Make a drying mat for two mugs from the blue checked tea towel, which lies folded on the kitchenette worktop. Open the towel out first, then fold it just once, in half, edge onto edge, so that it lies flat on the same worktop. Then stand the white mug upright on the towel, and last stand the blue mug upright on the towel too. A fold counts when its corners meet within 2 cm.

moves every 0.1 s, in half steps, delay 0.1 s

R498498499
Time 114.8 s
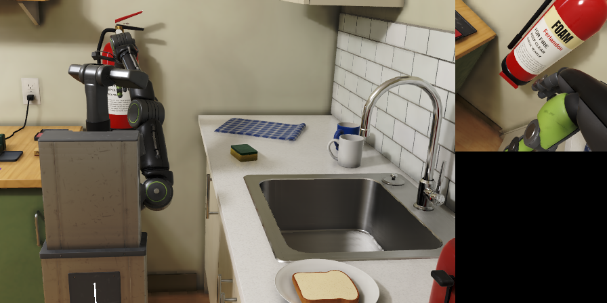C518 R405597720500600500489500599084t516498613i525600610m507602614r489602610l471598591e439598641

hold
Rr499492502l500498501
Rr498467499l501481506
Ri501500500r499447479l502457498
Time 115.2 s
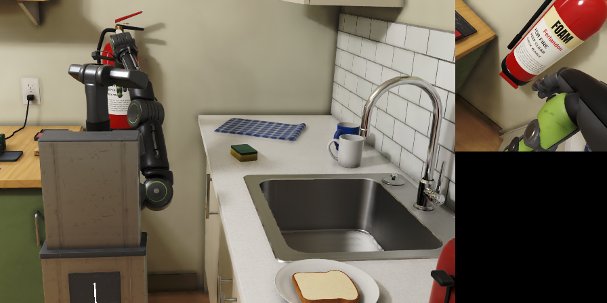C518 R405597720500600500489500599084t516498613i525600610m507602614r487588613l471592594e439598641

Rr500457457l503451476
Rr501480457l503469463
Rl501491472
Rl500500489
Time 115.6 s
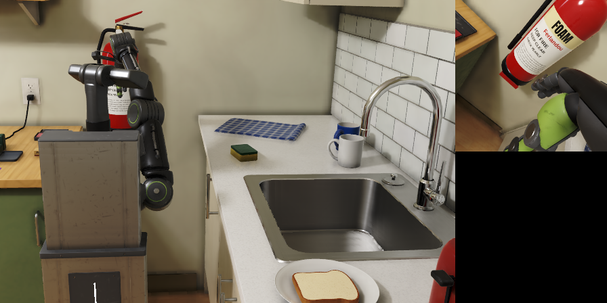C518 R405597720500600500489500599084t516498613i526600610m507602614r488546569l474544566e439598641

Rr500500497l500500496
R500500497l500499497
Rr500500499e508490493
Rl500500499e511482489
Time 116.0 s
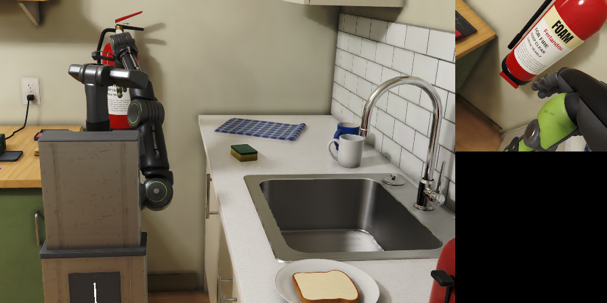C518 R405597720500600500489500599084t516498613i526600610m507602614r488546564l474544558e440598641

R498498499e514476488
Re517472485
Re519468485
Re519464482
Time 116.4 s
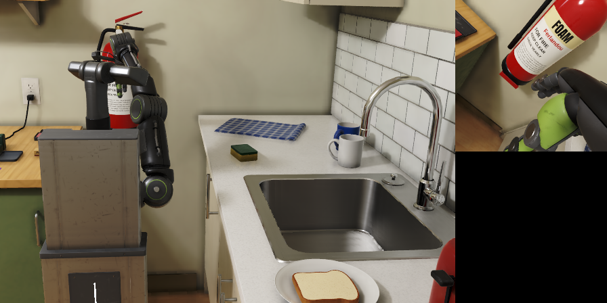C518 R405597720500600500489500599084t516498613i526600610m507602614r488546564l474544558e443593638

Re521462483
Re521458483
R498500499e521456483
Re519452482
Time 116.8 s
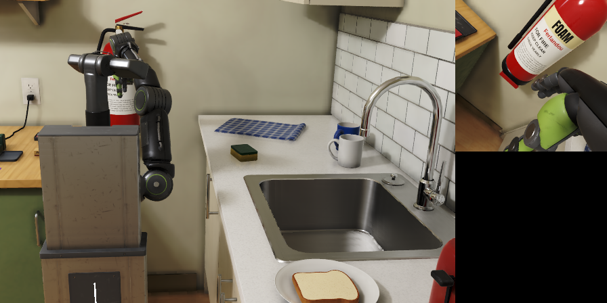C518 R405597720500600500489500599084t516498613i526600610m507602614r488546564l474544558e445587636

Re518452483
Re517450485
Re517448488
Re515446487
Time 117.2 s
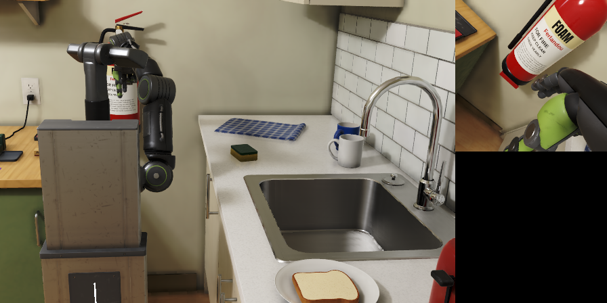C518 R405597720500600500489500599084t516498613i526600610m507602614r488546564l474544558e449576632

Re514446488
Re513448490
Re510448493
Re508448493
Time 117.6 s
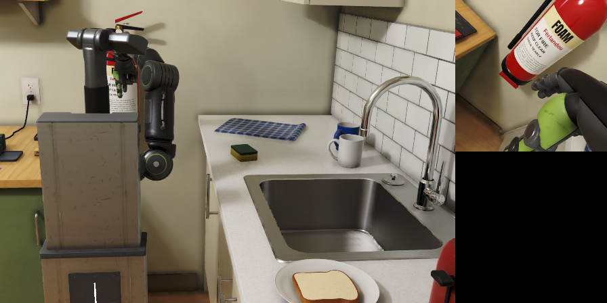C518 R405597720500600500489500599084t516498613i526600610m507602614r488546564l474544558e452566631

Re506448495
Re505450494
Re504452495
Re502452497
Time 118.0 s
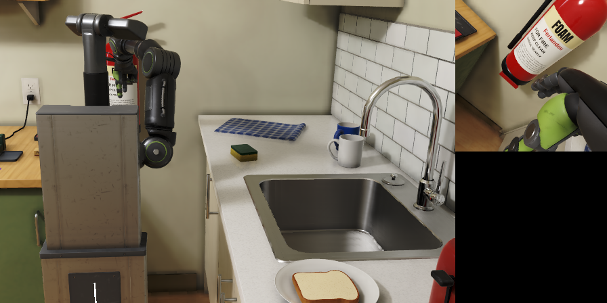C518 R405597720500600500489500599084t516498613i526600610m507602614r488546564l474544558e453556630

Re501452498
Re500452500
Re500454500
Re499454502
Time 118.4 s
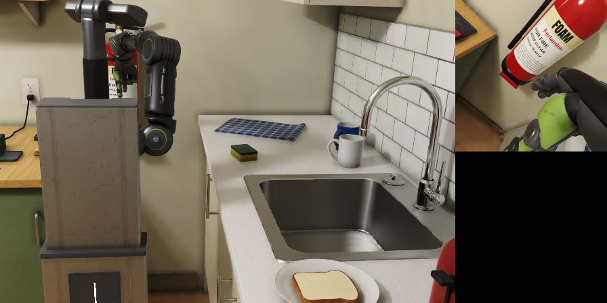C518 R405597720500600500489500599084t516498613i526600610m507602614r488546564l474544558e453547630

Re496454502
Re495454504
Re495454504
Re494454505
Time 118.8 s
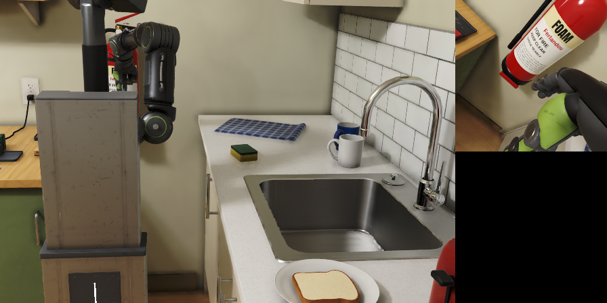C518 R405597720500600500489500599084t516498613i526600610m507602614r488546564l474544558e452539630

Re492454504
Re492460504
R500498497e492468504
Re493474502
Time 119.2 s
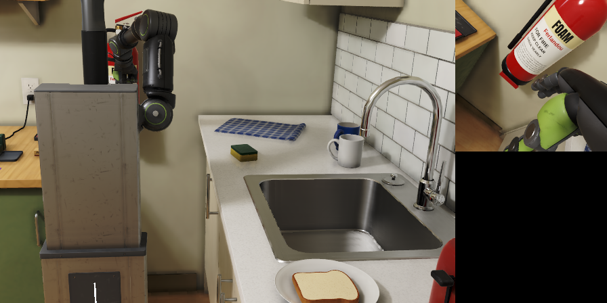C518 R405597720500600500489500599084t516498613i526600610m507602614r488546564l474544558e450531631

Re495478504
Re495480504
R498498499
Re496488502
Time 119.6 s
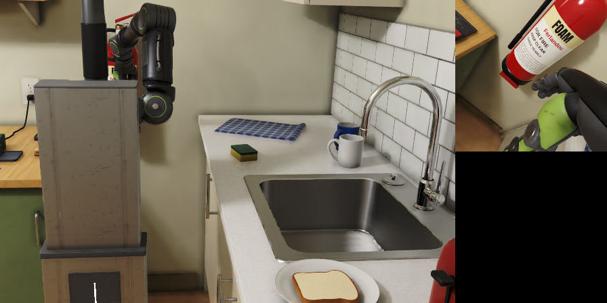C518 R405597720500600500489500599084t516498613i526600610m507602614r488546564l474544558e449527632

hold
R498496499
hold
hold
hold
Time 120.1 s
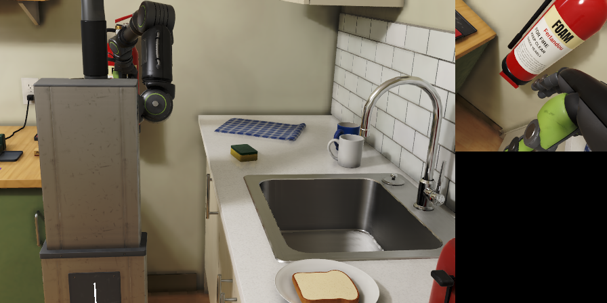C518 R405597720500600500489500599084t516498613i526600610m507602614r488546564l474544558e449526632

R500500497
R500504497499498502500e500498500
R501510496496494502500e500498500
R502516494495492504500e499500502
R505520494495490506500e500500500
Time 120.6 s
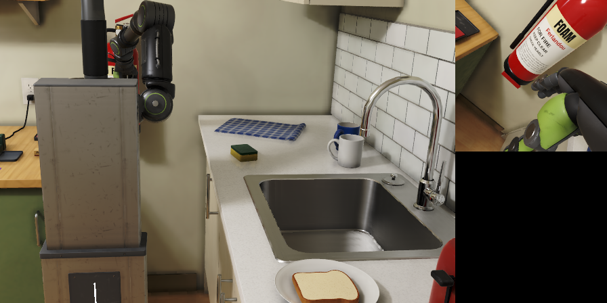C518 R406599720499600498486502599084t516498613i526600610m507602614r488546564l474544558e449526632

R506522495497490508500e500500500
R510522497498490509500e499500502
R514524501500490510500e499502502
R521524506503492510500e499502502
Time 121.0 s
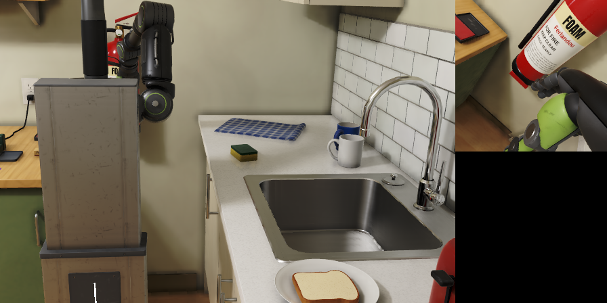C518 R407603719493600496479503598084t516498613i526600610m507602614r488546564l474544558e449526632

R530520513508494509500e499502502
R540518520512498507500e499500502
R555516527518504503500e497500500
R571514532521510499500e497500500
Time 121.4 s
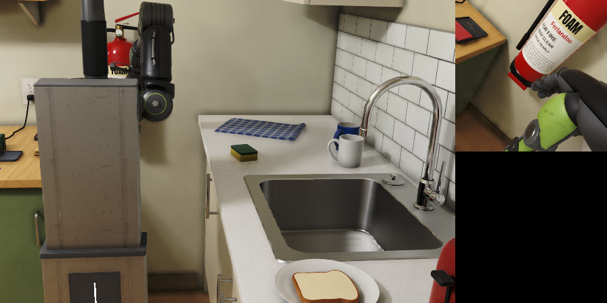C518 R415607723488599503477495597084t516498613i526600610m507602614r488546564l474544558e449527633

R590512534523516493500e497500500
R612512531524522485500e497500500
R630514524521528479500
R647516512518534471500e496500499
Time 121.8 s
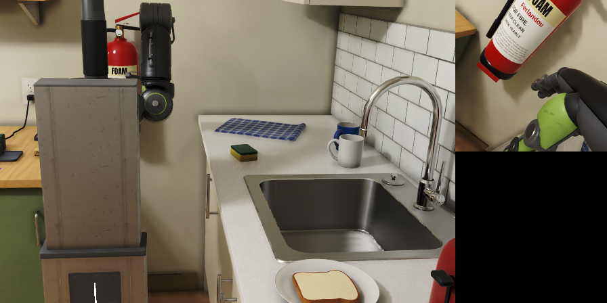C518 R435610730497598518489481598084t516498613i526600610m507602614r488546564l474544558e449527633

R660516495512540464500e493500500
R673518474503546457500e493500500
R683520452494550455500e493500500
R671520432484550458500e493500500
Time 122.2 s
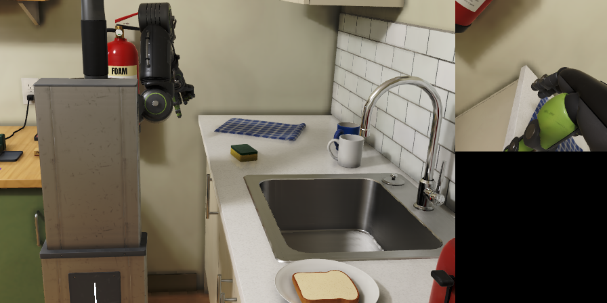C518 R467613727526595519511478597084t516498613i526600610m507602614r488546564l474544558e449527633

R660518416481554465500e490502503
R645518407480562477500e494504508
R630516403487572487500e497506513
R610516403491576495500e499508517
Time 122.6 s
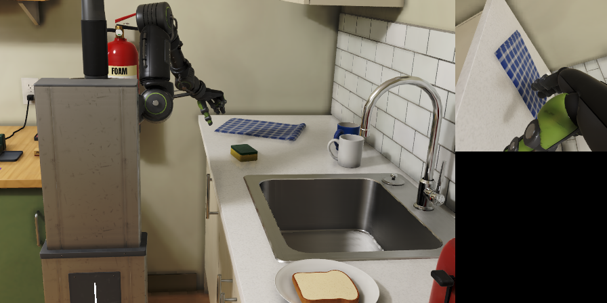C518 R497617710544590494545484588084t516498613i526600610m507602614r488546564l474544558e448527634

R591514404494576498500e499510517
R569512407493570500500e499510517
R549510414492560501500e502508514
R534508423492552501500e500506513
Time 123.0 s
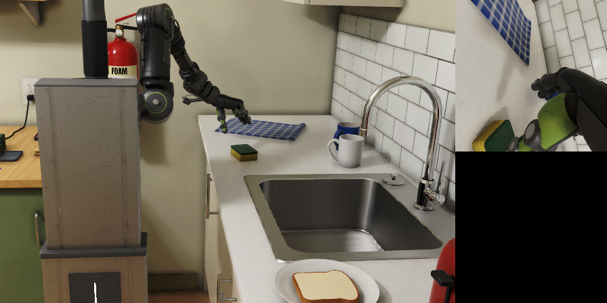C518 R512620691536589471579488559084t516498613i526600610m507602614r488546564l474544558e448529637

R523508434493542502500e501506511
R515506448496534502500e501506508
R508502463496524502500e501504506
R504500478497516500500
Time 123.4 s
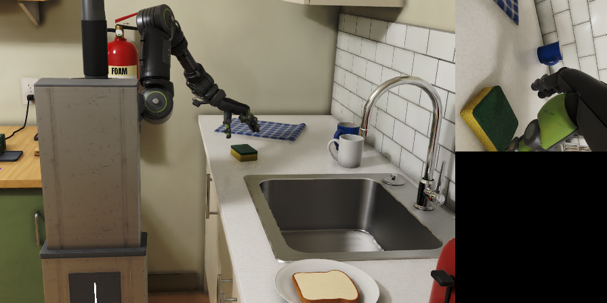C518 R515621680526588460592491539084t516498613i526600610m507602614r488546564l474544558e448530638

hold
R498500496500502500500
hold
hold
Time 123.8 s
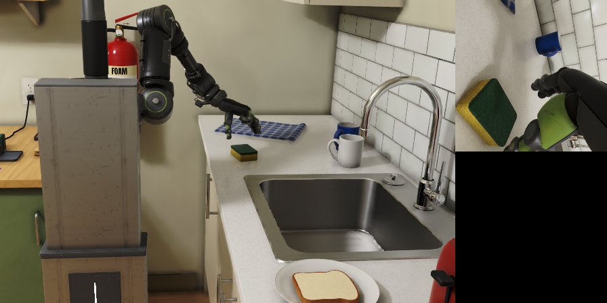C518 R515621679524588459593491536084t516498613i526600610m507602614r488546564l474544558e448530639

R497498500
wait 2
R497496500
R496496499
hold
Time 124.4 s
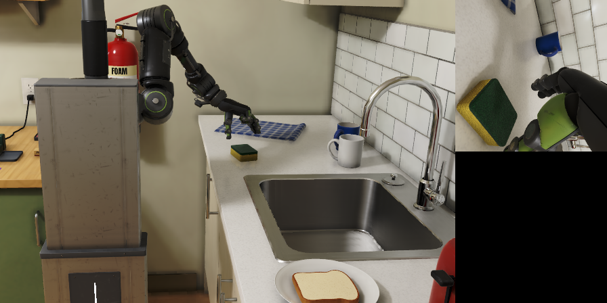C518 R515621679524588459593491536084t516498613i526600610m507602614r488546564l474544558e448530638

hold
hold
R497520500
R499542502
R498560503
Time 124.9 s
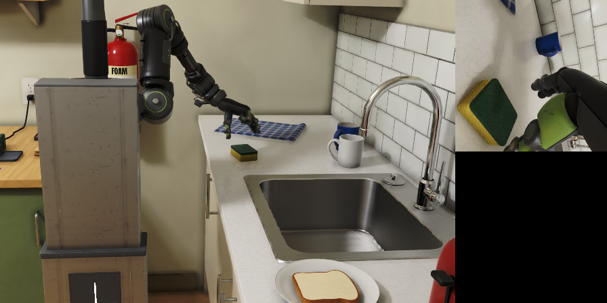C518 R515623679524588459593491536084t516498613i526600610m507602614r488546564l474544558e448531641

R498560503e493534545
R498552503
R497540500
R497522500
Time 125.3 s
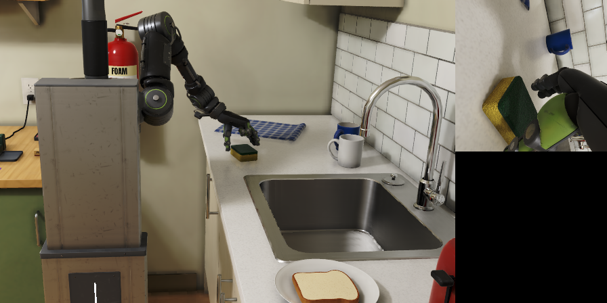C518 R515634680524588459593491536084t516498613i526600610m507602614r488546564l474544558e447537648

hold
R498500499
hold
hold
hold
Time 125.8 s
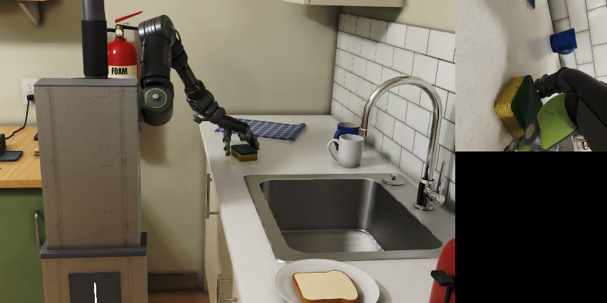C518 R515636680524588459593491536084t516498613i526600610m507602614r488546564l474544558e447538649

Ri499500500
R500498497
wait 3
Rt500506500i501495502m500494500
Rt500511500i501490503m500489500
Rt500511500i500490503m500488500
Rt500511500i500490502m500488500
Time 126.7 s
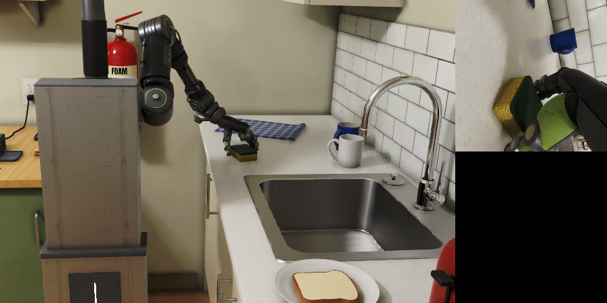C518 R515636680524588459593491536072t516506614i526594612m506594614r488546564l474544558e447538649

Rt500511500i500489502m500489500
Rt500510500i500491501m500495500
Ri500497501m500495500
Rt500502500i500497501
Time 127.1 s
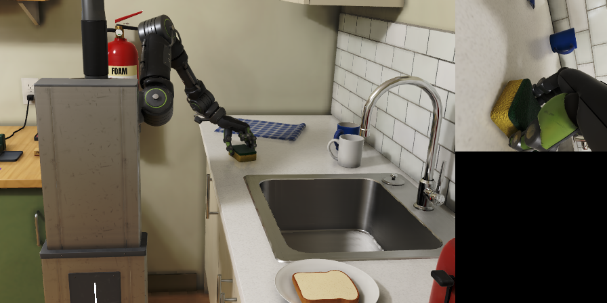C518 R515636680524588459593491536054t516514614i526584613m506585614r488546564l474544558e447538649

Rt500503500
Rt500504500i500496501
hold
hold
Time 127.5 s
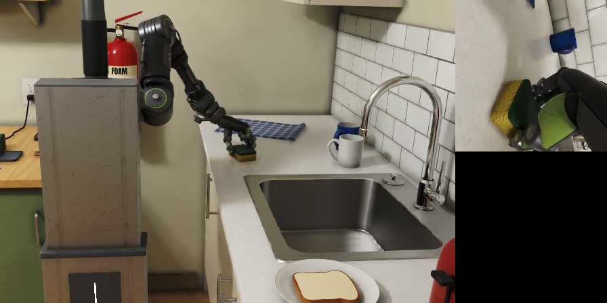C518 R515636680524588459593491536054t516514614i526584614m506583615r488546564l474544558e447538649

Rt501502499i500499500m500499499
Rt501507499i500497500m500497499r500500499l500500499
Rt501513498i500495500m500494499r500500497l501500498
Rt501516498i500494500m500493499
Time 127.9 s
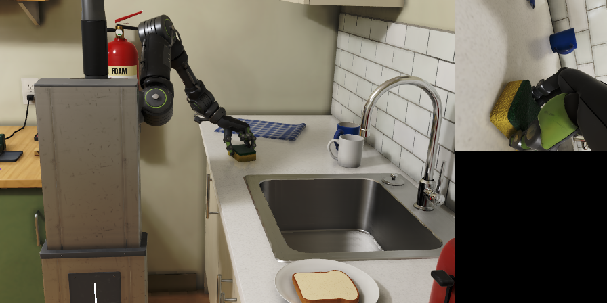C518 R515636680524588459593491536051t516514613i526580614m506582614r488546563l474544558e447538649

Rt501516498i500494500m500493500r500500498l501500498
Rt501513498m500494500r500500498l500500498
Rt501509499r500500498l500500498
Rt501506500r500500498l500500498
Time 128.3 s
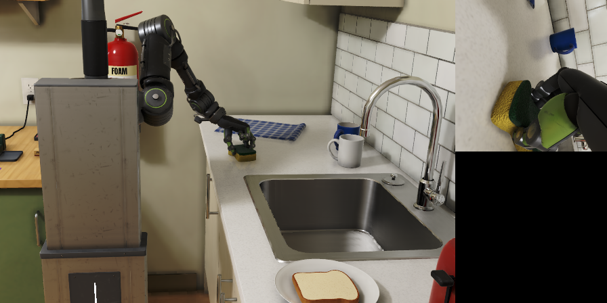C518 R515636680524588459593491536040t515521613i526576614m507578614r488546560l475544555e447538649

Rt501505500i500498500m500497500r500500498
Rt501505500r500501499l500501499
Ri500499500r500501500l500501500
R500494497t501505500m500498500r500500502l500500501
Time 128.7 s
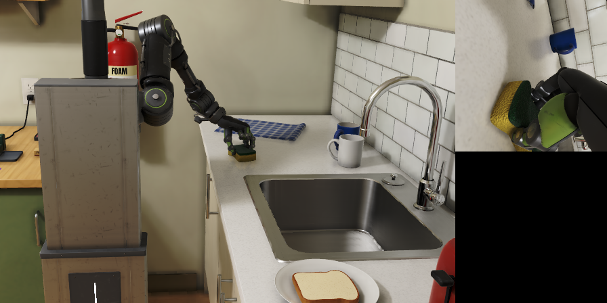C518 R515636680524588459593491536043t515518614i526576614m507578615r488547558l475544553e447538649

R505470494i500499500l500500502
R515444487t501505499r500500502l500499502
R538432471r500500502l500500502
R562438452498500499500e518470461
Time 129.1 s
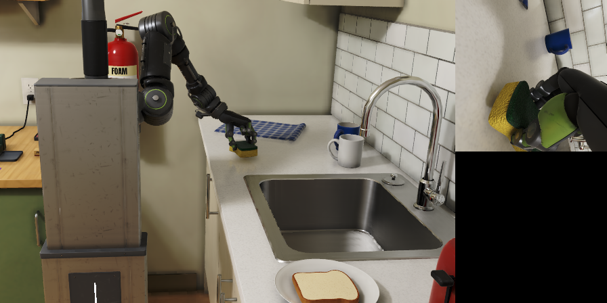C518 R518628678524588459593491536045t515516614i526577614m507578615r488547561l474544556e449533643

R584460436497500498500l500500501
R595480429496502495500r500500501
R597492426496502495500l500500501
R597494426496502495500t501506500
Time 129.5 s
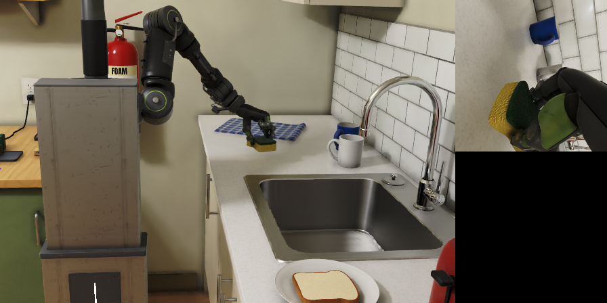C518 R535623665525587457593490536046t515516613i526577614m507578615r488546562l474544557e455531640

R597494426
R597494426496500495500e542518517
R598494424496500495500e544524521
R599492427496502495500e547528521
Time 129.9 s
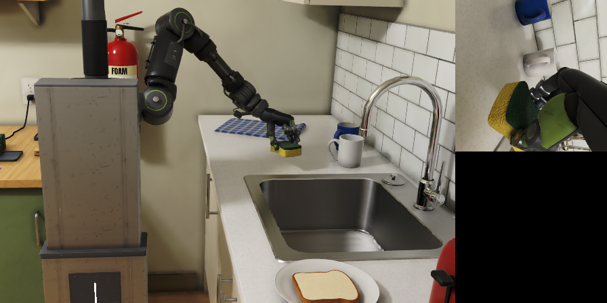C518 R554622651527585455593489536046t515515614i526577614m507578615r488547562l474544557e463533642

R598492429496502495500r500500501e555530514
R599492427496502495500e561532509
R600492426496500495500
R599492427496500495500
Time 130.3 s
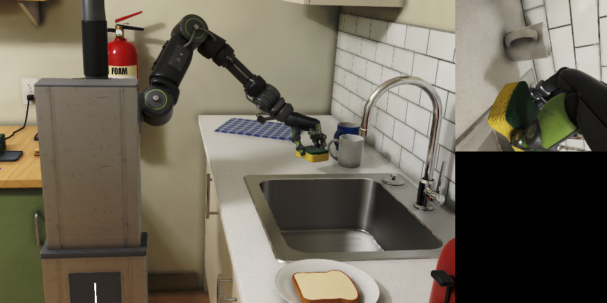C518 R573622637528584453593488535046t515515614i526577614m507578615r488546563l474544557e475538643

R599490427496500495500
R596490430496502495500
R590490435496502495500
R576492447
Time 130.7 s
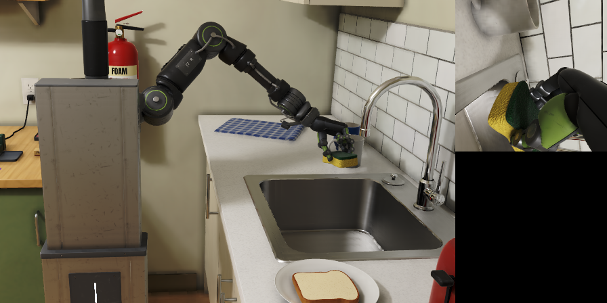C518 R591621623529582451593488534046t515515614i526577614m507578615r488546563l474544557e490542634

R547494468
R519494489
hold
R498494503500500497500
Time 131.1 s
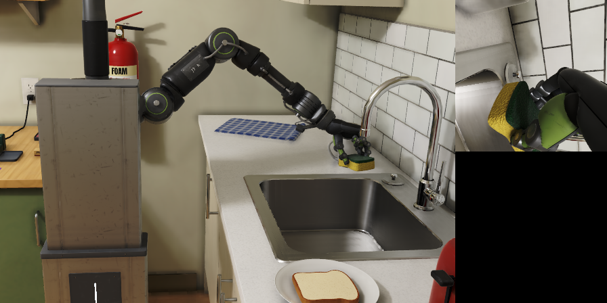C518 R597620619530582450593487534046t515515614i526577614m507578615r488546563l474544557e494543628

hold
hold
hold
hold
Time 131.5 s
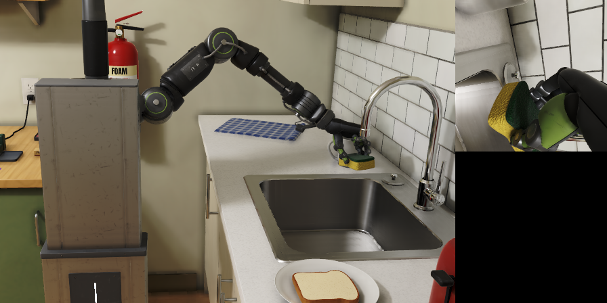C518 R597620619530581450593486534046t515515614i526577614m507578615r488546563l474544557e494544629

hold
R496498502
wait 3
R519504489501502498500e520514487
R540510478503504500500e539528472
R564520463504508501500e555546454
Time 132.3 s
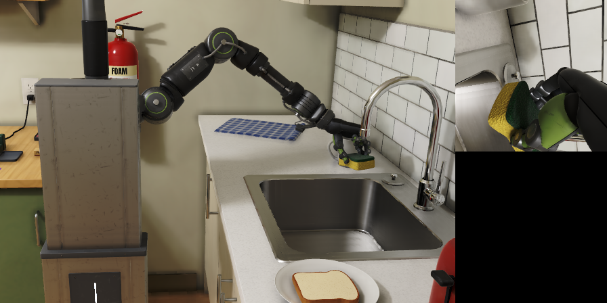C518 R599620619531581450593486534046t515515614i526577614m507578615r488546563l474544557e497545627

R577524456506508499500e561562446
R584524453506510499500e561580446
R581524454504510498500e557596458
R569530462504508498500e547606475
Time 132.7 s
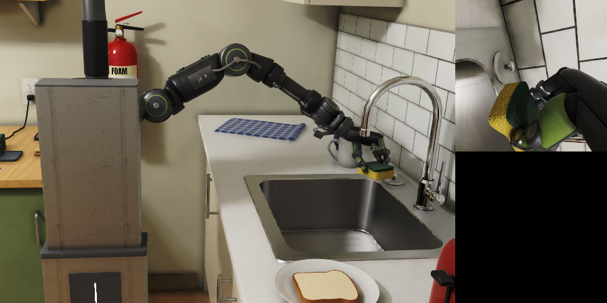C518 R614625610527583452595485527046t515515614i526577614m507578615r488546563l474544557e508559617

R553538470e535606484
R535536481e525592484
R521532489e514574485
R509520495e508550493
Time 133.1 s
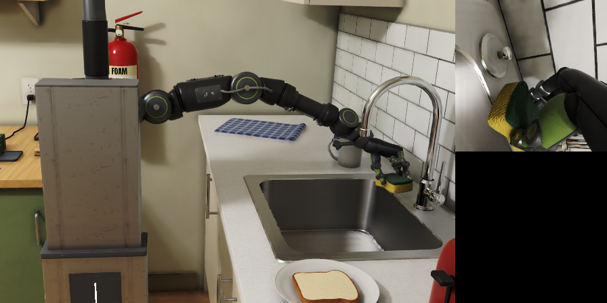C518 R623632605526584452596485525046t515515614i526577614m507578615r488546563l474544557e513575614

R501510498
R497504500
hold
hold
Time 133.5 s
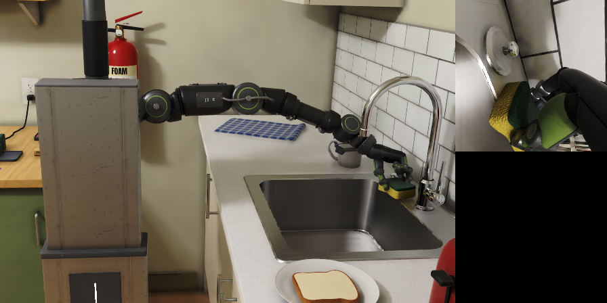C518 R625635605526584452596484525046t515515614i526577614m507578615r488546563l474544557e513578614

hold
Ri500499500
Rt501502500i500504500m500503500
Rt501494500i500512499m500512500l500500501
Rt501489499i500517497m500517499
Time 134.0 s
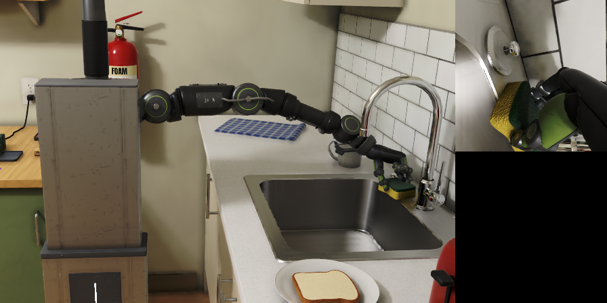C518 R625635605526584452596484525051t515514614i526581614m507581615r488546563l474544557e513578614

Rt501489499i500514497m500515499
Rt500492499i500510497
R494498501t500497500i500505499m500503500
hold
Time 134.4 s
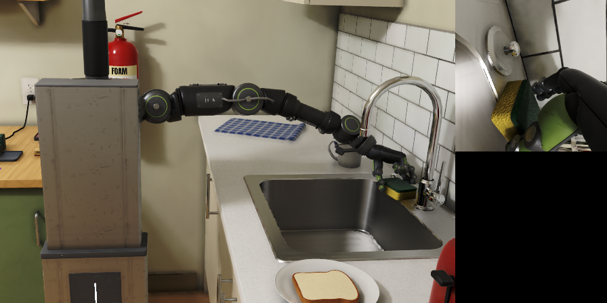C518 R625635605526584452596484525077t516503613i526594612m507598614r488546563l474544558e513578614

hold
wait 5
R496496502
R494486501
R492472501
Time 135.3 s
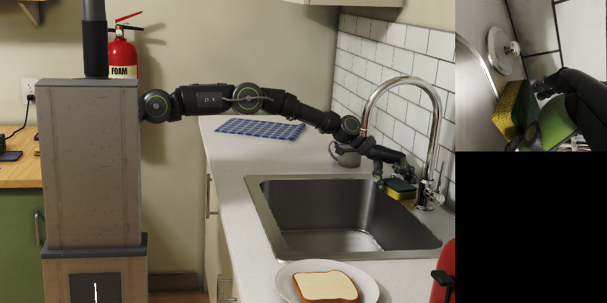C518 R625635605526584452596484525078t516503613i526596611m507597614r488546563l474544558e513578614

R486454502
R481442505
R473436515
R467438523
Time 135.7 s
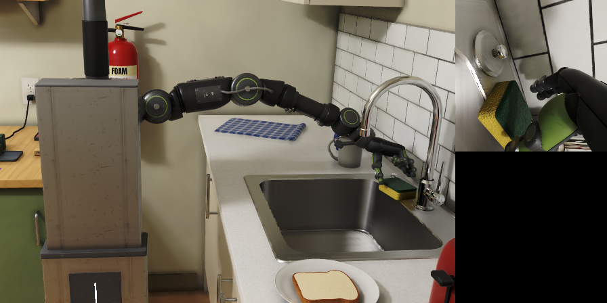C518 R623627605527584452595484525078t516503613i526596611m507597614r488546563l474544558e511567616

R474458521
hold
hold
hold
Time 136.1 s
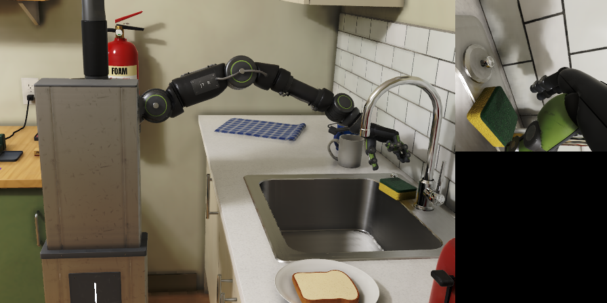C518 R619620608527584452595484525078t516503613i526596611m507597614r488546563l474544558e509561619

R497498500
R496494502
R501484506502498494500
R510470513504496485500
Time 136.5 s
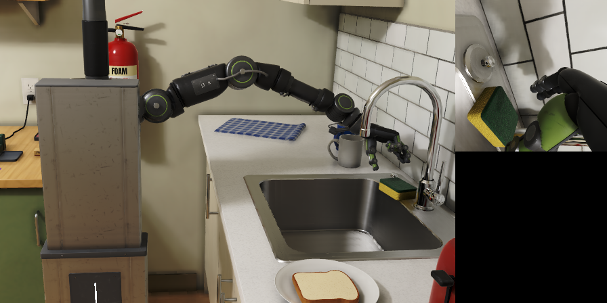C518 R619620608527584452596484525078t516503613i526596611m507597614r488546563l474544558e508560618

R518448526508490473500
R517432546513482467500
R509422570521474466500
R495424595528464471500e475468529
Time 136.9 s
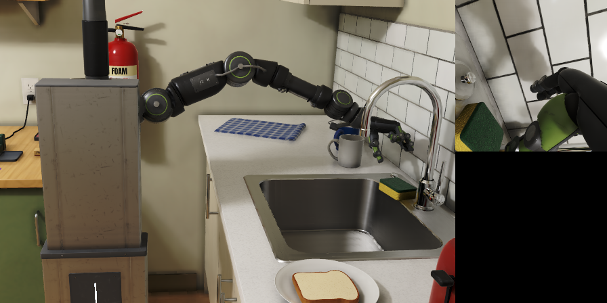C518 R623610614544581460589467531078t516503613i526596611m507597614r488547563l474544558e505556622

R475436612532456482500e472470536
R450458628535448497500e466474544
R425480631536448512500e465476546
R407502618531454529500e464482543
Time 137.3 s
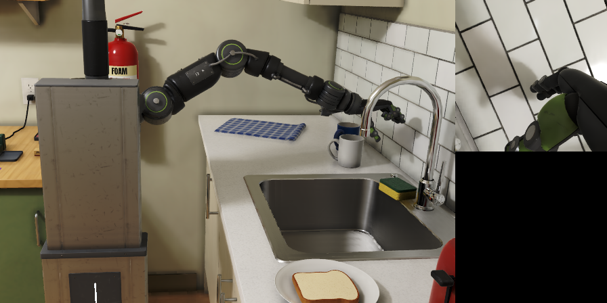C518 R618599636559580492574450546078t516503613i526596611m507597614r488547563l474544558e499550631

R397516598525460539500e466488542
R400524574520468543500e472494536
R414524553515478539500e478498529
R438518531510488530500e485500519
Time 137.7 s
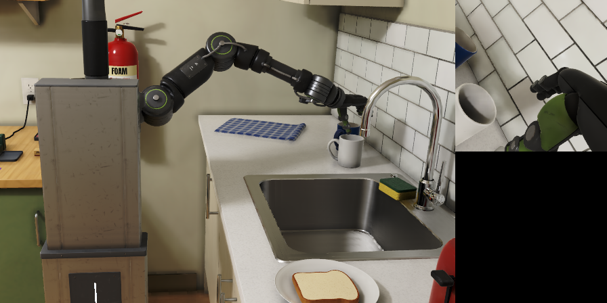C518 R600603655537591517572460557078t516503613i526596611m507597614r488547563l474544558e493548638

R466510514505494516500e495502509
hold
hold
R498498499
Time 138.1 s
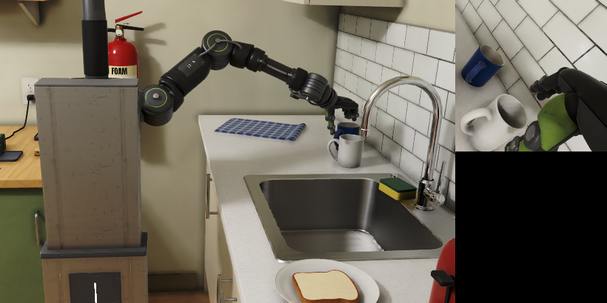C518 R593605658527594521574466558078t516503613i526596611m507597614r488547563l474544558e491548639

R497496500500500500500
R497500500t500503500i500498501m500497500
R499514504t500509500i500493502m500492500
R502530507t500512500i500489502m500488500
R504544511t500512500i500488502m500488500
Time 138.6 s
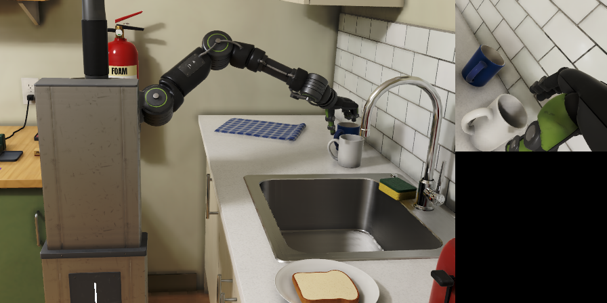C518 R593607658527594521574466558068t516508613i526591612m507592614r488547563l474544558e492549639

R504550511499500502500t500511500i500490501m500488500
R501552508t500510500i500491501m500488500
R499550504t500509500i500491500m500495500
R498544503t500504500i500498500m500495500
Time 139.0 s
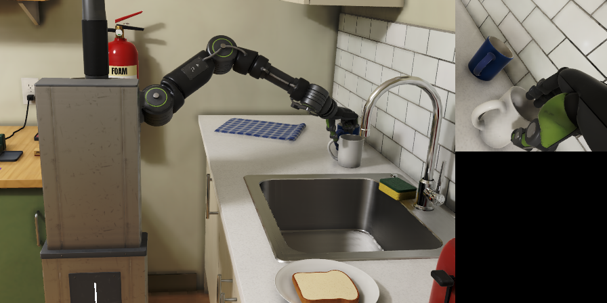C518 R595616660526594521574467559041t516521613i526579614m507577614r488547563l474544558e495552639

R497538500t500503500i500497500
R497522500t500503500
hold
Rt500502499i500501500m500498499
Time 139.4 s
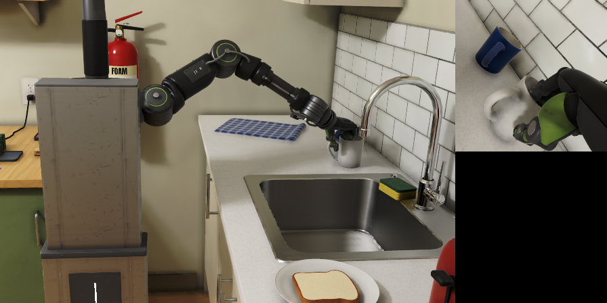C518 R595623660526594521574467559033t516525614i526575614m507574614r488547563l474544558e497554638

Rt501507498i500499500m500496499r500500499l500500499
Rt501512496i500496500m500493498r500500498l500500498
Rt502518494i499491500m500491498r500500498
Rt503523490i499487498m499489496r500500498l500500498
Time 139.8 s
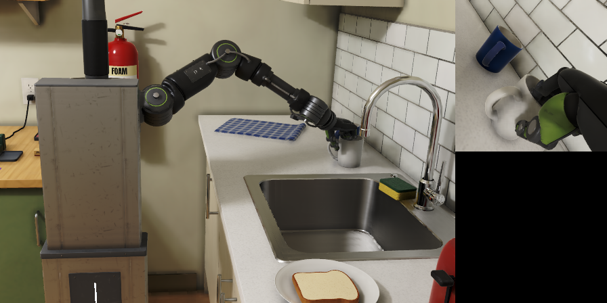C518 R595623660526594521574467559020t517535611i525574614m507568613r488547562l474544557e497554638

Rr500500498l501500498
Rt501514494i499490498m499490497r500500498
Rt500506498i500494499m500493498r500500498l500500498
Rt501507498i500493499m500492498r500500498l500500498
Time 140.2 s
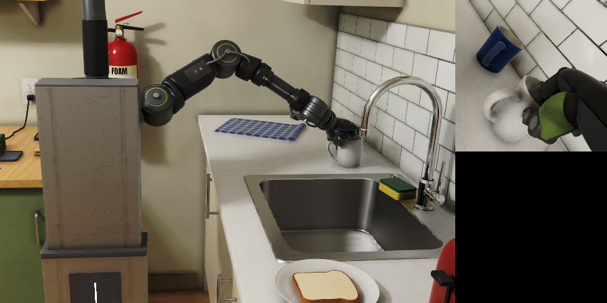C518 R595623660526594521574467559000t518548606i524565613m506562612r488547559l475544555e497554638

Rt501511496i500492498m500490497r500500498
Rt501513494i499490497m500489496r500500498l500500498
Rt502515493i499489497m499488496r500500498
Rt502517491m499487494
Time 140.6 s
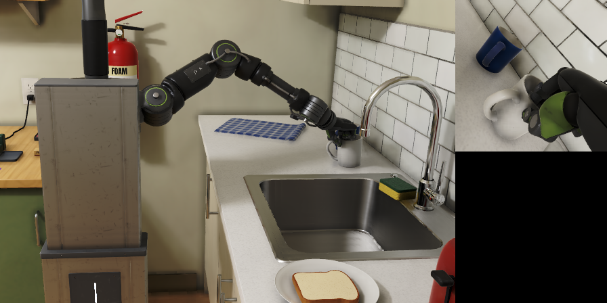C518 R594623660526594521574467559000t518547608i525563613m507562613r488547557l475544552e497554638

Rm499486494r500501499l500501499
R500496500r500501499
R504478505501504498500
R512460514501508498500
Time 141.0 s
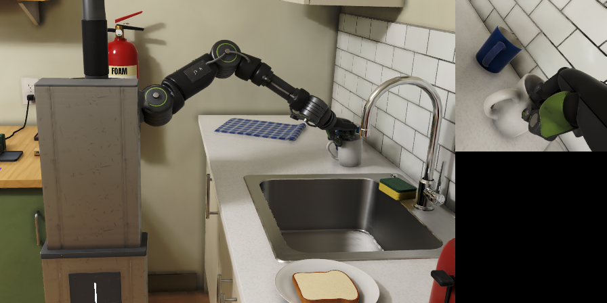C518 R595623660526594521574467559000t518547608i525563613m509561613r488547556l474545551e497554638

R530460533502520497500
R547478551500530497500t503519489
R558494562500538497500
R561498565501538496500
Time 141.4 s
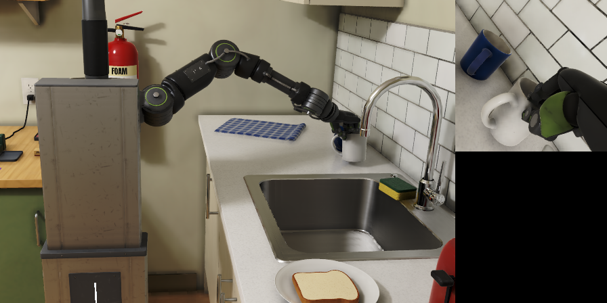C518 R601618667529594517581466548000t518547609i525563613m509561613r488547555l474545551e497558641

R555496557504534495500
R543494546504528495500
R524496528502518497500
Rt504520489i499491498m497486493
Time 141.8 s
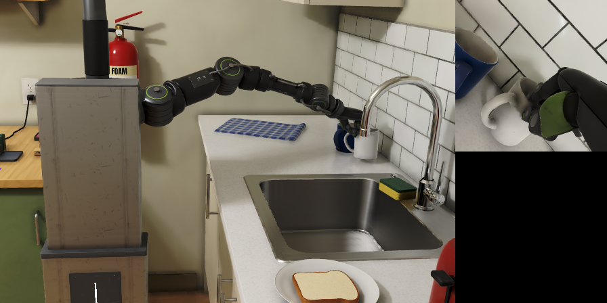C518 R612618677533594511589465530000t518547609i525563613m509561613r488547555l474545551e500573645

hold
hold
R497494498500500497500t505520488
hold
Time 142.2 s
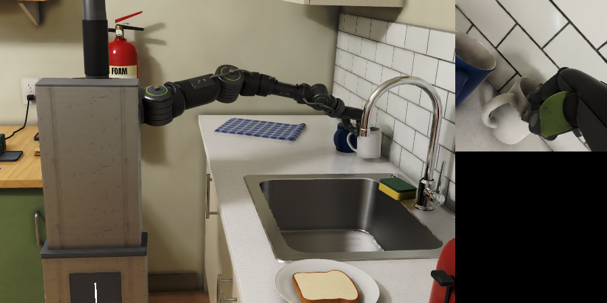C518 R612618678534593511589465528000t518546609i525563613m510560613r488547555l474545551e500573645

hold
R499502502501500498500t505521487m496486493
R500508503
R503514502
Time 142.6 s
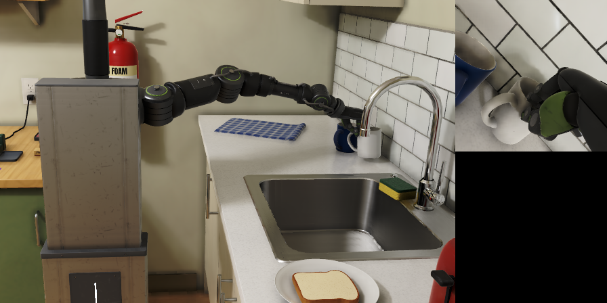C518 R613619678534593511589464528000t518546609i525563613m510560613r488547555l474545551e500574645

R503512502
R502508501
R497504500
R496502499
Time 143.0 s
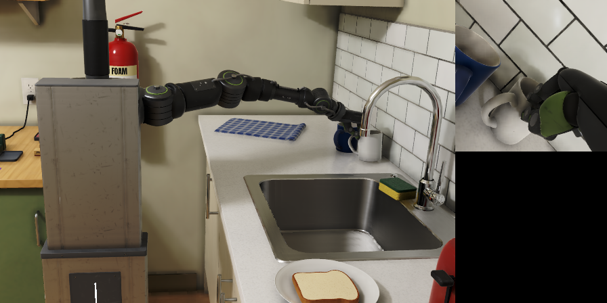C518 R614622679535593511589464528000t519546609i525563613m510560613r488547555l474545551e502578644

R496502499t505522487i499492498m496485492
hold
hold
Rt506522486m501488493
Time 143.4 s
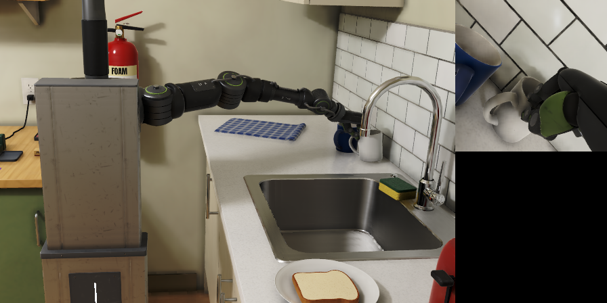C518 R614622679535593511589464528000t519546609i525563613m504559613r488547555l474545551e502578643

hold
hold
R496496499t504522486m498487493
hold
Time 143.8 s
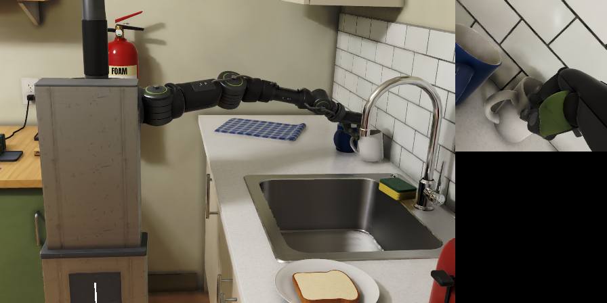C518 R614622679534593511589464528000t520546609i525563613m509559612r488547555l474545551e502578643

hold
hold
hold
R497496498t502517491i500495499m497490495
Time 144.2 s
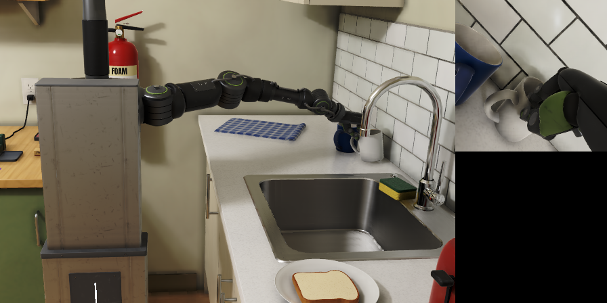C518 R614622679534593511589464528000t520546609i525563613m509559612r488547555l474545551e501578644

Rt501505498i500498500m499497499
Rt500499500i500501500m500501500
R496498499t500499500i500501500m501501500
Rt500499499i500502500m501502499
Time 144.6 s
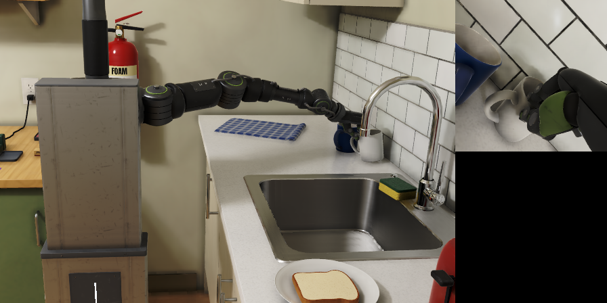C518 R614622679535593511589464528002t520544610i525564613m509560613r488547555l474545551e502578644

Rt500499500i500503501m501502500
Rt499493501i500508501m501508500r500500501l500500501
Rt497486503i500511501m499511501l500500503
Rt497486503i500507501m499509501r500499505l500499502
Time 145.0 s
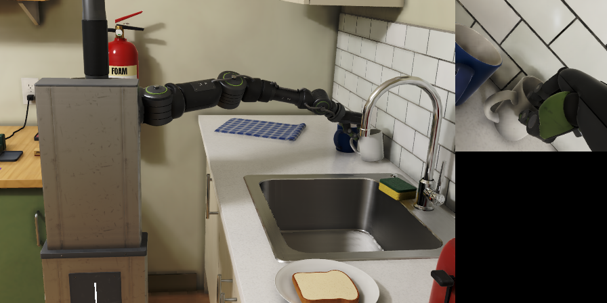C518 R614622679535593511589464528012t520539610i525569614m510566613r488547556l474545552e501578644

Rm499506501r500499503l500499504
Rt498495501m498503501r500500502
Rr500500504l500499504
Rt499498500i501500500
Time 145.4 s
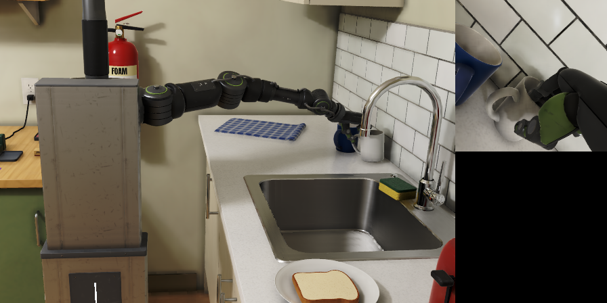C518 R614622679535593511589464528030t517528613i525574614m508573614r488547560l474544556e501578644

hold
Rt500499500
Rr500500501
R496494499
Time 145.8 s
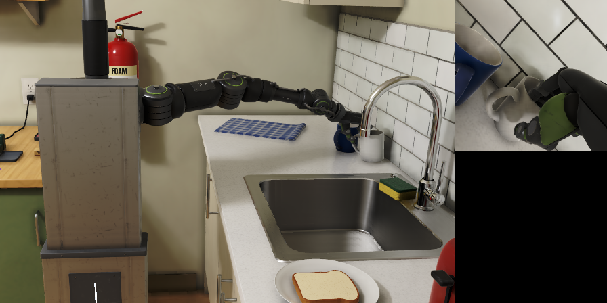C518 R614622679535593511589464528032t516526613i526575614m507574614r488546563l474543558e501578644

R497480498
R496462499
R494440505
R487430517502502501500
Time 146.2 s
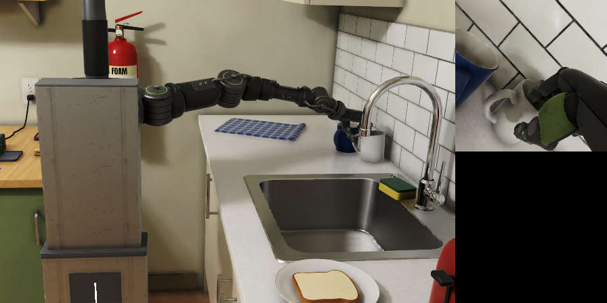C518 R614618679535593511589464528032t516526613i526575614m507574614r488546564l474543558e501575644

R472440544507506500500
R457460573514510501500
R446480590517514501500
R447490593517514501500
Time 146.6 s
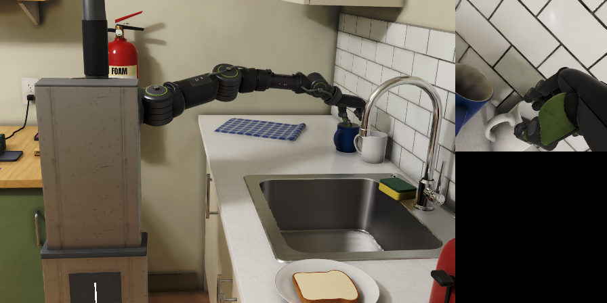C518 R609608689535593515590463522032t516526613i526574614m507574614r488546564l474543558e495573650

R449496587516514499500
R457500573514510501500
R469514550510508500500
R483524525507504500500
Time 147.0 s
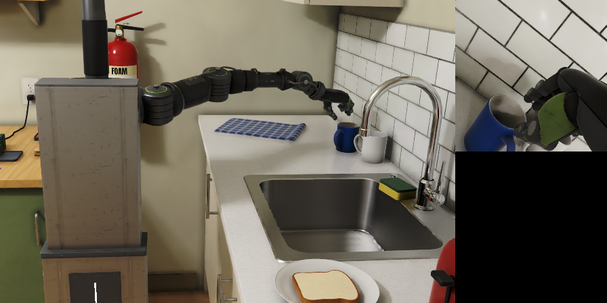C518 R601608703536591520592461512032t516526613i526574614m507574614r488546564l474543558e491576655

R492522507
hold
hold
hold
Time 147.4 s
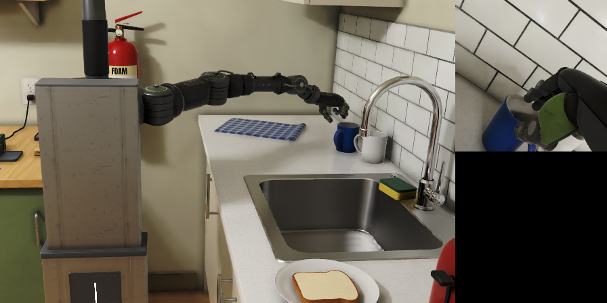C518 R599611707536591523592461509032t516526613i526574614m507574614r488546564l474543558e490579656

hold
hold
R499496494
hold
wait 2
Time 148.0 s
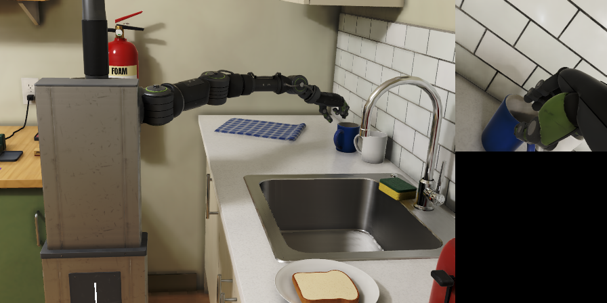C518 R599611706536591523592461509032t516526613i526574614m507574614r488546564l474543558e490579656

R497512498
R497528498
R497542500
R497544500
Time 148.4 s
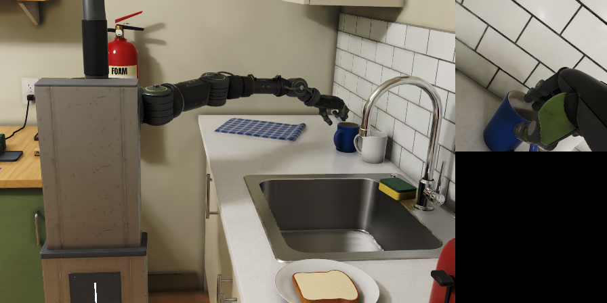C518 R599616706536591523592461509032t516526613i526574614m507574614r488546564l474543558e490581656

R497540500
R498530499
R497516498
hold
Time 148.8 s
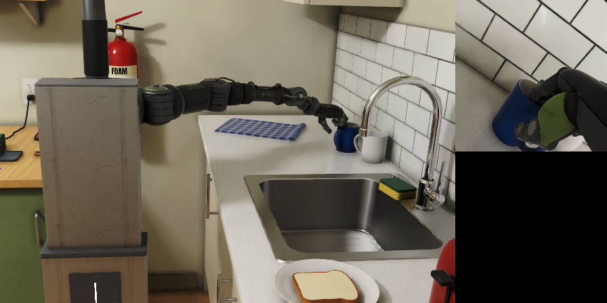C518 R599622707536591523592461509032t516526613i526575614m507574614r488546564l474543558e491585655

Ri499499500
R496498499
hold
Rt500504500i500502500m499495500
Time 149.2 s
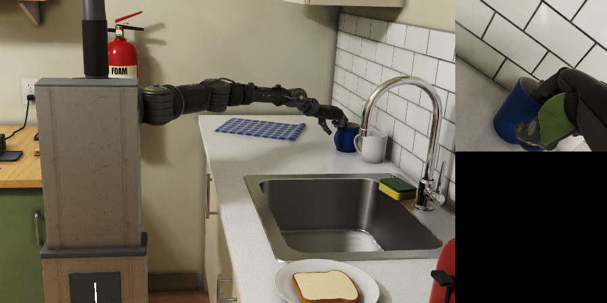C518 R599623707536591523592461509032t516526613i525575614m507574614r488546564l474543558e490585655

hold
Rt500504500m500495500
Rt500504500i500501500m500495500
Ri500501500m500501500
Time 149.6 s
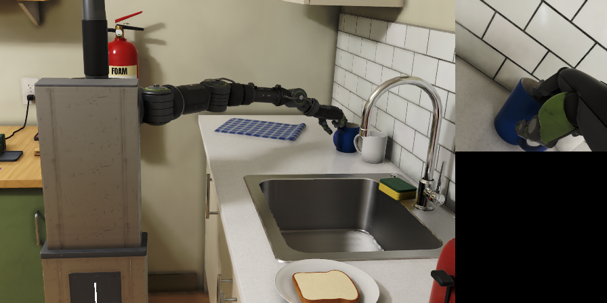C518 R599623707536591523592461509026t516531613i525578614m507569615r488546564l474543558e490585655

Rt500503500m500501500
Rt500503500
Rt500503500
Rt500503500
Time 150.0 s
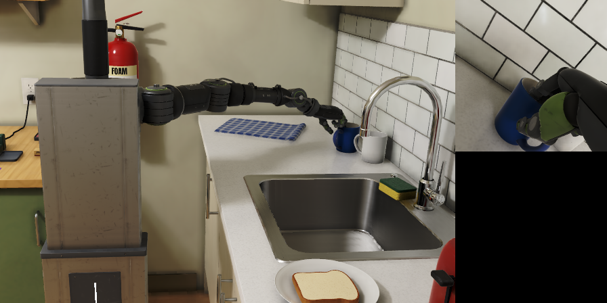C518 R599623707536591523592461509024t516534613i525579614m507570615r488546564l474543558e490585655

Rt500503500
Rt500503500
Rt500503500
Rt500503500
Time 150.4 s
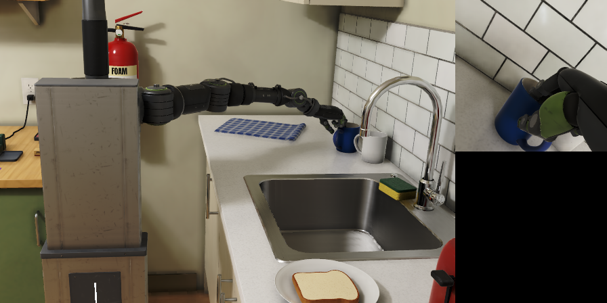C518 R599623707536591523592461509020t517538613i525579614m507570615r488546564l474543558e490585655

Rt500504500
Rt500504500
Rt500504500
Rt500504500
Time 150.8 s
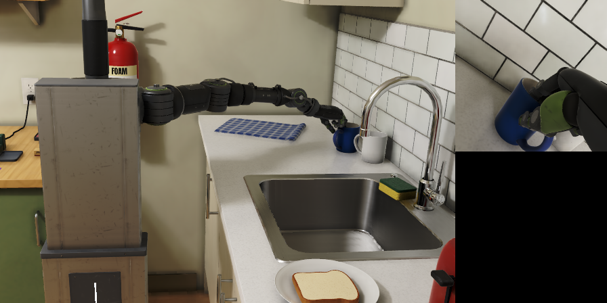C518 R599623707536591523592461509016t517542613i525579614m507570615r488546564l474543558e490585655

hold
Rm500499500
Rt501509497i500496500m500495499r500500499
Rt502520492i499490500m499490497r500500497l500500498
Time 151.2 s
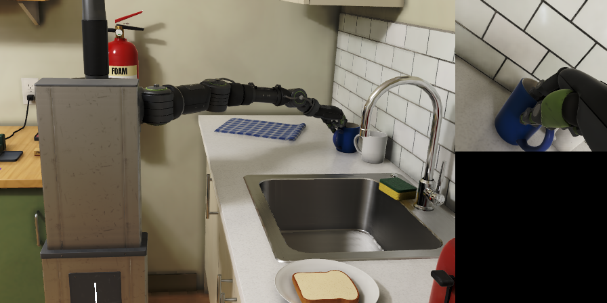C518 R599623707536591523592461509011t517546613i525578614m507569614r488546564l474543558e490585655

Rt504528485i499485499m499486495l501500498
Rt504525485i499487498m499487494l501500498
Rt505527483i499483497m499483493r500500498l501500498
Rm499482493r500500498
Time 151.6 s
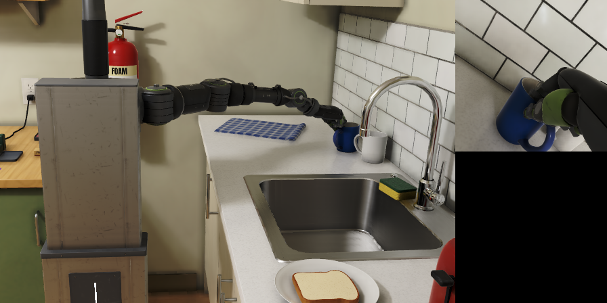C518 R599623707536591523592462509000t516553610i525571614m506566614r488546561l475543555e490585655

Ri500488498r500500498l500500498
Rt507527483r500500498l500500498
hold
Rr500500498l500500498
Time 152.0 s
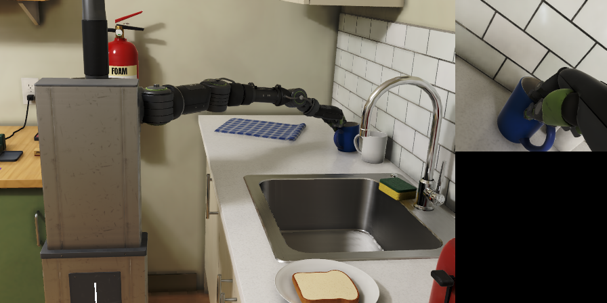C518 R599623707536591523592462509000t516552610i525570614m506565614r488546558l475543553e491585655

R495494496e499506502
R482474494
R466452489500498500500r500501498l500501500
R440448477500496500500
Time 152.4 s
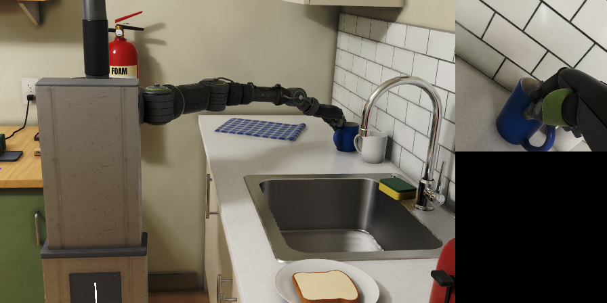C518 R597620706535591523592462509000t516552610i525570614m506565614r488547556l475544552e486581658

R421460462500492500500
R427480447499492502500e448380498
R452492438499492502500e477400477
R472498431499492502500e489442481
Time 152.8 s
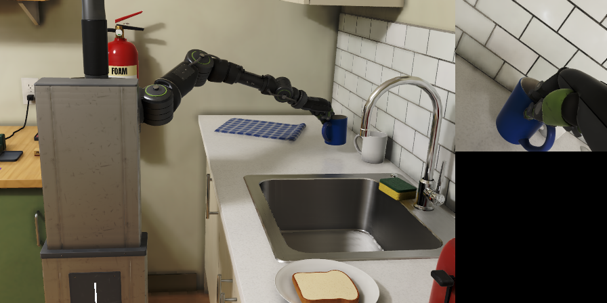C518 R584615698533591525592463514000t516552610i525570614m506565614r488547555l475544552e475560660

R486498423499490502500
R497494409498488499500
R507492392498488499500
R518494385500488497500t508527483i499489498l500501499
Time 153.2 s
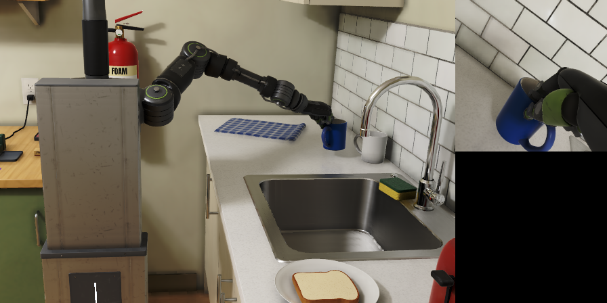C518 R584615682531591526591463520000t516552610i525570614m506565614r488547555l475544552e473559660

R529496384500486500500
R546498391500486500500
R564500403500488500500
R582502419501488498500
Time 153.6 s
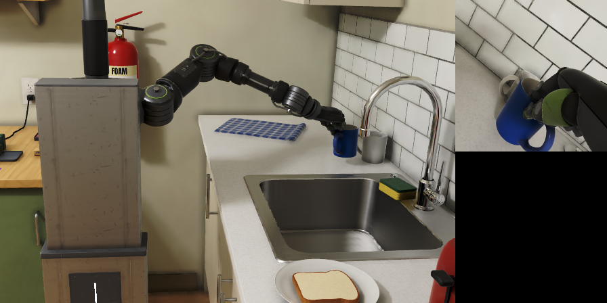C518 R592615662528591529589464528000t516552611i525570614m506564614r488547555l475545551e485561654

R593504438501490498500
R600506461501490498500
R593510481500492497500
R579510495500494497500
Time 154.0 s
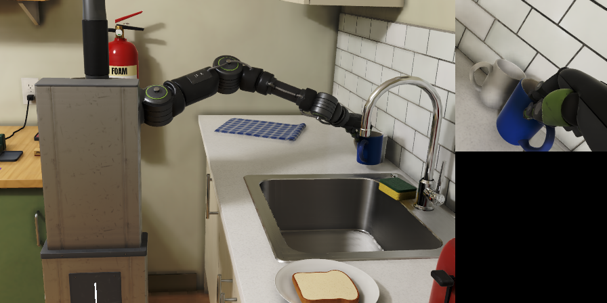C518 R610617653526592531587464534000t516552611i525570614m506564614r488547555l475545551e503569639

R556506503
R528498504
R508492503502500497500
hold
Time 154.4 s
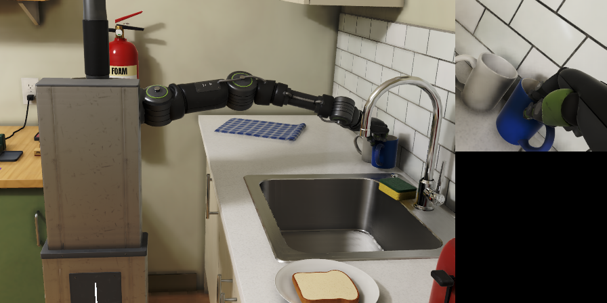C518 R618619653525592531586464536000t516552611i525570614m506564614r488547555l475545551e509576630

hold
R500508503
R503516502
R503516500
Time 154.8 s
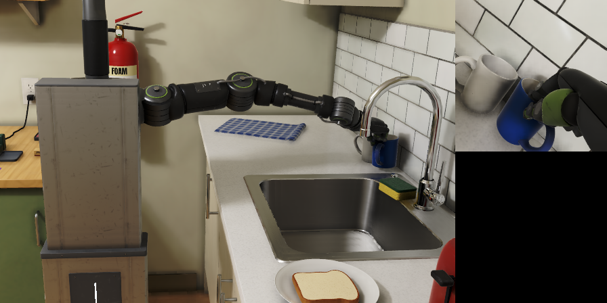C518 R619620653526591532586464536000t516552611i525570614m506564614r488547555l475545551e510577628

R498508499
R496502499
R494500501
hold
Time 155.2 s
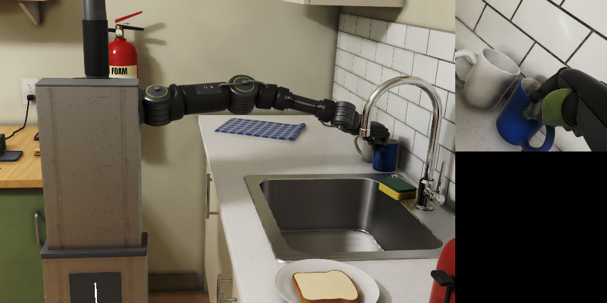C518 R619622653526591532586463536000t516552611i525570614m506564614r488547555l475545551e510578627

R496498499
hold
hold
hold
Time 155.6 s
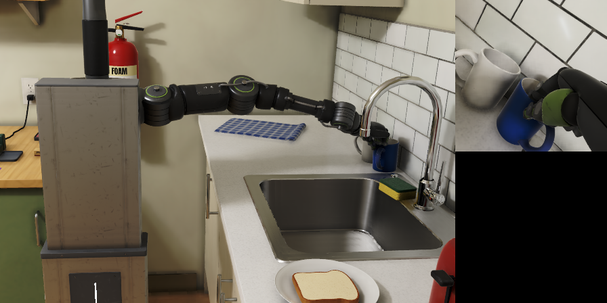C518 R619622653526591532586463536000t516552611i525570614m506564614r488547555l475545551e510578627

hold
R494496501
R493496502
hold
Rt507526484m499483492l499500500
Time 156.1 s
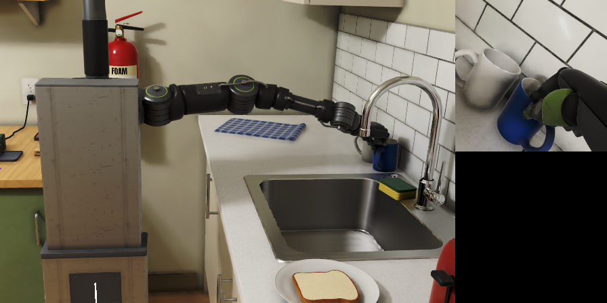C518 R619622653526591532586463536000t516552611i525570614m506564614r488547555l475545551e510578628

hold
hold
R497500498t504515493i500494499m503491496
Rt500501500i501500500m502500500
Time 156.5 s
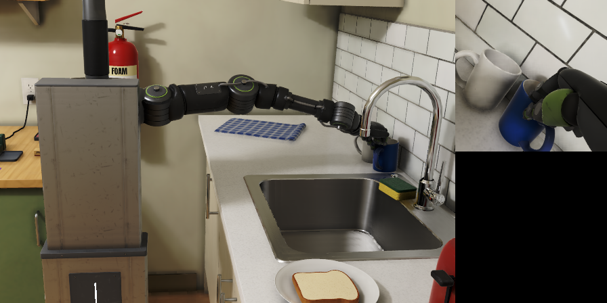C518 R619622653526591532586463536000t516551611i524570614m502563614r488547555l474545551e510578628

Rt500499500i500501500m501502500
R496500502i500501500m500502500
Rt500499499i500501500m500502500
R496496502t500498500i500502500m500503500
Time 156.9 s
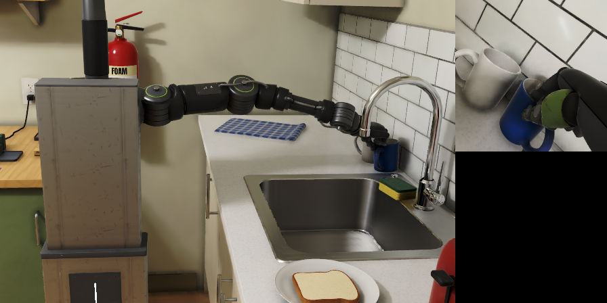C518 R619623653526591532586463536004t516549611i524573614m505566614r488547555l474545551e510578628

R497476500t500485501i501510500m500509500r500500502l501499502
R493454502t500475502i501518499m501513500r500499503l501498503
R485428509498498499500t500475502i502524496m502516500r500499506l500499504
R470416520496494499500t500473501i501519495m502517500
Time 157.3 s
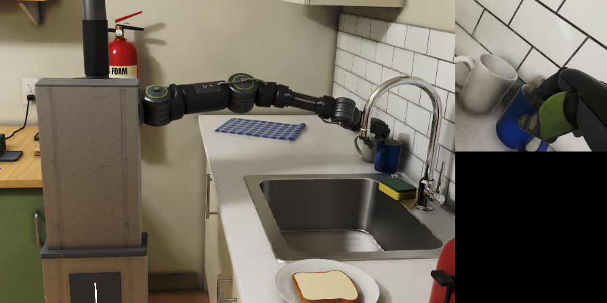C518 R619616654526591531586463536040t517529613i525590613m505580614r488546559l474544554e509575630

R443430542490484500500t500476500i501511497m501518500r500500505l500500504e462460559
R418456561484476501500t500477500i500504499m500517500
R402478576482470501500t500484500m500511500
R396486579480468500500
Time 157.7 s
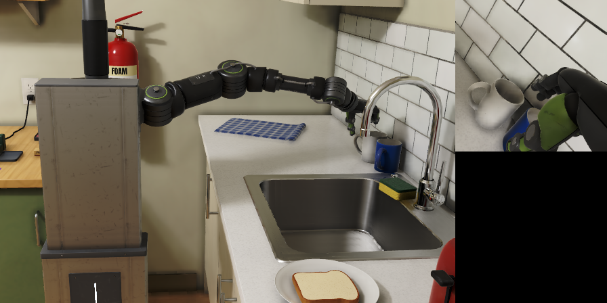C518 R606606663523594527580466550083t516501614i526600610m506600615r488546563l474544558e500567642

R396490579480468500500
R398492580480468500500e433486557
R404498583481466495500e437494550
R413508584483464489500e442502543
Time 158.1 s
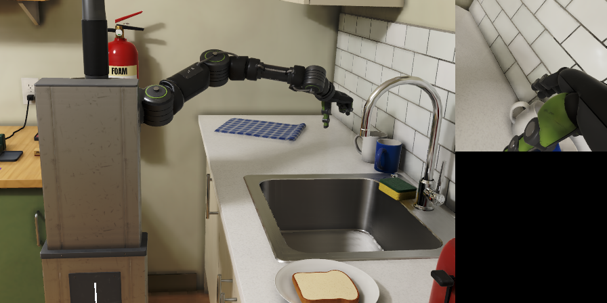C518 R587604678519596520567472568084t516498614i526600610m506602615r488546563l474544558e487563654

R420516588485464483500e444502537
R427520585487464480500e449510534
R433522584489464479500e452514529
R434522583489464479500e455518526
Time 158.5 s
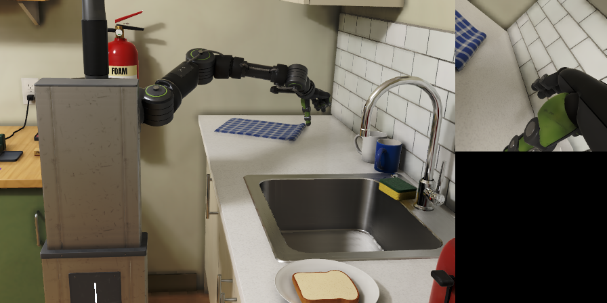C518 R574608694527595516546472584084t516498614i526600610m506602615r488546563l474544558e476564661

R434522586490464477500e457518523
R433522584490464477500e460518520
R433522584490464477500e461522518
R433522584489466479500e465524516
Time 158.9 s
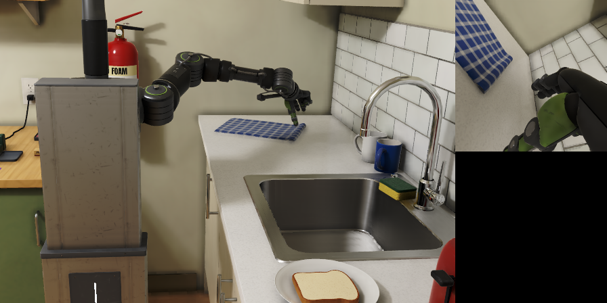C518 R562612711537591517521474594084t516498614i526600610m506602615r488546563l474544558e468567665

R434522586489466479500e469526514
R434522583489464479500e474524511
R434522583490464477500e477528510
R435522581490464477500
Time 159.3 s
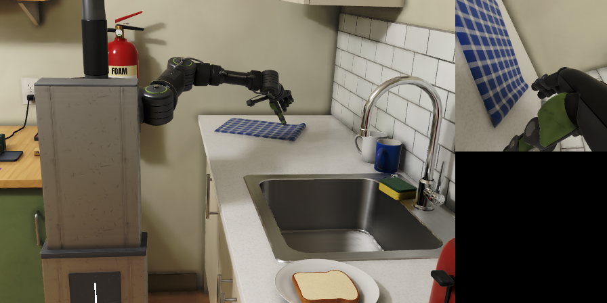C518 R550617727546587520495480598084t516498614i526600610m506602615r488546563l474544558e462572667

R434522583490464477500
R434522583490464477500
R434522583490466477500
R435522581490466480500
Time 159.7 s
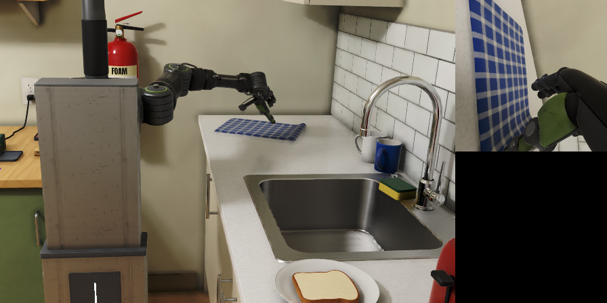C518 R538621743553581526470490595084t516498614i526600610m506602615r488546563l474544558e459577668

R442532576491472483500e513538500
R450542568494480488500
R464550550498488493500
R475544536
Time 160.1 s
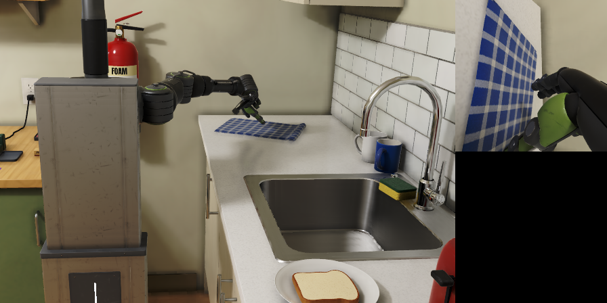C518 R528629757556577530456498590084t516498614i526600610m506602615r488546563l474544558e463584668

R488526519
hold
hold
hold
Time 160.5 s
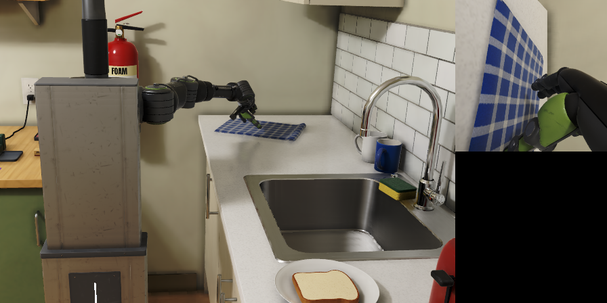C518 R527632760556577530455498589084t516498614i526600610m506602615r488546563l474544558e465586667

hold
hold
R501496496
hold
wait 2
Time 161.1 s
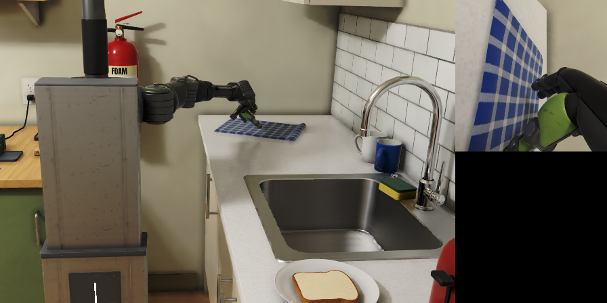C518 R527632760556577530455497589084t516498614i526600610m506602615r488546563l474544558e465586667

R498516499
R498532499
R500534497
R498520496
R498510496
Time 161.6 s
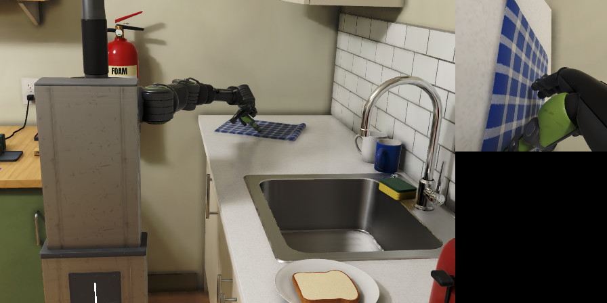C518 R527637760556577530455498589084t516498614i526600610m506602615r488546563l474544558e466588667

hold
R497502498
hold
hold
R498498499t500500499
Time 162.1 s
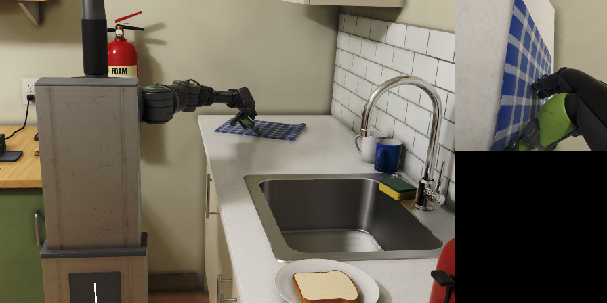C518 R527639760556577530455497589084t516498614i525600610m506602615r488546563l474544558e466589667

Rt501500499
hold
hold
Rt501501500
R498500499
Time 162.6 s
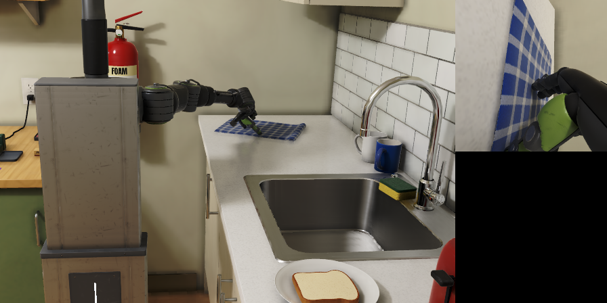C518 R527639760556577530455497589084t516498613i525600610m506602615r488546563l474544558e466589667

R500502497t501501501
R498504496
Ri501500500
R498502499
Ri501499500
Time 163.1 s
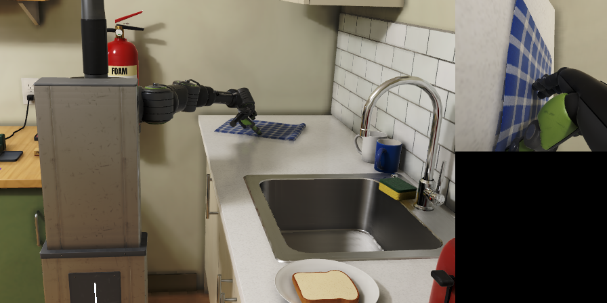C518 R527639760556577530455497589084t515498613i525601609m506602615r488546563l474544558e466589667

hold
hold
R505502491498506503500
R512502481495514509500t502501500
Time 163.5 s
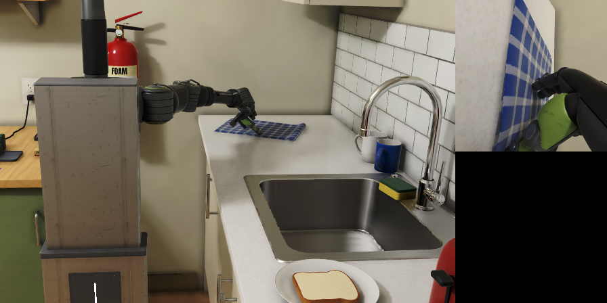C518 R527639759556577530456497590084t515498613i525601609m506602615r488546563l474544558e466589667

R518500471493522515500i501499500
R521500466493526520500t503499500
R524500463490528523500i501498500
R525502464490530523500t504498500i501496501
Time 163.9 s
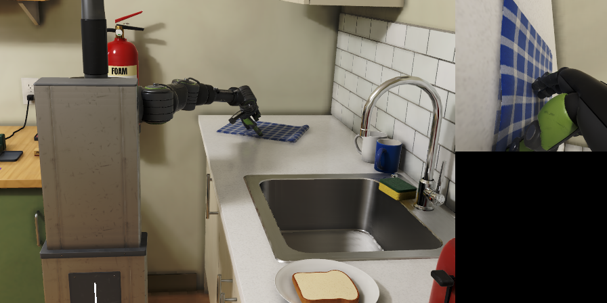C518 R531639754550585518470498595084t515500613i526600609m506602615r488546563l474544558e466587667

R526502462492530524500t504498500i500494502
R525502464493530522500t504497500i500493502
R526502462495530524500i499492502e520502497
R528502464496530522500i499493502e518504496
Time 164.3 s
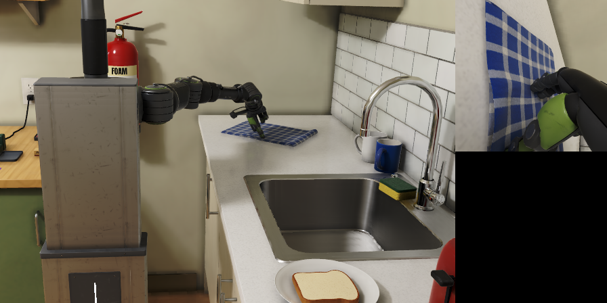C518 R535639747539592505489499599084t517498613i526595610m506602615r488546563l474544558e469586666

R527504465497530523500i499494502
R527504465499530524500i499495501
R527504465499530524500i500497500
R530504465499528524500i500498500
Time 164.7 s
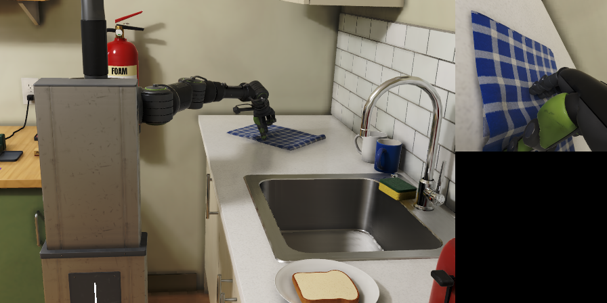C518 R539639741525597498508500600083t518497613i525591612m506602615r488546563l474544558e473586665

R530504465500530523500t501500500
R530504465501532521500i500499500
R530504465502532517500t500501500
R530504465505534514500
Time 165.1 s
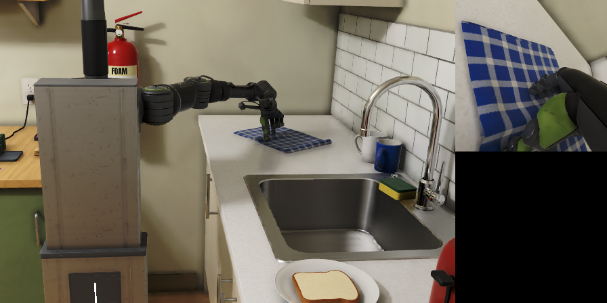C518 R543639736512599495524502597083t518497613i525591611m507603614r488546563l474544558e476585664

R531504466506534512500t499500500i499499500m500499500
R531504466506536512500i500502500
R534504466503536512500t498500500i500508499e504508495
R534504466503536510500i501509498m499498500
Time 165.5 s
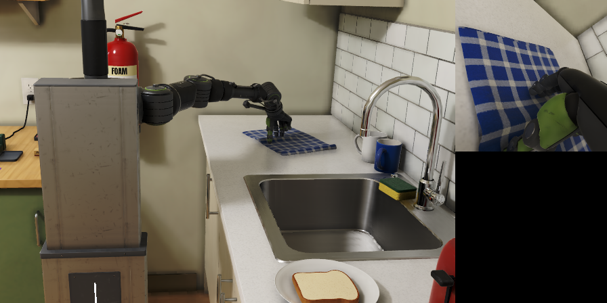C518 R549639730502600498547501588084t517497613i525594611m508604614r488546563l474544558e476584664

R534504466502538507500m499497500
R533504467500538503500i500502499m498496501
R532504469499538502500
R530504470498536499500m498496501
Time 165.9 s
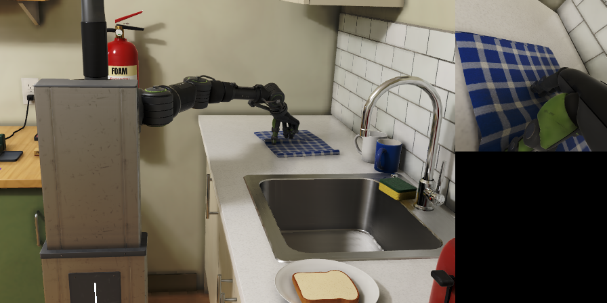C518 R555639725499600500566501575084t516498613i525597611m508604614r488546563l474544558e475585664

R528504474498532499500m498496501
R521504479497526500500
R514504485499516502500m498496502
R507504490499508502500
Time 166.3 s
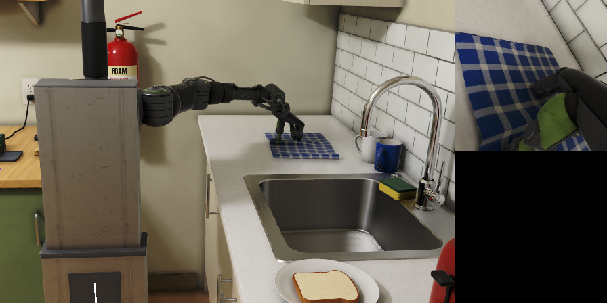C518 R560639721499600500578501563084t516497613i525597611m507602614r488546563l474544558e475586664

Rt500501500
Rm499497501
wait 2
R510506493499494502500m499498500
R522506491499486502500
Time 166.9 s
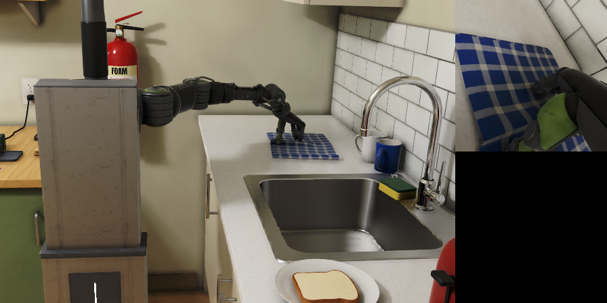C518 R560639721500600500578500562084t516498613i525597611m507602615r488546563l474544558e476586664

R529506489498482503500
R527504491498482503500
R518496493m499500500
R508484496
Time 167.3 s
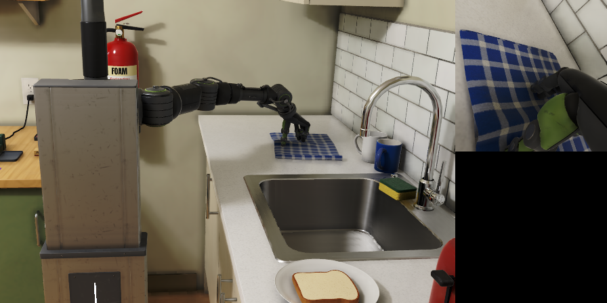C518 R565639720499600499571501571084t516498613i525597611m507600615r488546563l474544558e484586660

R501470498m499501500
R497460498500500500500
R496468495m501501500
Rm501501500
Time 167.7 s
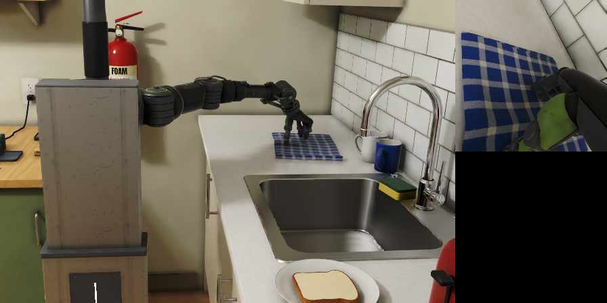C518 R566635720499600499570502571084t516498613i525597611m506601615r488546563l474544558e484583660

hold
R498498499
hold
hold
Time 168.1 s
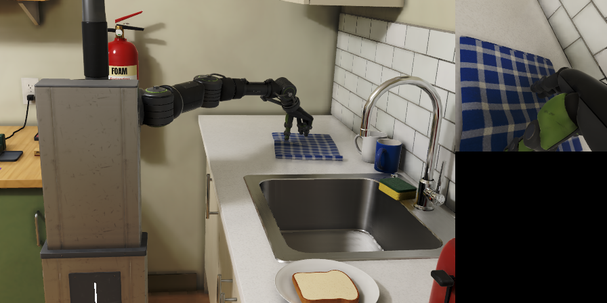C518 R566633720499600499570502571084t516498613i525597611m507602615r488546563l474544558e484582660

hold
R496498499
R496498499
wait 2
R499500472500502500500
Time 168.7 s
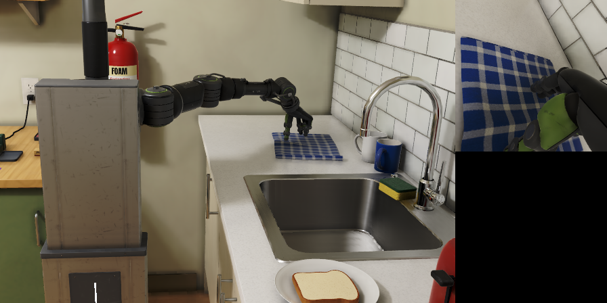C518 R565633720499600499570502571084t516498613i525597611m507602615r488546563l474544558e484582660

R501502446500506500500e469494517
R503506424500508500500
R503510424500508500500
R503520437
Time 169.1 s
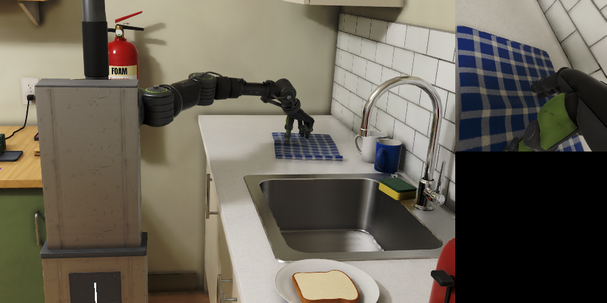C518 R566634710499600499573501569084t516498613i525597611m507602615r488546563l474544558e478580663

R502526458
R501522478
R499516492
R497508498
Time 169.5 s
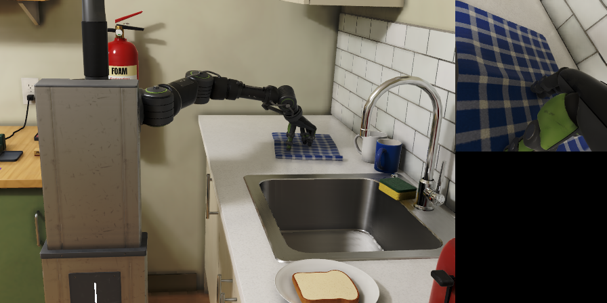C518 R567638703498600499574502568084t516498613i525597611m507602615r488546563l474544558e477581663

R497506498
hold
Rm500499500
hold
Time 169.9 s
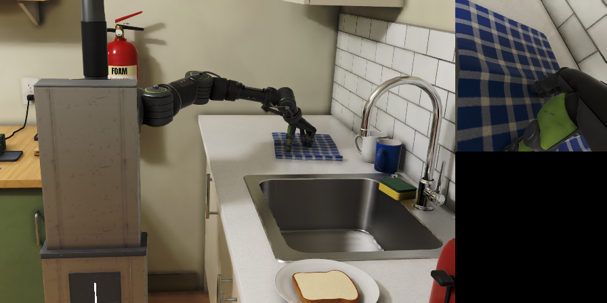C518 R567639703499600500574501568084t516498613i525597611m507603614r488546563l474544558e477581663

hold
R509504492499490502500
R518504486499482502500
R527504481499478502500
R526504482499478502500m499499501
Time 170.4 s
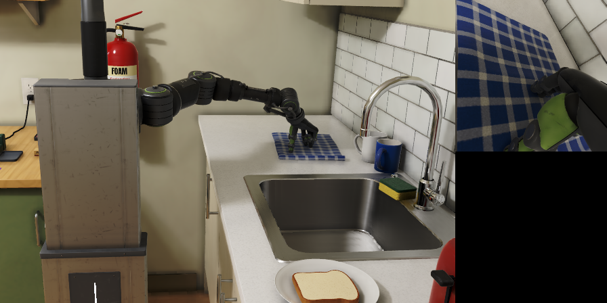C518 R569639701499600499567501574084t516498613i525597611m508603614r488546563l474544558e481580661

R518504486499484502500m499498501
Rt500499500
hold
Rm498497500
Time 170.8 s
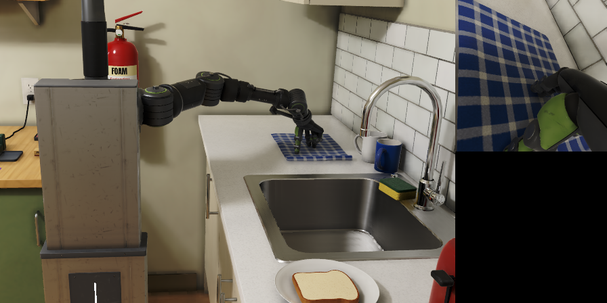C518 R572639700500600500562501579084t516498613i525597611m507603614r488546563l474544558e485580659

hold
R497498498e502510501
R498486496
R496472502m499498501
R491458511t500501500m500499501
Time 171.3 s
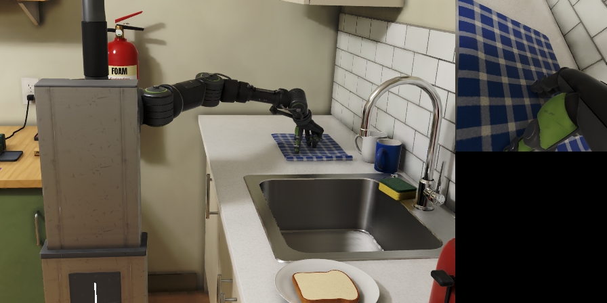C518 R572638700499600499562502578084t516497613i525598611m506601614r488546563l474544558e485581659

R489460514m501501500
R492476507
R497490500
hold
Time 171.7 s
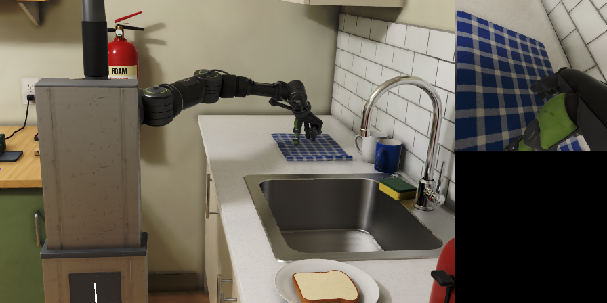C518 R571632702499600499562502578084t516498613i525598610m506602614r488546563l474544558e484578659

hold
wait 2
R498500499
hold
R498500499
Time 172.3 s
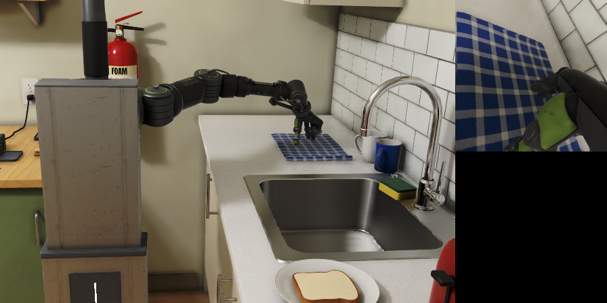C518 R571632702499600499562502578084t516498613i525598610m507602614r488546563l474544558e484579659

hold
hold
R484496521t500506500i500494502m500494500
R472492544501502498500t500511500i500489503m500489500
R461490564t500512500i500488503m500488500
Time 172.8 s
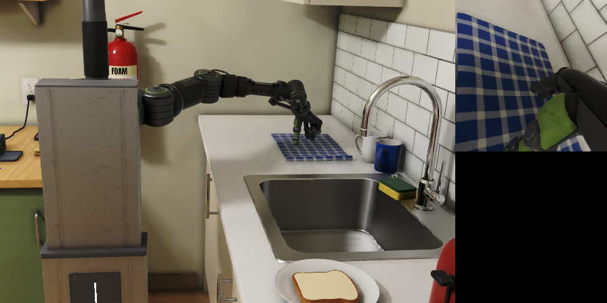C518 R569632705499600499562502578074t516504614i525592612m507596614r488546563l474544558e483578660

R459490567501502498500t500511500i500488502m500488500
R458490568t500511500i500488501m500488500e483514509
R458492568504502498500t500510500i500495500m500488500
R458496568t500509500i500496500m500495500
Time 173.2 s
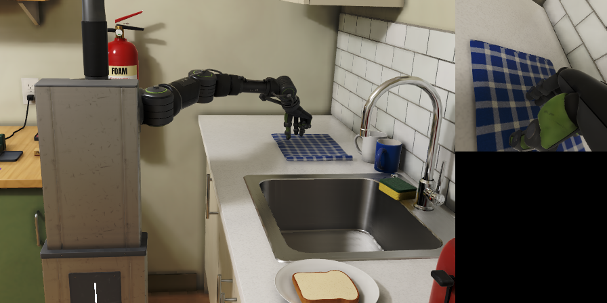C518 R561630718500600500563501578046t516517614i525578614m507581614r488546563l474544558e479580663

R460500568t500503500m500495500
R460506568t500503500i500499500
R464512566t500503500
R469516557
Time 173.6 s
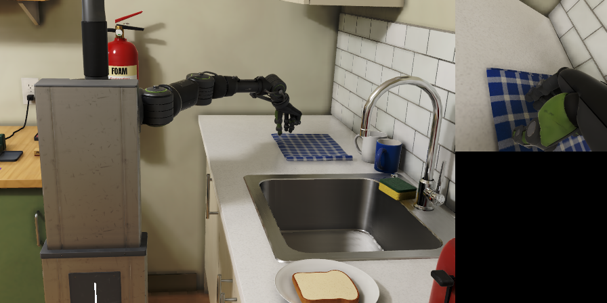C518 R554632732500600500563500577038t517522614i525577614m506576614r488546563l474544558e479583663

R477514543
R483508525
hold
hold
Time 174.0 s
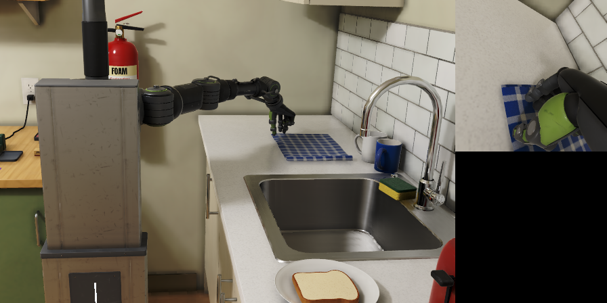C518 R551634738500600500564500577036t517524614i525577614m506576614r488546563l474544558e483585660

Ri500505500
Rt500505499i500503500m500498499
Rt500501500m501500500
Ri500498500m500501500
R498496496
hold
Ri500499500
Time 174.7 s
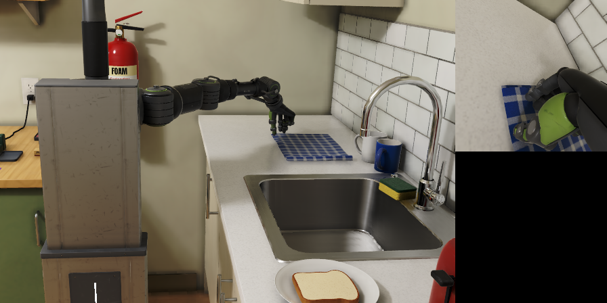C518 R551634738500600501563499577036t517525614i525578614m507576614r488546563l474544558e483585661

Ri500499500
R500498497
hold
Rt500497500i500501500m500503500
R498502496
R498504496m500502500
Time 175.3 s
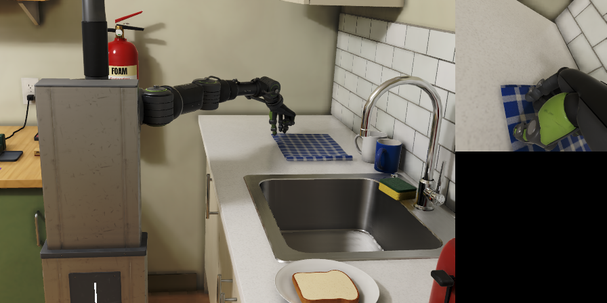C518 R552634738500600501564499577038t516524614i525578614m507578614r488546563l474544558e483585660

R498506496
R498504496
R498502496
hold
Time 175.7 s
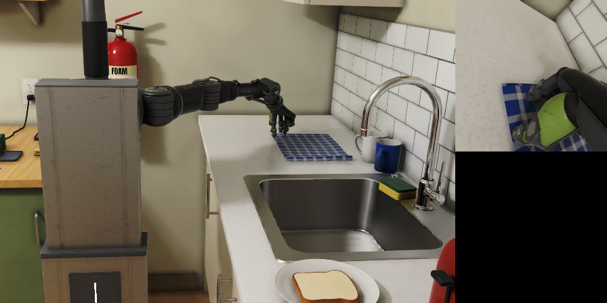C518 R552635737500600501563499577040t516522614i525578614m507579614r488546563l474544558e483586660

hold
hold
R501504496500494500500
R502508494497490500500
R505510494497486500500e554510463
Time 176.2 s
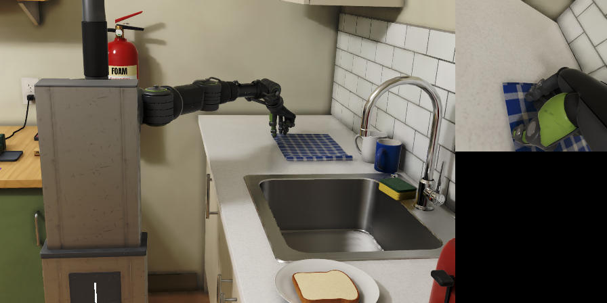C518 R552636737500600500561500579040t516522614i525578614m507579614r488546563l474544558e486586659

R502508491499488502500e557510455
R500506493e527508478
R498506493e490504507
R494508495e480506520
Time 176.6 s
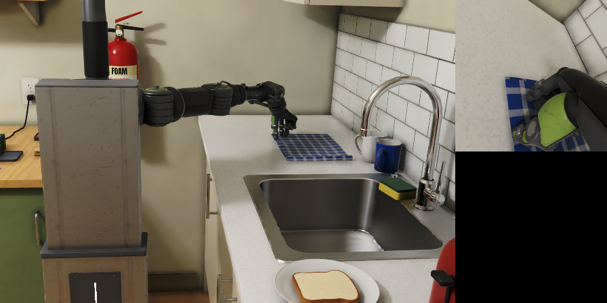C518 R553638736499600500557501582040t516522614i525578614m507579614r488546563l474544558e492587654

R495506496
hold
hold
Rm501499501
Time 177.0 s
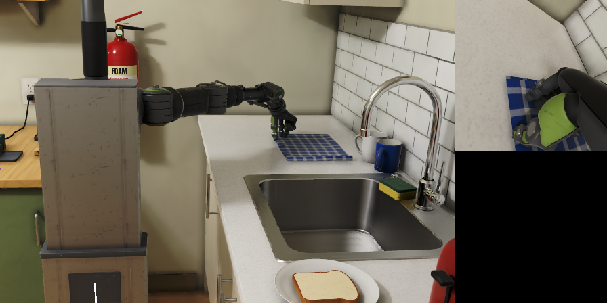C518 R553638736500600500557500582040t516522614i525579614m507579614r488546563l474544558e489588656

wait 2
R495506496
Rt500506500i500499500m500495500
hold
Rm500495500
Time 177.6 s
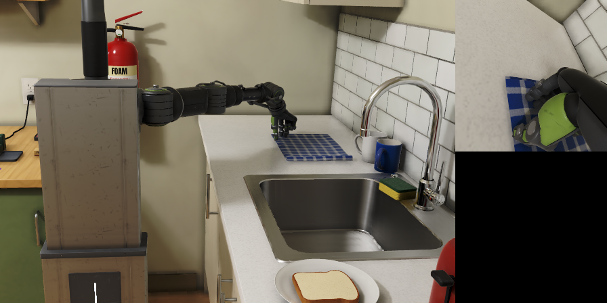C518 R553638736500600500557500582036t516526614i525578614m507577614r488546563l474544558e489588656

Rt500505500m500495500
Rt500505500m500495500
Rt500505500i500502500m500495500
Rt500506500i500504500m500495500
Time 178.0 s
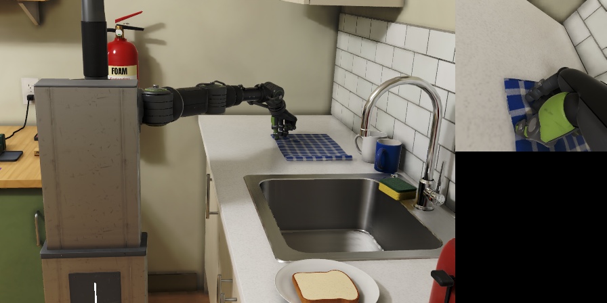C518 R553638736500600500557500582029t516530614i525578614m507573614r488546563l474544558e489588657

Rt500506500m500495500
Rt500506499m500495500
Rt500507499m500497500
Rt500507499m499500500
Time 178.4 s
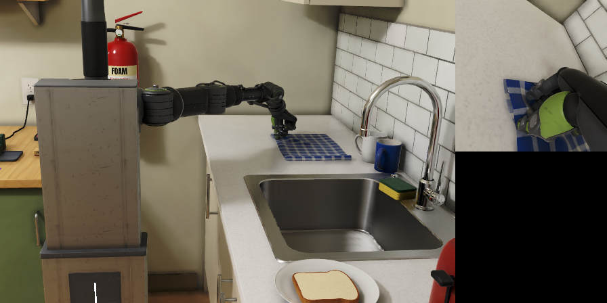C518 R553638736500600500557500582024t516535614i525581614m507570614r488546563l474544558e489588656

Rt500506500
Rt500505500
Rt500505500
Rt501506499
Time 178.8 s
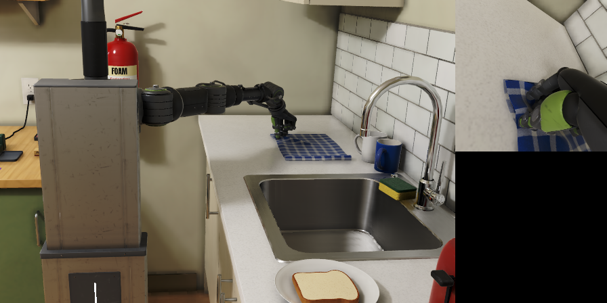C518 R553638736500600500557500582020t516541614i525581614m506571614r488546563l474544558e489588656

Rt501508498
Rt500505499
Rt502513495i500494500m500494498r500500499l500500499
Rt504523489i500488500m500488497r500500498l500500498
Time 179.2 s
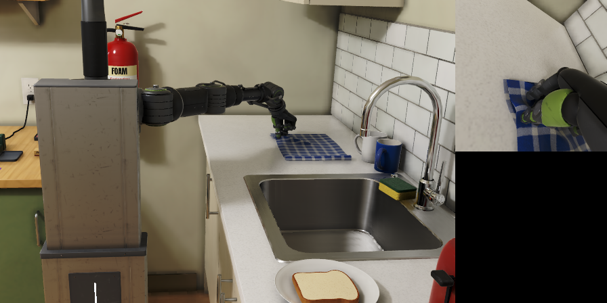C518 R553639736500600500557500582010t516549612i525580614m507570614r488546563l474544558e489588656

Rt505529483i499484499m499485495l501500498
Rt504523485i499484498m499486495r500500498l501500498
Ri499486498m499485495r500500498l501500498
R496506495m500486495r500500498
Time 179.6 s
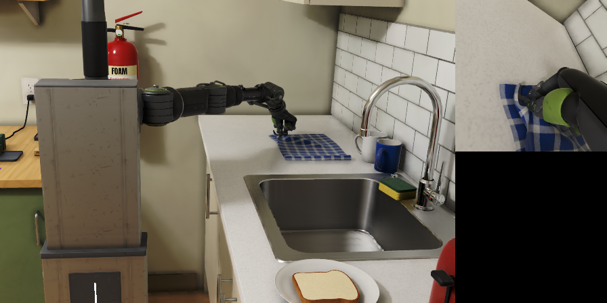C518 R553639737500600500557500582000t519562606i525571614m506565613r488546561l475544555e489588656

R496506495497500500500r500500498l500500498
R495508496r500500498l500500498
R497508498r500500498
Rr500500498l500500499
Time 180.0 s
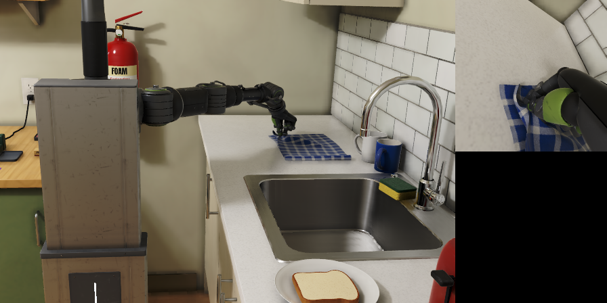C518 R553639736500600500557500582000t518562606i525570614m505563613r488546558l475544553e489588656

Rr499500498
hold
Rr500501498l500501499
hold
Rr500501499
Rl500501500
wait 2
R498484496
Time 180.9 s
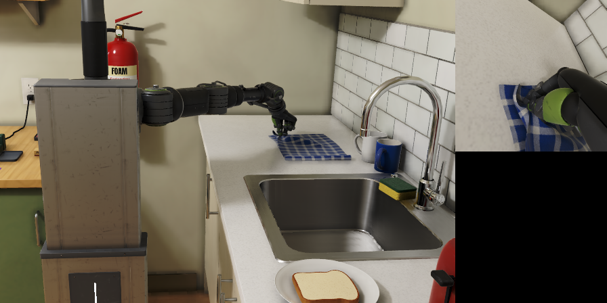C518 R553639736500600500557500582000t518562606i525570614m505563613r488548556l475545551e490588656

R499460492499500502500
R499440482
R496436466e436452537
R496442459
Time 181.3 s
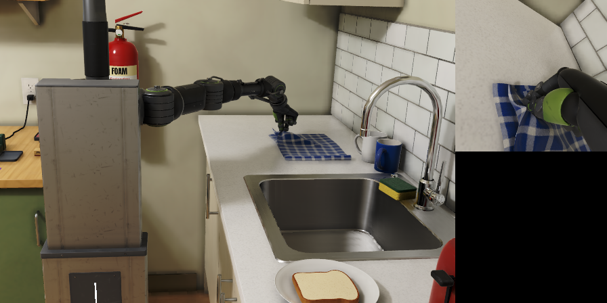C518 R553630734499600500557501582000t518562606i525569614m506563613r488548556l475545551e482583661

R499452459500500500500
R502470471
hold
hold
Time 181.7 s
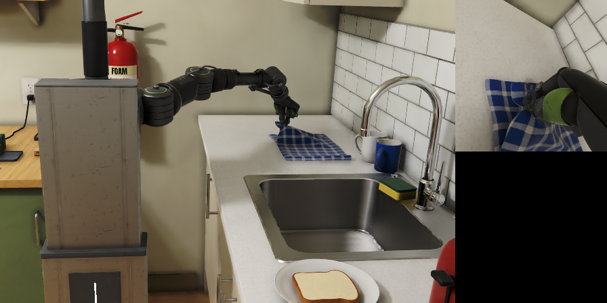C518 R553624729499600500557500582000t518562606i525569614m506563613r488548556l475545551e477577663

hold
hold
hold
R501480473500506500500
R505462448500510500500
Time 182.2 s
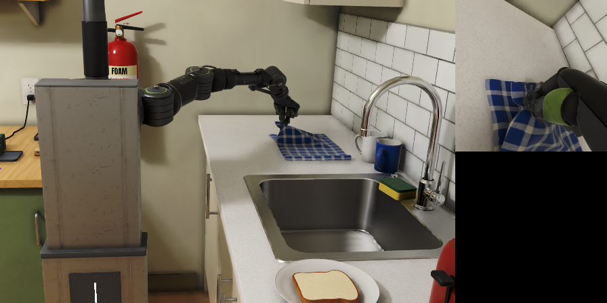C518 R553624729499600500557501582000t518562606i525569614m506563613r488548556l475545551e476576663

R504444425501514498500
R504436412500516500500e456462504
R506434406500518500500
R509432406500518500500
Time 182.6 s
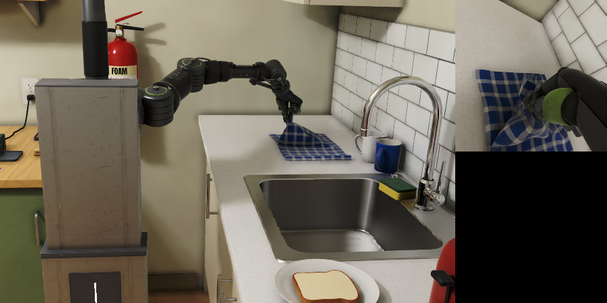C518 R555614715499600501565500576000t518562606i525569614m506563613r488548556l475545551e468568665

R508434408498518499500
R506434406498518499500e482466494
R506434404497518500500e489470491
R506438404499520502500e493472490
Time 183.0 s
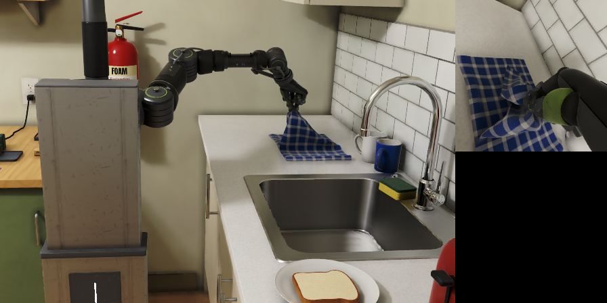C518 R556602697500600501573499568000t518562606i525569614m506562613r488548556l475545551e464561663

R508448400499520502500e496474489
R509460396500520500500e500478490
R508472390498518499500e503480490
R508484388498518499500e507484490
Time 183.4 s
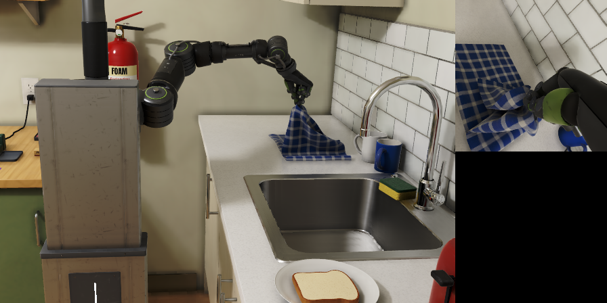C518 R558593679500600501581500558000t518562606i525569614m506562613r488548556l475545551e463557661

R508496388498520499500e512488491
R508508388500520500500e516490492
R507520392500518500500e519492492
R508530395500518500500e525496491
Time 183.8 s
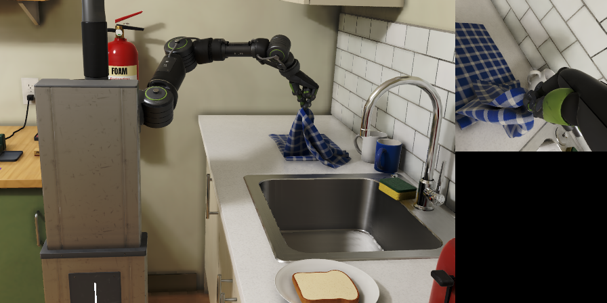C518 R560593658500600501588500548000t518562606i525569614m505562613r488548556l475545551e465554660

R509540396498518499500e529498489
R507548399498516499500e533502490
R506556404498516499500
R505562408500516500500
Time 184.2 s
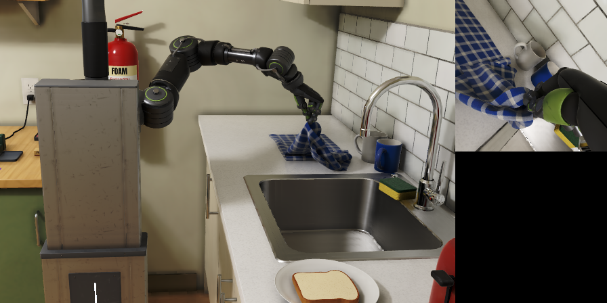C518 R562601638501600500593499538000t518562606i525569614m505562613r488548556l475545551e471554658

R506568414500516500500
R505574418500514500500e549512482
R504578422500514500500
R503578424498512499500
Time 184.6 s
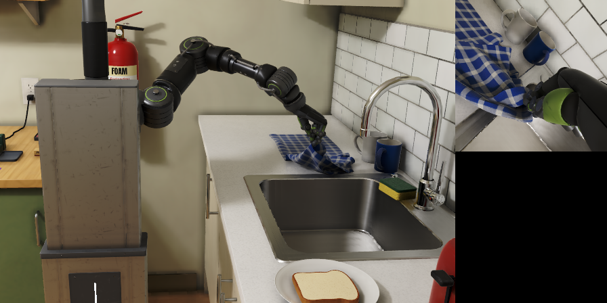C518 R563615622501600501596499528000t518562606i525569614m505562613r488548556l475545551e479556654

R503578427498512499500
R502574431498512499500
R504562442500510500500
R502546458500508500500
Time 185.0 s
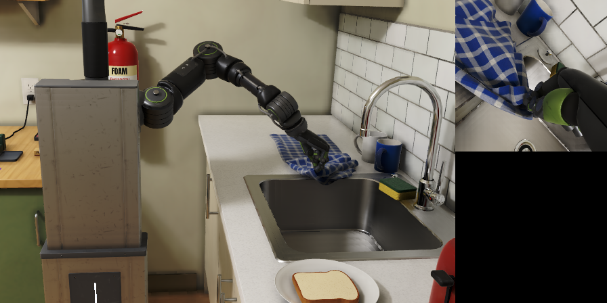C518 R564630608501600500598499521000t518562606i525569614m505562613r488548556l475545551e489558649

R501524476
hold
hold
hold
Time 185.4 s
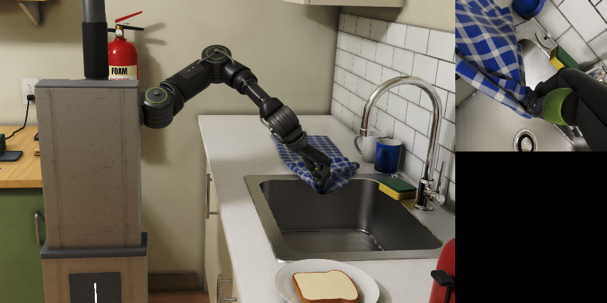C518 R565634604501600500598499518000t518562606i525569614m505562613r488548556l475545551e492559647

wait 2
R498498503
hold
R498500503
hold
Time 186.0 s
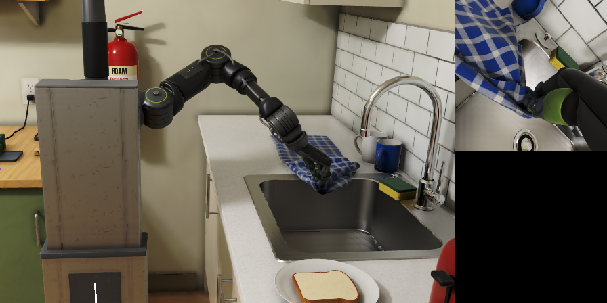C518 R565634604501600500598499518000t518562606i525569614m505562613r488548556l475545551e491559648

hold
hold
Rt502511493i499495499m501493497
Rt499488505i500509500m501511503r500500502l500500503
Rt495455510i501521499m501529504r500498505l500499504
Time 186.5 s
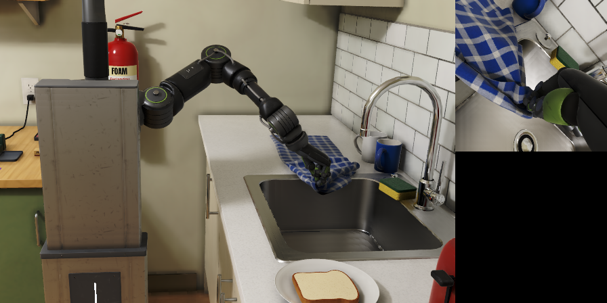C518 R565635604501600500598499518000t519562606i526571614m506563613r488548556l475545552e491559648

Rt496441508i501525497m501535502r500499504l500499506
Rt500453503i500522496m500526499l500499504
Rt501471498m500515498r500500502
Rl500500501
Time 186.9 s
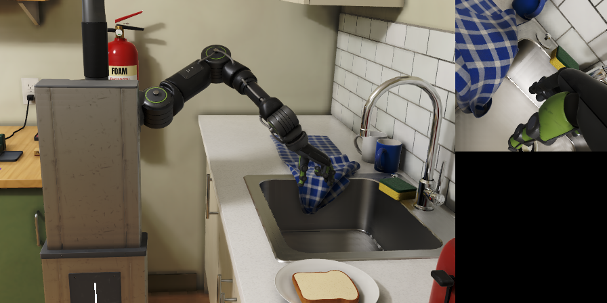C518 R565635604501600500598499518077t516505615i526597611m507599615r488546560l474544557e491559648

Rr500500502
Rt500497499m500501499r500500503
Rr500500502
hold
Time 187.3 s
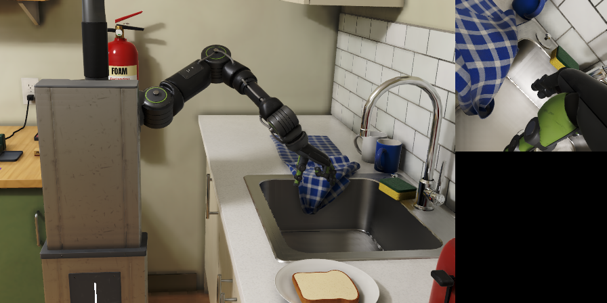C518 R565635604501600500598499518084t516499614i526600610m507602615r488546563l474544558e491559648

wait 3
R497496500
R497492500
R497474500
R499448502
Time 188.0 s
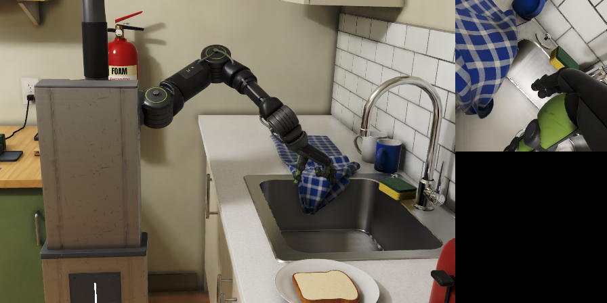C518 R565634604501600500598499518084t516498613i526600610m507602614r488546563l474544558e491559648

R497428513500494500500e478492516
R496424538498486499500
R494440566496476499500
R494466594494466498500
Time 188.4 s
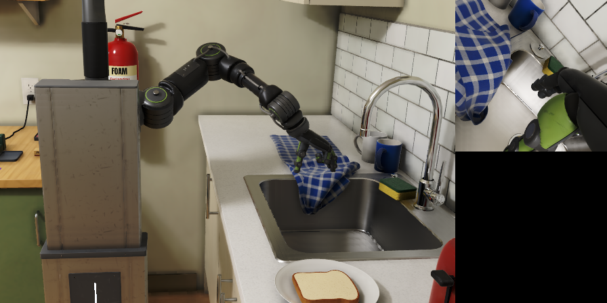C518 R565621608501600500597499524084t516498613i526600610m507602614r488546563l474544558e485557651

R493486608494460498500
R494496614495458496500e465500523
R492496612495458496500e469504521
R491496614494458498500e471504518
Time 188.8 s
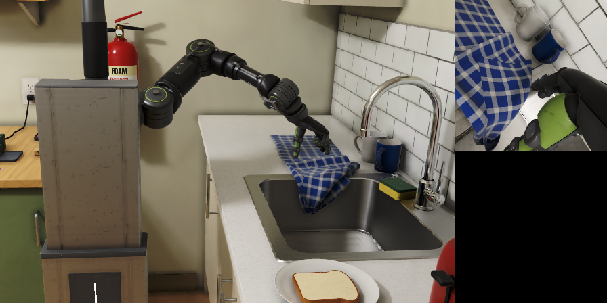C518 R564619628504600496588499547084t516498613i526600610m507602614r488546563l474544558e478556656

R491496614496458499500e475502513
R492496612496456499500e481504511
R493502608495456496500e488508509
R495508602495458496500e497510508
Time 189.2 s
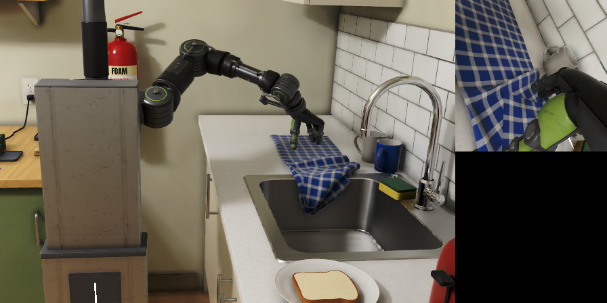C518 R563618650506600494571500570084t516498613i526600610m507602614r488546563l474544558e474557658

R497518599496458495500e504514505
R499528593496458495500e512518504
R501536587496458492500e518524503
R502540582496458492500e522526501
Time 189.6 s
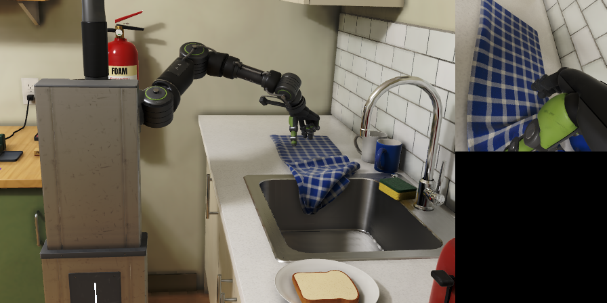C518 R563621666510599493552501585084t516498613i526600610m507602614r488546563l474544558e474559659

R502540582498460493500e524530501
R503538578498462493500
R502532567498466493500
R501526551499472494500
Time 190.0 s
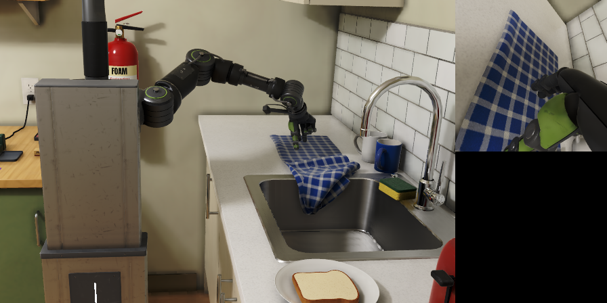C518 R564630684517598494525502597084t516498613i526600610m507602614r488546563l474544558e479566659

R500516533500482497500
R498504516500492497500
R498500503
hold
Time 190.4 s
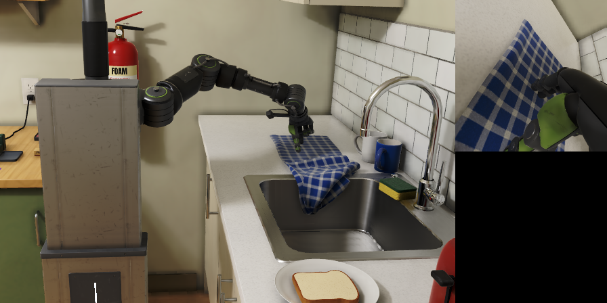C518 R564633690520598495515502599084t516498613i526600610m507602614r488546563l474544558e481568659

hold
hold
hold
R498498496
hold
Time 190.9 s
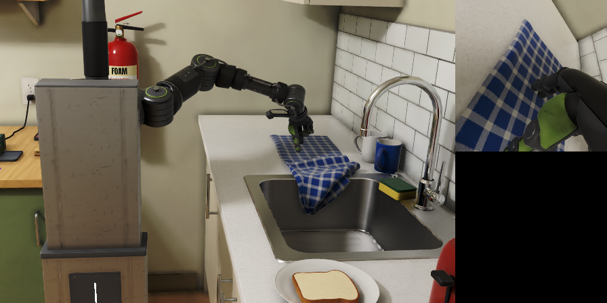C518 R564633690520598495515502599084t516498613i526600610m507602614r488546563l474544558e481568659

hold
hold
R498510499
R498520499
R498526499
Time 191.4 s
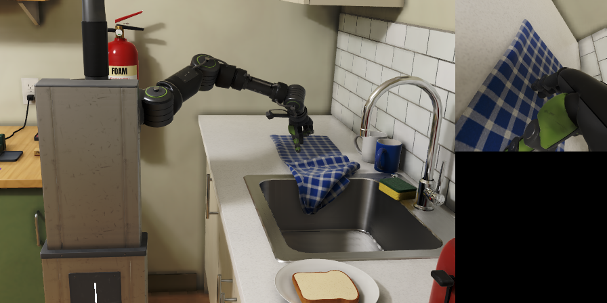C518 R564634689520598495515502599084t516498613i526600610m507602614r488546563l474544558e481568659

R498522499
R497516500
R496510499
R496508499
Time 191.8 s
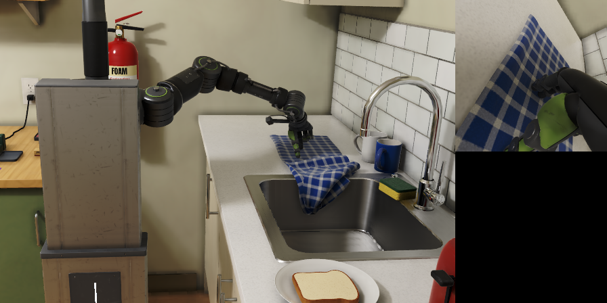C518 R564639689520598495515502599084t516498613i526600610m507602614r488546563l474544558e482570659

R498506499
hold
hold
hold
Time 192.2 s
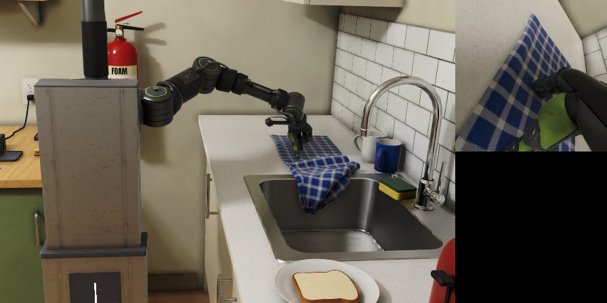C518 R564639690520598495515502599084t516498613i526600610m507602614r488546563l474544558e482570659

R502502514500498497500i500501500e500514503
R506502532499498494500
R509502550500496490500t501501500
R511502561500496487500m500501500
R510502566500496487500
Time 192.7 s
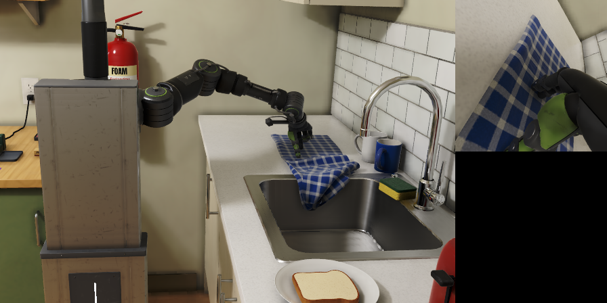C518 R566639696524597495513502599084t516497613i525599610m507601614r488546563l474544558e482573660

R508502569499496484500
R503502568500494480500t501502500
R500502568501494476500t501503501i501502499
R498502569501494473500e483528512
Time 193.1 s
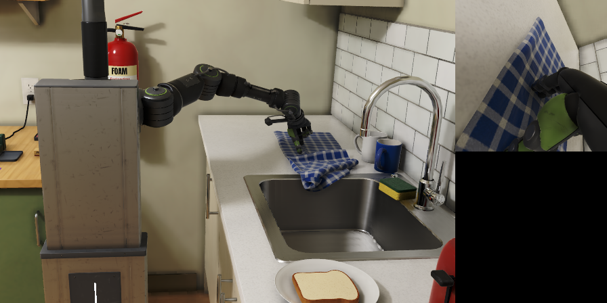C518 R568639708535594496510501599084t516497613i525599610m507602614r488546563l474544558e482577661

R496502568501494473500i501503499e486530512
R494502561501494476500e487530510
R496504548500496480500
R497502530t501503501i501503499
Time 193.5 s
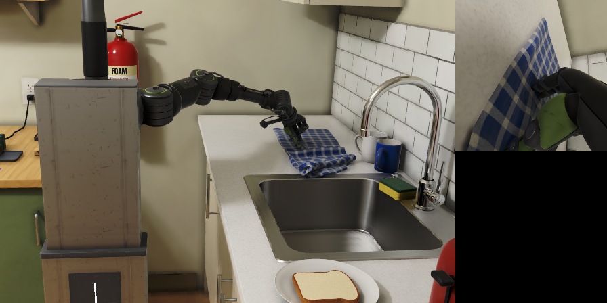C518 R568639720549587497507499600084t516497613i525601610m507602614r488546563l474544558e479582663

R497502513
hold
Rt502502500i501501500
Ri501500500
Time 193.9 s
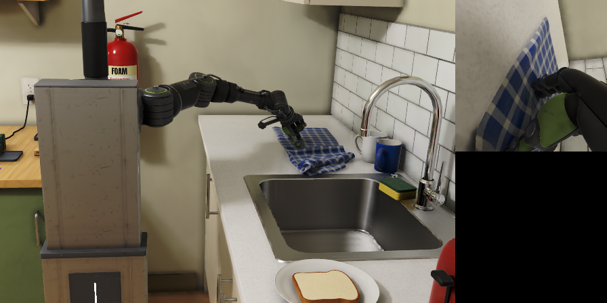C518 R567639722552585497506499600084t515498614i526602609m507602614r488546563l474544558e479582663

hold
R497502508500498497500i501499500
R493502522500496493500
R488502541503494487500i501499500
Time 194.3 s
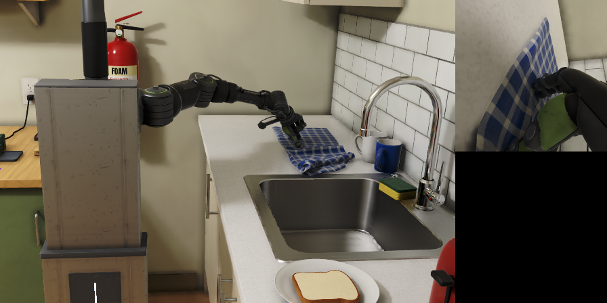C518 R567639724554584498505499600084t516498613i526601609m507602614r488546563l474544558e479583663

R486502555502492484500
R484502561502490481500t502502501
R484504563500490480500
R485504559502490481500
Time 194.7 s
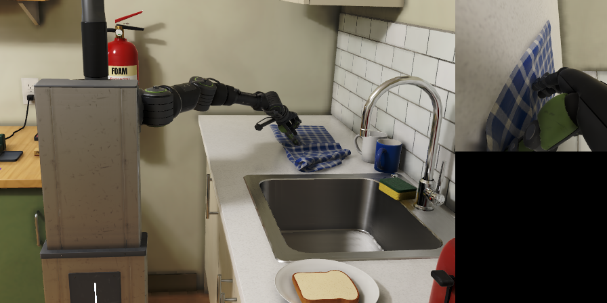C518 R565639734563578502500498600084t516498613i526600609m507602614r488546563l474544558e479587662

R485504552502492484500
R489492537501494488500i502500500
R493474520
R495456506i501499500
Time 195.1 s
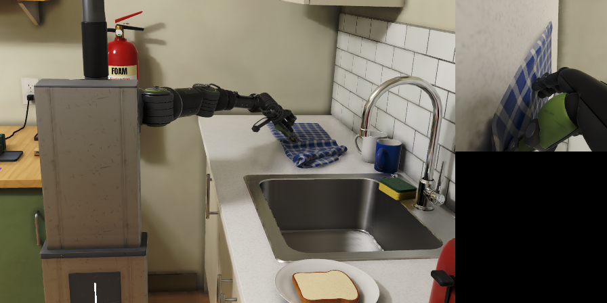C518 R564638742569572504496498600084t517499614i527600609m507602614r488546563l474544558e482590661

R496444499t500500499i499500500
R495452496t499499499
R498470496
Rt499498500
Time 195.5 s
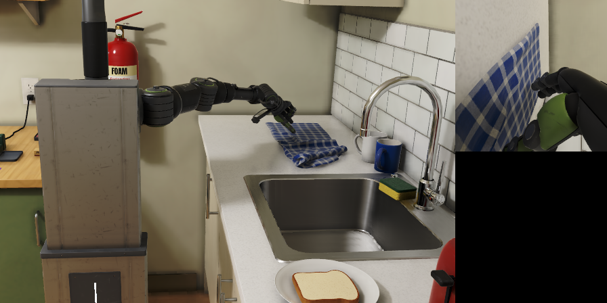C518 R563630742569572505496498600084t517499613i526600609m507602614r488546563l474544558e480585662

hold
R498498499
hold
hold
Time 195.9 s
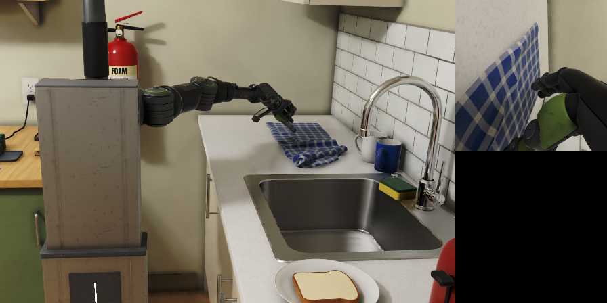C518 R563630742569572505496498600084t517497613i526600609m507602614r488546563l474544558e480585662

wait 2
R501496486504508505500t500506500i500496502m500494500
R505494474507516510500t500512500i500490503m500488500
R506492462509524517500t500511500m500488500e481488511
R508492456510528520500t500510500i500492502m500488500e484488508
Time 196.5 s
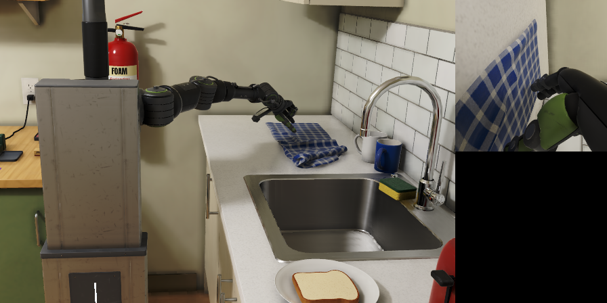C518 R564630740566575502502495600072t517506614i526594612m507594614r488546563l474544558e477583663

R511492453511532521500t500511500i500494501m500488500e487488507
R512492451512534524500t499510500i500493501m500488500e492488504
R512492451512534524500t500509500i500491501m500488500e492490501
R513490450512534524500t500509500m500495500
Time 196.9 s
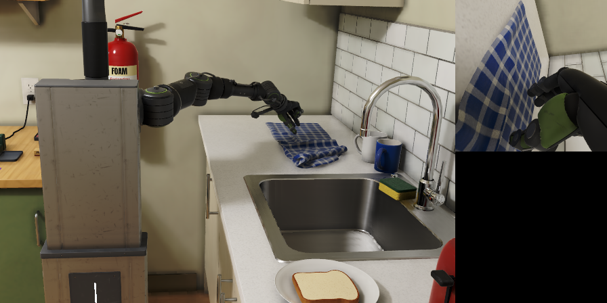C518 R566629731554584496524489597048t516518614i526585613m507579614r488546563l474544558e475581664

R512490451511532521500t500509500i500493501m500496500
R512492451511532521500t500504500i500492500
R512492451511534521500t500504500i500497500
R513492450512534524500t500500499i500499500
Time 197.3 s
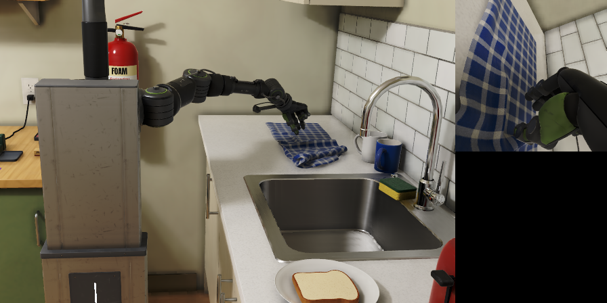C518 R569628722540592493546487588032t516526614i526574614m506574614r488546563l474544558e474578664

R513492450512534524500t500502500i500499500
R513492450512532524500t500501500i500499500
R513494450511532521500
R513494450511532521500
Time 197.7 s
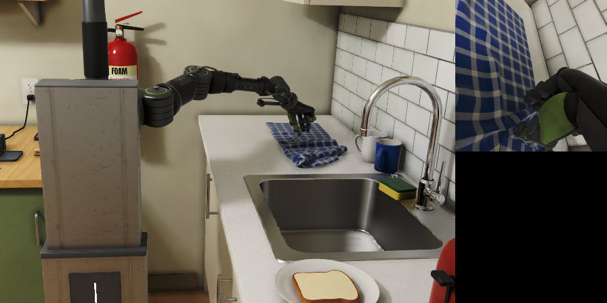C518 R571627713523597493565490575029t517527614i526572614m506573614r488546563l474544558e476576663

R512494451512532524500e516500492
R512494451512532524500
R513502454510530520500
R509512462509526517500
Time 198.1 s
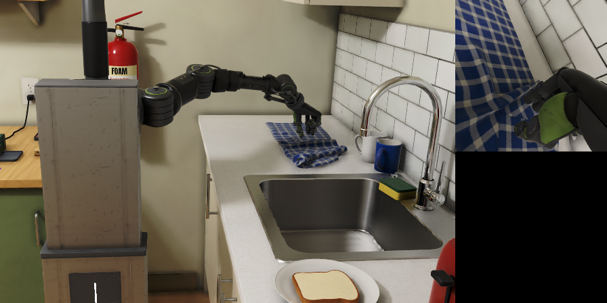C518 R573627704507600498581496559029t517527614i526572614m506573614r488546563l474544558e479575662

R504530475504516511500
R500540487
R498532496
hold
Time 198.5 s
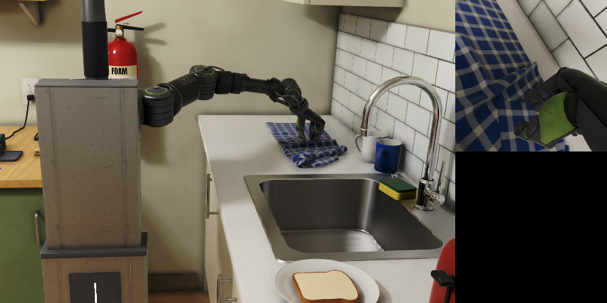C518 R574633700500600500586500551029t517527614i526572614m506573614r488546563l474544558e480577661

hold
hold
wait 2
R498502499t500498500i500502500m500501500
R497506498
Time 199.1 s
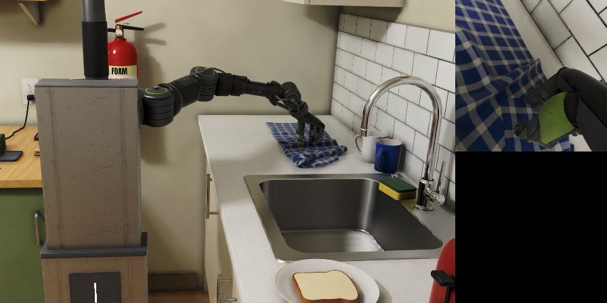C518 R575633700500600500586500551029t517527614i526572614m506573614r488546563l474544558e481577661

R497508498
R497506498m500501500
hold
hold
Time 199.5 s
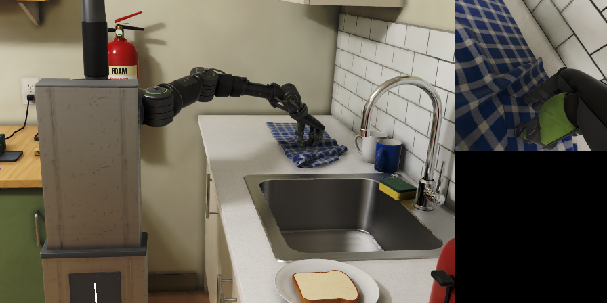C518 R574635700500600500586500551032t516526614i525573614m507574614r488546563l474544558e480578661

hold
R499508494
R498516493499500502500
R498520493
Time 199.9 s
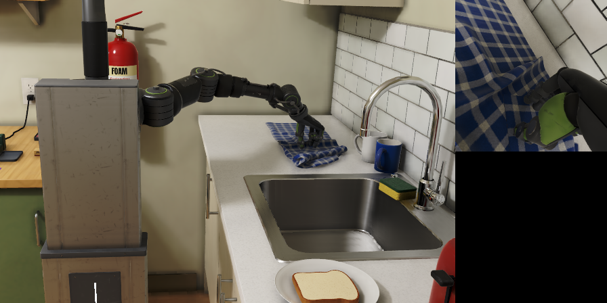C518 R574637700500600500586500551032t516526614i525573614m507575614r488546563l474544558e481578661

R497514498
R497508498
R497506498
hold
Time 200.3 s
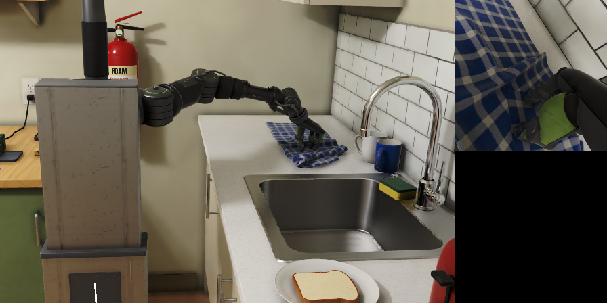C518 R574639699500600500586500551032t516526613i525573614m507575614r488546563l474544558e481579661

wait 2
Rt500505500i500494500m500495500
hold
Rt500506500m500495500
Rt500506500i500497500m500495500
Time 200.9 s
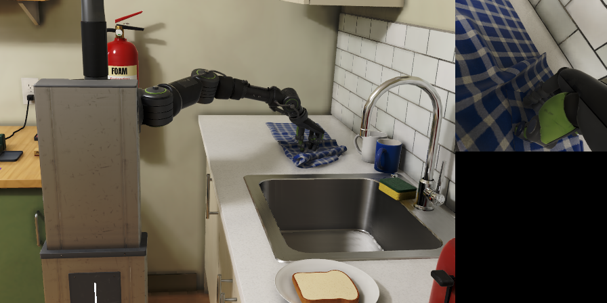C518 R574639699500600499586500551025t516528614i525568613m507572614r488546563l474544558e481579661

Rt500506500m500495500
Rt500507500i500497500m500495500
Rt500508499i500495499m500494500
Rt500509499m500494500
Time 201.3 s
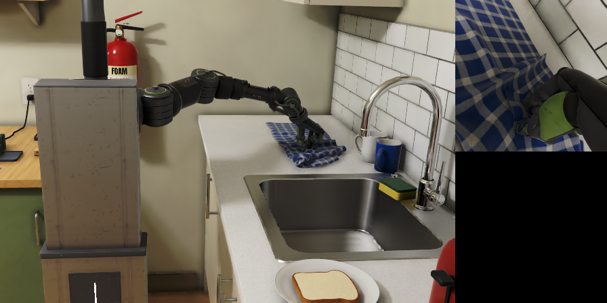C518 R574638699500600499586501551017t516532614i525564613m507567615r488546563l474544558e481579661

Rt500509499m500494500
Rt500508499m500494499
Rt500502499i500498500m500493499
Rm500494500
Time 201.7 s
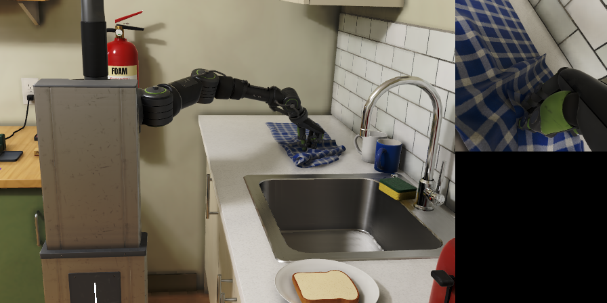C518 R574638699500600499586500551007t516538614i525561612m507561615r488546563l474544558e481579661

Ri500497499m500494499
Ri500496499m500499499
Ri500496499
Ri500496499
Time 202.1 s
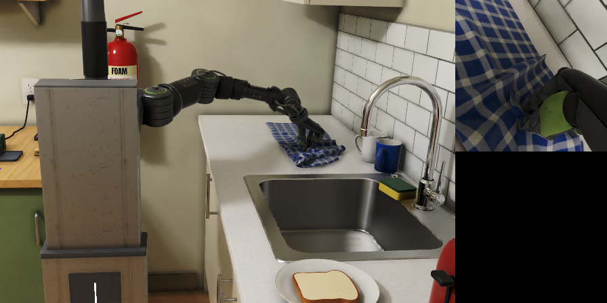C518 R574638699500600500586500551004t516537614i525556611m507558615r488546563l474544558e481579661

hold
Rt501508498i500498500m500497499
Rt503521492i498494497m499491496r500500498l500500498
Rt505531485i497489495m498486493
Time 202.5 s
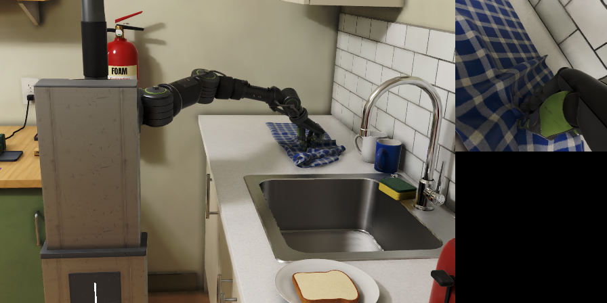C518 R574639699500600500586500551002t516538613i526554610m507559614r488546563l474544558e481579661

Rt505534482i497488494m498484492r500500498
Rr500500498l500500498
R497506500r500500498
Rr500500498l501500498
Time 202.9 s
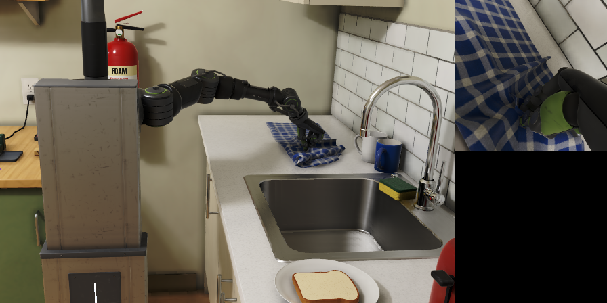C518 R574639699500600500586500551000t516541613i525555611m508558614r488546560l474544555e481579661

R498508499r500500498
Rr500500498l500500498
Rr500500498
Rr500500498l500500498
Rr500500498
Rr500501498l500501499
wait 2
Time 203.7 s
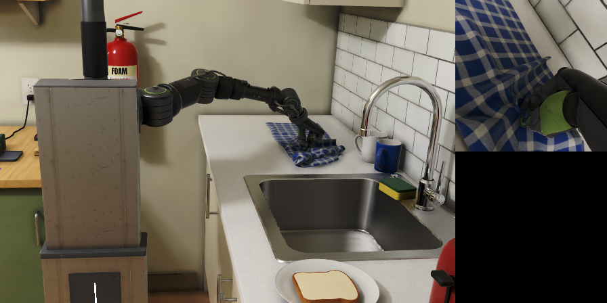C518 R574639699500600500586500551000t516541613i525555611m508558614r488547556l474545551e481579661

R497484498r500501499
R493458492499498502500e490482503
R482438484500490500500e481462505
R471432472501480498500e475448503
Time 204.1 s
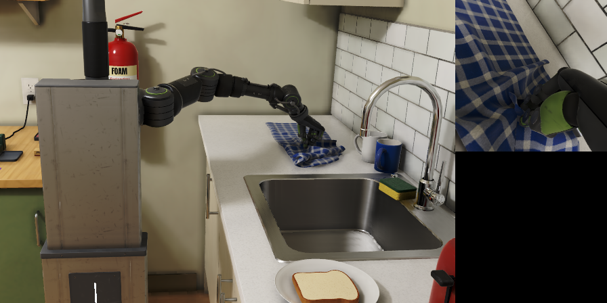C518 R574633698499600499585501553000t516541613i525555611m508557614r488548555l474545551e479576662

R464436468504474498500e476442499
R468446470501476498500
R480468480501484498500
R492486491
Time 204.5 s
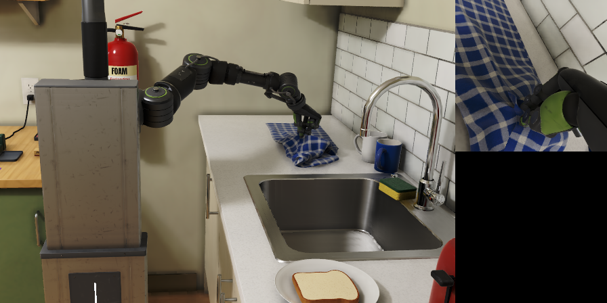C518 R568623693501600501576499564000t516541613i525556611m508557614r488548555l474545551e475566662

hold
hold
hold
hold
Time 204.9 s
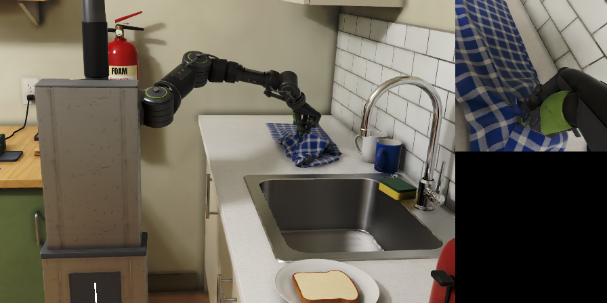C518 R568623693501600501576499565000t516541613i525556611m508557614r488548555l474545551e475566661

hold
hold
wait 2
R472500496500488500500
R446502494500478500500
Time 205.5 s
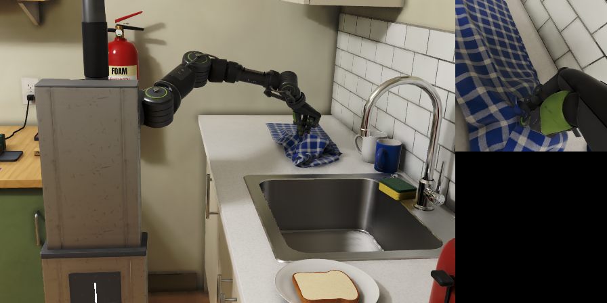C518 R568623693501600501576499565000t516541613i525556611m508557614r488548555l474545551e474565661

R424504494500468500500e461472505
R419506493500466500500e459476504
R421510495499464502500
R424516497499464502500
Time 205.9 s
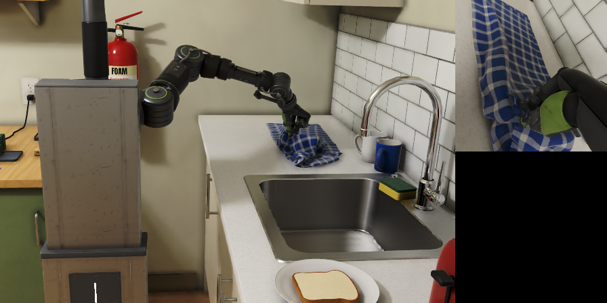C518 R556624692501600501563499577000t516541613i525556611m508557614r488548555l474545551e468561662

R426522498499462502500
R427526500500462500500e477490500
R430534499502464501500e483498502
R437542500500468503500
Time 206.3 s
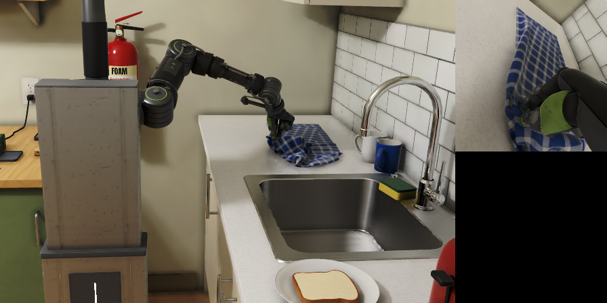C518 R541629692501600501540499591000t516541613i525555611m508557614r488548555l474545551e461557662

R450544499499472502500
R463538499500478500500
R478524499500488500500
hold
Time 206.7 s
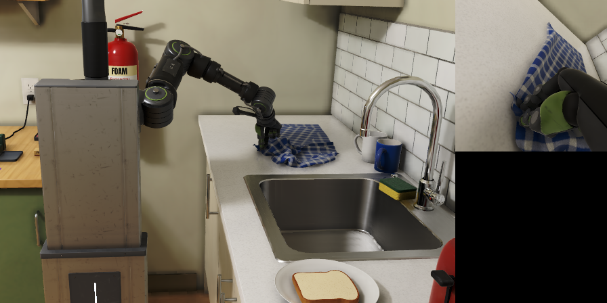C518 R532637692500600501524499597000t516541613i525555611m508557614r488548555l474545551e460558663

hold
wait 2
Rt505530484i497486494m497486493
Rt503520490i499495498m498495496r500500501l500500501
Rt501498498i501512502m499511500r500499503l500499503
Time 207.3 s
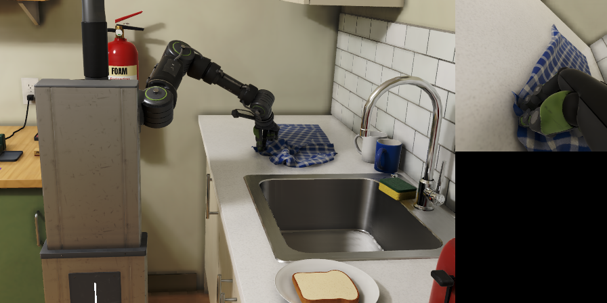C518 R532637692500600501524499597000t516541613i525555611m508557614r488548555l474545551e461558663

Rt500480501i501520503m500523501r500498507l500499506
R498498499t500474502i500525502m500522501r500499504
Rt499479502i499517501r500500502
Rt500491501i499507500r500500503l500500502
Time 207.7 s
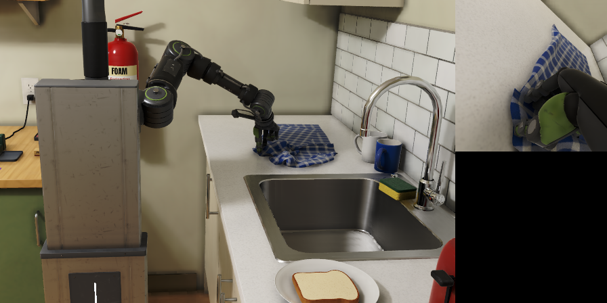C518 R532637692500600501524499597043t516520614i526580614m507580614r488546561l474544557e461558663

Rt500498500
hold
Rt500501499
hold
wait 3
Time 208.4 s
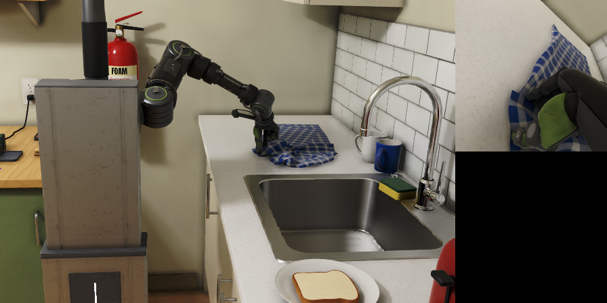C518 R532637692500600501524499597046t516519613i525581614m507581614r488546563l474544558e461558663

hold
R498494499
R498486499
R498466499
R497448498
R490442493e480480493
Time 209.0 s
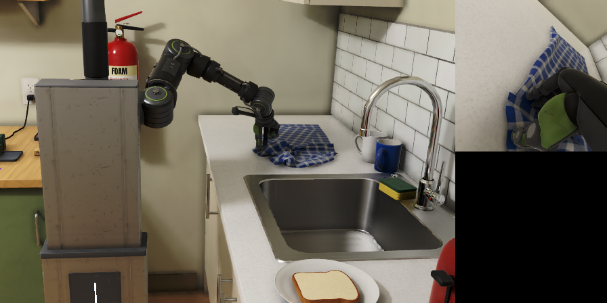C518 R532632692500600501524499597046t516519613i525581614m507581614r488546563l474544558e459556662

R485452486e479484494
R487472487
hold
hold
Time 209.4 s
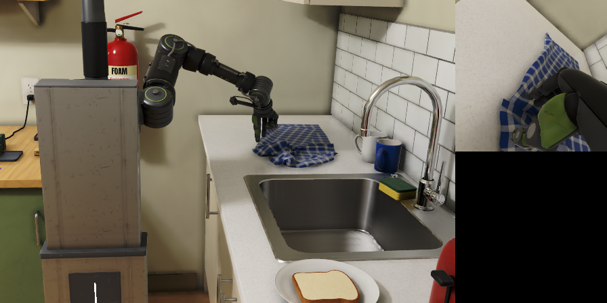C518 R530626690500600501524499597046t516519613i525581614m507581614r488546563l474544558e456554661

hold
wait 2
R496498499
hold
hold
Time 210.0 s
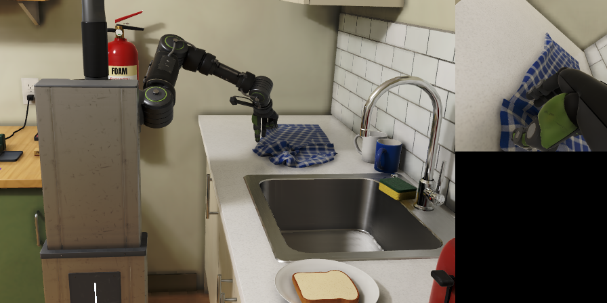C518 R530626690500600501524499597046t516519613i525581614m507581614r488546563l474544558e456554661

hold
R498504496500484500500t500505500i500495500m500495500
R496510495500470500500t500509500
R498516493500462500500t500504500m500495500
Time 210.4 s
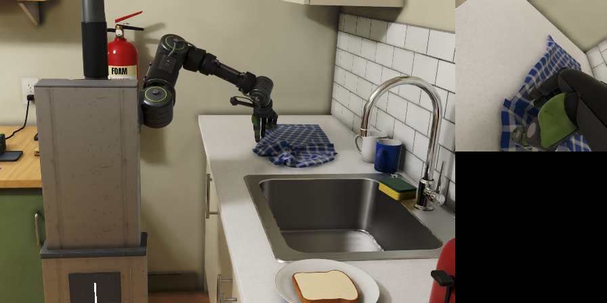C518 R530627690500600501515499599038t516523613i525577614m507578614r488546563l474544558e459554661

R498518493502460501500t500503500m500495500
R497518490500460500500t500502500m500495500e543516500
R496518492500460500500t500503500i500502500e540520500
R496516492500464500500t500501500i500503500m500499500e536518500
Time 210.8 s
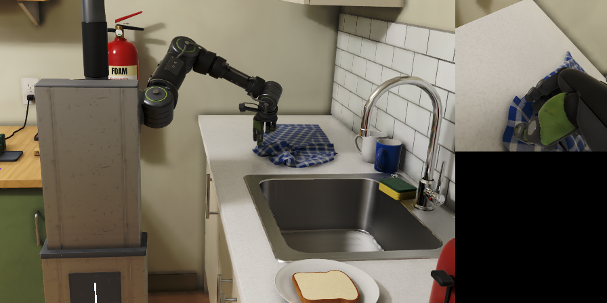C518 R530631689499600501489499599032t516527613i525577614m507572614r488546563l474544558e466556660

R496512495502470501500t501511497i500497500m500495499r500500499l500500499e530514498
R498506496500482500500t500501500i500498500m500499500r500500501l500500499
R498502496500492500500t500498500i500499500r500500501l500499500
Rt501508498i500498500m500496499r500500499l500500499
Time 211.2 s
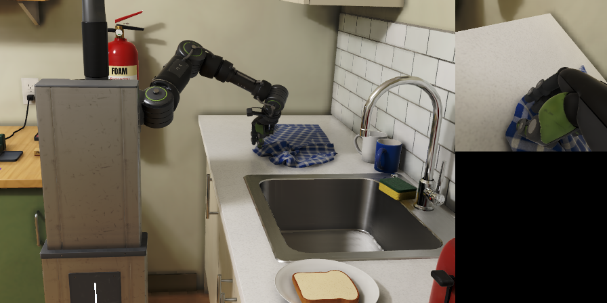C518 R529633688499600501475499597027t516530613i525576614m507570614r488546564l474544558e470558660

Rt500499501i500501500m500501500r500500499l500500501
Ri500499500r499500500
Ri500499500m500503501r500500501l500500501
hold
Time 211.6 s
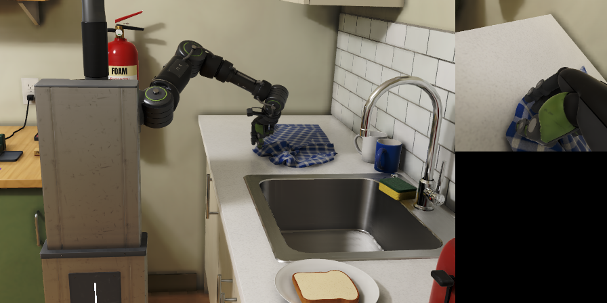C518 R529633688499600501475499597027t516530613i525575614m507571614r488546564l474544558e470558660

hold
Rt500499500i500499500
Ri500499500
Ri500499500
Ri500498500
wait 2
R498502499t500497500i500502500m500503500
R498506499
R498510499t500498500m500502500
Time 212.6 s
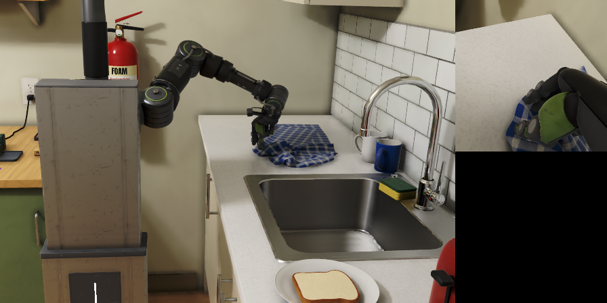C518 R529633688499600501475499597030t516527613i525573614m507573614r488546564l474544558e470558660

R500508500
R498506499
hold
hold
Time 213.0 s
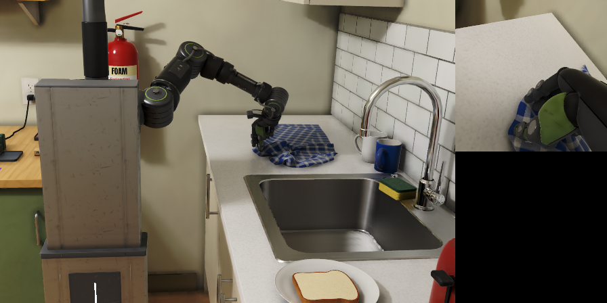C518 R530635688499600501475499597032t516526613i525574614m507574614r488546564l474544558e471559660

hold
R500508500498500499500
R500518500497500498500
R500522500
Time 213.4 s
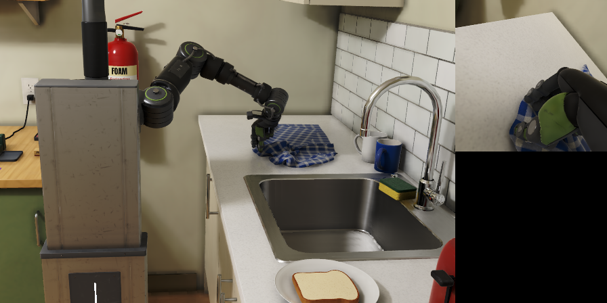C518 R530637688499600500475500597032t516526613i525574614m507574614r488546564l474544558e471560660

R497516500
R498510499
R497506498
hold
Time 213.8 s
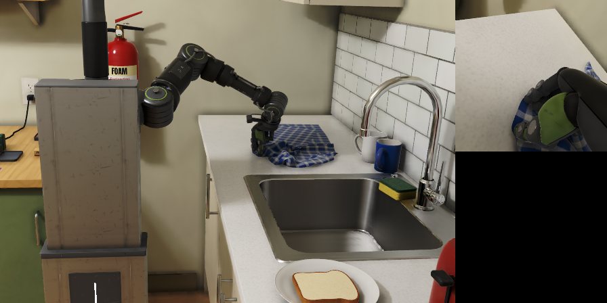C518 R530639688500600500475500597032t516526613i525574614m507574614r488546564l474544558e471560661

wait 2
Rt500506500i500498500m500496500
R498506499
hold
Rt500505500i500497500m500496501
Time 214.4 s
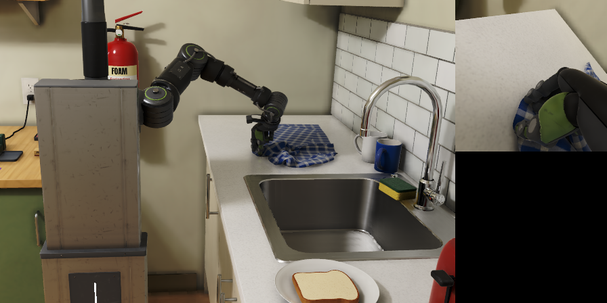C518 R530639688500600500475500597025t516530613i525573614m507571614r488546564l474544558e471560661

Rt500505500
Rt500505500i500497500m500496501
Rt500505500i500496500m500495500
Rt500505500i500495500m500495500
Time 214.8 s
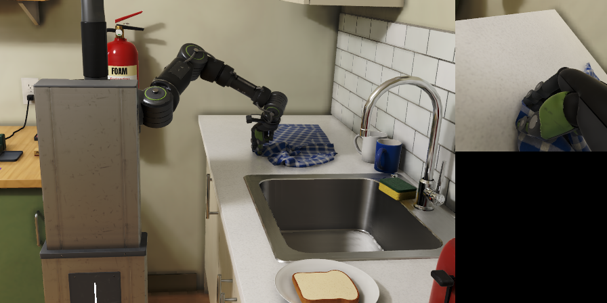C518 R529639688500600500475500597017t516535614i525570614m507567615r488546564l474544558e471560661

Rt500506500m500495500
Rt500506499i500496499m500495500
Rt500506499i500495499m500495500
Rt500505499i501495499m500495500
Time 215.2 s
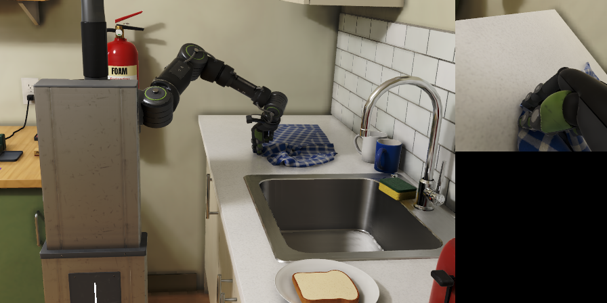C518 R530639688500600500475500597004t516541614i525562613m507561614r488546564l474544558e471560661

Ri501496499m500501500
Rt501506498i500496499
Ri500495499
Rt500501500
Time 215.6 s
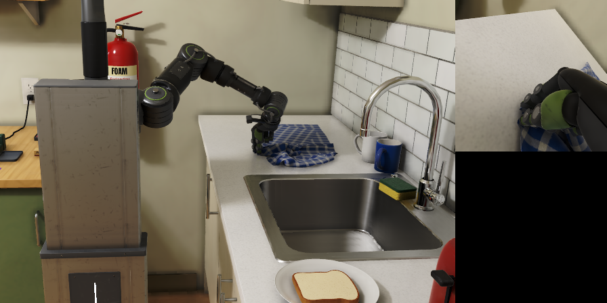C518 R530639688500600500475500597001t516542613i526558612m507561614r488546564l474544558e471560661

Ri500495499m500501501
Ri499494498
Rt502514495i498494498m500496499r500500499l500500499
Rt504528488i497490496m499490496r500500497l500500498
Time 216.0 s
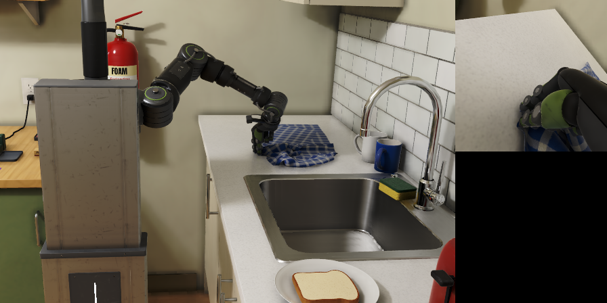C518 R530639688500600500475500597000t515541614i526554611m507561614r488546564l474544558e471560661

Rt506537481i496487494m499485493l501500498
Rt506536481l501500498
Rr500500498l501500498
Rr500500498
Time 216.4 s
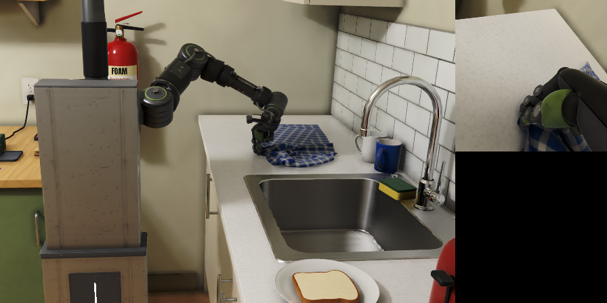C518 R530639688500600500475500597000t515543613i526555611m510559613r488546560l475544555e471560661

Rr500500498l500500498
Rr500500498l500500498
Rr500500498l500500498
Rr500500498l500500498
R500508497r500500498
hold
Rr500501499l500501499
hold
Rr500501499
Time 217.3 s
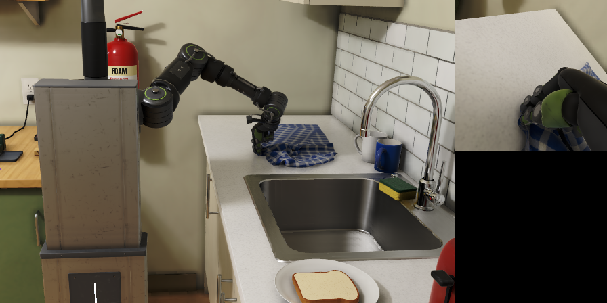C518 R530639688500600500475500597000t515543613i526555611m509559613r488547555l475545551e471560661

hold
Rr500501499l500501500
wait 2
R498486496
R495464494500498500500
R489446481502492501500e486478495
R483442467502484501500
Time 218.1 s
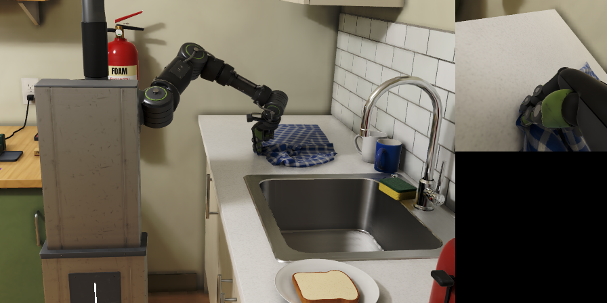C518 R530635688500600500474500597000t514544613i526555611m509559614r488548555l474546551e470558660

R480450457502480501500
R482460461502480501500
R488476473
hold
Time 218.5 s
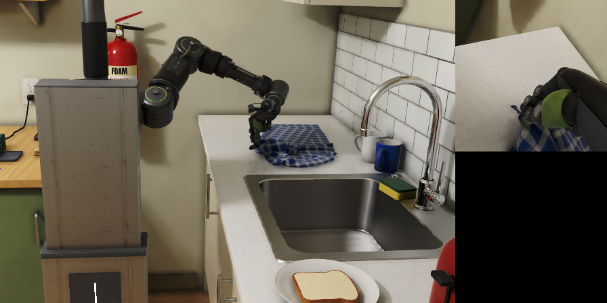C518 R526626681499600501463499593000t514544613i526555611m509559614r488548555l474546551e469554658

R497498498500498500500
hold
hold
hold
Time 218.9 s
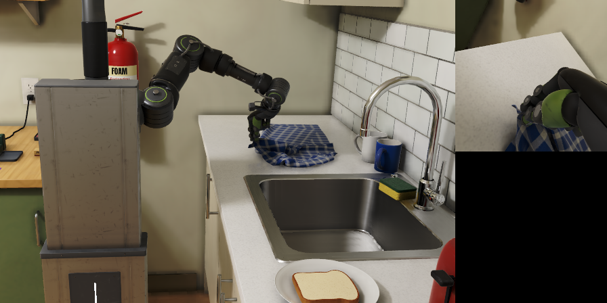C518 R526626680499600501461499592000t514544613i526555611m509559614r488548555l474546551e469554658

hold
R488486476499490504500
R477474452497480508500
R468466430495472509500e505488491
R462470421497470510500e507480485
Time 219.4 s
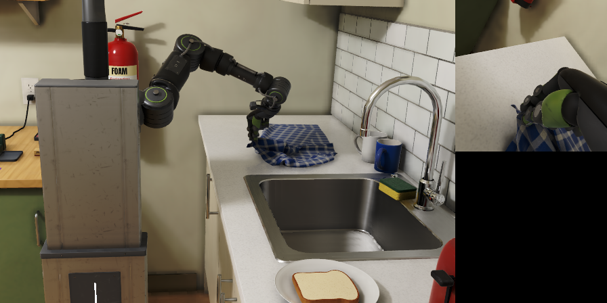C518 R524623675496600500454498589000t514544613i526554611m509559614r488548555l474546551e469552657

R462480415497466510500e516468472
R464494412494464511500e524458458
R468508410493464510500e530462455
R470520411493466510500e533468454
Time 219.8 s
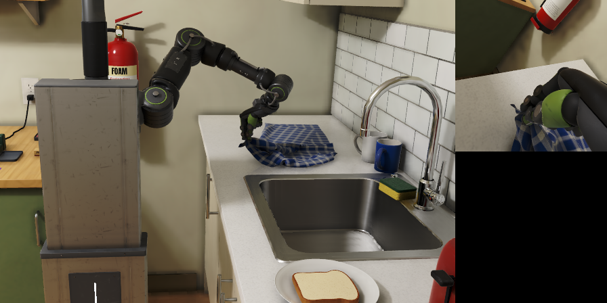C518 R518620661491600497439497579000t514544613i526554611m509559614r488548555l474546551e471547653

R470532414493466510500e535478461
R471542420493468510500e537488465
R475552428494472508500e540498470
R479558436495476506500
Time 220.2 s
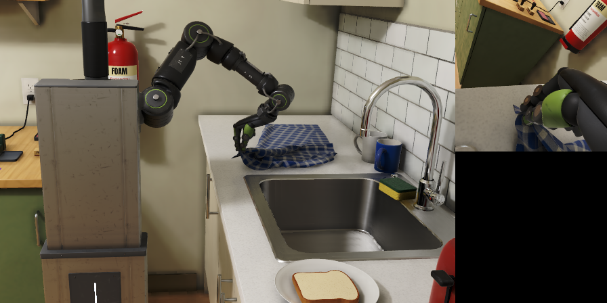C518 R512627643486599489422496562000t514544613i525554611m509559614r488548555l474546551e479542644

R483554449495480504500
R486544459495486504500
R490526477496492502500
hold
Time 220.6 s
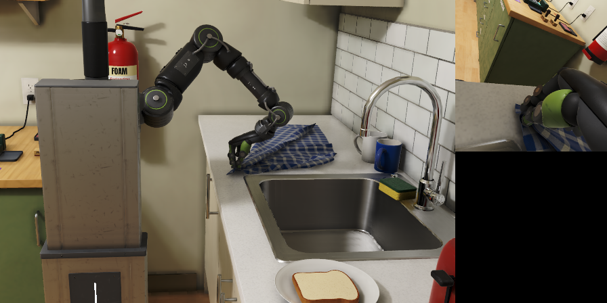C518 R509637633485598485415495553000t514544612i525554611m509559614r488548555l474546551e484545643

hold
hold
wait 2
R500498500
hold
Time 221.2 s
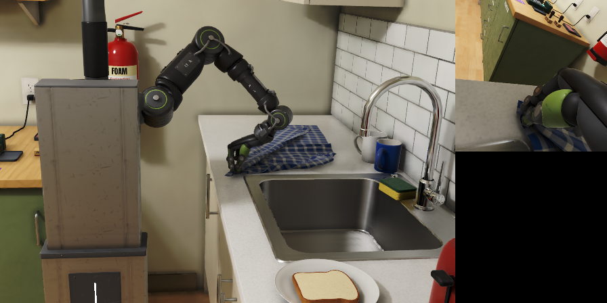C518 R509637633485598484415495552000t514544612i525554611m509559614r488548555l474546551e484545643

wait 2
Rt507527487i498491496m497491496r500500501
Rt503503499i501513503m498510502l500500502
Rt502469503i502536502m500533503r500499504l500499505
Rt503455502i500540500m500541501r500499504l500499506
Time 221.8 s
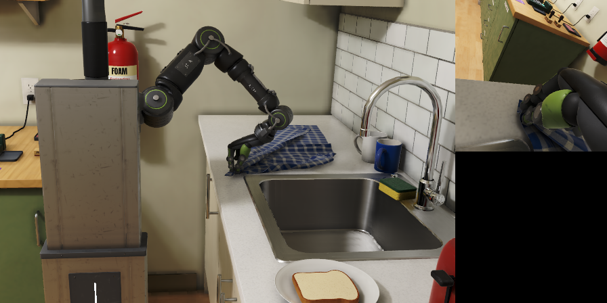C518 R509637633485598484415495552013t515541613i527568614m508571616r488548557l474545553e484545643

Rt501458500i499531496m499531498l500499504
Rt500475497i498517496r500500502l500499502
Rt500489498r500499504l500499501
hold
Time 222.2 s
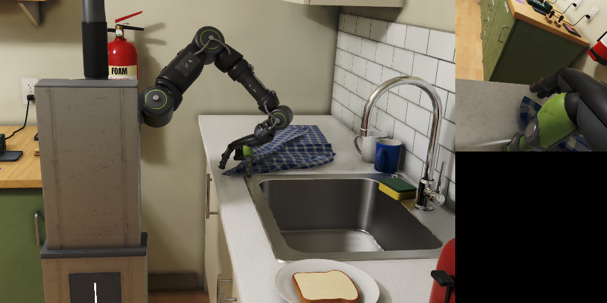C518 R509637633485598484415495552084t516500614i526599610m507602614r488547561l474544557e484545643

hold
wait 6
R499494502
R499476502
R500452500
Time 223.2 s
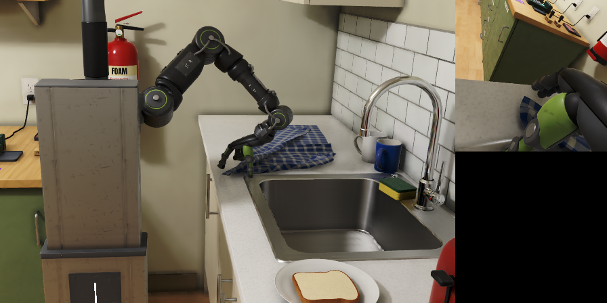C518 R509637633485598484415495552084t516498613i526601609m507602614r488546563l474544558e484545643

R501434508501504498500e468476498
R509430527505510494500e466476499
R519442550506520489500e470480500
R528464569508528486500e478486499
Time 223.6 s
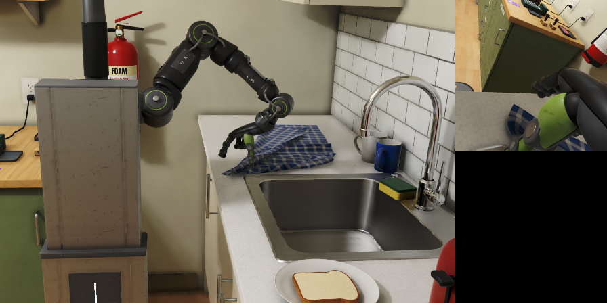C518 R510625636487598487417496556084t516498613i526601609m507602614r488546563l474544558e477540642

R532480580509532485500e483492502
R535488585513534483500e485496503
R536488588512534481500e484496505
R533488586512534481500e482496507
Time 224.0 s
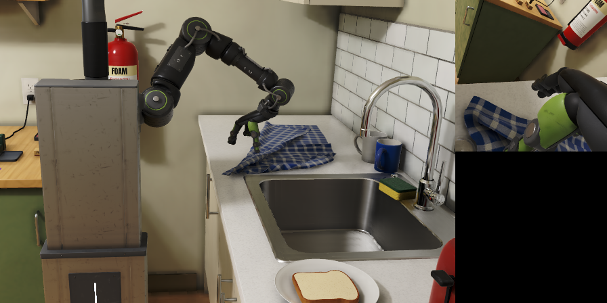C518 R517621651495600495430500572084t516498613i526601609m507602614r488546563l474544558e474539643

R533488588512534481500e481498508
R533488586513534483500e480500510
R536492588512536481500e480502513
R536494588512536481500e481504515
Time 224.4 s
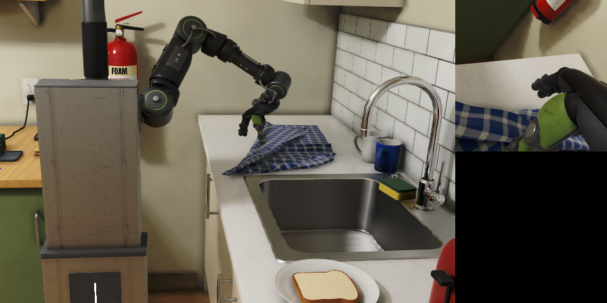C518 R524619668506600502448501585084t516498613i526601609m507602614r488546563l474544558e470539645

R538500592511534479500e483510519
R541506597510532477500e486518525
R543514601507530478500e491528531
R546522604504528478500e496536538
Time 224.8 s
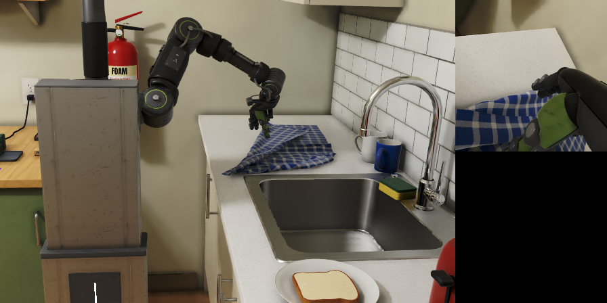C518 R532619686519598505468501595084t516498613i526601609m507602614r488546563l474544558e467542649

R546526604504528478500e500544540
R546528604504528478500e502550540
R548528602505528476500e504558538
R546528601505528476500e505566539
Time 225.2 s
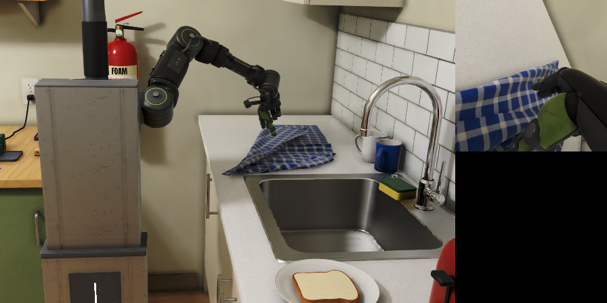C518 R542624705532595503486502599084t516498613i526601609m507602614r488546563l474544558e467551657

R546528598504528478500
R542526593503526480500
R538522579503522482500
R530516563504516485500
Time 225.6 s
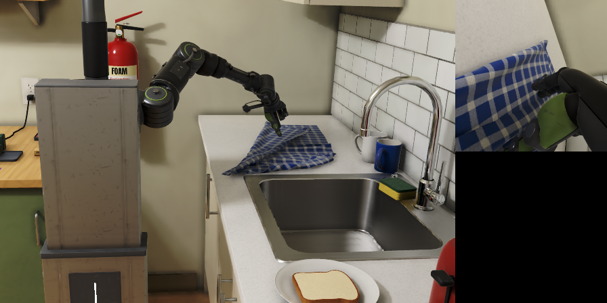C518 R550629724544590497503501600084t516498613i526601609m507602614r488546563l474544558e469565663

R520510540504510488500
R511504519
hold
hold
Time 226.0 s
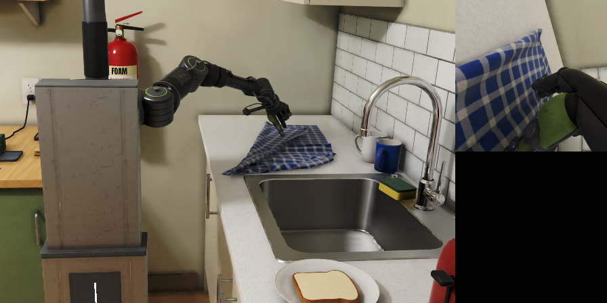C518 R554631731549587496509499600084t516498613i526601609m507602614r488546563l474544558e471570664

hold
hold
hold
R498496496
R498496493
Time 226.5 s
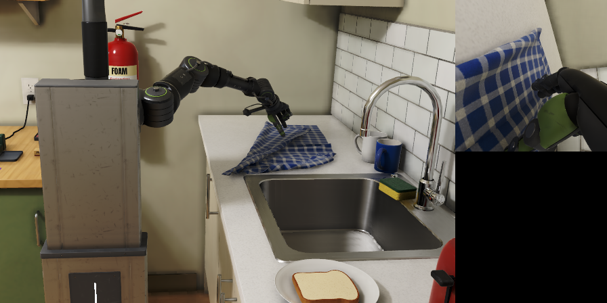C518 R554631731550587496509499600084t516498613i526601609m507602614r488546563l474544558e471570664

hold
hold
hold
R488514499500500497500
R481528498499500494500
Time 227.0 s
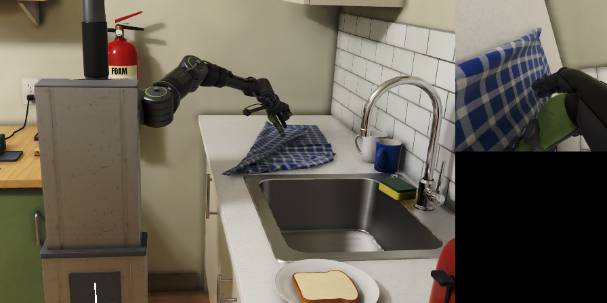C518 R554631731550587496509499600084t516498613i526601609m507602614r488546563l474544558e471570664

R478536499
R480528500501500496500
R488522499e489512504
R494512498e496512505
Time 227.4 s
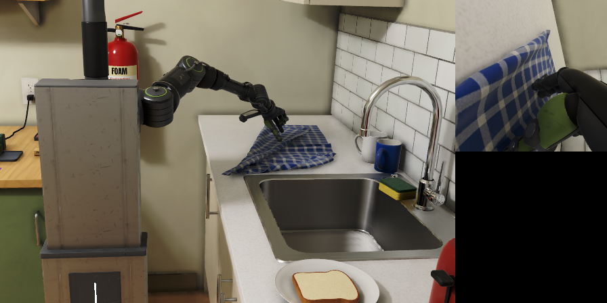C518 R551638731552585496509499600084t516498613i526601609m507602614r488546563l474544558e468571665

R498508496
R497506498
hold
hold
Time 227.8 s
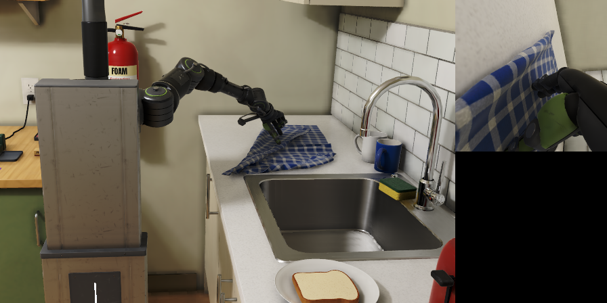C518 R550639731552585496509499600084t515498613i526601609m507602614r488546563l474544558e468572666

hold
R501502498497502500500i500499500
Rt503501500
R501502498497502500500
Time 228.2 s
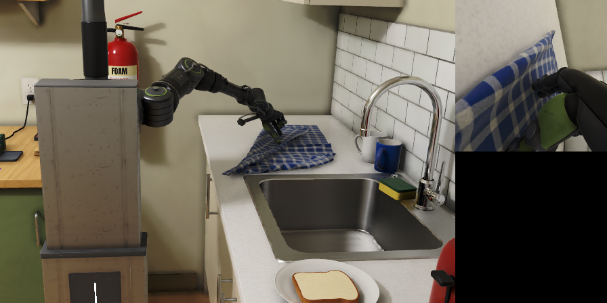C518 R550639731552585495510500600084t515498613i525601609m507602614r488546563l474544558e467573666

hold
Rt503501500
hold
hold
R504502508500498497500i501499501
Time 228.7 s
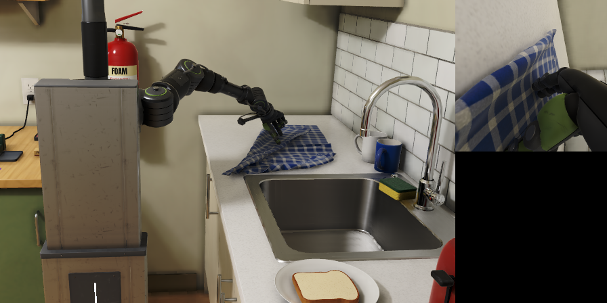C518 R551639731552585494510500599084t516498613i525601609m507602614r488546563l474544558e468573666

R509502517500494493500
R514502528503490490500t502501501
R517504533503488487500i501499500
R519504537503486487500t501502501
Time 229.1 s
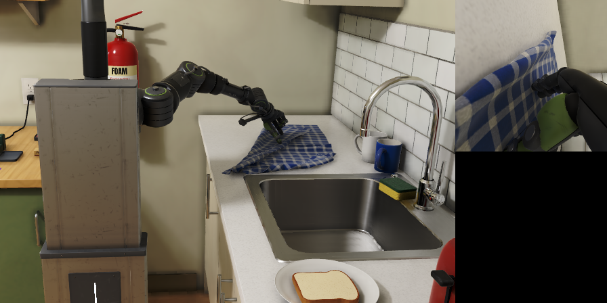C518 R553639734556583497506499600084t517496613i526600610m507602614r488546563l474544558e471576665

R519504537503486487500t501504501
R519504535503488490500
R515504527502490491500t501505501
R508504516i500499500
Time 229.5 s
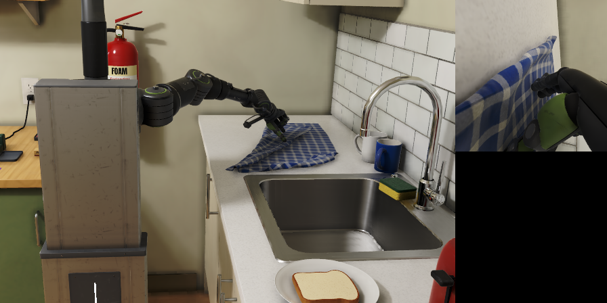C518 R556639741563578503498498600084t516496613i526599610m507602614r488546563l474544558e477583663

Ri500498500
Rt502504501i500497501
Ri500497501
Ri500496501
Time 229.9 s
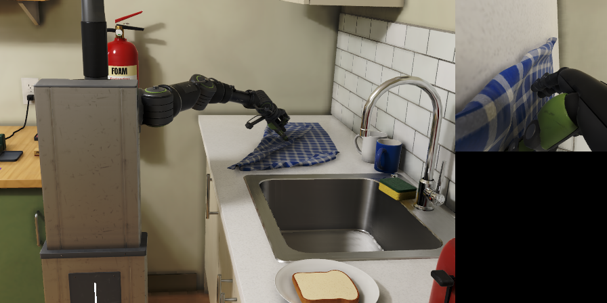C518 R557639743564577504496498600084t516498613i525596610m507602614r488546563l474544558e478584663

Ri500495501
Ri501494501
Ri501494502
Rt503503501i501494502
R501504498
R501504498500500500500i501497500
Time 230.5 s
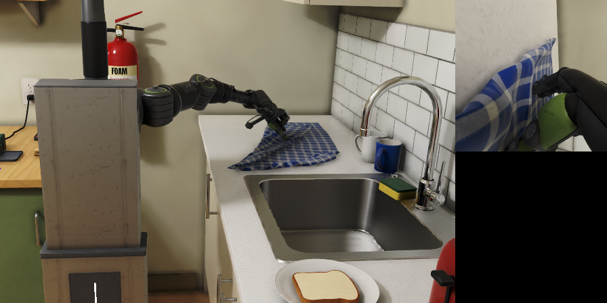C518 R557639743564577505496498600082t516499614i525592612m507602614r488546563l474544558e478584663

Ri501499500
Ri501501499
hold
Ri501500500
R500500497i501499501
R500490497
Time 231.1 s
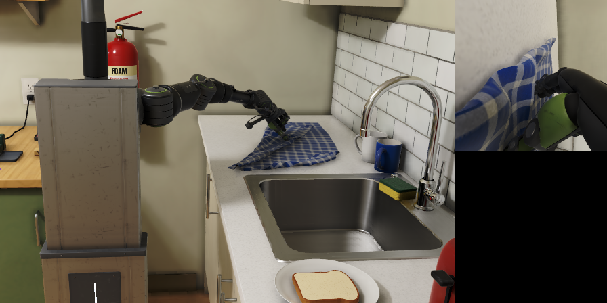C518 R557639743564577504496498600082t516499614i525591611m507602614r488546563l474544558e478584663

R501476498t502502500i501499500
R501464498t501501500i500501499
R498460499t499498499i500508498
R495474496t498497499i500509498
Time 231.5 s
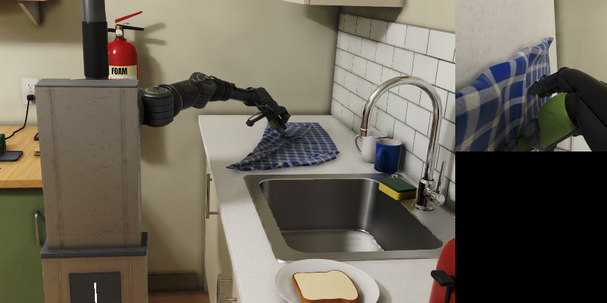C518 R557635743564577504496498600080t518501614i526591611m507602614r488546563l474544558e477581663

R497488498i500507499
Rt499499500
R500498497
hold
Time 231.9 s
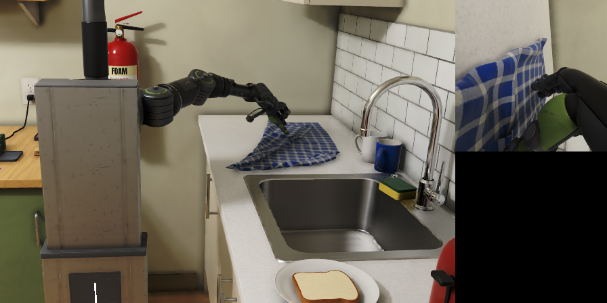C518 R557633743564577504496498600084t516498613i526600610m507602614r488546563l474544558e477580663

hold
hold
hold
R500496490503486500500t500504500i500496501m500495500
R503494482506474499500t500510500i500490503m500490500
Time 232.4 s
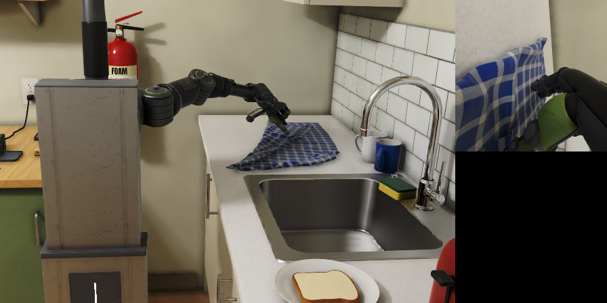C518 R557633743564577504496498600084t516498613i526599610m507602614r488546563l474544558e477580663

R507492475507464500500t500512500i500495502m500488500e530468480
R507494475507462498500t500509500i500495501m500495500e534480478
R507494475507460498500t500504500m500495500e537490475
R505494476507460498500m500498500e538500474
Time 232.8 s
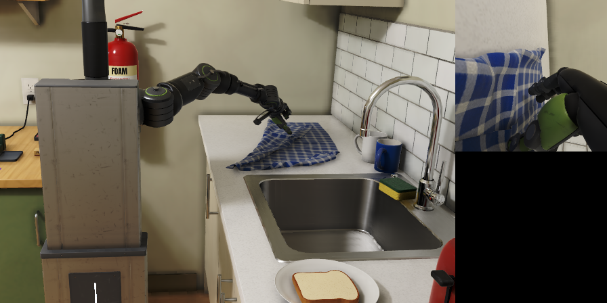C518 R558632740561576522473494596064t517510614i526588613m507591614r488546563l474544558e483574659

R505492476508460499500t500510500i500496501m500493500r500500499l500500499
R505494476508462499500t499500500i500501500m500499500r499500500l500501500
R507494478506466499500t500499500l500500501
R505494481504472498500r500500501l500500501
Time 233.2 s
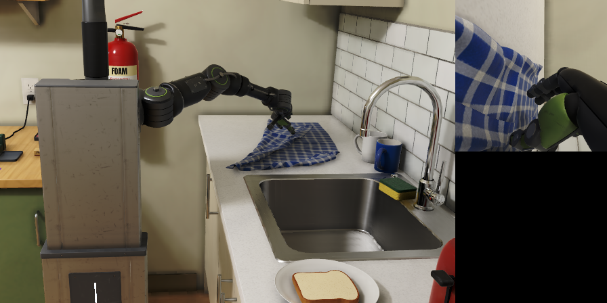C518 R560631736554574541450489586056t516514614i526586613m507587614r488546563l474544557e491577654

R501496488503482500500
R498496493
hold
hold
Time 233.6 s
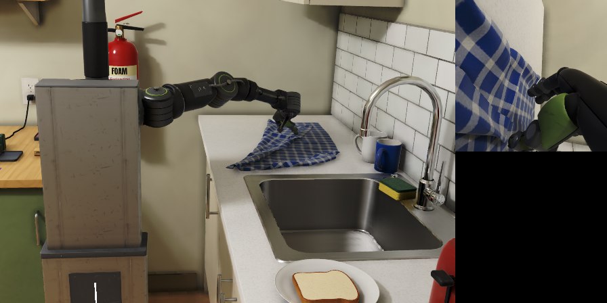C518 R560631735549573547441488580060t516512614i526588613m507588614r488546564l474544558e494579652

R497498498
hold
R501500496
R510508487500500497500
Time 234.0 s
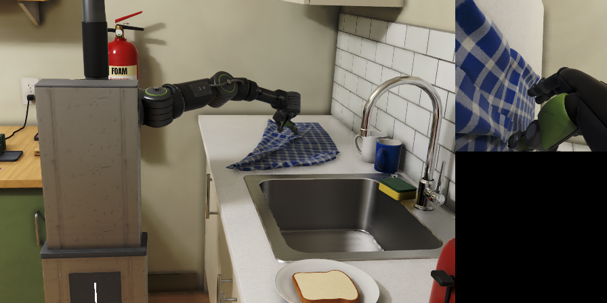C518 R560631735549573547441488580060t516512614i526588613m507588614r488546564l474544558e494580652

R520518477499500494500
R519528479
R511532486
R501524496
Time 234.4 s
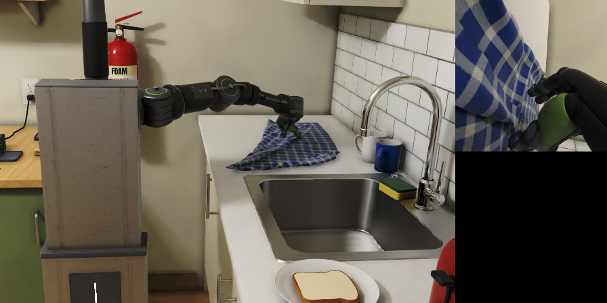C518 R564636732551572547441490580060t516512614i526588613m507588614r488546564l474544558e497584650

R497514498
hold
R495502496
hold
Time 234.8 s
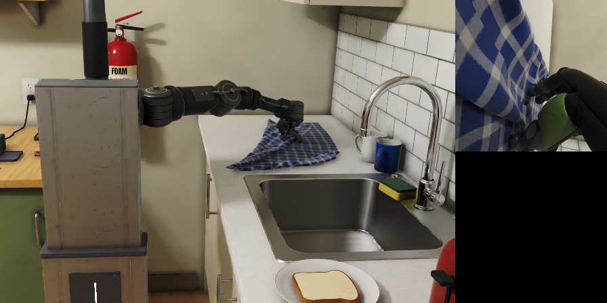C518 R564638732551572547441490580060t516512614i526588613m507588614r488546564l474544558e497586649

R497498498
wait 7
Rt500505500i500495501m500495500
hold
Rt500505500m500495500
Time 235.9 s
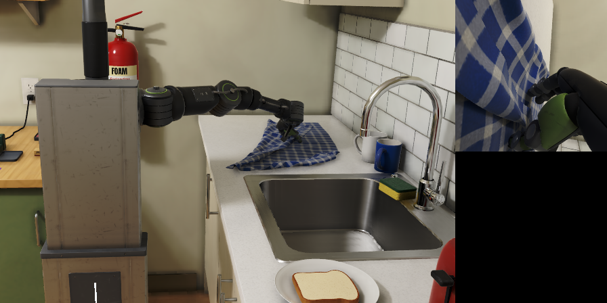C518 R564638732551572547441490580056t517514614i526585613m507586614r488546564l474544558e497586649

Rt500504499i500496500m500495500
Rt500504500m500495500
Rt500504500m500495500
Rt500504500m500495500
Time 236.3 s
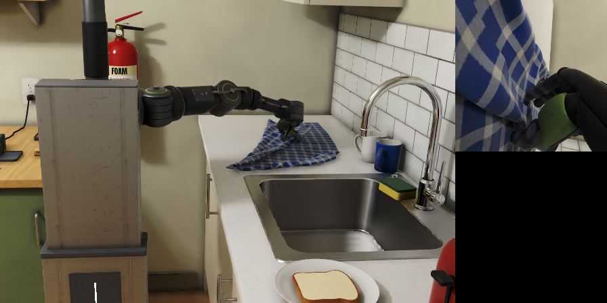C518 R564638732551572547441490580045t517519613i526580614m507580614r488546564l474544558e497586649

Rt500504500i500501500m500495500
Rt500504500m500495500
Rt500504500m500495500
Rt500504500i500505500m500495500
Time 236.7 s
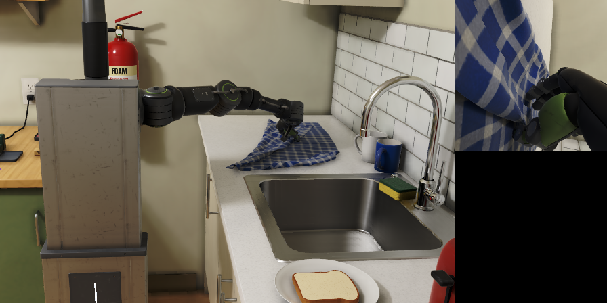C518 R564638732551572547441490580038t517523613i526581614m507574614r488546564l474544558e497586649

Rt500504500m500495500
Rt499504500m500495500
Rt499504500m500495500
Rt500505500m500495500
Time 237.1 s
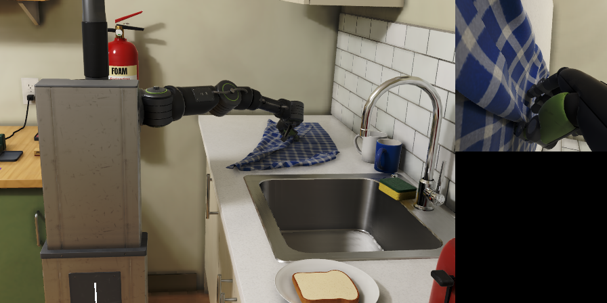C518 R564638732551572547441490580032t516528613i526586613m507568614r488546564l474544558e497586649

Rt500505500m500495500
Rt500505500m500495500
Rt500505500m500494500
Rt500505500m500494500
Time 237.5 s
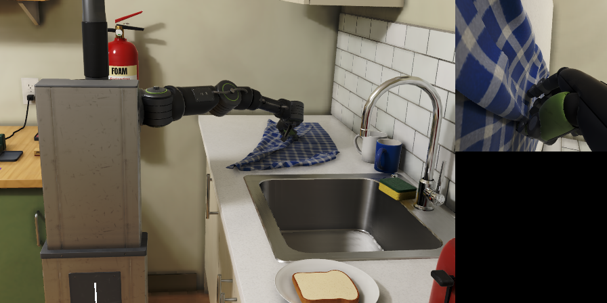C518 R564638732551572547441490580024t516534614i526586613m507561615r488546564l474544558e497586649

Rt500505500m500494500
Rt500506500m500494500
Rt500506500m500494500
Rt500506499m500495499
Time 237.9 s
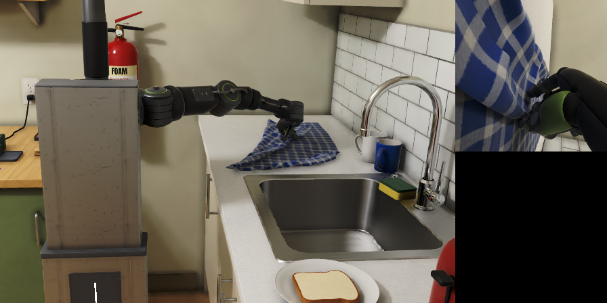C518 R564638732551572547441490580015t516539614i526586613m507555615r488546564l474544558e497586649

Rt500506499
Rt500509498
Rt502516495i500495501m498491496r500500499l500500499
Rt504528488i499488500m497485492r500500498l500500498
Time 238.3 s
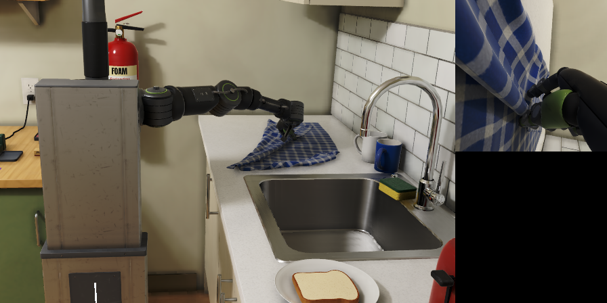C518 R564638732551572547441490580013t516541614i526585613m508555616r488546564l474544558e497586649

Rt506537481i499483500m496479489r500500497
Rt505535481l501500498
Ri499492499r500500498l501500498
Rt504531481i499491499r500500498
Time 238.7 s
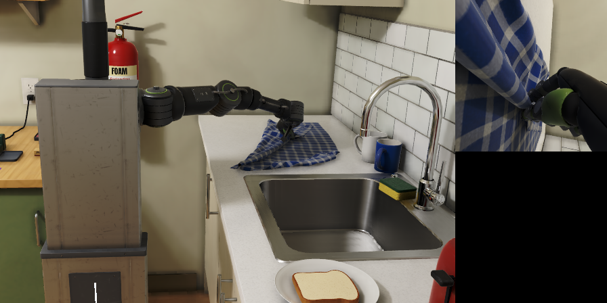C518 R564638732551572547441490580000t518549612i525572614m507556617r488546561l475544555e497586649

Rm496478487r500500498l500500498
Rr500500498l500500498
Rr500500498l500500498
Rr500500498l500500498
R494494498i500491499r500500498
R491474498
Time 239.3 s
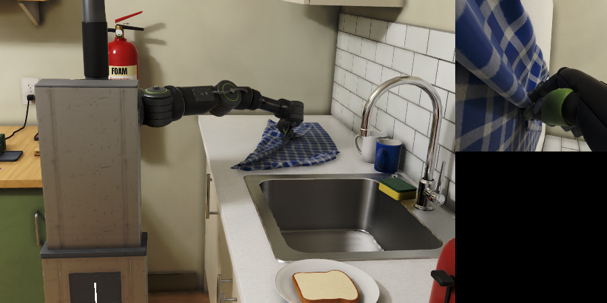C518 R564638732551572547441490580000t518550611i524573614m508557617r488546557l475544552e497585650

R486452499r500501499l500501499
R469442501r500501499
R452446503
R444454505r500501499e452428523
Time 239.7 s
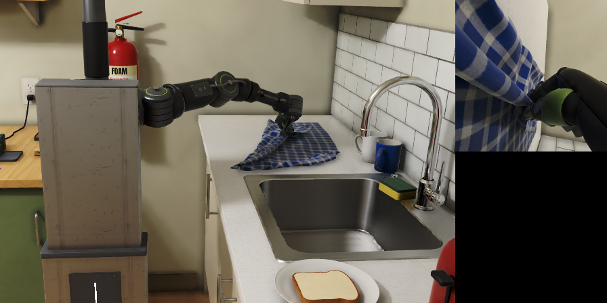C518 R562632732551572547441490580000t518550611i525573614m508557617r488547556l475545551e494577652

R449462504l500501500
R469476501
R484488501499500502500
R497498498
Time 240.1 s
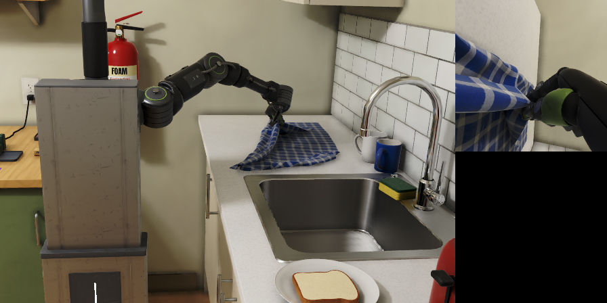C518 R553624733551572547441490580000t518550611i525573614m508557617r488548555l474546551e486565655

hold
hold
hold
hold
hold
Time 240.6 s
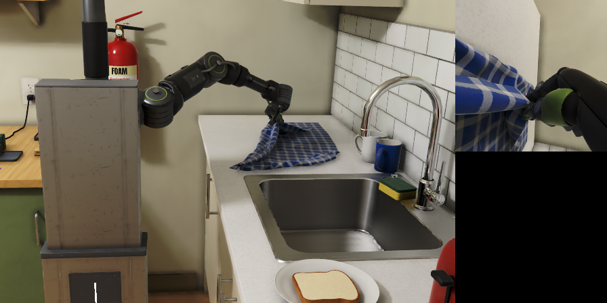C518 R553624733551572547441490580000t518550611i525573614m508557617r488548555l474546551e486565655

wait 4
R478476503499496502500
R454456507499492504500
R430438512498486506500
R420436512497484508500
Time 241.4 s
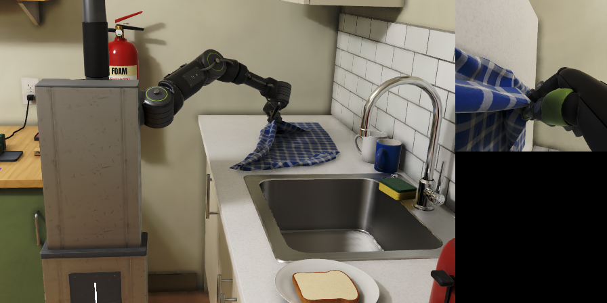C518 R548620734548573548438489578000t518550611i525573614m508557617r488548555l474546551e482560655

R412448513494480508500m496477488e455464506
R407466512492478507500e457472507
R401490510492474507500e461482508
R400506509492470507500e468490506
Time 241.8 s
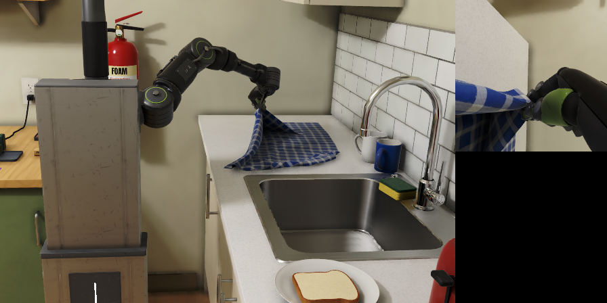C518 R531611737538577551429489570000t518549611i525572614m507557617r488548555l474546551e473553656

R402524506492470507500e473498509
R410540506494472505500e479506511
R416556504492478504500e479512514
R424568504492484504500e481518515
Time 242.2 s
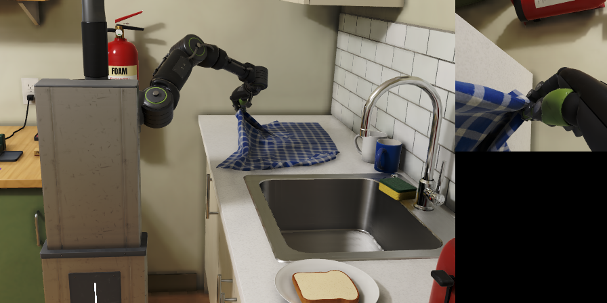C518 R513617738526581553418490556000t518549611i525572614m507557617r488548555l474546551e468553658

R430574502492488504500e483524519
R440574502495490504500
R450566499495490504500
R463550499496492502500
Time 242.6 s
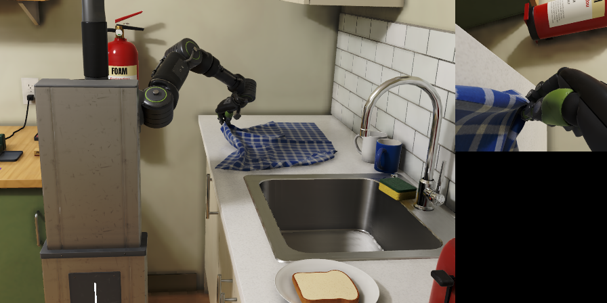C518 R501631739520584551414490550000t518549611i525572614m507557617r488548555l474546551e465558661

R478528499
R490510497
hold
hold
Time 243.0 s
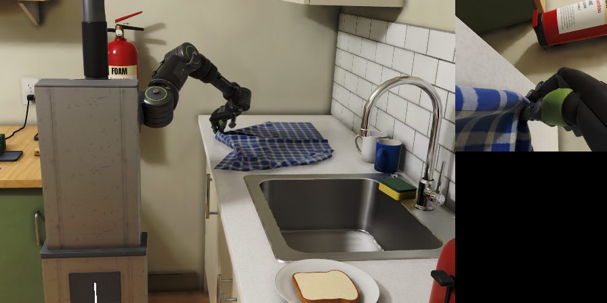C518 R497637739518585550413490548000t518549611i525572614m507557617r488548555l474546551e465559662

hold
hold
hold
R500498500
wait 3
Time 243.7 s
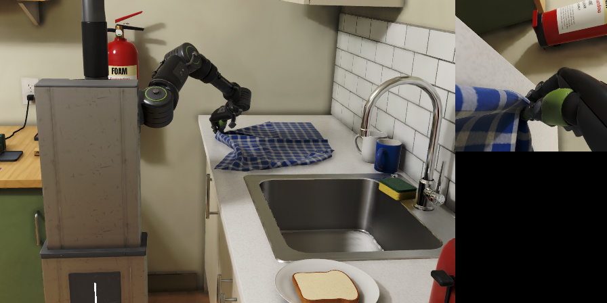C518 R497637739518585550413490548000t518549611i525572614m507557617r488548555l474546551e465560662

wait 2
Rt504529483m497478488
Rt502519490i500496499m499490494r500500501l500500501
Rt499496500i500502500m500507498r500499503l500499503
Rt498477502i501507500m500518498r500499507l500498505
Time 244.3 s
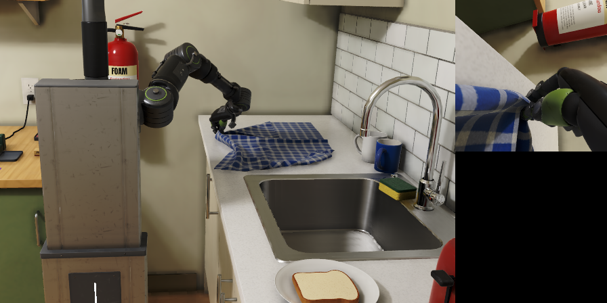C518 R497637739518585550413490548000t519551611i525573614m508560617r488547557l474545552e465560662

Rt498472502i500507500m499520497l500499505
Rt498473502
Rt499486500i500502500m500508499r500500502l500500502
Rt500494500m500502500
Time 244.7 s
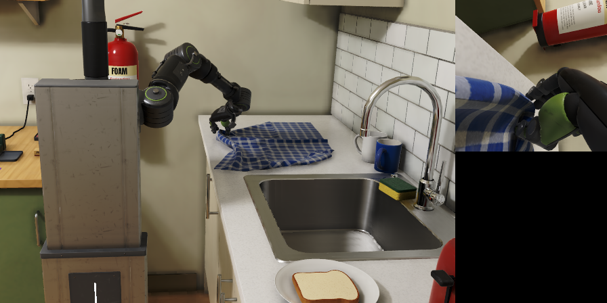C518 R497637739518585550413490548041t516522613i525579614m507579614r488547563l474544557e465560662

Rt500499500
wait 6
R498494499
R498486499
R500462497
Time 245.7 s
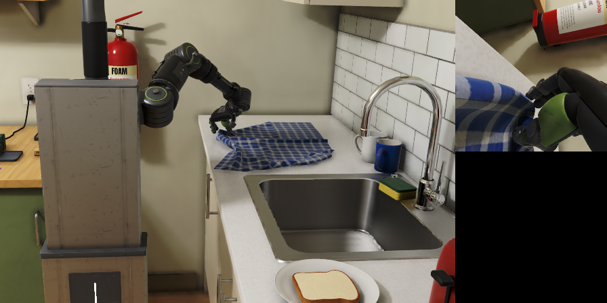C518 R497636739518585550413490548042t516521613i525579614m507579614r488546563l474544558e465559662

R504442498500504500500
R513444503500518500500
R524464505499532502500e482482494
R530482508499540502500e482492501
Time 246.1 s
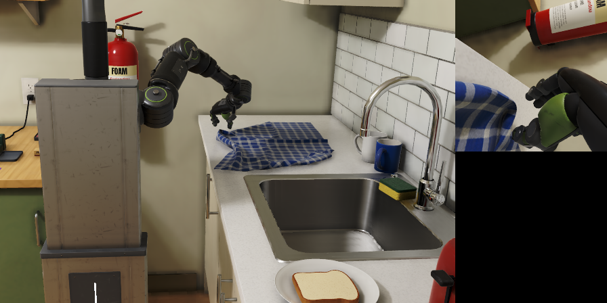C518 R499628740521585549416490553042t516521613i525579614m507579614r488546563l474544558e463554660

R534488508499542502500
R534490508499542502500
R535490510499542502500
R534488508499542502500
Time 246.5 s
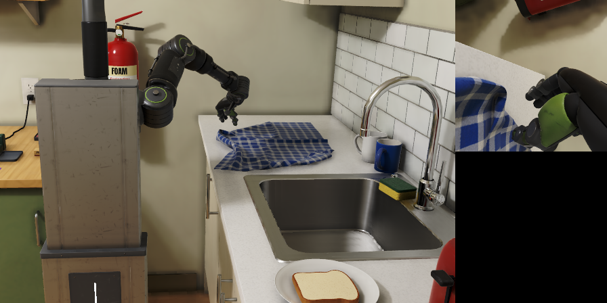C518 R505626741531586542431490572042t516521613i525579614m507579614r488546563l474544558e460553660

R533488510499542502500
R534488508499542502500
R534488511500542500500
R535490510500542500500
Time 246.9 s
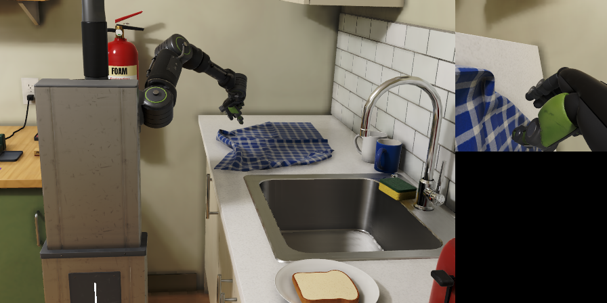C518 R513624743540587529456490589042t516521613i525579614m507579614r488546563l474544558e457554661

R535490510499542502500e481520511
R535490510499544502500
R534488511499542502500
R535488510499542502500
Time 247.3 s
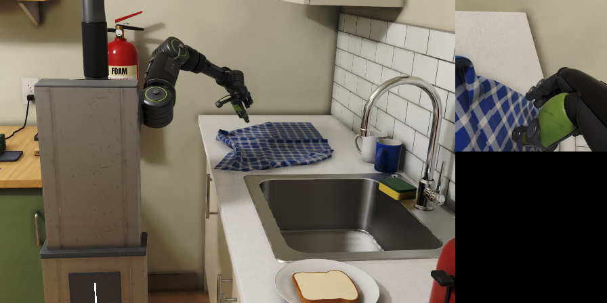C518 R520623745546587516483491598042t516521613i525579614m507579614r488546563l474544558e454558663

R535488510499542502500
R533488510500542500500
R530490510500538500500
R524490508502530501500
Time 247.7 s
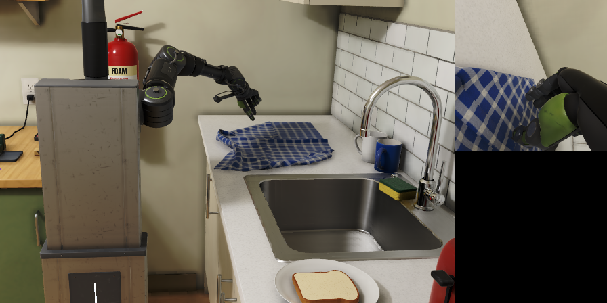C518 R527621747548588503510492599042t516521613i525579614m507579614r488546563l474544558e453566666

R519492505502524501500
R510494500502514501500
R502496497500506500500
hold
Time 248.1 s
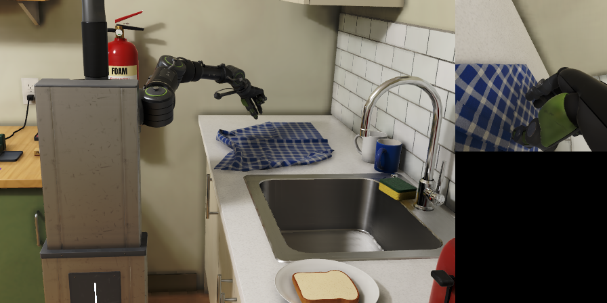C518 R530620748547588496523492597042t516521613i525579614m507579614r488546563l474544558e454571667

R497498498
hold
R505506494500496503500
R519520482501492508500
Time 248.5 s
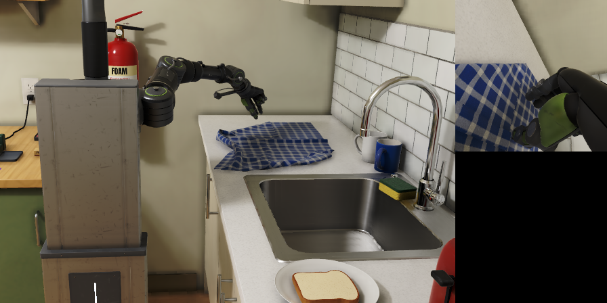C518 R530620748547588496523492597042t516521613i525579614m507579614r488546563l474544558e454571667

R531534473502486514500
R537540468501482518500
R534544468501482516500
R528546474500486513500e552510492
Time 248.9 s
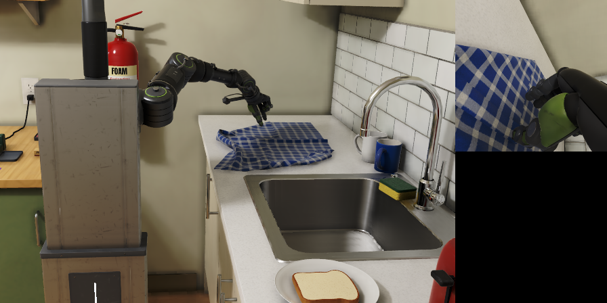C518 R536627744539592500515493599042t516521613i525579614m507579614r488546563l474544558e461568666

R515544484501490508500
R506540492
R501530496
R498518496
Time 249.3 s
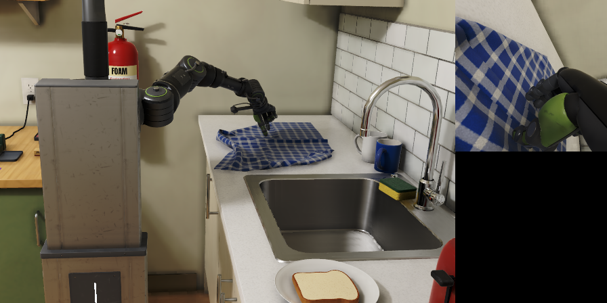C518 R539637741534594503509494599042t516521613i525579614m507579614r488546563l474544558e469571665

R497506498
R497502498
hold
hold
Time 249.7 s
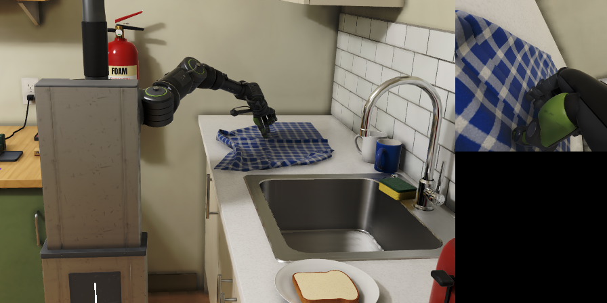C518 R539638741534594503509494599042t516521613i525579614m507579614r488546563l474544558e469571665

hold
Rt500503500m500498500
Rt500506500i500498500m500496500
Rm500496500
Rt500505500i500498500m500496500
Rt500504500m500496500
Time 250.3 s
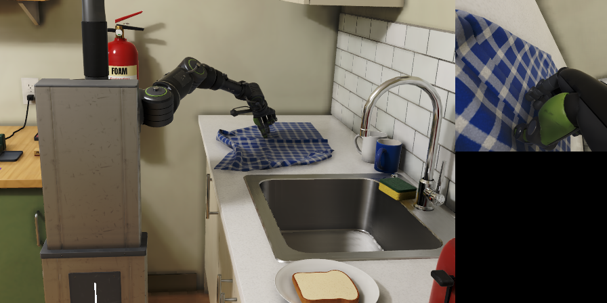C518 R539638741534594503509494599034t516526613i525578614m507576614r488546563l474544558e469571665

Rt500504500i500499500m500496500
Rt500504500i500503500m500496500
Rt500505500m500496500
Rt500505500i500503500m500496500
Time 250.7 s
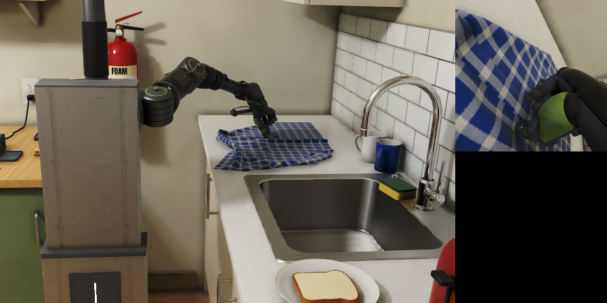C518 R539638741534594503509494599028t516531613i526579614m507571614r488546563l474544558e469571665

Rt500505500m500496500
Rt500505500m500496500
Rt500505500m500496500
Rt500506500m500496500
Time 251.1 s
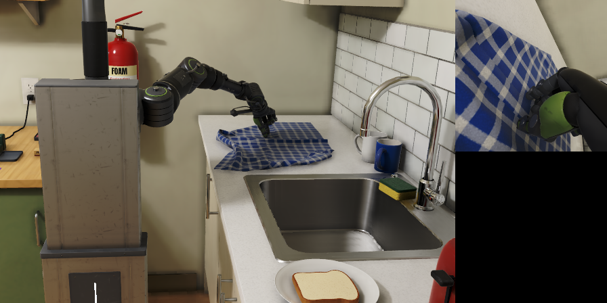C518 R539638741534594503509494599021t516537614i526581614m507566614r488546563l474544558e469571665

Rt500506500m500496500
Rt500505499m500496500
Rt500505499m500496500
Rm500495500
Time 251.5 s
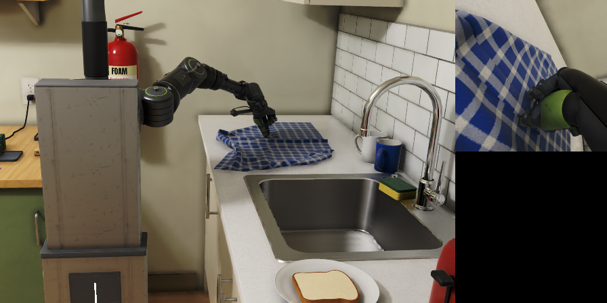C518 R539638741534594503509494599012t516543613i526581614m507561614r488546563l474544558e469571665

Rm500495500
Rm500495500
Rt501508497i500496500m500497498
Rt500501500i500498500m500498500
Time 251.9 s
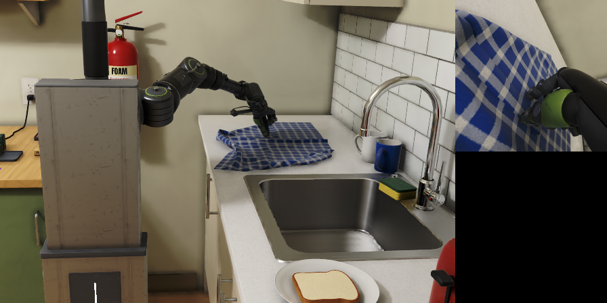C518 R539638741534594503509494599008t516545613i526581614m507556615r488546563l474544558e469571665

Ri500496500
Ri500498500
hold
Ri500498500
hold
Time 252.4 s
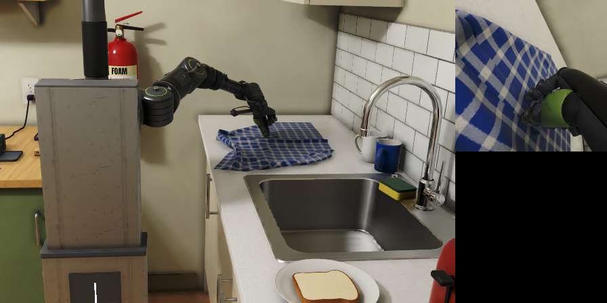C518 R539638741534594503509494599004t516545613i525575614m507555615r488546563l474544558e469571665

Ri500498500
Ri500498500
hold
Ri500498500
Ri500498500
Ri500498500
Ri500497500
Ri500496500
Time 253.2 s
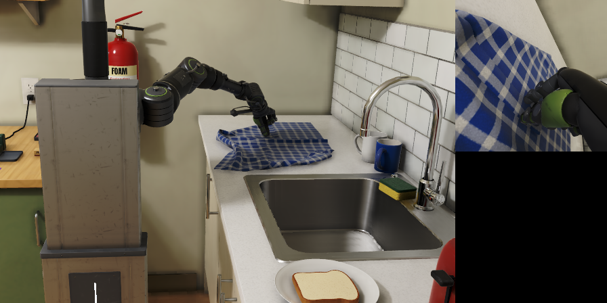C518 R539638741534594503509494599003t516545613i525572614m507555615r488546563l474544558e469571665

Ri500495500
Ri500496500
Rt500499500i500495499
Ri500495499
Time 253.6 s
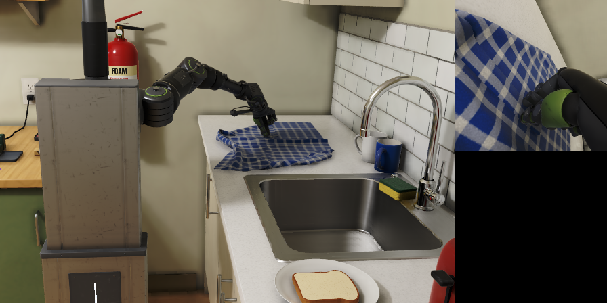C518 R539638741534594503509494599000t516545613i525566613m507555615r488546563l474544558e469571665

Ri500497499
Ri500499500
R497486498i500499500
R494464501
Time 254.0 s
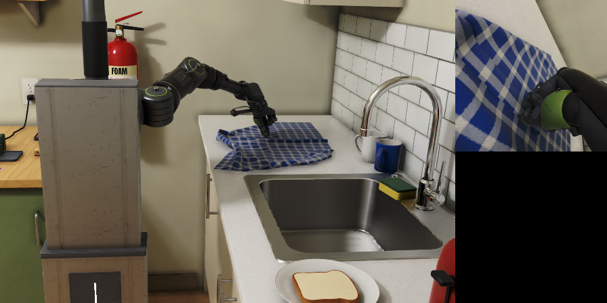C518 R539638741534594503509494599000t517544613i525563613m507555615r488546563l474544558e469571665

R485446509500496497500i500498499
R473442519500488493500i500498499
R462450526500484490500i500499500
R461456528502484491500i500502501
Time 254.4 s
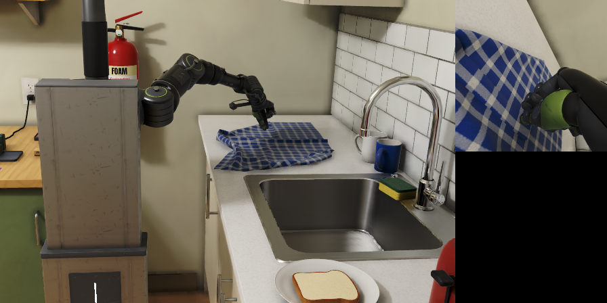C518 R536629744537593505505493600000t516543613i525560612m507555615r488546563l474544558e466567665

R471468521500488493500i500501500
R484482511i500497499
Rt500499500i500498499
Ri500501500
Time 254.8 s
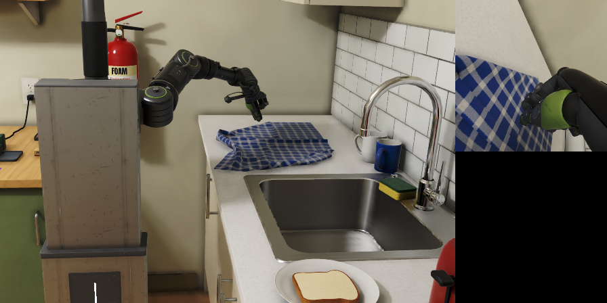C518 R531624748540591507498493600000t516543613i525559612m507555615r488546563l474544558e465566665

hold
R501500498501498498500t500495500i500503501m500508500
R517512501503494492500t500490500i500507502m500514501
R535526504503490487500m500512500e530532500
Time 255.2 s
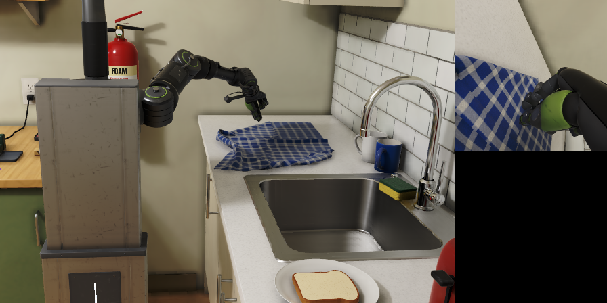C518 R532624748540591507497493600001t517542613i525561612m507556615r488546563l474544558e465566665

R549538505503486482500m500506499
R554540506503484480500
R549536505503486482500
R539528505504488485500
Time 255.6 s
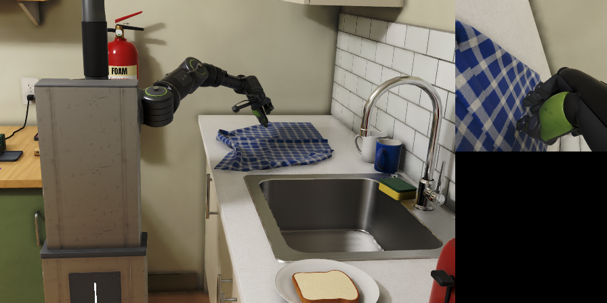C518 R541632749549586513487492599018t517533613i525567613m507567614r488546563l474544558e474575664

R523516503503494490500
hold
hold
hold
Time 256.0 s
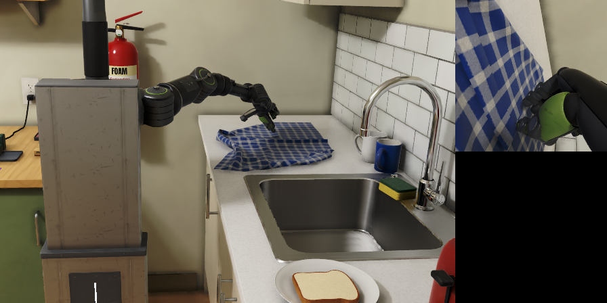C518 R546635750554583516483492598018t516533613i525567613m507567614r488546563l474544558e478579663

hold
hold
R498506496506498502500
R496514495510498503500
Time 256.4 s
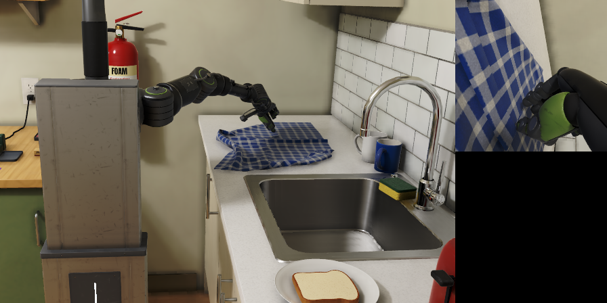C518 R546635750554583516483492598018t516533613i525567613m507567614r488546563l474544558e478579663

R496518495509498502500
R497514498
R497508498
R497504498
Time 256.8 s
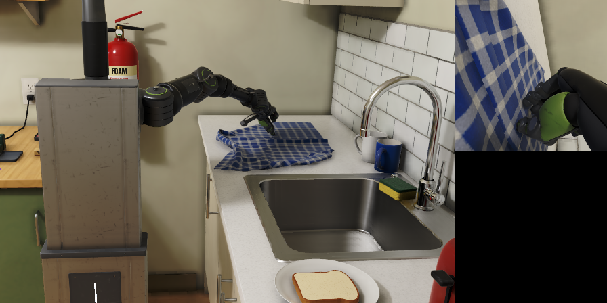C518 R545638750553582521482487597018t516533613i525567613m507567614r488546563l474544558e479578662

hold
hold
hold
R500500500496500499500
R499502502491500498500
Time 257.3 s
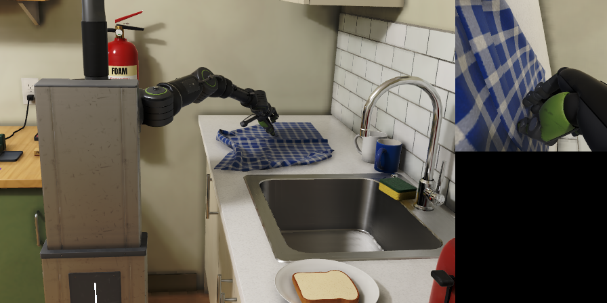C518 R545638750553583521482487598018t516533613i525567613m507567614r488546563l474544558e479579662

R497502500t501500501
hold
hold
Rt502500500
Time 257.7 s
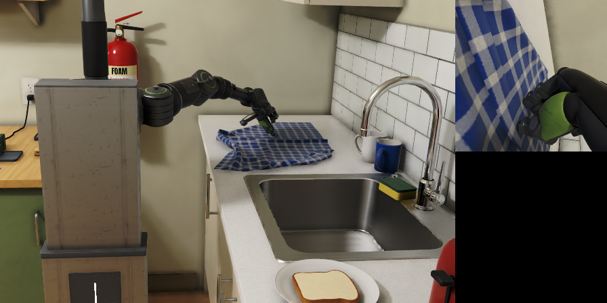C518 R545639750553583517482491598018t515533614i525567613m507567614r488546563l474544558e479581663

hold
R500500497498500499500t502494500i501506501m500505501
R499500494t502486500i501513501m500511501
R499500492496500499500t502478499i500520499m500515500
R500502490t502472499i500525497m500517500
R500502490496500499500t503469497i500524496m500518500
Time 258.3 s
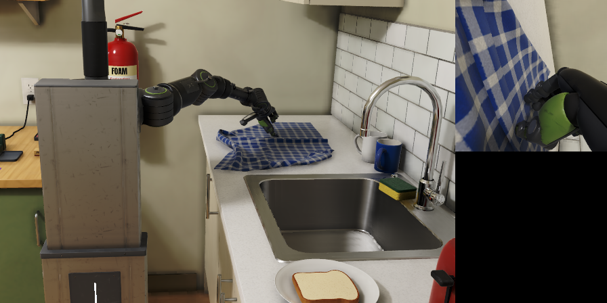C518 R545638750554583516482493598044t516520613i526581614m507580615r488546563l474544558e478580663

R500502490t503468495m500518500
R500502490497500500500t504474494m500514499
R500500490t503484496
R500498490498500499500t502493499
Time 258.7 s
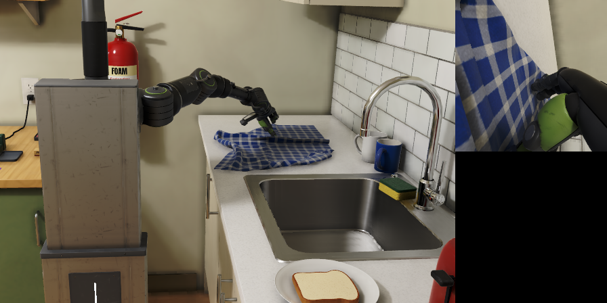C518 R546639748554583514482495598084t518485608i526600610m507600614r488546563l474544558e478579663

R502498491498500499500t501500501
R500498493t500504502
R500498493t500505502
R502498491500500500500t499508502
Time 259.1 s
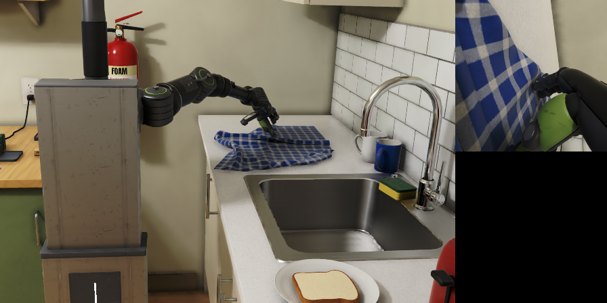C518 R546639747554583513482496598084t518485609i526601609m507602614r488546563l474544558e477578663

R502498491t499509503
R502500491498500499500t499510502
R500500493t500509502
R500500493t500508502
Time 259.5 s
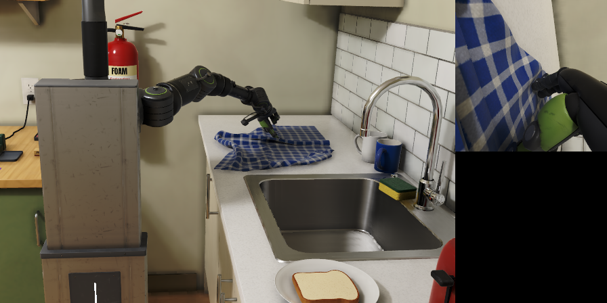C518 R546639745554583512482497598084t516494612i526601609m507602614r488546563l474544558e477577663

R500500493500500500500t501506502
R500500493
R500500493t501504501
R502500491
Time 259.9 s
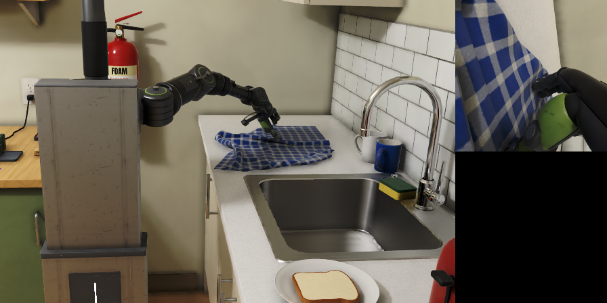C518 R547639744555583512482498598084t516499614i526601609m507602614r488546563l474544558e477576663

R502502491499500502500
R502502491t501500500
Rt502499500
R503500492t502498500
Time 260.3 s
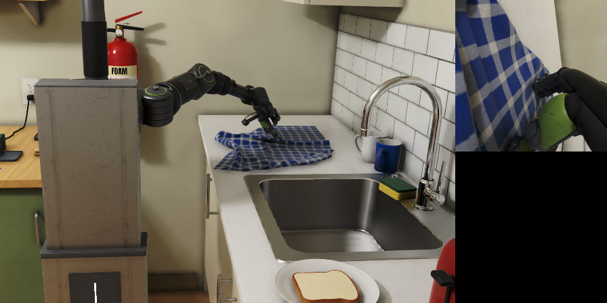C518 R547639743554583511482499598084t515502614i526601609m507602614r488546563l474544558e477576663

R502500494500500500500t502497500
R502502494
Rt503497499
R499494494
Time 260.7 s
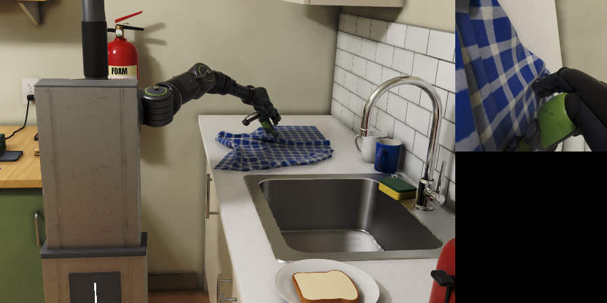C518 R547639743554583511482499598084t515500614i526601609m507602614r488546563l474544558e477575663

R500482493t503497499i500499500
R499470492
R499462492t500499500e492482501
R498468493t499500500
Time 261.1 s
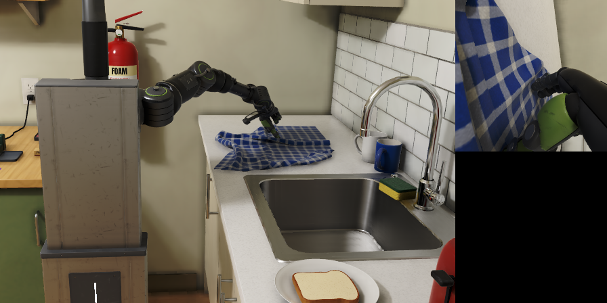C518 R548636742554583511482499598084t518497613i526600609m507602614r488546563l474544558e476572663

R498480496t498501500
hold
hold
hold
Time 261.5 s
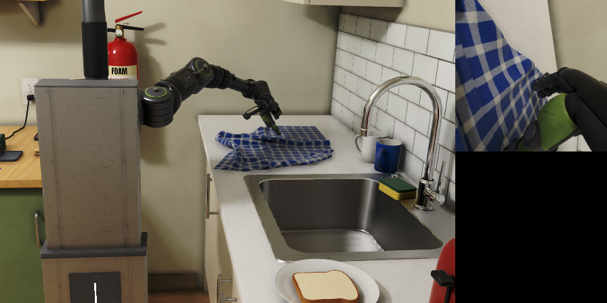C518 R548633741554583511482499598084t516498613i526600609m507602614r488546563l474544558e475571663

R497510498502502494500
R498522496500506490500
R498526496501508488500
R498522496500506490500
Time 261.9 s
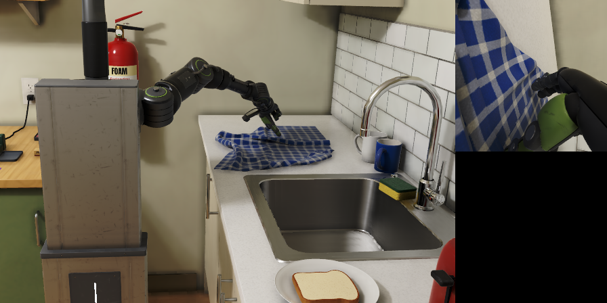C518 R548636741558581510484499599084t516498613i526600609m507602614r488546563l474544558e474572663

R498516496
R497512498
R500508497
R498504499
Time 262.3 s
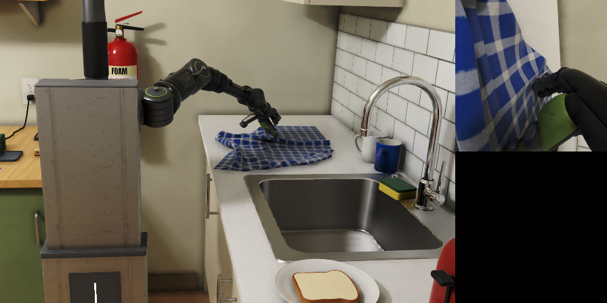C518 R548639741560579509486500599084t516498613i526600609m507602614r488546563l474544558e473573664

Ri500501500
R498502499
Rt501500501
Ri501500500
R500502497
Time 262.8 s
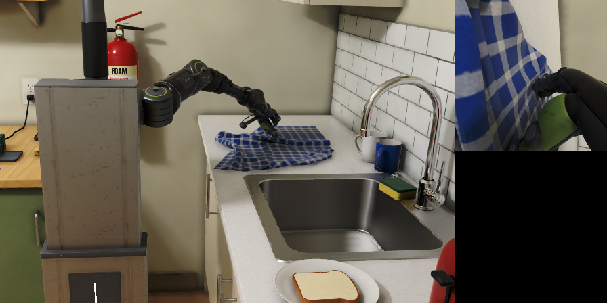C518 R548639741560579509486499599084t515498613i525600610m507602614r488546563l474544558e474573664

Rt502500500
hold
R496502505501500498500
R495502519501500496500i501500499
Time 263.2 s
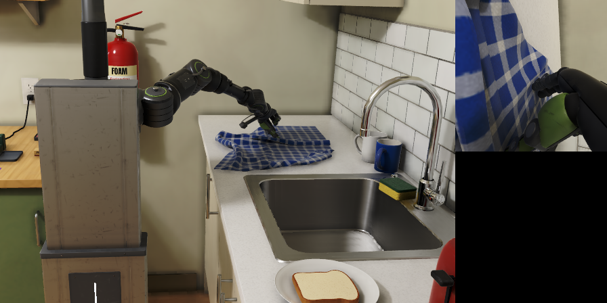C518 R548639741561579509486499599084t515498613i525600609m507602614r488546563l474544558e473573664

R493502532503500492500t502500500
R493502542503500490500i501500500
R490502545503500490500i501497501
R489502550503500490500t503502500i500495502
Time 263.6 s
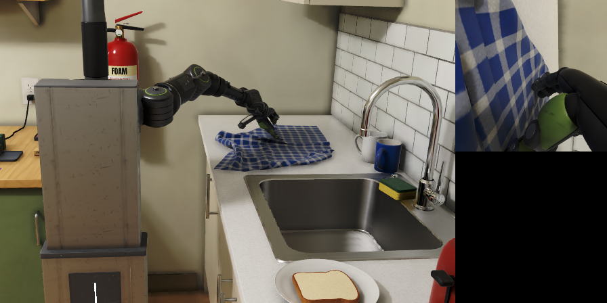C518 R547639748565575510486499599084t516497613i526599610m507602614r488546563l474544558e473579665

R489502547503500490500i500494502
R493500542505500491500i500495501
R492504530502500494500t501502501
R492506514t501502501
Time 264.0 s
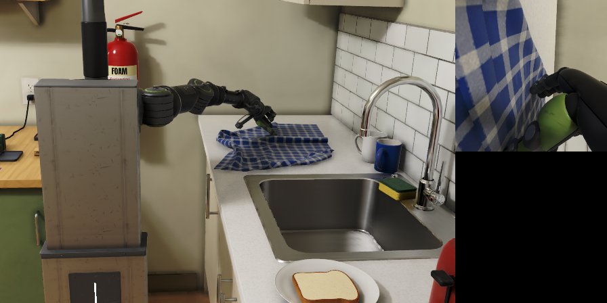C518 R546639756569571511487498599084t517497613i525591611m507602614r488546563l474544558e478590663

Ri501499501
Ri501499501
R494504501t502503501
Ri502501499
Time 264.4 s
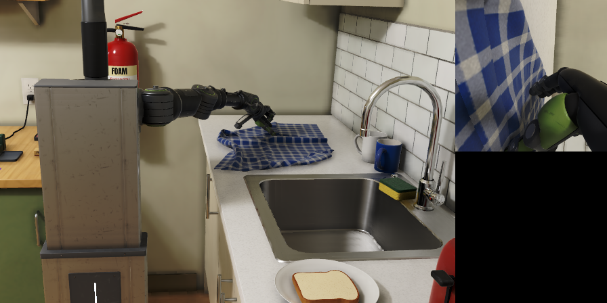C518 R545639756570571511487498599083t516497613i524590612m507602614r488546563l474544558e480592662

Ri502502499
R497502500i502503499
R497492500i502501500
R498480499
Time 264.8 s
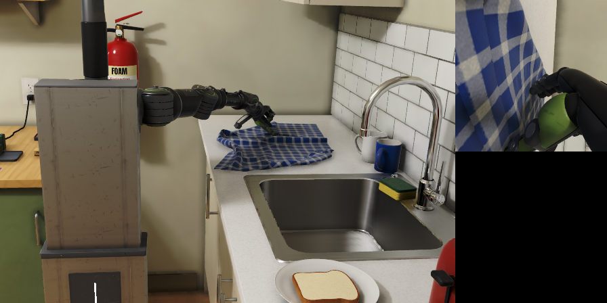C518 R545639757570571511486498599083t516498614i525592611m507602614r488546563l474544558e480592661

R497464490i501499501
R491456483t499500500i500504500
R488466483t499499499i499507498
R491482488t499498499i499507498
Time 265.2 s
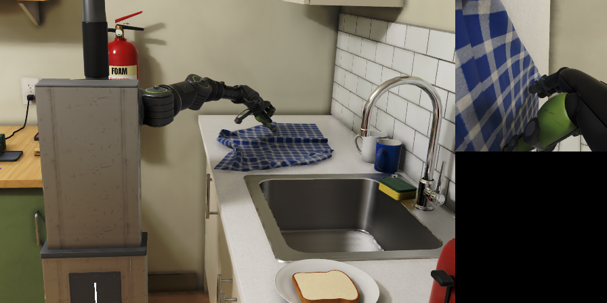C518 R544632755569571511486498599084t517499614i526596611m507602614r488546563l474544558e472582665

R499496494
Rt499499500
hold
R496496495502506504500t499507500i500494502m500493500
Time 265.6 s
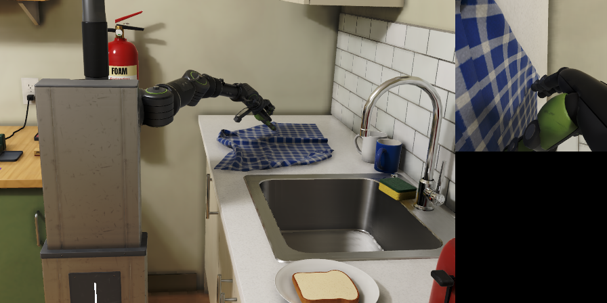C518 R545632755569571511486498599084t516498613i525599610m507602614r488546563l474544558e472581665

R496494492507516510500t500512500i500489503m500488500
R497492488509526517500t500511500i500489503m500487501
R497492488511532521500t500511500i500489502m500487500
R498492486513534523500t500511500i500489501m500488500
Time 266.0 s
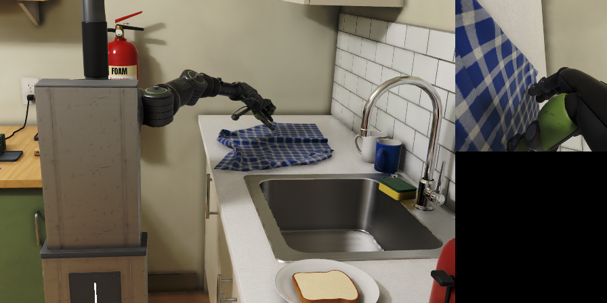C518 R544632753563577505501492600061t516510614i525587613m507588615r488546563l474544558e470581666

R498492486513534523500t500510500i500489501m500488500
R498492486513534523500t500509500i500490500m500488500
R497492488513534523500t500509500i500491500m500495500
R497492488513534523500t500510500i500497500m500494500
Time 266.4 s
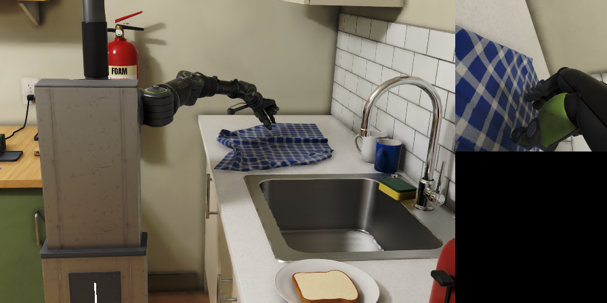C518 R544631751552586499524486596036t516522614i525574614m507574614r488546563l474544558e468582667

R497490485513536523500t500504500i500498500m500497500
R498492483513536523500t500505500i500498500
R498492483513534523500t500506498i500496499m500497499
R498492486513534523500t500502500i500499500m500499500
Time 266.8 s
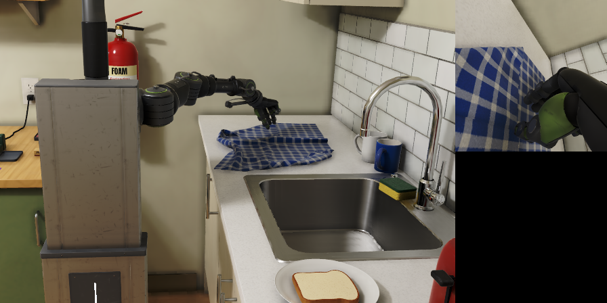C518 R543630748538593497548484586025t516529613i525570614m507571614r488546563l474544558e467582667

R498492486513534523500
R498494486513534523500
R499492484513534523500
R499492484513534523500
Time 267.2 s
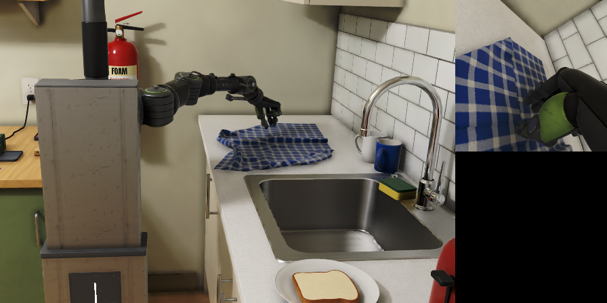C518 R543629746523597498568486572025t516529614i525571614m507570614r488546563l474544558e468582667

R498492483512534524500
R498494483512534524500
R498492483513534523500
R498494483513532520500
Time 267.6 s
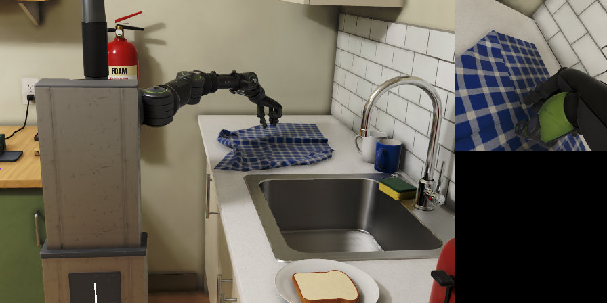C518 R543629744507600503584492554025t516529614i525570614m507570614r488546563l474544558e470581666

R498494486509528517500e508502496
R497494490507520513500e511504499
Re508504499
hold
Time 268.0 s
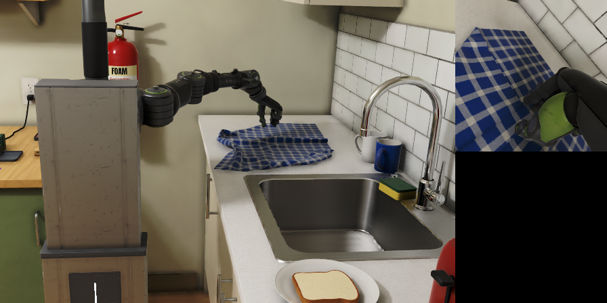C518 R542628742499600507591498541025t516529614i525570614m507570614r488546563l474544558e471581666

hold
hold
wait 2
R498504496t500499500i500502500m500502500
R500510497
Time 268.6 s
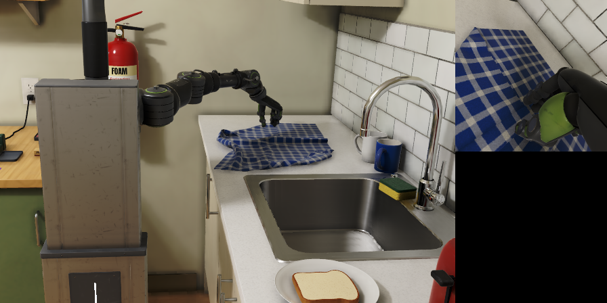C518 R542628742499600507591498541025t516529614i525571614m507571614r488546563l474544558e470581666

R500516497
R500514497
R500508497
hold
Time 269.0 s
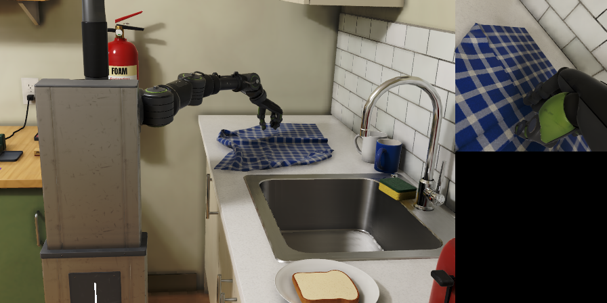C518 R543631742499600507591498542027t516528614i525570614m507572614r488546563l474544558e471583666

hold
R497498498
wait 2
R500502497504508501500
R500508497508514503500
R501516496510522503500
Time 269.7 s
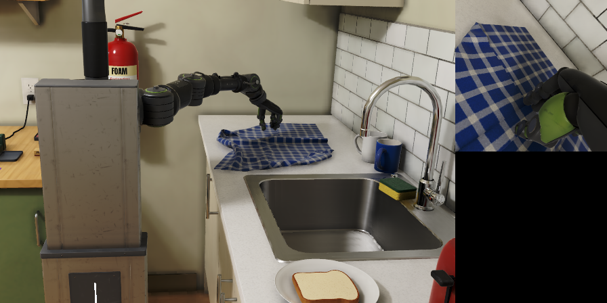C518 R543632742499600509592498539027t516528614i525570614m507572614r488546563l474544558e471583666

R501518496513526503500
R501518496513526503500
R501516496513524503500
R501512496509518502500
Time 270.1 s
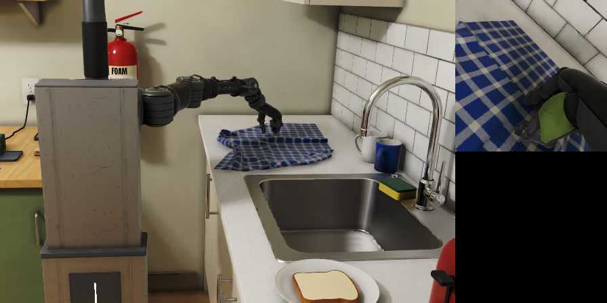C518 R543636742499599517597497524027t516528614i525570614m507572614r488546563l474544558e469586666

R500508497506514502500
R497508498504508501500
R497508498
R497508498
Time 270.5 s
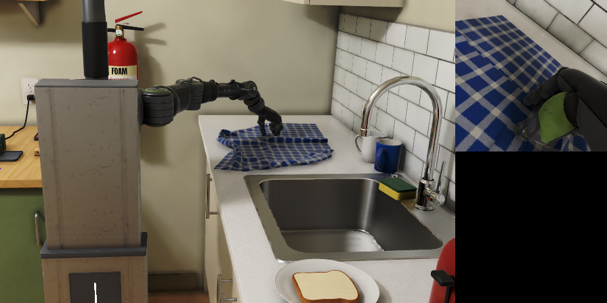C518 R543638742499598521599497515027t516528614i525570614m507572614r488546563l474544558e469587666

hold
R500506497
hold
R498506499
Rt500499499m499500500
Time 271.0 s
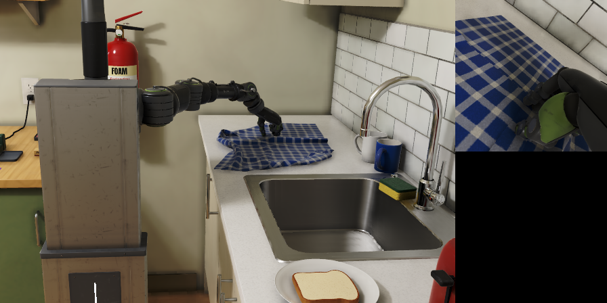C518 R544638742500598521599497515027t516528613i525570614m507572614r488546563l474544558e469588666

hold
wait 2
Rt500503500i500494499m500496500
hold
R497506498499500502500i500495499
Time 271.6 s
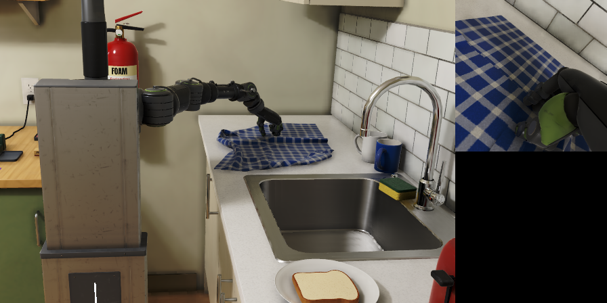C518 R544638742500598521599497515023t516529613i525565613m507571614r488546563l474544558e469588666

R497506498t500503501i501495499m500497501
Rt500503501i501496499m500497501
Rt500504500i501496499m500496500
Rt500507500i500496499m500495500
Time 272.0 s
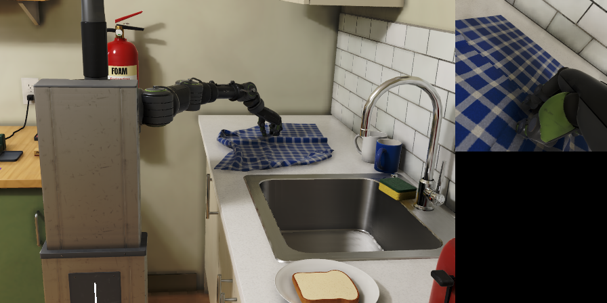C518 R544638742500598521599497515015t516531614i526557611m507568614r488546563l474544558e469588666

Rt500507500i500496499m499495500
Rt500507500m499500500
Rt500508499
Rt500508499
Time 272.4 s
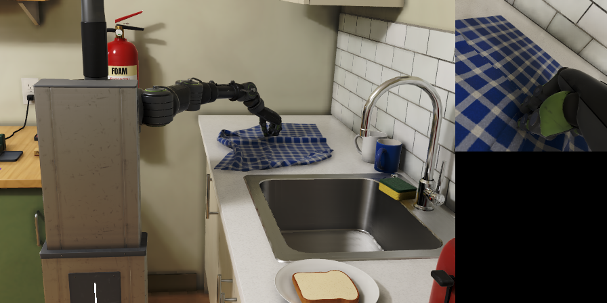C518 R544638742500598521599497515006t516538614i526552610m507566614r488546563l474544558e469588666

hold
Rt500505499
Rt500506498m500501500
Rt500506498
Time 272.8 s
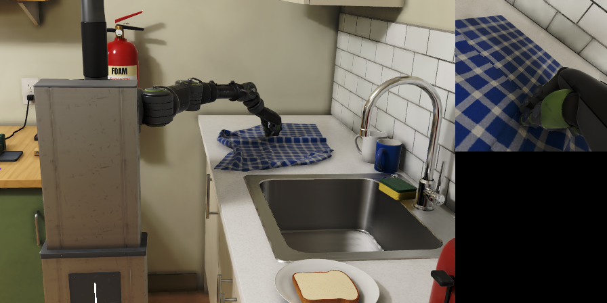C518 R544638742500598521599497515000t516543614i526553610m507567614r488546563l474544558e469588666

hold
Rt501503499m500502501
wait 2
Rt501505499i499497499m500499500
Rt503517493i497492496m499494498r500500498l500500499
Rt505528485i496487494m499488496l500500498
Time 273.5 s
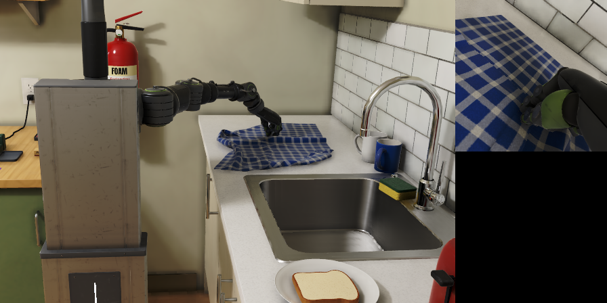C518 R544638742500598521599497515000t516545613i526553610m507567613r488546563l474544558e469588666

Rt506530483i496486493m499488496r500500498
Rt507526485r500500498l501500498
Rr500500498l501500498
R497504498t503495503i501499500m501502503r500500503l500500503
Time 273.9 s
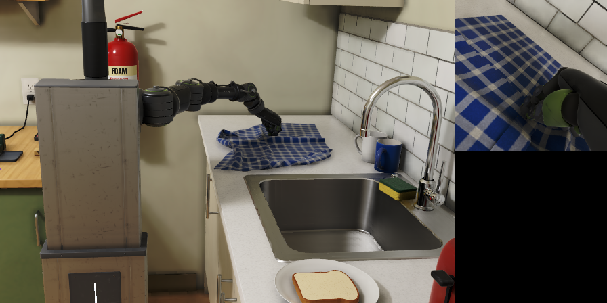C518 R544639742500598521599497515000t514552610i525552610m506561611r488547560l475544555e469588666

hold
Ri500499500m501501503l499500503
R497508500t502500501m500499502
Rm500498501
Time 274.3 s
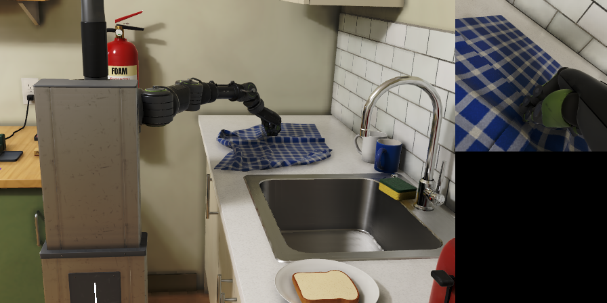C518 R544638742500598521599497515000t515547612i526553610m507560613r488546563l474544558e469588666

Rm500497501
Rt502504499m500500501
Rt504516494i498494498m500496498r500500499l500500499
Rt506527486i496489495m499491495r500500498l500500498
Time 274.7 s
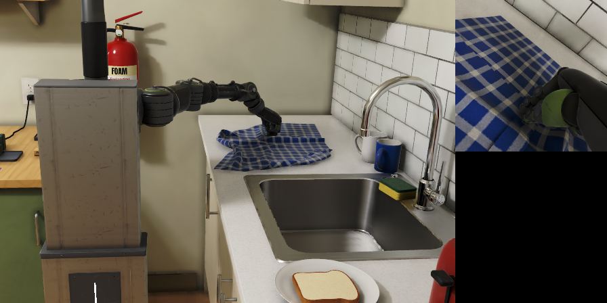C518 R544638742500598521599497515000t515547612i526553610m507558614r488547564l474544558e470588666

Rt508533480i495486493m499487493r500500498l501500498
Rr500500498l501500498
Rt508529482i495488494r500500498l501500498
Rt508527483m503490495r500500498
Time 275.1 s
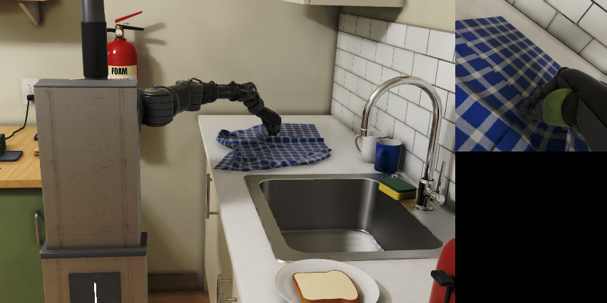C518 R544639742500598521599497515000t514553610i526551610m503555612r488547561l475544556e469588666

Rr500500498l500500498
Rr500500498l500500498
Rr500500498l500500498
Rr500500498l500500498
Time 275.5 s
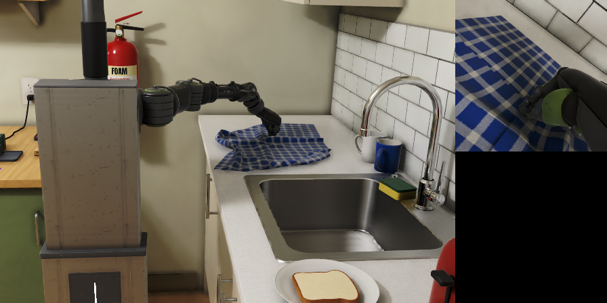C518 R544639742500598521599497515000t516553610i527552610m508556612r488547558l475544553e469588666

R496492502r500500498
R496466502r500500498
R488448509496492499500l500501499
R475442516490480497500r499501499
R465452523486470495500
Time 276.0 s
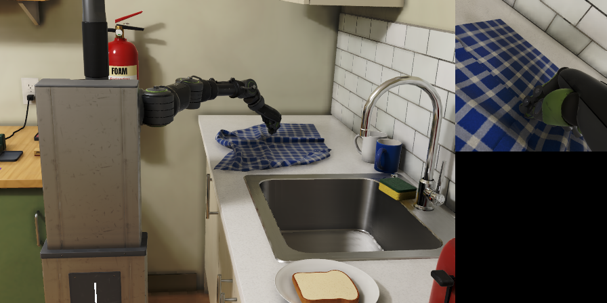C518 R543633743499598519598497518000t516553610i527552610m508556613r488547556l475545551e469584666

R463462525485470496500r500501499l500501500
R473474519490478497500t504520488i496491496m498491495r500501498l500501499
Rt503512493i498495497m497495498
Rt503503498i499498498m497500501r500501498l499500498
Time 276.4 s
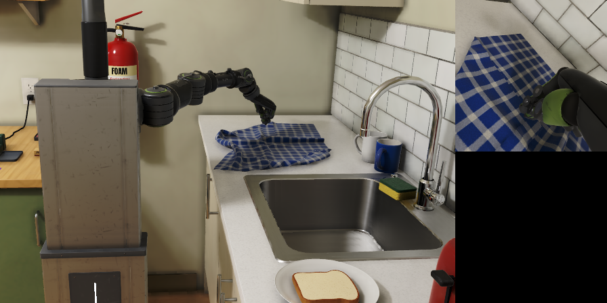C518 R537627748499599511594497534000t516553610i527553610m507556613r488548555l474546550e472582666

Rt502495501i500502499m498503502l499500499
Rt502495501i500502500r500500501l500500501
R499500494502502501500t502494501i500499499m499502501l500500502
R505514484504516501500t501489503i502506502m500505501r500500503l501499502
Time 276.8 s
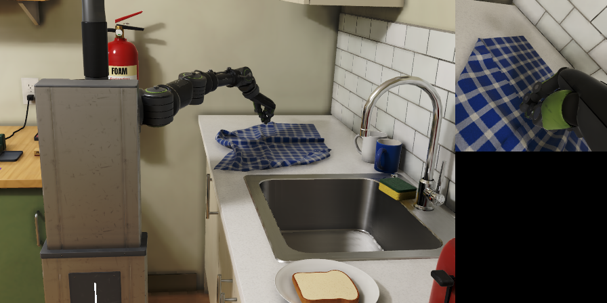C518 R537627748499599511594497535000t516552609i527554609m505559615r488548554l474546550e471582666

R512526471509528502500t500478504i503515504m500512502r500499504l501499504
R515532464510536500500t500475502i502522504m501515500r500498507l501498505
R516528467510532500500t500480501i500516502m501512499r500499504l500499506
R509516479506522499500i498509501m501507499
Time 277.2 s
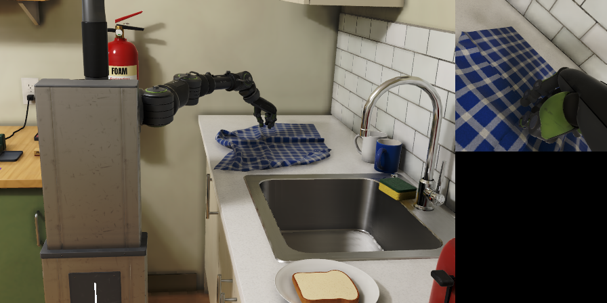C518 R539631743500599516598497518024t516531612i530571613m505572616r488547560l475544555e465584667

R504506488t500495501r500500503
Ri498501501m501501500
Rt500500501
Ri499499500
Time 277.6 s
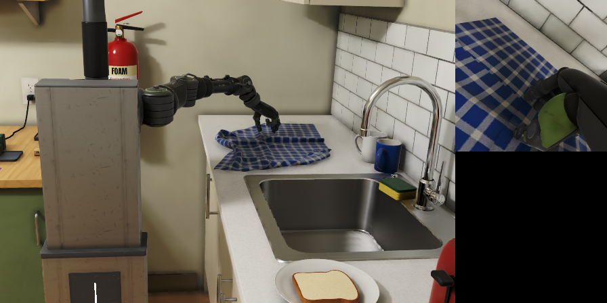C518 R540633741502598518599496511037t516523613i527577614m506576615r488547563l474544558e465585667

R497504498497498500500t500501500i499499500m500499499e510514497
R497514498492496501500t500502500i499499500m501499499
R498522496489494501500
R500520497490494500500
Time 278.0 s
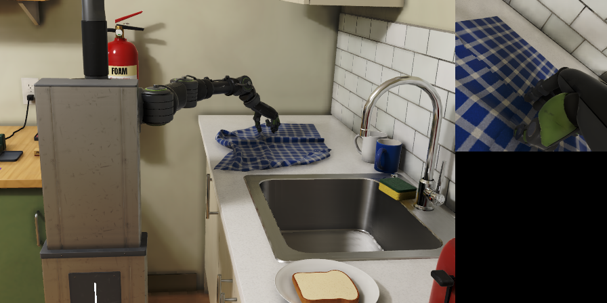C518 R540635741501599514599497513035t516524613i526575614m507575614r488547564l474544558e468587667

R500514497494496501500
R498510496
R498508496
R498506496t501503500m500499500
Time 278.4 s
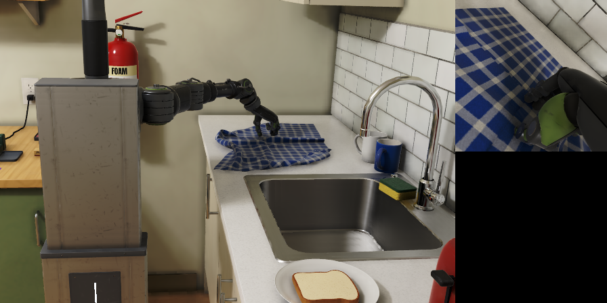C518 R540638741500599511599498515034t516525613i526575614m507575614r488547564l474544558e470588666

R497506498t501507499i499498500m499497500r500500498l500500498
Rt501508498m499496499
Ri500497500r500500498l501500498
Rt500502500i500499500m500497500r500500498l501500498
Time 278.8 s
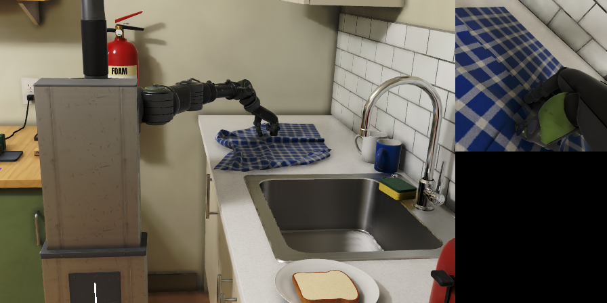C518 R540639741501599511599498515026t517531612i525574614m507573613r488547562l474544556e470588666

Rt500499501m500499501r500500498
Rt499498501r500500498l500500499
Rm500499501
Rr500500501l499500501
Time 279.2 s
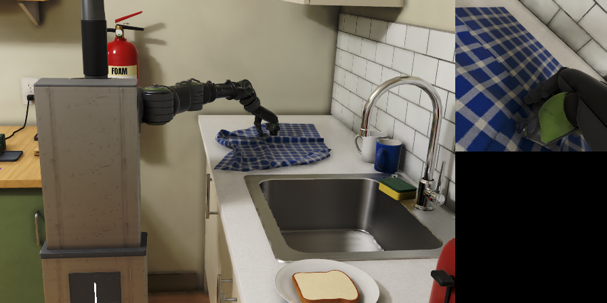C518 R540638741501599511599497515025t517531613i525573614m507572614r488547560l475544555e470588666

R498504499t500498500m500499500r500500501l500500501
R498496499t500497500i500501500m500501500r500500502l500500501
R498490499t500494501i500503500m500504500r500500502l500500502
R497490498t500493501i500504500m500506500r500500503l500500503
hold
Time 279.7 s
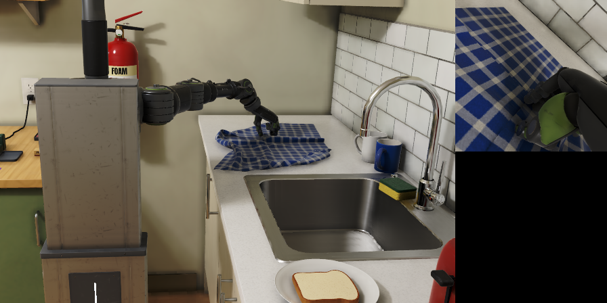C518 R540638741500599511599498515032t516526613i525574614m507575614r488546562l474544557e470588666

hold
hold
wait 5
R498500499
R498504499
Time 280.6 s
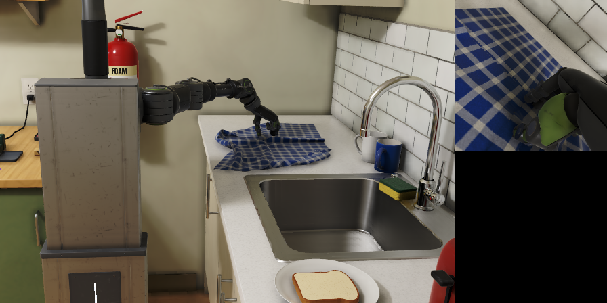C518 R540637741500599511599498515037t516523613i525575614m507578614r488547564l474544558e470588666

R498508496
R498506496
R497506498
hold
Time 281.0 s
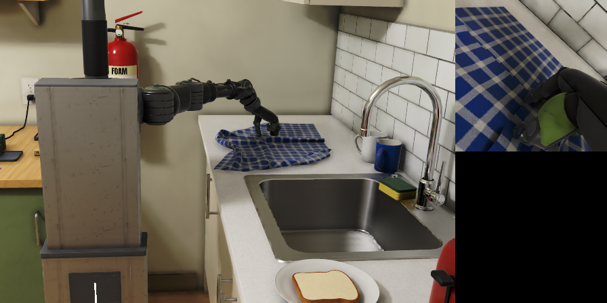C518 R540638741500599511599498515037t517523613i525575614m507578614r488547564l474544558e470588666

Rt499499500m500499501
hold
hold
Rt500505500i501494500m500495500
Rm500495500
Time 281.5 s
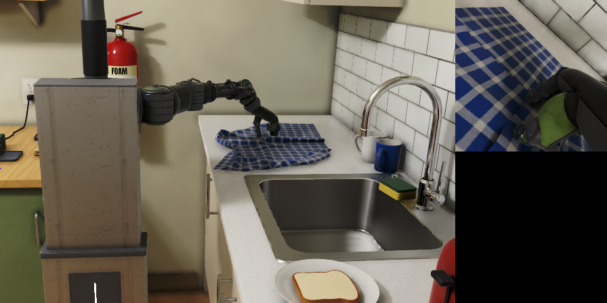C518 R540638741501599511599498515035t516524613i525574614m507577614r488547564l474544558e471588666

Rt500505500i500495500m500494500
Rt500505500i500495499m500495500
Rt500505500i500495499m500495500
Rt500506500i500498500m500495500
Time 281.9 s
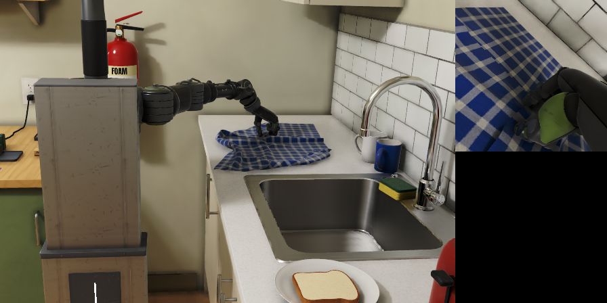C518 R540638741501599511599498515024t517529614i526566613m507571614r488547564l474544558e471588666

Rt500506500m500495500
Rt500507500m499494500
Rt500507499i500496499
Rt500508499i500495499m500494499
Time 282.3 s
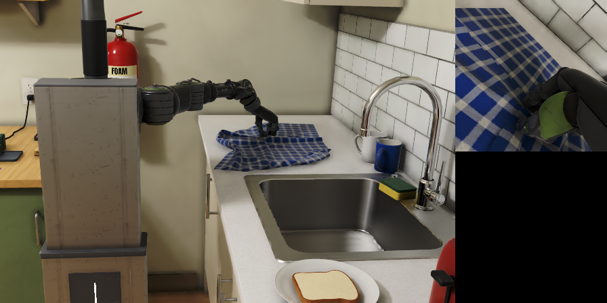C518 R540638741501599511599498515014t516535614i526565613m507566615r488547564l474544558e471588666

Rt500507500m500494500
Rt500506500i500499500
Rt500507499i500499500m499500500
Rt500509497i500497499m500500499
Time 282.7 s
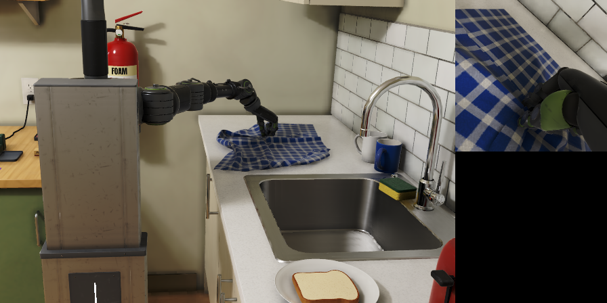C518 R540638741501599511599497515007t517540614i526562613m507564615r488547564l474544558e471588666

Rt500506498i500496499
Rt500503499
Ri500498500m500499500
Ri499497499
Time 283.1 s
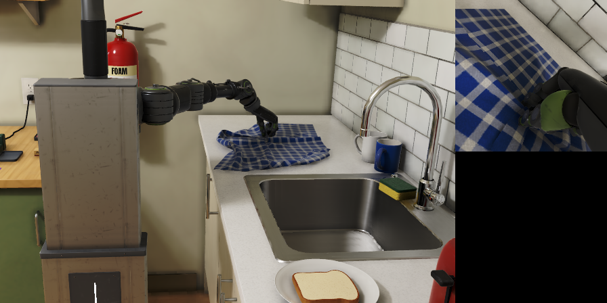C518 R540638741501599511599498515006t516540614i526561612m507565614r488547564l474544558e471588666

Ri499496499
Ri500494498
hold
Rt501510497i499498499m500497499
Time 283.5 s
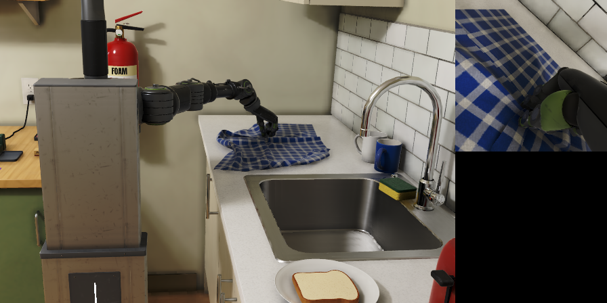C518 R540638741501599511599498515005t516539614i526556611m507565614r488547564l474544558e471588666

Rt503524492i498493498m499491497r500500498l500500498
Rt505535484i497488495m499485494
Rt506537481i497486494m499483493r500500498
R498508499r500500498l501500498
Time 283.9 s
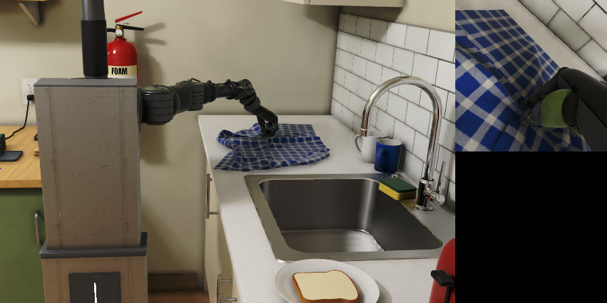C518 R540638741501599511599498515002t516543613i527558612m508564614r488547562l474544556e471588666

Rr500500498
R497510498i497483493r500500498l501500498
Rr500500498l500500498
R497510498499500502500r500500498l500500498
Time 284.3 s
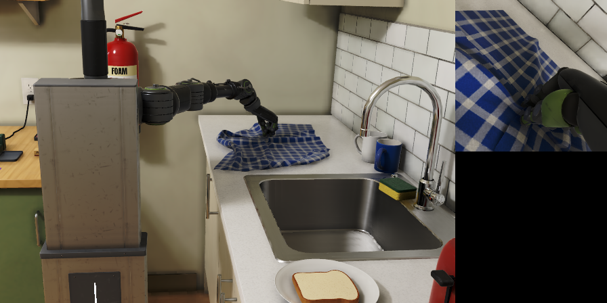C518 R540638741501599511599497515001t516543613i528557611m510563614r488547559l475544554e470588666

Rt506535481i495485494r500500498l500500498
R498512499r500500498
Rr500500498
Ri497484493r500500498
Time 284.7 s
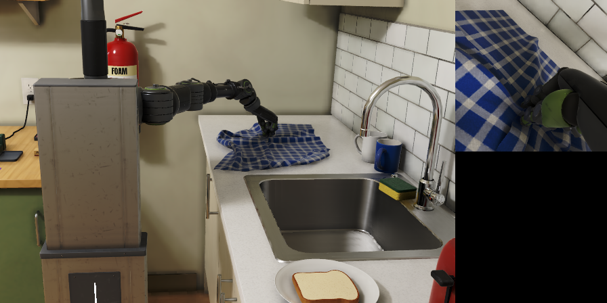C518 R540638741501599511599497515001t514543613i525557611m510563614r488547557l475544552e471588666

Rr500501498l500501499
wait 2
R496492502l499501500
R492474504499498502500
R485462513497488500500
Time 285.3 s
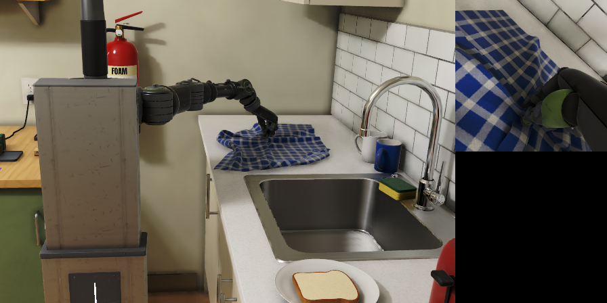C518 R540637741501599511599498515001t514543613i525557612m510563614r488548555l474545551e471587666

R474460518496478499500
R470466520496474499500
R473474519496476499500
R482484514
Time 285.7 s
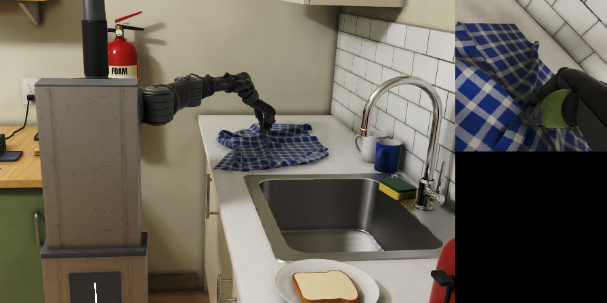C518 R536631745500600508596498527001t514544613i525557612m510564614r488548555l474546551e469584666

hold
hold
R497498498
hold
R502502494504500501500
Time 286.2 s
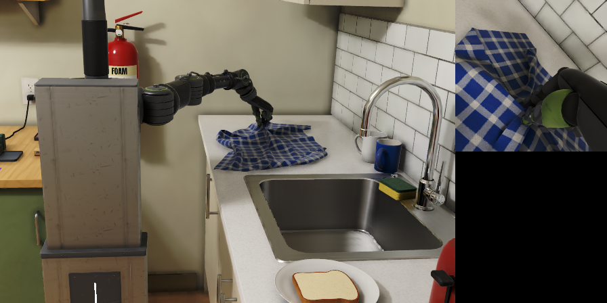C518 R535630746500600507595498531001t514544613i525557612m510564614r488548555l474546551e469583666

R511512489512502501500
R521520483518504503500
R523524480519506502500
R525524481519508502500
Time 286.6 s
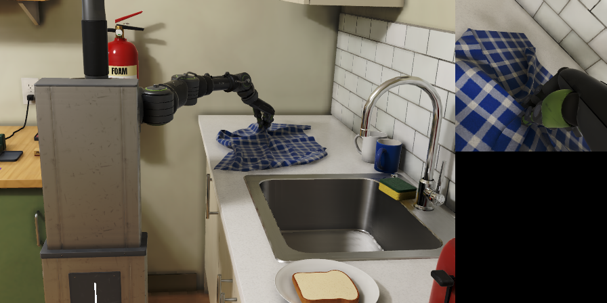C518 R537633745498599515595497530001t514544613i525557612m510564614r488548555l474546551e464584668

R525524481519508502500
R528522484516506502500
R528518486
R530516490
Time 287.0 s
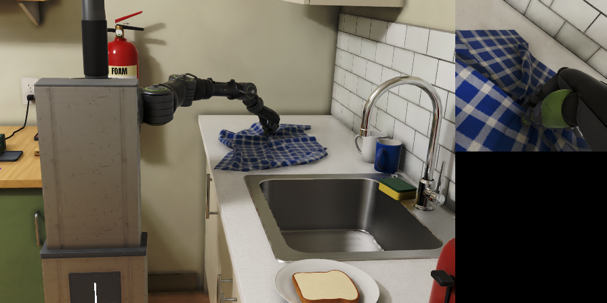C518 R543637742498597526597496525001t514544613i525557612m510564614r488548555l474546551e464584668

R530516490
R523516493
R512518494
R505520496
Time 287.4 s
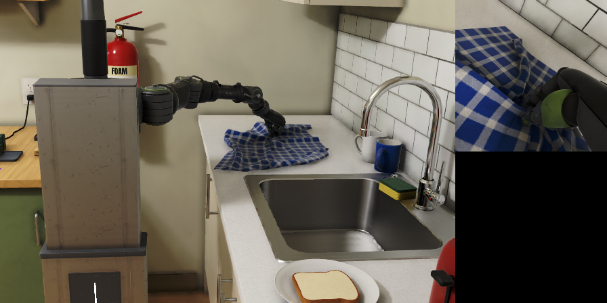C518 R547638741498596527597495525001t514544613i525557612m510564614r488548555l474546551e469586666

hold
hold
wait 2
R504516498t506529486i499488496m496488495
R504514498t503507497i501507502m497503500r500500501l501499502
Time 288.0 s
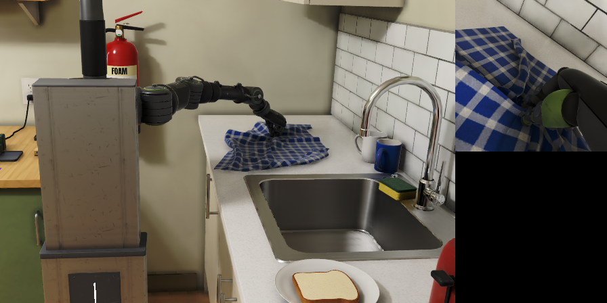C518 R547638741499596527597494525001t514544613i525557612m510564614r488548555l474546551e469586666

Rt502478502i501524502m499523501r500499505l501499505
R504514498t502465501i501533500m500530500r500499508l500499506
Rt502461500i499526499m498532500
Rt500460496i499516498m496526498
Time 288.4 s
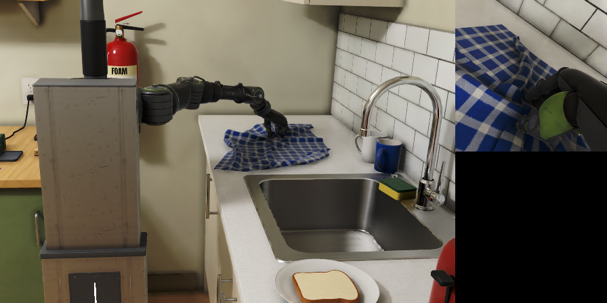C518 R549638740498596527597495525049t519524614i527588613m509590615r488546562l474544557e470586666

R497516500t498465494m497512498
Rt496472493m500499500
Rm501494501
R497510500t497499500i500499500m501496501
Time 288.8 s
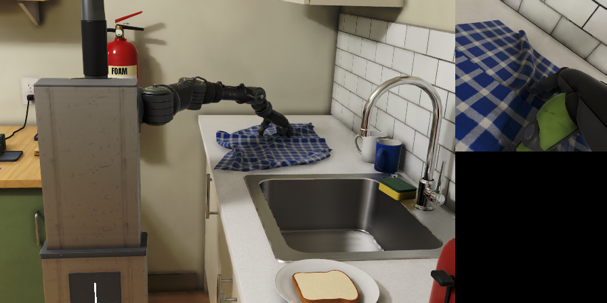C518 R549639740498596526597495525084t517489608i526593612m507601613r488547563l474544558e471586666

Rt499518506i500496501m500493502r500500499
R498508503t499527506i500493501m500490502r500500498l500500498
R499510502t500528504i500495501m500490501l501500498
Rt500523502r500500498l501500498
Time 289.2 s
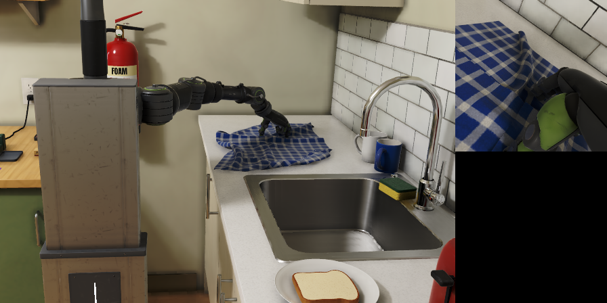C518 R548639741497596526597496525071t518503613i526587613m507593615r488547562l474544556e472586665

R504516501r500500498l501500498
Rt498510500i500498501m500497500r500500498
R504516501t498506499r500500498l500500498
R504516501t498504500r500500498l500500498
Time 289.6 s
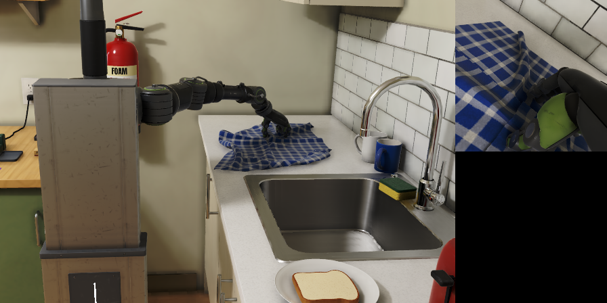C518 R549639741497596527597496525060t519511614i526584613m507590615r488547559l475544554e472586665

Rt498502500m500499500
Rl499500500
R503518500t497502500i500501500r500500501l500500502
Rr500500502l500500502
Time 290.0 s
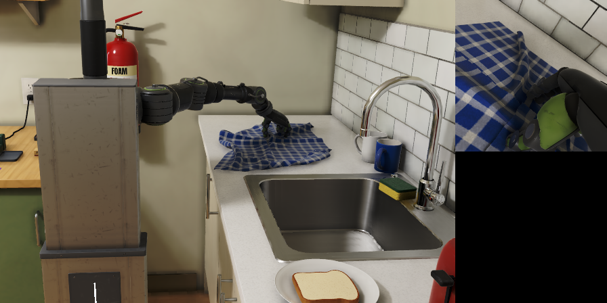C518 R549639741497596527597496525060t519510614i526584613m507589615r488547558l474544553e473586665

R504518501t497502500r500500502l500500502
Rt497501500m499501500r500500502l500500502
R504518501r500500502
hold
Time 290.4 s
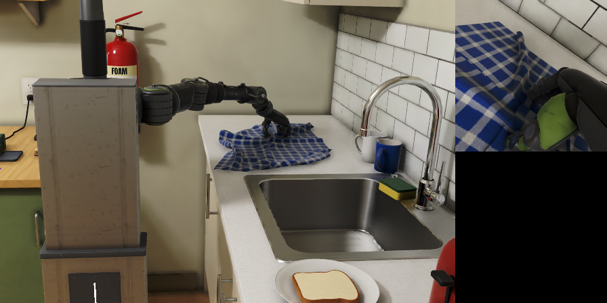C518 R550639741497596527597496525062t519509614i526585613m507588614r488547561l474544556e474587665

Rm500502500l500500501
R503518500r500500501
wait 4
R502508501
R503498500
R502488501
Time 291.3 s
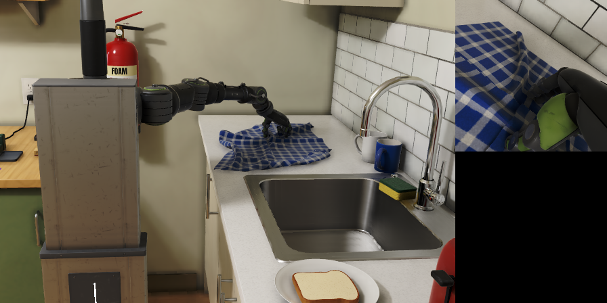C518 R550639741497596526597496525063t519508614i526585613m507589614r488547562l474544557e474586665

R500478500e490494503
R497478498t499496500i500509498m500506500r500500501l500500501e490500503
R495484496e498498503
hold
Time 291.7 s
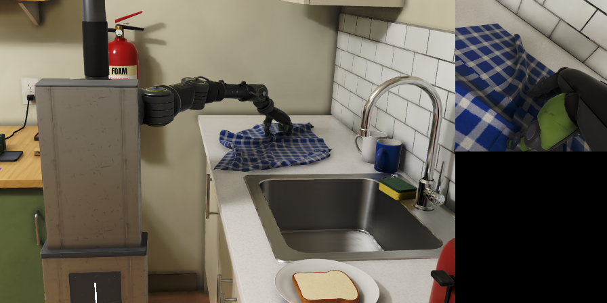C518 R551636741498597526597496525067t516508614i526589612m507593615r488546563l474544557e472586665

hold
hold
Ri500501500
hold
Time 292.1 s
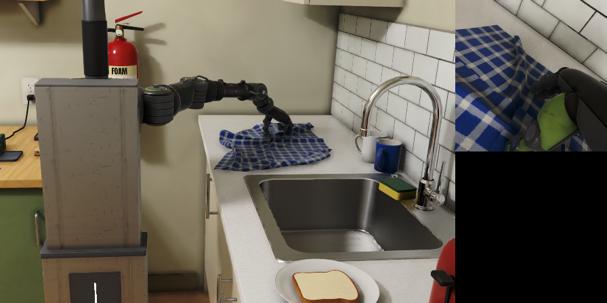C518 R550636741498597526597496525074t516505614i526595611m507595614r488547563l474544558e472585665

R496496499t500501500i500504499m500498500
R483494499493504500500t500507500i500498501m500492500
R469492501484508498500t500511500i500493502m500488500
R459490504478510499500t500510500m500488500
R463490502478510499500t500510500i500490502m500488500
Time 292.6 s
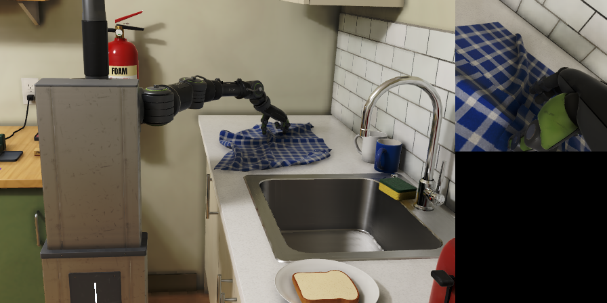C518 R546635742499598518598497522057t516514614i526590613m507584614r488547563l474544558e472586665

R477494497486508499500t500509500i500489502m500489500
Rt500509500i500488501m500495500
Rt500508500i500489501m500496500
R497496498t500504500i500497500
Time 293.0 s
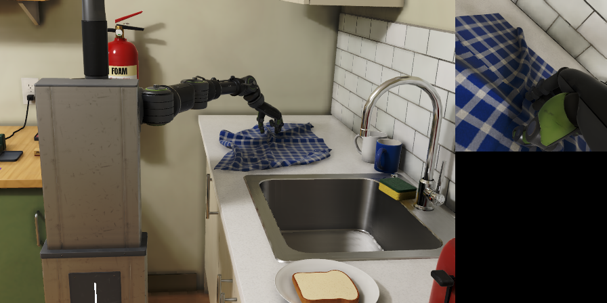C518 R543635742500599512598498518036t516524614i526577614m507575615r488547563l474544558e474586665

Rt500503500i500496500
Rt501506498i500498500m500496499
R498500499t500502500i500499500m500499500
R496512502
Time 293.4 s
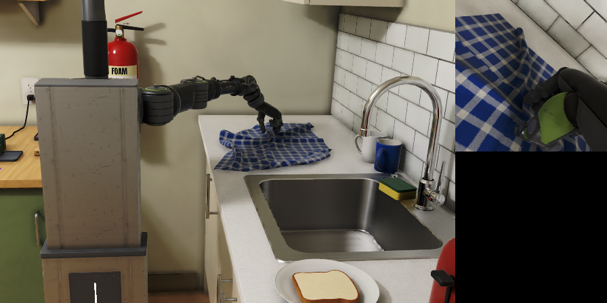C518 R543634742500599512598498518027t517529613i526572614m507571614r488547563l474544558e474586665

R496526505
R496528502t500499500
R498522499
R497512498m500501500
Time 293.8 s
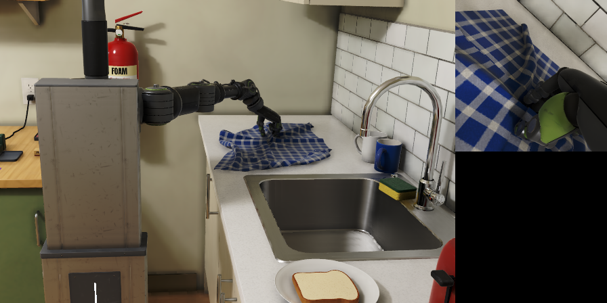C518 R543638743500599512598497518028t516527614i526572614m507571614r488547563l474544558e480588662

R497514498
Rm499501500
R498514499
hold
Rt499498500
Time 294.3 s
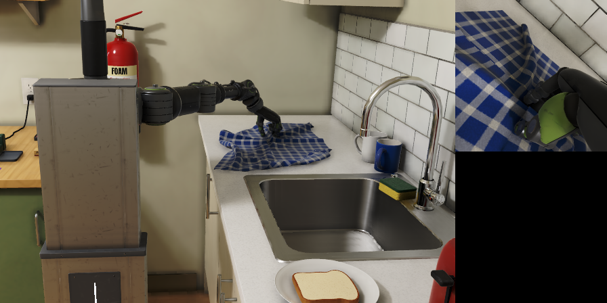C518 R543639743501599513598497519028t517528613i526572614m507573614r488547563l474544558e481588661

hold
Rt499503501i500495500m500497501
hold
Rt500504500m500496500
Rt500507500i500497500m500495500
Ri500497500m500495500
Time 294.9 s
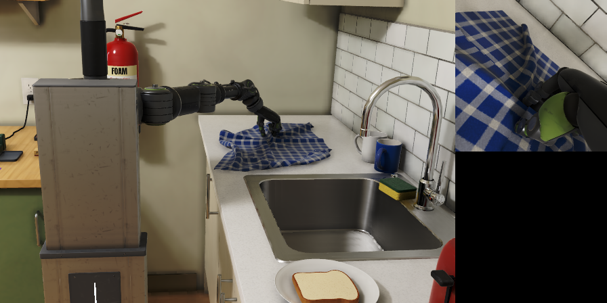C518 R543638742501599513598497518022t517531614i526568613m507570614r488547563l474544558e481588661

Rt499506499i500496499m500496500
R500516500t499508499i500495499m500495500
Rt499508499
Rt500504500i500499500m500501500
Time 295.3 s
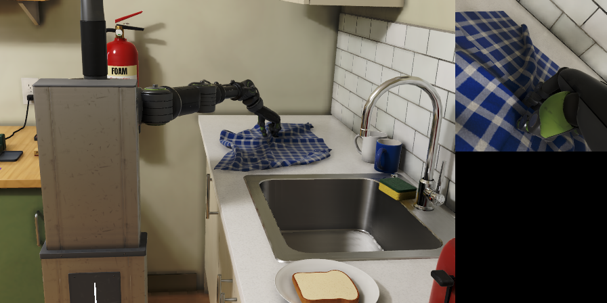C518 R543638742501599513598497518012t516536614i526563613m507566614r488547563l474544558e481588661

Rt500501499i500498500
hold
Ri500496499
Ri500495499m500501501
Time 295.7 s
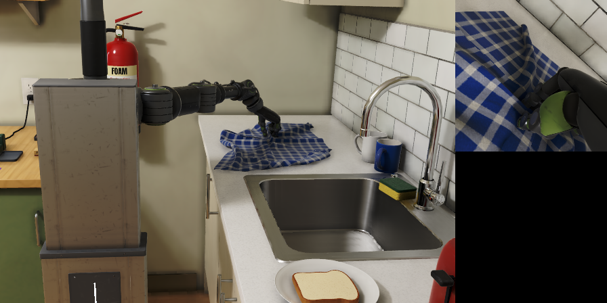C518 R543638742501599513598497518012t516537614i526562613m507567613r488547563l474544558e481588661

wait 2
Ri499494499
hold
Rt500501500
Ri500496499
hold
Ri499495499
Rt500503500
Rt501515495i498493498m499496499r500500499l500500499
Rt503526488i497488495m499490496r500500498l500500498
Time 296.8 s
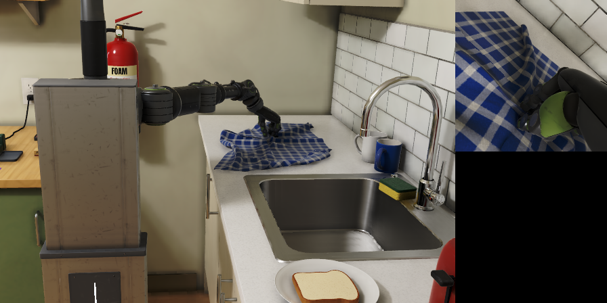C518 R543638742501599513598497518009t516536614i526557611m507566614r488547563l474544558e481588661

Rt505534482i496485493m499486494
Rr500500498l500500498
Rm499490496r500500498l501500498
Rr500500498
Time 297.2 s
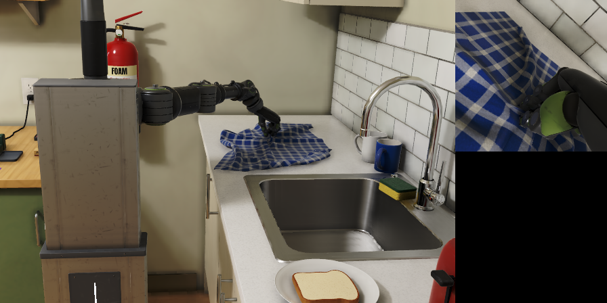C518 R543639742500599513598497518001t516541612i527556611m507561611r488547561l474544555e481589661

Ri495484493r500500498l500500498
Rr500500498l500500498
Rm499490497r500500498
Rt505532484r500500498l500500498
Ri494484493m499489496r500500498
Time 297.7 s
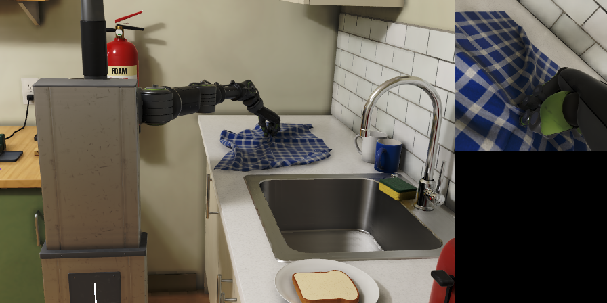C518 R543639742501599513598497518001t516541612i527555611m507560612r488547558l475544553e481589661

hold
Rt505533483r500501498l500501499
hold
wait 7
R500498503502494501500e458500518
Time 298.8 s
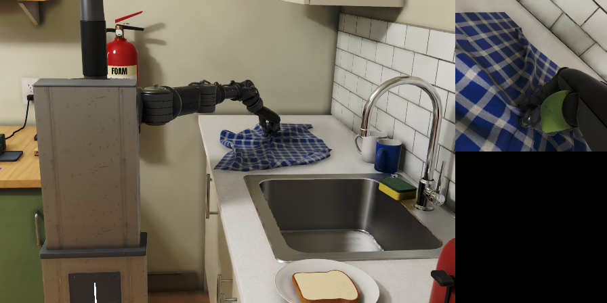C518 R543639742501599513598497518000t515541613i527555611m507560612r488548555l474545551e481588661

R498484503506490502500
R493472502507486500500
R485462503508478499500m499488495
R481462505510474500500
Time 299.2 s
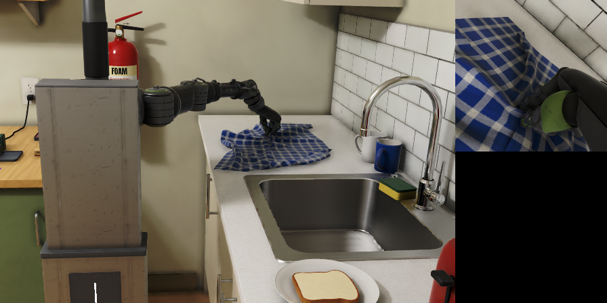C518 R543636744499599516597497525000t514541613i526554611m507561613r488548555l474545551e469585666

R480466507509472502500
R483474509507476500500i495485493
R488484506t507534483
hold
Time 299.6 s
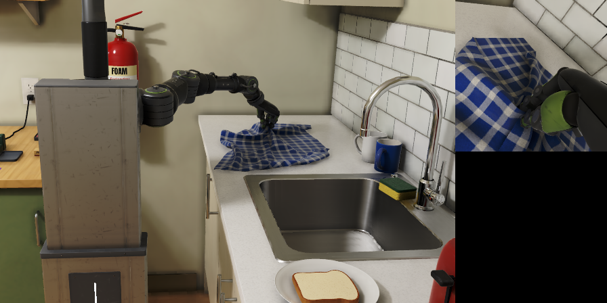C518 R539630745495598520591496541000t514541613i526554611m507560613r488548555l474545551e465580667

hold
hold
R509510492502506501500
R520522487502510501500
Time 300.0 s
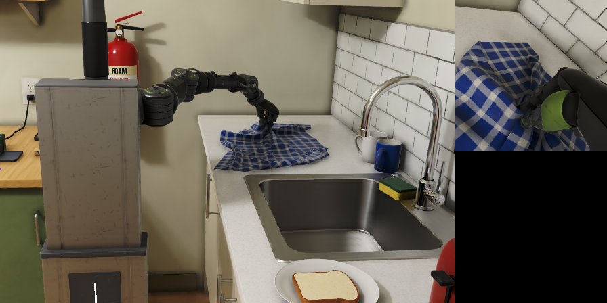C518 R539630746495598521591496540000t513541613i526554611m507561613r488548555l474545551e465580667

R528530484504514501500
R528530486504516501500
R524526485504514501500
R520522487503512500500
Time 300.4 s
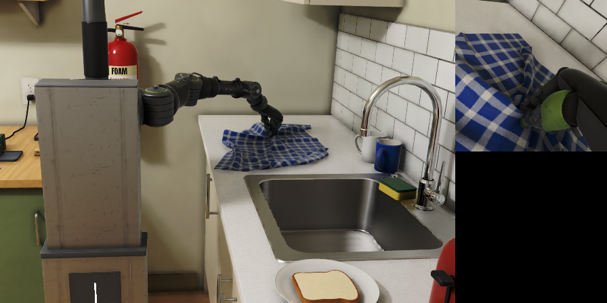C518 R545636743496597523595496531000t513542613i526554611m507561613r488548555l474545551e468584667

R510516490
R504514495
R500514497
R500514497
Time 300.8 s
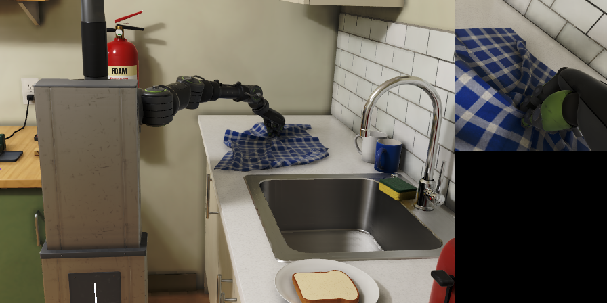C518 R546638742498597524596495529000t513542613i526554611m507560613r488548555l474545551e470586666

R498514499
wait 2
R500510500t508533483
Rt506519492i498496499m499498499r500500501l500500501
R503510500t503492500i502519503m500517502r500499505l500499502
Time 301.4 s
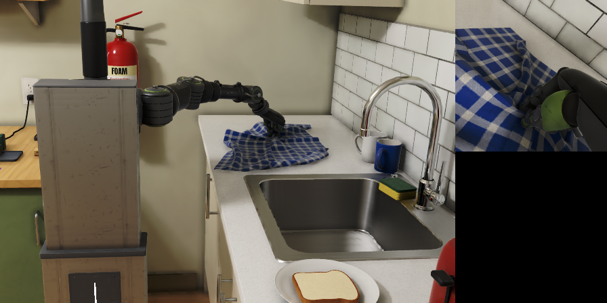C518 R546638742498597524596495529000t513541613i526554611m507560613r488548555l474545551e470586666

Rt504474501i502531502m500525502l500498505
R503508500t503468501i501531501m500530501r500499506l500499506
Rt502464499i498520500m500529500r500500505
R502510501t500470496i498513498m500524498
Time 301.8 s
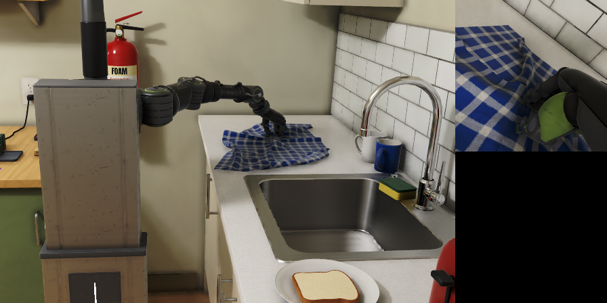C518 R547638742498597524596495528042t517523614i527581614m507581614r488546561l474544556e471586666

Rt499474495m500517498l500500501
R499510502t498483495i500504499m500501500
Rt498505501i500499500m500492502r500500499
R500506500t499525503i500493502m500484502r500500498l500500499
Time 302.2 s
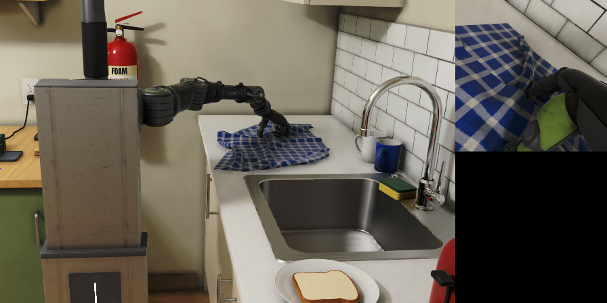C518 R548639743497597524596496528082t518497610i526590612m507599613r488546564l474544558e472587665

Rt498511503i500502500m500494501r499500500l500500501
R503510500i500505499m500498500
Rt499515500i500497501m500493500r500500499l500500499
R503512502t498502500i500501500m500501500r500500501l500501500
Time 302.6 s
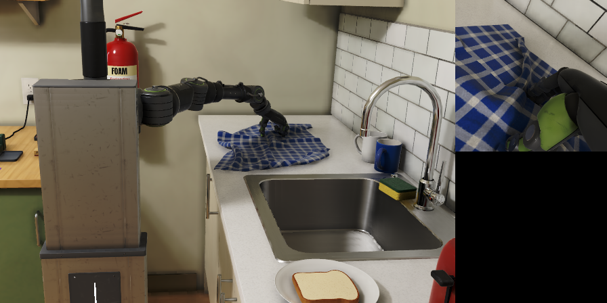C518 R547639743496597524596496529068t518507613i526591612m507590614r488546563l474544558e473587665

Ri500501500
R504514501m500505500r500500501l500500501
Rt497501500
R503512500m500501500
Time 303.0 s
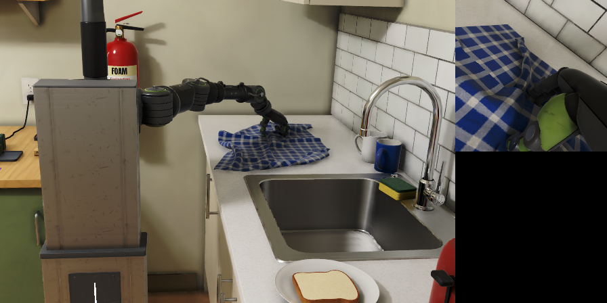C518 R548639743496597524596496529067t518507613i526591612m507591614r488546564l474544558e475587664

hold
Rt496503500
hold
hold
R503514502498498503500t496504501
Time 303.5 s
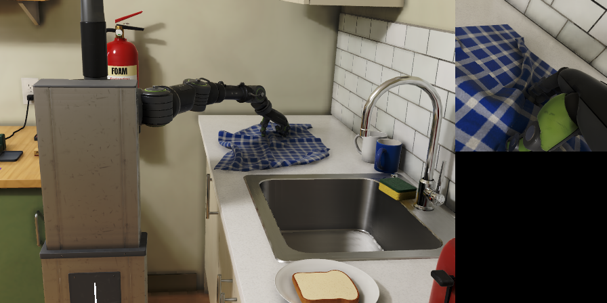C518 R548639743496597524596497529068t518507613i526591612m507591614r488546564l474544558e475587664

R504514501495496509500
R504514498495498509500t496505500
Rm499501500
hold
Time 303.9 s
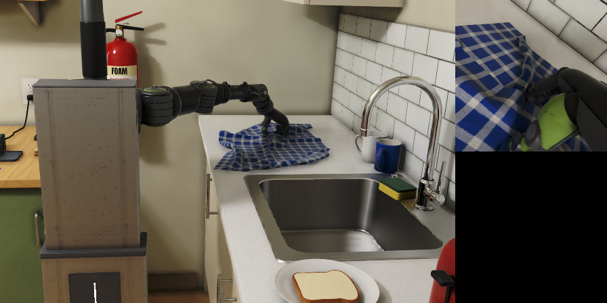C518 R549638743492597523596501530064t514511614i526591612m508590614r488546564l474544558e482588661

Rt500501500
Rt501500500m498502501
Rm498502501
Rt502499500
Rt502494500i500504499m497508501
R501516498t502487500i500509498m497515501
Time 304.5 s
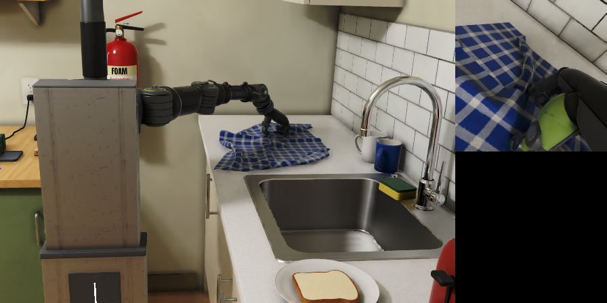C518 R549639743493597523595500530064t515511613i526591612m507590614r488546564l474544558e482588661

Rt502485499i500509497m497518499
Rt501491499i500506498m498517498
Rt500497500m498510498
hold
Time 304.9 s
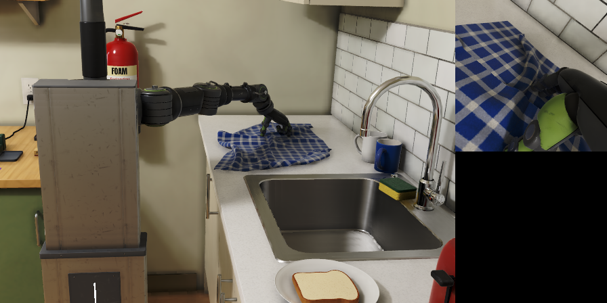C518 R549639743493597523596500530084t517497613i526600610m506609613r488546564l474544558e484589659

Rm498500500
Rm498498501
R500512497m498496501
Rt498499499m498494501
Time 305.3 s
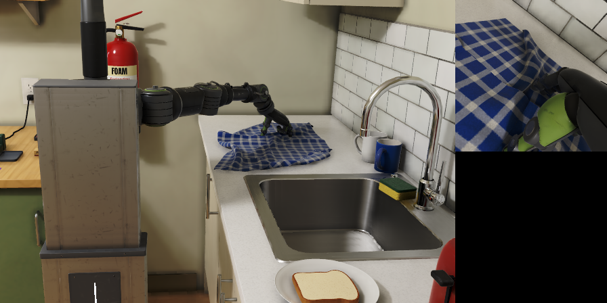C518 R549639743492597523595501530084t517498614i526600610m506610613r488546564l474544558e484589659

Rm499493502
R497510498m499492502
R488504499m499491502
R479498494m498490503
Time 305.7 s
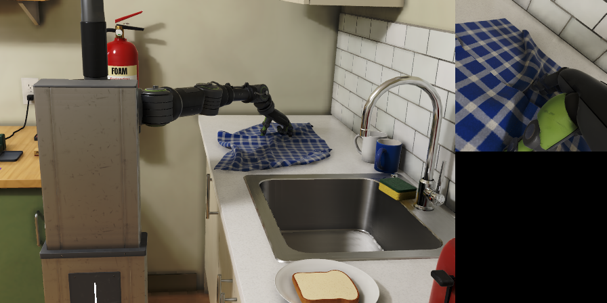C518 R550639743493597523596500530084t517497613i526600610m507609613r488546564l474544558e483589660

R473492492t498501500m498489503
R475488491m499490502
Rt500501500
R494494495t501500500m500498500
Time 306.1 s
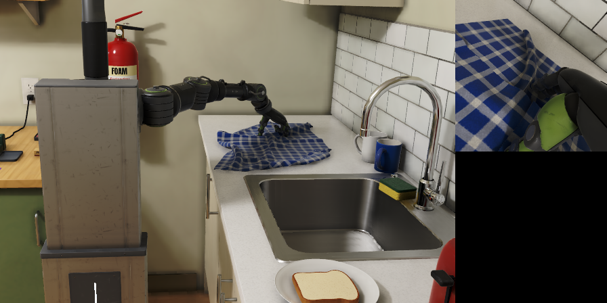C518 R546638742492597522596501530084t515498613i526600610m505598615r488546564l474544558e473585665

Rm501503499
Rm501505499
hold
hold
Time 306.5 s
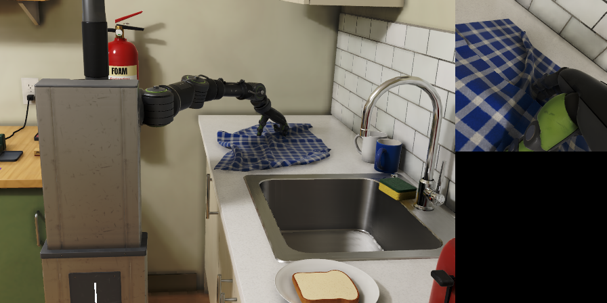C518 R546638742491597522596502530084t516498613i526600610m506600614r488546564l474544558e473584665

hold
hold
R497496498501498498500t500502500m500499500
R497492498498494493500t500508500i500495502m500493500
R495488496493488490500t500513500i500490503m500488500
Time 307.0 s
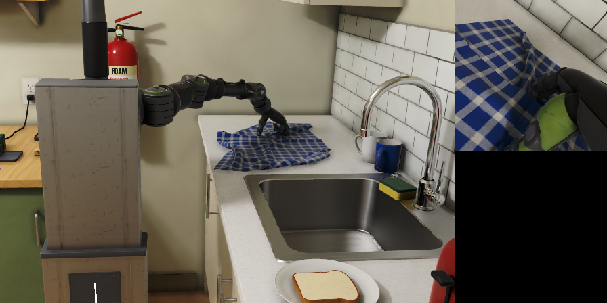C518 R546637742492597522595501531083t516501613i526599610m506600614r488546564l474544558e472584665

R498488496490486487500t500513500i500490503m500487500
R499490494491488488500t500513500i500490502m500488500
R498492496t500512500i500489502m500488500e492504504
Rt500511500i500490501m500488500e493504500
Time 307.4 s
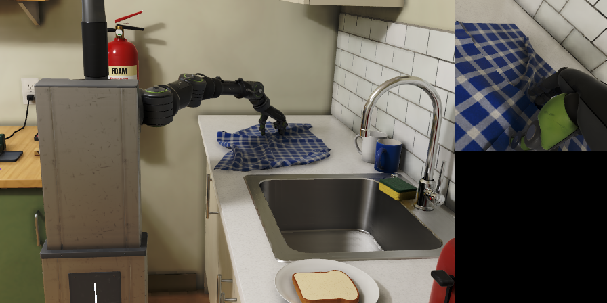C518 R546636742497599516593496538056t516515613i526588613m506585614r488546564l474544558e471583666

Rt500509500i500491501m500488500
Rt500509500i500491500m500495500
Rt500502500i500492500m500496500
Rt500502500i500497500
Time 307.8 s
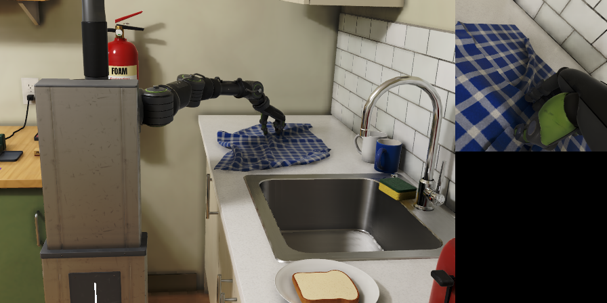C518 R546636742498599516592496538033t516526613i526575614m506574614r488546564l474544558e470584666

Rt500502500i500499500
Ri500502500
Rt501511498i500497500m500495499r500500498l500500498
Rt500501500i500498500m501500500r500499500l500500499
Rt501507498m500497499r500500499
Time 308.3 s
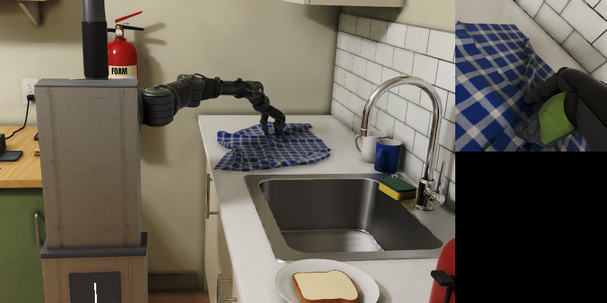C518 R546636742498599516592496538024t516532613i526573614m506570614r488546563l474544557e470584666

Rt500496501m500502501r500500501l500500501
hold
hold
Rm500501500
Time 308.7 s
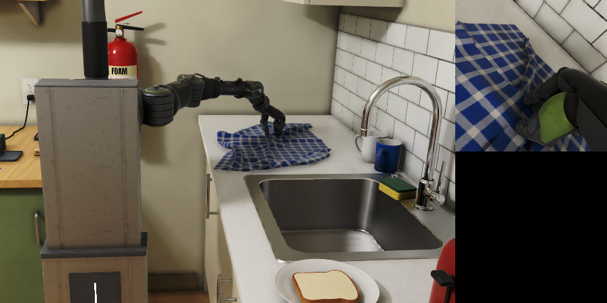C518 R546636742498599516592496538027t516529614i526571614m507572615r488546564l474544558e470584666

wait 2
R497500498t500499500i500502500m500501500
R497502498
R495502496t500499500
R496502495
hold
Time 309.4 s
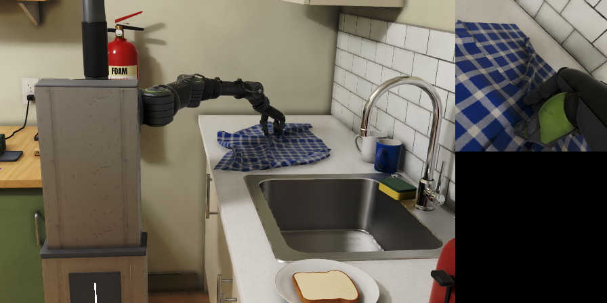C518 R545636741498599516592496538028t516528614i525571614m507573615r488546564l474544558e469584666

hold
hold
R495498496499498502500
R492500494499498504500
R493504492
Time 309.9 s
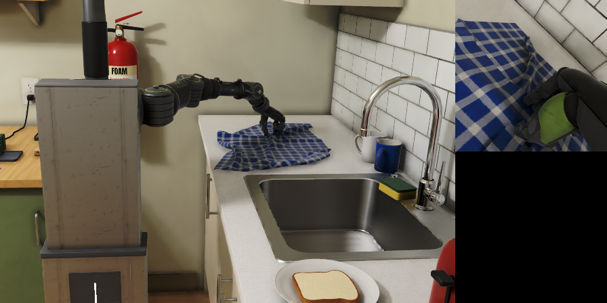C518 R545637741497599516592497539028t516527614i525571614m507573615r488546564l474544558e469584666

R495508494499500502500
R497508498
R498506499
hold
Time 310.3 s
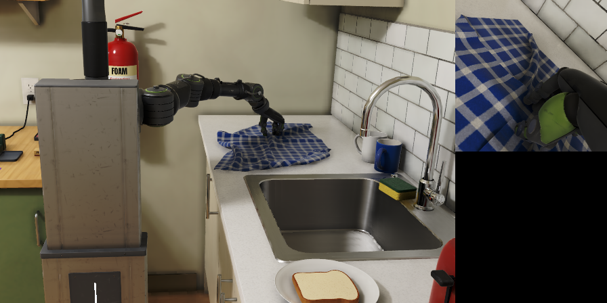C518 R544638741496599515592498539028t516527614i525571614m507573615r488546564l474544558e469584666

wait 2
Rm500501500
R498504496
R498506496
hold
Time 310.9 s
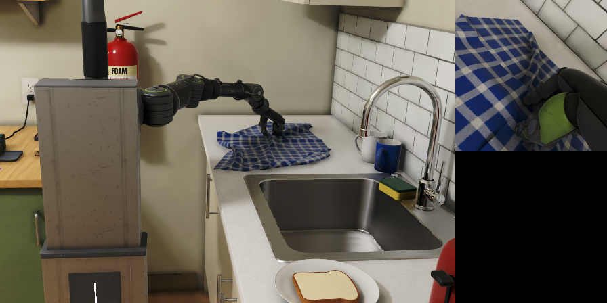C518 R544638741496599515592498539028t516527614i525571614m507573614r488546564l474544558e469584666

R498506499m500501500
hold
hold
hold
Rt500505500i500494500m500497501
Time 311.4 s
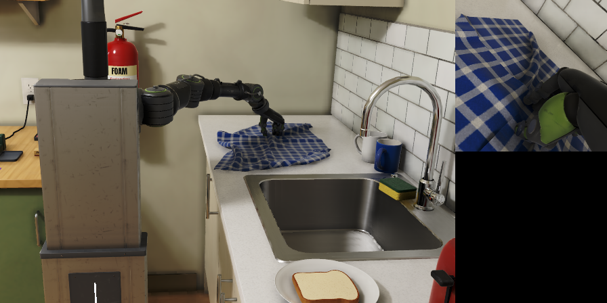C518 R544638741496599515592498539029t516528613i525571614m507573614r488546564l474544558e469584666

R500506497
Rt500506500m500496501
Rt500506500m500495500
R497508498t500506500m500494500
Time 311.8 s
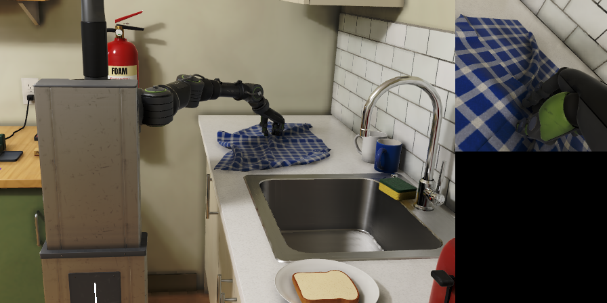C518 R545638740496599516592497539019t516533614i525566613m507571615r488546564l474544558e469584666

Rt500506499m500498499
Rt500508499
Rt500508499
Rt500505500i500504501
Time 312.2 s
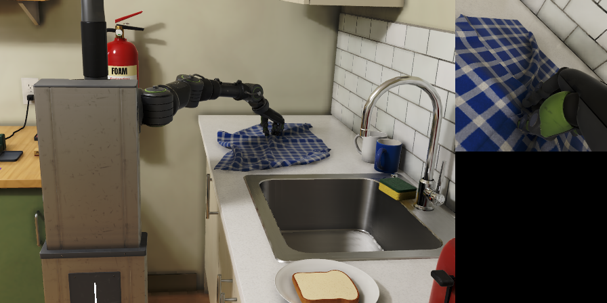C518 R544638740496599516592497539014t516538614i525566613m507570614r488546564l474544558e469584666

Rt501513495i500498500m499493499r500500499l500500499
Rt503524488i499491498m499487496r500500497l500500498
Rt505530482i498485496m499484494
Rt504522486l501500498
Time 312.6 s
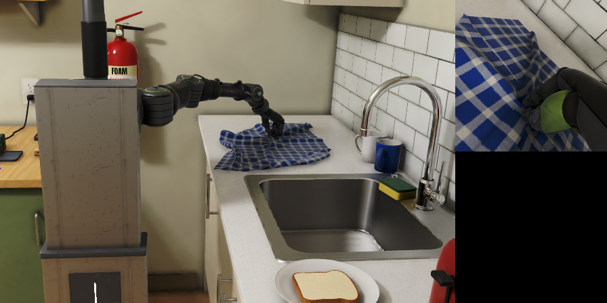C518 R545639740496599515592497539000t516549610i525564613m507565613r488546561l474544556e469584666

Rt504521487m499488496r500500498l501500498
R498506499r500500498
Rr500500498l500500498
Ri499487496r500500498l500500498
Rt505521487m499487495r500500498
R498508499r500500498l500500498
Rr500500498
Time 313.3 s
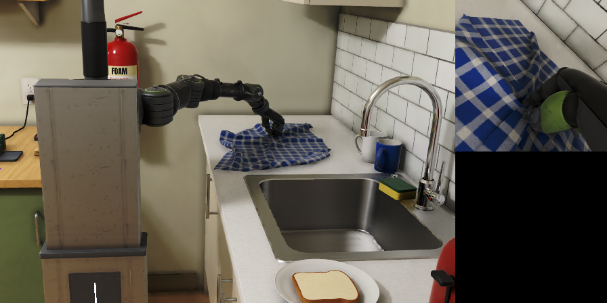C518 R544639741496599516592497539000t516549609i525564613m506565613r488546557l475544552e469585666

hold
Rr500501499l500501499
Rr500501499
hold
Rr500501499
Rl500501500
hold
R497504498
R493482500500498500500
R489458504501494498500
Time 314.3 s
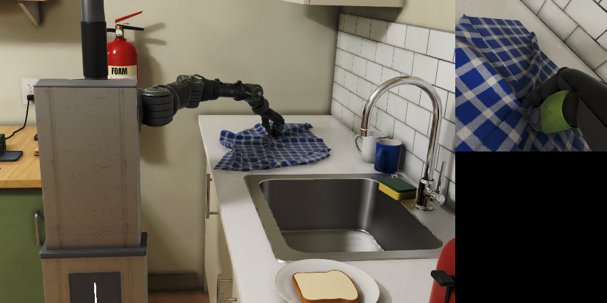C518 R544638741496599515592497539000t516549609i525564613m506565613r488548555l474546551e469584666

R477446513504482498500
R467452517506476499500t504520489
R472472514504480498500
hold
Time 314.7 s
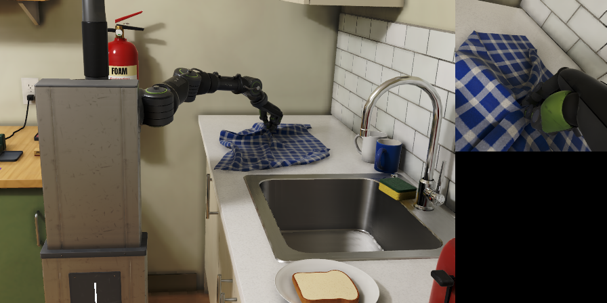C518 R540630744495598517587496549000t517552609i525564613m505562612r488548555l474546551e465577667

R498496499500498500500
hold
R497496498
hold
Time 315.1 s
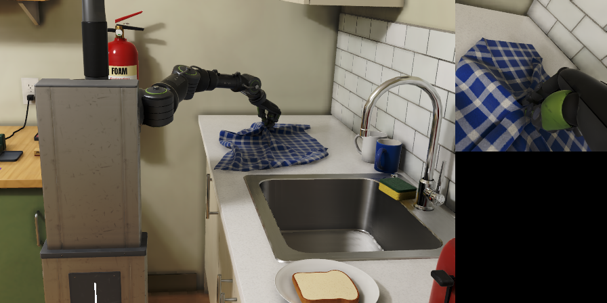C518 R540630744495598517586495551000t517553609i525565613m505562612r488548555l474546551e465577667

R497498498
hold
hold
hold
hold
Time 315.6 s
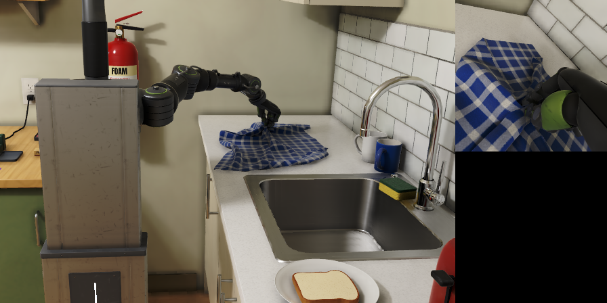C518 R540630744495598517586496551000t517553609i525565613m505562612r488548555l474546551e465577667

R507514488499508502500
R519528479499516502500e507524500
R524538473499520504500e512530501
R521532476500518503500e509528502
R512524484499512502500
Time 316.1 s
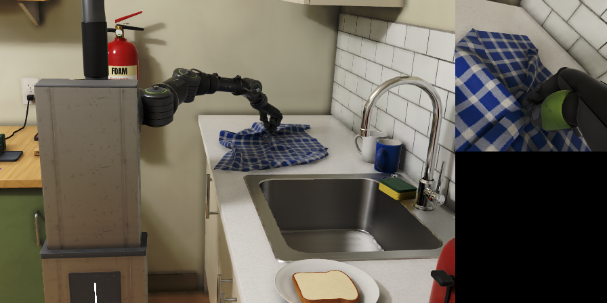C518 R543635741495598517591498542000t517553609i525565613m505562612r488548555l474546551e466582667

R503516492
R498510496
hold
R498506499
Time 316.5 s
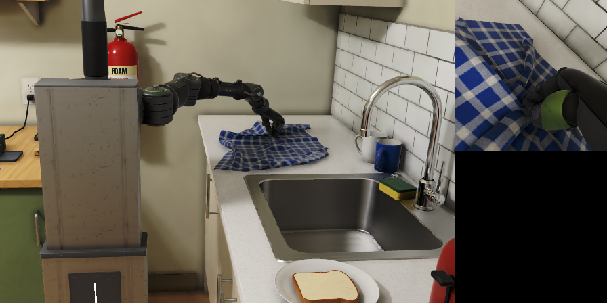C518 R544638739495598517592498539000t517553609i525565613m505562612r488548555l474546551e467583667

hold
R498506499
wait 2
Rt503514492i498489498m501493497
R500506500t501497500i499499500m501503500r500498502l501499503
Rt499476504i500511501m501514502r500500504l500499504
R502506501t500470505i500514501m501518502r500499505l500499504
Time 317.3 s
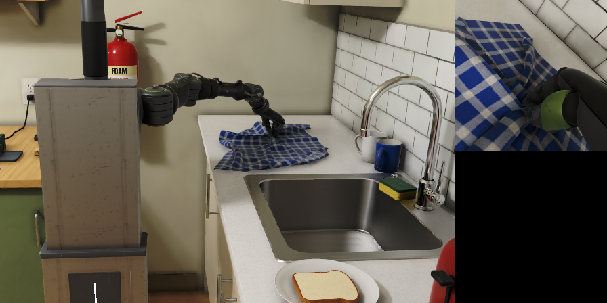C518 R544638739495598517592498539000t517551609i525566613m506564613r488547556l475545552e468584667

Rt499466503i501514500
R501502498t500473501m500512501r500500502l500500502
R503504500t500480499i500504500m500510500r500500504l500499503
Rt500487498i500503500m500509500r500500503
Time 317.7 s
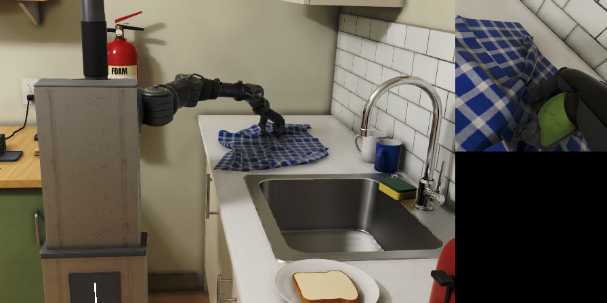C518 R545639740495598517592498539045t517517613i525578614m507578614r488547561l474545556e469584667

Rt499493498i500502500
R500502500t499497500i500499500m500503501
R502502501t500515500i500492500m500495500r500500499l500500499
Rt502529496i499487499m499488498r500500498l500500498
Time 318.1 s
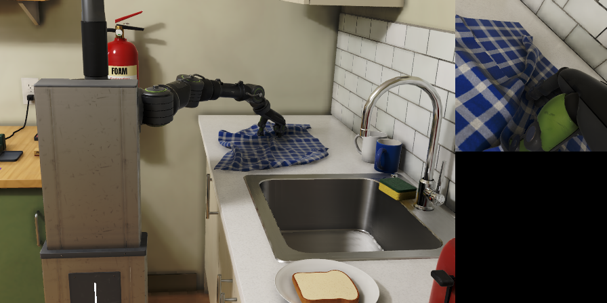C518 R545639740495598517592498539053t517511612i525579614m507581614r488546563l474544558e469584666

R502502501t503535492i499485498m499485497
Rt502524493i499488498m500487497r500500498l501500498
Rt500507499i500494499m500493500r500500498l501500498
R498498499t499495503i500498500m500498501r500500498
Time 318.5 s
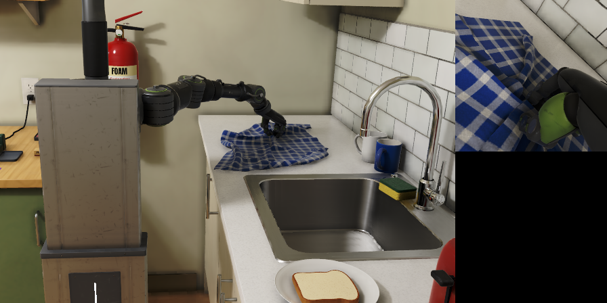C518 R546639740495599517592498539006t519543607i525564613m506566611r488547561l475544556e470585666

Rt499493504m500500502r500500498l500500498
Rt499493503i500499500r500500498l500500498
Rt499495502r500500498l500500498
Rt499496502m500500501
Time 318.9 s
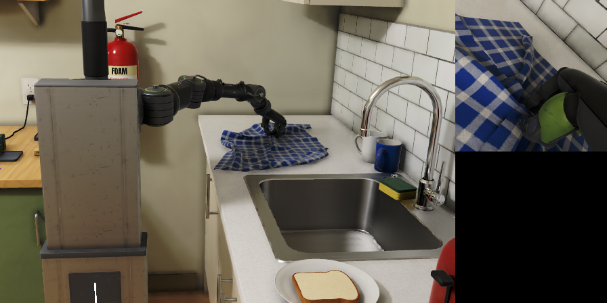C518 R546639740495598517592498539012t517536611i525563613m506565613r488546558l475544553e471585666

Rt499497502i501500500l499501500
Rt500497501m500501501r500500501l499501501
Rr500500502l500500502
Ri500501500
R500502500t499493501i500508501m500508502r500500502l500500502
R502502501500500503500t499484502i500519501m501518502r500501503l500500501
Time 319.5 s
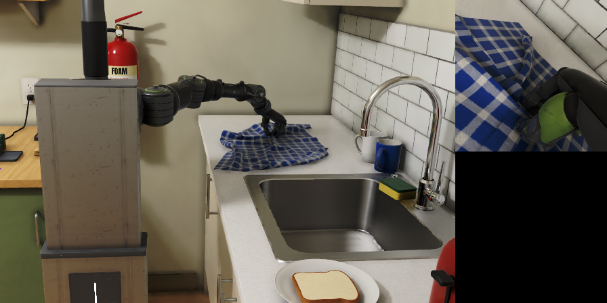C518 R546639740495598517592498539018t517531612i526565613m506565613r488546560l474544555e471585666

R503502500t499480501i500523500m500524501r500500504l500500503
R504504498t500482500i500518499m500522500
R504506501t500486499i500509499m500517499
R504504501499500502500t500490499m500512499l500500501
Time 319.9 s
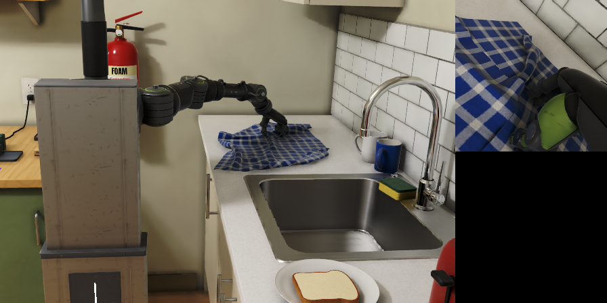C518 R547639741494598517592498539058t516513613i526588613m507587614r488546564l474544557e473585665

R504504501
R504504501
hold
R503502500m500504500
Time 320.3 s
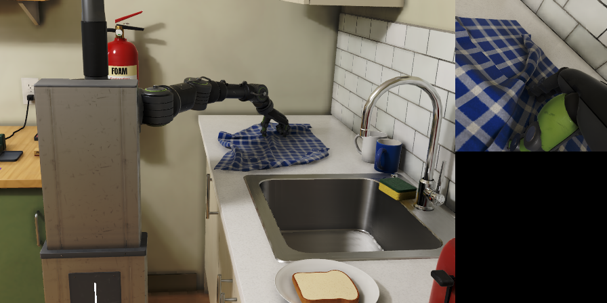C518 R548639741494598517592499539066t517509613i526589613m507592613r488546564l474544558e476586664

R504502501m500503500
R504502501t499498500m499502500
R504502501t500503501m500499501
Rt500510501i500498501m500495501r500500499l500500499
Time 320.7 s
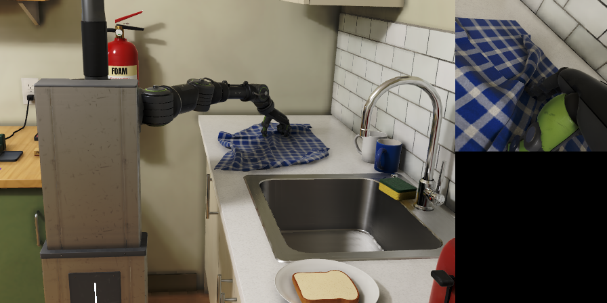C518 R549639742494598517592499539068t516506613i526589613m507593614r488546564l474544558e478587663

Rt501516500i500495501m500493501r500500497l500500498
Rt501518499i499493501m500491501
Rt500513499m500492500l501500498
R498504499t500506499i500496500m500493499r500500498l501500498
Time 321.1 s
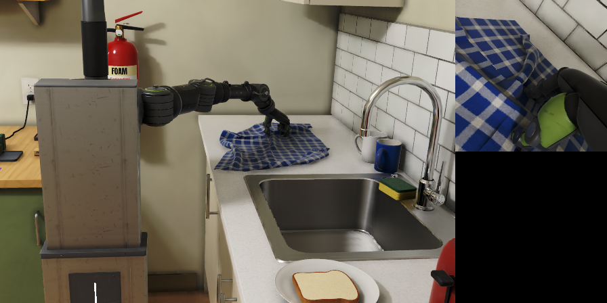C518 R549639742494598517592499539045t517523613i525582614m507587615r488546561l474544556e479587662

Ri500497500m499493499r500500498
Rt500499500r500500498l500500498
Rt499497500m500497500
Rt499497501m500499501l499501500
Rr500500501l500500501
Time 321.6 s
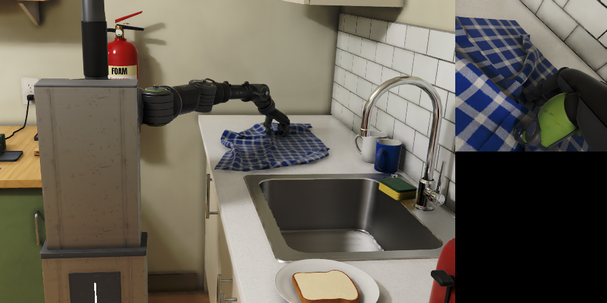C518 R549639742494598517592499539042t517523613i525579614m507583614r488546559l474544554e479587662

Rt500495501i501503500m500502501
R494504498t500487501i501511499m500509501r500500502l500500501
R492506497t500479501i500518497m500514501r500499503l500499502
R491506495500500500500t499479500i500517496m500518500l500499502
R492508494t499483498m499516499r500500503l500500503
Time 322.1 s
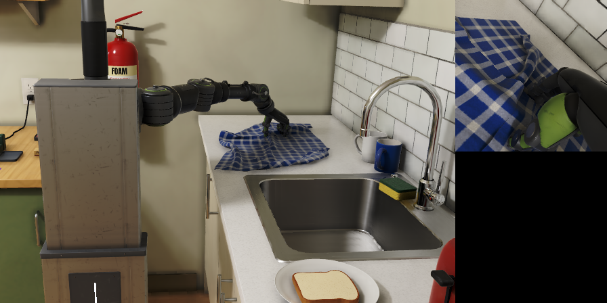C518 R549639741494598517592499539074t517505615i526595611m507594615r488546562l475543556e477586663

R491508495t499487497m499513498
R491506495m499509498
R492506497t499492498
R492504497
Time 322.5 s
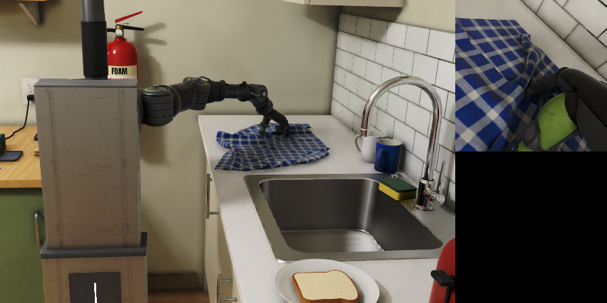C518 R547639741494598517592499539084t516495613i526600610m507605614r488546564l474544558e474586665

R492504497
R492504497t499498500m500502500
R492502497m499500500
R491502495t499500500m500499500
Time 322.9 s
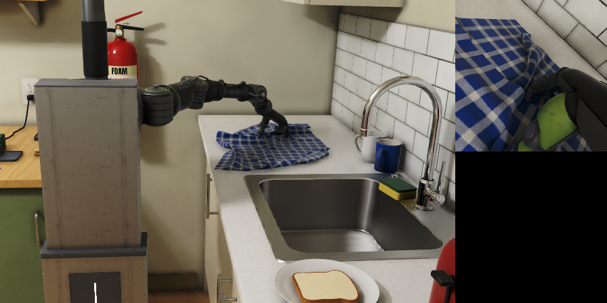C518 R546639740494598517592499539084t516494613i526600610m506607614r488546564l474544558e472585665

R491504495m500498500
R491504495t499501500m500498500
R491504495m500497501
R490504497t499501500
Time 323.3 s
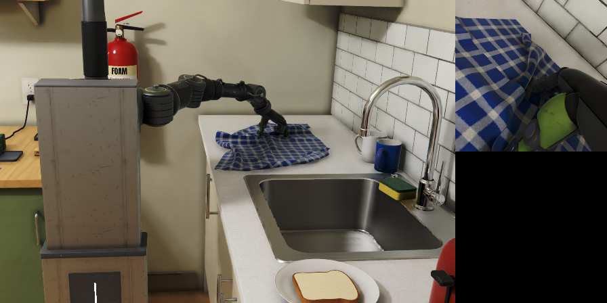C518 R545639740494598517592499539084t516496613i526600610m506605613r488546564l474544558e470584666

R491504498t499501500m501497501
R491504498m501496501
R492504497
R492504497
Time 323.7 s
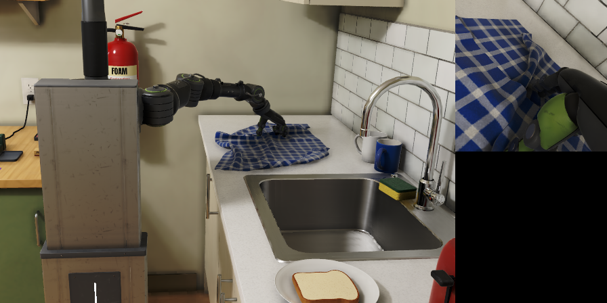C518 R544639739494598517592499539084t516498613i526600610m507603614r488546564l474544558e468583667

Rm499497501
hold
Rm499497500
Rt501500500
R497502498
R497492498
R497482498501500498500
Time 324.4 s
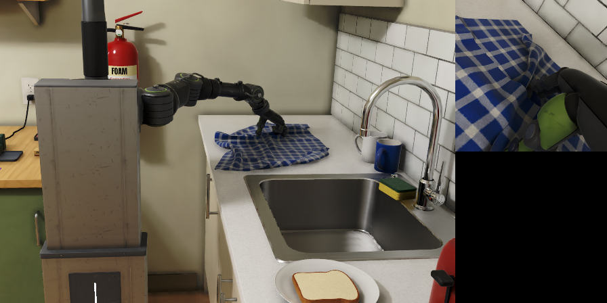C518 R544639739494598517592499539084t516498613i526600610m507601614r488546564l474544558e467583667

R497474500
R497474498m500501500
R497482498m500502500
hold
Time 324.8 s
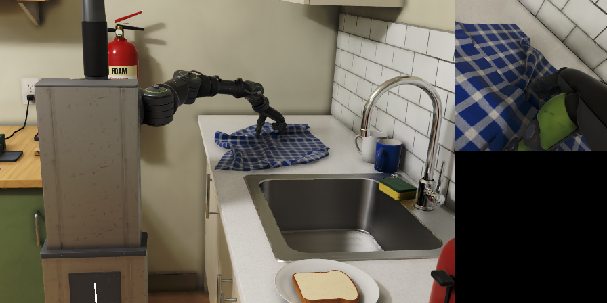C518 R544635739495598517592498539084t517498613i526600610m507601614r488546564l474544558e466581667

hold
hold
R501498498t500501500i500499500m500499500
R508496499504506501500t500507500i500494502m500494500
R520496500510512500500t500512500i500490503m500488500
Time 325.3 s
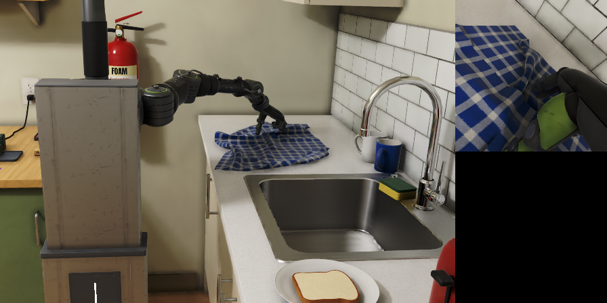C518 R544635739495598517592498539084t517499613i526598610m507601614r488546564l474544558e467581667

R527494501513516500500t499512500i500488503m500488500
R530496503514516498500t499511500i500489502m500488500
R526496502511514499500t500511500i500488501m500488500
R520496500510512497500t500510500i500488501m500488500
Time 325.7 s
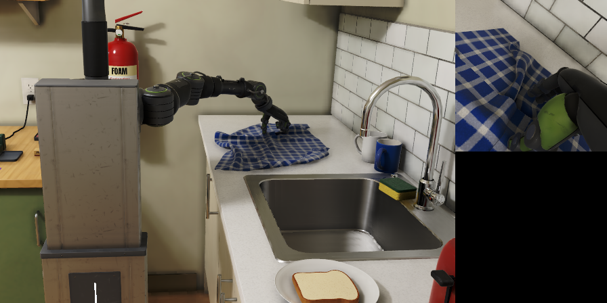C518 R549634740497597525595495529056t516513613i526584614m506586614r488546564l474544558e471583666

R511494499t500509500i500489500m500488500
Rt500509500i500492500m500488500
Rt500510500i500493500m500495500
Rt500510500i500497500m500494500
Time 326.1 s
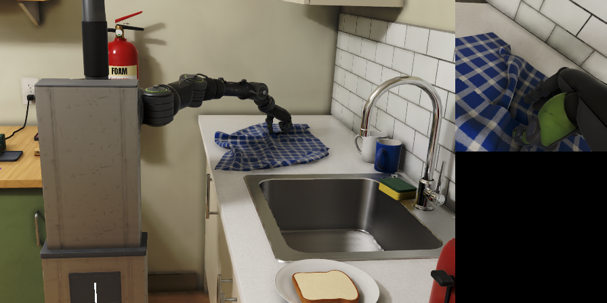C518 R552634741499596528597494525031t516524614i526571614m506571615r488546564l474544558e471584666

Rt500505500i500497500
Rt500501500i500501500m500499500
Rt501506498i500496500m500496499r500500499l500500499
Rt500502500i500499500m500499500r499500500l499500500
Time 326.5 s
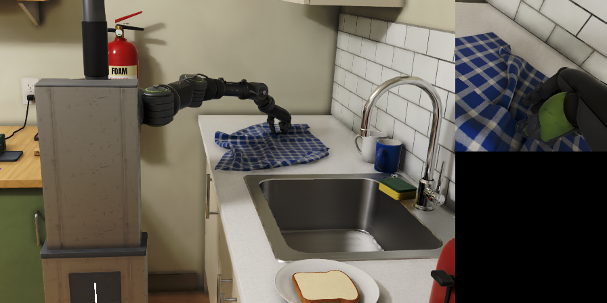C518 R552634741499596528597494525021t516531614i526568614m506568614r488546564l474544558e471584666

Rt500505499m500498499
Rt500499500m500501500l500500501
Rt500499500
Rr501500500
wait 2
R498500499t500498500i500502500m500502500
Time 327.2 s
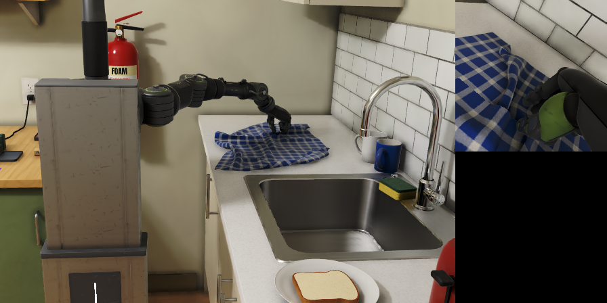C518 R552634741499596528597494525018t516533613i526567613m506567614r488546564l474544558e471584666

R498504499
R498506499
R497506498
hold
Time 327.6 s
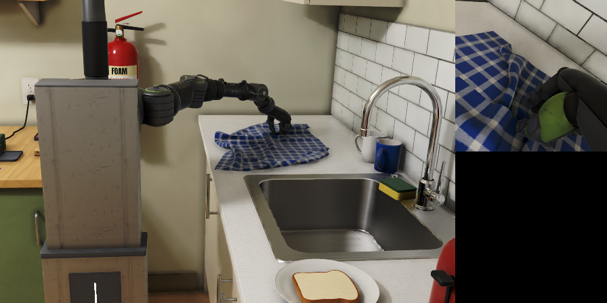C518 R552635741499596528597494525020t516531613i525566613m507569614r488546564l474544558e472584665

hold
hold
R498502499499500504500
R500506500500498507500
R500508500498498509500
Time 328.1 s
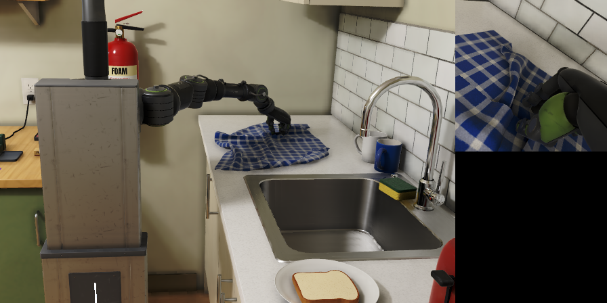C518 R551636741497596528597495525020t516531613i525566613m507569614r488546564l474544558e474585665

R498506499500498507500
R497508498
R497508498
R497508498
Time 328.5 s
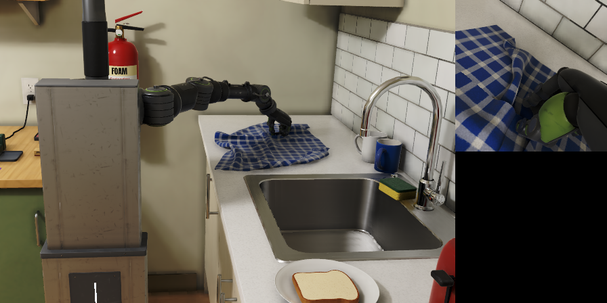C518 R551638741493596527596499526020t516531613i525566613m507569614r488546564l474544558e477586664

R497506498
hold
R498506499t500499501m500501501
R498506499499500502500
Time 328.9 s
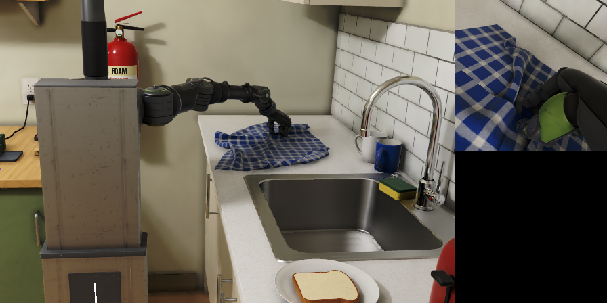C518 R551638741494596528596499527020t516531613i525566613m507569614r488546564l474544558e477586663

hold
hold
hold
R494506498500500500500t499494500i500507501m500506501
R492506497500500497500t499487500i500513501m501513501
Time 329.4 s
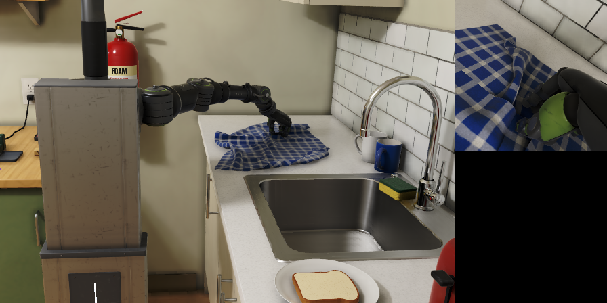C518 R552638741494596527596499527020t517531614i525566613m507568614r488546564l474544558e477586663

R490506497t499480499i500517500m500520500
R490508497500502497500t500474498i500517499m500525499
R492508497t500476498m500524498
R491506495t499480498m500518498
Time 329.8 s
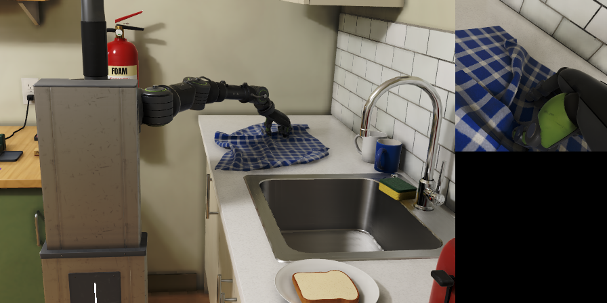C518 R550638741496596528597497526056t517514613i525583614m507590614r488546564l474544558e473586665

R490506497501500498500t498486498m500499500
R488504499t498493499m500491501
R490504497t498498500
R490504497500500497500t498502501m500495501e482506504
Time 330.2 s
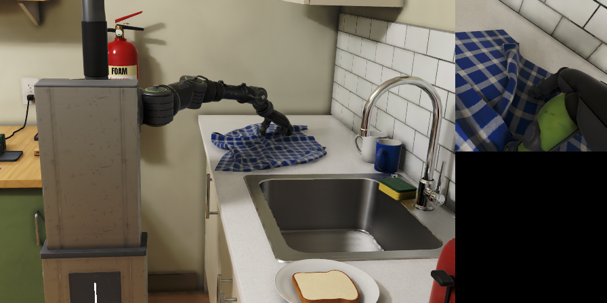C518 R549639741496596528597497526074t517500611i525587613m507595613r488546564l474544558e471585666

R490504497t499506502e484508505
R490504497500500497500t499507502
R491506498i500498500m500499500
R491506498t500515501i500493501m500494500r500500499l500500498
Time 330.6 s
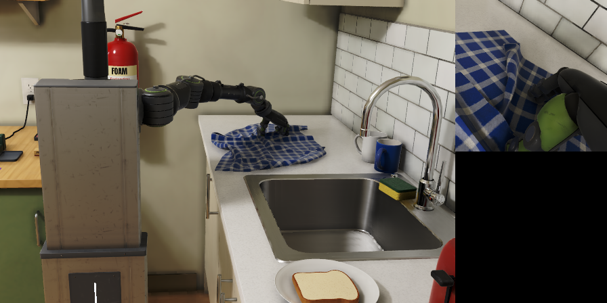C518 R548638740496596528597496526066t517506613i525587613m507590614r488546564l474544558e468585667

R491508498500500497500t499503500i500503500m499500500r499500500l500500499
R491508498t499503500m500501500
Rl500500501
Rt498500500m500501500
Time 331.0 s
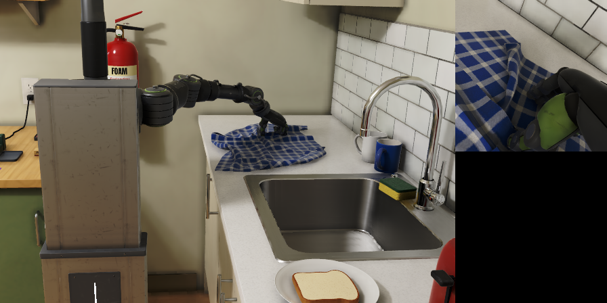C518 R546638740497596528596496526059t518512613i525586613m507589614r487546563l474544557e466584667

Rr501500500
Rt498499500
R498508499500502497500t497499500
Rt497498500
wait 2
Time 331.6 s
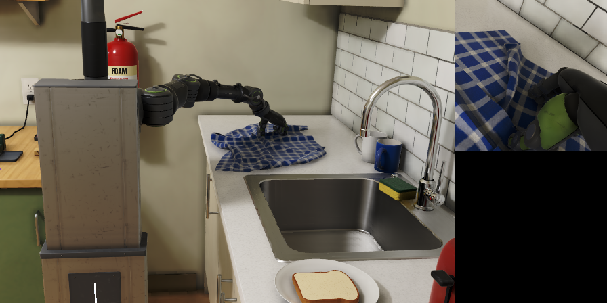C518 R546638740497596528597495525060t517512613i525587613m507589614r488546563l474544558e466584667

R500510500499498504500
R500510500497496510500
hold
Rt497497500
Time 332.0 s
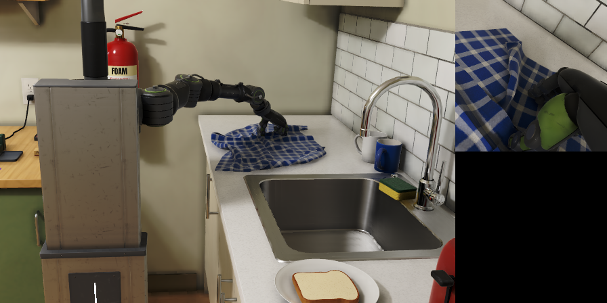C518 R547638740493596527596500527061t515511613i525587613m507589614r488546563l474544558e469584666

hold
hold
Rt499499499
Rt500493499i501507498m500507500
R500510500t500486499i501512497m499514500
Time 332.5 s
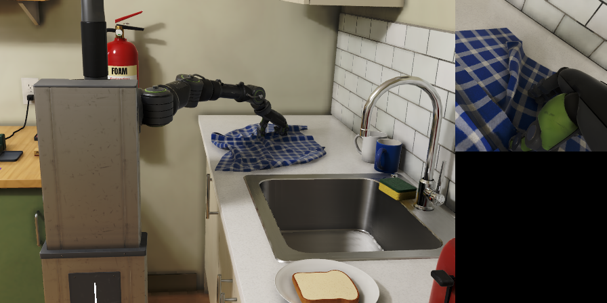C518 R547638740493596527596499527062t515510613i525587613m507589614r488546563l474544558e469584666

R504510501t501483499i500512497m499516500
R507510500t501485498m499517498
R509510502m499514497
R508508499
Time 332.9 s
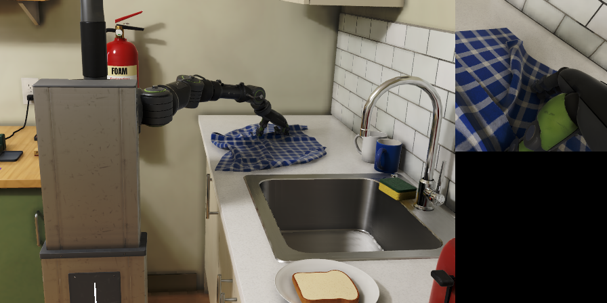C518 R547639740493596527596499527084t516493612i525599610m507604614r488546563l474544558e470585666

R507506500t500499500m498506499
R506504499t500502501m498502500
R506504499t500503501m499500500
R506504499t500504501m499498501
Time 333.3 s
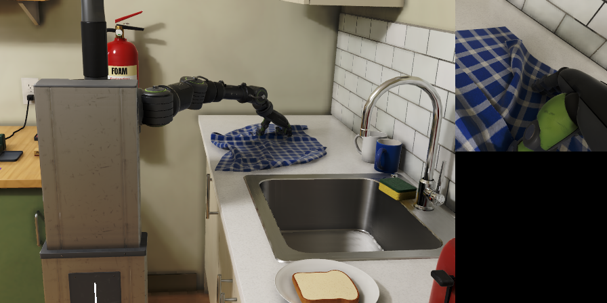C518 R549639741493596527596500527084t516492612i525600610m507609613r488546563l474544558e473586665

R506506499t500505501m499498501
Rt500505501m499497501
Rt500505501m499496501
Rt500505502m499495501
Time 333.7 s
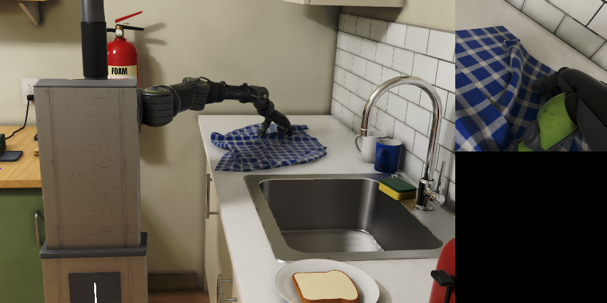C518 R549639741493596527596500527084t517495612i525600610m507607614r488546563l474544558e474586665

R500506497t499505501m499495501
Rt499505501m499494501
Rt499506501m499494501
Rm499493501
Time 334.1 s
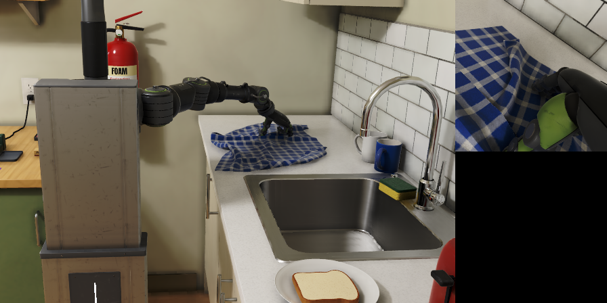C518 R550639741493596527596499527084t517497613i525600610m507605614r488546563l474544558e474586665

hold
Rm499493501
hold
R496498499
R496484499500500500500m499494502
R496472499t499503501
R497462498t499500500m500500501
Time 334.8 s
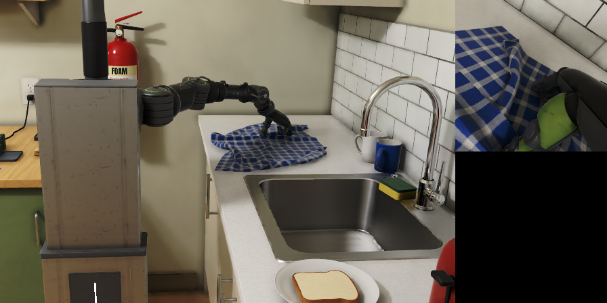C518 R550638741493596527596500527082t516500614i525600610m506598615r488546563l474544558e473584665

R497466498t500498500m501504500
R498480496m501504499
Rt501498499
hold
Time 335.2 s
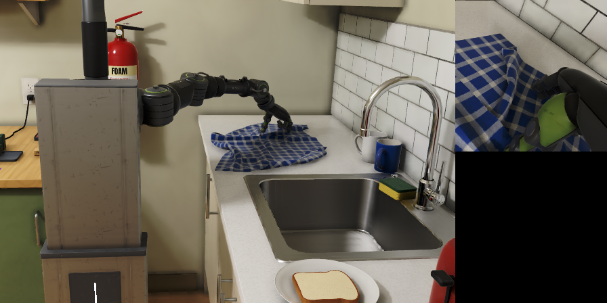C518 R550633741493596527596499527084t516499614i525600610m507601615r488546563l474544558e472582665

hold
R480494497494500498500t500503500i500497501m500497500
R459490494486498495500t500508500i500492502m500492500
R439488494479498491500t500513500i500489503m500489500
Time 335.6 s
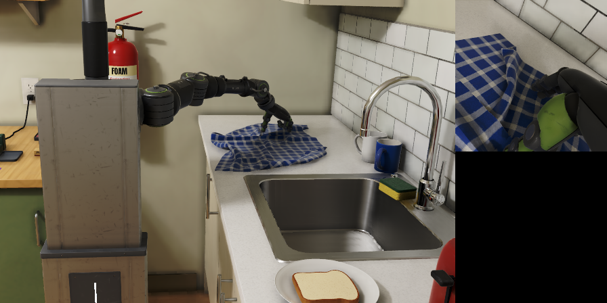C518 R548633741493597525596500527083t516500613i525598610m507600615r488546563l474544558e469582666

R432488490475498491500t500512500i500491502m500489500
R435488490473500492500t500510500i500492502m500490500
R440488489475500493500t500504500i501500500m500498500e451510505
R452490491479500494500t501515499i500495501m500494500r500500498l500500498e465510503
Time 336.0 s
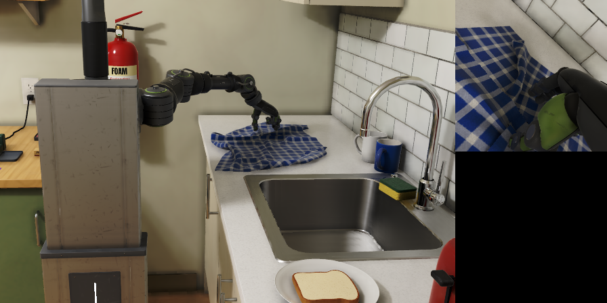C518 R536631739499600510596498528057t516514613i525587613m507587615r488546563l474544558e458581668

R459492494485500496500t500502500i500498500m500498500r499500500l501500500
R475496496492500497500t500508499i500494500m500494499l500500499
Rt499495500i500501500m500500499r500500501l500500501
R500498497m500501500
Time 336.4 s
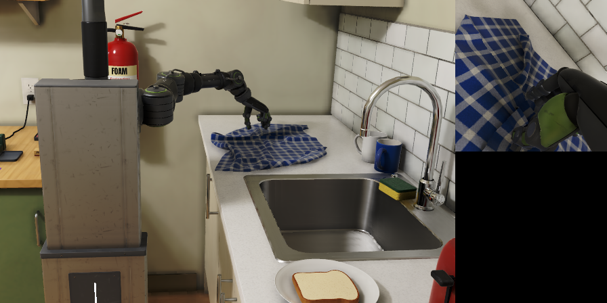C518 R530630738502600501596498528043t517521613i525579614m507582614r488546563l474544557e454582669

hold
hold
hold
R504510498503508502500t500503500i500497500m500497500
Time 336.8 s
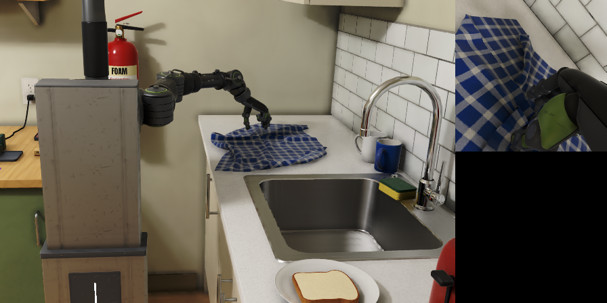C518 R530630738502600501596498528052t516516613i525584614m507584614r488546563l474544558e454582669

R513520500505516504500t500506500i500495500m500495500
R517528501506522505500m500495500
R514524501506518505500i500499500
R508520499506512502500i500501500m500498500
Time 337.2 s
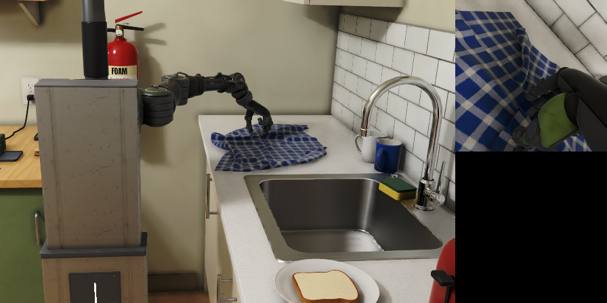C518 R533635739499600504599500517042t516521613i525579614m507579614r488546563l474544558e460585668

R501518498
R497514498t500501500i500504500m500499500
R497510498t501509498i500500501m500496499r500500499l500500499
R500506497t501500500i500499500m501500500r500500501l500500499
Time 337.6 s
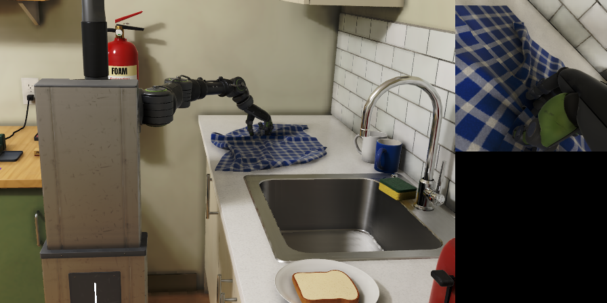C518 R533638739499600506599500515040t516524613i525582614m507577614r488546563l474544558e460586668

Rt500498500m500501500l500500501
Ri500499500r500500501l500500501
hold
hold
Rt500504500m500496500
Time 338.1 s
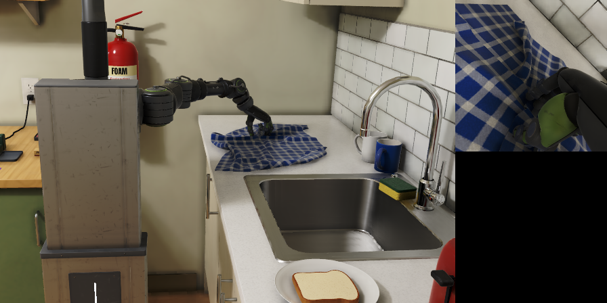C518 R533638739499600506599500515040t516522613i525580614m507577614r488546564l474544558e461587668

hold
Ri500504500
Rt500503501m500496501
Rm500496501
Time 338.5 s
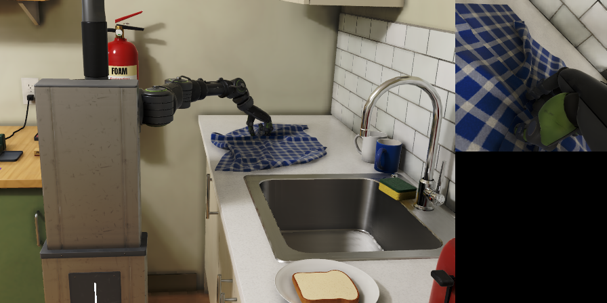C518 R533638739499600506599500515036t516526613i525583614m507574614r488546564l474544558e461587668

Rt500503500i500501500m500495500
Rt500505500m500494500
Rt500506500m500494500
Rm500494500
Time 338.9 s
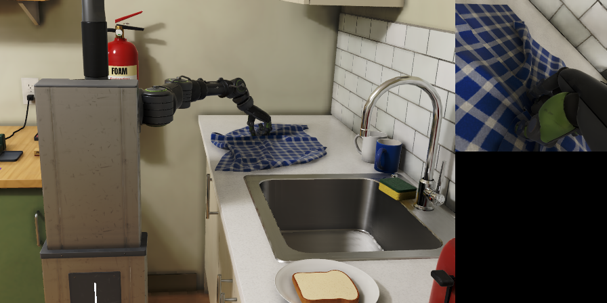C518 R533638739499600506599500515029t516531614i525584614m507567615r488546564l474544558e461587668

Rt500505500m500493500
Rt500506500m500493500
Rt500506499m500493499
Rt500507499m500492499
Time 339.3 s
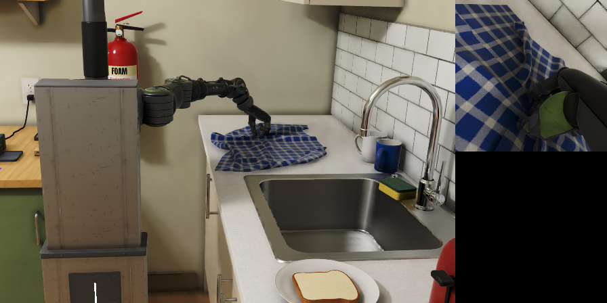C518 R533638739499600506599500515021t516536614i525584614m507561615r488546564l474544558e461587668

Rt500507499m500492499
Rm500493499
Rm499498499
Rt501513495i500494500m499491496r500500499l500500499
Rt503524489i499488500m498486493r500500497l500500498
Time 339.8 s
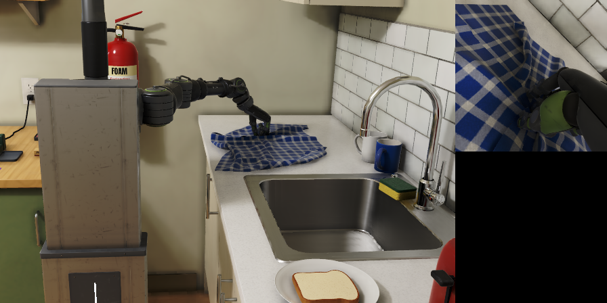C518 R533638739499600506599500515016t517538614i525584614m507558616r488546564l474544558e461587668

Rt505533482i499484500m497481490
Rl501500498
Rt503527485i500492499m497479489r500500498l501500498
Rt503528486i500494499m497477489r500500498
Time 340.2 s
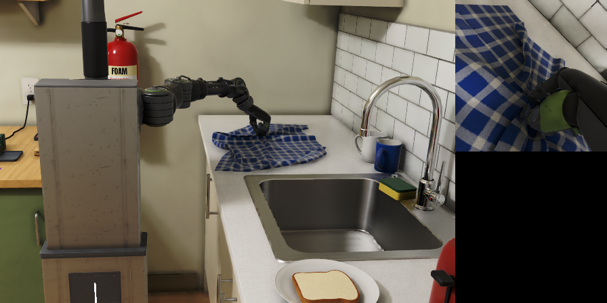C518 R533638739499600506599500515001t519547611i525569614m507559616r488546561l475544556e461587668

Rt503528485r500500498l500500498
Ri499495499m496476488r500500498l500500498
Rt503528484i499494499r500500498
Rr500500498l500500498
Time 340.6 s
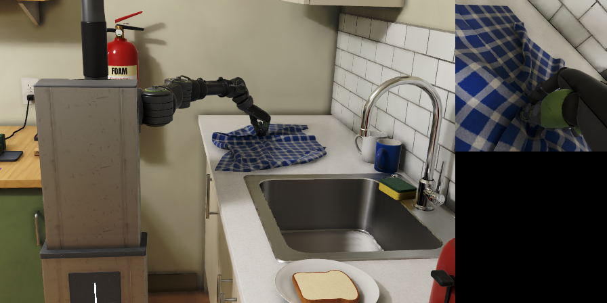C518 R533638739499600506599500515000t519548612i525569613m508559617r488546558l475544553e461587668

R498500499r500500498
R496484499
R494468501501496498500t503528484r500501498l500501499
R488460506502488497500m496475487
R483464509501478496500
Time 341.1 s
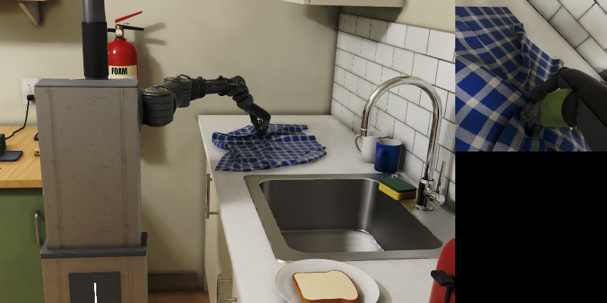C518 R533635739500600506599499516000t519549612i525569613m508559617r488547556l475545552e458584668

R479474511500476497500r500501499
R483480509500478497500i500493499
R491488505501486498500l500501500
hold
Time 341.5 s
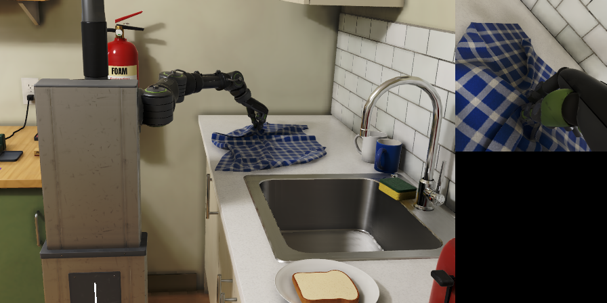C518 R530630741501600506595497530000t519549612i525568614m507559617r488548555l474545551e455581669

R496498499500498500500t503529483i499493499
R497498498
hold
Ri499492499
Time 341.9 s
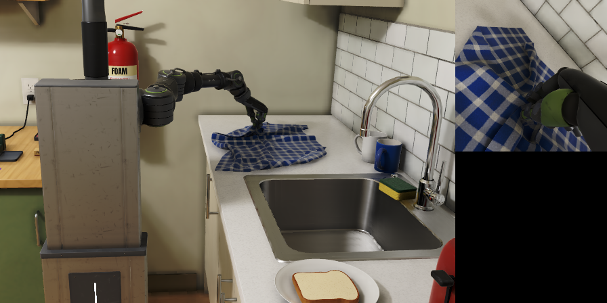C518 R530630741501600506595497532000t519548612i525568614m507559617r488548555l474546551e455581669

hold
R494492501500496497500
R485482506499486492500
R476470512498476483500e466496502
R469462514497468480500
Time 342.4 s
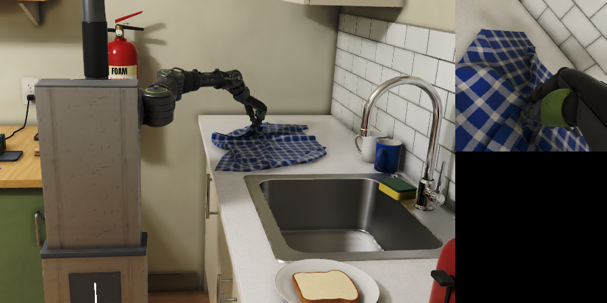C518 R528627743505600505592493539000t519549612i525568614m507559617r488548555l474546551e452580669

R467460517496466479500
R465460519496466479500
R465466519495466476500
R464468520497466478500
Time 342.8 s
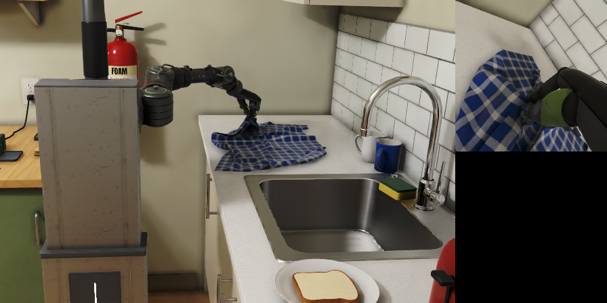C518 R522621747518598505579483559000t519549612i525568614m507559617r488548555l474546551e444577668

R460474522497466478500
R458478526496466479500
R456482527496464479500
R456484527496464479500e479490494
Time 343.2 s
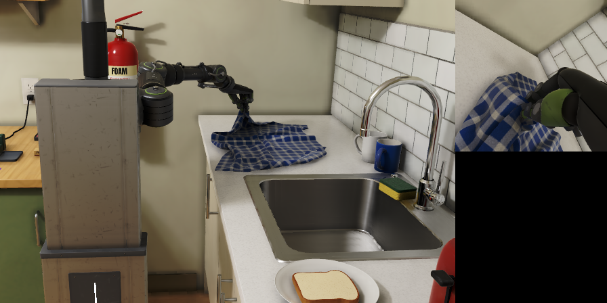C518 R515617752530595508561474575000t519549612i525568614m507559617r488548555l474546551e439574667

R456484527497464478500
R455488529497466478500
R456492532497466478500
R457500533496466479500
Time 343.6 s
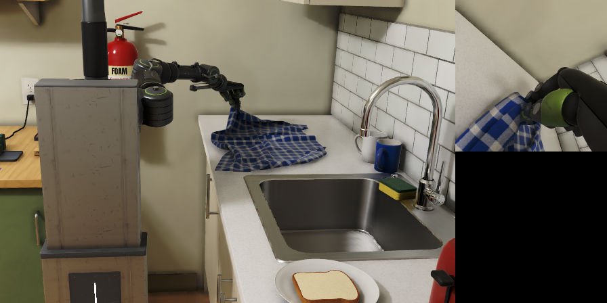C518 R507614758541590514538469587000t519549612i525568614m507558617r488548555l474546551e435572666

R456508534496466479500
R456514537496464479500
R455520539496464479500e514502505
R455524539497464478500
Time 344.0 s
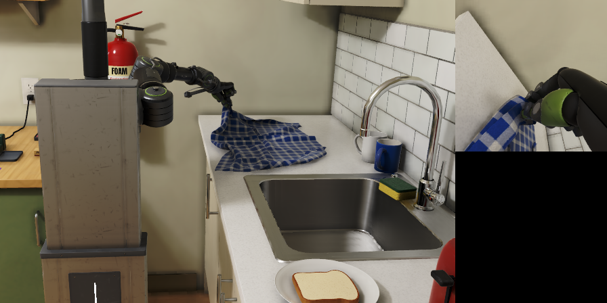C518 R501617764548585521516468594000t519549612i525568614m507558617r488548555l474546551e436571665

R455530539497464478500
R456534542497464478500
R457542543496466479500
R457556546496468479500
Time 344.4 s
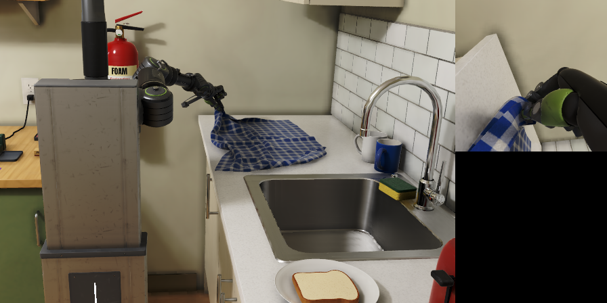C518 R492624773555578532487471595000t520549612i525569614m507558617r488548555l474546551e441573667

R464564538498474483500
R477564523499482489500
R490546510
R496522502
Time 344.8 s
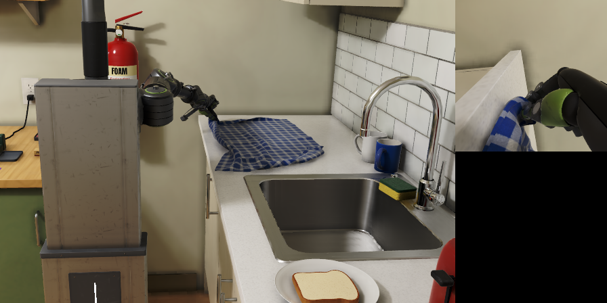C518 R487635779556574537473474593000t520549612i525569614m507558617r488548555l474546551e446583669

hold
hold
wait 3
R496502499
R492504501
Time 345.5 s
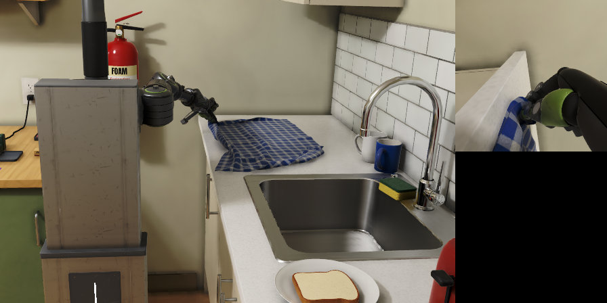C518 R487636779556574538473474593000t520549612i525569614m507558617r488548555l474546551e447584669

R492506501
R494504501
hold
hold
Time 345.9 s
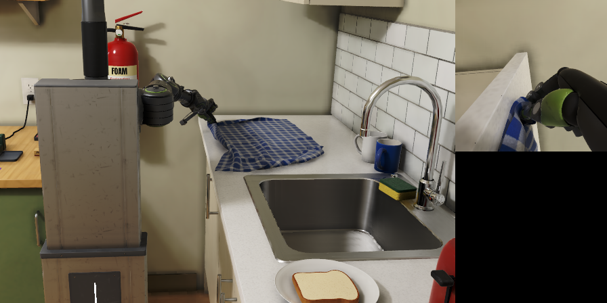C518 R486637780556574538473474593000t520549612i525569614m507558617r488548555l474546551e447585669

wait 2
Rt501524486i500493499m497480489r500500501
Rt498506496i500499500m500495495r500500503l501499502
Rt497483502i500507501m500513498r500499506l500499505
Rt497475502i500509500m499519498r500498507l500499506
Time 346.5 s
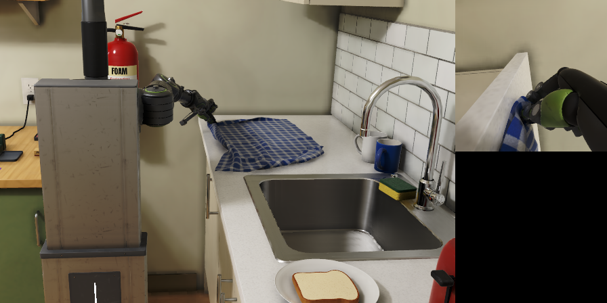C518 R486637780556574538473474593003t519547611i525570614m507561616r488547558l475545553e447585669

Rt497471501i501509500m499519498r500499505l500499504
Rt498480500i501506500m499511499r500500503l500499502
Rt499486500m500503500
R498500499t500491500
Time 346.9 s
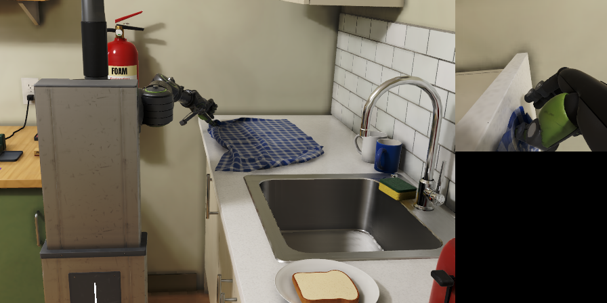C518 R486637780556574538472474593040t515521613i526576614m506579614r488546563l475544557e447585669

R498500499i500502500
Rt502496500
hold
Rt502498501
Rt502499501
Rt503499501
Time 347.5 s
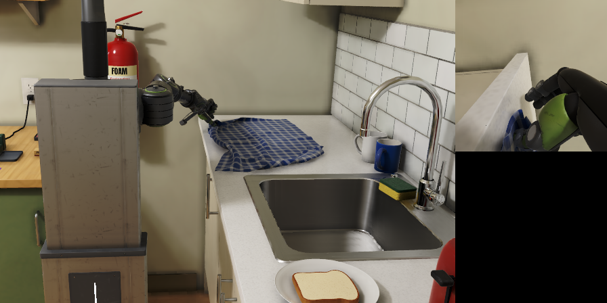C518 R486637780556574537472474593043t515519613i526577614m507578615r488547563l474544558e447586669

R498498499t503500501
R498494499t503500501
R500478497t503501501
R498454496
R501436483501504506500t501502500
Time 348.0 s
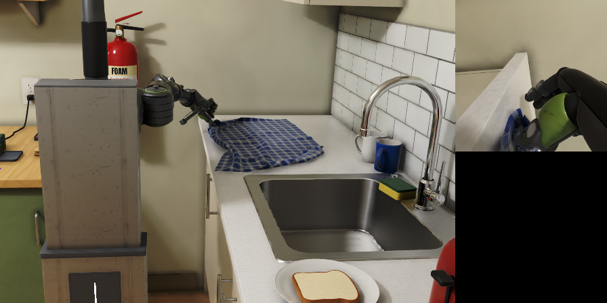C518 R486635780556574537473474593042t518519614i526577614m507578615r488547563l474544558e446583669

R504436458496512515500t499502500
R509444436493520525500
R511450423491524531500t498501500
R514452420491524531500
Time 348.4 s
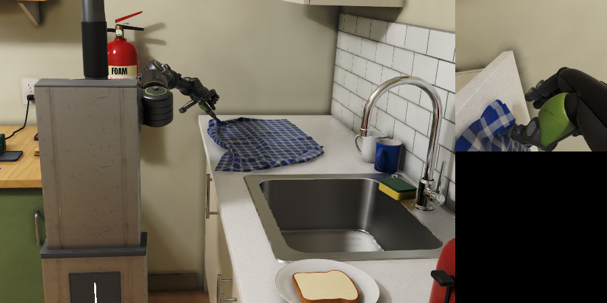C518 R487624772551580531483474595040t517521614i526577614m507578615r488547563l474544558e439569666

R517454419491526531500
R514456423491524528500e483436469
R513460427491522528500e496436469
R510464437492520524500e505442471
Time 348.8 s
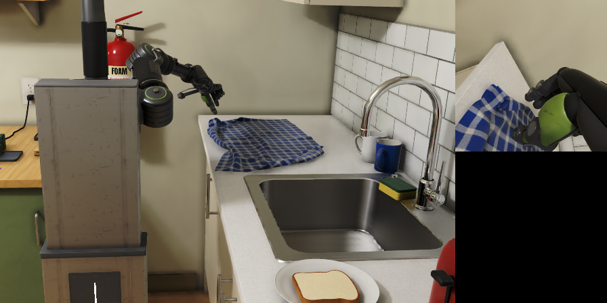C518 R490616758538590520503477597040t516522614i526577614m507578615r488547563l474544558e435556660

R511472450493516520500e505458476
R506480466495510514500e505472484
R503490482e503486492
R499496492499502502500e500496497
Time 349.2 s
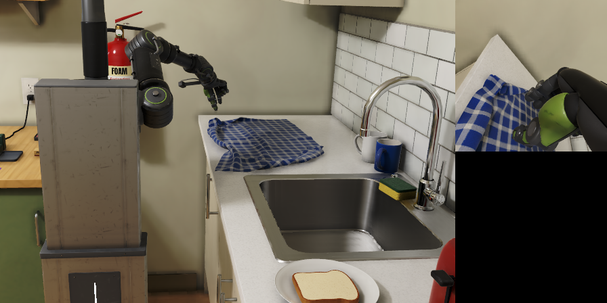C518 R491612749528595514514482597040t516522614i526577614m507578615r488547563l474544558e436550656

hold
hold
R511502499502510504500t500498500i500502500m500502500
R525510497503520510500t500493500i500508500m500508500
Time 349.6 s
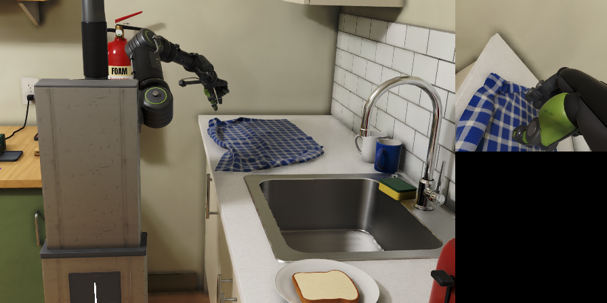C518 R491612749528595513515482597040t516522614i526578614m507578615r488547563l474544558e436550656

R541518496505530514500t500488500i500513499m500513500
R546520495505534516500t500484500i500516498m500516500
R550522493505536516500t500482499i500516496m500517499
R552522492504536518500
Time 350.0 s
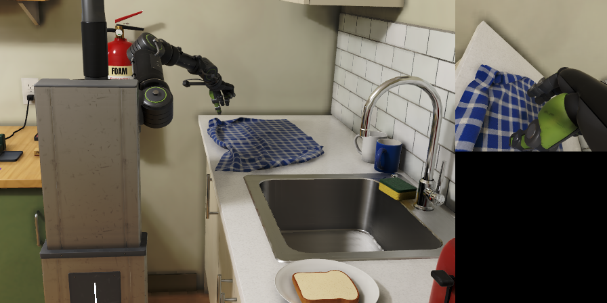C518 R499616748521597511535482592069t516508614i526592612m507594615r488547563l474544558e438555660

R552522492504538518500i500507498m500506500
R552522492504538518500m500502500
R550524493505538516500
R553524493505538516500
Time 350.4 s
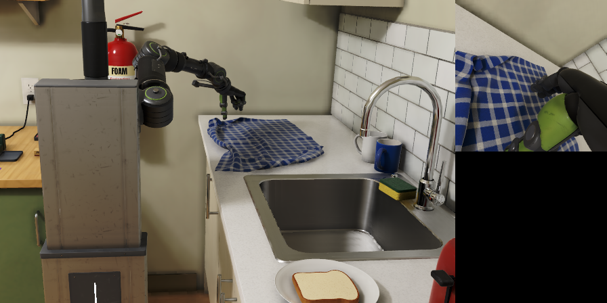C518 R509620747512599509558486580084t516498613i526600610m507602614r488547563l474544558e442562664

R552524495505538519500
R550522493505538519500
R552522492505538519500
R552524492505538516500
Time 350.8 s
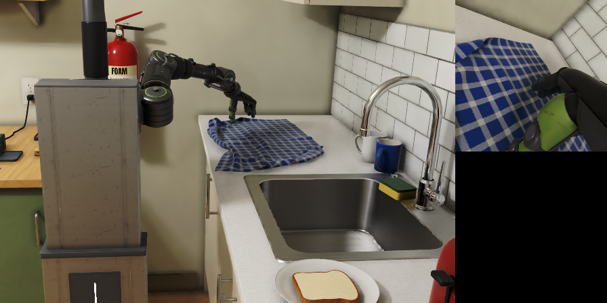C518 R519625747502600510577492563084t516498613i526600610m507602614r488547563l474544558e449569667

R546532493505534514500
R535542494504526511500
R518546496502516507500
R507546498
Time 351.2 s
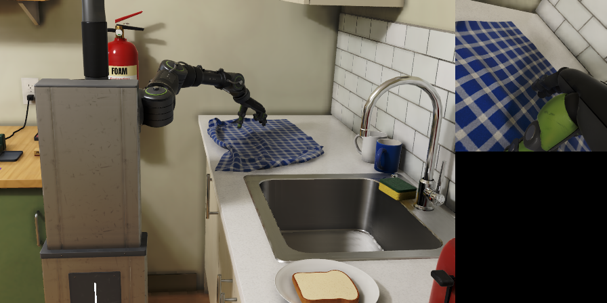C518 R527633746495599512589499546084t516498613i526600610m507602614r488547563l474544558e457576668

R498534499
R497520498
R498508499
R500504497
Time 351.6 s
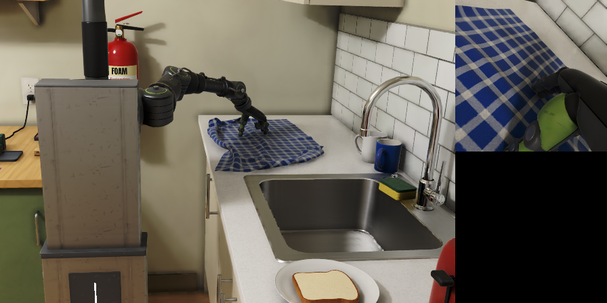C518 R527639746494599513590499544084t516498613i526600610m507602614r488547563l474544558e457579668

R498502499
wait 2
R500502497
R500504497
Rt501500501m500499501
hold
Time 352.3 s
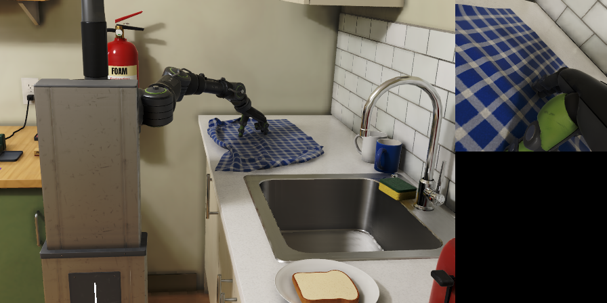C518 R527639746495599513590499545084t516498613i526600610m507603614r488547563l474544558e458579668

hold
Rm499499500
hold
Rt500501500
Rm499499500
R505504496
R519504495502504501500t500501500e516510499
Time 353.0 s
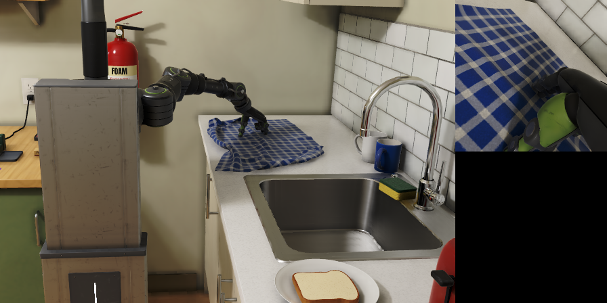C518 R527639746495599513589499545084t516497613i526600610m507603614r488547563l474544558e458579668

R535504491502506501500e527516498
R544504488502508501500t500502500m499499500
R547504488502508501500
R547504488503508502500
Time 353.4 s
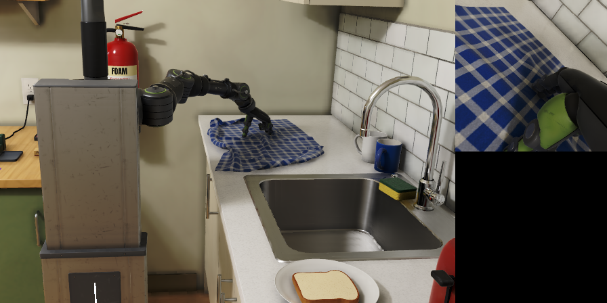C518 R534639745495599514591498542084t517498613i526600610m507602614r488547563l474544558e464582668

R545504487503508502500t499502500
R545504484502508501500
R543504483502508501500t499501500
R541504483500508503500
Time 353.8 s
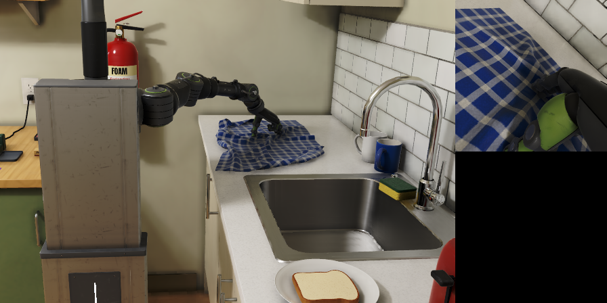C518 R542639743495599516593498537084t516498613i526600610m507602614r488547563l474544558e471584666

R533504487500506503500
R517504491m498500501
R505504494500502500500t500500501
hold
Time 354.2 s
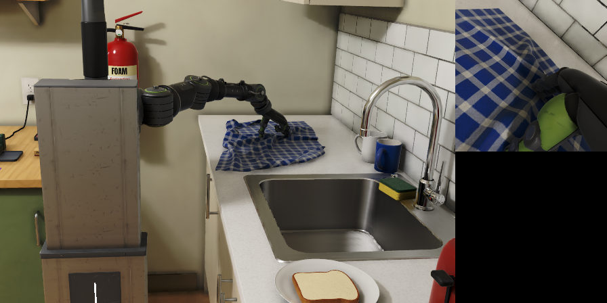C518 R547639741495598517594498534084t516499613i526600610m507603614r488547563l474544558e475585664

R500504497
hold
Rt500500499
Rm500499500
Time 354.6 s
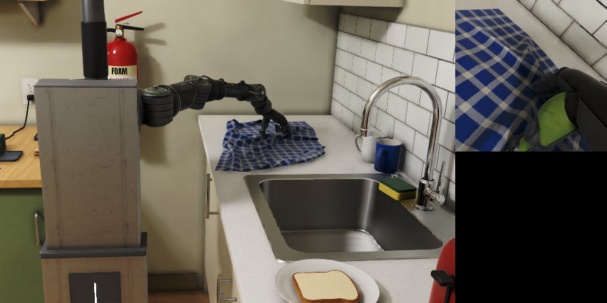C518 R547639741496598517594498534084t516498614i526600610m506603615r488547563l474544558e475585664

hold
R500494497
R497486498
R497484498
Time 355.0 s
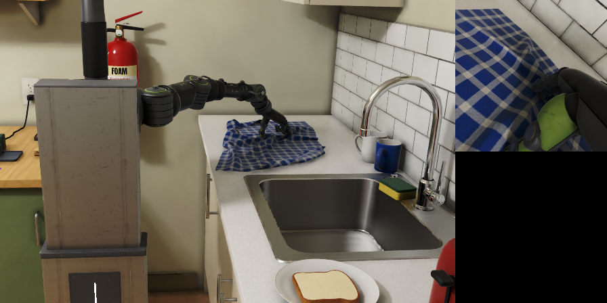C518 R548639741496598517594498533084t516498613i526600610m506602615r488547563l474544558e474584665

hold
Rm501500500
hold
hold
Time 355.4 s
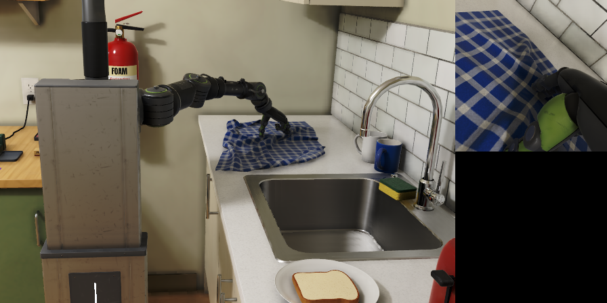C518 R547637741495598517594499534084t516498613i526600610m507602615r488547563l474544558e474583665

hold
hold
R497476480500508500500t500506501i500497501m500497500
R498454463499516502500t500511501i500492503m500492500
R501444443497526500500t500513501i500490503m500489500
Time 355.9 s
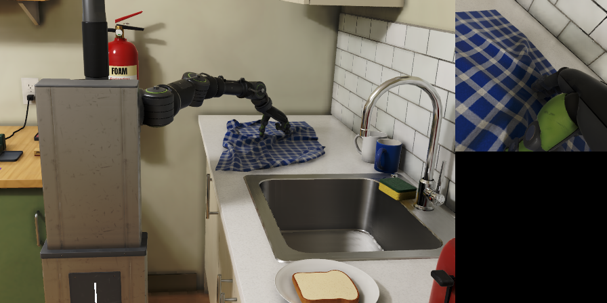C518 R548634738496598517596499529078t516503614i526597611m507598615r488547563l474544558e470580666

R507454432494534501500t500511500i500489503m500489500e458476508
R516470427494538501500t500509500i500488502m500489500e470492507
R523482427494540501500t500508499i500489501m500489499
R526490427493540500500t500508500i500490501m500488500
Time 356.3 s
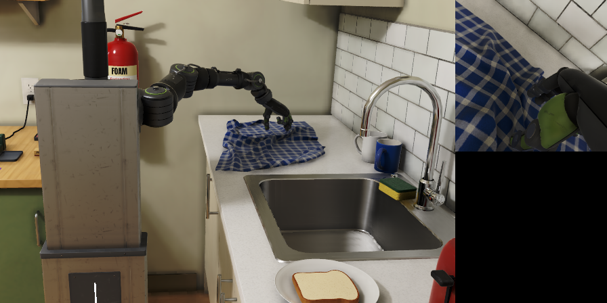C518 R550627725499599515600500507051t516516614i526582614m507584614r488547563l474544558e463576667

R526490427493540500500t500509500i500490500m500488500
R523490427493540500500t500510500i500491500m500488500
R523490427494540501500t500511500i500491500m500494500
R525490428494540501500t500509500i500498500m500495500
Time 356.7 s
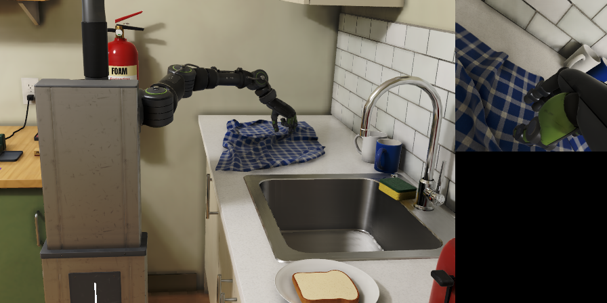C518 R555626712502599510598500481027t516527614i526571614m507570614r488547563l474544558e463577667

R527490425494540501500t500505500i500497500
R527492425494540501500t500503499i500499500
R526498427494540501500t501510497i499494499m499494498r500500499l500500499
R525512428494536501500t500502499i500499500m500499499r499500500l500500501e524524495
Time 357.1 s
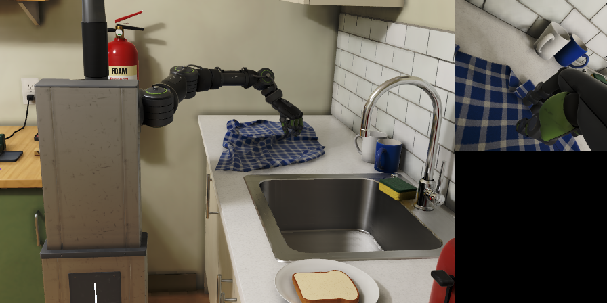C518 R561625698503600506590500456017t516534613i525567613m507566614r488547563l474544557e466578667

R525526431494534501500t500499501m500501500l500500501
R519534442494526501500r500500501
R515530454497520500500t500498501
R508522473497512500500
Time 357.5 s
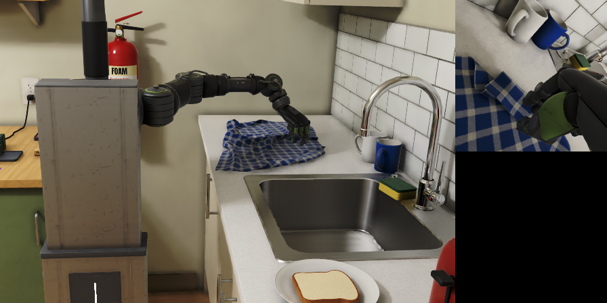C518 R565631687504600503580499440018t516533614i526568614m507567614r488547564l474544558e470582666

R503514487
hold
hold
hold
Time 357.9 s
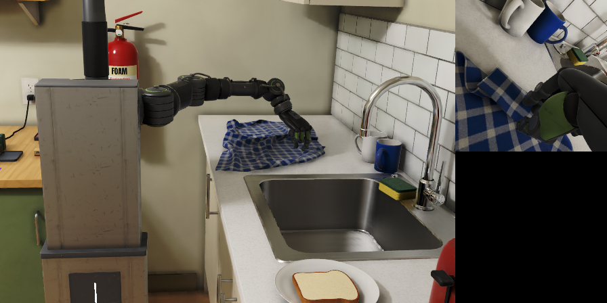C518 R566633686504600502578498438018t516533614i526568614m507567614r488547564l474544558e471584666

R497502498t500497500i500502500m500502500
R497506498
R498510499t500498500
R498508499
R498504499
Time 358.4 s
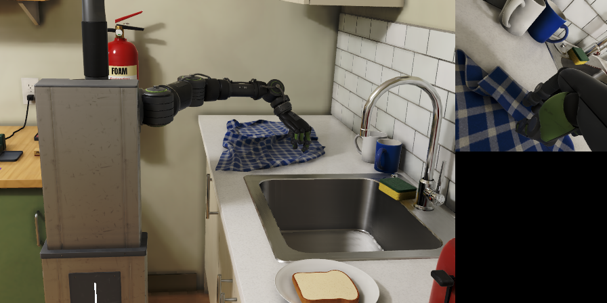C518 R566634686504600502578498438021t516531614i525567613m507569614r488547564l474544558e471584666

hold
hold
R497510498496500495500
R496522499495500491500
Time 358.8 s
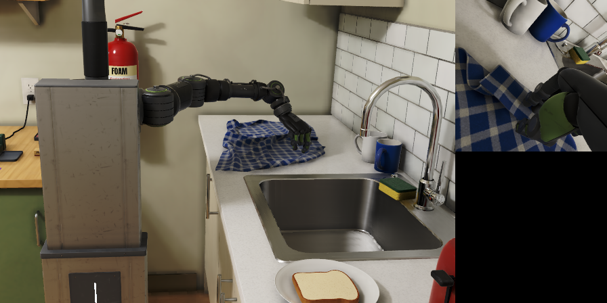C518 R566635686504600501578497438021t516531614i525567613m507569614r488547564l474544558e471585666

R497524500
R497516500498500496500
R500508497
R498508496
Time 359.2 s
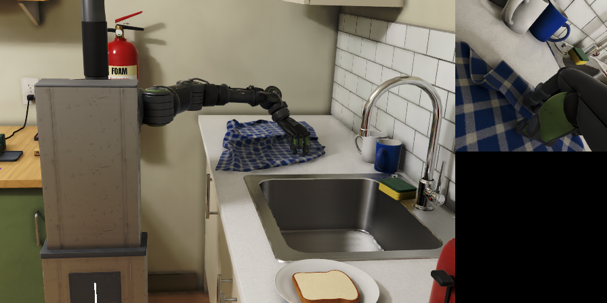C518 R565639686508600499578493438021t516531613i525567613m507569614r488547564l474544558e470588666

hold
hold
hold
R500508497504500505500
R500508497505500509500
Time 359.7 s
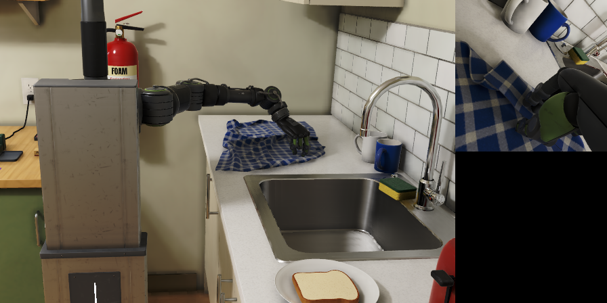C518 R565639686508600499578493438021t517531613i525567613m507569614r488547564l474544558e470588666

Rt499499500
R498506499502500504500
R498506499m500501501
hold
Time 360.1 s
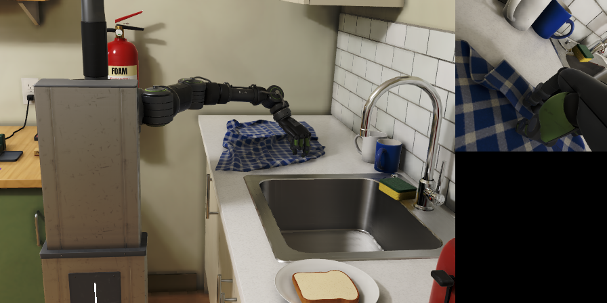C518 R566639686504600502578498438021t516531613i525567613m507569614r488547564l474544558e472586665

hold
Rt500505500i500494499m500496500
hold
Rt500505500i500495499m500496500
Rt500505500i500496499m500496500
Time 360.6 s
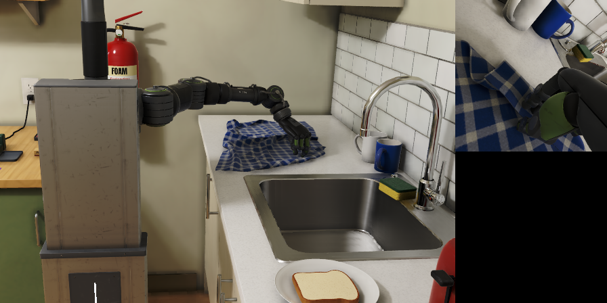C518 R566639686504600502578498438012t516535613i525560612m507565614r488547564l474544558e472586665

Rt500505500i501496499m500496501
Rt500506500i501496499m500496501
Rt500506500i500496499m500496500
R497508500t500506500i500496499m500495500
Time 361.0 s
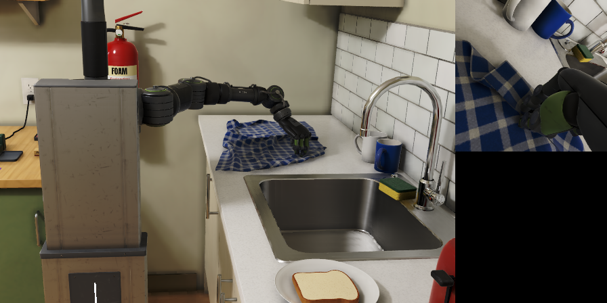C518 R566639685504600502578498438002t516540614i526555611m507560614r488547564l474544558e472586665

Rt500506499m500495500
Rt500508498m500500499
Rt501508498m500501499
Rt501508498i499498499m499496499
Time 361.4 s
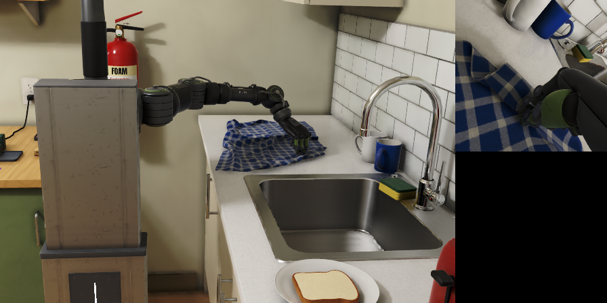C518 R566639685504600502578498438000t516544613i526552610m507559614r488547564l474544558e472586665

Rt503519492i497493497m499490497r500500498l500500498
Rt505529485i496489495m498485494
Rt506532482i496488494m498484492r500500498
Rm497484492r500500498l501500498
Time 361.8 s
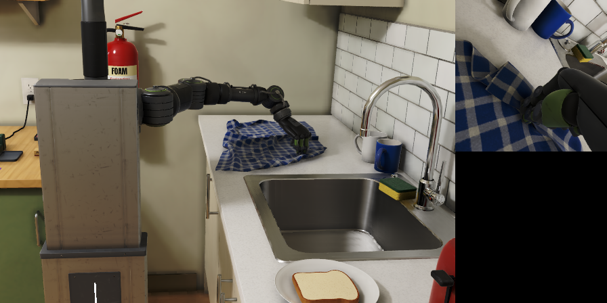C518 R566639685504600502578498438000t516546612i526551609m509558614r488547562l474544556e472586665

Rr500500498
Rr500500498l501500498
Rt507531483r500500498l500500498
Rr500500498l500500498
Rr500500498l500500498
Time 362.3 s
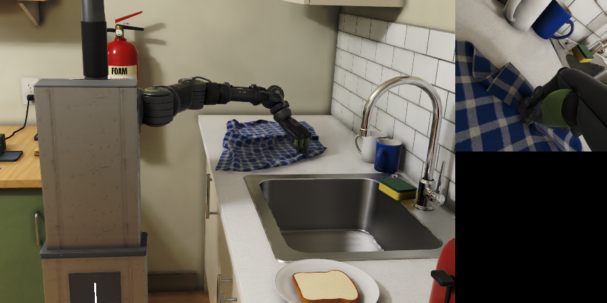C518 R566639686505600502578498438000t514547612i526550609m506557614r488547558l475544553e472586665

Rr500500498
Rr500500498
Rr500500498
Rl500501499
Rr500501499
Rr500501499
Rl499501500
hold
R496504499
R497484498
R502462494501502498500
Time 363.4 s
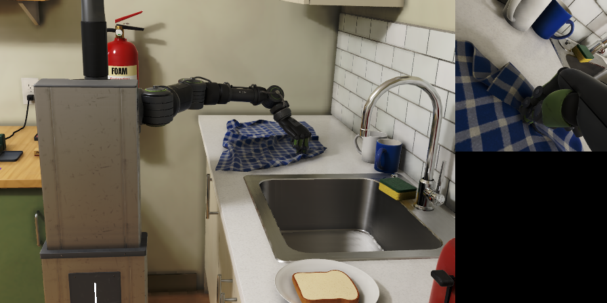C518 R566639686504600502578498438000t514547612i526550609m506557614r488548556l474545551e471586666

R510446487504506495500
R513448480504510495500
R509464482
R503484490501504498500
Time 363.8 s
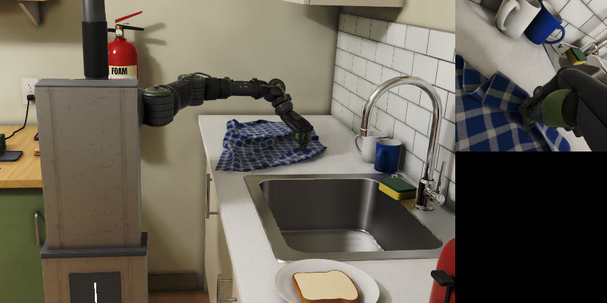C518 R567631684506600503576497435000t514548611i526550609m506557614r488548556l474545551e472582666

R500496497
hold
hold
hold
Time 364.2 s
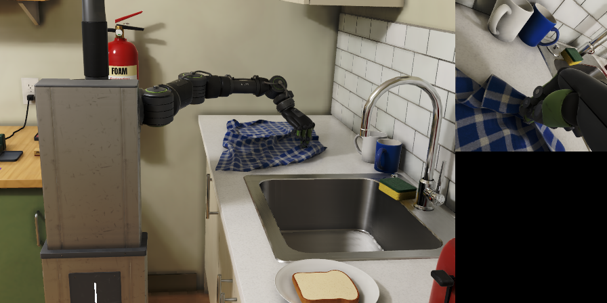C518 R568630683507600504575497434000t514548611i526550609m506557614r488548556l474545551e472582665

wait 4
R508476486502504497500
R521456473505508494500e515490497
R532440459506512492500
R534444453506514492500
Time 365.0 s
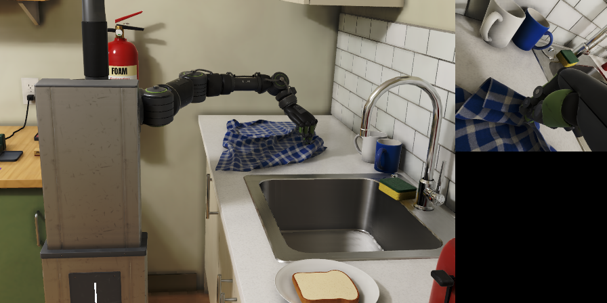C518 R572623679510599506572497431000t514548611i526550609m506556614r488548556l474545551e473580665

R539452446507516490500
R542466442509520489500
R544484436507522488500
R546498434507522488500
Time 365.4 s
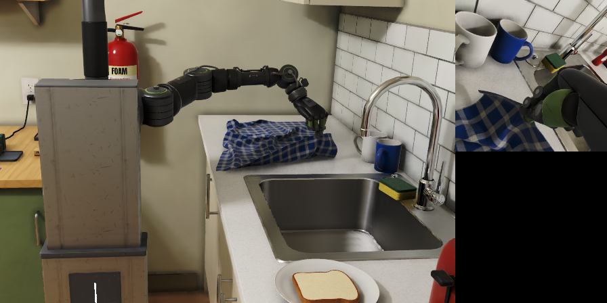C518 R580617669517598509563496422000t514548611i526550609m506556614r488548556l474545551e478577662

R542514436506522489500
R540528438506520489500
R535540441504520488500e527534485
R530550445504518488500
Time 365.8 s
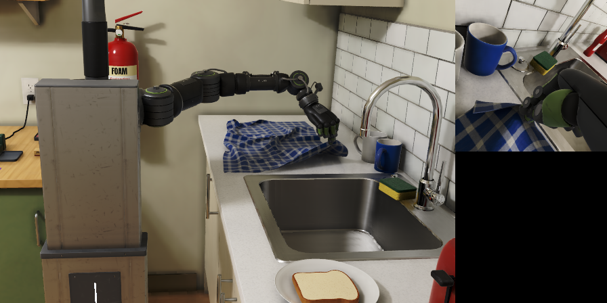C518 R588621657525596509552495414000t514548611i526550609m506556614r488548556l474545551e484581660

R525556451503516490500
R521558456503514492500
R516556462502510494500
R512546471501506496500
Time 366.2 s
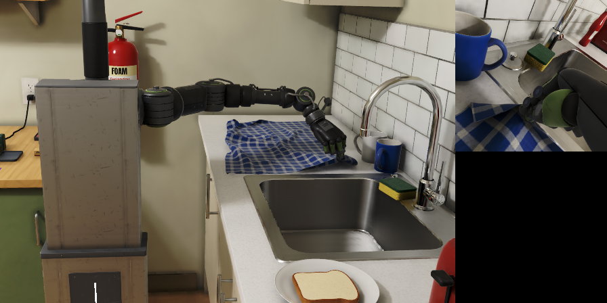C518 R593632649531595509543494410000t514549611i526550609m506556614r488548556l474545551e488587657

R505526484
R500510493501502498500
hold
hold
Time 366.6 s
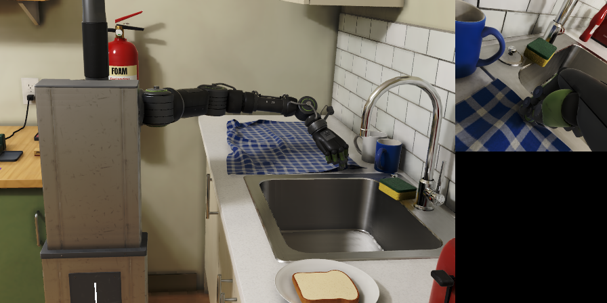C518 R594636647533594509542494409000t514549611i526550609m506556614r488548556l474545551e489589656

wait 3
R497502498
R496506495
R496508495
R496506495
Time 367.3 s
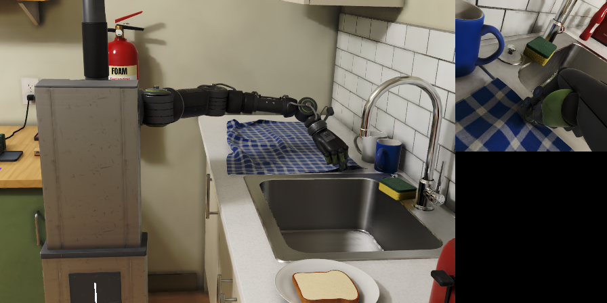C518 R594637646533594509542494409000t514549611i526550609m506556614r488548556l474545551e489589656

hold
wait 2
Rt507528485
Rt505518491i498497498m500493495r500500501l500500501
R498498499t503498499i501510503m501508499r500498503l500499503
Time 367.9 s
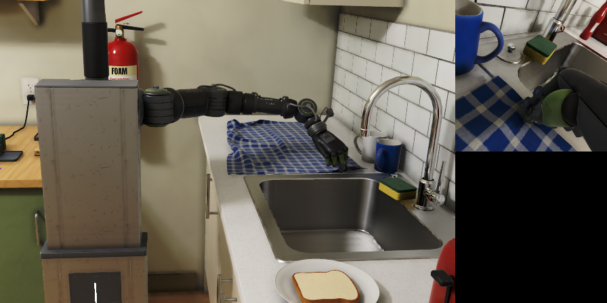C518 R594638646533594509542494409000t514549611i526551610m506557614r488548556l474545552e489590656

Rt501482502i500518504m501515501r500499504l500499506
Rt500474503i500519504m500517501r500499504
R498498499t500476502i499515502m500516500r500500505
Rt500488501m500512500r500500504
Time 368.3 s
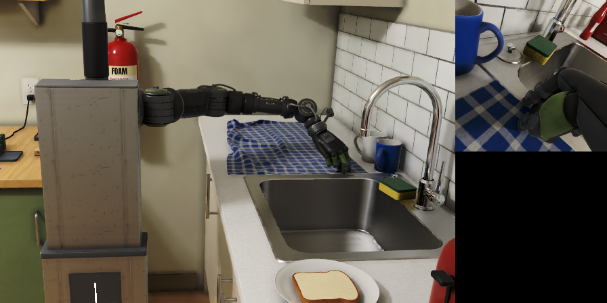C518 R594638646533594509541494409028t516528613i526571614m507574614r488546561l474544557e489590656

Ri499504500m500503500
Rt501500500m500498500
Rt500501500m500496500
Rt500501500
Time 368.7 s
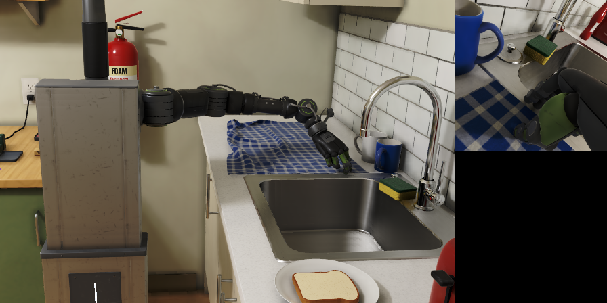C518 R594638646533594509541494409035t516524613i525573614m507577614r488546563l474544557e489590656

hold
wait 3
Re507492498
Re510476497
Re508462496
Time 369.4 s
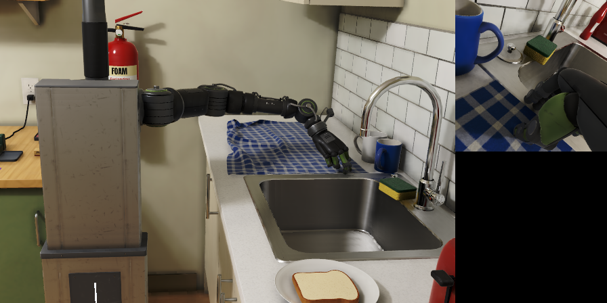C518 R594638646533594509541494409033t516525614i525573614m507575614r488546563l474544557e489588656

hold
Re513462490
Re515456487
R498496503500500500500
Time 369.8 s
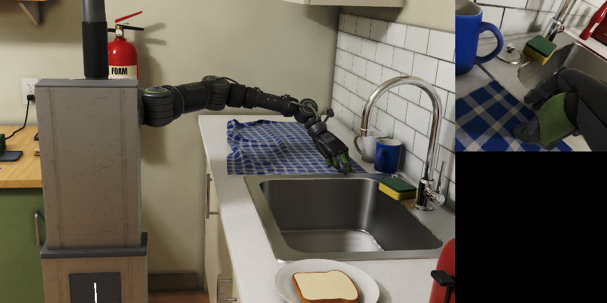C518 R594638646532594509541494409033t516525614i525573614m507575614r488546563l474544557e491580655

R497492500
R494472505
R488444509
R478428519499492502500
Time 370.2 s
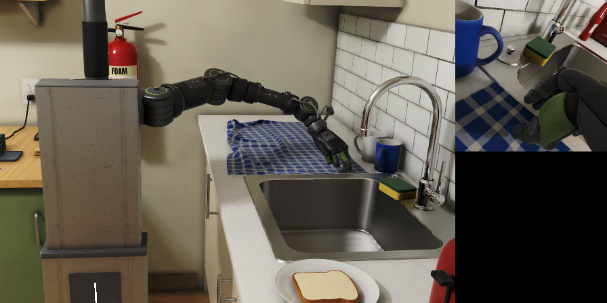C518 R594635647533594508541494409033t516525614i525573614m507575614r488546563l474544557e491578655

R465430526498478503500
R454442537494466505500
R447454543494462505500
R446460547492460507500
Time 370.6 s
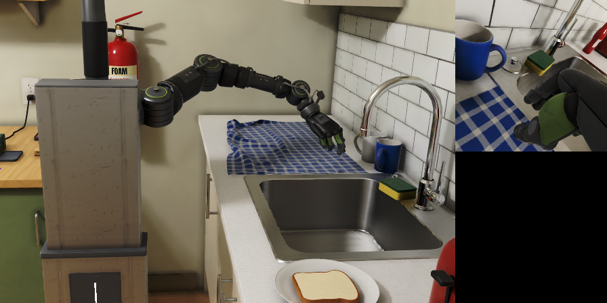C518 R586622653528595511557493418033t516525614i525573614m507575614r488546563l474544557e480565659

R447462545494458508500
R447462545494458508500
R446462544494456508500
R445462546492458507500
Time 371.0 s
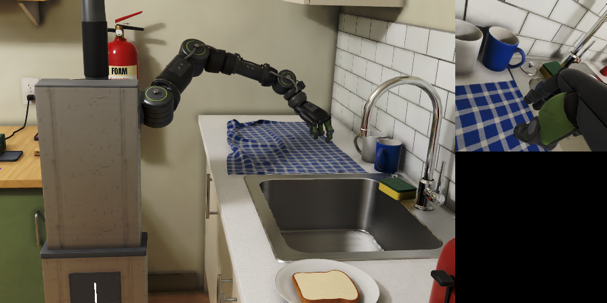C518 R576615662520597514578493438033t516525614i525573614m507575614r488546563l474544557e470554658

R445462546492458507500
R446462547494458508500
R446462547494458508500
R442464546495458506500e472450461
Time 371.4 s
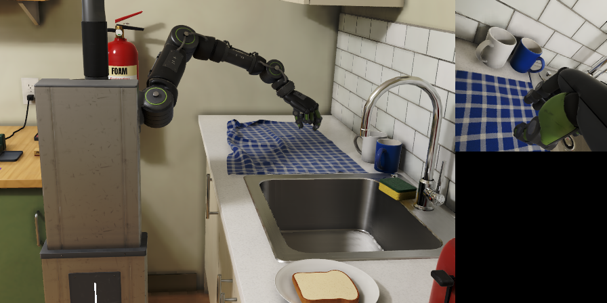C518 R566608671512598514592494462033t516525614i525573614m507575614r488546563l474544557e463544653

R432468549494458505500e468454460
R424470550495458504500e461458462
R417474552493458502500e454466467
R410476555493458500500e453470466
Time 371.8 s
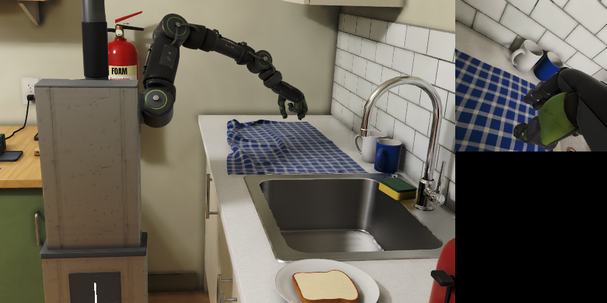C518 R552603681506599512599496489033t516525614i525573614m507575614r488546563l474544557e455536646

R409478556493456500500e454474465
R406478557493456500500e460476464
R407480555494458501500e464478465
R405480555494458501500
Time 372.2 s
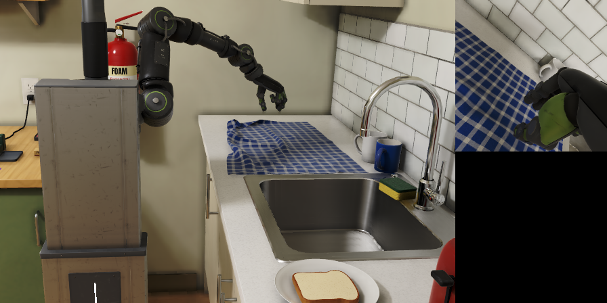C518 R535599692504600509598495517033t516525614i525573614m507575614r488546563l474544557e446531640

R405480555494458501500
R405478555493456500500
R406478557493456500500
R409480553494458501500
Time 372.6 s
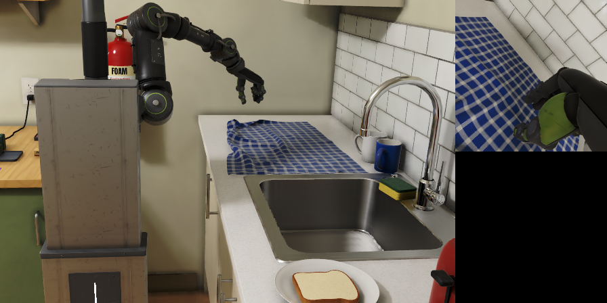C518 R519596701503600505591495541033t516525614i525573614m507575614r488546563l474544557e442529635

R413480551494460501500
R426482544494466501500
R440486535496474502500
R461492521499484502500
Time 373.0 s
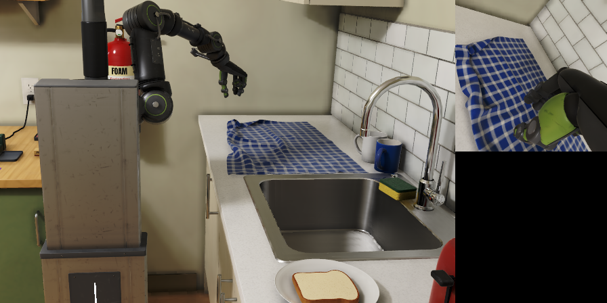C518 R503592711502600501577498564033t516525614i525573614m507575614r488546563l474544557e440528631

hold
R494496501500498500500
hold
hold
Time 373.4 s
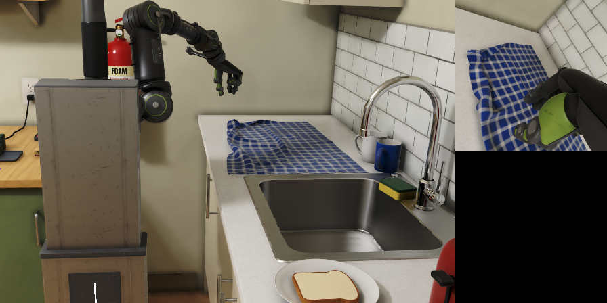C518 R501592712501600501575498566033t516525614i525573614m507575614r488546563l474544557e440527630

R498514519503504502500t500498500i500505500m500502500
R500530540509510505500t500492500i500510500m500508500
R501548564514516505500t500487500i501515499m500513500
R503554578516520505500t500487500i501513499m500512500
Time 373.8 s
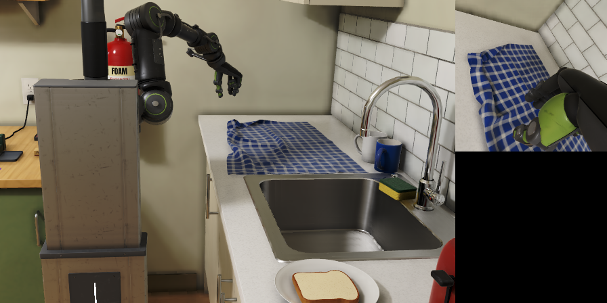C518 R501595717500600505577497563043t516521614i525579614m507580614r488546563l474544557e441529633

R501560584518522506500i500508499
R501562584520522507500
R502560582520522507500
R504560584520522507500
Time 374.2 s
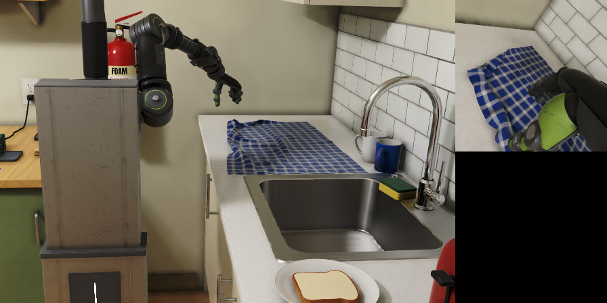C518 R502608735496599517587495550063t516510614i525589613m507590614r488546563l474544557e442541650

R504562586520520507500
R504564584518518506500
R506560575
R506556565
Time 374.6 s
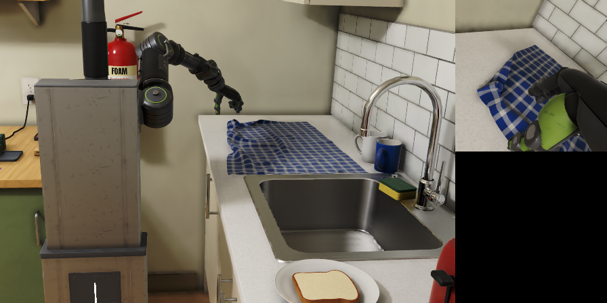C518 R503621751494596527592494539064t516510614i525590613m507590614r488546563l474544557e445556662

R504546551503502500500
R504534538
R501516521
hold
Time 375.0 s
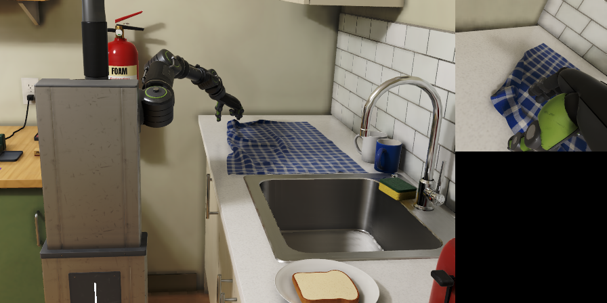C518 R504628760494596528592494538064t516510614i525590613m507590614r488546563l474544557e450567667

hold
hold
R497498498
Rt500497499i500503499m500503500
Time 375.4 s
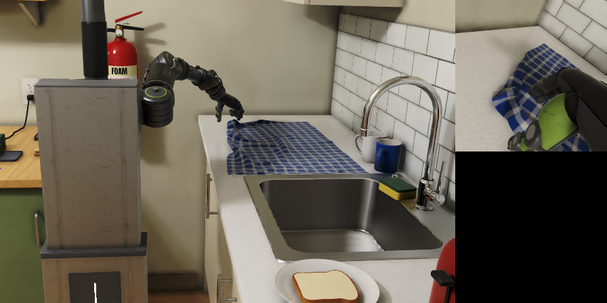C518 R504628760495596528592494538064t516510614i525590613m507590614r488546563l474544557e450568667

R496500502503508502500t500493499i500507498m500507500
R496502505506516505500t500494500
R494506508510526507500
R493508510513530510500
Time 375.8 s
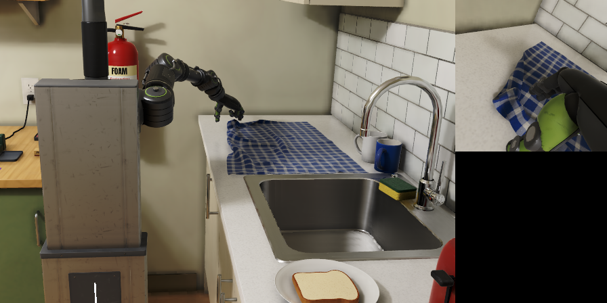C518 R503629761495595531595495532074t516504613i525592612m507596614r488546563l474544557e450569667

R491510511513532510500
R493512510511528509500
R496524505506518505500
R497532500
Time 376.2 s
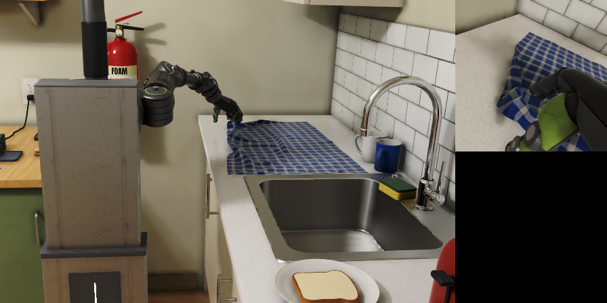C518 R502632763496592539599500512076t516503613i525593612m507597614r488546563l474544557e451577668

R500532497
R498520499
R498510499
R500504497
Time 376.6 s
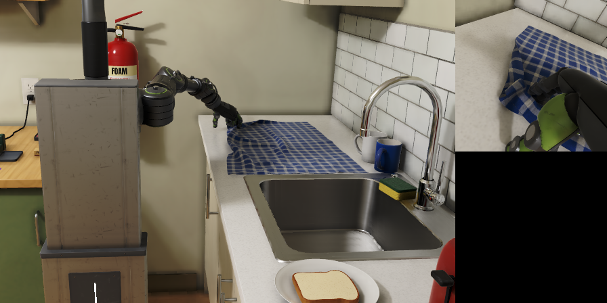C518 R502637763496592539599500511076t516503613i525593612m507597614r488546563l474544557e452580669

R498502496
hold
hold
hold
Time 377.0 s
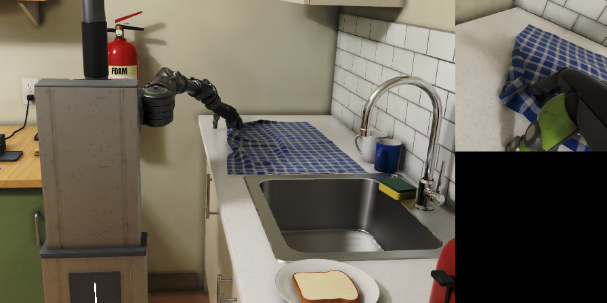C518 R502637763496592539599500512076t516503613i525593612m507597614r488546563l474544557e451580669

hold
Rt501504500i500494501m500495500
R500498497
Rt500504500i500494501m500495500
Rt500505500i501494501m500495500
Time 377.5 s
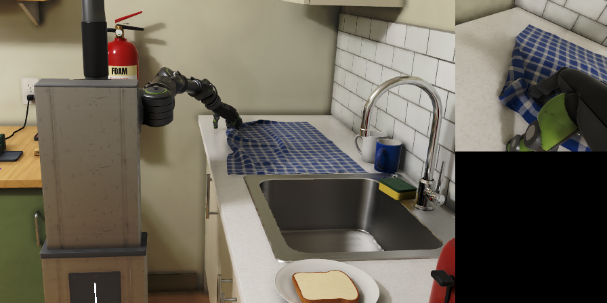C518 R502638763496592539599500512065t516507613i525584613m507592614r488546563l474544557e451580669

Ri501494500m500495500
Rt500504500i500495500m500495500
Rt500504500i500497500m500495500
Rt500505500i500500501m500495500
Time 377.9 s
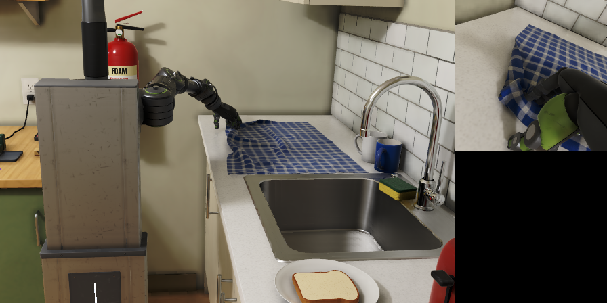C518 R502638763496592539599500512054t516511613i526578614m507586614r488546563l474544557e451580669

Rt500505500m500495500
Rt500505500i500497500m500495500
Rt500505500i500494500m500495500
Rt500505500i500494500m500495500
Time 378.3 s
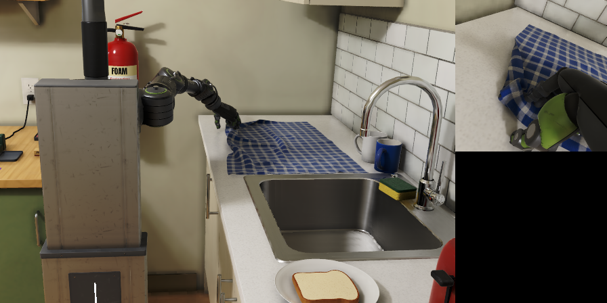C518 R502638763496592539599500512043t516517613i525574614m507580614r488546563l474544557e451580669

Rt500505500i500494500m500495500
Rt500505500i500495500m500495500
Rt500505500i500496500m500495500
Rt500505500i500496499m500495500
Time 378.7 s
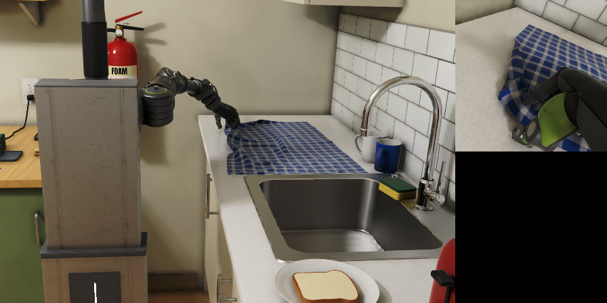C518 R502638763496592539599500512031t516523613i525567613m507574614r488546563l474544557e451580669

Rt500505500i500495499m500495500
Rt500505500i500498500m500495500
Rt500506500i500501501m500495500
Rt500506500i500498500m500495500
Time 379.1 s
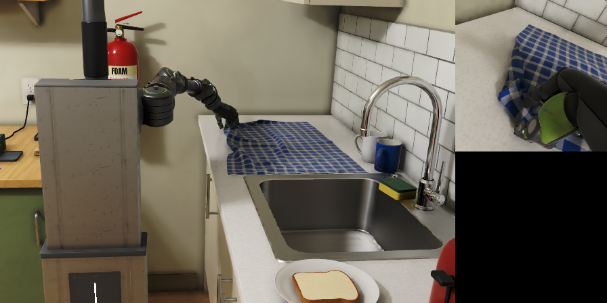C518 R502638763496592539599500512022t516528614i526564613m507569614r488546563l474544557e451580669

Rt500506500i500495499m500495500
Rt500506500i500495499m500494500
Rt500506500i500496499m500494500
Rt500506500i500496499m500494500
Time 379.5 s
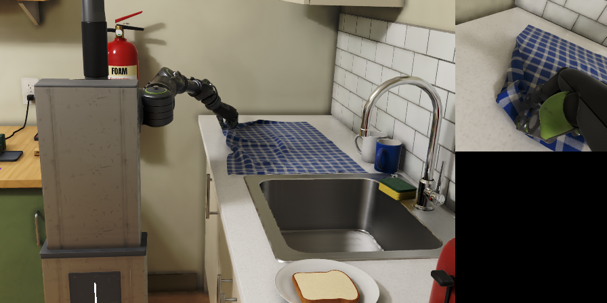C518 R502638763496592539599500512008t516536614i525559612m507562615r488546563l474544557e451580669

Rt500506500i500496499m500494500
Rt500506499m500493499
Rt500506499i500496499m500493499
Ri500496499m500494499
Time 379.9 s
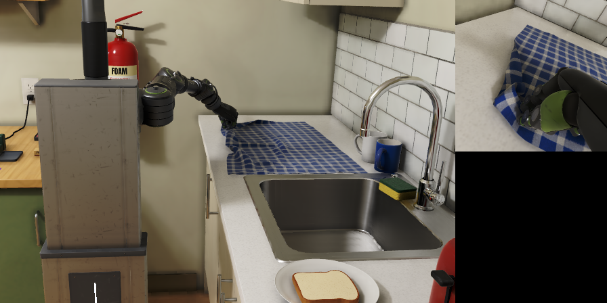C518 R502638763496592539599500512000t516542613i526555611m507554615r488546563l474544557e451580669

hold
Rt500505499
hold
Rt500506498
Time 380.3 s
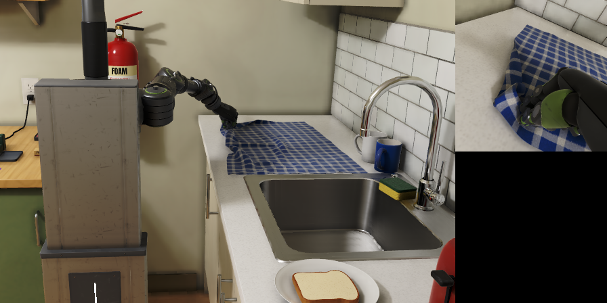C518 R502638763496592539599500512000t516543613i526553610m508553615r488546563l474544557e451580669

hold
hold
Rt500504499
hold
R498496499
Rt500505498
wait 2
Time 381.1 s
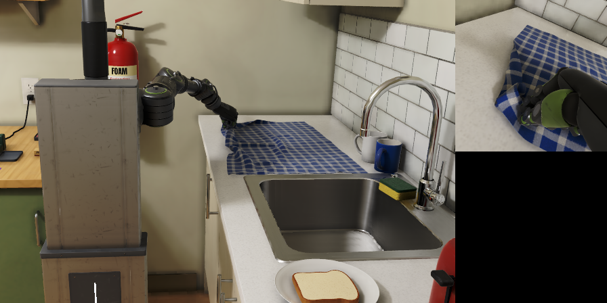C518 R502637763496592539599500512000t516543613i526553610m508553615r488546563l474544557e452581669

R497496498t500504499
hold
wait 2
R500496497t500505499
hold
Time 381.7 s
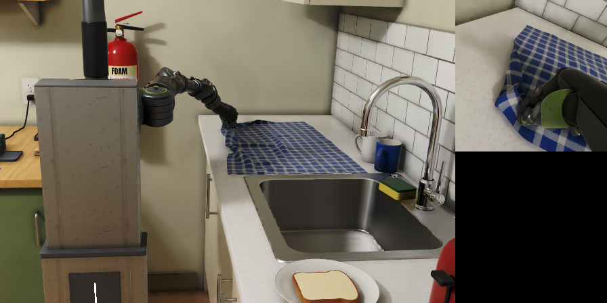C518 R502637763496592539599500512000t516543613i526553610m508553615r488546563l474544557e452580669

hold
Rt500506498
hold
Rt500505498
Rt500504499m499497499
hold
R497496498
hold
Rt500505498
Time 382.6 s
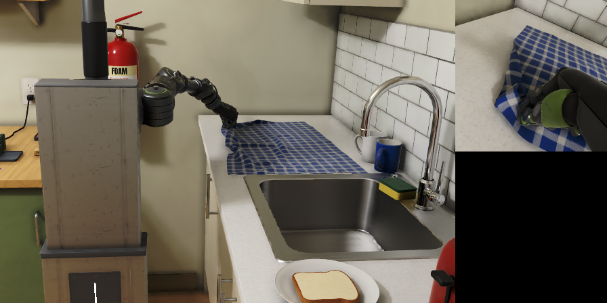C518 R502637763496592539599500512000t516543613i526553610m507553615r488546563l474544557e452580669

hold
Rt500505499
Rt500502500i499500500m500499499
Ri500501501m499500499
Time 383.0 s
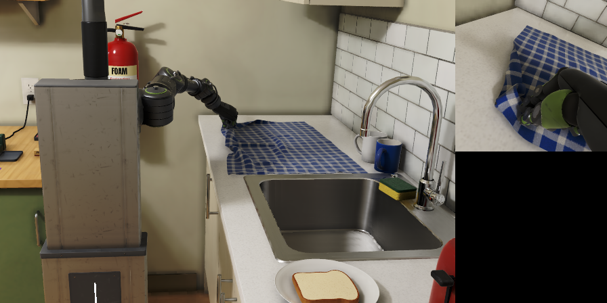C518 R502637763496592539599500512000t516543614i526553610m507553615r488546563l474544557e451580669

Rm499501499
Ri500501500
Rt501503499i500501500m500499499r500500499
Ri500501500l501500499
Rt501504499i500501500m500498499r500500498
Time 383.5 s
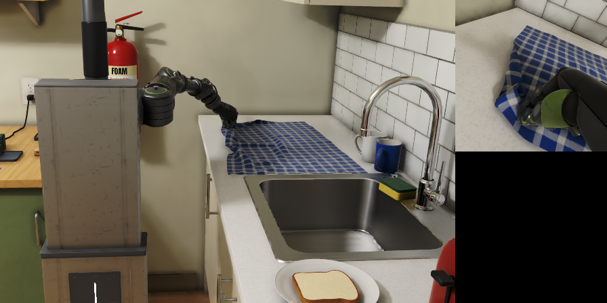C518 R502637763496592539599500512000t516543613i525553610m507554614r488546563l474544557e451580669

Rr500500498l500500498
Ri500501500r500500498l500500498
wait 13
Rr500500499
hold
hold
hold
hold
hold
hold
hold
hold
hold
hold
Rr500501500
hold
Rt501504499
Rl500500499
R497490498
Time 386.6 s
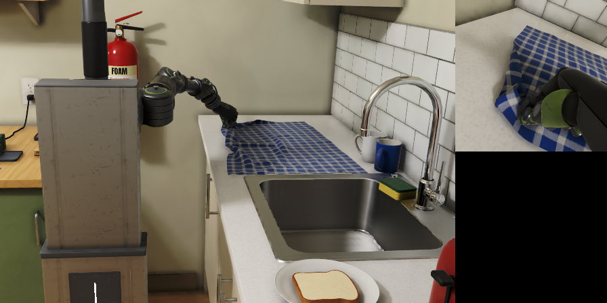C518 R502637763496592539599500512000t516544613i525553610m507554614r488547560l474544555e451580669

R496470499
R492452501l500500501
R492446501l500500501
R492458501
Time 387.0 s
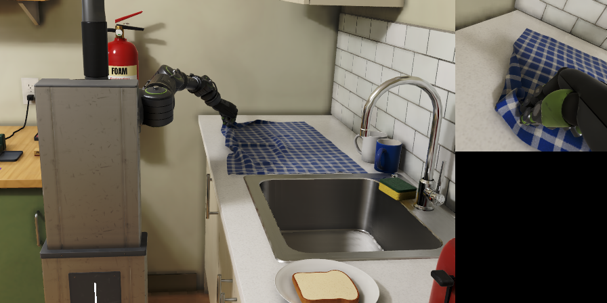C518 R501631764496592539599500512000t516544613i525553610m507554614r488547560l474544554e451577668

R496476499
hold
R498496499
hold
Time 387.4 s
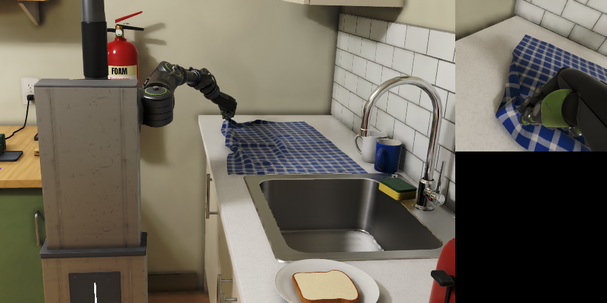C518 R501628764496592539599500512000t516544613i525553610m507554614r488547560l474544555e451576668

hold
Rl500500499
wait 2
Rt500501500i500505502m500498499
Rt500492502i501517504m499491490
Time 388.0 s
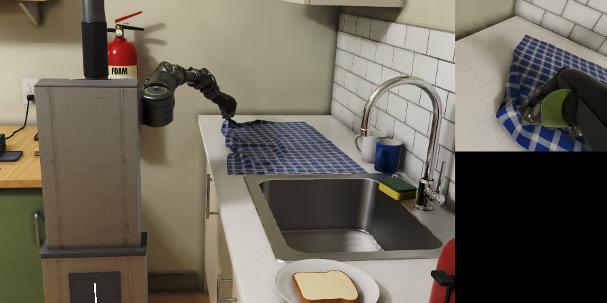C518 R501627764496592539599500512000t516544613i525555611m507554614r488547560l474544554e451576668

Rt499474503i499531503m498488475r500499501l500500501
Rt498464501i493537498m500493462r500499503l500500503
Rt500465499i494526497m501505468r500499504l500500504
Ri495517496
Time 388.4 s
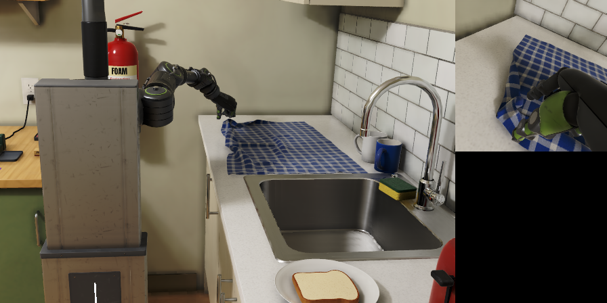C518 R501627764496592539599500512040t515511616i521590612m506544576r488546562l474544557e451576668

Ri496510497
Rt500493498m500502499
Rt500498499i498498500
R498498496498492499500t500505499i499492502
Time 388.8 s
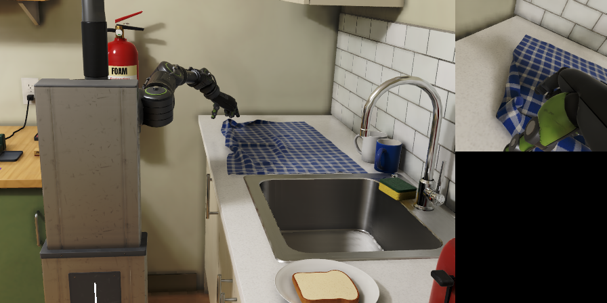C518 R501627764496592539599500512058t516500614i517599609m506550570r488546564l474544558e451576668

R496496495496482495500t500511500i499488503
R495496494495472491500t500510500i500488502
R495496494491466488500t500510500i500488502
R495496494490464487500t500509500
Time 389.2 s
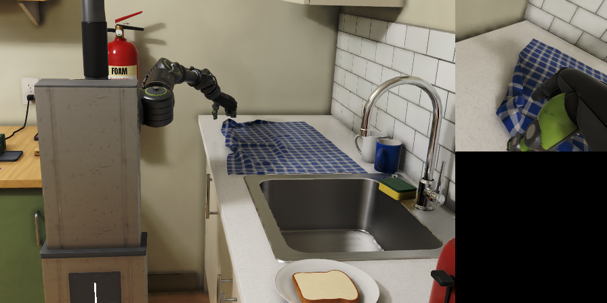C518 R500627764495593536597496524041t516509614i517584613m506550570r488546564l474544558e449573668

R495496494490462487500t500509499i500496500
R495496494490460487500t500508500i500499500
R495494494490460487500t500498500i500499500
R495494494490460487500t501506499i501492500m500500499r500500499l500500499
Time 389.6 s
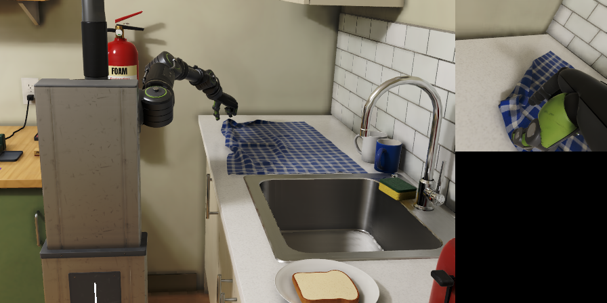C518 R500627763495596527586491551028t516519614i517575613m506550570r488546564l474544558e450566666

R495494494490462487500t500503500i500502500m500500501r500501500l500499500
R493496492490460487500t500504500
R493496492490460487500m500500501
R492496494491460485500t500501500
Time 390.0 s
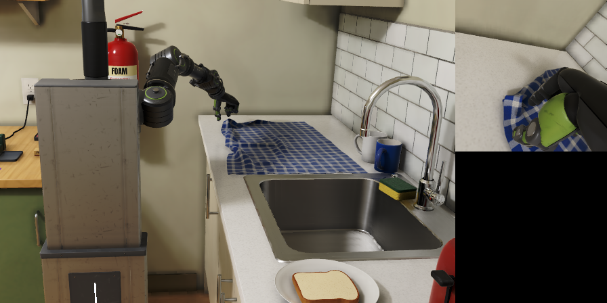C518 R499627761497598519569488572025t516522613i518576613m506550571r488547564l474543558e455561664

R495496494491462485500
R495496494490462487500
R495498494490462487500
R494500495490460487500r500499500
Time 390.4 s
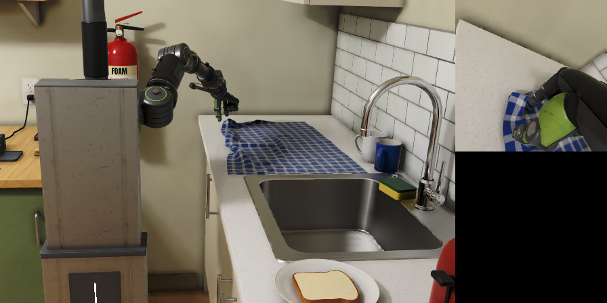C518 R498627761502599512547488587025t516522613i518577613m506550571r488547564l474543558e462559663

R492504494490460487500
R494510495490460487500
R494516495491462488500
R494520495491462488500
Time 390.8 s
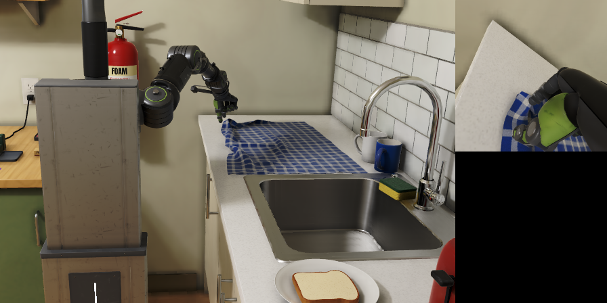C518 R497629760508599507522491597024t516523613i518577613m506550571r488546564l474543558e468560661

R494520495491464488500
R495518496492470491500
R495514496493478492500
R497506498496486495500
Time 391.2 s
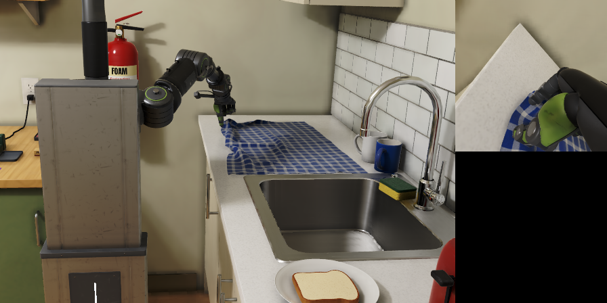C518 R497633760513599504502496600024t516523613i518577613m506550571r488546564l474543558e473564661

hold
hold
hold
R500502497494496501500t500498500i500503500
R501508496490490500500
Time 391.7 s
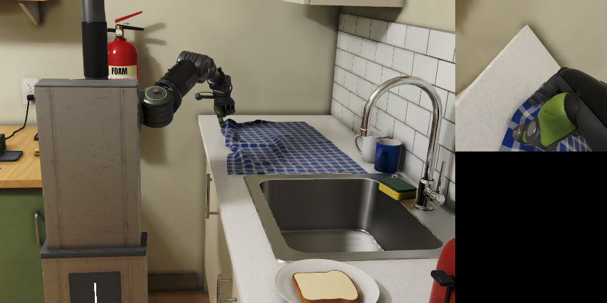C518 R497633759515599504499497600025t516523613i518577613m506550571r488546564l474543558e473565662

R500512493
R500512493
R496506495500498500500
hold
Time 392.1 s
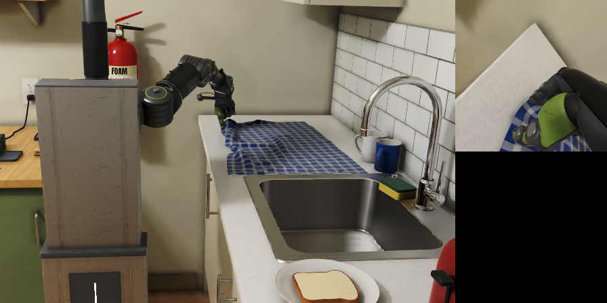C518 R497636759514599500494501600028t516521613i518579613m506550571r488546564l474543558e474567662

hold
R500498497
hold
R499502494
R500510490
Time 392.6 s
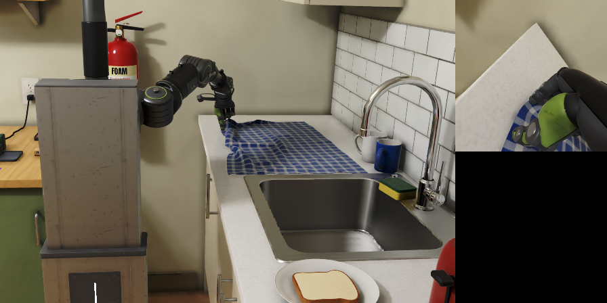C518 R497636758514599500494501600028t516521613i518579613m506550571r488546564l474543558e474567662

R501516488
R502516491
R501510496
R498508499
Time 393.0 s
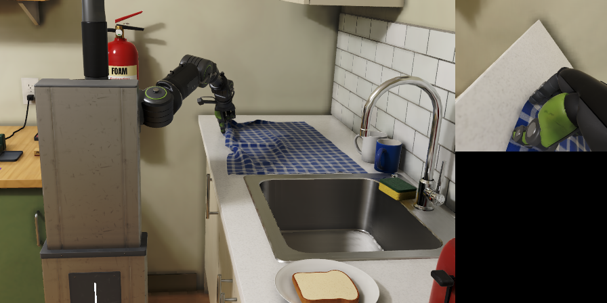C518 R498639757514599500494501600028t516521613i518579613m506550571r488546564l474543558e475568662

hold
hold
hold
R500504497t501501500
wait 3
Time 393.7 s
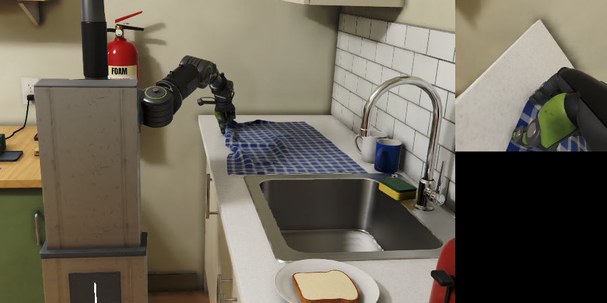C518 R498639757514599500494501600028t516521613i518579613m506550571r488546564l474543558e475568662

R498506499
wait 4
R498508499496500499500
R498508499490502500500t502501500
hold
hold
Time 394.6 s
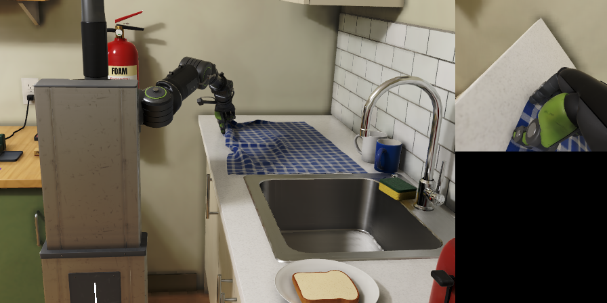C518 R497639757515599496494504600028t516521613i517580613m506550571r488546564l474543558e474570663

Rt500501500i499500500
Rt499500500
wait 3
Rt500504500i501495500
hold
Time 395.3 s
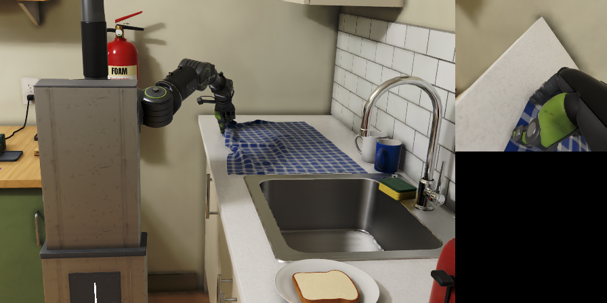C518 R497639757514599496495504600026t516522613i517579613m506550571r488546564l474543558e474570663

R500508497t500504500
Rt500504500i500498500
hold
Rt500504500i500502500
Rt500504500i500503500
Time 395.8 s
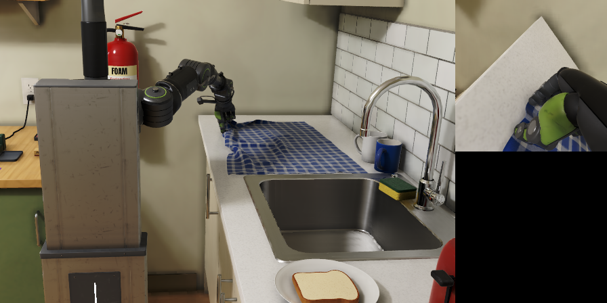C518 R497639757514599496495505600020t516528613i517577613m506550571r488546564l474543558e474571663

Rt500505500
hold
Rt501505500
Rt501505500
Rt501505500
Rt501506500
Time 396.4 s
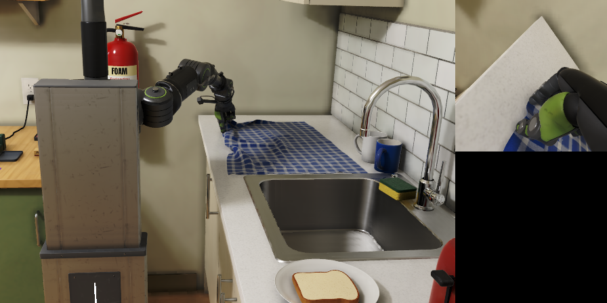C518 R498639757514599496495505600016t516532614i517578613m506550571r488546564l474543558e474571663

Rt501506500
Rt501507499
Rt501509499
hold
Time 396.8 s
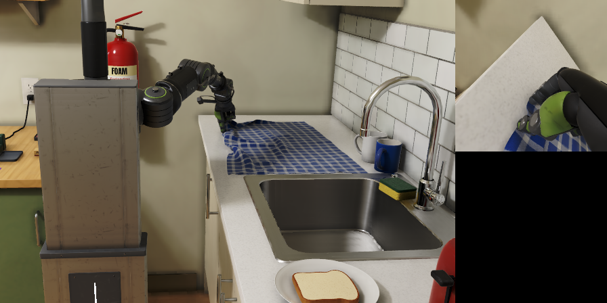C518 R498639757514599496495505600012t515536614i517578613m506550571r488546564l474543558e474571663

Rt501507499
Rt501506499
Rt501505499
Rt501506498
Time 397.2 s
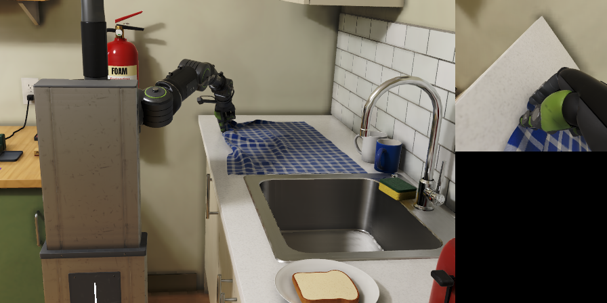C518 R498639757514599496495505600005t515542614i517578613m506550571r488546564l474543558e474571663

hold
Rt501504499
hold
hold
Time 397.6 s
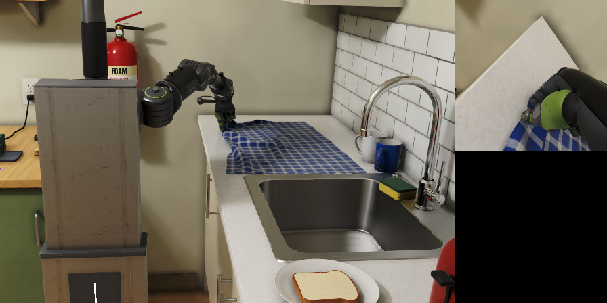C518 R498639757514599496495505600000t516547612i517577613m506550571r488546564l474543558e474571663

Ri500497500m500500499
Rt502514494i502484499m500500498r500500498l500500499
Rt504525486i504473495m500499497l501500498
Rt505527483i505470492r500500497
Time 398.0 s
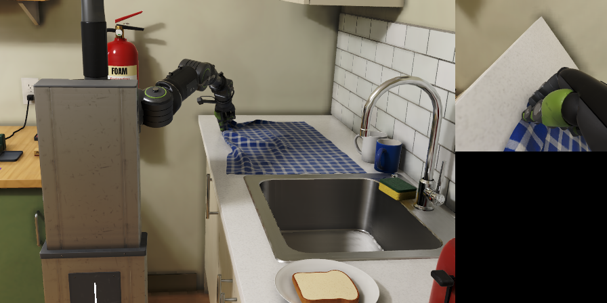C518 R498639758514599497495504600000t517554610i518571613m506550570r488546563l474543558e474571663

Rt506525484i505472492m500500497l501500498
Rt506524485r500500498l500500498
Rr500500498l500500498
Rm500500497r500500498l500500498
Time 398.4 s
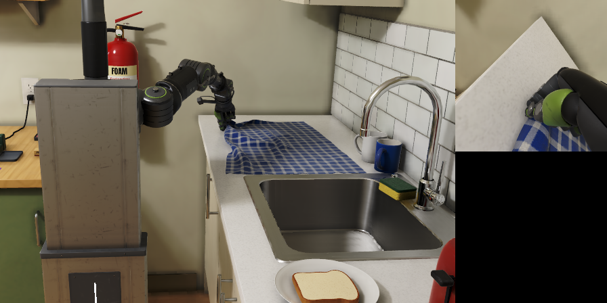C518 R497639758514599496495504600000t516555609i518569613m506551568r488546559l475543554e474571663

Rr500500498l500500498
Rr500500498l500500498
R498510496m500500498r500500498
Rm500500498l500501499
Rr500501499
Rt506524485m500500498
Rr500501499l500501499
Rm500500498
Rr499501499
hold
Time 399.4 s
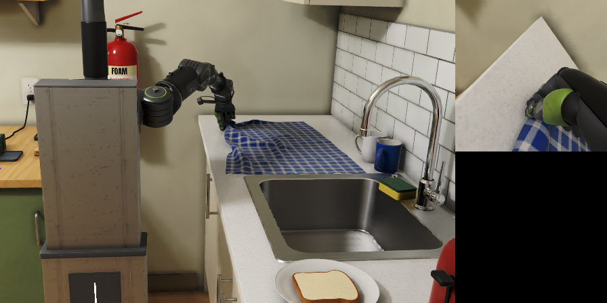C518 R498639758514599497495504600000t516555609i518569613m506553565r488548555l474545551e474571663

R498504496
R495484496498500499500
R491458498501500498500
R479440501t505521487i504476493
R472438501t503514493i502484497m500499498r500501499l499501500
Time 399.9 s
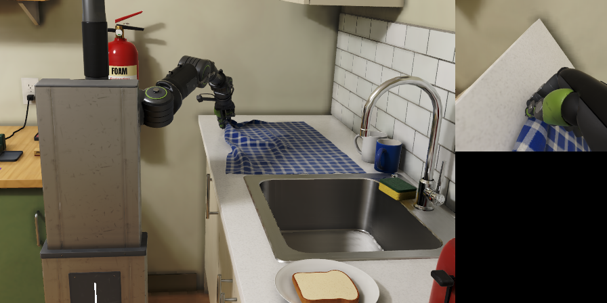C518 R496634758515599497495504600000t516555609i519570613m506553565r488548555l474545551e473566662

R476460499t503508496i501490498
hold
Ri501489498
Rt503511495m500499499
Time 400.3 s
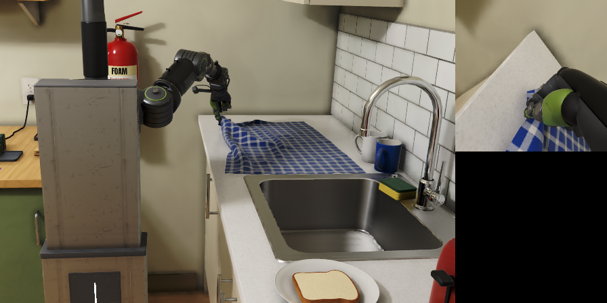C518 R493629758515599497495504600000t516553610i519569613m506552563r488549555l473546551e472563662

Rm500499499
hold
Ri501490498m500499499
hold
R498496496m500499498
R490480490
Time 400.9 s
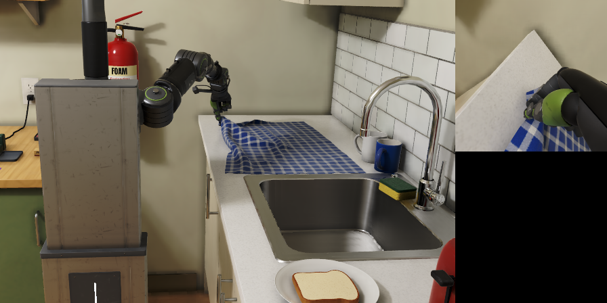C518 R493629758515599497495504600000t516552610i519568613m506551562r488549555l473546551e472563662

R478460483
R461456478
R450472477
R448504483
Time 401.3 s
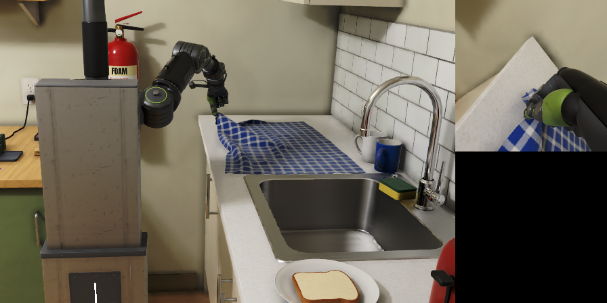C518 R488623755515599497495504600000t516552610i519568613m506551561r488549555l473546551e469554658

R450530492
R460546500
R469548501
R482532501
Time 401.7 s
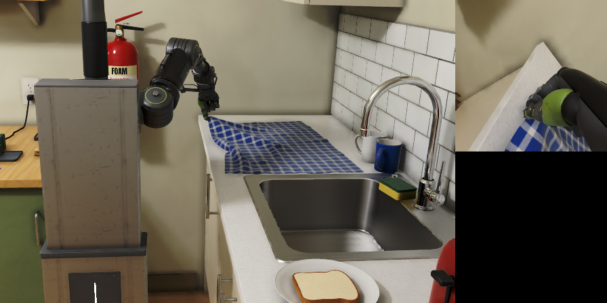C518 R480630754515599497495504600000t516552610i519568613m506551561r488549555l473546551e465554660

hold
hold
hold
hold
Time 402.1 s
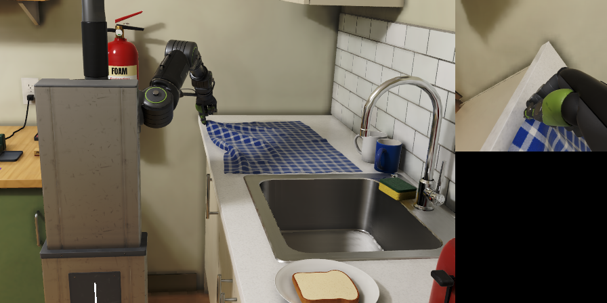C518 R479632754515599497495504600000t516552610i519568613m506551561r488549555l473546551e465555660

hold
R502512501503498500500
R503524502504496501500
R506532505506496502500
R506526505507496500500
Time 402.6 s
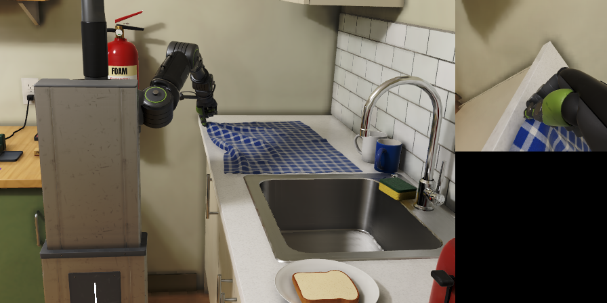C518 R480636755514599499493502600000t516552610i519568613m506551561r488549555l473546551e466557661

R503520502
R498514499
R497508498
hold
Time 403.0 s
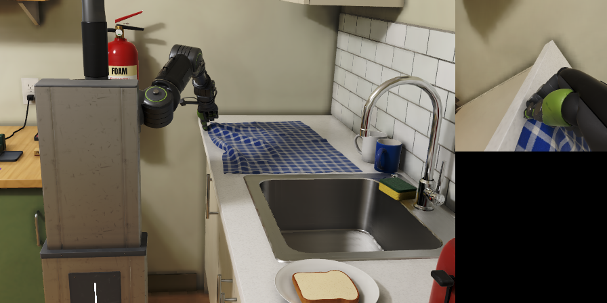C518 R481639756515599501492500600000t516552610i519568613m506551561r488549555l473546551e468559661

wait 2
R498500499t502508497i501492499m500500501r500499501l501499501
R499500502t500492502i499502500m500499504r500498503l501499503
R498500503t499472504i498512500m500498505r500499505l500499504
R498500503t499468503i498517500m500499507r500499505l500499504
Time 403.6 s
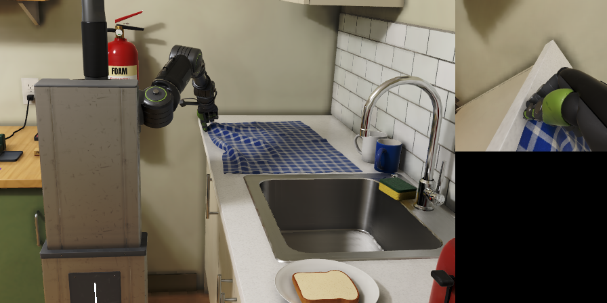C518 R481640756515599502492499600000t516548612i519567613m506550564r488547557l474545553e467560662

R496500502t501470501
R499500502t502476497m500501504r500500504l500499503
R497504500t503483494r500500503
R499508502t504488492
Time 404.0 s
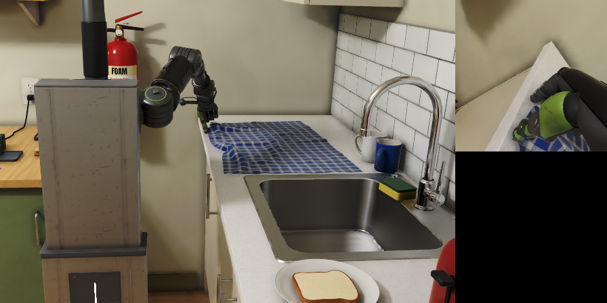C518 R480639757515599502492499600033t515518614i517583613m506550570r488547562l474544557e467561662

R498504503t503494494
R498500503
R498496503t500498502i500496500
R498496503t499513505i501484500m500500498r500500499l501500499
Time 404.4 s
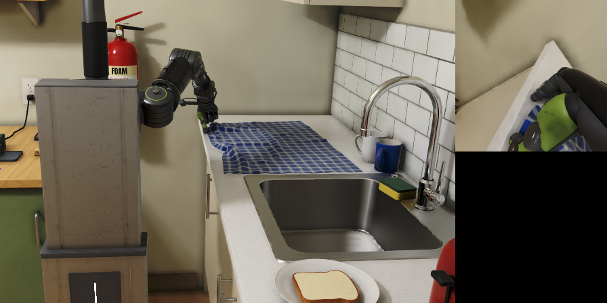C518 R480640758514599501492500600041t518510607i517584613m506550571r488547563l474544558e467562663

R498498503t500526502i503474498m500500497r500500498l501500498
R498500503t501533497i504472495
Rt499498502i498515500m500500502r500500501l500500501
R498502506t499485502
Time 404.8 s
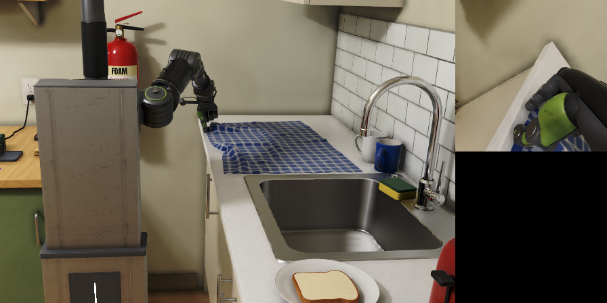C518 R480639759514599501492500600004t518534610i520557611m506550568r488547562l474544556e467563663

R499502504t498478503
R499504502t499482501
R500504500t500485501
R499504502t500489500
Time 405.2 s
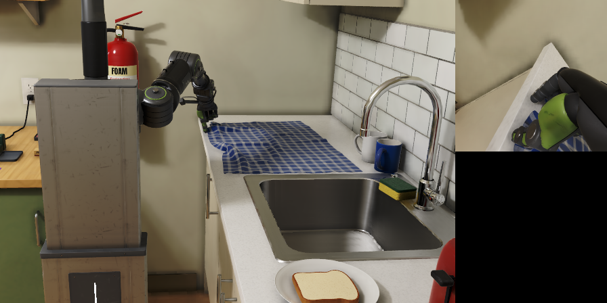C518 R480639761515599502492500600036t515515613i517583613m506550571r488547563l474544558e466565664

Rt501493500
Rt501497500
Rt501499500
Rt502501500
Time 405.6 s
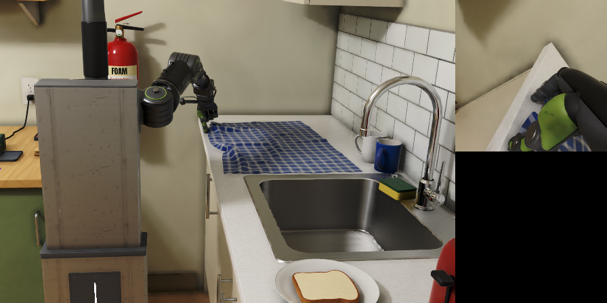C518 R480639761515599501492500600041t515510613i517583613m506550571r488547563l474544558e466565664

Rt502502500
Rt502503500
Rt502504500
Rt502505500
Rt502506500
R498500499t502507500
R498484499t502508500
R498462496502502501500
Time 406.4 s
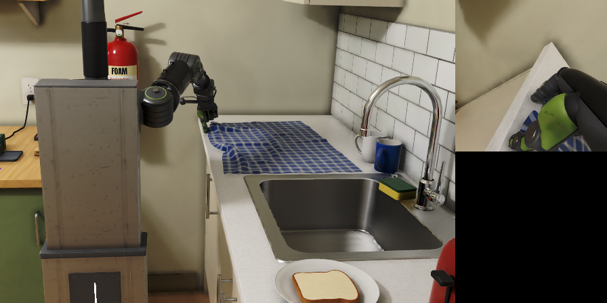C518 R480639761515599501492500600038t516513613i517583613m506550571r488547563l474544558e466565664

R498444486502510501500t501503500
R499438469502518504500t499499500
R498444453502530507500
R500454444501536508500
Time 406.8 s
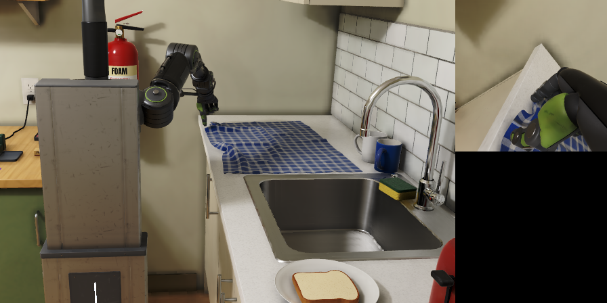C518 R480630758513599501499499600033t517517613i516584613m506550571r488547563l474544558e465557661

R501460440501540508500
R502462438501542508500
R502462438502542507500
R502464438501540508500
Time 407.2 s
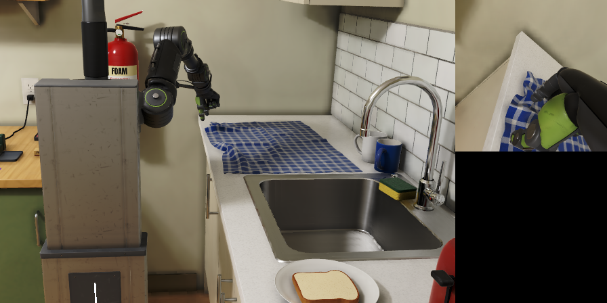C518 R480622745506600500529498596034t516516613i516584613m506550571r488547563l474544558e454542653

R499464442501538508500
R499468446501536508500
R498474456501530506500
R498480466500522503500
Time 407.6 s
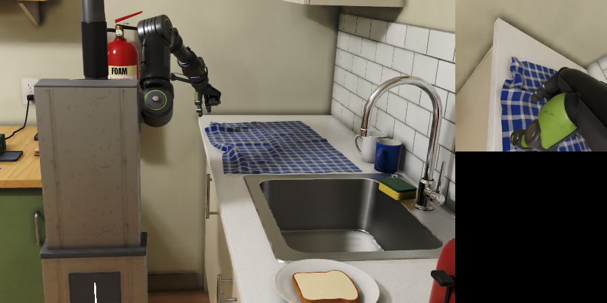C518 R481616735501600501550499586034t516516613i516584613m506550571r488547563l474544558e445536646

R500488480499512502500
hold
hold
R497498500500500500500
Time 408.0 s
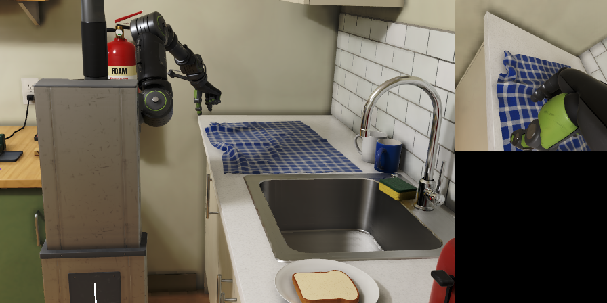C518 R481615733500600500555500583034t516516613i516584613m506550571r488547563l474544558e442536645

hold
R502500484500496500500
R512506459500488500500
R525512428500480500500
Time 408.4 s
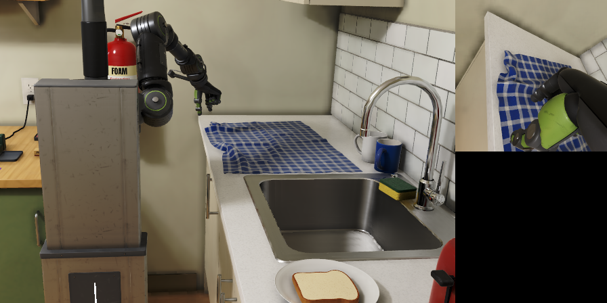C518 R482615730500600500553500585034t516516613i517584613m506550571r488547563l474544558e444534643

R533516404497474500500
R536518394497472500500
R533518394497470500500
R528518408497474500500e566482434
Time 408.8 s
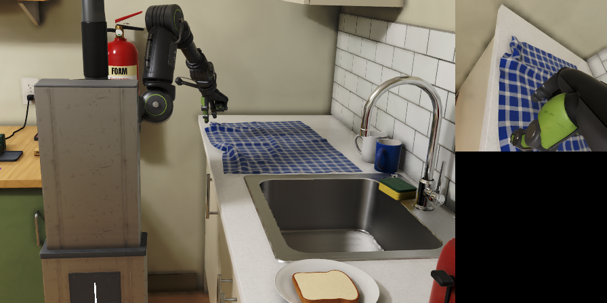C518 R489619712500600499537501593034t516516613i516584613m506550571r488547563l474544558e459526630

R519514429496480502500e525490461
R514510453497486500500e490494487
R510506465498488499500e478496499
R510506467498488499500e480498503
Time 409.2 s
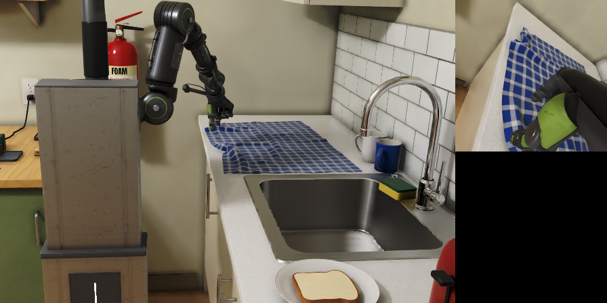C518 R492621701500600498527502596034t516516613i516584613m506550571r488547563l474544558e461525624

R513506467498490499500e484498501
R514508463499488502500e490500500
R519516442497482500500e498498496
R526526417497474500500e506500495
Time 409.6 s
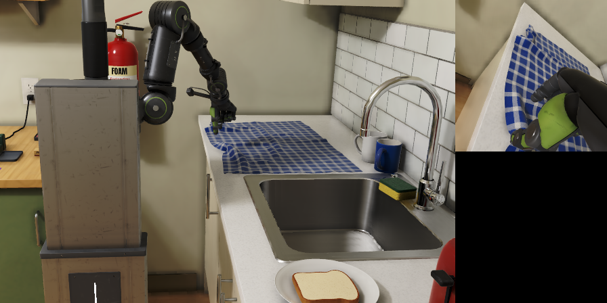C518 R495623693499600497519503598034t516516613i516584613m506550571r488547563l474544558e459525624

R529536406498470499500e516502502
R527542409497468500500e517508518
R522538426496472499500e515510527
R517530445496480499500e511512529
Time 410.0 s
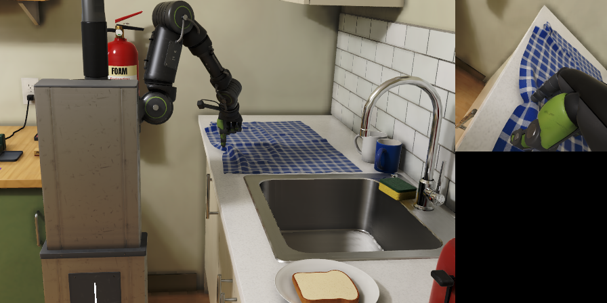C518 R500630677500600496500504600034t516516613i516584613m506550571r488547563l474544558e462525625

R509516469498488499500e507508520
hold
R498500496
R498500499
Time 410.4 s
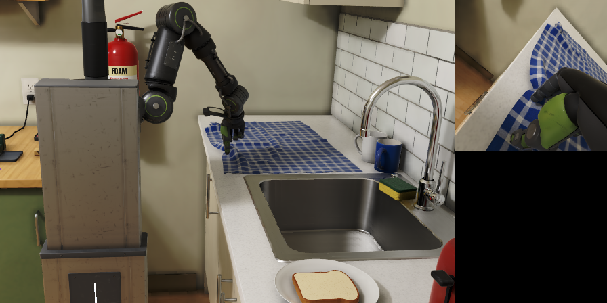C518 R502632672500600495494505600034t516516613i516584613m506550571r488547563l474544558e463526628

hold
R499502502500500503500
R500510500499500512500e509512525
R501518498500502520500e517522543
R501524498499502524500e521530551
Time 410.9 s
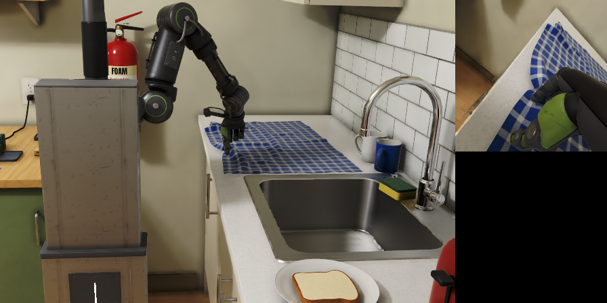C518 R502633673498600495494505600034t516516613i516584613m506550571r488547563l474544558e464527629

R502522501500502523500e528528542
R500518500500500520500e531524526
R498514499502500514500e527516514
R497512498e519510505
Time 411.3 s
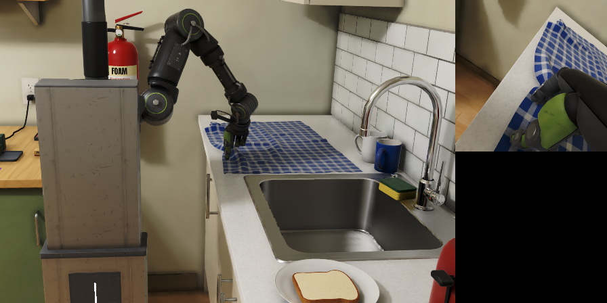C518 R502638673481598495494504600034t516516613i516584613m506550571r488547563l474544558e470533637

R497508500
R497508500
hold
R498504499
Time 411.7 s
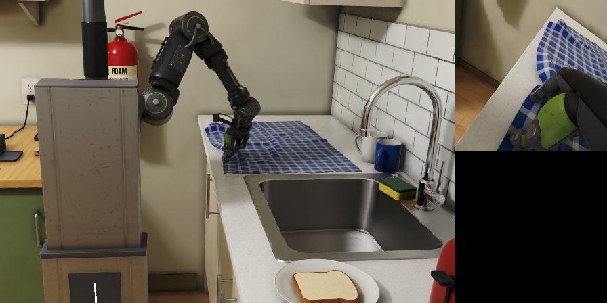C518 R502639673480598496494503600035t516516613i517583613m506550571r488547563l474544558e472534638

hold
Ri500501500
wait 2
R492504494500496500500
R484504488500490500500
R478504483499486502500t500499500
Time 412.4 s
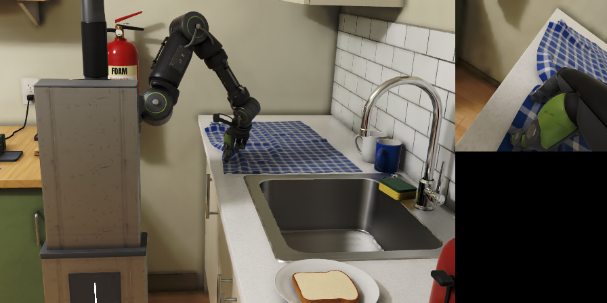C518 R501639672480598495492503600034t516517613i517584613m506550571r488547563l474544558e472534637

R476504479498484499500
R477504480498484499500
R479504481500484500500
R484504488t500498500
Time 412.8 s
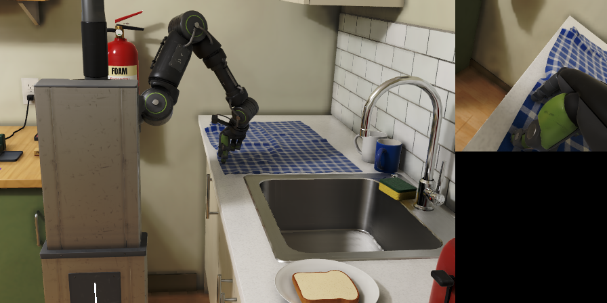C518 R498639669481598493482504598035t516517613i516585613m506550571r488547563l474544558e471533637

Ri500499500
hold
R497504498
Rt500503500i500498500
Rt501510499i501492501m500500498r500500499l500500499
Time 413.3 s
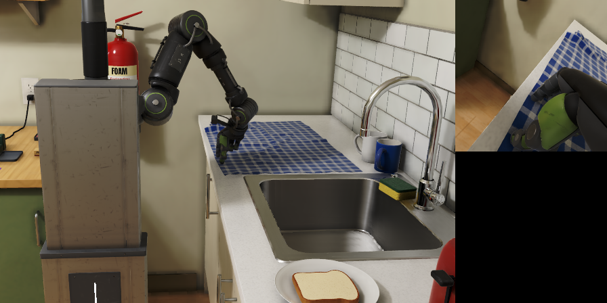C518 R497639668481598493480504598035t516516613i517585612m506550571r488547563l474544558e471533636

R497492498t502520496i502483500m500499497r500500498l500500498e490500507
R498472499t503529492i503473498e466496514
R496452512500504500500t503527491i504474495m500500497r500500498l501500498e450492512
R493440532500512503500t499486503i499512500m500500502r500500502l500500502e448488503
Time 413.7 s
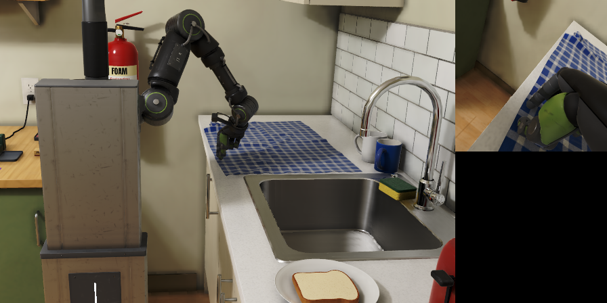C518 R497635668481598493481504598000t518543607i520559611m506549568r488547561l474544555e466532638

R490446555504520505500i497521502r500500502e457490497
R495466549504518505500t498478506e476496499
Rr500500501e492500501
hold
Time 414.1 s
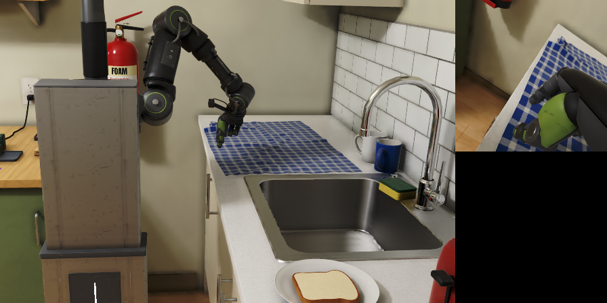C518 R496628676477597496491502600027t516521613i517579613m506549570r488547563l474544558e460531638

hold
hold
R496496525502510501500
R497492553504520505500
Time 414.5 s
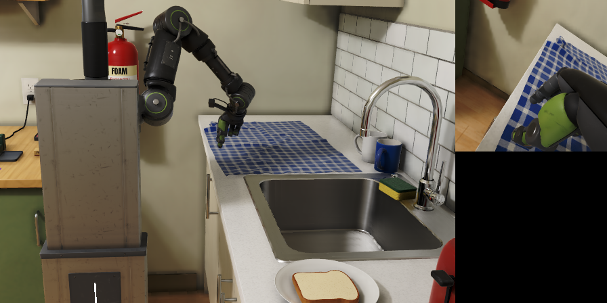C518 R496628677477597497492502600029t516520614i517580613m506549570r488546564l474544558e460531638

R498490582505530509500
R497490596507536510500e493512520
R496490603507538510500e487514523
R497488606507540510500e486516525
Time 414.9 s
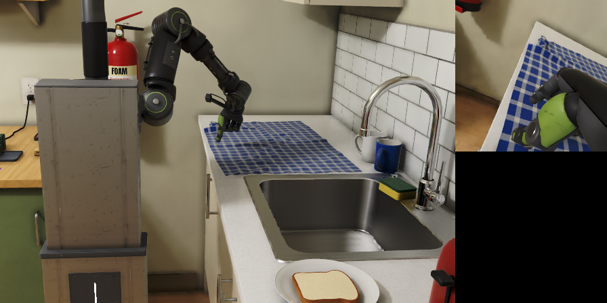C518 R496626694471595505514498599028t516520614i517580613m506549570r488546564l474544558e458533641

R497486606509540512500e487516523
R495486605509542512500e488518526
R494488606509542512500e485520529
R493490608507542510500e484524531
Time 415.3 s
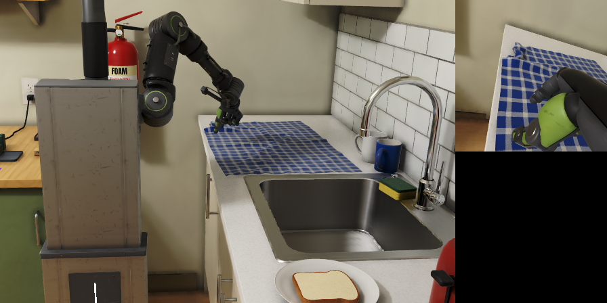C518 R495624715466592518539496592028t516520614i517580613m506549570r488546564l474544558e455536646

R490494608507540510500e484528533
R487496609509540512500e484534533
R484498606510540510500
R483500608510542510500
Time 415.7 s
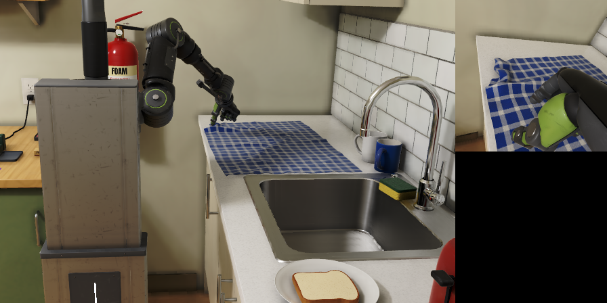C518 R493624735466589531562497579028t516520614i517580613m506549570r488546564l474544558e453542652

R481500607507542510500
R483502608507540510500
R485500605508540509500
R486500603510538510500e444612553
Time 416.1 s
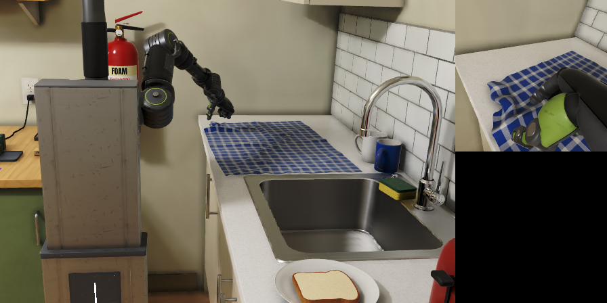C518 R491625756469585543580499560028t516520614i517580613m506549570r488546564l474544558e448553661

R483504598508536509500
R478512591507532508500
R482524572504522505500
R488536549503510502500
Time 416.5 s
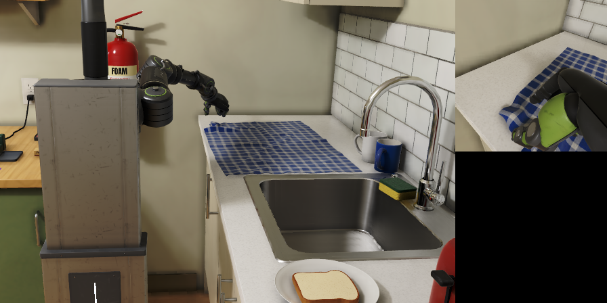C518 R488626772474582551590502544028t516520614i517580613m506549570r488546564l474544558e443571667

R495530524
R497514508
hold
hold
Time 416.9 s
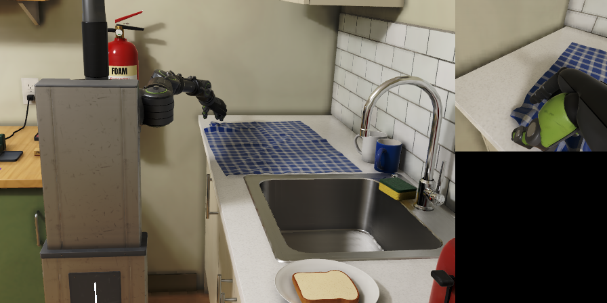C518 R487631777474581553591502542028t516520614i517580613m506549570r488546564l474544558e448582669

hold
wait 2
R501498496
hold
hold
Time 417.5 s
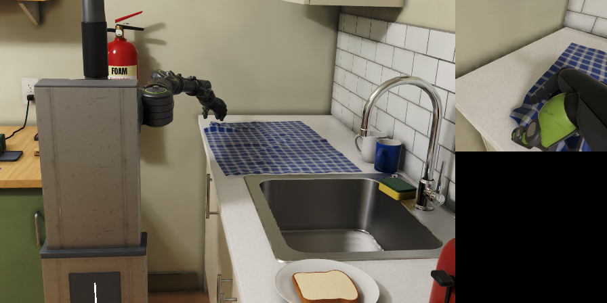C518 R488631777474581553591502542028t516520614i517580613m506549570r488546564l474544558e448582669

hold
R498514499
R498528499
R501536498
R500530500
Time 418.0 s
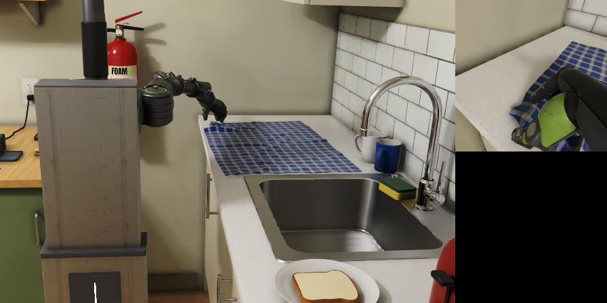C518 R488634777474581553591502542028t516520614i517580613m506549570r488546564l474544558e449584669

R498520499
R497512498
hold
R500500497
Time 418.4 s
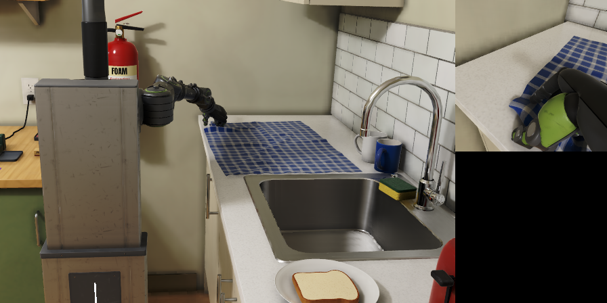C518 R488639777474581553591502542028t516520614i517580613m506549570r488546564l474544558e450587669

hold
hold
hold
hold
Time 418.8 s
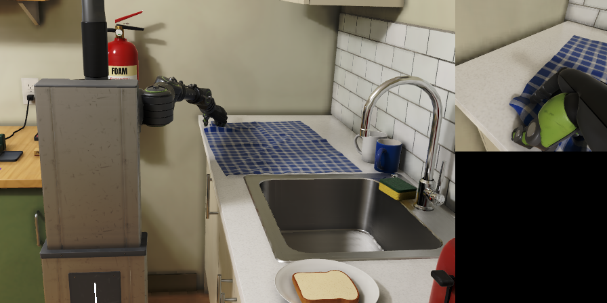C518 R488639777474581553591502542028t516520614i517580613m506549570r488546564l474544558e450587669

hold
R494496498
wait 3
Rt500505500i500497500
Rt500507500i500495500
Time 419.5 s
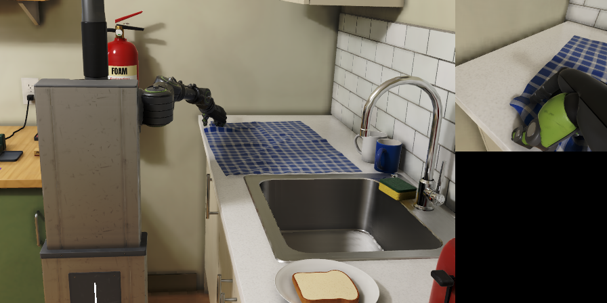C518 R487639777474581553591502542028t516520614i517579613m506549570r488546564l474544558e450587669

Rt500507500
Rt500505500i500498500
Rt500505500i500497500
Rt500505500
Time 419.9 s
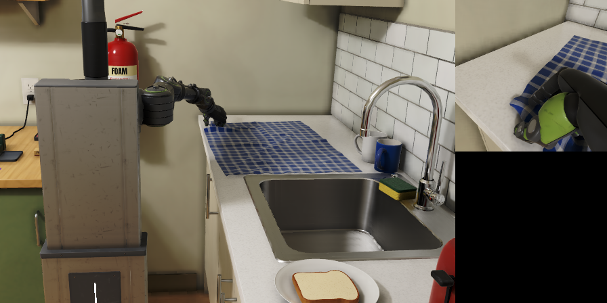C518 R487639777474581553591502542018t516528614i517575613m506549570r488546564l474544558e450587669

Rt500505500i500497500
Rt500505500i501496500
Rt500505500i501496500
Rt500506500i501495500
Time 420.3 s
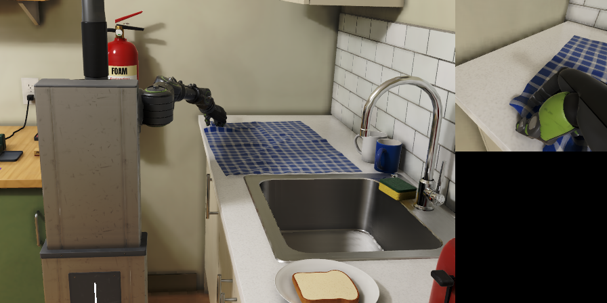C518 R487639777474581553591502542011t516533614i518571613m506549570r488546564l474544558e450587669

Rt500506500i500495500
Rt500507500
Rt500506499i500495499
Rt500506499i501495499
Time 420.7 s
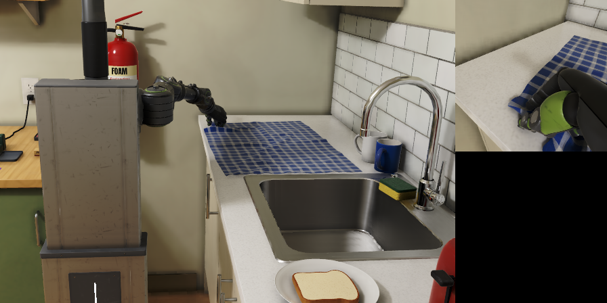C518 R487639777474581553591502542002t516539614i519565613m506549570r488546564l474544558e450587669

Rt500507498i501495499
Ri501494499
hold
Rt501506498i501494498
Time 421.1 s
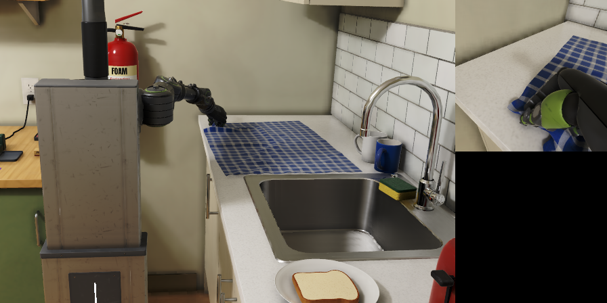C518 R487639777474581553591502542000t516544613i520560612m506549570r488546564l474544558e450587669

Rt503519493i503483494m500500498r500500498l500500498
Rt505530485i505473487m500500497
Rt506532482i506470485r500500498l501500498
Rm500500497r500500498l501500498
Rr500500498
Rm500500497r500500498l500500498
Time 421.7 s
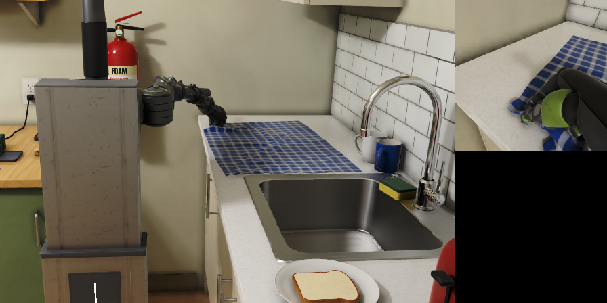C518 R487639777474581553591502542000t516545612i520559611m506550565r488547560l475544554e450587669

Rr500500498l500500498
Rm500500498r500500498
R498486496m500500498r500500498l500500498
R497468498t506531483m500500498r500500498
R493452500m500500498r500500498l500501499
R489448501m500501498
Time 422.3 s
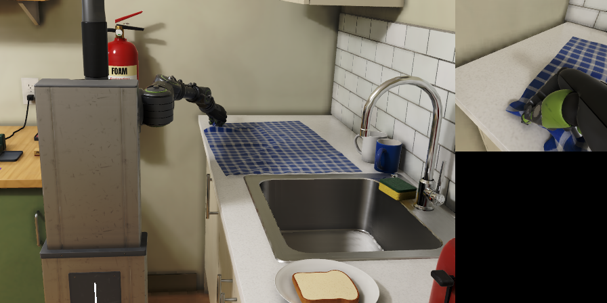C518 R487635777474581553591502542000t515546612i520559611m506550563r488547557l475544552e449584669

R489458501r500501498
R493478500
Rl500501499
hold
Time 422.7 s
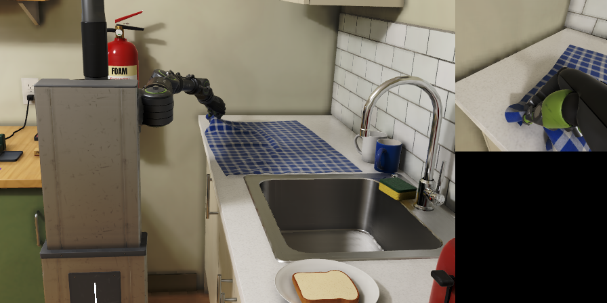C518 R486629778474581553591502542000t513546612i520558611m506551561r488547555l474545551e448581669

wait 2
R501506496
R505516496
R514520495
R521516496
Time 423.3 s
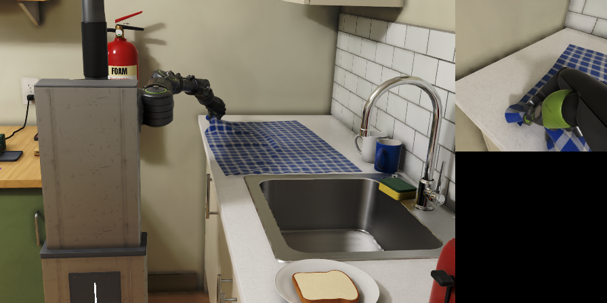C518 R487631777474581553591502542000t513546612i520558611m506551561r488547555l474546551e449583669

R522514494
R523514493
R523514493
R523512493
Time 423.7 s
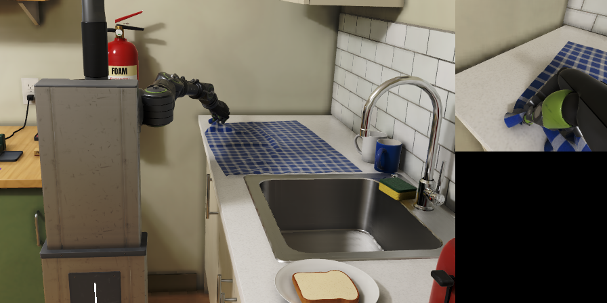C518 R491635777474581553591502542000t513546612i520558611m506551561r488547555l474546551e453584669

R522512494
R519512495
hold
R502502497
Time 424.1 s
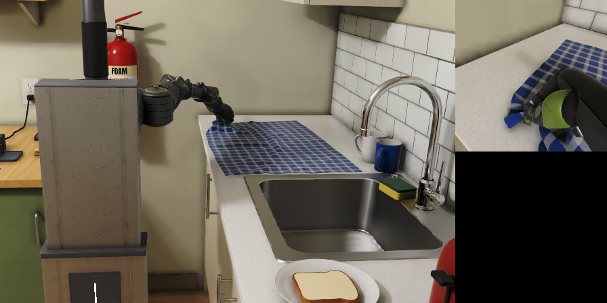C518 R495637776474581553591502542000t513546612i520558611m506551561r488547555l474546551e456586669

R500498497
hold
hold
R488480499
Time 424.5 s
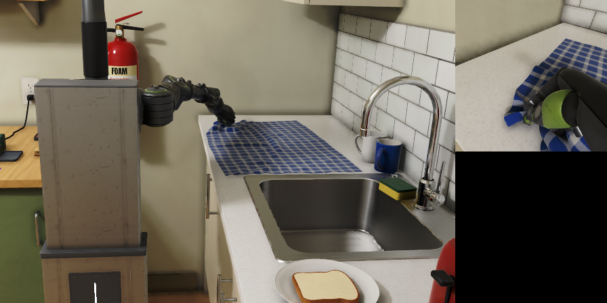C518 R496638776474581553591502542000t513546612i520558611m506551561r488547555l474546551e456586669

R479464501
R470454502502502504500
R472460501503502512500
R474468501505502524500
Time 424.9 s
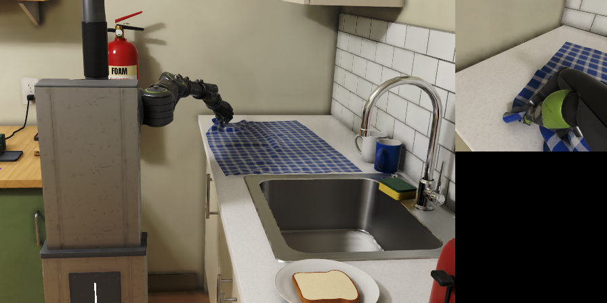C518 R492632777473580553591503541000t513546612i520558611m506551561r488547555l474546551e452582669

R479478501507502530500
R480484503509502535500e512492501
R482488501507502530500e511492499
R487490500504502521500e508498499
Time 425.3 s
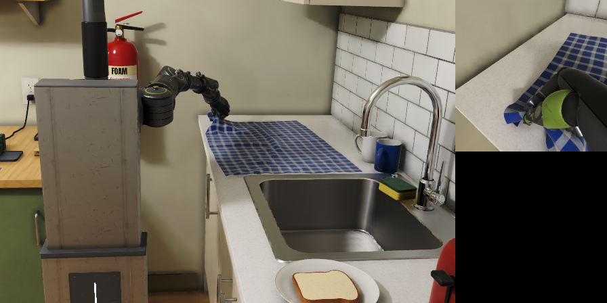C518 R488628778459571557589519540000t513546612i520558611m506551561r488547555l474546551e454579669

hold
R497496498
hold
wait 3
R500500497t507526487i504476488m500500501r500500501l500500501
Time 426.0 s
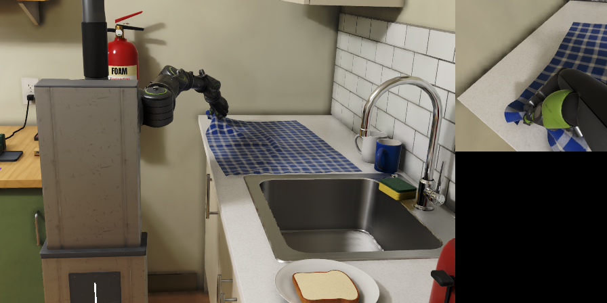C518 R487627778455568558588524540000t513546612i520558611m506551561r488547555l474546551e454579669

R500504497t505509496i501493498m500499503r500500503l501499502
R501506498t502485501i497514502m500500505r500499507l500499504
R501504498t501476502i496522502m500500505r500500505l500499506
Rt505474501i496525501m500500505r500500502
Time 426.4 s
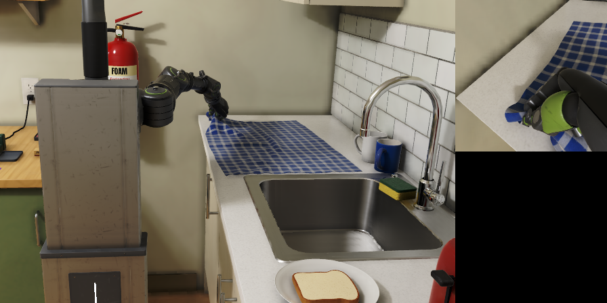C518 R487628778455568558588524540008t514536613i518569613m506550566r488547561l474544555e455580669

R502498497t502483500i498513500m500500505r500499503
Ri499504500m500500502r500499503
R502496497t500498500i500499500m500500502l500500501
R502490494
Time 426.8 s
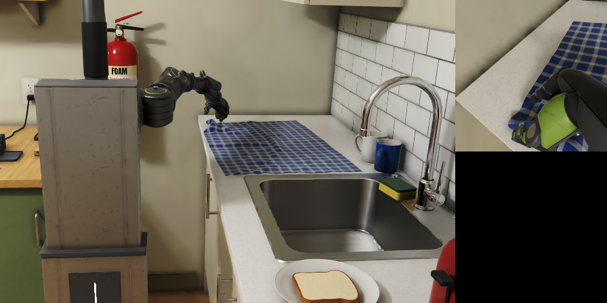C518 R488629778455568558588524540030t516520613i517580613m506550570r488546564l474544558e456580669

R505484491
R505476484
R509472479
R509470475
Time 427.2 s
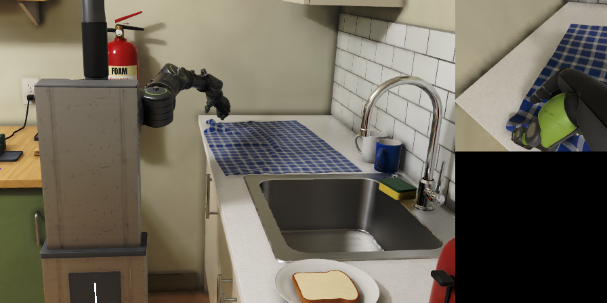C518 R489625776455568558588524540029t516520613i517580613m506550571r488546564l474544558e454575668

R509474475
R507482480
hold
hold
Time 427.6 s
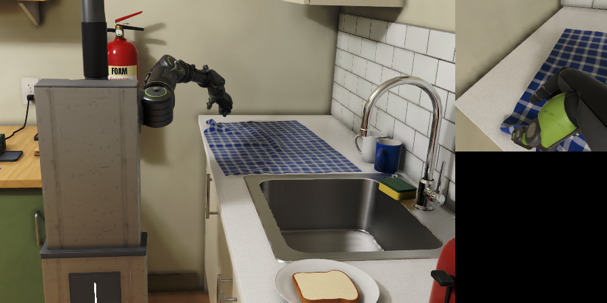C518 R491622773455568558588524540029t516520613i517580613m506550571r488546564l474544558e452570667

hold
hold
R505492494498492493500
R514490488495486484500
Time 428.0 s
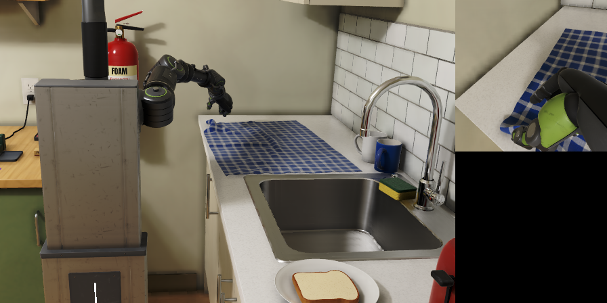C518 R491622773455569557588524541029t516520613i517580613m506550571r488546564l474544558e452570667

R521486483491480475500
R525488481489478474500
R525486481488476473500
R525488481488474473500
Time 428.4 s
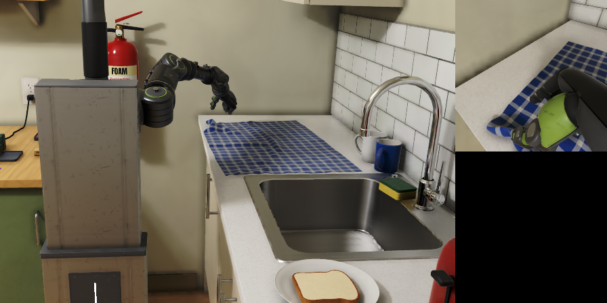C518 R496620769460579546584513552029t516520613i517580613m506550571r488546564l474544558e455569667

R523486480489474471500
R523488480489476471500
R523486480489476471500
R523488480489476471500
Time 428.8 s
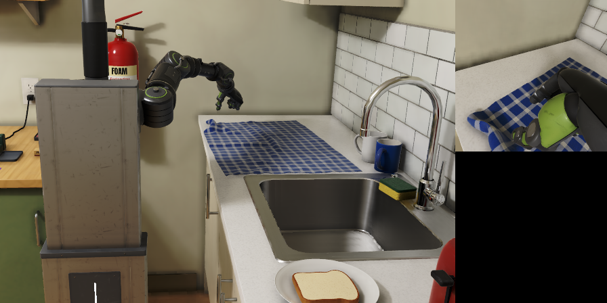C518 R501619766469589534576502565029t516520613i517580613m506550571r488546564l474544558e457567666

R525488481488476473500
R523488480488476473500
R522488481488476473500
R519488482489478474500
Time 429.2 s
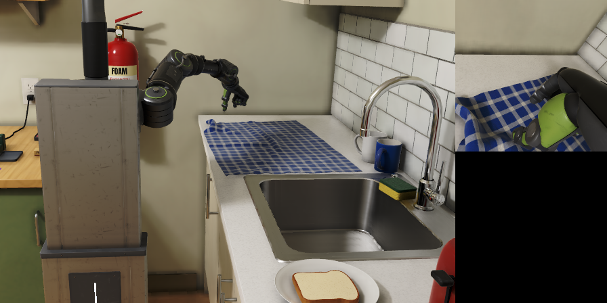C518 R506617762481595523565495576029t516520613i517580613m506550571r488546564l474544558e459566666

R517490485491480478500
R513492487493484482500e500500500
R507494490
hold
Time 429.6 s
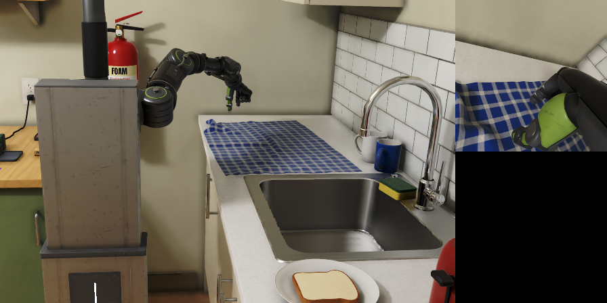C518 R509616760490598517555492583029t516520613i517580613m506550571r488546564l474544558e459565665

hold
hold
R482504494498490496500
R465512490495480494500
R448518485492470491500
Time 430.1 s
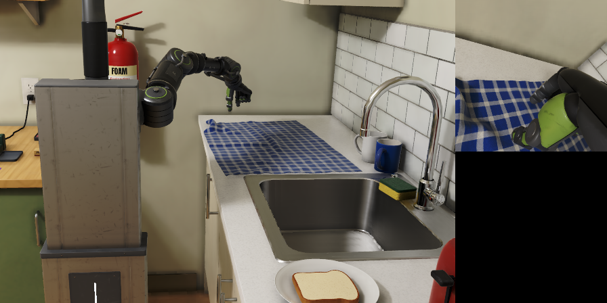C518 R507617759491599515550492586029t516520613i517580613m506550571r488546564l474544558e457564665

R444520485490468490500
R445522483490466490500
R445522483492466491500
R445522483492466491500
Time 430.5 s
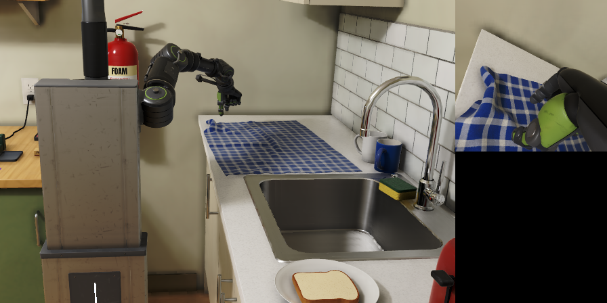C518 R497622756495600507530495595029t516520613i517580613m506550571r488546564l474544558e454560664

R447520484492468491500
R455516486492474491500
R463512489494480495500e486500499
R478506493497488498500
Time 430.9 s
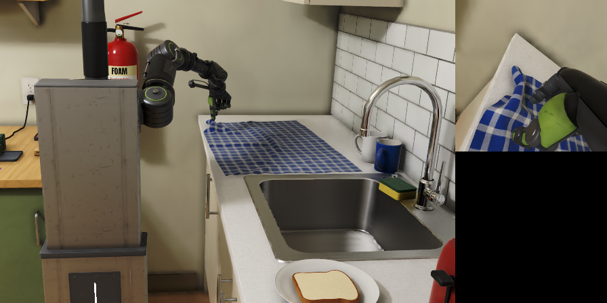C518 R488625754500600502512498599029t516520613i517580613m506550571r488546564l474544558e451558663

R491502495498494499500
hold
hold
hold
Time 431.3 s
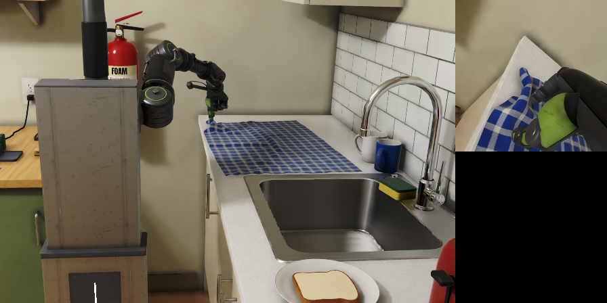C518 R487626754500600501509499600029t516520613i517580613m506550571r488546564l474544558e450559663

hold
Rt500498501i501503500m500500504
Rt500491501i502510499m499502518
Rt500484501i505515498m498521537
Rt500482499i507515497m499540538
Rt500487499i505512497m501542524
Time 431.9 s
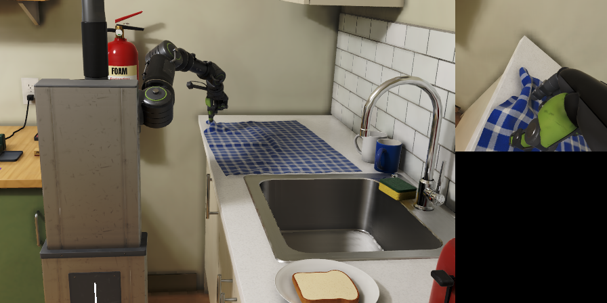C518 R487626754500600501509499600051t516508615i520591612m505559601r488546564l474544558e450559663

Ri504507498m502531506
Rm502518499
hold
R498498499500502500500t500502500i501496501m500498500
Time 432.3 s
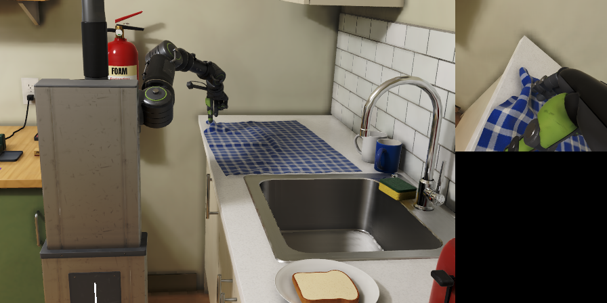C518 R487626754500600501509499600084t516498614i525598610m507600614r488546564l474544558e450559663

R498498503504508505500t500508500i500491502m500489500
R498498506507518510500t500511500i500488503m500488500
R499496512512526514500t500510500m500489500
R499494514513532515500t500509500i500495501m500490500
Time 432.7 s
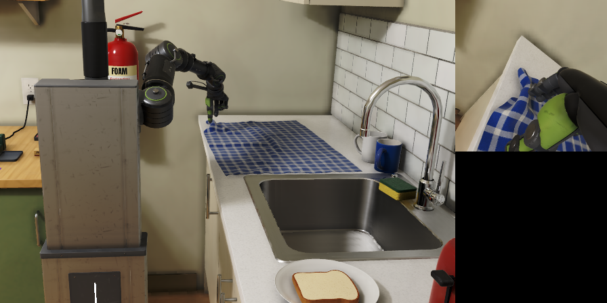C518 R487626755496600504517497599065t516507614i525587613m507590614r488546564l474544558e450559663

R498494516514534518500t500509500m500495500
R498496516513534520500t500504500i500499500m500499500
R499496517514534518500t500506499i500496500m500495499r500500499l500500499
R499496517514534518500t500500499i500499500m500498500r500501500l500499500
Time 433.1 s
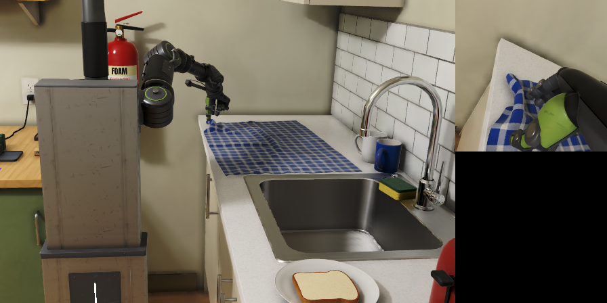C518 R487625759486598514538492592051t516516614i525582614m507583614r488546564l474544558e449560664

R498496516514534518500t500502499i501500500r500501500
R498496516515534519500t500501500i500503500r500500501
R498498516514536518500i500503500
R498498516514536518500l500501500
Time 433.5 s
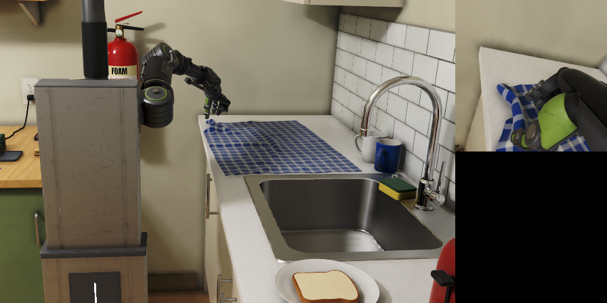C518 R487625763479594527559490580046t516518613i525579614m507581614r488547564l474543558e447561664

R497496518514534518500t500501500
R495496516515534519500r500500499
R498496516515534519500
R497498518514534518500
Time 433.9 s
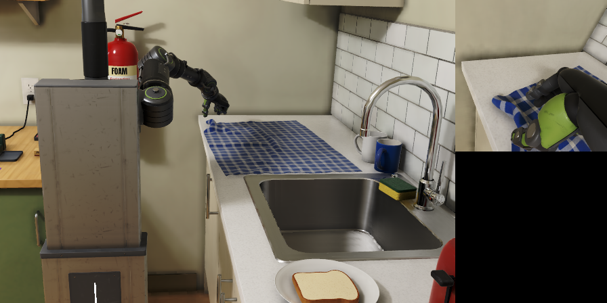C518 R487624766475588541577492563046t516519613i525581614m507581614r488546564l474544558e443565665

R498508529512530514500
R494522541509522512500
R495534546505512506500
R496534542
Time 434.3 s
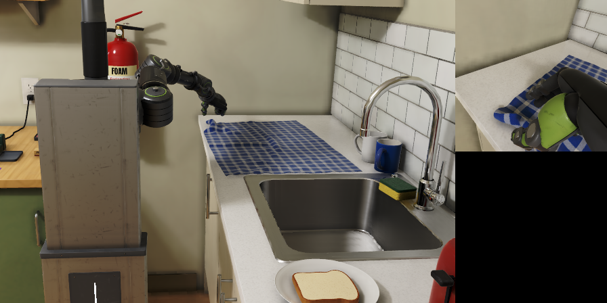C518 R486627773475583551587496549046t516519613i525581614m507581614r488546563l474544558e444576668

R496522525
hold
hold
hold
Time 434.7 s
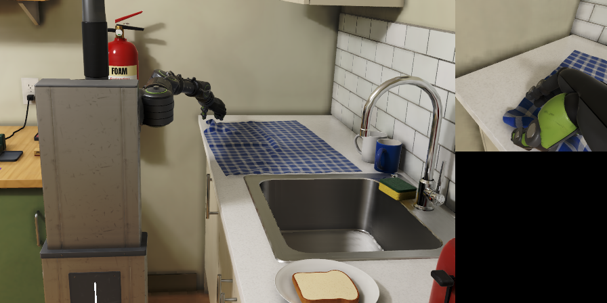C518 R486631778475582551588497548046t516519613i525581614m507581614r488546563l474544558e447582669

hold
R497512500
R494524501
R494530501
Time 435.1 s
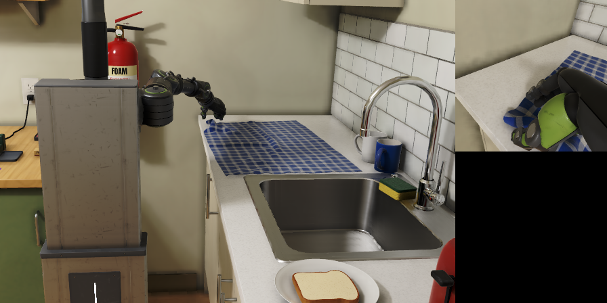C518 R486632778475582551588497548046t516519613i525581614m507581614r488546563l474544558e448583669

R494524501
R497516500
R496510499
R498504499
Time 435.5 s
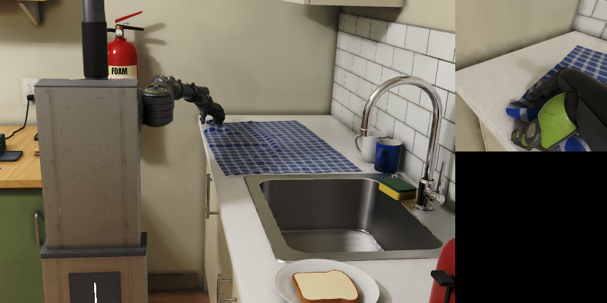C518 R485637778475582551588496548046t516519613i525581614m507581614r488546563l474544558e449586669

hold
hold
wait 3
Rt500505500i500495500m500495500
hold
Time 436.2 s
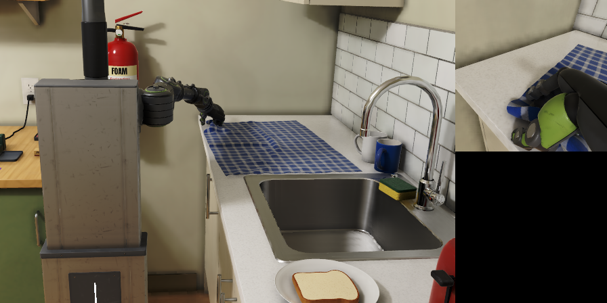C518 R485638779475582551588496548046t516519613i525581614m507581614r488546563l474544558e450587669

Rm500495500
Rt500504500m500495500
Rm500495500
Rt500503500i500502500m500495500
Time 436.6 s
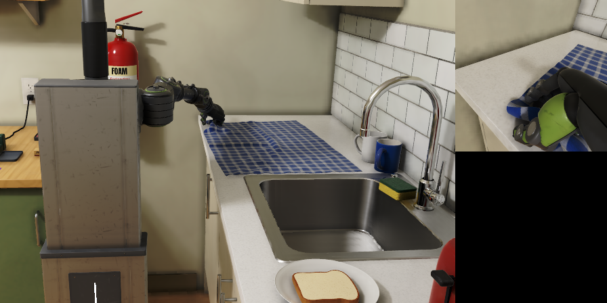C518 R485638779475582551588496548035t516524613i525576614m507574614r488546563l474544558e450587669

Rt500503500i500504500m500495500
Rt500504500m500495500
Rt500504500i500503500m500495500
Rt500504500i500502500m500495500
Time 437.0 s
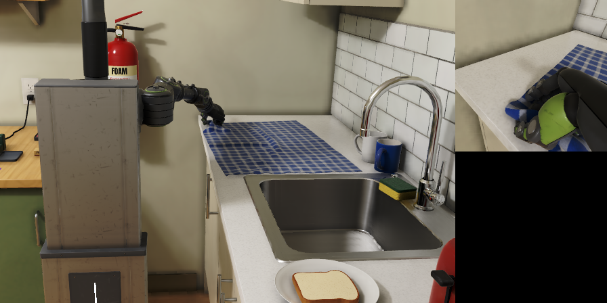C518 R485638779475582551588496548030t517528613i525580614m507568615r488546563l474544558e450587669

Rt500504500m500494500
Rt500504500m500494500
Rt500504500m500494500
Rt500504500m500494499
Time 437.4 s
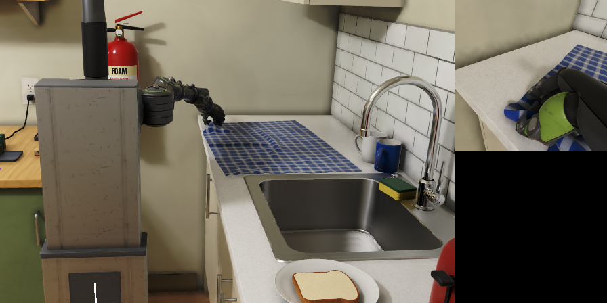C518 R485638779475582551588496548024t517532613i525582614m507563615r488546563l474544558e450587669

Rt500504500m500493499
Rt500504500m500494500
Rt500504500m500495500
Rt499505500m500494500
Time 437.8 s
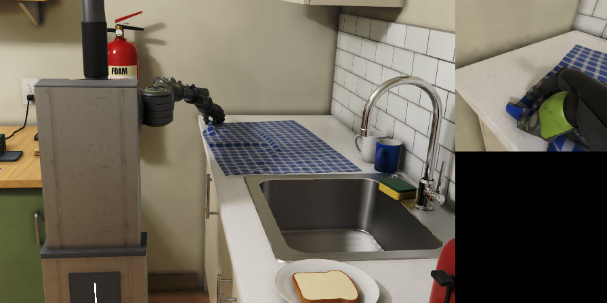C518 R485638779475582551588496548015t517537613i525582614m507556615r488546563l474544558e450587669

Rt499506500
Rt500507499
Rt500507498
Rt500509497
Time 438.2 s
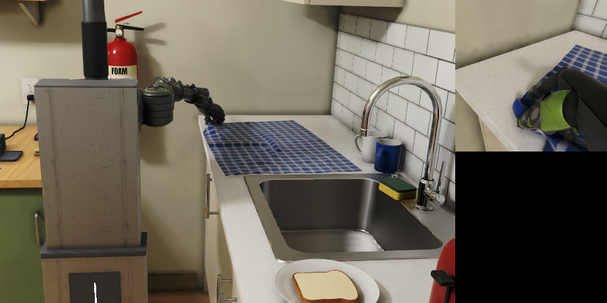C518 R485638779475582551588496548012t517539614i525582614m508554616r488546563l474544558e450587669

Rt501516495i500495500m498491495r500500499l500500499
Rt503528489i499488500m497485492r500500498l500500498
Rt505537481i499484499m496480488r500500498
Rt505532483i499489499m497481489r500500498l501500498
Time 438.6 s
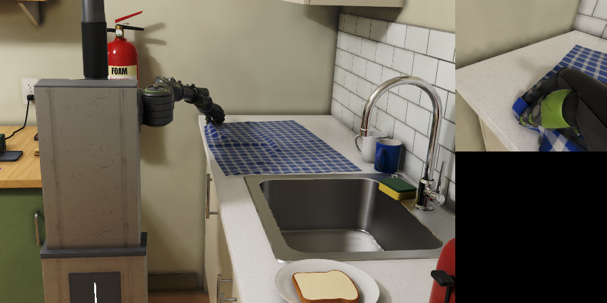C518 R485637778475582552588496548003t517544613i525571614m507556617r488546562l474544556e450587669

Rt503524489i500498500m497484492r500500498l501500498
Rt502518492i500503500m498485493r500500498
Rt501516493i500503500m498486493r500500498l500500498
Rt501518492i500501500m497485493r500500498l500500498
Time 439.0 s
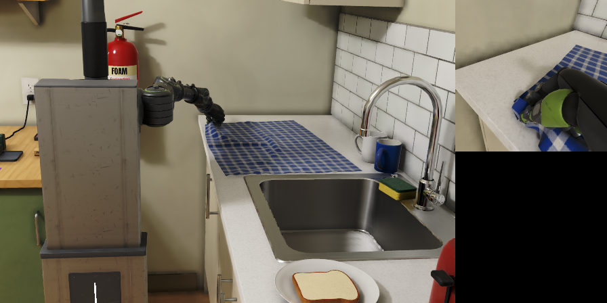C518 R485637779475582552588496548000t518547612i524569614m505557617r488546559l475544554e450587669

Rt501519491i501500500m500484492r500500498
Rt502521490i500498500m499483492r500500498l500500498
Rr500500498
Rt501524487i500497499m497480490
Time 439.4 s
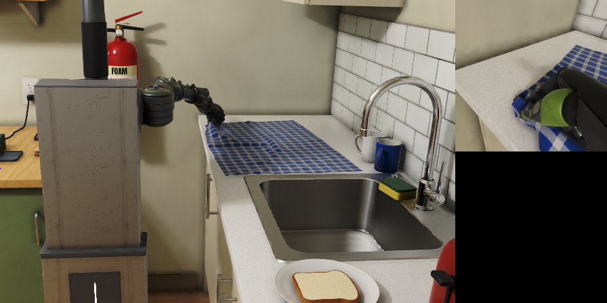C518 R485638778475582551588496548000t520549612i525569614m508557617r488546557l475544552e450587669

Rt501526486i500495499m496479489r500501499l500501499
Rt501527484m496478488r500501499
R498496496t502528483i499493499m496477488
R498482496t502529483r500501499
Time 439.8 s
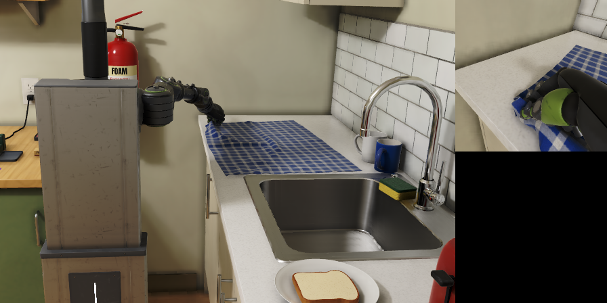C518 R485637779475582552588496548000t520550611i525569613m507557617r488547556l474545551e450587669

R500468497502500504500
R501460498503502515500t501526485i500495499m496479489
R504466495505502526500t500518491i500499500m497483492
R506472495506502532500t499512494i500502500m498486493
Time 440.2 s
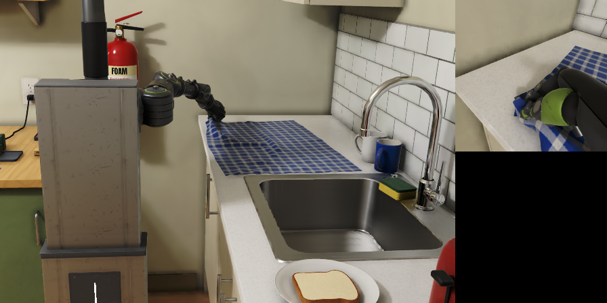C518 R485632778469579553588503547000t520550612i525569614m508557617r488548555l474545551e450582669

R508476496506502535500i500502500
R505478496506502532500t498513495
R502480497505502529500
R501486496504500518500
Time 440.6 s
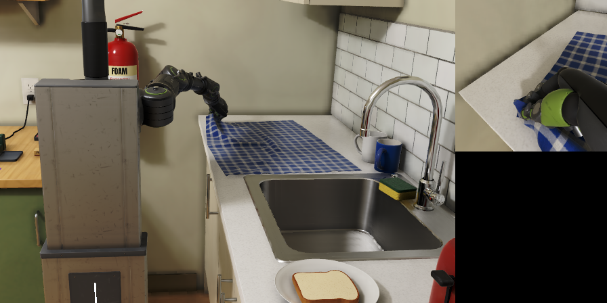C518 R486628778455570556587518546000t519550612i525569614m505556616r488548555l474545551e454579669

Rt500515493i500499500e504504501
hold
hold
hold
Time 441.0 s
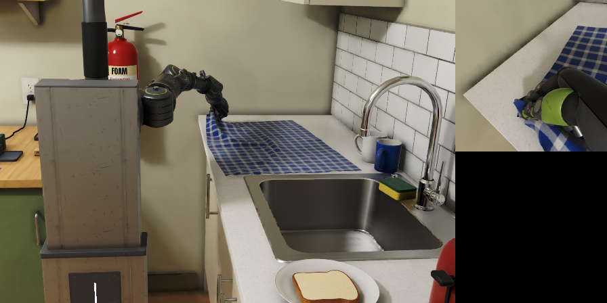C518 R486627778452567557586523547000t519550611i525570614m505556616r488548555l474545551e456578668

hold
hold
hold
R500498497
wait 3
R497498498
hold
R498502496
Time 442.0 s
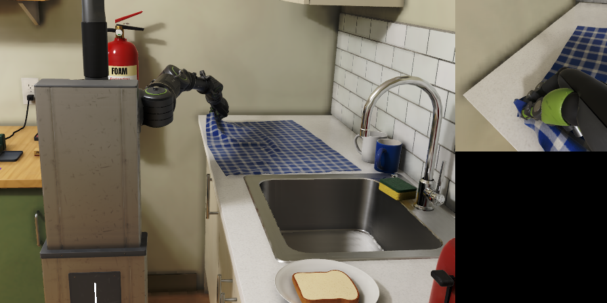C518 R487627778452567557586523547000t519550611i525570614m505556616r488548555l474545551e456578668

R502512494
R508522493
R515526491
R520522487
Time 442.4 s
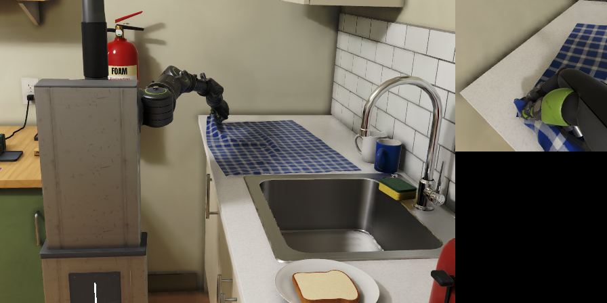C518 R488631777452567557586523547000t519551611i525570614m505556616r488548555l474545551e457580668

R523518483498500496500
R525516481495500491500
R523512483492498484500
R519512485492496481500
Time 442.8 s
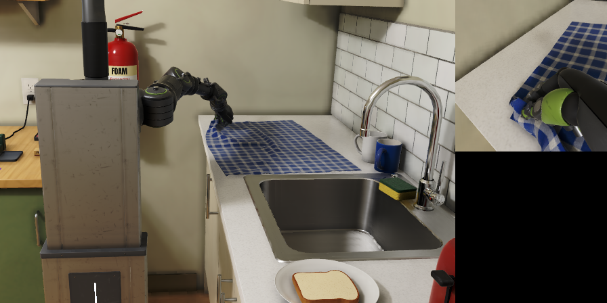C518 R493635774455571554586520546000t519551611i525570614m505556616r488548555l474545551e458580668

R510506490
R502502494498498493500
hold
hold
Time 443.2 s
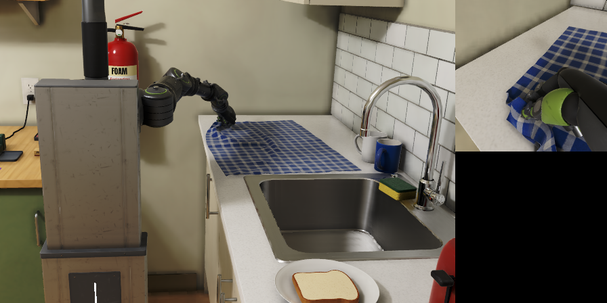C518 R494636773458575552587515547000t519551611i525570614m505556616r488548555l474545551e457580668

Rt499513494m501488495
Rt498501499i500501500m502496498r500500501l500500501
Rt496483502i501507500m501513500r500499503l500499503
Rt495472502i501509500m500521498r500498507l500500505
Ri501509500m499522499r500499504l500499504
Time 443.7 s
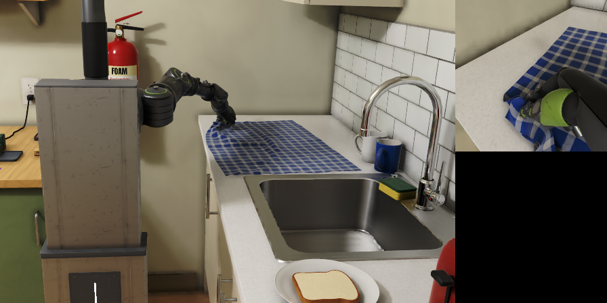C518 R494636773458575552587515547006t519544612i525572614m507562616r488547557l474545553e457581668

Rt498479500m499515498l500500502
Rt499490500m499506499r500500503l500499503
Rt500496500
Ri500503500
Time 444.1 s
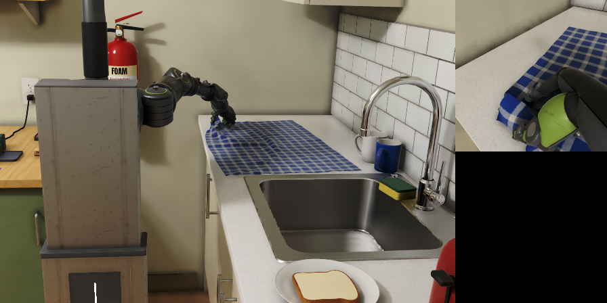C518 R494636773458575552587515547042t516521613i526577614m507580614r488546561l474544556e457581668

hold
hold
hold
hold
hold
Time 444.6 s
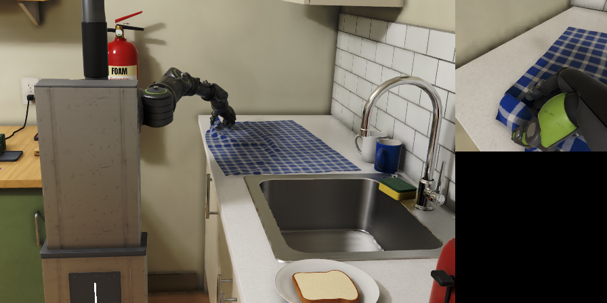C518 R494636773458575552587515547044t516520613i526580614m507580614r488546564l474544558e457581668

R497498498
R495498496
R492498497
hold
R495494496
R497490498
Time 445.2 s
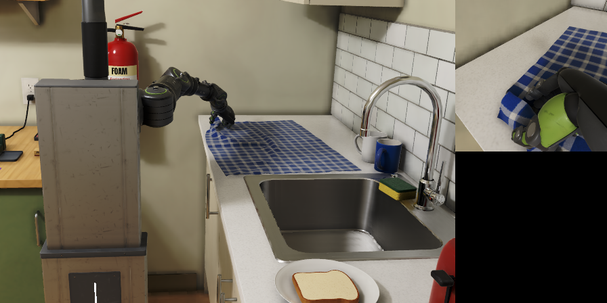C518 R494636773458575552587515547044t516520613i526580614m507580614r488546564l474544558e456580669

R498484499
R500468500500500497500
R503456502500498490500
R502460504500496477500
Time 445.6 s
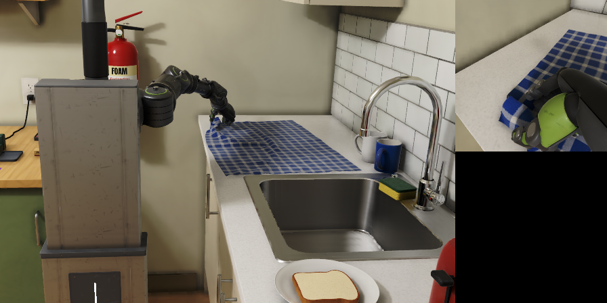C518 R494631774460576552587514548044t516520613i526580614m507580614r488546564l474544558e456578668

R499476504500494467500
R498486506501494463500
R498490506499494462500
R499490504500494460500
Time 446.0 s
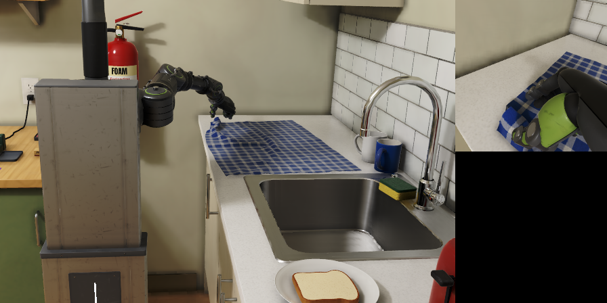C518 R495628775476583550586494551044t516520613i526580614m506580614r488546564l474544558e451578669

R500490503502494461500
R500490503501494466500
R500490503501496473500
R499494502501498483500
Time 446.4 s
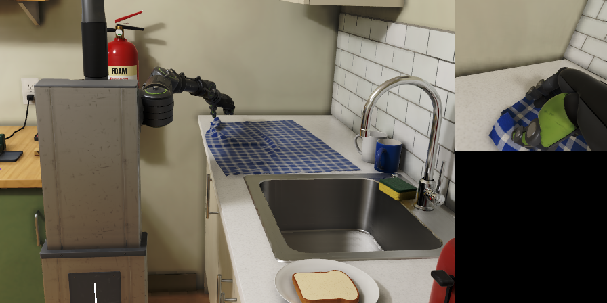C518 R496627776493586550580475554044t516520613i526580614m506580614r488546564l474544558e447580669

hold
hold
R498498496
hold
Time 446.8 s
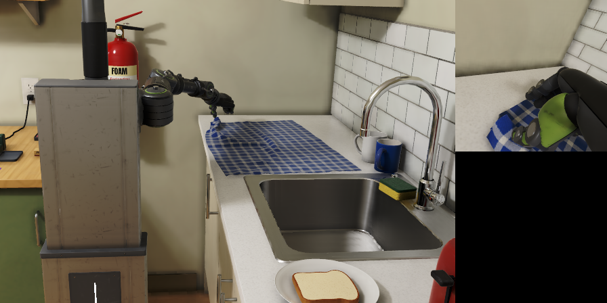C518 R496627776496586550579472554044t516520613i526580614m507580614r488546564l474544558e446581669

hold
R496498499500498500500
R488502506505490494500
R481506511511482486500
R480508513512480481500
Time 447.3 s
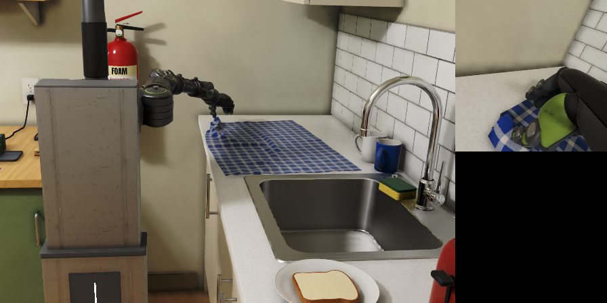C518 R494627777496586551577470557044t516520613i526580614m507580614r488546564l474544558e447580669

R484508511509482485500
R490510507507484488500
R483508509508484486500
R476506515512480484500
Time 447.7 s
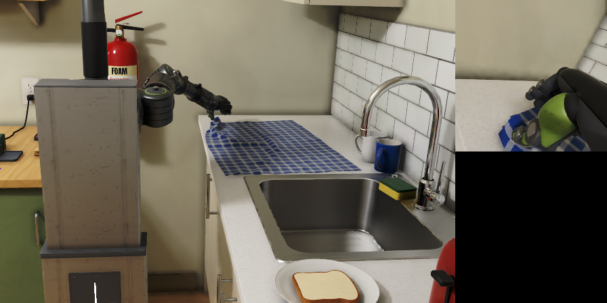C518 R492630780498583556566459563044t516520613i526580614m506580614r488546564l474544558e455576668

R475510516511482486500
R487518510508488493500
R498528503
R503524500
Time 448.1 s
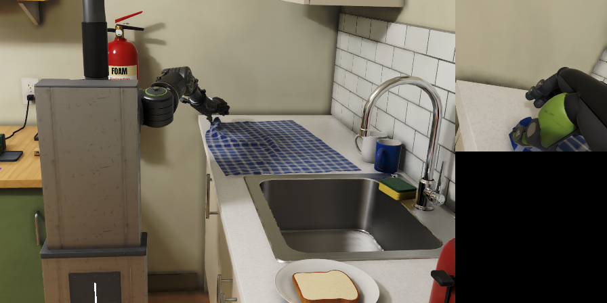C518 R489632782499580561556450566044t516520613i526580614m506580614r488546564l474544558e462579668

R501514498
R500508497
hold
hold
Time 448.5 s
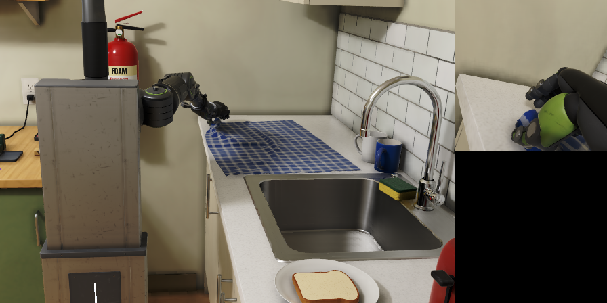C518 R490635783499579561556450566044t517520613i526580614m506580614r488546564l474544558e462582668

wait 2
R498502499t499499500
R498504499501500498500
R489504501t499498500
R480504507
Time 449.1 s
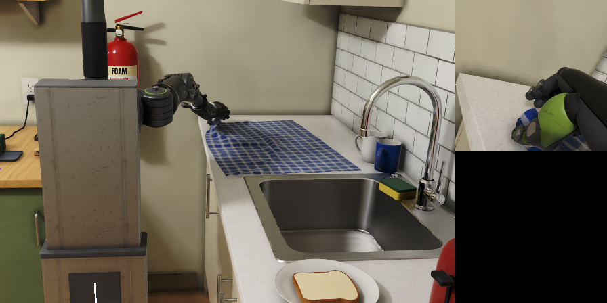C518 R490636782499579561556450566043t517521613i526580614m506580614r488546564l474544558e462582668

R471504511t499497500
R465502513
R464502510t500495501
R463502512t500494501
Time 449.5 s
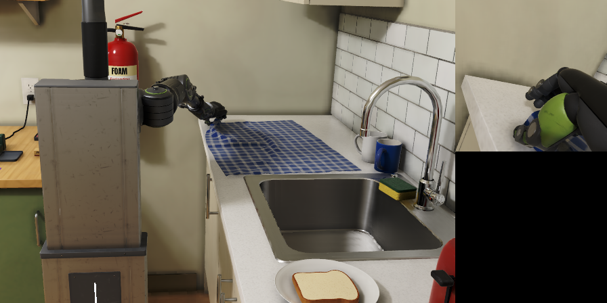C518 R485636784499579561556450566041t516523613i526580614m506580614r488546564l474544558e458585669

R466502512t500494501
R467502510t500493501
Rt500493501
R486502502t500492501
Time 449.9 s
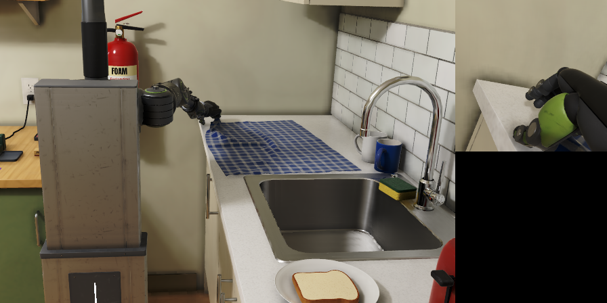C518 R480636787499579561556450566042t516522613i526580614m506580614r488546564l474544558e456588669

hold
hold
Rt501492501
R495490496
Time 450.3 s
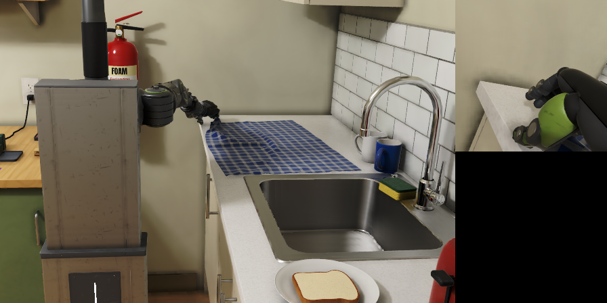C518 R479635787499579561556450566043t516521613i526580614m506580614r488546564l474544558e456589669

R496464492
R499446484494496498500t500493500
R505446471484486495500t500501499
R507464458475478493500t500505499
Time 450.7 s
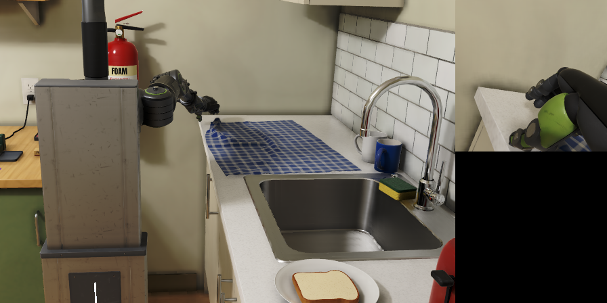C518 R479629785498582558553452570049t517515614i526580614m506580614r488546564l474544558e455576668

R508476453470474492500
R505484454469474491500
R504486455467474490500
R507490455467474490500
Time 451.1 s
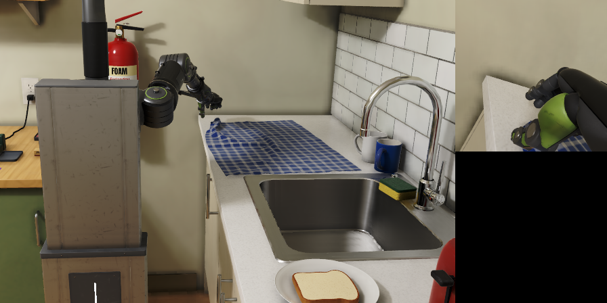C518 R481626776495592540538465586045t517519613i526580614m506580614r488546564l474544558e459564665

R510490457469474491500
R513496457469476491500e517484491
R513498460469476491500e516492495
R510502460469476491500
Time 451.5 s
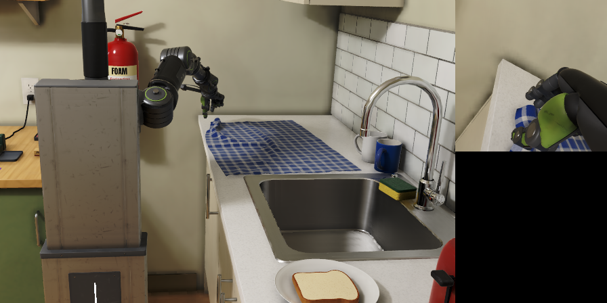C518 R483625767495598519521482596045t517519613i526580614m506580614r488546564l474544558e462560663

R512504461469474491500
R510504465470476492500
R509504469475480493500
R505502476484488495500
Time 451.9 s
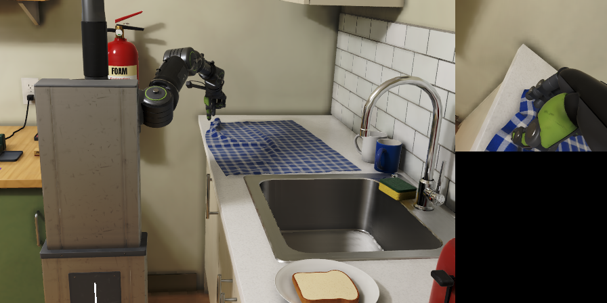C518 R485626761498600502507498600045t517519613i526580614m506580614r488546564l474544558e464561663

R503500487492494497500
hold
hold
hold
hold
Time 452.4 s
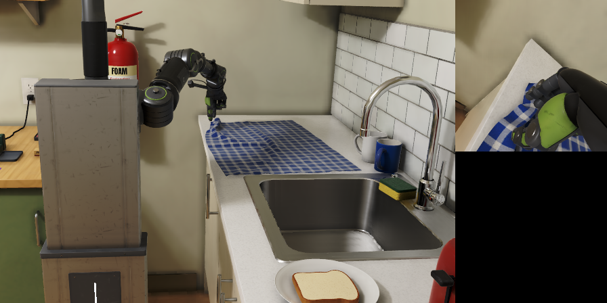C518 R486627759500600496503504600045t517519613i526580614m506580614r488546564l474544558e464562664

hold
Rt500498501i499503500m500496499
Rt499492501i496510498m499483490
Rt499485501i494516497m499473475
Rt500482500i495517496m500477465
Rt500486499i495513496m501488469
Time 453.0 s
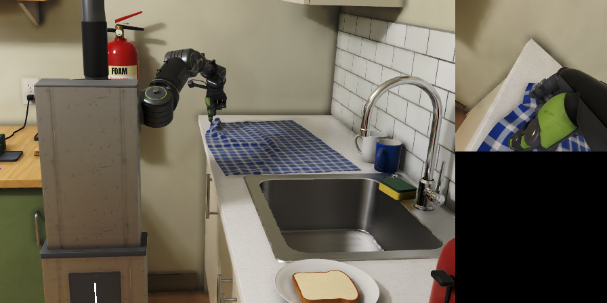C518 R486627759500600496503504600052t516505615i520593611m505553589r488546564l474544558e464562664

Rm501497482
hold
Rm500500497
Rt500502500i499497501m500500499
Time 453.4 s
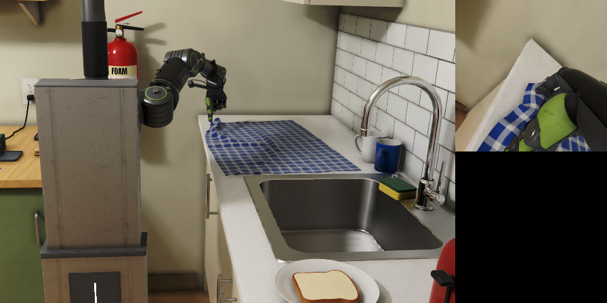C518 R486627759500600496503504600060t516498613i517600609m506550571r488546564l474544558e464562664

R498500503500502500500t500508500i499492502
R497502510t500511500i499489503
R496504515500504500500t500510500i500490502
R498504516500506500500t500510500i500491502
R497506513500506500500t500510500i500491501
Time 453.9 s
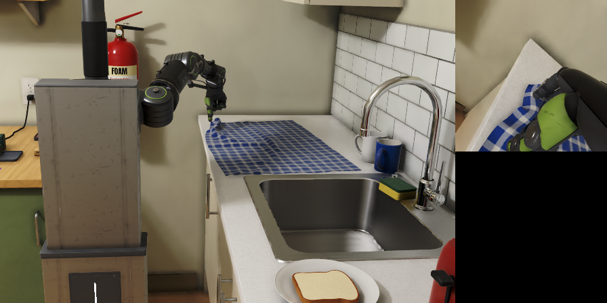C518 R486628761500600496505504600043t516509614i517588612m506550571r488546564l474544558e464567665

R497506513500506500500t500509500i500492501
R497504513500506500500t501508500i501492501
R497504513t500507500i500496501
R497502508500502500500t500506500i500496500
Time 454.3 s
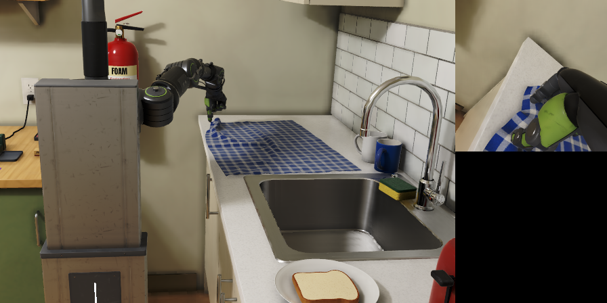C518 R486629764500600496509504600028t516520614i517578613m506550571r488546564l474544558e465575667

Ri500497500
Rt500503499i500496500
Ri500501500
Rt500501500i500501500
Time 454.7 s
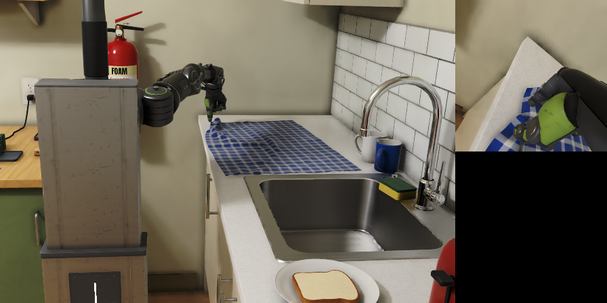C518 R486629765500600496509504599020t516526613i518573613m506550571r488546564l474544558e466578667

hold
R500500497t500497500i500504500
R500506497
R497514498
R497520498t500499500
R497522498
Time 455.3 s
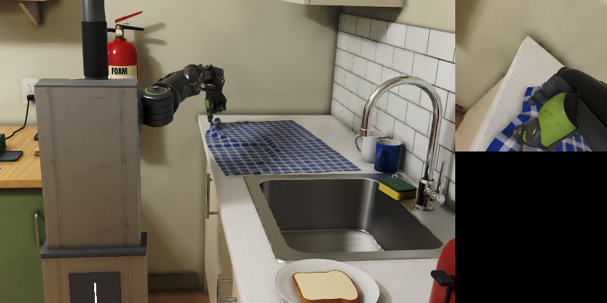C518 R486631765500600496509504599024t516523613i518576613m506550571r488546564l474544558e466579667

R500522497
R500522497
R498522496
R497520498
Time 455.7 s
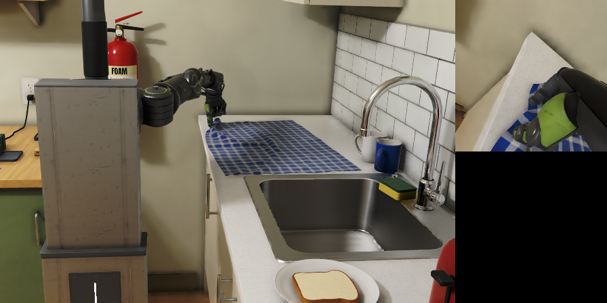C518 R486636765500600496509504599024t516523613i518576613m506550571r488546564l474544558e466582667

R497514498
R497512498
R498508496
R498504496
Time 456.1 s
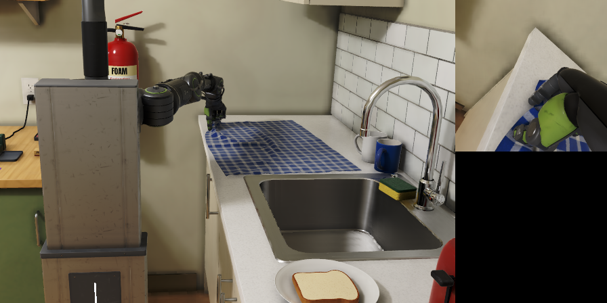C518 R486639765500600496509504599024t516523613i518576613m506550571r488546564l474544558e466584667

hold
hold
hold
R498502499500506500500t500505500i500494500
R501504498501510498500
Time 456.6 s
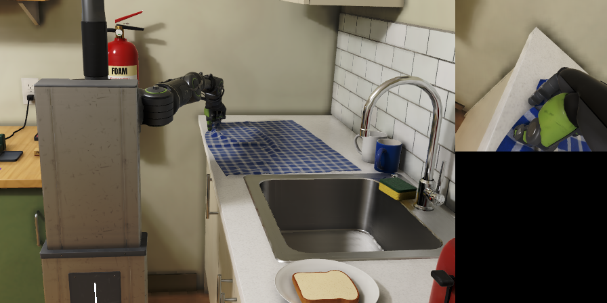C518 R486639765499600496510504599022t516524613i518575613m506550571r488546564l474544558e466584667

R501504498503514500500i500495500
R502504497504512498500t501505500i501495500
R501504498503508500500i501495499
R501504498501504498500t501505500
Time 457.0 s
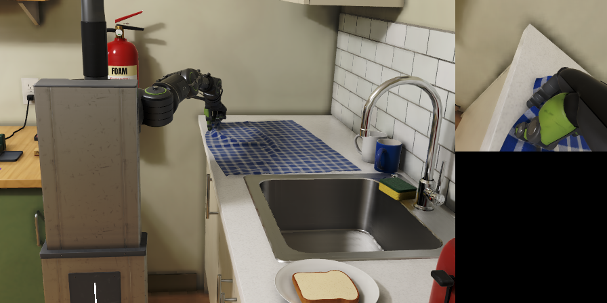C518 R486639765500600497517503599016t515527613i518568613m506550571r488546564l474544558e464580667

Rt501505500i500499500
Rt501505500
Rt501506500
Rt500506500i500497500
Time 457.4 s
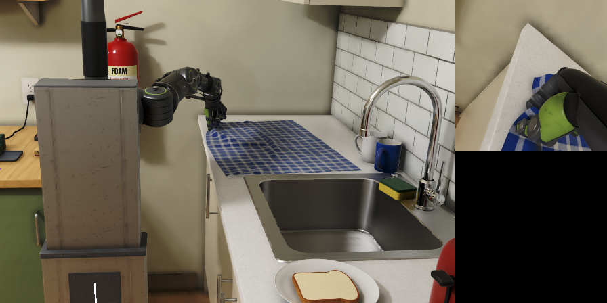C518 R486639765500600498518502598011t516531614i519566613m506550571r488546564l474544558e463578667

Rt500506499i500496499
Rt500507499
Rt500506500i500498500
Ri500501500
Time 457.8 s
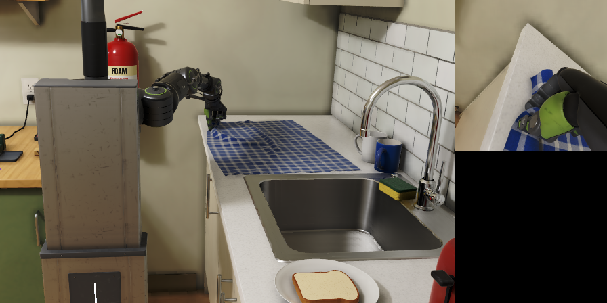C518 R486639765500600498518502598003t516537614i519562612m506550571r488546564l474544558e463578667

Rt501506500i500500501
Rt501507499i500499500
hold
Rt501508498i501496499
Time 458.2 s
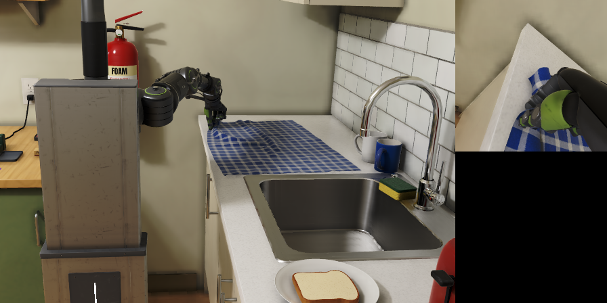C518 R486639765500600498518502598000t516542614i519562612m506550571r488546564l474544558e463578667

Ri501496499
hold
Rt500499500i500499500
Rt500499500
hold
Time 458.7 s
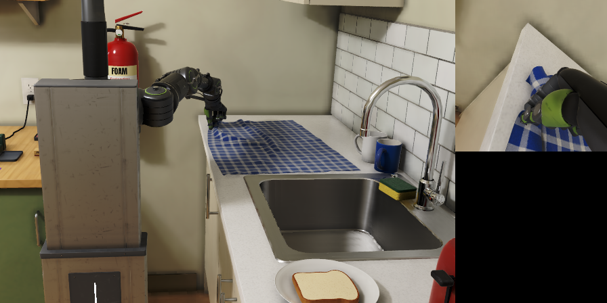C518 R486639765500600498518502598000t516545613i520561612m506550571r488546564l474544558e463578667

Ri500496499
Rt500499500
Ri500496499
Ri501496499
R498500496t501498501i501496499
R498490496i501496499
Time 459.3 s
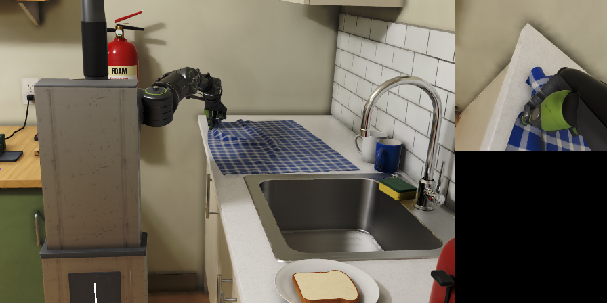C518 R486639765500600498518502598000t516543613i520558611m506550571r488546564l474544558e463578667

R492484497t500498500i500496499
R484478498i500496499
R477480497t501509497i501495498
R477482497t503522492i503485494m500500498r500500498l500500498
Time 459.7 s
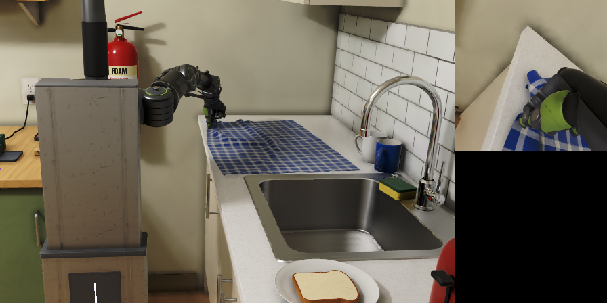C518 R484636765500600498518502598000t516541613i520555611m506550571r488546564l474544558e462574667

R482488497t505532485i505476488m500499497
Rt506534482i506473485r500500498l501500498
Rt506535482m500500497r500500498l501500498
Ri506473485m500500497r500500498
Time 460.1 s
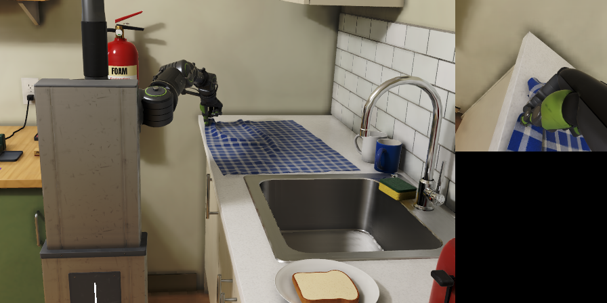C518 R482635765500600498518502598000t514544613i520555611m506549568r488546561l475544556e460573667

Ri506473484r500500498l500500498
Rm500500497r500500498l500500498
Rr500500498l500500498
Rt509532483r500500498l500500498
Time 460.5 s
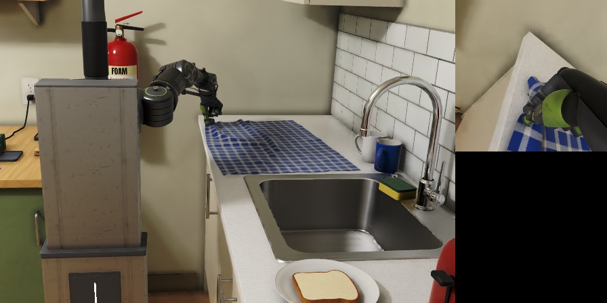C518 R482635765500600498518502598000t512545612i520555610m506550564r488546559l475544553e460573667

Rm500500498r500500498
R491498495m500500498r500500498
R478498493m500500498l500501499
R463498492m500500498r500501499
R456500489r500501499
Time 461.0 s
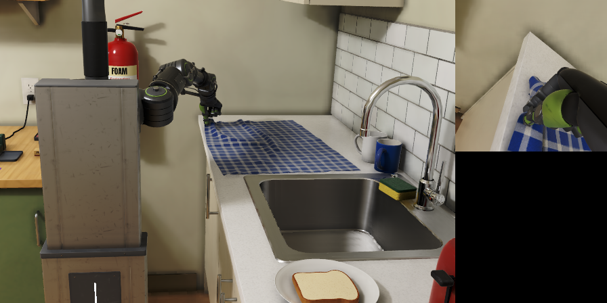C518 R480635765500600498518502598000t512546612i520555610m506550563r488546556l475544552e458570667

R456504489
R460506490r500501499l500501500
R469506491
R482502494
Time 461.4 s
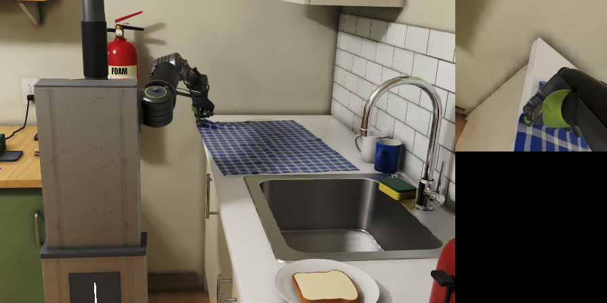C518 R472636763500600498518502598000t512546612i520555610m506550562r488548556l475545551e453566666

hold
hold
hold
hold
R500498497504488498500
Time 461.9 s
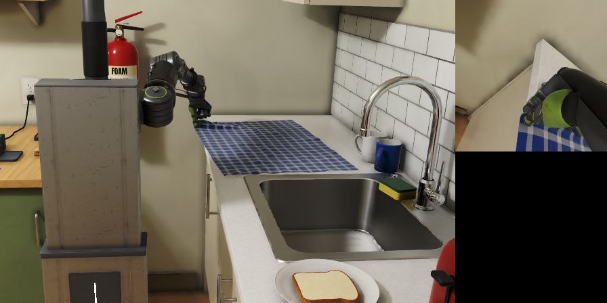C518 R471637763500600498518502598000t512546612i520555610m506551562r488548555l474546551e453566666

R500498497510476497500
R500498497514466495500
R498498496514462495500
R498498496514460495500
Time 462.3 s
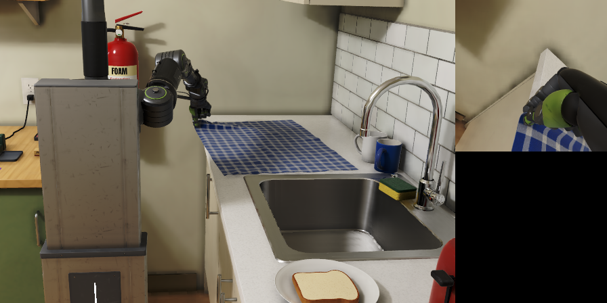C518 R471637763502600505499495600000t512546612i521554610m506551562r488548555l474546551e459563665

R498498496515460494500
R500498497516460495500
R498498499516460495500
R500498497514460495500
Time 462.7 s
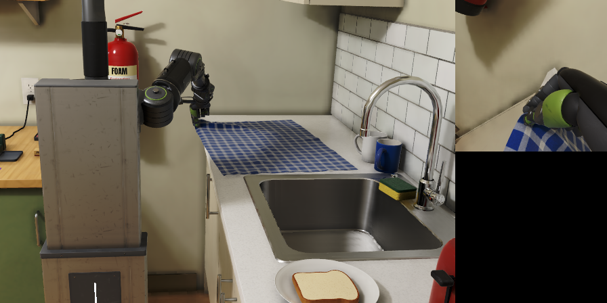C518 R471637763503599515473486595000t511546612i521554610m506551562r488548555l474546551e470564662

R500498497514462495500
R500498497512468494500
R500498497511476496500
R500498497507486498500i505475485
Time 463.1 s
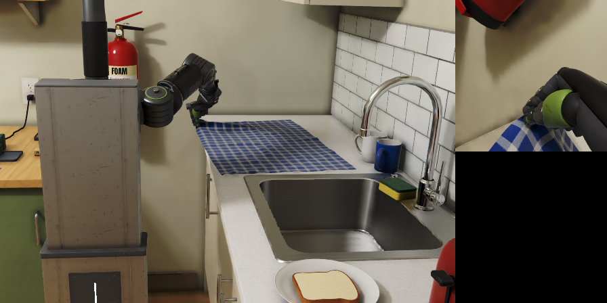C518 R471637763503597524453480586000t511546612i521554610m506551562r488548555l474546551e477568661

hold
hold
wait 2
R500500497t510530485
R501502498t508520491i502485493m500500501r500500501l500500501
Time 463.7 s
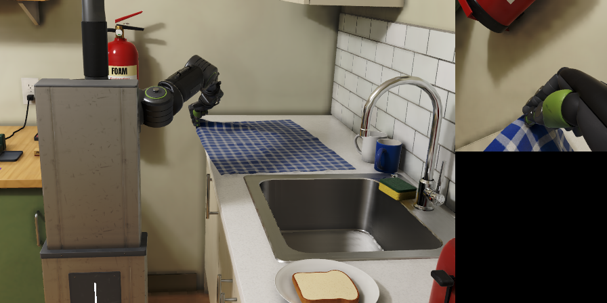C518 R471637763502597525451479585000t511546612i521553610m506551562r488548555l474546551e478569661

R501502498t505499500i499507502m500499506r500499505l500499503
R501502498t503481502i496523503m500499508l500498505
Rt504478502i495526503m500500504r500499506l500499505
R500500500t504476501i496520501m500500504l500500504
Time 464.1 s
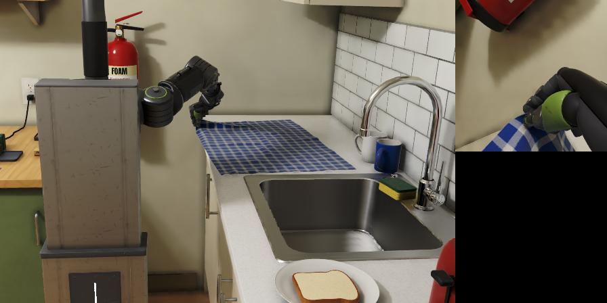C518 R472638763502597525451479585004t513538613i519566613m506550568r488547560l474544555e479570661

R499496502t503487500i499509500r500500503l500500502
R497494500500498500500i500502500m500500502
R497490500t500500499i500499500
R497484498t500501500
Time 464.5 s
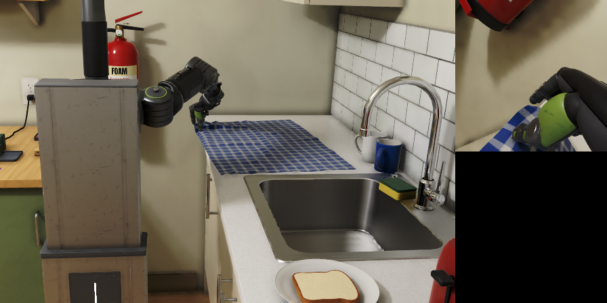C518 R472637764502597525450479584027t516521613i517579613m506550571r488547563l474544558e478570661

R499462494
R500442490500502500500
R502440481494512501500
R506454472489524504500
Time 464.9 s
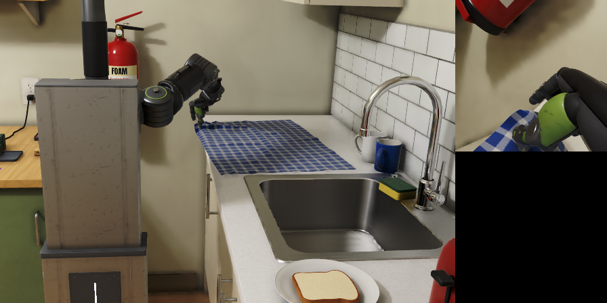C518 R472632763501597525450479584026t516522613i517578613m506550571r488547564l474544558e478566660

R510468465486532505500e472436484
R512478461484536505500e465440483
R513482460484536505500e458446486
R513482460484536505500e457452487
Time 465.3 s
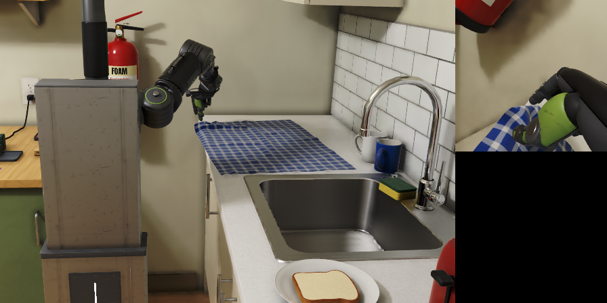C518 R474625757502599515470486594026t516522613i517578613m506550571r488547564l474544558e473552656

R513482460484536505500e453458489
R514482463484536505500e452464491
R511486466485532503500e456474492
R509486472488526503500e462482494
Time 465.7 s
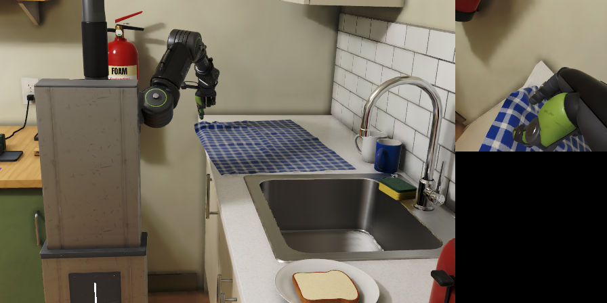C518 R477622749501600504494496600026t516522613i517578613m506550571r488547564l474544558e464545653

R505492481492516501500
hold
hold
hold
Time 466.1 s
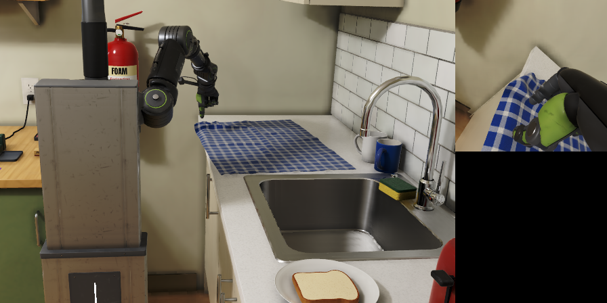C518 R478621746500600500503500600026t516522613i517578613m506550571r488547564l474544558e461543653

hold
hold
hold
R496498499
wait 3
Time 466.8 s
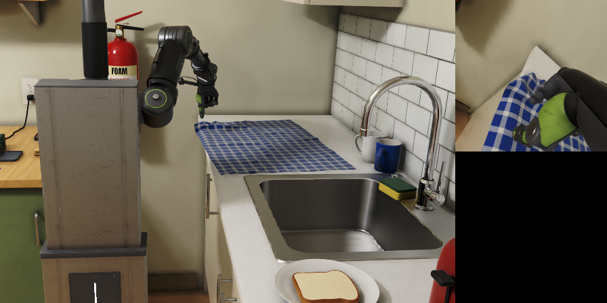C518 R478621746500600500503500600026t516522613i517578613m506550571r488547564l474544558e461544653

hold
Rt513505500i500506500m500500504r500499501
Rt535521494i501527494m499510525r499501515l500500505
Rt545539480i505543483m497546540r497520537l496508524
Rt533552466i509545475m497581520r495562536l488537534
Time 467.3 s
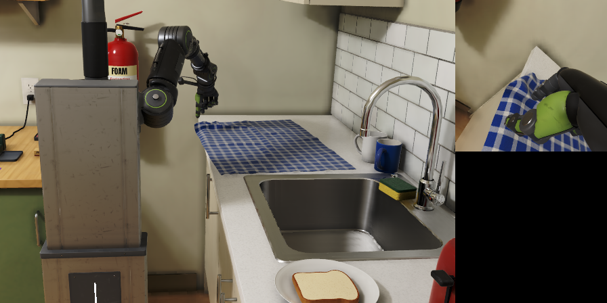C518 R478621746500600500503500600026t551540608i518603608m505561599r487548582l475544567e461544653

Rt503554461i508530478m500578493r494582508l483562516
Ri507513488m501547480r496564487l487556497
Rt485519488m502515490
Rt493505497i502501498m501505495r500510491l500512491
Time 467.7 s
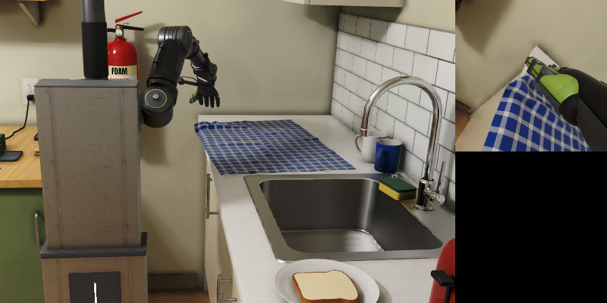C518 R478621746500600500503500600026t557592570i528631588m505639593r481629591l458606583e461544653

R500500500503500500500t496502499l501506494
R508516516508504499500m500502497
R517536533514508498500m500502497r500501498l500502498
R525556549521514499500
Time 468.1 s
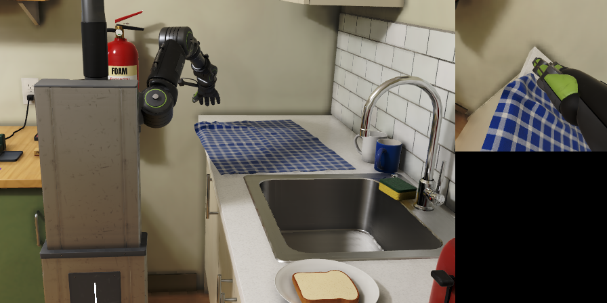C518 R480624749501600504505496600025t553594569i528631587m505638594r482633587l459612577e462546655

R527564556525516497500
R529566560527516498500r500501498
R527562556525514497500r500501499
R525552547522514497500r500502498
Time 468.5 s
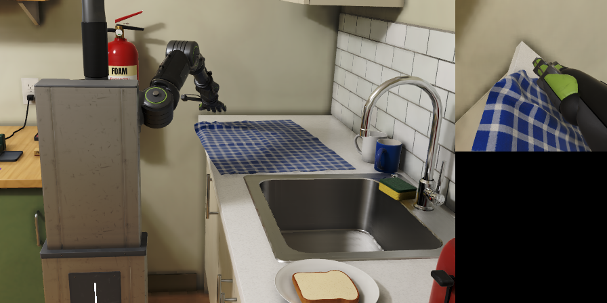C518 R485636761503598519515481597025t553594569i528632587m505638594r482631589l459612577e467559661

R519540535518512496500r500501498
R510522520511506499500r500502497
R504508508506502499500r500501499
Rr500500499
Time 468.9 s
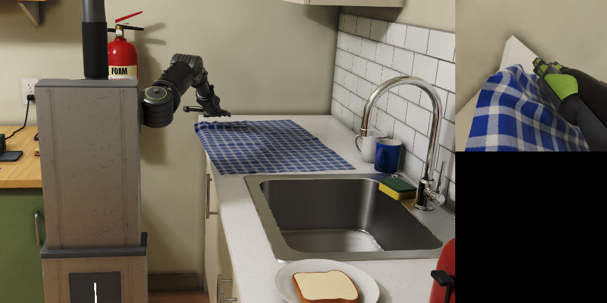C518 R488642766505596526519473594025t553594569i528632587m505638594r482633587l459612577e468566664

Rr500499501
hold
R497506498
R497520498
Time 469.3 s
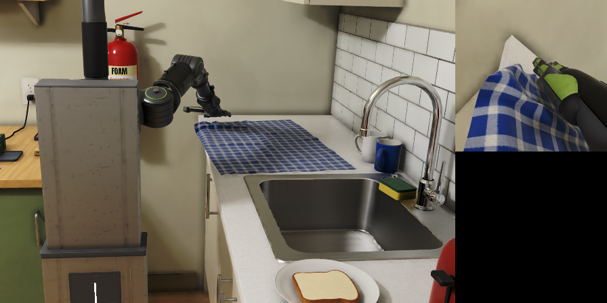C518 R488642766506596527519473594025t553594569i528632587m505638594r482633587l459612577e469567664

R497532498
R498536499
R500528497
R500518497
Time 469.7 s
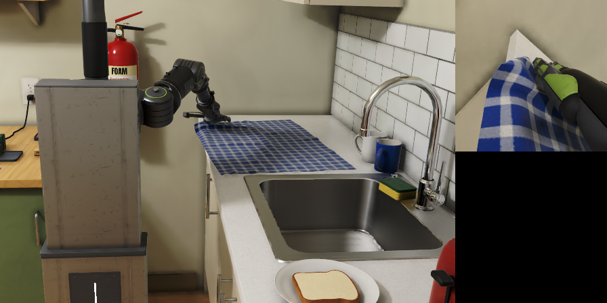C518 R488649766505596526519473594025t553594569i528632587m505638594r482633587l459612577e470571665

R498510496
R497506498
R498504499
R498502499m500503497
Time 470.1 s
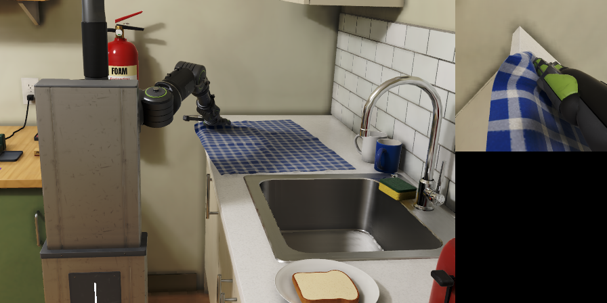C518 R488650766506596527519473594025t553594569i528632587m505639593r482633587l459612577e470573665

Rm500503496
Rm500502496
Rm500500499
Rm500499501
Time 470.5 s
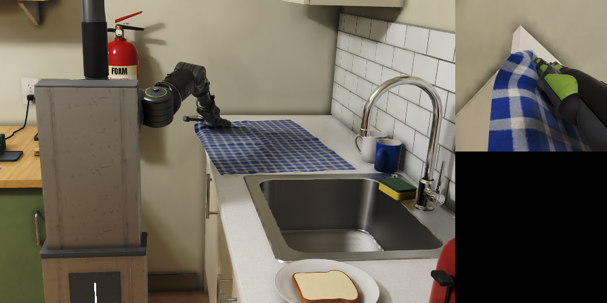C518 R488651766506596527519473594026t553594569i528632587m505641589r482633587l459612577e470573665

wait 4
R500496497
hold
hold
hold
R498500499
R498502499
R498504499
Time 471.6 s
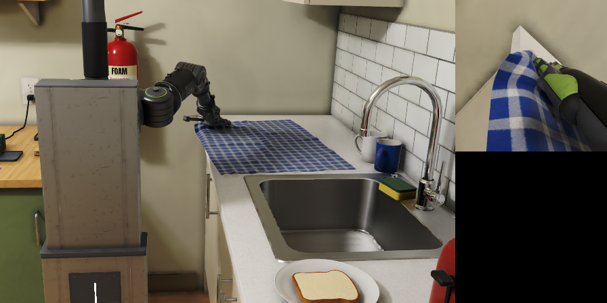C518 R488651766506596527519473594026t553594569i528632587m505640591r482633587l459612577e470573665

R500504497
hold
Rm500499502
hold
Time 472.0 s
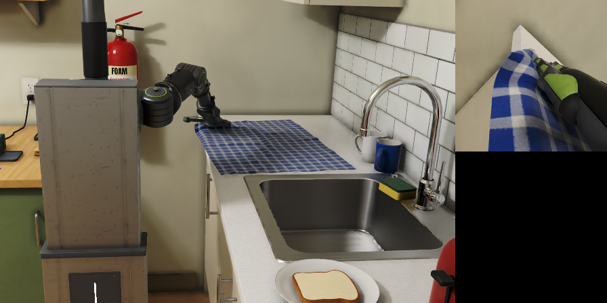C518 R488651766506596527519472594026t553594569i528632586m505642589r482633587l459612577e471574665

Rt501500500m499498503
Ri500500501
hold
Rm500497502
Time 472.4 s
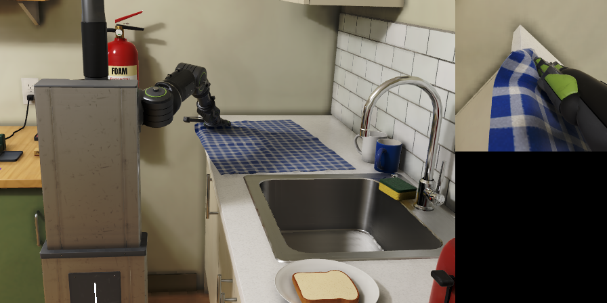C518 R488651766506596527519472594027t554594569i528632586m505642590r482633587l459612577e471574665

hold
R497502498t499501500
R491504495
R478504493m500497503
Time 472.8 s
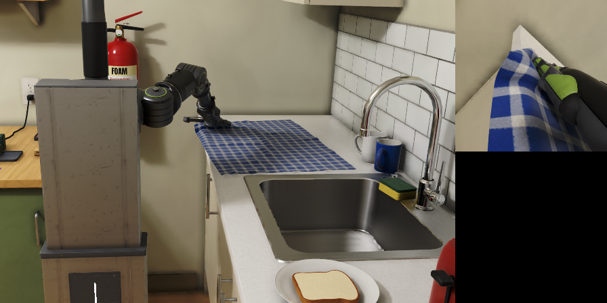C518 R488651766506596527519472594026t555594569i528632587m505641589r482633587l459612577e471574665

R466502492t499500500i500499500m500497504
R459502491i501499500m500496505
R458502493t499500500i501500499
R459504491i501500499
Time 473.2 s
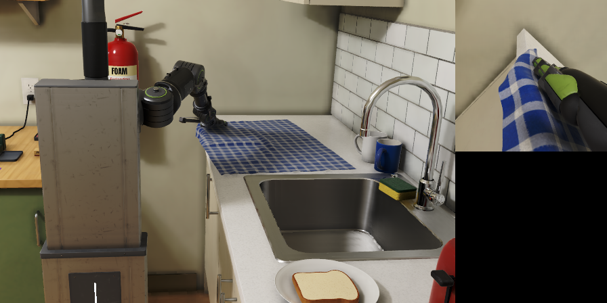C518 R483651766506596528520472594026t554594569i528631588m504641590r482633587l459612577e468571665

R468504493i501500498
Ri501500498m501497504
Ri501500498
Ri501500497m502496505
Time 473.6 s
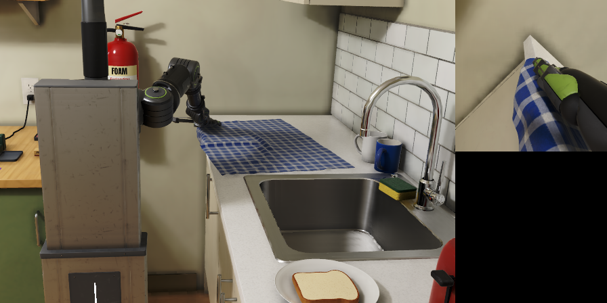C518 R478651765506596528520471594026t553594569i528631588m504641590r482633587l459612577e466570665

Ri501500496
Ri501501495
Ri500500499
Ri500501501
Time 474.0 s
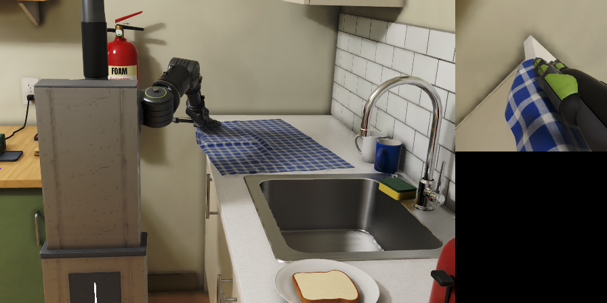C518 R478652765506596528519472594026t553594569i529632584m505641590r482633587l459612577e466570665

Ri499499503
Ri499499503m501495506
R497486498
R497458498
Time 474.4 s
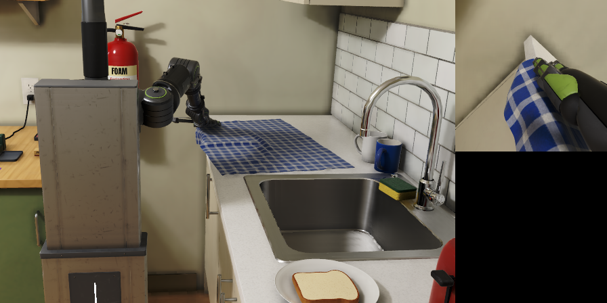C518 R478651765506596528519472594026t553594569i528631587m505641590r482633587l459612577e466569665

R518442493497502500500m501495505
R552442482500510500500i500501500m500501499
R584462469500516500500m500503496
R601482464500518500500m499504496
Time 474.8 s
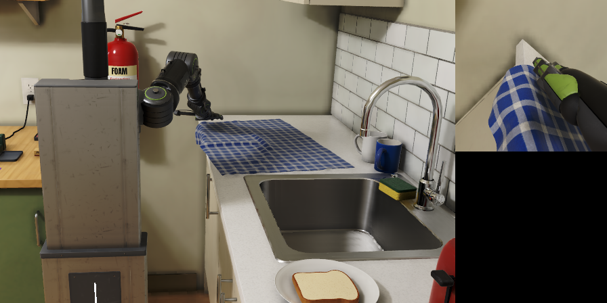C518 R484643763507596527523472593024t553594569i528632587m506638595r482633587l459612577e467562663

R605496465500518500500
R605498465500520500500i500501499
R605498465500520500500
R604496464500520500500
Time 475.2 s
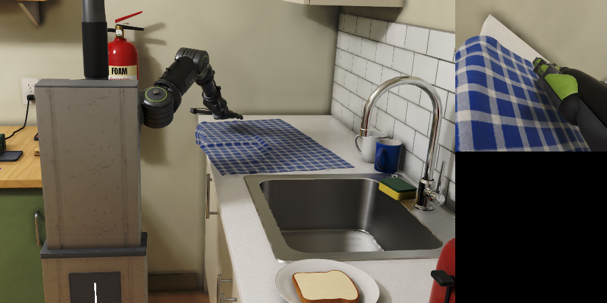C518 R504642756510596526534473590026t553594569i528632586m505641591r482633587l459612577e475561659

R605496465500520497500
R605496465500520497500
R596506467501518498500
R580522471500514500500
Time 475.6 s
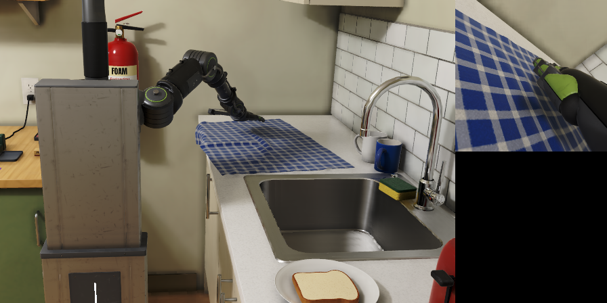C518 R524642750513596524545473585026t553594569i528633586m505641591r482633587l459612577e481563657

R556536480500510500500
R529542489
R506538495
R497526498
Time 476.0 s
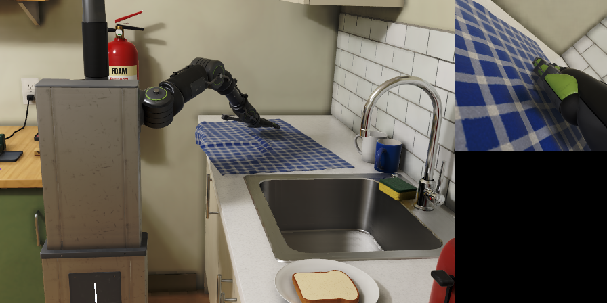C518 R534649747514596523550473582026t553594569i528633586m505641591r482633587l459612577e485570657

R497514498
R497508500
hold
R498502499m500499500
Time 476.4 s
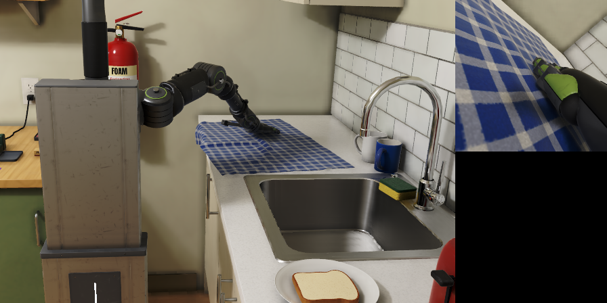C518 R534652747515596524550472582027t553594569i528633586m504642590r482633587l459612577e485572658

hold
Rm501498501
Rm501499500
Rm501499500
Rm501499499
R500502497m501499499
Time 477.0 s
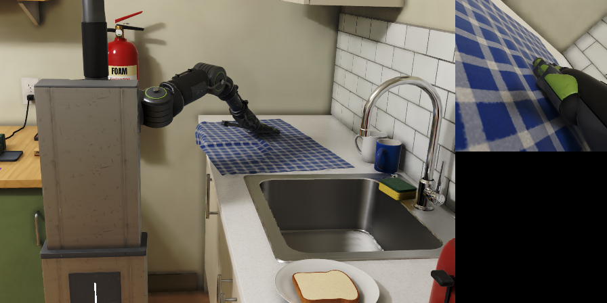C518 R534651747515596524550472582026t553594569i528633586m505641591r482633587l459612577e486572657

R510502497499502502500m501499498
R524502498499506502500m500499497
R536502500497508500500m500499497
R537500501497508500500m499500498
R536500500500506500500m499503496
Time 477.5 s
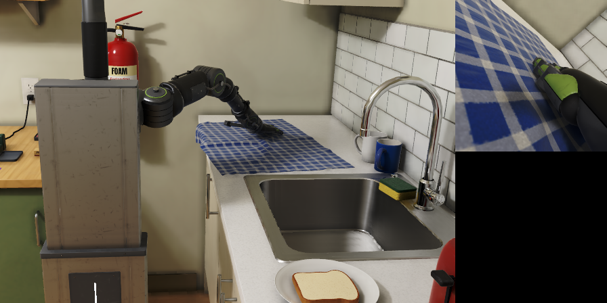C518 R539652747516596523553472580026t553594569i528633585m506641587r482633586l459612577e484576659

R533500500500506500500m499503499
R521498499m500499504r499499502
R508498499
Ri500499501m500498504r499498502
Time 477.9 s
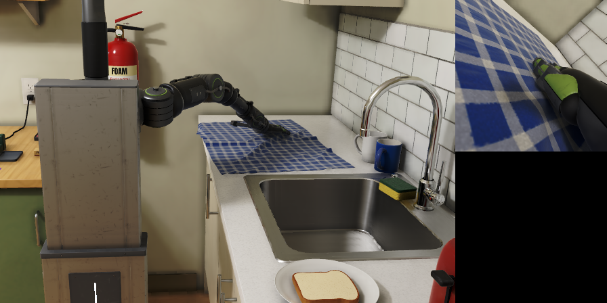C518 R544652748516596522555472578027t553594569i528633585m505642588r482634586l459612577e484580660

Rm500498503r500498502
Rm500498503
Ri500499501m500498503
Rm500498503
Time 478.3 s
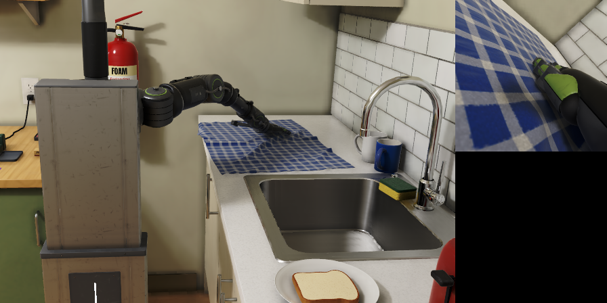C518 R544652748517596523555472578027t553594569i528632586m505642590r482633587l459612577e484581660

R504500495m500497503r500498501
R516502492500502500500
R531502489
R538504486502502501500m499498502r500499501
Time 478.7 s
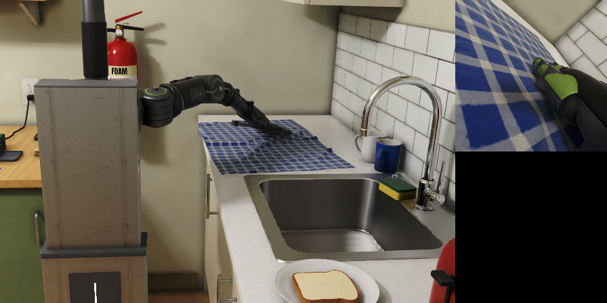C518 R546652747517596523556471578026t553594569i528632587m506641590r482631587l459612577e485582659

R539504485502502501500m499498503r500499502
R537504485
R529502489m498497503r499499502
R515502491499502502500r499500501
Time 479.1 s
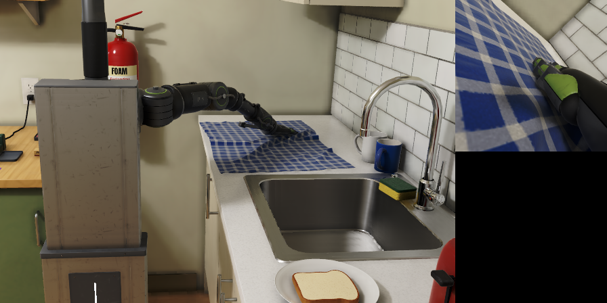C518 R553652746518595524556470577026t553594569i528632587m506641591r482632587l459612577e488587657

hold
Rm499497503
R498502496
Rm499497504
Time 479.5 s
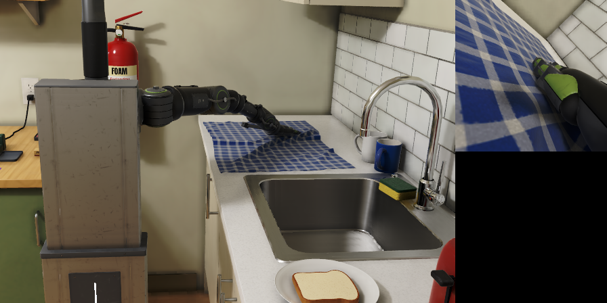C518 R555652745518595524557470577026t553594569i528632587m505641590r482633588l459612577e489589656

Rr499499500
R498498496r499499500
R495476494r499500499
R494450485499502502500m500497503r499499499
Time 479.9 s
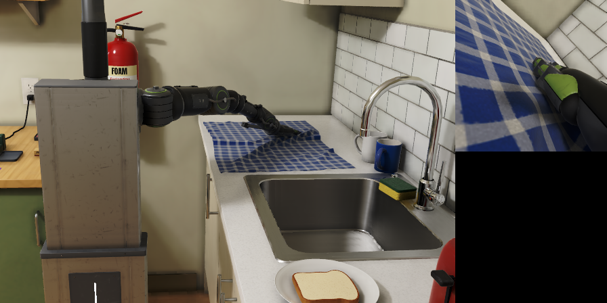C518 R555652745518595524557470577025t553594569i528632587m504640592r481631589l459612577e489587657

R496434462499506502500r500500499
R498436433500510500500m501501498r501500500
R503458407500512500500m501503497r501503496
R509480393499514502500
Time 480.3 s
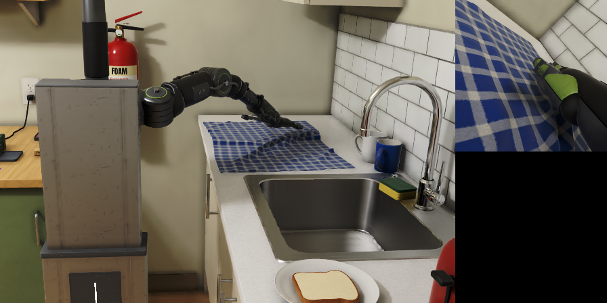C518 R555641737519595523560470574024t553594569i528632587m505638593r482629592l459612577e491566651

R512496389499516502500e534436430
R514500387497518500500e531448430
R511500387497518500500e528456428
R511500387497518500500r500499500
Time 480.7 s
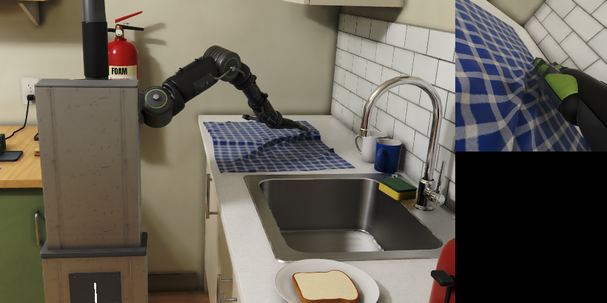C518 R557640717520596521567471568026t553594569i528632587m505641591r482630590l459612577e497555637

R512498389499518502500r499502497
R512498389499518502500e498464453
R514498387497518500500e487462467
R515498388497518500500e480464480
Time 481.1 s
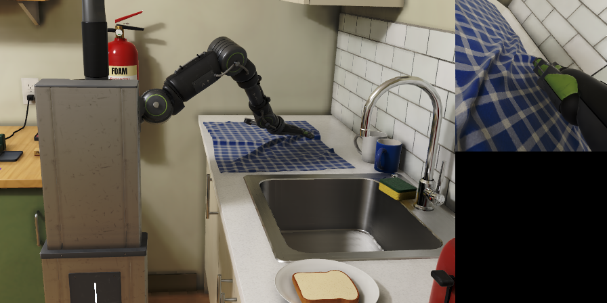C518 R559640696522596518575472560026t553594569i528632587m505641591r482630591l459612577e498548627

R515496388498518499500r500503496e481468483
R514500393498518499500e483476489
R512520416498514499500e493494502
R507542442499510502500e507516518
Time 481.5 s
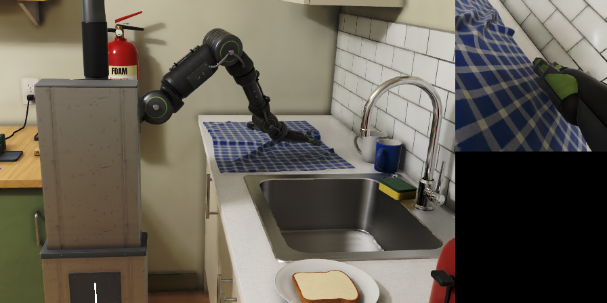C518 R562641676524596515581472551026t553594569i528632587m505641591r482630590l459612577e495543624

R505552471499506502500r500499500e512528530
R501546488r500502497e511528531
R498530499e506524528
R497518500e503516520
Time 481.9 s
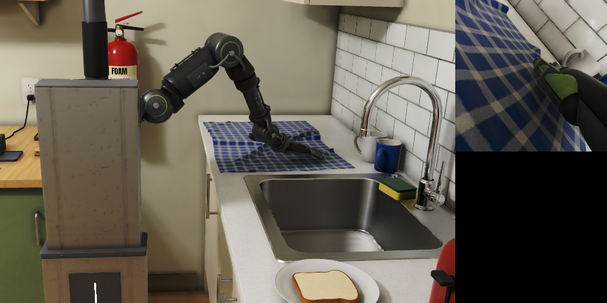C518 R563650670523596514583473549026t553594569i528632587m505641591r482629592l459612577e497548629

R497510500e501512516
R498508499r500500499e500510513
Rr500500499
Rr500500498
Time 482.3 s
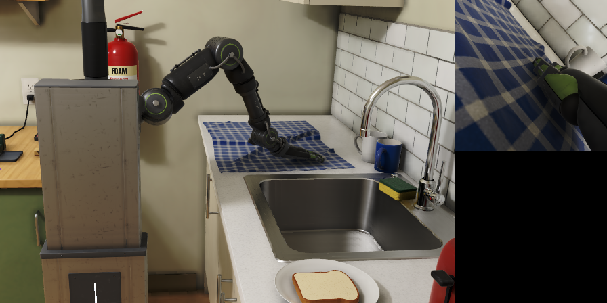C518 R563651670525596514583472549026t553594569i528632587m505641591r482631589l459612577e497549632

Rr500501498
R497504500r499501497
Rr499501497
Rm499499500r499501496
Rr499501495
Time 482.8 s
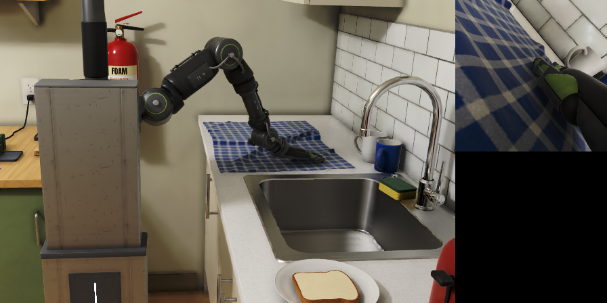C518 R563652670525596514583472548026t553594569i528632587m505641590r481633588l459612577e497549632

R504502495r500502494
R511500489m500498502r500502498
R520500480r500503499e508506496
R524500478m500498503r500499504e506508502
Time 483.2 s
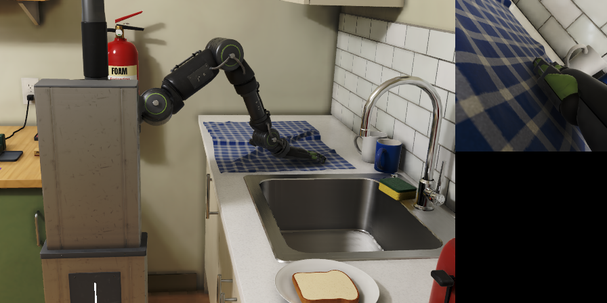C518 R565652669524596514583472549026t553594569i529632586m505641589r481635583l459612577e498550631

R525500477i500499501e505510504
R523500477m500498503e507510498
R518500483m500497504e508508496
R510500490i500499501r500499501
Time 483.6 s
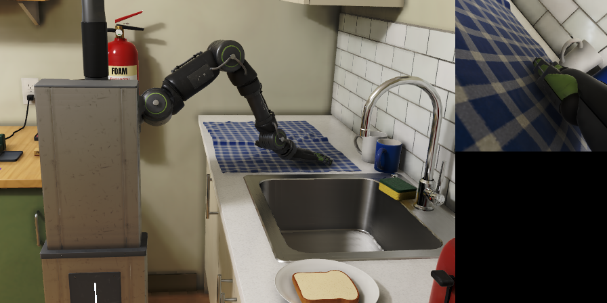C518 R569652665524596514583472549026t553594569i529632586m505641590r481633587l459612577e498551631

Rm499497504
hold
Rm499497504
R497502500i499499501m499497503
R497498500m499498502
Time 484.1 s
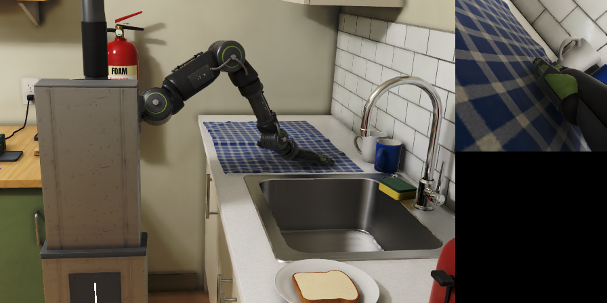C518 R570652664524596514583472549026t553594569i529631587m505641591r481633587l459612577e499551631

R497476500e485486506
R499448502i500501500e467468513
R493418510499498502500m499499500e447452520
R483404522497496500500m500502497e440446512
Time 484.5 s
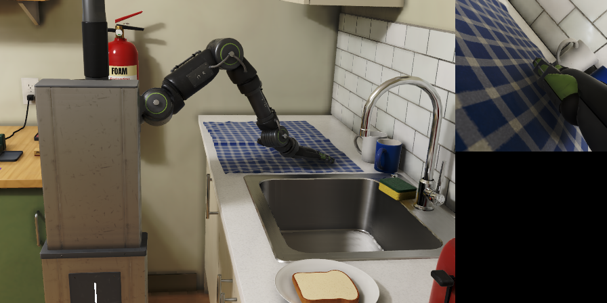C518 R570646664524596514583472549024t553594569i528632587m505637595r481633587l459612577e493546633

R466416547491486498500i500500499
R452436572487476497500i501501498
R442458589482470497500
R437464595482470497500i500501498m500503496
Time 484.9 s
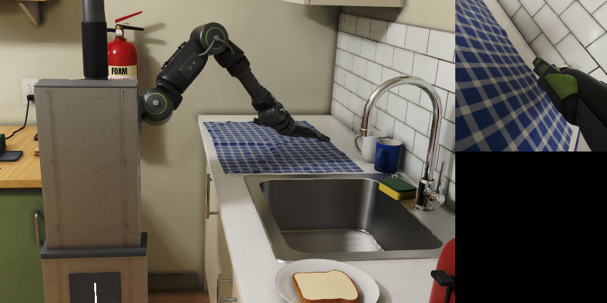C518 R563632674523597511577475559023t553594569i528631588m504637595r481633587l459612577e483538634

R436468597482470497500
R433468597484470498500
R435468594484470498500
R435468594482468497500
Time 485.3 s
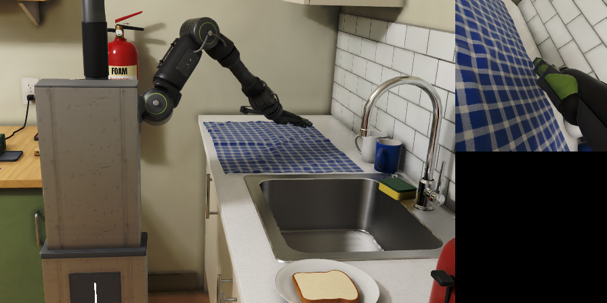C518 R552626692524597504563481575023t553594569i528630589m504638595r481633587l459612577e478535635

R437468595482470497500
R438470591484470498500
R445472581486474499500
R454476566488478499500
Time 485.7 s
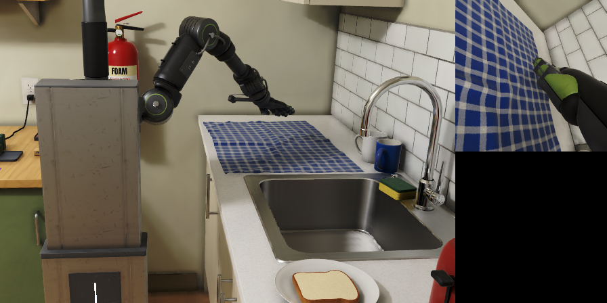C518 R540620709526597497547490588023t553594569i528630589m504638595r481633587l459612577e481536634

R472486539
R485494516498494499500
hold
hold
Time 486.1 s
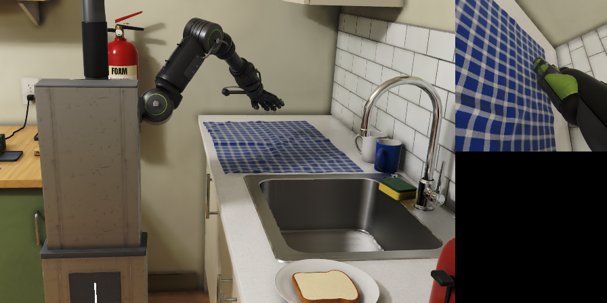C518 R535618717527596495540493591023t553594569i528630589m504638595r481633587l459612577e482538635

hold
Rt503498501i500501499
Rt516484510i500494506m501499501r500494506l500499501
Rt518461526i499482515m502486511r502462519l501487510
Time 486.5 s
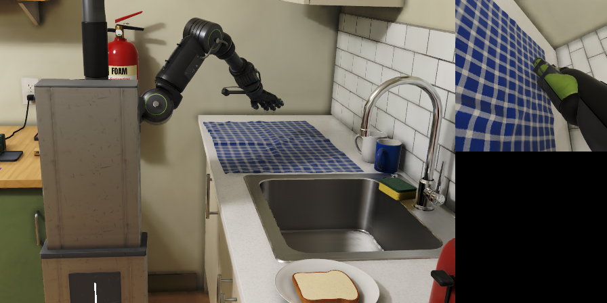C518 R535618717527596496540493592025t555593569i528630589m504638595r481632588l459612577e482537635

Rt499438538i498474518m502476516r505427505l508453513
Rt463426536m501473514r506427473l514436490
Rt451441521i499489506m501481508r504455458l512450471
Rt462465506i499494503m500488503l511479470
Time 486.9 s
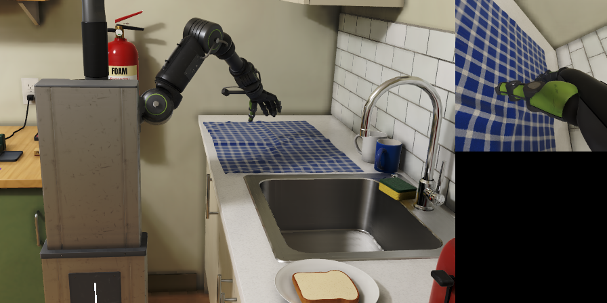C518 R535618716527596496540493591068t549524613i526605607m506611612r487552584l466552582e482537635

Rt479484499m500494501l505497487
Rt489492498i500497501l502500495
R494500511500496497500t494501498i500494502m500493500l501500497
R486502532502488491500t497508499i500490503m500489500
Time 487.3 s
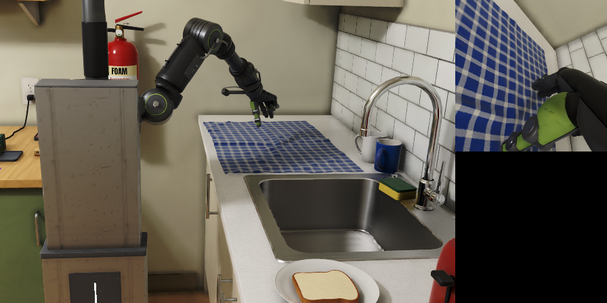C518 R535618716527596496540493591084t519501614i526601609m507603614r488547564l474544560e482537635

R475506556502480484500t499510500i500490503m500488500l500500499
R467510576501472478500t499511500i500491502m500488500
R461512586501468476500t500511500i500490502m500488500
R462512589502466474500t500509499i500489501m500488500
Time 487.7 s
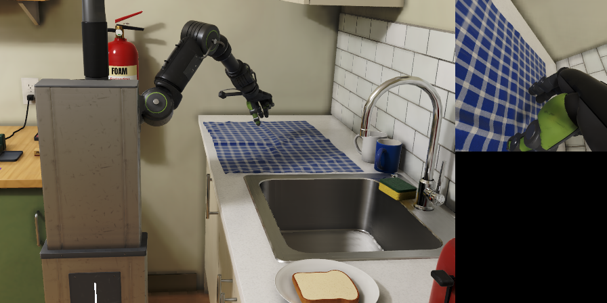C518 R531620728537593501526489596060t516512614i526589613m507587614r488547564l474544558e478542644

R462512589504466472500t500509500i500490501m500495500
R462512589504466472500t500502500i500498500m500496500
R462512589504466472500t500503500i500498500
R462512589502466474500i500499500
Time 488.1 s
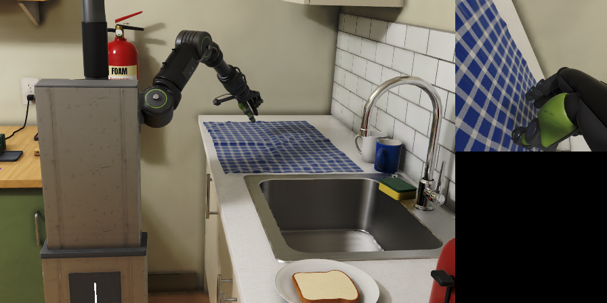C518 R525622745551585511502486599042t516520614i526579614m506578614r488547564l474544558e473550654

R462512589502466474500t501511498i500496500m500494499r500500498l500500499
R463512588502466474500t500501500i500501500m500499500r500500499l499500500
R465516582504468475500t500499500m500501500l500500501
R468522574503470477500t499497501r500500501l500500501
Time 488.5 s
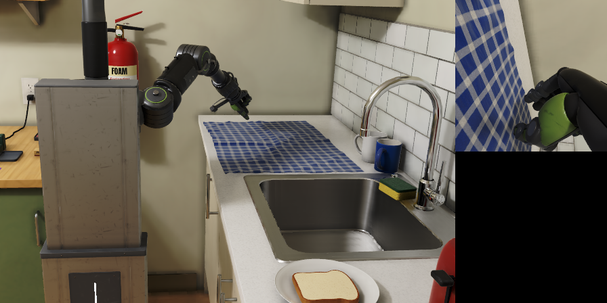C518 R518625763561576524478487597034t517525613i525575614m506575614r488547563l474544558e475563660

R483532552503478482500
R496540525
R501538506
hold
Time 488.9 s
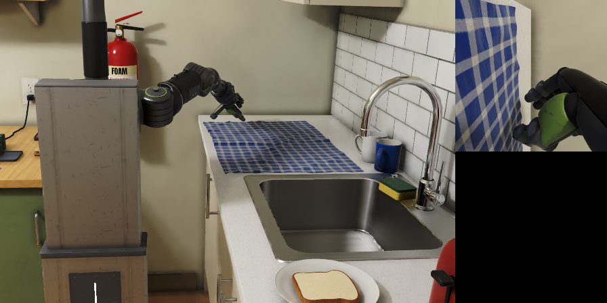C518 R515632772564569532465489593038t516523614i525576614m507577614r488547564l474544559e477577663

R497504498
hold
R500498497
hold
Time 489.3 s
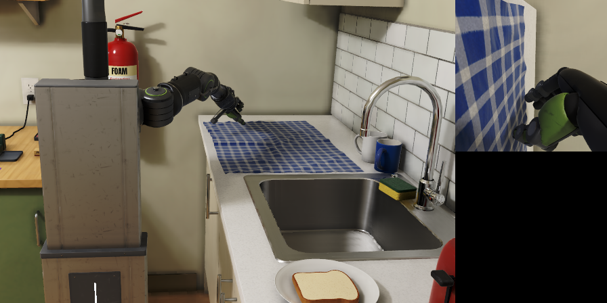C518 R515633772564569533465488593038t516523614i525576614m507577614r488547564l474544559e476578663

hold
R498500496t500498500i500503500m500502500
R498504496
R497506498
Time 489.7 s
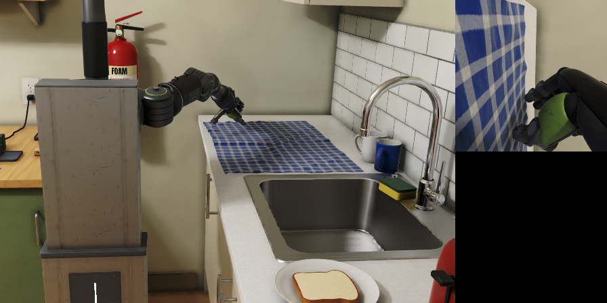C518 R515634772564569533465488593039t516522614i525577614m507578614r488547564l474544559e476578663

R497508498
hold
hold
hold
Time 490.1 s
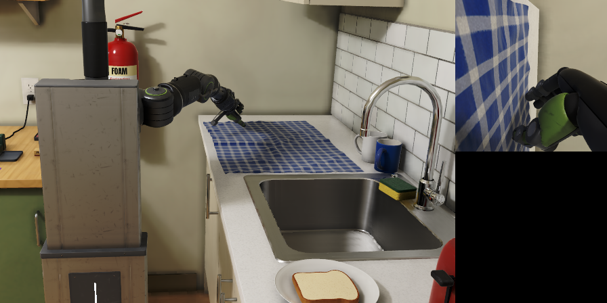C518 R515635772564569533465488593042t516521614i525579614m507579614r488547564l474544559e476579664

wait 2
R498508496498502499500
R498516496
R498520496498502499500
R498514499
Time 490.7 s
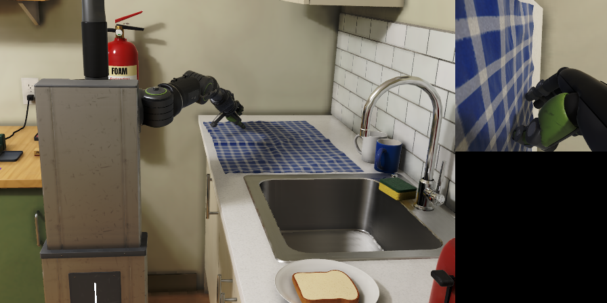C518 R515638772565569532466489593042t516521614i525579614m507579614r488547564l474544559e475581664

R498508499
R500506497
hold
Rt502500500
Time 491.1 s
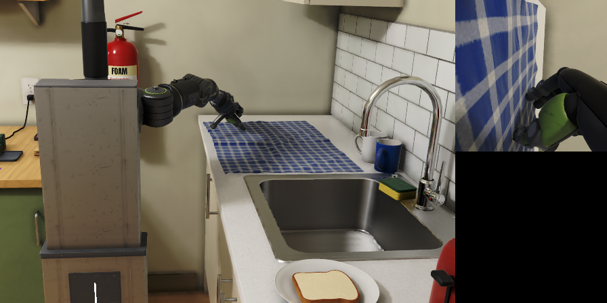C518 R515639772565569532466489593042t515521613i525579614m507579614r488547564l474544559e475583664

hold
R500504497t503500500i501500500
hold
hold
R500506497t503500500
Rt504500500
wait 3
Rt502504500i500495500m500495500
R498508499t501504500
Rm500495500
R500508497t501504500i500497500m500495500
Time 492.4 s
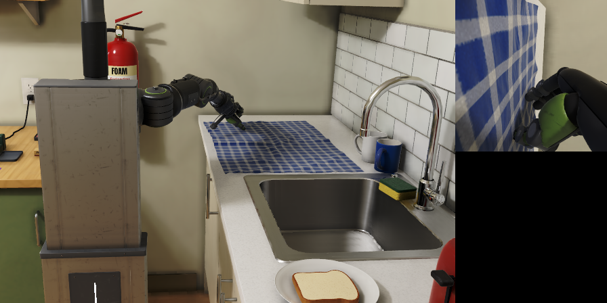C518 R515639772565569532466489593037t515523613i525577614m507575614r488547564l474544559e475584664

Rt501504500i500497500m500495500
Rm500495500
Rt502504500i501496500m500495500
Rt502504500i501495500m500495500
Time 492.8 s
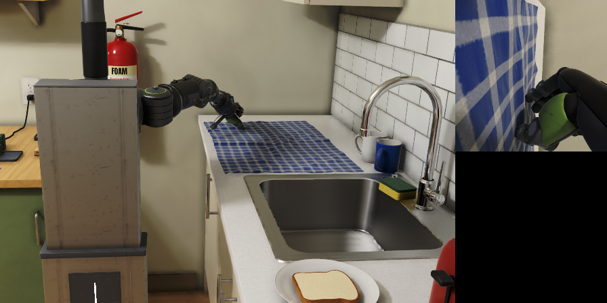C518 R515639772565569532466488593030t515526613i525576614m507569614r488547564l474544559e475584664

Rt502505500m500495500
Ri500495500m500495500
Rt501504500i500495500m500495500
Rt501504500m500495500
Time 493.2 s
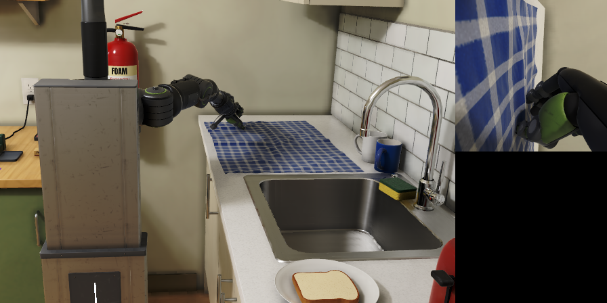C518 R515639772565569532466488593022t515530613i525573614m507563614r488547564l474544559e475584664

Rt501505500i501495500m500495500
Rt501505500i501495500m500495500
Rt500505500m500494500
Rt500505500m500494500
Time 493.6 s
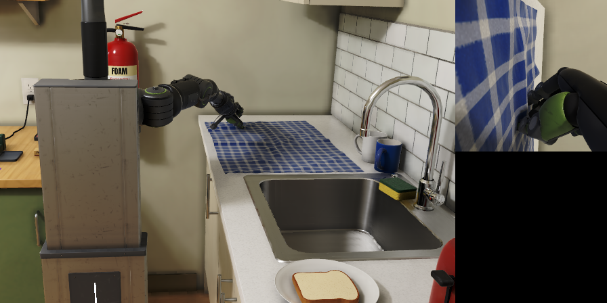C518 R515639773565569532466488593012t516535613i525569614m507557615r488547564l474544559e475584664

R499508494t500505500i501495499m500494499
Rt500505500i501495499
Rt500505500i501494499
Rt500506499i501494499m500499500
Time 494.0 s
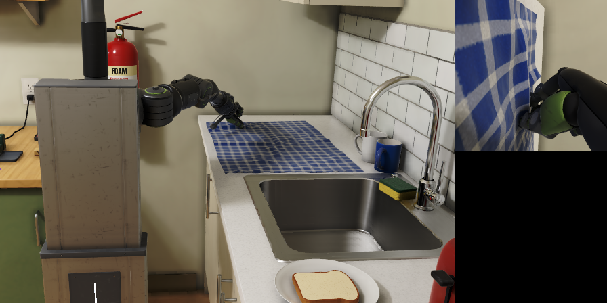C518 R515639773565569533466488593001t516539614i525563613m507551614r488547564l474544559e475584664

hold
Rt501507498i500495499
Ri500495499
Rt500505499i500495499
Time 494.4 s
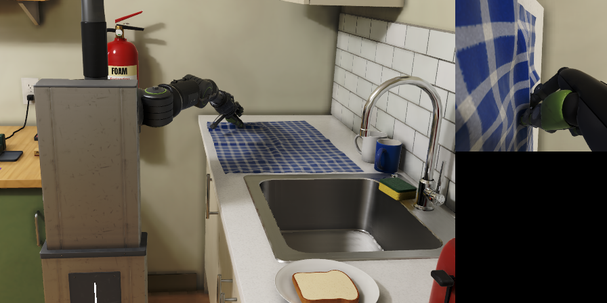C518 R515639773565569533466488593000t516543613i526561612m507551615r488547564l474544559e475584664

hold
Ri500495499
Rt501505499i500494499
hold
Ri499496499
Rt501502499i499499499
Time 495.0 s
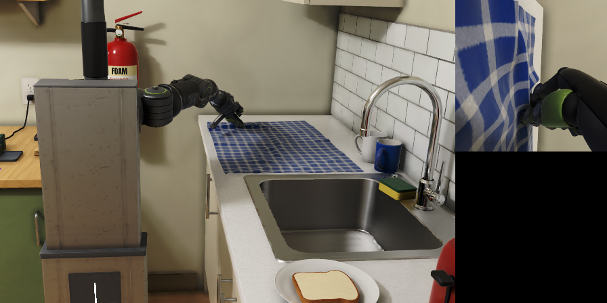C518 R515638773565569533466487593000t516544613i526560612m507552615r488547564l474544559e475584664

Rt502514495i498494498m499493496r500500499l500500498
Rt504526488i498488496m498487493r500500498
Rt506534481i498485494m497484490l501500498
Rr500500498l501500498
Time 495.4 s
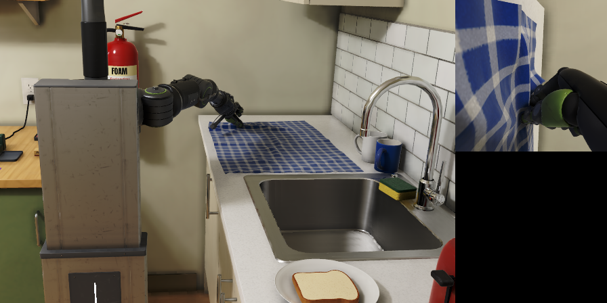C518 R515638773565569533466488593000t517546612i526558612m506549614r488547562l474544557e475584664

Rt505531482r500500498l501500498
Rt505530483i494487495r500500498
Rr500500498l500500498
Rr500500498
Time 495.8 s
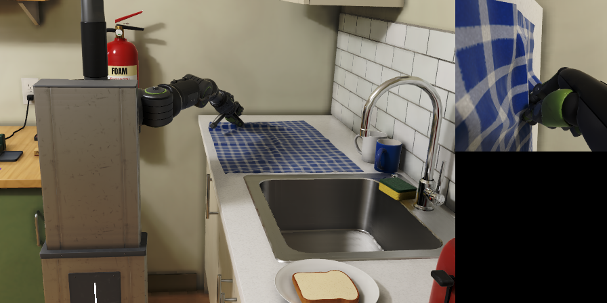C518 R514639772565569532466488593000t515547612i526558612m506549613r488547560l475544554e475584664

R502512497i497486494r500500498l500500498
Rm498486492r500500498l500500498
Rr500500498
R501512498r500500498
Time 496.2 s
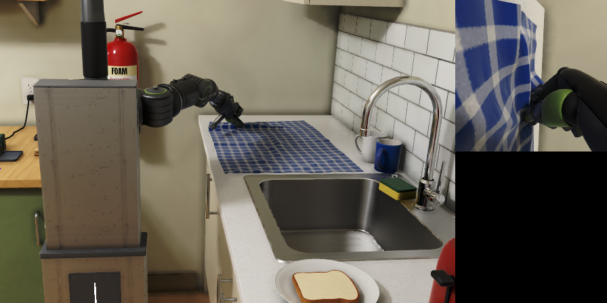C518 R515639772565569532466488593000t515548611i524559612m506549614r488547557l475544552e475583664

Rl500501499
Rr500501498
hold
hold
R499484494
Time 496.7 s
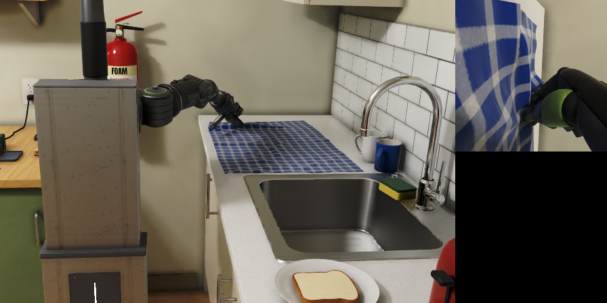C518 R515639772565569532466488593000t515548611i524559612m506549614r488547555l474545551e475584664

R499458489500500500500
R501434473500500503500
R505430451499500504500t505527486i498486495m498488493l500501500
R509436439498502506500t504523489i499488496m498490494
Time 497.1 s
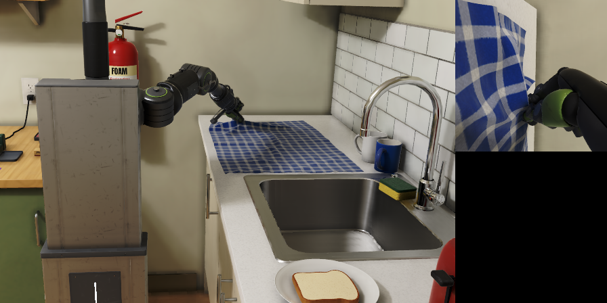C518 R515630768564570532466488593000t515548612i524559612m506549614r488548555l474545551e474568663

R509450442t505526487i499486495m498488493
R506470462498502503500t506530484i498485494m498487492
Rt505531483m497487492
Rt505528485i497487495m498489493
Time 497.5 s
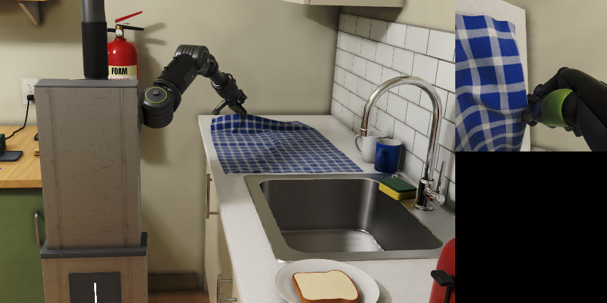C518 R517623761562572531467488594000t516547612i524559612m506547613r488548555l474546551e474558658

Rt504520492i500489497m499493496r500501499
Rt502514495i500492498m499496498
hold
Rt502515494
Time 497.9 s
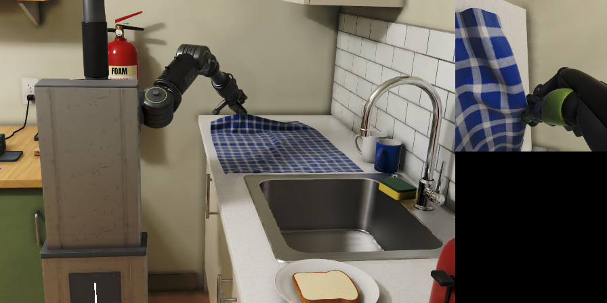C518 R517624761562572531467488594000t516547612i526559612m504547613r488548555l474546551e474558658

R496496499
hold
hold
hold
hold
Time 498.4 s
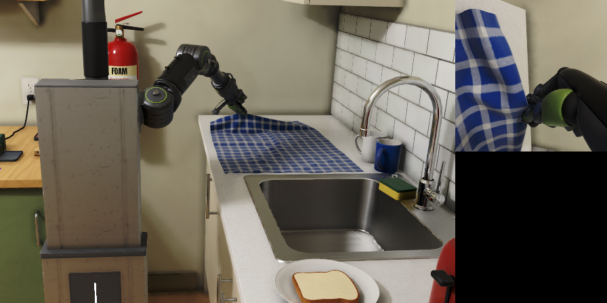C518 R517623761562572531467488594000t516547612i526559612m504547613r488548554l474546551e474558658

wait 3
Re485500506
hold
Re470504512
Re465506513
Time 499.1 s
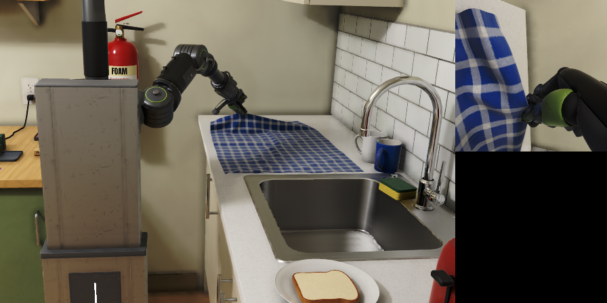C518 R517623761562572531467488594000t516547612i526559612m504547613r488548554l474546551e471558660

Re450512519
R497498498e450516519
Re446524521
R499492489e450514512
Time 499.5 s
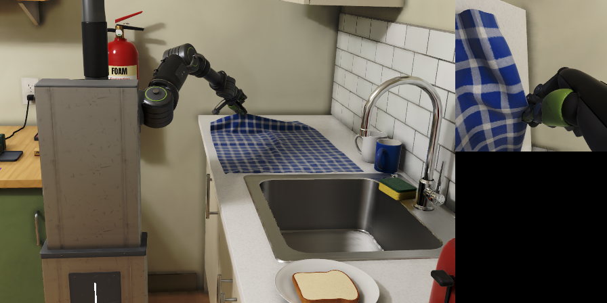C518 R517624761562572531467488594000t516547612i526559612m504547613r488548554l474546551e461560663

R502476468500502503500e463486499
R506460446498504506500
R511448430498504509500
R512446421495504509500t503517493i499491497m501495497
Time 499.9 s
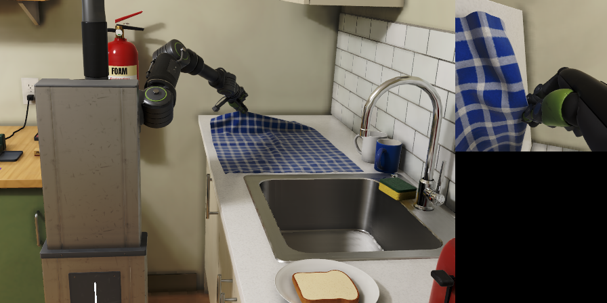C518 R518618753560574529469488594000t516547612i526559612m504547613r488548554l474546551e456554661

R513448417495504509500t503520491i498489497m501493496
R510454415495504509500t504523489i498488496m500492495
R511464410496504512500t504526486i497487495m499490494
R512474409495506514500t505530483i497486494m498489493
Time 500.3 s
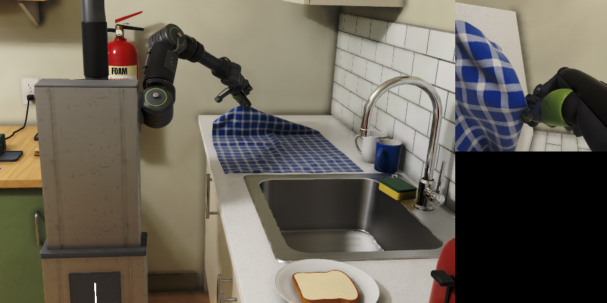C518 R520609738556578526472488595000t517547612i527559612m506546612r488548554l474546551e454543653

R515484405493506512500t505531483i496485494
R515494405493506512500e489472471
R513500404493506512500e492476474
R512502409495506514500t505529483e498478473
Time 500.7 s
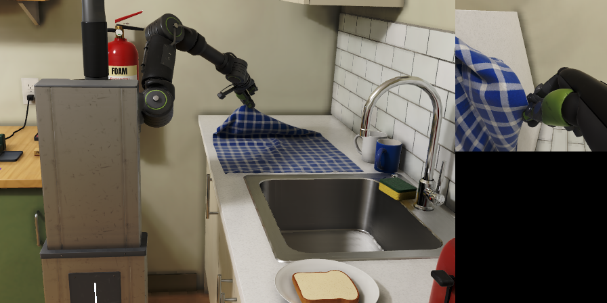C518 R523608722551583522476489597000t517548611i524560612m506546612r488548554l474546551e453537648

R511502420494504511500
R509502436497502508500
R504500462t505528485
R498500486499500502500t503521491i500488496m499494497
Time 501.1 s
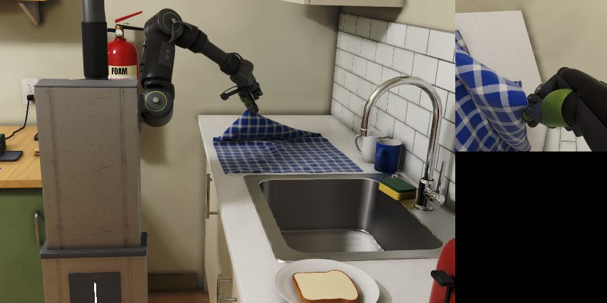C518 R525608708546587519479490597000t517548612i523560612m506545612r488548554l474546551e453533642

Rt502513495i501491497m500498498
Rm500498499
hold
hold
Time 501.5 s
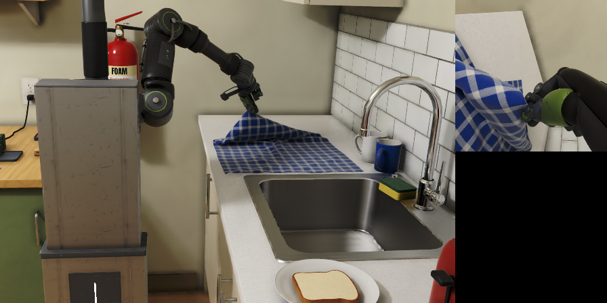C518 R525608708546587519479490597000t518548612i526561612m506546613r488548554l474546551e453533642

R500498500m499497498
R501498498
hold
hold
R498498499
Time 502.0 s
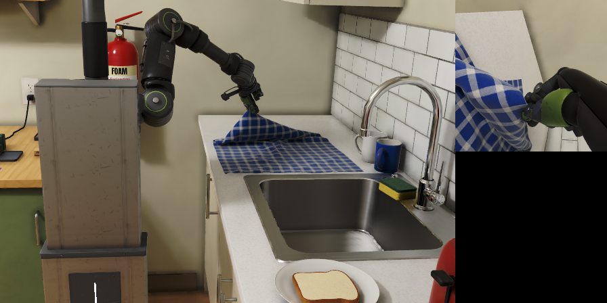C518 R525608708546587519479490597000t518548612i526561612m506546612r488548554l474546551e453533642

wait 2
R502508481499502502500
R504520458498502506500
R509530439497504508500
R510534432498504509500
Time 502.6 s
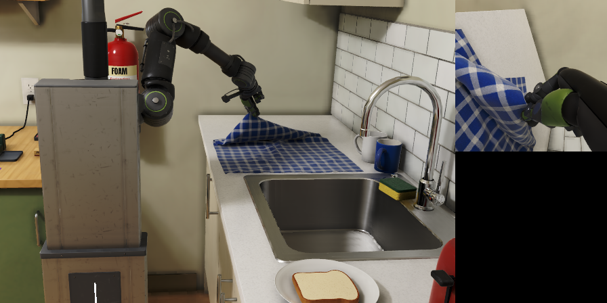C518 R526612702544588517481491598000t518548612i526561612m506546612r488548554l474546551e455532641

R510536432497504508500
R508538433495504509500
R508542433495504509500
R509544436497504510500
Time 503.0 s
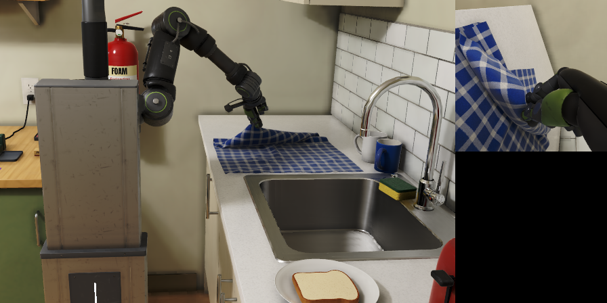C518 R528619689539591514484492598000t518548612i526561612m506546612r488548554l474546551e460532640

R508540443497502508500
R507534452497502508500
R503522467
hold
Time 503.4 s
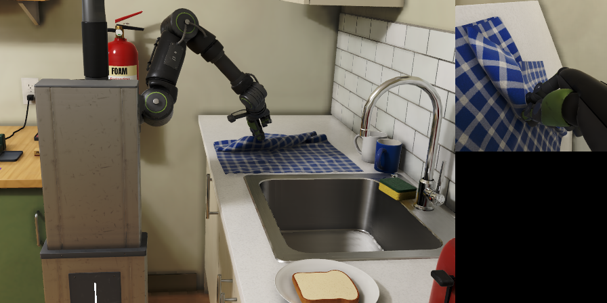C518 R530626680535593512486493599000t518548612i526561612m506546612r488548554l474546551e465533639

hold
hold
hold
hold
hold
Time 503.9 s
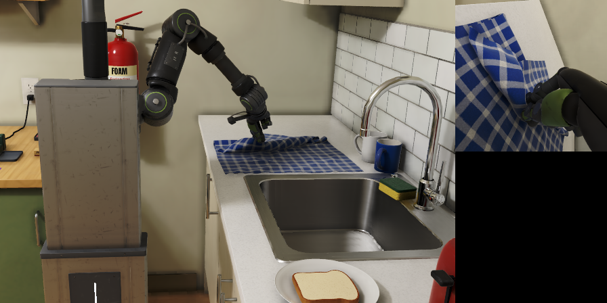C518 R530626679535593512486493599000t518548612i526561612m506546612r488548554l474546551e466533639

hold
R499516494
R502534491
R503544487
R503536490
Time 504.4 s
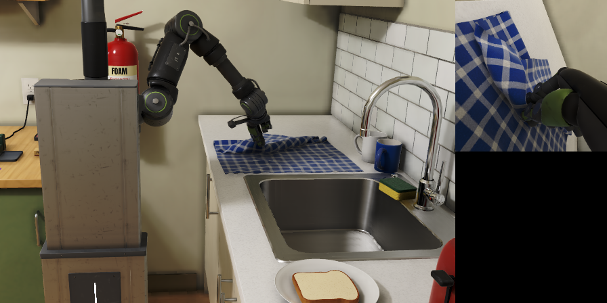C518 R530632678535593512486493599000t518548612i526561612m506546612r488548554l474546551e469534640

R500522493
R498508496
hold
hold
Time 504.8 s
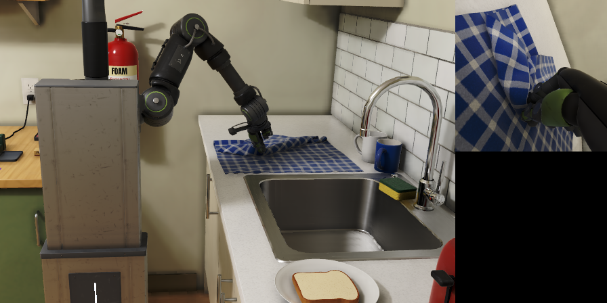C518 R531635677535593512486493599000t518548612i526561612m506546612r488548554l474546551e471536640

hold
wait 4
Rt500509497i498494499m500501500r500500501
Rt499496500i499503500m502513503r500497503l500499502
Rt499484502i499512502m501522503r500497505l500498505
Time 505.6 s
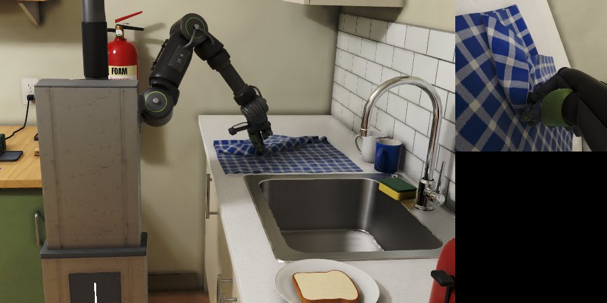C518 R531634677535593512486493599000t518548612i526562612m506548612r488548556l474546551e471536640

Rt498478501i500513501m501524502r500499505l500498506
Rt498479501i500511501m501519501r500500503
Rt499487500i500505500m499511500r500500502l500500503
Rt499494500i500503500r500500504
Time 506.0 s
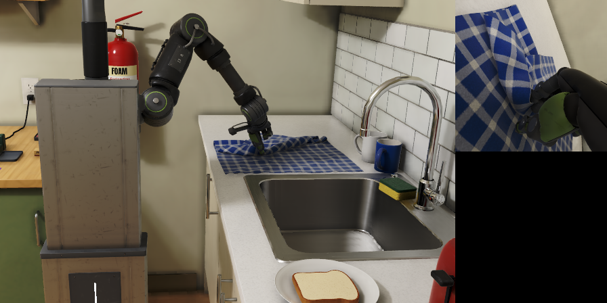C518 R531634677535593512486493599030t517527613i526574614m507573614r488546561l474544557e471536640

Rr500500503
Rm500501500
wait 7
R497496500
R497490500
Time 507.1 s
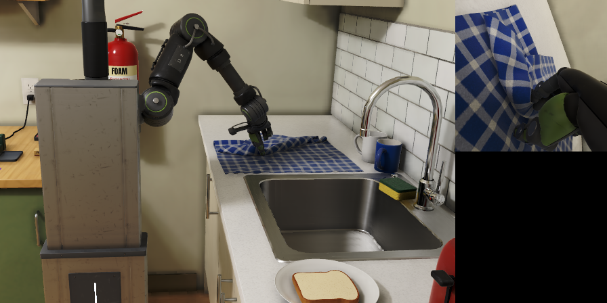C518 R531634677535593512486493599033t516525613i525573614m507575615r488546563l474544558e471536640

R497470500
R497444500
R497430523502498497500
R495436556505492491500e466488494
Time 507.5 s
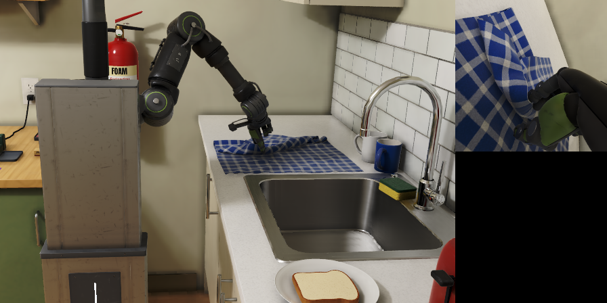C518 R531628677535593512486493599033t516525613i525573614m507575615r488546563l474544558e466533639

R493458591508486483500e481500508
R494482614507484480500e495514524
R493496624509482479500
R492500625510482477500
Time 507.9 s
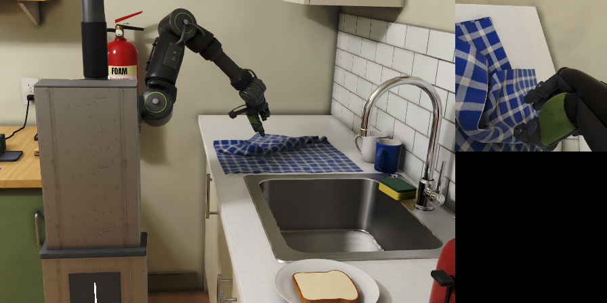C518 R530621695543588519477491597033t516525613i525573614m507575615r488546563l474544558e463534642

R492500622510482477500
R493502624510482477500
R496506623509484482500
R501512624508486483500
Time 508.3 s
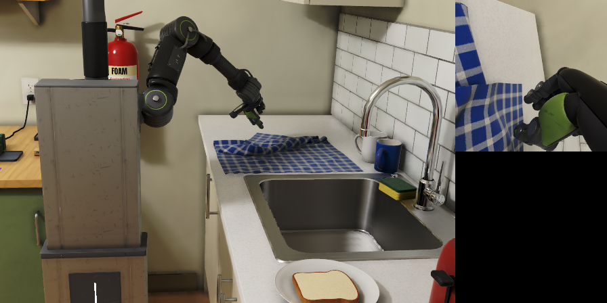C518 R529621718552580529464490593033t516525613i525573614m507575615r488546563l474544558e465542651

R507518619506492489500
R512524610
R512522593
R512518573
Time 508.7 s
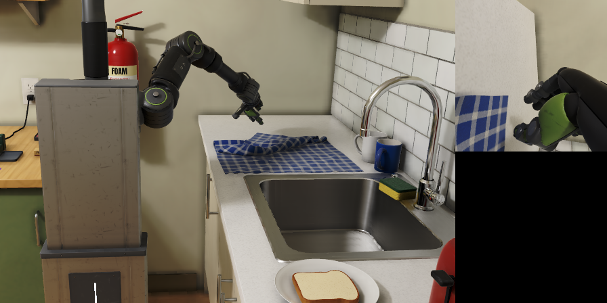C518 R531625741555577533459490591033t516525613i525573614m507575615r488546563l474544558e469555659

R507510546
hold
R500500503
hold
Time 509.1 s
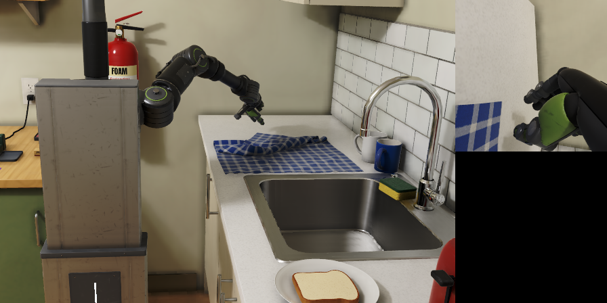C518 R532627749555576534459489591033t516525613i525573614m507575615r488546563l474544558e471561661

hold
R503508500499498502500t500504500i500496500m500496500
R508516503496494505500t500505500i500494500m500494500
R512522504497494508500t500505500m500494500
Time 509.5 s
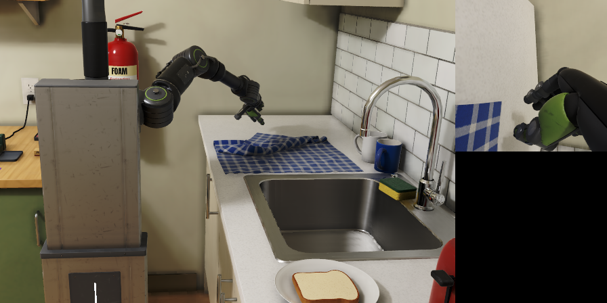C518 R532628749554577534458489590030t516526613i525571614m507573615r488546563l474544558e472563661

R515522504497494508500t500505500m500495500
R513522503497494508500t500501499i500501500m500499499
R509520502495494506500t501508498i500498500m500496499r500500499l500500499
R506512499496496505500t500502500i500501500m500499500r500501500l500500499
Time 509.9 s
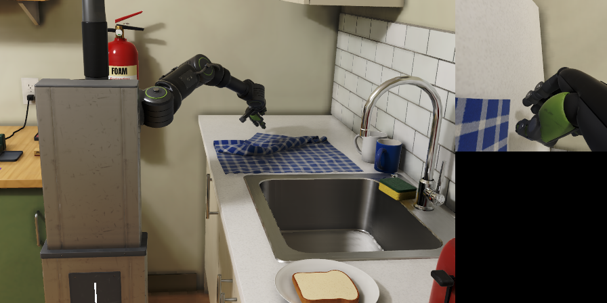C518 R535633751549581534455490589021t516531613i525568613m507568614r488546563l474544558e477571662

Rt501504499i500499500m500498499
Rt501513496i499494499m500493498r500500498l500500498
Rt500499501i500501500m500501500r500500501l500500501
Rm500503501
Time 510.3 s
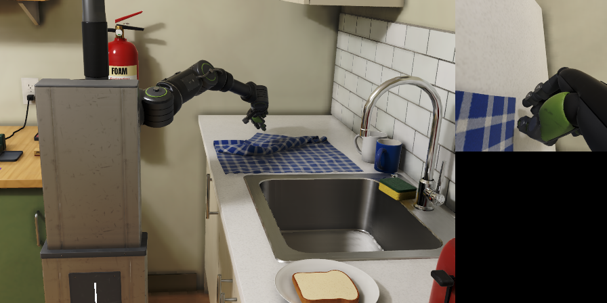C518 R536634751547582533454490588007t517540611i525564613m507563613r488547562l474544557e478573662

Rr500500501
Rt500495501i501505501m500504501
R498500499t500496500
R497504498
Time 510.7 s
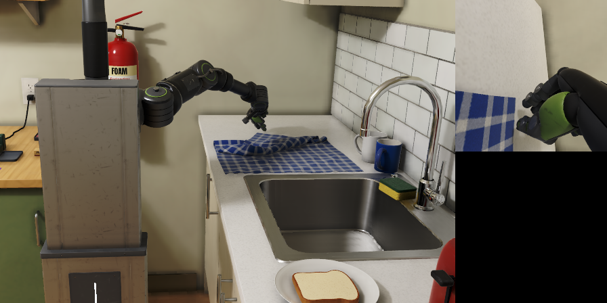C518 R536634751547582533454490588019t516533613i525567613m507568614r488546564l474544558e478573662

R498506496
R498506496i500501500
hold
R498500499
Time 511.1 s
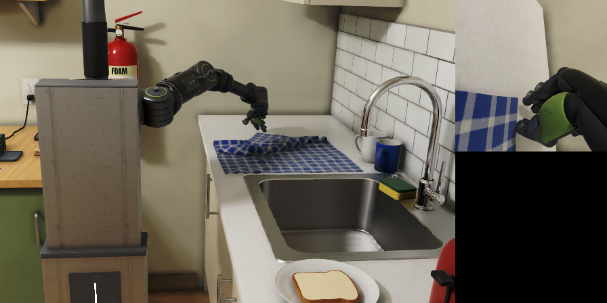C518 R536636751547582533454490588022t516531613i526568614m507569614r488546564l474544558e478573662

hold
hold
hold
R498506496498500499500
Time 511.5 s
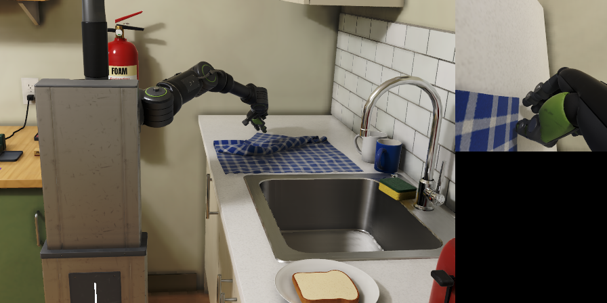C518 R536636751547582533454490588021t516531613i526567613m507569614r488546564l474544558e478574662

R498516496498502499500
R498518496498502499500
R497514498
R497506498
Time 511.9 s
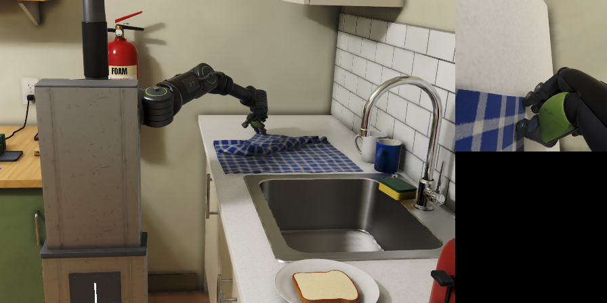C518 R536639751548582532455491589021t516531613i525567613m507569614r488546564l474544558e478575662

R498506496
Ri500503500
R500506497i501504501
hold
Ri501505501
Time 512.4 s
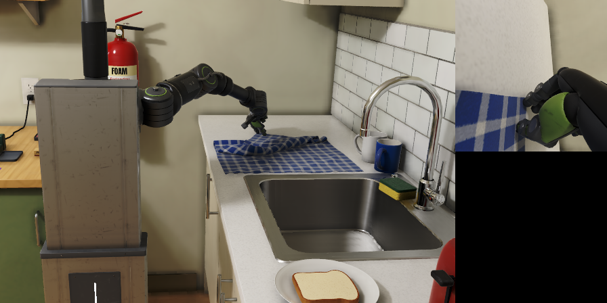C518 R536639750548582533455491589022t516531613i525568613m507569614r488546564l474544558e478575662

Rt501500501
hold
hold
hold
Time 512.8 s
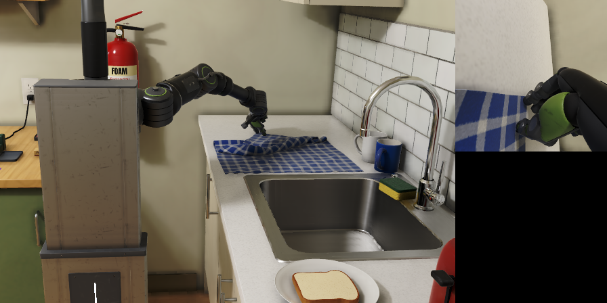C518 R535639750548582532455491589022t516531614i525570614m507569614r488546564l474544558e478575662

hold
R500508500494504498500
R500508500491506495500i501502500
hold
hold
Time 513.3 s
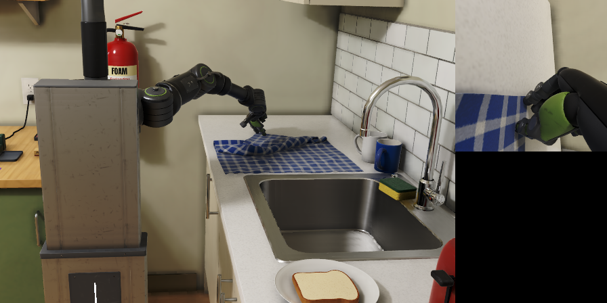C518 R535639751550582529457495590022t517531614i525569614m507569614r488546564l474544558e477576663

Rt500500499
R502508497
hold
Rt499500500
Ri502504500
Rt500504500i501495499m500495500
hold
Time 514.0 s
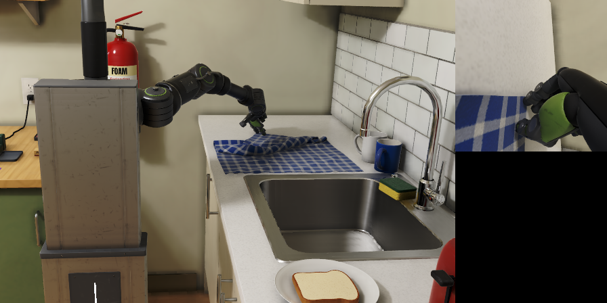C518 R535639751550582529457494590021t516532613i526568613m507569615r488546564l474544558e477576663

Rt500505500i500494499m500494500
Rt500504500i500494499m500494500
Rt500504500i500494499m500494500
Rt500504500m500494500
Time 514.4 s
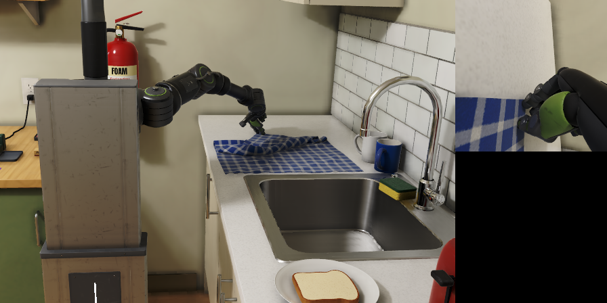C518 R535639751550582529457494590008t516537613i525562613m507561615r488546564l474544558e477576663

Rt500505500m500494500
Rt500505500i500495499m500494500
Rt500505500m500493499
Rt500504499
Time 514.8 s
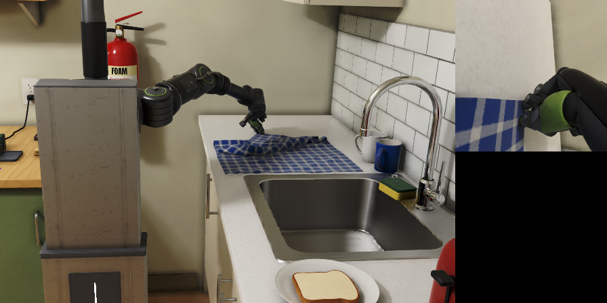C518 R535639751550582529457494590000t516541613i525561612m507555615r488546564l474544558e477576663

Rt500504499i500496499
Rt500506499i500496499
Rt500505499i500496499
R502510494i500496499
Rt500505498i500496498
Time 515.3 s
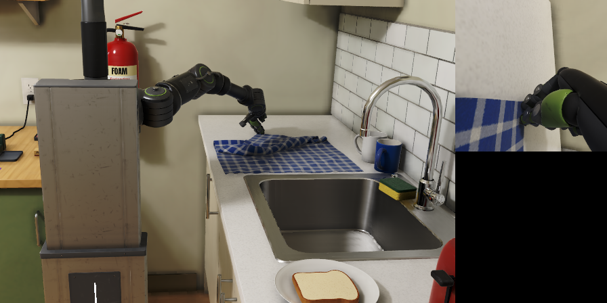C518 R535639751550582529457494590000t516544613i525559612m507553615r488546564l474544558e477576663

Rt500506498i500496499
Rt500504499i500499500
Rt501514495i499496499m498492496r500500499l500500498
Rt503525489i498491497m497487493r500500498
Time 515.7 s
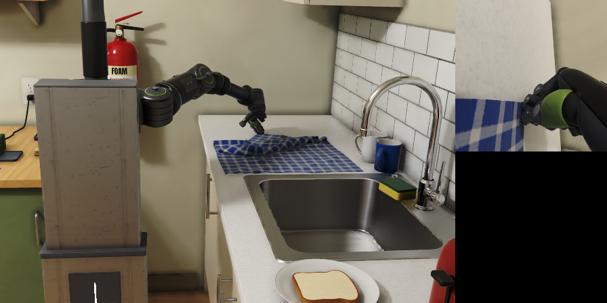C518 R535639751550582529457494590000t517544613i525557611m507553615r488546563l474544558e477576663

R504510495t505532482i498487495m497483490r500500498l501500498
Rr500500498l501500498
Rr500500498
Rr500500498l500500498
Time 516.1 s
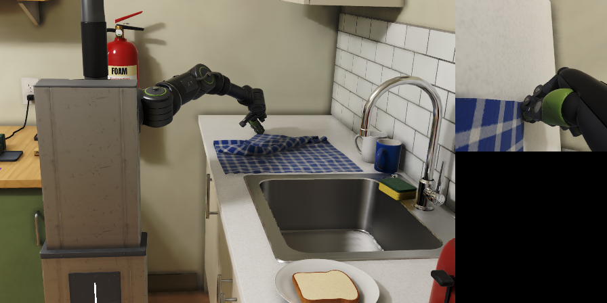C518 R535639751550582529457494590000t517549611i527555611m507552614r488547561l475544555e477576663

Rm497484491r500500498l500500498
Rr500500498l500500498
Rr500500498l500500498
Rr500500498
Rr500500498
Rr500500498l500501499
Rr500501498
R502508491
R502488494
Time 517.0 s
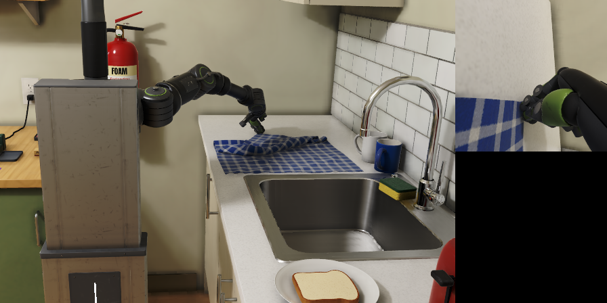C518 R535639751550582529457494590000t517549611i527555611m507551614r488547556l474545551e477576663

R502466494500500500500r500501499
R510444490
R516436479m497484491
R522440471
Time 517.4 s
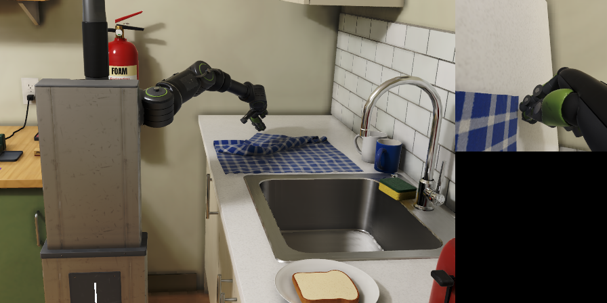C518 R537632750550582529457494590000t517549611i527555611m507551614r488548555l474545551e476571662

R522452471
R516472479t501510497i498498499m499497497r500501499l500500499
Rt501505498i498500500m499500499r500501498l500500498
R500496497t501501499i499502501m499502500r500500499l500501499
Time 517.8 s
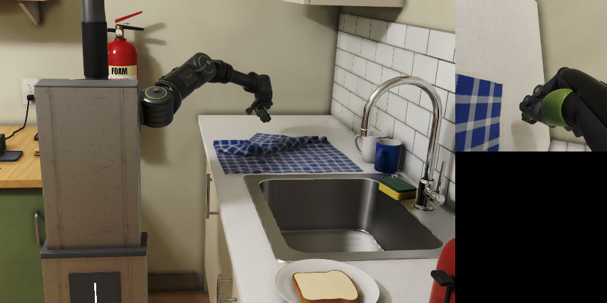C518 R541625746550582529457494590000t517547612i526555611m506552614r488549554l474545551e477566661

Rt501501499m499501500r500499502l500500502
Rt501502499r500499504l500500503
R496502499499502502500t501500499i500501500m499501500
R493508500498502506500t500492501i501508501m500509501r500499504l500500502
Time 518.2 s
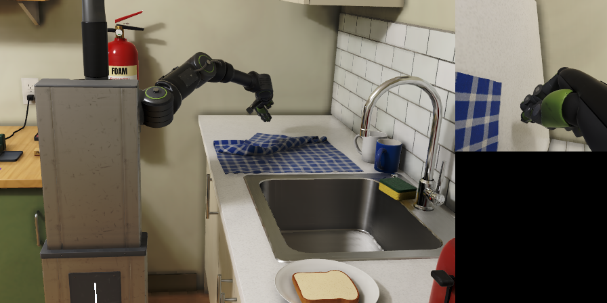C518 R541625746550582529457494590000t517547612i526557611m505554614r488548557l474545552e477567661

R492514501498502509500t500482501i501514502m500517501r500499505l500500503
R492516501497502510500t500481501i501516502m501517500r500499506l500499505
R490516503496504512500t500484501i500514502m501514500
R489516501496504512500
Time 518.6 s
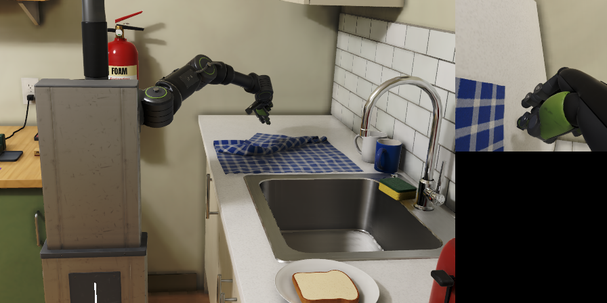C518 R539628746546585526459494591022t517530613i526567613m505570615r488546563l474544556e478570661

R489516501496504512500t499496500
R490516500497504510500t499499500m501501499
R492516501497504510500t499501500
R492514501499502512500
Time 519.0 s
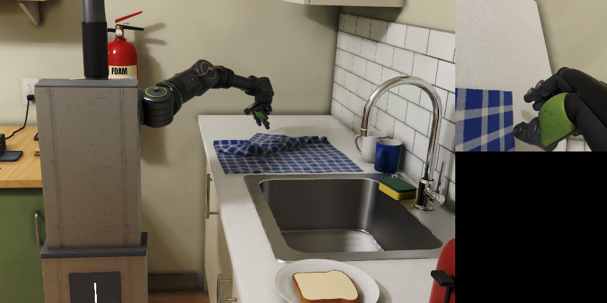C518 R538631747540589523462493592034t517525613i526575614m506575615r488546564l474544558e479574661

R492512501498502509500
hold
hold
R497496498500500500500
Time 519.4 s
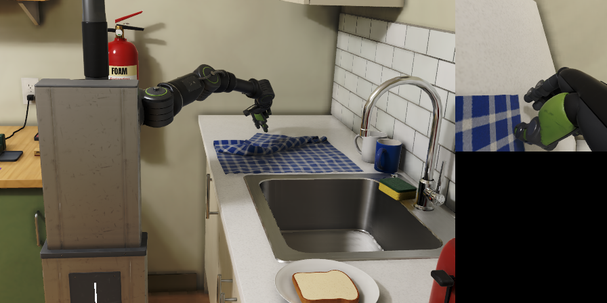C518 R537634748536591521464493593033t516526613i526575614m507575614r488546564l474544558e480576661

hold
hold
R502516494498500499500
R505530494
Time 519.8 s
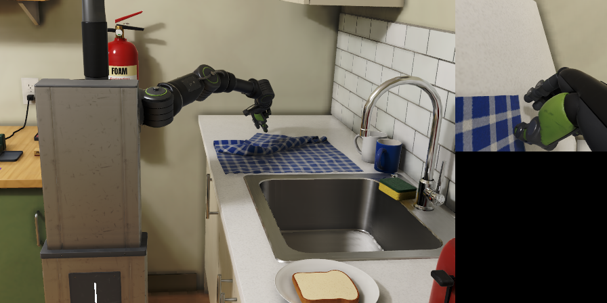C518 R537634747536591521464493593033t516526613i526575614m507575614r488546564l474544558e481577661

R505532494498502499500
R501520496
R497510498
hold
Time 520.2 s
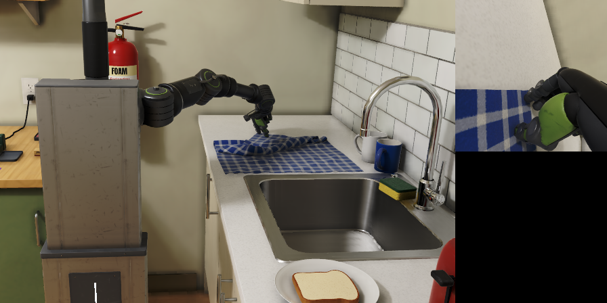C518 R537639747536591520464494593033t515526613i526575614m507575614r488546564l474544558e481580661

R498506499i499500500
R498506499
Rt502500500
hold
Rt503500501i500499500
Ri501499500
Rt504500501
R498506499497500500500
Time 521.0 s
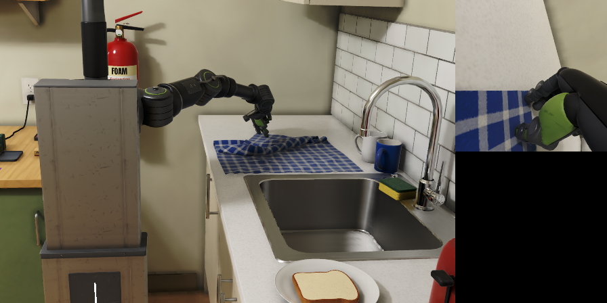C518 R537639747537591520464494593033t515526613i526574614m507575614r488546564l474544558e482580661

R498508499493502500500
R498508499493502500500
R497508498496502499500t504499500
Ri500501500
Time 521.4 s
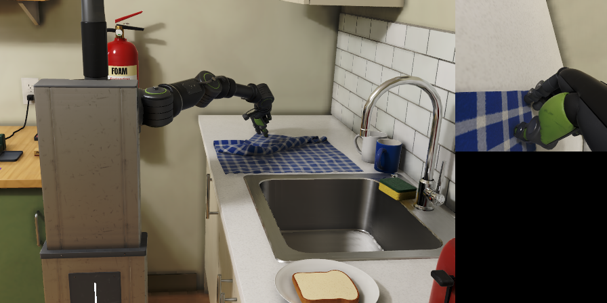C518 R537639747537591517465497594033t516526614i526574614m507575614r488546564l474544558e482581661

hold
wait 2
Rt500505500i500497500m500495500
R500508497
Rt500506500m500495500
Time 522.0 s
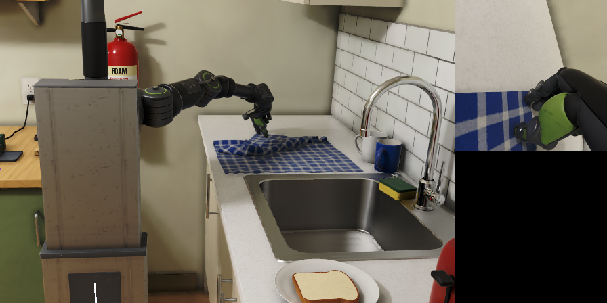C518 R537639747537591517466497594030t516527614i525574614m507572614r488546564l474544558e481581661

Rt500506500i501495500m500495500
Rt501506500m500495500
Rt501506500i501495500m500495500
Rt501506500m500495500
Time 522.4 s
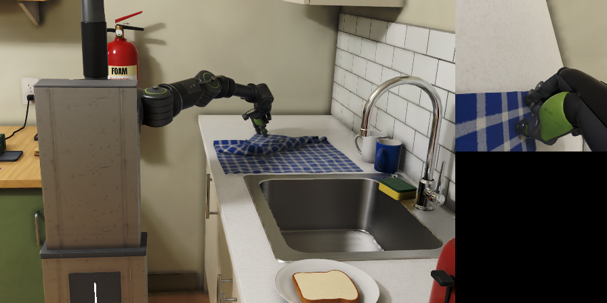C518 R537639747537591517466496594020t516532614i525572614m507566614r488546564l474544558e482581661

Rt500507499i500495499m500495500
Rt501508499i500494499m500495500
Rt501507499i500494499m500495500
Ri501494499m500495500
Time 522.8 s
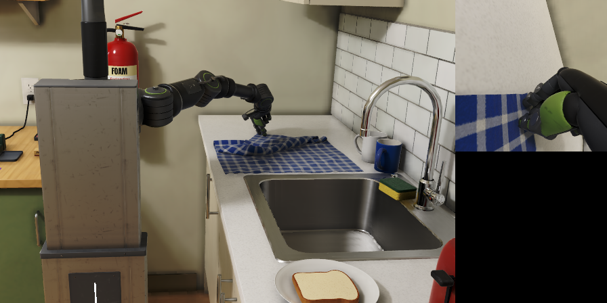C518 R537639747537591517466496594006t516540613i525564613m507560614r488546564l474544558e482581661

Rt500504500i501495499m500495500
Rt500503500i501495499m500494500
Rt500503500i500495499m500494500
Rt500505499i500495499m500495500
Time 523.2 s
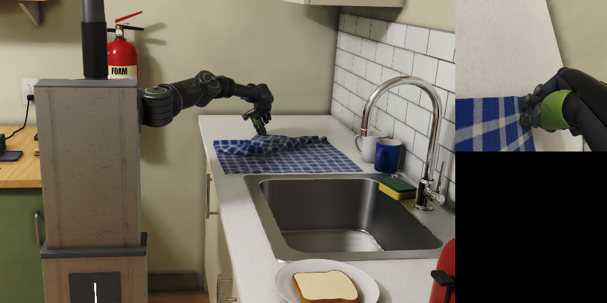C518 R537639747537591517466496594000t516543613i526559612m507554615r488546564l474544558e482581661

Ri500495499m500496499
R502508494t500506499i500495499
Ri500495498
Rt501508497i499497499m499494497r500500499
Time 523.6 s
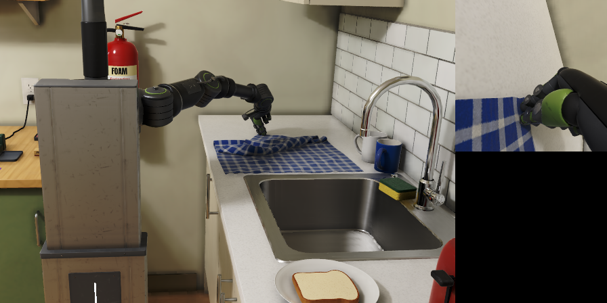C518 R537639747537591517466496594000t516544613i526555611m507553615r488546564l474544558e482581661

Rt503522491i497491496m498488494r500500498l500500498
Rt505532483i496486494m496483491r500500497
Rt506534481i496485493m497482490
Rt506532481r500500498l501500498
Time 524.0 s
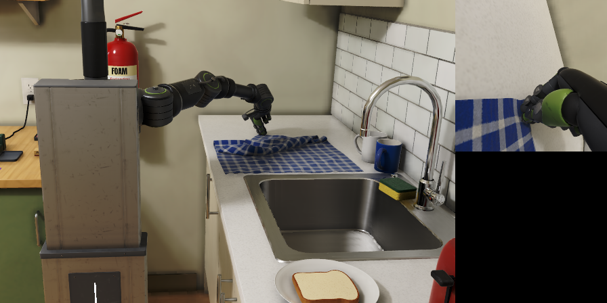C518 R537639747537591517466497594000t516547612i525554610m507551615r488546561l474544556e482581661

Rr500500498
Rm497484490r500500498l501500498
Rt506531482r500500498l500500498
Rr500500498l500500498
Rr500500498l500500498
Rr500500498
Rr500500498
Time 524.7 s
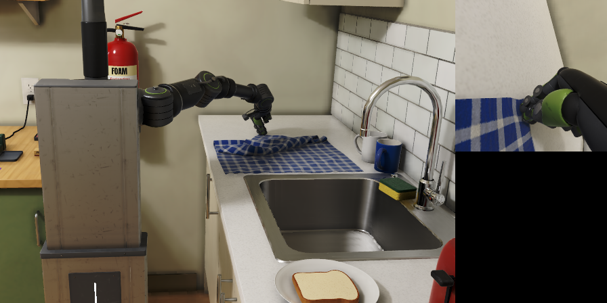C518 R537639747537591517466497594000t516548611i526553610m507551614r488546557l475544552e482581661

Rr500501498l500501499
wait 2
Rr499501499l499501500
R499504494
R501486496
R502464494
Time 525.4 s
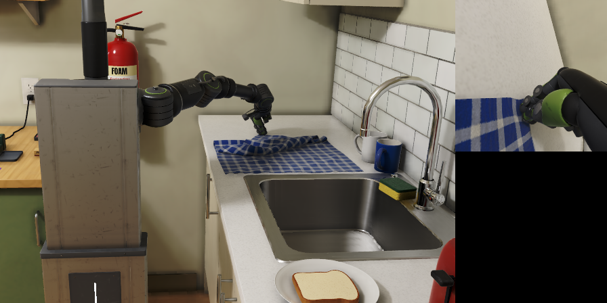C518 R537639747537591516466497594000t516548611i526553610m507551614r488548555l474546551e482581661

R509442489
R516436479
R522440474
R524452473
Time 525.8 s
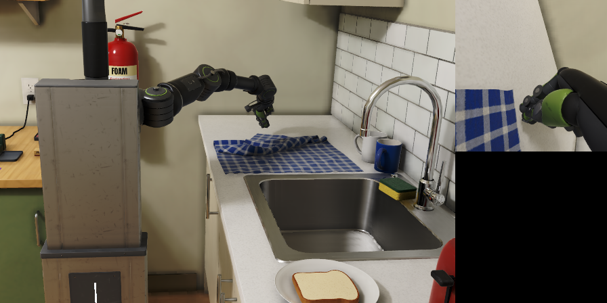C518 R540628744537591516465497594000t516548611i526553610m507551614r487548555l474546551e482575660

R516470482t502512496i498497499m499497497r500501499l500500499
R505484491502500501500t502507497i499499499m499500498r500501498
Rt502503498i500501500m499501499l500500499
Rt502501499m499501500r500499502l501499501
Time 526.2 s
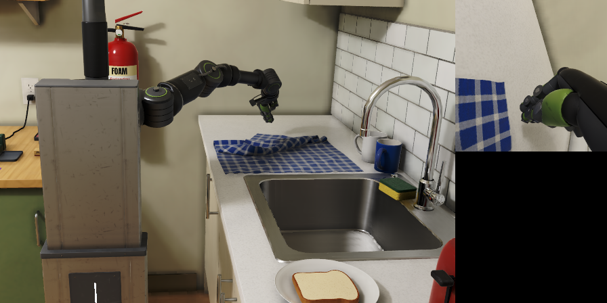C518 R543624742537592517466497594000t516547612i526554611m506553614r488549554l473546550e482572659

Rt502502498m499500500r500499504l501499503
Rr500499504
R497500498500502500500t502505498r500499502
R492500497501512506500t501499500i502507502m500504501r500499502l500500501
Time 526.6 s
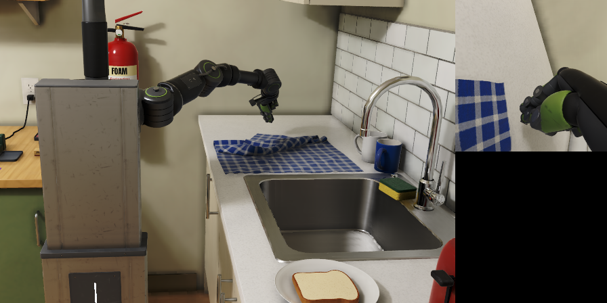C518 R543625742537592517466497594000t517545612i526553610m505554614r488547557l474545553e482572659

R487502497500522513500t500485502i502518504m501516502r500499504l500500502
R483502499498530519500t501478501i503523503m501526502l500500503
R481502498499534522500t500477501i500520502m501518500l500499504
R483504499499536522500i499513500m501511498r500500503
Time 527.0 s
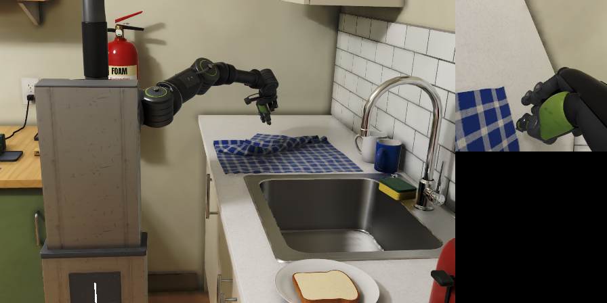C518 R540626742529595510483495598031t517526613i528573614m506575616r488546561l474545556e479571661

R481504498500536520500t499492500l500499502
R481504498500534520500t499498500i499504500
R482504497499534522500i499503500
R481504498499534522500t500501500i499502500
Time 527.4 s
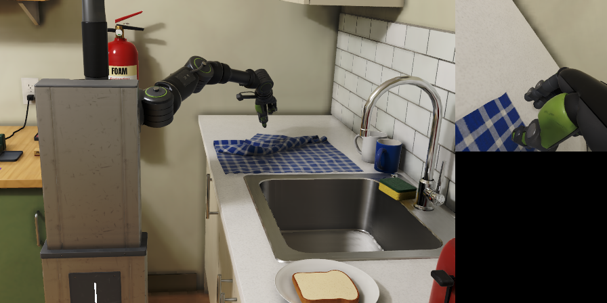C518 R536627742517598505507494600043t516520613i526579614m506579614r488546564l474544558e474570663

R482506497499534522500
R481506498500534520500t500501500
R482508497500534520500
R487520497499524514500
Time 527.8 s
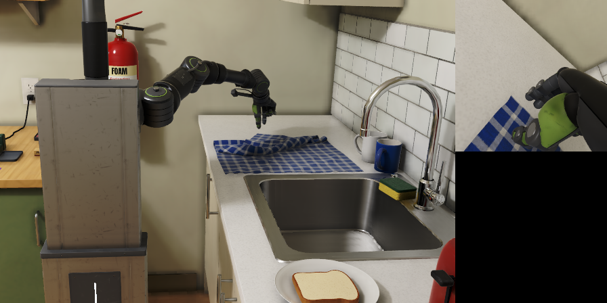C518 R533629742504600502529497596042t516521613i526579614m506579614r488546564l474544558e471571664

R492534497500512507500
R497530498e508508499
Re507500498
R498500499500500500500
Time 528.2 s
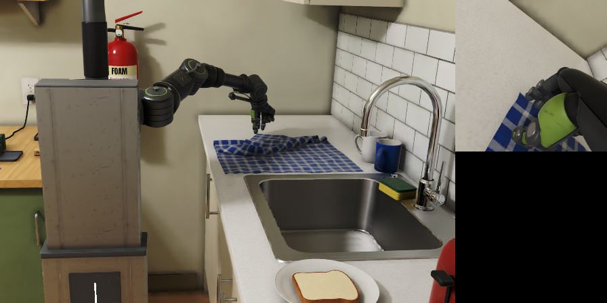C518 R532634742501600501535499594042t516521613i526579614m506579614r488546564l474544558e471572664

hold
hold
hold
R498514499499500502500
R498530499
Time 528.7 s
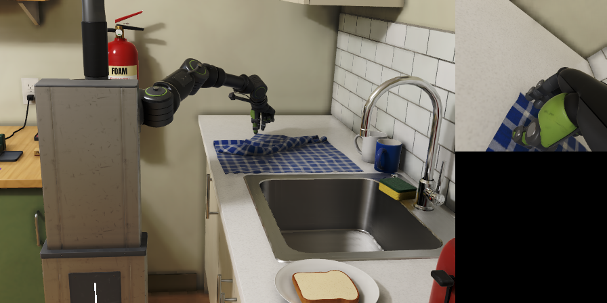C518 R532634742501600501535499594042t516521613i526579614m506579614r488546564l474544558e472573664

R498534499497500500500
R498520499
R497510498
R498508496
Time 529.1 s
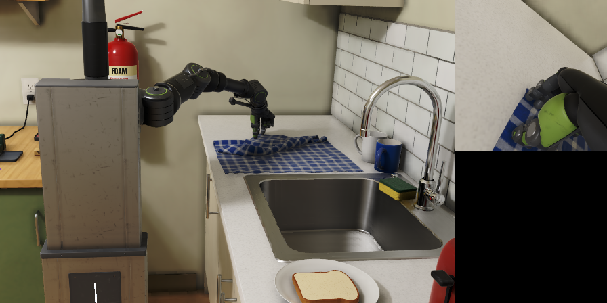C518 R532639743500600500535500594042t516521613i526579614m506579614r488546564l474544558e473576665

hold
Rm501500500
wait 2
Rt500504500i500495500m500496500
hold
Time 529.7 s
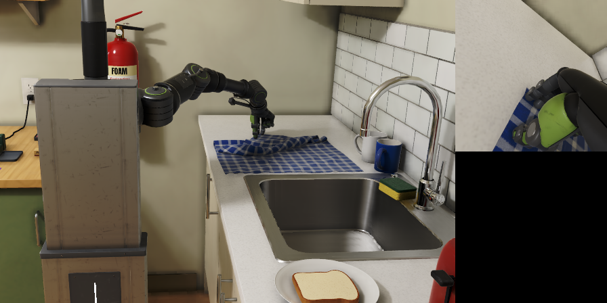C518 R532639742500600500535500594041t516521613i526579614m507579614r488546564l474544558e473576665

hold
Rt500504500i500497500m500496500
Rt500504500i500497500
Rt500504500i500497500m500496501
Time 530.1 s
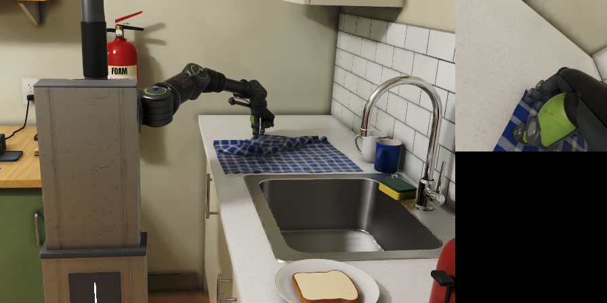C518 R532639742500600499535500594034t516524613i526574614m507574614r488546564l474544558e473576665

Rt500505500i500496500m500496501
Rt501505500i500495499m500496500
Rt501505500i500495500m500495500
Rt501505500m500495500
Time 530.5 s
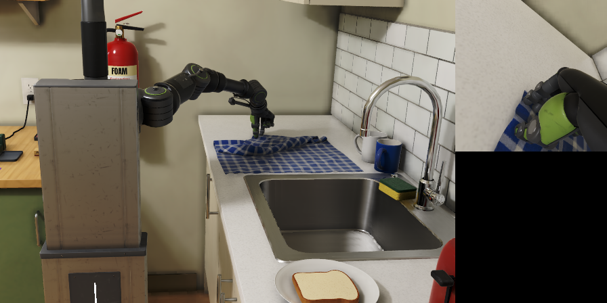C518 R532639742500600500535500594026t516527614i525568613m507570614r488546564l474544558e473576665

Rt500506500i500499500m500495500
R498510499t500506500i500498500m500495500
Rt500507500m500495500
Rt501507500i500498500m500495500
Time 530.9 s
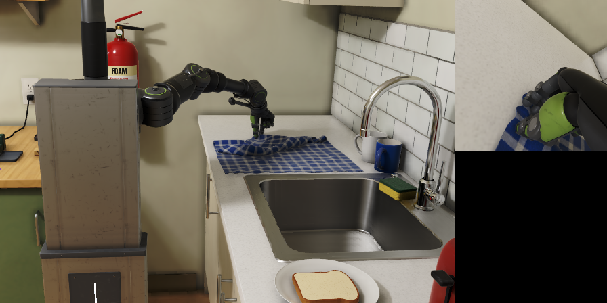C518 R532639742500600499535500594018t515531614i526566613m507565614r488546564l474544558e473576665

Rt501508499i500496499m500495500
Rt501504499i500495499m500494500
Rm500494500
Ri500499500m500494500
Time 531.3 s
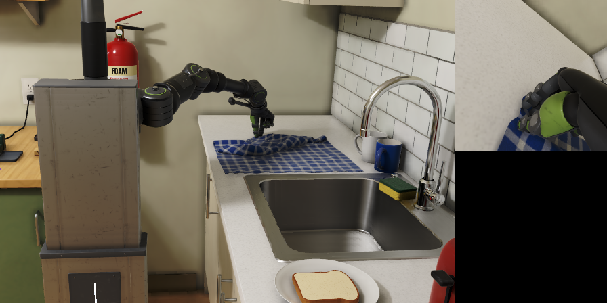C518 R532639742500600500535500594008t515536614i526561612m507558614r488546564l474544558e473576665

Ri500498500m500495500
Ri500497500m500495500
Ri500496499
Ri500496499
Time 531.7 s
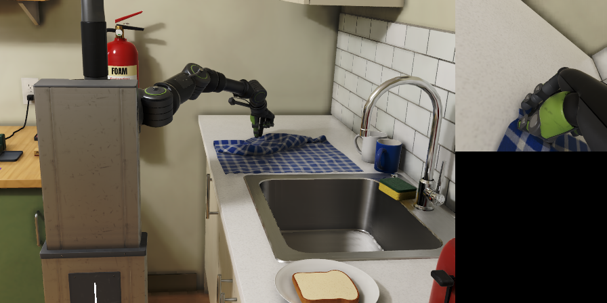C518 R532639742501600500535500594003t516535614i526559612m507551614r488546564l474544558e473576665

Ri500496499
Ri500496499m500501500
Rt501503500i500499500m500499500
Rt502516495i499495498m499494497r500500499l500500499
Rt504528488i497490496m498489494r500500497l500500498
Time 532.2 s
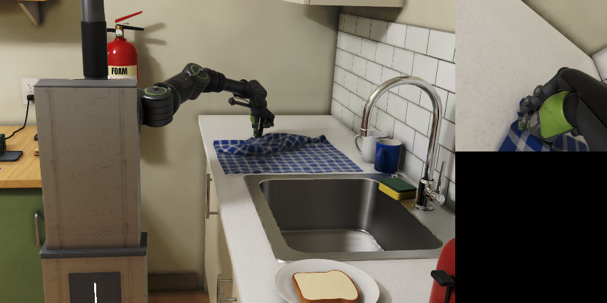C518 R532639743501600500535500594000t516536614i526554610m507550614r488546564l474544558e473576665

Rt505534482i497488494m497486491l501500498
Rl501500498
Rt505528485r500500498l501500498
Rr500500498
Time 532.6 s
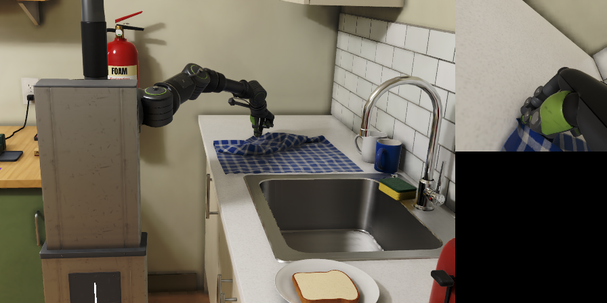C518 R532639742500600499535500594000t516544611i524551610m505543611r488546560l475544555e473576665

R501506498r500500498l500500498
Ri498488494r500500498l500500498
Rr500500498
Rr500500498l500500499
Rr500500498
R500508497r500501498l500501499
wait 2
Rr500501499
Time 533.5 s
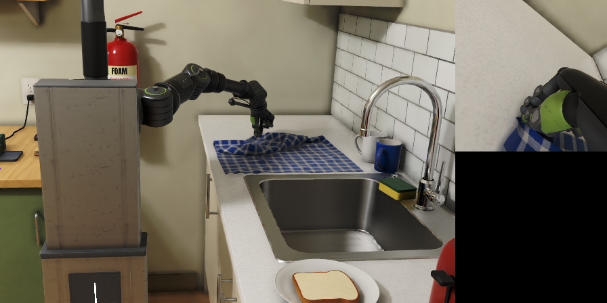C518 R532639742500600500535500594000t517545611i525552610m505543611r488548555l474545551e473576665

Rl500501499
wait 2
R502482497
R505458494
R518438483503504500500
R526434469503506500500m498492495
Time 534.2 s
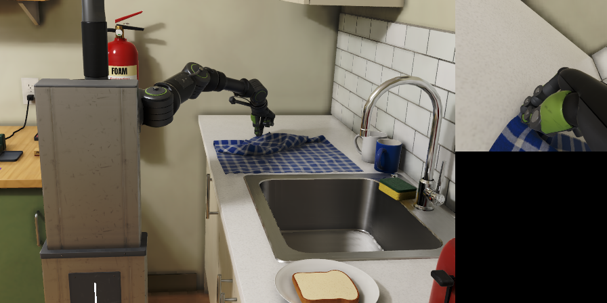C518 R533637742500600499535501594000t517545611i525552610m505543611r488548555l474546551e472575664

R532440464504508498500
R533452467
R523472480501504498500i498490495m499496495
R510486490
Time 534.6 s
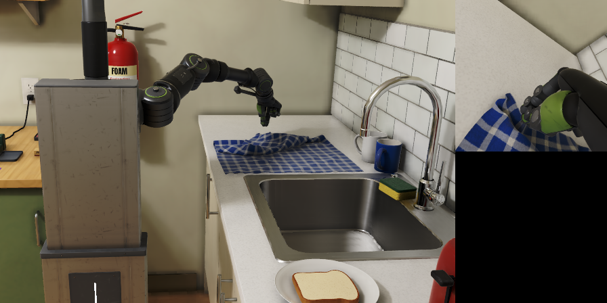C518 R539625736501600501539498592000t517545611i525552610m505543611r488548555l474546551e473567663

Ri498489495m499496496
Rt503519491i500492497m500499499r500501498l500500499
Rt501510495i501496498m499503501
Rt500501499i501500500m500506503l500500498
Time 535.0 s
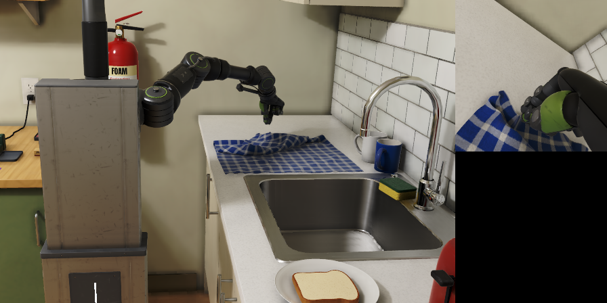C518 R540624736501600501539498592000t517546611i525553610m505545610r488548554l474546550e473567663

R497500498500502500500t499495501i501503501m500508504l500500499
R482504497500510500500t498491502i502509503m500514505r500500501l500500501
R468510496500518500500t498481503i502519504m499521505r500498505l501499506
R461516495500522500500t498476502i501525503m499527503r500498506l501498508
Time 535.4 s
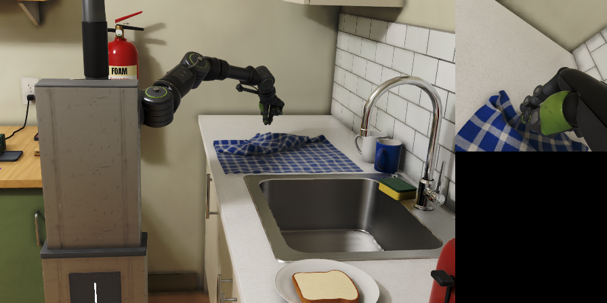C518 R538625736501600501543498590000t516540612i527558612m505555614r488548554l474545550e469566664

R465522493500520500500t499481500m500519500r500499508
R478530493t500489500i499512500m501514499
R490532497r500500504
R497522498t501499500i499502500l499500501
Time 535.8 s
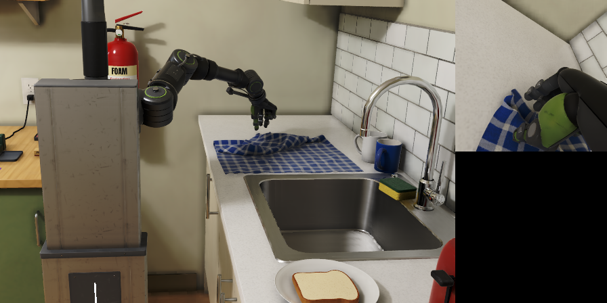C518 R533630735501600501552498585044t515519614i527579614m505578615r488546563l475544557e462566665

Rm501501500
Rt501501500i500501500
R497496498500502500500t501502500i499500500
hold
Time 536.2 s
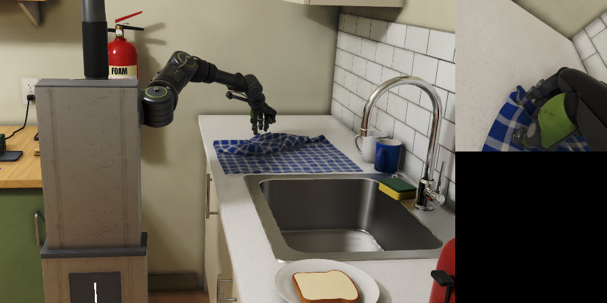C518 R533632735501600501552499585046t516519614i526581614m506581615r488546564l474544558e462567665

Rt500501500
hold
R498504499
R500518500497498500500
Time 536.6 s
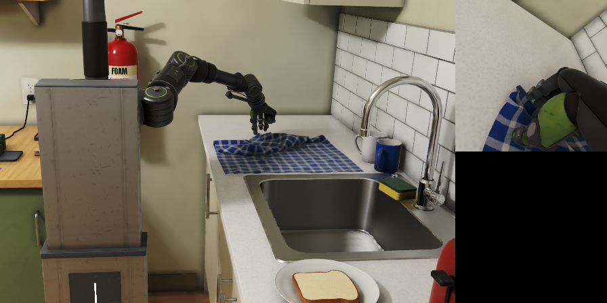C518 R533633735501600501553499585044t516520614i525581614m506581615r488546564l474544558e462567666

R502528501496500502500
R503530502
R502524501499500502500
R498516499
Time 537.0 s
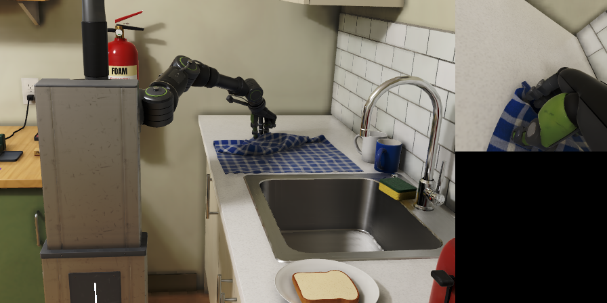C518 R534638736500600499553501585044t516520614i525581614m506581615r488546564l474544558e465571666

R497510498
R497508498
Rm501500500
hold
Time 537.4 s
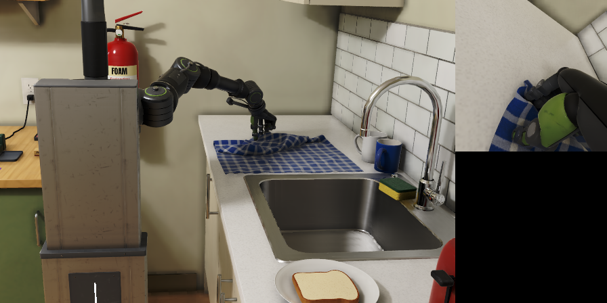C518 R534639736500600499552500585044t516520613i525581614m507580614r488546564l474544558e465572666

Rm501500500
R497508498
hold
hold
Rt500506500i500495500m500495500
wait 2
Rt500505500i500498500m500495500
Rt501505500
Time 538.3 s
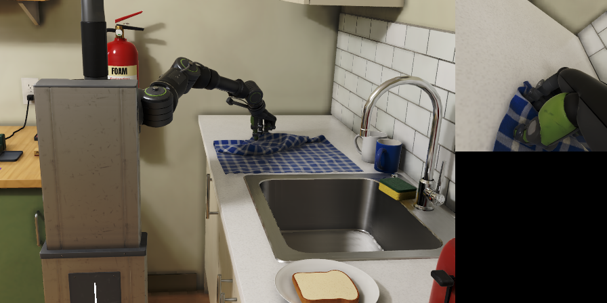C518 R533639736500600499552501585035t516524614i525576614m507575614r488546564l474544558e465572666

Rt501506500m500496500
Rt501506499i500498500m500496500
Rt500506499m500496500
Rt500506499m500496500
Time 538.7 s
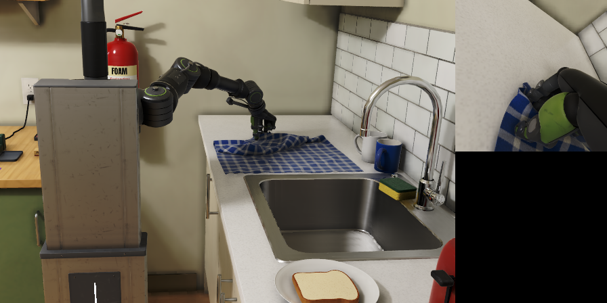C518 R533639736500600499552501585027t516529613i525574614m507570614r488546564l474544558e465572666

Rt500504500i501498500m500496500
Rt501504500m500496500
Rt501504500i500497500m500497501
Rt501504500i500496500m500496501
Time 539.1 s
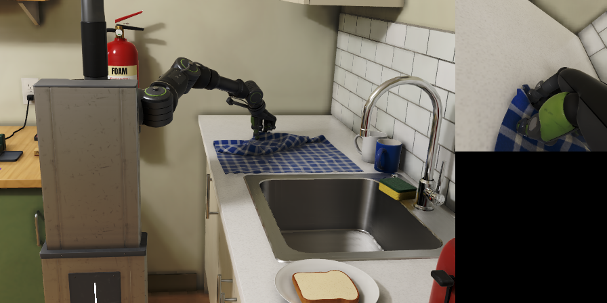C518 R533639736500600499552501585019t516533613i526572614m507566614r488546564l474544558e465572666

Rt500504500i500496499m500496500
Rt500504500i500496499m500495500
Rt500505500i500498500m500495500
Rt500505500i500501500
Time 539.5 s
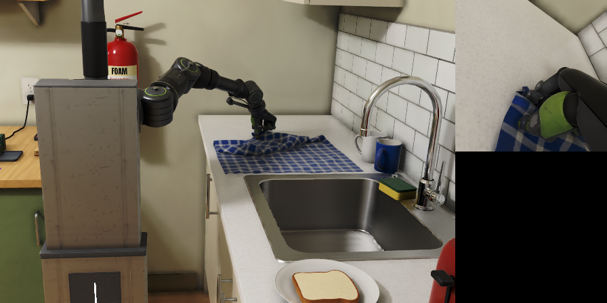C518 R533639736500600499552501585010t516537614i526567613m507560614r488546564l474544558e465572666

Rt500506500i500500501m500495500
Rt501506499i500495499m500496500
Rt501506499i500495499m500495500
Rt501507498i500499500m500495500
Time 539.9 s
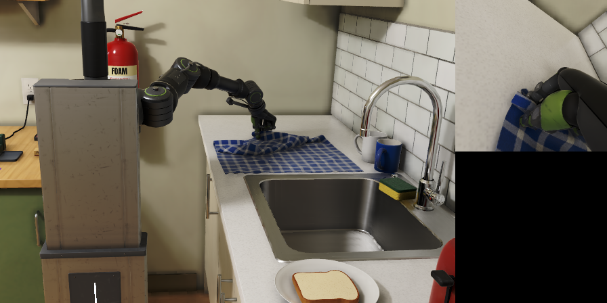C518 R533639736500600499552501585003t516541614i526564613m507555614r488546564l474544558e465572666

Rt501503499i500498500m500501500
Rm500501499
Ri500496499
Ri500495499
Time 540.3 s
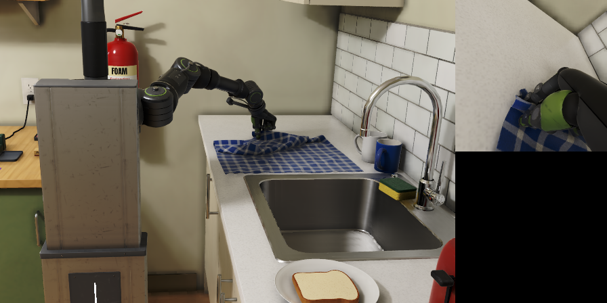C518 R533639736500600499552501585003t516541614i526563613m507556614r488546564l474544558e465572666

Rt500501499
Rm500501500
Rt500501500i499495499
Rt500501500i499494499
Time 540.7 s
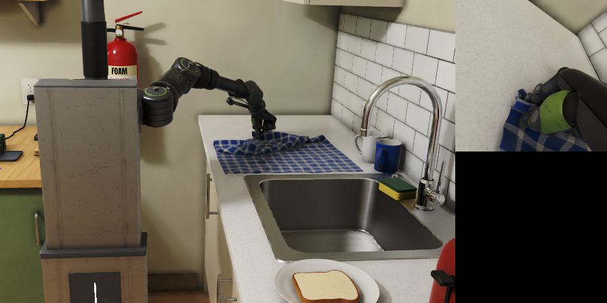C518 R533639736500600499552501585002t516540614i526560612m507556614r488546564l474544558e465572666

hold
Ri500495499
Rt501507498i499498500m500499500
Rt503520493i498492498m499493497r500500498l500501499
Rt505531485i497487495m498487494l501500498
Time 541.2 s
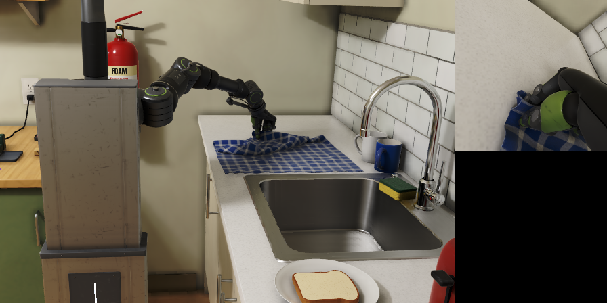C518 R533639736500600499552501585001t516540614i526558612m507556614r488546564l474544558e465572666

Rt506534482i497485494m498486492r500500498l501500498
Rm497485492r500500498l501500498
R498508499t506535482i496487494m497484492r500500498l501500498
Ri495489495m497484492r500500498
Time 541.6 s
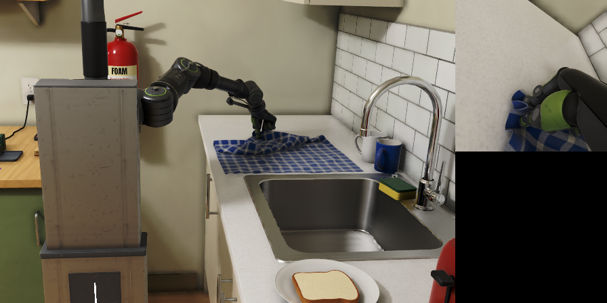C518 R533639736500600499552501585000t515541613i528554611m508556614r488546561l475544555e465572666

Ri496487494r500500498l500500498
R501510496t508536482r500500498l500500498
Rr500500498
Rr500500498l500500499
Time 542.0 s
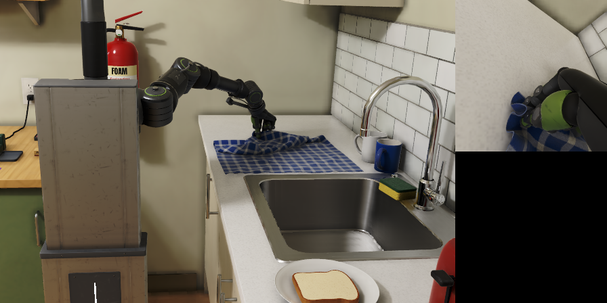C518 R533639736500600499552501585000t514541613i527553610m507555614r488546559l475544553e465572666

Ri495490496r500500498
hold
Rr500501498l500501499
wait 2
R500488497r500501499
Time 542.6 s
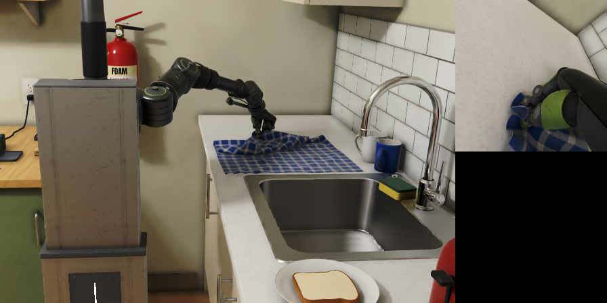C518 R533639736500600499552500585000t514541613i528554610m507555614r488547556l475545551e465572666

R501468496l499501500
R509450492
R518444483501500498500
R524446478
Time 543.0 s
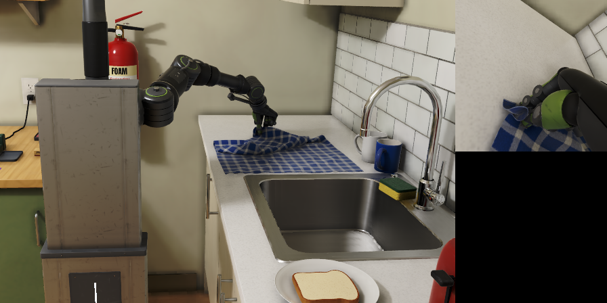C518 R535632735500600499552501585000t514542613i528553610m507556614r488548555l474546551e465569665

R525456477
R518472483
hold
hold
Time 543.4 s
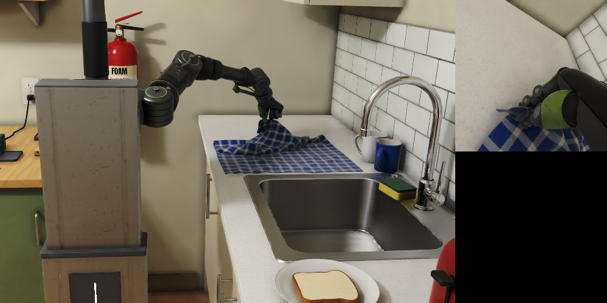C518 R539626732500600499552501585000t514542613i528553610m507556614r488548555l474546551e467566664

hold
hold
R498498499
R509488492503502502500
R525468477511508506500
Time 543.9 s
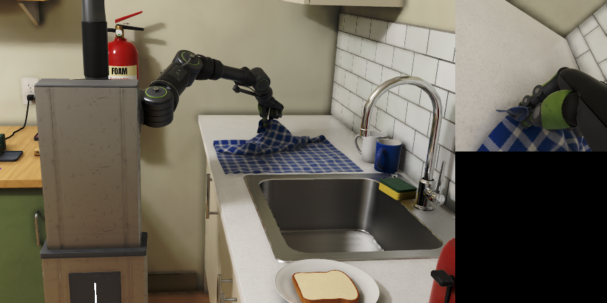C518 R539626732500600500552501585000t514542613i528553610m507556614r488548555l474546551e467566664

R543446460518514509500e527460478
R553434450521516511500e533454470
R557432445523518513500e538456466
R559438442523518513500
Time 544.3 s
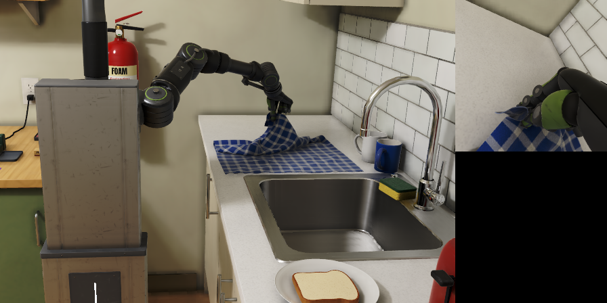C518 R547617725494599511559495580000t514542613i528553610m507556614r488548555l474546551e470560661

R560448438525520514500
R562456432526520515500
R563468425528522516500
R563480418531524516500
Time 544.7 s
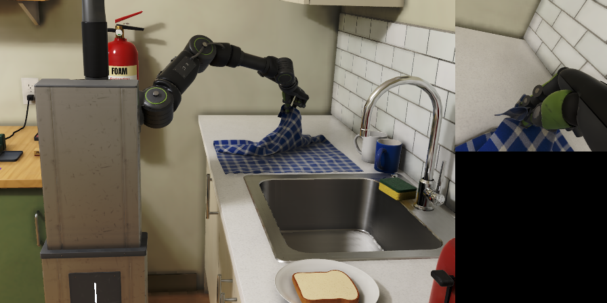C518 R560607713487594530571488569000t514542613i528553610m507556614r488548555l474546551e480552652

R562490416531524516500
R560494415531522516500
R559500417529522518500
R557508415529524518500
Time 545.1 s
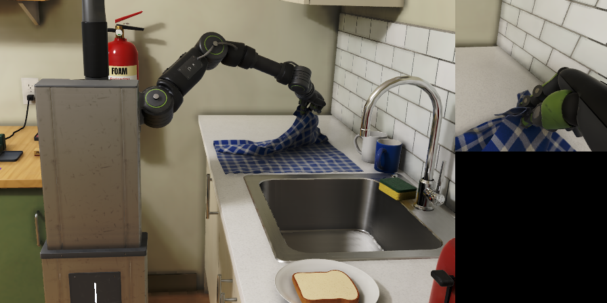C518 R571605699483586548581484556000t514542613i528553610m507556614r488548555l474546551e486549645

R556520417528522516500
R553530417529522515500
R551540421527520514500
R547548425526520515500e552536449
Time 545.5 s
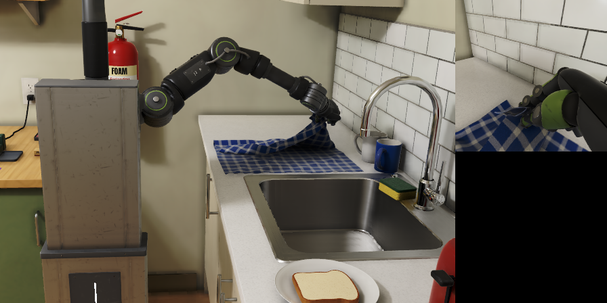C518 R583610682483571568591484539000t514542613i528553610m507556614r488548555l474546551e498553634

R545552428525520514500e548546457
R542552429525520514500e543556467
R538548434521518511500
R534538443520516510500
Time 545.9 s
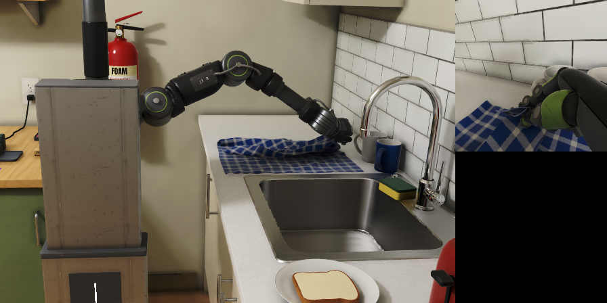C518 R592620669486558580596488525000t514542613i528553610m507556614r488548555l474546551e506562627

R522526461515512507500
R510512480
hold
hold
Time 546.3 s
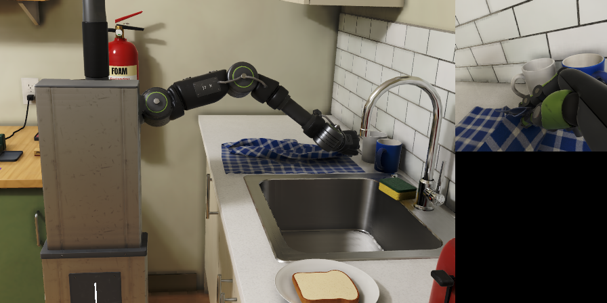C518 R595624664489552584597489520000t514542613i528553610m507556614r488548555l474546551e509566624

R496498502
hold
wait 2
R492474514506502502500
R488450529513504503500e483476522
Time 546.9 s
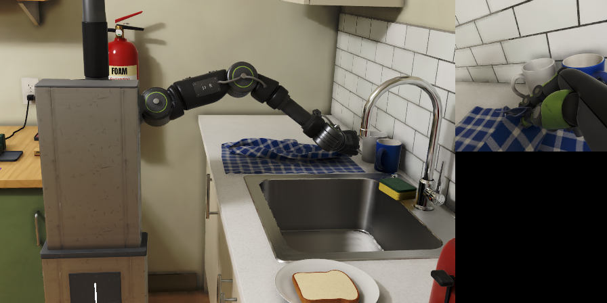C518 R595623664489552584597489520000t514542613i528553610m507556614r488548555l474546551e509566624

R484428543519506502500e476464527
R481424548522508501500
R481422551523508503500
R479420550523508503500
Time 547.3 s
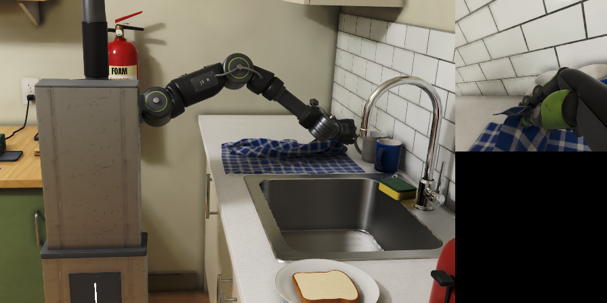C518 R592611672492541591598489514000t514542613i528553610m507556614r488548555l474546551e504558629

R482422549523508503500e470468522
R480422553523508503500e468472528
R481428558520506503500
R480430563519506502500
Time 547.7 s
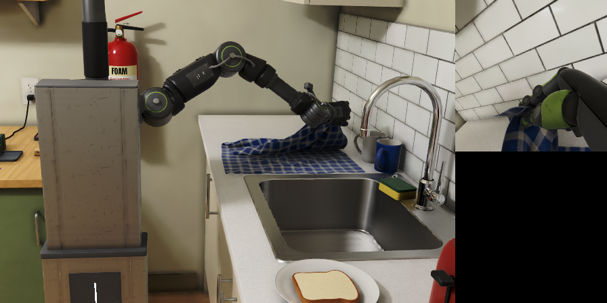C518 R589596682496527596599489507000t514542613i528553610m507556614r488548555l474546551e498551633

R482436567
R481440571
R480446578
R479450580
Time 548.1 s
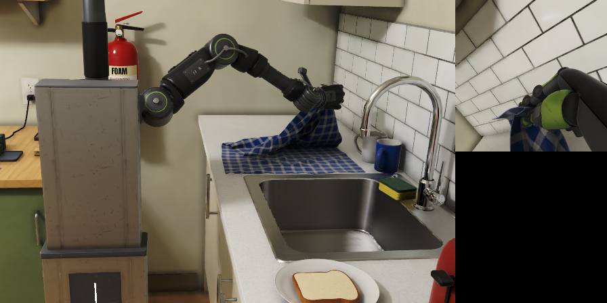C518 R587585693498521598599490504000t514542613i528553610m507556614r488548555l474546551e494548635

R479452583
R479452583
R481456584
R480460585
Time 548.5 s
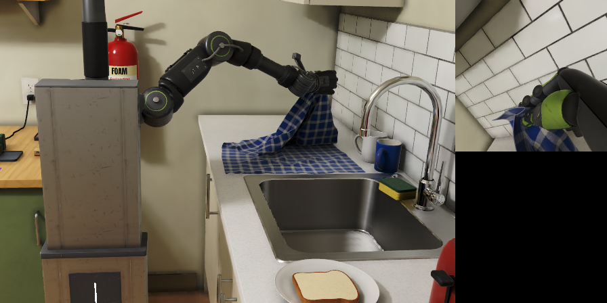C518 R583576709498521598599490504000t514542613i528553610m507556614r488548555l474546551e490547639

R479470587
R477480589
R478490591
R479502590
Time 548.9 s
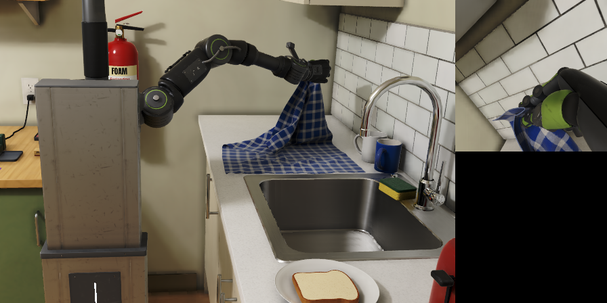C518 R579570728498521598599490504000t514542613i528553610m507556614r488548555l474546551e489552645

R477518583
R475534572
R476540555
R481538538
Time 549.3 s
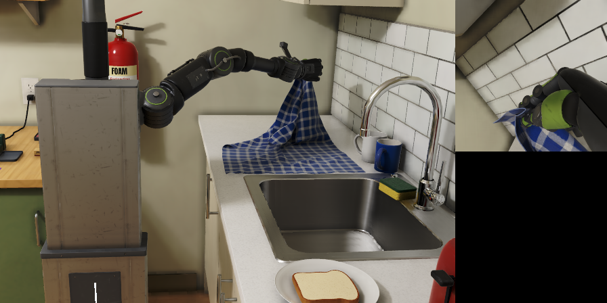C518 R576573742498521598599490504000t514542613i528553610m507556614r488548555l474546551e490560650

R488524519
hold
R495500496
hold
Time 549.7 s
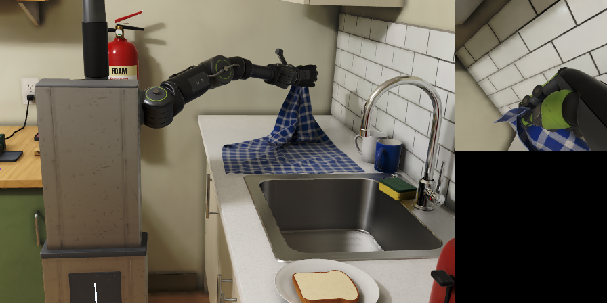C518 R574579748498521598599490504000t514542613i528553610m507556614r488548555l474546551e490566652

hold
hold
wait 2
R495496496
hold
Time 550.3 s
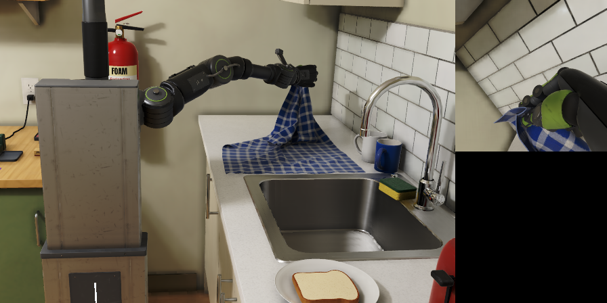C518 R574579748498521598599490504000t514542613i528553610m507556614r488548555l474546551e490566652

hold
hold
R503498470
R512498441497498500500
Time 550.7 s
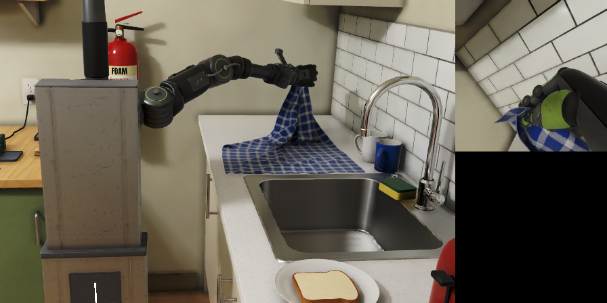C518 R574579747498521598599489504000t514542613i528553610m507556614r488548555l474546551e490565652

R519496416496496499500
R521498410493496500500
R521504410e504462472
R519512413496498499500e504470475
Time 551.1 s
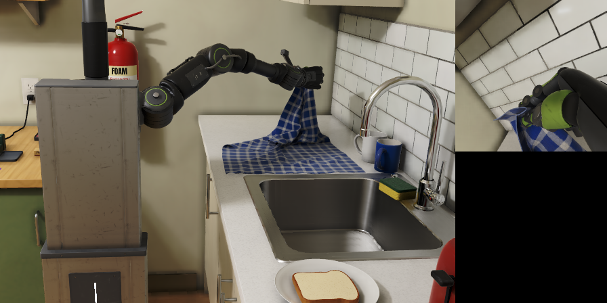C518 R578579731496525597599490507000t514542613i528553610m507556614r488548555l474546551e490555646

R517520415e507480478
R516526417e511486476
R518530418e514492478
R517534419
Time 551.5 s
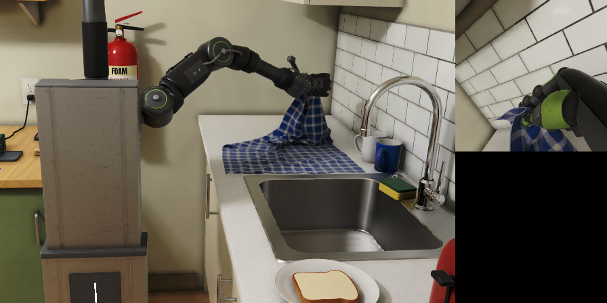C518 R582584715496526597599489507000t514542613i528553610m507556614r488548555l474546551e491551642

R514538423
R513544424497500500500
R514548430490498500500
R513554434483496499500
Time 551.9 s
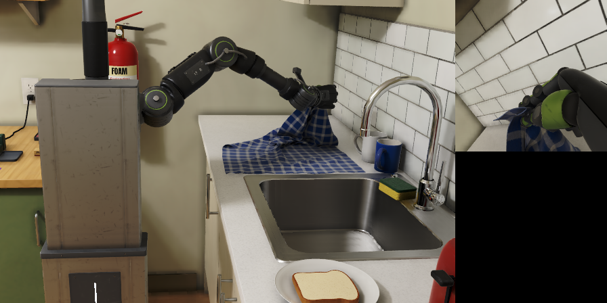C518 R585592701495528596599489508000t514542613i528553610m507556614r488548555l474546551e494551638

R513558440477494497500
R511562443475494496500
R510564447474494495500
R509568449472496496500
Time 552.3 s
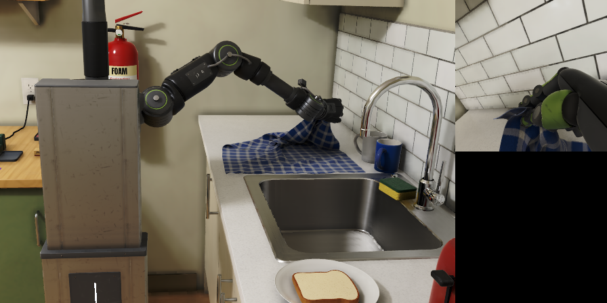C518 R587605690493542590598489513000t514542613i528553610m507556614r488548555l474546551e498555637

R509568452472496496500
R507570455474496498500
R506574459482496497500
R506576466491498498500
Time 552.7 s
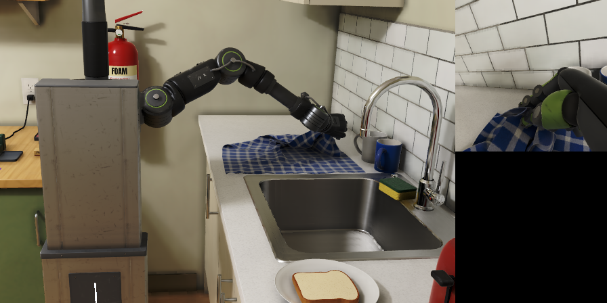C518 R589619681491556582598490518000t514542613i528553610m507556614r488548555l474546551e501561636

R505570474
R503556480
R500534487
hold
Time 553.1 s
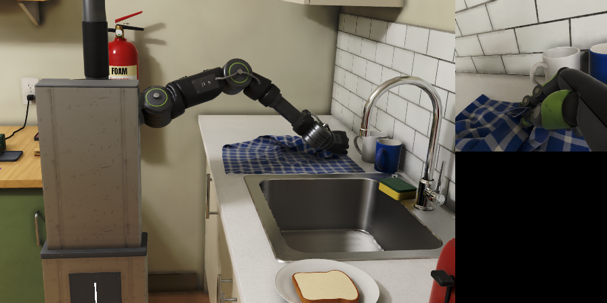C518 R590630677491557582598489518000t514542613i528553610m507556614r488548555l474546551e505567633

hold
hold
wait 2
R499498502
R499498504
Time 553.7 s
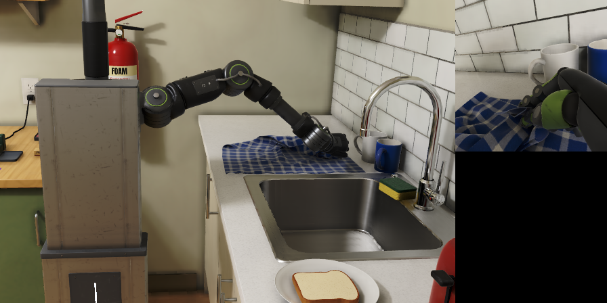C518 R590631677491557581598489518000t514542613i528553610m507556614r488548555l474546551e505567633

hold
hold
hold
R495470509509502502500
R493442520516504502500
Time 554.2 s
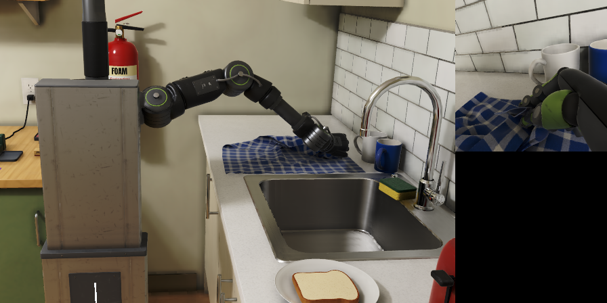C518 R591631677491557581598489518000t514542613i528553610m507556614r488548555l474546551e506567633

R491418528523506503500
R490412530526506502500
R488408531529506502500
R490408533528506504500
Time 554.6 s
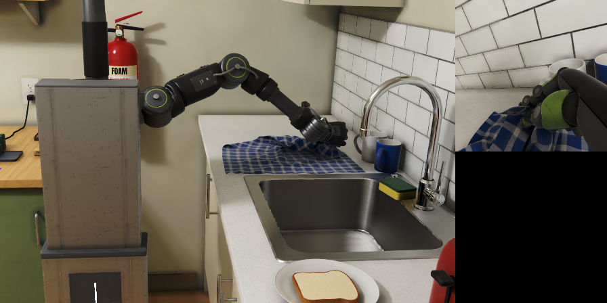C518 R590618682493546588599489513000t514542613i528553610m507556614r488548555l474546551e503561635

R489408534528506504500
R489410537526506502500
R487416543523506503500
R487420553519504502500
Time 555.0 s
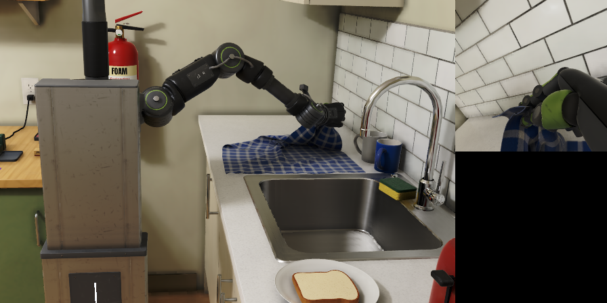C518 R588598689497528596599489507000t514542613i528553610m507556614r488548555l474546551e497553635

R484426563512502501500
R482432572506502499500
R482438577
R481444581
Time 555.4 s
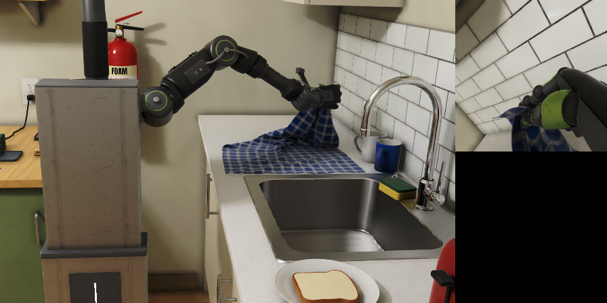C518 R585585702498521598599490504000t514542613i528553610m507556614r488548555l474546551e492549638

R479446583
R480452585
R479458587
R479470590
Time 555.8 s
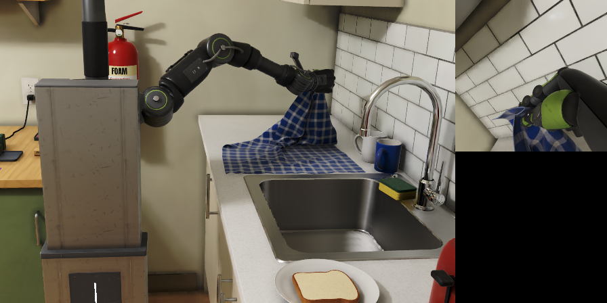C518 R583576716498521598599490504000t514542613i528553610m507556614r488548555l474546551e490549641

R478482591
R477496593
R475512589
R471528586
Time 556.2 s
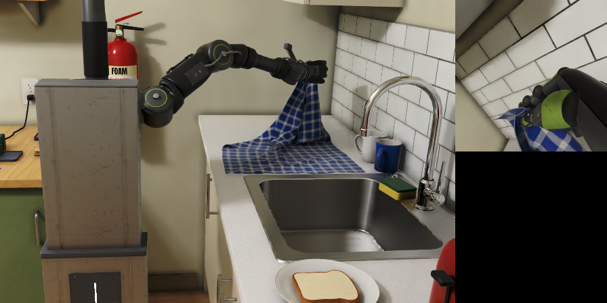C518 R578573736498521598599489504000t514542613i528553610m507556614r488548555l474546551e490557648

R472550572500500500500
R475568556497500500500
R480582533490500500500
R485588516483498499500
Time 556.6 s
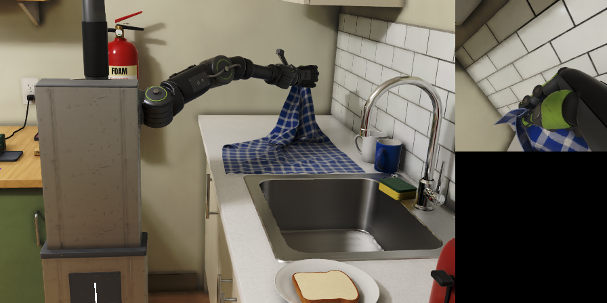C518 R574583749498522597599490504000t514542613i528553610m507556614r488548555l474546551e491570653

R489592504478498499500
R493590500477498497500
R494578498480498497500
R494562498484498498500
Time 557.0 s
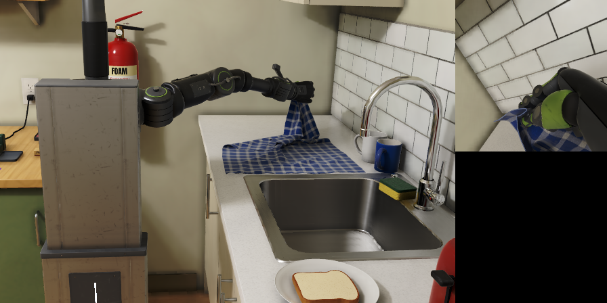C518 R572601751497535594599489507000t514542613i528553610m507556614r488548555l474546551e492579654

R494534498490500500500
R495512496
hold
hold
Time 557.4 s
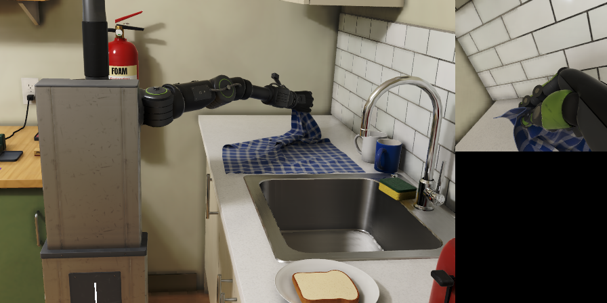C518 R572608751497541591599490507000t514542613i528553610m507556614r488548555l474546551e492582654

hold
hold
R486516499496496499500
R475534503491494498500
R466548504487492497500
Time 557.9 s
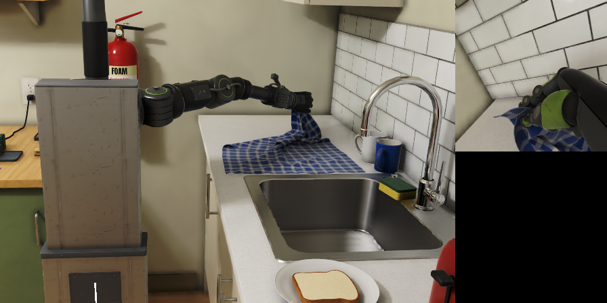C518 R570611751496543590599489510000t514542613i528553610m507556614r488548555l474546551e492582654

R465550506484490498500
R465550503484490498500
R468550503484490498500
R468552503487492497500
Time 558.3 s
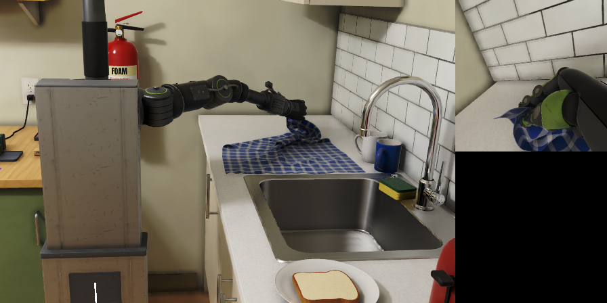C518 R564621753491552585598489517000t514542613i528553610m507556614r488548555l474546551e489583656

R473552502491494498500
R476548502
R483540499m498483491
R488524499
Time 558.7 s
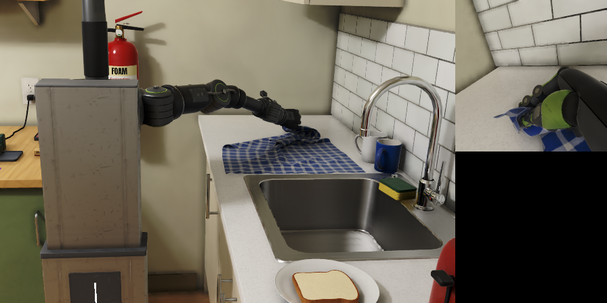C518 R560631754489555583597489520000t514542613i528553610m507556614r488548555l474546551e488587657

hold
hold
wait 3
Rt507534483m498484491
Rt505524490i496497499m499492495r500500501l501500501
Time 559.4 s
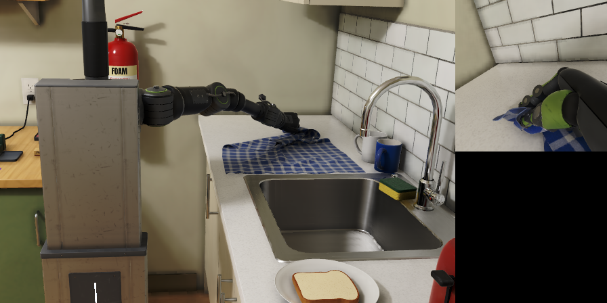C518 R560632754489555583597489520000t514542613i528553610m507556614r488548555l474546551e488588657

Rt503503498i498510503m500509500r500499503l500499503
Rt502484500i500519503m500517500r500498507l500499504
Rt503482501i499520503m500516500r500499504l500499505
Rt501480501i499516501m500514500r500500505l500499504
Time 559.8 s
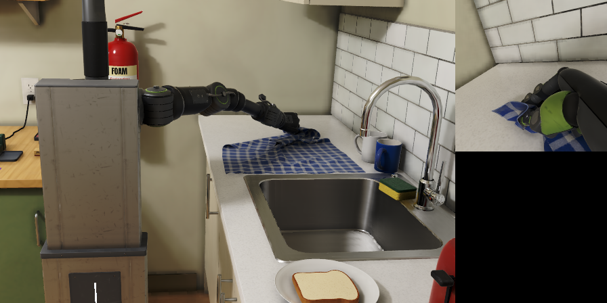C518 R560632754489555583597489520020t516533613i526568614m507570614r488546560l474545555e488588657

Rt500490500i499509500m500507500r500500503
Ri500504500m500503500
Rt500499500
hold
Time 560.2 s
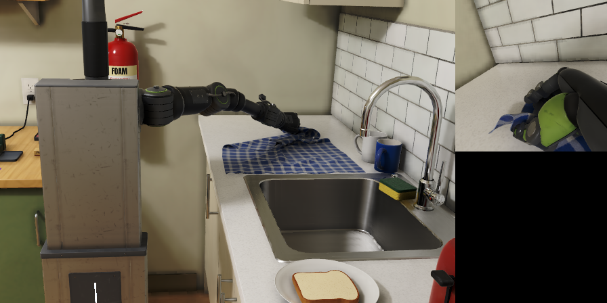C518 R560632754489555583597489520035t516524613i525574614m506577614r488546563l474544558e488588657

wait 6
R495494496e495498506
R494480495e487476507
R490458493
R486434492500500500500
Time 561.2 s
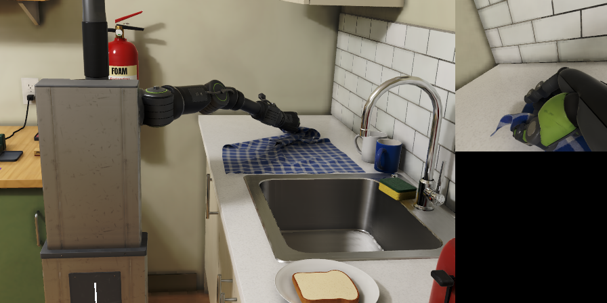C518 R559629753489555583597489520035t516524613i525574614m506577614r488546563l474544558e487584658

R479418489496498499500
R466418489488488496500e476412499
R456426489480480493500e475422496
R450436489476474492500e471438498
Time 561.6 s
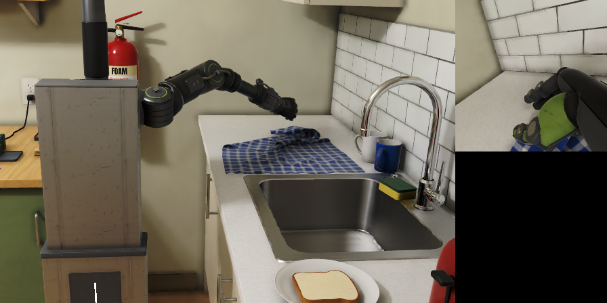C518 R554615752486561578596489526035t517524613i525574614m506577614r488546563l474544558e482568658

R447444490473474492500e468450498
R445454490473472489500
R439462491473474486500
R435474493474474485500
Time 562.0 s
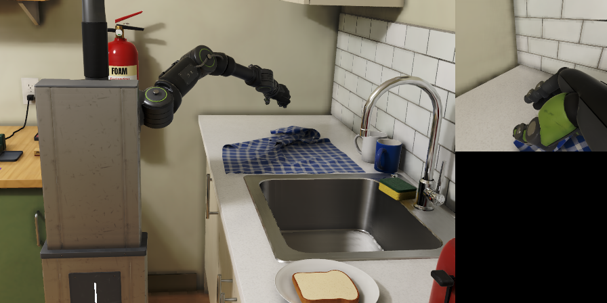C518 R544606750478574563589488544035t517524613i525574614m506577614r488546563l474544558e475559658

R432482493475474483500
R432492493476474482500
R431494495477474480500
R431496495475476481500
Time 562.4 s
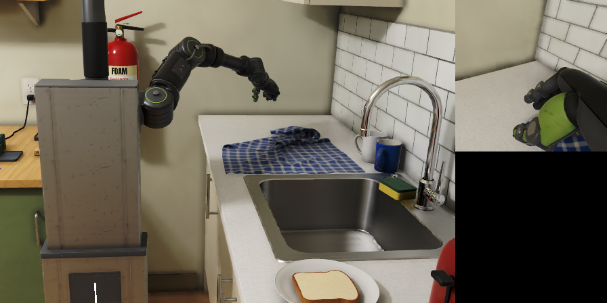C518 R533605749478584549580487558035t517524613i525574614m506577614r488546563l474544558e468555659

R431496495475476481500
R434498494478476483500
R439498494479478484500
R452496493484482488500
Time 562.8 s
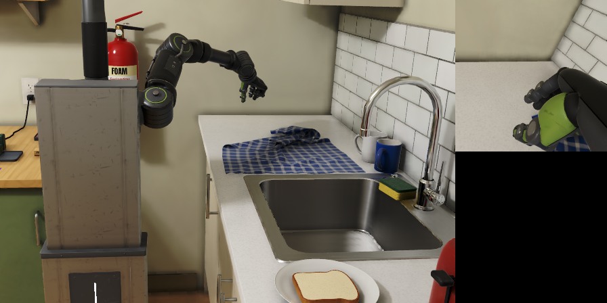C518 R519605748483594531567488573035t517524613i525574614m506577614r488546563l474544558e457552660

R464496495487488490500
R478498496492492494500
R490498497
hold
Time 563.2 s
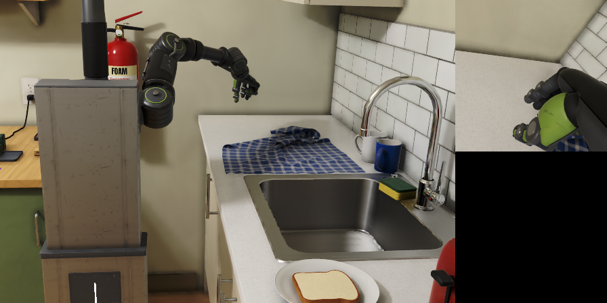C518 R515605747486596523562490578035t517524613i525574614m506577614r488546563l474544558e453552660

hold
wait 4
R498496496
hold
hold
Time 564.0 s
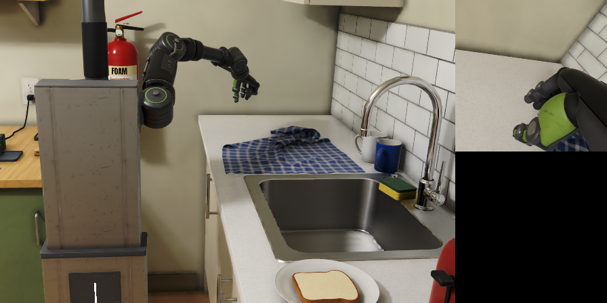C518 R515605747486596523562490578035t517524613i525574614m506577614r488546563l474544558e453552660

hold
R505500494499492494500t500503500i500496500m500497500
R513504490497482490500t500505500i500494500m500495500
R521508486494472485500t500505500
R525508484491468483500t500504500m500495500
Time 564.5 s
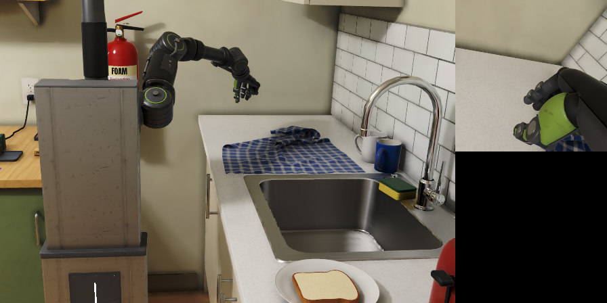C518 R516605746488597521556489582028t517527613i525570614m506573614r488546563l474544558e457552659

R526510482492466481500t500504500m500495500
R526510482492464481500t500504499i500499500m500498500
R527510481492464481500t501513496i500494499m500495498r500500498l501500499e545502494
R527510481490464480500t500502500i500501500m500499500r500500501l501500500e545506494
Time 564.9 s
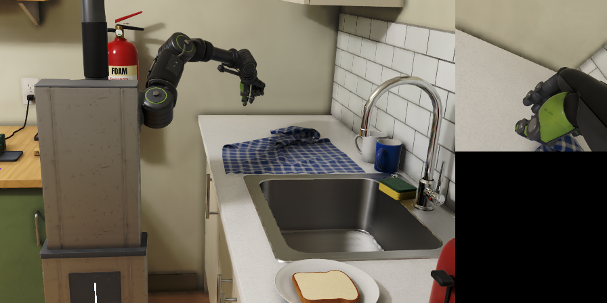C518 R522608743496599514534488593020t517532613i525568613m506569614r488546563l474544558e464552659

R527510481490464480500t500507498i500498500m500495499r500500499l500500499
R526512479490464480500t499495502i500503501m500501501r500500501l500500501
R527512481490464480500t499500500i500499500m500499500
R526512482490464480500t500495502i500501500m500503501
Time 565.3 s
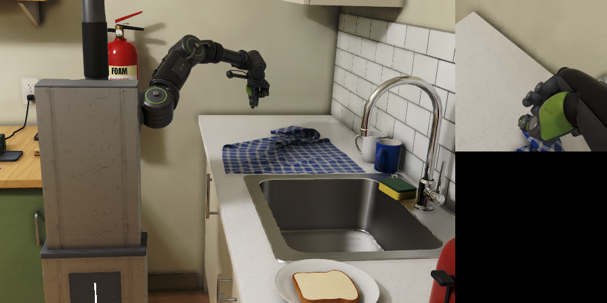C518 R528610739507599508510492599014t516536612i525567613m506566614r488546563l474544558e471554658

R526512482491464483500
R526514479492464481500t500497501
R530518478496464482500
R530522478502462484500
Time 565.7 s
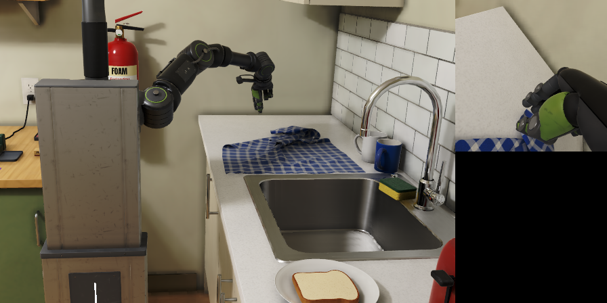C518 R533613736518598505486498599018t516533614i525565613m506568614r488546563l474544558e477558657

R534528476508462486500
R535534474510462487500
R537536475511462489500
R534538476511462489500
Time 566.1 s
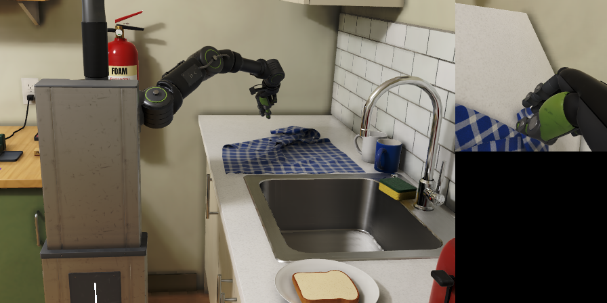C518 R540619732524596514461496592018t516532614i525565613m506568615r488546563l474544558e486563654

R533540477511466489500
R526546479510470490500
R515550487506482495500
R506548492
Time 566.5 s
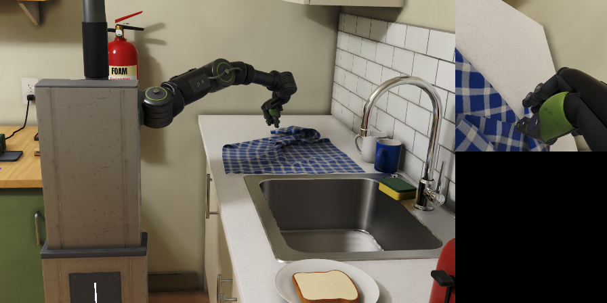C518 R546627729526593526442494581018t516532614i525565613m506568615r488546563l474544558e494573651

R500532497
hold
hold
hold
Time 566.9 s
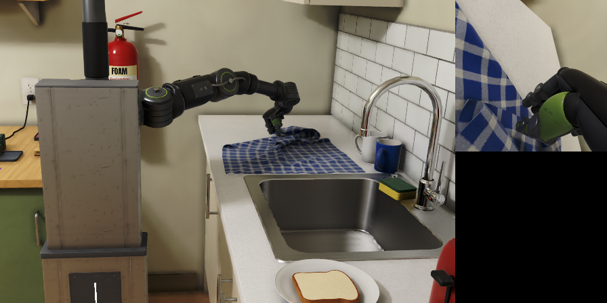C518 R547633729526593527441493580018t516532614i525565613m506568615r488546563l474544558e495576651

R497502498t500499500i500504501m500501500
R498506496t500498500i500505501m500502500
R500508497
R500506497
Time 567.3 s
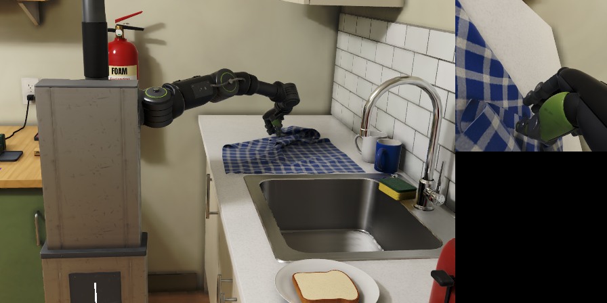C518 R547634728526593527441493580022t516531614i525569614m506570615r488546563l474544558e495577651

hold
R497500498
hold
hold
R501508496497500498500
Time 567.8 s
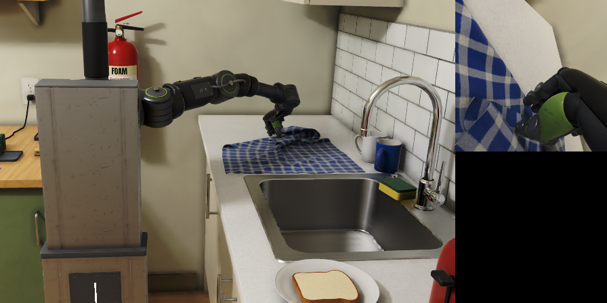C518 R547635728526593527441493580023t516530614i525569614m506570615r488546563l474544558e495577651

R504518495495502496500
R504520495495502496500
R500514497
R497508498
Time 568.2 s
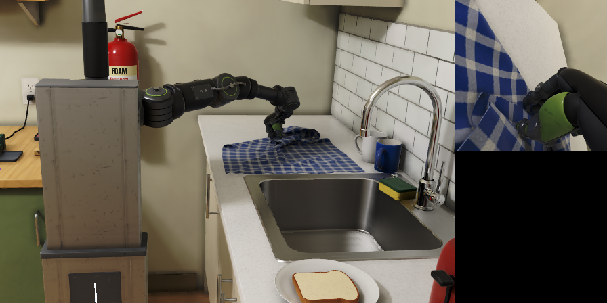C518 R548638728528593524442496581023t516530614i525569614m506570615r488546563l474544558e495580651

R497504498
hold
hold
hold
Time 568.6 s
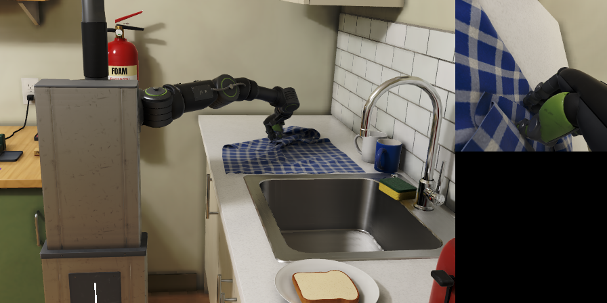C518 R548639728528593525442496581023t516531613i525569614m506570615r488546563l474544558e495581651

R497506498i501502500
R497508498
Rt501499500
hold
Ri501504501
Rt502500500
Rt503500500i501504500
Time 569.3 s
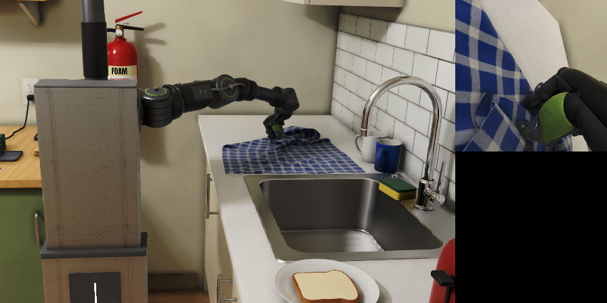C518 R548639728528593525442496581023t515530613i526568614m506570615r488546563l474544558e495581651

Ri501504500
hold
Rt501504501i500502501m500494500
hold
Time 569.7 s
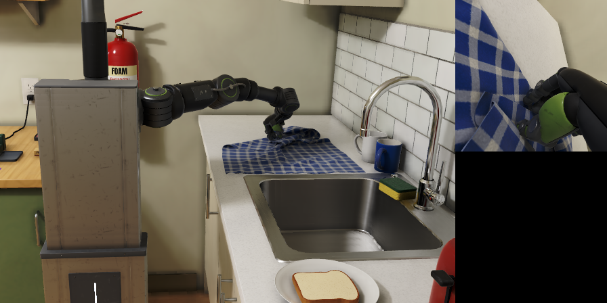C518 R548639728528593525441496581023t516531613i526570613m506569615r488546563l474544558e495581651

Rt500505500m500494500
R498508499t501507499i500499500m500494499
Rt501507500m500494500
Rt501506500i500498500m500495500
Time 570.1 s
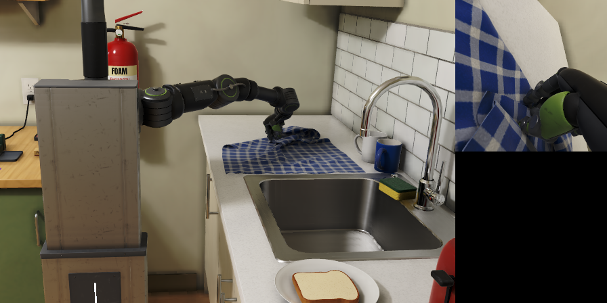C518 R548639728528593525441496581015t515535614i526570614m506562614r488546563l474544558e495581651

Rt501507500i500498500m500495500
Rt501507499i500497500m500494500
Rt502507499i500496500m500494500
Rt502508498i500495500m500494500
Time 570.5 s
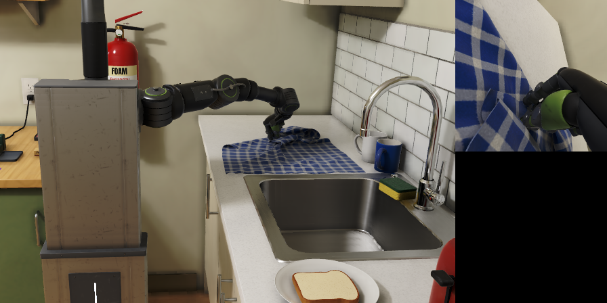C518 R548639728528593525441496581003t515542614i525568614m507555615r488546563l474544558e495581651

Ri500495499
Rt501507498i500495499
Ri500498500
R501508496t501505498
Ri500498500
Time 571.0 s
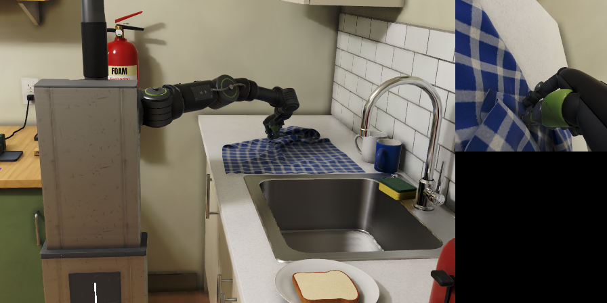C518 R548639728528593525441495581000t516544613i525566613m507553616r488546563l474544558e495581651

Rt500504499i500496499
Rt500503499i500495499
Rt500499500i500496499
Ri500498500
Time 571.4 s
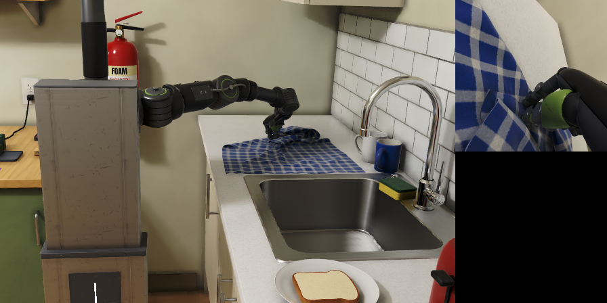C518 R548639728528593525441495581000t516544613i525565613m507553616r488546563l474544558e495582651

hold
Ri500498500
Rt501499500i500496499
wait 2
Ri500498500m500498499
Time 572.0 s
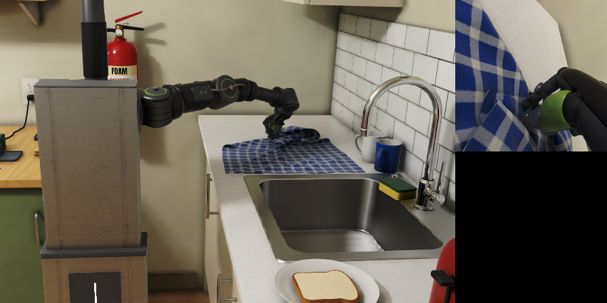C518 R548639728528593525442495581000t516541613i525563613m507552615r488546563l474544558e495582651

hold
hold
Ri500497499
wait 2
Ri501500500
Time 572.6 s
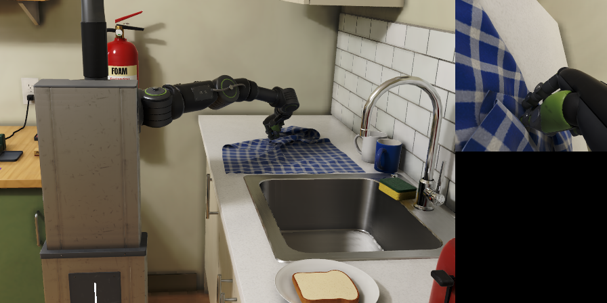C518 R548639728528593525442495581000t516541613i526562612m507552615r488546563l474544558e495582651

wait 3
Rt501509497i499500500m499495497l500500499
Rt503520492i499495499m498490494r500500498l500500498
Rt505530485i498490497m497485491
Rt505529484i499488497m497484491r500500498l501500498
R501506496t504525486i499490497r500500498l501500498
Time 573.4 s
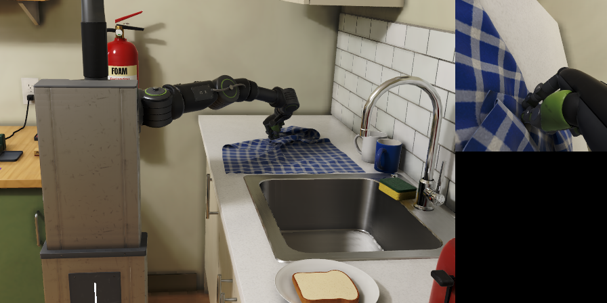C518 R548639728528593525442495581000t518550611i524559612m507549614r488546562l474544556e495582651

Rr500500498
Rt503523487i498489496m498491494r500500498l500500498
Rr500500498l500500498
Rr500500498l500500498
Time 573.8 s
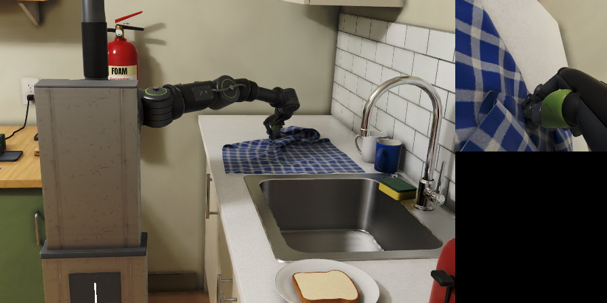C518 R548639728528593525442496581000t517553610i525560612m505541609r488546559l475544554e495582651

Rr500500498l500500498
Rr500500498
R500508497r500500498
Rr500501498l500501499
hold
Rm499495497
Rr499501499l499501500
hold
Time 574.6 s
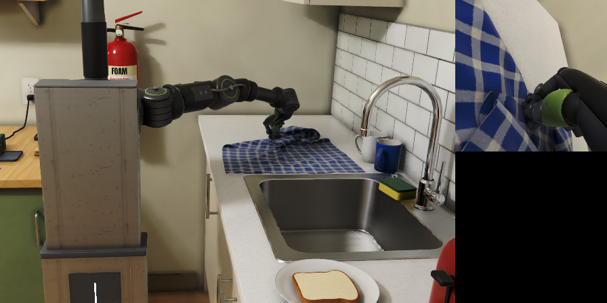C518 R548639728528593525441495581000t517553609i525560612m505541609r488548555l474546551e495582651

Rm499495496
hold
R500504497
R497484498
R493460500
R484440505500500500500
R475432506
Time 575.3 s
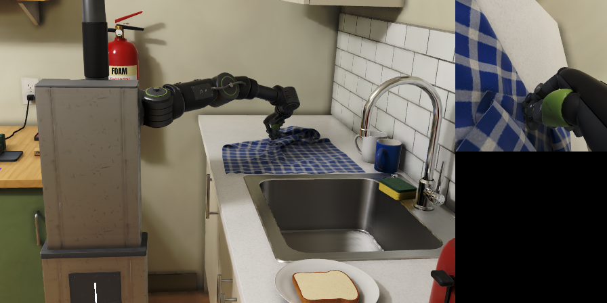C518 R548635728528593525441496581000t517554609i525561612m505541609r487548555l474546551e494576652

R468436508
R471446508e482452501
R481466505t502514493i499491497m500503500r500501498l500500499
R490484500t500505497i500496499m500507501
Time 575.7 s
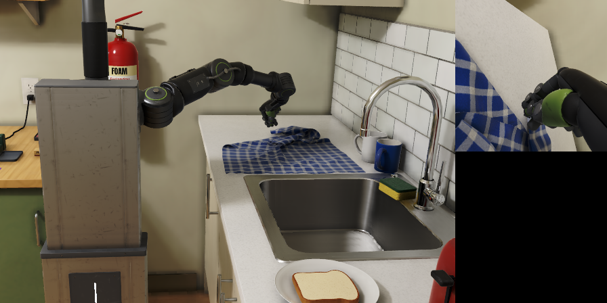C518 R543624730528593525442496581000t517554609i525561612m505541609r487548555l474546551e490566652

R497496498t499496501i501500500m501510503l500500499
Rt498492502i501501500m501511504r501500500
Rt499492503m500510505r500499502l501500502
Rr500499503l501499503
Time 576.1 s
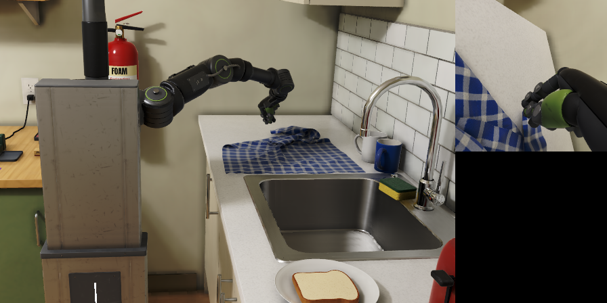C518 R543623730528593525442496581000t518552610i526563613m505546609r488548554l474546550e490566652

R501496488498504506500t498481504i500504501m500518504r500498507l500498506
R508494473491512515500t498480503i500509501m500519503l500499505
R515492461485520523500t498475502i500513501m500525502
R517492455482522527500t499484500r500500504l500500503
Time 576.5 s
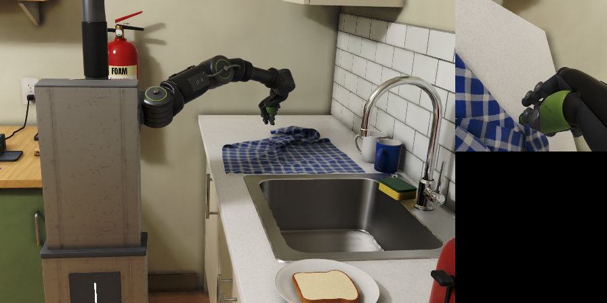C518 R544623728523595520445495584015t517535613i526569614m505564613r488546560l474544556e492567651

R517496452483520525500
R513502450487516520500i500503500m501503501
R511510450490512513500t500499500
R505518454495506506500i499501500
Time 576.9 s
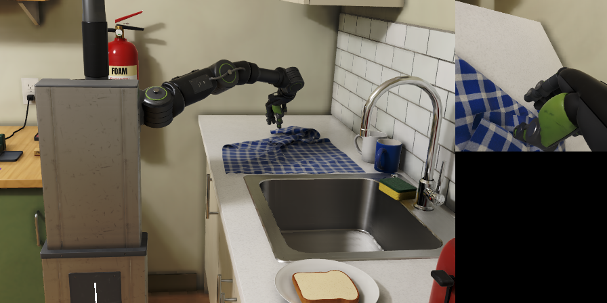C518 R547623719510599508457497590037t516523613i526576614m506577614r488546564l474544558e495568649

R500518464
R499510479
hold
hold
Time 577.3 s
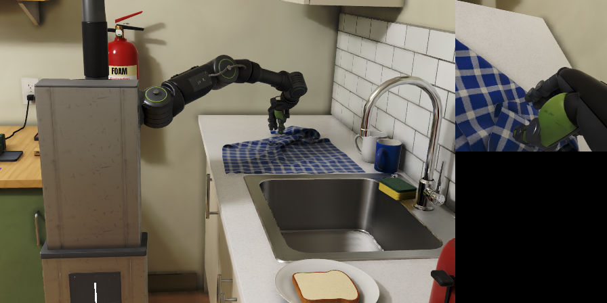C518 R547626713508599507459497591038t516523613i525576614m506577614r488546564l474544558e494566648

hold
R499512494
R500526490
R501536488
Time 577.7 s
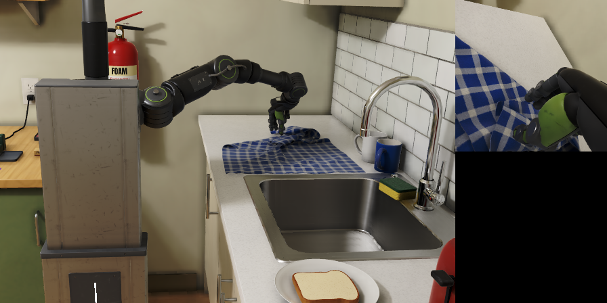C518 R548628712508599507458497591038t516523613i525576614m506577614r488546564l474544558e494566648

R500536490
R499534492
R498528493
R498516496
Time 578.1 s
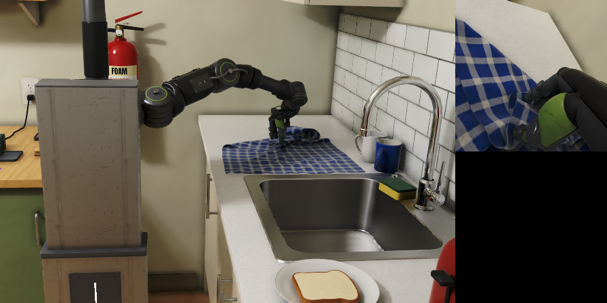C518 R548635711508599507458497591038t516523613i525576614m506577614r488546564l474544558e495569649

hold
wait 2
Rt500503500i500497500m500497500
Rt500505500i500495500m500495500
Ri500495500
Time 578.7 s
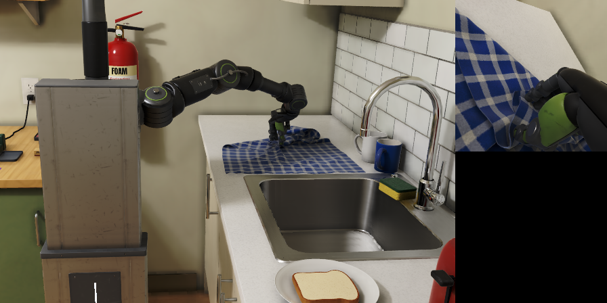C518 R548636711508599507459497591036t516524613i525576614m506576614r488546564l474544558e495569649

Rt500504500i500495500m500495500
Rt500504500i500495500m500495500
Rt500504500i500495500m500495500
Rt500504500i500495499m500495500
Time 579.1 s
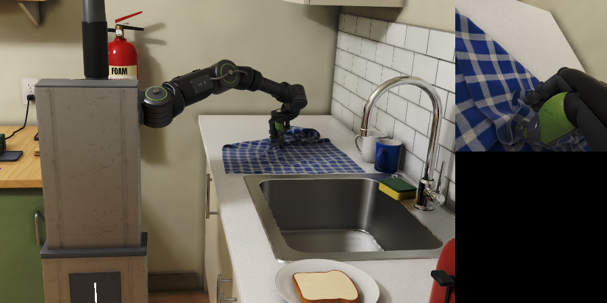C518 R548636711508599507459497591023t516529613i525568614m506569614r488546564l474544558e495569649

Rt500504500i500496499m500495500
Rt500504500i500499500m500495500
Rt500505500m500495500
Rt500505500m500495500
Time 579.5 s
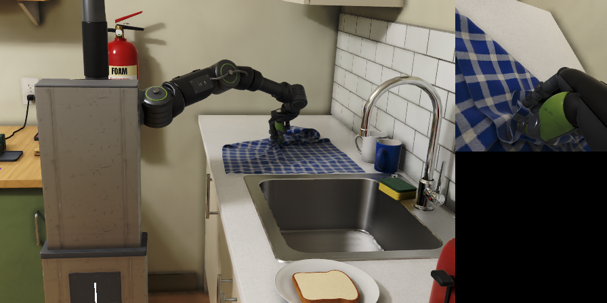C518 R548636711508599507459497591014t516534613i525565613m506564615r488546564l474544558e495569649

Rt500505500i500497500m500494500
Rt500505500i500496499m500494500
Rt500506500m500494500
Rt500506500m500494500
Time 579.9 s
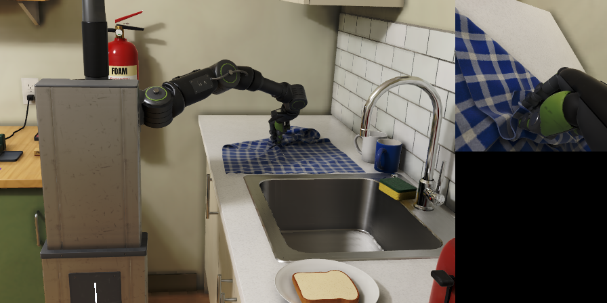C518 R548636711508599507459497591004t516539614i525562612m506557615r488546564l474544558e495569649

Rt500506499m500494499
Rt500508498
hold
Rt501510497i500503501m499493497
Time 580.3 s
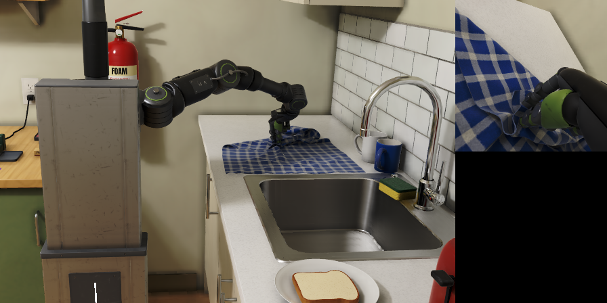C518 R548636711508599507458497591001t516541614i525561612m507555616r488546564l474544558e495569649

Rt503522491i499497499m498487494r500500498l500500498
Rt505533483i499490497m497482490l501500498
Rt506536481i499488497m496480489r500500498l501500498
Rr500500498l501500498
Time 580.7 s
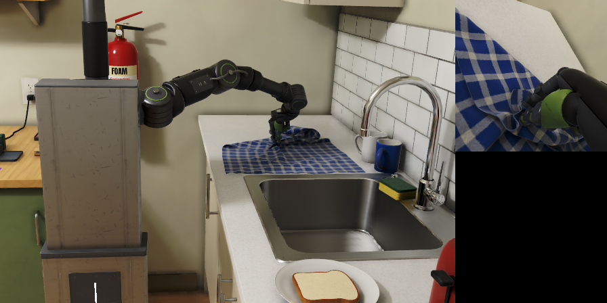C518 R548636711508599507459497591000t516544613i525558611m508556616r488546562l474544556e495569649

Rr500500498
Rr500500498l500500498
Rm496479488r500500498l500500498
Rr500500498
Rr500500498l500500498
R494486501r500500498
R490462503r500500498
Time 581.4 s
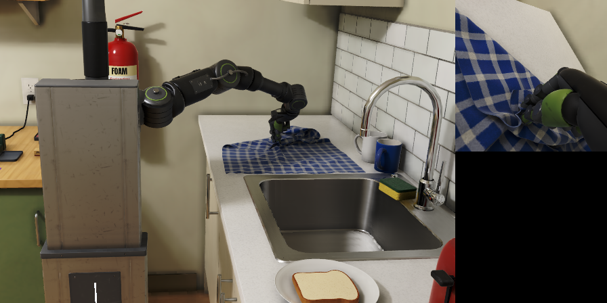C518 R548636711508599507459497591000t516544613i525557612m507555616r488546558l475544553e495569649

R480444510l500501499
R465440519i498492497r500501498
R458444526e474460505
R458450526
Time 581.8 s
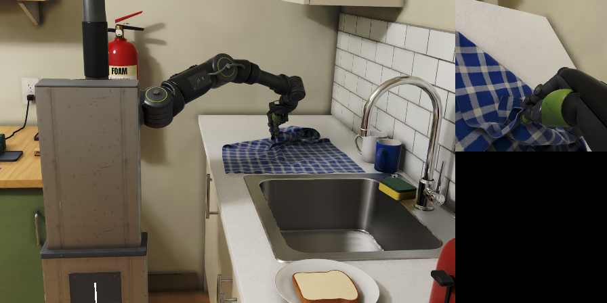C518 R544627713508599507459497591000t516544613i525558612m507555616r488547556l475545551e491562650

R467462520r500501499
R481478508
hold
hold
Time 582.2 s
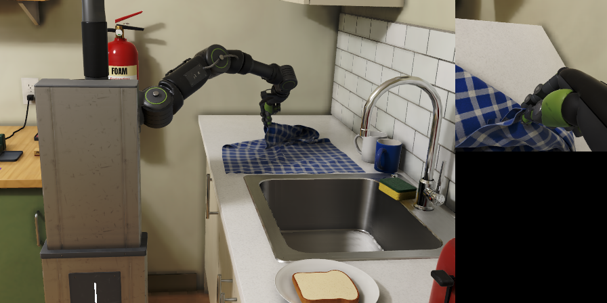C518 R539621717508599507459497591000t516544613i525558612m507556616r488548555l475545551e488558650

hold
hold
R476490515502504504500
R455480529505508506500
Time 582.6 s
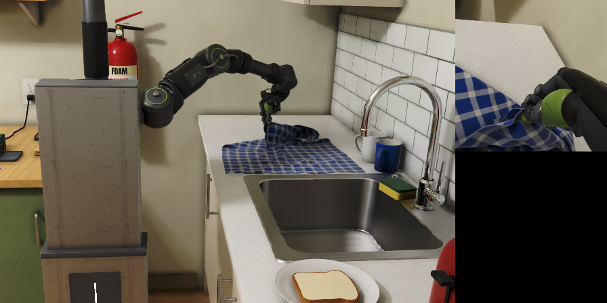C518 R538620717508599507459497591000t516544613i525558612m507556616r488548555l475545551e487558650

R438472541507512508500
R436472541507514508500
R436472541507514510500
R437474542507512510500
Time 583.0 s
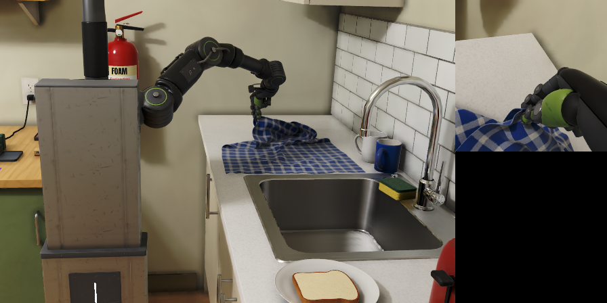C518 R527616726503599511467491594000t516544613i525558612m507555616r488548555l475545551e479552652

R437476542508512509500
R436478544508512509500
R436482547508514509500
R437488550508512509500e472492506
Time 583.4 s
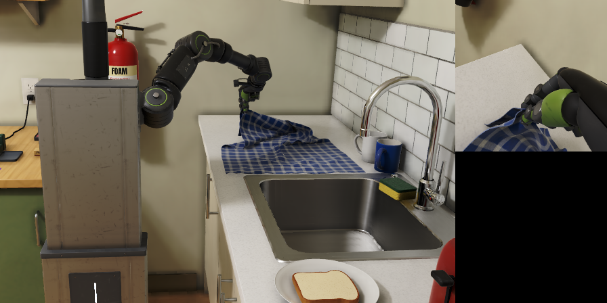C518 R515612734498599516476484596000t516544613i525558612m507555616r488548555l475545551e472548653

R438498551509510505500e474496508
R440504552509510502500e474502511
R443512552509508502500
R443516555509508502500
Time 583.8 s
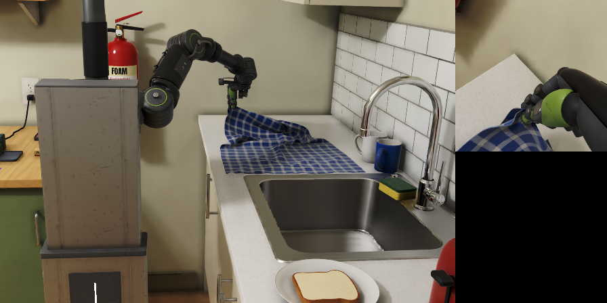C518 R504613745496598521483479596000t516544613i525558612m507555616r488548555l475545551e467549655

R446518554509508502500
R446520554507508500500
R448528551507506500500
R452538549507504500500
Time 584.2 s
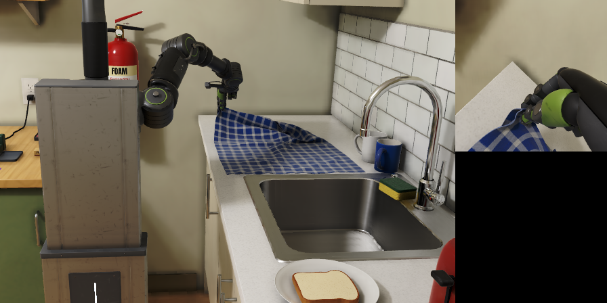C518 R494617755497597525488474596000t516544613i525558612m507555616r488548555l475545551e463553659

R459550544
R465554539503502500500
R471552531
R476544525
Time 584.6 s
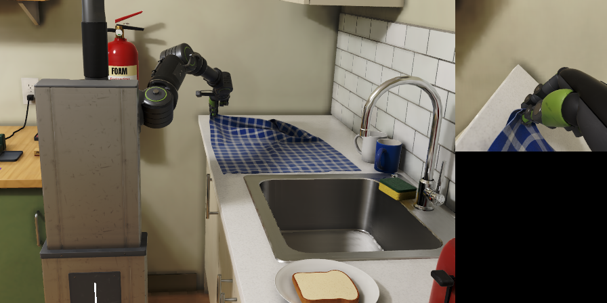C518 R488627764497596527489473596000t516544613i525558612m507555616r488548555l475545551e461562664

R485526513
hold
hold
hold
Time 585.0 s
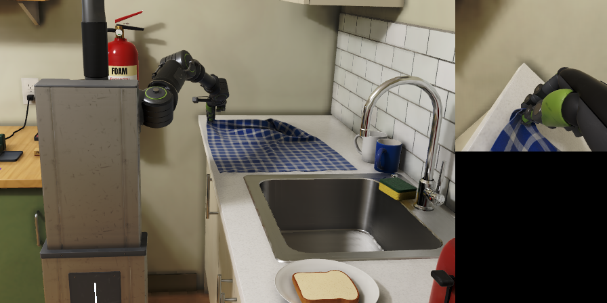C518 R486631766497596527489473596000t516544613i525558612m507555616r488548555l475545551e461565665

hold
hold
R499474484497500500500
R502448471496500499500
R503426460494500498500
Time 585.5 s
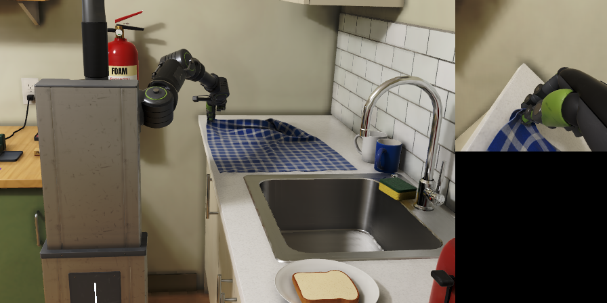C518 R486627764497597526489474596000t516544613i525558612m507555616r488548555l475545551e460561664

R504424455493500500500
R506428449490500500500
R508436443490500500500e484444468
R507444435489500501500e487444465
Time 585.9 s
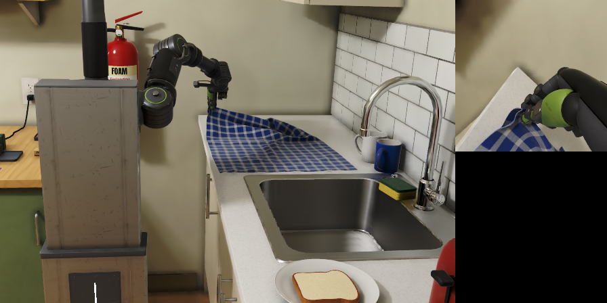C518 R488614755497598521489479597000t516545613i525558612m507555616r488548555l475545551e456550658

R508452428488498503500
R510460422486498505500
R511466420484498505500
R511470420484500505500
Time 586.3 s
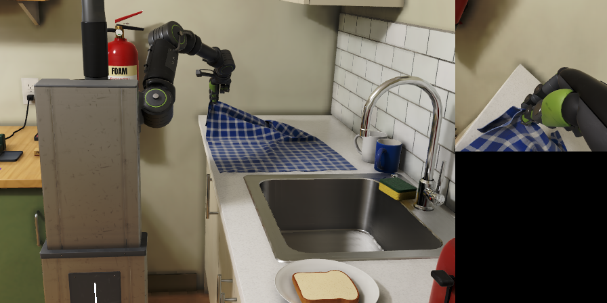C518 R490606741495599513489486598000t516545612i525558612m507555616r488548555l475545551e454541651

R509474419485500503500
R511480417486498505500
R510488415485498506500
R512498416485500506500e499478472
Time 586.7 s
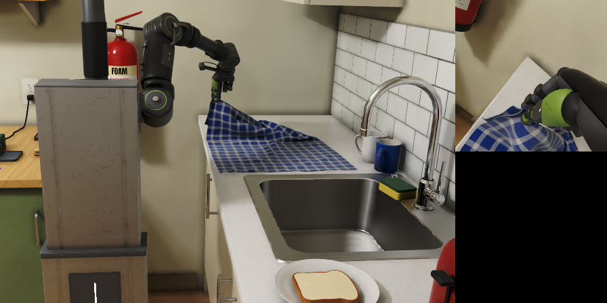C518 R492602725491600504489495599000t516545612i525558612m507555616r488548555l475545551e451535645

R511510417484500505500e499480474
R509520419484500505500e503486480
R508528420482500507500e503490487
R508534423484500505500e505494491
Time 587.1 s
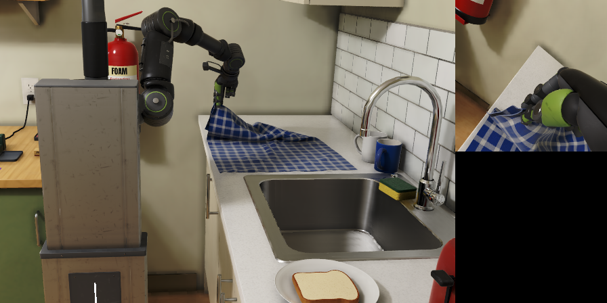C518 R494606710488599494489504599000t516545612i525558612m507555616r488548555l475545551e451532641

R507536425484500505500e506494492
R508542428486500505500
R508548430489500504500
R506554434
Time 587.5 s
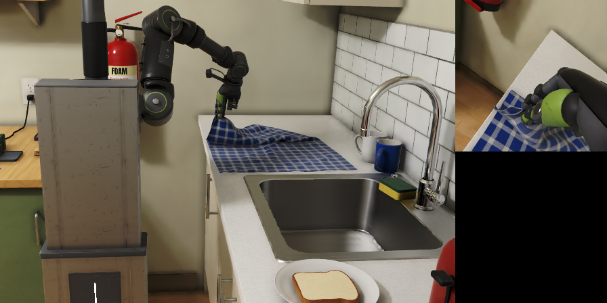C518 R496614696484598486489513599000t516545612i525558612m507556616r488548555l475545551e453531639

R505556438
R502558441
R503560444498500499500
R502556451
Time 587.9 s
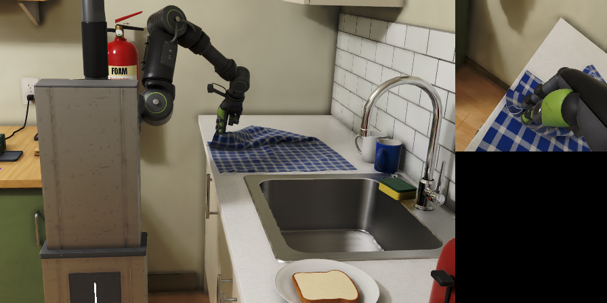C518 R497625685484598485489514598000t516545612i525558612m507556616r488548555l475545551e457531638

R502546461e516510512
R500526477e505510514
hold
hold
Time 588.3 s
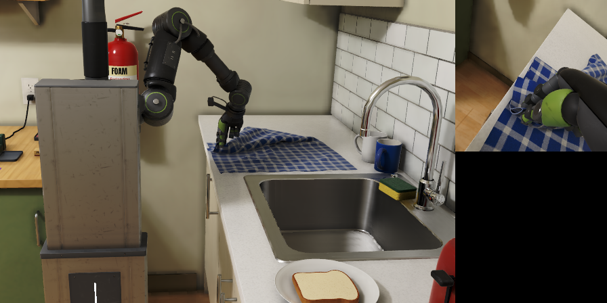C518 R497631680484597484489514598000t516545612i525558612m507556616r488548555l475545551e459532640

hold
R498498499
hold
hold
R500500500
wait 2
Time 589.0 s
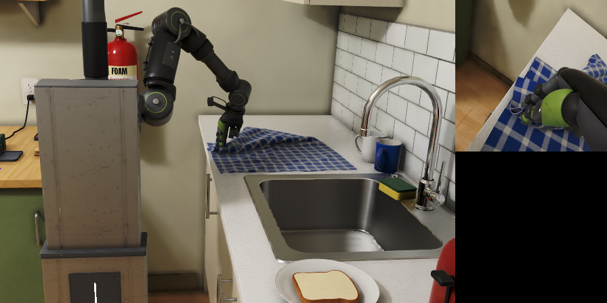C518 R497631680484597484489514598000t516545612i525558612m507556616r488548555l475545551e459532640

hold
hold
R498510496
R499520492
R500526490
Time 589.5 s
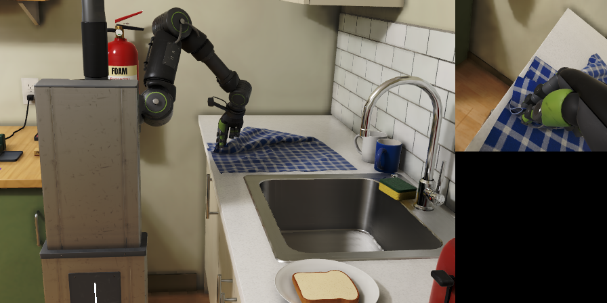C518 R497633679484597484489514598000t516545612i525558612m507556616r488548555l475545551e460532640

R500524493
R499516494
hold
hold
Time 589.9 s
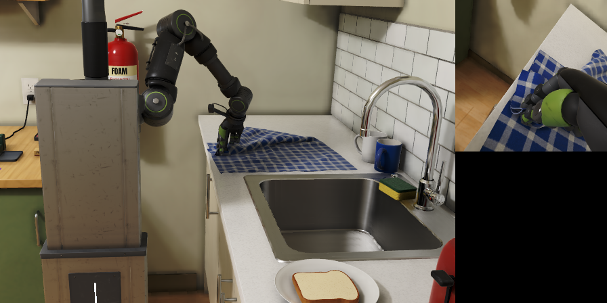C518 R498637678484597484489514598000t516545612i525558612m507556616r488548555l475545551e463533641

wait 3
Rt506532483i499492497m497479489
Rt504523489i499497499m498487493r500500501l500500501
Rt501504498i500506502m500503498r500499505l500500503
Rt500487501i501512502m499514498r500499505l500499506
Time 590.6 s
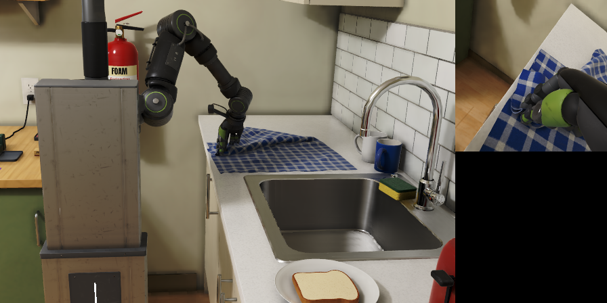C518 R498637678484597484489514598000t517546612i525561612m509558616r488547557l474545552e463533641

Rt499483501i501511502m499514498r500499507
Rt499480501m499512499
Rt499490501m499505500l500500502
Rt500497500
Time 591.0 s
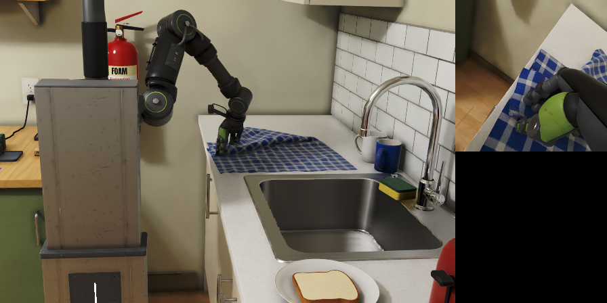C518 R498637678484597484489514598027t516528613i526571614m507572614r488546563l474544558e463533641

hold
Rt500501500m500499500
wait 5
R497494500
R497486500
R498466499
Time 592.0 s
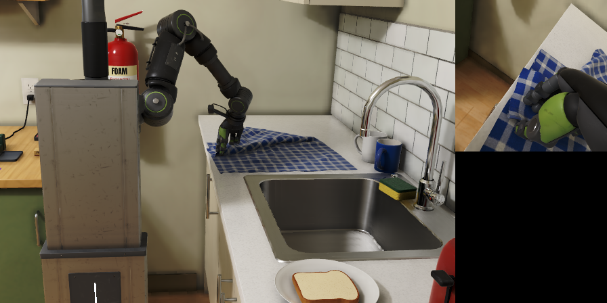C518 R498636678484597484489514598026t516529614i526571614m506571614r488546563l474544558e462533641

R500446500
R497434508504496498500
R492440517506490495500
R488460529510480493500
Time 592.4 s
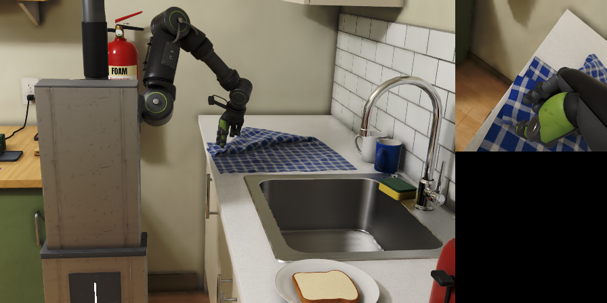C518 R497627679485598485488513598026t516529614i526571614m506571614r488546563l474544558e456530638

R486482537515472491500e492504507
R484498543519468489500e501506511
R483504548520468487500e507506510
R482508549517472488500e517506508
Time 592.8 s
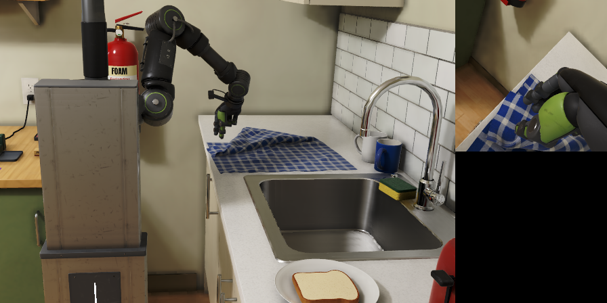C518 R496623685492599492474506596026t516529614i526571614m506571614r488546563l474544558e455531639

R484512551515478491500
R488516549509486495500
R492520544
R495514526
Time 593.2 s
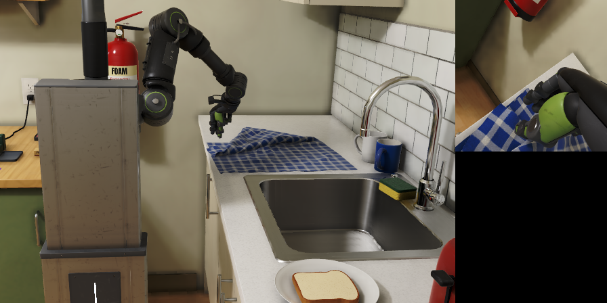C518 R493626696499600500458499591026t516529614i526571614m506571614r488546563l474544558e458533642

R497506510
hold
hold
hold
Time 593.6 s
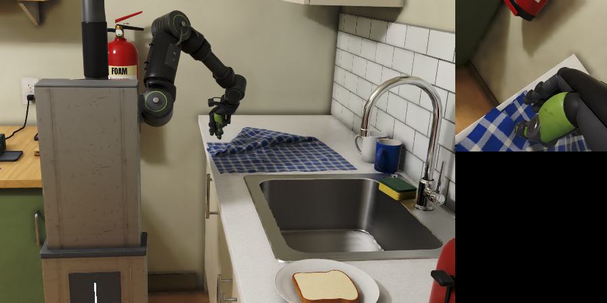C518 R493628699499600501458499591026t516529614i526571614m506571614r488546563l474544558e458534643

hold
R501522496500510500500
R503544490500518500500
R504556488498522499500
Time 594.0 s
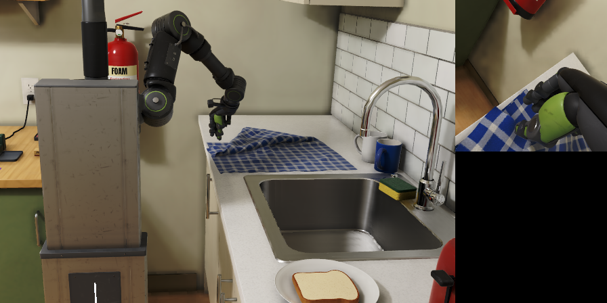C518 R493631698499600501464499593026t516529614i526571614m506571614r488546563l474544558e459535644

R503548490498518499500
R499532494500512500500
R498518496
R498508499
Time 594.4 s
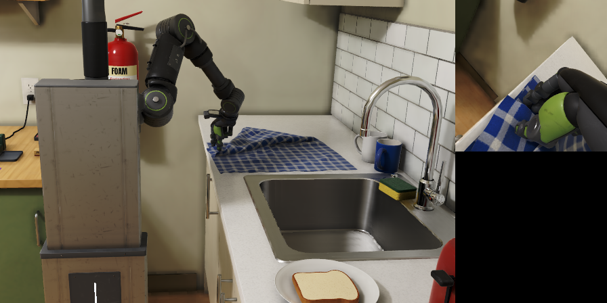C518 R494638697499600501472499596026t516529614i526571614m506571614r488546563l474544558e462536645

R498508499
hold
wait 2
Rt501500500
R498504499
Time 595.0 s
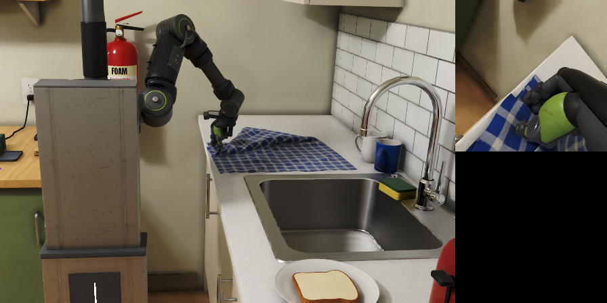C518 R494639697500600500472500596025t516529613i526571614m506571614r488546563l474544558e462537646

hold
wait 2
R497504500495500496500
R496504502491500495500t501499500
hold
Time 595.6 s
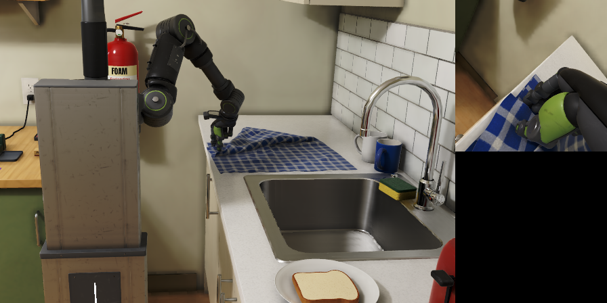C518 R494639697501600499472501596025t516530613i526571614m506571614r488546563l474544558e460537646

R497504500
Ri500501500m501501500
hold
Rm501502500
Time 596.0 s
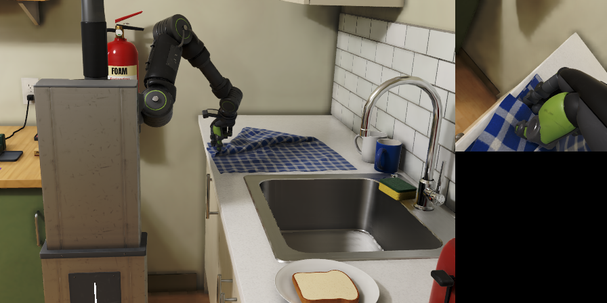C518 R494639697502600497472504596025t517529613i526570614m507570614r488546563l474544558e459537647

Rt500500501m500502501
Ri500502500
Rt500505500i500494499m500497501
R498504499t500506499m500496500
Rt500506499i500494499m500495500
Rt500506500i500495499m500495500
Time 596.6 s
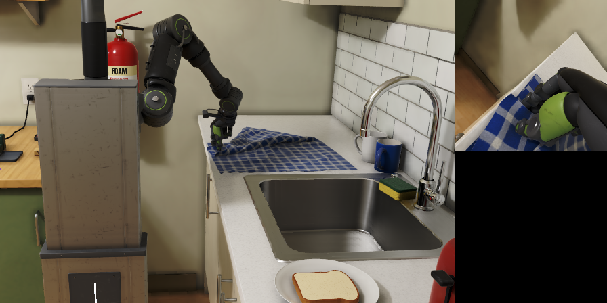C518 R494639697502600497472504596017t516532613i525562612m507568614r488546563l474544558e459537647

Ri500495499m500496500
Rt500506500m500495500
Rt500508499i500496499m500494500
Rt500509499i500496499m500494500
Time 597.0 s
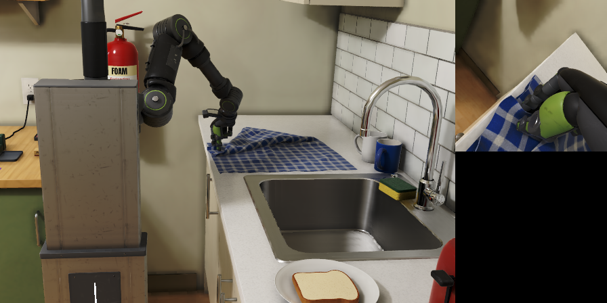C518 R494639697502600497472504596011t516534614i525557611m507565615r488546563l474544558e459537647

Rt500508499m500493499
Rt500507499i500497499m500493499
Rm500493499
Rt501508498m499499499
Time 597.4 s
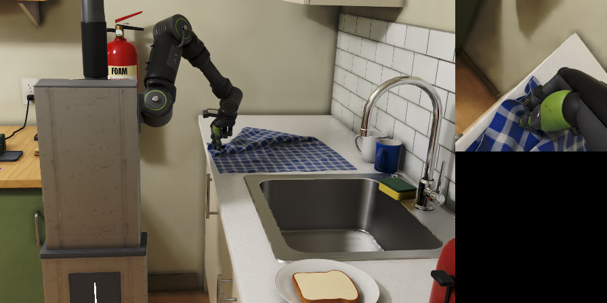C518 R494639697502600497472503596000t515540614i526554611m508559615r488546563l474544558e459537647

Rt502516495i499495498m499494497r500500499l500500499
Rt504528488i497490496m498488494r500500498l500500498
Rt507536481i495486493m498483492
Rr500500498l500500498
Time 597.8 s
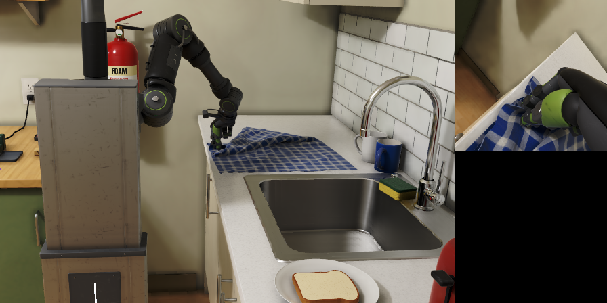C518 R494639697502600497472504596000t514544613i527554610m506557614r488547562l474544557e459537647

Rt508533482r500500498l501500498
Rr500500498
Rr500500498l500500498
Rt508531483r500500498l500500498
Ri495488494r500500498l500500498
Rr500500498l500500498
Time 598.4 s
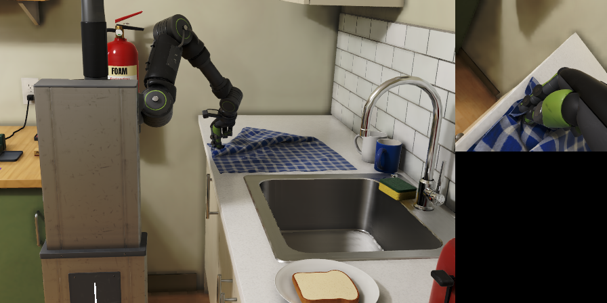C518 R494639697502600497472503596000t512548611i526552610m506557615r488547558l475544553e459537647

R498506499r500500498
Rt509529484r500500498
Rl500501499
Rr499501499
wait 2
R500486497r500501499l500501500
R499466494
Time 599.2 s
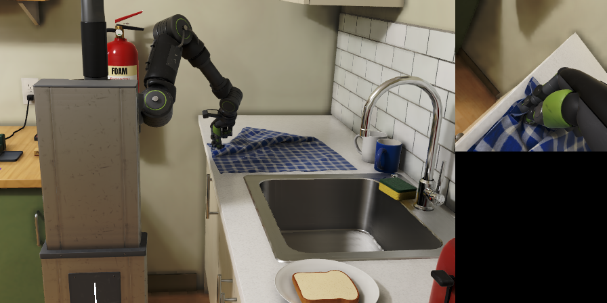C518 R494639697502600497472503596000t512548611i525553610m506557615r488547556l474545551e459537647

R499448489500500500500i497487493m499484491e481476473
R499444479
R502448471
R503458470
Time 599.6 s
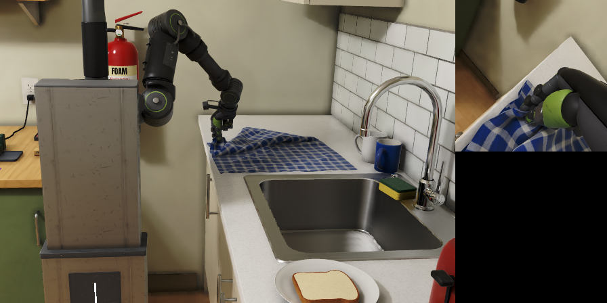C518 R494629694502600497472504596000t511548611i525553610m505558615r488548555l474546551e455532641

R502472481
R500488490
hold
hold
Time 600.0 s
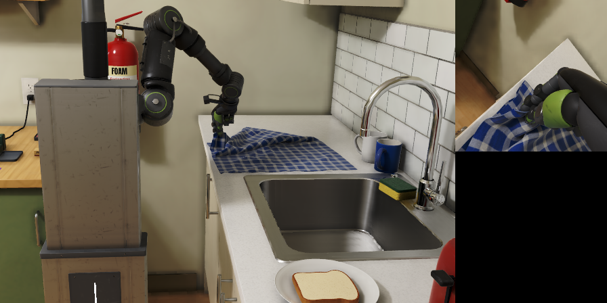C518 R495626691501600497472504596000t511548611i525553610m505558615r488548555l474546551e453531639

hold
R503482480492506507500
R509464462483512515500
R513450447477516520500
R513452444476516522500
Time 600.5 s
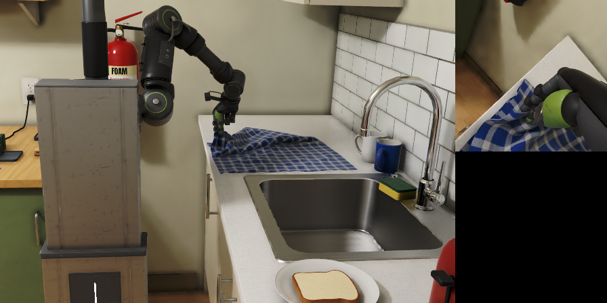C518 R496622687495599490476508597000t511548611i525553610m505558615r488548555l474546551e451531639

R513460437476514522500
R516470434478514519500i497487494
R516484427485510513500
R514498425
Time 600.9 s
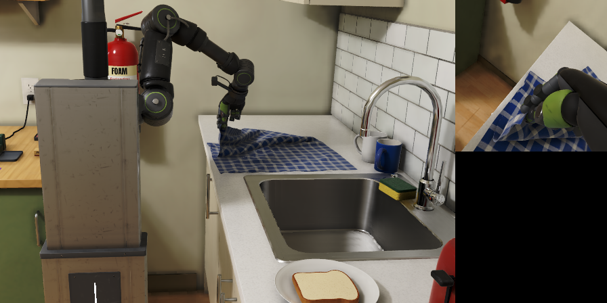C518 R499615675481596477484520597000t511549611i525553610m505558615r488548555l474546551e452530638

R513510424e510500500
R513518427
R514528430
R514536435
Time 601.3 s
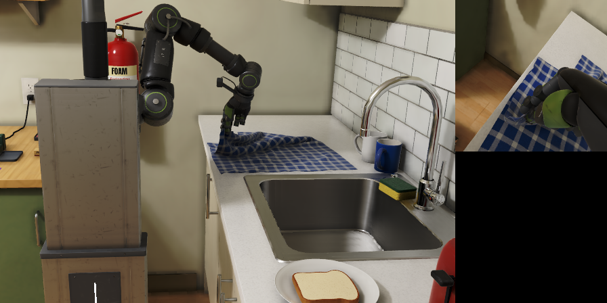C518 R501617661479595476484521597000t511549611i525552610m505558615r488548555l474546551e454530637

R512546441
R510552447e541512509
R506552456e537518521
R505546464e535520520
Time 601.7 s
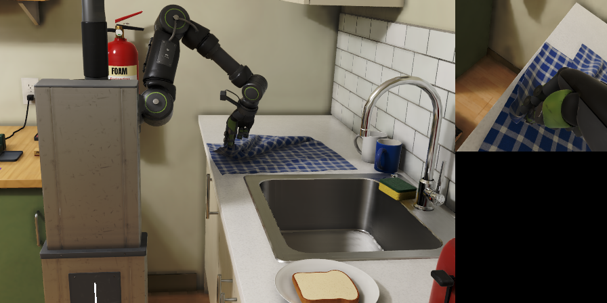C518 R504626650479595476484521597000t511549611i525552610m505558615r488548555l474546551e462532639

R503528480
hold
hold
hold
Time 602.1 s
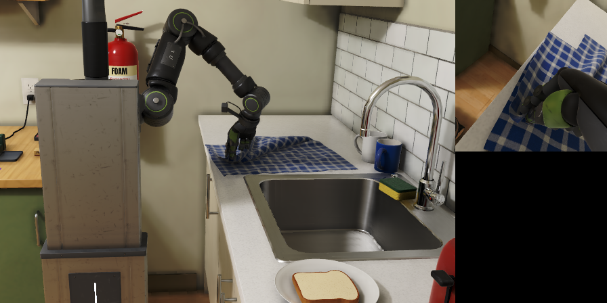C518 R505631646479595476484521597000t511549611i525552610m505558615r488548555l474546551e465533640

hold
hold
R505500484498494499500
R510502467496488499500
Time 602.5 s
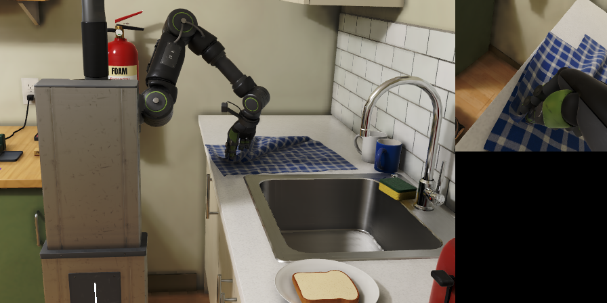C518 R505631646479595476484521596000t511549611i525552610m505558615r488548555l474546551e465533640

R513510460494488498500
R512520461496492499500
R510526467
R509528472
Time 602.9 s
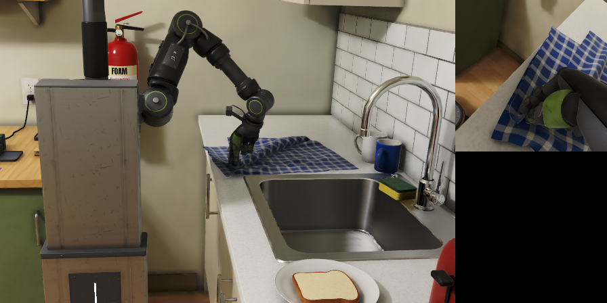C518 R508634638482594472478524595000t511549610i525552610m505558615r488548555l474546551e470535640

R505518484
hold
hold
hold
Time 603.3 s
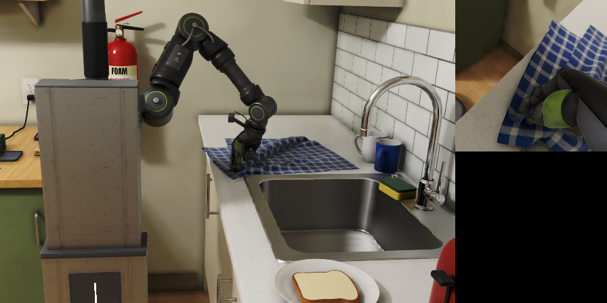C518 R509636636482594472478524594000t511549610i525552610m505558615r488548555l474546551e473536640

hold
Rt509526486
Rt508518492i498495498m500490494r500500501l500499501
Rt505499499i501507502m501504499r500499505l500499503
Rt504485503i501516504m501511501r500497506l500499504
Rt503481503i501517504m501512500r500499506l500499503
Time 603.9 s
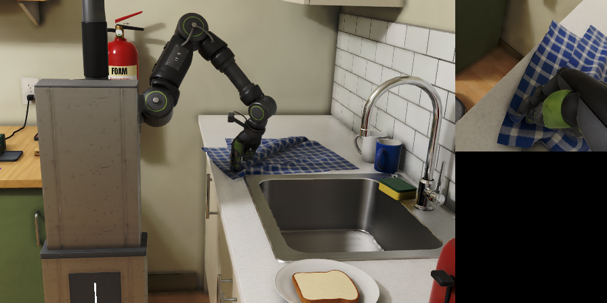C518 R509636636482594472478524594000t512548611i525555611m506562614r488547558l474545553e473536640

Rt504478502i500517502m501510499
Rt502488501i500507501m501504499r500500503l500499503
Rt501496500
Rt500501500i500499500r500500501
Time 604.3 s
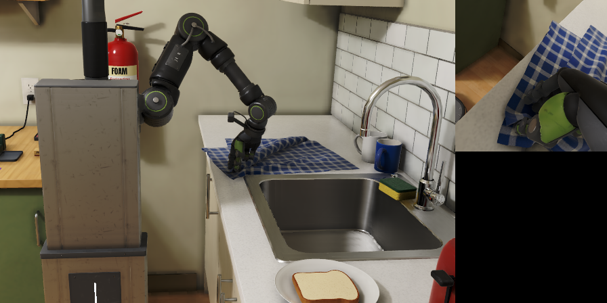C518 R509636636482594472478524594029t516527613i526573614m507572614r488546563l474544556e473536640

hold
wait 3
R498496499
R498488499
R498462499
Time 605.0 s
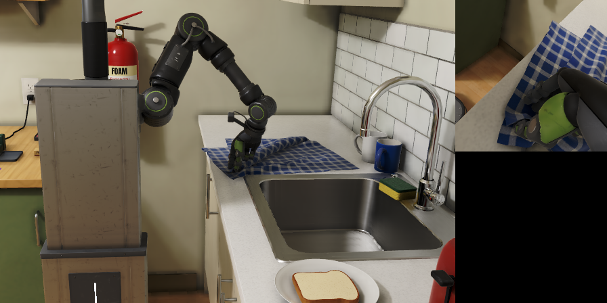C518 R509636636482594472478524594027t516529613i526571614m507572614r488546564l474543558e472536640

R498440499500498500500e465482493
R497432510503488500500e462480491
R495440526506478499500
R496458545510468497500
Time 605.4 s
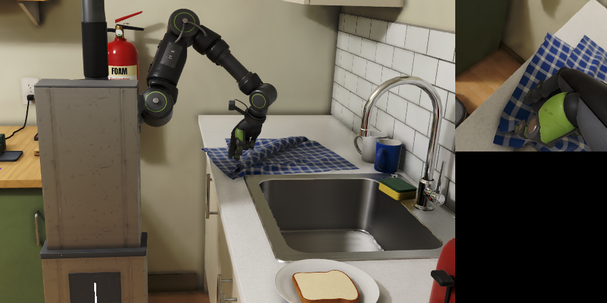C518 R509625638484595472472523593027t516529613i526571614m507572614r488546564l474543558e466533639

R495474556512464497500
R494484561512462497500
R495486559512462497500
R495484559514460498500
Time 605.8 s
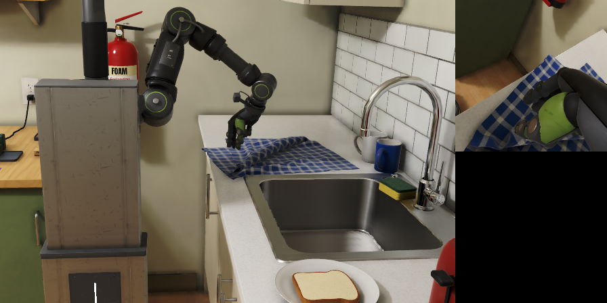C518 R508621649493597477450517585027t516529613i526571614m507572614r488546564l474544558e464532639

R493484558514460498500e511500496
R493486558514460498500e511500496
R495488559512460497500e513502500
R496492558511460499500
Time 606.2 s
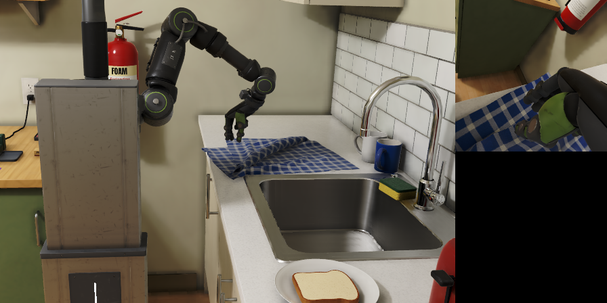C518 R508618660499599484430511570027t516529613i526571614m507572614r488546564l474544558e465532639

R495498556510462500500
R494506554509460502500
R494510554508460503500
R494514554508460503500
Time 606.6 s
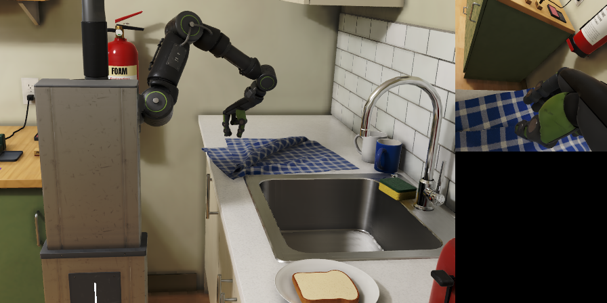C518 R507619671502599489413507550027t516529613i526571614m507572614r488546564l474544558e469535642

R494516554508460503500
R494518551508460503500
R495518552508460503500
R495518552506460505500
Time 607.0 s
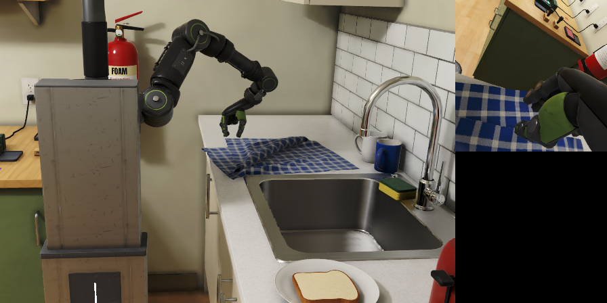C518 R506622681501600494403503525027t516529613i526571614m507572614r488546564l474544558e474542647

R495516552506460505500e529544525
R494516551508460503500e527546524
R495514546506464502500
R496512538504470501500
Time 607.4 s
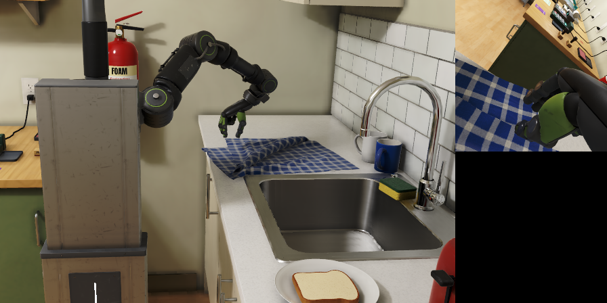C518 R506626691500600498400500500027t516529613i526571614m507572614r488546564l474544558e478550651

R495510529503476502500
R496506515
R498500506
hold
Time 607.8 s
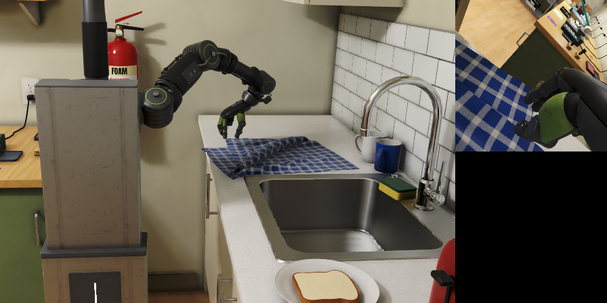C518 R505627696499600499401498489027t516529613i526571614m507572614r488546564l474544558e480555654

hold
hold
R498524499501500498500
R498548499501500496500
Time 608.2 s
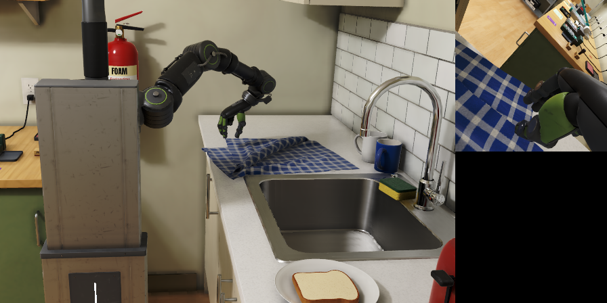C518 R505628696499600500401499489027t516529613i526571614m507572614r488546564l474544558e480556654

R500558497501500496500
R500546497501500496500
R498530496
R497518498
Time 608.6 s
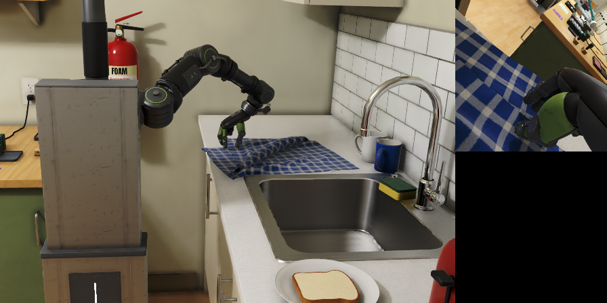C518 R506638696501600500401501489027t516529613i526571614m507572614r488546564l474544558e480559656

R497510498
R498506499
Rt500502500i500501500
Rt501506499i500499500m500498500r500500499
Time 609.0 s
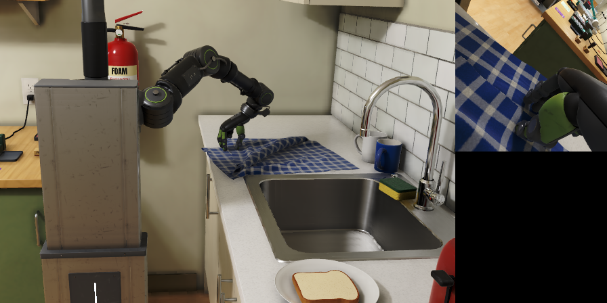C518 R506639695502600500401502489027t516529613i526572614m507572614r488546564l474544558e480560656

Rt501510497i499497500m499496499r500500497l500500498
Rl501500498
Rt500506499i500498500m500498500l501500498
Rt500501500r500500498l501500498
Rt500499501i500501500m500500501r500500498
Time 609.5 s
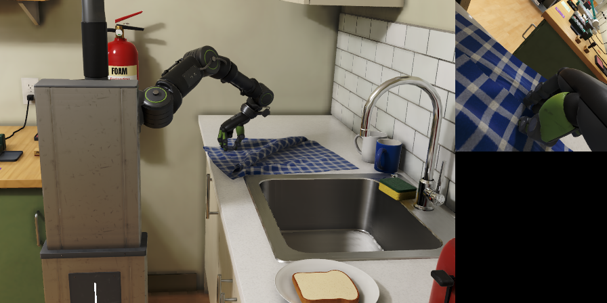C518 R506639695501600500401501489016t517536612i525569614m507568613r488546561l475544555e480560656

Rl500501499
Rt500498501l499501500
R500504500499500502500r500500501
R500504500498500509500i501501500l500500502
R501504498499500512500r500500502
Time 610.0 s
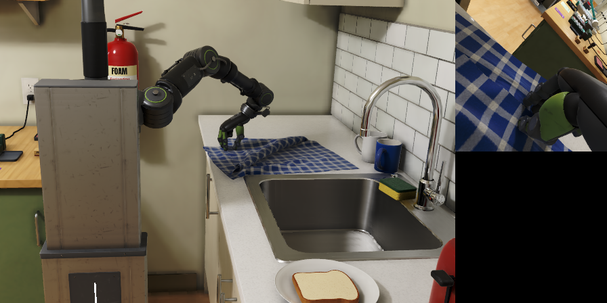C518 R505639696501600500401501489016t517536612i525568614m506568614r488546560l474544554e481561656

hold
R500506500499500504500l500500501
R498506499m500499500r500500501
hold
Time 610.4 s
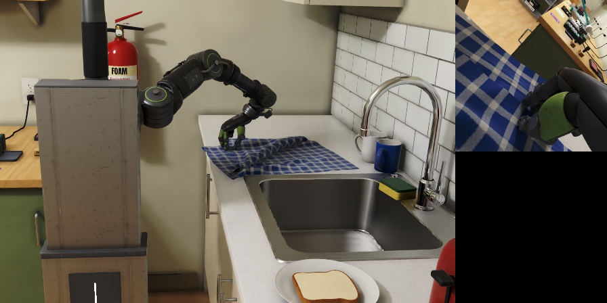C518 R506639696496600500401496489015t517536612i526567613m506568614r488546561l474544556e482563656

Rr500500501l500500501
Ri500502500
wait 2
Re485516516
Re472524526
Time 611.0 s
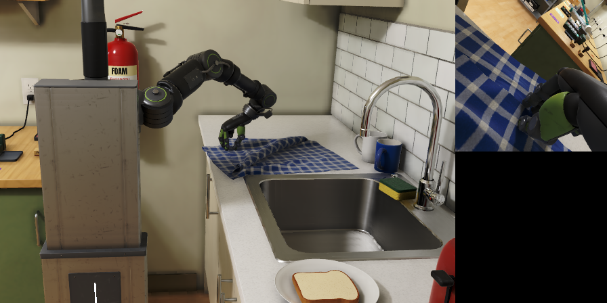C518 R506639695496600500401496489014t517536612i525565613m506567614r488546562l474544557e482563657

Re465530529
Rt500498501e471532525
R501506508499504502500
R505506519499506502500
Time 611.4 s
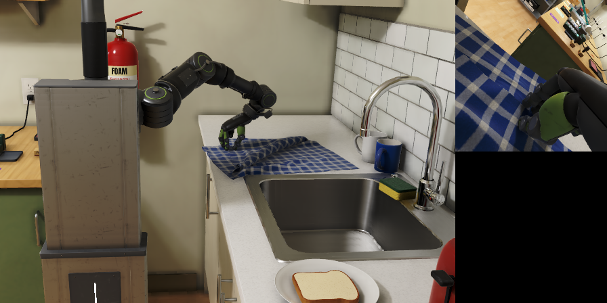C518 R506639696496600499401496489013t517537612i525565613m506567614r488546562l474544557e476568661

R508506529500510500500t499498501
R512506534500512500500m500499500
R511504539500514500500
R511504539502514501500i500503500
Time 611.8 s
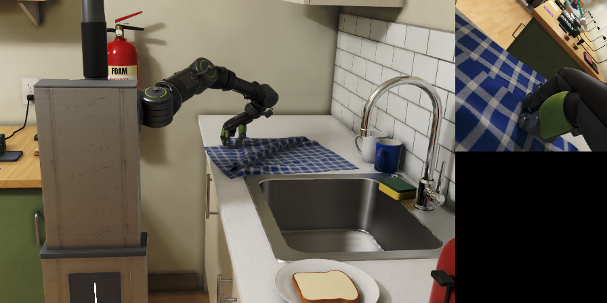C518 R508639702496600499400496497011t518539612i525565613m506567614r488546562l474544557e480573661

R511506539502514501500t498496501
R512506537502512501500
R512508537500512500500
R510506530500512500500e552578465
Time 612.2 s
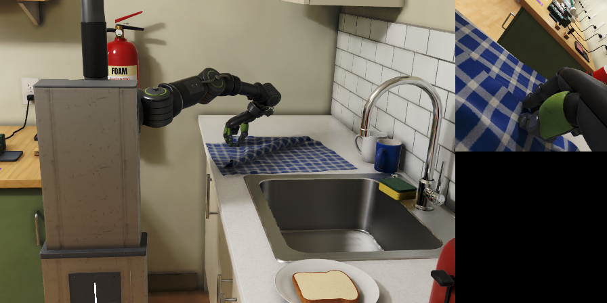C518 R510639709495600500400495504010t518540611i525564613m506567614r488546562l474544557e487582658

R507504518e540558468
Re519530482
hold
hold
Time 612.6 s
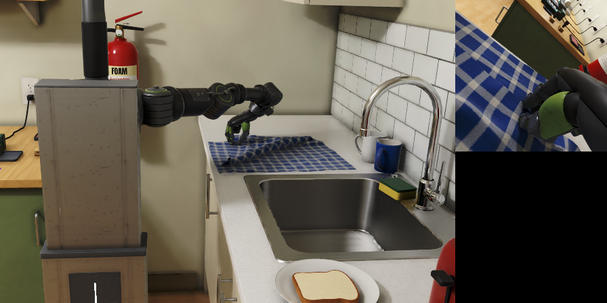C518 R511639711495600500400495508010t518540611i525564613m506567614r488546562l474544557e492589654

hold
R501498498e498490503
R501490498500500500500t499493502i501505501m500502500r500500501e490472510
R500486497500504497500t499491502i501506501m500504500l500500501e466440524
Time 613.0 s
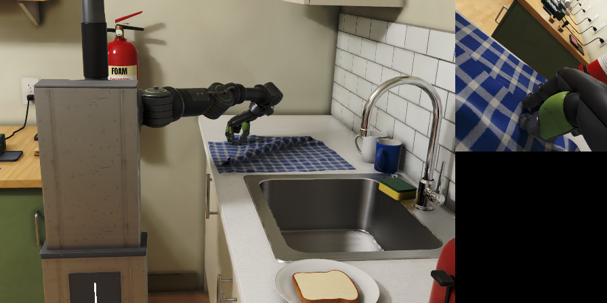C518 R511638711495600500400495508013t517537612i525565613m506567614r488546563l474544557e491588655

R493482487500506493500t499491501i501506501m500505500e446408534
R491484475499506492500e445412526
R487490467t500497500i500502500e463438512
R492496474
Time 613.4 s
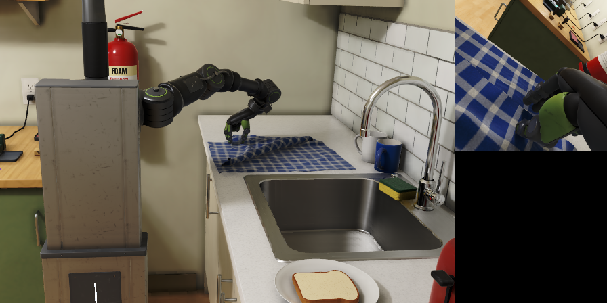C518 R510636708499600500401499511026t516529613i526570614m507572614r488546563l474544558e482573660

hold
hold
R498498499
hold
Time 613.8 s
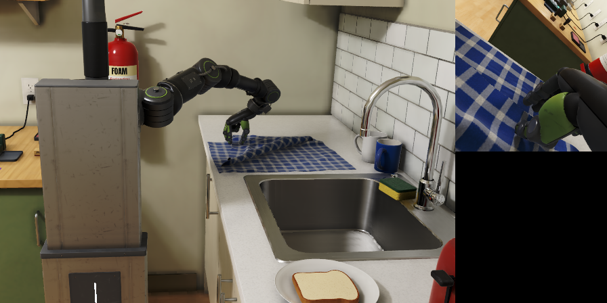C518 R510636707499600500401499511026t516529613i525569614m507572614r488546563l474544558e481571660

hold
hold
R497506498501500498500
R494512498501500496500
R494514498
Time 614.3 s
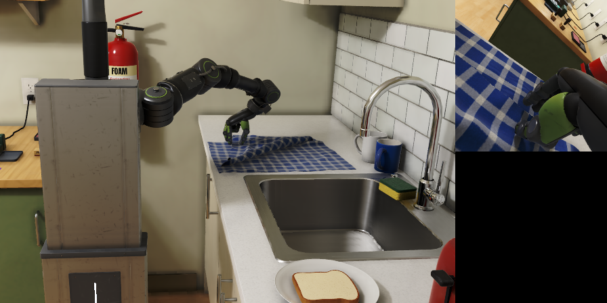C518 R510637706500600500401500511026t516529613i525569614m507572614r488546563l474544558e480571660

R496510499
R498508499
R498506499
hold
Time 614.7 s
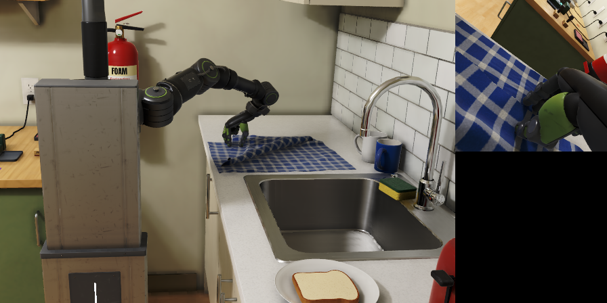C518 R509639706501600500401501511026t516528613i525569614m506572614r488546563l474544558e480571661

hold
hold
R498506499498500496500
R497506498499500492500
R497506498499500492500
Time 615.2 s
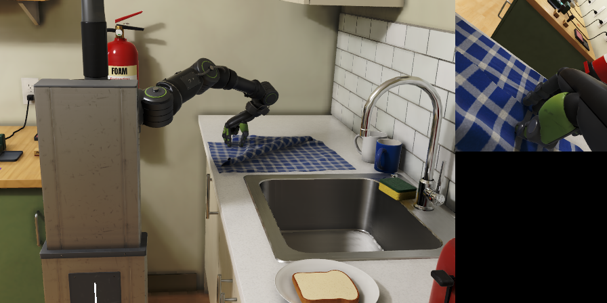C518 R509639706503600500401503511026t516528613i525569614m506572614r488546563l474544558e479570661

R498506499m501500501
hold
Rt500501500
hold
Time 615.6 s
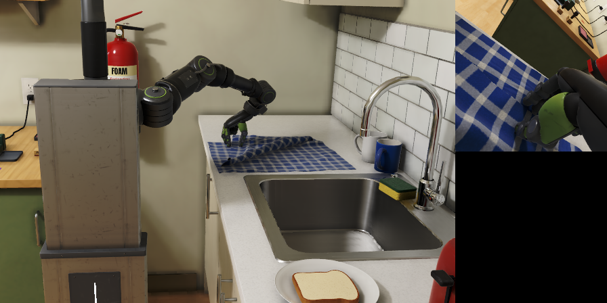C518 R509639707505600500401505511025t516528613i525569614m507570614r488546563l474544558e478570661

Rm500502501
hold
Rt500505500i500495499m500497501
hold
Rt500505500i500494499m500496500
Rt500505500i501495499m500495500
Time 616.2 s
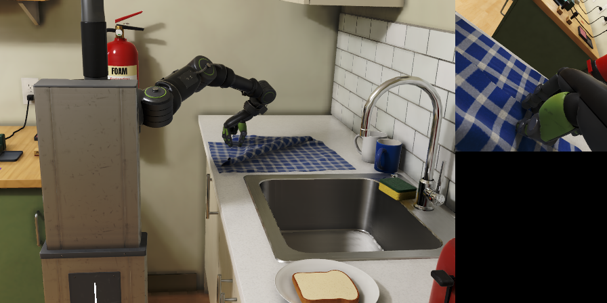C518 R509639707505600500401505511015t516532614i525561612m507567614r488546563l474544558e478570661

Rt500505500i501496499
Rt500506500i500496499m500496501
Rt500507500i500496499m500496501
Rt500508499i500496499m500495500
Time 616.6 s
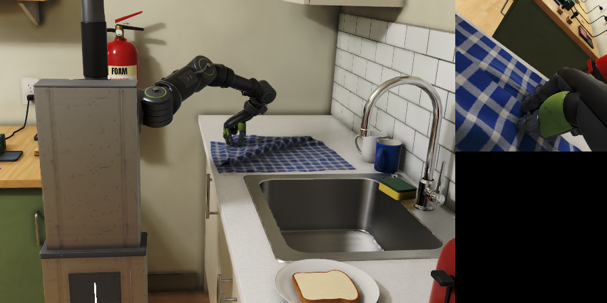C518 R509639707505600500401505511008t516535614i526556611m507563614r488546563l474544558e478569661

Rt500509499i500496499m500498500
Rm500500499
Rt501507499m500501500
Rt501507498
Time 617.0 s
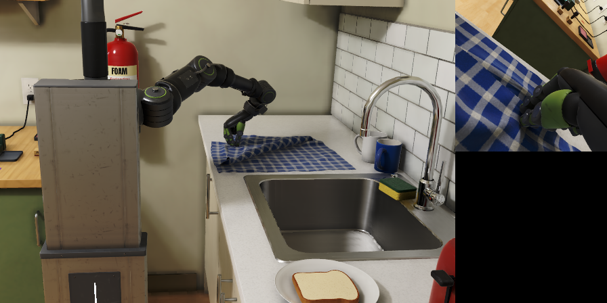C518 R509639707505600500401505511000t516542614i526552610m507561614r488546563l474544558e478570661

hold
Rt501506498
Rt501504499
hold
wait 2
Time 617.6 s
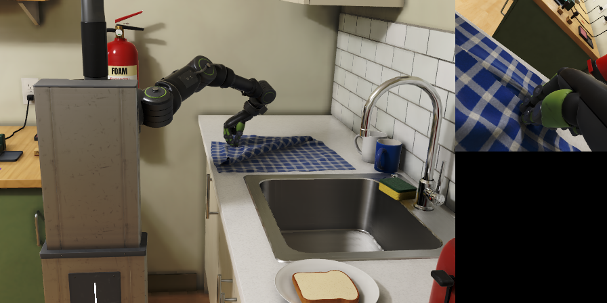C518 R509639707505600500401505511000t516545613i526553610m507561614r488546563l474544558e478570661

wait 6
Rt502510497i498494498m499496499r500500499l500500499
Rt504522490i496490496m499490496r500500498l500500498
Rt506531482i495486493m499486493
Ri497485493r500500498l501500498
Rm498490495r500500498l501500498
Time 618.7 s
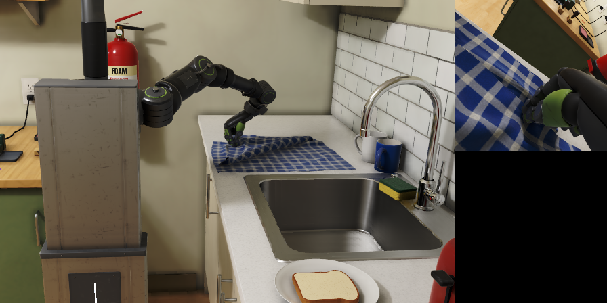C518 R509639707505600500401505511000t514548611i524553610m509557612r488546562l474544556e478570661

Rt507528484r500500498
Rr500500498l500500498
Rr500500498l500500498
Rr500500498
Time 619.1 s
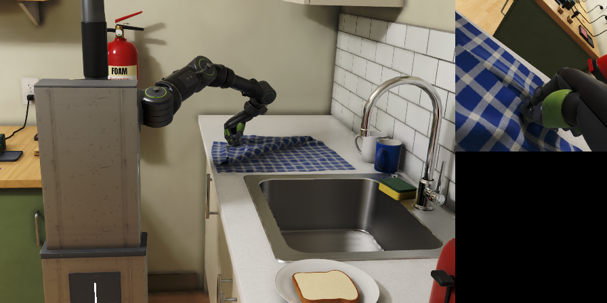C518 R509639706505600500401505511000t514549611i525552610m507557612r488546558l475544553e478570661

Rr500500498l500500498
Rr500500498
R500504497
Rr500501499l500501499
Rr500501499
hold
Rr500501499
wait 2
R501482498
R502462497
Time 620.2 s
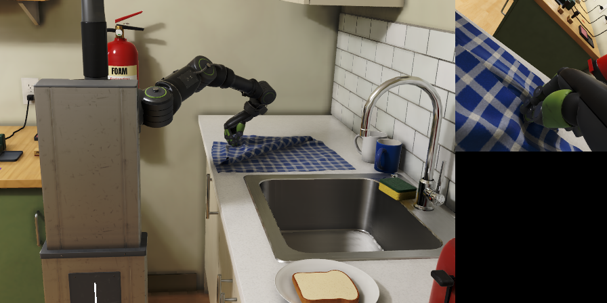C518 R509639706505600500401505511000t514549611i525552610m507557612r488548555l474545551e477569661

R512446491
R522448484
R530452480
R530462480
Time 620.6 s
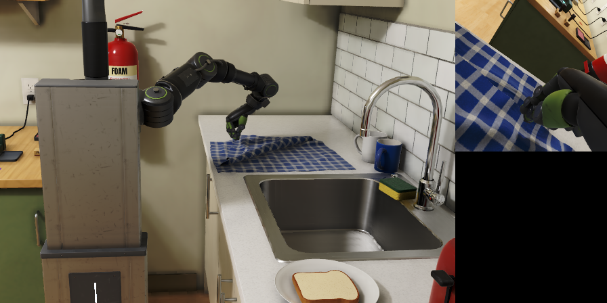C518 R512630705505600500401505511000t514549611i525552610m507557612r488548555l474545551e479566659

R520474487
Ri497490495
hold
Rt506525488i497491496m499491496r500501499l500500499
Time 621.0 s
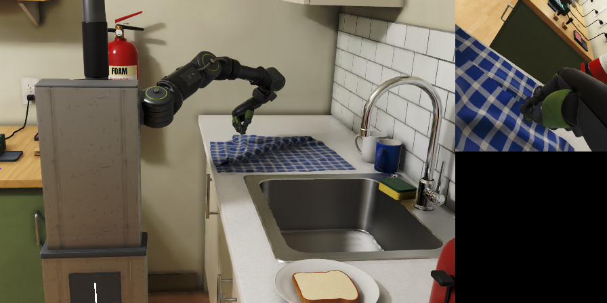C518 R516626703505600500401505511000t514549611i526552610m507557613r488548555l474545551e481565658

Rt505515493i498495498m499496498r500501498l500500498
Rt504506497i498499500m499500500
R499500502501502498500t503497500i499502501m499503501
R501502506504504498500r500499501l500500501
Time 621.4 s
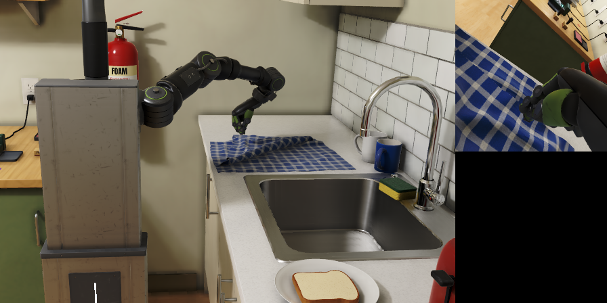C518 R516626703505600500401505511000t515549611i526553610m506559613r488549554l474545549e481565658

R506506512506508495500r500499503l500500503
R508508519509514492500t502500500r500499504l500500503e504492495
R511510526511518489500t502500500l500499503e502486494
R513512533514522488500i500501500r500499502e502486494
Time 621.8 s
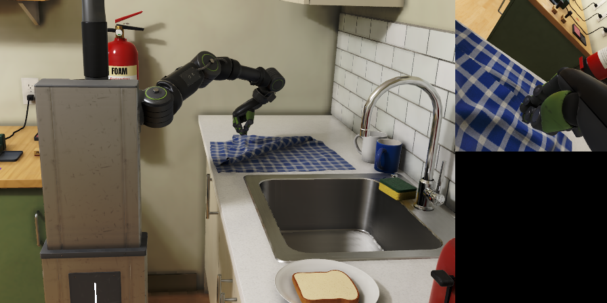C518 R517628706509600503402508518000t515547611i526554610m506560614r488547557l474545552e481564658

R518512536517526488500m501499500e502488494
R521512541518532486500r500500501l500500501e500486493
R523510545519536485500e500484493
R525508549521540483500e499480492
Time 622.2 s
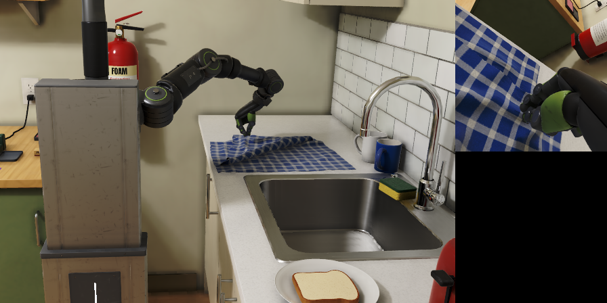C518 R521631714519598511408514536000t516546611i526555610m506560614r488547559l474544554e481562657

R527504554523542483500e499480492
R530502553525546484500e500478490
R533498553525550484500e500478487
R532492550525554484500e500476487
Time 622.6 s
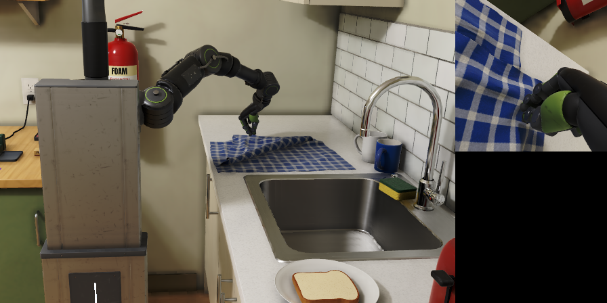C518 R527632724532593517424515563000t516546611i526555611m507560614r488547559l474544554e481558655

R532486547528556484500e498474486
R530480540528556484500e497472485
R527474534529558485500e498472483
R524468528528560486500i500499500e499472482
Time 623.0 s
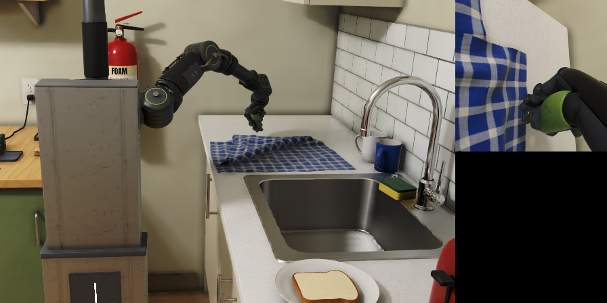C518 R534630733548586518452509587000t516546611i526555611m507560614r488547559l474544554e480553652

R520462520530560488500e500472480
R515456514531560486500
R509450502531558486500e500474477
R504444495530556488500t502501500e499476479
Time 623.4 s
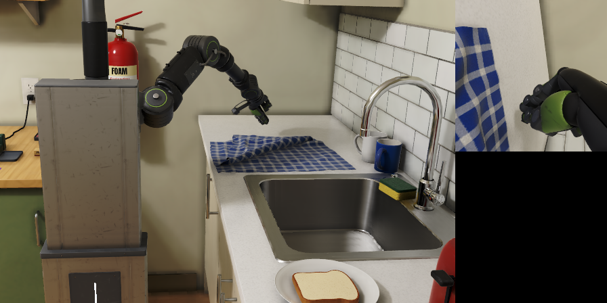C518 R538623737560579512490492599000t516546611i527555611m507560614r488547559l474544554e480548648

R496438495533558490500e494480485
R487442507537564498500e485494506
R476462522539568512500t501502500e474512528
R468484528537568524500e467526543
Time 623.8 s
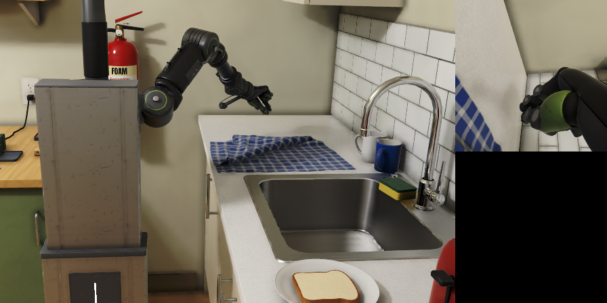C518 R538612737566575504528471591000t516546611i527555611m507560614r488547559l474544554e477546648

R471504518535566530500e468532541
R479506504534568531500e474532538
R487508490533568533500e480530530
R487508485532564534500e483528525
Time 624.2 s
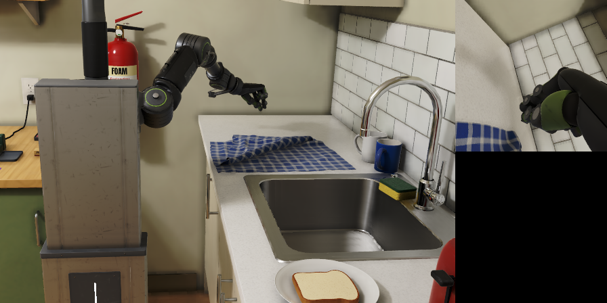C518 R533613740550586496570462561000t516546612i527555611m507560614r488547559l474544554e472552656

R478514486527560534500e486530522
R469516488523554533500e487528520
R462520491520548533500e488526519
R459522491517542531500e491524515
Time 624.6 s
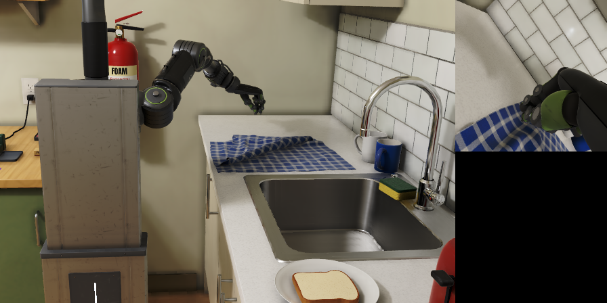C518 R528616738528596497593473523000t516547612i527555611m507560614r488547559l474544554e470557659

R458520493514536528500e493522515
R458516496511530526500e494518511
R461514498509526522500e494518511
R467512497505520516500e494516508
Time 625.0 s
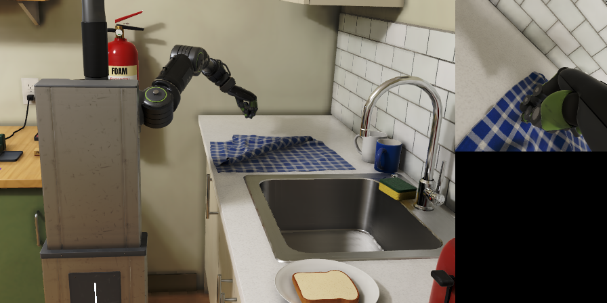C518 R520620737510599501599490499000t516547612i527555611m507560614r488547559l474544554e468560662

R474508498503514512500e495512506
R481504498503508510500
hold
hold
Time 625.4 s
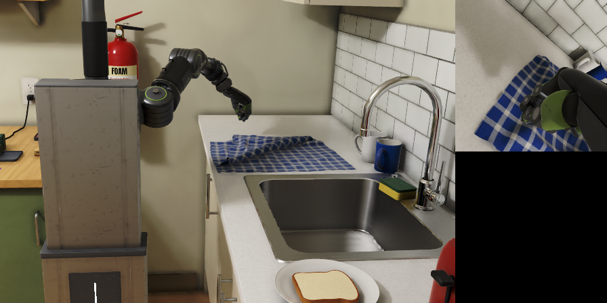C518 R515622738502600503599498490000t516547612i527555611m507560614r488547559l474544554e467561662

hold
Rt502502499
hold
R498496496
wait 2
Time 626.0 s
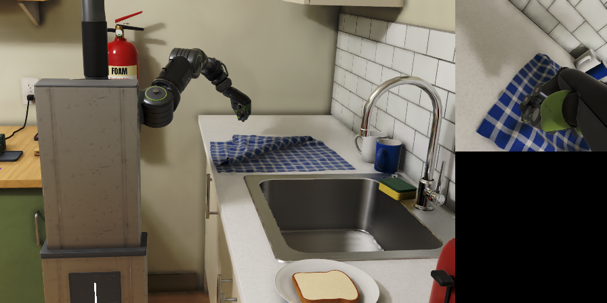C518 R515622737502600503599498490000t517547611i527555611m507560614r488547559l474544554e467561662

hold
R498508499
R498518499t501493501i500505501m500505500r500500501l500500501
R498528496500502500500t500481503i501515503m500515501r500499503l500500503
R498528496t501475502i500523503m500516501r500499504l500500504
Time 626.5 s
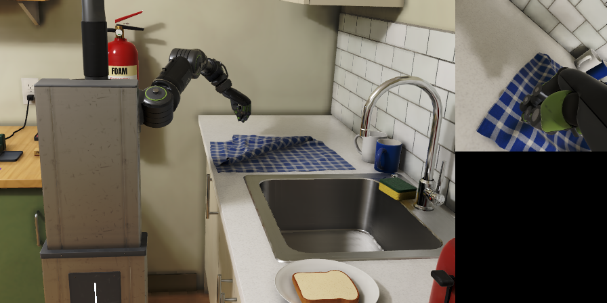C518 R515624737502600503599498490000t517543612i527557611m507562614r488547559l474544555e467562663

R498528496t500477501i500520502m500516500r500500504
R498526499i498512500
R498526499
R498524499t499498499
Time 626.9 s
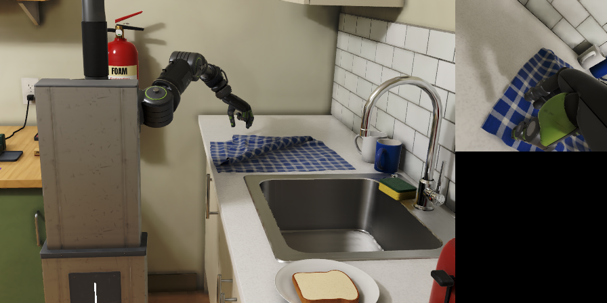C518 R515630737502600503599498489044t517519614i526578614m507580614r488546564l474544558e467565664

R497516498t499500500
R498506496t499501500
hold
hold
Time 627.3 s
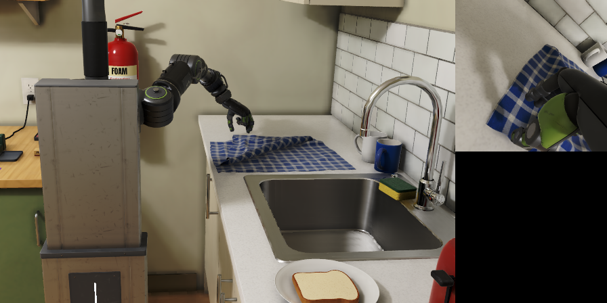C518 R515633737502600503599498489045t516519613i525578614m507581614r488547564l474544558e467566664

hold
R498510499
R499522502500500503500
R499528502
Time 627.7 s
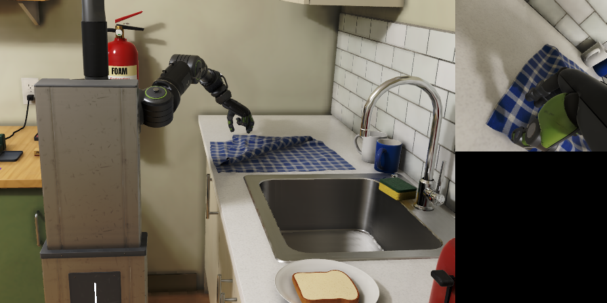C518 R515635737502600503599499489045t516519613i525578614m507581614r488547564l474544558e467567665

R500522500
R498516499502500501500
R498510499
R498508499
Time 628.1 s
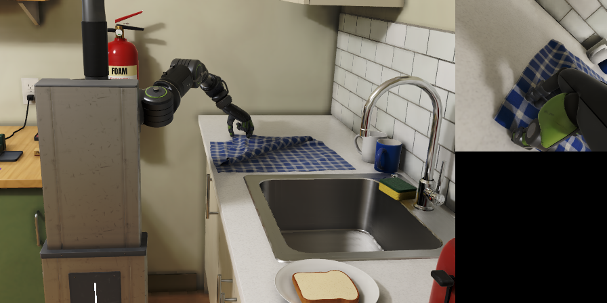C518 R515639738500600504599500489045t516519613i525578614m507581614r488547564l474544558e468570665

hold
R498506499
hold
hold
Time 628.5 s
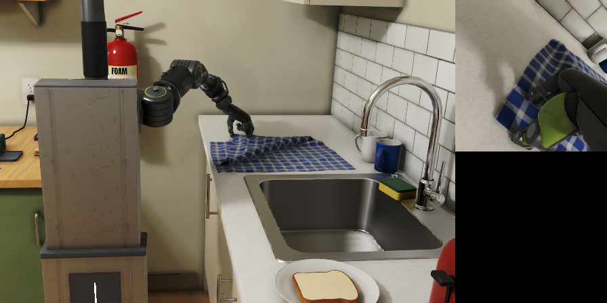C518 R515639738501600504599500489044t516519613i525578614m506581614r488547564l474544558e468570665

R497506498t500503500i500496500m500498501
Rt500506500i500494500m500496501
Ri500494500
Rt500505500i500495500m500495500
R497508498t500504500i500495500m500494500
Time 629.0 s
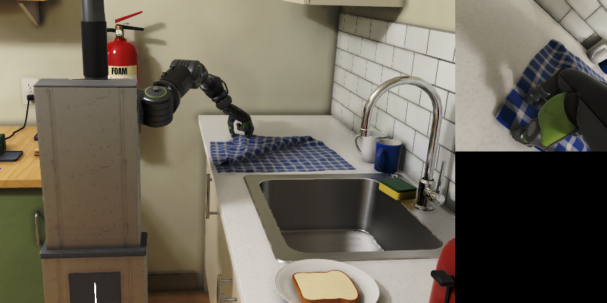C518 R515639738501600504599499489035t516524613i525572614m507579615r488547564l474544558e468570665

Rt500504500i500495500
Rt500505500i500495500m500495500
Rt500505500i500496499m500495500
Rt500505500i500496499m500495500
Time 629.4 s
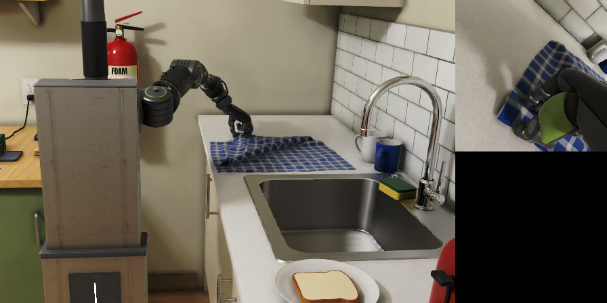C518 R515639738501600504599499489025t516529614i525565613m507574614r488547564l474544558e468570665

Rt500505500i501495499m500495500
Rt500505500i501496499m500496500
Rt500506500i501496499m500496500
Rt500506500i500495499m500496501
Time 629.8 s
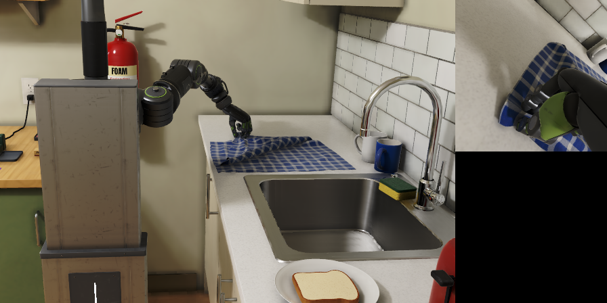C518 R515639738501600504599500489013t516534614i526557611m507568614r488547564l474544558e468570665

Rt500508500i500496499m500496501
Rt500508499m500496500
Rt500507499m500495500
Rt501509498m500495500
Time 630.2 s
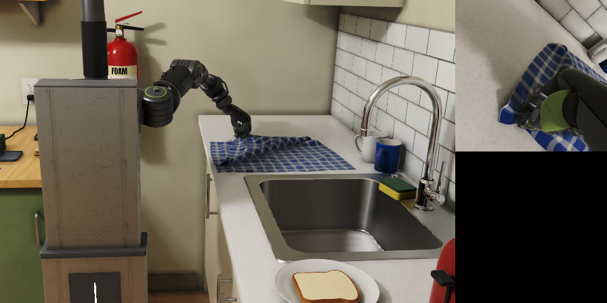C518 R515639738501600504599500489003t516539614i526554610m507563614r488547564l474544558e468570665

Rt501504499
Rt501505499m500499500
Rt502517494i498493497m500495497r500500499l500500499
Rt504529487i496489495m499490495r500500497l500500498
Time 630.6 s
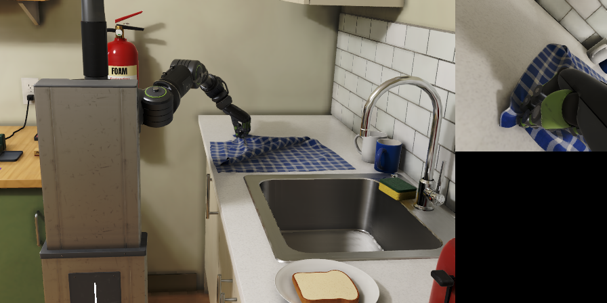C518 R515639738501600504599500489000t515541614i526553610m507560614r488547564l474544558e468570665

Rt507537481i495486493m499486493
Ri496486493l501500498
Rr500500498l501500498
R500506497t508534482r500500498
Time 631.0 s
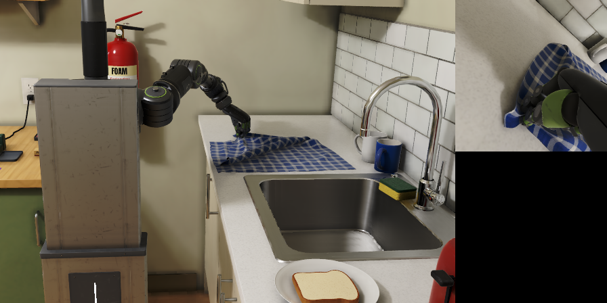C518 R515639738500600504599500489000t513544613i526553610m509559613r488547561l474544556e468570665

Rr500500498l500500498
Rr500500498l500500498
Rr500500498
R500508497r500500498l500500498
Rr500500498
Rr500500498
Rr500501498l500501499
hold
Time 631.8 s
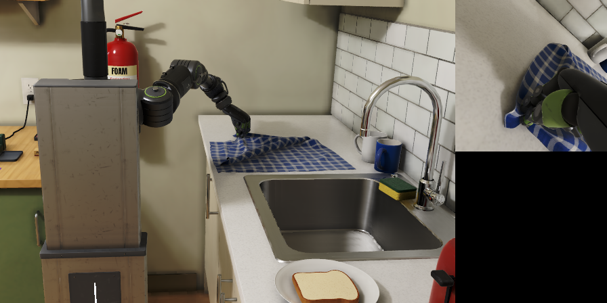C518 R515639738500600504599500489000t513544612i526553610m509559613r488547556l474545551e468571665

hold
R500486497
R502464494500500500500
R512446491
R519440485
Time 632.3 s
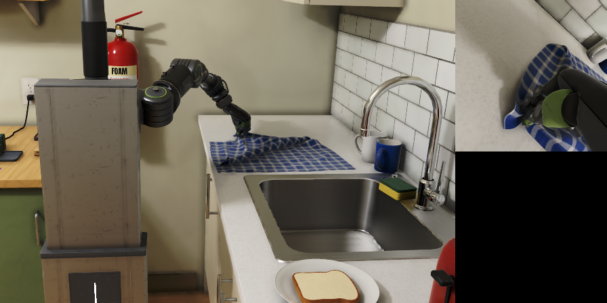C518 R516636738500600504599500489000t513544612i526553610m509559613r488548555l474545551e468567664

R526444479
R529454479
R518470486
hold
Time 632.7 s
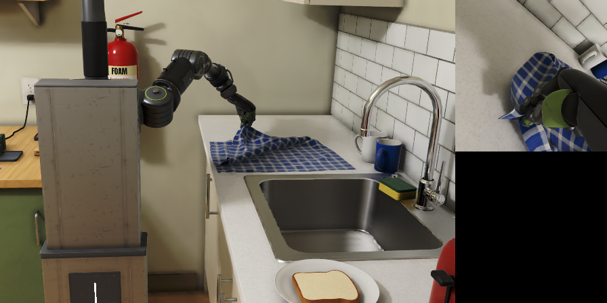C518 R521626735500600504599500489000t513544612i526553610m509559613r488548555l474545551e470561661

R500496497
hold
hold
hold
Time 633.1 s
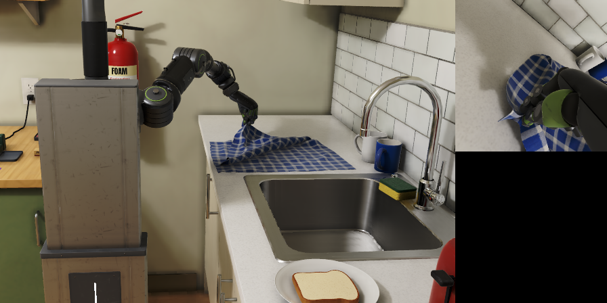C518 R521626734500600504599500489000t513544612i526553610m509559613r488548555l474545551e470561661

R513478483506510499500
R530456468510518500500
R543440454513524500500
R546438450512524501500
R547438453513526500500e524464465
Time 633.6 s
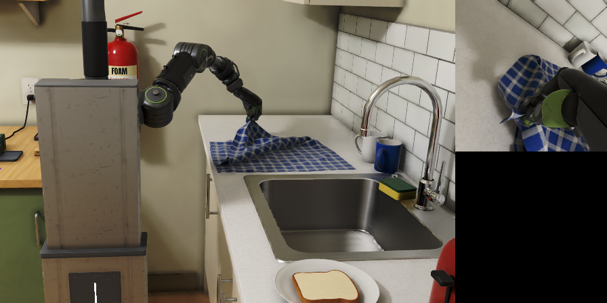C518 R527618729501599510598501478000t513544612i526553610m509559613r488548555l474545551e473553656

R547436453514526501500
R548442451514526501500
R550444448513526500500
R554452446513528500500
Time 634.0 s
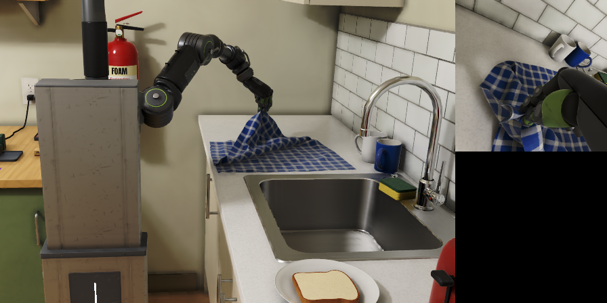C518 R536607720503598519593505463000t513544612i526552610m509559613r488548555l474545551e477547649

R557458443514532501500
R559468439517534501500
R560474438517534501500
R560480438517532501500
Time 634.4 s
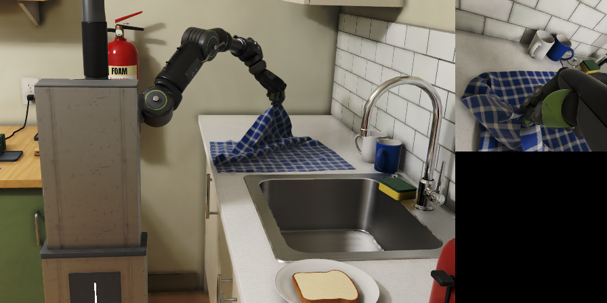C518 R548600710507596528583510445000t513544612i526552610m509559613r488548555l474545551e481543644

R562484436517534501500
R563492438517534501500
R563502438517534501500
R560514438517532501500e534510476
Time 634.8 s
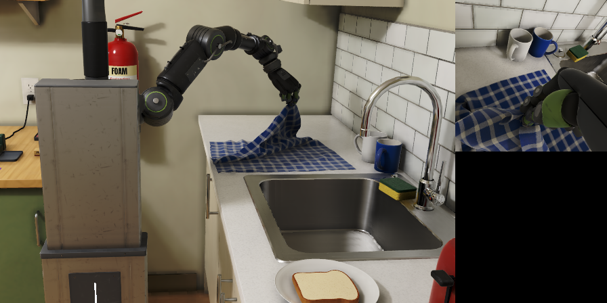C518 R560598699513592536569518430000t513544612i525552610m509559613r488548555l474545551e486543639

R558524441516532499500e533512477
R555532441516530499500
R554538443516530499500
R553544445514528501500
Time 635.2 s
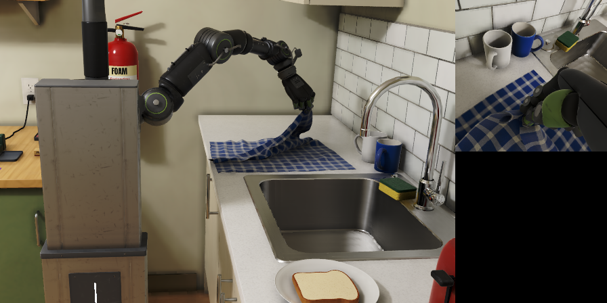C518 R572603688521588543554526420000t513544612i525552610m509559613r488548555l474545551e491545635

R551546446514530501500
R549550449513528500500
R545556451513526500500
R540562458511522499500
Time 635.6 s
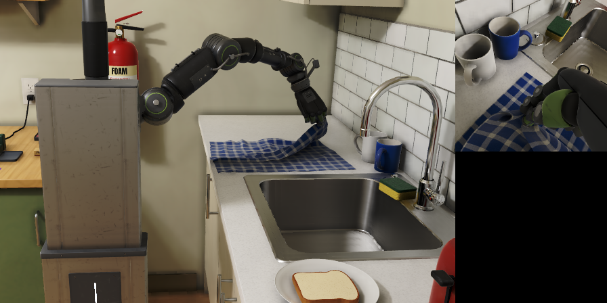C518 R582612678529584546538534414000t512544612i525552610m509559613r488548555l474545551e497550633

R536566462510518500500
R529560469508514499500
R521550476506512499500
R512530484
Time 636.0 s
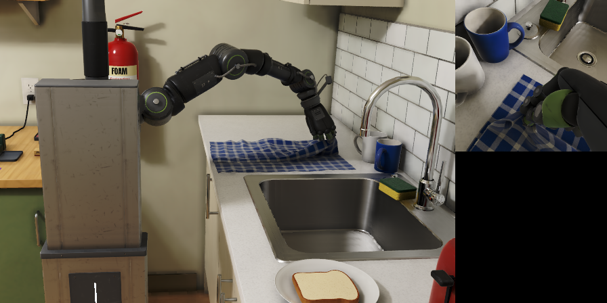C518 R589624672534581548528540413000t512544612i525552610m509559613r488548555l474545551e501557632

hold
hold
hold
hold
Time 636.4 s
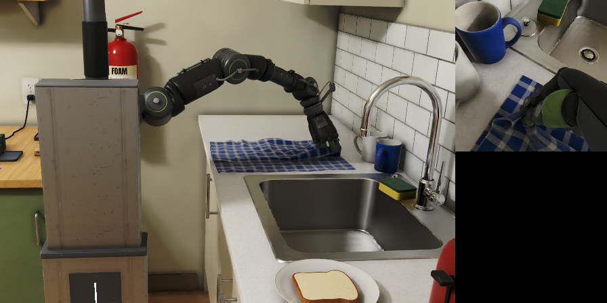C518 R590627670535581547526540412000t512544612i525552610m509559613r488548555l474545551e502558633

hold
R496498502
hold
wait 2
R500504490502502501500
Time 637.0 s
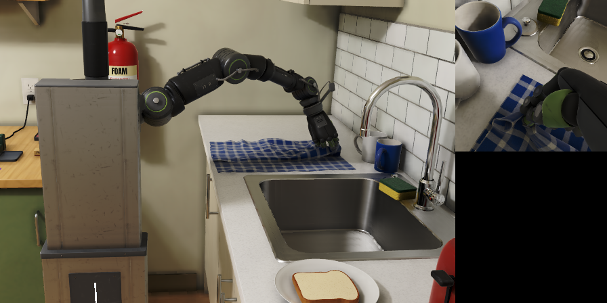C518 R590627671535581547526540412000t512544612i525552610m509559613r488548555l474545551e502558633

R505512481502506501500
R509518475e513516487
R510520477500504500500
R507520480
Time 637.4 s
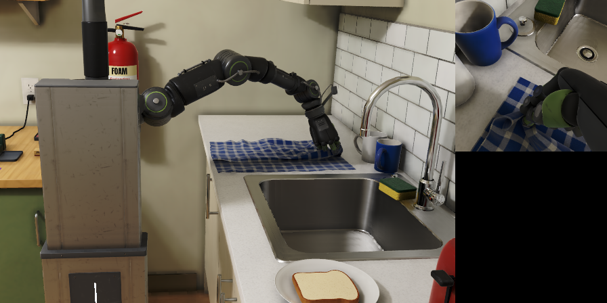C518 R592630667536581547523541412000t512544612i525552610m509559613r488548555l474545551e504560631

R505518484500502497500
R503512490
R499506494
hold
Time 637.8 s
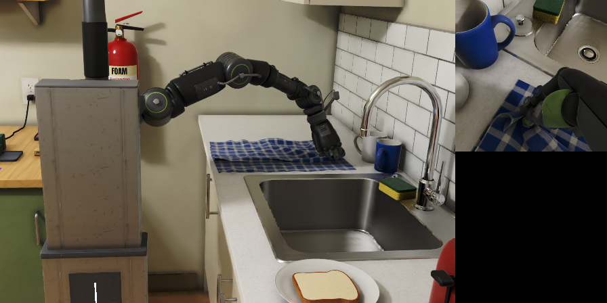C518 R593633665537580546523541411000t512544612i525552610m509559613r488548555l474545551e504561631

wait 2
Rt508530485i497490495m497490495r499500500
Rt506515494i500501500m497498498r500500501l500500501
Rt504494500i502513503m498508500r500499505l500499505
Rt505487501i501519504m499512501r500499508l500498505
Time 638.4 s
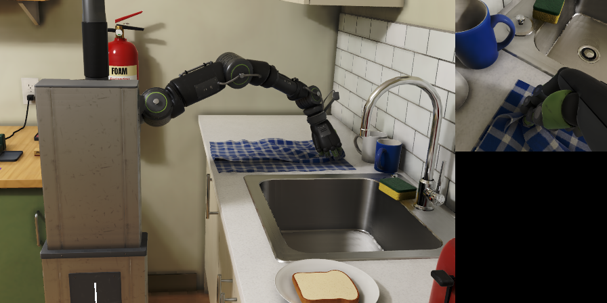C518 R593633665537580546523541411000t513545612i526556611m507561613r488547557l474545553e504561631

Rt504481501i499519503m500512502r500499506l500499505
Rt501487501i499510501m500506501r500500504l500500503
Rt500494500i499502500
Rt499499500i500499500
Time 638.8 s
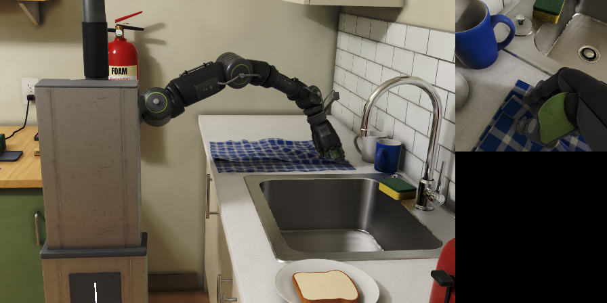C518 R593633665537580546523541411027t517529613i526572614m507572614r488546564l474544558e504561631

hold
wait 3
R498496499
R498490496
R496478495
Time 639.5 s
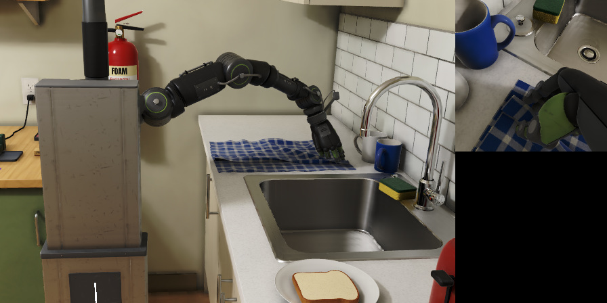C518 R593632665537580546523541411027t516529613i526571614m507572614r488546564l474544558e504561631

R493462492
R483444492499500502500
R473426489e469448504
R450428487494498505500e449434517
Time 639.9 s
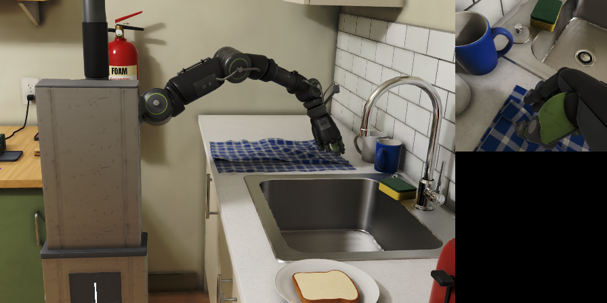C518 R591624663536581546523540411027t516529613i526571614m507572614r488546564l474544558e501554630

R424446484487496507500e433430524
R401468484481496511500e424436530
R392480483479496511500e423446524
R391484484479496511500
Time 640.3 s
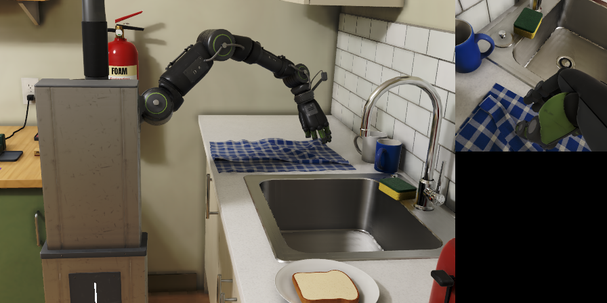C518 R575616660531587539523533408027t516529613i526571614m507572614r488546564l474544558e487541635

R391486484479496511500
R391490484480496513500
R391494484479496514500e426474514
R390500486481496515500
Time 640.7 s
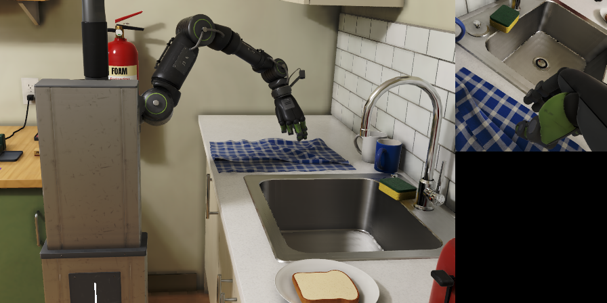C518 R555614657524593528524523405027t516529613i526571614m507572614r488546564l474544558e473533636

R390508486481498515500
R390512486481500515500
R394516484481502515500
R393516486481502515500e456490499
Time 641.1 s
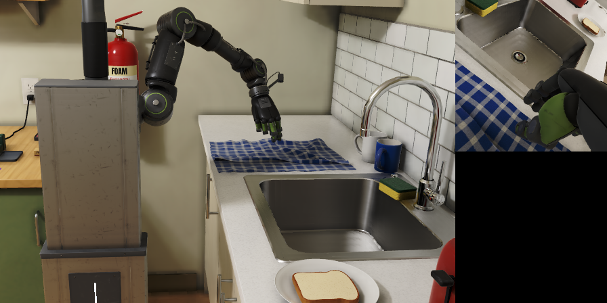C518 R534616654515597517522513403027t516529613i526571614m507572614r488546564l474544558e460531638

R391518484482502517500e459492494
R393516486482502517500e460492492
R398516485483502515500e462498496
R409514488485500513500e468498498
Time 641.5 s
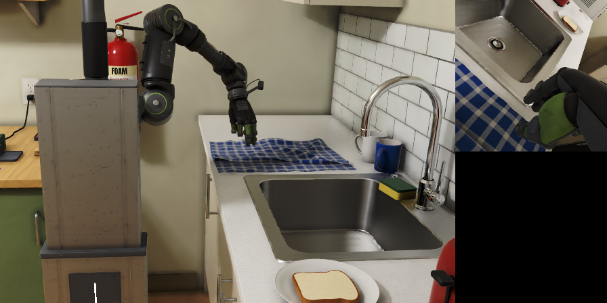C518 R515619650506600506520504402027t516529613i526571614m507572614r488546564l474544558e452529636

R426512491487500510500e477500497
R449508494491500508500
R475504496
R491500498498500503500
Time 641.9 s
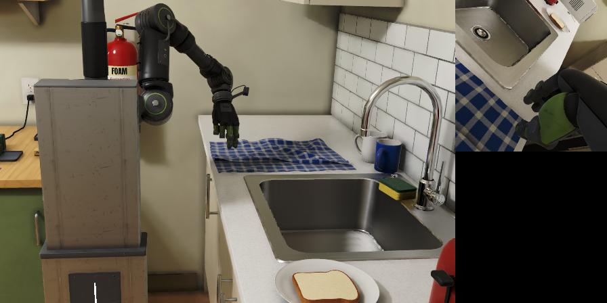C518 R504621649501600499520499402027t516529613i526571614m507572614r488546564l474544558e448529636

hold
hold
R494506528500504500500t500502500m500498500
R489510557500508500500t500503500i500498500m500497500
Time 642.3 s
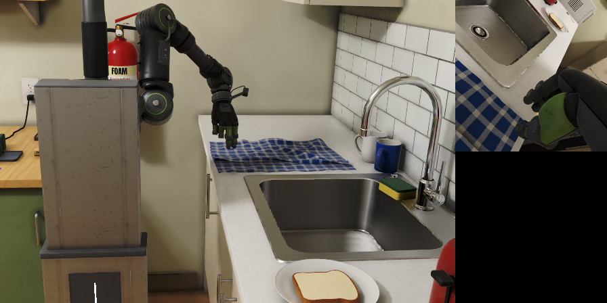C518 R504621650500600499519499402026t516529613i526571614m507571614r488546564l474544558e448530637

R486516580500512500500
R487518586500512500500t501500500i500502500m500499500
R487526583501512498500t501506499i500499500m500497499r500500499
R487534576503508500500t500500501i500498500m500500501r500499500e525540547
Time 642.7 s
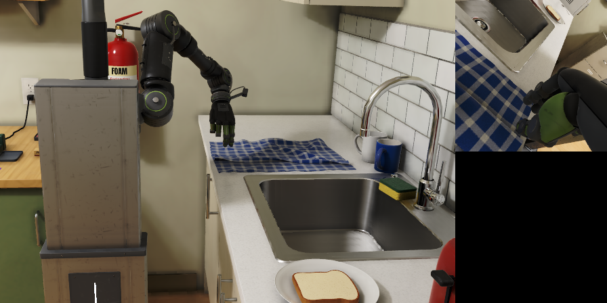C518 R502625666500600498511498401021t517532613i525570614m507568614r488546564l474544558e451536647

R489542557t500503500i500497500m500498500r500500499
R492542540502502501500t499498500i500499500m500501500r500500501
R497528520m500501500
R498512509t500498500
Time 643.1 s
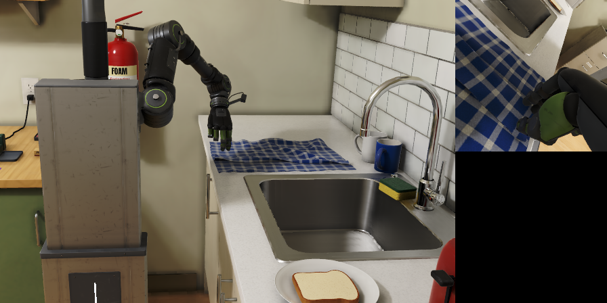C518 R500632675500600498509498400020t516532613i526568614m507568614r488546564l474544558e455543653

hold
Rr500500499
hold
hold
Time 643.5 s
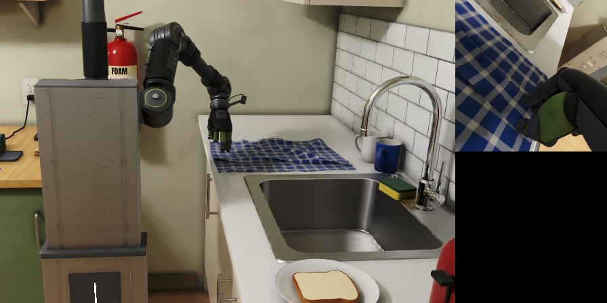C518 R501633675500600499509499400021t516532613i526568614m507569614r488546563l474544558e455543653

hold
R500498497
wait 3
R498502499t500497500i500503500m500503500
R497506498
R497510498m500502500
R497510498
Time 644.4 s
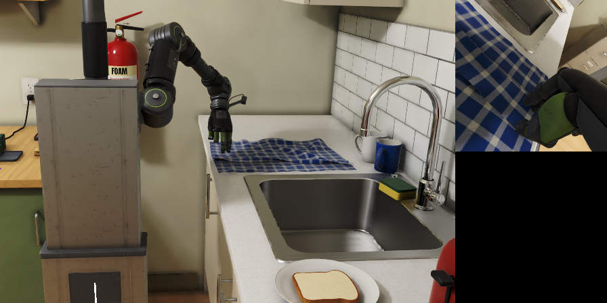C518 R501633675500600499509499400024t516529613i525568613m507571614r488546563l474544558e455543654

R498506499
hold
hold
hold
R498510499
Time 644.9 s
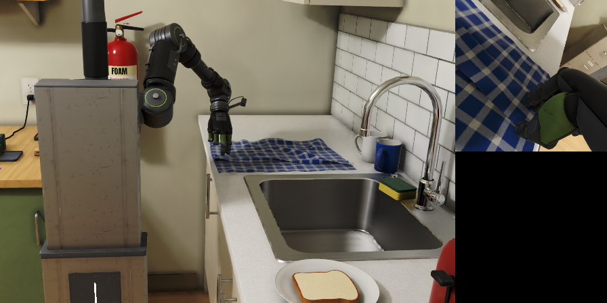C518 R500635675500600499509499400025t516529613i525568613m507571614r488546563l474544558e455544654

R497520498
R497524498
R498516499
R498508499503500500500
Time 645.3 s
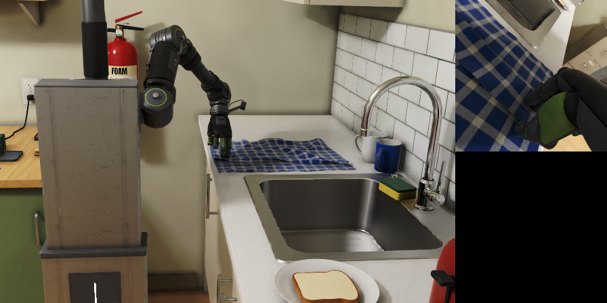C518 R500639674500600499509499400025t516529613i525568613m507571614r488546563l474544558e455546655

R498506499
hold
R499506502500500500500
R499504502
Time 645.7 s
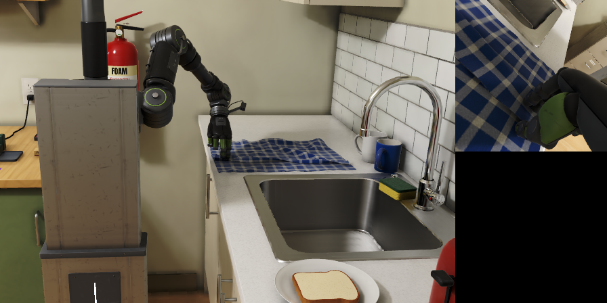C518 R500639674500600500509500400024t516529613i525568613m507571614r488546563l474544558e456546656

hold
hold
Rt500504500i500494499m500496500
hold
Rt500504500i501494499
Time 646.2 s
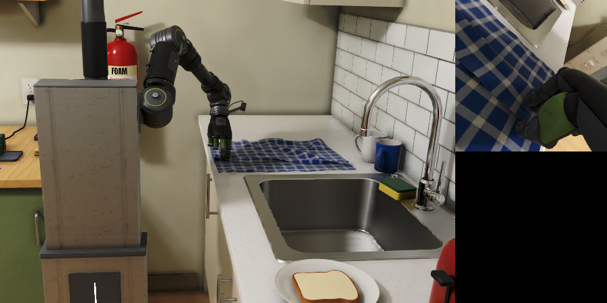C518 R500639674500600499509499400018t516531613i525562613m507569614r488546563l474544558e456546656

Rt500504500i501495499m500496500
Rt500504500i501496499m500497501
Rt500505500i500495499m500497501
Rt500505500i500495498m500496500
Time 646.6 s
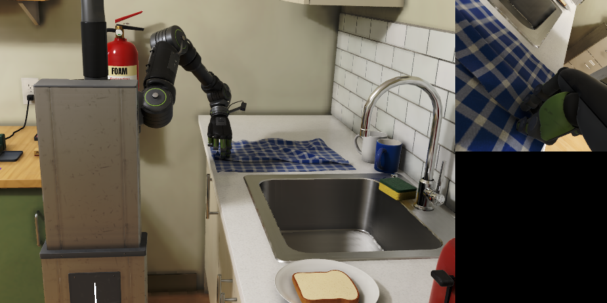C518 R500639674500600499509499400011t516534613i526556611m507566614r488546563l474544558e456546656

Rt500506500i500496499m500495500
Rt500506500m500495500
Rt500507499m500501500
Rt500507499m500502500
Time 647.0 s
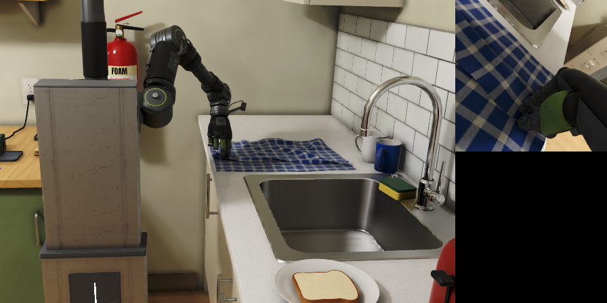C518 R500639674500600499509499400002t516539614i526552610m507562614r488546563l474544558e456546656

Rt500506499
hold
Rt501506499
hold
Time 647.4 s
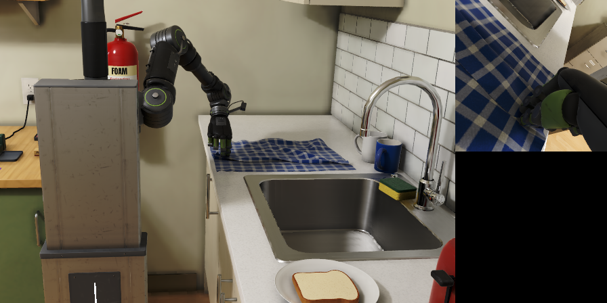C518 R500639674500600499509499400000t516543614i526552610m507564614r488546563l474544558e456546656

Rt501506499
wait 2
Rt501507498i499497499m500499500
Rt503519493i497492497m499493498r500500498l500500499
Rt505530485i496488494m499488495l500500498
Rt506532482i496488494m499486494r500500498
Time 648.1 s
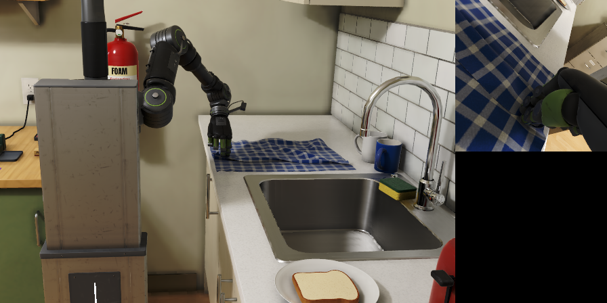C518 R501639675500600499509499400000t515547612i525551609m507563614r488546562l474544557e456546656

Rt508531482i496488494m499485494r500500498l501500498
Rt508530482r500500498l501500498
R497504500r500500498
Rr500500498l500500498
Rr500500498l500500498
Rr500500498
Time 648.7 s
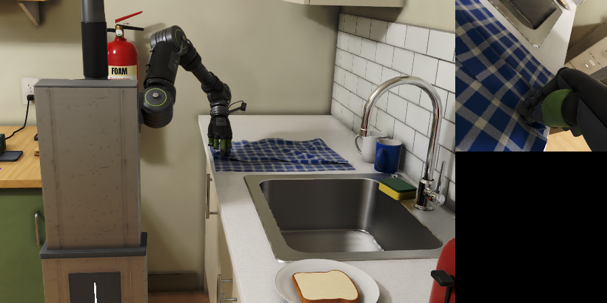C518 R501639674500600499509499400000t513549611i525549609m506562613r488546558l475544553e456546656

Rr500500498l500500498
R497506500
Rr500501498
Rl500501499
hold
Rr500501499
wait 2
R496486499
R498466496
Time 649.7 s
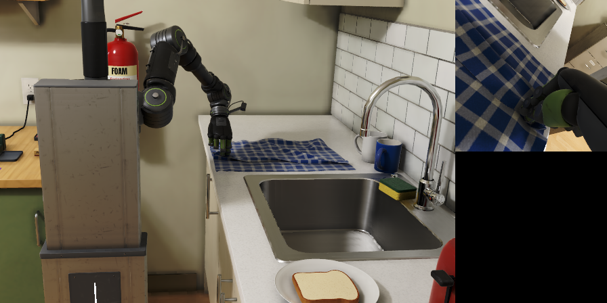C518 R501639674500600499509499400000t513549611i525549609m506562613r488548555l475545551e455546655

R501450488
R503448477
R503452470
R505458471e498472473
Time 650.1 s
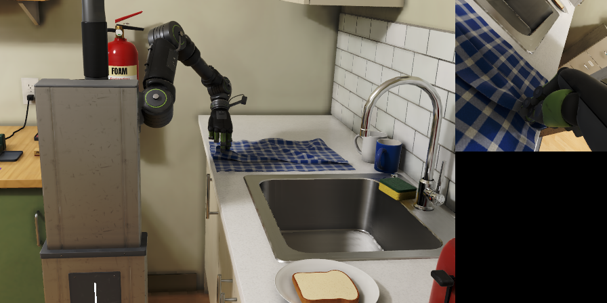C518 R501631672500600500509500400000t513550611i525549609m505562614r488548555l475545551e453540651

R502474481
R500488490
hold
hold
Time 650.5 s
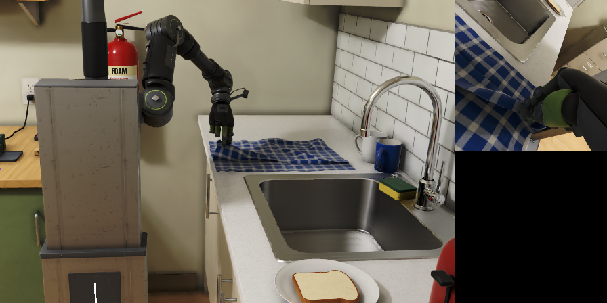C518 R502626669500600500509500400000t513550611i525549609m505562614r488548555l475545551e453538648

hold
hold
R503480480510500500500
R508462460522498501500
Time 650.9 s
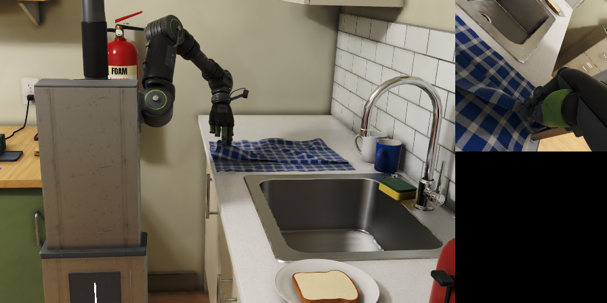C518 R502626669500600500509500400000t513550611i525549609m505562614r488548555l475545551e453538648

R511448446530498503500
R511452440532498504500e472454421
R509472439526498502500e465472443
R506500439517498501500e465488470
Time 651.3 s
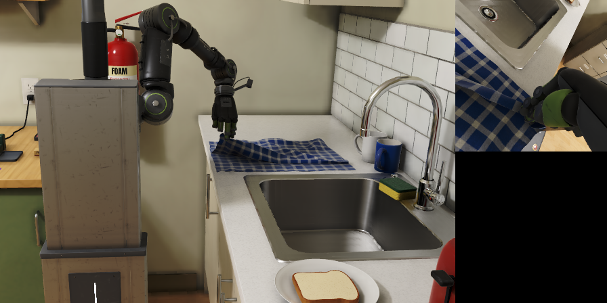C518 R504617658498598521510521403000t513550611i525549609m505562614r488548555l475545551e448528633

R502530448e473504502
R499550459e486512522
R496562469e502514530
R495564476500500500500e516512528
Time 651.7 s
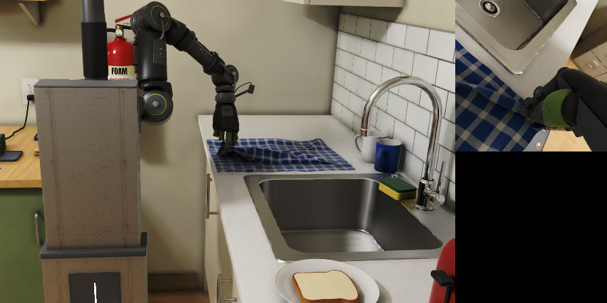C518 R505625650498597524511524404000t513550611i525549609m505562614r488548555l475545551e445529635

R495560484e521512526
R493548490e520512523
R494528495
hold
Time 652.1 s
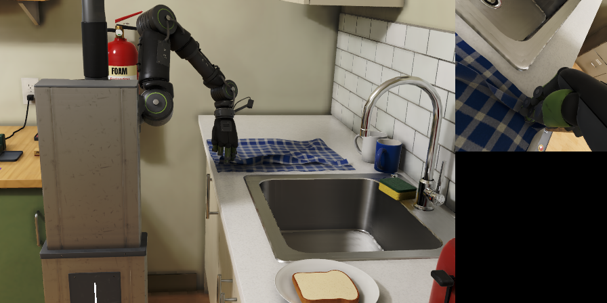C518 R504635648497597524511524404000t513550611i525549609m505562614r488548555l475545551e448530638

hold
hold
hold
hold
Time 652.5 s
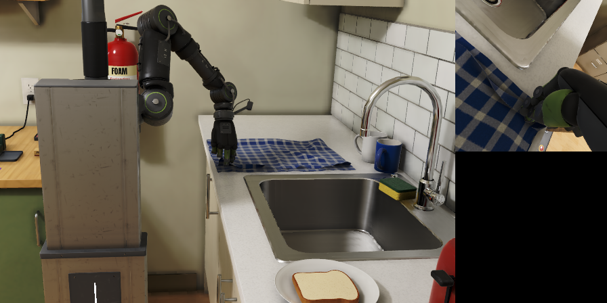C518 R504635647497597524511524404000t513550611i525549609m505562614r488548555l475545551e449531639

hold
Rt509529483l500501500
Rt507522488i498494497m500489495r500500501l500500501
Rt505505497i500506502m501499498r500500503l500499504
Rt502485502i501518504m501509500r500499505l500499506
Rt501477503i499518505m501511501r500499507l500499506
Rt501478503i500517503m501510501
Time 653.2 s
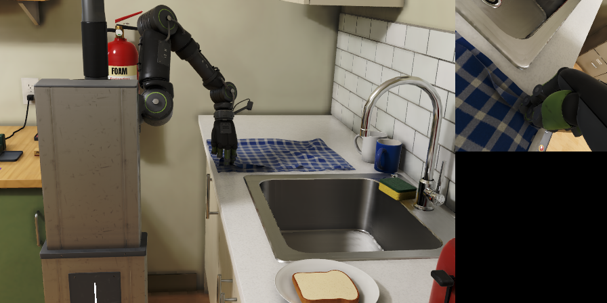C518 R504635647497597524511524404003t515544611i527560612m506567613r488547559l474544555e449531639

Rt501486502i499510502m500505501
Rm500501500
Rt501498500
hold
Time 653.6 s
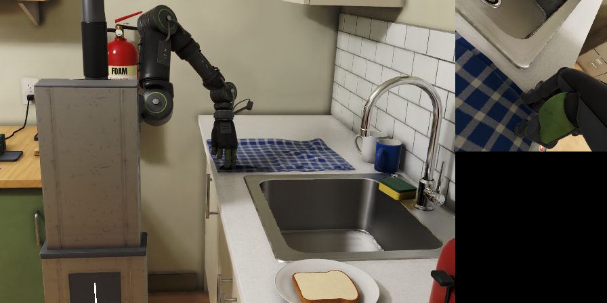C518 R504635647497597524511524404030t516527614i526572614m507574614r488547563l474544558e449531639

hold
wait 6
R497496500
R499492502
R498478499
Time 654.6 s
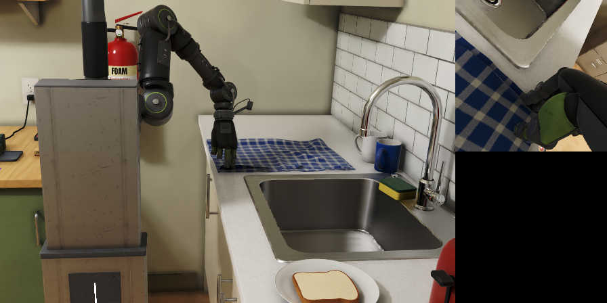C518 R504635648497597524511524404030t516526614i525571614m507574614r488547563l474544558e449531639

R500464497
R501444498500498500500
R505430504498494499500
R514434518497484498500
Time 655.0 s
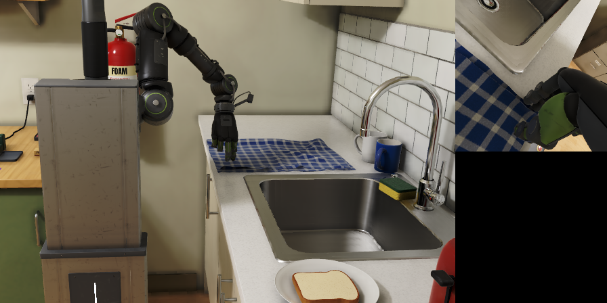C518 R504626648497597524512524404030t516526614i525571614m507574614r488547563l474544558e445528634

R524452531494474495500
R530470543491466495500
R533478548489462494500
R533480548492462494500
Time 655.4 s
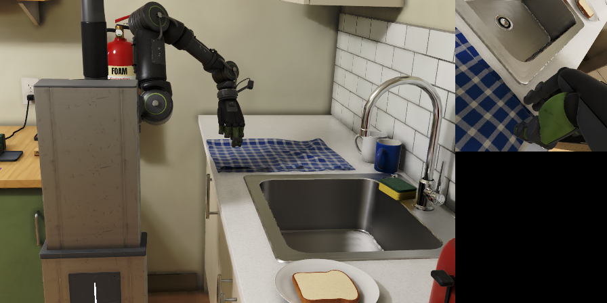C518 R510619654496598518532519407030t516526614i525571614m507574614r488547563l474544558e444529635

R533480548492462494500
R533480546492462494500e516506512
R535480547492460494500e517506511
R535480547493462492500e515504509
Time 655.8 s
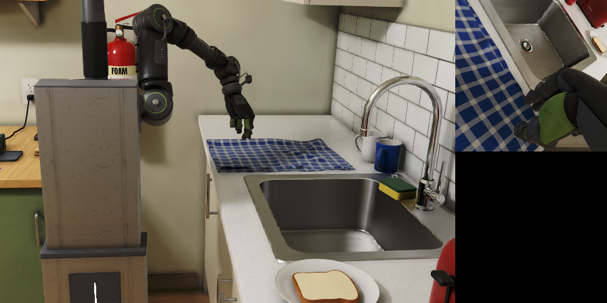C518 R517615663495599512555512417030t516526614i525571614m507574614r488547563l474544558e447530638

R532480547492462494500
R532480547492462494500
R532480547492462494500
R533480546493464492500
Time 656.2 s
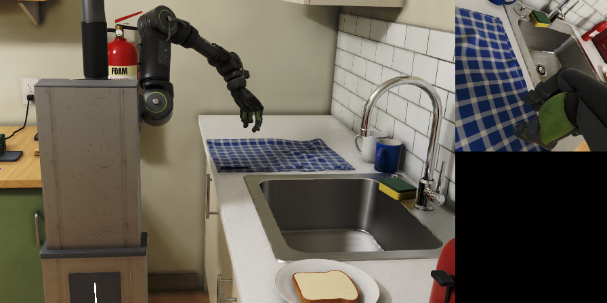C518 R523611672497600505574506433030t516526614i525571614m507574614r488547563l474544558e450531640

R530482543492464494500
R526484535494470495500
R521486529495476496500
R512490517498486496500
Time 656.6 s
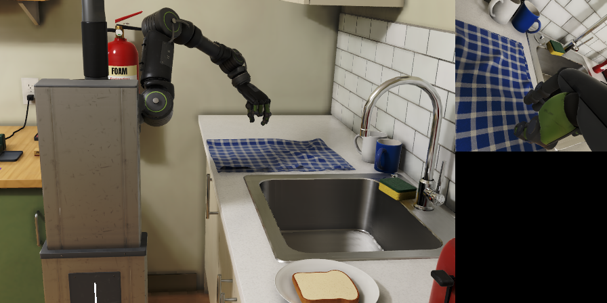C518 R529608679499600500586501449030t516526614i525571614m507574614r488547563l474544558e452533642

R504494508500492497500
hold
hold
hold
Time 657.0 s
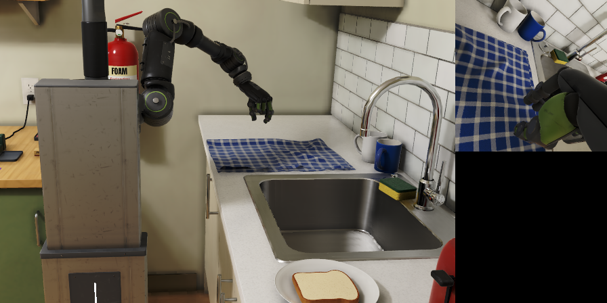C518 R530608681501600500588499452030t516526614i525571614m507574614r488547563l474544558e452533642

Rt501501500i500503500
Rt518508499i501514500m500506501r500499503
Rt538524491i502537492m500522501r499502519l500499507
Rt543540477i503550481m499546493r496529541l495510526
Rt527550464i502547473m498553482r494572530l486542533
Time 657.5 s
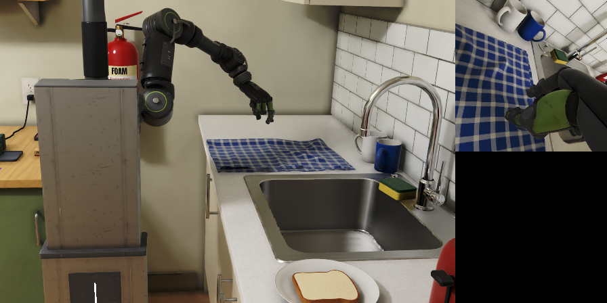C518 R530608681501600500588499452037t554547606i527603609m507598615r487550586l475544569e452533642

Rt499547463m498540479r495579505l481564513
Rt488531476i501512488m499518487l488556493
Rt488514490m500506494l496530484
Ri500501498m500505494r500508493l501510491
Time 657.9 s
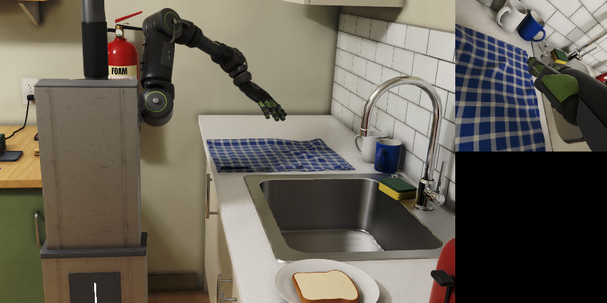C518 R530608681501600500588499452024t556593570i529630588m505636596r482627592l457609581e452533642

R499502502500498500500t497502499r500505495l501504496
R504508511500488497500i500501499
R510516520499478494500
R515522529500468490500
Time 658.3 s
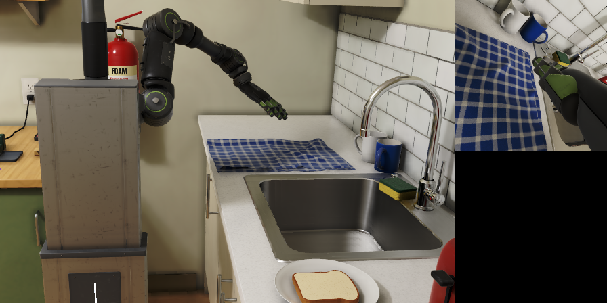C518 R531610683502600500591498458025t554594569i529632587m505640591r482632588l458613577e452533643

R516524535501464488500t500500501
R518526536501460488500
R519526537501460488500t499500500
R520526536500460487500
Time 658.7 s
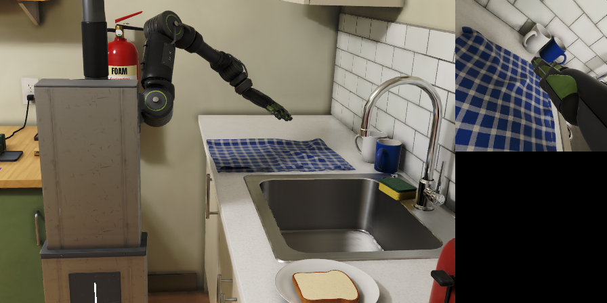C518 R535615690509600501598491482026t554594569i529632587m505640591r482632588l458613577e453535645

R518526536500462487500
R518526536501462488500
R518526536501462488500
R520526536501460488500
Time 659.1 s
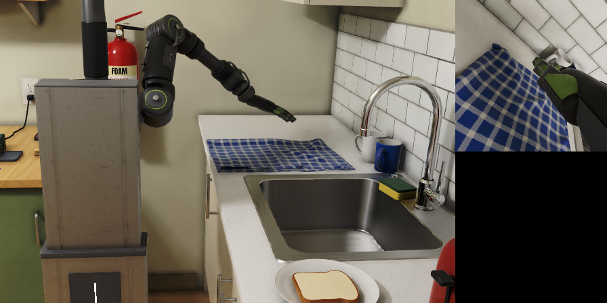C518 R539620697516599504598484507025t554594569i529632587m505640591r482632588l458613577e454539649

R520526536501460488500
R520526536501460488500
R519528535501462488500
R523532535500462487500
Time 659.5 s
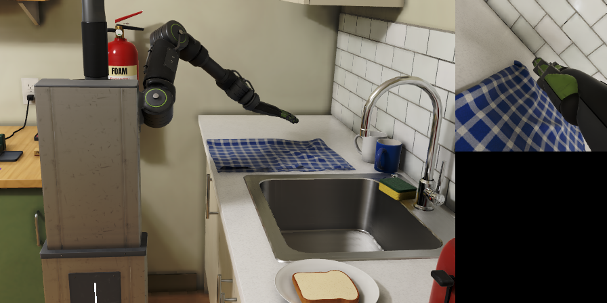C518 R543625703520598509593478530025t554594569i529632587m505640591r482632588l458613577e456542653

R529542538501468488500
R540560540500480493500
R546574538
R547580534
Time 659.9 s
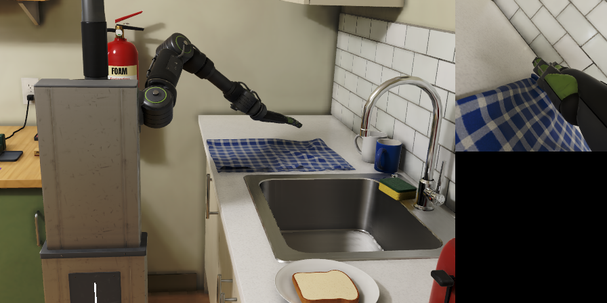C518 R550636712524596512584473546025t554594569i529632587m505640591r482632588l458613577e462556661

R542574524
R529560515
R518542506
R508520503
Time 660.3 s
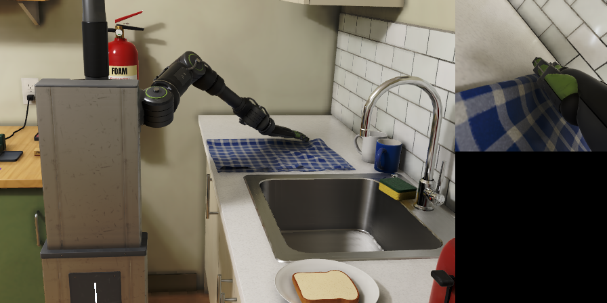C518 R557649716524596512585473546025t554594569i529632587m505640591r482632588l458613577e469568664

hold
R498498499
hold
hold
R504498501
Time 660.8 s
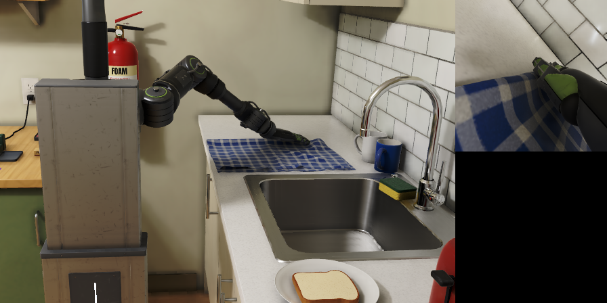C518 R557650716524596513585473546025t554594569i529632587m505640591r482632588l458613577e469570665

R515496507
R524496508
R528494509
R527496508
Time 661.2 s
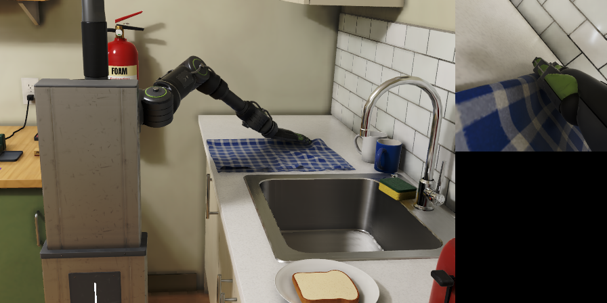C518 R560650717524596512585473546025t554594569i529632587m505640591r482632588l458613577e474570663

R525496509
R524498508
R527500508
R527502508
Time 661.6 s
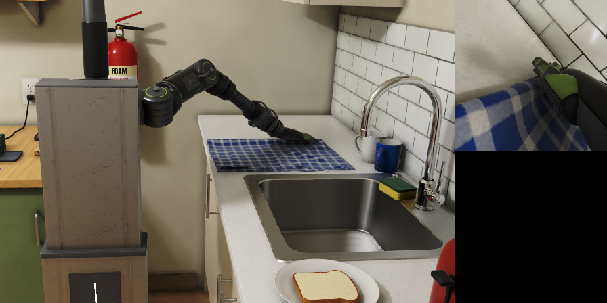C518 R565649719524596512585473546025t554594569i529632587m505640591r482632588l458613577e481572660

R528504506
R525504507
R525502507
R524500508
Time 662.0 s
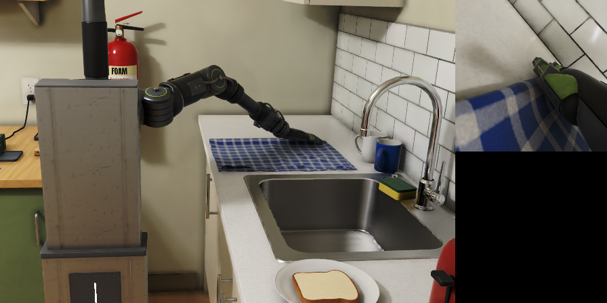C518 R571651721524596512585473546026t554594569i529632587m505640591r482632588l458613577e488577657

R525498507
R520496503e527526478
R511496499e521514483
hold
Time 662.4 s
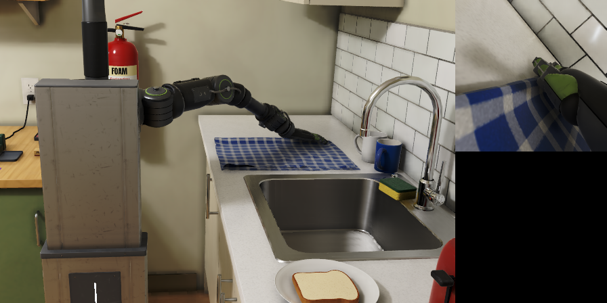C518 R576651722524596512585473546026t554594569i529632587m505640591r482632588l458613577e493581653

hold
hold
hold
R494488498
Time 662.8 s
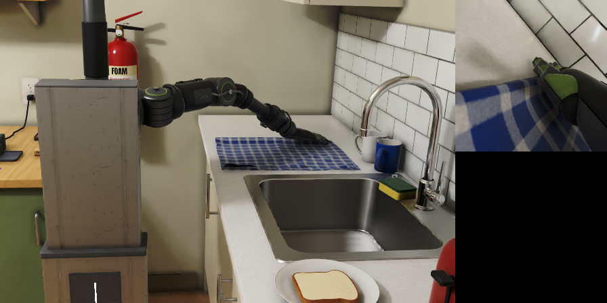C518 R576650722524596513585473546026t554594569i529632587m505640591r482632588l458613577e493581653

R494478495501498498500
R499474492502492497500
R509480489502484497500
R517490491502478497500
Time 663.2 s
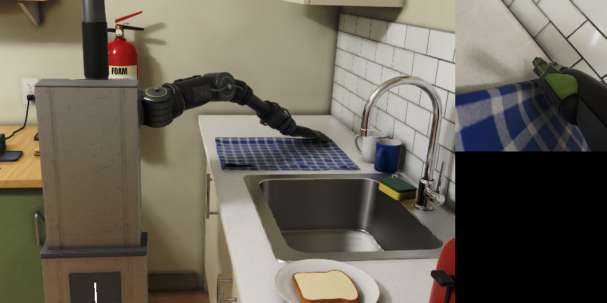C518 R576647722525596515582471549026t554594569i529632587m505640591r482632588l458613577e493577652

R523498493502480497500
R520508500502486497500
R516514502
R512518507
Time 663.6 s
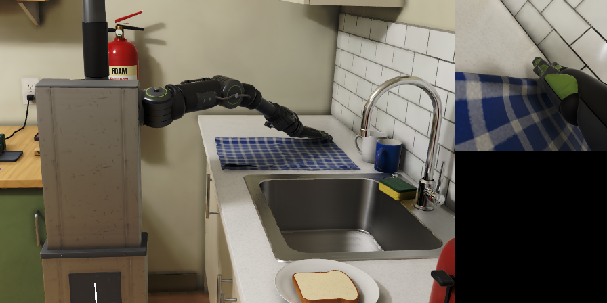C518 R580648722525595518576469557026t554594569i529632587m505640591r482632588l458613577e499583647

R512518501500502500500
R508516496
R502510494
hold
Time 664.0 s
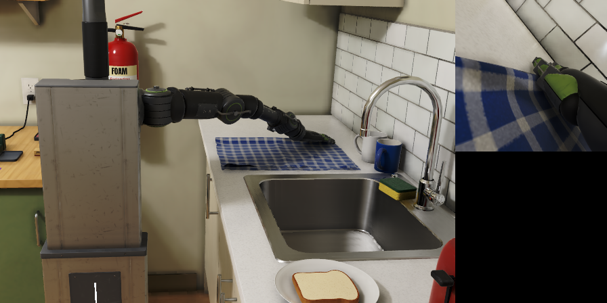C518 R582652722525595518577469556026t554594569i529632587m505641590r482632587l458613577e499592646

Rm500500501
hold
hold
hold
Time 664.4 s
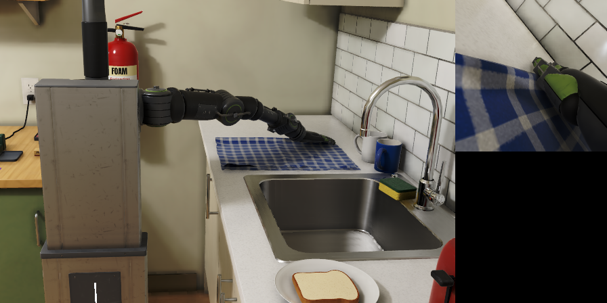C518 R582652722525595518576469556026t554594569i529632587m505641590r482633587l458613577e499592646

R493478500m499498501r499500500
R491458498
R490432493
R491418483m500501499
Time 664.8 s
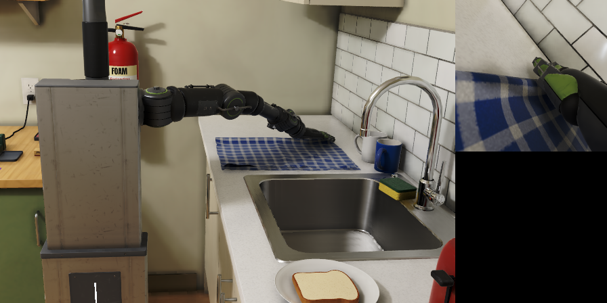C518 R582646722525595518576469556025t554594569i529632587m504639592r481633587l458613577e500583646

R496406469501506498500m501501500
R504402452501510498500
R515400438502516497500
R518404431502516497500
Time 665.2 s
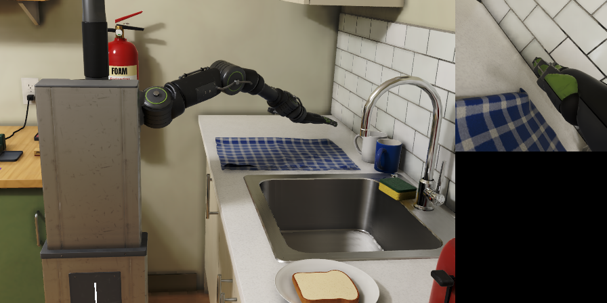C518 R583629715527595518579468552026t554594569i529632587m505641591r481633587l458613577e498564642

R523410424501518496500
R527420419501518496500
R533432412500520497500
R535444408500520497500
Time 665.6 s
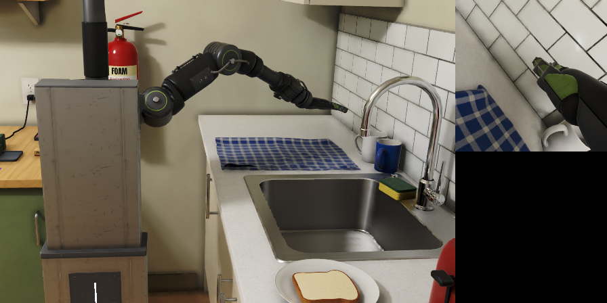C518 R588614700531594516584465542026t554594569i529632587m505640592r481633587l458613577e495551636

R536454407500520497500e502470461
R537460410500520497500
R532468422500518497500
R525476438500514497500
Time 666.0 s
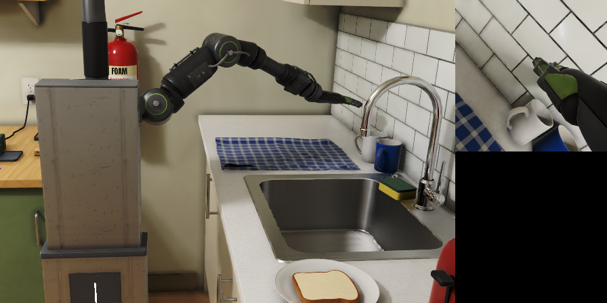C518 R596606682534593512588464531026t554594569i529632587m505640592r481633587l458613577e495546630

R512484464
hold
hold
hold
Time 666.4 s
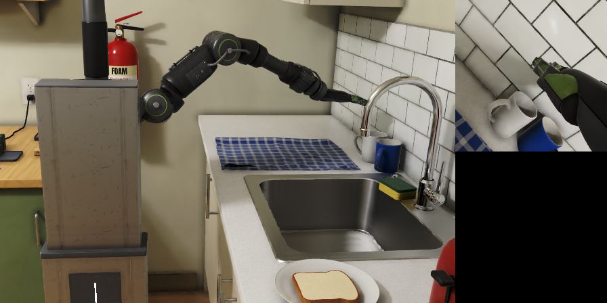C518 R597604678535593511589463528026t554594569i529632587m505640592r481633587l458613577e495545628

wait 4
R497498500
hold
hold
Rt501500501i500499501
Rt513488507i499494507m500496503r501496504
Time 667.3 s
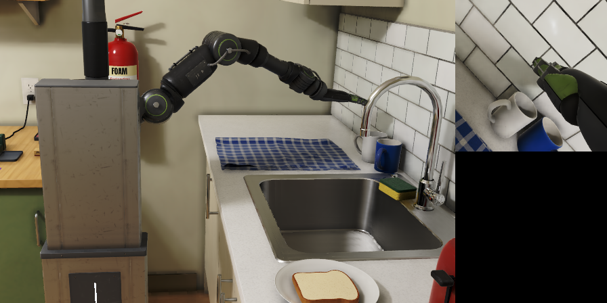C518 R597604678535593511589463528026t554594569i529631587m505640592r481633587l458613577e495545628

Rt518466523i499487513m501487512r501473517l501488510
Rt503443537i498476518m501477517r504433511l507459515
Rt470428538i498476515m501473516r506422479l514437495
Rt450439525m501475511r505446463l513447472
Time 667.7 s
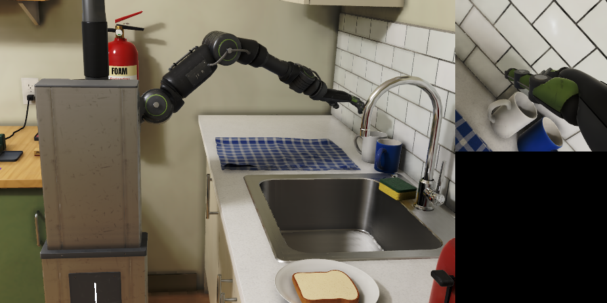C518 R597604678535593511589463528057t562541605i527609605m506618609r485566598l459568591e495545628

Rt459459509i499491505r503480469l515476470
Rt476483500l506496482
Rt488489497i500498501m500497501r500499495
R501498498t493498498i500496502m500494501r500500495l500500497
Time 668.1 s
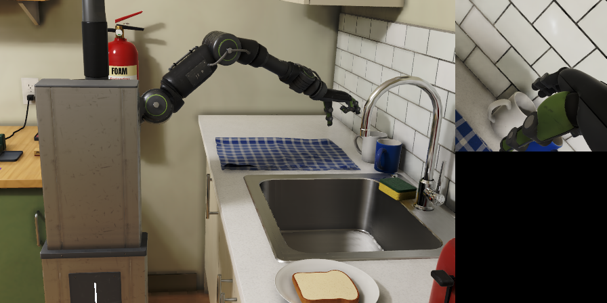C518 R597604678535593511589463528082t520503615i526600609m507603614r488546567l474544560e495545628

R512500497t496505499i500491503m500489501
R524502495t499510500i500490503m500488500r500500498l500500499
R531504496t500510500i500492502m500489500
R532504497t500509500i500490502m500489500e529536495
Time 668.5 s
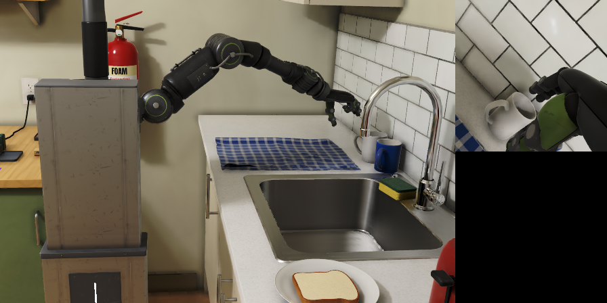C518 R601605677535593511589463528064t516510614i526591612m507590615r488546564l474544558e499548626

R532502497t500509500i500489502m500488500e524538501
R531502496t500509500i500488501m500488500e524540501
R530502498t500508499i500495500m500495499e526542499
R531504496t500503499i500499500e524546501
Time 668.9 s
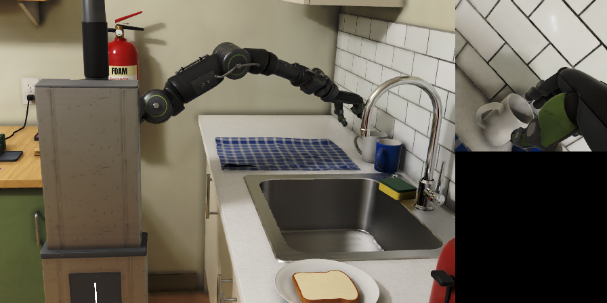C518 R607605677535593511589463528042t516519614i526577614m507577615r488546564l474544558e502553626

R532504497t501509498i500494500m500493499r500500499l500500499e524552501
R528508496t500502500i500499500m500498500r501500500l501500500e524552501
R524514498t500502501r500500501l500500501
R517522498t500507499i500497500m500497500r500500499l500500499
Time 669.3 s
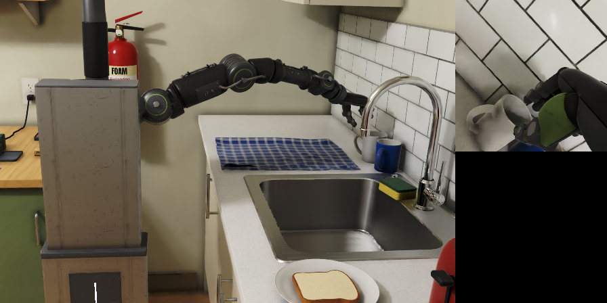C518 R614607677535593511589463528033t517525613i525573614m507574614r488546564l474544558e507564626

R512528497t500501500i500502500m500501500r499500500l499500500
R507524498i500502500
R501514498l500500501
hold
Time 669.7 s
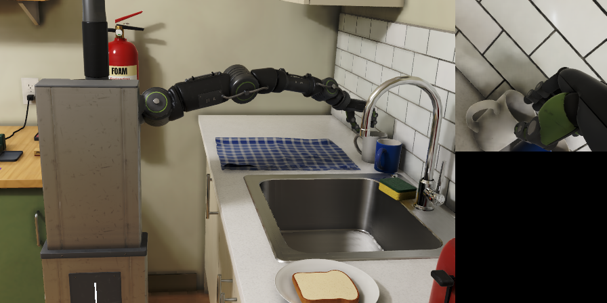C518 R616612676535593511589463528031t517526613i525573614m507575614r487546563l474544558e509571627

hold
hold
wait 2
R494498498
hold
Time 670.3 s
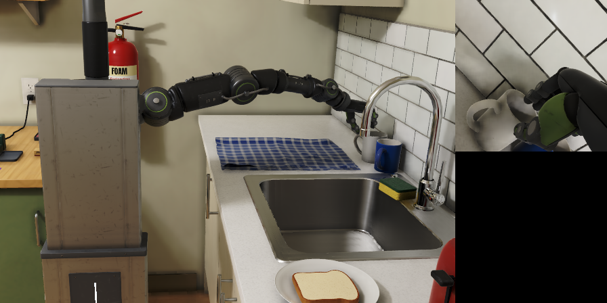C518 R616612676535593511589463528032t517526613i525573614m507575614r487546564l474544558e509570627

hold
hold
R496524499
R497548500
R497562500
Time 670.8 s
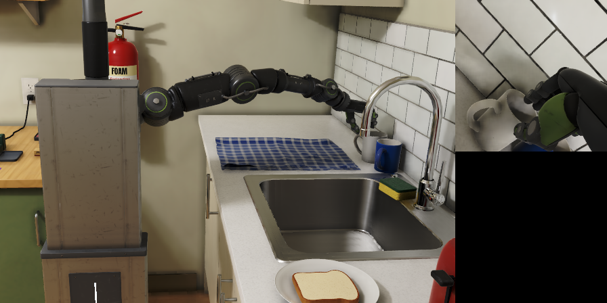C518 R616615676535593511589463528032t517526613i525573614m507575614r487546564l474544558e509572627

R497550500
R496530499
hold
Ri500502500
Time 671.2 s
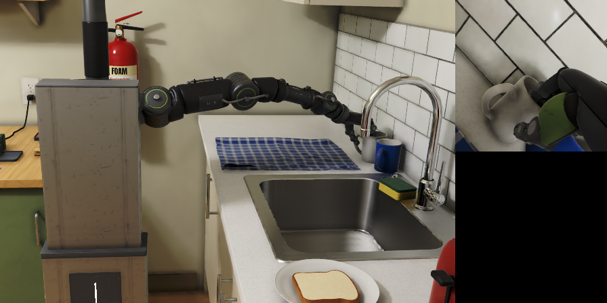C518 R617623677535593511589463528032t517526613i525573614m507575614r487546564l474544558e510576628

hold
hold
Rt500504500i500499500m500496500
hold
Rm500496500
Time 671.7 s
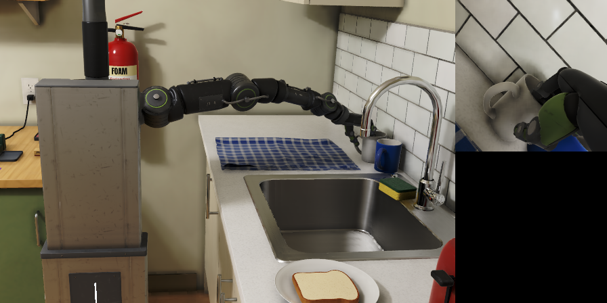C518 R616623677535593511589463528029t517527613i525573614m507573614r487546564l474544558e510576628

Rt500503500m500496500
Rt500503500m500496500
Rt499503500m500496500
Rt499503500m500496500
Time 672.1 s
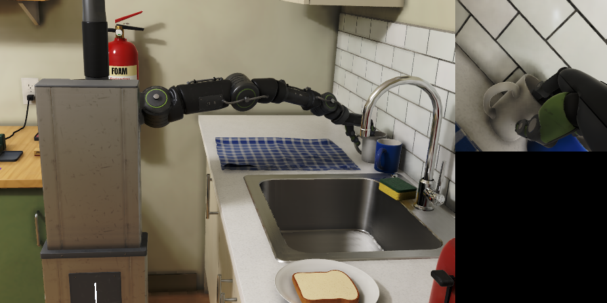C518 R616623677535593511589463528023t517531613i525573614m507568614r487546564l474544558e510576628

Rt500503500m500496500
Rt500504500m500496500
Rm500496500
Rt500504500m500501500
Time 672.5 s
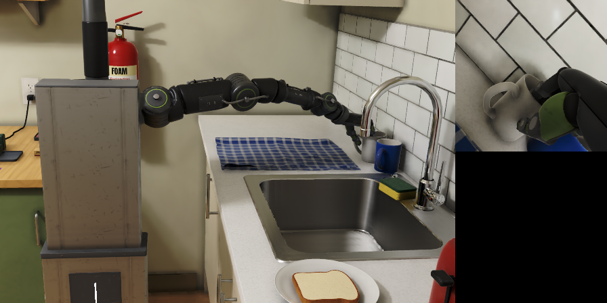C518 R616623677535593511589463528017t516535613i525573614m507564614r487546564l474544558e510576628

Rt500504500
Rt500504500
Rt500504500
Rt500504500
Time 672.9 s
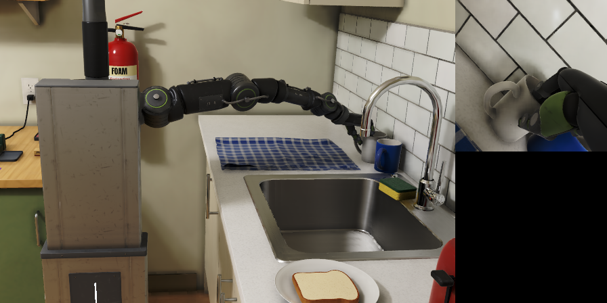C518 R616623677535593511589463528014t516539613i525573614m507565614r487546564l474544558e510576628

Rt500504500
Rt500504500
hold
Rt500504499i500498500m500498500
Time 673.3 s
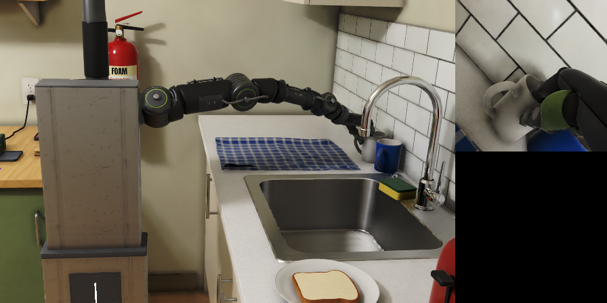C518 R616623677535593511589463528010t516543613i525573614m507565614r487546564l474544558e510576628

Rt502514495i500493499m500494498r501500498l500500498
Rt503518492i500491499m499492497l501500498
Rt503520491i499491499m499491496r500500498l501500498
Rt503520490i499492499m499490496r500500498l501500498
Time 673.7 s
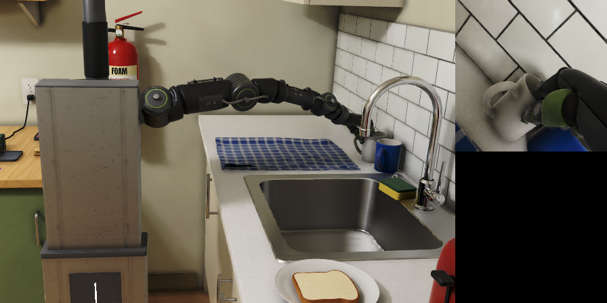C518 R616624677535593511589463528004t516547612i525570614m507564614r488546562l474544557e510576628

Rt504521490r500500498
Rm500490496r500500498l500500498
Rr500500498l500500498
hold
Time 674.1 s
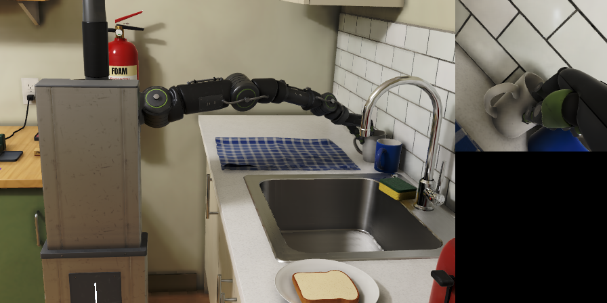C518 R616624677535593511589464528002t515547612i525568613m507563614r488546560l475544554e510576628

Rr500500498l500500498
hold
R496494499
R494492498t505521490m499489496r500501498l500501499
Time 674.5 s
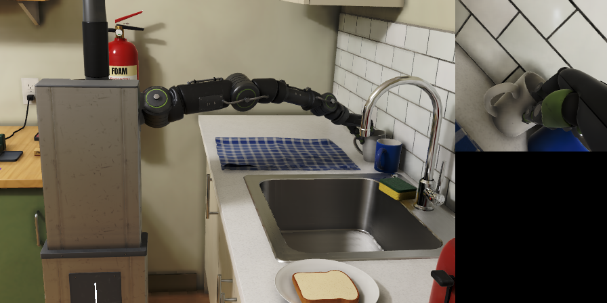C518 R616624677535593511589464528002t515547612i525567613m507563614r488546557l475544552e510576628

R495492496
hold
hold
hold
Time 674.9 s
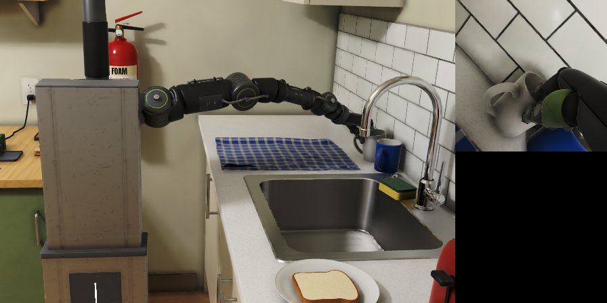C518 R616623677535593511589464528002t515547612i525567613m507563614r488547556l474545552e510576628

R496482499
R493468500
R484456505
R472454506t506523489i500494499m498489495r500501499l500501499
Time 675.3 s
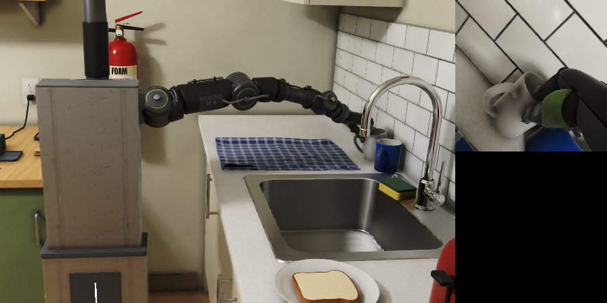C518 R616620677535593511589464528002t516547612i525567613m507563614r488547556l474545551e509572628

R467458507t507526486i500493498m498488494
R465466506t507529484i499491498m499486493
R475480503t507530483i499491498
hold
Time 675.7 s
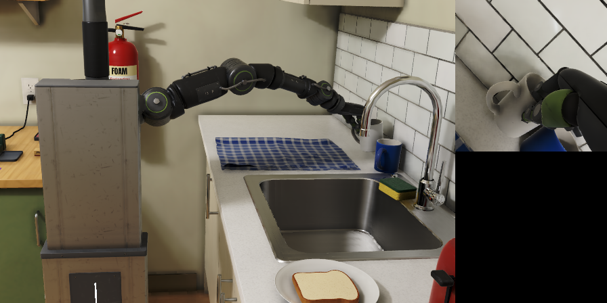C518 R611614678535593511589463528001t516548612i525567613m507562613r488548555l474546551e505562629

hold
hold
hold
hold
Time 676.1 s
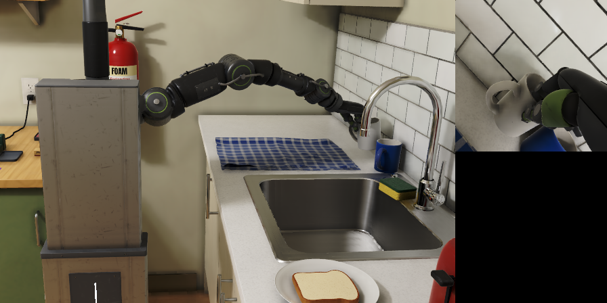C518 R611614678535593511589464528000t516548612i525566613m508562613r488548555l474546551e505561629

R496496499501500498500
hold
hold
hold
R470494510501498498500
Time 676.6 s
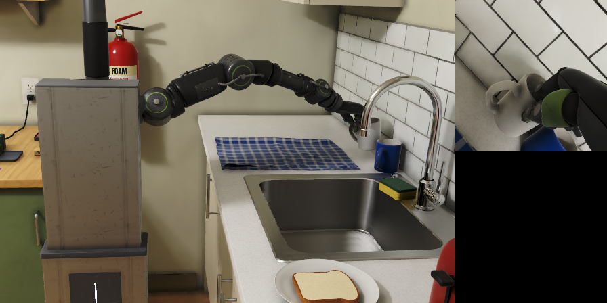C518 R611614679535593511589463528000t516548612i525566613m508562613r488548555l474546551e505562629

R443494522501494498500
R416490531498492499500
R403492534498490499500
R398494538500490500500
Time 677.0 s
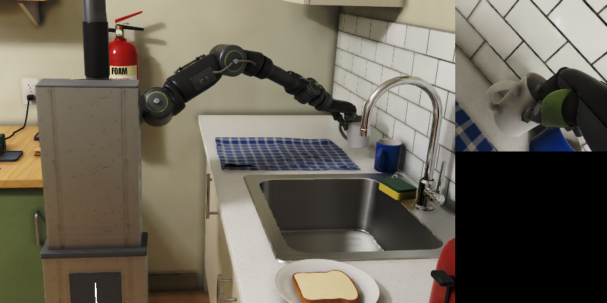C518 R598613684535593512587463532000t516548612i525566613m508562613r488548555l474546551e495551636

R398496538500490500500
R400494539500490500500
R400494539500490500500
R398498540500490500500
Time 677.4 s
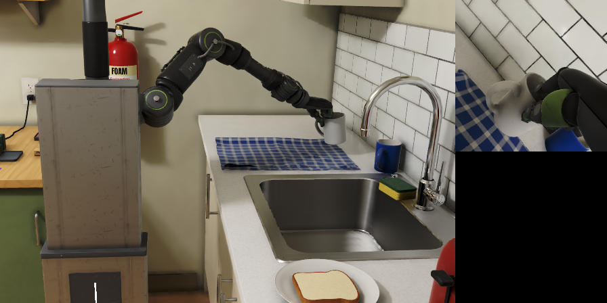C518 R579613691534593515585463537000t516548612i525566613m508562613r488548555l474546551e480544645

R401502540500490500500
R410514539
R422522536
R440526529
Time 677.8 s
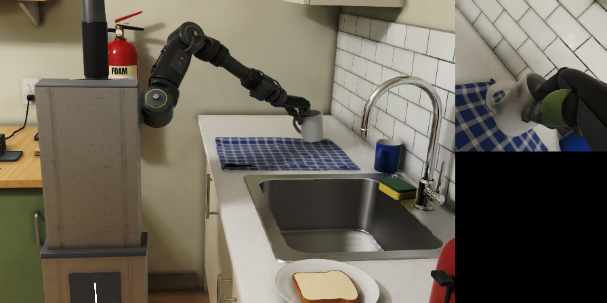C518 R562615699534593516583463541000t516548612i525566613m508562613r488548555l474546551e465544652

R456522522
R474516511
R490512503
R497508498
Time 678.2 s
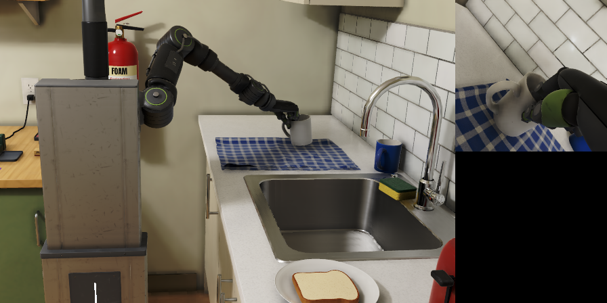C518 R557620702533593516583463541000t516548612i525566613m508562613r488548555l474546551e460547656

R500504497
Rt507529484m497485493
hold
hold
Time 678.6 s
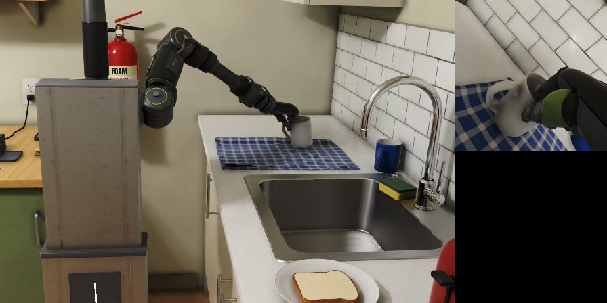C518 R557621702533593516583463541000t516548612i525566613m505562613r488548555l474546551e460548657

Rm502488494
hold
hold
R498496496t505528484m499486494
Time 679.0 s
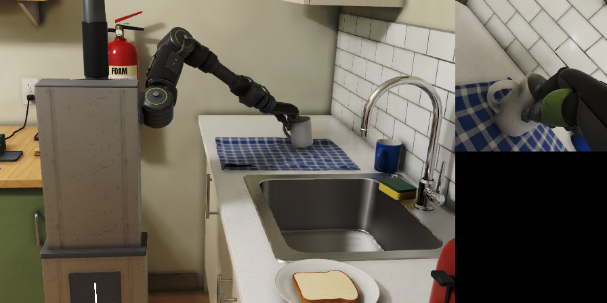C518 R557621702533593516583463541000t518548612i525567613m508562613r488548555l474546551e460548657

hold
hold
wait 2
R498498499
R498500499
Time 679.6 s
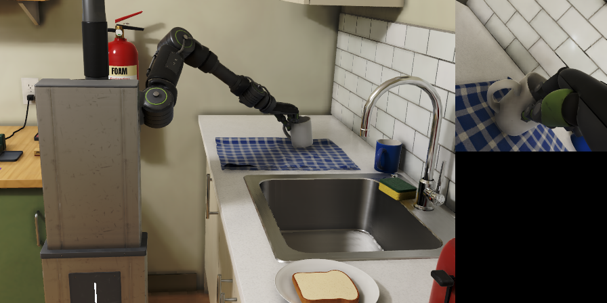C518 R557621702533593516583463541000t517548612i525567613m508562614r488548555l474546551e460548657

R498502499
R497502498
R497502498
R497500498
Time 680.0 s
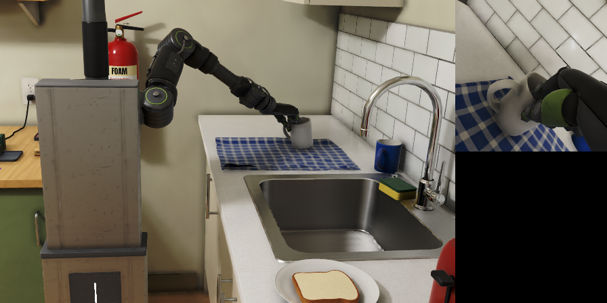C518 R557622702533593516583463541000t517548612i525567613m508562614r488548555l474546551e460549657

R497498498
R497498498
R497500498t504527485m498485493
R498500499
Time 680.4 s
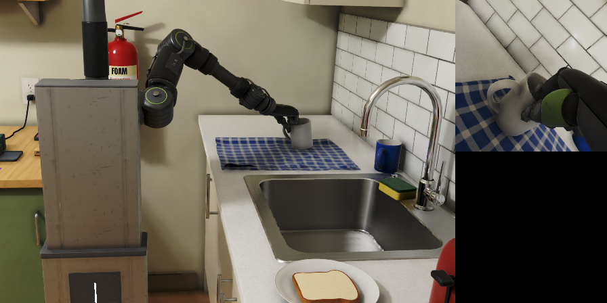C518 R557623702533593516583463541000t517548612i525567613m508562614r488548555l474546551e460549658

hold
R498498499
R497498498
R497498498m495484492
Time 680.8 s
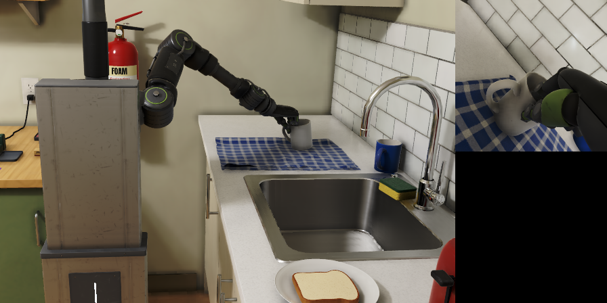C518 R557624702533593516583463541000t517548612i525566613m510562614r488548555l474546551e460550658

R497498498
Rt504527485m498485493
R497498498i500491498m503489495
R497498498
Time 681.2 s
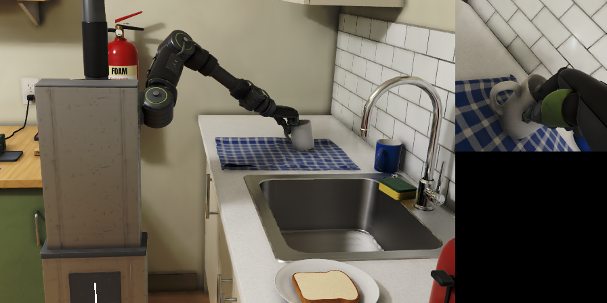C518 R557624702533593516583463541000t516548612i524567613m503561613r488548555l474546551e460550658

hold
Rt505527485m500486493
R498498499
hold
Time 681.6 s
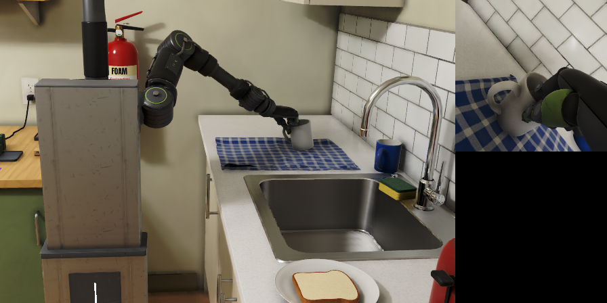C518 R557624702533593516583463541000t516548612i525566613m505562613r488548555l474546551e460550658

hold
R500500497500500500500t502514494i500495499m501493497
Rt501500500i500499500m501500500
Rt500499500i500501500m500501500
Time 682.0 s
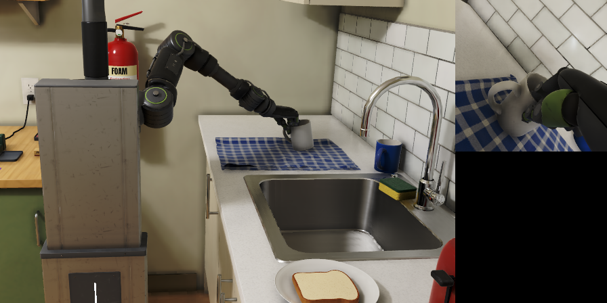C518 R557624702533593516583463541002t516547612i525567613m505563614r488548555l474546551e461550658

Rt500499500i500502500m499501500
Rt500499500i500502500m499502500
Rt500498500i500503501m500502500
Rt500485500i500510500m501510500r500498502l500499503
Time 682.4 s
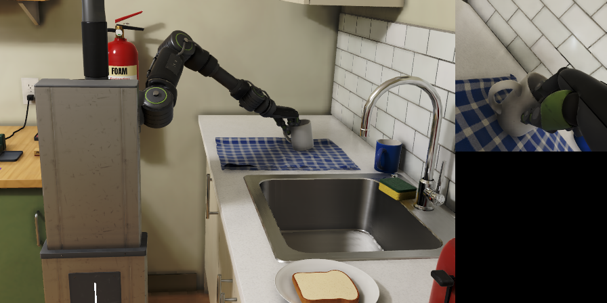C518 R557624702533593516583463541007t516545612i525570614m504566614r488548555l474546551e461551658

Rt500482501i500514500m502511501r500498503
Ri501514499m502508500r500499506l500499505
Rt500491500i501512499m502502500l500499503
Ri501508499r500500503
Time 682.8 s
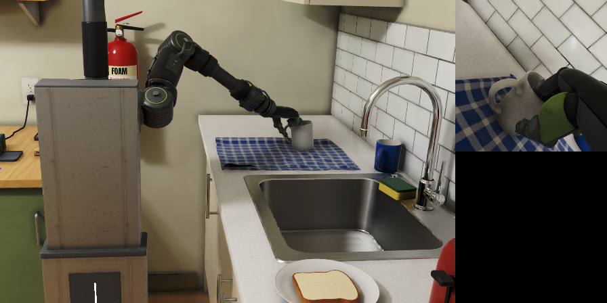C518 R557624701533593516583463541035t516528613i525584613m506575614r488546561l474544555e460551658

Rr500500503l500500503
Ri500501500
Ri500498500l500500502
Ri500497500
Ri500497500
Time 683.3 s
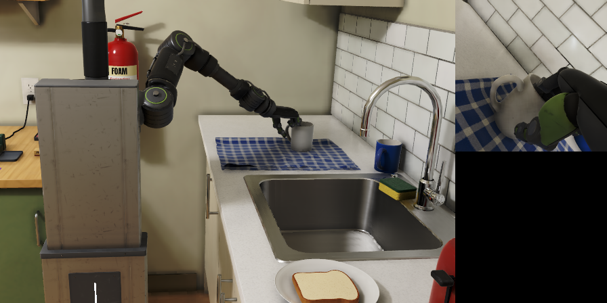C518 R557624702533593516583463541038t516526613i526586613m507575614r488546563l474544558e460551658

Ri500497500
Ri500497501
R497486498i500496501
R497466498
R501440496i500496500
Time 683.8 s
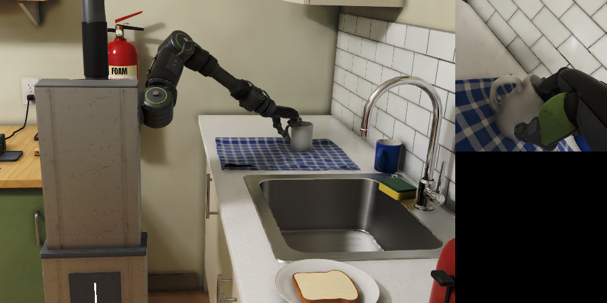C518 R557623702533593516583463541037t516526613i526583614m507575614r488546563l474544558e460549657

R507416490
R529416475500502500500
R559436452500504500500i500499500
R584466436500506500500i500498500
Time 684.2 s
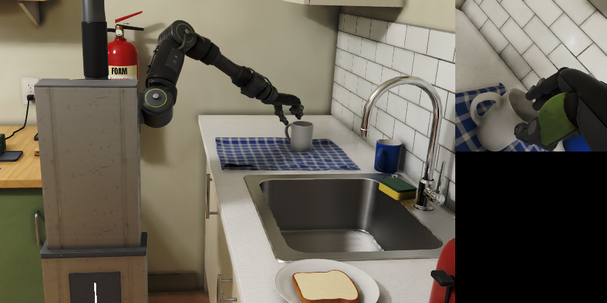C518 R559611700533593516583463541035t516526613i526580614m507575614r488546563l474544558e463541650

R596484427502508501500i500497500
R598492424500508500500i500496500
R597492423500508500500i500496500
R596492425501508498500
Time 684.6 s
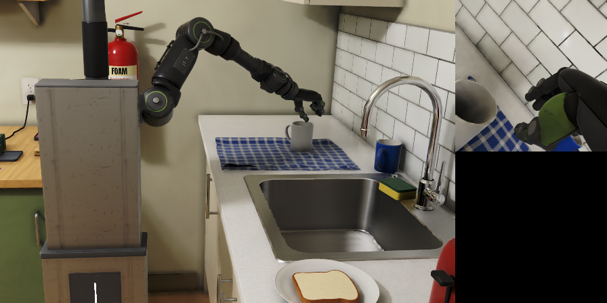C518 R579606686533593514586464537033t516526613i526576614m507575614r488546563l474544558e482538637

R597490426501508498500
R592494429501508498500
R583494435500508500500
R576494440500508500500
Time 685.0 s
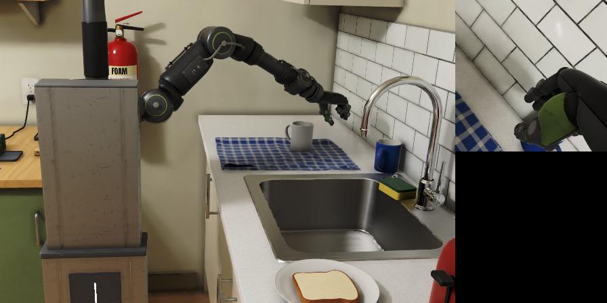C518 R597605672534593513587464532032t516526613i526575614m507575614r488546563l474544558e496544624

R575494442500506497500
R579494440500506497500
R578500441500506497500
R575512444498506499500
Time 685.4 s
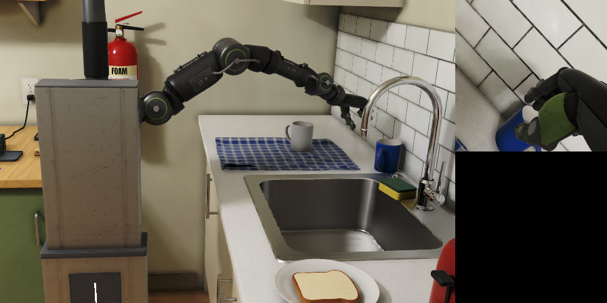C518 R612605660535593512589463528032t516526613i526575614m507575614r488546563l474544558e505554619

R556530457
R529544475e524562505
R506538492e507530510
R496520499
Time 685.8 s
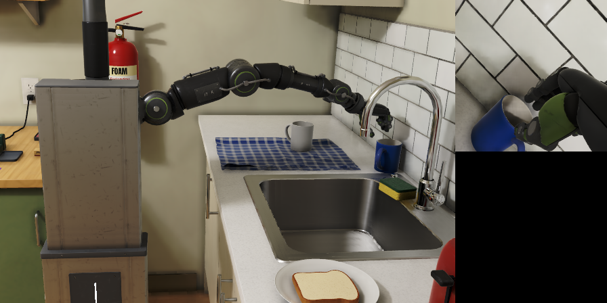C518 R622611653534593511589464527032t516526613i526575614m507575614r488546563l474544558e510565619

hold
hold
hold
hold
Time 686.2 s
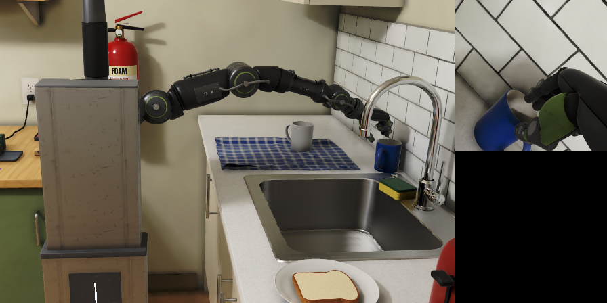C518 R622613653535593510589463527032t516526613i526575614m507575614r488546563l474544558e510565620

hold
R496500502
R495500504
hold
hold
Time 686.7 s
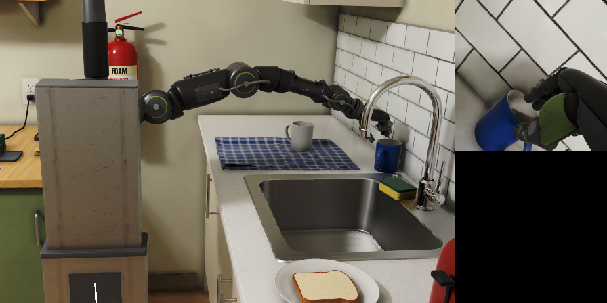C518 R622613654535593510589463527032t516526613i526575614m507575614r488546563l474544558e510565620

hold
R496522499
R497548500
R497562500e508536506
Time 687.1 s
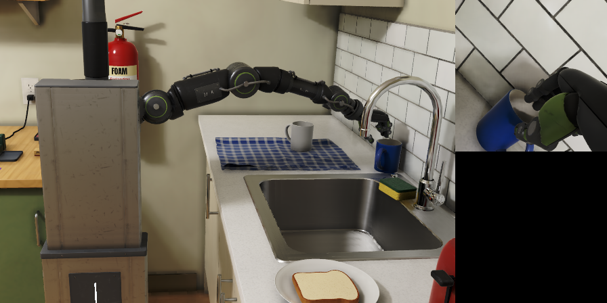C518 R621617654535593510589463527032t516526613i526575614m507575614r488546563l474544558e510567620

R499550502e505532506
R496530499e504520505
hold
hold
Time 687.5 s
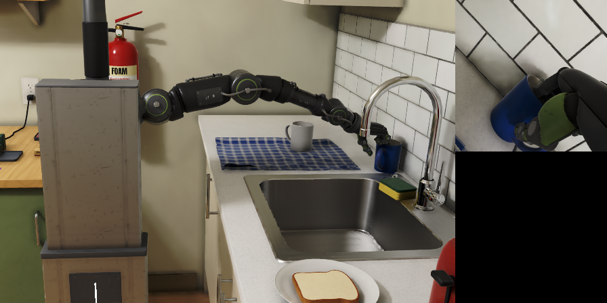C518 R622625654535593510589463527032t516526613i526575614m507575614r488546563l474544558e511571621

hold
hold
Rt500503500i500502500m500496500
hold
Rm500496500
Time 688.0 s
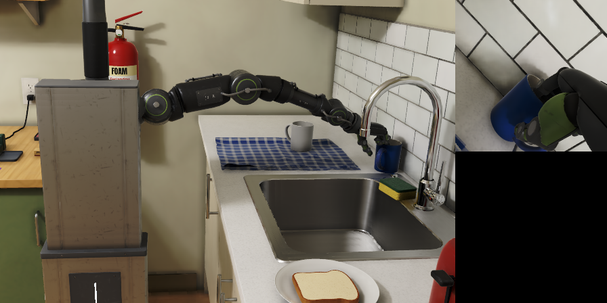C518 R622624654535593510589463527031t516527613i526575614m507573614r488546563l474544558e511571621

Rt500503500i500501500m500496500
Rm500496500
Rt500503500i500504500m500496500
Rt500503500i500506500m500496500
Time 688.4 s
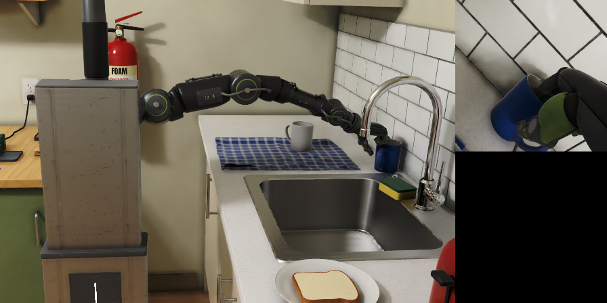C518 R622624654535593510589463527026t516531613i526577614m507568614r488546563l474544558e511571621

Rm500495500
Rt500503500i500505500m500495500
Rm500495500
Rt500503501i500502500m500501500
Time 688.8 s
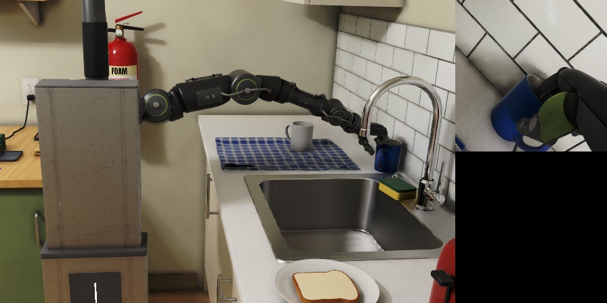C518 R622624654535593510589463527024t516534613i526584613m507563615r488546563l474544558e511571621

Rm500501500
Rt500504500
Rt500506500
Rt500506500
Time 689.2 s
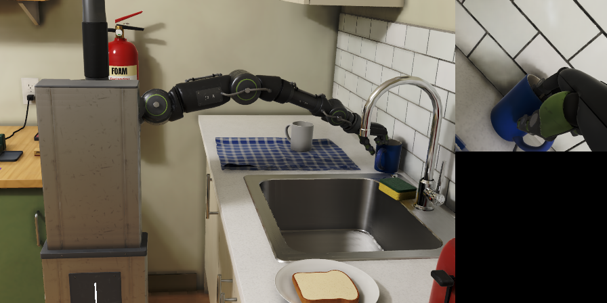C518 R622624654535593510589463527021t516537614i526585613m507564615r488546563l474544558e511571621

Rt500505500
Rt500505499
Rt500506498i500498500m500497499
Rt502515494i500493500m499492497r500500499l500500499
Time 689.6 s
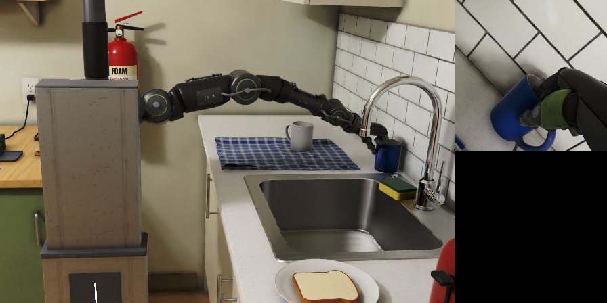C518 R622624654535593510589463527015t516543613i526585613m507564615r488546563l474544558e511571621

Rt503524489i499488501m499487495r500500497l500500498
Rt504525487i499489500m499486494
Rt504524487i499491500m499484493l501500498
Rt503521489i500494500m499485493r500500498l501500498
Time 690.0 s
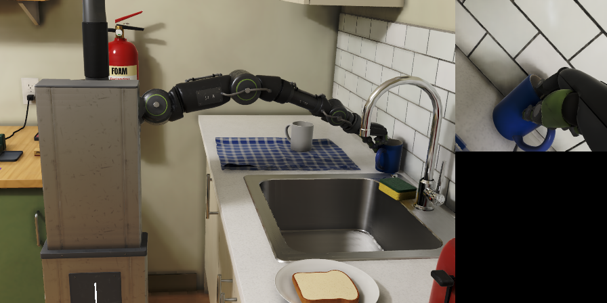C518 R622625654535593510589463527004t517550611i525577614m507563614r488546561l474544556e511571621

Rt503516492i500498500m498487494r500500498
Rr500500498l500500498
Rr500500498l500500498
Rr500500498
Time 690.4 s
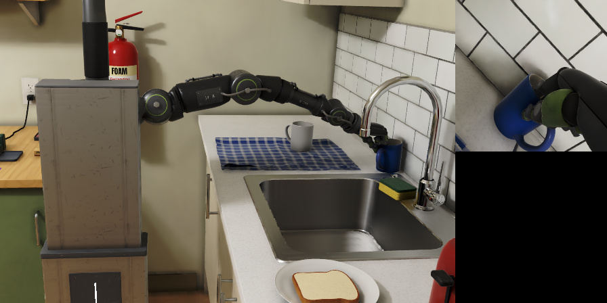C518 R622625654535593510589464527004t517550611i525576614m506563614r488546559l475544554e511571621

hold
Rt502516492r500500498l500500498
R497494498
hold
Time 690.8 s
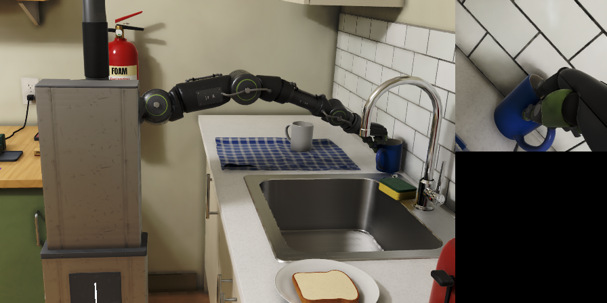C518 R622625654535593511589463527004t516550611i525576614m506563614r488546556l475544552e511571621

hold
hold
R491474498
R484456501
R460442510501500498500t503517492i501497500r500501499l500501500
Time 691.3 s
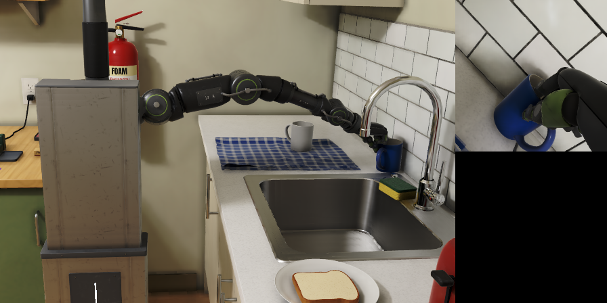C518 R622623654535593510589464527004t516549611i525577614m506562614r488546556l475544551e510568621

R433450522t503521490i500494500m500486494
R408464531t504523488i500493500m500485493
R396480536t504525486i500492500m499484492r499501500
R388492538500498500500t505527484i500491499m497481491l500501500
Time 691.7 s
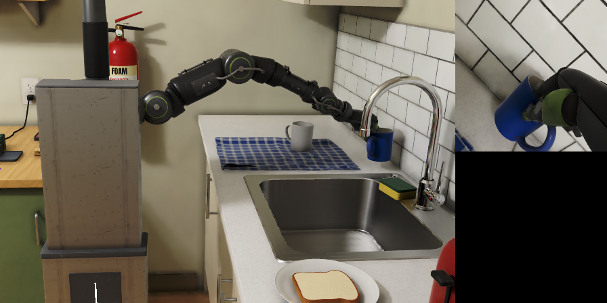C518 R609615658536593511589463526003t516550611i525575614m508563614r488547555l475545551e501550623

R386496536500496500500
R387498532500494500500
R387500532500494500500t504526485i500496500m496480490
R386500531499494502500
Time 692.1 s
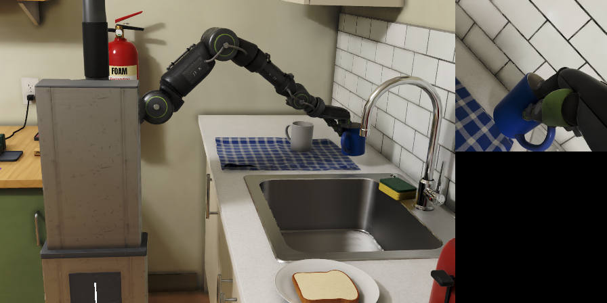C518 R589614664536593512588462528001t516550611i525571614m509563615r487548555l474546551e489538625

R387500532499494502500
R393502531
R401506530500496500500e442478526
R431520520500496500500e469494524
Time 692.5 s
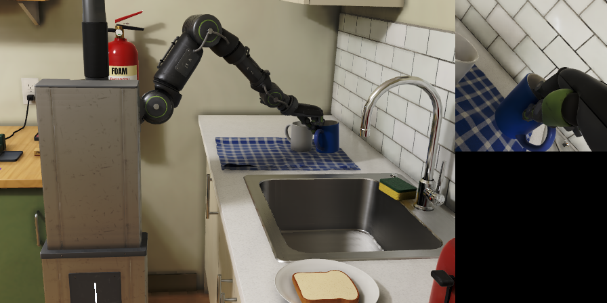C518 R569615670535593513588463531002t516550611i525573614m508562615r487548555l474546551e477531629

R464532510e496506522
R489530501e509512515
hold
hold
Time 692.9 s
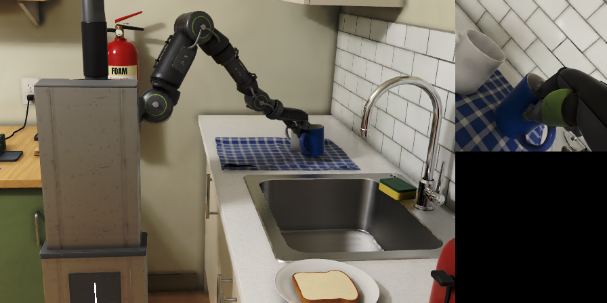C518 R562620672534593513587463532002t516550611i525573614m508562615r487548555l474546551e476532632

Rt506526485
hold
R497498500
R497504500
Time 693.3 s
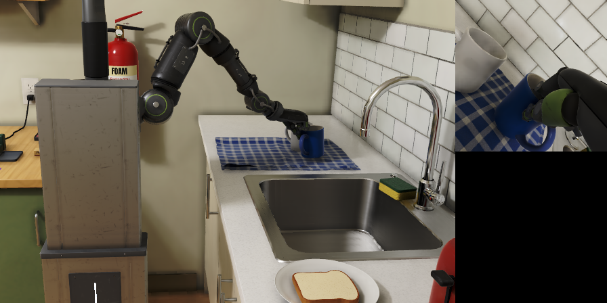C518 R562620672534593513587463532002t516549611i525573614m508562614r487548555l474546551e476532631

R497506500
R498506499
R498504499
R497504498
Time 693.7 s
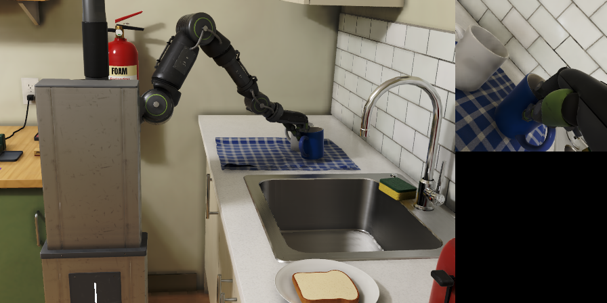C518 R562622672534593513587463532002t516549611i525573614m508562614r487548555l474546551e477533632

R496502499e500506510
R496502499e497506513
R497500500e497506513
hold
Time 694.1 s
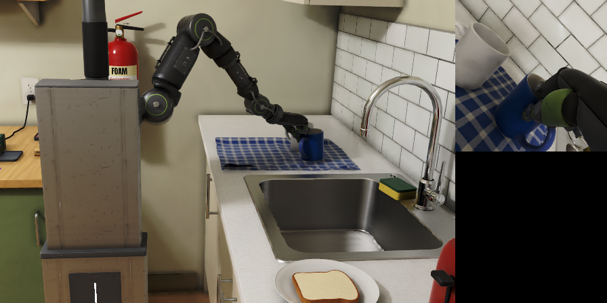C518 R562623672534593513587463533002t516549611i525573614m508562614r487548555l474546551e477534634

R498498499
hold
R497500498
hold
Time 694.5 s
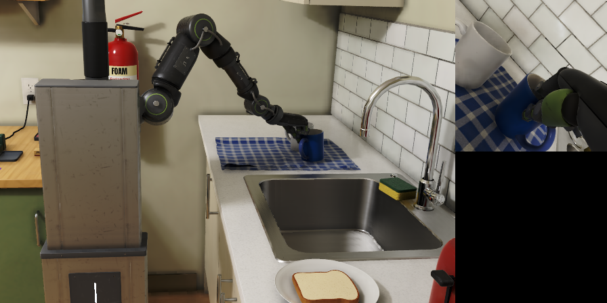C518 R562624672534593513587463532002t516549611i525573614m508562614r487548555l474546551e477534634

R497500500
hold
hold
hold
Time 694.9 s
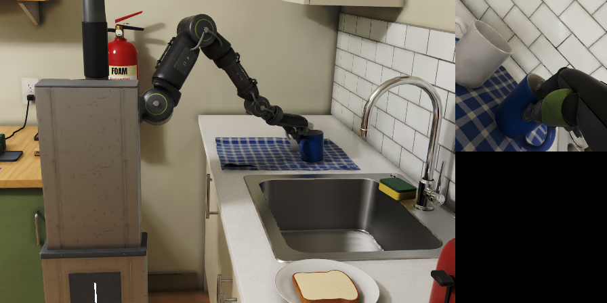C518 R562624672534593513587463532002t516549611i525573614m508562614r487548555l474546551e477534634

Rt506526486m497480490
hold
R498498499
hold
hold
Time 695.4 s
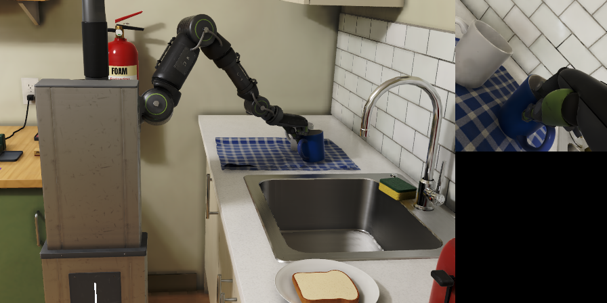C518 R562624672534593513587463532002t517549612i525572614m507561614r487548555l474546551e477534634

hold
R501496498500500503500
R506496499501500508500
R508494499500500513500
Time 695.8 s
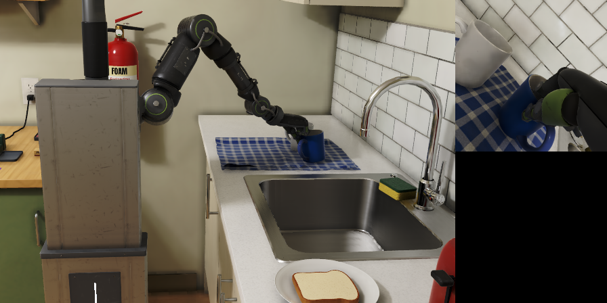C518 R563624672532594513588465532002t517549612i525572614m507561614r487548555l474546551e478534633

R511494499501500516500
R511494499501500516500
R510496497501500516500
R507496498500500513500t505526486m499482491
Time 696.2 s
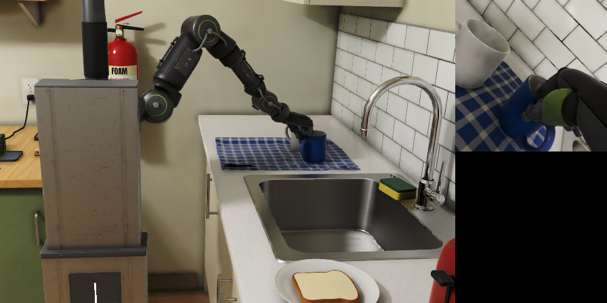C518 R565624672522597514591475532002t517549612i525572614m507561614r487548555l474546551e481534630

hold
R500498500500500503500
hold
hold
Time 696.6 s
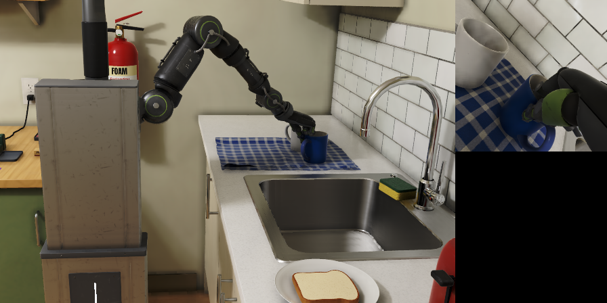C518 R565623672518597514592478532001t516549612i525572614m505561614r487548555l474546551e482534628

R500500500t504519491i501497500m500487494
Rt501507497i500499500m500495498
Rt500499500i500501500m500501500
Rt500499500i500502500
R497500500t500499500i500502500m500502500
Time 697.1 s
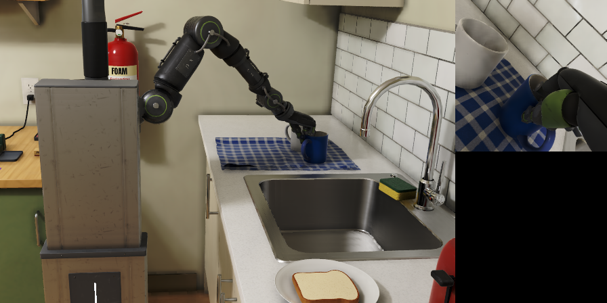C518 R566624672518597514592478532005t516546612i525573614m505562615r487548555l474546551e482534628

Rt500499500i500503500m500502500
Rt500493501i500507500m500507500r500500501l500500501
Rt501484500i501514499m501511500r500500503l500500502
Rt500476501i501520498m501515500r500500504l500499504
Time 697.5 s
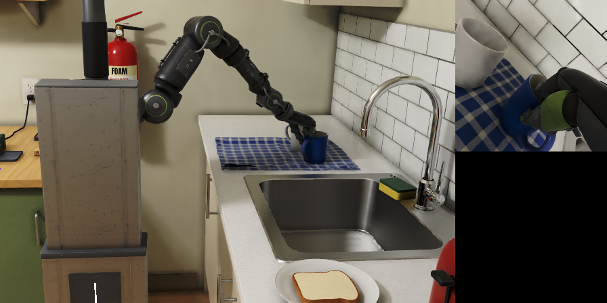C518 R566624672518597514592478532018t516540613i525579614m505569615r488548556l474546552e482534629

Rt500475500i501520496m501517499r500499503l500499503
Rt500477500i501517496m501518500r500500502l501498503
Rt500479500i500510497m501518500r500498503l500499503
Rt500485500m501513500l500499502
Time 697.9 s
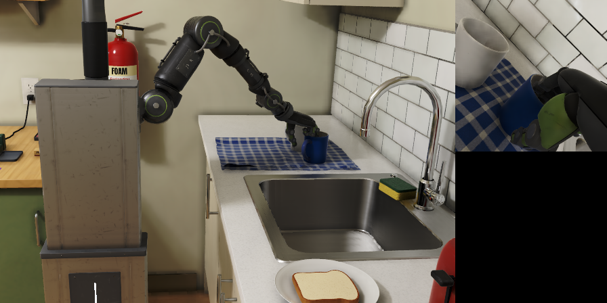C518 R565624672518597514592478532068t516511614i526599610m506591615r488547560l474544556e482534629

Rr500499503
Rl500500501
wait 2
Ri500499501
Ri500498501
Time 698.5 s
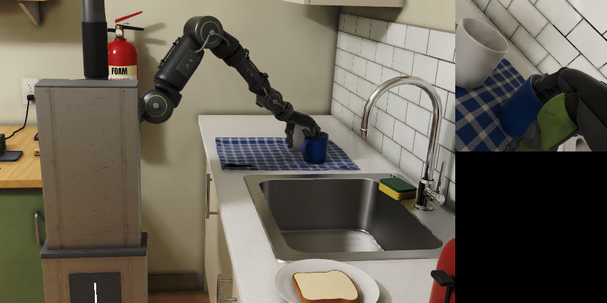C518 R566624672518597514592478532081t516502613i525600609m507598614r488546563l474544558e482534629

Ri500496501
hold
hold
R497496500
R497480500
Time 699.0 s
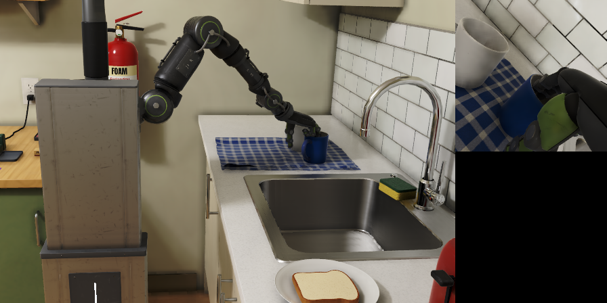C518 R566624672518597514592478532079t516502613i525596611m507598614r488546563l474544558e482534629

R498458499
R501430496
R509416489
R528426471493502500500
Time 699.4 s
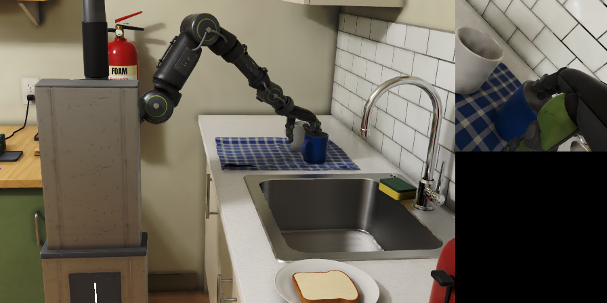C518 R566615672518597514592478532079t516502613i525597611m507598614r488546563l474544558e477531626

R549448449486504499500
R566474434480506497500
R572490426478508496500
R572500422478508496500
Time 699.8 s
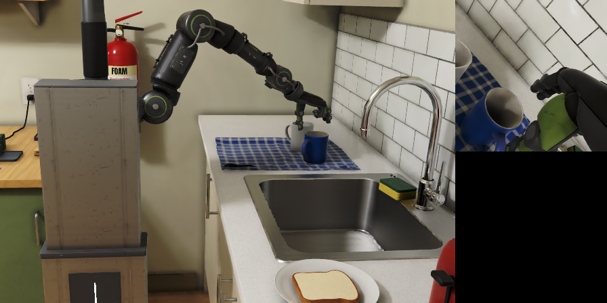C518 R576606662519598505593480532079t516502613i525597611m507598614r488546563l474544558e479532626

R571500424481508495500
R571500424481508495500
R573500425479508494500
R572502422478506496500
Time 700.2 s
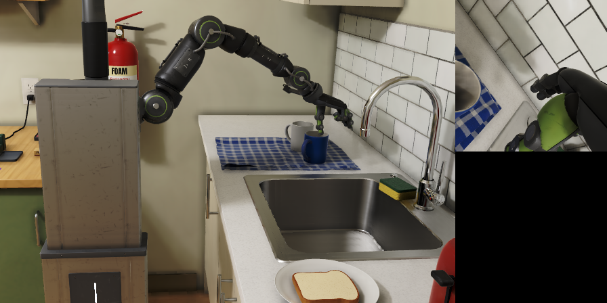C518 R590607647521597491594482529079t516502613i525597611m507598614r488546563l474544558e488537626

R571506424478506496500
R568508421476508495500
R565512422475508493500
R562516422475508493500
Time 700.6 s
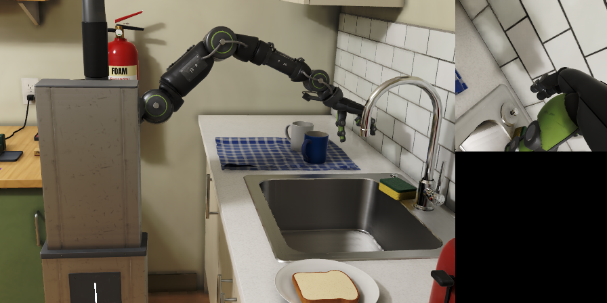C518 R603608632523594476595484528079t516502613i525597611m507598614r488546563l474544558e497545626

R564518420475506493500
R565518419476506492500
R562522422478506493500
R552536429481506495500
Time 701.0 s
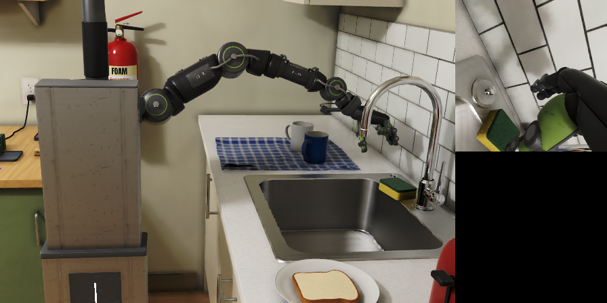C518 R616612616525588460595485526079t516502613i525597611m507598614r488546563l474544558e506558623

R542550442485504496500
R526554459492502497500
R514548475
R503530490
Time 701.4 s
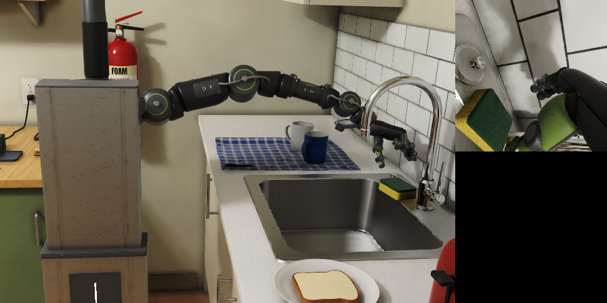C518 R624621606525584452596486525079t516502613i525597611m507598614r488546563l474544558e512572618

hold
hold
hold
hold
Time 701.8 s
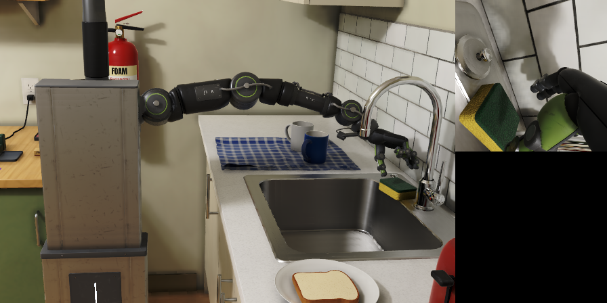C518 R625624605525584452596485525079t516502613i525597611m507598614r488546563l474544558e512573617

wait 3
R493516502t500497500i500503499m500503500
R493534502500498500500
R493548500500496500500
R494546498m500501500
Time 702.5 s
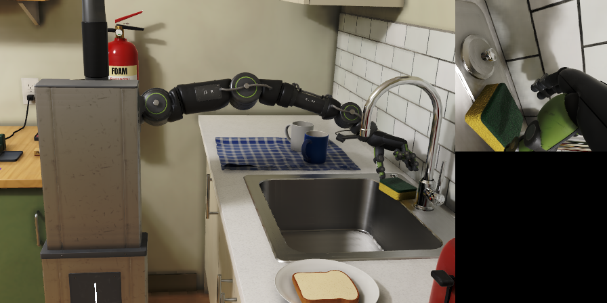C518 R624628605526584452596485526084t516500613i525599610m507600614r488546563l474544558e512575618

R494540498498496499500
R494532498
R494518501
hold
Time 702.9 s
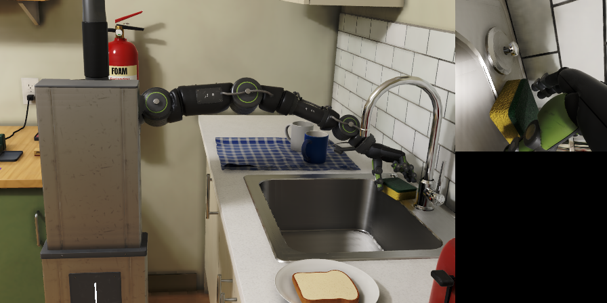C518 R624635604527584452595485528084t516499613i525599610m507601614r488546563l474544558e513578617

hold
hold
Rt500503500i500499501m500498500
R497498500t500508500i500494502m500492500
Rt500512500i500490503m500488500
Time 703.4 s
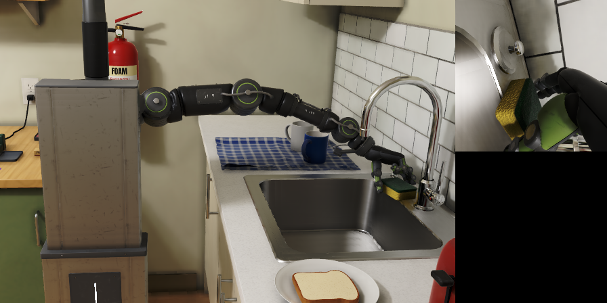C518 R624636605527584453595485528082t516501613i525599610m507600614r488546563l474544558e513578617

Rt500511500m500488500
Rt500511500i500492502m500488500
Rt500510500i500489502m500495500
Rm500495500
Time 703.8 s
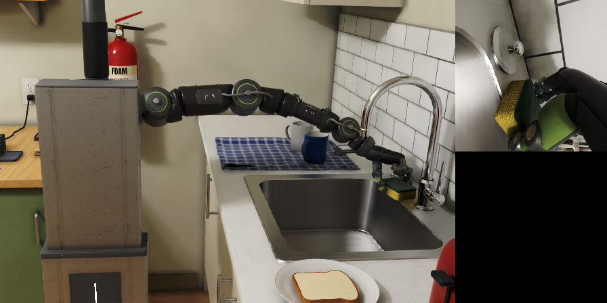C518 R624636605527584453595485528059t516512614i525589613m507586615r488546563l474544558e513578617

Rt500502500i500496501m500495500
Rt501503500i500496501
Rt501502499i500499500m500499499
Rt501509499i500497500m500497499r500500499l500500499
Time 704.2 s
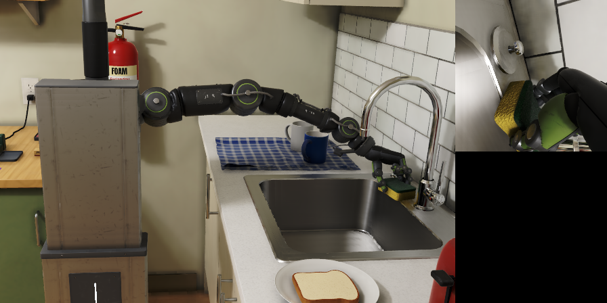C518 R624636605527584453595485528054t516513614i525584614m507583615r488546563l474544558e513578617

Rt501514498i500495500m500495499r500500497l501500498
Rt501514498i500494500m500494499
Rt501513499i500494501m500494500l501500498
Rt501511499r500500498l500500498
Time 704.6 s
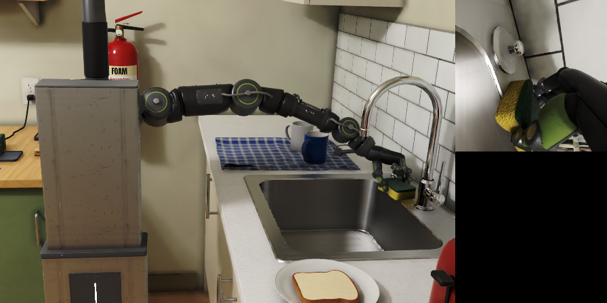C518 R624636605527584453595485528046t516519613i526582613m507581614r488546561l475544556e513578617

Rt501511499i500494501m500494500r500500498l500500498
Rt501511498i499493500m500493499r500500498l500500498
Rt501509498r500500498l500500498
Rt501507499i500495500r500500498
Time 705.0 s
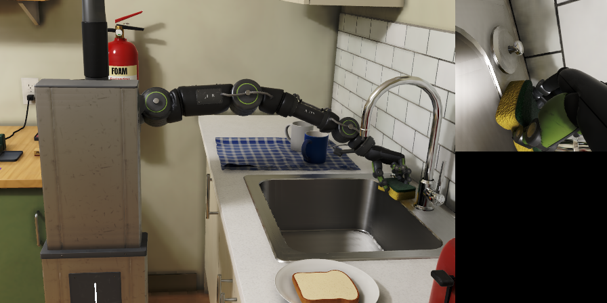C518 R624636605527584453595485528040t516521613i525578614m507578614r488546559l475544554e513578617

Rt501505499m500496500r500501499l500501499
Rt500504500i501499500m500498500l500501500
Rt500504500r500501501l500501501
Rt500504500r500500502l500500502e500510507
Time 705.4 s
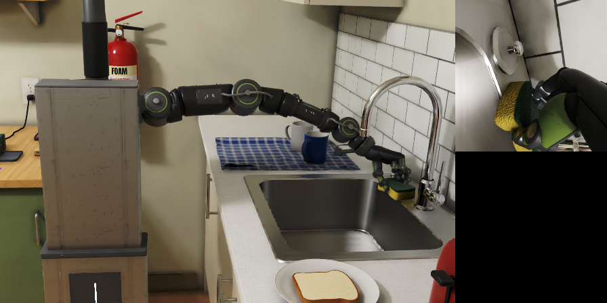C518 R624636605527584453595485528042t516519613i525576614m507577614r488547557l474545552e513578617

Rr500500503l500500503
R497498500500498500500e500514510
Rt501505499i500499500r500500502e498514509
Rm500498500r500500502l500499501
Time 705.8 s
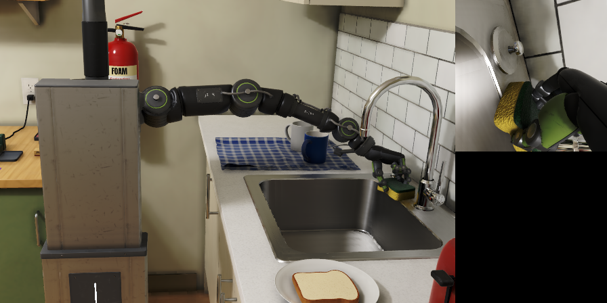C518 R624636605527584453595485528044t515517614i526577614m507577614r488547560l474545555e513580620

Ri500499500l500499501e497514510
Rt501506500
Ri500499500l500500501e498514509
Re500514507
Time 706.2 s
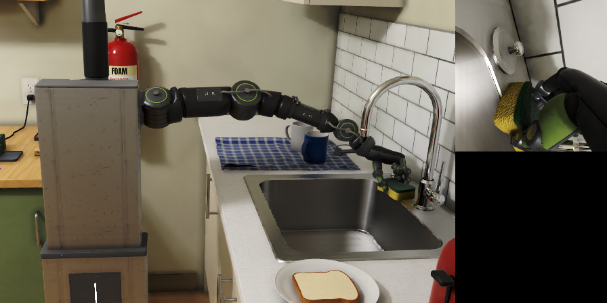C518 R624636605528584453595485528046t515515614i526577614m507578615r488547562l474544556e512581621

Ri500499500r500500501
hold
hold
hold
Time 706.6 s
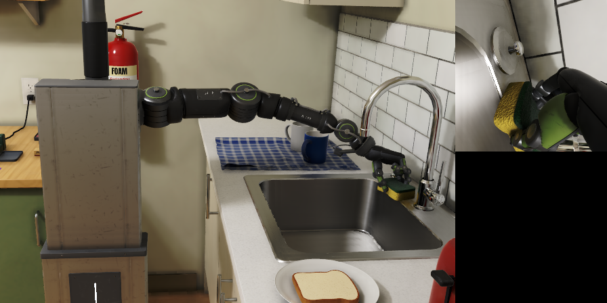C518 R624636605528584453595485528047t515515614i526578614m507578615r488547563l474544557e512582622

Re498516509
Re498516509
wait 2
Re492566517
Re492576517
hold
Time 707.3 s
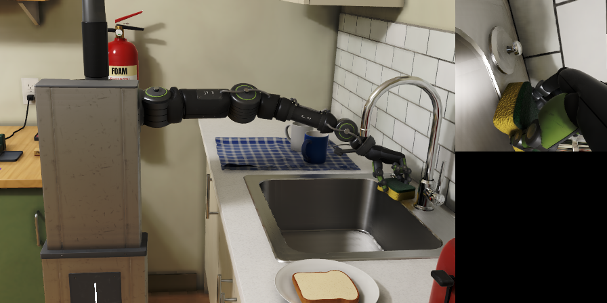C518 R624635604527584453595485527047t515515614i526578614m507578615r488547563l474544557e512585624

R495506504e494572501
Re496560492
R496500499e497544488
R494482498e498520496
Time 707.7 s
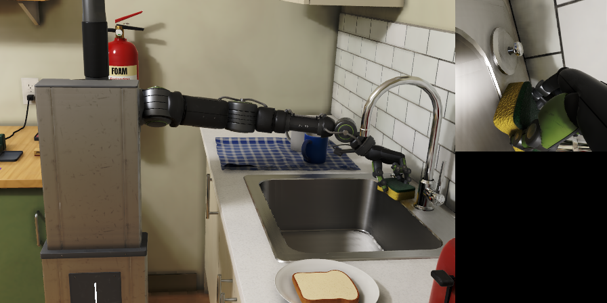C518 R624636605527584453595485528047t516515614i526578614m507578615r488547563l474544557e510596624

R490458500e497502510
R479434501
R461420508
R433430514
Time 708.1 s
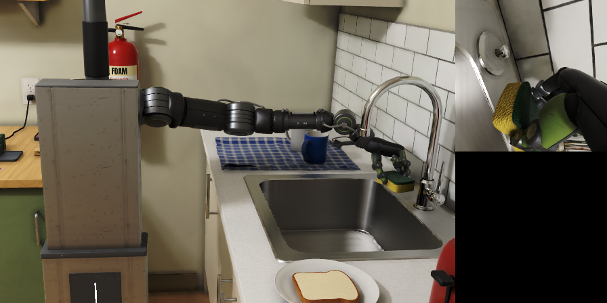C518 R621626605528584453595485528047t516515614i526578614m507578615r488547563l474544557e508596630

R409448523e446532587
R392468528e433538587
R388474530e428536578
R388478530e425528568
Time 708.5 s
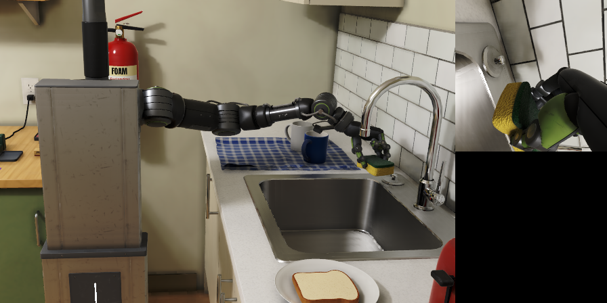C518 R603618610529584454594484529047t516515614i526578614m507578615r488547563l474544557e496602646

R390480532e423528557
R389486536e420524552
R391490540499502504500e415524545
R393496547501500506500e412520539
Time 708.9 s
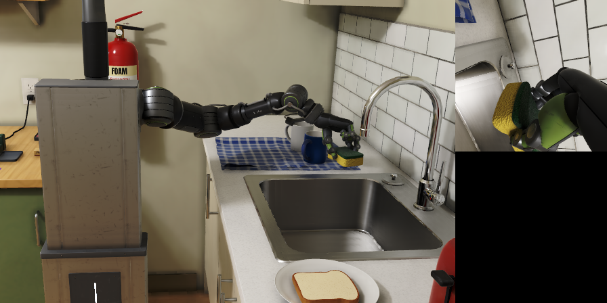C518 R583615617529584454594484529047t516515614i526578614m507578615r488547563l474544557e481607657

R395500551e410518532
R397504552e406518524
R399504553501500506500e401518517
R399504553e400514509
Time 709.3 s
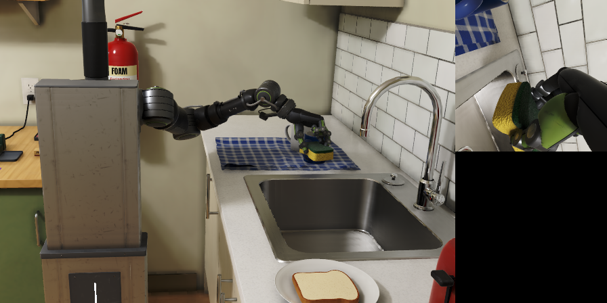C518 R563615627528585455594485530047t516515614i526578614m507578615r488547563l474544557e462611662

R397504555501498506500e398512502
R397504555e395512492
R401504557499498504500e395510485
R406506564e401510474
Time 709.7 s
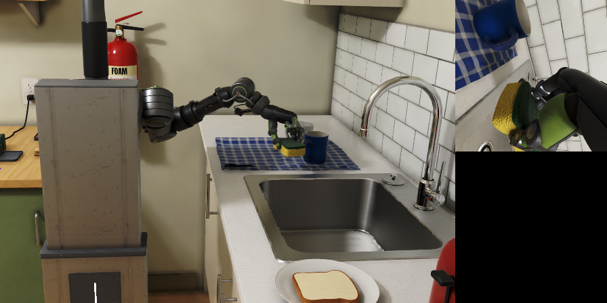C518 R547615637527586456594487531047t516515614i526578614m507578615r488547563l474544557e447613662

R414508573500498503500e421528462
R424510583e449548451
R432512589499498504500e480560447
R439514597e502558451
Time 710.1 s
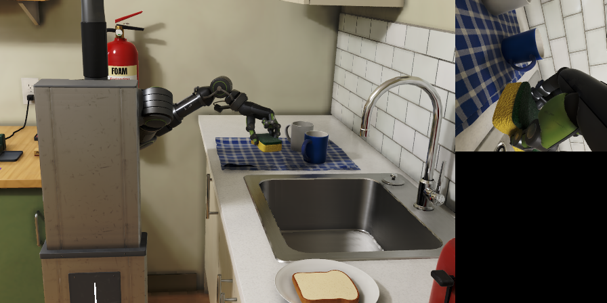C518 R530617653526586457594488533047t516515614i526578614m507578615r488547563l474544557e431621652

R442516599e515550461
R443516600499498502500e511532476
R446516597e514520485
R452532582499498502500e505516486
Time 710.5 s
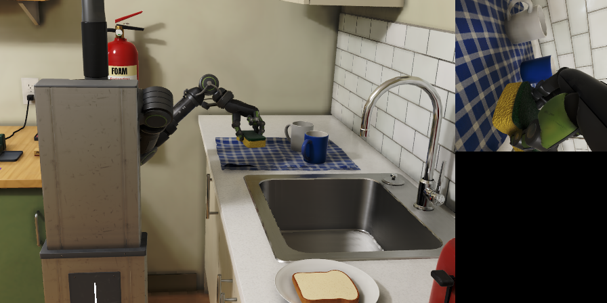C518 R519620672526586457593489534047t516515614i526578614m507578615r488547563l474544557e433628647

R467550560e507522478
R480558533e510528470
R493550512e510526470
R497532500
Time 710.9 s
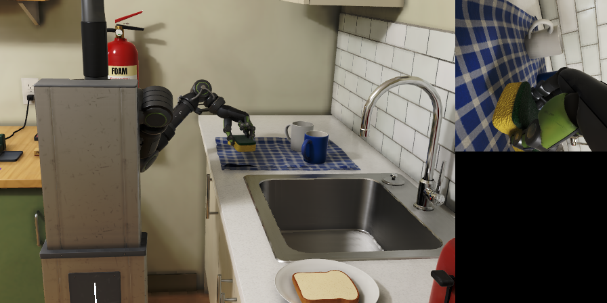C518 R515629680525586456593490535047t516515614i526578614m507578615r488547563l474544557e434632642

R500514497
hold
hold
hold
hold
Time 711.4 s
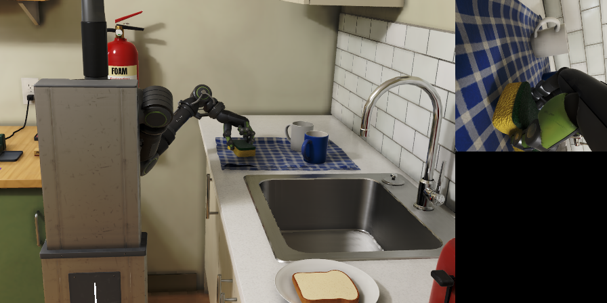C518 R515631680525586457593490535047t516515614i526578614m507578615r488547563l474544557e434633641

hold
hold
R500498497
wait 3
R497508500e505508494
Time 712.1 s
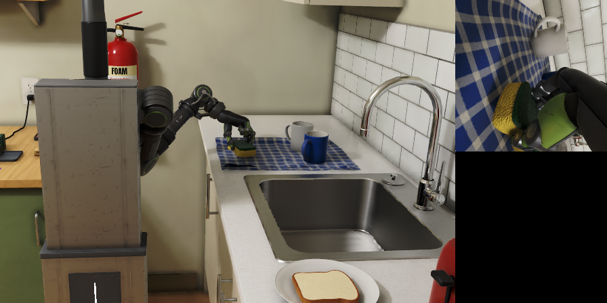C518 R515631680525586457593490535047t516515614i526578614m507578615r488547563l474544557e434633641

R497516500e508512486
R497520500e507512485
R498514499
R498508499
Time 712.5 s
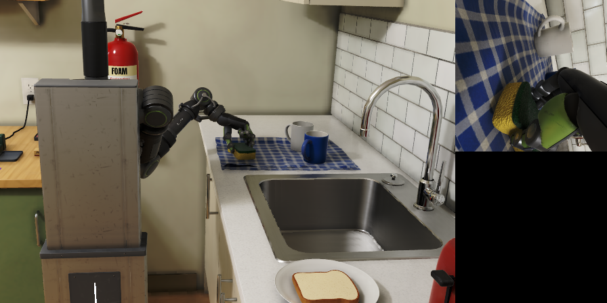C518 R515635680525586456593490535047t516515614i526578614m507578615r488547563l474544557e435635639

R498504499
hold
hold
hold
Rt501505500i500501500m499500500
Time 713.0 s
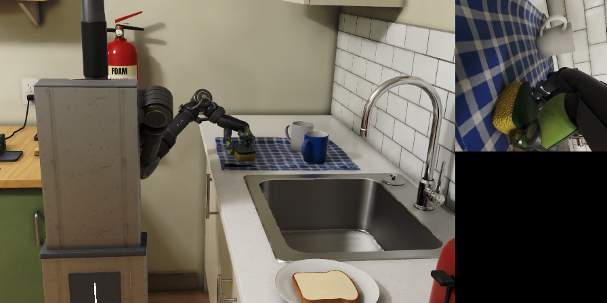C518 R515635680525586457593490535047t516515614i526578614m507578615r488547563l474544557e435635639

Rt501496500i500509499m500509501l500500501
Rt501487500i500518497m500519500r500500501
Rt500485499i500518496m500520499
Rt500487499i500516496m500514499
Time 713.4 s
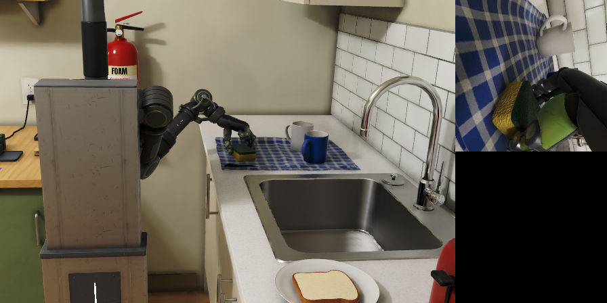C518 R515635680525586457593490535073t516504614i526593612m507595615r488547564l474544558e435635639

Rt500494499i500507498
hold
Rt500501500
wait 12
R498490499
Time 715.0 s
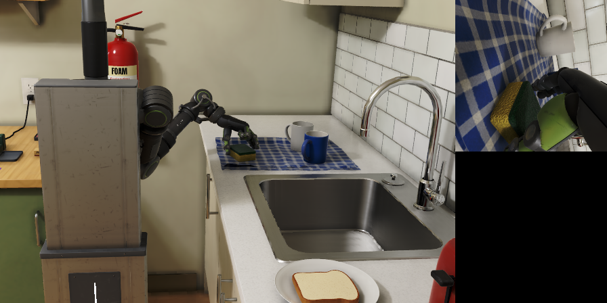C518 R515635680525586457593490535084t516499613i526600610m507601615r488547564l474544558e435635639

R498472499
R497448500
R495426504e515480537
R488414516e517470546
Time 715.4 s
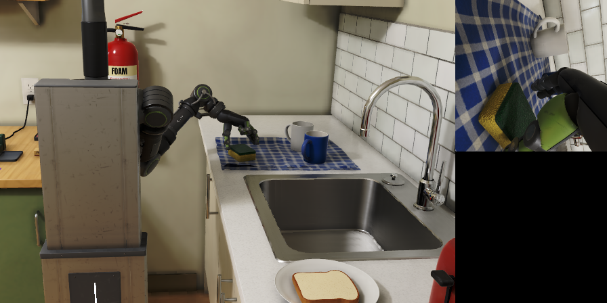C518 R515627680525586457593490535084t516499613i526600610m507601615r488547564l474544558e436632643

R479410534e506454555
R467412553e485434562
R457418566e472422559
R456424567e474422551
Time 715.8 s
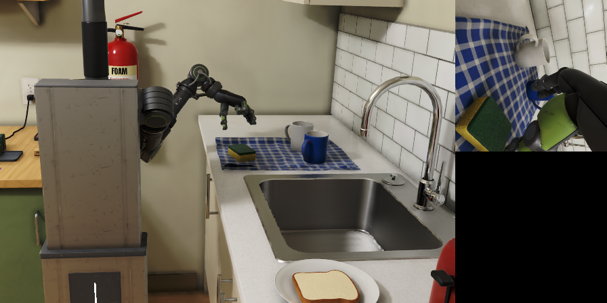C518 R510611689525586456593490535084t516499613i526600610m507601615r488547564l474544558e435622654

R461432564e484430541
R467442553e491440531
R473454542e497454523
R481468528e496466515
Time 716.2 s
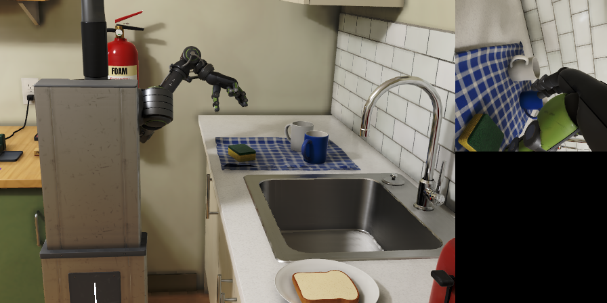C518 R503600700525586456593490535084t516499613i526600610m507601615r488547564l474544558e433610660

Re500484507
R496494502
hold
hold
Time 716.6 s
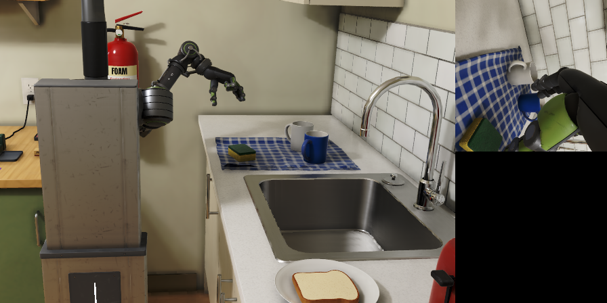C518 R502598702525586456593490535084t516499613i526600610m507601615r488547564l474544558e432607661

hold
hold
hold
hold
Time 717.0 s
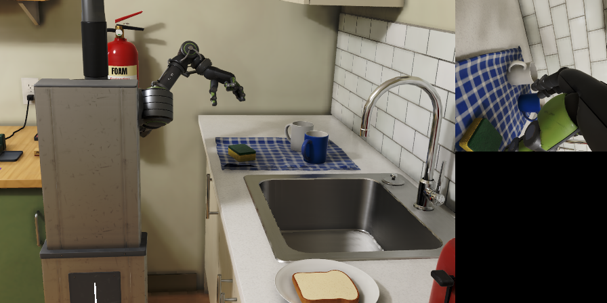C518 R502598702525586456593490535084t516499613i526600610m507601615r488547564l474544558e432608661

hold
hold
hold
hold
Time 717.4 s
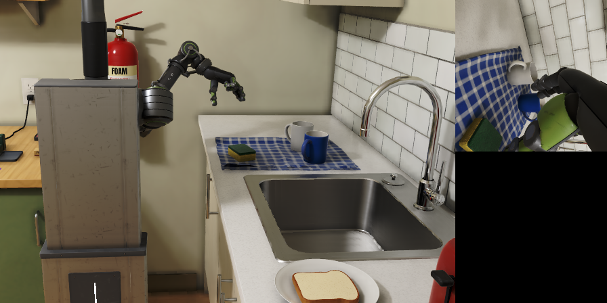C518 R502598702525586456593490535084t516499613i526600610m507601615r488547564l474544558e432608661

done
